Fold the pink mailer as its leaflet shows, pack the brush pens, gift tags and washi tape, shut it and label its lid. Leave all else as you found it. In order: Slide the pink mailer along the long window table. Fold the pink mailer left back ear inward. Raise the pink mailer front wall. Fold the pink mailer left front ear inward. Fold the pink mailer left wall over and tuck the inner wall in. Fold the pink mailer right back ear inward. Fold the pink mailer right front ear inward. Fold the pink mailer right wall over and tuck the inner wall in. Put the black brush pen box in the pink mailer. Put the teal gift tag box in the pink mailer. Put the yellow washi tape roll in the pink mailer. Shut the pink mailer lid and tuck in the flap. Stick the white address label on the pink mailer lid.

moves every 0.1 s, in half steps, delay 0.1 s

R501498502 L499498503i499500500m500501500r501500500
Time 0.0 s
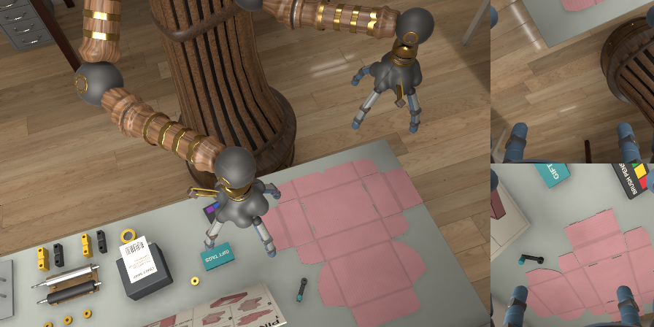C562 R482741338500600500578500562195t500390679i609500679m500609679r391500679e400677403 L583735423500600500422500438195t500610679i610500679m500390679r390500679e491672473

R522486501497508497500t500506500i494500500m500494500r506500500 L499480503494500496500t500494500i494500500m500506500r506500500
R556466499490520491500t500512500i489500500m500489500r511500500 L500452504484500489500t500488500i488500500m500512500r512500500
R578452498485528487500t500511500i489500500m500489500r511500500 L498452505486500489500t500489500i488500500m500512500r512500500
R583448496485530485500t500508500i489500500m500489500r511500500 L500476504493500494500t500492500i489500500m500511500r511500500
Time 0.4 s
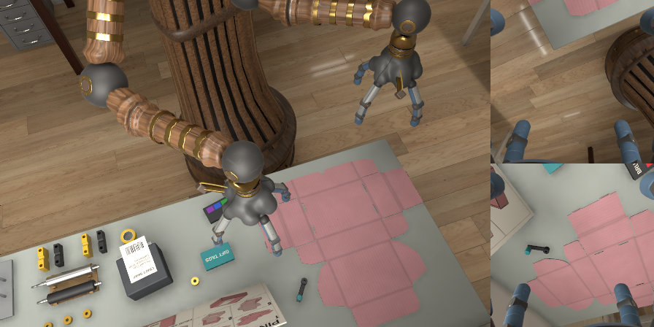C562 R490736337504600495584499554181t500400679i601500679m500601679r399500679e403678402 L583729423505600493422500438181t500601679i600500679m500400679r400500679e488672474

R583452494485528485500t500505500i489500500m500489500r511500500 L502496504t500494500i489500500m500511500r511500500
R584454493486528484500t500505500i489500500m500489500r511500500 Lt500495500i489500500m500511500r511500500
R583454494488528483500t500506500i489500500m500489500r511500500 Lt500494500i489500500m500511500r511500500
R581452495487528482500t500507500i489500500m500489500r511500500 Lt500493500i489500500m500511500r511500500
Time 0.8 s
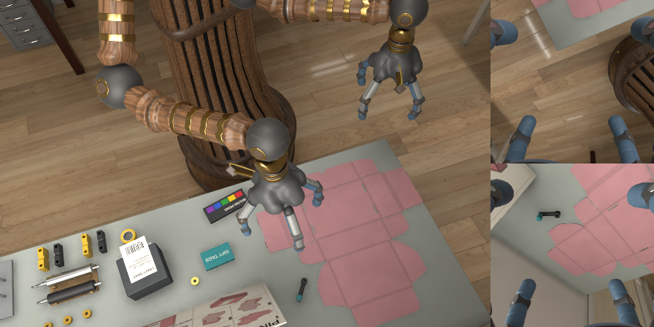C562 R511725335514598483595493532158t500409679i586500679m500586679r414500679e415679400 L583728423506599492422500438157t500591679i585500679m500415679r415500679e486672475

R582450496487528480500t500508500i489500500m500489500r511500500 Lt500492500i489500500m500511500r511500500
R583450496488528479500t500508500i489500500m500489500r511500500e543494489 Lt500491500i489500500m500511500r511500500
R583452496490528478500t500509500i489500500m500489500r511500500e544490487 Lt500491500i488500500m500512500r512500500
R583452494490528478500t500509500i489500500m500489500r511500500 Lt500491500i488500500m500512500r512500500
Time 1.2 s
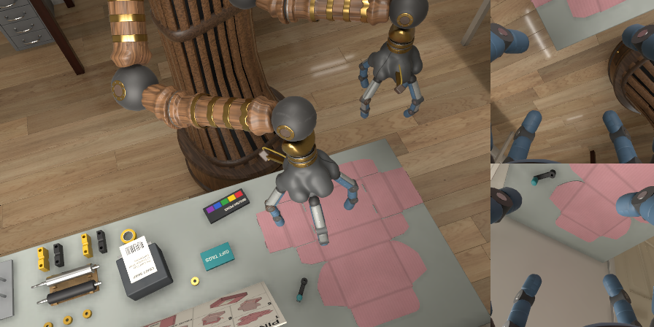C562 R527715333522594472597482514137t500418679i574500679m500574679r426500679e422679399 L583728423506599492422500438135t500582679i573500679m500427679r427500679e486672475

R583452496490526478500t500509500i488500500m500488500r512500500 Lt500491500i488500500m500512500r512500500
R581452495490524478500t500509500i488500500m500488500r512500500 Lt500491500i488500500m500512500r512500500
R560464497492518482500t500510500i488500500m500488500r512500500 Lt500489500i488500500m500512500r512500500
R527482501496508491500t500511500i487500500m500487500r513500500 Lt500488500i488500500m500512500r512500500
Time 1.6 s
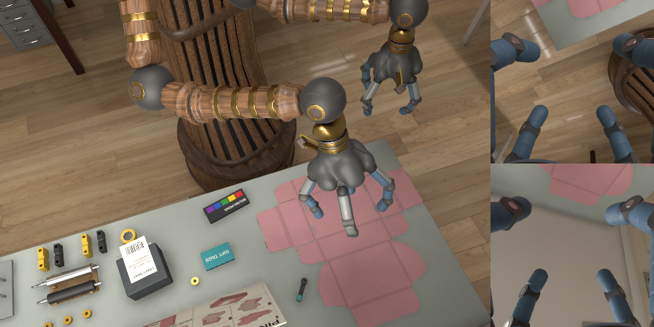C562 R545706331529588462594467497111t500429679i560500679m500560679r440500679e432677397 L583728423506599492422500438109t500570679i559500679m500441679r441500679e486672476

Rt500512500i487500500m500487500r513500500 Lt500488500i487500500m500513500r513500500
Rt500512500i487500500m500487500r513500500 Lt500487500i487500500m500513500r513500500
Rt500513499i487500499m500487499r513500499 Lt500487500i487500500m500513500r513500500
Rt500513499i487500499m500487499r513500499 Lt500487500i487500500m500513500r513500500
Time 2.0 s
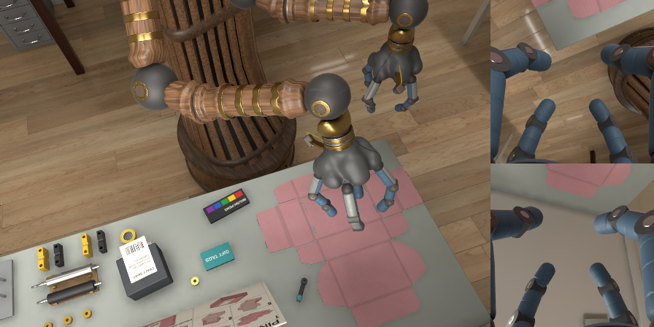C562 R546704330531587461593465495081t500444679i545500679m500545679r455500679e434677397 L583728423506599492422500438078t500554679i544500679m500456679r456500679e486672476

Rt500513500i487500500m500487500r513500500 Lt500487500i487500500m500513500r513500500
R501498508t500512500i488500500m500488500r512500500 L502500505t500487499i487500499m500513499r513500499
Rt500512500i493500500m500493500r507500500 Lt500487499i493500499m500507499r507500499
R500496504t500512500i494500500m500494500r506500500 Lt500487500i495500500m500505500r505500500
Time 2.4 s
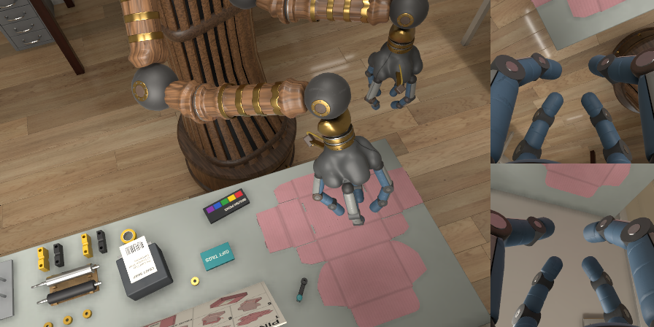C562 R547704331531587461593465495049t500461679i530500679m500530679r470500679e434677398 L583728423506599492422500438046t500537679i528500679m500472679r472500679e486672476

Rt500512500i496500500m500496500r504500500 Lt500497500i498500499m500502499r502500499
Rt500502499i494500498m500494498r506500498 Lt500496498i488500496m500512496r512500496
Rt500508496i484500493m500484493r516500493 Lt500497500i499500500m500501500r501500500
Rt500501499i498500499m500498499r502500499 Lt500495499i496500498m500504498r504500498 B500501498
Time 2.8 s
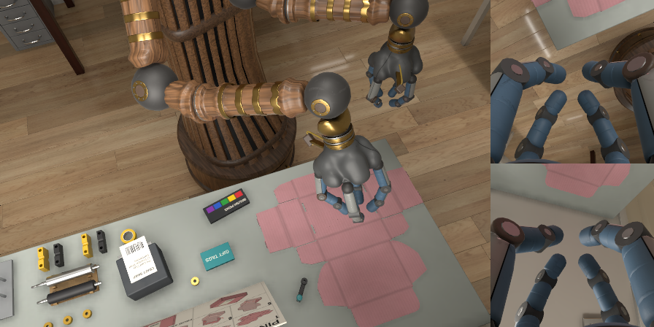C562 R547704331531587461593465495032t500471678i523500678m500523678r477500678e434677398 L583728423506599492422500438030t500529678i521500677m500479677r479500677e486672476

Rt500507498i494500497m500494497r506500497 Lt500490496i490500494m500510494r510500494 B501508489
Rt500509497i491500495m500490495r509500495 Lt500499500i503500501m500497501r497500501 B503520474
Rt500510496i487500493m500487493r513500493 L502498505t500500501i500500501m500500501r500500501 B505533457
Rt500494503i508500504m500509504r491500504 Lt500498499i497500499m500503499r503500499 B507543444
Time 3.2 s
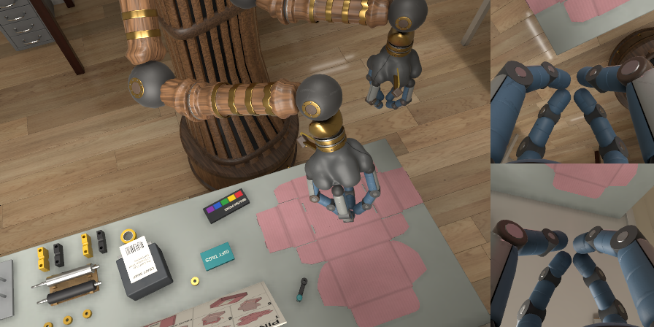C562 R540704329529587459593465490011t500481675i512500673m500512673r488500673e433677401 L581728419506599492418500442021t500522677i519500676m500481676r481500676e488672477

Rt500492505i514501507m500514507r486501507 Lt500502501i505500502m500495502r495500502 B509549437
Rm500512506 Lt500502502 B510551435
B509548437
B507541445
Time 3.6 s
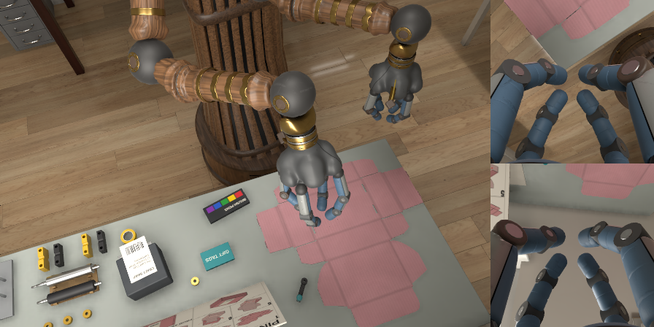C562 R522704328520587454590465473029t500475679i524500679m500524679r476500679e429677417 L580728409504599491409500459028t500524679i523500678m500477678r477500678e497672482

Rm500501500 Li501500501r499500501 B505530459
B503517476
hold
hold
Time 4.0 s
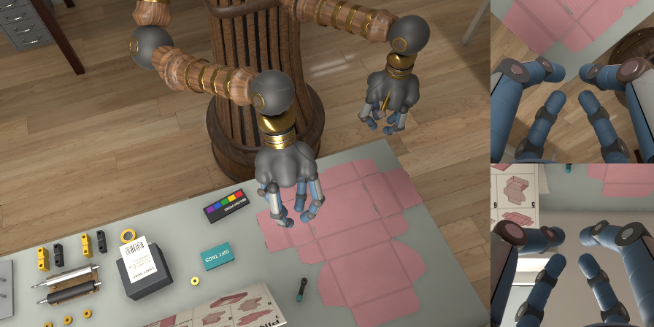C562 R511704328515587452586465464030t500475679i525500679m500525679r475500679e428677429 L577728402503599490405500469029t500525679i525500679m500476678r475500679e503672484

hold
hold
hold
hold
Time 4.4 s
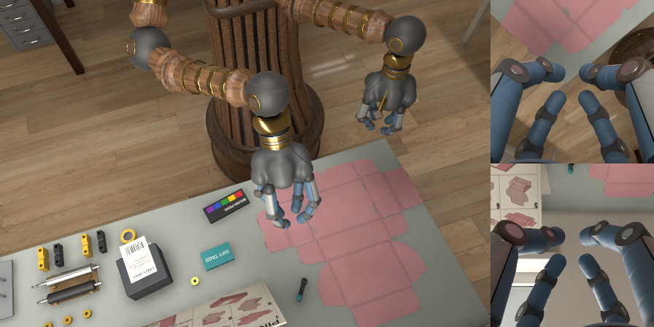C562 R510704327516587452586465464030t500475679i525500679m500525679r475500679e427677429 L575728402503599490405500468029t500525679i525500679m500476678r475500679e503672484

Re495492494 B500500500
Re481480482 L499498503
Re469468474 L496498502
Re465460470
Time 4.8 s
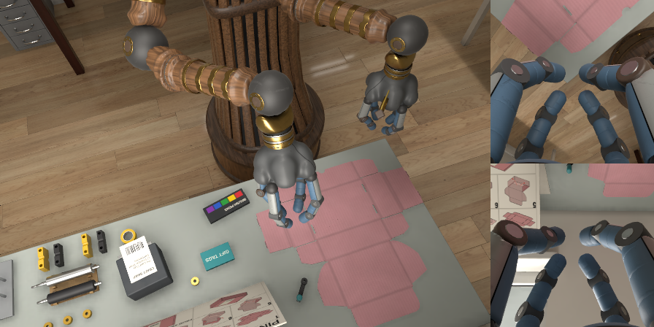C562 R510704328515587452586465464030t500475679i525500679m500525679r475500679e425675427 L576728402503599490405500468029t500525679i525500679m500476678r475500679e503672484

Re466456469
Re466454469
Re468452468
Re471450469
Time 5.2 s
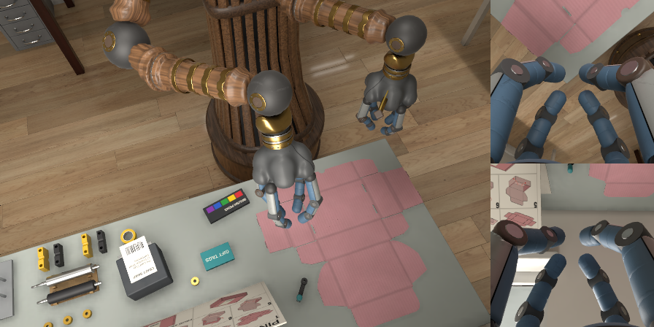C562 R510704328515586452586465464030t500475679i525500679m500525679r475500679e418667421 L576728402503599490405500468029t500525679i525500679m500476678r475500679e503672484

Re474448470
Re475446469
Re477444469
Re480440470
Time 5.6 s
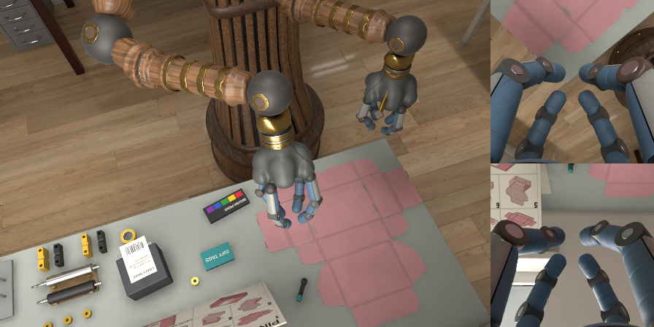C562 R510704328515586452586465464030t500475679i525500679m500525679r475500679e411656415 L576728402503599490405500468029t500525679i525500679m500476678r475500679e503672484

Re484438470
Re487438471
Re490438472
Re493438475
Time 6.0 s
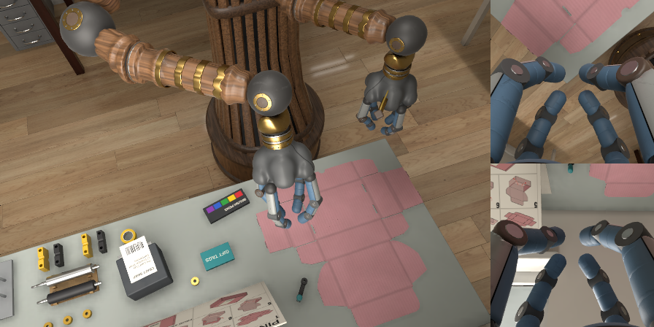C562 R510704328515586452586465464030t500475679i525500679m500525679r475500679e407643409 L576728402503599490405500468029t500525679i525500679m500476678r475500679e503672484

Re498436475
Re500436476
Re503438477
hold
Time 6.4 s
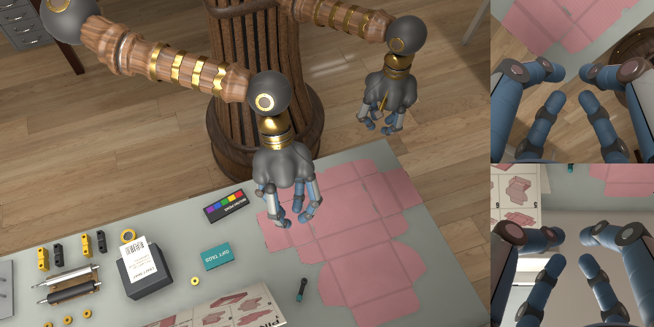C562 R510704327515586452586465464030t500475679i525500679m500525679r475500679e405629404 L576728402503599490405500468029t500525679i525500679m500476678r475500679e503672484

R499498503
hold
hold
hold
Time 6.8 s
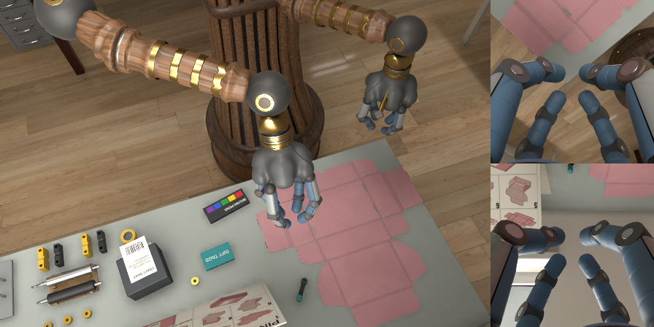C562 R510704327515587452586465464030t500475679i525500679m500525679r475500679e405624402 L576728402503599490405500468029t500525679i525500679m500476678r475500679e503672484

hold
L503498501
L504498498
L506496493497502499500
L509494490495502498500
L511492486495502498500
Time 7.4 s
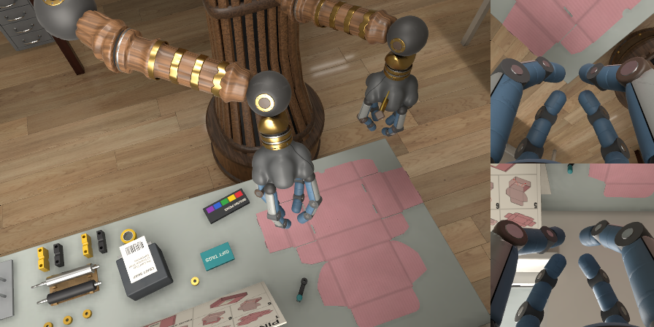C562 R510704327515587452586465464030t500475679i525500679m500525679r475500679e405624402 L576728401503599490405500469029t500525679i525500679m500476678r475500679e503672484

L512490482495504498500e517504490
L514488476493506499500e520506491
L515488476492506497500e519506489
L517486470491506495500e518506487
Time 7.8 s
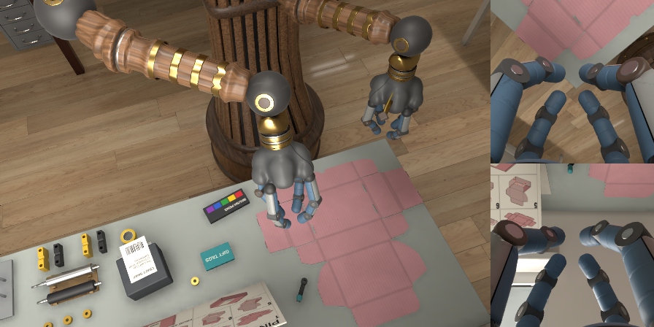C562 R510704327515587452586465464030t500475679i525500679m500525679r475500679e405624402 L579726396505599486404500472029t500525679i525500679m500475678r475500679e506673482

L518484468489506496500e523506488
L519482465489506496500e525504487
L523482463489506494500e527506486
L522482462487508495500e529508487
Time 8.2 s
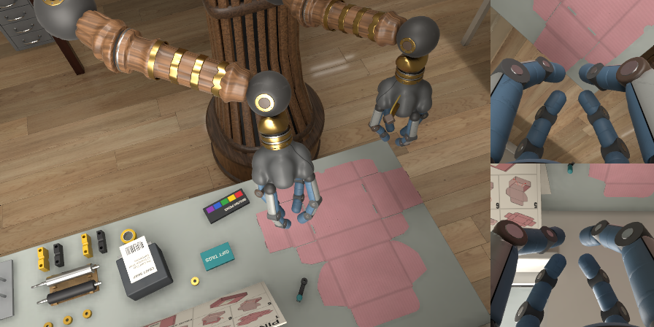C562 R510704327515587452586465464030t500475679i525500679m500525679r475500679e405624402 L582722388507598479403502476029t500525679i525500679m500475678r475500679e510674480

L523480459487510495500e531508486
L522478457487510495500e533508485
L524478456486510493500e534508487
L524478456486512493500e536510488
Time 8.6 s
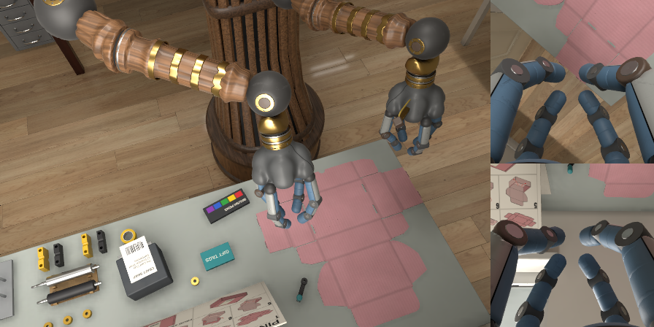C562 R510704327515587452586465464030t500475679i525500679m500525679r475500679e405624402 L587718378509595471402504482029t500525679i525500679m500475678r475500679e516676478

L524480456486512493500e539510489
L524480456485512491500e540510491
L522480455485514491500e541510493
L521484458488514492500e542512492
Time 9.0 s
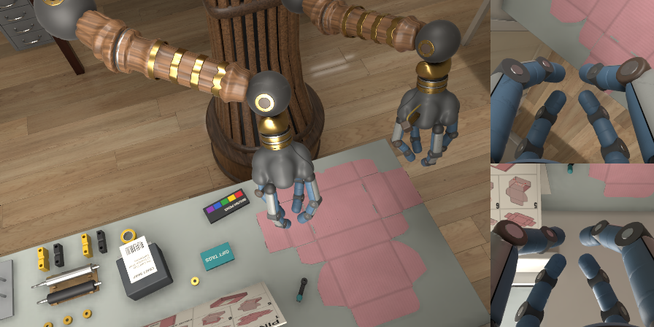C562 R510704327515587452586465464030t500475679i525500679m500525679r475500679e405624402 L592714368512591461401509490029t500525679i525500679m500475678r475500679e524678476

L521486458488514492500e545512493
L519488459487516490500e547514497
L516490462487516490500e546514499
L513496466488516492500e547514501
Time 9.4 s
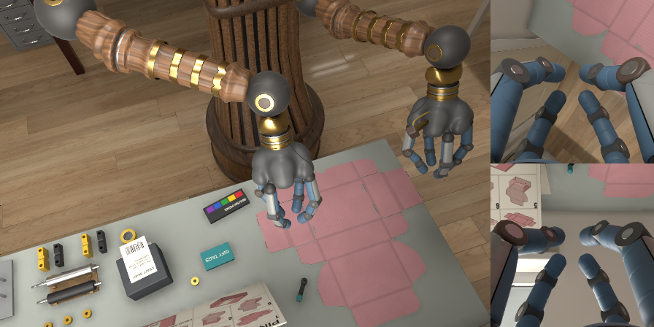C562 R510704327515587452586465464030t500475679i525500679m500525679r475500679e405624402 L596711357513587453401515500029t500525679i525500679m500475678r475500679e533681475

R502496504 L511500466489516494500e547514503
L510504469489516494500e547514503
L508510474490518493500e547514507
L505514476490518493500e548512509
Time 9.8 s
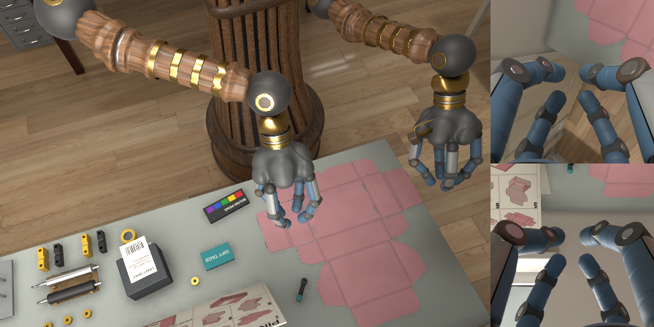C562 R510704328515587452586465464030t500475679i525500679m500525679r475500679e405624402 L599711349512583445403521511029t500525679i525500679m500475678r475500679e543684476

L504518479490518493500e546512510
L501516482492518492500e546512510
L499516483492518492500e544512511
L496510482491518491500e542510512
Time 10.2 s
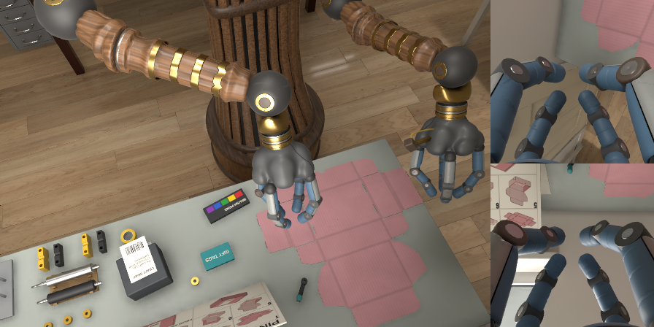C562 R510704328515587452586465464030t500475679i525500679m500525679r475500679e405624402 L599715343509579440406527522029t500525679i525500679m500475678r475500679e553687478

L493504484491518489500e538510512
L491494484490516487500e535508511
L486488484489516485500e533506509
L482482484488516483500e530502508
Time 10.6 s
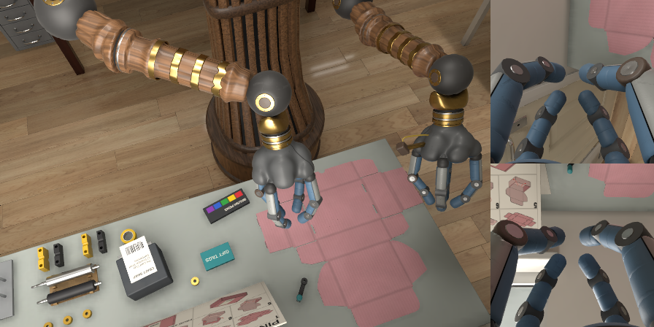C562 R510704328515587452586465464030t500475679i525500679m500525679r475500679e405624402 L597716339508575434413537532029t500525679i525500679m500475678r475500679e561690482

L477480484488516483500e529502507
L474482485490518483500e528502505
L470486487490518483500e527504506
L466488489489518485500e526502508
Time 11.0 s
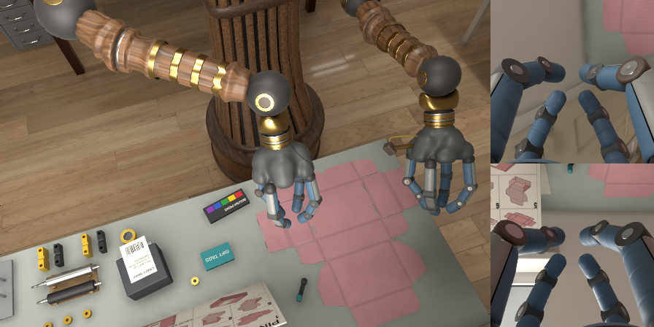C562 R510704328515587452586465464030t500475679i525500679m500525679r475500679e405624402 L592712334508569428423550539029t500525679i525500679m500475678r475500679e567691484

L462492493492518486500e526502508
L457496497492518486500e526502508
L454500501492518486500e524502509
L452498501494518487500e524500505
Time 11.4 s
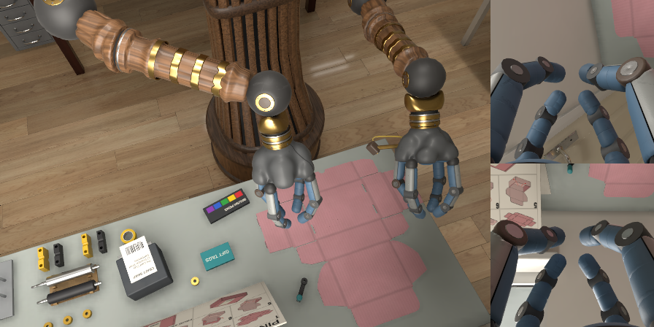C562 R510704328515587452586465464030t500475679i525500679m500525679r475500679e405624402 L584710332506563423435561545029t500525679i525500679m500475678r475500679e572693487

L452496500498516490500e525496498
L453492499499514492500e528492490
L457490502501512493500e530486484
L462488504506508493500e534480478
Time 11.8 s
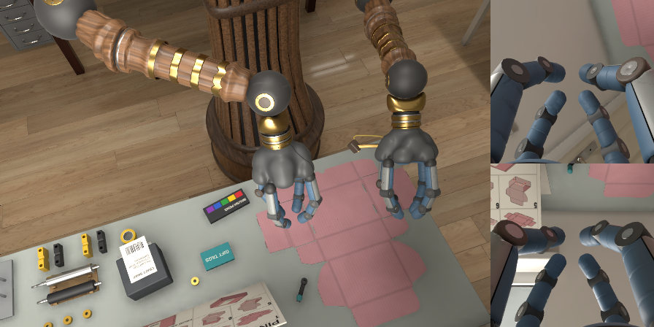C562 R510704328515587452586465464030t500475679i525500679m500525679r475500679e405624402 L573710331503561421446568550029t500525679i525500679m500475678r475500679e577693489

L471486504508504492500e538476472
L482490508509502491500e541474469
L490492511511500491500e543470468
L500496515513498490500e545466469
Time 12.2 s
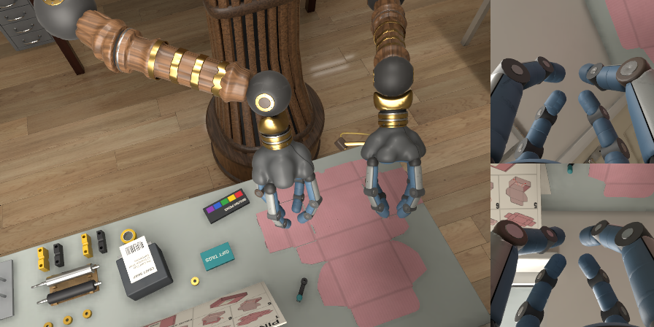C562 R510704328515587452586465464030t500475679i525500679m500525679r475500679e405624402 L566708332504565424453568556029t500525679i525500679m500475678r475500679e584689485

L509502520514496487500e546466471
L517508523514494487500e547466473
L522510525513494485500e548466476
L528508525512496484500e551462477
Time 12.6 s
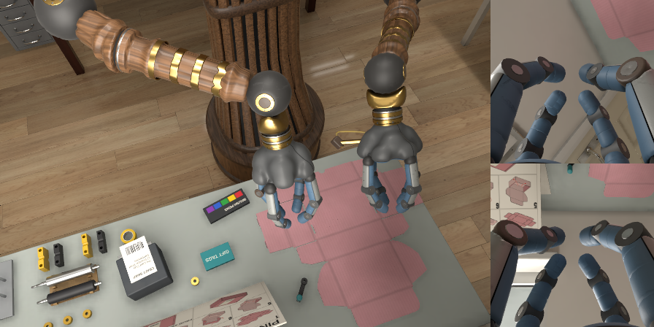C562 R510704328515587452586465464030t500475679i525500679m500525679r475500679e405624402 L567709336513571431457567561029t500525679i525500679m500475678r475500679e594683480

L535506524512498482500e554460478
L538500522512504482500e556456479
L539494518512510482500e557452481
L536490512511514484500e557448481
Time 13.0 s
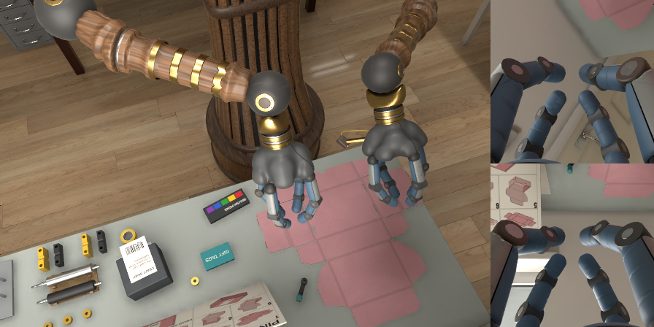C562 R510704328515587452586465464030t500475679i525500679m500525679r475500679e405624402 L575711341524574436466567566029t500525679i525500679m500475678r475500679e606676477

L533488509511518484500e554448483
L532486508511522484500e551448486
L529484507511524486500e547450488
L527484507512524488500e545450489
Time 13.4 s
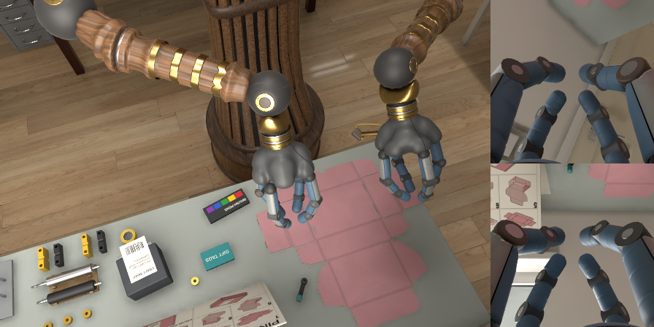C562 R510704327515587452586465464030t500475679i525500679m500525679r475500679e405624402 L582709342525575439484566574029t500525679i525500679m500475678r475500679e618665475

L526486510510522489500e544450491
L526486510510522489500e541452495
L527488512511522491500e538454496
L526490515511522491500e534454498
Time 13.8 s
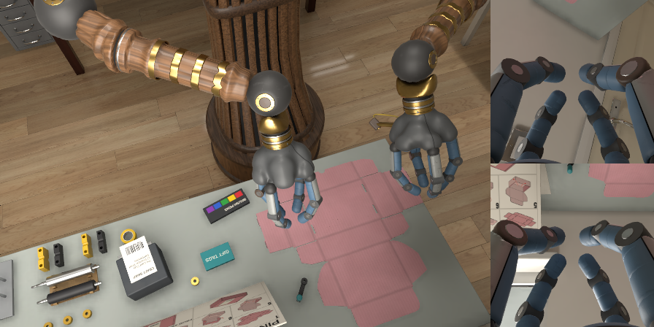C562 R510704328515587452586465464030t500475679i525500679m500525679r475500679e405624402 L588706344522577440504561580029t500525679i525500679m500475678r475500679e628655475

L526492515509522491500e533456501
L527492516509520491500e530458500
L528494518509518491500e529460500
L525494517509516491500e526458499
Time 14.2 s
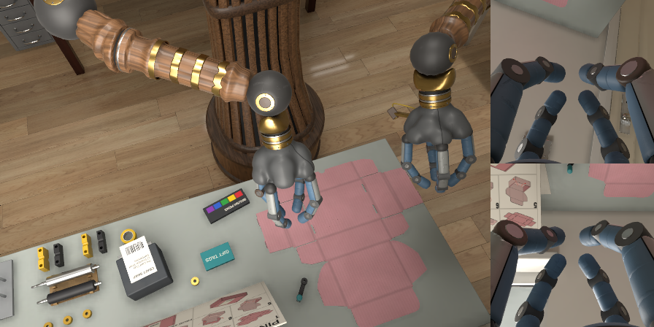C562 R510704328515587452586465464030t500475679i525500679m500525679r475500679e405624402 L593705347519580443521554582029t500525679i525500679m500475678r475500679e636646476

L526494519508516494500e522464499
L524496520508514494500e521466502
L526496519508512494500e518468501
L523498518508512494500e515470500
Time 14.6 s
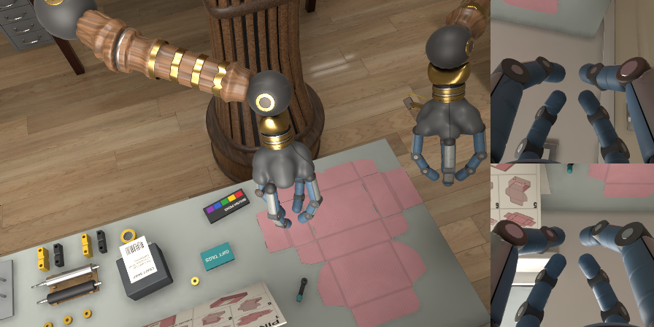C562 R510704328515587452586465464030t500475679i525500679m500525679r475500679e405624402 L599704350517582446533547582029t500525679i525500679m500475678r475500679e643638477

L521498517506512495500e513472501
L521498517506510495500e512476501
L521498517507508497500e512476503
L516500517505508498500e509480500
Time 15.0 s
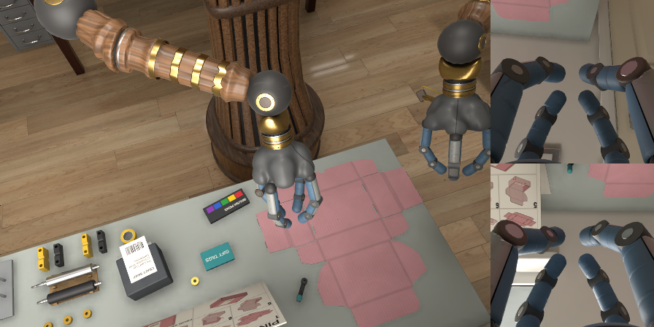C562 R510704328515587452586465464030t500475679i525500679m500525679r475500679e405624402 L604704354516584449542541581029t500525679i525500679m500475678r475500679e647632479

L515498513505506498500e506484499
L512498512504504498500e504486498
L511498510503504497500
L509498509503504497500
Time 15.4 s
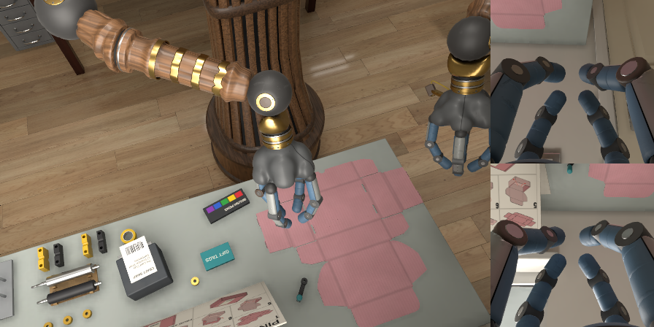C562 R510704328515587452586465464030t500475679i525500679m500525679r475500679e405624402 L607705357515586451547537580029t500525679i525500679m500475678r475500679e649628480

L506498508
L503498507502502499500
hold
hold
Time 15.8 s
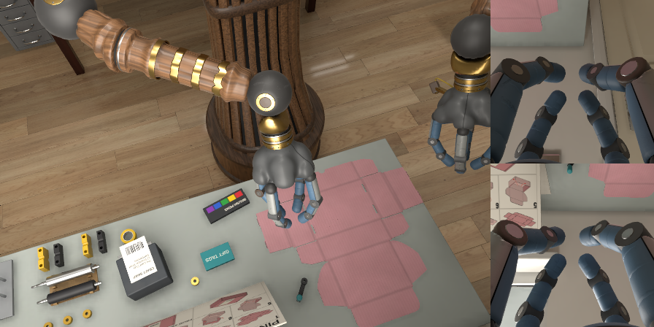C562 R510704328515587452586465464030t500475679i525500679m500525679r475500679e405624402 L609705358515587452549535580029t500525679i525500679m500475678r475500679e650626481

hold
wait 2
L496496502
hold
hold
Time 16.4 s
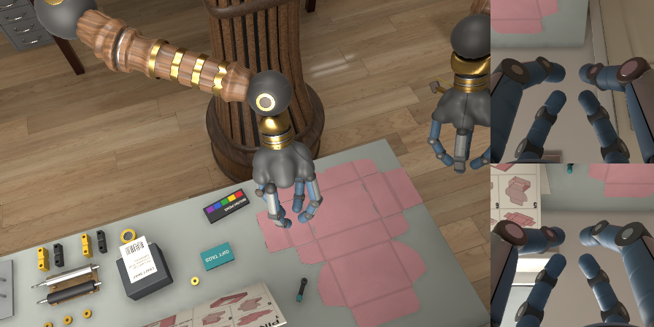C562 R510704328515587452586465464030t500475679i525500679m500525679r475500679e405624402 L608705358515587452549535580029t500525679i525500679m500475678r475500679e650626481

hold
R499500503 L499500503
R499504503e507506497 L499504503e498504495
R499512503e507514497 L499512503e498512495
R501522502e507524497 L499522503e498524495
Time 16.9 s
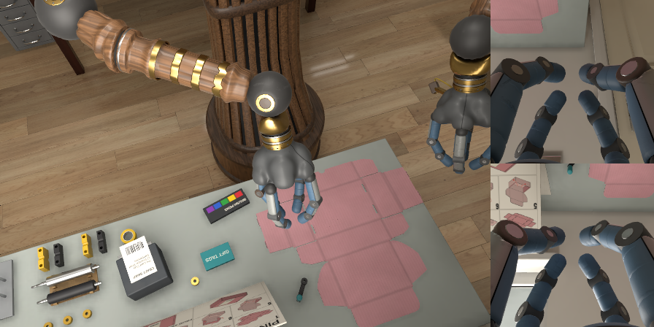C562 R510705328515587452586465464030t500475679i525500679m500525679r475500679e405625402 L608706358515587452549535580029t500525679i525500679m500475678r475500679e650626481

R501530502e507534497 L501530502e498534495
R499538503e507544497 L501538502e496542495
R499546503e506548499 L501544502e496546495
R499552503e509552500 L499552503e494552496
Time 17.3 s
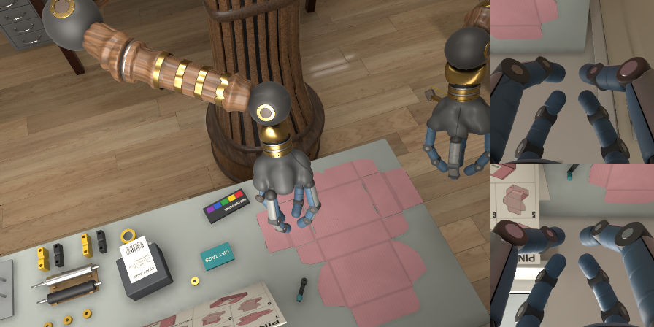C562 R510713328515587452586465464030t500475679i525500679m500525679r475500679e405631402 L608713358515587452549535580029t500525679i525500679m500475678r475500679e650633481

R499546503e508548499 L499548503e494548496
R499540503e508542499 L499540503e496544495
R499536503e507542497 L499536503e496540495
R501538502e507544497 L499540503e496542495
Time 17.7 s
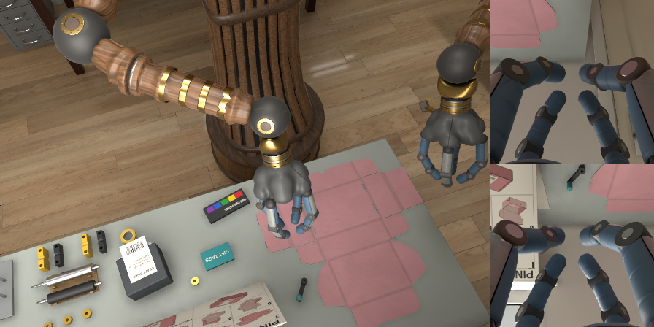C562 R510724328515587452586465464030t500475679i525500679m500525679r475500679e405641403 L608724358515587452549535580029t500525679i525500679m500475678r475500679e650643481

R501538502e507542497 L499538503e496542495
R499538503e507542497 L499538503e496542495
R499536503e505542498 L499536503e496542495
R499540503e507544497 L499540503e496544495
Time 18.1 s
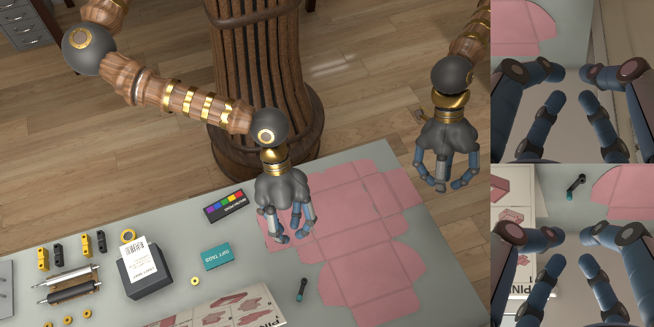C562 R510732328515587452586465464030t500475679i525500679m500525679r475500679e405650402 L608733358515587452549535580029t500525679i525500679m500475678r475500679e650652481

R499542503e508546499 L501542502e496546495
R501540502e508544499 L501540502e496544495
R501536502e507540497 L499536503e496540495
R499534503e505540498 L499534503e498538495
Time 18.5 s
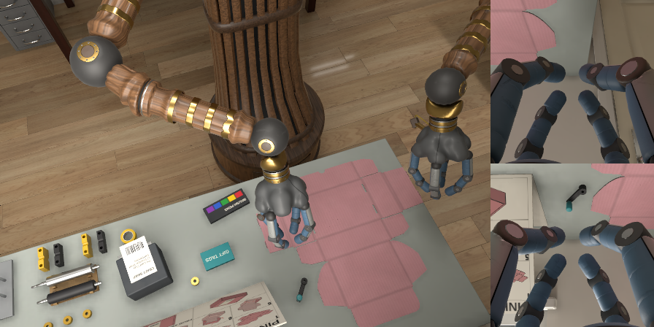C562 R510742328515587452586465464030t500475679i525500679m500525679r475500679e405660403 L608742358515587452549535580029t500525679i525500679m500475678r475500679e650661481

R499538503e505542498 L499538503e498542495
R499542503e507546497 L499542503e496546495
R501542502e508546499 L498542501e496546495
R501540502e506544499 L500540500e496544495
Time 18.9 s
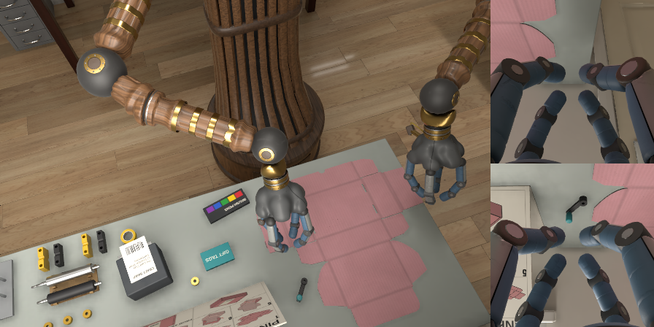C562 R510751328515587452586465464030t500475679i525500679m500525679r475500679e405668402 L608751358515587452549535580029t500525679i525500679m500475678r475500679e650670481

R499538503e506542499 L501540502e496542495
R499536503e505540498 L499536503e497540497
R499534503e505540498 L499534503e498540496
R499540503e505544498 L499540503e496544495
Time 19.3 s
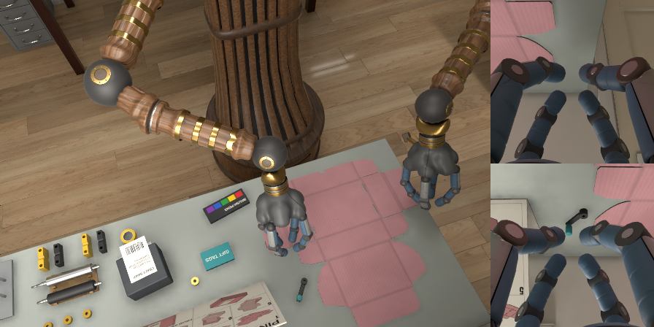C562 R510759328515587452586465464030t500475679i525500679m500525679r475500679e405677402 L608760358515587452549535579029t500525679i525500679m500475678r475500679e650679481

R499540503e505544498 L501540502e496544495
R500536500e505542498 L501534502e498540495
R500526500e505536496 L499526503e500536496
R499518503e505526498 L499518503
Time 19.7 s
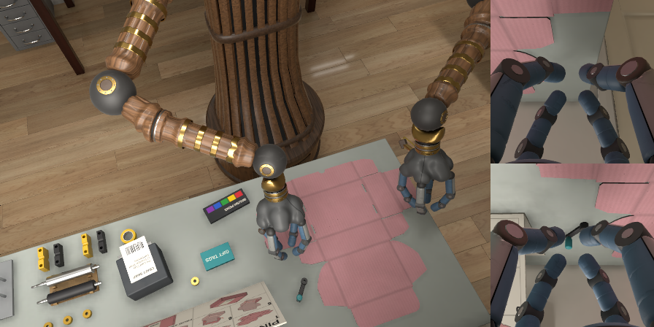C562 R510768327515587452586465464030t500475679i525500679m500525679r475500679e405686402 L608768358515587452549535580029t500525679i525500679m500475678r475500679e650688481

R499508503
L501500502
L499502503
hold
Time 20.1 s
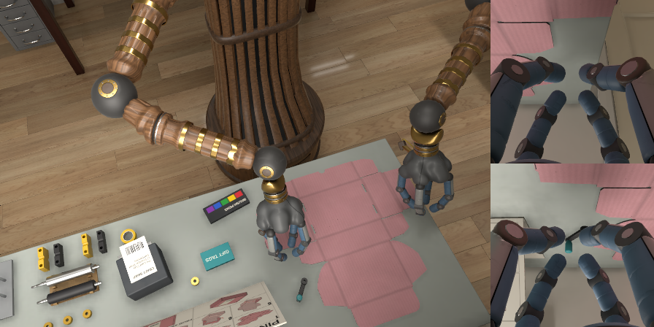C562 R510769328515587452586465464030t500475679i525500679m500525679r475500679e405689402 L608770358515587452549535580029t500525679i525500679m500475678r475500679e650691481

hold
hold
R500534496 L508532503
R502568490 L514564502498498501500
R504576489e526544504 L513576499
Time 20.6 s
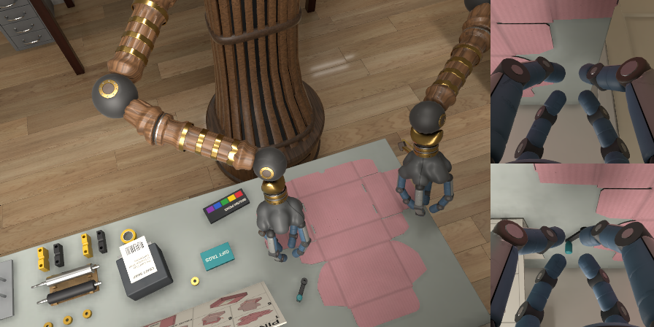C562 R510772327515587452586465464030t500475679i525500679m500525679r475500679e406691402 L609772358515587452549535580029t500525679i525500679m500475678r475500679e650692481

R503560492e522530501 L505562498
R499534498 L502534499500500500500
R499510503 L501508502
L499500503
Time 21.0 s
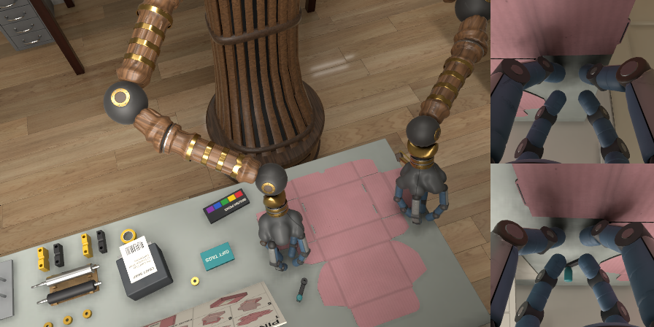C562 R511785325515587452586465464029t500476678i525500679m500525679r475500679e409697403 L611785357515587452549535580028t500524679i525500679m500475678r475500679e647700481

Lt500501500
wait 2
Rt500498501 Lt500502501
R499502503 L498502501
R499504503
L498504501
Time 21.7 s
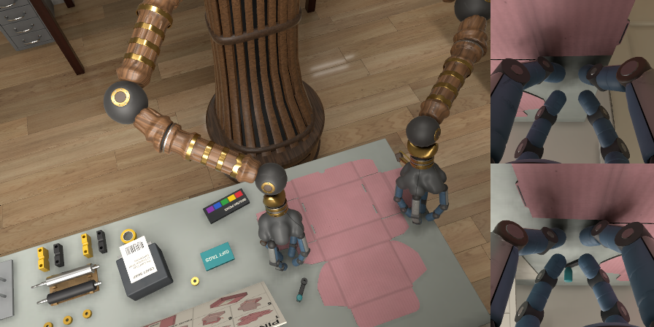C562 R511785325515587452586465464029t500476678i525500679m500525679r475500679e409698403 L611785357515587452549535580028t500524678i525500679m500475678r475500679e647700481

R500506500t500497502i500499500 Lt500503501
hold
Rt500496502
Rt500495502 Lt500504502
hold
Rt500494503i501498500 L499504503i501500500
hold
Rt500494503 Lt500505503
Rt500493503 L498504501
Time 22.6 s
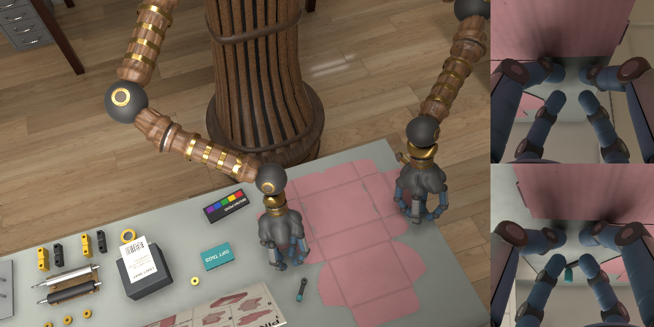C562 R511786325515587452586465464028t500477678i524499678m500525679r475500679e409698403 L611786358515587452549535580028t500523678i525500679m500475678r475500679e647700481

hold
Ri501500501 Lt500506503
R497504508t500493503 L497504508
R492502521501502497500 L492502521
R488500536t500492504i502500501 L488500536t500507503
R486500548 L486498548
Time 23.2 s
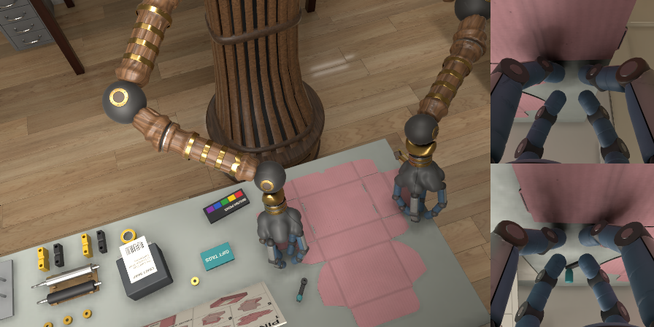C562 R510785328515587453586465463029t500476678i524500679m500525679r475500679e408698404 L610785360515587452549535580028t500523679i525500679m500475678r475500679e648700482

R485500555i501500500 L485500555e515506528
R485502559e472506517 L485500559t500506502e516506532
R486504561t500494502i499500500e472506517 L486502561e515510535
R484504562e473510519 L484502562t500504501e514510536
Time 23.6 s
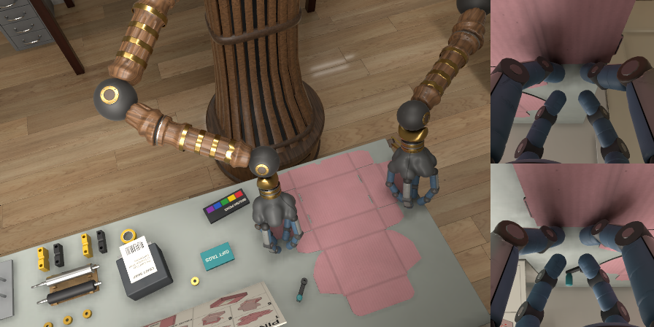C562 R507785339516586452586464463031t500474680i525500679m500525679r475500679e401700408 L607785371515586452549536580032t500527680i525500679m500475678r475500679e652702490

R484504562e473512519 L484502562e513510534
R484504562e475512518 L486502561t500503501e511510535
R485504564e476512520 L485502564501498502500e511510535
R485504564502498499500t500496501e476510520 L485502564t500502501
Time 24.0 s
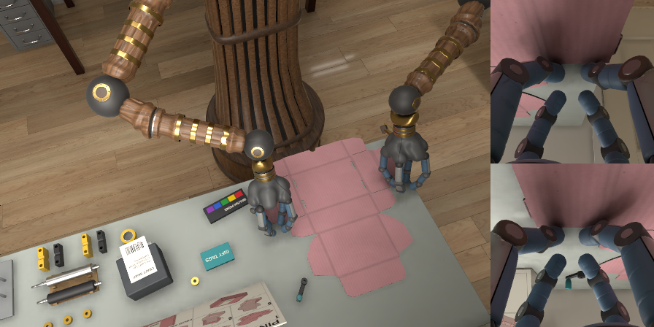C562 R503785352516586452586464463031t500474680i524500679m500525679r475500679e395701412 L603785384515586452548536580032t500527679i525500679m500475678r475500679e655703498

R484504562e478510519 L484502562
R484504562e479512521 L484502562t500501501
R489504549i501500500e487510515 L487502550
R494504525t500497502 L494502525
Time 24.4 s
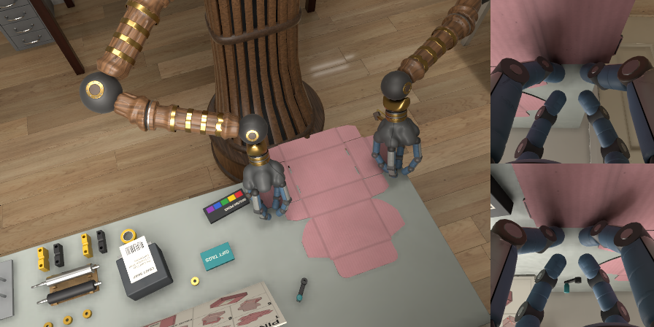C562 R500785364516586453586464464031t500474679i524500679m500525679r475500679e389703416 L600785397515586452548536580031t500526679i525500679m500475678r475500679e658705507

R499504507 Lt500501501
Ri501500500
Lt500501501
R505488506497500499500 L505486496501502502500t500508500i506500500m500494500r494500500
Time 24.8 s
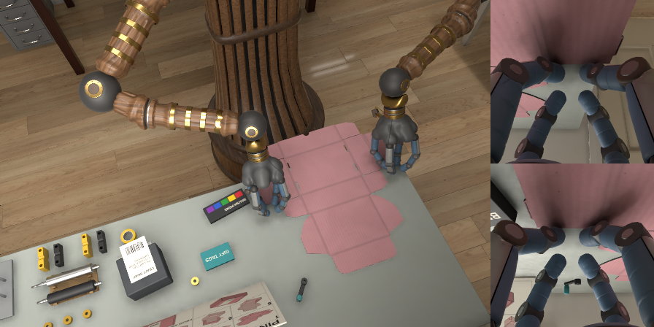C562 R500785366516587453586464464030t500475679i524500679m500525679r475500679e388704417 L600785399515587452548536580030t500525679i525500679m500475678r475500679e658705508

R513460514t500496501 L512458484501502506500t500515500i513500500m500489501r489500500
R524452535492500497500t500500499 L517450475503506516500t500516499i516500500m500484500r484500500
R538472566485500496500t500503499 L513472475508510527500t500512499i515500500m500485500r485500500
R548494588482500495500t500503499e531548506 L511492475508514533500
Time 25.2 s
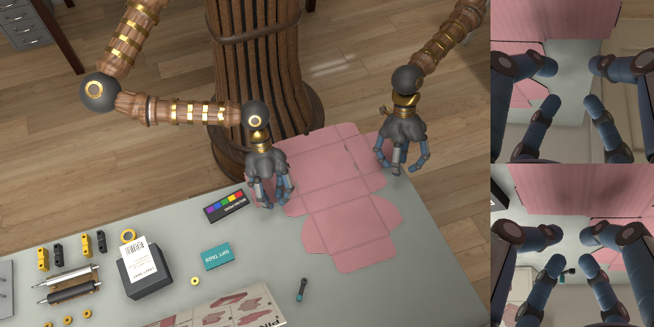C562 R503778371517584449586461465033t500472680i525500679m500525679r475500679e388703417 L602778395506589454547538579058t500541679i538500679m500463679r463500679e660701509

R551502594482500493500t500503499e542554505 L508498474505514535500
R551504594482500493500e547558507 L508498474503514536500
R551504594482500495500e557560505 L507498473503514536500r499500500
R548502593482500495500e564558506 L509498472505514535500
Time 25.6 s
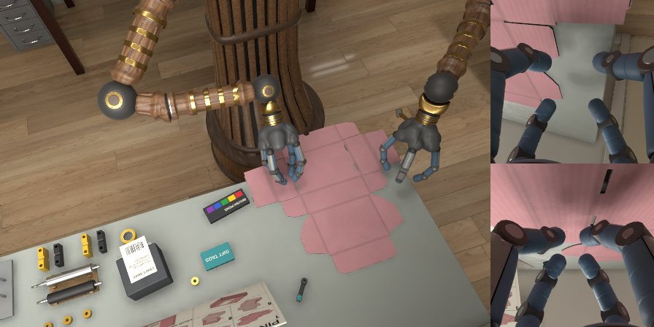C562 R515778391521576438584453471030t500475679i525500679m500525679r475500679e396715418 L602778389479589459544546577069t500545679i545500679m500456679r456500679e662698511

R550502592482500493500e571558508 L509500472506514537500
R549506585482500495500e574556509 L508500474503514536500
R546514574487500495500e573552511 L506500475501514537500
R540522550492500497500 L506500473501512537500
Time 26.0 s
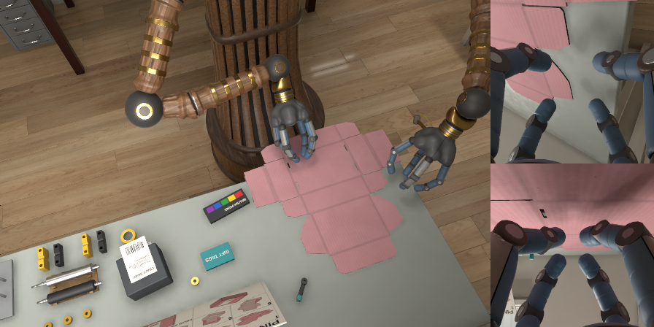C562 R526779409524566429582446478030t500475679i525500679m500525679r475500679e410727420 L604778383452580465539555574069t500545679i545500679m500456679r456500679e660703509

R532528527496500500500 L507502473501512537500
R520526511 L507504473500512535500
R506522504 L506506473500512535500
R498514501 L503502481499508527500
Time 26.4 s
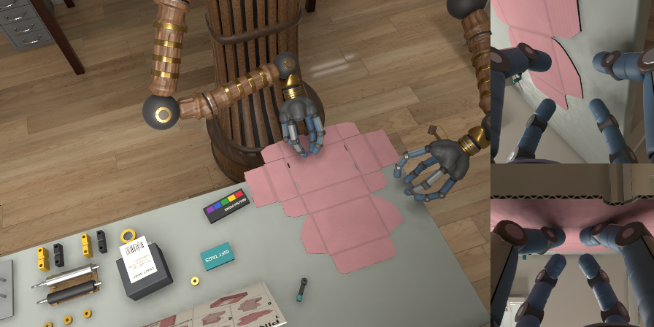C562 R532784414524564427581445479029t500476678i524500678m500525679r475500679e420734422 L605778377428564472529564571069t500545679i545500679m500456679r456500679e652713502

Rt500498501 L500500491499504513500
hold
hold
Rt500497502
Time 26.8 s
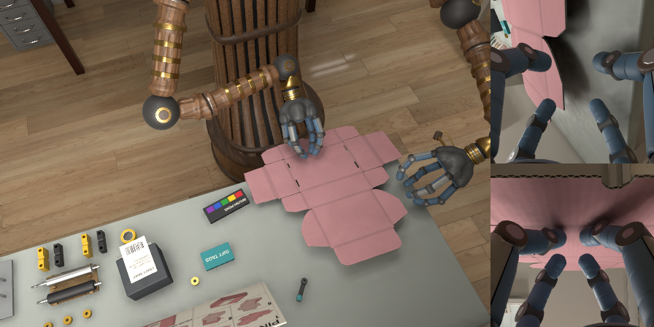C562 R532786414524564427581445479028t500477678i525500679m500525679r475500679e420735423 L605778376422556474525566570069t500545679i545500679m500456679r455500679e646716495

hold
Rt500496502 L480502496
L455508487e488504483
L437510482e484504479
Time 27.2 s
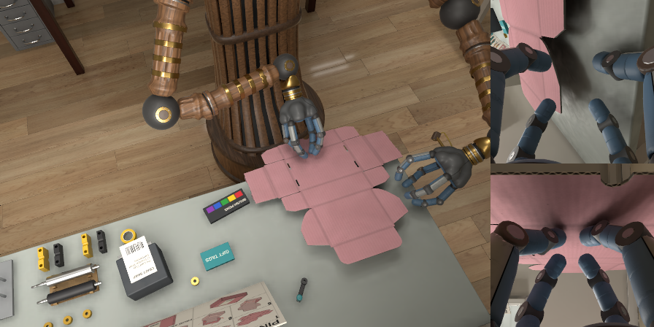C562 R532786415524564427581445479029t500476679i525500679m500525679r475500679e420735423 L603779375422557474525566571069t500545679i545500679m500456679r455500679e646717495

L434502479
Rt500496502 L435500481
L436498480
R497494499t500495502 L437496482497500499500e484502479
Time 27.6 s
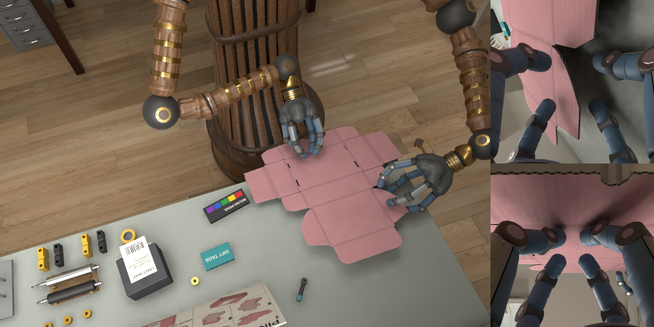C562 R532786415525564427581445479029t500476679i525500679m500525679r475500679e420735423 L589780370422557474525566571069t500545679i545500679m500456679r455500679e643718491

R498486496 L441492487495502498500e489500481
R499482487t500496501 L460492494
R499484478t500499500 L482496499
R500488465t500503499
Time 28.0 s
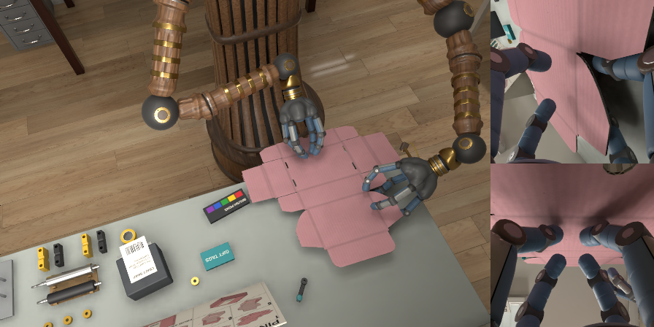C562 R532783412525564427581445479034t500472680i525500679m500525679r475500679e420734422 L579779367422557474527567569069t500545679i545500679m500456679r455500679e641719488

R500494452
R500502450
R499510463
R499508478e495490494
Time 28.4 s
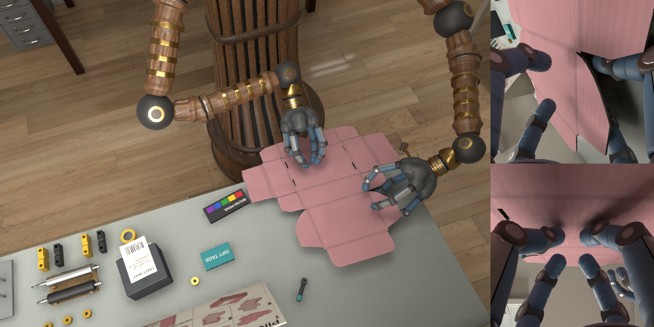C562 R532783403524564427581446479030t500475679i525500679m500525679r475500679e417731420 L579779367422557474526568569069t500545679i545500679m500456679r455500679e641719488

Rt500499500e498492495
hold
R498504501t500497501 L498498501
hold
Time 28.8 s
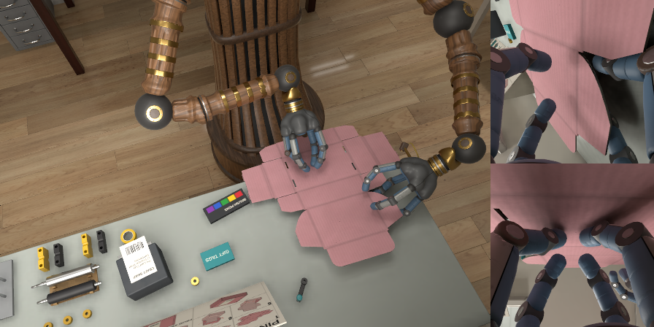C562 R532783401525564427581445479028t500477678i524501678m500525679r475500679e417729419 L579779367422557474526568569069t500545679i545500679m500456679r455500679e641719488

R498506501t500496502
R498510501i501499501
R499512503t500495502i501498501
R499512503t500494503
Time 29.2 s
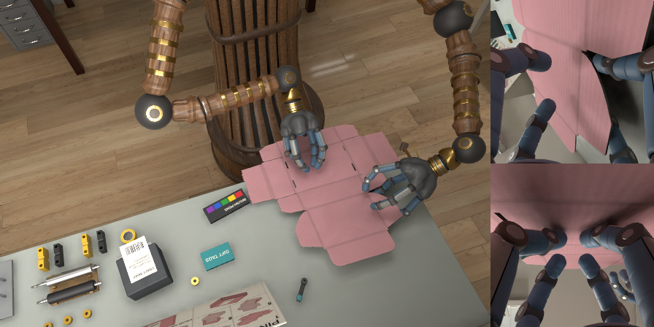C562 R532784401525564427581445479027t500478677i523502678m500525679r475500679e417730420 L579779367422557474526568569070t500545679i545500679m500456679r455500679e641719488

R501512502 Lt500499501
R501512502t500492504i503496502
R501514502i504495502
Rt500491505 Lt500498499r500499500
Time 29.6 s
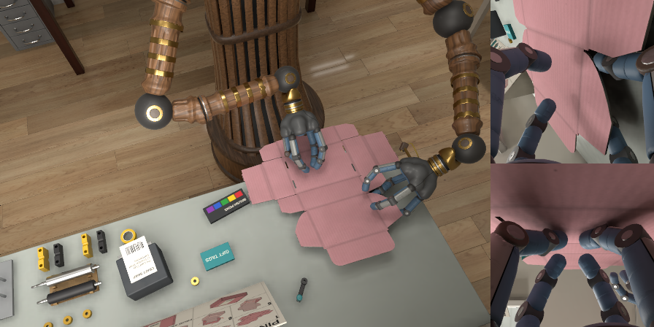C562 R532785401524564427581445479026t500479677i522502678m500525679r475500679e417730420 L579779367422557474526568569071t500546680i545500679m500456679r455500679e640719488

Rt500490505i505494502
Rt500489505i506494503 Lt500497499
Rt500488505i506493503 Lt500497499
Rt500487506i507493503
Rt500486506i508492503 Lt500496498r500501500
R501514502t500486506 L497496503495506498500
R501516502t500485506i509492503 L492496508484516494500
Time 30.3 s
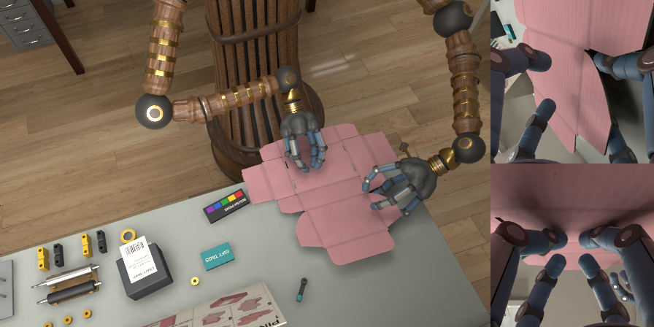C562 R532785401524564427581445479027t500479677i522502678m500525679r475500679e417730420 L579779367422557474526568569070t500546679i545500679m500456679r455500679e640719488

Rt500485506i509492503 L488498503482518495500
Rt500484507i510491504 L483498497489512496500r500499500
L480496489
R499516503t500483507i511491504 L477492484503500501500
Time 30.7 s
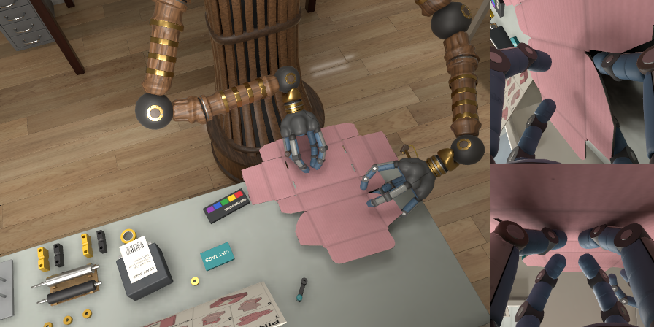C562 R532785401524564427581445479027t500478678i522501678m500525679r475500679e417730420 L577779368421557476535574558069t500544678i545500679m500456679r455501679e639720487

L480482489504498500500
R500516504t500483507i512492504 L486468502t500497500e509484496
Rt500482507 L491468509e514484502
hold
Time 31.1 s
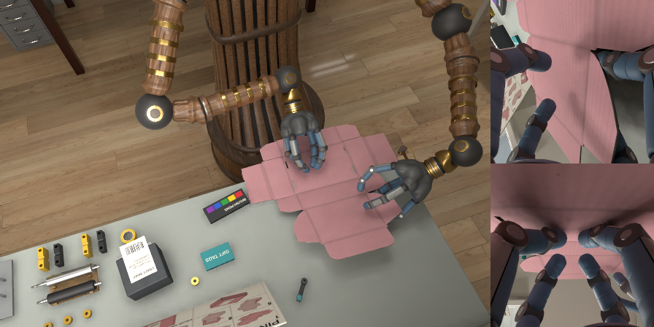C562 R532784401524564427581445479028t500478678i522501678m500525679r475500679e417730420 L574776366421557477535573559070t500546679i545500679m500456679r455500679e639718485

Rt500481507i513492504 L496494502
hold
Ri514491504 Lt500496499
hold
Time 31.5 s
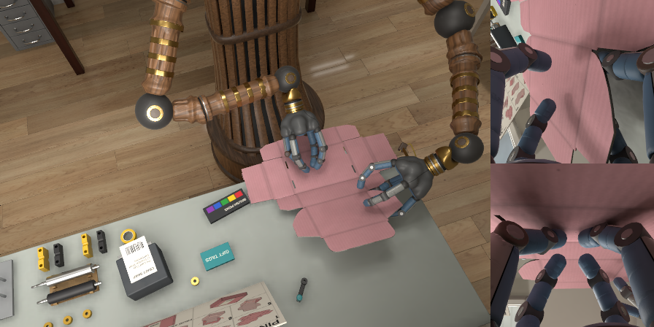C562 R532784401524563427581445479028t500477678i523500678m500525679r475500679e417730420 L574774366421557477535573559070t500546679i545500679m500456679r455500679e640717485

R499522503
Rt500481506i514492505 Lt500495499
R500524504i515492506
hold
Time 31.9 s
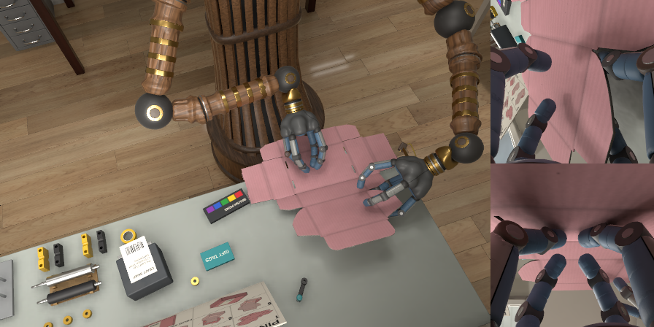C562 R532784401525563427581445480028t500477678i523500677m500525679r475500679e417730420 L574774366421557477535573559070t500545679i545500679m500456679r455500679e640717485

Rt500481507i516492506
hold
Ri517492506
R498526505i517492507
Ri518492507
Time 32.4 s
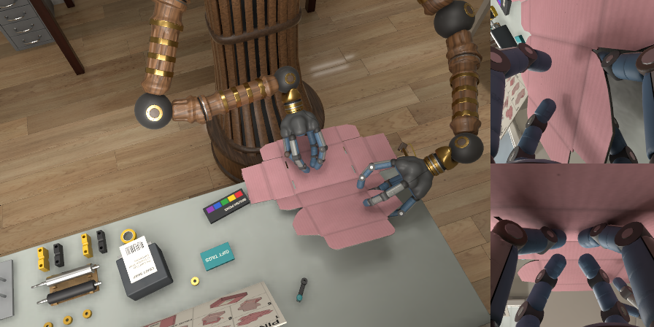C562 R532784401525563427581445480028t500477677i523500677m500525679r475500679e416730420 L574774366421557477535573559069t500545679i545500679m500456679r455500679e640717485

Lt500495498
hold
R500524504i519491507
L494484511495506498500t500496499
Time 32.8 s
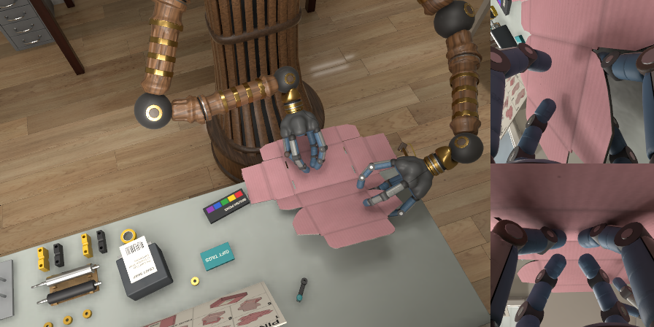C562 R532784401525563427581445480028t500477677i523500678m500525679r475500679e416730420 L574774366421557477535573559069t500544679i545500679m500456679r455500679e640717485

Ri520491508 L491466528485516496500
L488458538477522493500t500497499
Rt500481508i521492508 L487460541474524492500
L487466541473522493500e517500528
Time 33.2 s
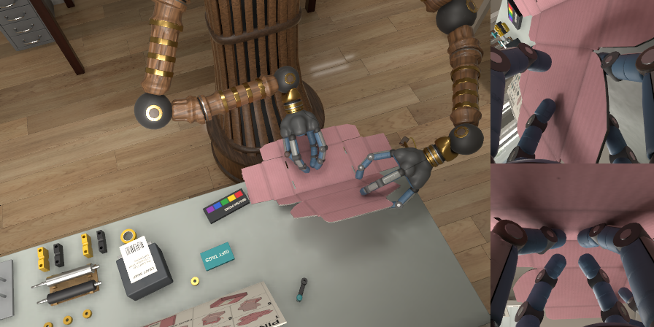C562 R532784401525563427581445480029t500477678i522500678m500525679r475500679e416730420 L572768372421557479545578544068t500544679i545500679m500456679r455500679e643717489

Ri522492507 L487472541473522493500e516502530
Ri523492507 L487478541473522494500t500498499e511506530
L488484538473522494500
Ri524491507 L490488537473520493500
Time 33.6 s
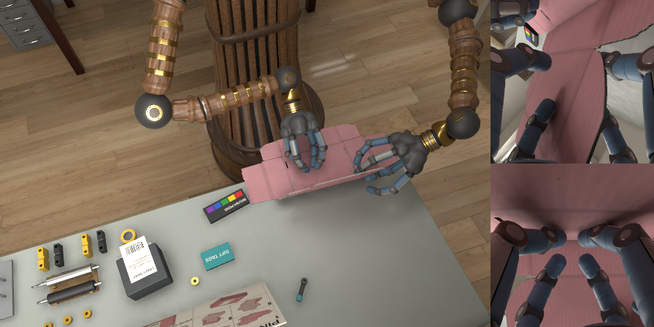C562 R532784401525563427581445480028t500477678i522500678m500525679r475500679e416730420 L569762381420557479554582518069t500544679i545500679m500456678r455500679e646718497

Rt500480507 L489488540474520492500
Ri525491507 L489492540474522492500
L491496539473522493500e506510528
Ri526491507 L492498541473520493500t500498500
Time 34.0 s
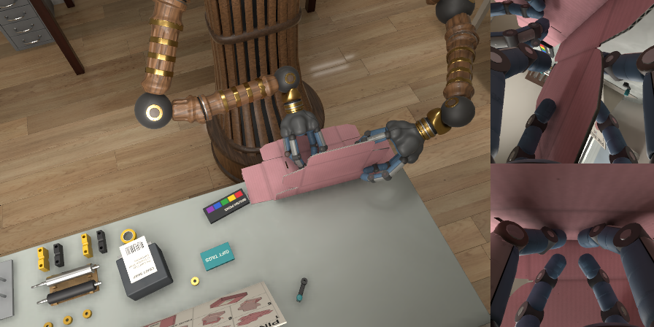C562 R532784401525563427581445480028t500477678i522500678m500525679r475500679e417730420 L567761390421557479560579487068t500544678i545500679m500456678r455500679e648722506

L492498541473520493500
L494502540473522493500t500499500
Ri527491508 L494506540473522493500
L493510538473522494500
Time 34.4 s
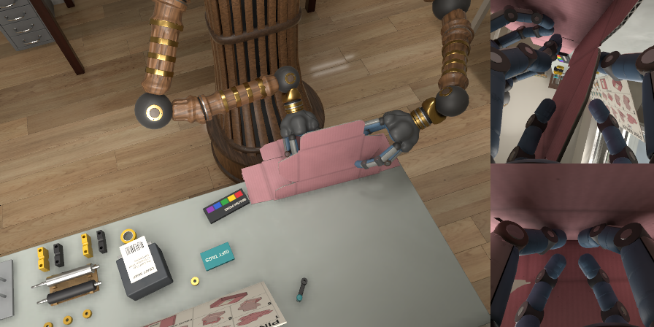C562 R532784401525563427581445479028t500477678i523500678m500525679r475500679e417730420 L566761398421557479561571464069t500544679i545500679m500456678r455500679e648725512

Ri528491508 L493512538473520493500e499514531
L496514539473520493500
Ri529491508 L495514537473522493500
L496518535474522492500
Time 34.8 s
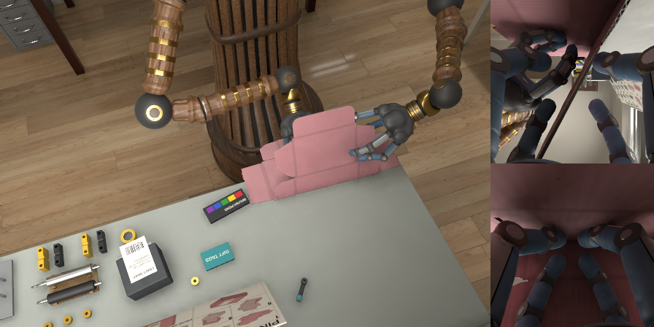C562 R532784401525563427581445479028t500477678i523500678m500525679r475500679e417730420 L565764406421557479557557441069t500544679i545500679m500456678r455500679e647729521

Ri530491508 L498520534474520492500
Lt500499499
Rt500479506 L499498498505498502500
Ri531491508 L500488480522486505500
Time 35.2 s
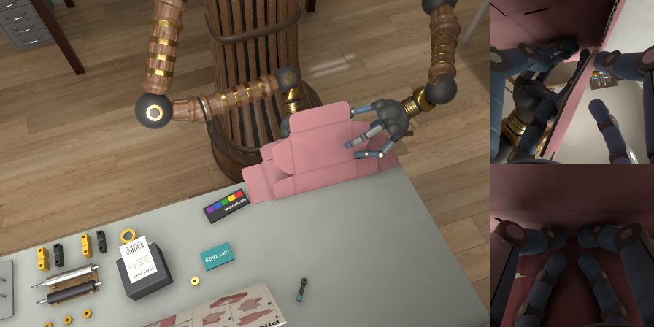C562 R532784401525563426581445479028t500477678i523500678m500525679r476500679e417730420 L564766411421557479552545427070t500545679i545500679m500456678r455500679e645733527

L501482469529480507500e512476462
Ri532492508 L502480464529478507500t500499500e513474459
Rt500481507 L503482462530478508500e508478459
Ri533492509 L503486462530478508500
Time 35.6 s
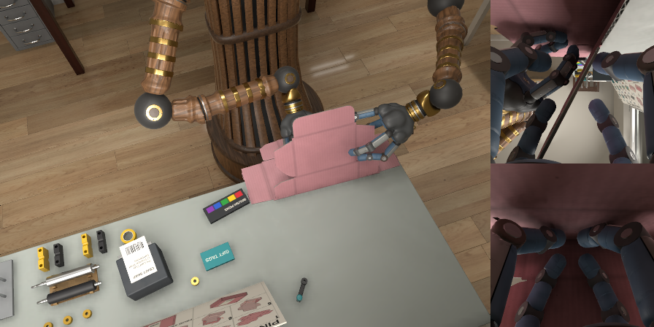C562 R532784401525563427581445480029t500476677i523499678m500525679r475500679e416730420 L565763404421557480558561446068t500544678i545500679m500456678r455500679e647729520

Rt500495503i507498503m500496498r504500498 L503490463529480507500
Rt500501500i497500499m500492496r508500496 L503492463527480507500t500500501
Rt500501500i496500498m500493497 L504494461527478507500
Rr504500499 L504496461529478507500t500501501
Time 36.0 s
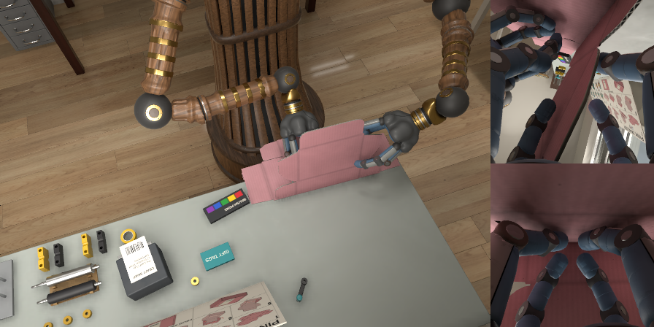C562 R532785401525564428581445479019t500481675i519503676m500520676r480500677e416730420 L566761396420557480560574471068t500544679i545500679m500456678r455500679e647725512

R500518500i501496501m500500501r500500501 L507498462529478507500e501478462
R500520500i503496502m500502501r498500501 L507502462527478507500e499480463
R500522500t500493504i505496503r498500501 L507504462527478507500t500501500
R500522500i506495503m500503501r497500501 L508506464527478507500
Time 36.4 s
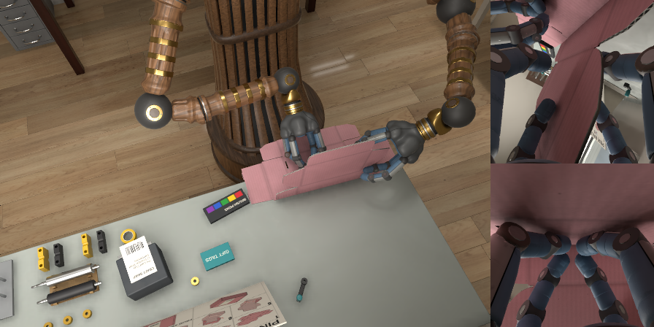C562 R532786401525564428581445479015t500485673i515505674m500519677r481500677e416730420 L568761387420557480559581498069t500544679i545500679m500456678r455500679e647721504

R500522500t500491505i507495503m500503501r497500501 L508508464527480507500
R500524500i508494504m500503501r497500501 L506508473520484504500
Rt500490506 L501504488510492502500
Lt500500499m499499500
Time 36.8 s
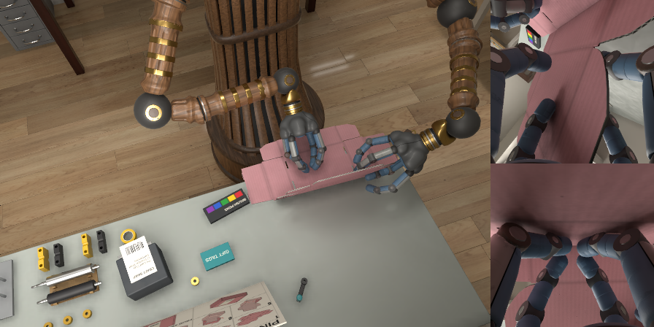C562 R532787401525565428581445479016t500486672i515507674m500522678r478500678e416730420 L569762381420557480554582519070t500545679i545500679m501456678r455500679e646719497

R503522501 Lm499499501
hold
Rr499500500
hold
Ri509493504m500501500 L500500500t500499500m499500500
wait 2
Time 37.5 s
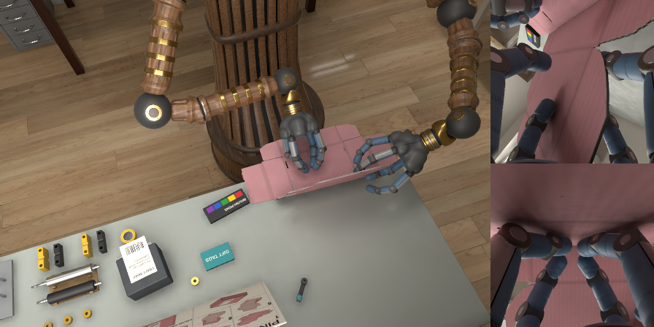C562 R532787401525565428581445479017t500486672i515507674m500523678r477500678e416730420 L569762381420557480554582519070t500545678i545500679m500455679r455500679e646719497

Ri508493504m500499500r501500500 L505500502497500499500
Rt500490506i507493504 L532502512489506496500e509498516
L562504525482512495500e516500530
L587502529488508497500e518498536
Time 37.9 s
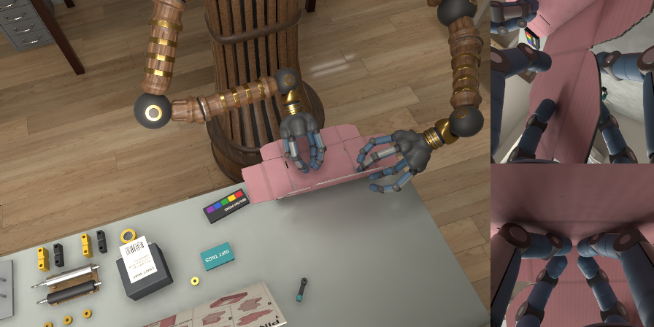C562 R532787401525565428581445479017t500486672i515507674m500522678r477500678e416730420 L574763382421557479556582513070t500545678i545500679m499455679r455500679e646719499

Ri508493504 L598502528t500498500i498500500m501504499r503500500e516494532
Rt500489506m500501500r499500500 L596502525t500493500i492500500m501510499r509500500e517488523
Rm500501501 L584504522504498500500t500489500i489500500m500513500r500501500e515486515
Ri509494504 L552510509516492502500t500489500i488500500m500512500r498500500
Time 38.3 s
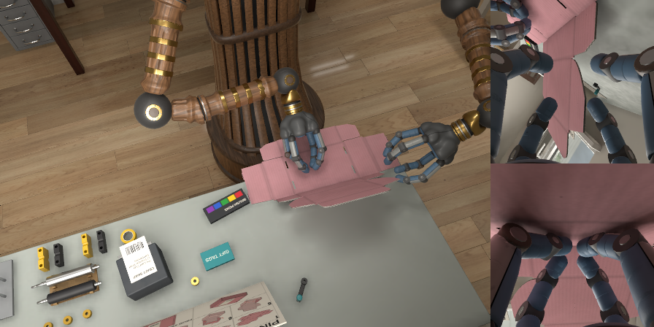C562 R532787401525565428581445479017t500486672i515506674m500522678r477500678e416730420 L594763388421557478556582509059t500540679i541500679m500461679r460500679e650718507

R502524499 L523516498527486501500t500489500i488500500m500512500
L506520493533484501500t500489500i488500500m500513500r498500500
L504520494533482501500t500489500i488500500m500513500
Rm500501500r499500501 L504522494533480501500t500494500i493500499m500502499r502500499
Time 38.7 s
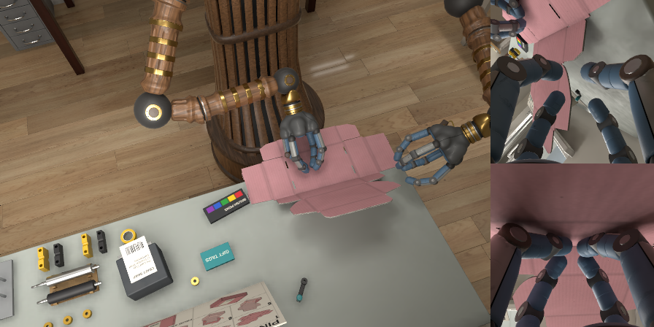C562 R532787401525565428581445479017t500486672i515507674m500523679r477500678e416730420 L600767388422560482553579531030t500525679i527500679m500475680r456500679e652715505

L504522494530480500500t500495497i491500495m500509495r514500496e502482475
L506522493530482500500t500498500i497500500m500503500r502500500
L506520493530480500500t500497501i498500501r505500501
L503520492530480500500m500501502r506500502
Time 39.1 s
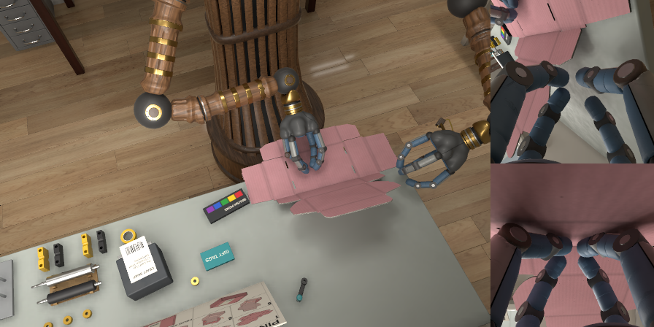C562 R532787401525565428581445479018t500486672i515507674m500524679r476500679e416730420 L602773387424564486545567559017t500519678i519500678m500482679r462500678e652711500

L506520493530480500500t500498500i498500500r511500500
L506520493530480500500i498500500m500501500r512500500
L504520494530480498500t500499500r513500500e497484473
L499520492523484498500r512500500e495484474
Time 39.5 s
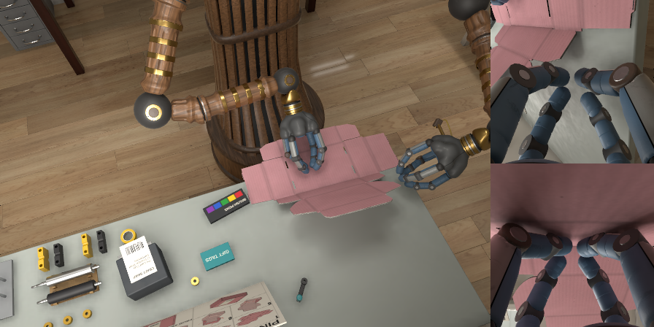C562 R532787401525565428581445479018t500486672i515507674m500524679r476500679e416730420 L603777386426566489536553577014t500517679i517500679m500483679r473500679e651710496

L493516490516490497500t500492496i489500494m500511494r509500494e490492474
L484512489510496498500t500499500i499500500m500500499r505500499e487498475
L479512487t500502501i502500501m500498501r501500501
L476512486502500499500
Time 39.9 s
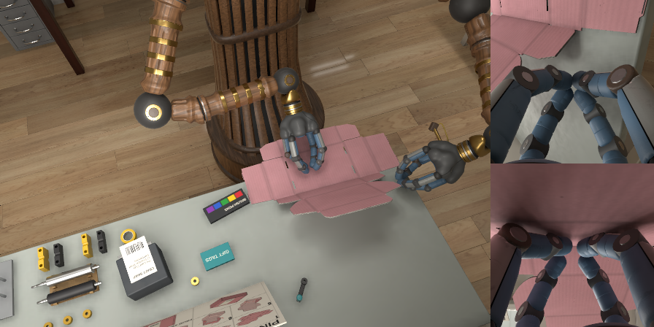C562 R532787401525565428581445479018t500486672i515507674m500524679r476500679e416730420 L600781383427568492531543585010t500515678i514500678m500485678r483500678e648708490

L477510488502500499500
L477510488501500497500
L475510494
L462508513496498502500
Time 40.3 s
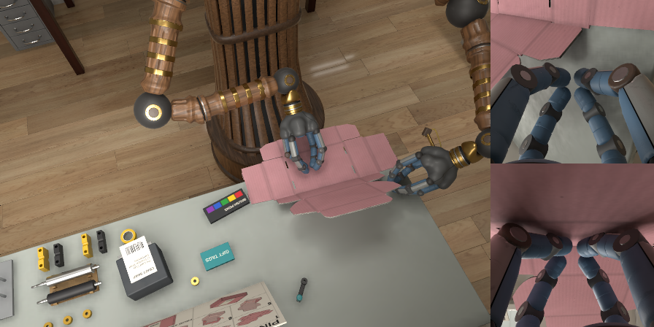C562 R532787401525565428581445479018t500486672i515507674m500524679r476500679e416730420 L596783381428569493532542585013t500517679i516500678m500484679r483500679e646709487

L452506535489496505500e515532557
L462502552478492510500e524546597
L473498562471488513500i504503502e519560625
L472502565467486510500i507505504e505568634
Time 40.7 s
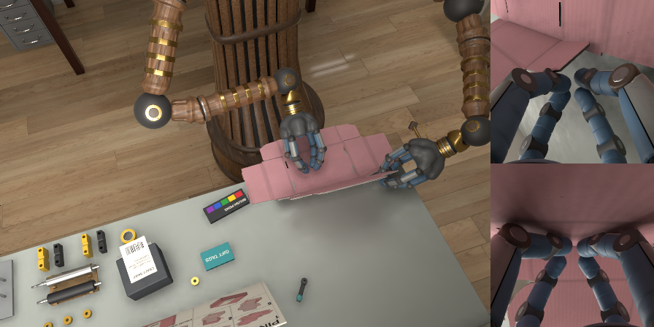C562 R532787401525565428581445479018t500486672i514507674m500524679r476500679e416730420 L589782388425564482525553581014t500517679i512495676m500483679r483500679e649714499

L470502560467486504500i507506504e492566630
L467498554467486499500i505505503e486558625
L465492549467484495500i503504502e480548616
L452490539469484490500i502503501e480532599
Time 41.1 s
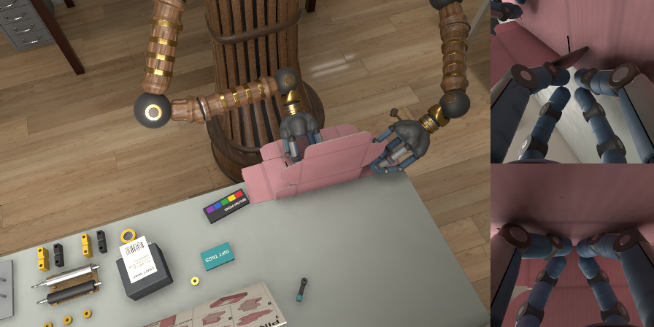C562 R532787401525565428581445479018t500487672i514507674m500524679r476500679e416730420 L583782400427555459516572568014t500517679i518501680m500483679r483500679e649728527

L438490528474484485500e484520568
L426492507480486485500i501500500e487516530
L426494487487490486500i501499500e484518494
L437498476499496487500i501498500
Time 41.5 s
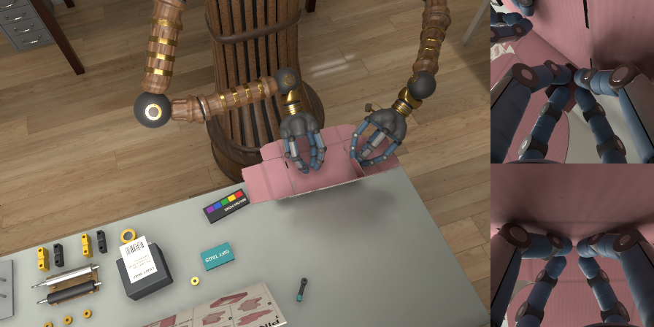C562 R532787401525565428581445479018t500487672i514507674m500524679r476500679e416730420 L570779403438553442517581556014t500517679i518503680m500483679r483500679e645733543

L451500474511500486500i499498500
L467504480523504488500i498498499
L477506488531508491500
L482506493533508492500
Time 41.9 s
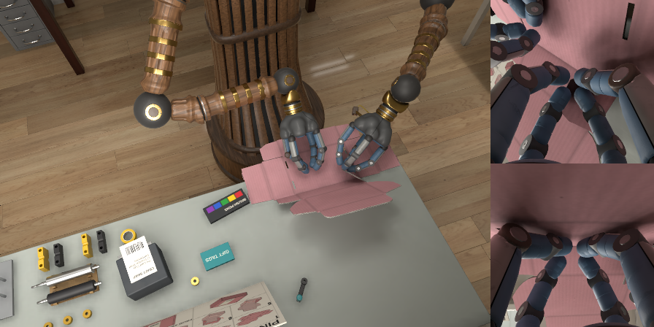C562 R532787401525565428581445479018t500487672i514507674m500524679r476500679e416730420 L560780399443564449525573564013t500517679i518500679m500484679r483500679e644733531

L482508495535508491500
L484510494535510489500
L488512492534508487500
L490512491534508487500
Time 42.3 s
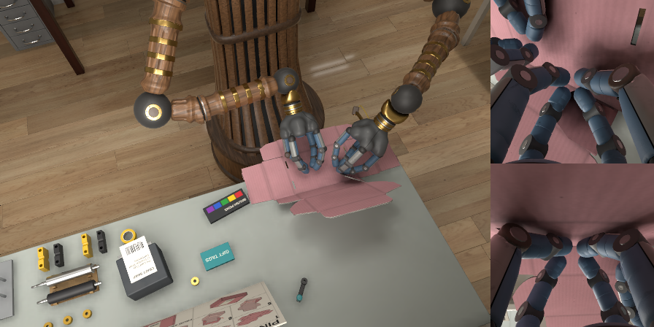C562 R532787401525565428581445479018t500487672i514507674m500524679r476500679e416730420 L557783398446579471534552578013t500517679i517500679m500484679r483500679e647725511

L490512491531508486500
L493508494518504492500
L497502499507502497500
L501500502
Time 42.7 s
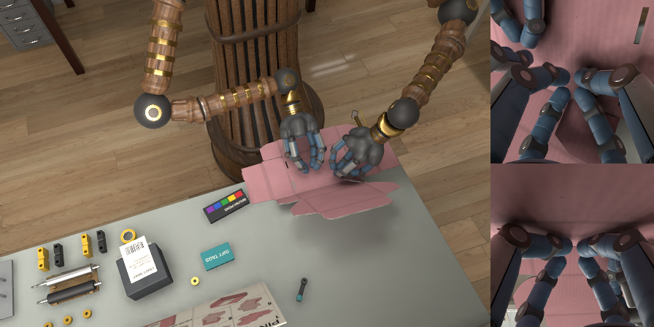C562 R532787401525565428581445479018t500487672i514507674m500524679r476500679e416730420 L556785397451586488540534585013t500517679i517500679m500484679r484500679e645717494

hold
hold
hold
hold
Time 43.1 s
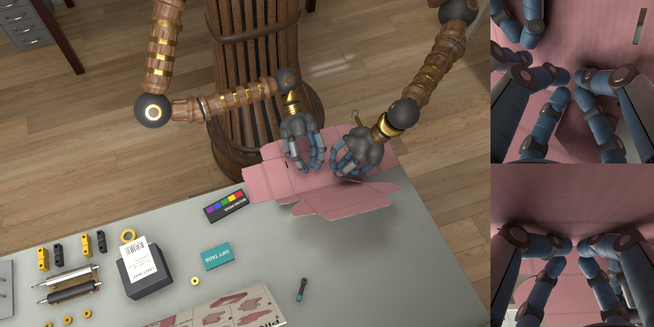C562 R532787401525565428581445479018t500487672i514507674m500524679r476500679e416730420 L556785397451587489541534585013t500517679i517500679m500484679r484500679e645717493

L499500498r499499501
hold
hold
Lr499499500
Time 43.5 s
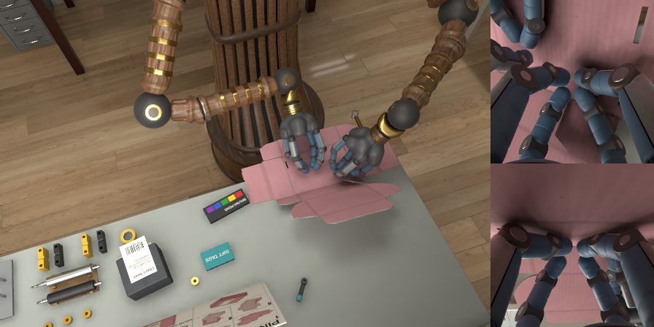C562 R532787401525565428581445479018t500487672i514507674m500524679r476500679e416730420 L556785397451586489541534585013t500517679i517500679m500484679r483500679e645717493

hold
L500504500
L500510500
L500514500
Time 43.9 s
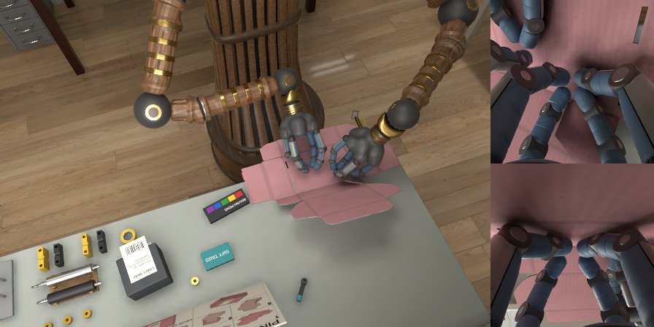C562 R532787401525565428581445479018t500487672i514507674m500524679r476500679e416730420 L556785397451586489541534585013t500516678i517500679m500484679r483500679e645717493

L500516500
L500518500
Lt500505503
L497518499r496502502
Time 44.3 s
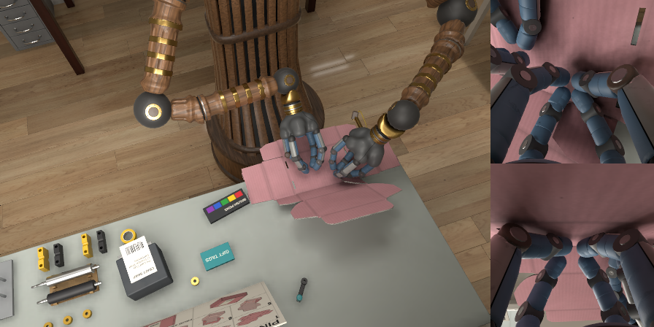C562 R532787401525564428581445479018t500487672i514507674m500524679r476500679e416730420 L556786397451586489541534585009t500512676i517500679m500484679r486498677e644717493

L497518499t500508504r495503503
Lt500509505
Lt500510506r494504504
Lt500511506r493505504
L497518499t500512506r492505504
Lt500513507r492505504
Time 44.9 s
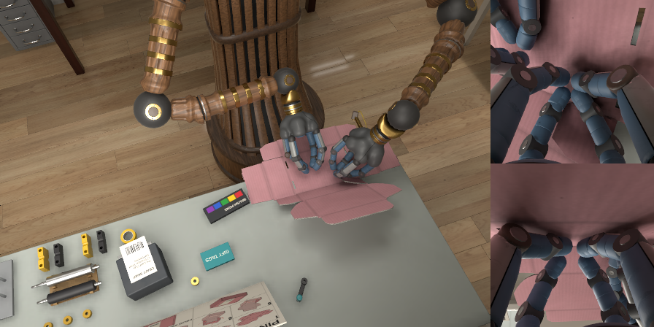C562 R532787401525565428581445479018t500487672i514507674m500524679r476500679e416730420 L556786397451586489541534585009t500512676i517500679m500484679r486498677e644717493

R500490500t500486507i512496505m500502500r498500500 L497520499t500514507r491506504
R502468499t500479507i519496505m500509500r491500500 Lt500515507r490506505
R495464513501504493500t500481503i524496503m500517500r483500500 Lt500516508
R484474542511510480500t500482501i520497501m500518500r482500500 Lt500517508r489506505
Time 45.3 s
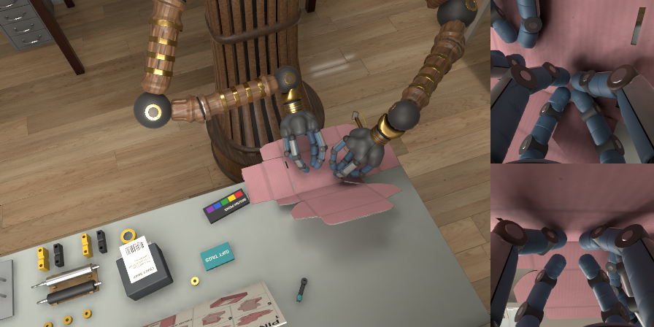C562 R532784401525565428581446479034t500473678i525503678m500527679r473500679e416730420 L556786397451586489541534585009t500512676i517500679m500484679r486498677e645717493

R473484562516514473500t500488500e457524541 L498518501t500517508r488506505
R472488565518516472500e454524545 Lt500518508r488506505
R471492563520516471500 Lt500518508r488506505
R471494563521516473500 Lt500518508r487505505
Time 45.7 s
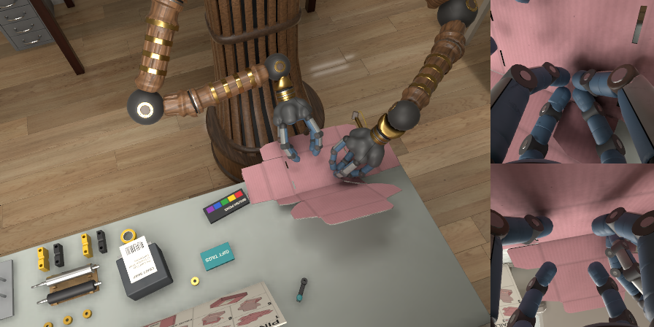C562 R528779412530568433568435466068t500456679i544500679m500544679r456500679e408734428 L556786397451586489541534585010t500514677i517500679m500484679r486500678e645717493

R471496563521516473500 Lt500519508r487505506
R471496563522516475500 Lr487504506
R476508554519512478500 Lt500520508r486504506
R483530540513508485500
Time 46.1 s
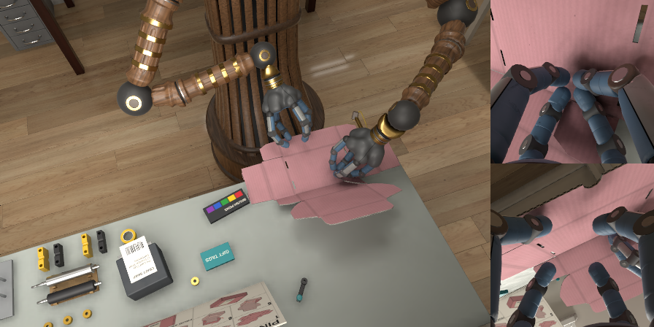C562 R521778426536571440549430447069t500455679i545500679m500544679r455500679e397738439 L556786397451586489541534585011t500515678i517500679m500484679r485501678e645717493

R493542514508504492500 Lr485503506
R503538488
R507518471 Lt500520509
R508488468 Lr484502507
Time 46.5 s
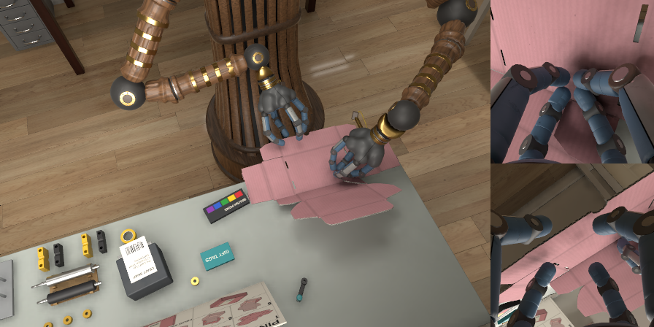C562 R520786429539572443541430441069t500455679i545500679m500544679r455500679e392738444 L556786397451586489540534585012t500515678i517500679m500484679r485502678e645717493

R505460472503504497500
R501438473507512490500 Lr483501507
R502434464507514490500 L499520503t500520508
R508440450504508494500t500506499e512498488
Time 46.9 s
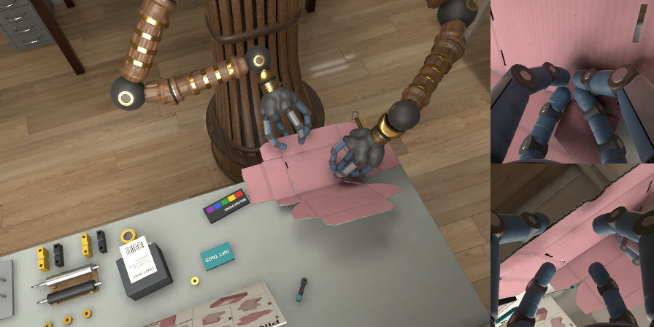C562 R521778424539572443537431438074t500451680i545500679m500544679r455500679e392738444 L556786397451586489540534585011t500515678i517500679m500484679r485501678e645717493

R516458443499500498500 L498520505500500500500
R520476441495496502500t500508498 Lr482500507
R521494445494492505500t500508498
R521504449492490508500
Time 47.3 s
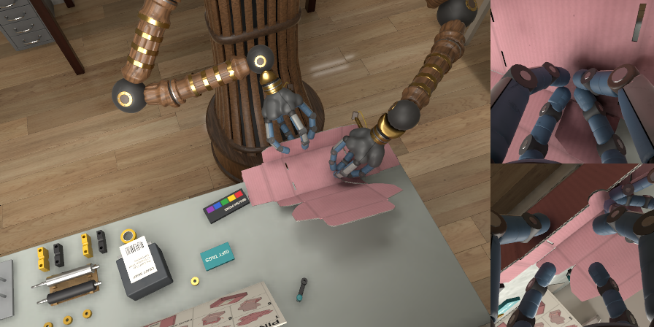C562 R523769413539573444535432436072t500453679i545500679m500544679r455500679e395737440 L556786396451586488540535585011t500515678i517500679m500484679r485501678e645717494

R518506468492484512500t500505499 Lr481499507
R514506492493478518500
R512504508495474522500
R511504515495472524500 Lt500521508r481499508
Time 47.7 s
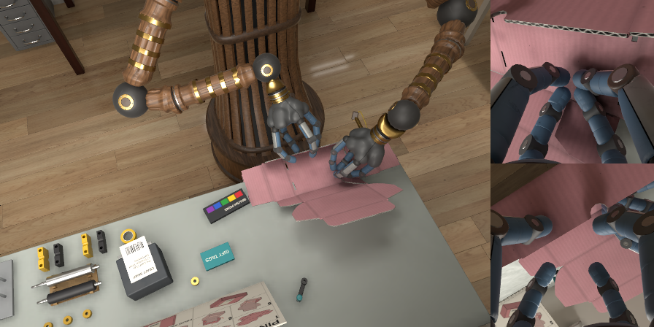C562 R527770406538575445549433443069t500456679i545500679m500544679r455500679e398732432 L556786396451586488540535585011t500515678i517500679m500484679r484501678e645717494

R510506517495470524500t500506500i494500500m500496500r505500500e524456446 Lr480499508
R508506518499470522500t500504500
R502510525507470516500t500504500m500496500r505500500 Lr480498508
R496518535518474507500t500505500i494500500m500496500r505500500
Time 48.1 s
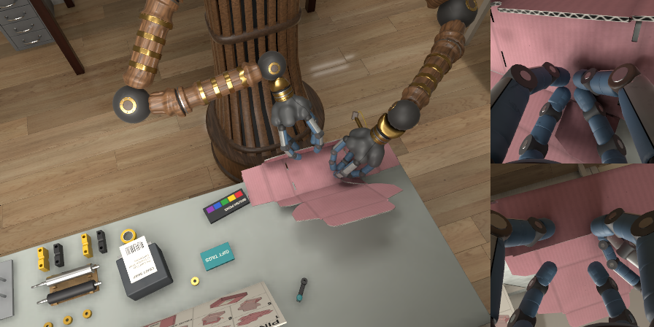C562 R529771410536580452570443457062t500460679i541500679m500542679r459500679e403724421 L556786396451586488540535585012t500515678i517500679m500484679r484501678e645718494

R489524540521478497500i494500500m500496500r505500500 Lr479498508
R489528540513484494500t500498500i494500500m500496500r505500500
R488530538504488494500i494500499m500496500r505500500 Lr479497509
R490530537501490493500i494500499m500496500r505500500
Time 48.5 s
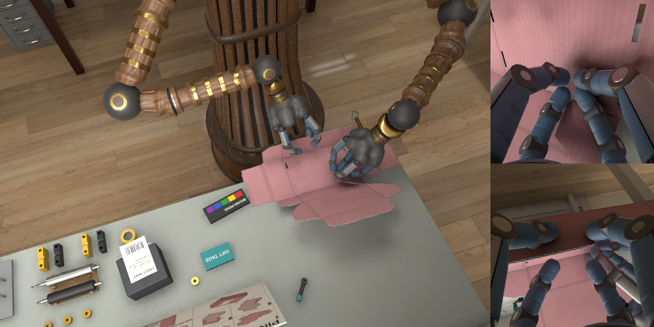C562 R527776418541585467577448463054t500464679i535500679m500537679r464500679e397720422 L556786396451586488540535585012t500515678i517500679m500484679r484501678e645718494

R493522527501492493500i494500500m500496500r505500500
R498510514m500496500r505500500 Lr478497509
Ri495500500m500496500r505500500
Ri495500500m500495500r505500500
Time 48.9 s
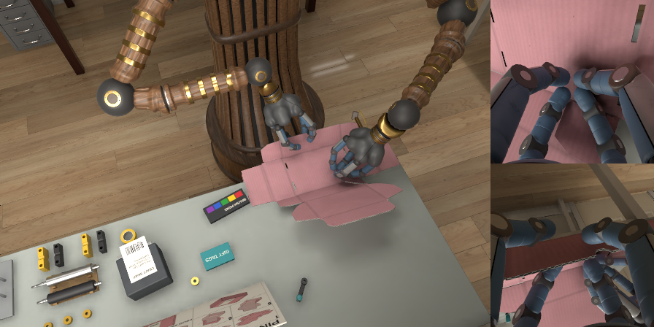C562 R526781424547583470577445467053t500461679i528500679m500533679r470500679e391721426 L556786397451586488540535585012t500516678i517500679m500484679r484500679e645718494

R500500500i495500500m500495500r505500500
Ri495500500m500495500r506500500
R498500501i494500500m500495500r506500500 Lt500519508r477497509
R497502497i494500499m500495500r506500499
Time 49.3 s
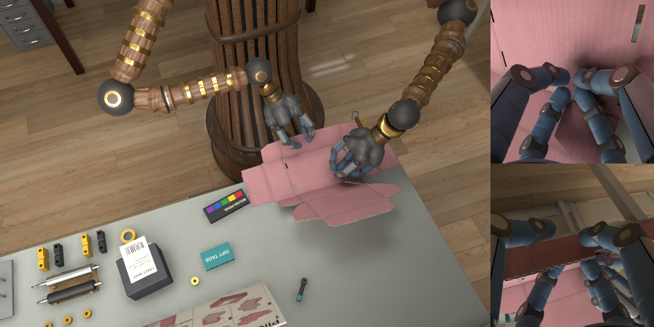C562 R526781424547583470577445467047t500461678i523500679m500527679r476500679e391721426 L556786397451586488540535585012t500516678i517500679m500484679r484500679e645717494

Ri494500500m500495500r506500500
Ri494500500m500495500r506500500
Ri495500500m500495500r505500500 Lt500519507
Ri494500500m500495500r506500500 Lr476496508
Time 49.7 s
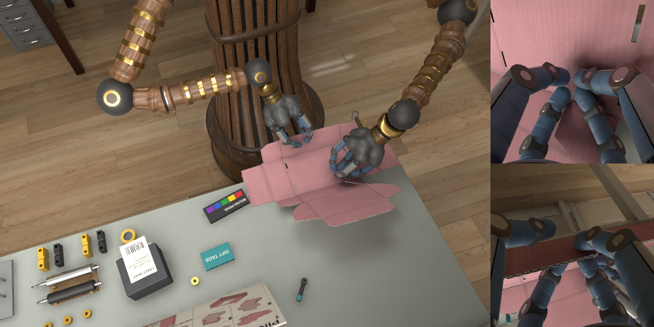C562 R526781424547583470577445467041t500461678i516500679m500522679r482500680e391721426 L556786397451586488540535585012t500516678i517500679m500484679r484500679e645717494

Ri499500499m500494500r501500499
Rm500494500 Lt500518508
Rm500494500 Lt500518508
Rm500494499
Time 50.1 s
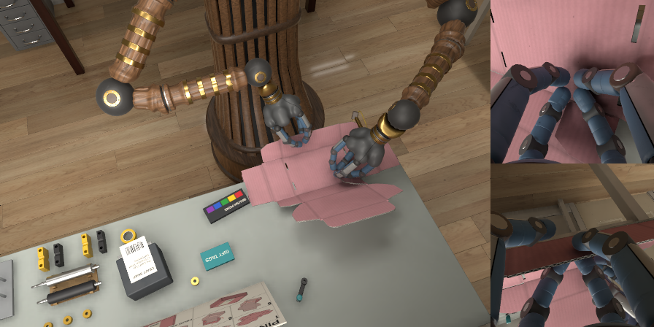C562 R526781424546583470577445467035t500461678i514499680m500516679r484501680e391721426 L556786397451586488540535585013t500516677i517500679m500484679r483499678e645717494

Rt500504499i493501497m500493496r507499497 Lt500518508r477499509
Rt500513496i480501489m500482488r519499489
Rt500520491i470501479m500471479r529499480 Lt500517508r477500509
R498500501t500518491i468502476m500470477r530500478
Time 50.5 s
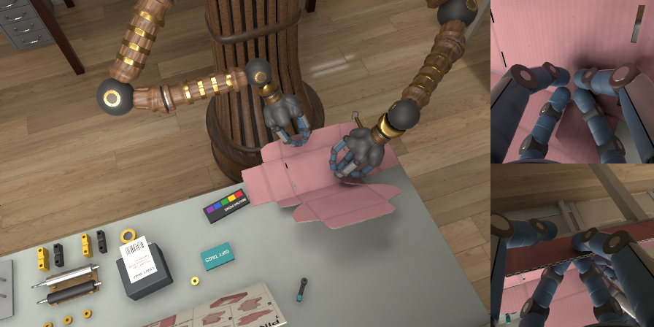C562 R526781424547583470577445467025t500466677i513498679m500511678r487500678e391721426 L556786397451586488540535585012t500516678i517500679m500484679r483498679e645717494

Rt500510495i469504477m500472479r529500479
Rt500502499m500474480r527500480 L499520503r477501508
Rr528501480 Lt500517507
Lr477502508
hold
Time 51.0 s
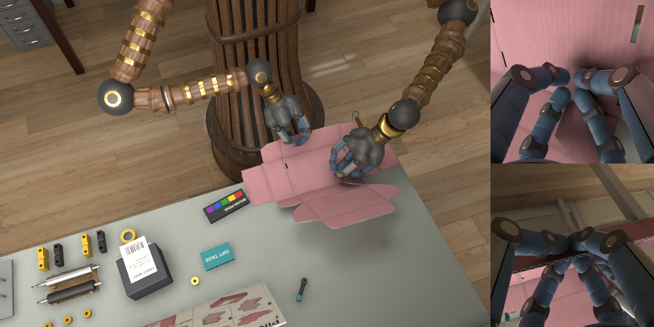C562 R526781423547583469577445468008t500481670i511494677m501508676r490499676e391721426 L556786397450586488540535585012t500516678i517500679m500484679r483498679e645717494

Lr477503508
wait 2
R497498493516500506500 Lr478504508
R499494483530500508500 Lt500516507
R501494478537498510500i470507478e515448454
R502494475537498510500m499474480 Lr478505508
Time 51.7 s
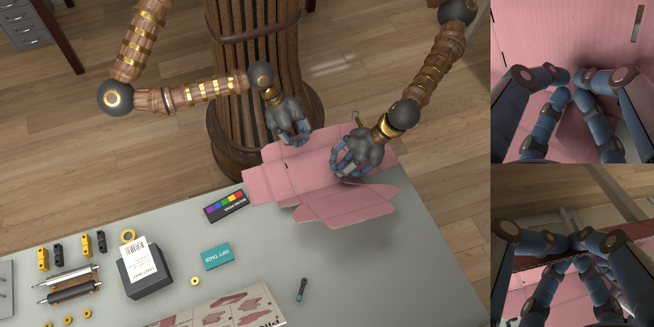C562 R527780422544587478578450462008t500481670i511494677m501508676r490499676e393718423 L556785397450586488540535585012t500516678i517500679m500484679r483498679e645717494

R504494474538500512500
R504496474538500512500i470508478 L497516503
R502496475537498510500 L497502503r478506508
R504494474533498509500 L501480506t500515506
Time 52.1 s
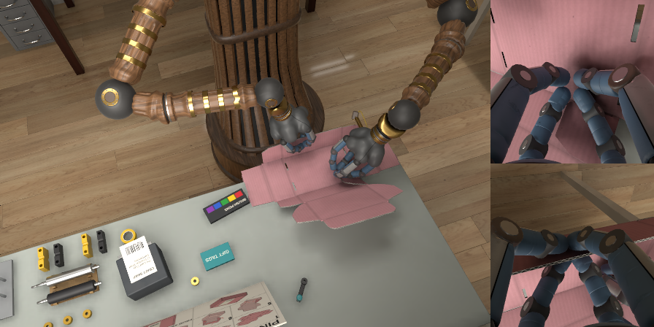C562 R528779418538593503581468451007t500481670i511493677m501507676r491499676e397709414 L556785397451586488540535585013t500516678i517500679m500484679r483499679e645717494

R508494470520490506500 L515448519r481505506
R515496469508482503500i471509479 L533420534t500502500i501500500m500499500r488503503e537460525
R514498472503480501500 L539418548502494495500t500491496r508498497
R515498474500482500500e529484481 L537436558505488491500t500488495m500499500r517496494
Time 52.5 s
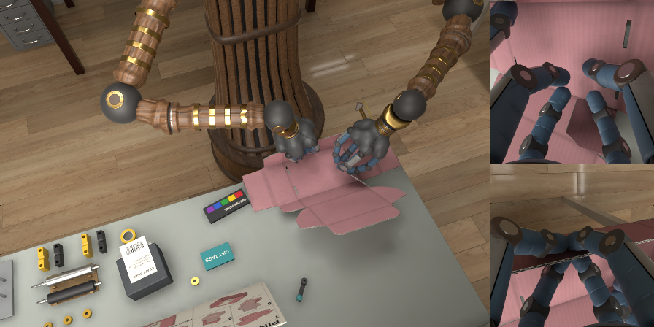C562 R530778412532593520586480453007t500480670i510493677m501507676r491498676e404705409 L559775400451586488540534585027t500530684i517500679m500484679r463504686e649713497

R512500473499484498500i471510479e528486483 L533458569505482487500r517496493
R511500475500486500500 L533472575505476482500r511498495
R510500478500486500500 L533478579507474482500r505499498
R512500482500488500500 L531480574506474484500
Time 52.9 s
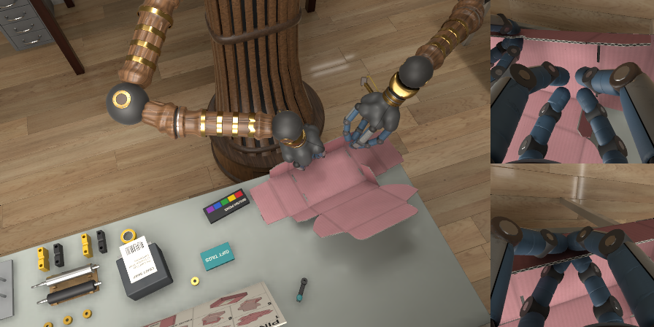C562 R532778406529593524591480464007t500480670i510493677m501507676r491498676e409702405 L567765414462591485531529591016t500518679i518500679m500483679r480500679e658705508

R506500489500492500500t500503499 L519488546504484489500
R501500497 L506496517
hold
hold
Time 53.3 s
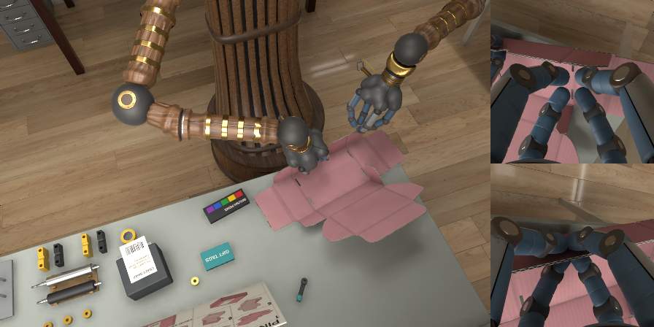C562 R534778403528593526593480470007t500480671i510493677m501507676r491498676e412701404 L572762424471594483522524595016t500518679i518500679m500483679r482500679e661703514

hold
hold
Ri472511479 L499498503
R497500503 L497498503
L497498503
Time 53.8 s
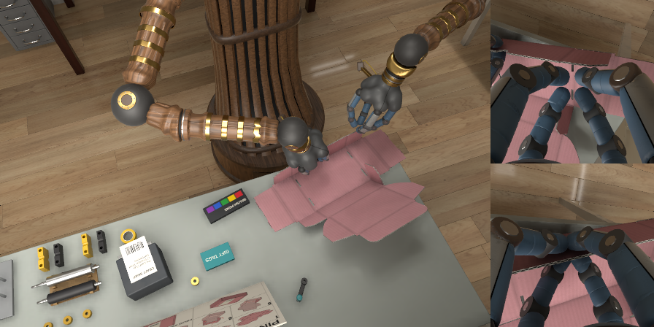C562 R534778403528593526593480470007t500480671i510493677m501507676r491498676e412701404 L572762424471594483522524595016t500518679i518500679m500483679r482500679e661702514

hold
R499498503i472511480
Rt500503498
R499502503
R499506503
R498508501
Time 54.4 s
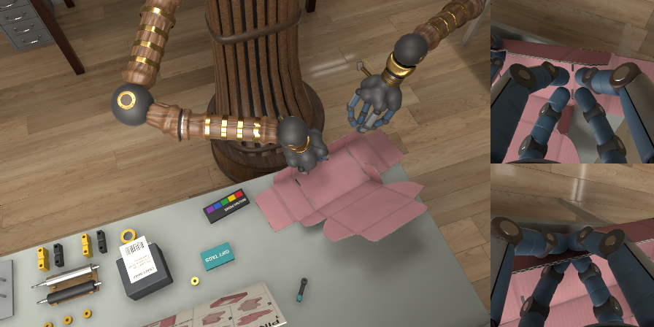C562 R534778404528593526593480470007t500481670i510493677m501507676r491498676e412701404 L572762424471594483522524595016t500518679i518500679m500483679r482500679e661702514

R500508500
R499510503i472512480r526502481
R499510503500500500500
hold
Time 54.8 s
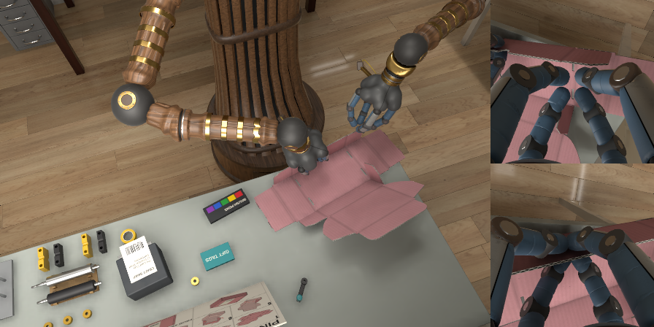C562 R534779403528592526593480470007t500481670i510493677m501507676r491498676e412702404 L572762424471594483522524595016t500518679i518500679m500483679r482500679e661702514

R499512503
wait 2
L486508543499500503500
L474520579496500506500e504526568
Rt500501499i471507479 L476540574
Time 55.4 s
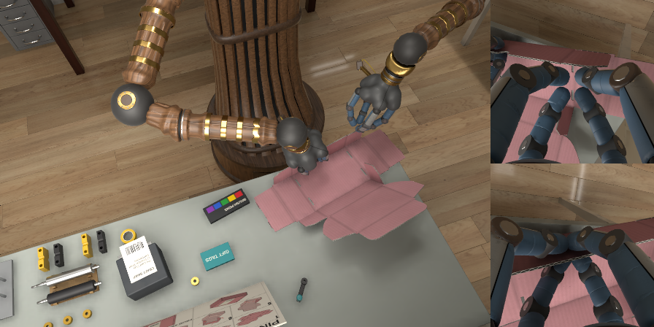C562 R534779403529592526593480470007t500481670i510493677m501507675r491498676e412702404 L571763427470594483522524595016t500518679i518500679m500483679r482500679e661704517

L486558543497502503500
Rt500502499 L505558502
L524542470
R498512501 L536522453
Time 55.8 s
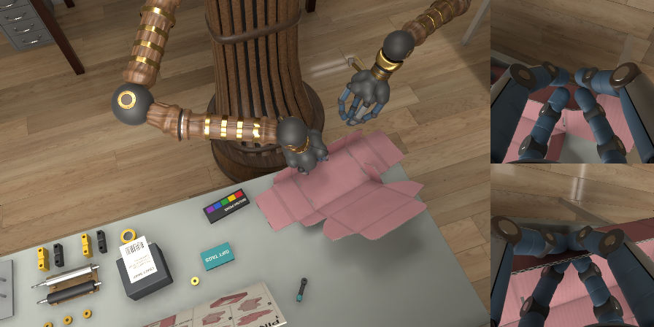C562 R534779404528592525593480470007t500480670i510492677m501506675r491498676e412702404 L568774437467593481522527594016t500518679i518500679m500483679r482500679e660711528

L540504447
R497512503 L526498440
L504498435m498497501
L485500432m498497501e485496428
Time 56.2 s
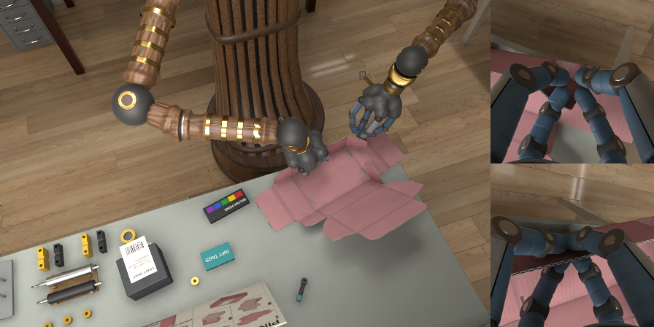C562 R534779403528592525593480470007t500480670i510492677m501506675r491497675e412702404 L576777425467593481522527594014t500518679i518500679m501484678r482500679e660710523

L471500434
L457498443m499497502
L448498457m500499501
Ri472509480 L449498474i502498501m501500500
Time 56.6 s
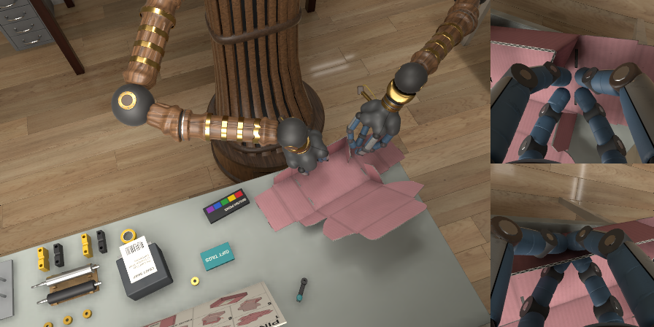C562 R534779403528592525593480470007t500480670i510492677m501506675r491497675e412702404 L571777411467593482522526594017t500518679i516501678m499482679r482500679e656710508

L456500489
L468500497
L479498498i502500501
L489498500i503500501
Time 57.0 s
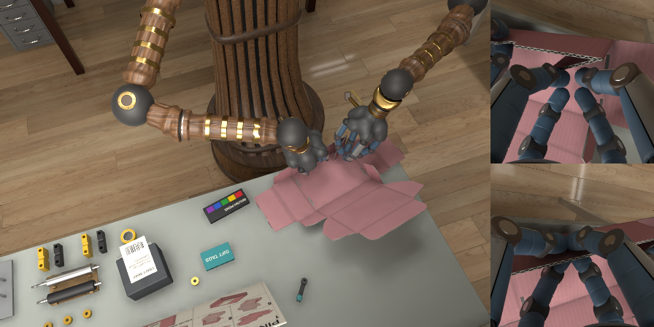C562 R534779403528592525593480470007t500480670i510492677m501506675r491497675e412702404 L562777407467593482522526594016t500518679i517499678m500482679r482500679e651712500

hold
Li502501501
Li502501501
hold
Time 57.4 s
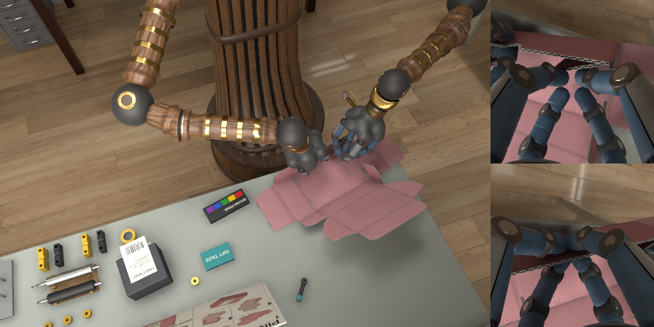C562 R534779403529592525593480470007t500480670i510492677m501506675r491497675e412702404 L560777407467593481522527594016t500518679i518499679m500482679r482500679e651712500

L502498499i501501501
Ri472510480 L517490488e506484493
L535476480t500502500i503501501m500498500r497500500
L555456486t500508500i510501500m500492500r492500500
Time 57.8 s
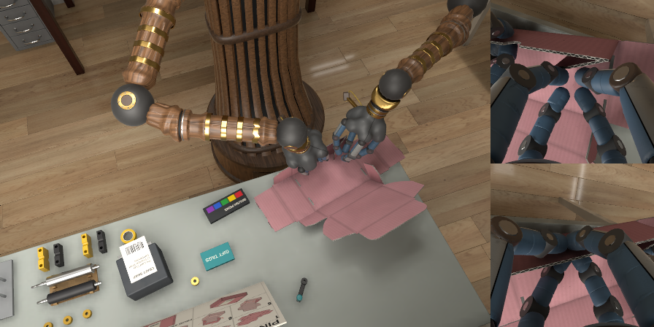C562 R534779403529592525593480470007t500480670i510492677m501506675r491498675e412702404 L562776406467593481522527594016t500518679i519500680m500482679r482500679e652711499

L565446499t500513500i513500499m500487500r487500500
L544460505t500513500i516500499m500483500r483500500
L515486504t500514500i514500500m500485500r485500500
hold
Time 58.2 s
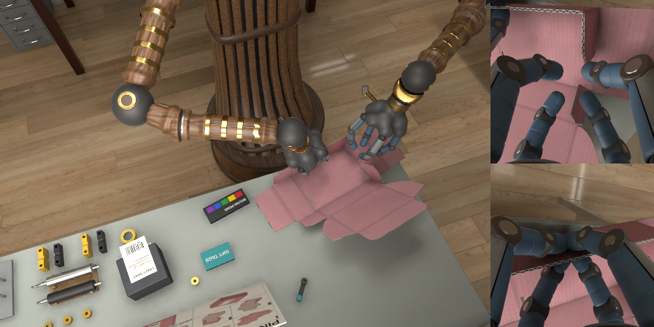C562 R534779403528592525593480470007t500480670i510492677m501506675r491497675e412702404 L573767405467593481522527594040t500530679i531500679m500470679r471500679e656705503

Lr495500500
hold
Lm500499500
hold
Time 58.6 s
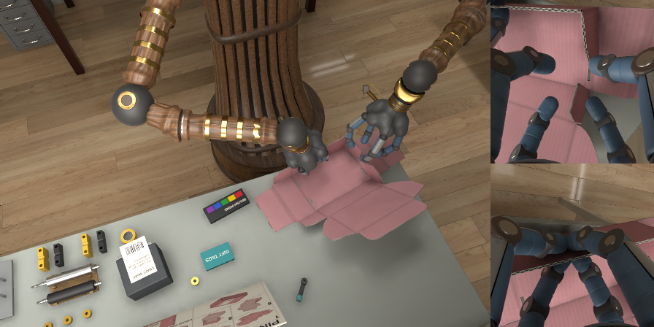C562 R534779403529592525593480470007t500480670i510492677m501506675r491497675e412702404 L573767405467593481522527594059t500539679i540500679m500461679r461500679e656705503

L506498513502492504500t500502500i502500500m500498500r498500500
L515500533501478513500m500498500
Ri471508479 L522500545501470517500t500502500m500498500r498500500e511532583
L526500548502468519500
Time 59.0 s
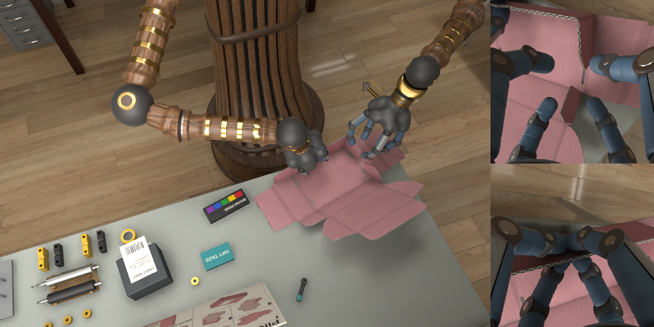C562 R534779403529592525593480470007t500480670i510492677m501506675r491497675e412702404 L575767409464591478510527596062t500541679i542500679m500459679r459500679e657707509

L526500548504470520500
L526500548505470522500
L527500547507472521500
L527502547507472521500
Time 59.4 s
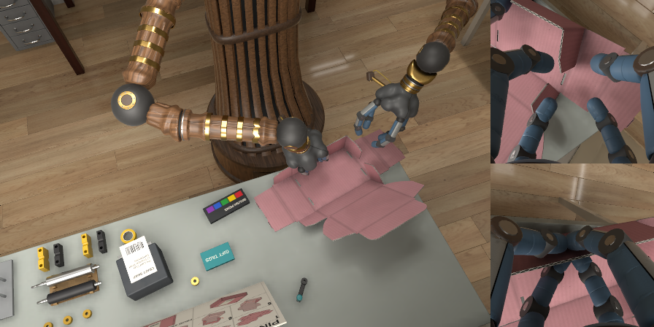C562 R534779403529592525593480470007t500480670i510492677m501506675r491497675e412702404 L581767419456585471483524596064t500542679i542500679m500458679r458500679e658715530

L531506545505472522500
L536514545506474524500
L539524544507474525500e470528590
L543530542505474526500e465526588
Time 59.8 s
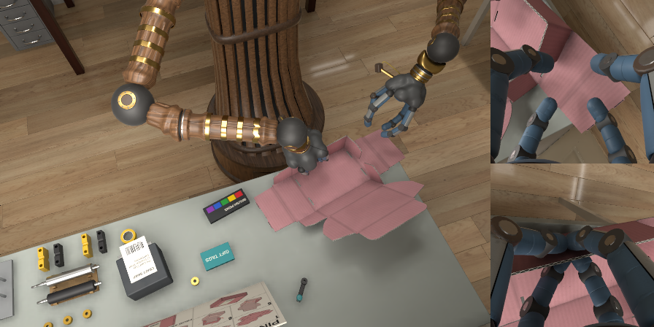C562 R534779403528592525593480470007t500480670i510492677m501506675r491497675e412702404 L588769429449578465461515591064t500542679i542500679m500458679r458500679e653723551

L543534542505476526500
R497514503 L543536542507478525500
L530544528506484519500
R497512503 L510556507503492507500
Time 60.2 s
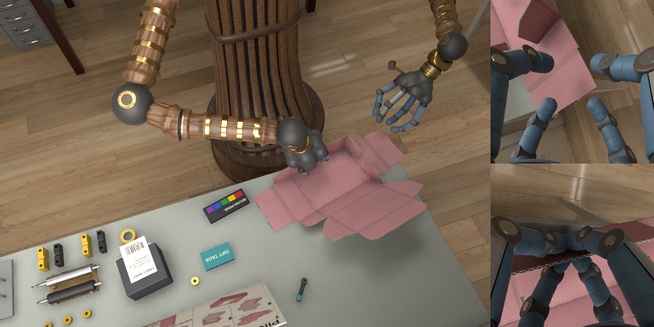C562 R534779403529592525593480470007t500480670i510492677m501506675r491497675e412702404 L598776438441569458443502582064t500542679i542500679m500458679r458500679e644729570

L486552489501498502500
L471534480
L463516477
R497514503 L458500475
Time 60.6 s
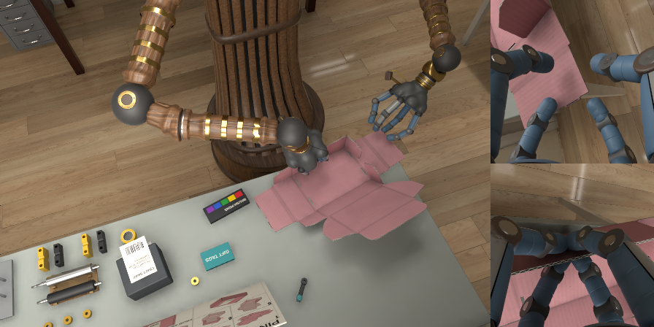C562 R534779403528592525593480470007t500480670i510492677m501506675r491497675e412702404 L594786435440568457442500581064t500542679i542500679m500458679r458500679e639734570

L467478480
R497512503 L480452489
L487436495498504501500
L483428497495510502500
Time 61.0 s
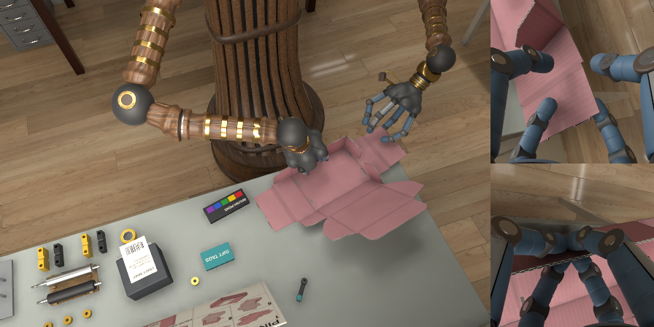C562 R534779403528592525593480470007t500480670i510492677m501506675r491497675e412702404 L589779431440568458442500581064t500542679i542500679m500458679r458500679e640735565

L479428492493512503500e523482477
L474430485493512503500
L469434479495508504500
L465442470r503500500
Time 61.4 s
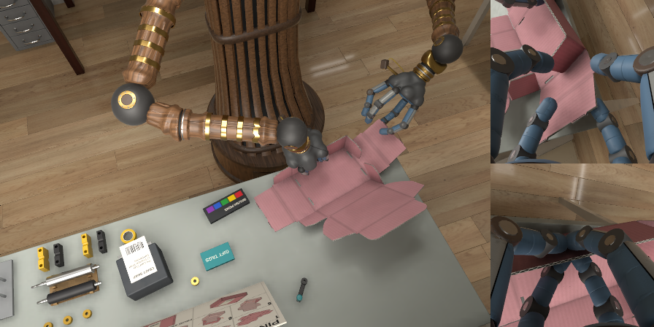C562 R534779403528592525593480470007t500480670i510492677m501506675r491497675e412702404 L584764429436565460449503586064t500542679i542500679m500458679r457500679e645731560

L462450460
L461456452r503500499
L459466448r503499499
L456474445e509494426
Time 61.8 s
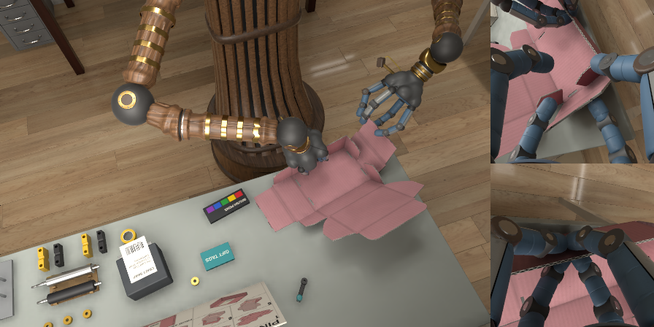C562 R534779403528593525593480470007t500480670i510492677m501506675r491497675e412702404 L576754420435565460450502586064t500542679i542500679m500458679r458501679e648729548

L451484445e504496426
L450492446e495500430
L451498450
L454504457
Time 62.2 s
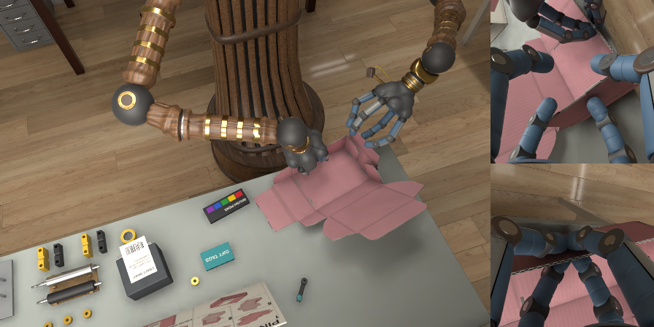C562 R534779403528592525593480470007t500480670i510492677m501506675r491497675e412702404 L566751407435565461450502586064t500542679i542500679m500458679r459500679e649728532

L493504485497500503500
L547498523497502508500
L588498544499500512500t500506500i506500500m500494500r493499500e504508577
R499512503 L597504546500500515500t500511500i511500500m500489500r485499500e500508574
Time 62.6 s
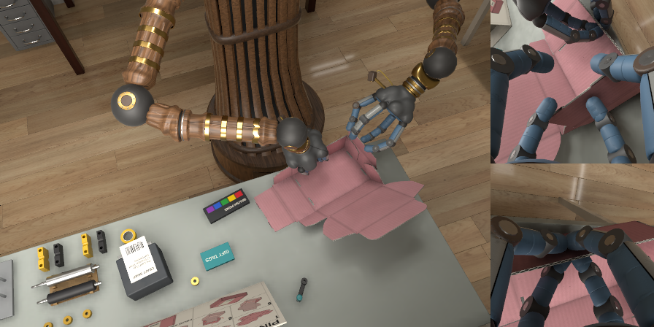C562 R534779403529592525593479470007t500480670i510492677m501506675r491497675e412702404 L572751408432561460450500587066t500543679i543500679m500457679r459500678e648729535

L599512535500502515500t500514500i514500500m500486500r480499500e496508559
L598520524499504513500t500509500r486500500e493508538
L597530511498506510500r495501500e495506518
L593538498496506506500r501501500e498502496
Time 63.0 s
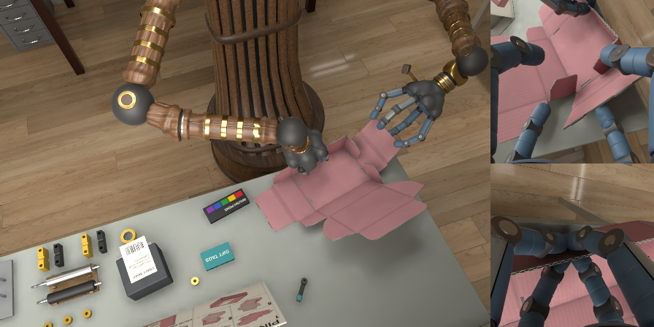C562 R534779403529592525593480470007t500480670i510492677m502506675r491497675e412702404 L591754414425554461452496587092t500556679i556500679m500444679r441499679e647731544

L587542490495506502500e503498481
L582544487495506502500e504498474
L561544490496504502500e499500474
L533542490497502499500e496504480
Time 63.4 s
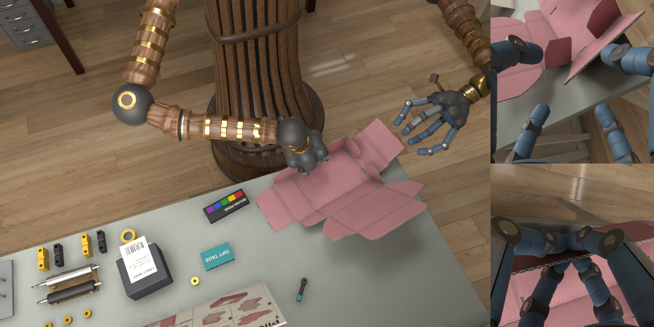C562 R534779403528592525593480470007t500480670i510492677m502506675r491497675e412702404 L610763412422550462456498590093t500556679i557500679m500443679r443500679e647732542

L514544492e494506483
L506544493
L504530494499500498500
L501512497
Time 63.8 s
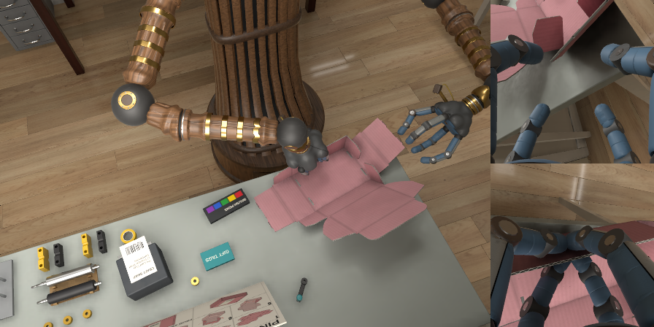C562 R534779403528592525593480470007t500480670i510492677m502506675r491497675e412702404 L613773410421549463457499590093t500556679i557500679m500443679r443500679e645733538

hold
hold
hold
hold
L497498499
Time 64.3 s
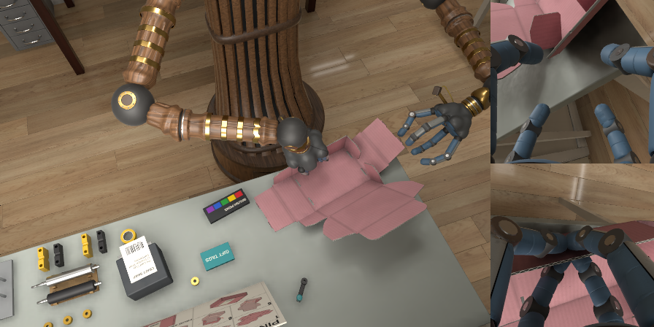C562 R534779403528592525593480470007t500480670i510492677m501506675r491497675e412702404 L613774409422550462457500590093t500556679i557500679m500443679r443500679e645734538

hold
L497498499
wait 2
L473500468503504501500
L449500440506506504500
L443500436512504508500e501486419
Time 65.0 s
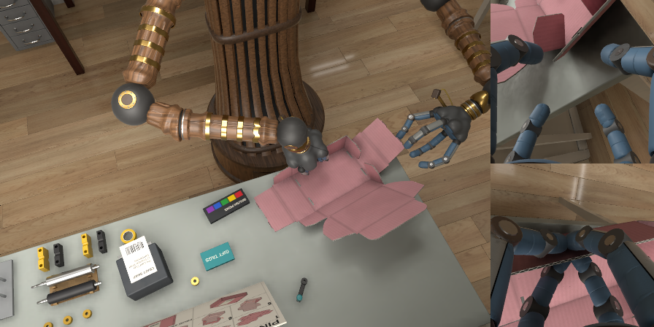C562 R534779403528593525593480470007t500480670i510492677m501506675r491497675e412702404 L610774405421549465458498591093t500556679i557500679m500443679r443500679e645733534

L457498447517498508500
L472496462523490512500
L481496473528486514500
L483496477530486513500
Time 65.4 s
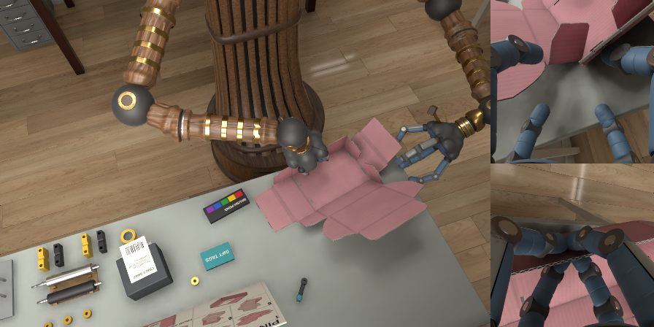C562 R534779403528592525593480470007t500480670i510492677m502506675r491497675e412702404 L602774395418548469456481588094t500557679i557500679m500443679r443500679e645730520

L478496475530486513500
L458494469525490511500e496488456
L441490467517494508500e494490457
L440486479503492501500e492506492
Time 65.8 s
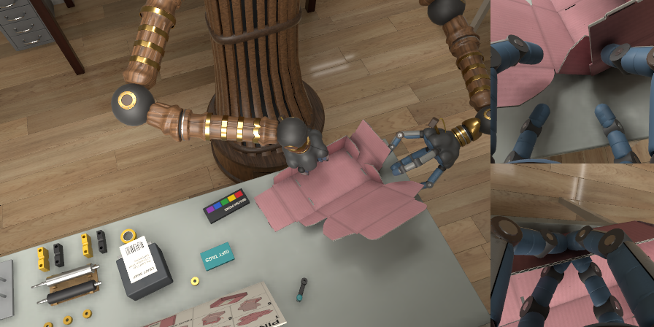C562 R534779403528593525593480470007t500480670i510492677m502506675r491497675e412702404 L595773388416546473453460578094t500557679i557500679m500443679r443500679e645728512

L448484497491486495500e494522536
L457482517483478490500
L465480529477474488500
L466480533475478489500t500502500
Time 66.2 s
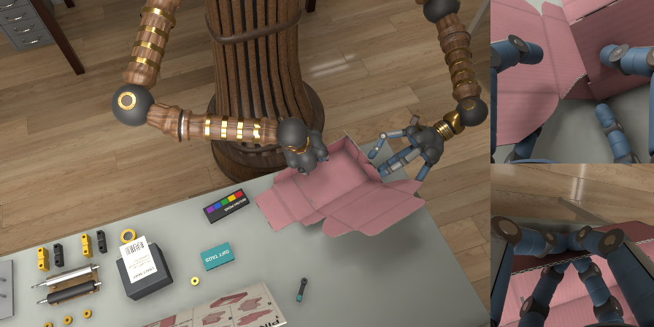C562 R534779403528592525593480470007t500480670i510492677m501506675r491497675e412702404 L585769388422547459442467574092t500555679i557500679m500443679r443500679e644732518

L466484531475484489500t500504500
R497514503 L470492531475496487500e480526557
L473498534476508486500t500505501
L476504535476514485500m500501500
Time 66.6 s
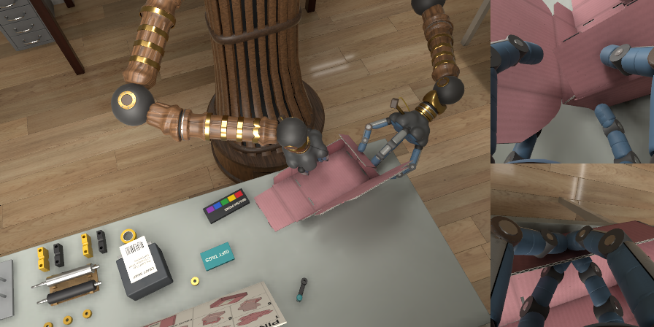C562 R534779403529592525593480470007t500480670i510492677m502506675r491497675e412702404 L580766394430545445434487574093t500556678i557500679m500442679r443500679e640739536

L478506534478516486500
R497514503 L482508523485512491500t500504501m501502500
L485512511492508497500
L493516503495506498500m501503500
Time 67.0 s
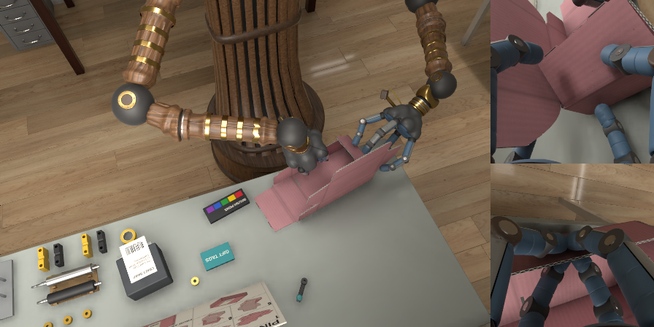C562 R534779403529592525593480470007t500480670i510492677m502506675r491497675e412702404 L576767400428543445440502580094t500556678i557500679m500442679r443500679e636742542

L497518503
R497512503 L501520502t500504501
L502518504
L501514502t500503501
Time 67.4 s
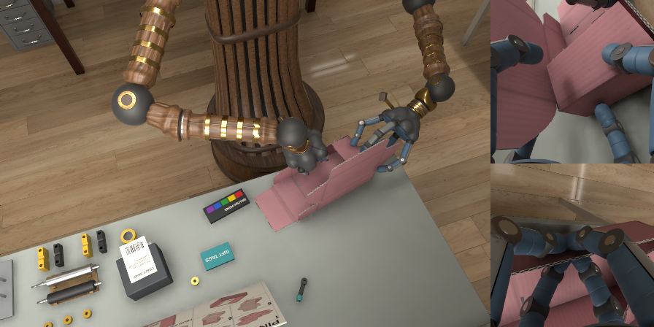C562 R534779403529592525593480470007t500480670i510492677m502506675r491497675e412702404 L576769400427542446441503581095t500558679i557500679m501443679r443500679e635744542

Lm499502499
Lt500502501
L499504503
Lt500500501m498502500
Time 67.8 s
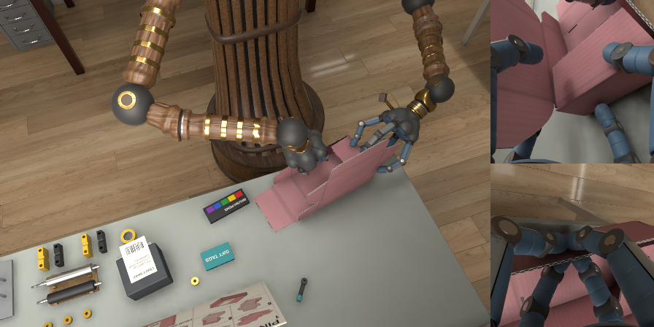C562 R534779403529592525593480470007t500480670i510492677m502506675r491497675e412702404 L576770400427542446441503581096t500559679i557500679m501443679r443500679e634744543

hold
L501508502
L501512502
L498512501t500500499
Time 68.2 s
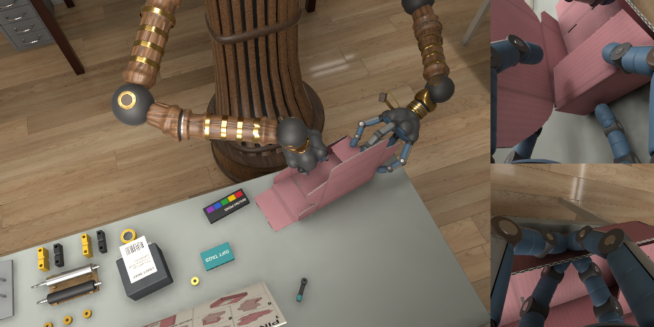C562 R534779403529592525593480470007t500480670i510492677m502506675r491497675e412702404 L576771401427542446441503581095t500558680i557500679m500443679r443500679e634744543

L498510501
L500510500t500499499m499502499
L501510502
L501510502
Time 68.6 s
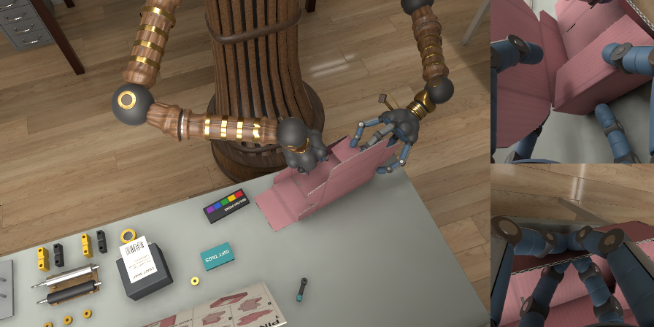C562 R534779403529592525593480470007t500480670i510492677m502506675r491497675e412702404 L576772400427542446441503581095t500558679i557500679m500444679r443500679e634745543

L501512502t500499500
hold
Lm500502500
Lt500499500
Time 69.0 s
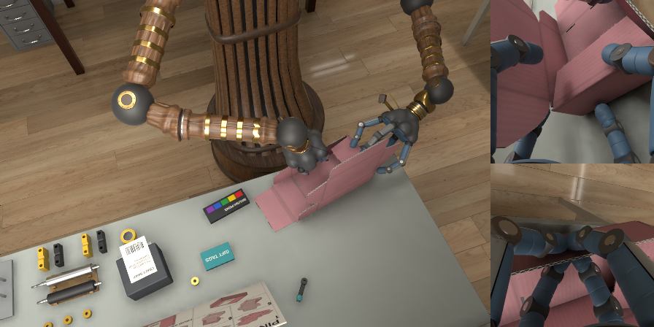C562 R534779403529592525593479470007t500480670i510492677m502506675r491497675e412702404 L576772401427541446441502581095t500557679i557500679m500443679r443500679e633745543

hold
Rt500502500i480504488m499484489r517502489
Rt500501500i495501498m500496498r504500498 L500512500
Rt500499500i501500500m500501500r499500500 L500514500
Rt500499500i501501500m500501500r498500500
Rt500498499i502501499m499501499
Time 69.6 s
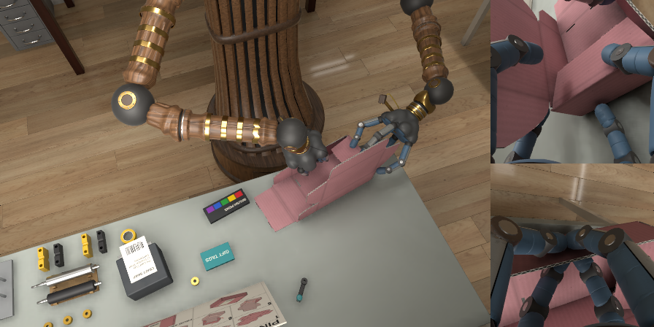C562 R534780403528593525593480470010t500479671i512491677m502509676r489498676e412703404 L576772401427541446441501581094t500557679i557500679m500443679r443500679e633745543

Rr500500499
Rt500499500
Rt500501500
Rt500502500 L501514502t500498500
Rt500504500 Lt500498500
R498492501t500504500r501499500 Lt500498500
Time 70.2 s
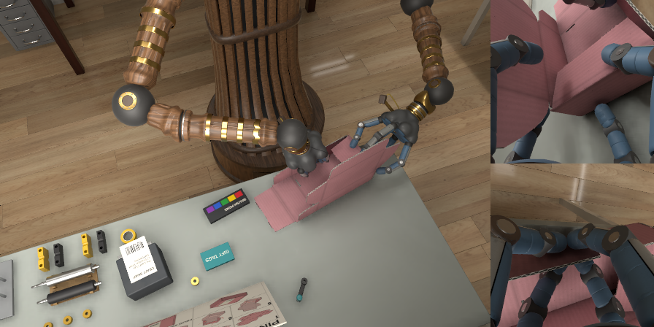C562 R534781404528593526593480470012t500479670i513492676m501510675r488498676e412703405 L576772401426541446441501581094t500557679i557500679m500443679r443500679e633745543

R496466500 Lt500498501m499503500
R497444497t500488506i498508499m499500500r501502499
R501438493502500495500t500494504i489508494m499492495r510503494e490476493
R511446491502502486500t500502500i481507488m499484490r517502489e486492502
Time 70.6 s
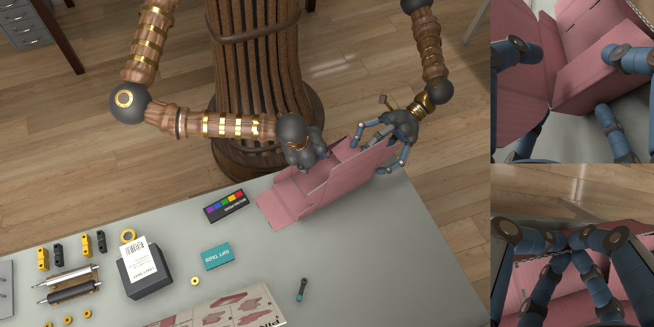C562 R533773403529592526593479470016t500475674i513495677m501510675r488498676e411700404 L576772401426541446441501581094t500556679i557500679m500443679r443500679e633745543

R527464488505502476500t500509496i482503488m499485489r517502489e482520514 Lt500499500m499503500
R537480486507502471500t500509496m499485489r516502489
R524492489504502480500t500493506i511505505m499511505r490504505
Rt500497506
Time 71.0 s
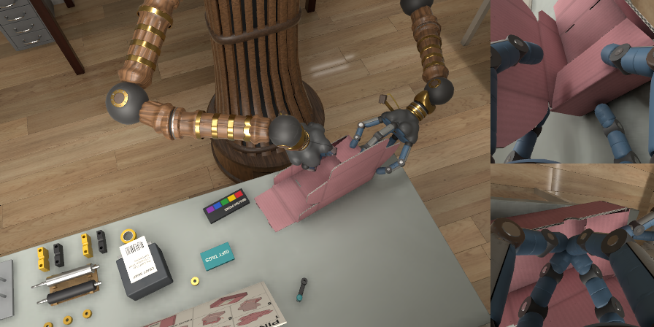C562 R540765400544585528588466468009t500480673i508495673m500508674r492496673e408703406 L576772401426541446441501581094t500557679i557500679m500443679r443500679e633745543

Rt500502505i510504505
Rt500504497i493501496m500491495r508501496
R500498500t500498500i502500501m500501500r498500501
R508496499502500495500t500500501i501500500m500501500r499500500 Lm499503499
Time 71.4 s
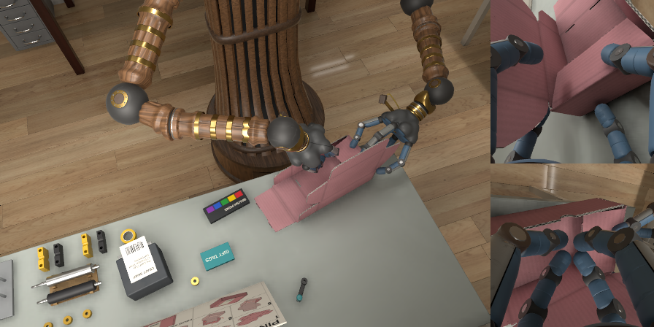C562 R540765400545585528588465467014t500480677i513500676m500513676r487500676e408704407 L576772401426541446441501581094t500557679i557500679m500443679r443500679e633745543

R525488493502502479500t500508498i494500497m500494497r505500497
R540482487503504468500t500515493i483500490m500483490r517500490
R545480484505504463500t500499501i504500502m500504502r496500502
R548490490507504466500t500495503i505501503m500505503r495501503
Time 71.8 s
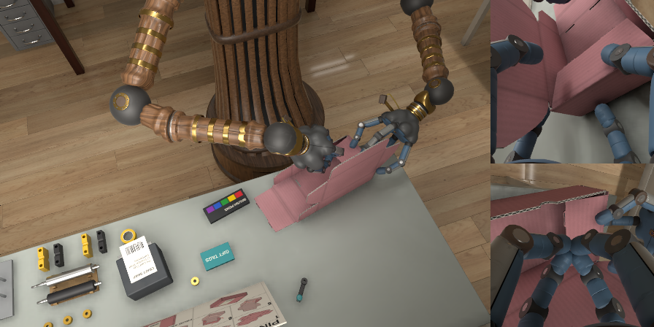C562 R547762398558576529580451465005t500486675i510499674m500510675r490499674e407710410 L576772401426541446441501581094t500557679i557500679m500443679r443500679e633745542

R549504498505504476500t500497502i504501502m500503502r497501502e522546521
R548520505502502486500t500500501i505500502m500504502r495500502e529532511 Lt500499499
R536536508t500500501i504500502e528528509
R526550510e524528509
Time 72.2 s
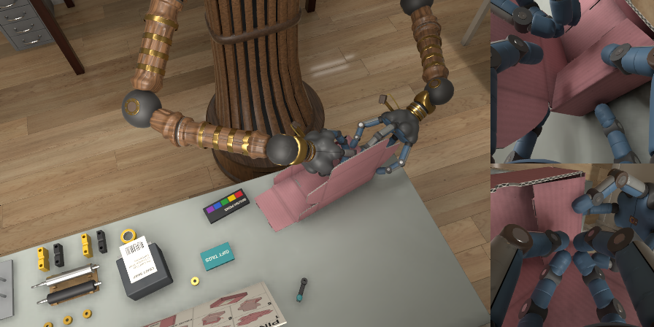C562 R558764398570565531571441462015t500482678i517500678m500516678r484500678e411720415 L576772401426541446441501581094t500557679i557500679m500443679r443500679e633745542

R516558506499500498500e518528512 Lt500499500
R511560504e517526514
R512552503
R512546503
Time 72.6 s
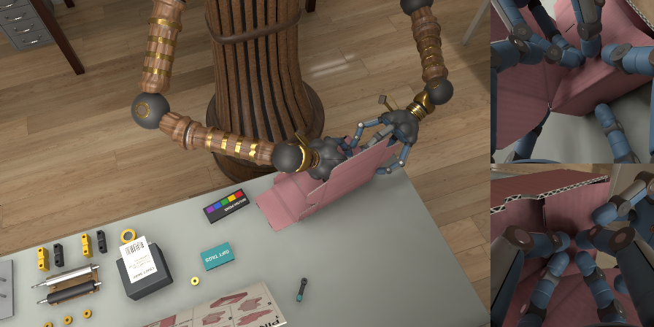C562 R561776399570564531571440462016t500483678i519500679m500518679r481500679e416726418 L576772400427542446441501581094t500557678i557500679m500443679r443500679e633745542

R505542502 Lt500499501
R499532503 L503514501
R499518503
Lt500498500
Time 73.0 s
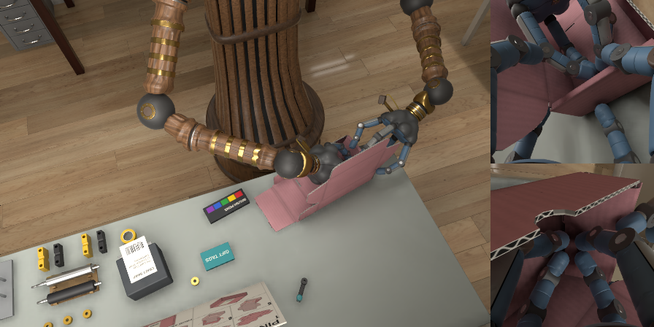C562 R562784399570564531571440462017t500481679i517501678m500518679r481500679e418730420 L576773400427542446441501581094t500557679i557500679m500443679r443500679e633745543

Ri503499501 L503514503m500503500
Ri503498501
R501502502
R501506502i503498502
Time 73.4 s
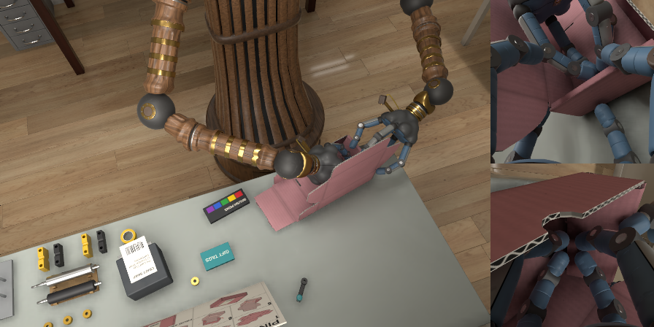C562 R562784399570564531571440462017t500481679i517501678m500518679r481500679e418731420 L576773400427542446441500581094t500557679i557500679m500443679r443500679e633745542

R501508502i503498502
R501508502
R501508502i503498502
R501508502i504498502
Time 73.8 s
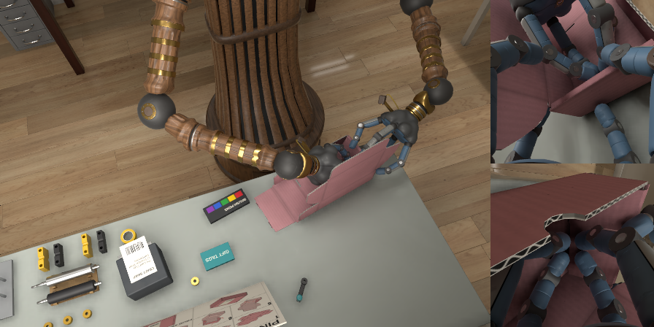C562 R562785399570564531571440462015t500484678i518500678m500518679r481500678e419731421 L576773400427542446441500581094t500557679i557500679m500443679r443500679e633745542

R501510502t500496502 Lm500503499
hold
R501510502t500494503
Rr499498501
Rt500492504
Ri504499502r498497502
Rt500491505
Rt500490505 L503508501t500499500
R503512501t500489505r497497501 L503498501
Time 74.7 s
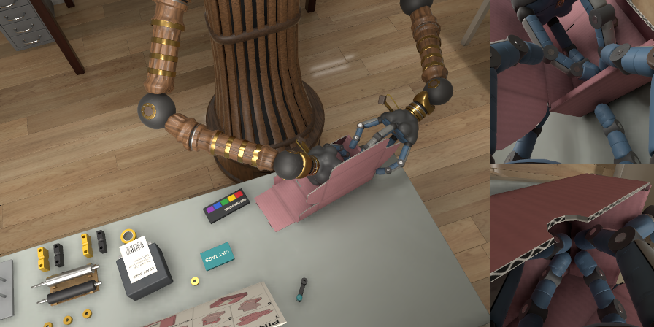C562 R562785399570564531571440462014t500485677i518499679m500518679r483501679e419731421 L576773400427542446441500581094t500557679i557500679m500443679r443500679e633745542

L514492507496502495500
Rt500488506r496496501 L540498517m501503500
Rt500487506 L557508529496504495500t500495500i495500500m501500500r504500500
R501510502t500486506i505500502r496496502 L546522539491510489500t500489499i489500499r509500500
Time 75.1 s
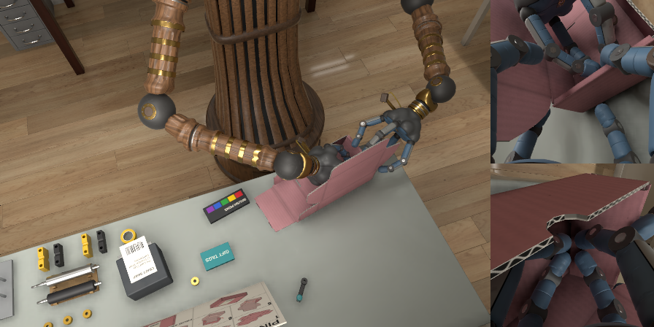C562 R562785399570564531571441462014t500485677i518499679m500518679r483501678e419731421 L579771402427542446441502581093t500557679i557500679m500444679r443500679e634744544

Ri503501501r495497502 L528532544486518482500t500487499i487500499r511500500e504496524
R498512496t500485506 L513536544480524474500t500487500i488500500r511500500e509492520
R498514495t500485506r495497502 L505538541477528469500t500489500i489500500m503501500r511500500
Ri499500499 L503540536476530467500t500491501i489500500m505501499r511500500
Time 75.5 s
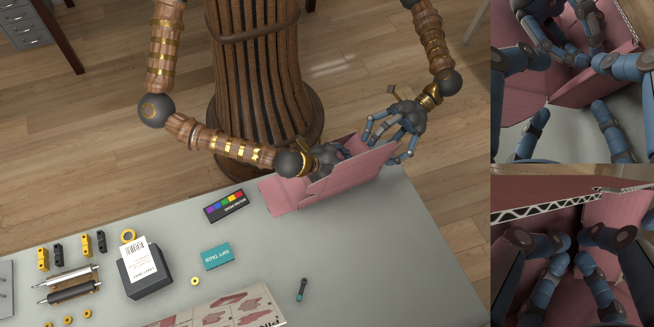C562 R562785400571564530570440462014t500484677i522500680m500518679r482500678e419731421 L582770409425540448447510584081t500539677i544500679m495438679r454500679e634744550

R499514494t500483507 L504542524478526470500t500495503i488500500m506501499r512500500
Ri498500499 L506540513481520473500t500506506i488500500m505501500r512500500
Rt500482508r494498503 L509534500486514478500t500509508i495500500r511500500
Rr494498503 L509532496487512480500i495500500r505500500
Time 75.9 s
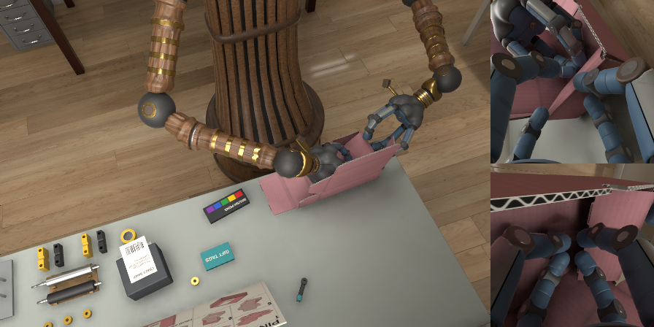C562 R562785400571564530570440462014t500484677i521500679m500518678r482499678e419732421 L581771415423543453463529588057t500514671i529500679m497438679r469500679e635743551

Rt500481508i499500500 L510532493487512482500t500512507i496500498m503504499r503500498
Rt500481507i499500500m500502501 L509530491488510483500t500504503i482500492m503519496r515500492
Rr494499503 L507530490488508483500t500496499i472500484m503531492r526500485
Rt500481507m500503501 L509528490486508484500t500493497i472500482m503531490r528500483
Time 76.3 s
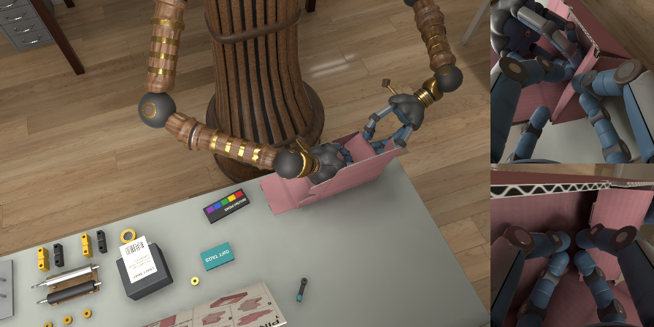C562 R563785399571564531570440462014t500483678i520500679m500517678r482499679e419731421 L581771415423545455470537588048t500512670i522500677m497445677r476500676e635743550

Rt500480508 L495506494486510489500t500492496i482500489m501521493r519500489
R498514501i500501500m501505502 L497502497488508488500t500496499i487501493m500503500r508501496
R500512500t500480507 L497502497489508490500t500501502i493502498m500491505r502502500
R500512500t500480507 L496502495489508490500t500505504i499503501m500484507r497503503
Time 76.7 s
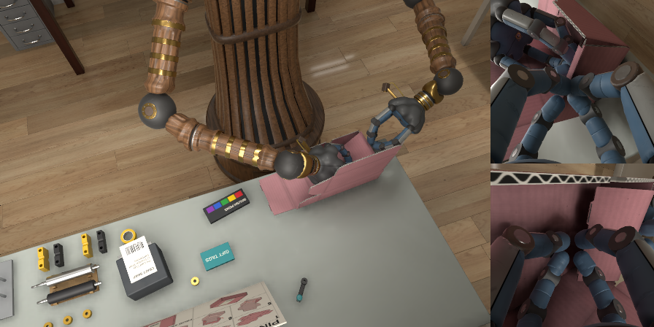C562 R563785399570564531571441462014t500483678i518499679m499517678r482499679e419731421 L582774414424548455479547586016t500509670i510497671m500473669r491497669e636743549

Rt500480507m501506502r494500502 L494502496489508490500t500508505i505502503m500482506r493503505
Rm501504502r494500502 L495502498490508491500t500509505i507502504m500485504r491502505
Rm501504502 L493502499490510491500r493501503
L491502500490510491500
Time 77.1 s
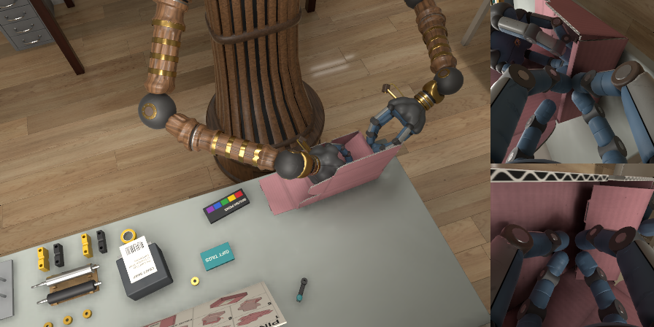C562 R563785399570564531571440462019t500481678i518500679m500519678r480500679e419731421 L582774413425549456487555582040t500514673i512499673m500454677r485500674e636742549

Rt500482507r496500502 L488502499490510493500i505501503r499500500
Rm500502502 L484502494490508493500t500505502i506501503m500502500r501500500
L479502487493506494500t500504501i505501502m500503499r502500499e504498480
Rt500483507m500501501r497499501 L468504477497504497500t500502501i504500502m500505499r503500499
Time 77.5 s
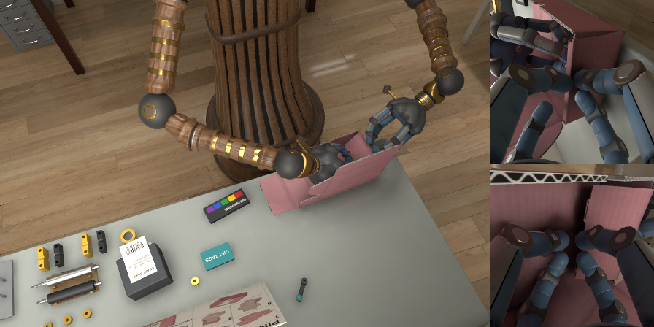C562 R563785399570564531571441462020t500481678i518500679m501520679r479500680e418731421 L581773413425550457496562578047t500517675i512500673m500450678r481500676e636742547

R502514505r498499501 L462506473t500500501i502500501r504500498
L463506477t500499500i501499501m500504499r504500498
Rm501501500r499499500 L470506483t500498500i500500501m500504499r504500498
Rt500484507m501501500r500499500 Lt500497500i499500501m500502499r502500499
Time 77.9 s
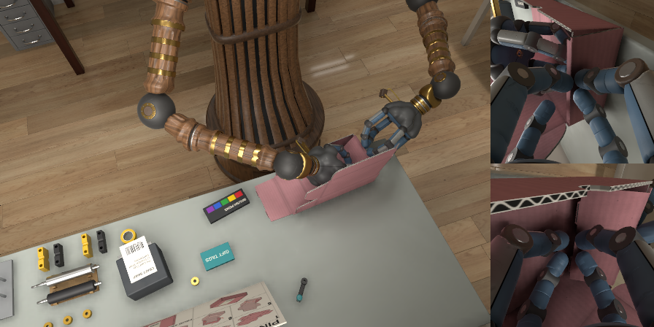C562 R562785398570565530571441462019t500481678i518500679m500519679r479500680e418731420 L577773409425551458499563578043t500518675i512500672m500455677r485500674e637742543

Lt500500502i503500504m500495501r497500502
Rr501499500
Rt500484507
R504512509
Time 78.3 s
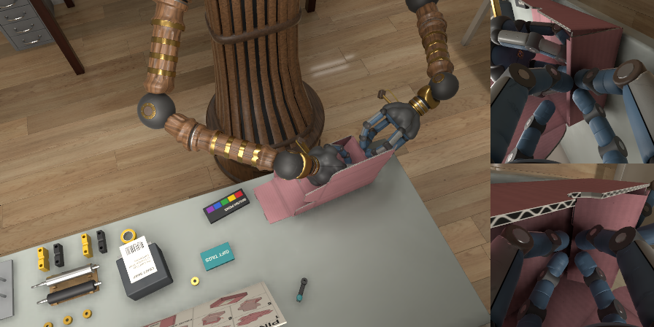C562 R562785398570565530571441462018t500481679i518500679m499519679r479500680e418731420 L576773409425551458499563578044t500517676i512500673m500453677r485500675e637742542

R504504509t500485506r501499499 L484502494
R508500512m502502501r501500499
R513502514 L487502495
R514506516501502497500t500488505
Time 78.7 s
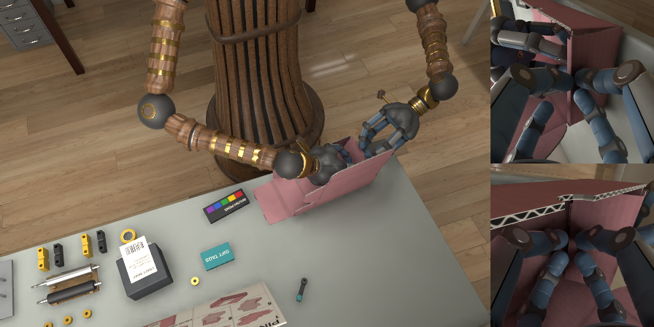C562 R562784398570565531571441462019t500479680i518500678m499518678r481499679e418731420 L575773408425551458499563578046t500518676i512501673m500452677r484500675e637742542

R510508513t500490505m502503502
R506508508500500500500t500491504
Ri502500501m503503502
R503508507t500492503i501500501
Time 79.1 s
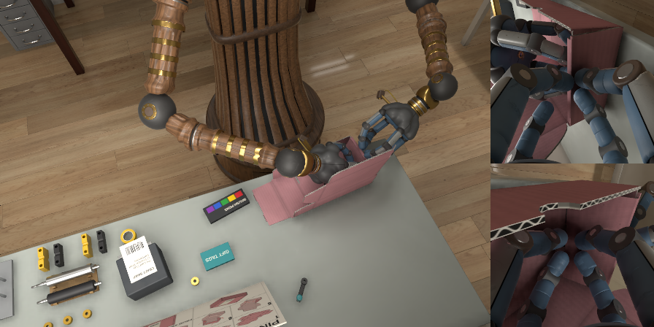C562 R564784399571564530570440462020t500479680i518500678m499518678r481500679e419731420 L575773408425551458499563578046t500518676i512501673m500452677r484500675e637742542

Rm503504502
R506506508t500493503
R512504512t500493503i501500500
R515502513t500494503
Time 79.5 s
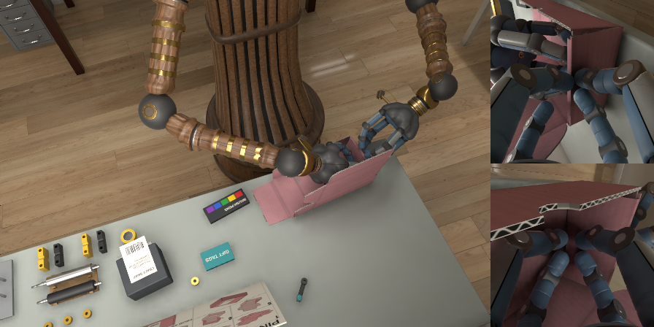C562 R564784399570564530571441462019t500479680i518500679m499518679r481500679e419731420 L575773408425551458498563578046t500518676i512501673m500452677r484500675e637742542

R515502513t500495502
R515502513m505506503
R515500515t500497501i504504502m506508504
R515500515t500499501m507509505
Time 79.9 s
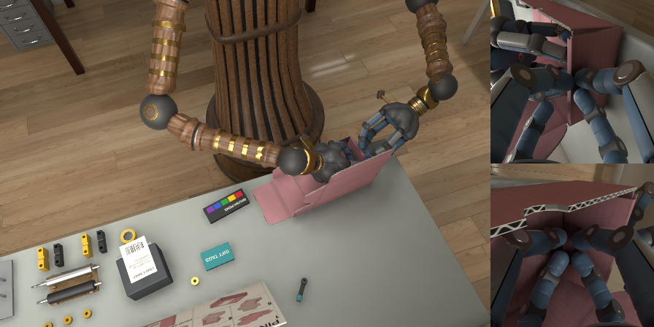C562 R565784400570564530571440462018t500477681i516497677m497515677r481500679e420731420 L575773408425551458499563578046t500518676i512501673m500452677r484500675e637742542

R515498515t500499500i506506503m508510505
R515498515t500501499i508507504m509511505
R515496515t500503499i509507505m510512506
R514494516t500504498i510508506m511513506
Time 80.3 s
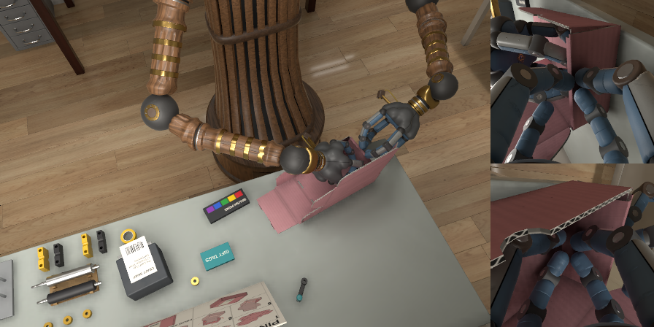C562 R567783401570565530571441462019t500477681i514497676m496515677r481500679e421731420 L576773408425551457498563578047t500518677i512502673m500452677r483501675e637742542

R514494516i511508506m512513506 Lt500501499i505498502m500503500r500499500
R513494514t500502499i511507505m511513505 Lt500500498i504498501m500504499r501499499
R513492514i512506505 Li503498501m500505499r502499499
R515492513m509513505 L488504497t500498499i501498501m500505499r503499499
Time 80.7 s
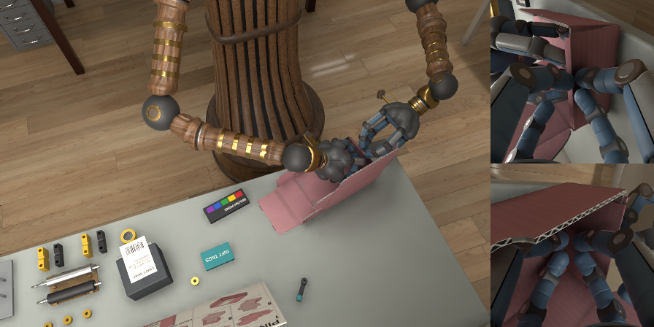C562 R568783402570565530571441462017t500481679i515500678m500517678r481500679e422731419 L576773408425551457498563578045t500519676i512502672m500454677r484501674e637742542

R498498501500500500500i513507506 L498498501500500500500t500498499i500498501m500504499r504499499
Ri514507506 Lt500494499i496498500r506499499
Rm506511504 Lt500497501i499498502m500498501r502499501
Ri509502503m504508503 Lt500501502i502499503m500494501r498499502
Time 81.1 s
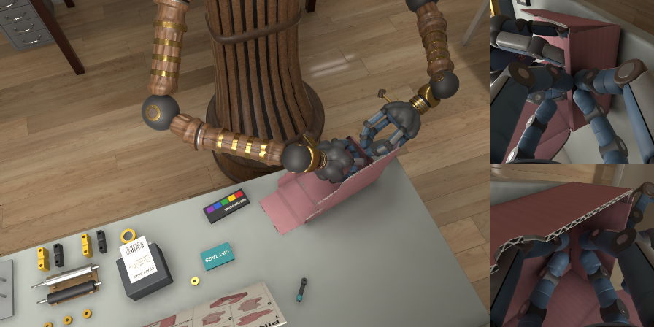C562 R567783401570565530571441462021t500481679i520504680m505522681r481500679e421731419 L576772408425551457498563578038t500516674i512501672m500458676r486501673e637742543

Ri508501503m503507502
Ri508500503m502507502
Ri508500502m501506502 L493508499
Ri507500502 L493512499
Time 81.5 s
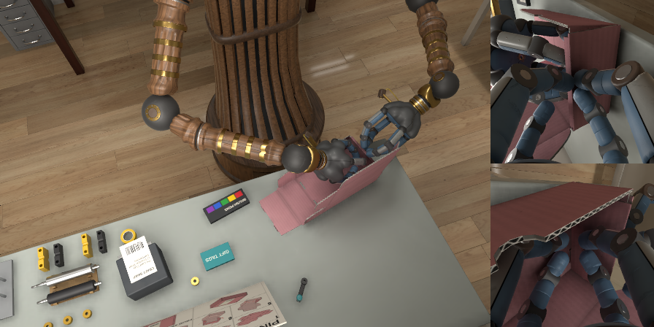C562 R567783401570565530571441462021t500481679i520503680m505522680r481500679e421731419 L576772408425550457498563578044t500516676i511501673m500453677r486501674e637742543

Ri507500502m500505502 L493516499
Rm500504502 L493516499
R498498501500500500500i507500503m500504502 L498496501
Ri507500503
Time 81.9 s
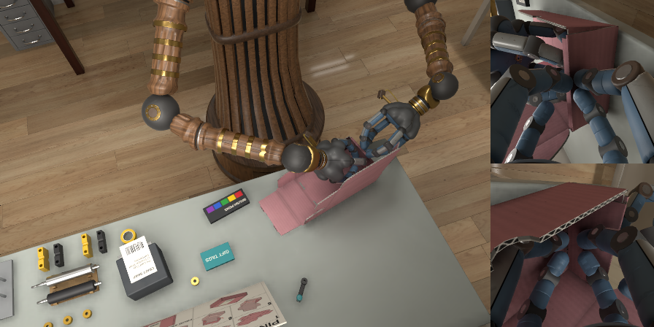C562 R567783401570565530571441462021t500481679i520501679m502521680r481500679e421731419 L576773409425550457497563577044t500516676i512498673m500453677r484500675e636743543

Ri505500502m500502501 Lt500504500i506500502m500501500r498500500
Ri503500501m499499499 Lt500503500i504500500m500503500r499499500
Ri502500501m498498499 Lt500501499i501500499m500504499r500499499
Ri501500501m498497498 L498502501t500499499i498500499m500504499r502499499
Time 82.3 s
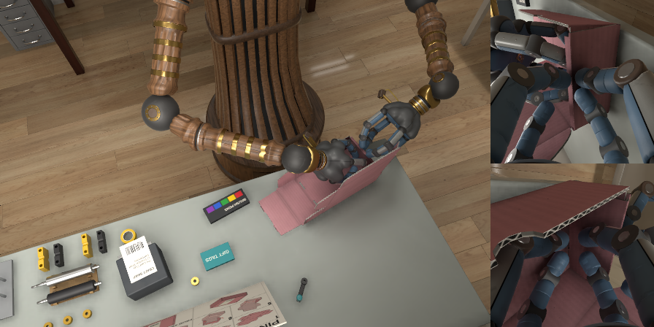C562 R567783401570565530571441462023t500481679i523500680m502524681r481500679e421731419 L576773408425550457498563578046t500519676i516500675m500453677r484501675e636742543

Ri501500501m499496499 L498508501t500498499i497500499m500504499r503499499
Ri500500501 L498512501t500498499i497500498m500504499r504499499
Ri500501500m500498499 L498516501t500497499i495501497m500504499r504499498
Ri500501500 L497518499t500497501i495503500m500498501r500500501
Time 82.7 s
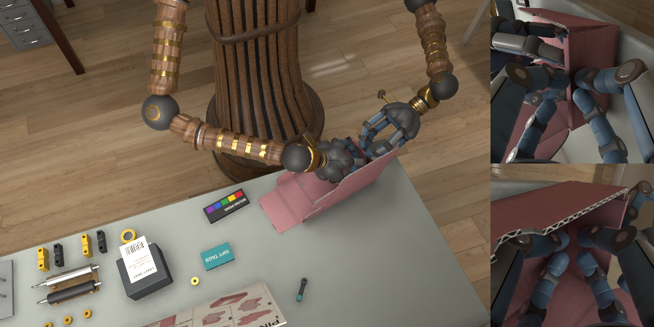C562 R567783401570565530571441462019t500481679i521500680m500520680r481500679e421731419 L576774409425550457498563578040t500518675i516497674m500458676r486501673e636743543

L497518499t500499502i496505501m500494502r497500503
L497520497
L497520497t500511503i509505503m500511503r488500505
L495522498t500510502i509507503m500519502
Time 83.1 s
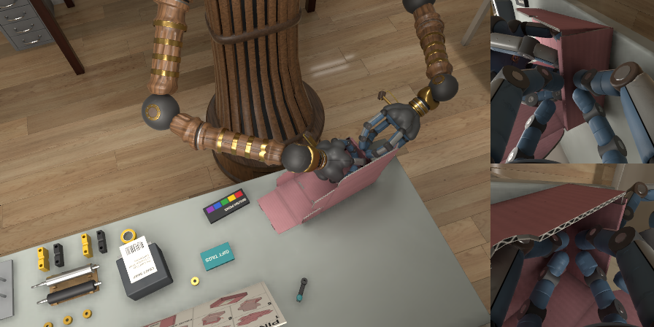C562 R567783401570565530571441462018t500481679i518500679m500519679r481500679e422731419 L577775409424549457497563577042t500516677i519490677m500455677r485500676e635744543

L492522497i509510503
L488518499i506513503
L490516502i502511502m497510498
L488520503i501512502m496511498r499500500
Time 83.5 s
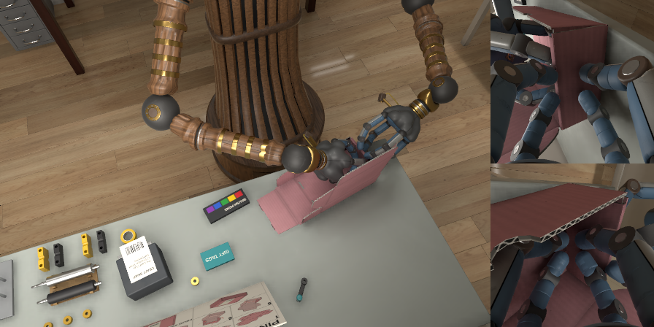C562 R567783401570565530571441462018t500481679i519500679m500519679r481500679e421731419 L578777408425549456496564577039t500525679i529492679m503467680r475500679e634744544

Li500513501m495512497
Ri503502501 Li499515501m494514497
Li498516501m493515496
Li497517500m492516495
R500500500 L486518502i496518500m491517494
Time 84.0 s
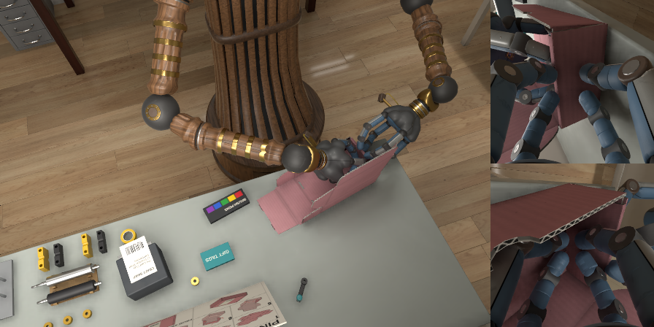C562 R567783401570565530571441462018t500481679i518500679m500519679r481500679e422731419 L578777408425548455495564576038t500525679i530493680m504468681r474500679e633745544

R501500497 L487512499i496519499m491518493
R504500494i503502502 L489504496506504495500i496520499m491518493
R506500493 L491500495508504494500i496520499m492517493
R504500494499500498500 L494498496i497519498
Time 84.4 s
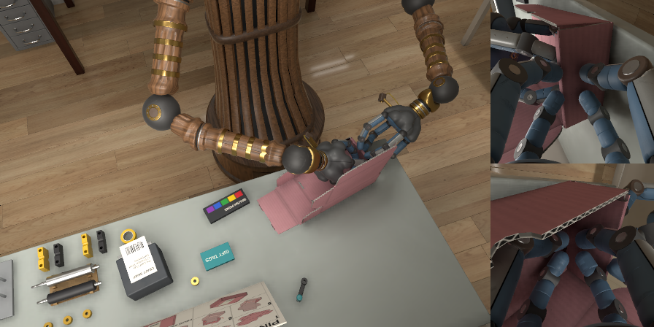C562 R568783400570565530571441462018t500481679i519500679m500519679r481500679e422731419 L577775407424549456496563577031t500525679i526500679m500475679r474500679e634744543

R505500496 L496496495507502497500m493512494
R505500496 L497494497i499513499m495509495
R502500499502500499500 Li500512499
Ri501502500 L496500502i501511499m496504497r501496500
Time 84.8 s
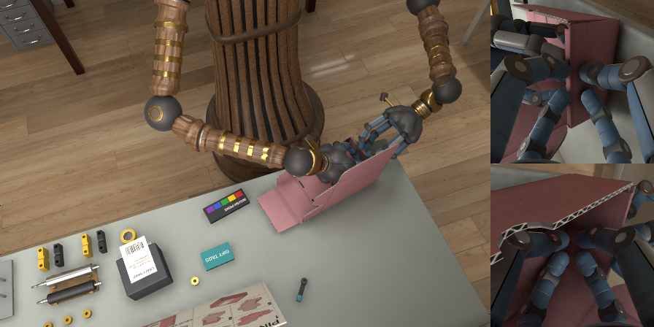C562 R569783399570564530571440462018t500481679i520500680m500519679r481500679e423731419 L577774406425551459497560580024t500526679i523508678m498482677r473504679e637742539

Li501509500m496502498r501495500
R498498501 Li502508500m497501498r502494499
Li502506500m497499499r502493499
Li502504500m498499500
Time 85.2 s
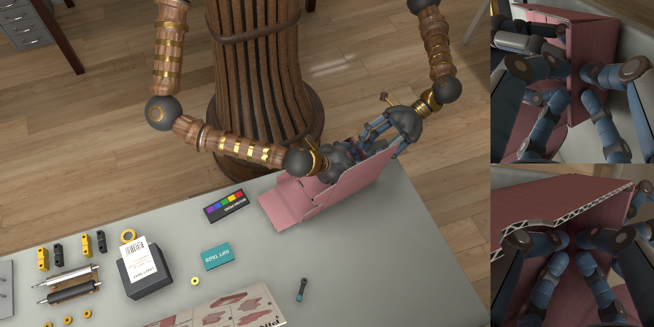C562 R569783399570564530571441462018t500481679i519501679m500519679r481500679e424731419 L577773406425552459498560580025t500526679i525509678m498481676r474502679e637742539

Ri501501500 Li501503500m498498500r502494499
R499498498 Li501502500m499498501r501495500
Li501500500m499497501
Ri500501500 Li500499500m500497501
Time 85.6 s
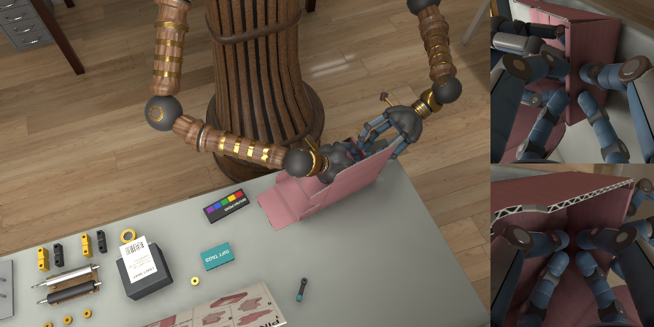C562 R569783399570564530571441462018t500481679i520501679m500519679r481500679e424731419 L577774406425552459498560580028t500526679i526509679m497478677r475498678e637742539

Li500499500m500497501
Li500498500m502498501r501499500
R502500505 L493498499i500497500r501500500
R508500508i500500501 L489498496i500496501m502499501r500501500
R510500509500506500500i501500501 L492500497500508500500i499494501r500502501
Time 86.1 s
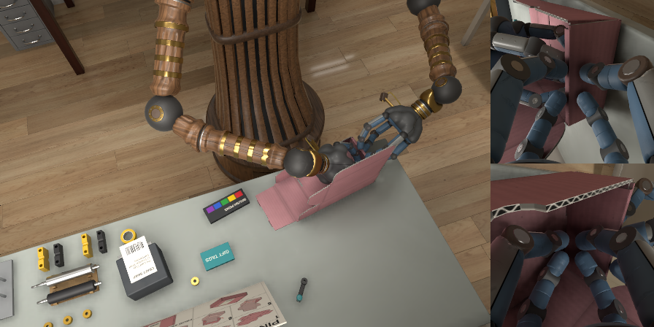C562 R569783399571564530571441462017t500481679i518500678m499518678r481500679e424731419 L577774406425552459498560580031t500526679i526505679m499475678r475498679e637742539

R509502511500516500500i503501502 L497500497500518500500i499496500
R508502512498520501500m501503502 L498500496500522500500r500501501
R508500512498522501500i506503503m502504503e488510512 L498500495500524500500r500501501
R508500512500522500500i507503503m502505503e489510514 L496500495501524502500r499501501
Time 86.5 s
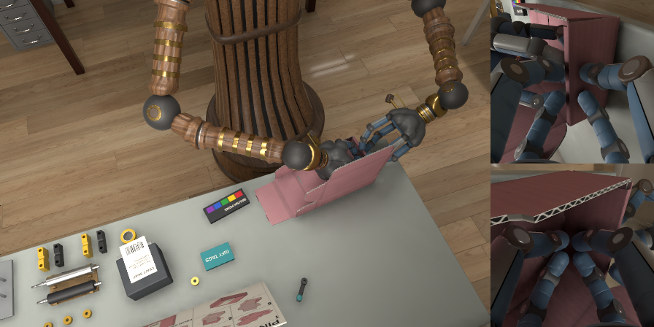C562 R570783399573565522566441454015t500481679i514498677m499515677r481500679e422733421 L578774405421553468507560580032t500526679i525500679m500474679r475499678e639739534

R507500510500522500500i508504504m502506503e491516519 L496500495501524502500
R508500512500522500500i509505504e495520522 L494502496500524500500
R507500510500522500500i510505505m502507503e495524524 L493502494500524500500m501500500r499500501
R501500508499516498500i511505505e497518519 L494500496501518502500
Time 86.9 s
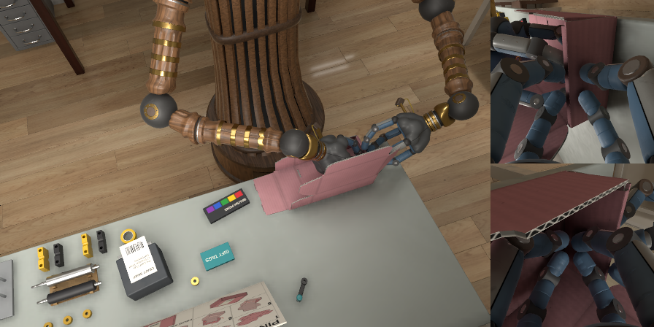C562 R570783400576565510558441444016t500481679i514498676m499516678r481500679e418736425 L580774405417553481521560577032t500526679i525500679m500474679r475500678e642735524

R498500505i512506506m502507504 L496502500r498499502
R493498503500502500500i511505505m502507504 L499502503
R489496500i510503504m501506503 L502502504m499500500
R491496500 Lr497499501
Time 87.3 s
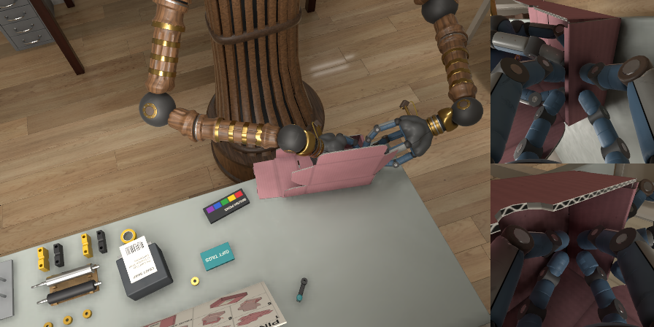C562 R569783401576564505555441441022t500481679i522503681m501522681r481500679e416738428 L580774405416552486525560576032t500526679i525500679m500474679r475500679e643733519

Ri505500501m499499499
Ri501499500m499496498
Ri500499500m499496498 Lr499499500
Ri498499499 Lr500499500
Ri497498499 L499504503
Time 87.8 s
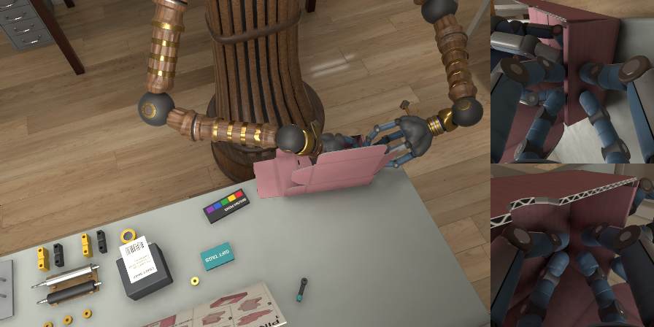C562 R569783400576564506555441441020t500481679i525502681m500520680r481500679e415738428 L580774405416552486525560576032t500526679i525500679m500474679r473500680e643733519

Ri496498498 L499508503r501500499
Ri495498498 L498508501
L498510501i500501500
L498510501
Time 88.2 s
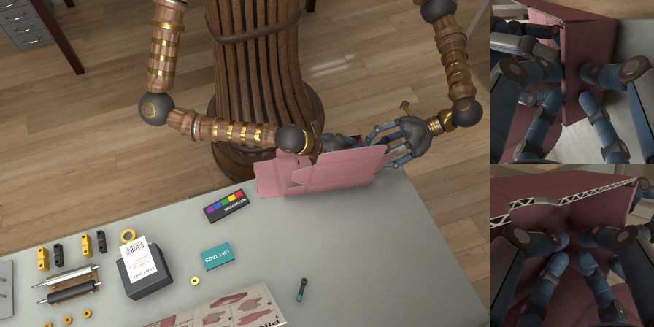C562 R569783400576564505555441441019t500481679i521500680m500520679r481500679e415738428 L580775405416552486524560576033t500526679i527499679m501473679r474499679e642733519

L498510501i498503499m497503499
Li497504499
L496508502i496505499m495504499
Lm494505498
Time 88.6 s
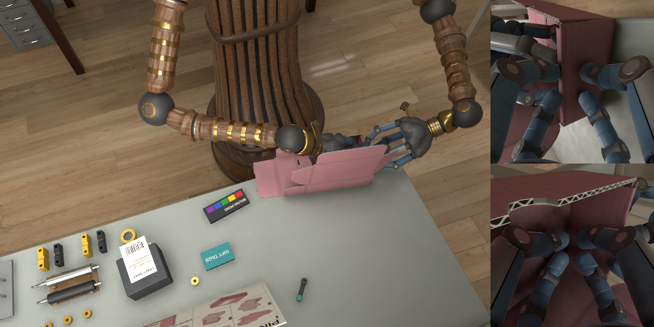C562 R569783400576564505555441441019t500481679i519500679m500519679r481500679e416738428 L581776405415551486524560576035t500526679i529497680m503471680r474500679e642734519

Li495506498m494506498
Li494507498m493506498
R484490498 L496510502m493507498
R461476496 L496514502i493507498m492507498
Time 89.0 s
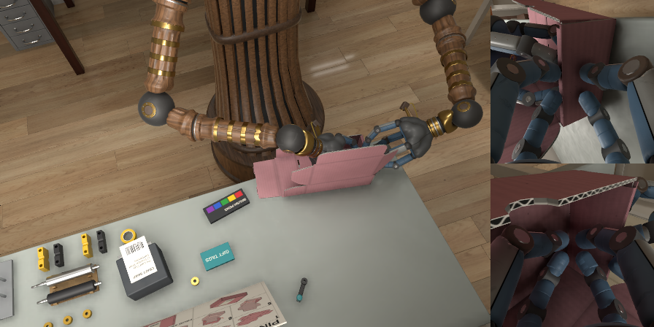C562 R569783400576564505555441441019t500481679i519500679m500519679r481500679e416738428 L581776405415551486524561576034t500526679i528497679m503472680r474500679e642734519

R447450495 L496514502i493508498
R444426497 L496514502i492509497m491508497
R438424493502498499500e445464494 Li491509497m490509497
R427434489e437464502
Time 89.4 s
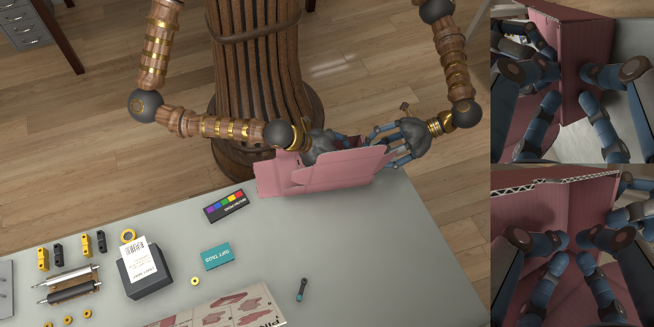C562 R559773399576564505554440441019t500481679i519500679m500519679r481500679e407735429 L580776405415551486524561576035t500526679i529497680m503471680r474500679e641734519

R413456482505498496500e429472518 Li490510497m489510496
R402478476506498495500
R394490473506496495500 Li490511496
R394492473506496495500 Lm489511495
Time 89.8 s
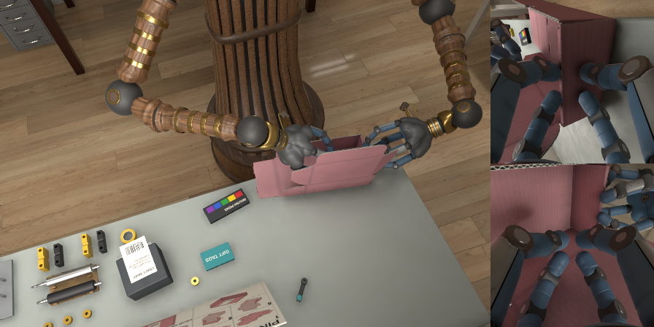C562 R540763396578563507553440440019t500481679i519500679m500519679r481500679e391729434 L580776405415550486523561576034t500526679i528498680m502472680r474500679e641734519

R395498470506496495500e443490545 Li490511495m488511495
R398504467505496496500e451490542 Li490511495
R400516462505498496500e464496536 Li490512495m488511495
R404526457505498496500e476502530 Li490511496
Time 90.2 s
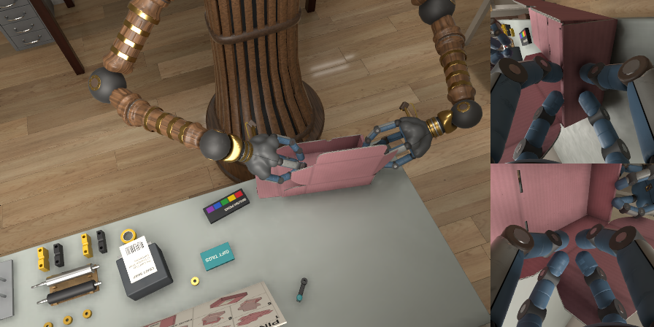C562 R515763388580559511552440439019t500481679i519500679m500519679r481500679e376727446 L580776405415550486523561576033t500526679i526499679m501473679r474500679e641734519

R410536455505498498500e487504521 Li490512496
R413540453505498498500e495504513 L501514502m489511495
R439530466504498498500e498502505
R476512486 Lm488511495
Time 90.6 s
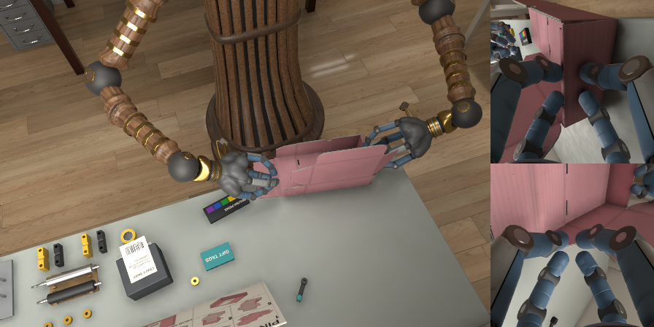C562 R497770380582556514551441437019t500481679i519500679m500519679r481500679e374728451 L580776405415551486523561576033t500526679i526499679m501473679r474500679e641734519

Lm488511496
R503498503
hold
L499516503i490511496
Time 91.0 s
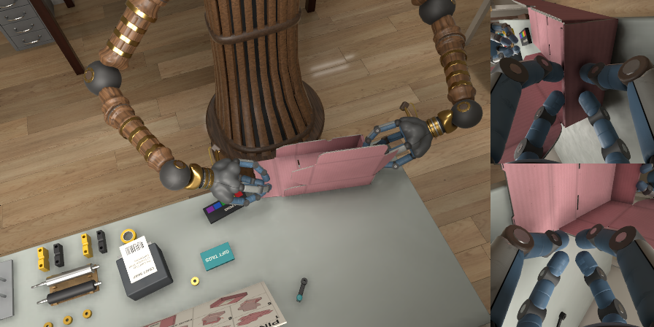C562 R494772378582556515551441437019t500481679i519500679m500519679r481500679e374728451 L580775405415551486524561576032t500526679i526500679m500474679r474500679e642734519

hold
R504498500 Lm488511495
hold
hold
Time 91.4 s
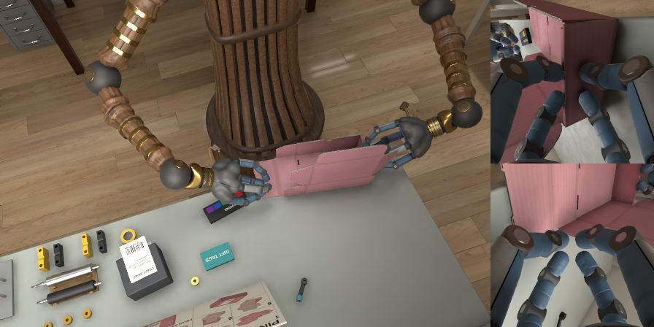C562 R494772378582556515551441437019t500481679i519500679m500519679r481500679e374728450 L580775405415551486524561576032t500526679i526500679m500474679r474500679e642734519

R501500502
Li490511495
R507504490
R520520456500502500500
R538532428500504500500e551504442 Lm488511494
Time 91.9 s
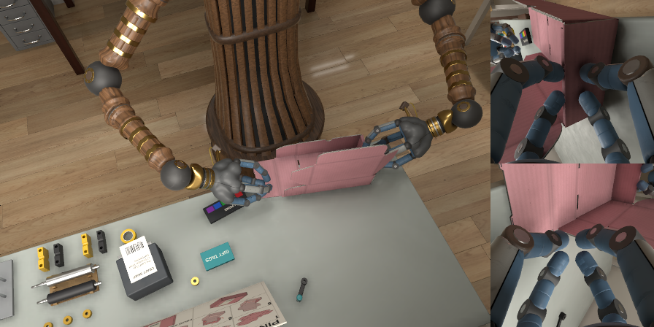C562 R495772377582556515551441437019t500481679i519500679m500519679r481500679e375728450 L580775405415551486524561576032t500526679i526500679m500474679r474500679e642734519

R559534430500504500500e559502436 Lt500500501
R573526452498504501500e557502446
R577516490e543506468
R563506522e523510492 L499514503
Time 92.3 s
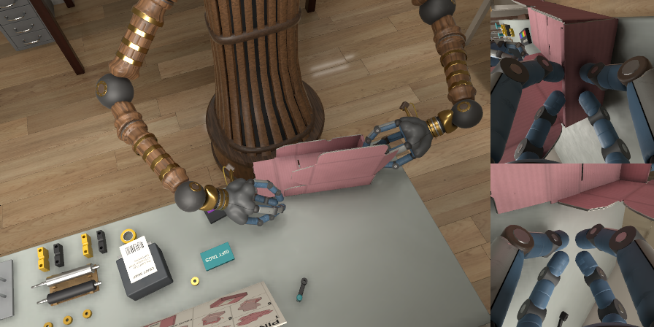C562 R506779363582556513550441436019t500481679i519500679m500519679r481500679e387729437 L580775405415551486524561576032t500526679i526500679m500474679r474500679e642734519

R529500546e494514520
R499496562498504501500e470512540 Lm488510495
R491494572494504507500e457502546
R498494573487506515500e456490535
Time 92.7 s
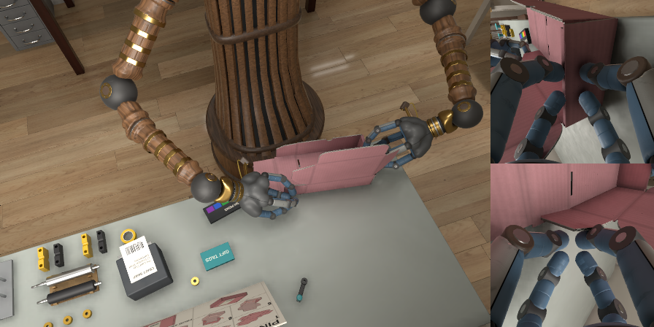C562 R514779371582556511549441436019t500481679i518500679m500519679r481500679e386731440 L580775405415551486524561576032t500526679i526500679m500475679r474500679e642734519

R510494561480508520500e464476512 Lt500500499i490510495m489510495
R521492547477508523500e477472493 L499516503
R527492541478508525500
R530494537476510526500i502499501 Li491510496
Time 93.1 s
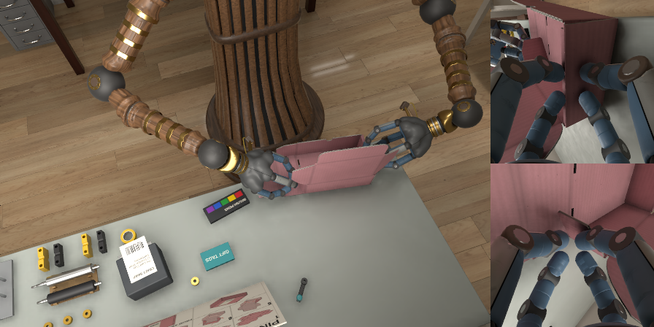C562 R515778384574568498554440441019t500481679i518500678m500519679r481500679e378727445 L580775405415551486524561576032t500526679i525500679m500475679r474500679e642734519

R535494530477510528500 Lt500499500r501500500
R538494522478510529500
R542496516479510531500 Lm489509496
R549498511479510531500i500501500 Lt500499500i492509496
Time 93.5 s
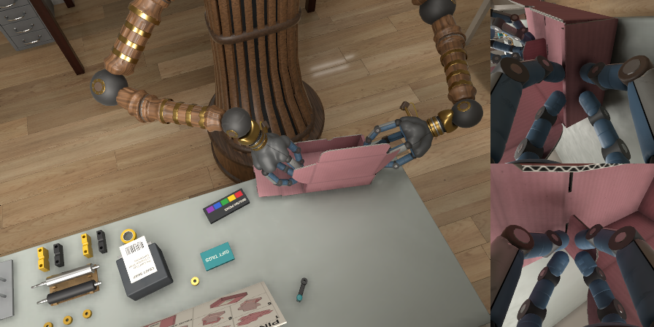C562 R521778390558579481562442447018t500481679i519499679m499518679r481500679e383727439 L580775405415551486524561576032t500526679i525501678m499475678r474500679e642734519

R554500504480510529500 Lm490509496
R553500496483508525500 Lm490509496
R546500486487506521500m501501500
R538502483491504515500 Li492509497
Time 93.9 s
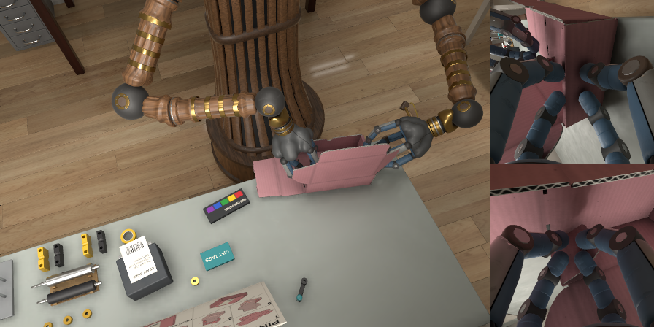C562 R531777390540585466569448450017t500481679i519500679m500518679r481500679e401729427 L580775405415551486524561576032t500526679i525500678m500475679r474500679e642734519

R526502484493504510500m501502500
R513500490496502506500 Lm490508496
R505500496m500501501
R502500499m499501501r500503501
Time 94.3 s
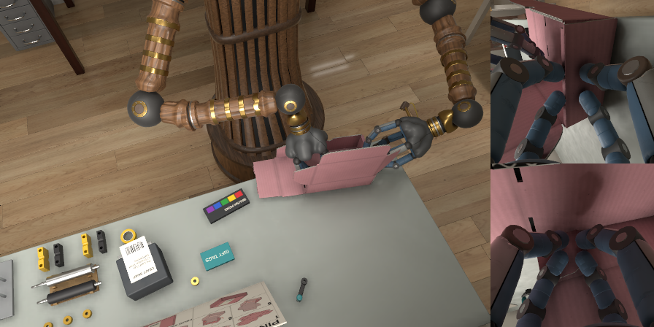C562 R537777387531587461572452451018t500481679i519500679m501518678r482498678e412729421 L581775405415551486524561576031t500525679i526500679m500475679r474500679e642734519

R500500500
Li492509496
Rm499501501r499501500 Lt500501500
R496498506502500499500r499501500
R490490526511498500500m498501501 Lr500499501
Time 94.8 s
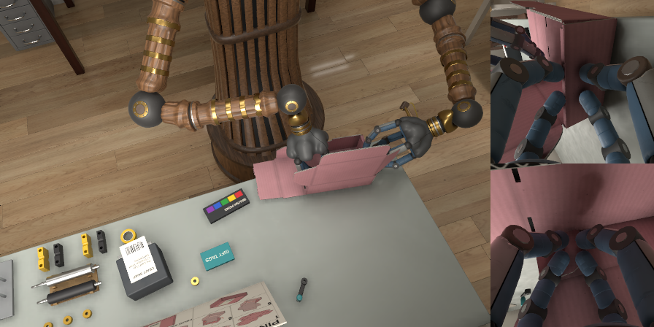C562 R538778387531587461572452451018t500481679i519500679m501519679r482500679e413729421 L580775405415551486523561576031t500525679i526500679m500474678r474501679e642734519

R484476542521496497500e482492499
R478454543529494496500m499500500r500499500e476482495 Lm490508497
R471438539535494495500t500501500i499500500m500499500r501499500e473478494
R467436539535494495500m501498499
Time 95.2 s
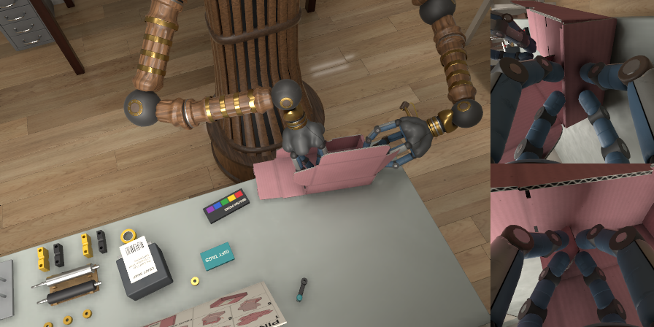C562 R535772395534590473573457447019t500481679i519500679m499519680r481501679e409727421 L581775405415551485523561576032t500526679i526500679m500474679r475500679e642734519

R459450547531494495500i499500500 Lr500499500
R446478561523494498500
R435500575517496499500e442514548 Lm490509496r499498500
R431512581513496501500e436516557
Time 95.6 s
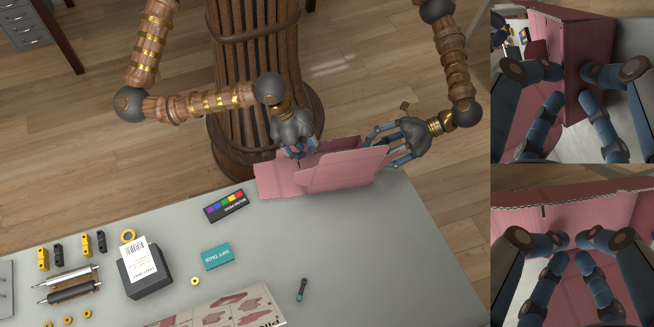C562 R526763406537593494574467441016t500482679i518500679m500518679r482500679e401726424 L580775405415551485523561576033t500526679i526500679m500474679r475500679e642734519

R432518578513496501500e437516561
R442530567512498501500e445514559
R457544546509498500500 Li491509497
R479556507
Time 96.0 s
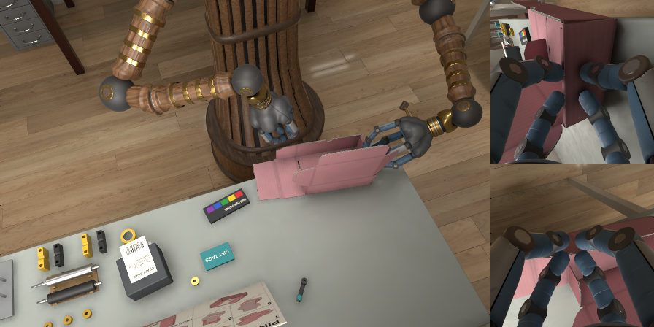C562 R512767422538593503575471440016t500482679i518500679m500518679r482500679e387729438 L580775405415551485523561576033t500526679i526500679m500474679r474500679e642734519

R496554471 Lr499498501
R498532446
R497508434501500502500 L499516503
R512498433 Li491509496
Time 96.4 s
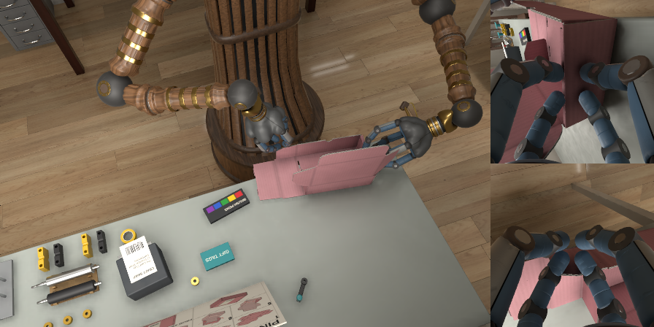C562 R509777418538593505575473440016t500482679i518500679m501517679r482500679e384731442 L580775405415551486523561576033t500526679i526500679m500474679r475500679e642734519

R532498440m498502501
R552498450
R564498463m498504502 Li491510495m491510496
R572498479
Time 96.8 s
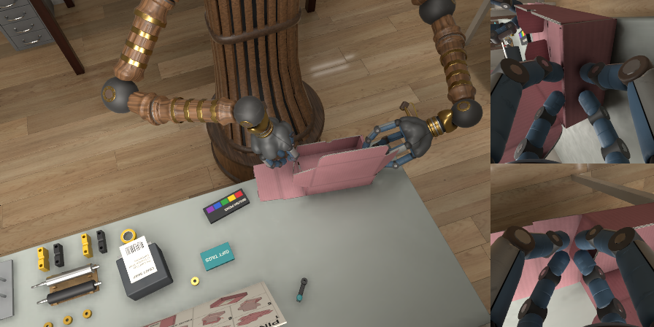C562 R515776405537593506576474440014t500482679i518500679m500515678r482500679e392729433 L580775405415551485523561576033t500526679i526499680m500474679r475500679e642734519

R570500495m500502501e559500461
R558500511m501500500e547502473
R544500520i503501502e534506487
R528500518i504501502
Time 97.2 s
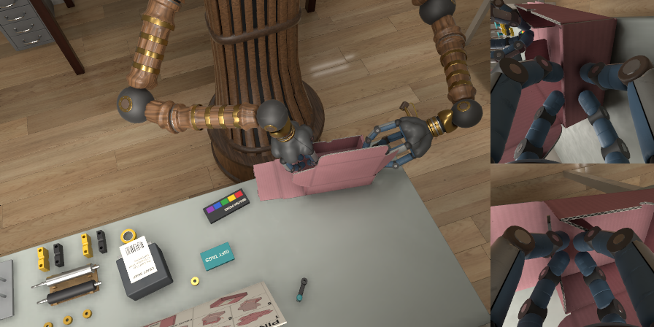C562 R529776402537593506576474440017t500482679i516500678m500519679r482500679e404729425 L580775405415551485523561576033t500526679i526500679m500474679r475500679e642734519

R516500512
R507500506 Lm490510495r498498500
hold
Ri502499501 Li490510495r498498501
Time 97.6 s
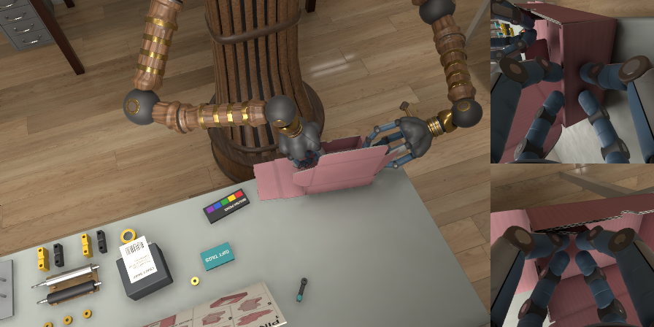C562 R533776405537593505575474440017t500482679i518501679m500519679r482500679e408730424 L580775405415551485523561576033t500526679i526500679m500474679r475500679e642734519

Lr498498501
hold
R498496495i501499500
R492488477 Li491511495
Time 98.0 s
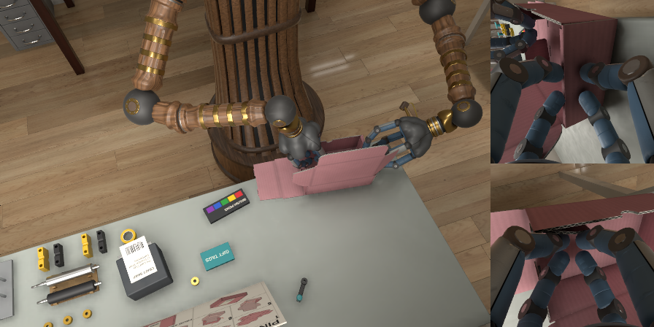C562 R533776405537593505575473440017t500482679i519501680m500519679r482500679e408730424 L580775405415551485523561576033t500526679i526500679m500474679r474500679e642734519

R483474462t500496500i505499500m500503500r497500500 Lm490510496
R461454456t500491500i511499500m500509500r491500500
R448446462t500486500i514500500m500514500r486500500
R464466479t500483500i516500500m500517500r482500500 Lm490511496
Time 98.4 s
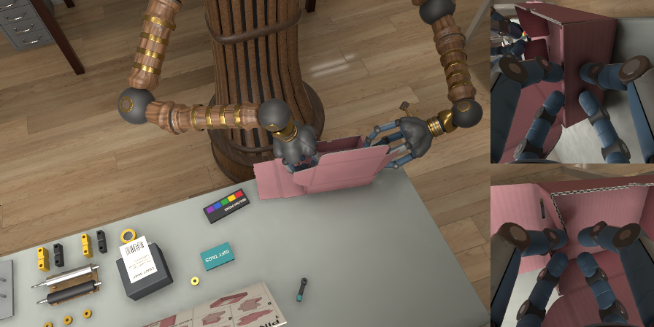C562 R527769397537593505575473440028t500476679i525500679m500523679r477500679e405726422 L580775405415551485523561576033t500526679i526500678m500474679r474500679e642734519

R489490496t500487500i512500500m500514500r486500500 Li490511496
Rr491500500 Lr499498501
hold
hold
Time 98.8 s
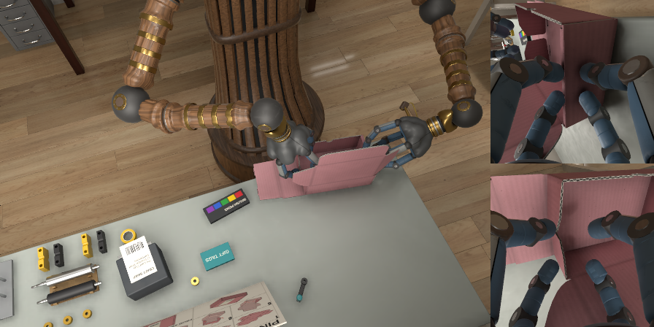C562 R525766395537593505575473440058t500461679i539500679m500539679r461500679e402724422 L580775405415551485523561576032t500526679i526500679m500474679r474500679e642734519

R500500500
R493500503501506497500t500498500i503500500m500502500r498500500
R474500511508518492500e469518534 Lm490510495
R458500519512528488500t500498500i502500500r498500500
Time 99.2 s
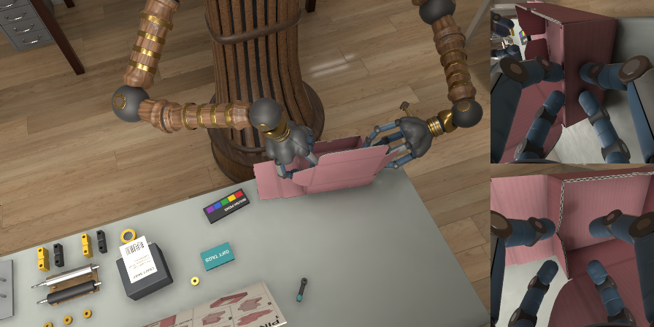C562 R524766396539592505573473437061t500460679i541500679m500540679r460500679e401725423 L580775405415551485523561576032t500526679i526500679m500474679r474500679e642734519

R452500519514530487500
R452502519516530486500
R452502519518530486500 L498514501
R450502520518530487500
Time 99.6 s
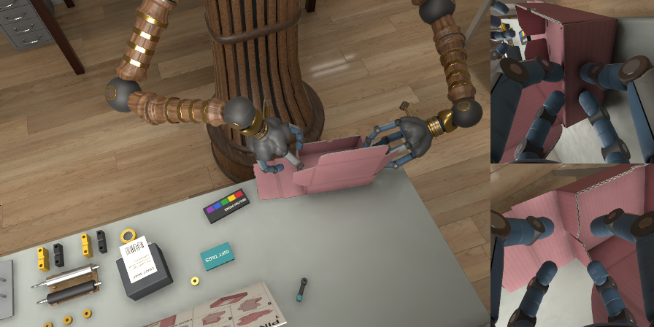C562 R514766400549587505553474419064t500458679i542500679m500541679r458500679e391733438 L580775405415551485523561576032t500526679i526500679m500474679r474500679e642734519

R448502517518528487500
R447508513518528487500
R446514507518528487500 Lr500498501
R444522501519526485500
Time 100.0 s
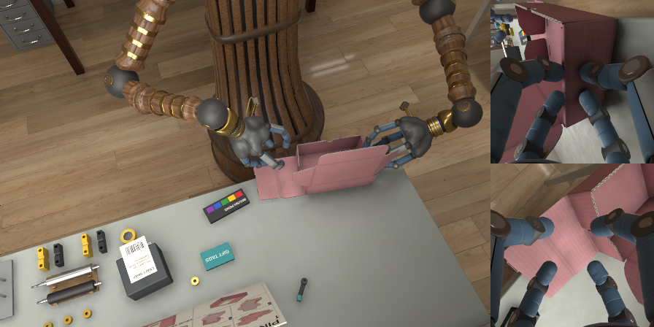C562 R502767403559581504531482407064t500458679i542500679m500541679r458500679e383741458 L580775405415551485523561576032t500526679i526500679m500474679r474500679e642734519

R441530496521524484500e483520584 Li490510496
R439534492521524484500e487516578
R441538491521524484500e490512570
R456542494518520486500e477494546 Li490510495
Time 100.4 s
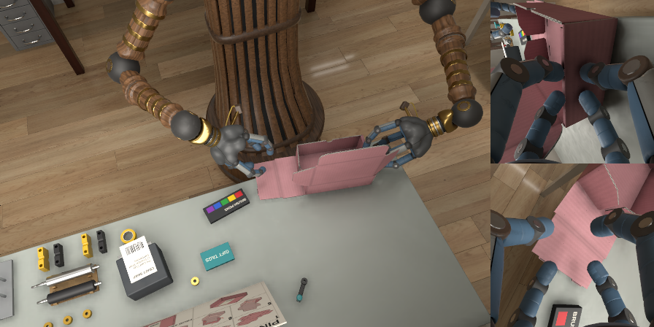C562 R490774402570572503511494401064t500458679i542500679m500541679r458500679e380746478 L581775405415551485523561576032t500526679i526500679m500474679r474500679e642734519

R482554495e463472506
R509554496502502499500e470470476
R530538500e495488474 Lr500498500
R543518503 Lm489509495
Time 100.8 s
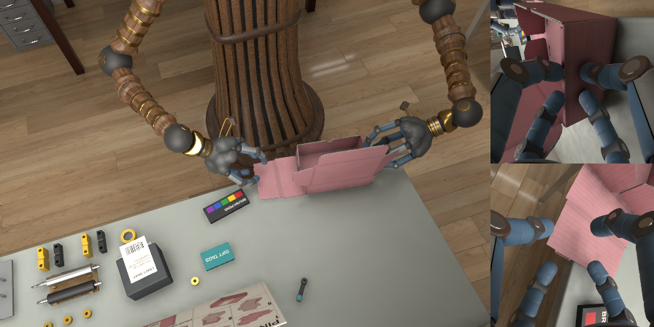C562 R488784400573568503504500400064t500458679i542500679m500541679r458500679e374743482 L581775405415551485524561576032t500526679i526500679m500474679r474500679e642734519

R549502507
R542484505 Li490509495
R524456505
R512436503499498498500
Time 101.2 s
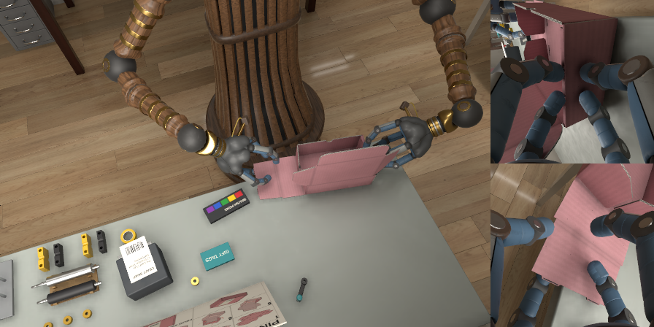C562 R497783401573568503504500400064t500458679i542500679m500541679r458500679e377744478 L581775405415551486524561576032t500526679i526500679m500474678r474500679e642734519

R513426505498490495500
R520428506497486493500 Lm490509496
R529432507499488492500 L495516502
R539436504499492494500r502500500 Lm490508497r500497500
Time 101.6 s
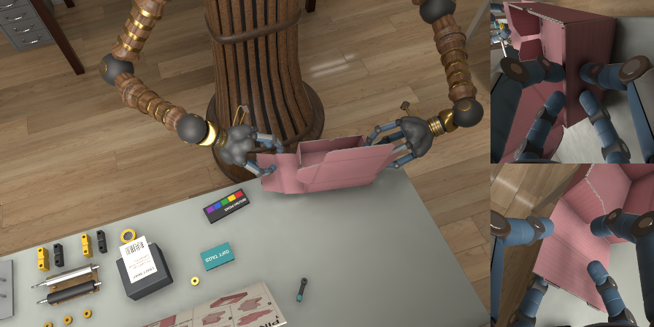C562 R501768402575566507511498401064t500458679i542500679m500541679r457500679e377742472 L581775405415551485524561576031t500526679i525501678m499475678r474501679e642734519

R547440503 L493514503i492509496
R554448504r503500499 Li492508496m491508497r501497499
R561456504r503501499
R565464499r503501499e532496444 Li493508497
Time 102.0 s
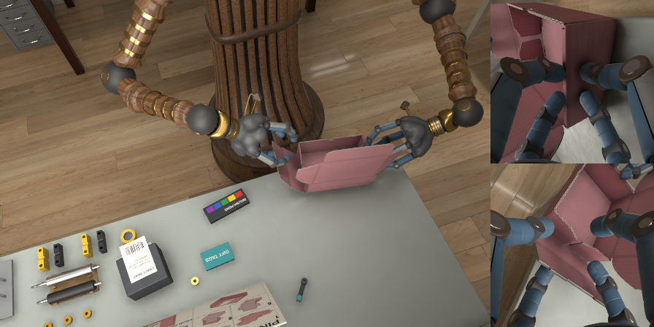C562 R511756403576565509514498401064t500458679i542500679m500541679r457499679e380741461 L581775405415551485523561576031t500526679i525501678m499475678r473500679e642734519

R569474493r503501499e537494442 Lm491507497
R571484488e544498446 Lr502497499
R572494490r503501499e549504452 Lt500499500m492507497
R570502495497498497500e546506462 Li493508497
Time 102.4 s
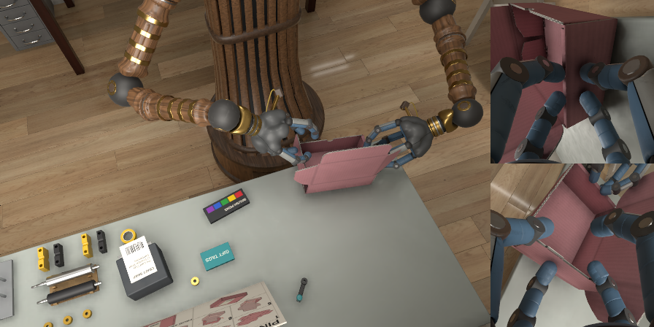C562 R527751401576565509514498401064t500458679i542500679m500541679r459500679e389739448 L581775405415551486524561576032t500526679i525501678m499475678r473500679e642734519

R561508499492496497500r502501500e541506473 L496514502m492507498r503497500
R545512504489490494500e528506485 Li493508498
R526514510482482493500r501502500
R505510511476478491500
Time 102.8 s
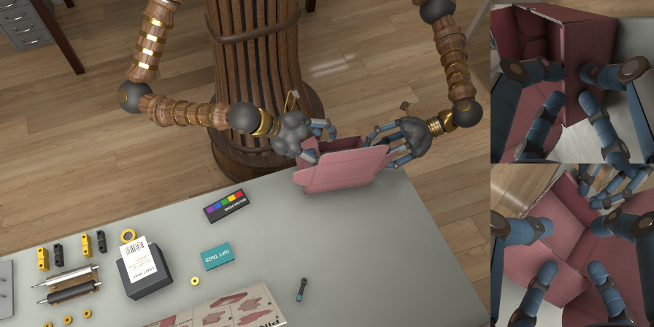C562 R538753401576564510520492402064t500458679i542500679m500541679r460500678e397740441 L581775405415551486524561576032t500525679i526500679m500474679r474500679e642734519

R478504510474476490500r499501501
R455500507473476488500r498501501 Lt500501500i492508496r502498499
R434494503473478488500r496500502
R419494501473478488500r496499501 Lm491508496
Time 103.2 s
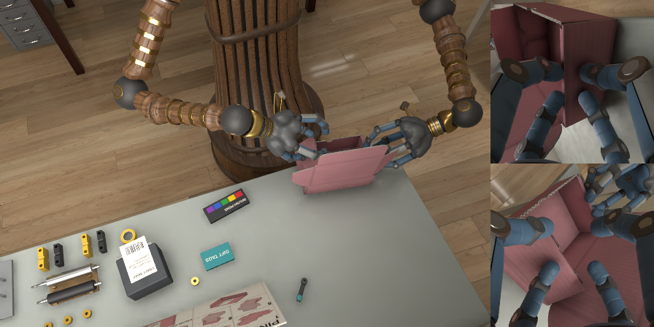C562 R532753403579560511535470411064t500458679i542500679m500541679r461501678e393740446 L581775405415551486524561576032t500526679i526500679m500474679r474499679e642734519

R408498500473478488500r498499500
R402506496475480487500e445494564
R400514488477482488500
R404524475480484489500
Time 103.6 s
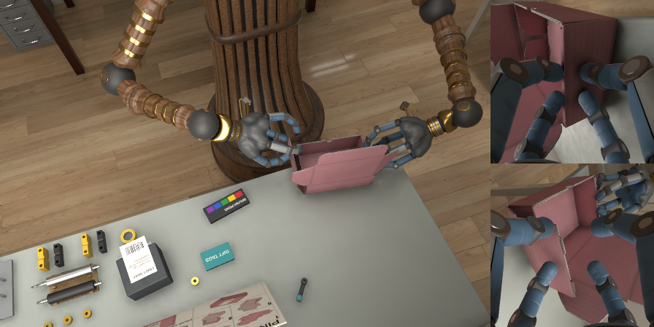C562 R512753402583554511543449425064t500458679i542500679m500541679r458501679e380740460 L580775405415551485523561576033t500526679i526500679m500474679r474499679e642734519

R416536459485488491500 Lr502499499
R426550452490492493500t500504500i495500500m500495500r504499500
R435566463t500510500i489500500m500489500r510499500 L499514503m491509496
R451566478497498499500t500512500i488500500m500487500r512500500e500504515
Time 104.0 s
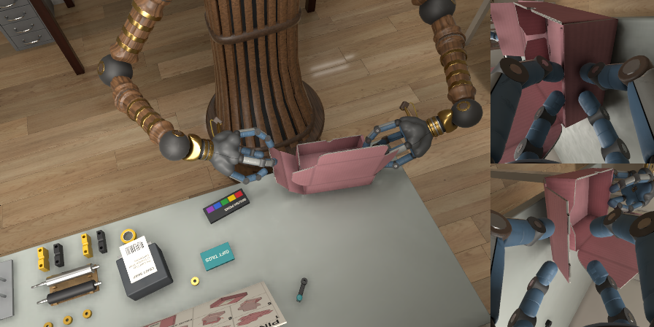C562 R495762393586550513545439435059t500461679i539500679m500539679r460500679e376741469 L580775405415551486524561576033t500526679i526500679m500474679r474500679e642734519

R475538494t500512500i488500500m500489500r512500500 Li492509496
Rt500505500i494500500r506500500
Ri498500499m500498499
Rt500503498i494500497m500493497r506500497
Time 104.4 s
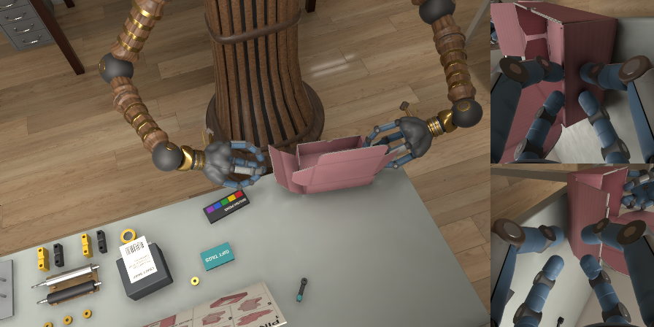C562 R490769392586549513545438436035t500473679i527500679m500527679r472500679e376742472 L580775405415551486524561576032t500526679i526500679m500474679r474500679e642734519

R509512500t500501499i498500499m500498499r501500499
R528546503t500503499i495500498m500495498r505500498
R552562508t500505498i492500497m500492497r508500497 Lr502500499
R571544512t500508497i488500495m500488495r512500495
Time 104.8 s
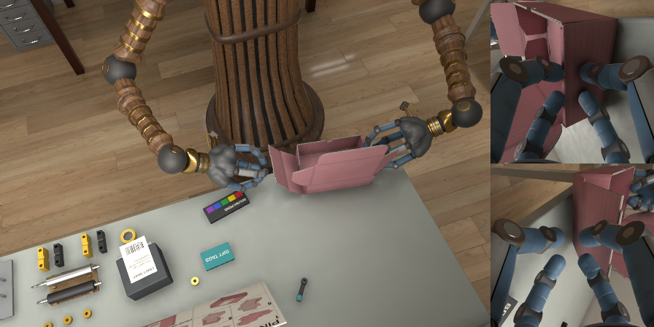C562 R494776392586549513545438435028t500475678i523500677m500522677r476500677e378743472 L580775405415551485524561576033t500526679i526500679m500474679r474500679e642734519

R578514513i492500496m500492496r508500496
R572490514t500495503i508500504m500509504r493500504e522506475 Lm490509496
R566474515500502504500
R559468515499502512500m500513506 Li492509496
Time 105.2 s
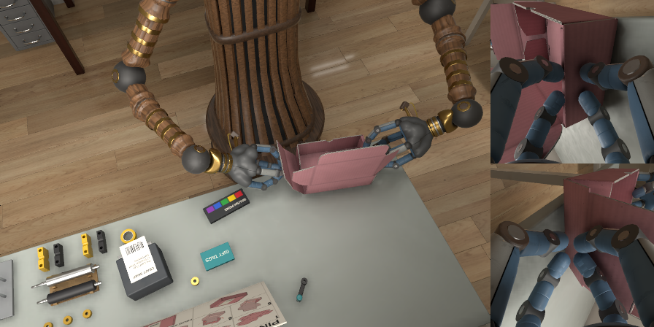C562 R510778395586550513546439435021t500478677i519500676m500519676r480500676e386748469 L580775405415551486524561576032t500526679i526500679m500474679r474500679e642734519

R553468516497500519500i505500502m500509503
R540476511495500524500
R529484507495500524500i501500500m500505502 Lr502499500
R526488508496500521500m501506503 L495516502i492508497
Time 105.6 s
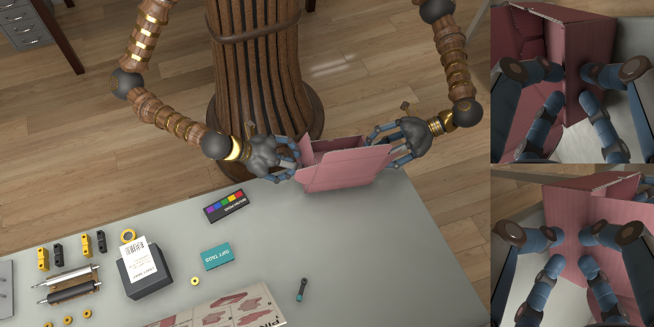C562 R519772397577563511554445437031t500474679i524498678m498524677r475500679e387743458 L581775405415551485523561576032t500526679i525501678m500475678r474500679e642734519

R526496508496500520500i503503502m503508504 Lt500499500m491508497
R523506507498500514500i505505503m505510505
R518514507500500504500i507506504m506512506 Lm491507497
R511516506502498486500i509507505m507513506 Li492508497
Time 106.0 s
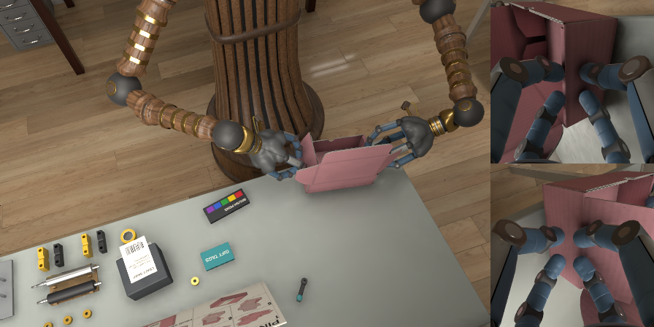C562 R521772397569572509560451437027t500474679i520495676m494521676r475500679e388738448 L582775405416551485524561576031t500526679i526500679m500475679r475501679e642734519

R507516506507498471500i511508506m507514507
R506516504506500464500i512508506m508515507
R508512503504500470500i513509506m509516507 Lr501497500
R511508504503498483500i513510506m510516507e510518522 Li492507497
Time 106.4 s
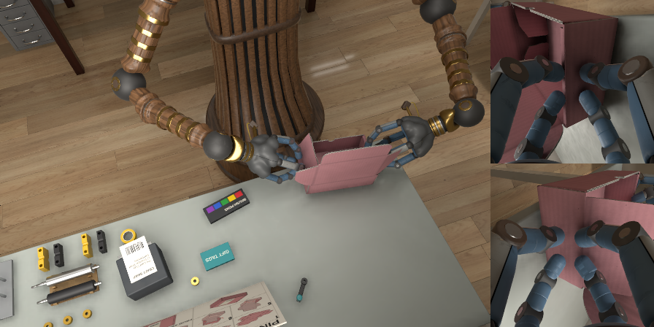C562 R521774397581557511550442436029t500474679i521497677m496522677r475500679e388745458 L582775405416552485524561576032t500526679i526500679m500475679r475501679e642734519

R512506503i513509505m510516506
Ri512508505m509515506
R516504506500500500500i511508504m508514505
Ri511507504 Lr501496500
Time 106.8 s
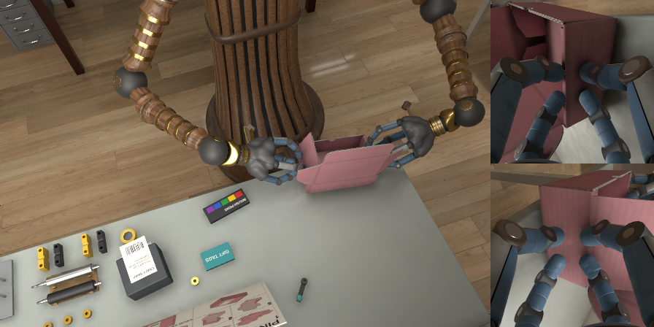C562 R520774397584553512547440435032t500474679i526501679m501526679r475500679e388746462 L582775405416552485524561576031t500526679i526500679m500475678r475501679e642733519

Lm491506497
Rm506513505 Li492507498m491506498
R517508508i509505504 Lt500499500
R517510508m505512505 Lr500495500
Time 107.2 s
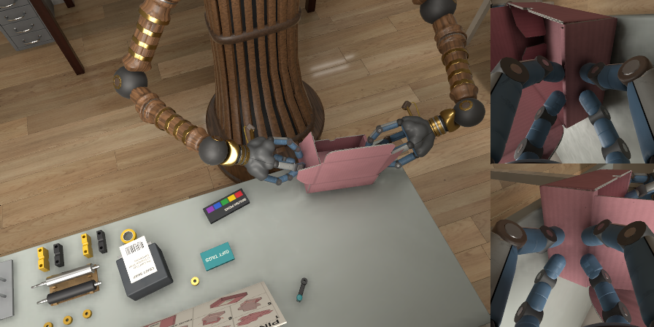C562 R520774397584553512547440435033t500474679i527501679m502527679r475500679e388747462 L582775405416552485524561576031t500526679i526500679m500475678r475501679e642733519

R518510507 Li493507497m491506498
R518508507i509504504m505512505
R518508507i509504504m505512505 Lm491506498
R518510507m504512505
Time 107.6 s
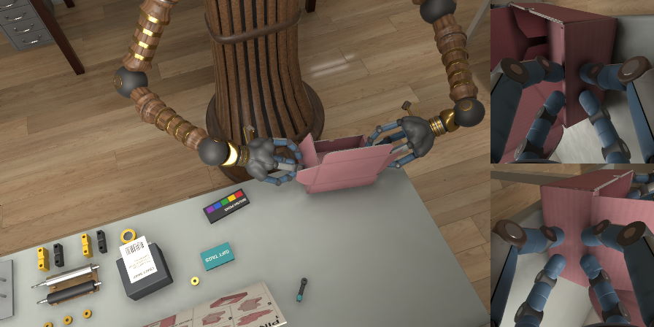C562 R520775396584553512547440435033t500474679i526501679m501526679r475500679e388747462 L582775405416552486524560576031t500526679i526500679m500474679r474501679e642733519

R519510509i509504504 Lr500495501
R519508509 Li493507497
Lr500494501
hold
Ri509504504
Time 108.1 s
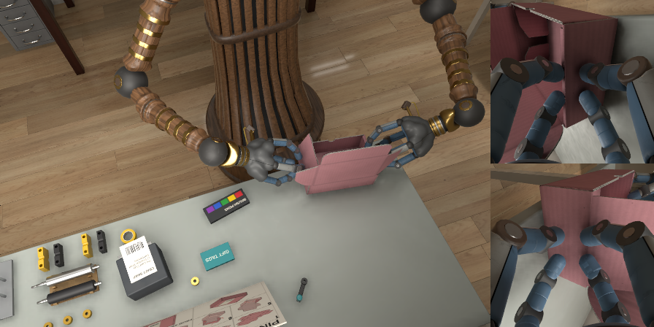C562 R520776396584553512547440435032t500474679i526500679m500526679r475500679e389747463 L582775405416552485524560576032t500525679i526500679m500474679r475501679e642733519

hold
R518508507m504513505
R518510507i510504505
Lm491506497
R518508507
R517510508 Lt500501501
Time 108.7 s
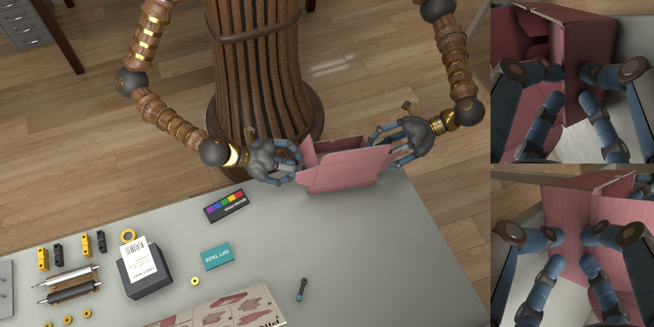C562 R520776396584553512547440435032t500474679i525500679m501526679r475500679e389747463 L583775405416552485524560576032t500525679i526500679m500474679r474500679e642733519

Lt500501500i493508497
R517510508i510502504m503512505 Lm491507497
hold
Lm492507497
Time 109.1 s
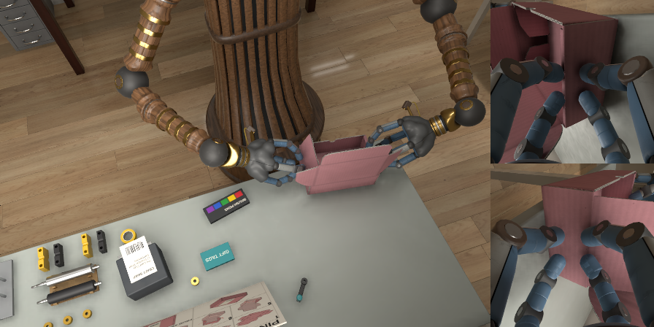C562 R520776397584552512547440435033t500474679i526502679m501527679r475500679e389748463 L583775405416552485524560576032t500526678i526499679m500474679r474500679e642733519

Ri509501504m502511504
Lm492508497
R501496502i509500504m501510504 Li494509497
R503486507 Lt500500501
R509474511500498504500
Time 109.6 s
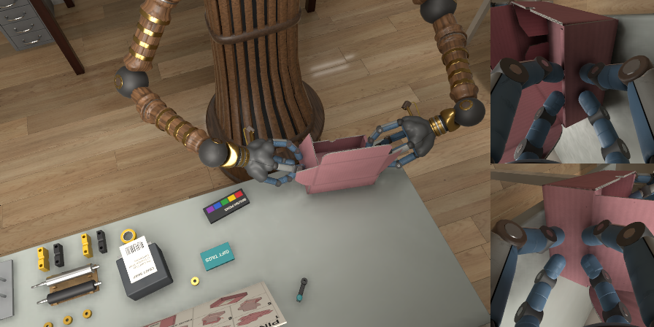C562 R519776396584553512547440435035t500474679i528501680m502528680r475500679e389747463 L582775405416552485524560576032t500526678i526499679m500474679r474500679e642733519

R514460511498498505500i507500502m501508503 Lt500501501
R517456508498498510500m502507503 Lt500501501r499495500
R518468507498498521500m501505502
R517484503497500528500i496500498m501502501
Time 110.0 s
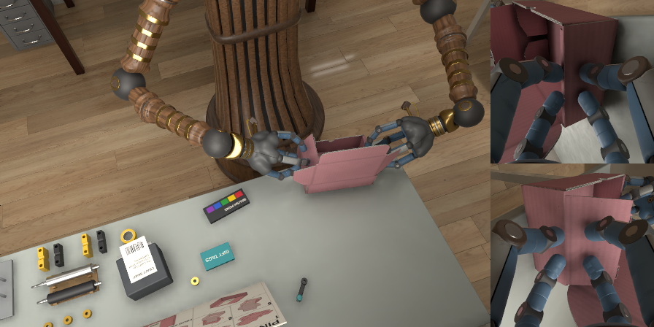C562 R522768398580558513552443436039t500474679i533501682m501533682r475500679e388744458 L582775405416552485524560576033t500525679i526499679m500473679r474499679e642734519

R517494503495500533500i493499497m500499500 Lm491509496
R517500503494500536500i493499497m500498499
R517506503493500538500m500497499 Lm491510496r500498501
R512510503496500539500m500497499e538444409
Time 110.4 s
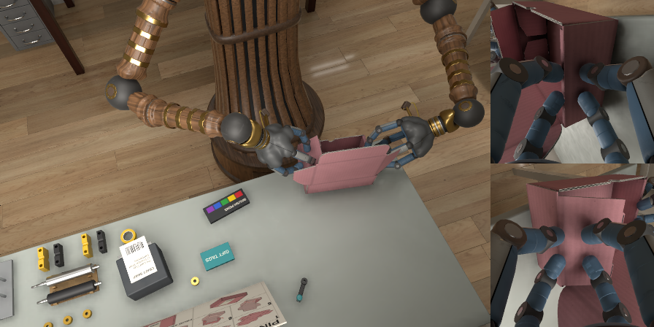C562 R525767398563577510564455438038t500474679i527500679m501532681r475500679e390735441 L582775405416552486524560576033t500525679i526499679m500473679r474498679e642733519

R511512504496500539500i499500500m500496499e546444412 Li493510497
R510514502495498537500m499495498e556448418 Lr500499500
R511518504495498537500m498495498r498499501e562452424 Lt500501500m491510495
R508520503496500535500m498495498r496499502
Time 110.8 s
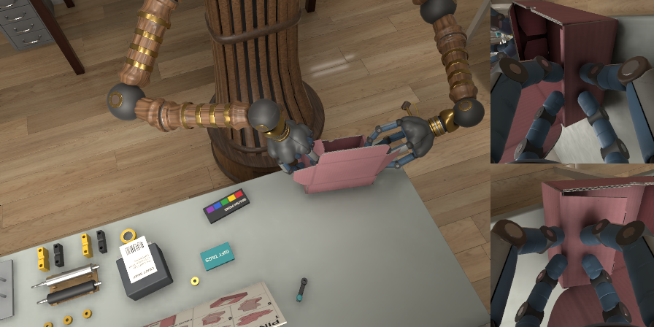C562 R527769398539592506575472440035t500474679i526500679m502528680r478501677e398723423 L582775405416552486524560576033t500526679i526500679m500473679r474498679e642733519

R504520505500500524500
R500522504503500507500m499499500r493498505 Lm491510495r500499500
R495522504506498484500r492497506 Lr500500501
R491522504508498468500m500501500r490496507
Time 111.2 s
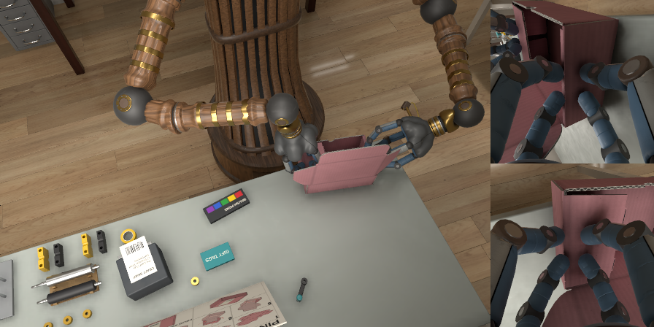C562 R527770398528596503577479440031t500474679i527500679m500525679r480502675e407717414 L582775405416552485524561576033t500526679i526500679m500474679r474499679e642734519

R489522505509498461500i498500499r488496507 Li493510497m491511495
R492522506509498461500r485495508
R494522507510498463500r483494509 Lr500501500
R496522506509498465500r481492510e468552580
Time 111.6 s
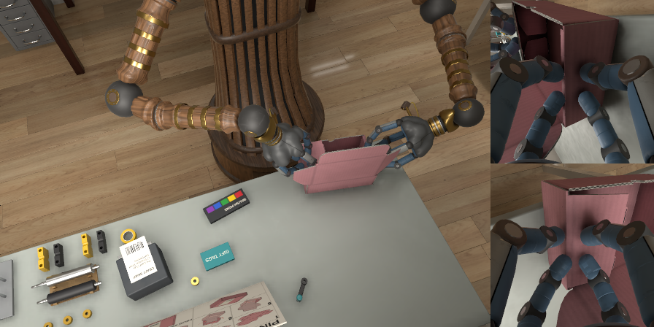C562 R525771398553584507569461439032t500474679i526501679m500526679r482504674e394728430 L582775405416552485524561576033t500526679i526500679m500474679r474499679e642734519

R496524506508498468500i499499500r480491511e478546573
R498526505508498470500i500499500r478490511e487544569
R498526505508498470500r475490512 Lt500500501
R500526504507498471500r473489512 Li493510498r501502501
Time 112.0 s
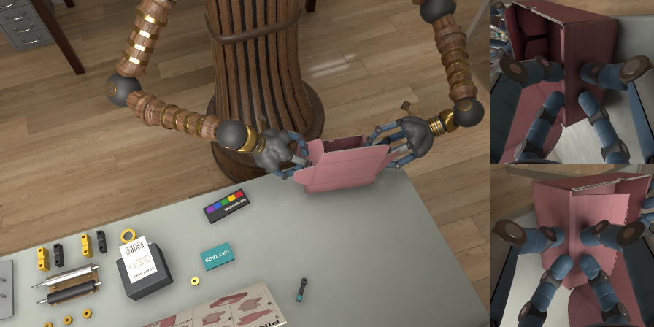C562 R524771398572569510559448438032t500474679i525500679m500526679r483504674e388737446 L582775405416552485524561576033t500526679i526500679m500474679r474499679e642733519

R502526504507498473500r471488512
R501516502506500475500r500500499 Lr501501500
Ri500498501r514505494
Ri500497501r515506494
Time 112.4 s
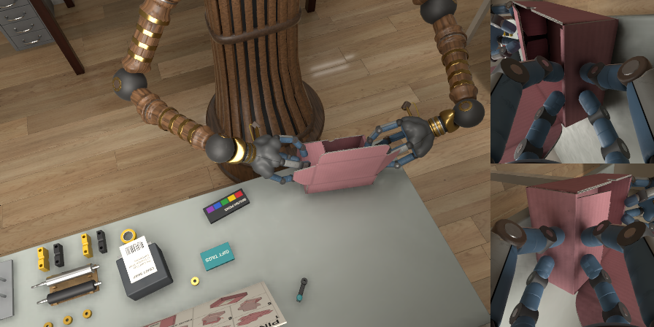C562 R524774398583554513548441436033t500474679i526502679m502527679r461495684e389745458 L582775405416552486524560576032t500526679i526500679m500474679r474500679e642733519

R503506503m498498499r511504495 Li493511496m492511495
Rr510505496
Ri499496500m497497499r510505496
R503506503r510505496
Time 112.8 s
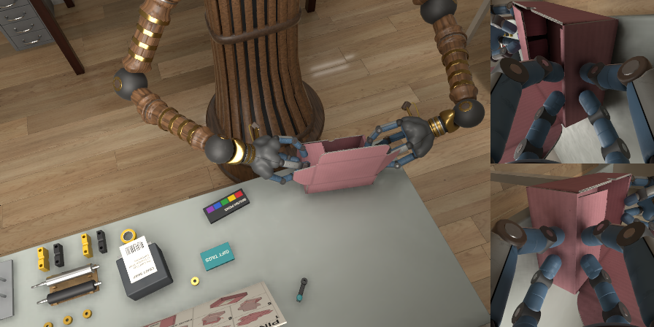C562 R524774398583554513548441435033t500474679i527502679m501527679r470497680e389745459 L582775405416552486525560576032t500526679i526500679m500474679r474500679e642733518

Rr510506496 Lm491512495
R503508503i498496499 Lr501500499
Ri498495499m496497499r509506497 Lt500499500
R504508505
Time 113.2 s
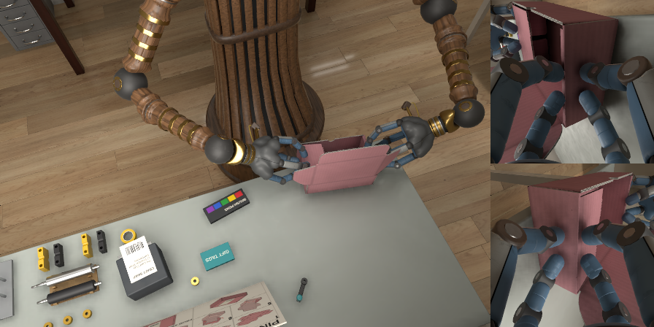C562 R523775398583554512548441435033t500474679i527501680m502527679r474499678e389746459 L582775405416552486525560576032t500526679i526500679m500474679r475501679e642733518

R504508505 Lr499500500
R504508505i496495498m495496499r506505498
R504510505i496494498m494496499
Lt500499499
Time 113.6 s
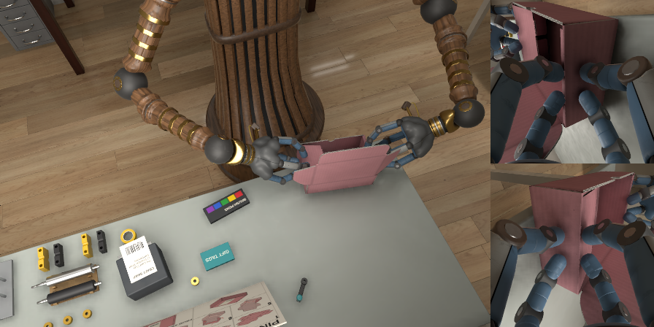C562 R523775398583554512548441435033t500474679i528501680m502527680r476500678e389746460 L582775405416552486525560576032t500526679i526500679m500474679r474501679e642733518

Ri495494498m494495498r504504499
Ri494494497m493495498
Ri494493497 Lr500499500
Rr503504500
Ri493493497m492494497 L499500503500500500500t500504500i499510497m491506495r494499500
R504510505 L495500504502500499500t500505500i500510497m491505495r493499500
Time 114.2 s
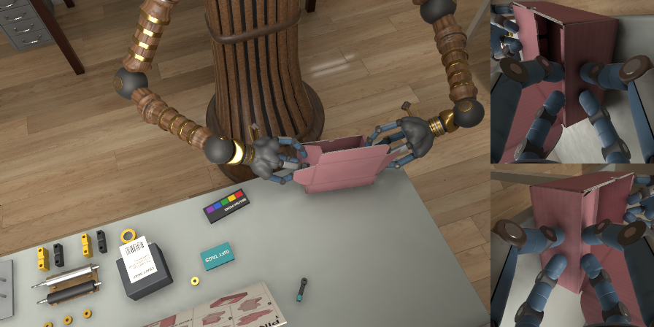C562 R523775398583554512548440435033t500474679i528501680m502527680r476500678e389746460 L582775405415552486524561576033t500527679i526500679m500474679r474501679e642733518

R504512505r502504500 L494500507t500505500i501508498m493503496r493499501
Ri492492496m491493496 L498494510i502506499m495500498
Rr501503501 L499474513t500496501i504497502m501497502r505500501
Ri491491496 L501446522t500489501i504493503m505495503r512500500e517486519
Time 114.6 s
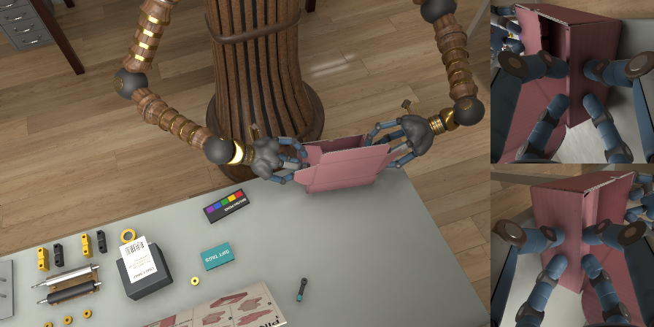C562 R523776398584554512548440435034t500474679i528501680m502528680r476501678e389746460 L581774406416552486525560576036t500532679i527509676m494476675r466500679e642733519

R503510503500498500500m490492496r500502501 L487440519499500498500t500488500i504492502m506494503r514499499e518482516
Ri491491496m490491496 L457462506498500495500t500496498i492496498m503506499r510499496e506490499
Ri491491496r500501501 L434482494496500491500t500488493i476499490m501523491r520500489e498498486
Ri491491496m491490496r500501501 L425490490498500490500t500498500i499500500m500500501r502500500e495500478
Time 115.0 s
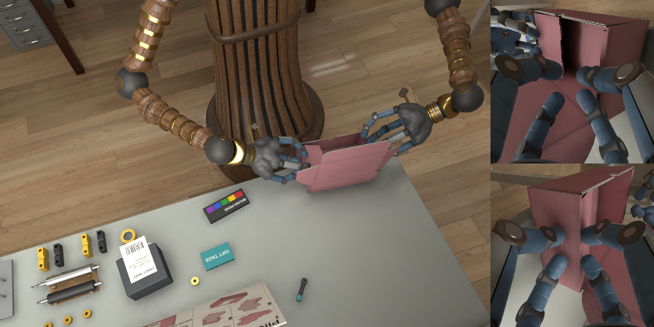C562 R524775398584553512548440436034t500474679i527501679m501528680r476501679e389746460 L576764408418555485526560576026t500521678i526500677m500475677r480500677e645731522

R499514503r499501501 L423490489498498490500i502500503m500498503r498500503e495500474
Ri490491495m490490495r499501500 L423490489496498491500i505500505m500496504e493498470
L424490488496500491500m500502501e492498467
R501512502m490489494r498500500 L423492489496500491500i496500500m500503500e492496462
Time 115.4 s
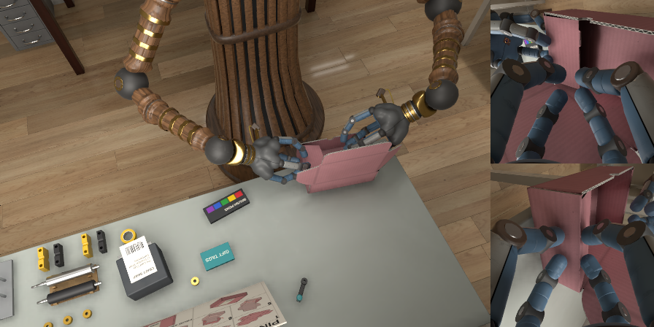C562 R524775398584553512547440436034t500474679i527501679m501528680r476501679e389746461 L559762405422561483530559575020t500518679i523500679m500479679r482500678e644730517

Rr498500501 L426498487497498493500t500494497i491500496m500508496r509500496e489498461
Ri490491495r498500501 L433508482498498495500t500487493i483500490m500517490r519500490e484502459
Rt500501500i489491495m490489494r498500501 L445522479t500502501i500500501m500499501r498500501
Rm490488494 L459538481t500506503m500494504
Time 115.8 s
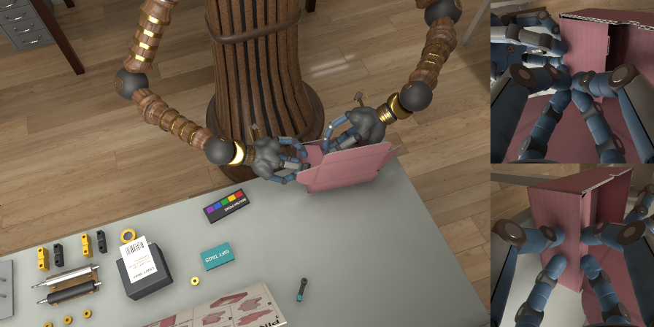C562 R524775398584553513548440436034t500474679i527500679m500527679r475501678e389746460 L544763401426565482533559574004t500512675i512500674m500488674r490500675e642729508

L475550487
Rr497499501 L485560491
Rm490487494 L491562495e480518500
Ri489491495 L488556497e483514497
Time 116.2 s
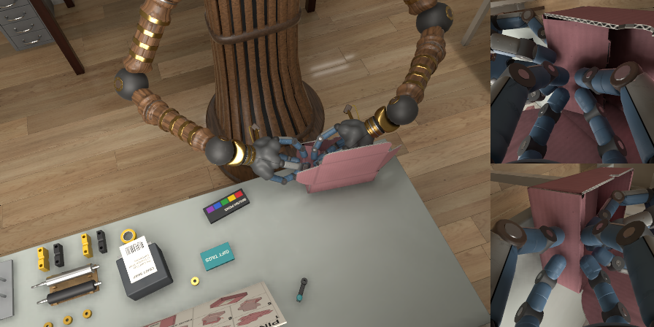C562 R524775398584553513548440436033t500474679i526500679m499527679r474500679e389746460 L539775398425564482533559574016t500517678i518500679m500482679r482500679e636734505

Rr500500501 L489546496e483516497
R499512503r501500500 L493542499499500498500t500502501
L496532502
Rt500502499m492488494
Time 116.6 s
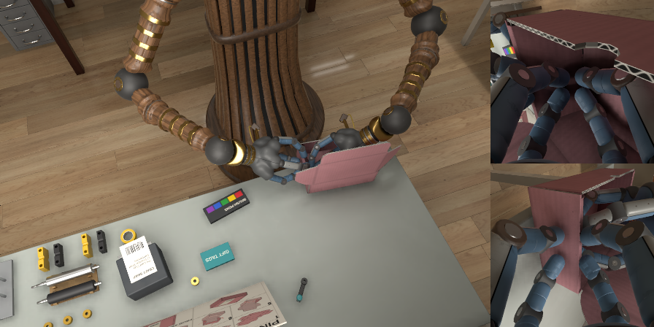C562 R524775398584553513548440436033t500474679i526500679m499526679r473500679e389746460 L537784397426564482533559573016t500519679i517500678m500483678r482500679e633737505

R502510504r502501499 Li503501502
Lt500501501i504501502m500498502
R501512502 Lm500497502
R499506503 L495502502i505501503
R499494503i490492495r503501499 L489502505500496500500t500502501m500496502
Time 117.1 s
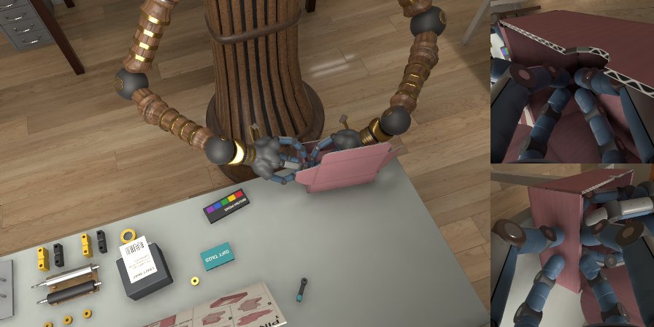C562 R524775398584553513548440436033t500474679i525499679m499526679r473499679e389746460 L538785397426564482533559573014t500517678i516500678m500483678r482500679e633738505

R499488503501500497500m493489495 L487502506t500503501i505501503
R499490503501500493500t500502499i493495496m495491496r504504499 Li506500503m501496502
R501496502503500492500i496497498m497495497 L493500503
Ri497498498m498496498r504506499 Lt500504502i507499504
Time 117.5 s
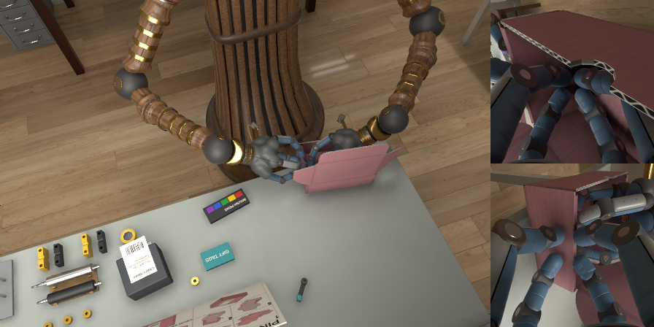C562 R523773398584552513547440435027t500474679i521494677m495520677r473496679e389746460 L537785398426564480532559574015t500517678i516501678m499482678r482500679e632739507

Rt500503499i497498498m499497498r505507499 Li508499504m501495502
Ri498499499m499499499 Li508498504
Ri499500500m500500499r505508499 Lt500505502i509498504
Ri500501500m501500500r505509499
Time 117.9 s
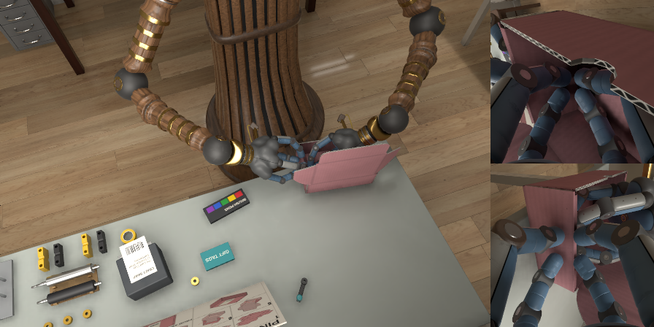C562 R523773398585552513547440435027t500474679i521495677m496521677r473497679e389746461 L537785398426564480532559574016t500517678i516501678m499482678r482500679e632739507

Ri501502500m502501500r505509498 L490500502m502495502
Rm502501501 L484500503t500505503i510498504m502495503
Ri503504501m503503501r506509497 L479498503t500506503i511497504
R506496504498498496500t500500501i504504502m502504502r506509498 L477498502i511497505
L477496502i512496506m503493504
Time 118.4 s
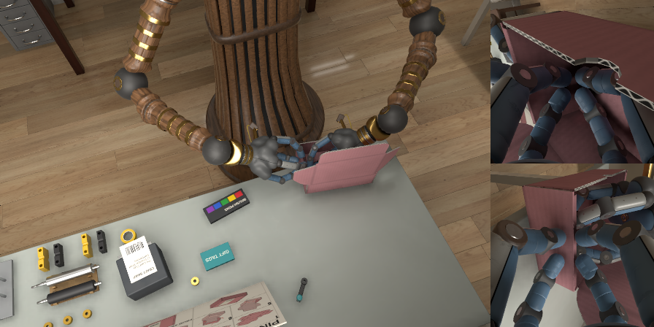C562 R523773397585552513547440435026t500476678i522497677m498522677r474499679e389746461 L536784398426564480532559574016t500519679i516501677m499483678r482500679e632739506

R510498507t500499501m501502501r504509499 L477496502i513496506m504492504
L475496502t500502501i514495507m505491505
Rt500498501 L475496502t500501501i516494507m506490505
Rt500497501 L475496502m506489505
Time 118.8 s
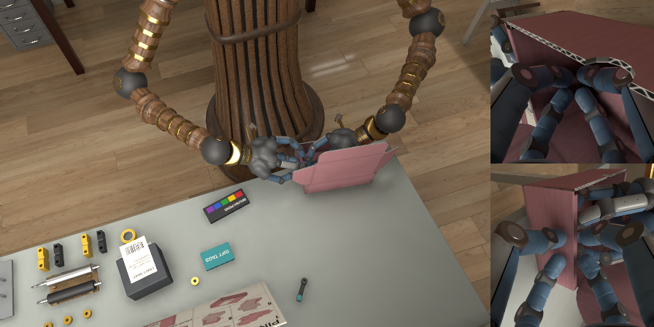C562 R522773397584552513547440435029t500477678i525500679m500525679r475500679e388746461 L534784397426565480532559574017t500521680i515503677m497485677r482500679e632739505

L477496502t500500501i517493507m506488505
L477494503t500501500
Rt500498501r501506500 L477494503500500500500t500501500i516494507m505489504
L477494502t500500499
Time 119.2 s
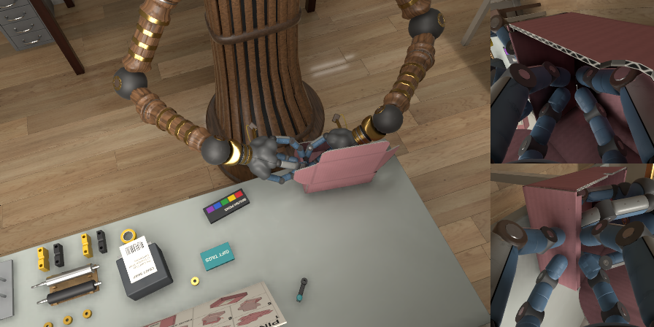C562 R522773397585552513547440435031t500475679i525500679m500525679r477502678e388746461 L532783397426565480532559574018t500520680i517501678m499483679r482500679e631739504

Rt500498501 L477492502t500499499i517494507
Rr500505501 L477492502t500498499i518493507
Rt500497501r499505501 L475492502i519493507m507487505
Rr498504501 Li520492508
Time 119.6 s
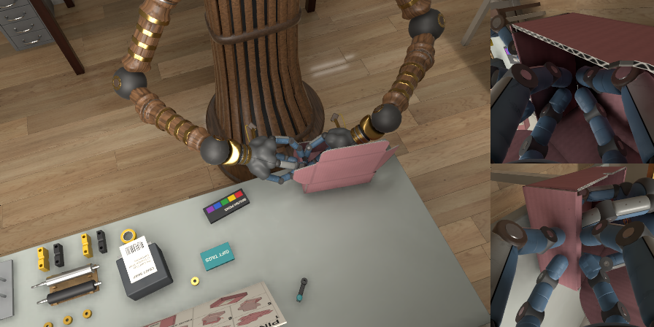C562 R521773397585552513547440435031t500475679i526500679m500525679r477502677e388746461 L531782397427565480532559575016t500520679i515502677m498484678r482500679e631738503

Rr498504502 L477494503i521491508m509486506
Rm499501500r497504502 Li522491508m509485506
Rr497503503 Li523490508
Rr496503503 Lm510484506
R520508511 L477496502i524489509m510483507
R520514511i500499500r495503504 L473496503i525489509m511483507
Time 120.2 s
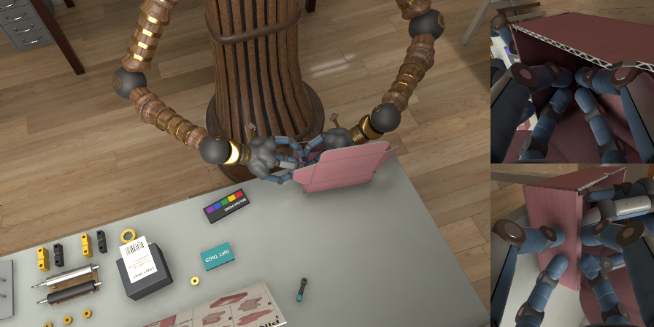C562 R521772397585552512547440435032t500474679i526500679m500526679r477502677e388746461 L531782397427565480532559574015t500519679i516502677m498484677r482500679e631738503

R520518511r494502504 L470494502i525488509m511482507
R520518511 Li526488509
R523514512r493502504 L473492503i527487509m512480507
R524514514t500499501r494504504 L473494503i527486509
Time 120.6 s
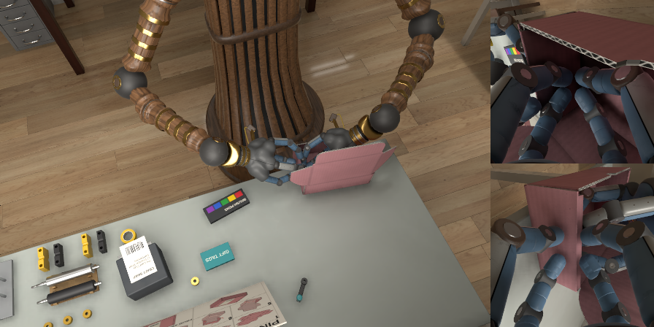C562 R521774396585552512547440435034t500473679i526501679m500526679r475499678e388746462 L530782396427565480532559574015t500519679i516503677m499484677r482500679e631738503

R524518514 Li528486510m512479508
R524520514t500499501 L471494504i529485510
R525522513m498499500 Li530485510m512478508
R525522513i498496499m497498500r492503505 Li530484510
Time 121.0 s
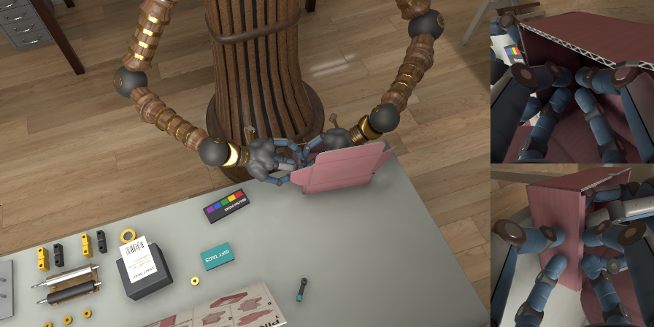C562 R520775396585551512546439435034t500474679i527502679m502528679r476501678e388747463 L530782396427565480532559574015t500519679i516502678m499484678r482500679e631738503

R525522513t500499501m496497500 Li531484510m512477508
R525522513i497495500r490502506 Li532483510m513477508
Ri496494499m495496499 L470494502m513476508
Ri496493500m494495499r488501507 Li533483509
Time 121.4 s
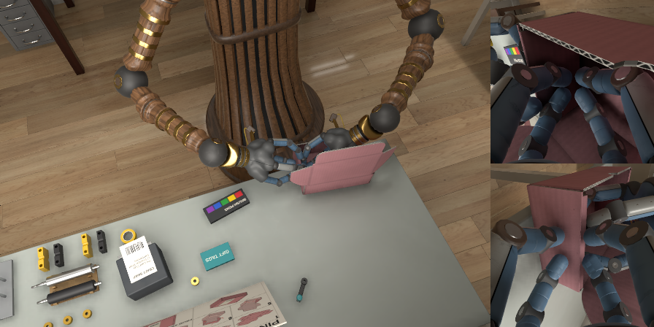C562 R520776396585551512545439435035t500474679i528503679m503528680r477501677e388747463 L530782396427565480532559574016t500519679i516502678m499483678r482500679e631738503

Ri495492499m493495499 Li533482509m513476508
R526522515m493494499r487501507 Li534482509m513475508
Ri494492499m492494498r486501507
Ri494491499 Li534482509
R528526514t500500501m491493497r485500507 L471492504i535482509m513474508
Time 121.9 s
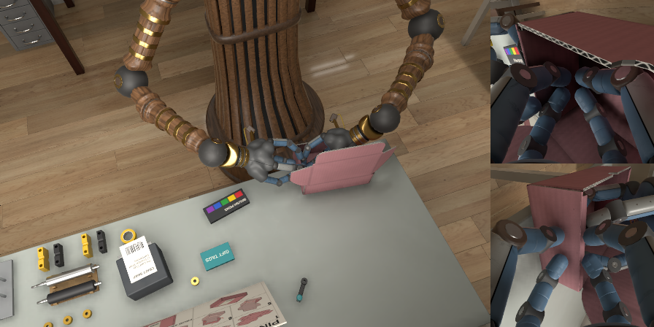C562 R520775396586551511545438435035t500474679i528503679m503528680r477501677e388747464 L531782396427565480532559574016t500519679i517501678m500483678r482500679e631738503

Rt500500501i493490498r484500507 Li535481509
R526528515t500499500m490493497r483500508
Rt500499500i493489498m490492497 Li536482509m512474508
Ri493488497m490491497
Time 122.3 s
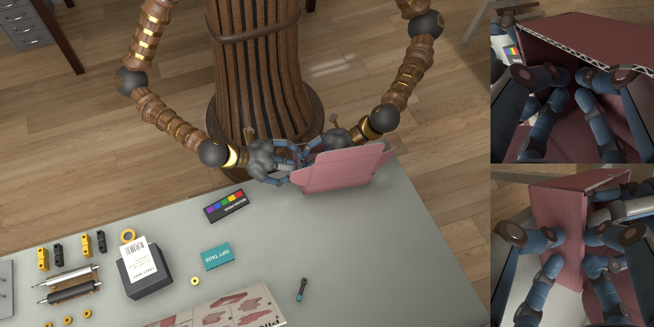C562 R520776396586550512545439435034t500475679i527503679m502528679r471498681e388747463 L531783396427566480532559574017t500519679i517500678m501482678r482500679e631739503

R527528512i492487497r491503503
Rm489491497r494504502 Li536482509
Ri492486498m489490497r497505502 Li537482509
R525528513i492486497m488490496r499505501 Lm511474508
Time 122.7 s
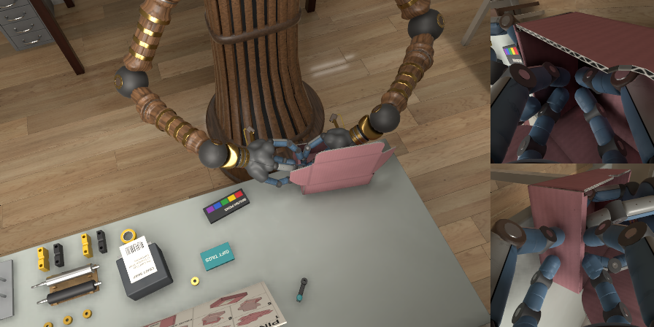C562 R520776396585550513546439435034t500474678i527503679m502528679r466498682e389747463 L531783396427566480532559574017t500519679i517500678m501482679r482500679e631739503

Ri491485497m488489496r502506500
R526530515m487489496r505506498 Li537481509
Ri491484497r507506498 Li538481509
Rm487488496r508507497
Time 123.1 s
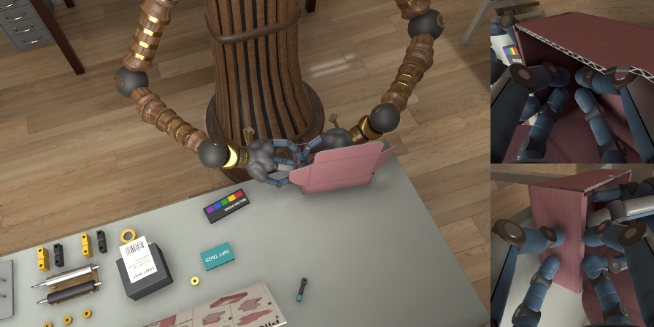C562 R520776396585550513546439435034t500474678i527503679m502528679r464498683e389747463 L531783396427566480532559574018t500519679i518500678m501481679r482500679e631739503

Rt500499502i490483497r510507496 Lm510475508
Ri490483496m486488495r512507495 Lm510476508
Rr514507494 L470490502
Ri490482496m486487495r516507494 Lm510477508
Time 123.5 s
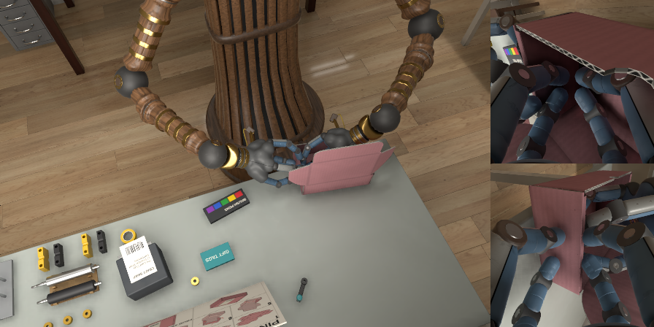C562 R520776396585550513546439435033t500475679i527502679m501528680r465499682e389747463 L531783397427566480532559574019t500519679i519500679m501480679r482500679e631739503

R528528514m486487494r517507493
R525524513r518507493 L473490503m509477508
R521516513i490482495m485487494r517508493 L475492502500502504500m509478507
R518510512t500499501i490482495r516508493 L477494502m509480506
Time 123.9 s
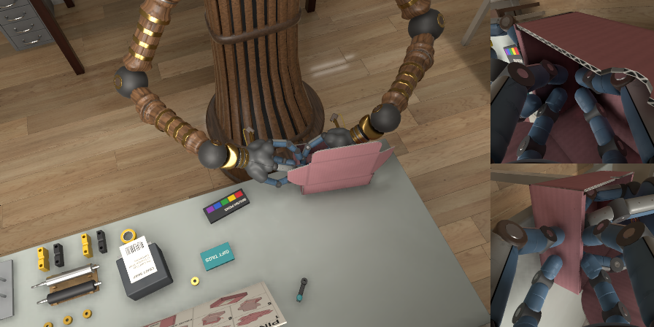C562 R520776396585551513546439435033t500474680i527501679m501526679r470498680e388747463 L531782397427565480533559574021t500519679i521500680m501478681r482500679e631738503

R516504511501498497500r516509493 L479496503502502504500i532482507
R513498510t500501499 L480498504502502504500m507485505
R513494510t500503498r514512495 L482500504i528486506m506488504
R513494510m489494496r513513495 Li525487505m504492502
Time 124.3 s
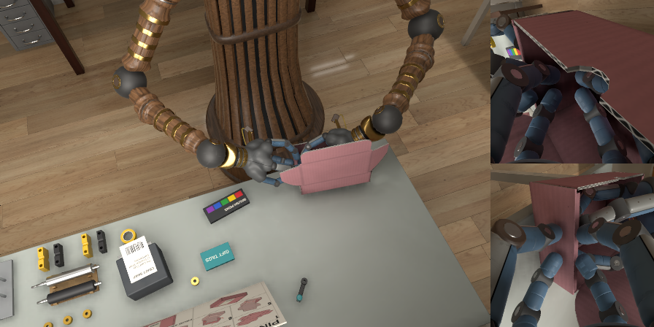C562 R519774396585552513547440435031t500470681i524494678m497520677r474494678e388746462 L531782396426564481532559574028t500519679i527492681m504471683r482500679e631739503

R515498509t500505498i494489496m491496497 Li522490505m503495501
Rt500505498i496494497m492498498 L480500504501502502500i520493505m502498500
Rt500505498i497496498m493500499r511515496 L482500504i519495506m501500500
Rt500506498i497497498m493501500r511516496 Li517497506m500502500
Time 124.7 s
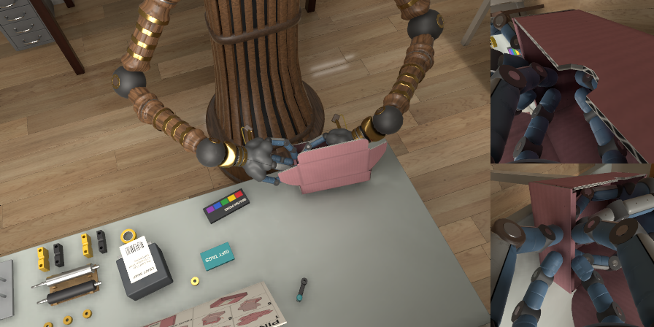C562 R518773396584552513547440435028t500472680i522491677m493520676r476494678e387746462 L531782396425563481532560574029t500519679i526489681m504471683r482500679e630739503

Ri498498499m494501500r511517496 Li516498506m499504499
Rt500505498i499499499m495501500r510518496 L483502506i516499506m499505498
Ri499500499m496501500r510518496 Li516500506m500505498
R518500505i499497499m497501500r509519496 L477504502i516501507m499505498
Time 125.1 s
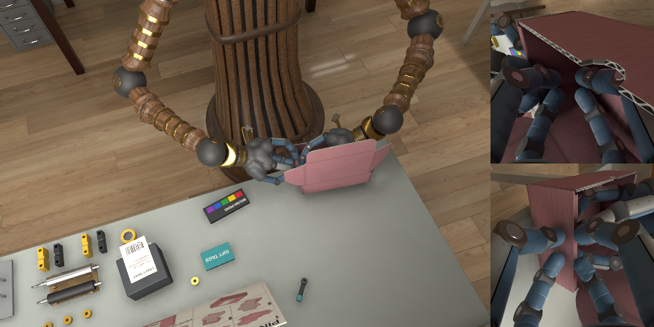C562 R519774396585552513547440435029t500475679i523494678m493524678r476497678e387746462 L531782397425563481531560574024t500519679i522490679m502475681r482500679e630739503

R521500504500498496500t500502499i499498499m498499499 L475504498500500500500i517501507m498505498
R528500490500492496500i500499499r505512497 L483502486500494500500i518502508
R533500472500486496500m499497498r503511498 L493500470499488498500i520500508
R538500461500484496500t500499500i500501500m500496498r501510499 L499502463499486498500i522498509
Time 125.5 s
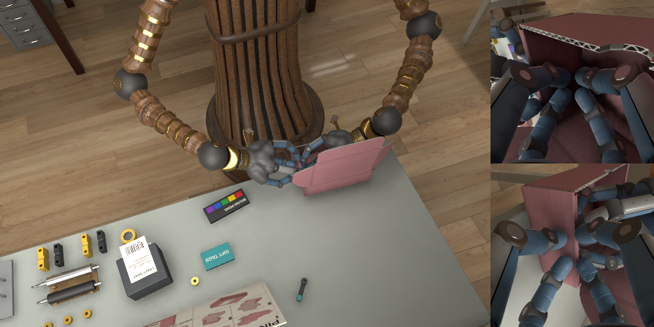C562 R521774393584552516549440437031t500478677i524493677m493528679r481507676e389746459 L531782394425563479529560575014t500519679i516502678m499485677r482500679e629740503

R537500460500484496500t500498501m501496498r499509501 L501502462500486500500m502494503e494496481
R536500464500484496500i500502501m502495498r497507502 L501500462500486500500i522493509m503493504
R535500467500486496500t500497502i501505501m503495498r495506503 L502500464500486500500i523492508m503492504
R525502482i501505501m503495498r494504504e528488464 L497502479m503491504
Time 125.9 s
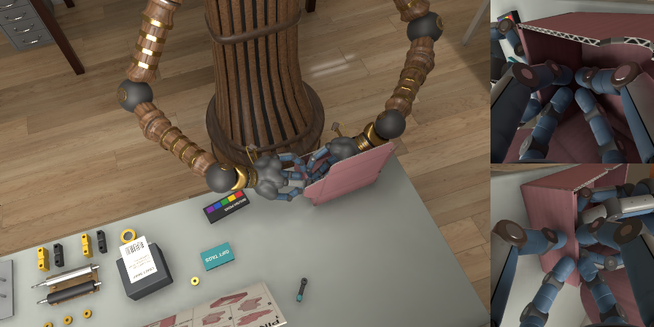C562 R525774383582552526556440443029t500477677i524495678m496526679r482509675e396741444 L535782385428563471521560577012t500519679i517504679m498486676r482500679e629739501

R513502499t500496503m504497499r492503505 L497500497i523491508m504490505
R505504506m503501501r491502505 L496500506i523490508m503489505
R502506505t500496502m502503501r491500504 L498498505m502490505
R502504505t500496502r491498504 L497496503i520492507m501491504
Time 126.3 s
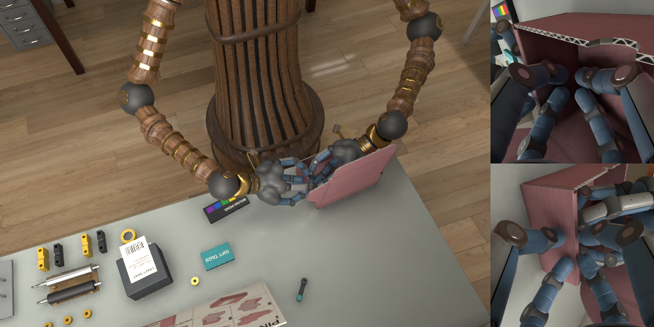C562 R526774381582551527557440444028t500476679i525500679m500523678r477510678e398739439 L537783384429564469520560578017t500519679i521500680m501482679r482500679e629739501

Rr493497503
R505502506r495496502 Li515493504
Rr497496501 Li513494504m500497501
Rr499495500 Li512494503m499498500
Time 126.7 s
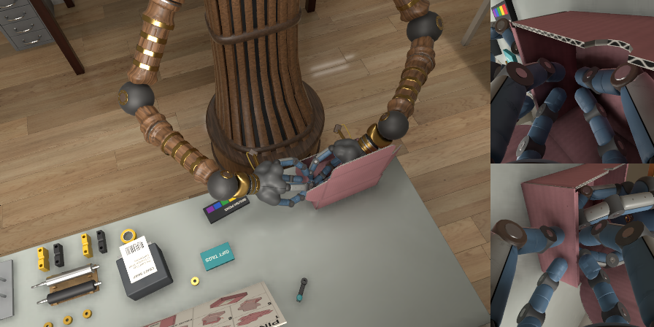C562 R525774381582551528557440444032t500474679i525500679m500526678r470506681e398739440 L537783384429564470520559578022t500519679i525500682m502477681r482500679e629739501

Rr501495499 Li510494503m499500500
R504498505t500493500i505500500m500505500r497494499 L502490504i509494503
R502490504t500492500 L522478510i508494503m499503499
R497484503t500493500r496497499 L540458517500498500500i505495502m499504498
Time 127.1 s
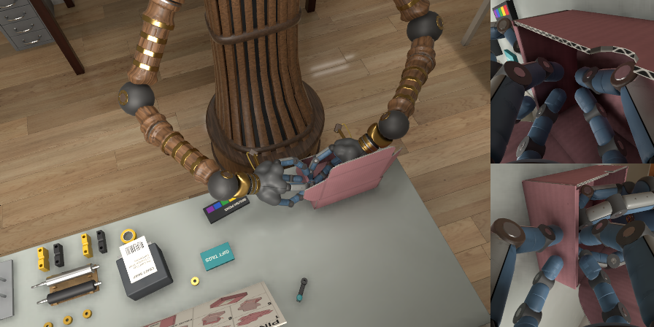C562 R526774381582551528557440444038t500470680i527500679m500528678r469499680e398739439 L538782385429563470520559578023t500519679i528497683m501477681r482500679e629739501

R494482501t500499499r499500499 L549434522i496500499m499504498e538474520
R491470500t500498499i506500500m500505500r497502499 L551422526499500498500t500505500i494505496m500497499r494500500e544464515
R484446498t500493499i511500500m500511500r492503499 L552424527501500493500t500511500i500505495m500491499r489500500e546460510
R475442498498498505500t500488500i516500500m500515500r487502500 L552440529504500485500t500515500i508504497m500485500r484500500e546454506
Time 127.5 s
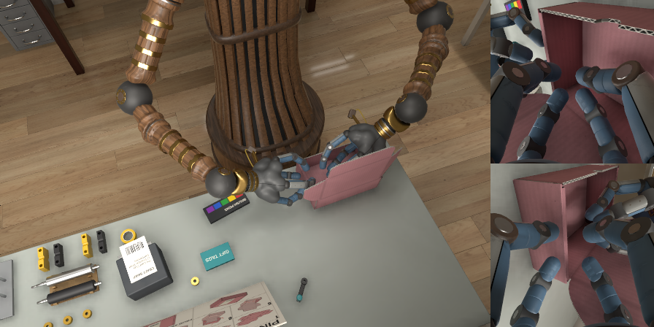C562 R524766381582550528556439444051t500463679i534500679m500534678r465499679e396737439 L550766390431565469520559578027t500524679i526498680m500477679r477500678e639732507

R465464496492498512500t500485500i518500500m500518500r483501500 L556460532506498475500t500517500i514502499m500483500r482500501e548444500
R459486496490498517500t500483500i518500500m500518500r482500500 L559474535508496468500e547436497
R455496498489496520500t500484500i517500500m500517500r483500500 L560480537506496464500i507500500r493500500e546434495
R455498498489496520500 L560480537506496464500m500497500
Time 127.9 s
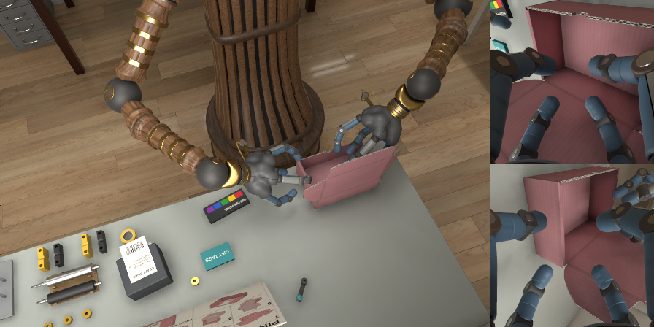C562 R515762380575561525564443449093t500443679i556500679m500556679r444500679e389729436 L563760397448580470530550581060t500540679i539500679m500461679r460500679e650719508

R458500499489496520500 L559482535508496464500
R458500499490496522500e477458482 L560482532509498465500m500499500
R458500499490496522500e476454480 L562482525506498469500
R456500500490496522500 L566486516
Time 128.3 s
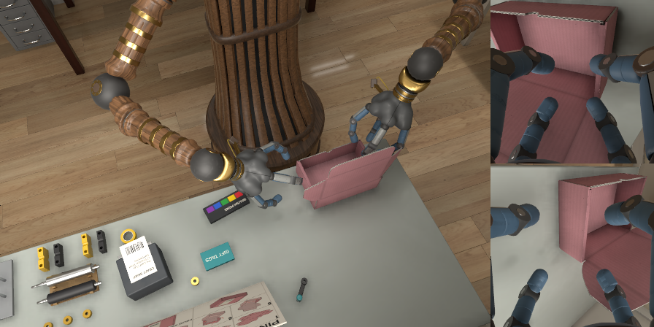C562 R507762379565573522573449454104t500438679i562500679m500561678r439500679e385723434 L576757403468591473538539584061t500541679i541500679m500460679r460500679e656709508

R456500500490496522500 L572490509500502511500
R457498497489496520500 L577492501496504530500
R460498498489496520500 L579494495494504536500
R458500499492496521500 L576496493494504536500e493532547
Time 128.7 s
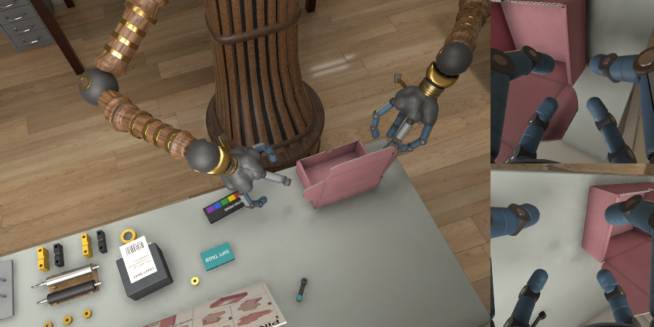C562 R497763378552583517581457460104t500438679i562500679m500562678r439500679e379715432 L591755404459587472535543583062t500541679i541500679m500459679r460500679e659708518

R458500499492496521500 L575496491494504536500e489532534
R457502497492494521500 L574498489494502536500e484534518
R458502499490494522500 L575498491494502536500e483532506
R458500499491496524500 L560496493493502529500e485522496
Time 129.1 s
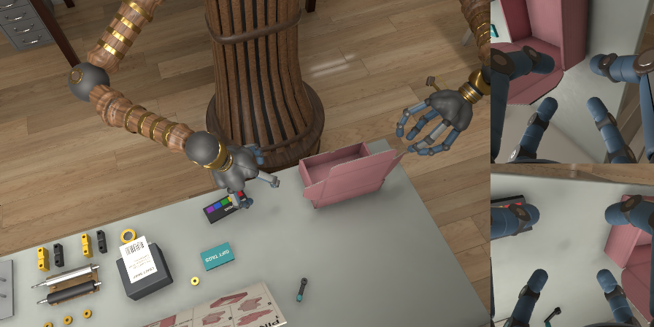C562 R487764377538591513588468465104t500438679i562500679m500562678r439500679e376708430 L607754402436571470524555580062t500541679i541500679m500459679r460500679e657716526

R458500499493496523500 L530498498496502515500
R456500500492494521500 L504500500
R456502500492494521500e493462485
R456502500492496521500
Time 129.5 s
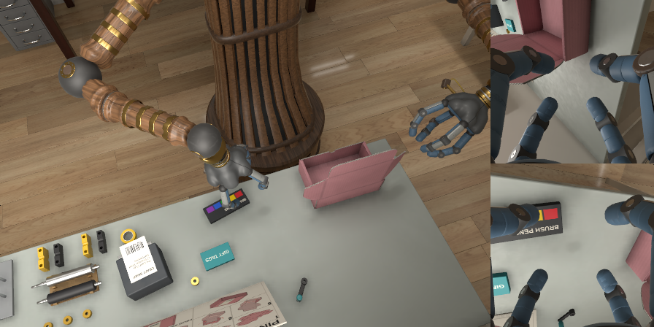C562 R477764377522597508594481470104t500438679i562500679m500562678r439500679e373700427 L613754401429563469519559578062t500541679i541500679m500459679r460500679e655719526

R458500499492496521500 L499498503
R458502499493496523500
R458502499493494523500
R466500498495496518500
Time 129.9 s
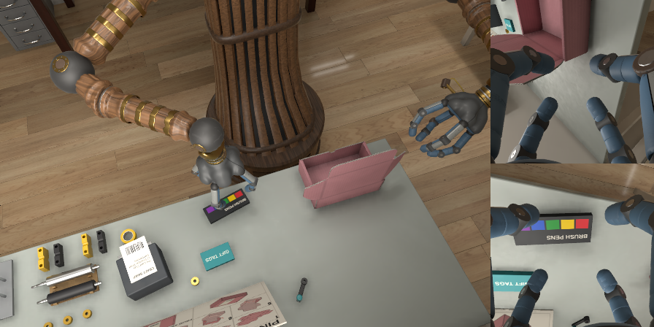C562 R467765376506600503596495474104t500438679i562500679m500562678r439500679e372693425 L613754401429564469519559578062t500541679i541500679m500459679r460500679e655719527

R482500499498498510500
hold
hold
hold
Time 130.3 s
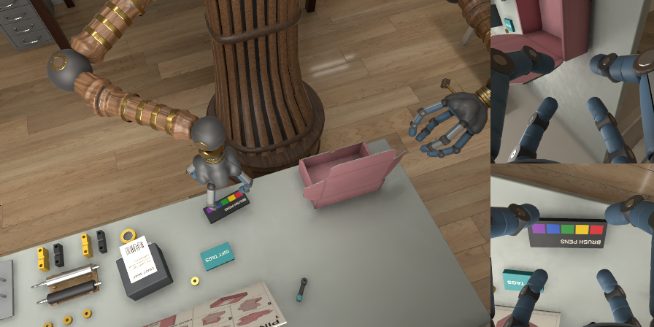C562 R464765376500600501597501476104t500438679i562500679m500562678r439500679e372689424 L613754401429564469519559578062t500541679i541500679m500459679r460500679e655719527

hold
R499498503
R497498503
hold
R499500503
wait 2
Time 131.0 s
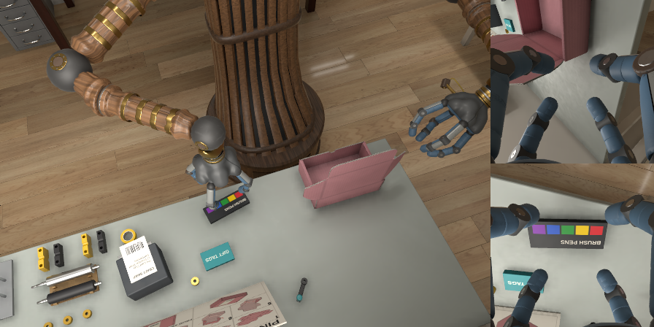C562 R464766376500600501597501476104t500438679i562500679m500562678r439500679e372689424 L613754401429564469519559578062t500541679i541500679m500459679r460500679e655719527

R503532481497502499500
R508566464497504499500e527528486
R508578468
R504572480498502501500
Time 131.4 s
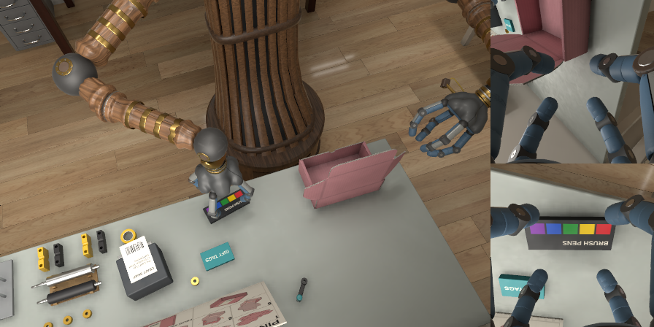C562 R465775371500600501597500474104t500438679i562500679m500562678r439500679e374693423 L613754401429564469519559578062t500541679i541500679m500459679r460500679e655719527

R499560494
R500544500497502499500
R499522503
hold
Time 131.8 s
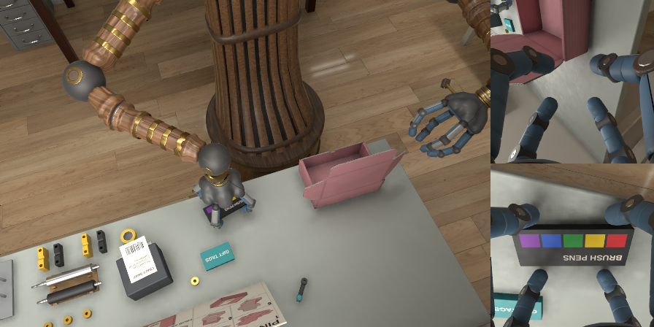C562 R465787369500600500596500473104t500438679i562500679m500562678r439500679e377699423 L613754401429564469519559578062t500541679i541500679m500459679r460500679e655719527

hold
Rt500503500i497500500m500498500r502500500
Rt500505500i495500500m500495500r505500500
Rt500505500
Rt500505500i495500500m500496500r505500500
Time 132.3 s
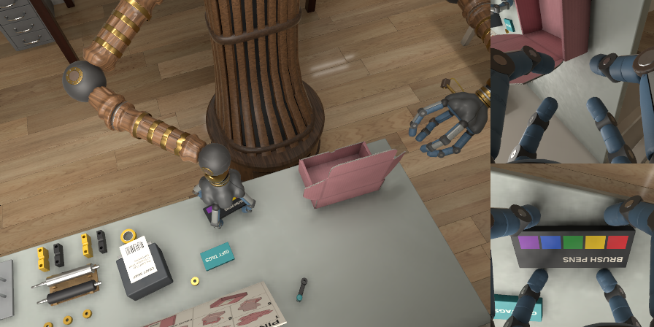C562 R465787369500600500596500473100t500441679i560500679m500560679r440500679e377700424 L613754401429564469519559578062t500541679i541500679m500459679r460500679e655719527

Rt500505500i495500500m500496500r505500500
Rt500505500i495500500m500496500r505500500
Rt500505500i495500500m500496500r505500500
Rt500505500i495500500m500496500r505500500
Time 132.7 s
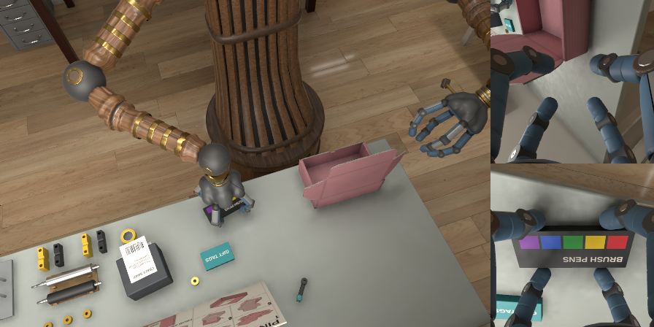C562 R465787369500600500596500473088t500447679i554500679m500555679r446500679e377700424 L613754401429564469519559578062t500541679i541500679m500459679r460500679e655719527

Rt500505500i495500500m500496500r505500500
Rt500499500i495500500m500496500r499500500
Rt500502499i498501499m500498499r503499499
Rt500505498i494501498m500494498r508499498
Rt500509497i490501497m501490497r513499496
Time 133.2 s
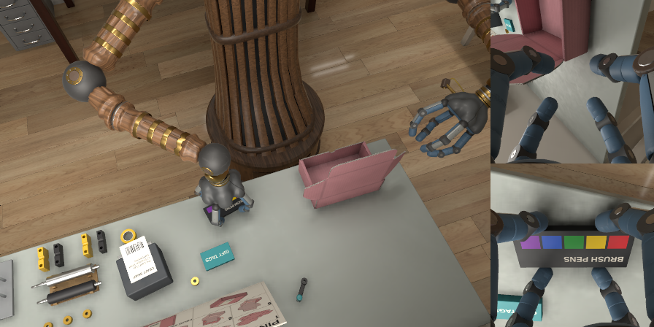C562 R465787369500600500596500473081t500450679i549499679m499551678r449501679e377700424 L613754401429564469519559578062t500541679i541500679m500459679r460500679e655719527

Rt500509498i489501497m501489498r513499497
hold
Rr511497497
Rr511496497
Ri491503497
hold
R499492503
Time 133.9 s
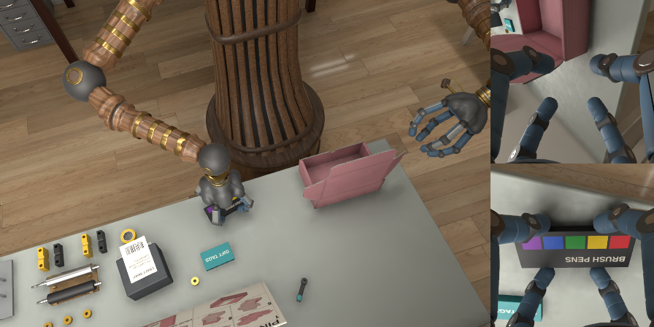C562 R465787369500600500596500473076t500453678i547498678m499548678r451502678e377700424 L613754401429564469519559578062t500541679i541500679m500459679r460500679e655719527

R499452503m503492498r511495497
R501410502e493454485
R503396503e494444481
R514404507e502454479
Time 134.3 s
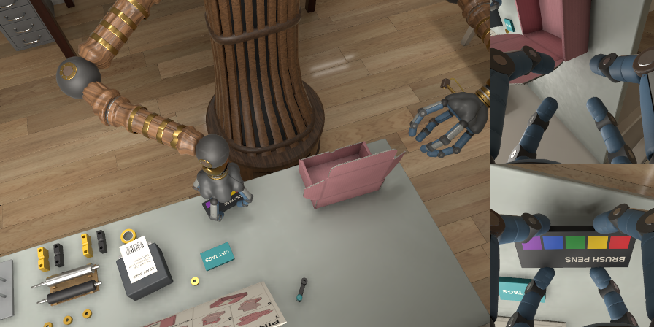C562 R465774369500600499596500473076t500453678i547499678m499548678r451502678e376695423 L612754401429564469519559578062t500541679i541500679m500459679r460500679e655719527

R540432517502506499500e523478472
R569462526502512499500i491504498m504492498r511494497e543494463
R588486535500516500500e559506456
R599494539500516500500
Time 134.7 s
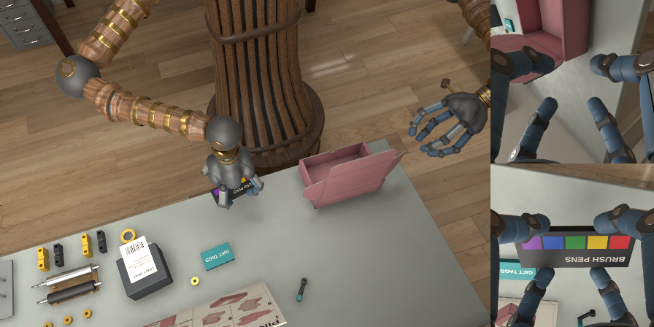C562 R476762373500600500594500467076t500453678i547499678m499548678r451502678e379689418 L613754401429564469519559578062t500541679i541500679m500459679r460500679e655719527

R602498542500516500500
R601498540500516500500
R602500538500516500500i491504497r511493497e587516459
R604500532500512500500e592514461
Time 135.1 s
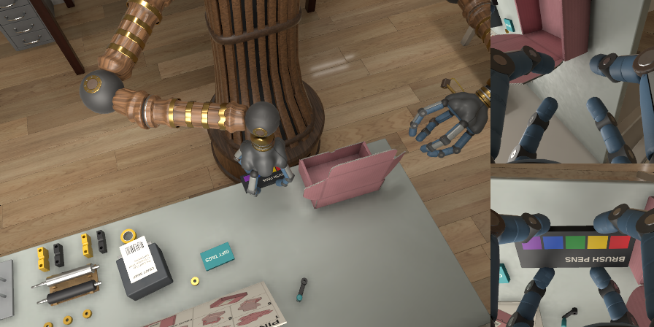C562 R498762382500600500589500455076t500453678i547499678m499548678r451501678e395693408 L613754401429564469519559578062t500541679i541500679m500459679r460500679e655719527

R604500528499506498500e596510464
R605502523e597506468
R605502519m505492498r511493497e601506472
R607500518e604506478
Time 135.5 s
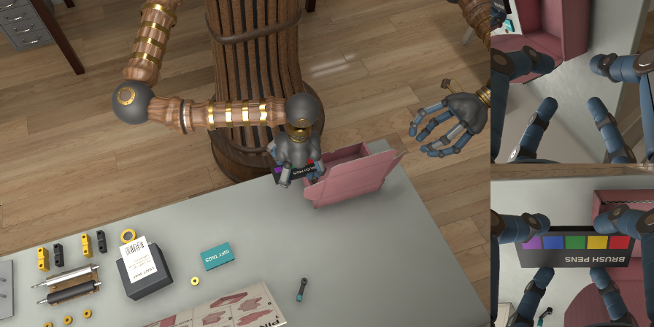C562 R521762387499600500587500451076t500453678i547499678m499548678r451501678e415694400 L613754401429564469519559578062t500541679i541500679m500459679r460500679e655719527

R605500519e604504482
R603502520e604500487
R598506518e598502494
R587514514e588506500
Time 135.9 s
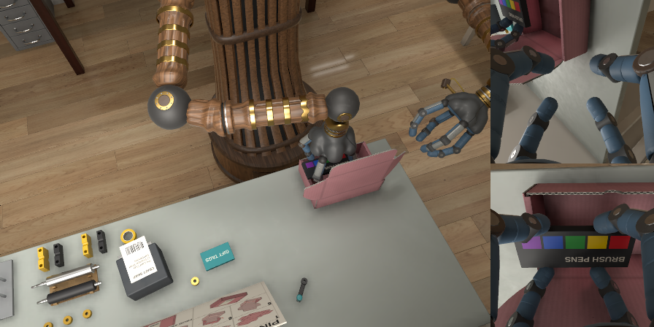C562 R545763391499600500587501451076t500453679i547499678m499548678r451501678e438695396 L613754401429564469519559578062t500541679i541500679m500459679r460500679e655719527

R553540507e558518507
R518564501e523530512
R499576498i491505498m506492498r511492497e504536514
R495576498
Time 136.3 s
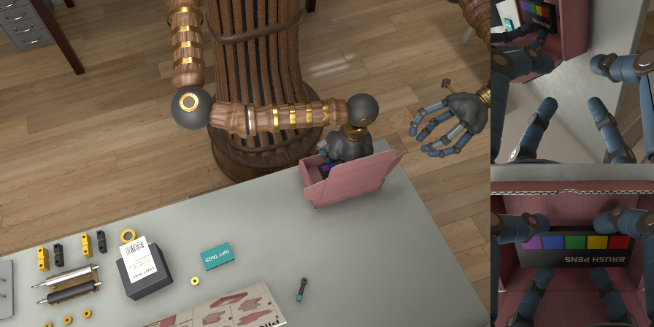C562 R555776392499600500587500451076t500453679i547499678m499548678r451501678e451700398 L613754401429564469519559578062t500541679i541500679m500459679r460500679e655719527

R497562499
R497544499
R496520502
R496504502
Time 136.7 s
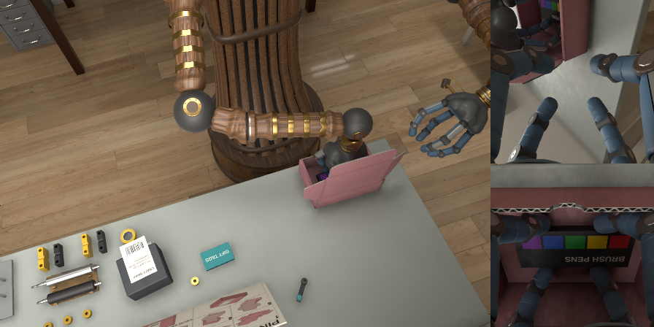C562 R555786392500600500587500452076t500453679i547499679m499548678r451501678e452705400 L613754401429564469519559578062t500541679i541500679m500459679r460500679e655719527

hold
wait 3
R496498500i491505497m507492498
hold
hold
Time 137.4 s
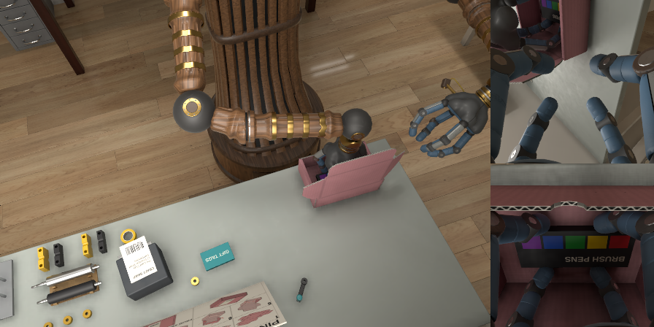C562 R555786392500600499587500451076t500453679i547499679m499548678r451501678e451705400 L613754401429564469519559578062t500541679i541500679m500459679r460500679e655719527

hold
Rt500503499i495503499m503496499r505496499
Rt500499500i499500500m500499500r501500500
Ri501500500m500501500r499500500
Rt500499500i502501500m501502500r499500500
Rt500498500i503501500m501503500r498499500
Rt500497500i503501500m501503500r497499500
Rt500493500i508502500m501507500r493498500
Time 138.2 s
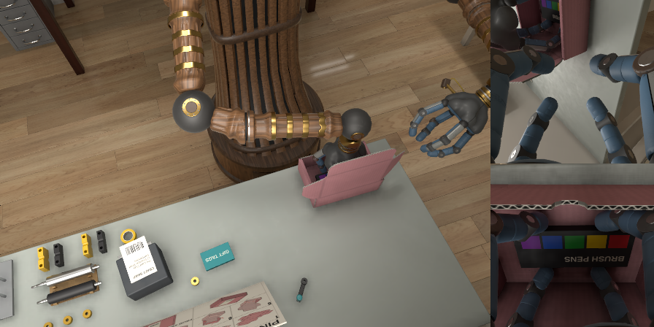C562 R555786392500600499587500451082t500450679i550498679m499551678r448502679e451705400 L613754401429564469519559578062t500541679i541500679m500459679r460500679e655719527

Ri506501500
Ri504501500m501503500r497499500
Rt500499500
Rr501500500
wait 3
R498476501
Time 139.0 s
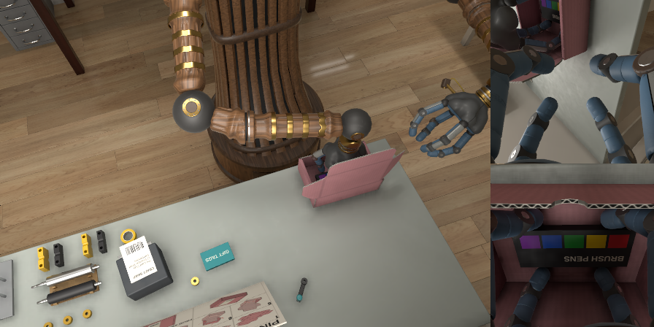C562 R555786392500600499587500451093t500443679i556500679m500556679r443500679e451705400 L613754401429564469519559578062t500541679i541500679m500459679r460500679e655719527

R500432500e502468486
R496404500e500452480
R488398503e494454483
R466420502e473468488
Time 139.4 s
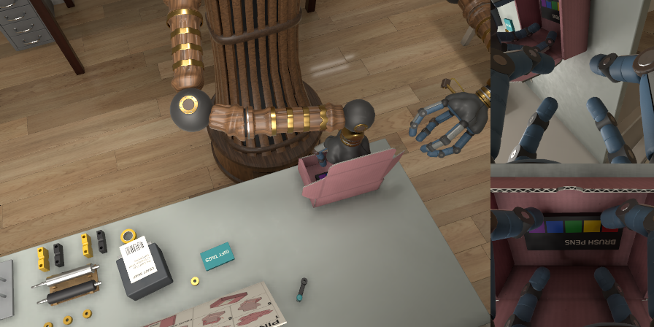C562 R555774391500600499587499451093t500443679i556500679m500556679r443500679e450699397 L613754401429564469519559578062t500541679i541500679m500459679r460500679e655719527

R430456494e443484495
R402484487e411496502
R392494485e404502510
R391496485e404502515
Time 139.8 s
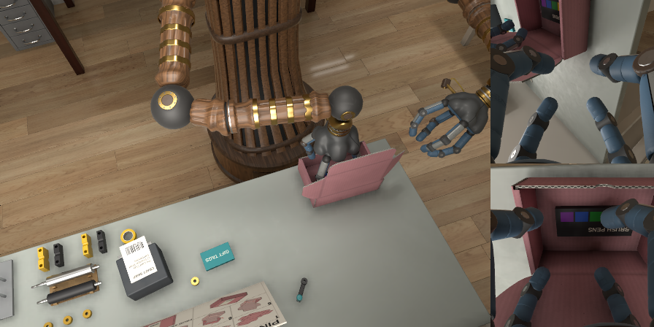C562 R542763390500600499587499452093t500443679i556500679m500556679r443500679e437695396 L613754401429564469519559578062t500541679i541500679m500459679r460500679e655719527

R391496485e405498518
R393496482
R395498477
R399500466t500495500i506500500m500505500r495500500
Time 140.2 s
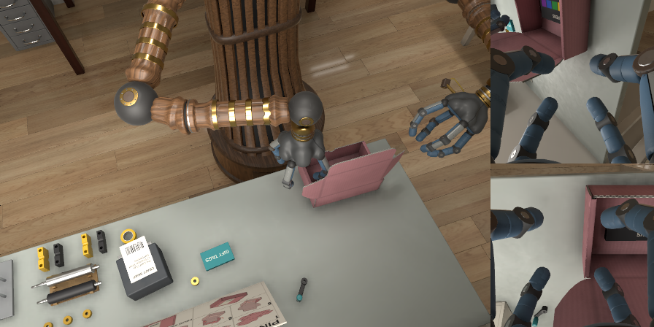C562 R519762386501600499587499452093t500443679i556500679m500556679r443500679e415695401 L613754401429564469519559578062t500541679i541500679m500459679r460500679e655719527

R405500455501498502500e432486524
R413500442501496502500e443478519
R420502433501494502500
R424502427501494502500
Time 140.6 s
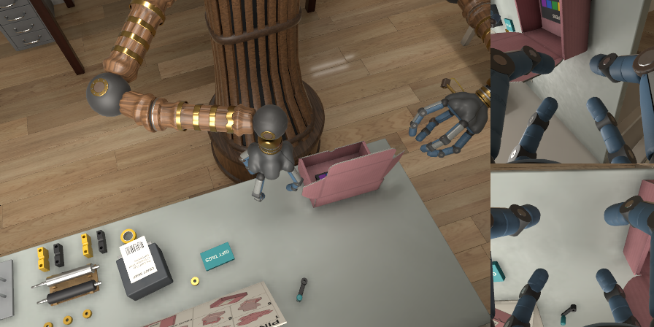C562 R498762377500600499588499453102t500439679i561500679m500560679r439500679e398693407 L613754401429564469519559578062t500541679i541500679m500459679r460500679e655719527

R424502422500494500500
R426502422e475484509
R426502422498496501500e483484506
R426502422498494501500e486484504
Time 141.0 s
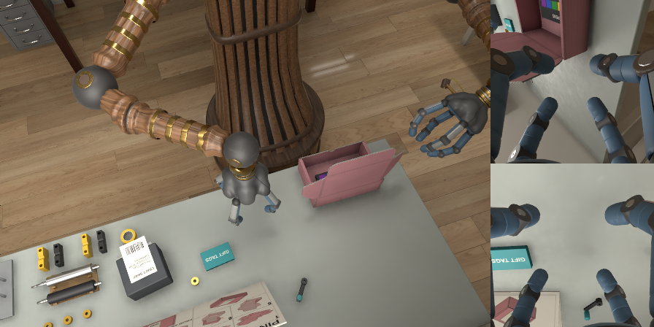C562 R480763357500600500590500457103t500439679i562500679m500561679r439500679e389689410 L613754401429564469519559578062t500541679i541500679m500459679r460500679e655719527

R426502422498494501500e492486501
R426502423498496501500e496490500
R426502423498496501500e502488495
R441502441498496501500
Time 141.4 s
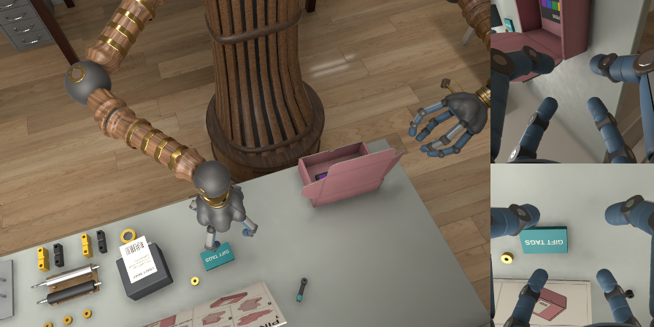C562 R466764342500600501592500461103t500439679i562500679m500561679r439500679e387687411 L613754401429564469519559578062t500541679i541500679m500459679r460500679e655719527

R471498474
hold
hold
R501498502
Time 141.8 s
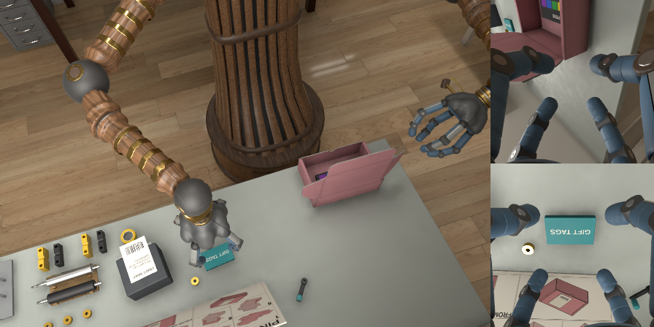C562 R458764334500600500593500463103t500439679i562500679m500561679r439500679e387686411 L612754401429564469519559578062t500541679i541500679m500459679r460500679e655719527

R503520492
R505554478
R506578473
R504580480e537536490
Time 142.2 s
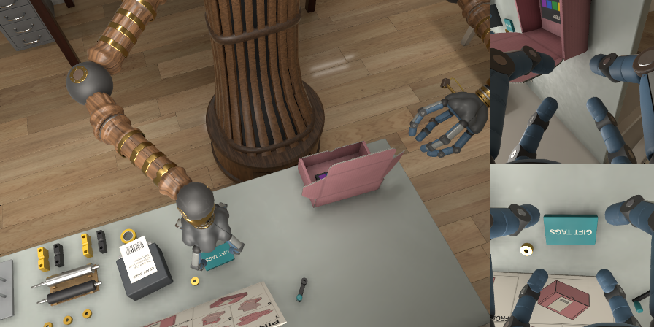C562 R459770332500600500593500463103t500439679i562500679m500561679r439500679e390688410 L613754401429564469519559578062t500541679i541500679m500459679r460500679e655719527

R502568490e526528495
R499552498
R499532503
R501514502
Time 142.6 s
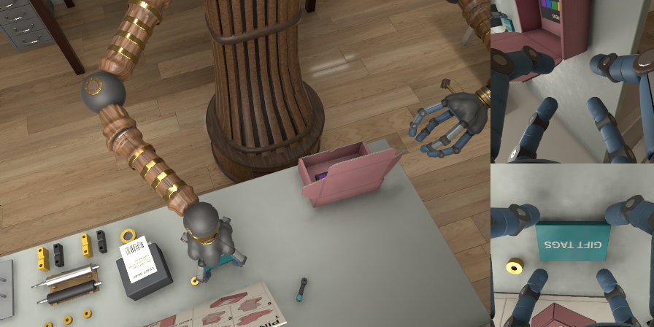C562 R459785329500600500593500463103t500439679i562500679m500561679r439500679e395695409 L613754401429564469519559578062t500541679i541500679m500459679r460500679e655719527

hold
hold
hold
hold
Rt500503500i497500500m500498500r503500500
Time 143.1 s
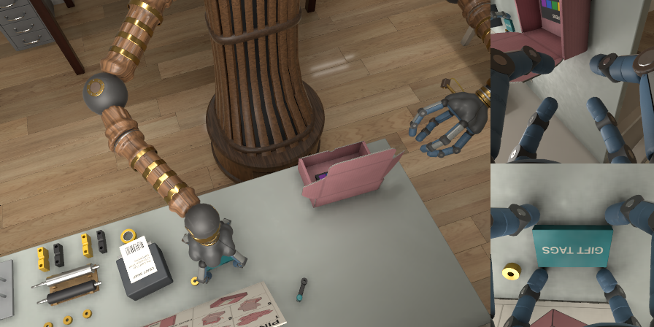C562 R459787329500600500593500462103t500439679i562500679m500561679r439500679e395696409 L613754401429564469519559578062t500541679i541500679m500459679r460500679e655719527

Rt500505500i495500500m500496500r505500500
Rt500505500m500496500r505500500
Rt500505500i495500500m500495500r505500500
R499498503t500505500i495500500m500496500r505500500
Rt500505500i495500500m500496500r505500500
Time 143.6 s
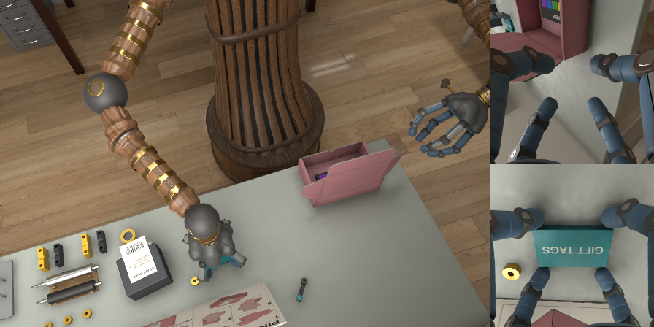C562 R459787329500600500593500462092t500445679i556500679m500556679r445500679e395696409 L613754401429564469519559578062t500541679i541500679m500459679r460500679e655719527

Rt500505500i495500500m500496500r505500500
Rt500505500i495500500m500496500r505500500
Rt500501500i495500500m500496500r501500500
Rt500499500i495500500m500500501
Rt500503499i497500499m500497499r505499498
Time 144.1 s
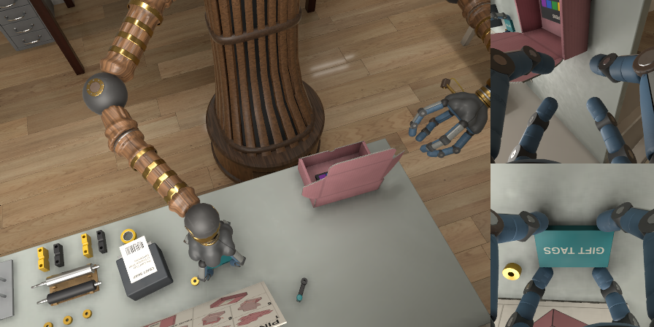C562 R459787329500600500593500462083t500449679i550499679m500552679r448501679e395696409 L613754401429564469519559578062t500541679i541500679m500459679r460500679e655719527

Rt500508498i493501498m500493498r510499497
Rt500510497i488501496m501488496r514499496
hold
hold
Rm502491498r512497497
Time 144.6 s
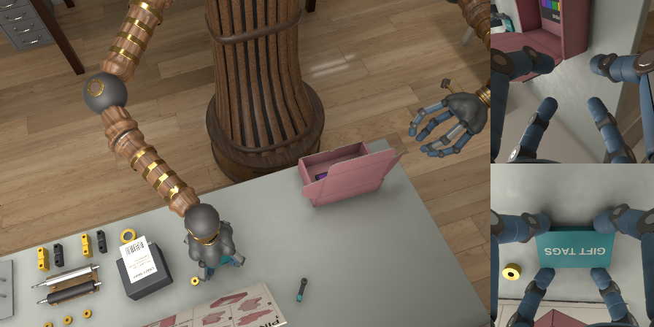C562 R459787329500600500593500462077t500453678i547498678m499549678r451502678e395696409 L613754401429564469519559578062t500541679i541500679m500459679r460500679e655719527

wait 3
Ri490503497r511495497
R501498502
hold
hold
Ri490504497m503491498
hold
R499490503
R499450503i490505497r511494497
R501410502e488456492
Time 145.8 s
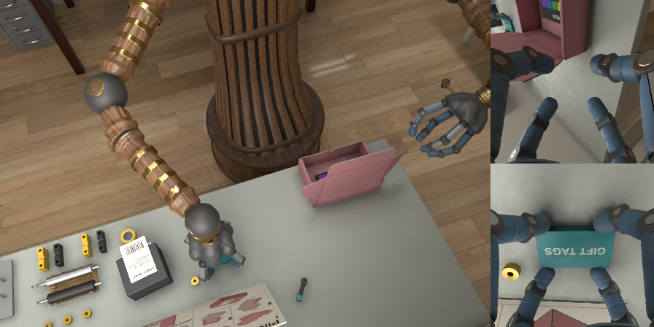C562 R459786329500600500593500462077t500453678i547499678m499549678r451502678e395696409 L613754401429564469519559578062t500541679i541500679m500459679r460500679e655719527

R502394505e487448490
R508402514500502500500e491454491
R527432536m505491498r512494497e494476496
R548464559502504499500e499492498
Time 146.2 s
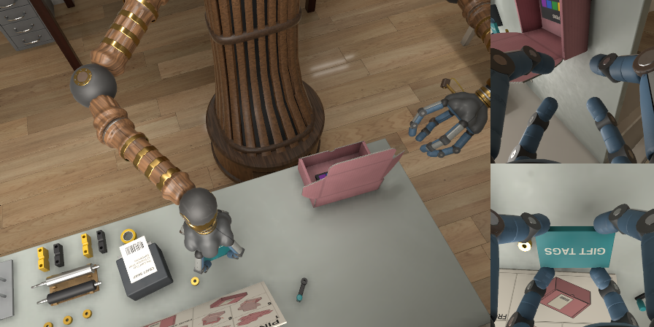C562 R460766330500600499592500462077t500453678i547499678m498549678r451502678e391686409 L613754401429564469519559578062t500541679i541500679m500459679r460500679e655719527

R560486576502504499500
R565494583500504500500
R570500587502504499500
R570500587502506499500e520512491
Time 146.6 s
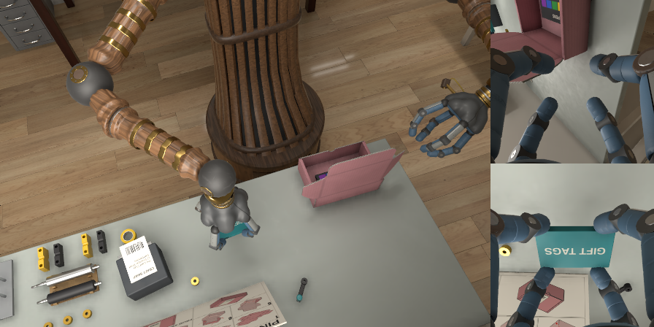C562 R472761345500600499591500459077t500453678i547499678m499549678r451502679e390686409 L613754401429564469519559578062t500541679i541500679m500459679r460500679e655719527

R568500588
R568498588502504499500i491505497r512493496
R570500587502504499500
R571500585502504499500e541516484
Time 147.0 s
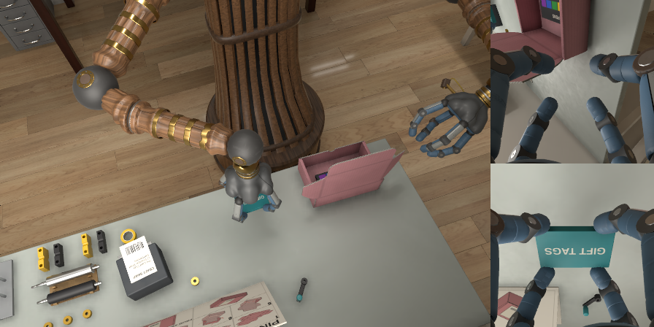C562 R488761364500600499590500456077t500453678i547499678m499549678r451502678e393690408 L613754401429564469519559578062t500541679i541500679m500459679r460500679e655719527

R573500579502506499500e548512481
R577500571e557512477
R585500558502502499500
R590500545
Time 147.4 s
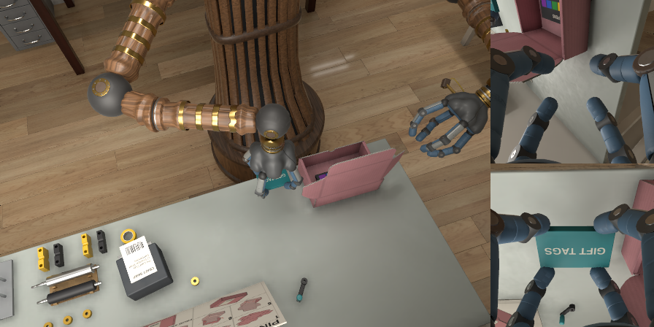C562 R504762380500600499588500453077t500453678i547499678m499549678r451502678e402693405 L613754401429564469519559578062t500541679i541500679m500459679r460500679e655719527

R597502531i490506497m506491497r511492496
R605502523e601504472
R607500520e608500476
R607500518e606498481
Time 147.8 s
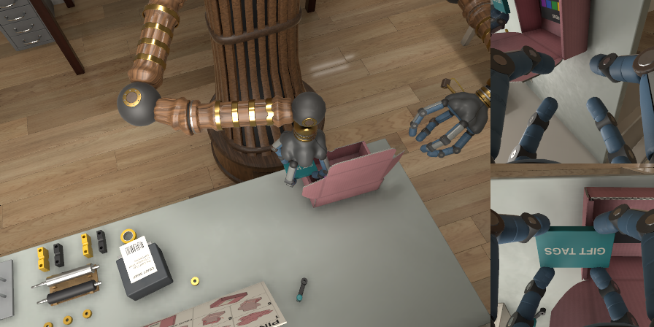C562 R525762388499600500588501452077t500452678i547499678m499549678r451501678e422695399 L613754401429564469519559578062t500541679i541500679m500459679r460500679e655719527

R605502519e606500488
R600506517e601502495
R574524513
R543546507
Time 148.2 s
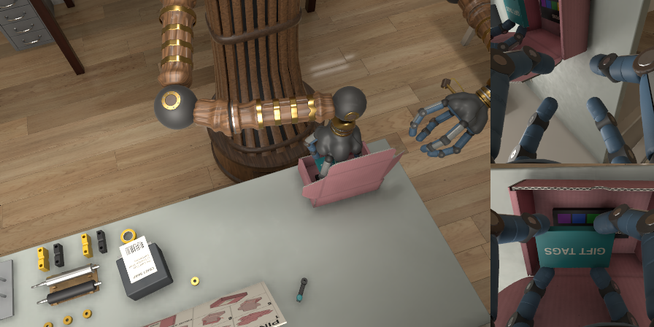C562 R549763392499600500588501452077t500452678i547499678m499549678r451501678e445694396 L613754401429564469519559578062t500541679i541500679m500459679r460500679e655719527

R515566500
R501574497e508536514
R497564497i490507497m507492498r511492497e505526511
R497544499
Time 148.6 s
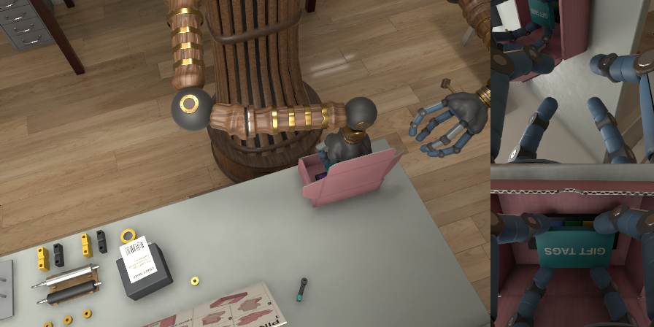C562 R555777392499600500588501452077t500452678i547499678m499549678r451501678e451701398 L613754401429564469519559578062t500541679i541500679m500459679r460500679e655719527

R498520501
R496504502
hold
hold
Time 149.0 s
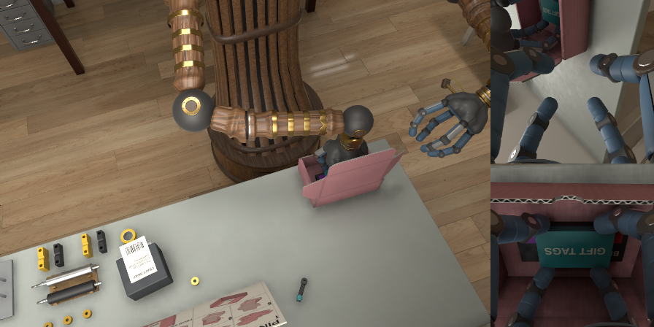C562 R555783392500600500588500452077t500453678i547499678m499549678r451501678e451703399 L613754401429564469519559578062t500541679i541500679m500459679r460500679e655718527

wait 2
Rt500504499i495503499m504496499r506496499
Rt500499500i499500500m500499500r501500500
Ri501500500m500501500r499500500
Rt500498500i502501500m500502500r498499500
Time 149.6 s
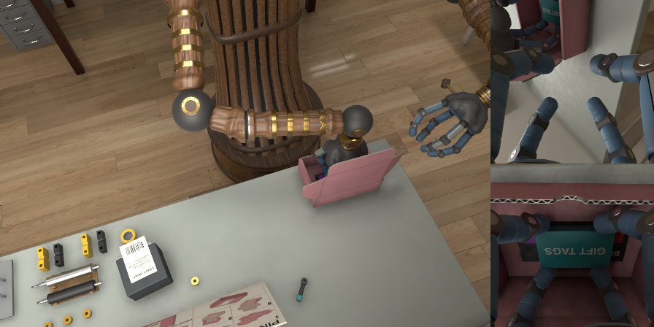C562 R555783392500600500588500452078t500452678i547499678m499549678r451502679e451703399 L613754401429564469519559578062t500541679i541500679m500459679r460500679e655718527

Rt500498500i502501500m501502500r498499500
Rt500497500i503501500m501503500r498499500
Rt500493500i508501500m502507500r494498500
hold
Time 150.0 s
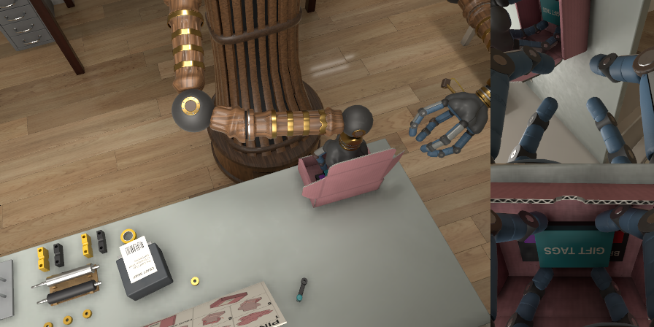C562 R555783392500600500588500452083t500449678i550499678m498552678r448502679e451703399 L613754401429564469519559578062t500541679i541500679m500459679r460500679e655718527

Rm501503500
hold
hold
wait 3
R498474501
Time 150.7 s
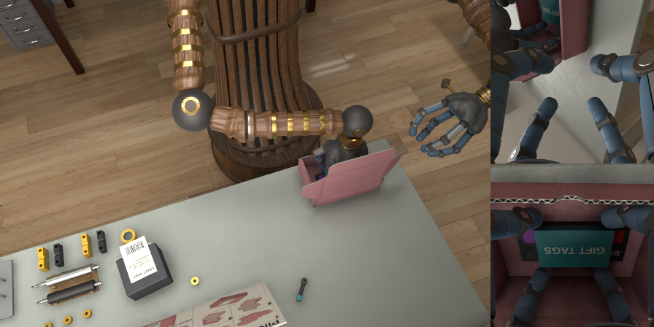C562 R555783392500600500588500452095t500443678i557500678m500557678r443500679e451703399 L613754401429564469519559578062t500541679i541500679m500459679r460500679e655718527

R498432501
R489408500e494458483
R474414501e482460484
R448438497e457474491
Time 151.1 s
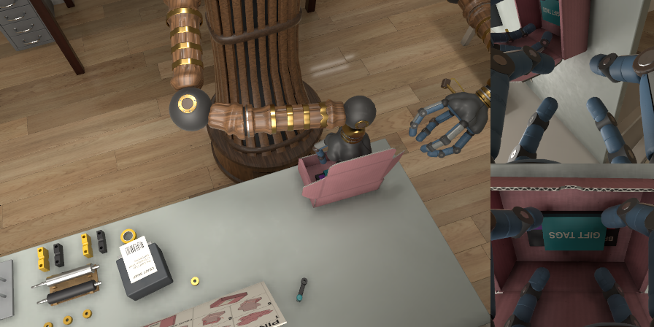C562 R554771392500600500588500452095t500443678i557500678m500557678r443500679e450698397 L613754401429564469519559578062t500541679i541500679m500459679r460500679e655719527

R415470492e425490498
R393490486e407500507
R388496484e401504514
R390496484501502502500e403500517
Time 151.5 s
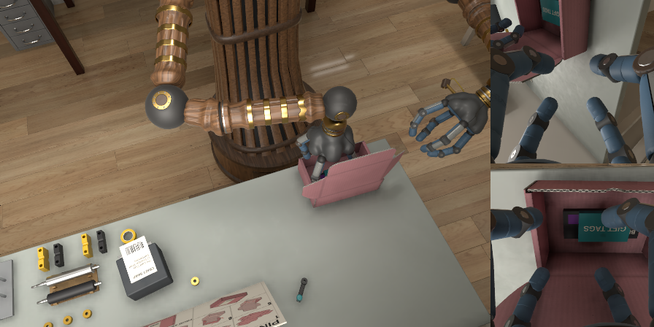C562 R538763390500600499588499452095t500443678i557500678m500557678r443500679e434695397 L613754401429564469519559578062t500541679i541500679m500459679r460500679e655719527

R391498485e407500522
R392498483t500504500i496500500m500496500r505500500e405498527
R391498481e406494531
R391498481500498500500t500504500i496500500m500496500r505500500e409494536
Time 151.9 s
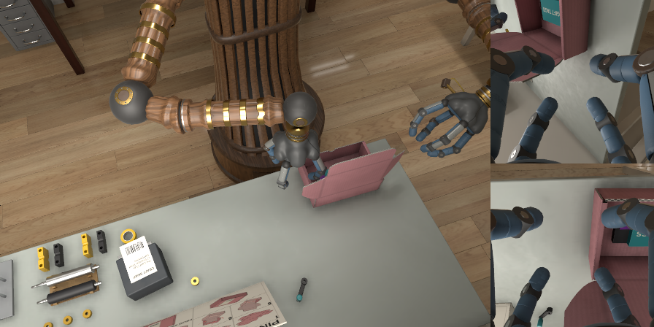C562 R515762386500600499588499452093t500444678i557500678m500556678r444500679e411695402 L613754401429564469519559578062t500541679i541500679m500459679r460500679e655719527

R393500480500494500500t500504500i496500500m500496500r504500500e412492539
R393502476498492501500t500500501i499500500m500499500r501500500e416488542
R393504476498492501500t500505499i492500499m500492499r509500498e419488545
R393504476498494501500t500502500i499500500m500499500r501500500e423486548
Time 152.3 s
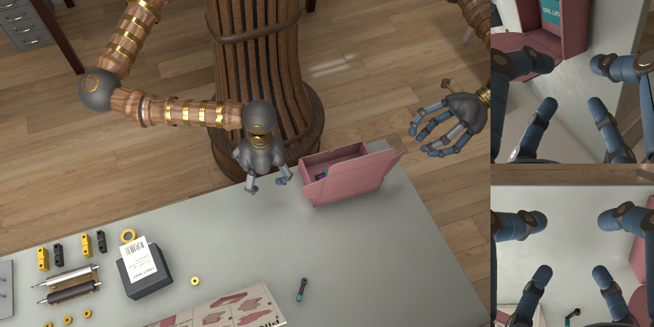C562 R492762381501600498589499455084t500448679i552500678m500552678r449500679e390693411 L613754401429564469519559578062t500541679i541500679m500459679r460500679e655719527

R393504476498494501500t500504499i496500499m500496499r505500499
R395502475498492501500t500499501i501500501m500502501r497500501
R395502475498492501500
R393502476498492501500e442482552
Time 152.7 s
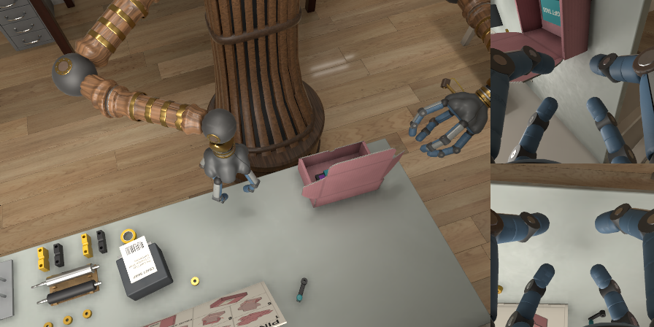C562 R468763376501600497592498460077t500451678i548500678m500548678r453500678e373690423 L613754401429564469519559578062t500541679i541500679m500459679r460500679e655719527

R393504476498492501500e445482553
R395504475497492499500e451484552
R395504477496494500500e457486550
R395502475496494502500
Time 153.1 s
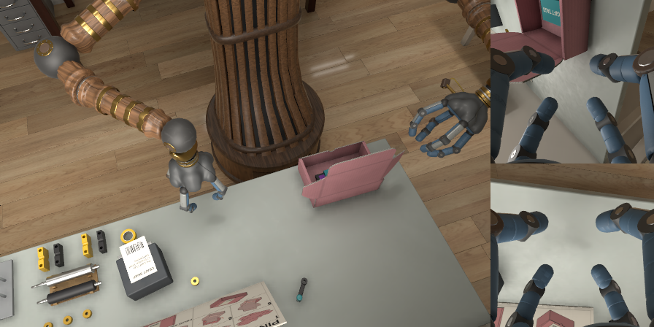C562 R445764370502600496594497466080t500450679i550500679m500550679r450500679e360687436 L612754401429564469519559578062t500541679i541500679m500459679r460500679e655719527

R395502475498492501500
R395502477498492501500
R395504477496492502500e475488537
R395502475496494500500e478486534
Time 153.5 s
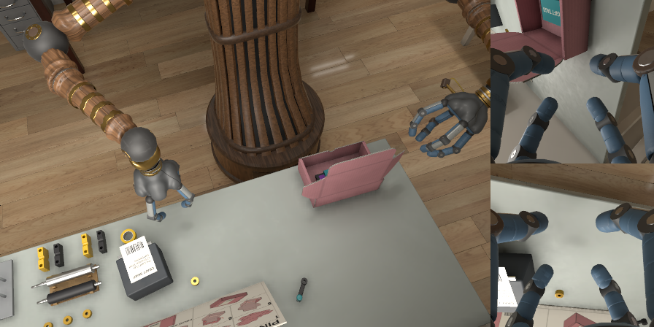C562 R422765364502600495596496472080t500450679i550500679m500550679r450500679e352685447 L612754401429564469519559578062t500541679i541500679m500459679r460500679e655719526

R395502475496494500500e483492530
R395502477496492502500e485494526
R395502477496492502500e487490521
R419500481
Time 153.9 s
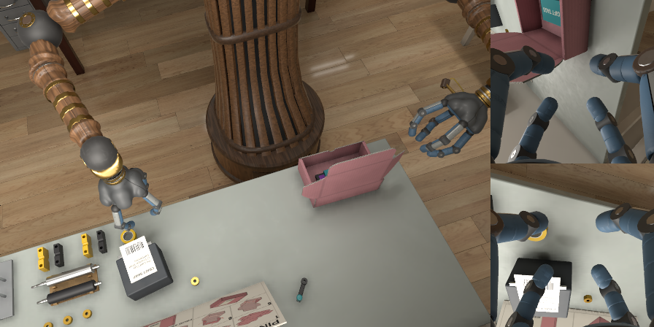C562 R399766358503600493597495478080t500450679i550500679m500550679r450500679e347683455 L612754401429564469519559578062t500541679i541500679m500459679r460500679e655719526

R462500493498498501500
hold
hold
hold
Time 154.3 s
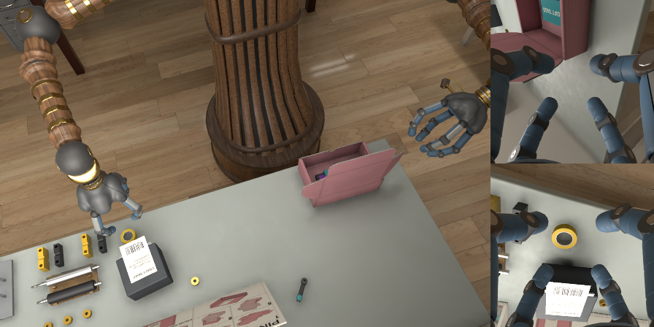C562 R388767355503600492598495480080t500450679i550500679m500550679r450500679e346682457 L612754401429564469519559578062t500541679i541500679m500459679r460500679e655719526

hold
hold
hold
R503498503
hold
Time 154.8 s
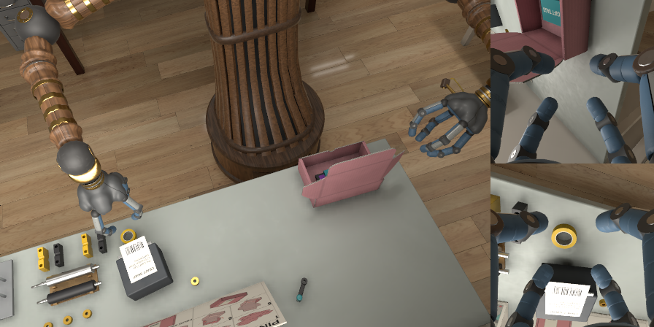C562 R388767355503600491598495480080t500450679i550500679m500550679r450500679e346682457 L612754401429564469519559578062t500541679i541500679m500459679r460500679e655719526

hold
hold
R501532487500500504500t500502500i498500500m500498500r502500500
R503566472499500507500t500506498i492500498m500493498r507500498
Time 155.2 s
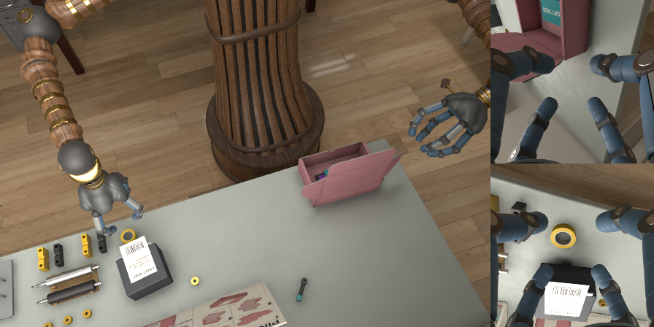C562 R388767355502600491598496480080t500450679i550500679m500550679r450500679e346682457 L612754401429564469519559578062t500541679i541500679m500459679r460500679e655719526

R508572468t500502500i498500500m500498500r502500500
R507560471t500505498i493500498m500493498r507500498
R506548480t500499501i502500501m500502501r498500501e523524472
R503538492m500502501e516518482
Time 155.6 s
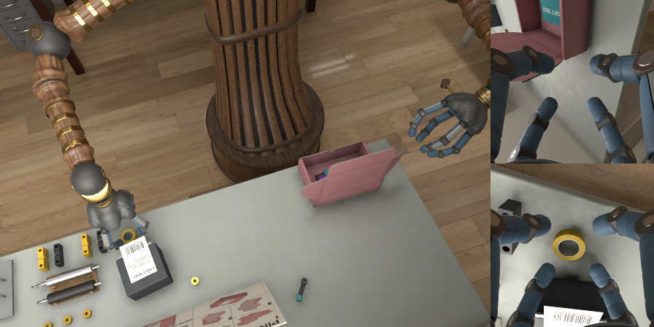C562 R389782348500600492598498480070t500455678i544500678m500544678r456500678e352689450 L612754401429564469519559578062t500541679i541500679m500459679r460500679e655719526

R502520499e508508492
Re503502497
hold
Ri501501500
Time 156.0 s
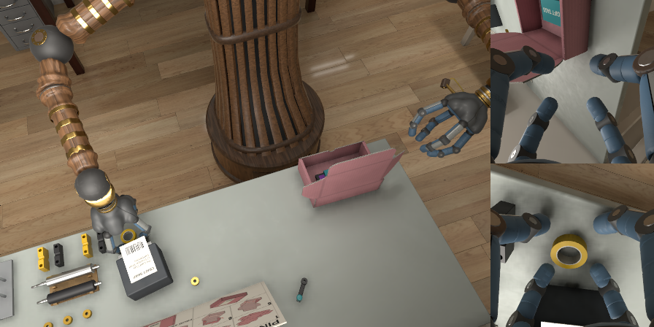C562 R390786347500600491598498480075t500453679i546499679m500547679r453500679e353691448 L612754401429564469519559578062t500541679i541500679m500459679r460500679e655719526

Rt500503500i498501500m500497500r502500500
Rt500506500i496501500m500495500r505500500
Rm500495500
Rt500506500i496500500m500495500r505500500
Rt500505500i496500500m500495500r505500500
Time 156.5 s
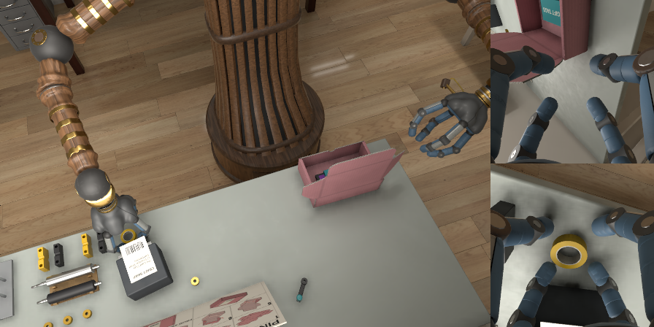C562 R390786347500600491598498480064t500459679i543500679m500543679r457500679e353691448 L612754401429564469519559578062t500541679i541500679m500459679r460500679e655719526

Rt500505500i496500500m500495500r505500500
Rt500505500i496500500m500495500r505500500
Rt500505500i496500500m500495500r505500500
Rt500505500i496500500m500495500r505500500
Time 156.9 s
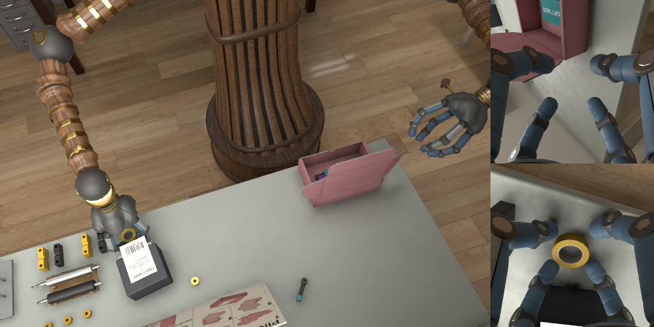C562 R390787347500600491598498480052t500465679i538500679m500537679r463500679e353691449 L612754401429564469519559578062t500541679i541500679m500459679r460500679e655719526

Rt500505500i496500500m500495500r505500500
Rt500505500i496500500m500498500r501500500
Rt500505500i496500500m500501500r499500500
Rt500500499i496500501
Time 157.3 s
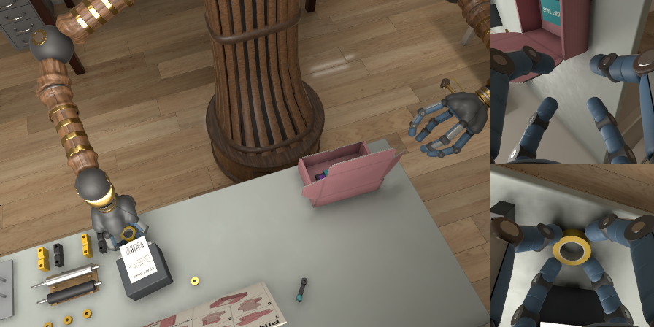C562 R390787347500600491598498480043t500471679i534500679m500533679r466500679e353691449 L612754401429564469519559578062t500541679i541500679m500459679r460500679e655719526

Ri496500500
Ri495500500
Ri494500500
Ri495500500
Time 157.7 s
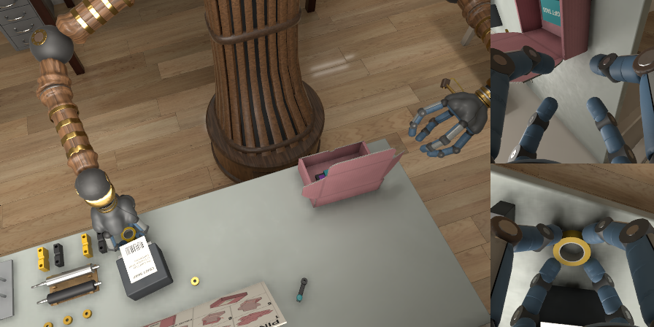C562 R390787347500600491598498480045t500470678i529500679m500535679r465500679e353691449 L612754401429564469519559578062t500541679i541500679m500459679r460500679e655719526

Rt500499500i499500499m500499499r501500499
Rt500502499i495500497m500494498r506500498
Rt500506498i491500495m500490496r511500496
Rt500508497i488500494m500488495r513500495
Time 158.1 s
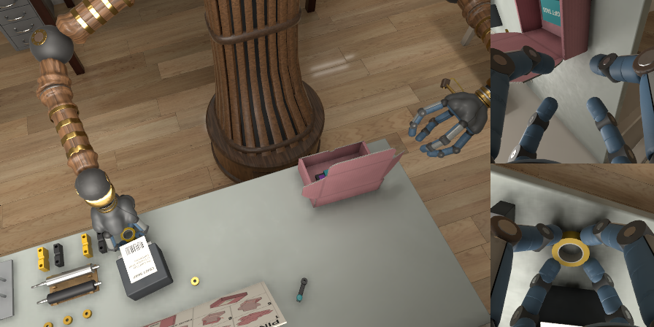C562 R390787347500600491598498480042t500471678i526500678m500533678r465500679e353691449 L612754401429564469519559578062t500541679i541500679m500459679r460500679e655719526

Rt500506497
hold
hold
R500468509
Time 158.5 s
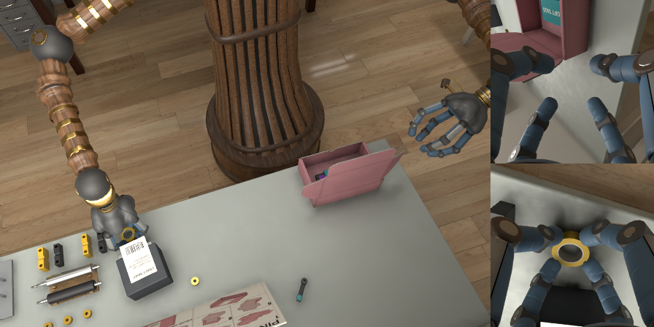C562 R390787347500600491598498480040t500472677i525500678m500532678r466500678e353691449 L612754401429564469519559578062t500541679i541500679m500459679r460500679e655719526

R499438518
R509416529
R525414537e481458515
R544420540e486462508
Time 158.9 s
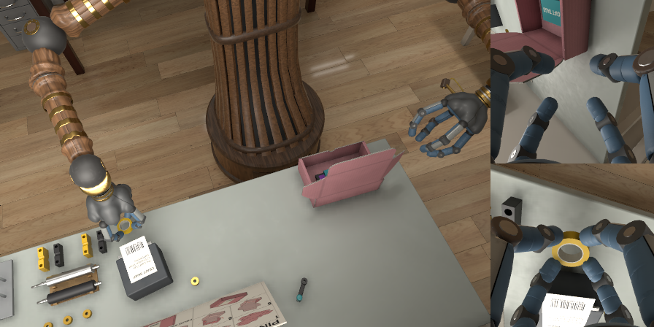C562 R391773352500600490598498480040t500472677i525500678m500532678r466500678e350686452 L612754401429564469519559578062t500541679i541500679m500459679r460500679e655719526

R566434541e495472498
R583456538502504499500e504486485
R593474533502508499500e512494473
R601488529502508499500e521502460
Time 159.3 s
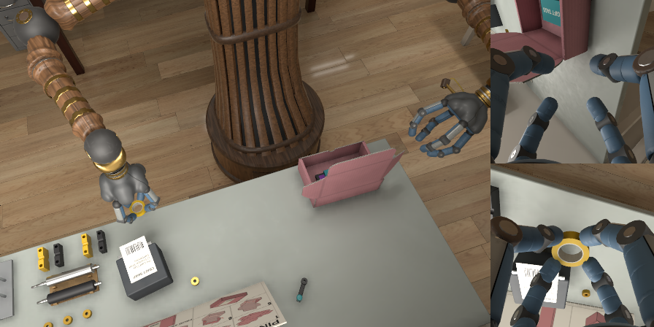C562 R406761360499600490597499478040t500472677i525500678m500532678r466500678e347680453 L612754401429564469519559578062t500541679i541500679m500459679r460500679e655719526

R606496527502508499500
R607500529502510499500
R605500530500510500500
R605500530499508498500e540516447
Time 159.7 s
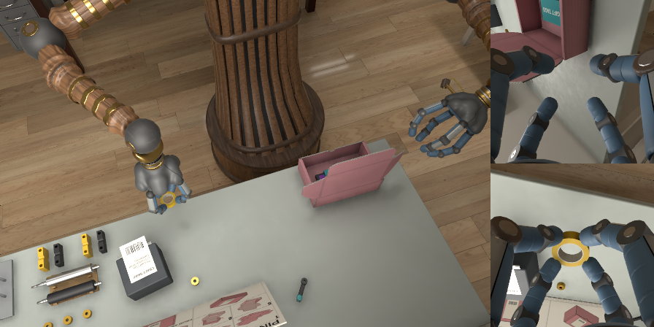C562 R428760366498600491596499471040t500472677i525500678m500532678r466500678e353682445 L612754401429564469519559578062t500541679i541500679m500459679r460500679e655719526

R606502527499508498500e545514443
R604500528502508499500e552518440
R604500528502508499500e556522440
R604500526499510498500e561520440
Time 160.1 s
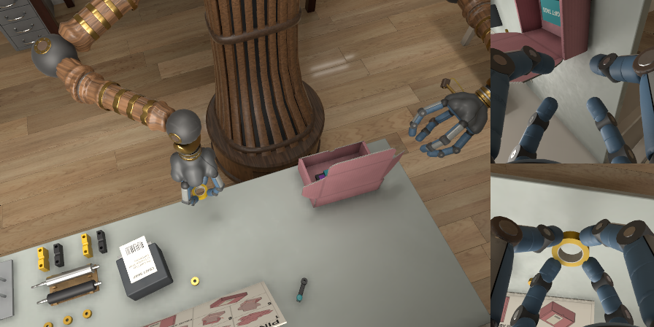C562 R451761372498600491594499465040t500472677i525500678m500532678r466500678e362685433 L612754401429564469519559578062t500541679i541500679m500459679r460500679e655718526

R604500528499510498500e567520439
R604500528500508500500e573520439
R604500528500508500500e579520441
R604502528499508498500e583522445
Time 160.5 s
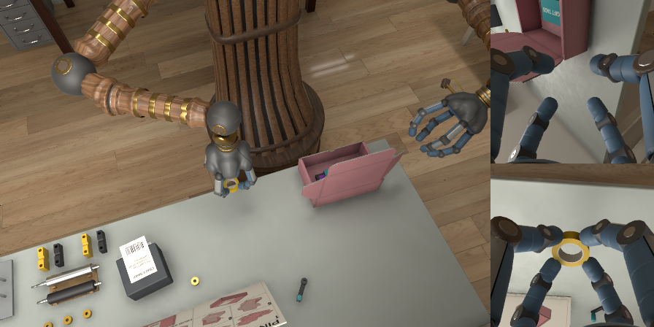C562 R474761377497600491591499458040t500472677i525500678m500532678r466500678e376689420 L613754401429564469519559578062t500541679i541500679m500459679r460500679e655719526

R603500529499508498500i490501496m499490496r513501495e586520448
R602500527501510497500e592516450
R604500526501510497500
R605500523499506498500
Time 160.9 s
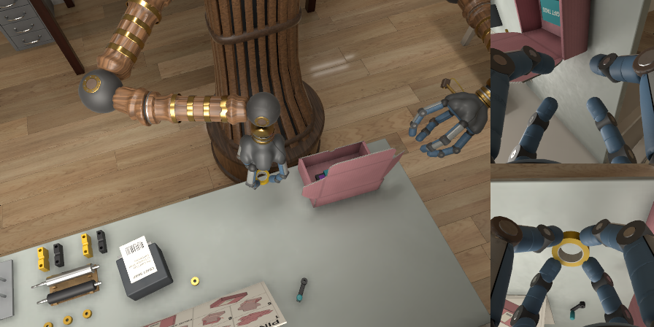C562 R500762383497600492587498451040t500472677i526500678m500532678r466500678e399694406 L613754401429564469519559578062t500541679i541500679m500459679r460500679e655719527

R604502522
R606500521e607506465
R605500519e607500470
R603500515e608500476
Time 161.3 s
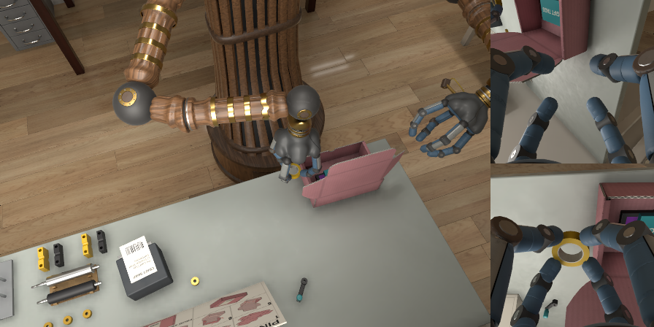C562 R521762387497600492586499450040t500472677i526500678m500532678r466500678e416696401 L613754401429564469519559578062t500541679i541500679m500459679r460500679e655719527

R603502515499500498500e608502482
R603500515e606502488
R601502516e602500494
R587512514
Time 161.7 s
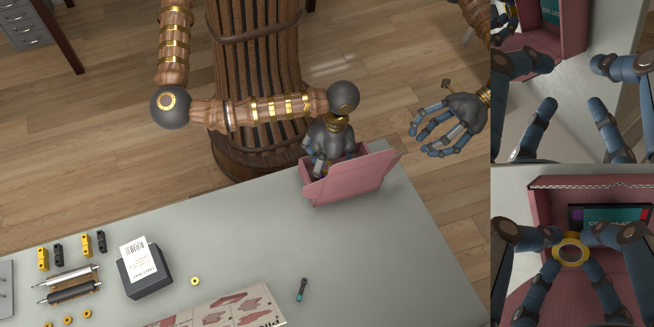C562 R544763390496600492586499450040t500472677i526500678m500532678r466500678e439695396 L613754401429564469519559578062t500541679i541500679m500459679r460500679e655719527

R566528510
R535552504
R510566498
R497560497499500498500e504524509
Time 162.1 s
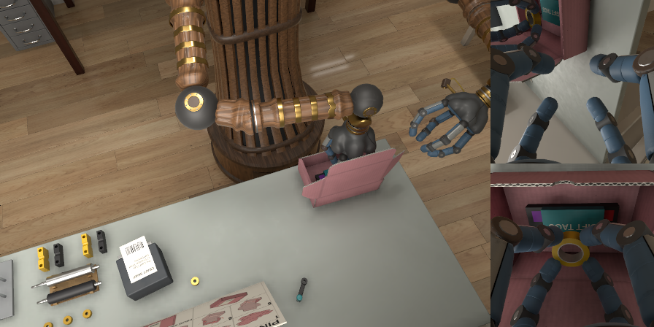C562 R557771392496600492586499450040t500472677i526500678m500532678r466500678e454698397 L613754401429564469519559578062t500541679i541500679m500459679r460500679e655718527

R495542498
R496520502
R498506501
R498498501
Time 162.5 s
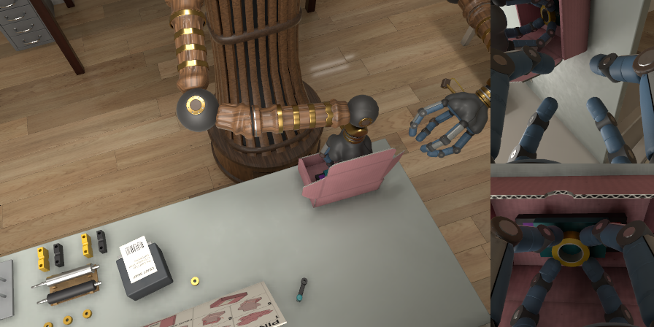C562 R556779392497600492586498449040t500472677i526500678m500532678r466500678e454702399 L613754401429564469519559578062t500541679i541500679m500459679r460500679e655719527

hold
hold
hold
R496498500
hold
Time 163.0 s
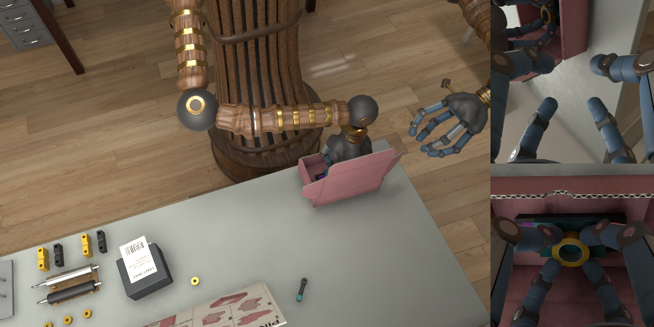C562 R556779392497600491586498450040t500472677i526500678m500532678r466500678e454702399 L613754401429564469519559578062t500541679i541500679m500459679r460500679e655719527

R496498500
hold
hold
hold
Rt500503499i495500498m499495498r506501498 L502498499500504500500
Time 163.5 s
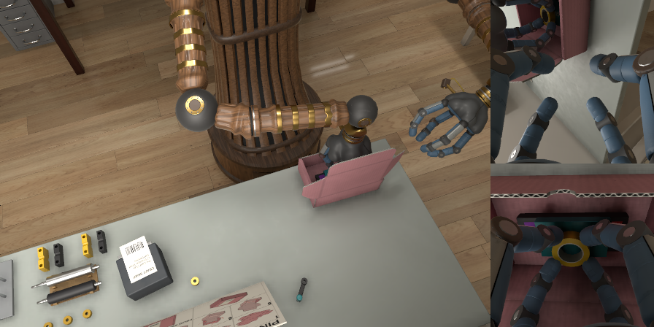C562 R556779391497600491586498450040t500472677i526500678m500532678r466500678e454702399 L613754401429564469519559578062t500541679i541500679m500459679r460500679e655719527

Rt500499500i499500500m500499500r501500500 L505498498500508500500
Ri501500500m500501500r499500500 L504498498
Rt500498500i502500500m500502500r499500500
Rt500498500i502500500m500502500r498500500
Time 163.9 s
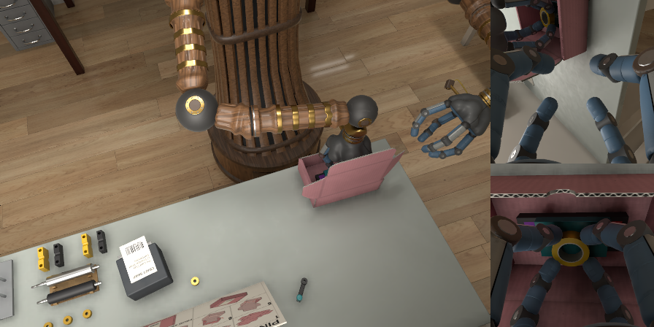C562 R556779391497600491586498450043t500470678i527500679m500533678r465500679e454702399 L614754401428564472522559578062t500541679i541500679m500459679r460500679e655718524

R496492502t500497500i503500500m500503500r497500500
R497458503t500494500i510500500m500505500r494500500
R494420505t500501501i502500500m500498500r503500500
R477406508r505500500e482458484
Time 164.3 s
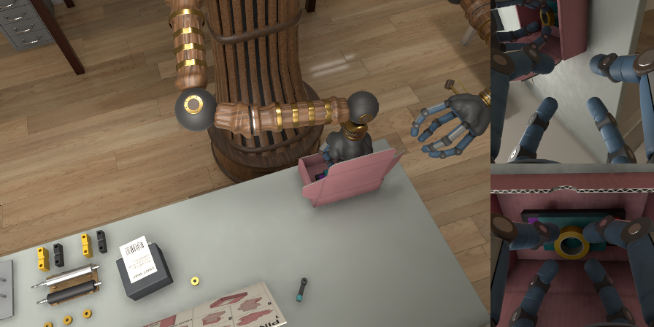C562 R556773391497600491586498449052t500466678i533500679m500537678r461500679e453701398 L614754401428564472522559578062t500541679i541500679m500459679r460500679e655718524

R456414509e462460484
R433424508499500498500t500499500i499500500m500499500r502500500e439472490
R417432506501498497500t500503499i495500498m500496499r505500498e421480496
R408436506501498497500t500501500i499500500m500499500r503500500e412480500
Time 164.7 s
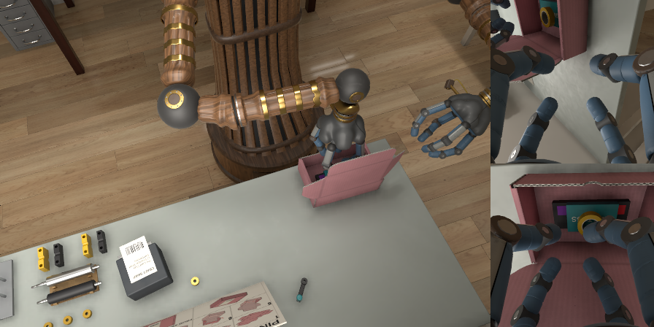C562 R545755393499600490586496450045t500468679i531500679m500533678r466500679e445693395 L614754401428564472522559578062t500541679i541500679m500459679r460500679e655718524

R408438506501498497500t500502499i498500499m500498499r503500499e413472502
R410436505499498498500t500504499i494500498m500494498r506500498e410440499
R411436507499498498500t500499501i502500501m500499501r500500501e409434503
R409436508t500498501r499500501e414454512
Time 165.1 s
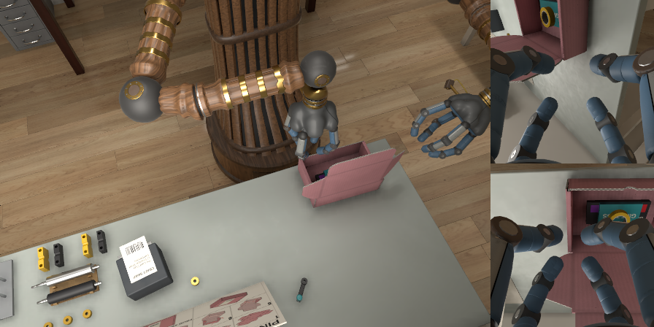C562 R526741394502599489587493451037t500472678i526500677m500529677r472500677e424685395 L614754401428564472522559578062t500541679i541500679m500459679r460500679e655718524

R415442505502500499500e419474519
R446464502502500499500e449486514
R478488501
hold
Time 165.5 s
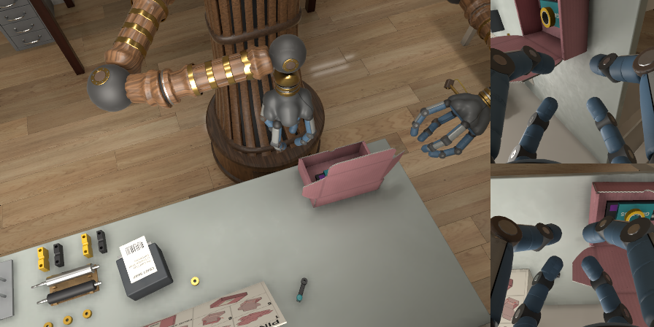C562 R512731395503599489587492452041t500470679i531500679m500530679r470500679e408678399 L614753401428564472522559578062t500541679i541500679m500459679r460500679e655718524

hold
hold
hold
L497496503
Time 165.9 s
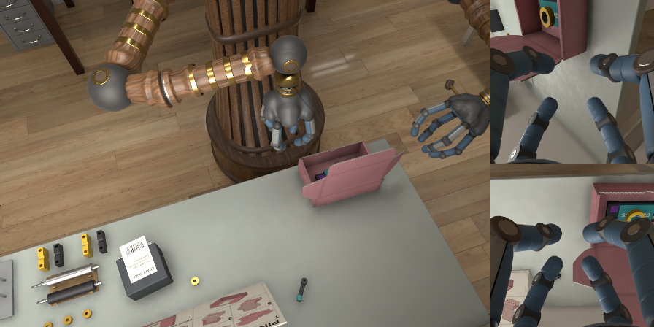C562 R512732395503599490587493452041t500470679i531500679m500530679r470500679e408678399 L614754401428564472522559578062t500541679i541500679m500459679r460500679e655717524

L497498503
hold
hold
hold
R542502501
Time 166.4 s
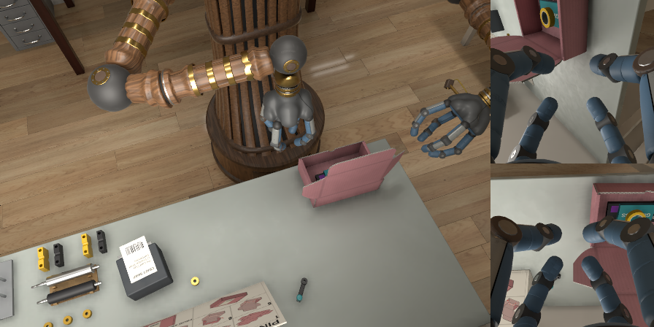C562 R512732395503599490587493452041t500470679i531500679m500530679r470500679e408678399 L614754401428564472522559578062t500541679i541500679m500459679r460500679e655718525

R588504500502500499500
R607506500503500501500e613494469
R607506500503500501500e609490475
R603502500502500499500
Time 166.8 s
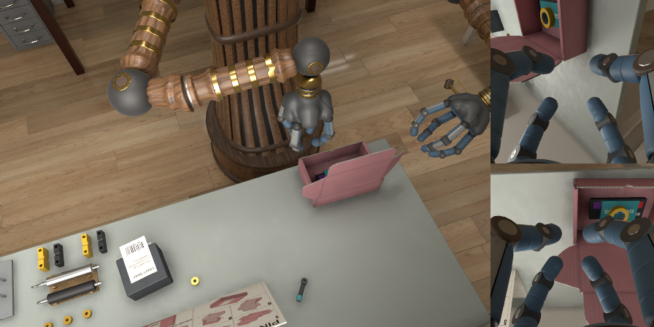C562 R527733394502600491587494451041t500469679i531500679m500530679r470500679e423678394 L614754401428564472522559578062t500541679i541500679m500459679r460500679e655718525

R596498499
R583484494
R565464489
R542436481497500497500e546456495
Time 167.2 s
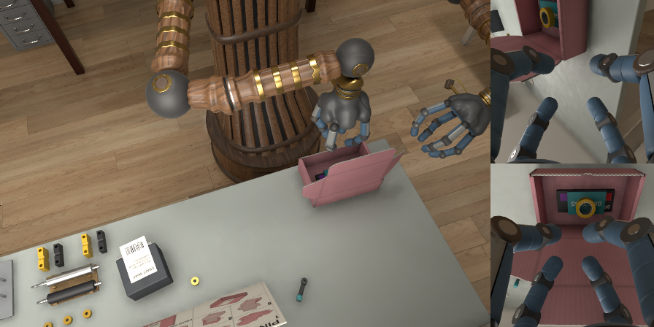C562 R549732394501600493587495451041t500469679i531500679m500530679r470500679e445676391 L614754401428564472522559578062t500541679i541500679m500459679r460500679e655718525

R521420473496500495500
R508426459500500489500
R503448448506500484500
R499474435511498475500
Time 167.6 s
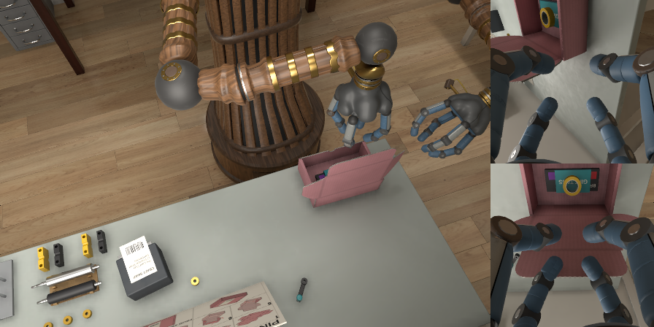C562 R556718387505600492587492451041t500469679i531500679m500530679r470500679e450668390 L614754401428564472522559578062t500541679i541500679m500459679r460500679e655718525

R499496428514498472500e456538504
R497518444510498478500e468542506
R497536469504500485500e481542506
R500550489501500493500e490540507
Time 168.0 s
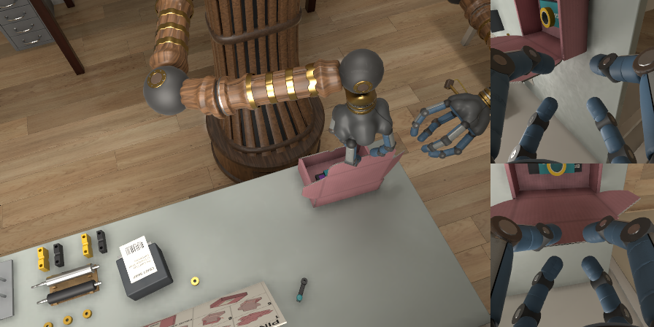C562 R557717373522597501585481451041t500469679i531500679m500530679r470500679e441676391 L614754401428564472522559578062t500541679i541500679m500459679r460500679e655718525

R498552496e496534506
R498534501e502522504
Re501510502
R496498502
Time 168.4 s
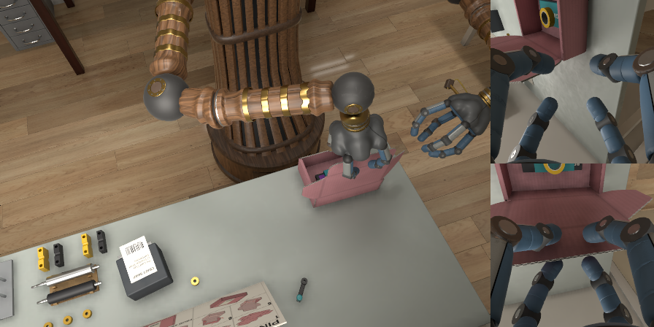C562 R557726372524597502585480451041t500469679i531500679m500530679r470500679e440680392 L614754401428564472522559578062t500541679i541500679m500459679r460500679e655718525

hold
Rt500503500i497500500m500497500r503500500
Rt500505500i495500500m500495500r505500500
Rt500505500i495500500m500495500
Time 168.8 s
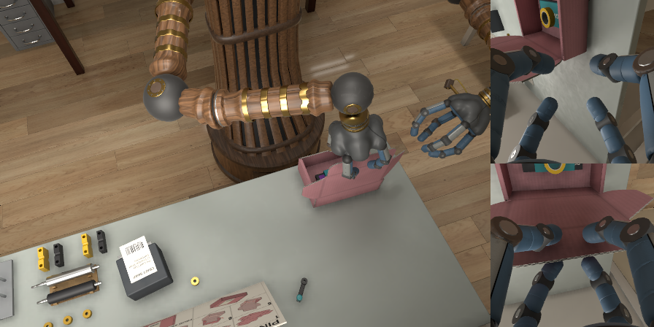C562 R557726372524597501585480451039t500471679i530500679m500529679r471500679e440681392 L614754401428564472522559578062t500541679i541500679m500459679r460500679e655718525

Rt500505500i495500500m500494500r505500500
Rt500505500i495500500m500494500r505500500
Rt500505500i494500500m500494500r505500500
Rt500505500i494500500m500494500r505500500
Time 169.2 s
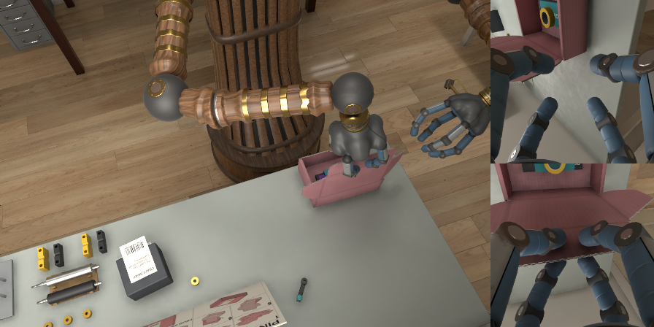C562 R557726372524597501585480451025t500478679i524500679m500522679r477500679e440681392 L614754401428564472522559578062t500541679i541500679m500459679r460500679e655718525

Rt500505500i494500500m500494500r505500500
Rt500505500i494500500m500494500r505500500
Rt500505500i494500500m500494500r506500500
Rt500505499i494500499m500493499r506500499
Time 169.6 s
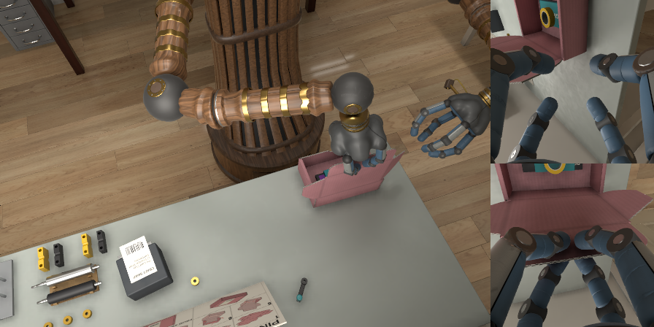C562 R557726372524597501585480451012t500484679i517500680m500516680r482500679e440681392 L614754401428564472522559578062t500541679i541500679m500459679r460500679e655718525

Rt500501499i493500499m500495499r506500499
Ri498500499m500499498
Rt500509495i487501492m500486491r512500493
Rt500518490i476501483m500474483r523500484
Rt500523485i468501476m501466476r531500476
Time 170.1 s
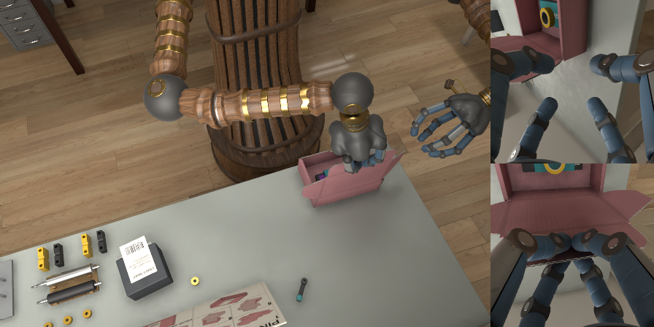C562 R557726372524597501585480451006t500487678i512499679m499512679r488500679e440681392 L614754401428564472522559578062t500541679i541500679m500459679r460500679e655718525

Rt500521486m501468477
Ri470501478r529499478
Rm502469478
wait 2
R494500511484500494500 L494516461502504510500
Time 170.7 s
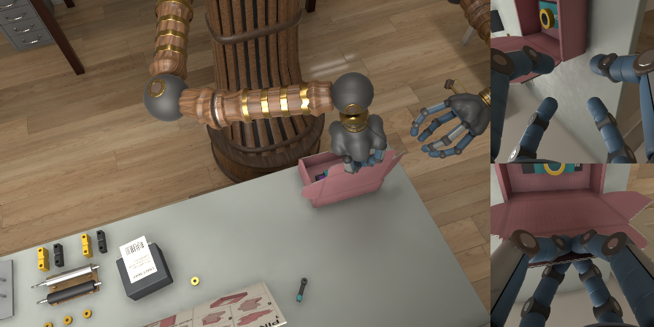C562 R557726372524597501585480451003t500488677i511499678m499511678r489500678e440681392 L614754401428564472522559578062t500541679i541500679m500459679r460500679e655718525

R492504521469500490500 L491534421502506519500
R490506522465500489500e460508505 L486542405503506523500e462500377
R492504521465500491500e468504506 L487538412503506521500e460490380
R493508523465500491500e472510506 L492524442499504513500
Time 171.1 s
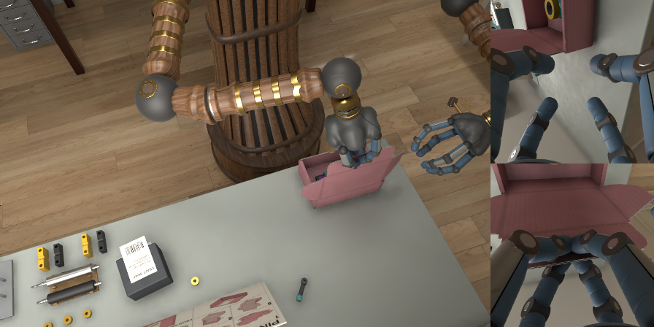C562 R556727374529594484583467456003t500488677i511499678m499511678r489500678e434682393 L612759388420555476518560578062t500541679i541500679m500459679r460500679e650718508

R491512524465500489500 L495508478
R492516526463500490500
R493520523463500490500t500520487i471502479m504468477r530498478
R495524518463500490500
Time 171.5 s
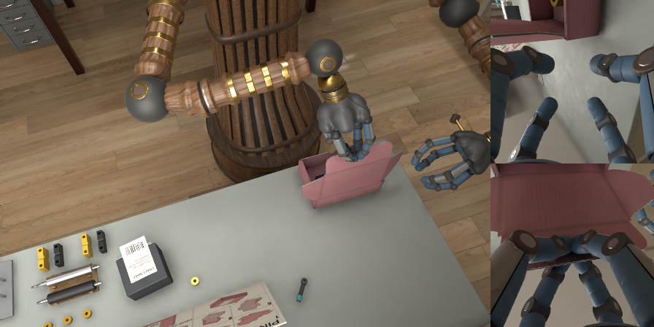C562 R555728379537583457580448469003t500489677i510499677m498511678r488500678e427686395 L611762381416550478516561578062t500541679i541500679m500459679r460500679e647717498

R494526516463500490500
R494528516463500490500e491530510
R495530513463500490500e496530511
R495530513463500490500e499536512
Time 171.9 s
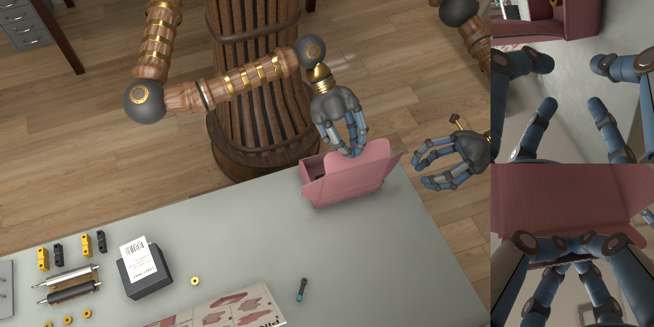C562 R554730382542567439576437483003t500489677i510500677m499511678r489501678e424690397 L611763380417550477516561578062t500541679i541500679m500459679r460500679e646717498

R495528513465502491500e505538511
R497520508476502495500
R497512503490500498500i471503479r530496478
R498508501
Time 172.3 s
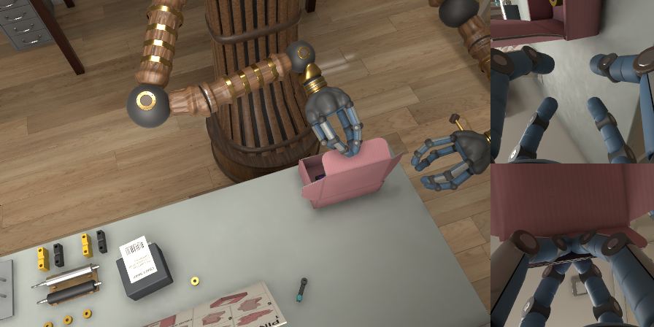C562 R554733384546547425571430499003t500489677i510499677m499511678r489501678e425697399 L611763380417550477516561578062t500541679i541500679m500459679r460500679e647717498

hold
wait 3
L500500500
Rt499519487i471504479m505469477
hold
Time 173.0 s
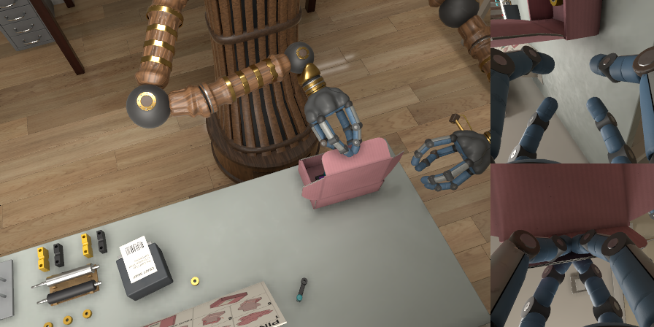C562 R554733384547546425571429500002t500489677i510499677m499511678r489501678e424697399 L611763380417550477516561578062t500541679i541500679m500459679r460500679e647717498

hold
R499508498
R500510496
R501512493t499519487r530495477
R501512493
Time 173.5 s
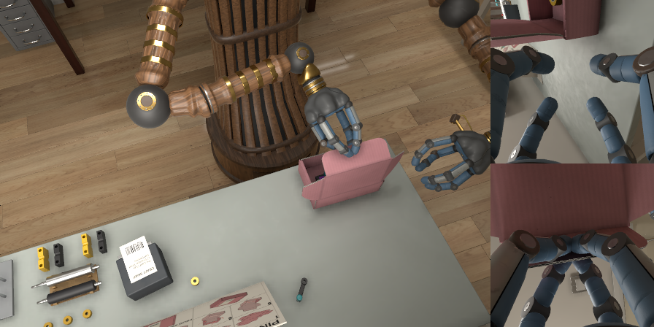C562 R554734384546546424571429500002t500489677i511499678m499511678r489501677e424697399 L612763380417550477516561578062t500541679i541500679m500459679r460500679e647717498

R501510493
R501510493 L498498501
R499512494
R499512494
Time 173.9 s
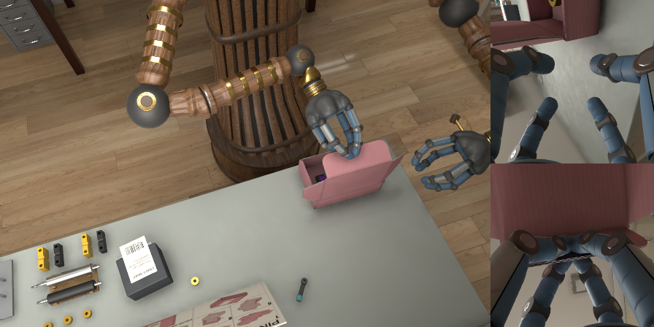C562 R554734382547546424571429500002t500489677i511499678m499511678r489501677e424698399 L611763380417550477516561578062t500541679i541500679m500459679r460500679e646717498

R499512494
R500512496t499520487i471506478m505469478r530494477
hold
hold
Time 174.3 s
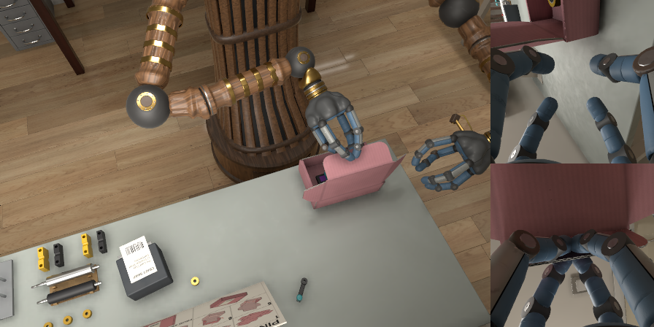C562 R554735381547545424570429501003t500489677i511499678m499511678r489501677e424698399 L612763380417550477516561578062t500541679i541500679m500459679r460500679e647717498

L471498474
R500512500t499520487m506469478r530493477 L445498455
R499516498 L443500486
R497516499 L459498531e506520537
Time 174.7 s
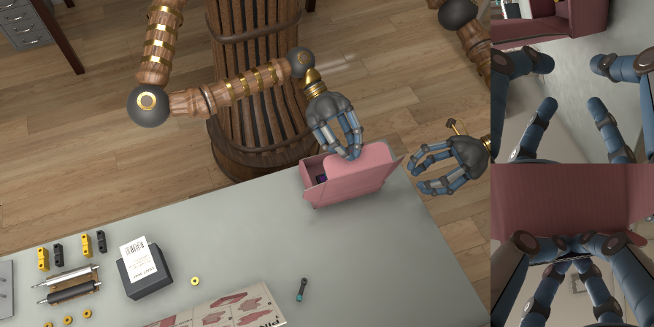C562 R554735381546545424570429501003t500489677i511499678m499511678r489501677e424698399 L606763375416550478516561578062t500541679i541500679m500459679r460500679e644717493

R498514501t499520487i470507478r531491477 L460494548e511524554
R501514502 L449494543e502524543
L440496522e492522521
R499516498 L437498506i501501500e490516502
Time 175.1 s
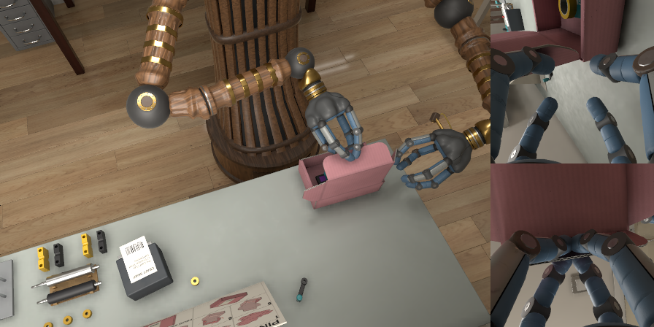C562 R554735381547545424570429501003t500489678i511499678m499511678r488501678e424699400 L596762382417550477516561578062t500541679i540499679m500459679r460500679e645722502

L437500491e487510486
R499516498 L441500480i503501501e484504474
Rt499520487i470508478r531489477 L448500473i505500501e484500468
R500516500 L461500471i505498502e485498467
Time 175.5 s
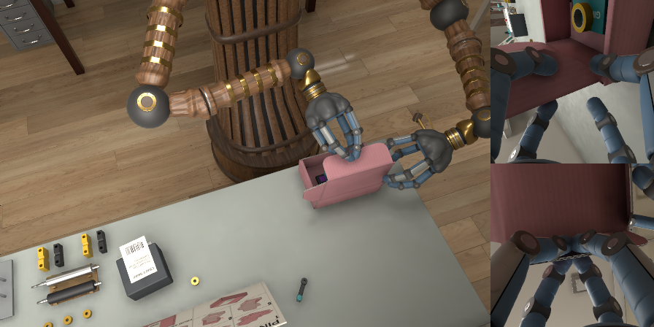C562 R554736381547544424570429501003t500489678i511499678m499511678r488502678e424699400 L584762381417550477516561578062t500541679i538502678m500459679r460500679e643725501

L478500481
hold
L500498500
Li500498500
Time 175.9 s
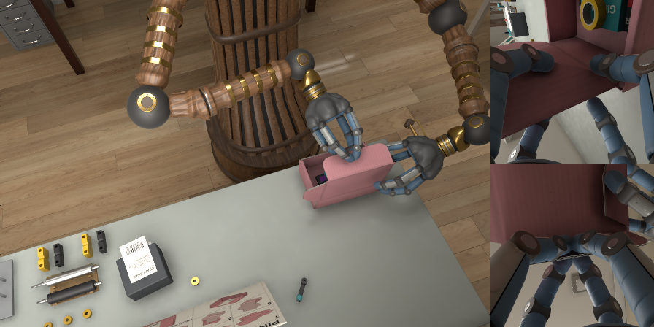C562 R554736381547544423570429501003t500489678i511499678m499511678r488502678e424699400 L578762377416550478516561578062t500541679i543501679m500459679r460500679e641725497

R500516500t499520486i469509477m507469477r531488476 Lt500498500i496498500m500503500r502500500
Rt499520486r531487476 Lt500495500i493499499m500505500r504500500
Ri469501477m501468476r530498478 Lr504500500
Lt500495500i498499499m500505500r504500500
R498516501 Lt500495500m500505500r504500500
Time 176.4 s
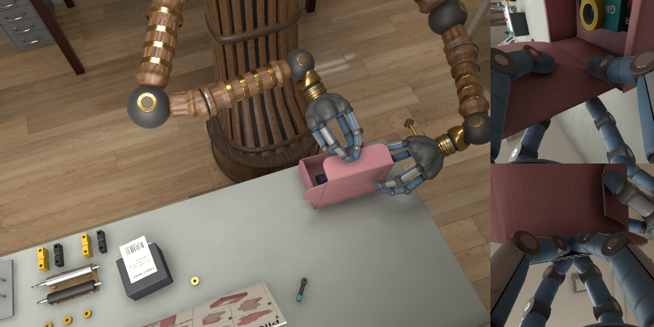C562 R554736381547544423570429502003t500489678i511499678m499511678r488502678e424699400 L578762377417550477516561578054t500537679i541501680m500463679r463500679e641725497

R498516501 Lt500495500m500505500r504500500
R498516501 Lt500495500m500505500r505500500
R498516501 Lt500495500m500505500r505500500
Lt500495500m500505500r505500500
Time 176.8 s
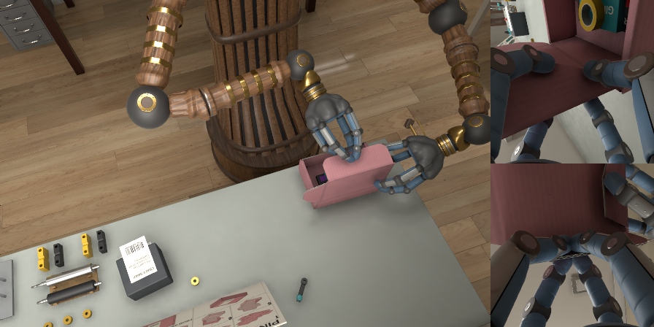C562 R554737381547544424570428501003t500488678i511498678m499511678r488503678e424699400 L578762377417550477516561578042t500531679i541501680m500469679r467500679e641725497

Lt500495500m500505500r505500500
R498516501 Lt500495500m500505500r505500500
Lt500500499m500505500r505500500
Ri469503477 Lt500501500m500505500r505500500
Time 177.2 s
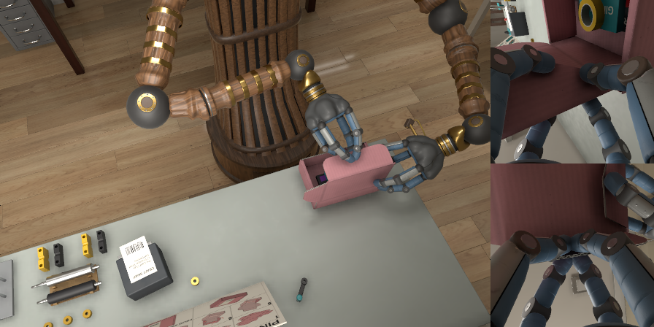C562 R554737381547544424570428501003t500488678i511498678m499511678r488503678e424699400 L578762377417550477516561578031t500525679i541501680m500474679r473500679e641725497

Lm500506500r505500500
Lm500506500r505500500
Lm500501500r505500500
Lm500500499r506500500
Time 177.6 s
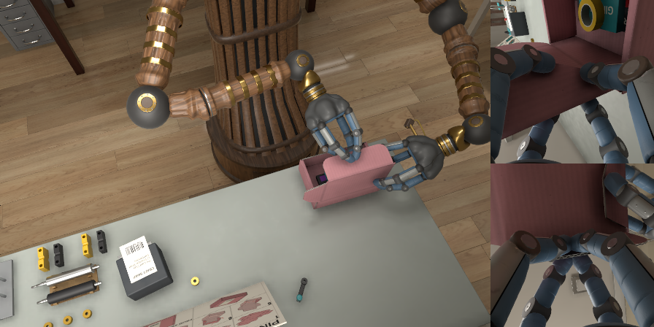C562 R554737381547544424570428502003t500488678i511498678m499511678r488503678e424700400 L578762377417550477516561578027t500526679i541501679m500479680r479500679e641725497

Lr503500500
Lt500491496i486499495m501516493r512500493
Lt500483491i473499489m501527485r523500485
Lt500477486i463499481m501534478r531501477
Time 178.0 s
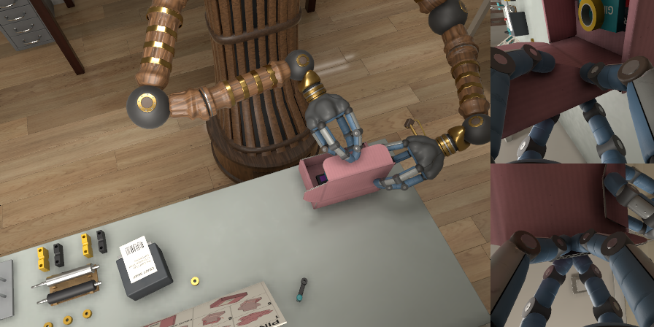C562 R554737381547544424570428502003t500488678i511498678m499511678r488503678e424700400 L578762377417550477516561578025t500525679i541501680m499481679r482499679e641725497

Li465502481m503527481r525502482
Lt500481490i475503486m501523485r523500484
Li494496498m500523484r523500483
R497516499 Lt500483490i497494500m500524484r524500483
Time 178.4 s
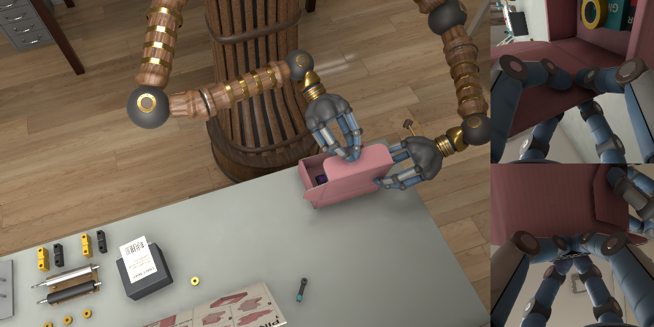C562 R554737381547544424570428502003t500489678i511498678m499512678r488503678e424700400 L578763377417550477516561578010t500519676i517503669m500489675r490500674e641725497

Lt500487492i498496499m500519488r519501487
L509496505t500496497i499499499m500507496r507501496
L513496510t500501500i500500499m500500499r499500500
L516496511t500501500i501501500m500499500
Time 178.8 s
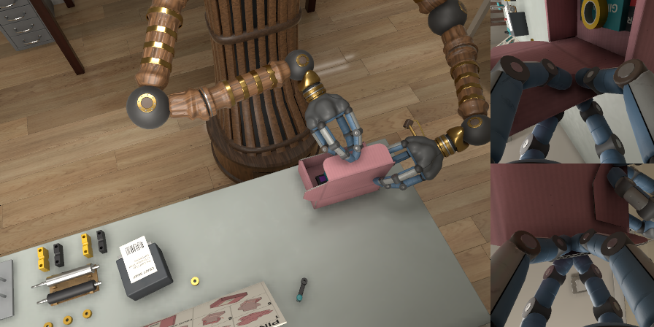C562 R554737381547544424570428502004t500489678i511498678m499512678r488503678e424700400 L578763377416550477515561578011t500519677i517503670m500489676r490500675e641725497

L516496512t500502500i503501500m500500499r499501499
L514498511t500503500i503500500m501500499r499501499
R499516498 L511498510t500507500i508498502m501495499r493502499
L509498511t500513501i521496506m502480499r479502501
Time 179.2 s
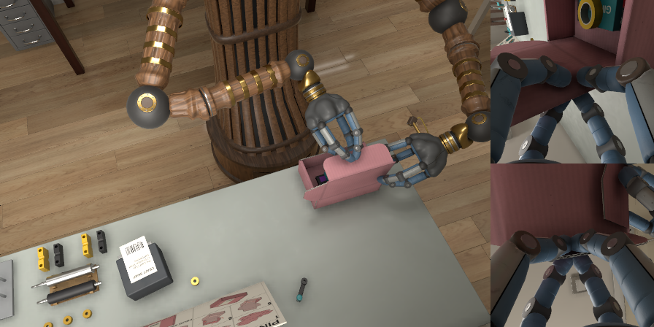C562 R555737381547544424570428502003t500489678i511498678m499512678r488503678e424700400 L582762379417550477515561578020t500522677i521505670m498483678r485498676e642725500

R497516499 L509498511t500516502i532495508m503473499r471502501
L509500511i534495507m503473500r475501502
L509500509t500507501i528496504m500488502r490500502
L509498509i518497502m499500502r499500502
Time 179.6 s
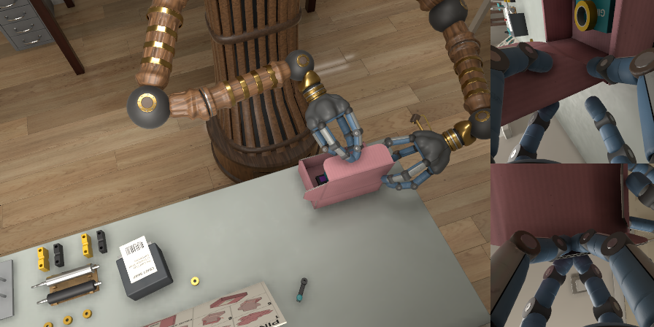C562 R555737381547544424570428502004t500489678i511498678m499512678r488503678e424700400 L584762381417550477516561578059t500538678i550500678m501459677r460500677e643725502

R497518499 L510498509r503500501
L523500512i495500500e509492505
L540498515t500497500i498502499r502500500e513488510
R498516501 L559492524501498497500t500492500i491502499m500506500r507500500e517486519
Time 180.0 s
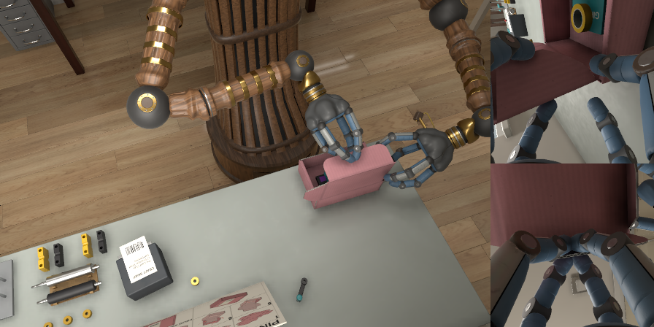C562 R555737381547544424569428502004t500489678i511498678m499512678r488504678e424700400 L587762383417550477516561578063t500541679i565498680m500458679r459500679e644725504

L567484533499498492500t500496500i498501499m500507500e525484531
L548462549496496480500t500497498i490500498m500508497r507500497e536478556
L520442559493492470500t500487494i476500494m500521491r520500491e543472573
L503430565493490466500t500479490i465500489m500529485r529500485e545462576
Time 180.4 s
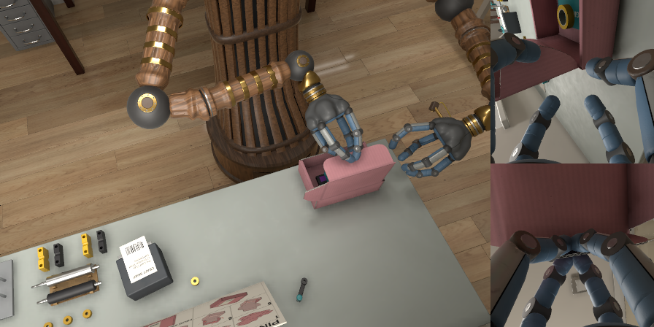C562 R555737381547544424570428502004t500488678i511498678m499512678r488503678e424700400 L600758390421556475518561577050t500535678i559500679m500465678r465500678e649722512

L501430565493490466500t500501502i502500501m500498503r498500503
R497516499 L501430565493492466500t500508506i509500505m500488508r488500508
R497518499 L501436561494492468500i508500506m500485509
R497518499 L499460538496496480500i492500502
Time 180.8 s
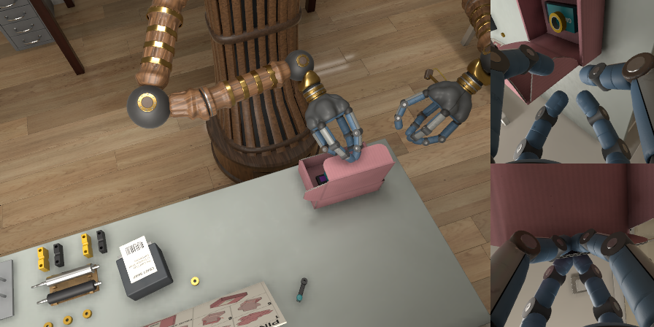C562 R555737381547544424570428502004t500488678i511498678m499512678r488503678e424700400 L601744404440572465528559575034t500528677i545500677m500475676r475500676e658713530

L497486512i489500501
Li488500500
Lt500495498i494500497m500507497r507500497
Lt500488494i487500493m500517492r517500492
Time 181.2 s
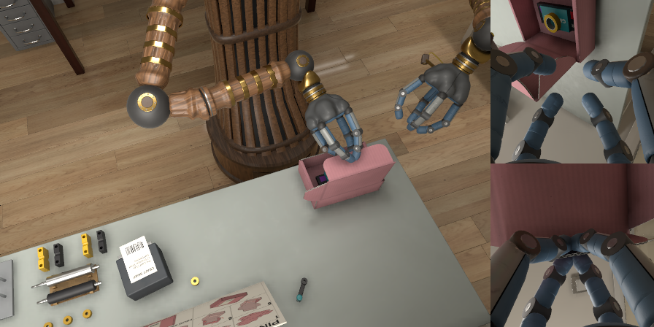C562 R555737381547544423570428502004t500488678i511498678m499512678r488504678e424700400 L602739409448577462532558575042t500531679i537500679m500470679r469500679e661709534

Lt500501501i497500501m500498501r499500501
R498506501510500507500t500517488i473502480m501471480r527496481 Lt500505502i499500503
R496488502516500511500t500503494i491502490m501489490r509496491 Lt500507503
R497480499524500514500t500488500i512502499m501512499r489497499e511462484
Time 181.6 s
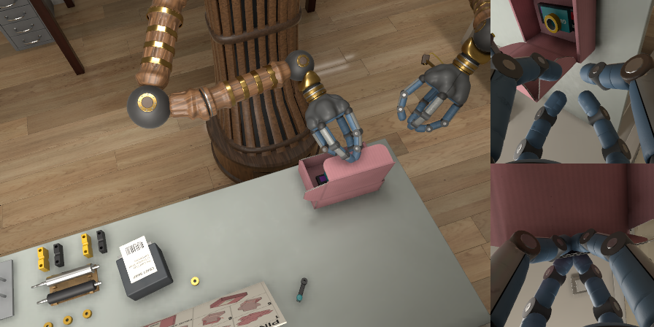C562 R555737381547545424570428501004t500488678i511498678m499512678r488503678e424700400 L602739409448577463532558575035t500528678i530500678m500473677r474500678e661710534

R499482492530500513500t500482502i519502501m501519501r481498502e506458484
R499482487534500513500t500481503i521502503m501519503e505462487
R499480487535500511500t500491502i513501503r489499503e506464489
R500478489535502509500t500498500i504500501
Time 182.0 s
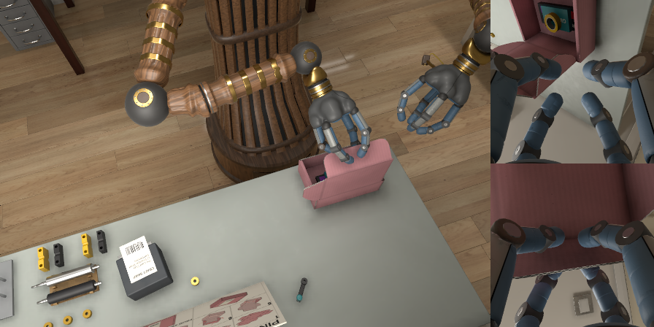C562 R555734380543563435576436488036t500471679i527500678m500526678r473501678e425692397 L602739409447577463532558575042t500531679i531500679m500469679r470500679e661709534

R501478493530500508500
R497470503523500507500i499500500
R492458521515500504500
R478456529509500500500t500494500i506500500m500506500r494500500e494474496
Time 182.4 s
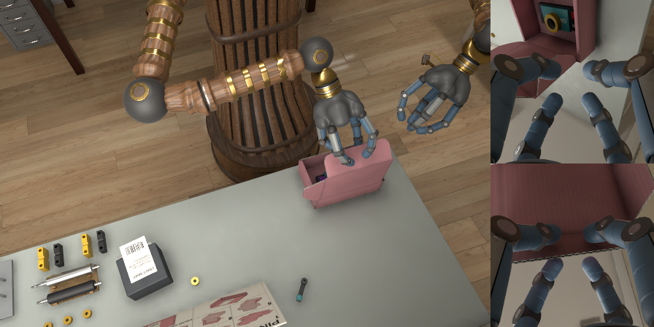C562 R555729380538578450579445474042t500469679i531500679m500531679r470500679e427686395 L602739409448577463532558575042t500531679i531500679m500469679r470500679e661709534

R459466527506502499500t500490500i510500500m500510500r490500500
R435480520507502497500
R410496514511502495500r494500500
R396506507515504493500e388526543
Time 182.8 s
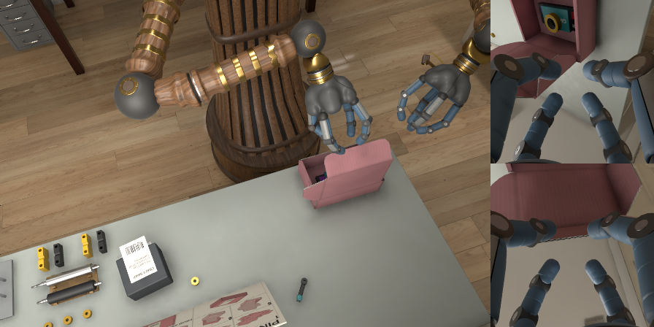C562 R547722385538581454579446470059t500461679i539500679m500539679r462500679e420683396 L602739409447576463532558575042t500531679i531500679m500469679r470500679e661709534

R398512502515504493500e391526551
R409520492518502492500e397536559
R426530481523496488500e401546568
R437538467528490483500e414548571 L487486501499498492500
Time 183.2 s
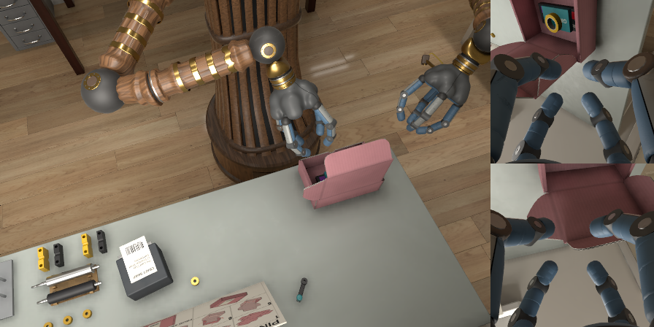C562 R526725386541583463575446463062t500459679i541500679m500541679r459500679e396689407 L601739409448577463532558575042t500531679i531500679m500469679r470500679e661710534

R444544459531488482500 L463466501493494479500
R447544456530490480500 L446452502488490468500e521448473
R449544455528490479500 L443448504487488466500
R450546457529490481500 L440450503487490466500
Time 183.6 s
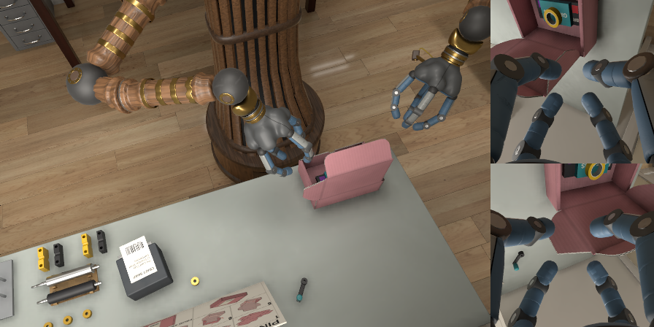C562 R514734378555582485571445456062t500459679i541500679m500541679r459500679e380700422 L596733408460581457537557574042t500531679i531500679m500469679r470500679e664703531

R453546458529490481500 L441452500488490468500
R452546456529488481500 L438456488488492473500
R453548458529488481500 L431464474487496480500
R464536468521492484500 L423470460486500484500e480472395
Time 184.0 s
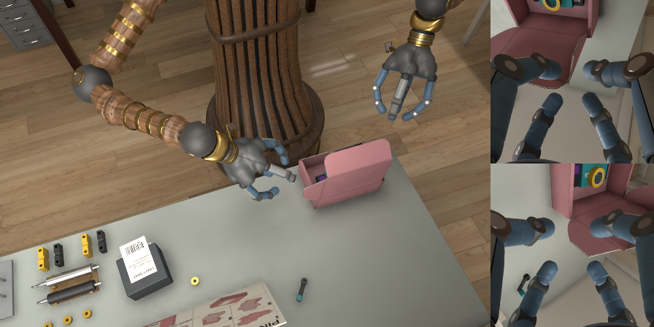C562 R504743369567574508567445450062t500459679i541500679m500541679r459500679e378710429 L584723407483583447544554572042t500531679i531500679m500469679r470500679e665692516

R483516486 L419474451485504487500e469474391
L415478446486504489500e459482389
R502498505 L415480446487504490500e452484392
L435484457488504492500e457486418
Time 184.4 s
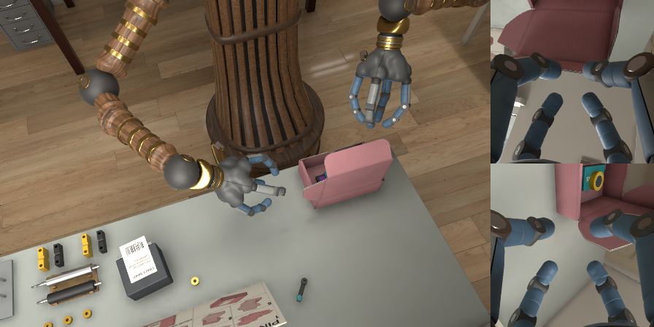C562 R499748365572567517564445447062t500459679i541500679m500541679r459500679e380715431 L566718396491579439551556565042t500531679i531500679m500469679r470500679e658686492

L470492481
L496496500497500499500
hold
hold
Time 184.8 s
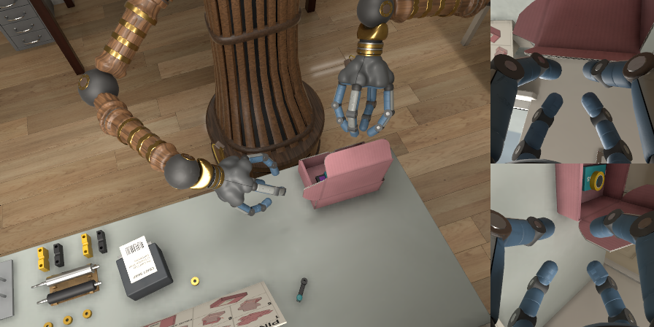C562 R499748365572568517564445447062t500459679i541500679m500541679r459500679e380715431 L557715390493576436554557562042t500531679i531500679m500469679r470500679e653683481

hold
hold
R503500501 L503500503
hold
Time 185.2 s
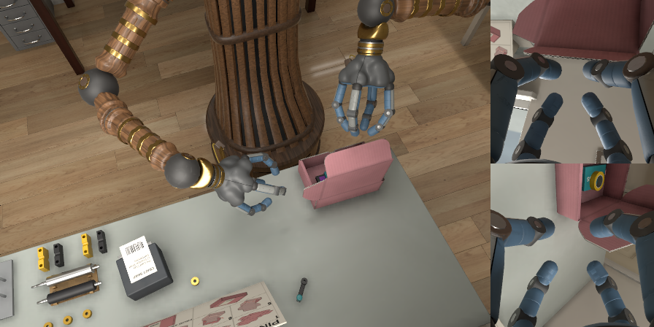C562 R499748365572568517564445447062t500459679i541500679m500541679r459500679e380715431 L558715390493576436554557562042t500531679i531500679m500469679r470500679e653684481

hold
hold
L500526504486500498500
L499552503473500493500
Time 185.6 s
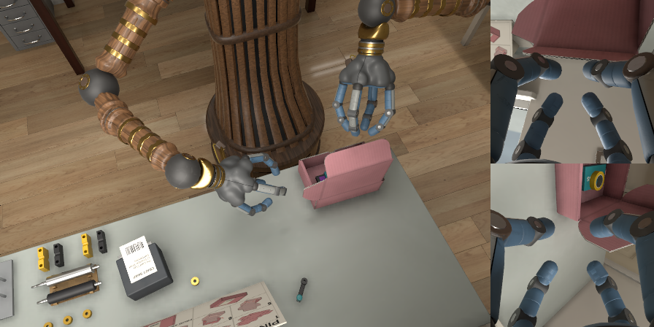C562 R500748365572568517564445447062t500459679i541500679m500541679r459500679e380715430 L558716390494575435554558561042t500531679i530500679m500469679r470500679e653684482

L500556496475500494500
L504546485483500497500
L509542472e493526510
L509538467497500499500e496512502
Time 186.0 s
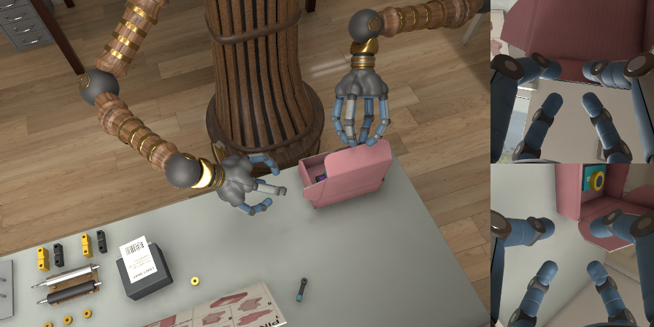C562 R500748365572568517564445447062t500459679i541500679m500541679r459500679e380715430 L559727387496565424557564552042t500531679i530500679m500469679r470500679e653695488

L506520480
L503506497
hold
hold
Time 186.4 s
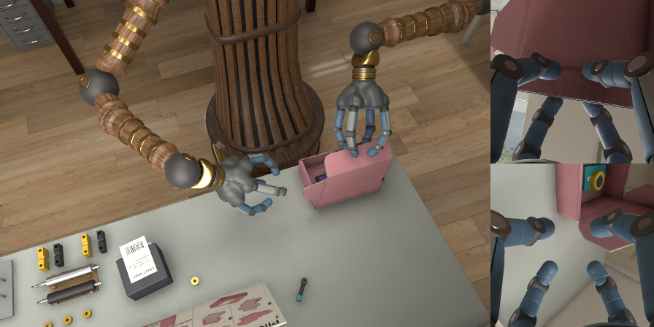C562 R500748365572568517564445447062t500459679i541500679m500541679r459500679e380715430 L560731383497564424557564551042t500531679i530500679m500469679r470500679e652697488

L501498502
hold
L500496500
hold
hold
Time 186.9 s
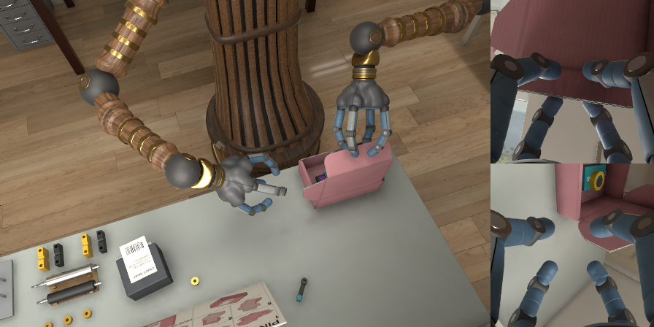C562 R500748365572568517564445447062t500459679i541500679m500541679r459500679e380715430 L560731383496564424557564551042t500531679i530500679m500469679r470500679e652697488

hold
Lt500495500i495500500m500505500r506500500
hold
Lt500495500i495500500m500506500r506500500
Lt500495500i495500500m500506500r506500500
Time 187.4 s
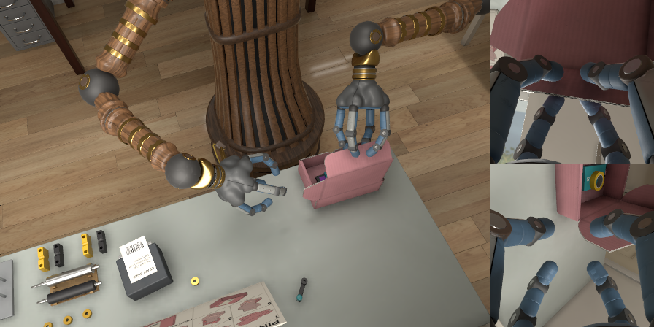C562 R500748365572568517564445447062t500459679i541500679m500541679r459500679e380715430 L560731383496564424557564551034t500526679i527500679m500473679r474500679e652697488

Lt500495500i495500500m500506500r506500500
Lt500495500i494500500m500506500r506500500
Lt500495500i494500499m500506499r506500499
Lt500495500i494500499m500506499r506500499
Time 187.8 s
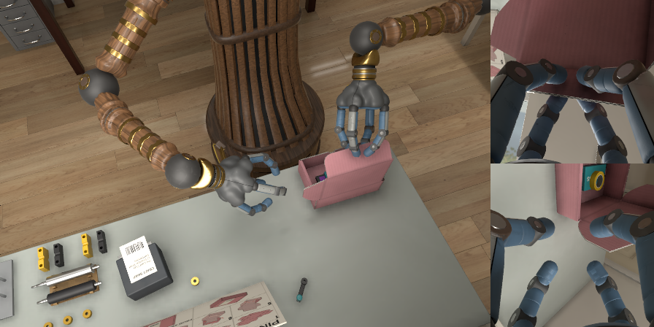C562 R500748365572568517564445447062t500459679i541500679m500541679r459500679e380715430 L560731383496564424557564551021t500520679i521500679m500480679r481500680e652697488

Lt500495500i495500500m500506500r506500500
Lt500495500i496500500m500505500r505500500
Lt500495500i495500500m500505500r506500500
Lt500500499i495500500r500500499
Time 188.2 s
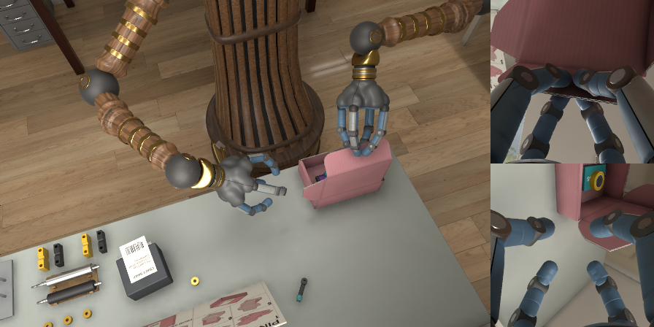C562 R500748365572568517564445447062t500459679i541500679m500541679r459500679e380715430 L560731383497564424557564551010t500515679i515500679m500485679r486500680e652697488

Lt500498499i499500499m500502499r503500498
Lt500490494i488500492m500514491r516500491
Lt500482490i477499484m501525483r527500483
Lt500477485i469499477m501533476r534501475
Li471499479r533501476
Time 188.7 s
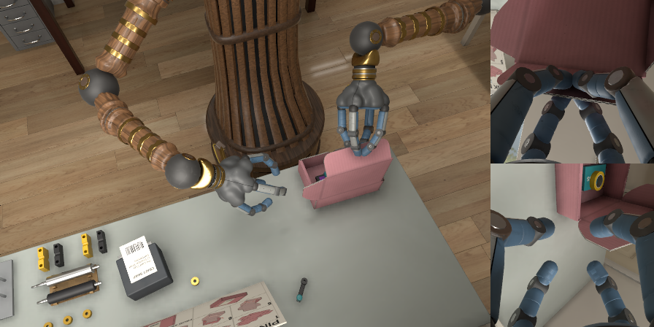C562 R500748365572568517564445447062t500459679i541500679m500541679r459500679e380715430 L560731383496564424557564551005t500512678i512501678m500488678r489499679e652697488

hold
hold
Lr532502477
hold
L502498504
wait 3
R521518478504500494500e527508481 L501506506488500497500
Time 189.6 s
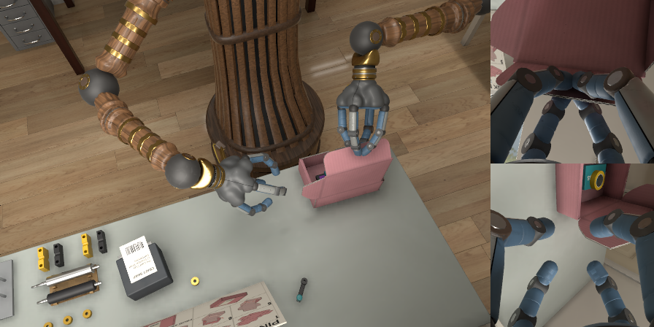C562 R500748365572568517564445447062t500459679i541500679m500541679r459500679e380715430 L560731383497564424557564551003t500511678i511501677m500489678r489499678e652697488

R538538452507500486500e556520468 L500516509475500494500
R547546444510498483500e570528466 L500522509470500492500
R546544442509500481500e574526465 L500520509472500491500i472498480r532503477
R547544444507500482500 L499514507482500495500
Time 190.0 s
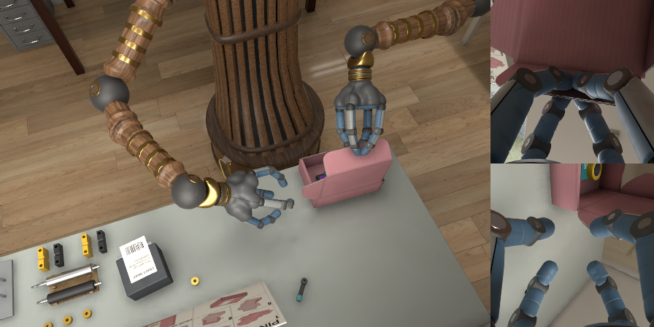C562 R506755357577561521560442445062t500459679i541500679m500541679r459500679e389718426 L560733384499553415560569542003t500511678i511501677m500489678r489499678e652704493

R543540448506500484500
R527524468504502489500
hold
R498498501 L500502504
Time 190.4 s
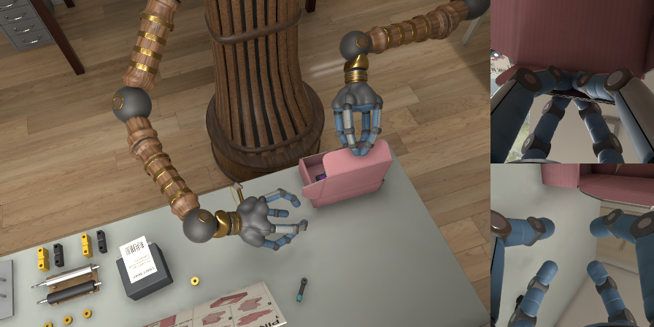C562 R515763346583550525554439442062t500459679i541500679m500541679r459500679e404722419 L559734384500546411561570536003t500511678i511501677m500489678r489499678e651708496

hold
R501498502
Li472497480m500531477r532504477
L502508499
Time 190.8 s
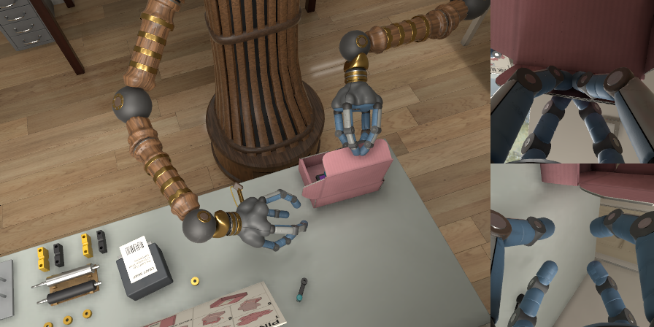C562 R515763346583550523553439441062t500459679i541500679m500541679r459500679e403722420 L559734384500545411561570536003t500511678i511501677m500489678r489499678e651708496

L503510497
L503508497
L502508495
L502510495i472496480r532505476
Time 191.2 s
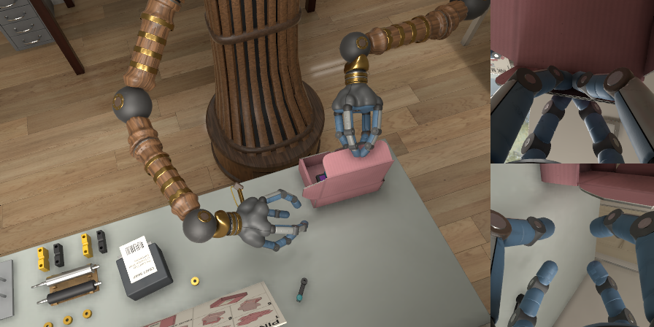C562 R515763346583550523553439441062t500459679i541500679m500541679r459500679e403722420 L560735383500545411561570536003t500511678i511501677m500489678r489499678e651709496

L503510497
L501510497
L501510497
Lt499479486r532507476
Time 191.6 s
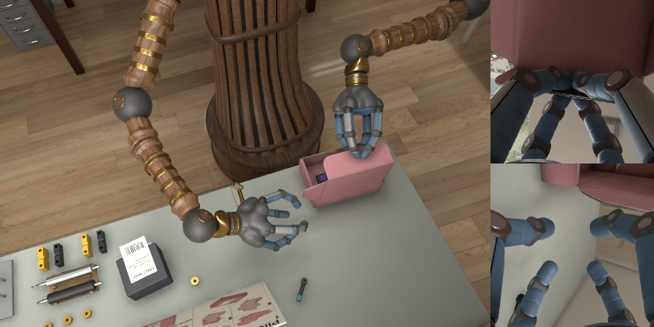C562 R515763346583550523553439442062t500459679i541500679m500541679r459500679e403722420 L560735382500545411561570535003t500511678i511501677m500489678r489498678e651709496

L500508500
hold
hold
R534498511
R559500524e523504492 L501512502t499479486i472495480r532508476
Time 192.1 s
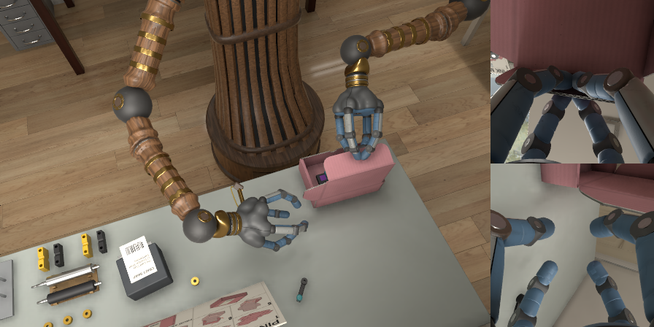C562 R515763346583550523553439442062t500459679i541500679m500541679r459500679e403722420 L560736382500545410562571535003t500511678i511501677m500489678r489498678e651709496

R542500545e500510509
R508496562 L497512503
R508498573 L493512503
R521498567i504501501
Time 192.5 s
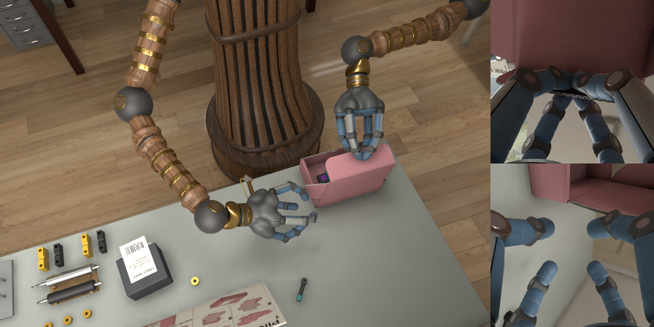C562 R521762354583550524553439442062t500459679i538499678m500541679r459500679e402725423 L561736382501544410562570535003t500511678i511501677m499489678r489499679e651709496

R539500553i504501501
R552498538e512506497 L495514498t499479486i472494480m501531477r533509476
R558500527i504501502e521498484
R560500517i504500502
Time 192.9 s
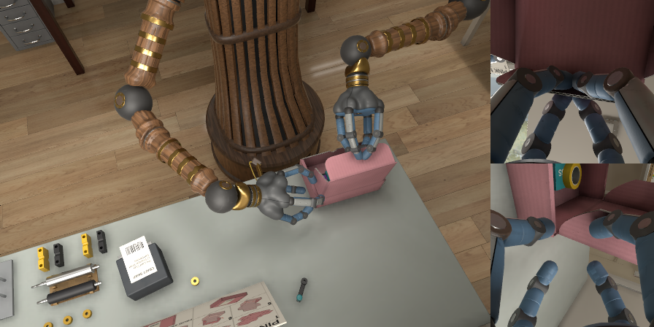C562 R529762366583550523553439442062t500459679i539501678m500541679r459500679e401729427 L561736382501544410562570535003t500511678i511501677m499489678r488498679e651710496

R556500503
R548498494
R528498494 Lt499479486i472493480r533510475
hold
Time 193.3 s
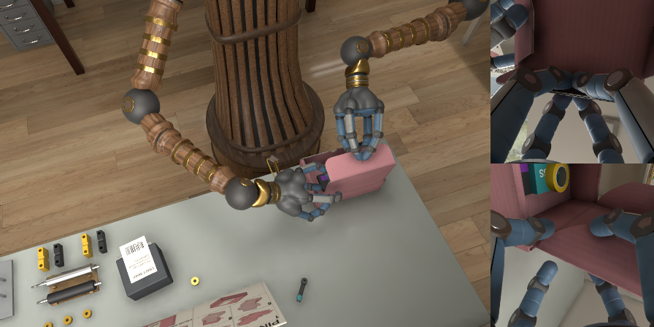C562 R541762367583550524553439442062t500459679i542499679m500541679r459500679e408729423 L561736382501544410562570535003t500511678i511501677m499489678r488498679e650710496

hold
R498498501500500500500i500501500
Ri499502500 Lt499479486i472492480r533511475
Lt499479486r533512475
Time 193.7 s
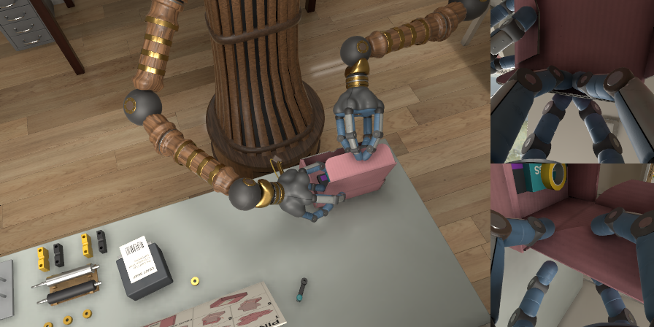C562 R542762366583550524553439442062t500459679i543499680m500541679r459500679e409729423 L561736382501544410562570535003t500511678i511501677m499489678r488498679e650710496

Rt500503500i498501499m500497500r504500500 L495512502t499479486
Rt500504500m500496500r505500500 L495514502t499479486i472491480
Rt500504500m500496500r505500500 Lt499479486
Rt500504500m500495500r505500500 Lt499479486
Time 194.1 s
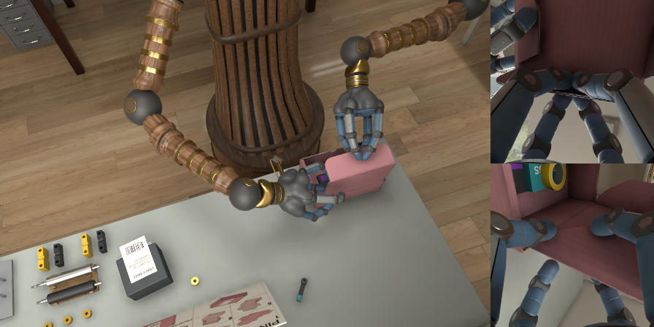C562 R542762366583550524554439442056t500462679i543499679m500538679r463500679e409729422 L561736382501544410562571535003t500511678i511501678m499489678r488498679e650710496

Rt500504500m500496500r505500500 Lt499479486r534513475
Rt500504500m500495500r505500500 Lt499479486
Rt500504500m500495500r505500500 Lt498479486
Rt500504500m500495500r505500500 Lt498479486
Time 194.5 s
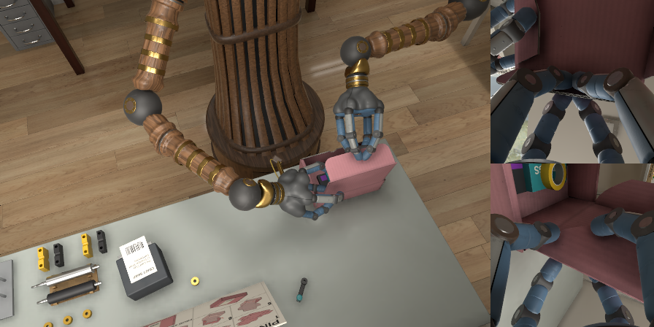C562 R542762366583550524554439442046t500467679i543499679m500533679r468500679e409729422 L561736382501544410562571535003t500511678i511501678m499489678r488498679e650710496

Rt500504500m500495500r505500500 Lt498479486i472490479
Rt500504500m500495500r506500500 Lt498479486r534514474
Rt500504500m500495500r506500500 Lt498479486
Rt500499500m500495500r506500500 Lt498479486
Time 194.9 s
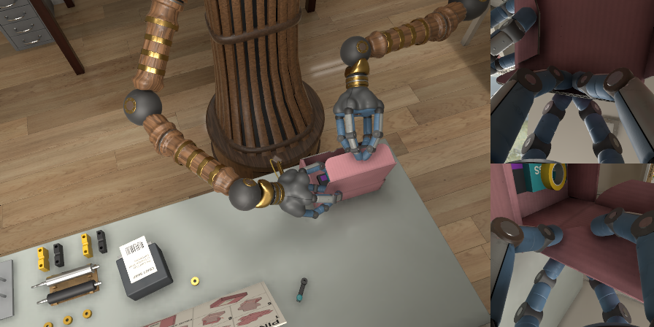C562 R542762366583550524554439442036t500472679i543499679m500527679r474500679e409729422 L561736382501544410562571535003t500511678i511501678m499489678r488498679e650710496

Rm500495500r506500500 Lt498479486
Rm500495500r506500500 Lt498479486r534515474
Rm500495500r506500500 Lt498479486i472489479
Rm500495500r506500499 Lt498479486
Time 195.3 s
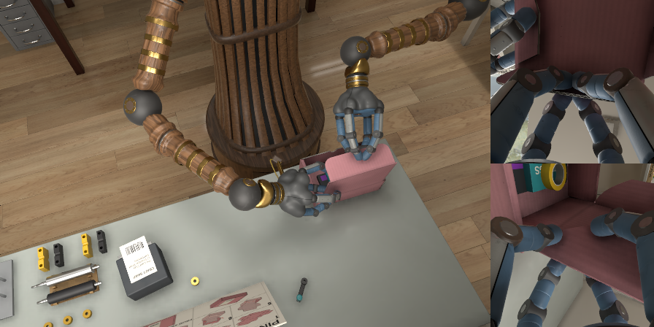C562 R542762366583550524554439442032t500470679i542499679m500522679r481500680e409728422 L561736382501543410562571535003t500511678i511501678m499489678r488498679e650710496

Rm500494500r507500499 Lt498479486
Rm500494500r506500500 Lt498479486
Rm500494500r501500500 Lt498479486r534516474
Rt500501499i497501499m500497498r503500498 Lt498479486i472488479
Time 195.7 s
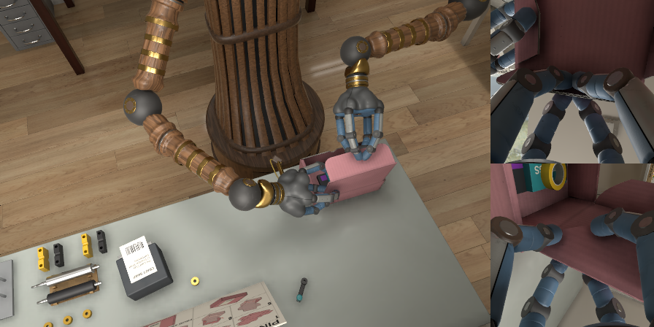C562 R542762366583550524554439442026t500470679i542499679m500516680r487500680e409728422 L561736382501543410562571535003t500511678i511501678m499489678r488498679e650710496

Rt500510495i484501494m500485490r516500490 Lt498479486
Rt500518491i472501488m500474482r527500482 Lt498479486
Rt500521489i470501485m500470478r532500477 Li471500478r533502476
Ri481500490r529501479
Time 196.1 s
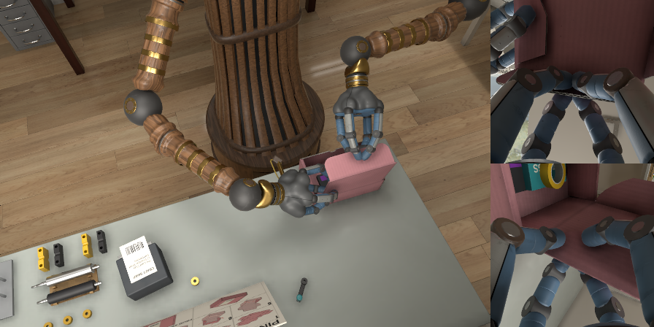C562 R542763366583550524554439442013t500477676i523500672m502510676r492498676e409729422 L561736382501544410562571535003t500511678i511501678m499489678r488498679e650710496

Ri489502495r528502479
Ri491503496m498473480r529501478
hold
R496496502t500510495i495503498m499481488r520501487
R491496504t500502499i499501500m500495498r505500498
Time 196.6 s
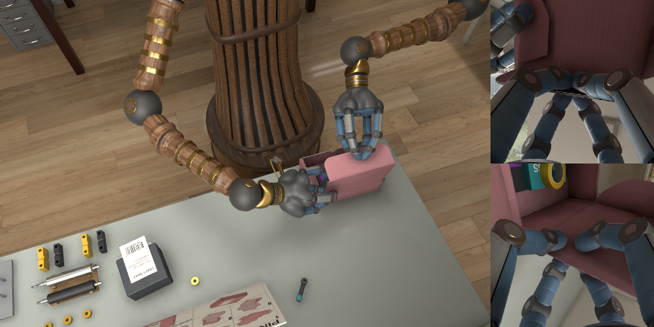C562 R542763366583550524553439441012t500478676i520498671m501510676r493498676e409729422 L561736382501544410561571535003t500511678i511501677m499489678r488498679e650710497

R485496505t500499500i501500500m500501500r499500500 L497514499i471498479
R482498504t500499499i502500499m500501499r499500499
R481500502t500498500i503500500m501501499r499500499
R481500502t500498500i502500500m501500498r500499498
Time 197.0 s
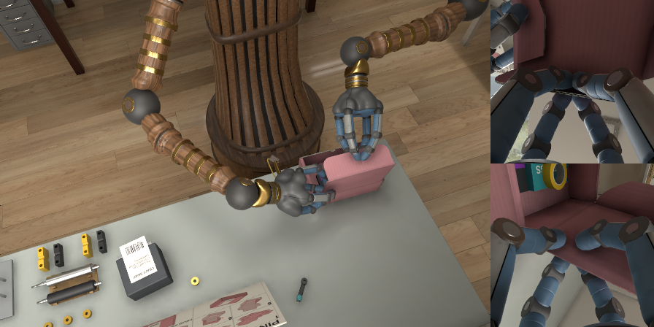C562 R540762367583550524553439442019t500476676i523497671m500514678r489500678e407729424 L560737382500544410561571535003t500511678i511501677m499488678r488497679e650710497

R482500504t500492501i510501503m501508499r492499499
R483500506t500485502i523503506m501523499r476499500
R483498506t500485502i531504507m501529499r471499499e489496500
R484498503i530504505m501526499r474500500
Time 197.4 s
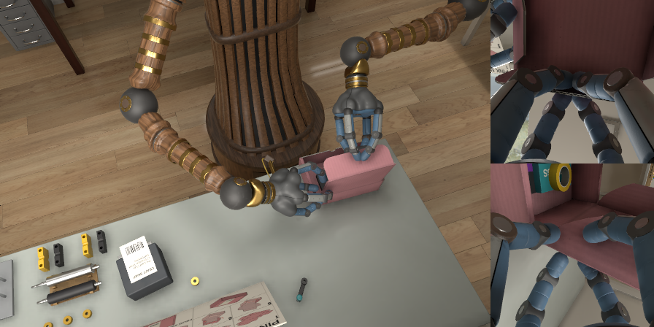C562 R536762367583550524553439442045t500464677i538498675m500529677r474499677e405730425 L560737382500544410561571535003t500511678i511501677m499488678r488497679e650710497

R485500500t500498501i522503502m500509501r489500501 Li471497479r533504476
R486500502i514502501m500499502r498501502
R476500500i506501501m499495502
R449500490i495500501
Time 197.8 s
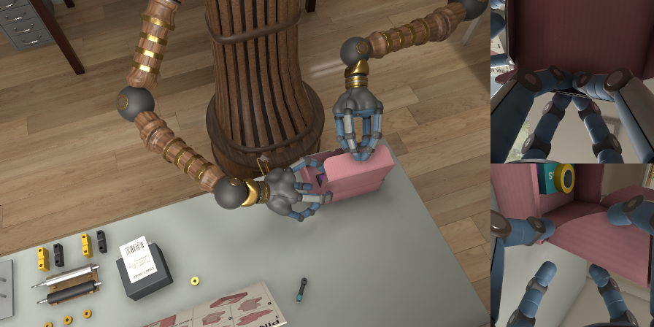C562 R531762367583550524553439442064t500460679i565502679m500543678r458500679e402730427 L560737382500544410561571534003t500511678i511501677m499488678r488497679e650710497

R432500480503502501500t500503500i497499499r502500500e474490510
R435502477511504504500t500509500i499499499m500494500r508500500
R451506478519506509500t500512500m500489500r512500500
R469508479527510512500t500512500m500488500r512500500 L499512503
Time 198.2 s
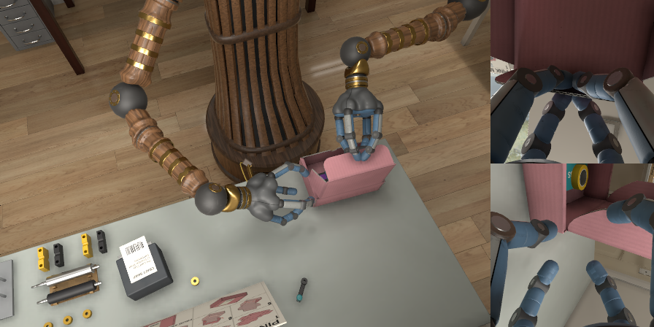C562 R519763363583550525553443438053t500465679i564500679m500538679r463500679e397728429 L560737382500544410561571535003t500511678i511501677m499488678r488497679e650710497

R480510480532512512500t500512500m500488500r512500500
R486512484533512514500t500505500m500488500r511500500 Li471496479r533505476
R488512483533512514500t500505500m500494500r506500500e512474468
R486510482533512514500m500494500r505500500
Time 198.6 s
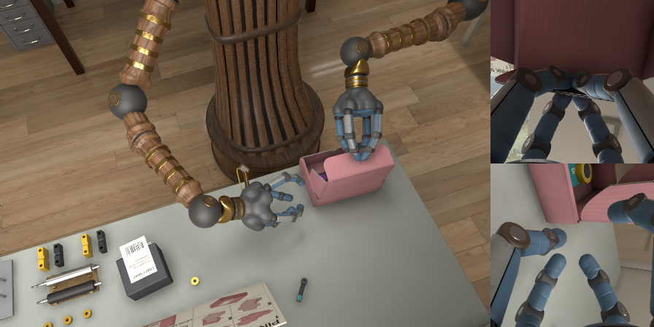C562 R515765359580552530552465422027t500477679i565500679m500524679r477500679e398724425 L560737382500544410561571535003t500511678i511501678m499488678r488497679e650710497

R486510482531512515500t500505498i492500499m500494497r506500497
R486510484532512517500t500501500i499500500m500499500r502500500
R493512485532512517500i495500500m500499500
R505510487530512517500i492500500r499500501
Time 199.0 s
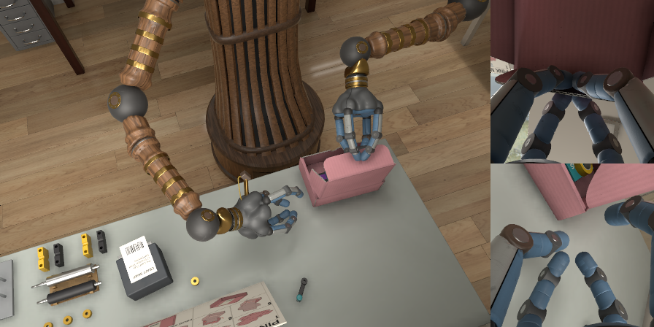C562 R512768356577553535546491412019t500481678i562500679m500520678r481500678e401720419 L560737382500544410561571535003t500511678i511501678m499488678r488497679e650711497

R521510488530514517500i488500500e538476468
R535512491530514517500i488500500e544476467 Li471495479r533506476
R542512492528514518500i488500500
R547512492526514519500i488500500
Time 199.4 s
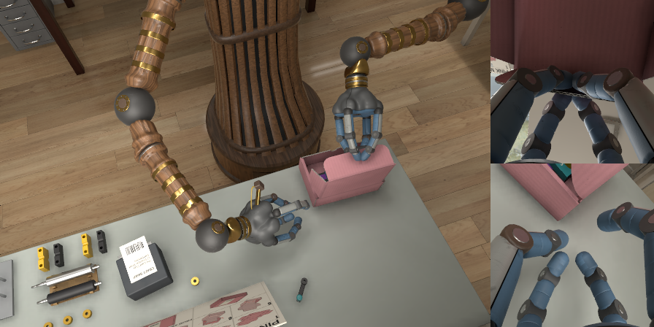C562 R517771353574554540537518409020t500480679i549500679m500520679r480500679e409715413 L560737382500544410561571535003t500511678i511501678m499488678r488497679e650710497

R547510492527514521500i488500500
R545510493529516520500i488500500
R545510493526516519500i488500500
R545510493526516519500i488500500
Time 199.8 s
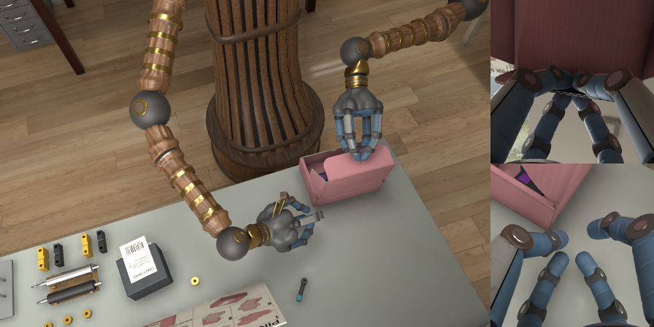C562 R527774351571555544522542412020t500480679i535500679m500520679r480500679e420711406 L560737382500544410561571534003t500511678i511501678m499488678r488497679e650710497

R548510494527516521500i487500500
R551512497525514522500t500505498i494500497m500494497r507500497e580478478
R561512504524514520500t500500499i501500500m500501500r500499500e580480484 Li471494479r533507476
R575510517520514515500t500499500i496500500m500501500r499500500e575492491
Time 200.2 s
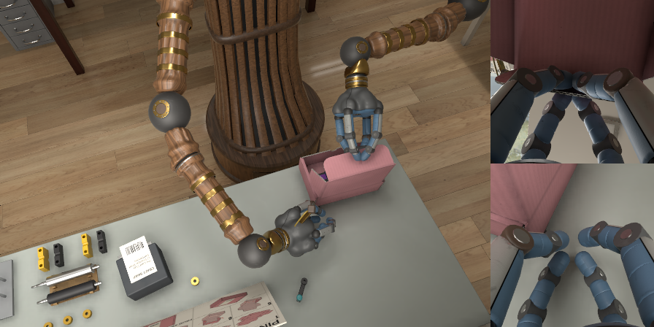C562 R538776350567557548505561421015t500483678i523500678m500517678r483500678e435708402 L560737382500544410561571534003t500511678i511501678m499488678r488497679e650710497

R590510530516512512500i496500501e569500498
R598510537514512511500m500501501e572504499
R600512537514512511500e579502504
R600510537514512511500
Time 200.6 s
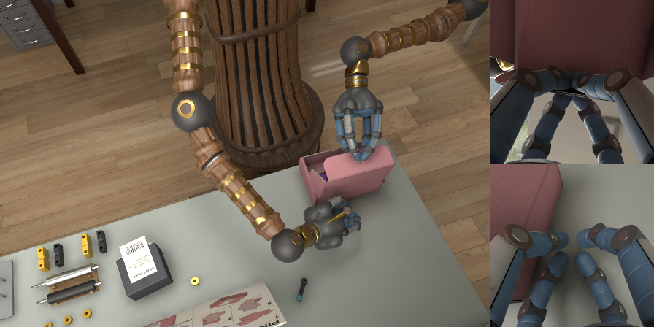C562 R558779356565557550491571430020t500480679i520500679m500520679r481500679e450707401 L560737382500544410561571534003t500511678i511501678m499488678r488497679e650710497

R587510538514510511500
R552504538
R516500532503504501500
R497498517 Li471494478r533508475
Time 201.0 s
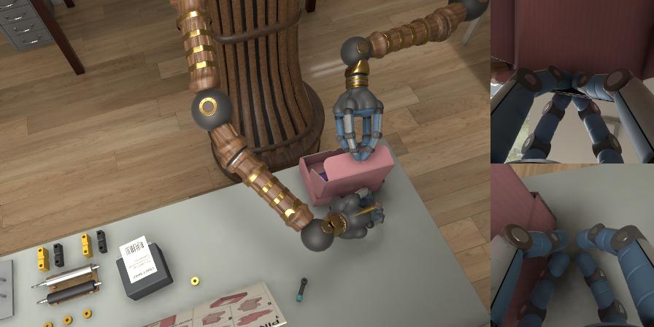C562 R573781364564557551483576437020t500480679i520500679m500520679r481500679e462708402 L560737382500544410561571534003t500511678i511501678m499488678r488497679e650710497

hold
hold
L501496493
R499498503 L502496486504498500500
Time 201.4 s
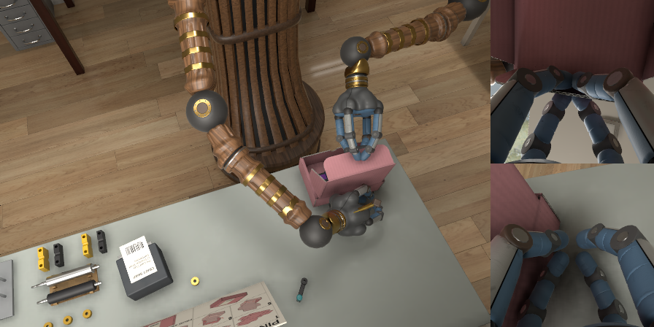C562 R573781365565557550482576437020t500480679i520500679m500520679r481500679e459709403 L560736382500544410561571534003t500511678i511501677m499488678r488497679e650710497

L503510488492498497500
L502522495475500494500
L499528503467500491500e481560541
L500530504466498489500e477560541
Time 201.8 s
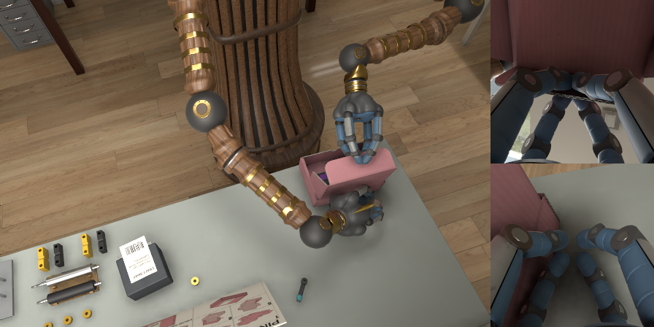C562 R573781365565557551483576437020t500480679i520500679m500520679r481501679e459709402 L561737379501533405564573526002t500510678i511500677m499489678r489498678e649714499

L499532503465498491500e475560542
L500534500467500491500e472558541
Rr499499501 L498530501475500494500e476544530
L499526503485500496500e483528516
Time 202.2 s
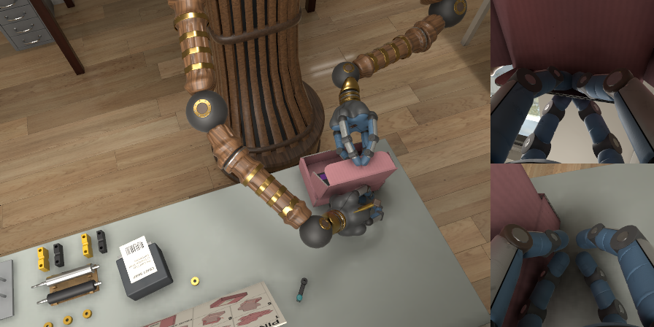C562 R573781365565557551483576437020t500480679i520500679m500520679r481501678e459709403 L561741379503507400569572507003t500511678i511500677m499488678r489498679e644727508

Rr499499501 Le490514507
hold
Rr500499500 L497502508512500503500
L496494515520500506500t500485490i478496485m501525484r526507483
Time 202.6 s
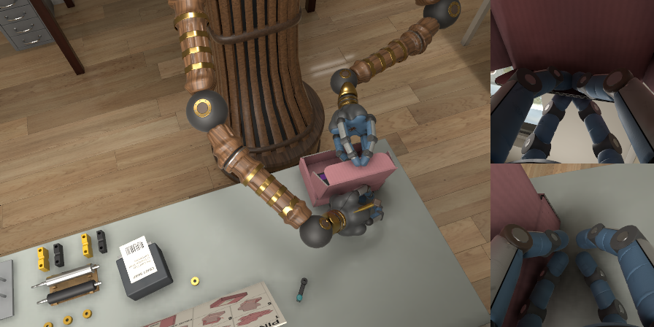C562 R573781365565557551483576437020t500480679i520500679m500520679r480500680e459709403 L561742379503501400570571503003t500510678i511500677m499488678r488497679e642731511

L494486520530500508500t500495497i492498496m500509495r509502495
Rr500501499 L494480520537500510500t500501500i501500500m500499500r499500500
L496478515539500509500t500501500i501500500m500499500r499500500
L496478506537500510500t500501499i502500499m500499499r498500499
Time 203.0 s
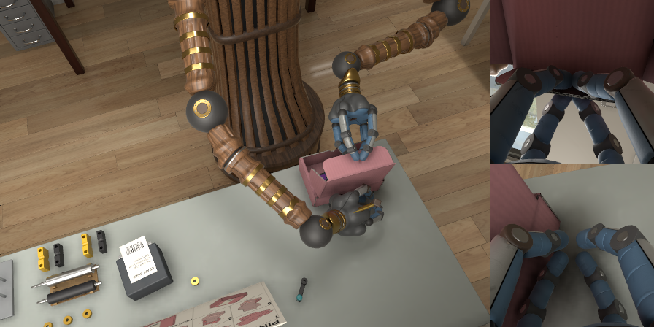C562 R573781365565557551483576437020t500480679i520500679m500520679r480500679e459709403 L560739383503522403566573518006t500512678i512501678m499486679r487497679e646725508

L497478499535500511500t500502499i502500499m500499499r498500499e517442449
L500478496535500509500t500505500i506500500m500495500r494501500
L499478494535500509500t500511501i512499501m501489500r488502500
L498478495533500509500t500515501i516499501m501483500r485502500
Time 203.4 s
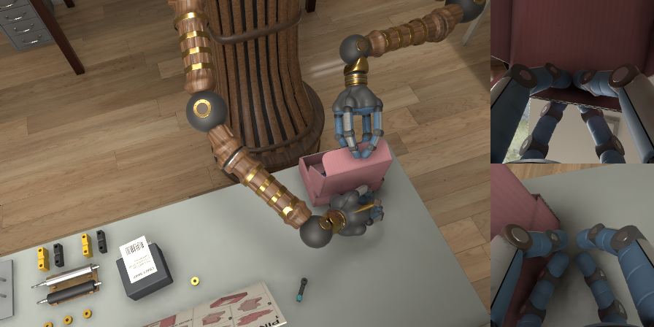C562 R573781365565557551483576437020t500480679i520500679m500520679r480500679e459709403 L560736383500547412561570537014t500516678i516501677m498483678r482497679e649713498

L497474503527500507500i512500501m501488500r489502500
L496468515522500505500t500507500i507500501m501493501
L491464528514500502500e507462477
L488462536510500502500t500503501i503500501m500497501r497500501e506468484
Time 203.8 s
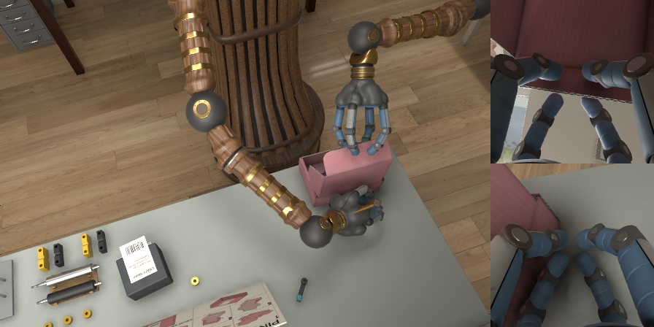C562 R573781365565557551483576437020t500480679i520500679m500520679r480500679e459709403 L559730385497563422557565550041t500530678i530500678m500469679r470500678e651703490

L491464528516498502500t500506500i506500500m500495500r494500500
L497470517524496500500t500505500m500495500
L500476504531496501500i504500500
L502478499536494502500
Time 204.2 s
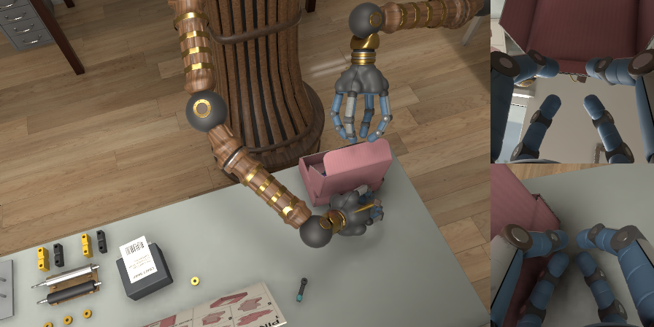C562 R573781365565557551483576437020t500480679i520500679m500520679r480500679e459709403 L558724390498573431556558560051t500536679i535500678m500465679r465500678e651695485

L502476499537494499500
L500476500537494499500e478448446
L500478500537494499500e475452450
L502478499535494500500e470458452
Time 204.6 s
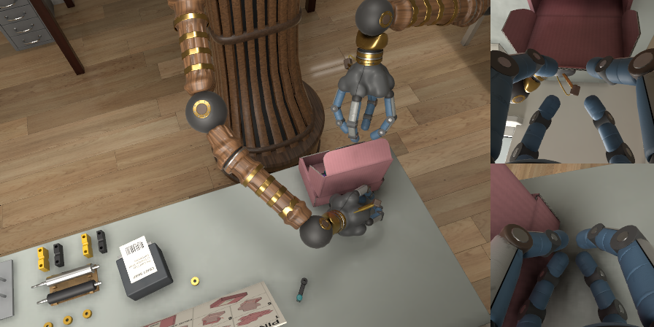C562 R573781365565557551483576437020t500480679i520500679m500520679r480500679e459709402 L559720391500589454552539575052t500536679i536500679m500464679r464500678e647684474

L501478497535492500500e468460453
L502480499534494498500e472450458
L500488500522496499500e484458474
L499494503506498499500e497484493
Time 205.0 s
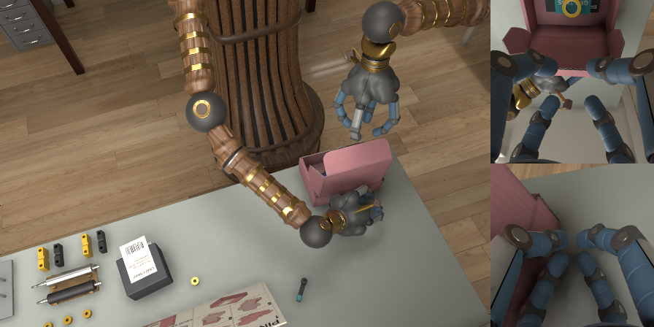C562 R573781365565557551483576437020t500480679i520500679m500520679r480500679e459709403 L560716391502597477549519585052t500536679i536500679m500464679r464500679e642674464

Le497502497
L501498502
L500500496503500501500
R496500511 L500510476516502502500e479488477
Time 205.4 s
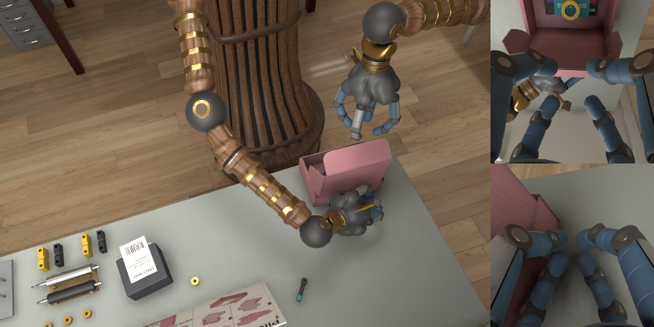C562 R573781365565557551483576437020t500480679i520500679m500520679r480500679e458709402 L560715391502598479549518586052t500536679i536500679m500464679r464500679e641672463

R496498515500502500500 L500518452528502505500e465464461
R494498511 L502520440536502506500e449466449
L501518438536500508500e439484446
Rr500499500 L501522443536500506500e428480442
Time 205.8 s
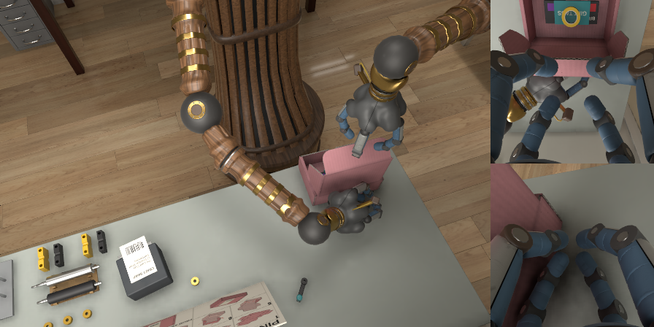C562 R572781367565557550482576437020t500480679i520500679m500520679r480500679e455710403 L560720380497600505549497587052t500536679i536500679m500464679r464500679e631666453

L503520448531502506500e424478442
L501526467524502505500e437494456
L498534490515500504500
L493536518502500499500
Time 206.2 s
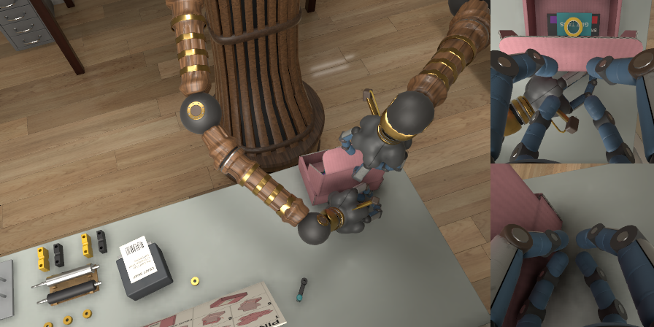C562 R572781367565557550482576437020t500480679i520500679m500520679r480500679e455710403 L560725372494597524551483584052t500536679i536500679m500464679r464500679e620663445

L489532540489500496500
L489524553475500494500
L487516559468500492500
L485514559467500491500e554504542
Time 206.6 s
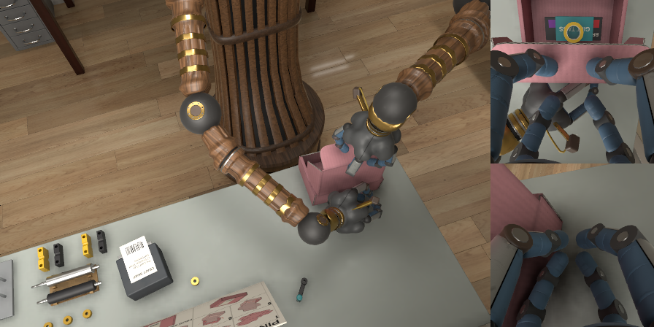C562 R572781367565557550482576437020t500480679i520500679m500520679r480500679e455710403 L558732380497599513550490586052t500535678i536500679m500464679r464500679e626668449

L484516553470500492500t500501501e545500537
L491510533480500496500e525504522
L495502513
hold
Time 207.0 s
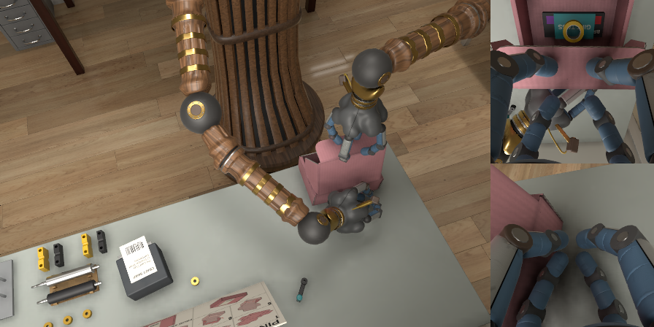C562 R572781367565557550482576437020t500480679i520500679m500520679r480500679e455710403 L556734389502600494550504586052t500535679i536500679m500464679r464500679e635668457

Lt500502500
hold
hold
R500496504 Lt500502501
R498496505 L499500503
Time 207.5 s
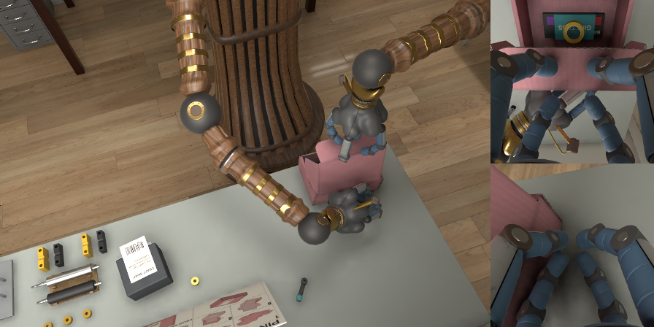C562 R572781367565557550482576437020t500480679i520500679m500520679r480500679e455710403 L556734388502600495550503586053t500536678i536500679m500464679r464500679e636668457

hold
hold
hold
L494510520488500497500
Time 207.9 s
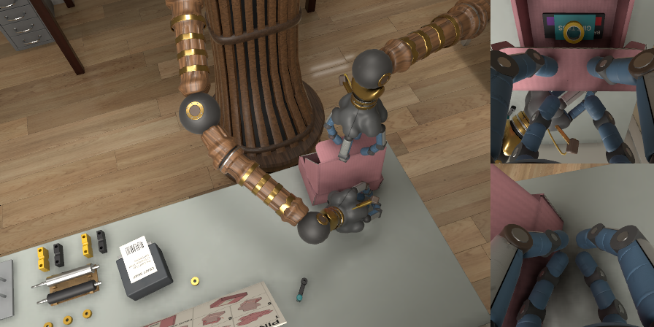C562 R572781367565557550482576437020t500480679i520500679m500520679r480500679e454710403 L556734388502600495550503586053t500537679i536500679m500464679r464500679e635668457

L489522540475500494500
L488530547471500493500
L489530540471500493500
L493522523483500497500
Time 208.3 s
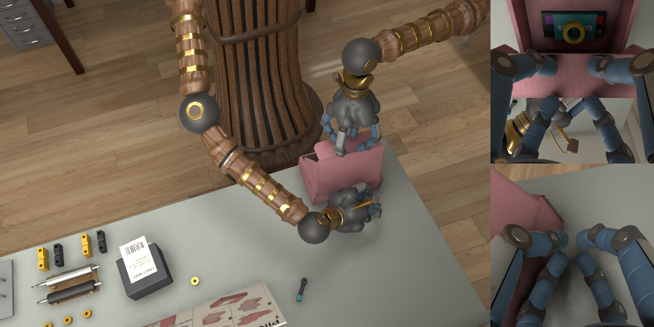C562 R572780367565557550482576437020t500480679i520500679m500520679r480500679e454710403 L554738394506598481550514585053t500537679i536500679m500464679r464500679e639670461

Lt500499500
L500508500502500499500r500501501
Rr500500501 Lm501499501
R497498499 L500506500
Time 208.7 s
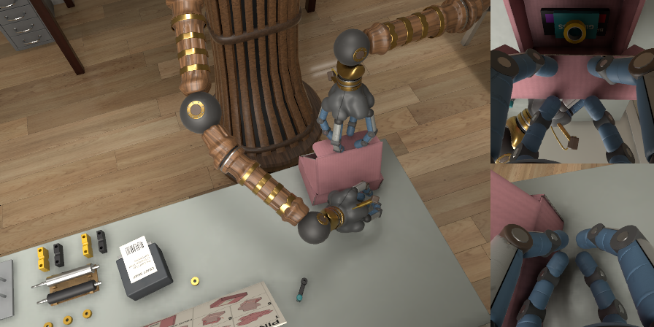C562 R572780367565557550482576437020t500480679i520500679m500520679r480500678e455710403 L553740397507596472551521584053t500537679i536500679m499464678r464499678e641672463

R487494482497500499500 L503500492510500502500m502499501
R473490464494498496500 L504494485515500504500r499501501e491492491
R445486461490494493500r500500499 L504488480517500503500
R420484468487490490500 L505486482515500504500t500499499
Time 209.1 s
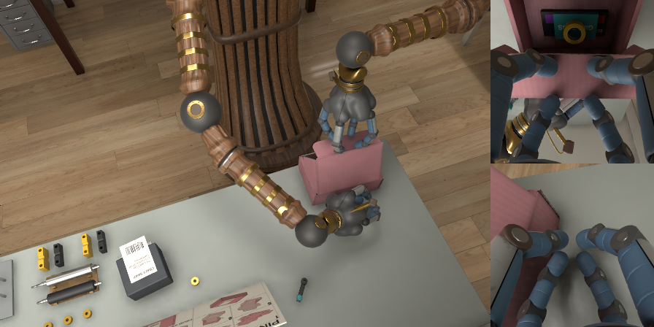C562 R570780363566557549483575436020t500480679i520500679m500520679r480500679e455709402 L554739395506597477551517585052t500537679i536500679m500465678r465500678e640670462

R404482471484490489500e440498494 L502492490510500502500m501498501r498501501
R404480471484490489500e441492496 Lm500499501
R407478474486488489500e450490500 L498498501
R411478478486488489500 Lr499500500
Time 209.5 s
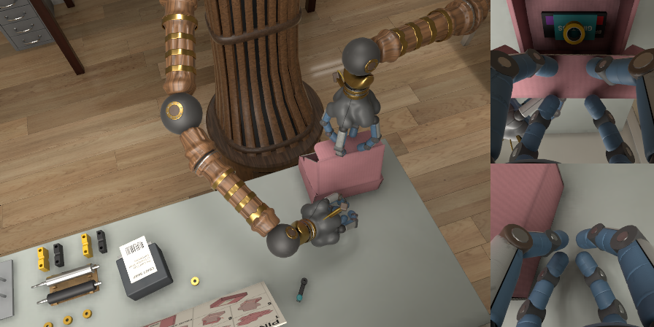C562 R551776355567557548494568427020t500480679i520500679m500520679r480500678e441708401 L554737393505599484550512586052t500536678i536500678m501464679r464501679e639669461

R421478489481490487500
R431478502477490484500 Lt500501501r500499500
R436476513477488482500 Li502500501m499500500
R440474518476488480500e431514527
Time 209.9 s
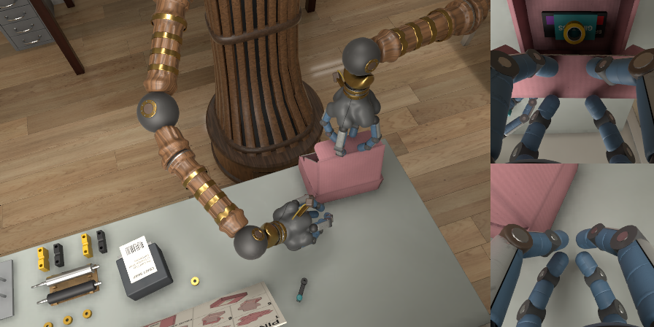C562 R533772352569557545506557418020t500480679i520500679m500520679r480500678e425709404 L554737393504599484550512586052t500536678i535500678m501464679r463501679e639669461

R443474519473490479500e430514529 Li501500500
R445476520474490481500
R448478525474490481500
R455478536475490483500
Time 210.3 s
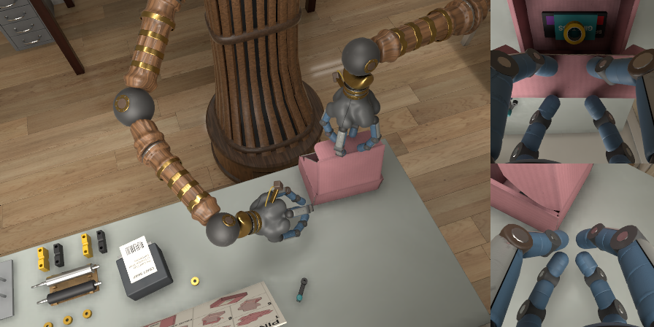C562 R521767356574555539520537409020t500480679i520500679m500520679r480500678e407713412 L554737393505599484550512586053t500536679i536500679m500464679r463500679e639669460

R471480557477492484500
R487484578480494485500e444538562 Lm500500499
R500486588481496487500e451538566
R509486584484496489500e465536559
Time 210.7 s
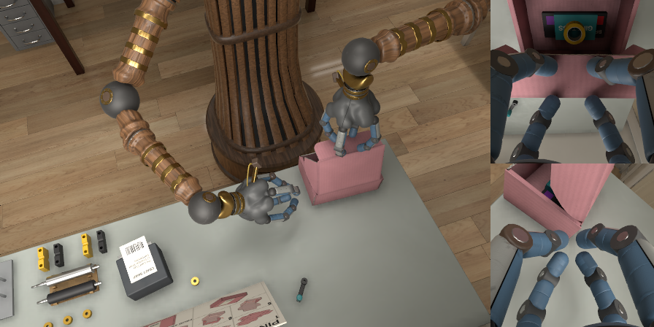C562 R514763367579552533528517406020t500480679i520500679m500520679r480500678e393721425 L554737393505599484550511586053t500536679i537500679m500464679r463500679e639669460

R529492559490498493500e493526529 Lt500500499
R543498533e515512500
R534500513e518502487
hold
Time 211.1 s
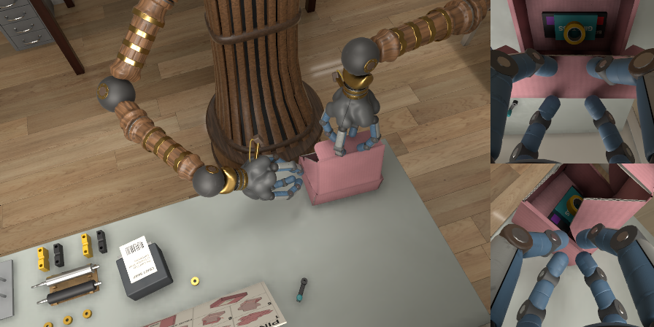C562 R519761380581550529530507405020t500480679i520500679m500520679r480500678e389726434 L554737393505599484550512586052t500536678i536500678m500464678r463500679e639669460

Lt500500501
Li499500501
R502498504 Lr500500499
R513500510 L502500504
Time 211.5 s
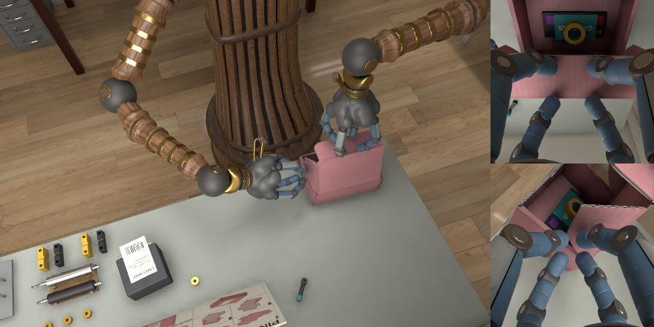C562 R521761380581550530530508405020t500480679i520500679m500520679r480500678e389726433 L554737393505599484550512586052t500536679i536500679m500464678r463500679e639669460

R524500515 L502502504498500501500
R528502518 L501502506497500499500
R522504519 L500504509495500498500i501500500
R513510518 L498512514488500497500
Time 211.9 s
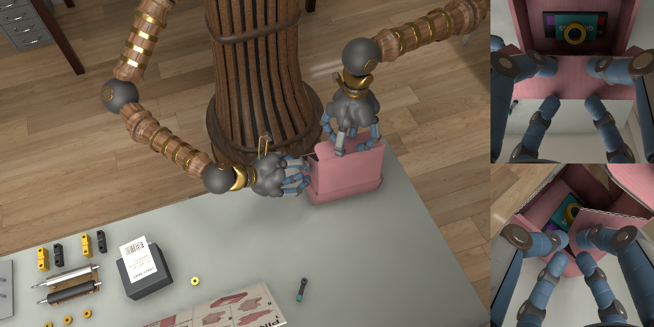C562 R524762382581550530530508405020t500480679i520500679m500520679r480500678e391727433 L554738393505598483550512586053t500536679i535499679m500464678r464500678e639669461

R503514516 L495520524482500495500m500500501
R496516515 L495528528480500496500i502500500r500500501
R494518511 L496530526480500496500
L498522516m499498502
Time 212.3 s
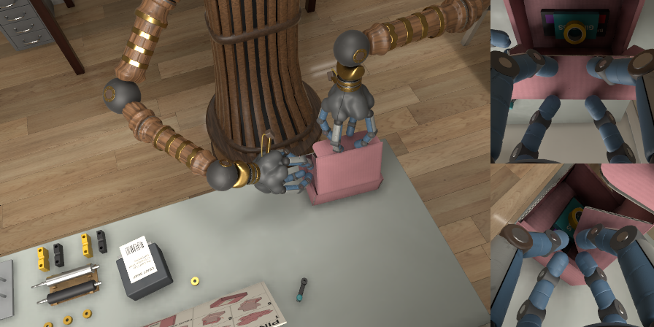C562 R525765386581550530530508405020t500480679i520500679m500520679r480500678e391730436 L553741398508595470551522583051t500536679i536500679m501466678r465501678e642672464

R501504502 L502514504497500499500i500500501m499497502r499498502
Li499500500
Lm499496502r498498502
Lm498496502r498497502
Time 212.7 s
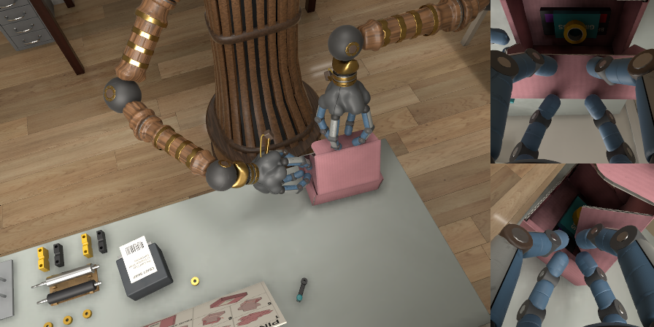C562 R525766386581550530530508405020t500480679i520500679m500520679r480500678e391731436 L552742399509593465551525582051t500536679i537500679m501466678r465501678e642673464

hold
Lr498498501
R503498501 Lm499497501
hold
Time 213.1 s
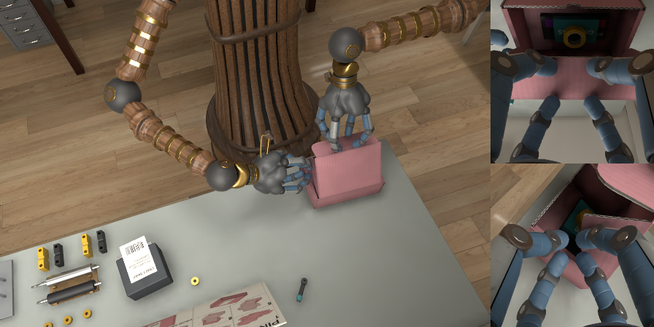C562 R525766386581550530530508405020t500480679i520500679m500520679r480500678e391731436 L553743399509594466551525582053t500536679i536500679m500463679r464499679e642673464

Lr498500500
Lm500498501
hold
R488498497e496492495 Lr499501500
R467494484e488488497
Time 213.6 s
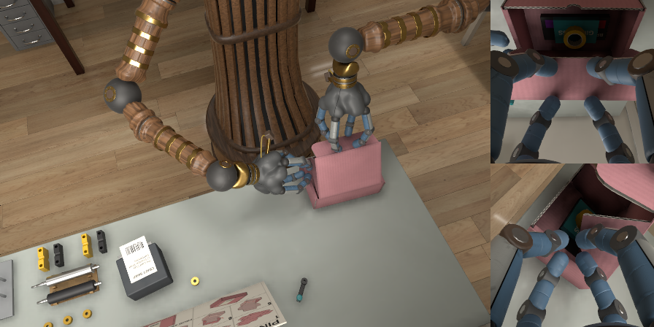C562 R525766386581550530530508405020t500480679i519500678m500520679r480500678e391731436 L552743399509594466551525582053t500536679i536500679m499463679r463499679e642673464

R466484473509502505500 Le499496498
R493474464521504513500 Lm501499500r500501500
R517468460528504518500 Lr501501500
R527466457529504520500
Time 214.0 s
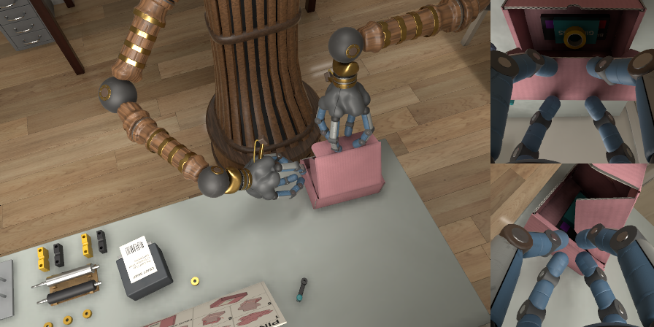C562 R520763381580551532528516405020t500480679i519500679m500520679r480500678e390726431 L552743399509594466551525582053t500536679i536500679m499463679r463500679e642672464

R527464457529506520500 Lt500501499
R526464460528506523500e551438429 L501502502m501499501
R529468467528506523500e556438434
R534476478526504524500
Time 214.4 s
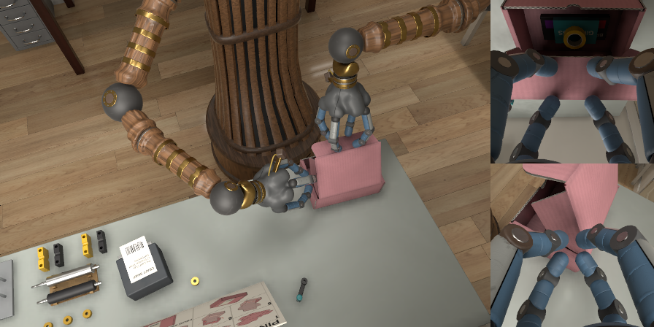C562 R525756371572555542520541411020t500480679i519500679m500520679r480500678e400713416 L552743399509594466551525582053t500537678i536500679m500464679r464500679e642672464

R539484489526504524500 Lt500499501
R541488495524504524500
R541490499524502524500 Lm501498501
R542490501524502524500
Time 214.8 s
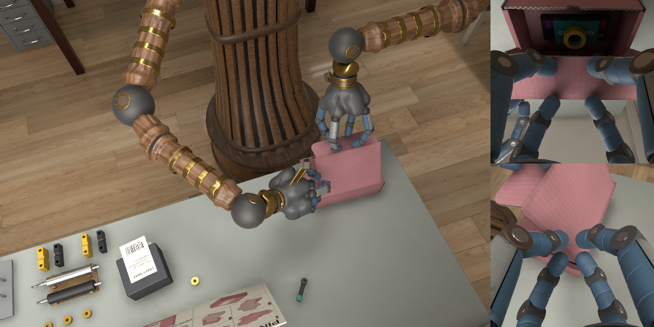C562 R533752368564558551509561421020t500480679i519500679m500520679r480500678e413703405 L552743399509594466551525582053t500536679i536500679m500464679r464500679e642672464

R542492501524504524500
R542492501523504527500e585466471
R537496505519502522500e577470477
R527502512510500513500
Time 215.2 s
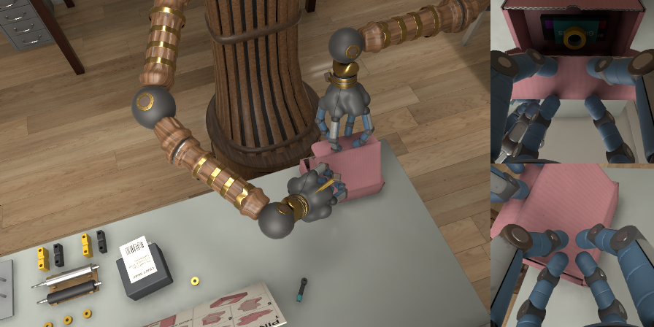C562 R542751368553558561494575434020t500480679i519500679m500520679r480500678e430696398 L552743399509594466551525582052t500536679i536500679m500464679r464500679e642672464

R515508519505500506500 Lr500499500
R509512525 Lt500501499
R505510522 L501498497502500499500
R503504512 L505492491504502500500m500498501
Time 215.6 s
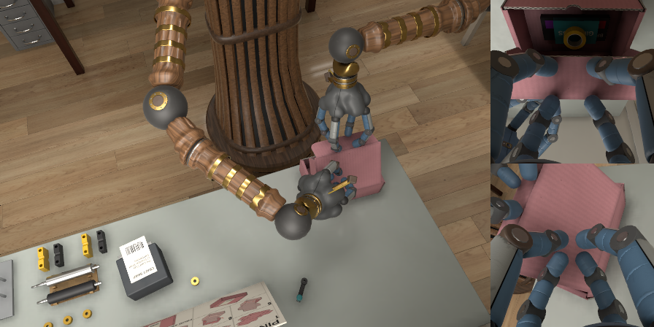C562 R546753371549558564489578438020t500480679i519500679m500520679r480500678e435695397 L553743399509594466551525582052t500536679i536500679m500464679r464500679e642672464

L506490484504504500500
L506492480t500500501r500501500
Rr500500501 L504494485i501500500
hold
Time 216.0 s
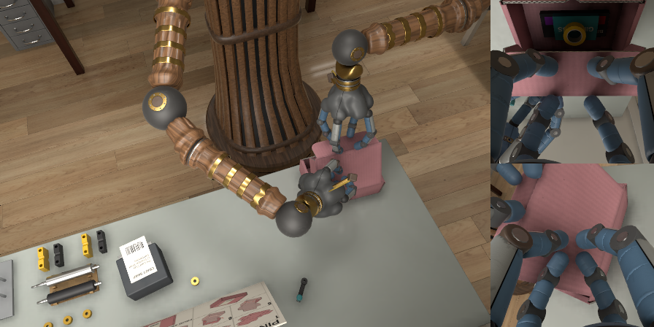C562 R547753373549558564489578438020t500480679i519500679m500520679r481500678e435696397 L553741396508595468553523582054t500537678i536500679m501464679r464499679e641671463

Rr499500501 L502498499t500499500m499501499
hold
hold
R517512475499508498500 Li499500500
R534530448498514496500
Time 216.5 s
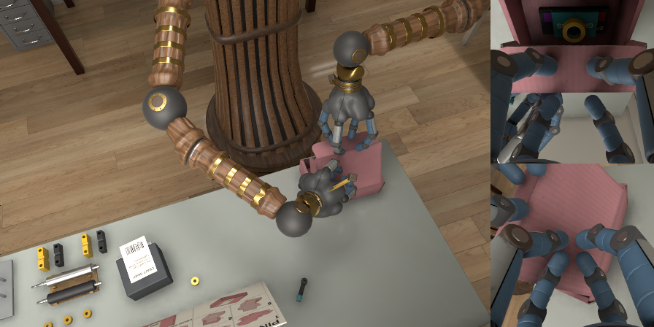C562 R547753373549558564489578438020t500480679i519500679m500520679r481500679e435696397 L554741395508595469553523582053t500536679i537500679m500464679r464500679e641671463

R544548441498518496500
R550562451498522496500e572520505
R558566474496520495500
R566568495493514494500 Lt500501500
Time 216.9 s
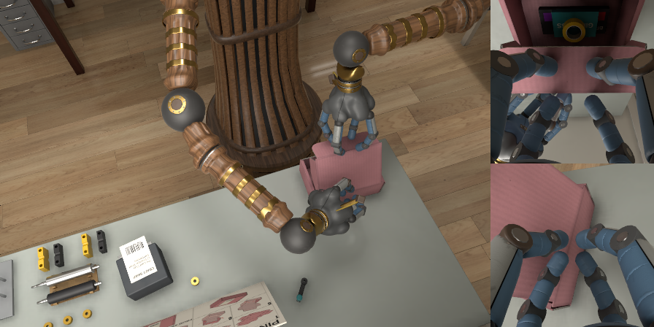C562 R556763361558557558483578440020t500480679i519500679m500520679r480500679e448699398 L554741395508595469553523582052t500536679i536500679m500464679r464500679e641671463

R569570508491512495500
R566564516492510497500
R542542525495506498500
R515518528497504497500 L499502503
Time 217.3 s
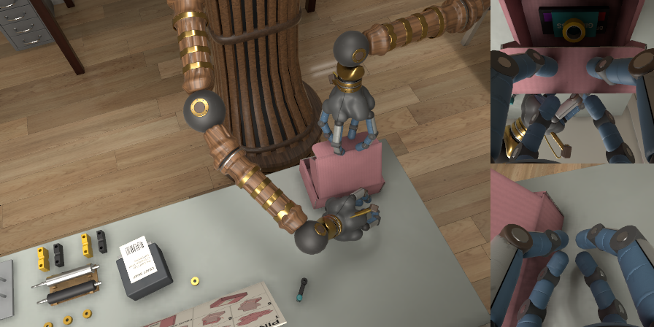C562 R571778361565557550481576438020t500480679i519500679m500520679r480500679e459706401 L554741395508595469553523582053t500536679i536500679m500464679r464500679e641671463

R499502518 L495516509497500499500i500500501
L494532516495500498500t500501501i501500501
L497542512490500498500e503524507
L499546503486500498500r497496502e503524507
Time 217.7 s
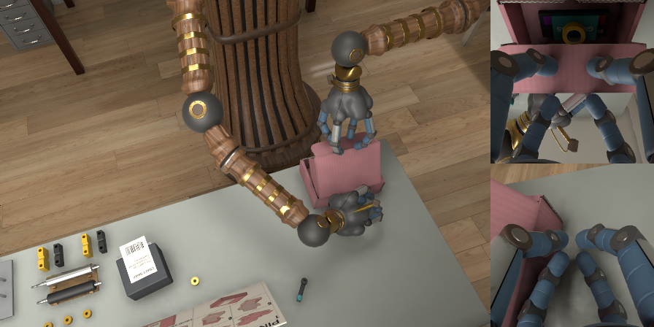C562 R573780364566557549481576437020t500480679i519500679m500520679r481501679e456709403 L553744397509594467553524582053t500537679i536501679m500464679r466503677e641673464

Rr499499500 L499528498t500499500
R500498504 Lr499500500
hold
Li502498501
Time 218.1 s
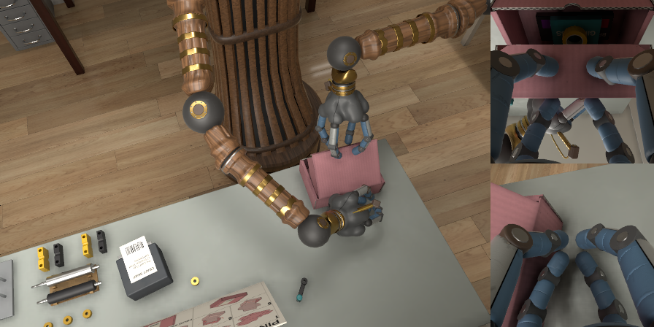C562 R573780364566557549481576437020t500480679i519500679m500520679r481500679e457709403 L553750397510592461553528580053t500536679i535501679m500464679r464500679e642676465

L501500502
L501504502495500498500
L500514509482500495500
L497522517473498493500
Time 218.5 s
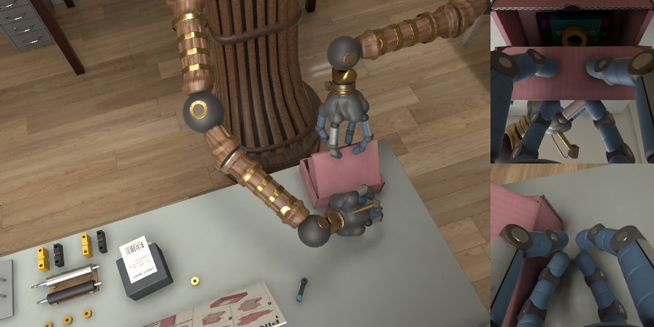C562 R573780364566557549481576437020t500480679i519500679m500520679r481501679e457709403 L553750397510591460553529579053t500536679i536500679m500464679r464500679e642676465

Rr498498500 L496528520465498491500
Rr498498501 L495530518463500490500
L495530518465500489500e488536499
L493532518467500491500e485536496
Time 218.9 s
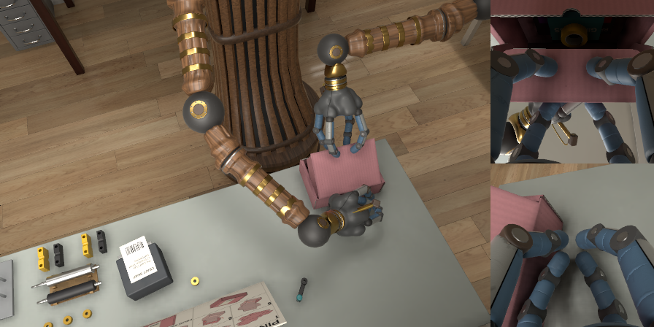C562 R573780364566557549481576437020t500480679i519500679m500520679r481501678e457709403 L553755400515579440555544571053t500536679i536500679m500463679r463500679e642683467

L495532518473500493500m501500500r501500500e484538498
L495530518478498495500e486536498
Rr498498500 L496528515485498496500
L497526512m501501500
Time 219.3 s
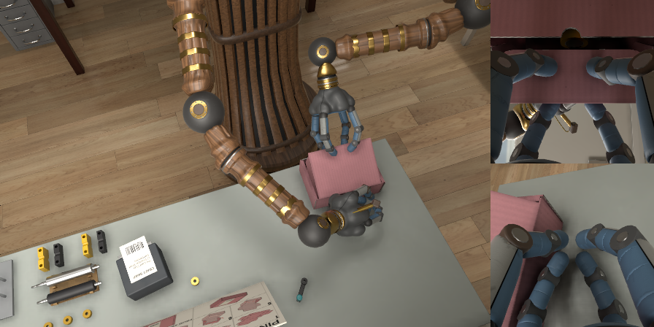C562 R573780364566557549481576437020t500480679i519500679m500520679r480500679e457709403 L552761403518565426558554561053t500536679i537500679m499463679r463500679e639690466

L496518511510500502500
L497510508527500506500i501499500r501501500
L497510508535500509500i500499499e513480505
L498518510535500509500i498498499m502502500e511482504
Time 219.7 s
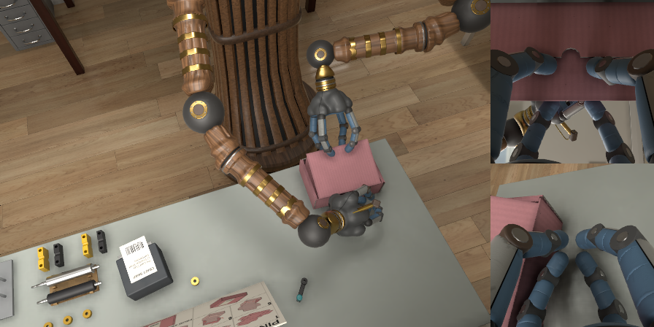C562 R573780364566557549481576437020t500480679i519500679m500520679r480500679e457710403 L551765405518569430557551565053t500536679i539501680m499463679r463499679e639692467

L498524510525500506500i498500499
L497526508515500504500
Rr501500500 L497522508511500504500i499501500
L498518505507500501500
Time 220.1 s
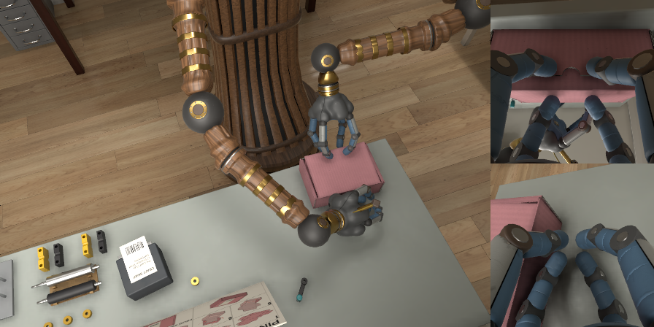C562 R573780364566557549481576438020t500480679i519500679m500520679r479499679e456710403 L551771407514582444555541573053t500536679i537499679m500463679r464500679e640691468

Rr501501500 L497516503507500501500
Rr501501500 L497514503
hold
hold
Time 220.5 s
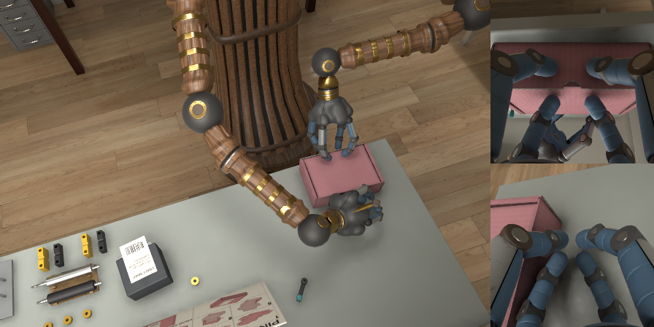C562 R573780364566557549481576437020t500480679i519500679m500520679r480499679e456710403 L550774408513584448554538575053t500536679i536500679m500464679r464500679e640693468

hold
R488482488496498500500 L500486504m502502499
R477464477490496498500e485474487 L501462508e507474497
R459452481480494494500 L513432520m500501500e522456505
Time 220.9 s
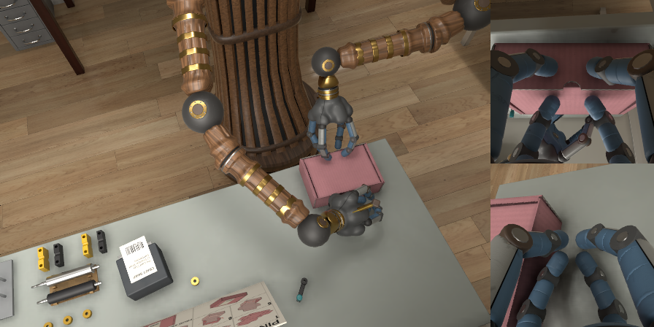C562 R572779363566557548481575437020t500480679i519500679m500520679r480500679e456709402 L551773409513584448554538575052t500536679i536500679m501464679r464500679e640692468

R444448492471490493500 L528418538503500501500t500496500i497500500m499502500r503500500e540450526
R436446498466486493500 L545426548508500508500t500494499i495500500m499504500r505500500e567450562
R437446497466486493500 L560442550512502517500t500494500i495500500m499505500r505500500e581454598
R442450497466486493500 L573458551516502521500t500495500i495500500m500505500r505500500e589456625
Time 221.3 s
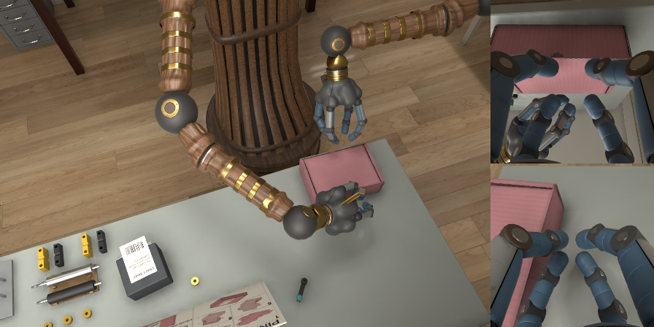C562 R561769360566563541489561422020t500480679i519500679m500520679r480500679e438703399 L556758415511586450553537576046t500532679i534500679m500466679r466500679e649682475

R442452497467484495500 L578468553518502525500t500499500i499500500m500501500r501500500e581458641
R440452503470484496500 L578472553518502525500t500496498i493500498m500506498r507500498e570456648
R436458513471482498500 L579472555519502527500t500499500i498500500m500501500r502500500e557452652
R433464526469480499500 L581470554519502527500t500498499i497500499m500502499r503500499e543454651
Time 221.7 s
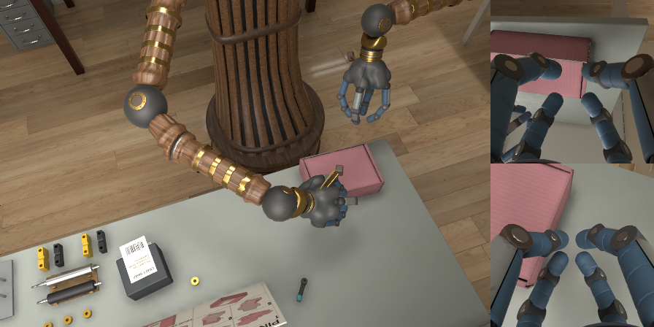C562 R548759359565570531501540408020t500480679i519500679m500520679r480500679e420697400 L572751427495592461548537580038t500528678i530500679m500471678r471500679e666673504

R430470535470480500500 L583470553520502526500t500496498i494500497m500506497r506500497
R430474540471480504500 L581470554520502526500t500501501i500500501m500500501r499500501
R430476544471478504500 L580470552520502526500
R430476544471476504500e435466522 L580472552519502527500i503500502
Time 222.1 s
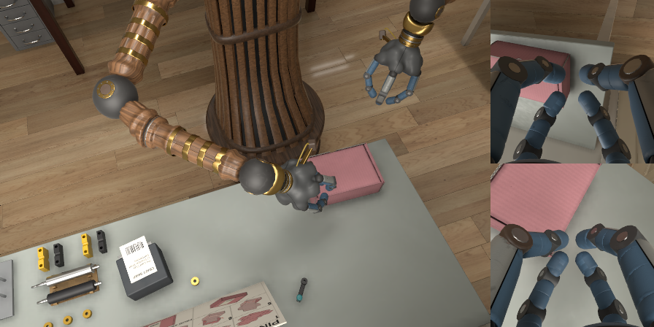C562 R533752365560576522514517402020t500480679i519500679m500520679r480500679e402692405 L588745439476594474543534584030t500525677i524500677m500475677r476500677e673664535

R430476544472476506500 L577472551518502525500t500501500
R430476544473476508500 L550482534512502517500
R430478544475476507500t500497500i503500500m500503500r498500500 L519494513
R427478543475476507500t500492500i508500500m500508500r492500500e442466532
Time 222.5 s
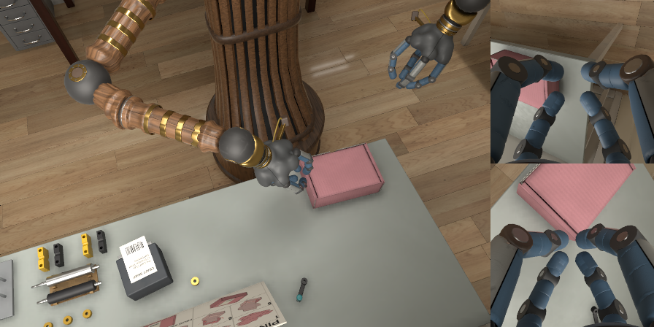C562 R518747375554583514531496405020t500480679i519500679m500520679r480500679e386685411 L603739449460590485538531587036t500528679i527500679m500473679r472500679e672663555

R424480545476474506500t500488500i513500500m500513500r487500500e440466538
R418482547481470506500e441474544 L498498501
R416486548485466505500e441484550
R414486547486466504500t500498500e443486554
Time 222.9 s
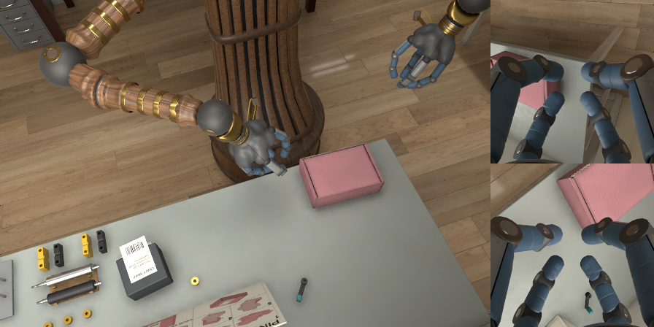C562 R501743384548587508549481415042t500469679i530500678m500530679r470500679e372679421 L603739449460590486538531587036t500528679i527500679m500472679r472500679e672663554

R412488548488466503500e445486558
R413488550488464503500e449482558
R412488548488464503500
R412488548490464502500
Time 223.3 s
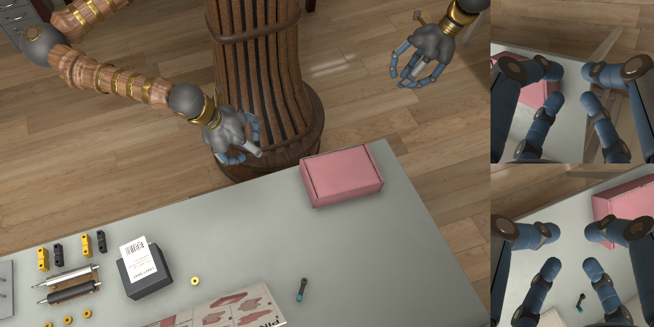C562 R483741395544589510570473433046t500467679i533500679m500533679r467500679e358675435 L603739449460590486538531587036t500528679i527500679m500472679r472500679e672663554

R417488546491466504500
R446492531495478502500
hold
R498500501503498501500
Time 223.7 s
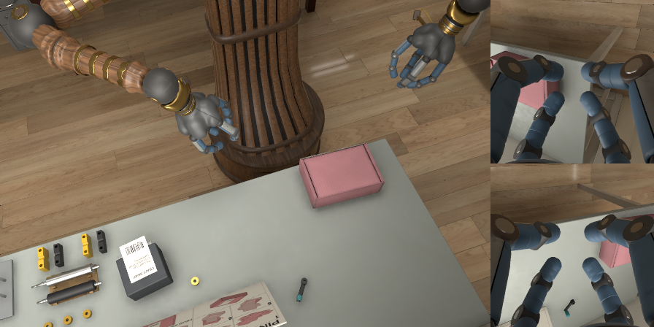C562 R466739404540591512583470453046t500467679i533500679m500533679r467500679e349673449 L603739449460590486538531587036t500528679i527500679m500472679r472500679e672663554

R502500499
hold
hold
hold
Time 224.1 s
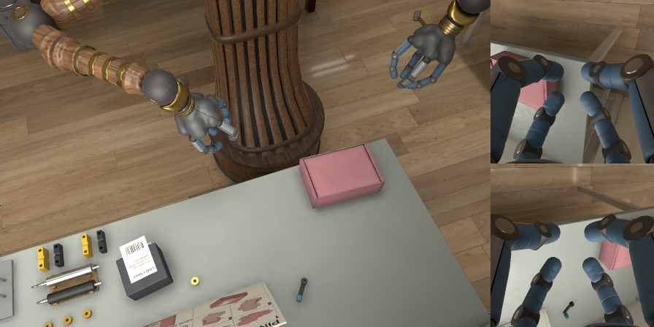C562 R466739403540591514583471453046t500467679i533500679m500533679r467500679e349673448 L603739449460591486538530587036t500528679i527500679m500472679r472500679e672663554

R497498503
hold
hold
hold
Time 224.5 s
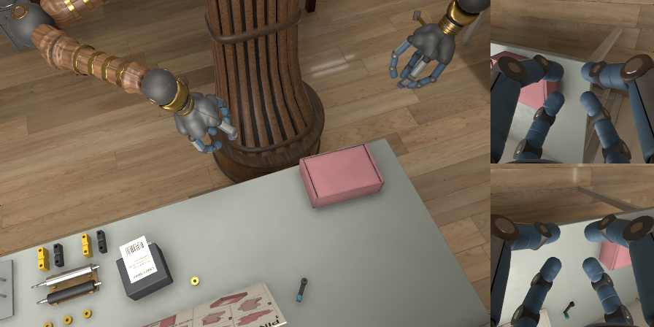C562 R466739404540591514583471453046t500467679i533500679m500533679r467500679e349673449 L603739449460591486538530587036t500528679i527500679m500472679r472500679e672663554

B500499500
B499494501
B497487502
B495479503
B494471504
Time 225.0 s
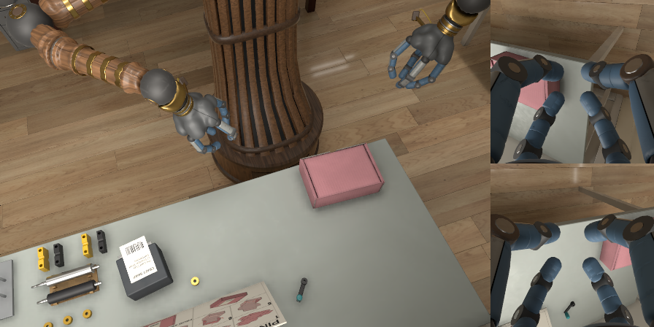C562 R464739403539591514584471453046t500467679i533500679m500533679r467500679e346673448 L601740449460590486538531587036t500528679i527500679m500472679r472500679e669663554

B493464506
B491458507
B490453507
B489448508
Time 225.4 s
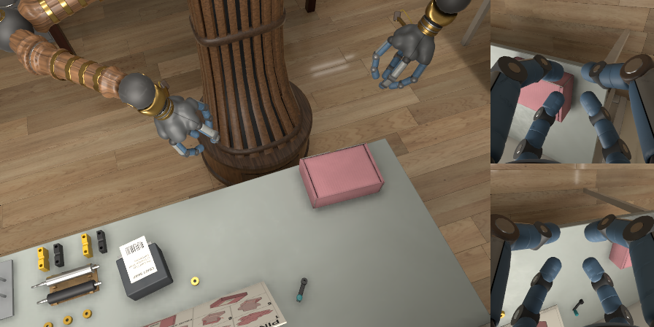C562 R451739401539591515584471455046t500467679i533500679m500533679r467500679e333673444 L587739449460590485537531588036t500528679i527500679m500472679r472500679e654663555

R498500501 B488443509
B487438509
B486435509
B486433510
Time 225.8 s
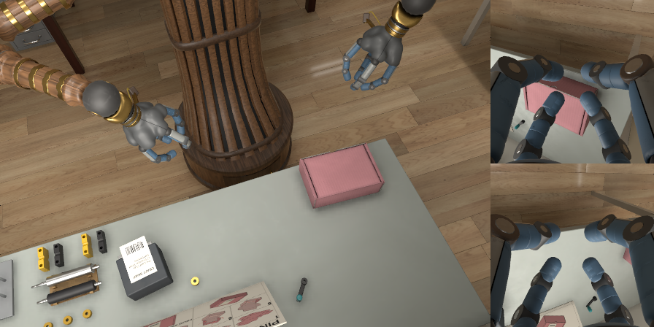C562 R430739397539591515585471457046t500467679i533500679m500533679r467500679e311673436 L565739448460590484534531589036t500528679i527500679m500472679r472500679e629663557

B486431511
B486430511
B486431511
B486432510
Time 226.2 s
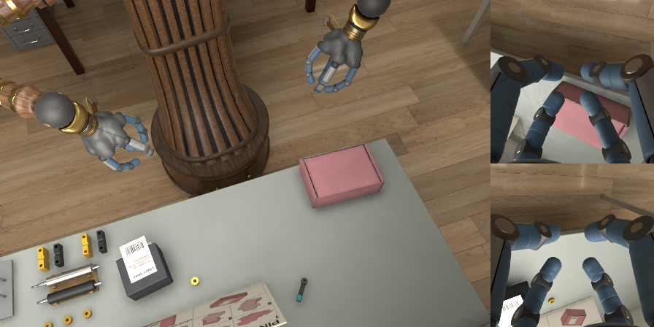C562 R404739391539591517587471460046t500467679i533500679m500533679r467500679e284673427 L537739447461590483531530590036t500528679i527500679m500472679r472500679e598663557

B486433510
B486434510
B487438510
B488442509
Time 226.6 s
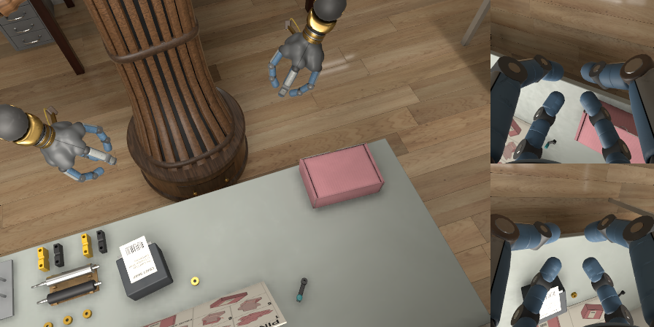C562 R375739383538591518588471463046t500467679i533500679m500533679r467500679e251673414 L507739444462591482528530591036t500528679i527500679m500472679r472500679e560663556

B489447508
B490452507
B491458506
B492464505
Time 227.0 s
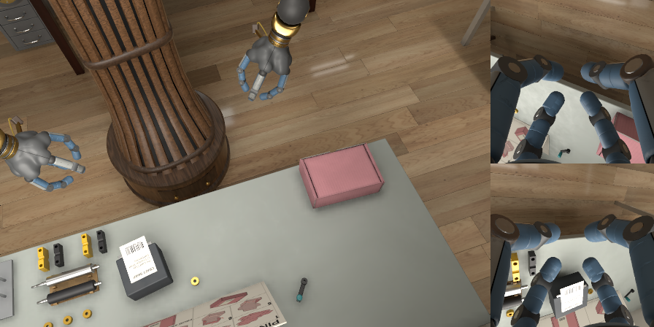C562 R358739378538591519589470465046t500467679i533500679m500533679r467500679e237673407 L488739441462591481526530592036t500528679i527500679m500472679r472500679e543663555

B493470505
B495477504
B497485502
B499493501
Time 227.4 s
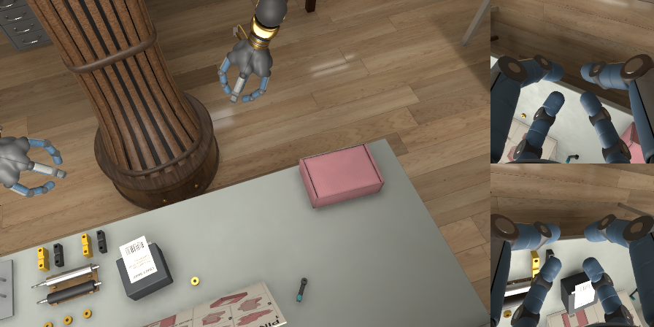C562 R346739375538591520589470466046t500467679i533500679m500533679r467500679e224673401 L475739440463591480525530592036t500528679i527500679m500472679r472500679e527663554

hold
hold
hold
hold
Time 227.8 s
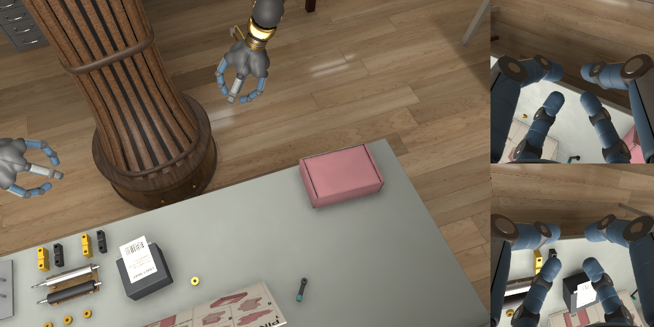C562 R346739374537591520589471466046t500467679i533500679m500533679r467500679e223673401 L475739440462591480525530592036t500528679i527500679m500472679r472500679e527663554

hold
hold
hold
hold
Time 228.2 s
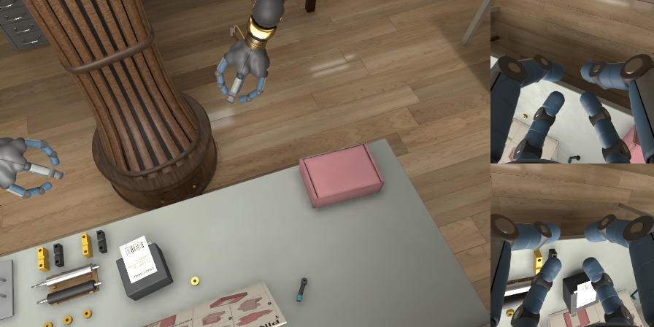C562 R346739374537591520589471466046t500467679i533500679m500533679r467500679e223673401 L474739440462591480525530592036t500528679i527500679m500472679r472500679e527663554

R537510486486502504500 L488504459498500505500
R574520469473504508500 L478510416495500509500
R591526459467506510500 L475516395494500511500e516540403
R589526460467506508500 L478514396494500511500e510538404
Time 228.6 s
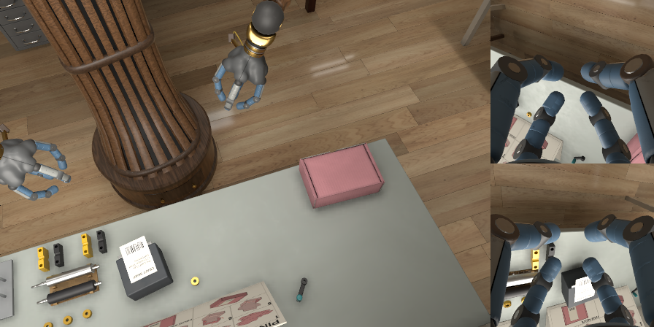C562 R353741371535593510590470468046t500467679i533500679m500533679r467500679e229673394 L472740431459589479524533592036t500528679i527500679m500472679r472500679e529667545

R587524465467506508500 L476510401492500512500e503540409
R588524467465506509500 L472510403491500510500e499540409
R589524465464508507500 L473510400491500510500e494540408
R589526465466506507500 L475512400491500510500e489544411
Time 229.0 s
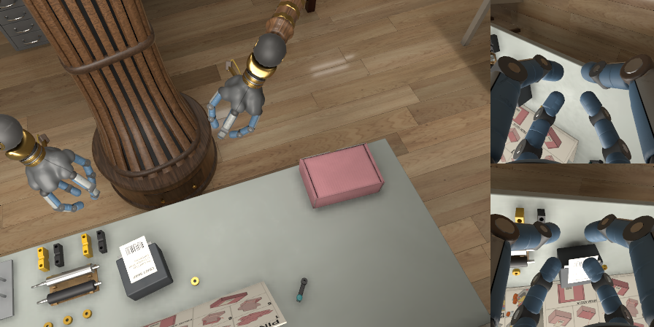C562 R372747361527595487591470471046t500467679i533500679m500533679r467500679e249671377 L467743408451584476521538590036t500528679i527500679m500472679r472500679e530675525

R588526463466506507500 L475512400491500510500e484540411
R583524465467506508500 L475512400492498512500
R552514479477504503500 L474510398492498512500
L475510400491498510500e472538412
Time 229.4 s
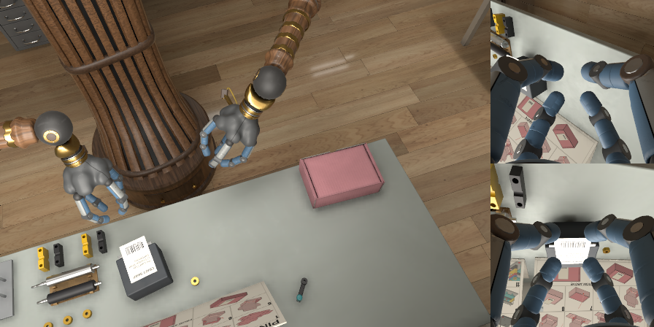C562 R391753352521591463592469475046t500467679i533500679m500533679r467500679e274674364 L461746386444578473518543588036t500528679i527500679m500472679r472500679e527684506

R498496501 L470510399491500510500e467532412
L470510399491500510500
L472512399493498510500
L477512399493498510500
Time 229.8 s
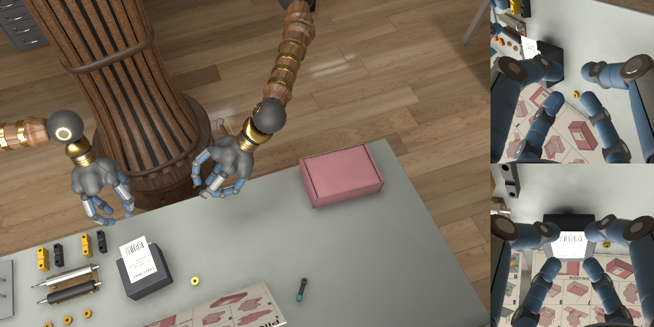C562 R393753351521589460591468475046t500467679i533500679m500533679r467500679e277675364 L455749364437572470514549586036t500528679i527500679m500472679r472500679e520691487

L477512399491498510500e447526412
L475512406491498510500e445522417
R499498503 L485504441
hold
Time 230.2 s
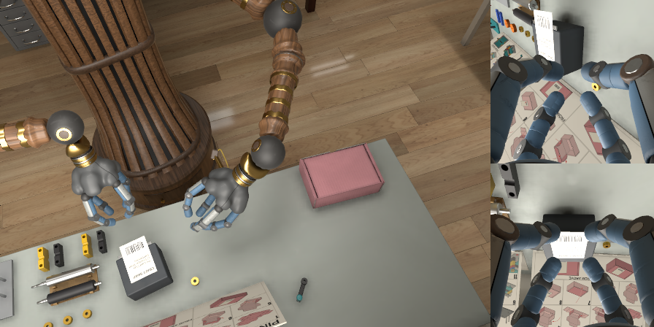C562 R393754351521589460591468475046t500467679i533500679m500533679r467500679e277675363 L450752341431565467510553584036t500528679i527500679m500472679r472500679e509697468

hold
hold
L499498503
hold
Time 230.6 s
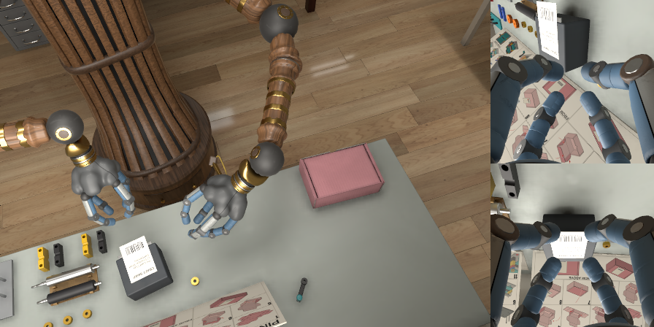C562 R393754351521589460591467475046t500467679i533500679m500533679r467500679e277675364 L449752339432565466509554584036t500528679i527500679m500472679r472500679e508697467

R500500500 L497498499
R500500500
L500498500
L501498502
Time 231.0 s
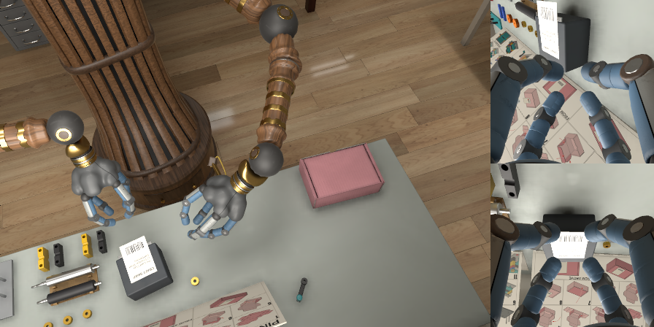C562 R393754351521589460591467475046t500467679i533500679m500533679r467500679e277675364 L449752339432565466509554584036t500528679i527500679m500472679r472500679e508697467

hold
hold
R497510499487500495500t500505500i496500500m500495500r505500500 L467520486496500506500
R497522497473500488500 L436544469493498514500
R497528497468500483500i496500500 L420556463492498517500e442560464
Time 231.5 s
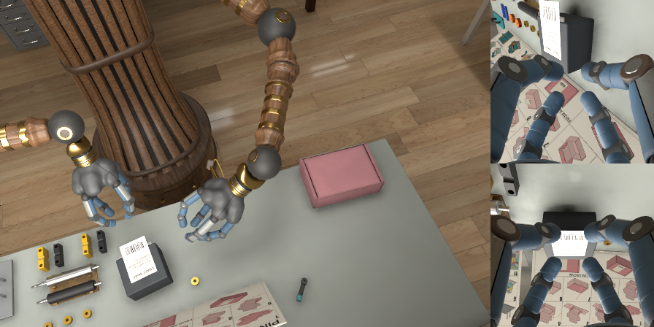C562 R393755350523586454590464477042t500470679i531500679m500531679r469500679e276676364 L445755336429562465508556583036t500528679i527500679m500472679r472500679e506699466

R497524497468500483500t500503498i494500498m500494497r506500497 L424552462491498515500e442552464
R497524499467498484500t500501500i499500500m500499500r501500500 L428552466492498512500e439550466
R499526498467498484500t500500501i500500501 L435550472494498511500e440546468
R498526496468500482500i501500501 L453544479
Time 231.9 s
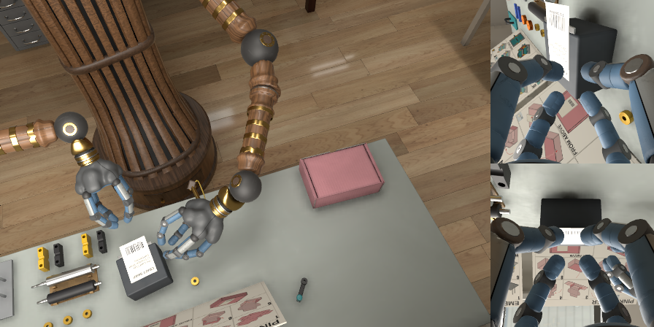C562 R393761348533569436585449489034t500473678i527500678m500527678r473500678e272687368 L429766328424552462501560580036t500528679i527500679m500472679r472500679e494711459

R498528495468500483500e491558524 L470538487
R503534488472500486500e502550519 L484528494
R512540477478500490500 L496520500
R520536467489500494500 L499512503
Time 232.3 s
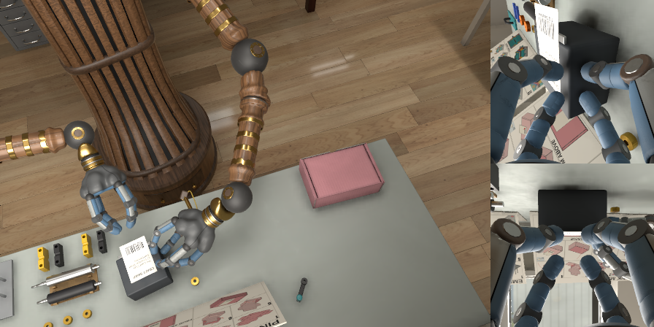C562 R394767345540550423579439501036t500473679i528500679m500528679r472500679e270699373 L423774325423550461499561579036t500528679i527500679m500472679r474500678e487716455

R522528457
R523516453
R522504457e522490486 Lm498501500
R514496476
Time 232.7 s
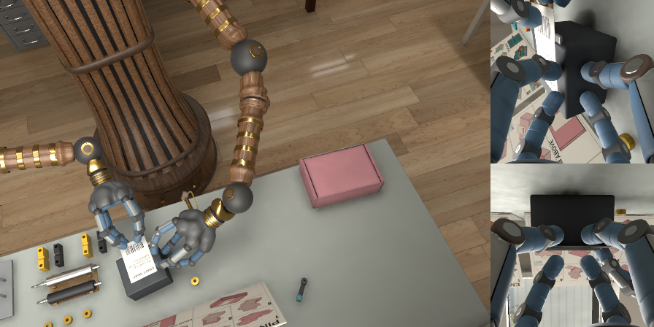C562 R399773336540547421578437503036t500473679i528500679m500528679r472500679e274704374 L424774325423550460499561579037t500528679i529499679m502472679r472500679e486717455

R504496494 Li498502499m497501499
hold
hold
Lm497502500
Li498502500
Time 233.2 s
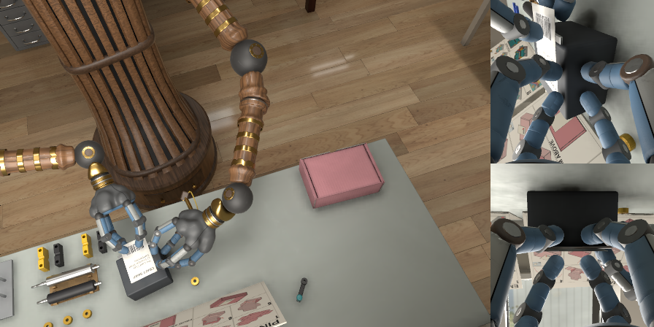C562 R400772334540547421578437503036t500473679i528500679m500528679r472500679e275703372 L423774325423550460499561579036t500528679i529499679m501472679r472500679e486717455

R502498504 Lm496502500
Li497502500
R501498502
hold
Li498503499
Rt500503500i497500500m500497500r503500500
Rt500506500i495500500m500495500r506500500 Lm496502500
Ri495500500m500495500
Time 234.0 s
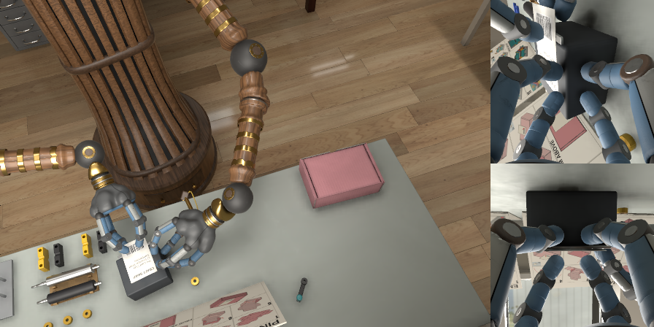C562 R400772334540547422578437503035t500473679i527500679m500527679r472500679e275703372 L423774325423549460499561579036t500528679i528500679m501472679r472500679e486717455

Rt500506500i495500500m500494500r506500500
Rt500506500i495500500m500494500r506500500 Lm495501499r500499499
Rt500506500i495500500m500494500r506500500
Rt500506500i494500500m500494500r506500500 Li497503499
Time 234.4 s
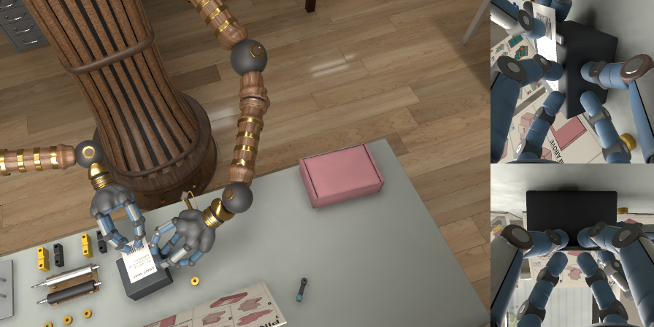C562 R400772334540547422578437503018t500482679i521500679m500520679r480500680e275703372 L423774325423549460499561579036t500528679i528500679m501472679r472500679e486717455

Rt500506499i494500499m500494499r506500499
Rt500506499i494500499m500494499r507500499 Lr500500501
Rt500501500i494500500m500499500r501500499
Rm501499499
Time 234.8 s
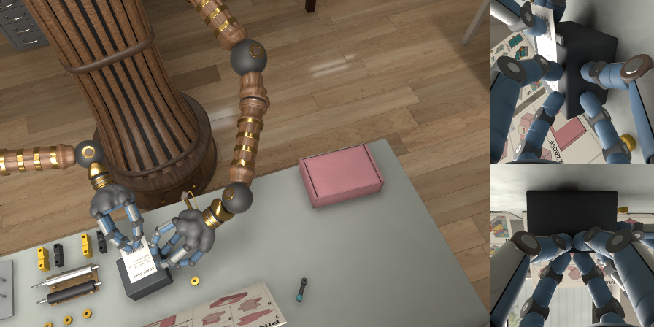C562 R400772334540547421578437503008t500487679i515500679m499515680r484500680e275703372 L423774325423549460499561579036t500528679i528500679m500472679r472500678e486717455

Ri495500500
Rt500500499i493500499 Lm495502500
Rt500506497i493500496m501493497r507499497
Rt500513493i482500488m501482490r518500490
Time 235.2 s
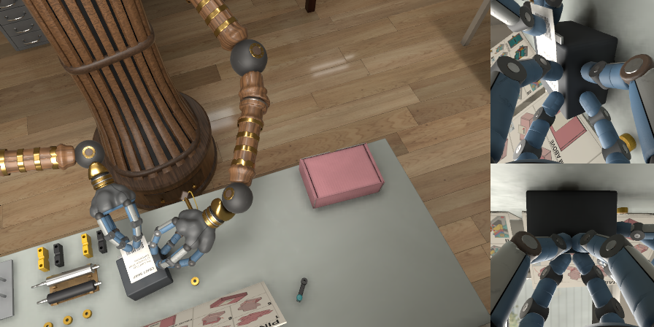C562 R400772334540547421578437503009t500487680i512500680m499515679r484500679e275703372 L423774325423550460499561579036t500528679i528500679m500472679r473500679e486717455

Rt500520488i473500480m501472482r528499482 Lm494501500r499500500
Rt500519487i472499479m502471480r528499480
Rt500518488r527498481
Lm494501499
hold
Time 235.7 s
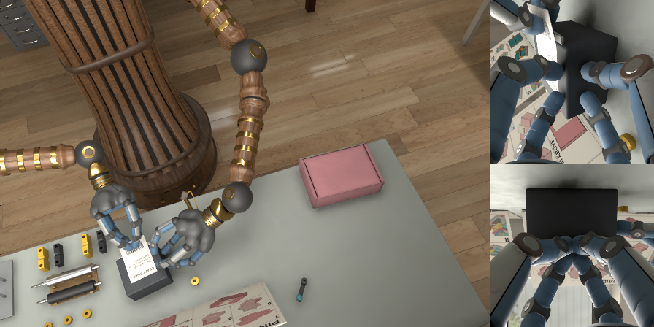C562 R400772333541546421578437503002t500491678i510501679m498512678r488502678e275703372 L423774325423549460499561579036t500528679i528500679m500472679r472500679e486717455

hold
R501492502
R500478500
R503464497
R505456491t500515490i476499483m501478485r522499485
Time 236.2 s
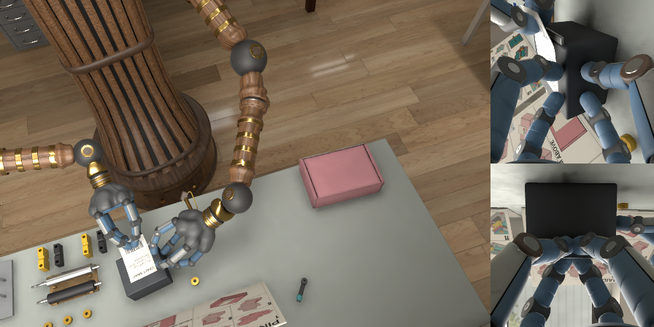C562 R400769333540547421578437503000t500491677i509501678m499511677r489501677e275702372 L423774325423549460499561579036t500528679i528500679m500472679r472500679e486717455

R508448488t500512493i481499487m501482489r517499489e504466485
R508442488e505458482
R503434497e500458485 Li498504499
R500430504i480499487e492460488 Lm494502500
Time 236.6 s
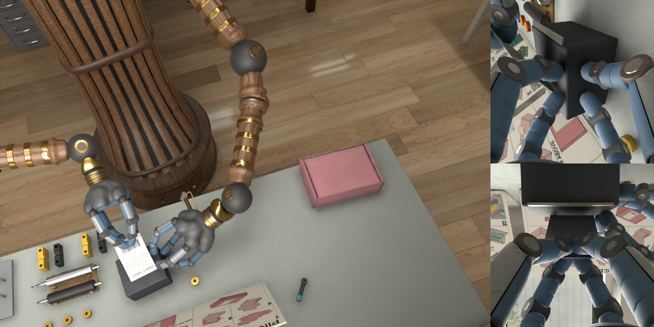C562 R401758331540547422578437502001t500491678i510501678m499511677r489501677e275695369 L423774325423549460499561579037t500528679i527499679m500472679r472500679e486717455

R498452505
Lm495503500
hold
Lm495503499
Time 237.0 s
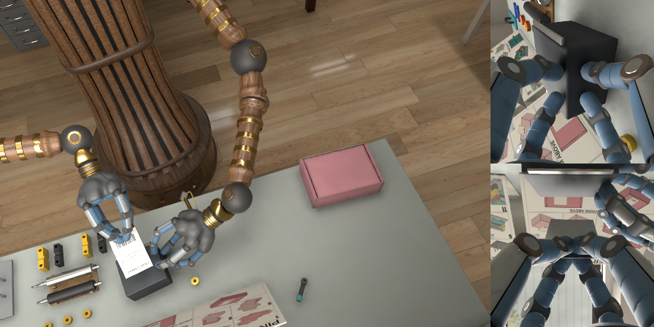C562 R401750331540547422578438502001t500491678i510501678m499511677r489501677e274689368 L423774325423549460499561579036t500528679i527500679m500472679r472500679e486717455

R499496503t500510494i483499489m501485491r515499491 L500502504i498504499
R495474513t500507496i487499492m501489494r511499494 L502488505
R486456528t500505497i490499494m501492496r507499496 L508468508
R477462547t500504498i492499496m501494497r505499497e483484501 L523436516i500501500m498502499
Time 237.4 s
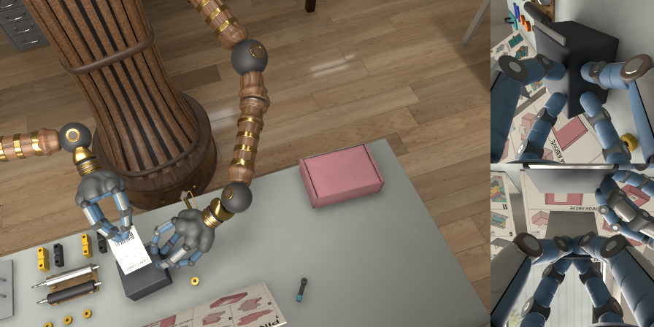C562 R400746333540547422578437503001t500490678i510501678m499511678r489501677e274688368 L423773325423550460499561579035t500528679i526503678m496473679r472500679e487717455

R472478556t500504498i493499496m501495497e485494505 L535414530t500498500i498497501m503502500r502500500e551464526
R482488539t500503498r505500497 L544426550500500496500t500498499i498497499m505503499r503500499e561464543
Ri494500496m501496497r504500498 L543448571503500492500t500498499m504503499r503500499e563468553
Rt500502499i495500498m501497499r503500499 L540468585507502490500t500499500i499499500m502501500r501500500
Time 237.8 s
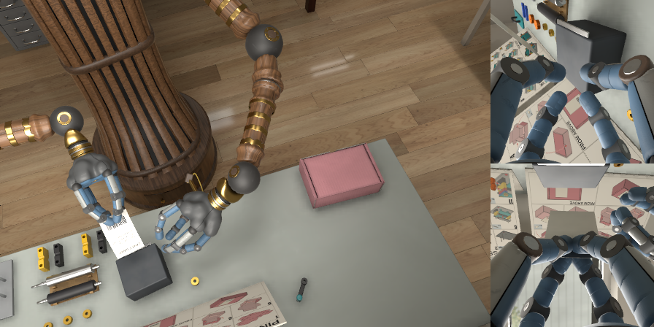C562 R396742342541547422578437503003t500489678i510500679m499512678r488500678e270686368 L431758333425552460500561579030t500526678i524501678m499476678r474500678e498710462

Ri496500498r502500499 L539478592508502488500t500499500i498499500m500502499r502500499
Rm501497499 L538482595508502488500e554468568
Rt500501499m501498499 L537482597508502488500t500499501i501500501m500498501r501500501
Rt500502499 L537482597508502488500t500499500i499500500m500501500r501500500
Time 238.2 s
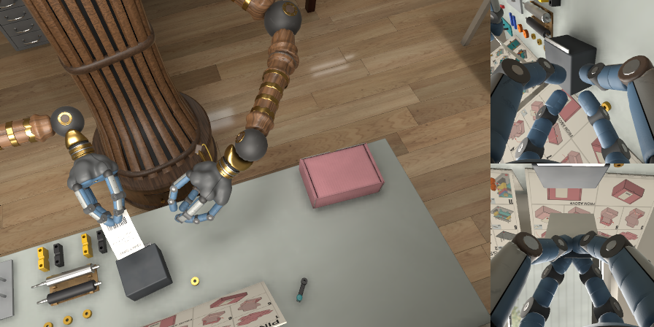C562 R396742341540547422578437503004t500489679i511500679m499512678r487500678e270686368 L439754352430561463505556582028t500525678i523500678m500478677r476500678e511704478

L537482597509502485500e541462567
L536482596509502485500t500501500i501500500m500499500r500500501e538456566
Rt500502499 L538482595508502488500t500501501i502500501m500498501r499500501e534456566
L538482595508504488500e529456566
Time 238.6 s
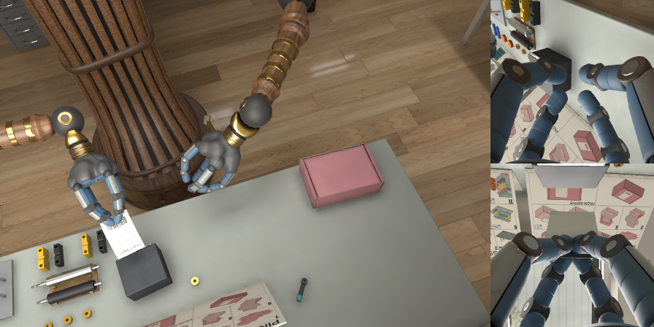C562 R396742341540547422578437503004t500489679i511501679m499512678r487501678e270686368 L448750373437570466511551585028t500525678i523500678m500477678r476500679e521695495

L536482596510502487500e525458566
L536482596510502487500e522458569
L536482596508502488500e519452566
L536482596508502488500
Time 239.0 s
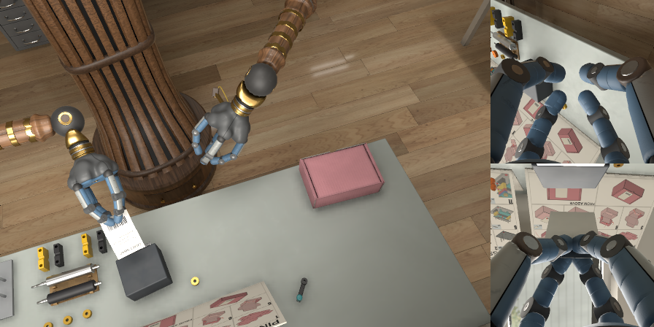C562 R396742341540547422578437503004t500489679i511500679m499512678r487501678e270686368 L456747394444577470516546588030t500525679i525500679m500476679r475500679e527686512

L536482596510502487500
L536482596509502485500
L536482596509502485500e503452571
L536482596510502487500e500450574
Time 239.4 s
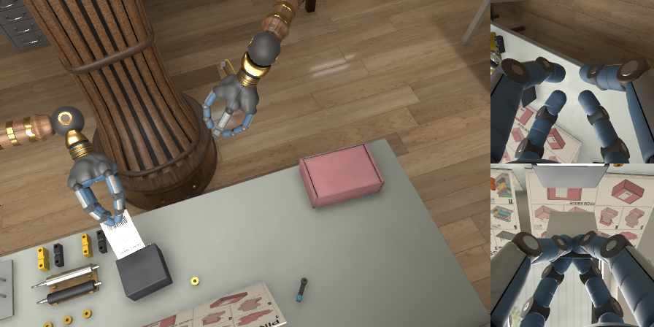C562 R396742341540547422578437503004t500489679i511500679m499512678r487501678e270686368 L464743415452584474520539590030t500525679i525500679m500476679r475500679e530676530

L535482594508502488500e495450572
L535482594508502488500
L535484587508502488500
L520490555505500491500
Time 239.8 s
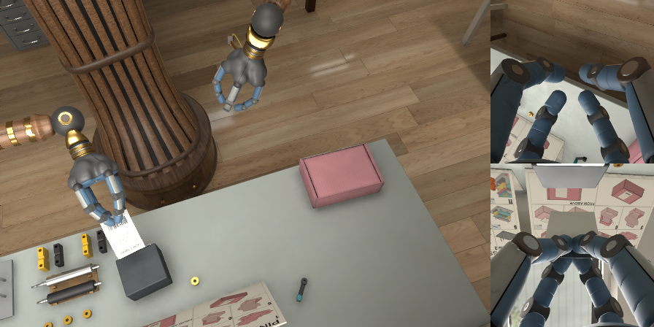C562 R396742341540547422578437503004t500489679i511500679m499512678r487501678e270687368 L472740435460589479524532591030t500525679i525500679m500476679r475500679e528665548

L506496519
hold
L499498498503502501500
hold
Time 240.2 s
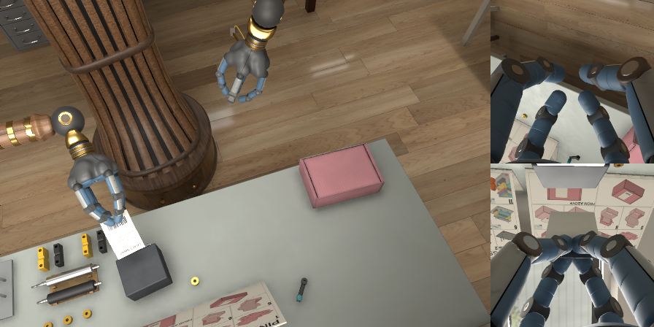C562 R396742341540547422578438503004t500489679i511500679m499512678r487501678e270687368 L474739440462590480525530592030t500525679i525500679m500476679r475500679e527662554

hold
hold
hold
R496500502
R496500500
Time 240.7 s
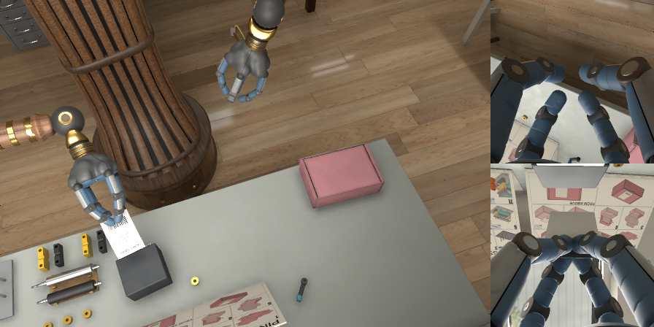C562 R396742341540547421578438503004t500489679i511501679m499512678r487501678e270687368 L475739440462590481525530592030t500525679i525500679m500476679r475500679e527662553

hold
hold
hold
B500501500
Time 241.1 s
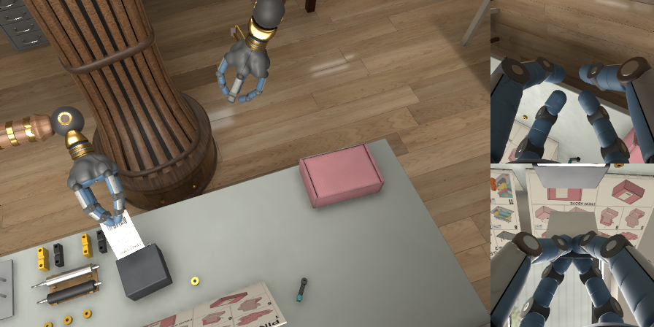C562 R396742341540547422578438503004t500489679i511501679m499512678r487501678e270687369 L475739440462590481525530592030t500525679i525500679m500476679r475500679e527662553

B500505499
B501511498
B501517497
R502498504 B501522496
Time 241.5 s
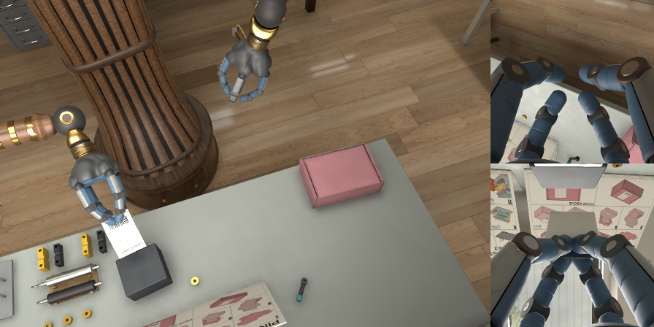C562 R398742342540547421578437502004t500489679i511500679m499512678r487501678e271687370 L476739440462591481526530592030t500525679i525500679m500476679r475500679e529662554

B501527495
B502532495
B502537494
B502541493
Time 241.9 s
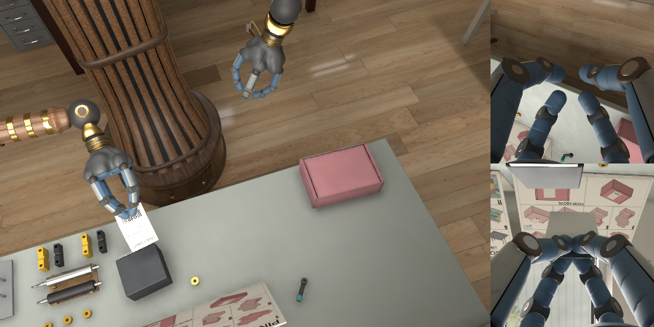C562 R407742347539547421578437501004t500489679i511501679m499512678r487501678e280687376 L487739444462591482527530592030t500525679i525500679m500476679r475500679e540662556

B502546492
B503550491
B503554491
B503557490
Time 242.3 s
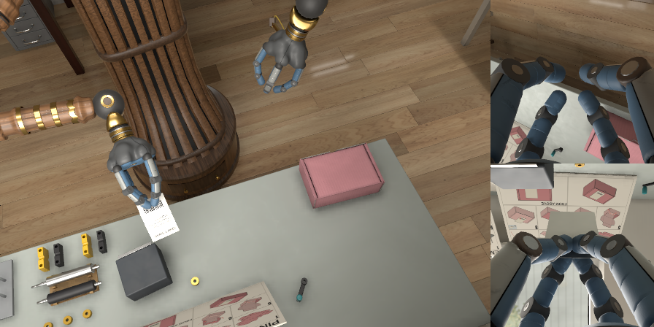C562 R421742354537547420578437499004t500489679i511500679m499512678r487501678e294687385 L504739449461591483529530591030t500525679i525500679m500476679r475500679e559662559

B503560490
B504562489
B504564489
B504566488
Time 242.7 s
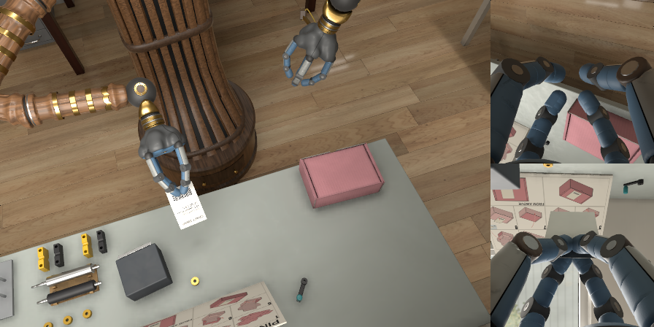C562 R441742363534547419578437497004t500489679i511501679m499512678r487501678e314687398 L527739455461591484532530590030t500525679i525500679m500476679r475500679e584662563

B504568488
B504569488
B503569489
B503568489
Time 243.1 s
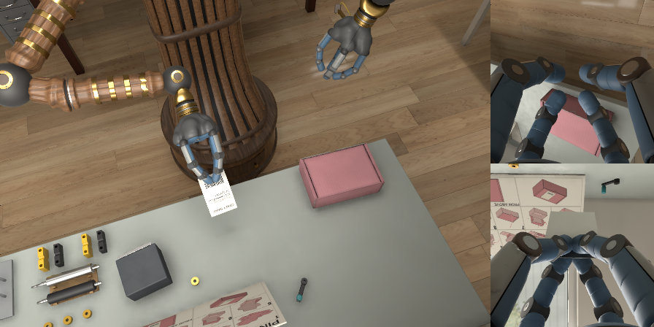C562 R463742371531547417578438494004t500489679i511501679m499512678r487501678e337687411 L552739460460591485535530589030t500525679i525500679m500476679r475500679e613662567

B504567488
B504567488
B504566489
B504563489
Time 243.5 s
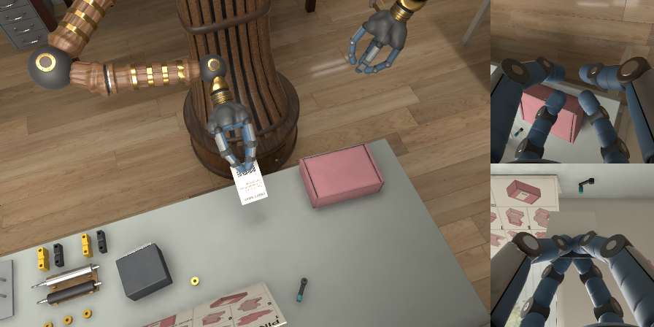C562 R485742379528547416578438491004t500489679i511500679m499512678r487501678e361687423 L577739465460590487538530587030t500525679i525500679m500476679r475500679e642662570

B504560489
B503558490
B503555491
B503552491
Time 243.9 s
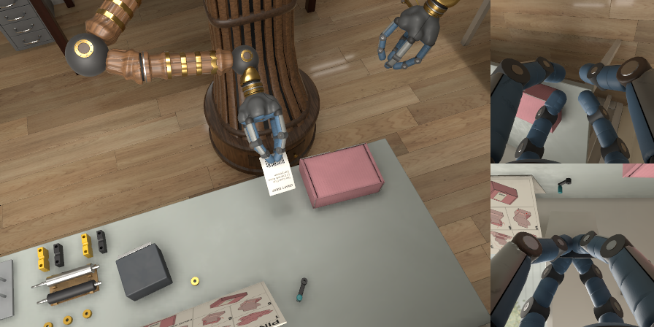C562 R504742386526547416577438489004t500489679i511501679m499512678r487501678e383687434 L599739469459590488541530586030t500525679i525500679m500476679r475500679e668662571

B502548492
B502543493
B502538493
B502534494
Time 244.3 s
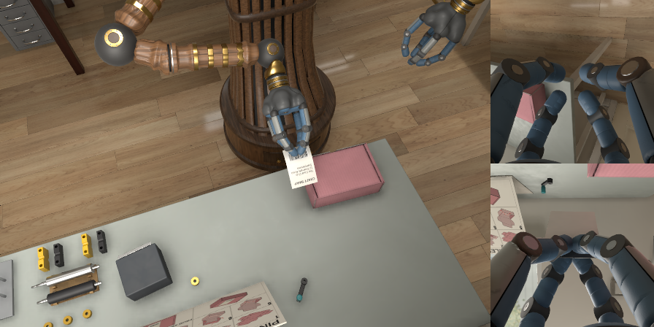C562 R520742391524547415577438487004t500489679i511501679m499512678r487501678e400687442 L617739471459590489543530585030t500525679i525500679m500476679r475500679e689662572

B501529495
B501524496
B501518497
B501513498
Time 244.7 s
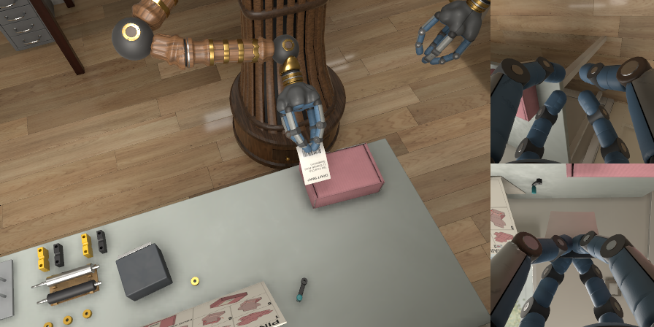C562 R529742393522547415577438486004t500489679i511501679m499512678r487501678e411687447 L627739472459590490544530584030t500525679i525500679m500476679r475500679e702662572

B500507498
hold
hold
hold
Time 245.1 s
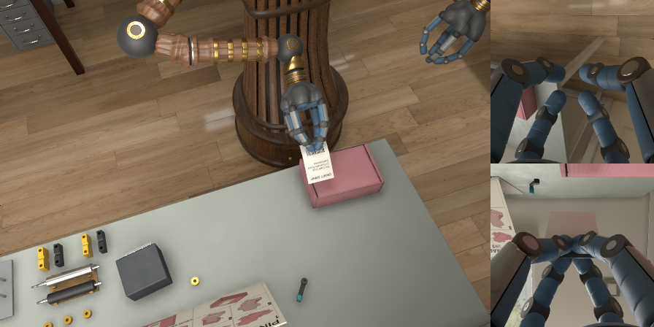C562 R531742394522547415577438485004t500489679i511501679m499512678r487501678e413687448 L629739472459590490545530584030t500525679i525500679m500476679r475500679e705662571

hold
hold
R534508518500498500500 L476502465499502498500
R567518532500496500500e565534469 L450504428499506498500
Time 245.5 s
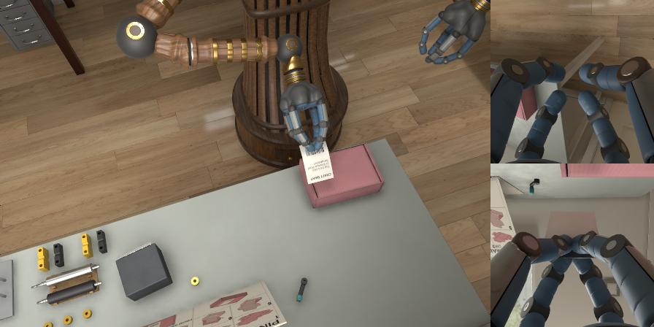C562 R531742394522547414577438485004t500489679i511500679m499512678r487501678e413687448 L629739472459591490545530584030t500525679i525500679m500476679r475500679e705662571

R577526529500496500500e576542468 L440506411501508497500
R566530516e567536474 L442506410500506496500
R547534497 L440504415498506496500
R527534481 L441502417498506496500e469502382
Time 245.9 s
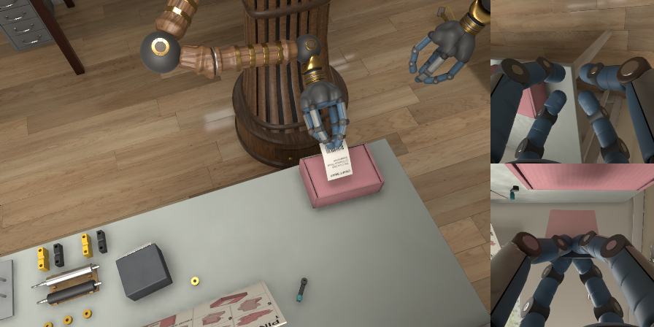C562 R547749398524547415577438487004t500489679i511501679m499512678r487501678e428694442 L617741452460592493550528582030t500525679i525500679m500476679r475500679e704663546

R511522484499498498500 L441502417498506496500e466502388
L440502415498506496500e457506390
L442504414497506499500e451508395
R498496501 L444504413497506499500
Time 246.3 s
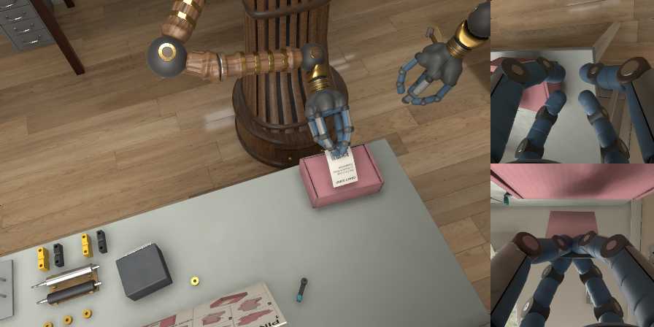C562 R549752395525547415577437488004t500489679i511501679m499512678r487501678e432698441 L604742433462592495555527579030t500525679i525500679m500476679r475500679e696664521

L443508416498506496500
L443506416498506496500
L444504413498506496500e435508413
L445506415498504496500e429504415
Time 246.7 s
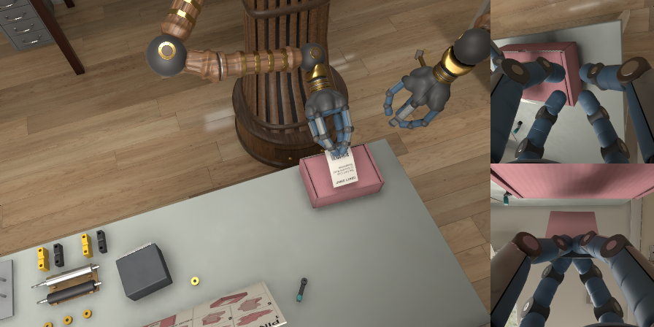C562 R549753395525547415577437488004t500489679i511501679m499512678r487501678e432697441 L592744414463593497559525576030t500525679i525500679m500476679r475500679e684665500

L443504416497506497500e424504418
L445504415497506497500e420508424
L445504415499506498500e412510425
L449504420499504498500
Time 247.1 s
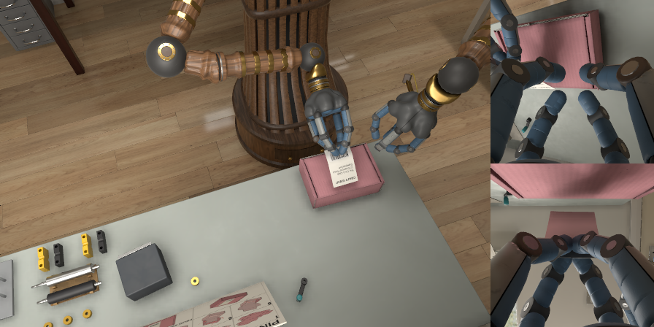C562 R549752395525547415577437488004t500489679i511501679m499512678r487501678e431697441 L580745395465594499563524573030t500525679i525500679m500476679r475500679e667666483

L467502451497502499500
hold
hold
hold
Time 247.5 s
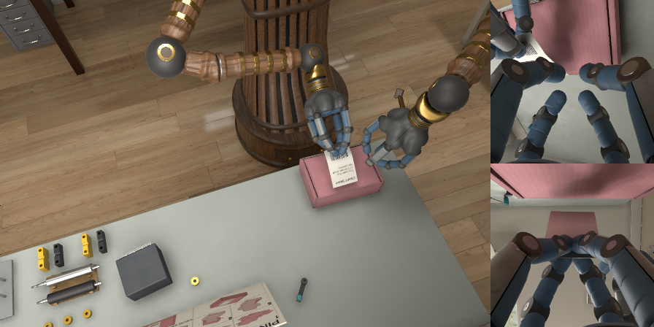C562 R549753395525547415577437488004t500489679i511501679m499512678r487501678e431697441 L574746386466594500565524572030t500525679i525500679m500476679r475500679e656667473

hold
hold
R500500500 L501500502
L503500501
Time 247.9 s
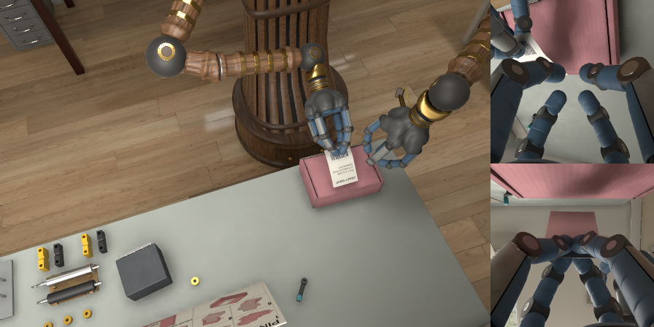C562 R549753395525547415577437488004t500489679i511501679m499512678r487501678e431697441 L574746386465594499565524572030t500525679i525500679m500476679r475500679e656667474

hold
hold
R501498502
hold
R499506503499500503500 L481506497
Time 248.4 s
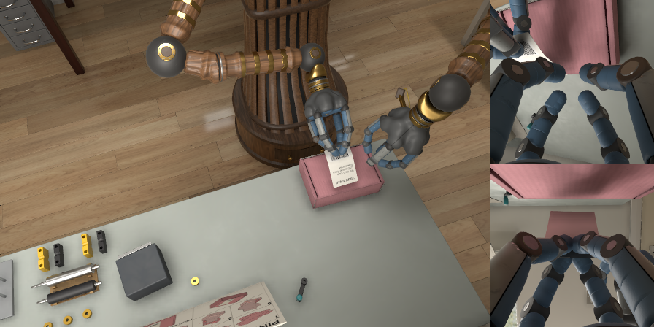C562 R549753395525547415577437488004t500489679i511501679m499512678r487501678e431697441 L575746386465594499565524572030t500525679i525500679m500476679r475500679e656667474

R495522504 L445520485500502500500
R494532507499500503500 L418532478499504498500e424520457
R493532510499500503500 L413534477499504498500e420518459
R495528513 L426534482e432520469
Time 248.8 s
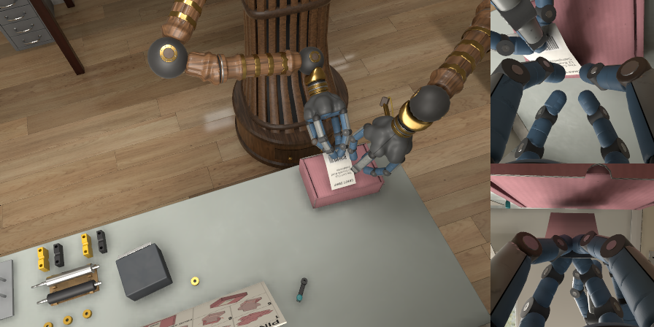C562 R549758396524547415578439488004t500489679i511501679m499512678r487501678e432699442 L562751382466594500566524571030t500525679i525500679m500476679r475500679e648670469

R496526515 L448534491
R497522512 L465534496
R499522513 L473536499
R500516509 L480536500
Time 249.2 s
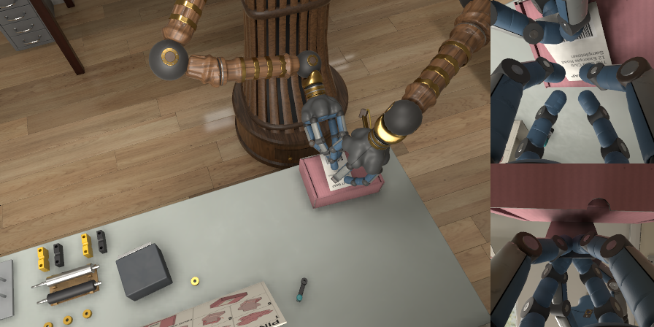C562 R547764398524547415578439488004t500489679i511501679m499512678r487501678e432703443 L551759380466594500567524571030t500525679i525500679m500476679r475500679e636674464

R500508504 L489532500
Re505496496 L499528503e488516499
L502528504e492514501
L503520503
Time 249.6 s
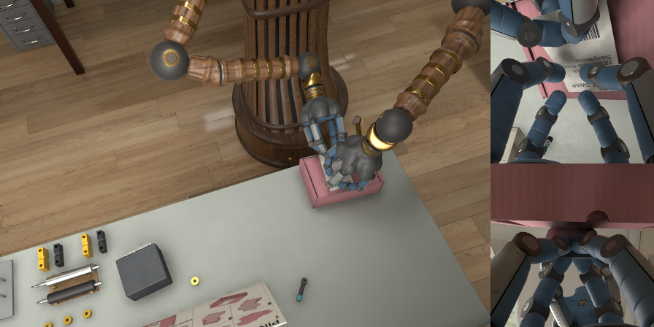C562 R547766399524547415578439488004t500489679i511501679m499512678r487501678e432704444 L549767380466594500567524571030t500525679i525500679m500476679r475500679e633679463

R502498504
L501504502
hold
Lt500502501
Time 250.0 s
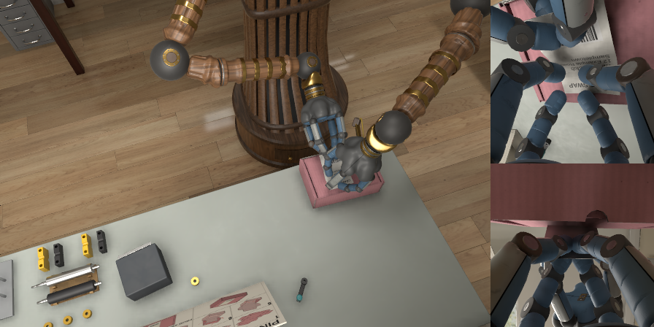C562 R547766399524547415578439488004t500489679i511500679m499513679r487501678e432704444 L549768380466594500566524571028t500523678i525500679m500476679r476499678e632680463

hold
Lt500503501r498501501
R502496504
hold
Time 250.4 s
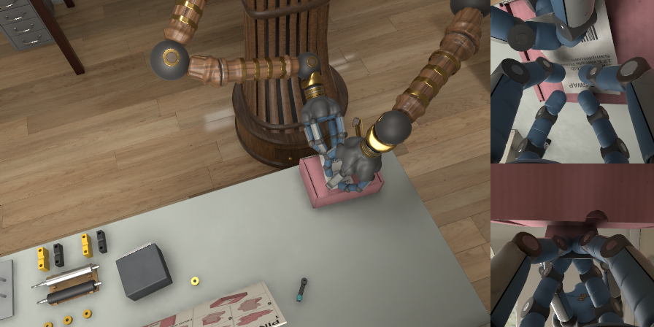C562 R547766399524547415578439488004t500489679i511500679m499513679r487501678e432704444 L549768380466594500567524571028t500524678i525500679m500476679r476500678e632680463

hold
L501504502
L501508502
Ri496500498 L501512502t500503502r497501501
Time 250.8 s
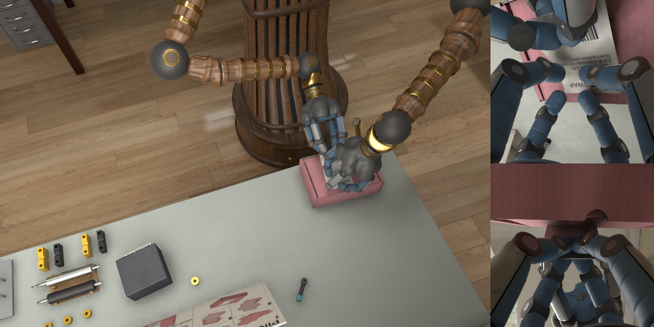C562 R547765399524547415578439488004t500489679i511500679m499513679r487500678e432704444 L549768380466594500566524571029t500524678i525500679m500476679r476500678e632680463

L501512502
L501514502
Lt500505502r496502502
Lt500505503
Lt500506503
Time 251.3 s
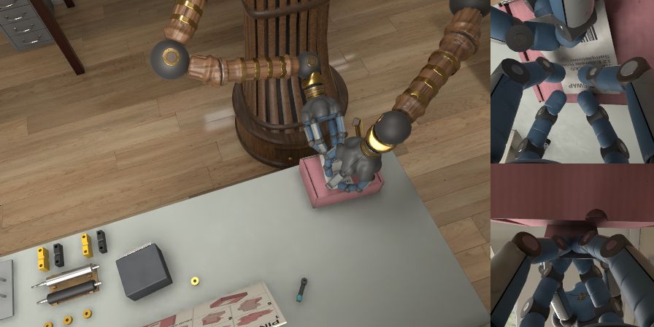C562 R547765399524547415578439488005t500488679i511500679m499513679r487500678e432704444 L549768380466594500566523571027t500523678i525500679m500476679r476499678e632680463

L501514502r496502503
Lr495503503
Lt500507504
Rt500502499i497500498m501498499r502500499
Rt500501500i499500500m500499500r501500500 L501516502r494503503
Rt500499500i501500500m500501500r499500500
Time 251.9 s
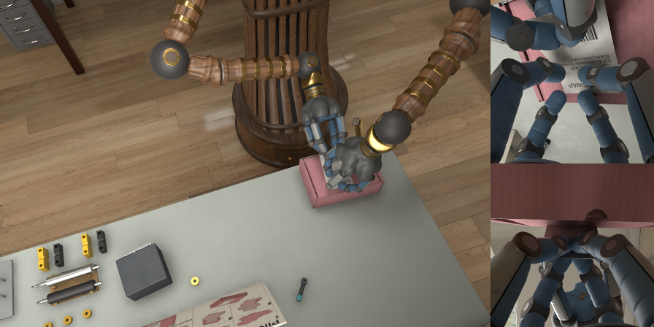C562 R547765399524547415578439488005t500488679i511500679m499513679r487500678e432704444 L549768380467594500566523571028t500523678i525500679m500476679r477499678e632680463

Rt500498500i502500500m500501500r499500500 Lt500508504
R501498502t500494500i507500500m500506500r494500500 L501514502r493503503
Rt500489500i512500500m501511500r489500500 Lt500509504
Rt500486499i518501500m501516500r484500500
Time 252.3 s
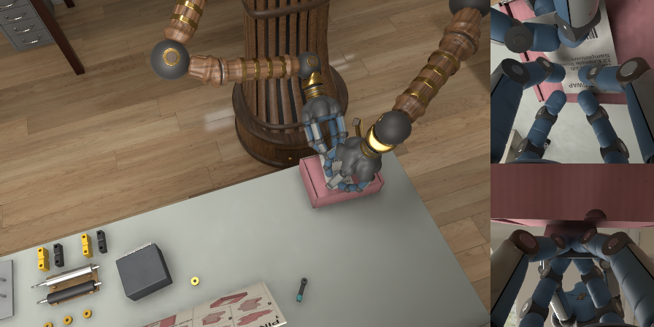C562 R548765399524547415578439488011t500486678i513499678m499516679r484500678e432704444 L549768380466594500567523571028t500523678i525500679m500476679r477499678e632680463

Rt500481501i521503501m501513501r486500501 Lr492504504
Rt500481501i514502501r492500501 Lt500509504
Rt500487499i505500500m500504500 Lt500510504
R499498503t500493499i503499501r499500500 Lr491502504
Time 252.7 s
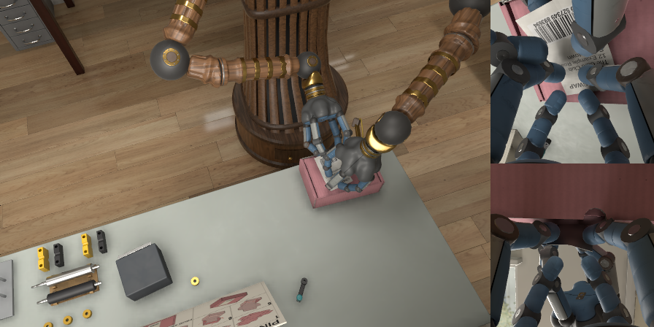C562 R548765399524547415578439489046t500464679i530501678m500530679r470500679e432704444 L549768380466594500566524571028t500523678i524500679m500476679r477501678e632680463

Ri502499500m500497499r501500499 L503516503t500510504r491501504
Rt500508498i493499497m500489496r509500496 Lr490501504
R497498503t500517495i482499492m500479491r519500491 Lt500511504r490500504
Rt500524490i473500485m500472484r528500484
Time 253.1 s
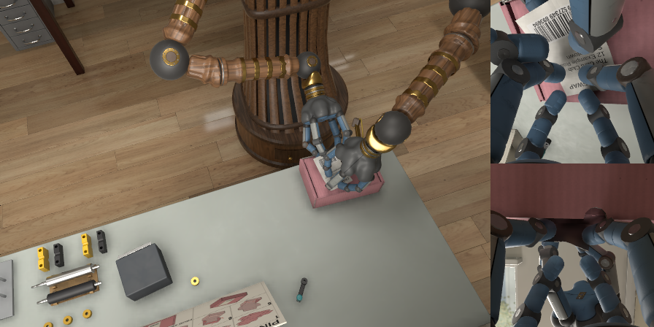C562 R547765399524546415578439489041t500463678i527500676m500524677r475500676e432704444 L549768380466594500566524571028t500524678i524500679m500476679r477502678e632680463

R502496504t500519491i479500488m500479487r521500488 Lt500511505r489500505
Rt500510496i490499495m501493497r507501498
Rt500500501i496496499m499503503r497503503 Lr488500505
Rt500496503i500496501m499507505r493503505 Lt500511505
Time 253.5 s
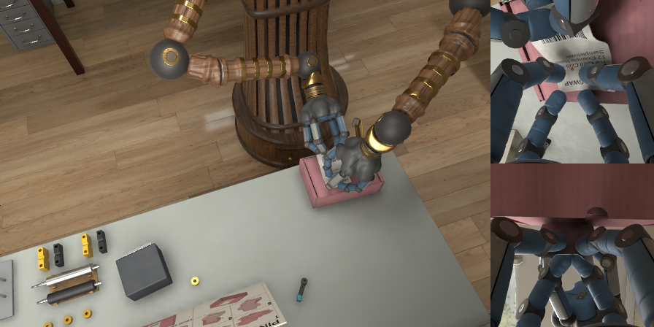C562 R547765399524547415578439488011t500478673i516503672m501508669r491497669e432703443 L549768380466594500566524571029t500524678i524500679m500476679r477500678e632680463

R501496502t500495503i501497502m499507505r493503505
Rt500495504i503500503m499507505r493502505
Rt500495503i504501503m500506504r494501504 Lt500512505r487501505
Ri503502502
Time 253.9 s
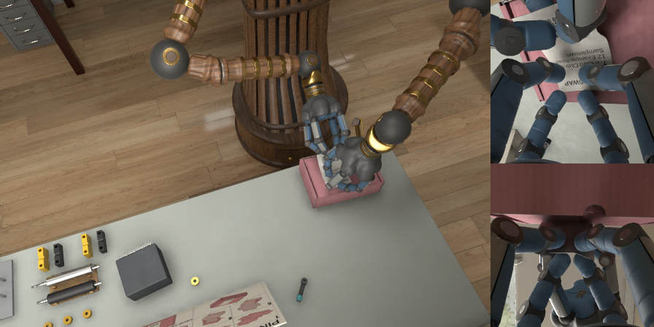C562 R548764399524547415578439488022t500475676i518499675m500517675r483500675e432703443 L549768380466594500566524571028t500524678i524500679m500476679r477500678e632680463

R498498501t500496502i503502502m500502502r497500502
Ri504502502m500502501 Lr486501505
Rr498500501
R500498500i504502502m500501501
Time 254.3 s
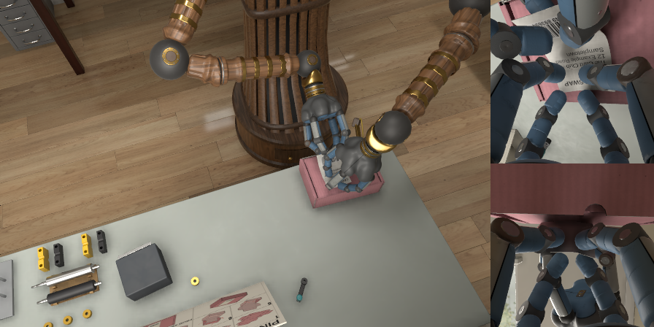C562 R547764399524547415578439488026t500474677i520499676m500520677r479500677e432703443 L549768380466594500566524571028t500524678i524500679m500476679r477500678e632680463

Ri504501502m500501501
Rr499500501 Lr486501505
Rt500499501i508501502m500508501r493500501 Lr485500505
Rt500497501i512501502m500510501r491500501
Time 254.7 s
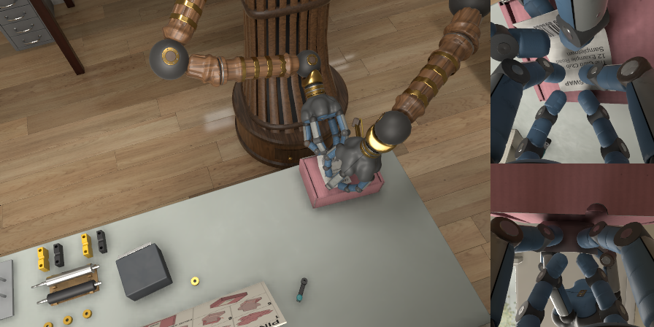C562 R547764399524547415578439488030t500471678i522499677m500521678r478500678e432703443 L549768380466594500567524571029t500524678i524500679m500476679r476500678e632680463

R503500501i513501502
R504502500t500498500i510502502 Lt500511505
Ri501500500m500502500
Ri498500500
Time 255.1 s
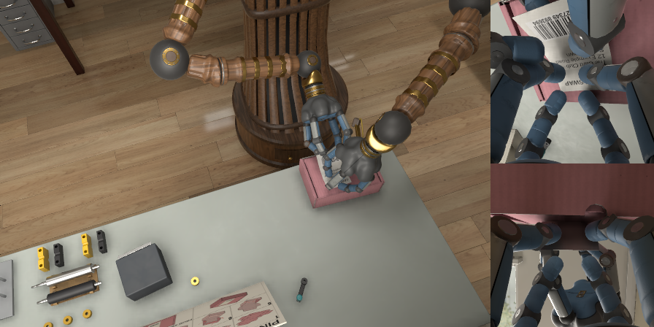C562 R548764399524547415578439488042t500469679i534500679m500531679r470500679e432703443 L549768380466594500567524571029t500524678i524500679m500476679r475500678e632680463

Ri497500500r499500500
hold
R499498507 Lr485501506
R497498517
R495498524
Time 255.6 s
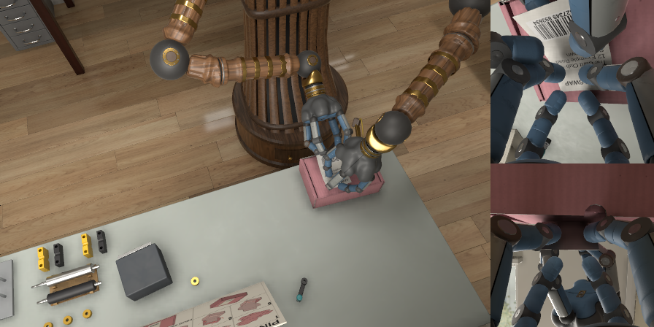C562 R547764400524547415578439488043t500469679i531500679m500531679r469500679e432703444 L549768380466594500566524571028t500524678i524500679m500476679r475500678e632680463

R494500527
R491496533e497502503
R484492538e491498504
R484490533
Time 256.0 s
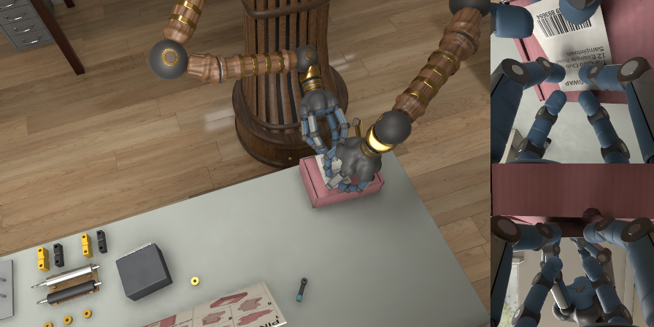C562 R546764405524547415578439488043t500469679i531500679m500531679r469500679e431705445 L549768380466594500567524571029t500524679i524500679m500476679r475500678e632680463

hold
R500498504
hold
hold
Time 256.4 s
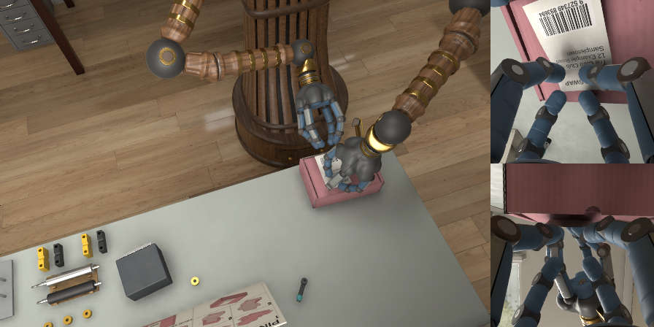C562 R543763410524547415578439488043t500469679i531500679m500531679r469500679e429704445 L549768380466594500567524571029t500524679i524500679m500476679r475500678e632680463

R463482497
R429464492t500497500i503500500m500503500r497500500e427448517 Lr485501507
R418460488506500499500t500492500i508500500m500508500r492500500e414432523 Lt500511504
R429468483513498499500t500487500i513500500m500513500r487500500e420428527 L502514504
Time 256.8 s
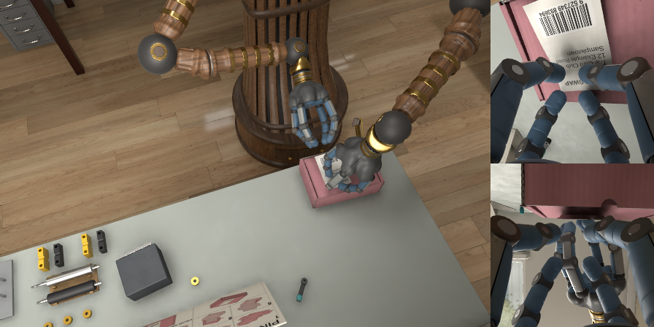C562 R536759409524547415578439488044t500468679i532500679m500532679r468500679e421699448 L549768379466594500567524571029t500524679i524500679m500476679r475500679e632680463

R440474474522496499500t500485500i516500500m500516500r484500500e425416527 L502502504t500510504
R449478468528496499500e434404523 L501490508502500499500t500501502i497500500m500503500r496500503
R452480467531494497500 L499486522502492490500t500494500i495500500m500505500r506500500
R454482466533494496500 L495488537504482479500t500489498i495500500r511500497
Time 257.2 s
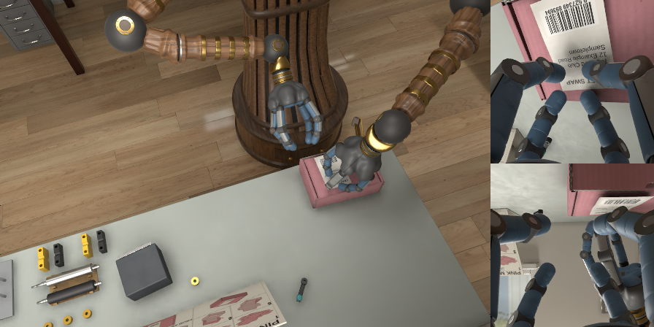C562 R522754404526558423578440481076t500452679i547500679m500547679r453500679e405682453 L549767380467594500567523571034t500530681i524500679m500476679r471500682e632679463

R453482468533494496500 L490486546505478472500t500490498i494500500m500505500r507500497
R452482467533494496500 L490488546506478469500t500490495i488500494m500512494r516500492
R453482464534494498500e499368507 L492492545503478468500t500497499i497500500m500502500r503500499e455456483
R456482465534494498500e517362499 L496496539502480471500t500496498i494500497m500506497r507500497e455462483
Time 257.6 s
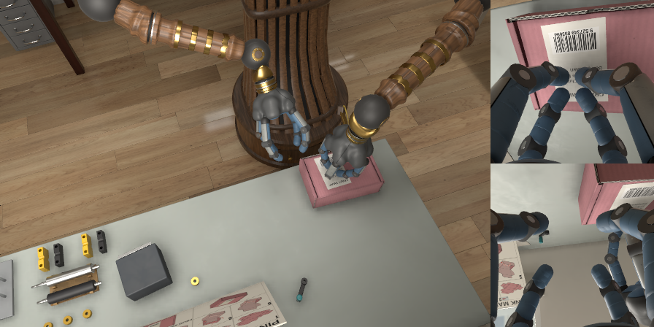C562 R512751397531574441577444470080t500450679i550500679m500550679r450500679e396658458 L548765388485599500558509581013t500517678i516500678m500484678r483500678e630670461

R462484469529494496500e531376495 L497502528501488482500t500492496i489500494m500510494r510500494e468484488
R468488473525496498500e540390491 L498512516t500502501i503500501m500497502r497500502e483504497
R472488477522496499500e549404487 L500518511m500495503
R485490485513498499500e535438491 L500522509
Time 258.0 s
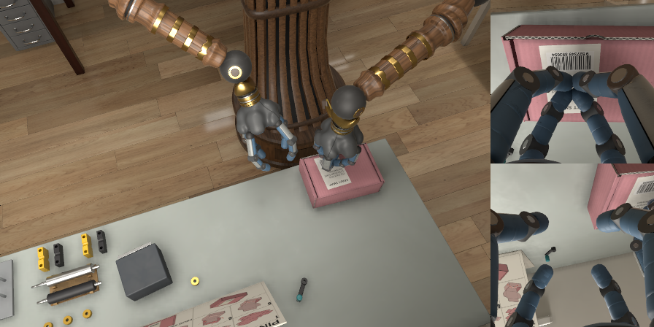C562 R503749390534585459577450461080t500450679i550500679m500550679r450500679e401632459 L547766394500600499551501586005t500513676i511500676m500488676r488500676e625665459

L498524510
L499514507i501500501
hold
L502502504
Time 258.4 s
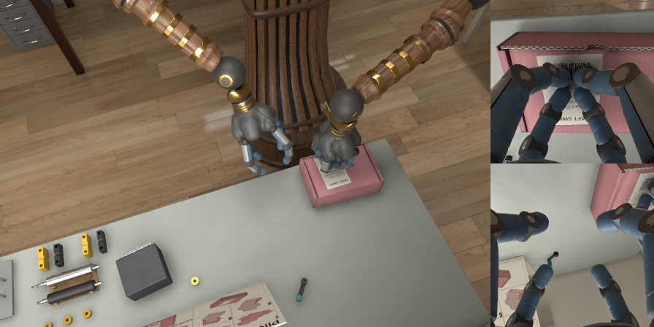C562 R501747388535587465577452459080t500450679i550500679m500550679r450500679e405624458 L547770395500600500551501586013t500517678i517500678m500484678r484500678e624667459

Lm501499501
Lr499500501
L502504504r498500501
L502506504
L502508504
Lt500503500i504500500m501495501r494500501
Lt500509500i511500500m501488501r487499501
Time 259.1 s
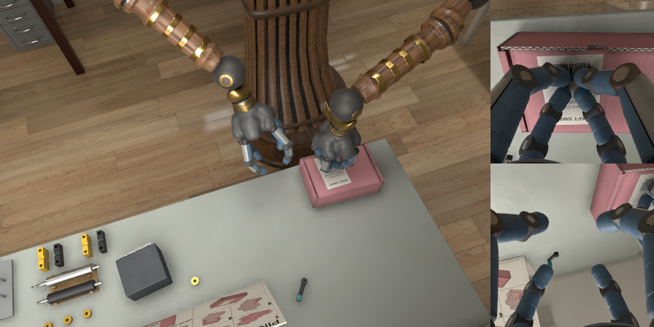C562 R501747388535587465577452459080t500450679i550500679m500550679r450500679e405624458 L547770395500600499551501586013t500517678i517500679m499484678r484500678e624667459

Lt500515500i518500500m501480501r480499501
Lt500518500i525500500m502472501r472500501
L503506503t500523500i528500499m501468501r469500501
Lt500523500i523500499m501472501r473500501
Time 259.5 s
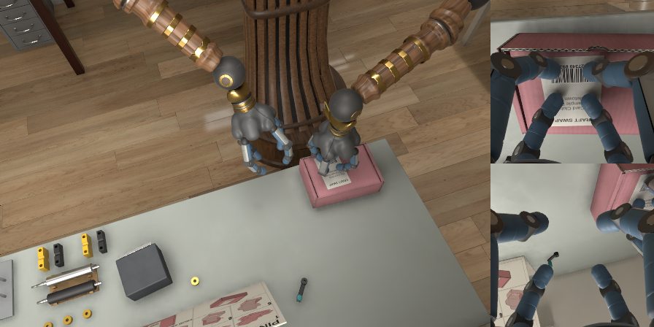C562 R501748388535587465577452459080t500450679i550500679m500550679r450500679e405624458 L547771396500600499551501586046t500533677i536500678m501467677r466500676e624667459

L504508500t500518500i505500501m500479501r479500501
L504508500t500497500i494500500m500499501r499500501
Lt500481497i480500496m499519497r517500498
Lt500472493i471500490m499532491r531500492
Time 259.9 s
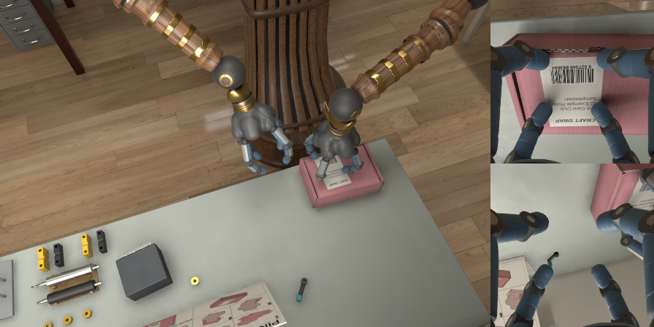C562 R501747388535587465577452459080t500450679i550500679m500550679r450500679e405624458 L547771395500600499551501586077t500547677i546500678m501451676r451500676e624667459

Lt500476491i471500487m499534487r534500488
L502504504t500488495i483500492m500520492r520500492
L502500504t500518508i519500510m500481510r481500509
L502500504m500474513
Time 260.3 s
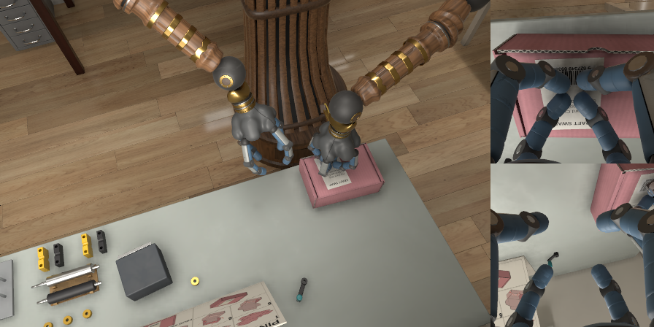C562 R501748388535587465577452459080t500450679i550500679m500550679r450500679e405624458 L547772395500600500551501586017t500521670i517500666m500484666r484500667e624668459

hold
L503508503t500514505i511500504m500486505r487500505
Lt500511503i508500502m500488504r489501504
L503500501t500510503i508500502m500488504r489501504
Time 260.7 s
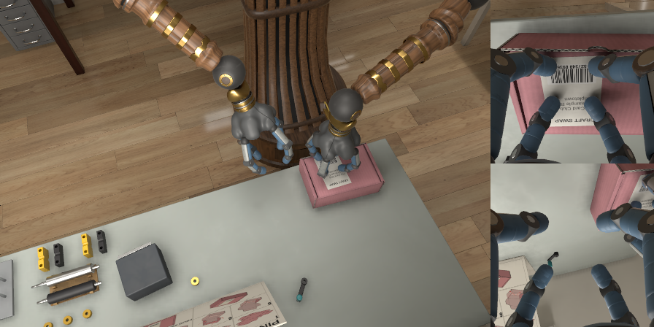C562 R501747388535587464577452459080t500450679i550500679m500550679r450500679e405624458 L547771395500600499551501586056t500539678i538500678m500464677r464500676e624668459

L503494503t500508503i507500502m500488504r488500504
L504490498t500502501i502500500m500490503
L510486478501498502500t500496499i498500499r493500502
L515484456503498501500t500494498i497500499m500499500r499500500
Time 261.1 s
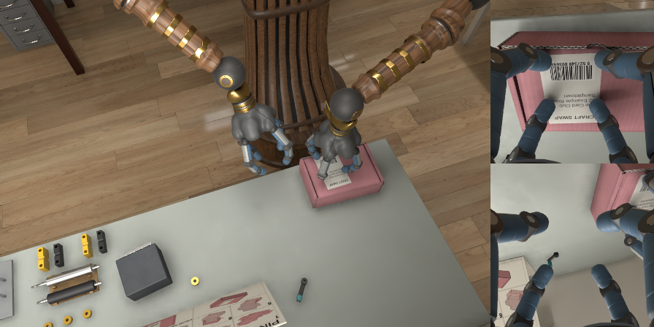C562 R501748388535587465577452459080t500450679i550500679m500550679r450500679e405624458 L547769395500600500551500586075t500548681i545500679m500452680r453500680e624667459

L514490452502498499500m500505499r505500499e463506490
L511500465m500506498r506500498
L506512480i499500500m500505499r505500499
L506520493m500503499
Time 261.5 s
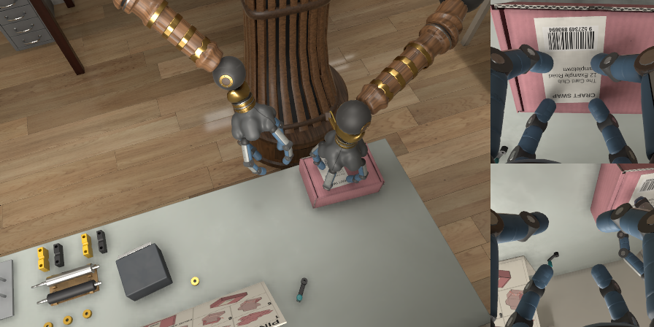C562 R501748388535587465577452459080t500450679i550500679m500550679r450500679e405624458 L550768385500600501549499587066t500542679i542500679m500456679r456500679e620668458

L503516501
hold
hold
Lr500498501
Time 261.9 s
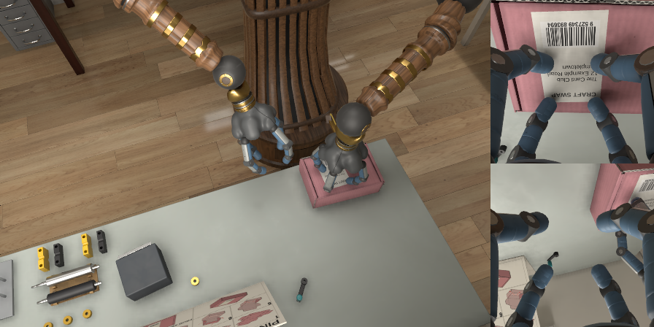C562 R501747388535587464577452459080t500450679i550500679m500550679r450500679e405624458 L550770384500600500550500587064t500542679i542500679m501458678r459501678e619669458

L502506504
L500486504m498500501r499498501
L506460508
L533438520e538464507
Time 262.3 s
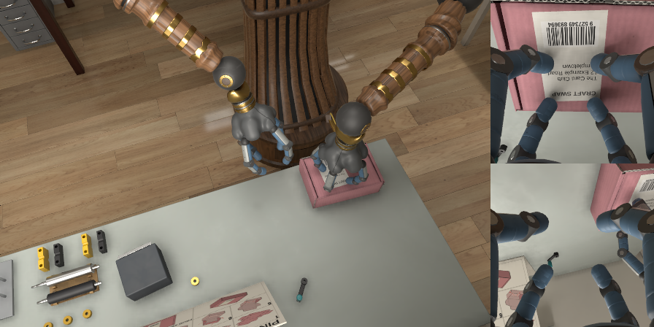C562 R501748388535587465577452459080t500450679i550500679m500550679r450500679e405624458 L550768385500600500550500587064t500542679i542500679m500458679r458500679e619669458

Re504504494 L561430534t500503500i503500500m500497500r497500500e569452517
L575438545500500504500t500508500i508500500m501492500r492501500e589460528
L576450552500500509500t500507500e599470539
L576466558499500512500e602482547
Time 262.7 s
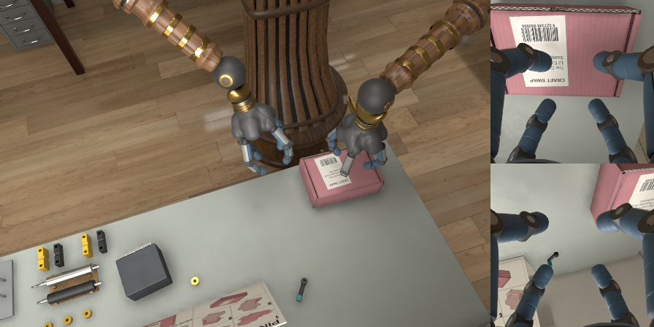C562 R501748388535587465577452459080t500450679i550500679m500550679r450500679e405624458 L562755392498600499550502587074t500547679i546500679m500454679r454500679e634659462

L575476561499500513500r498500500e604492556
L575482565498500514500
L575482565498500514500
L575482565498500516500e595508576
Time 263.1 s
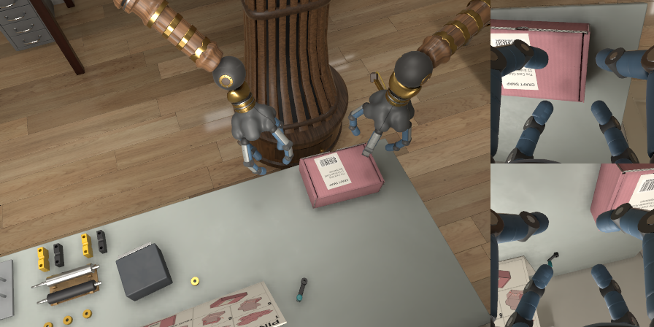C562 R501748388535587465577452459080t500450679i550500679m500550679r450500679e405624458 L578750405488599496549509587080t500550679i550500679m500450679r450500679e658656475

L574484563498500516500e589506581
L574484563498500514500e585512587
L568486559498500514500e572514584
L543490538
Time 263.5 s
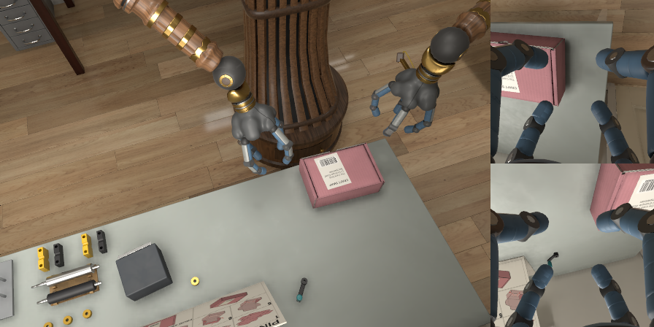C562 R501748388535587465577452459080t500450679i550500679m500550679r450500679e405624458 L593746418478597494548517586080t500550679i550500679m500450679r450500679e678657493

L515498515
hold
hold
hold
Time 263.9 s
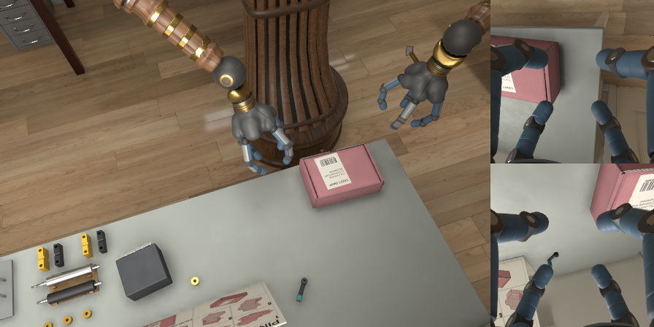C562 R501748388535587465577452459080t500450679i550500679m500550679r450500679e405624458 L597745421475597494547518586080t500550679i550500679m500450679r450500679e684657501

hold
hold
L502496504
L502498504
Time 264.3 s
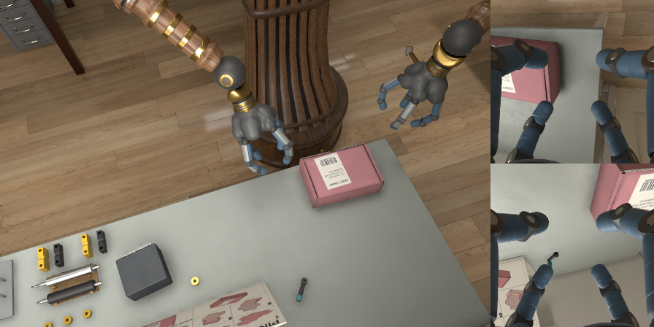C562 R501747388535587465577452459080t500450679i550500679m500550679r450500679e405624458 L597745421475597494547518586080t500550679i550500679m500450679r450500679e684657501

hold
hold
hold
hold
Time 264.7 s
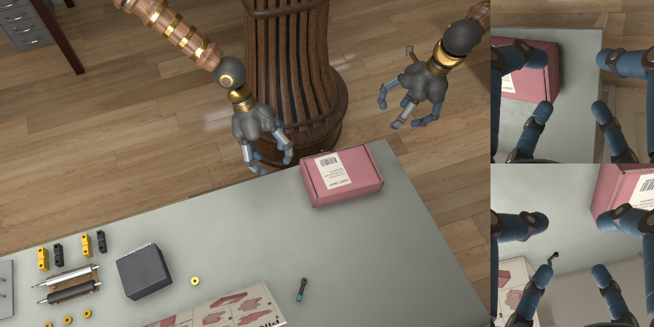C562 R501748388535587465577452459080t500450679i550500679m500550679r450500679e405624458 L597745421475597494547518586080t500550679i550500679m500450679r450500679e684657501

hold
hold
hold
hold
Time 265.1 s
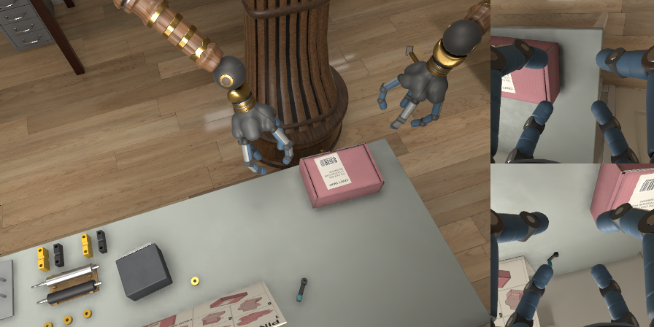C562 R501748388535587465577452459080t500450679i550500679m500550679r450500679e405624458 L597745421475597494547518586080t500550679i550500679m500450679r450500679e684657501

hold
hold
hold
hold
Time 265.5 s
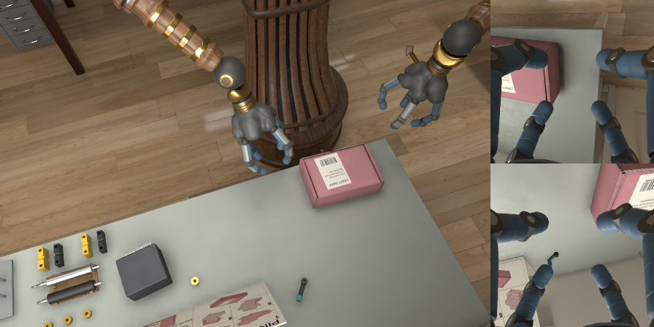C562 R501748388535587465577452459080t500450679i550500679m500550679r450500679e405624458 L597745421475597494547518586080t500550679i550500679m500450679r450500679e684657501

done
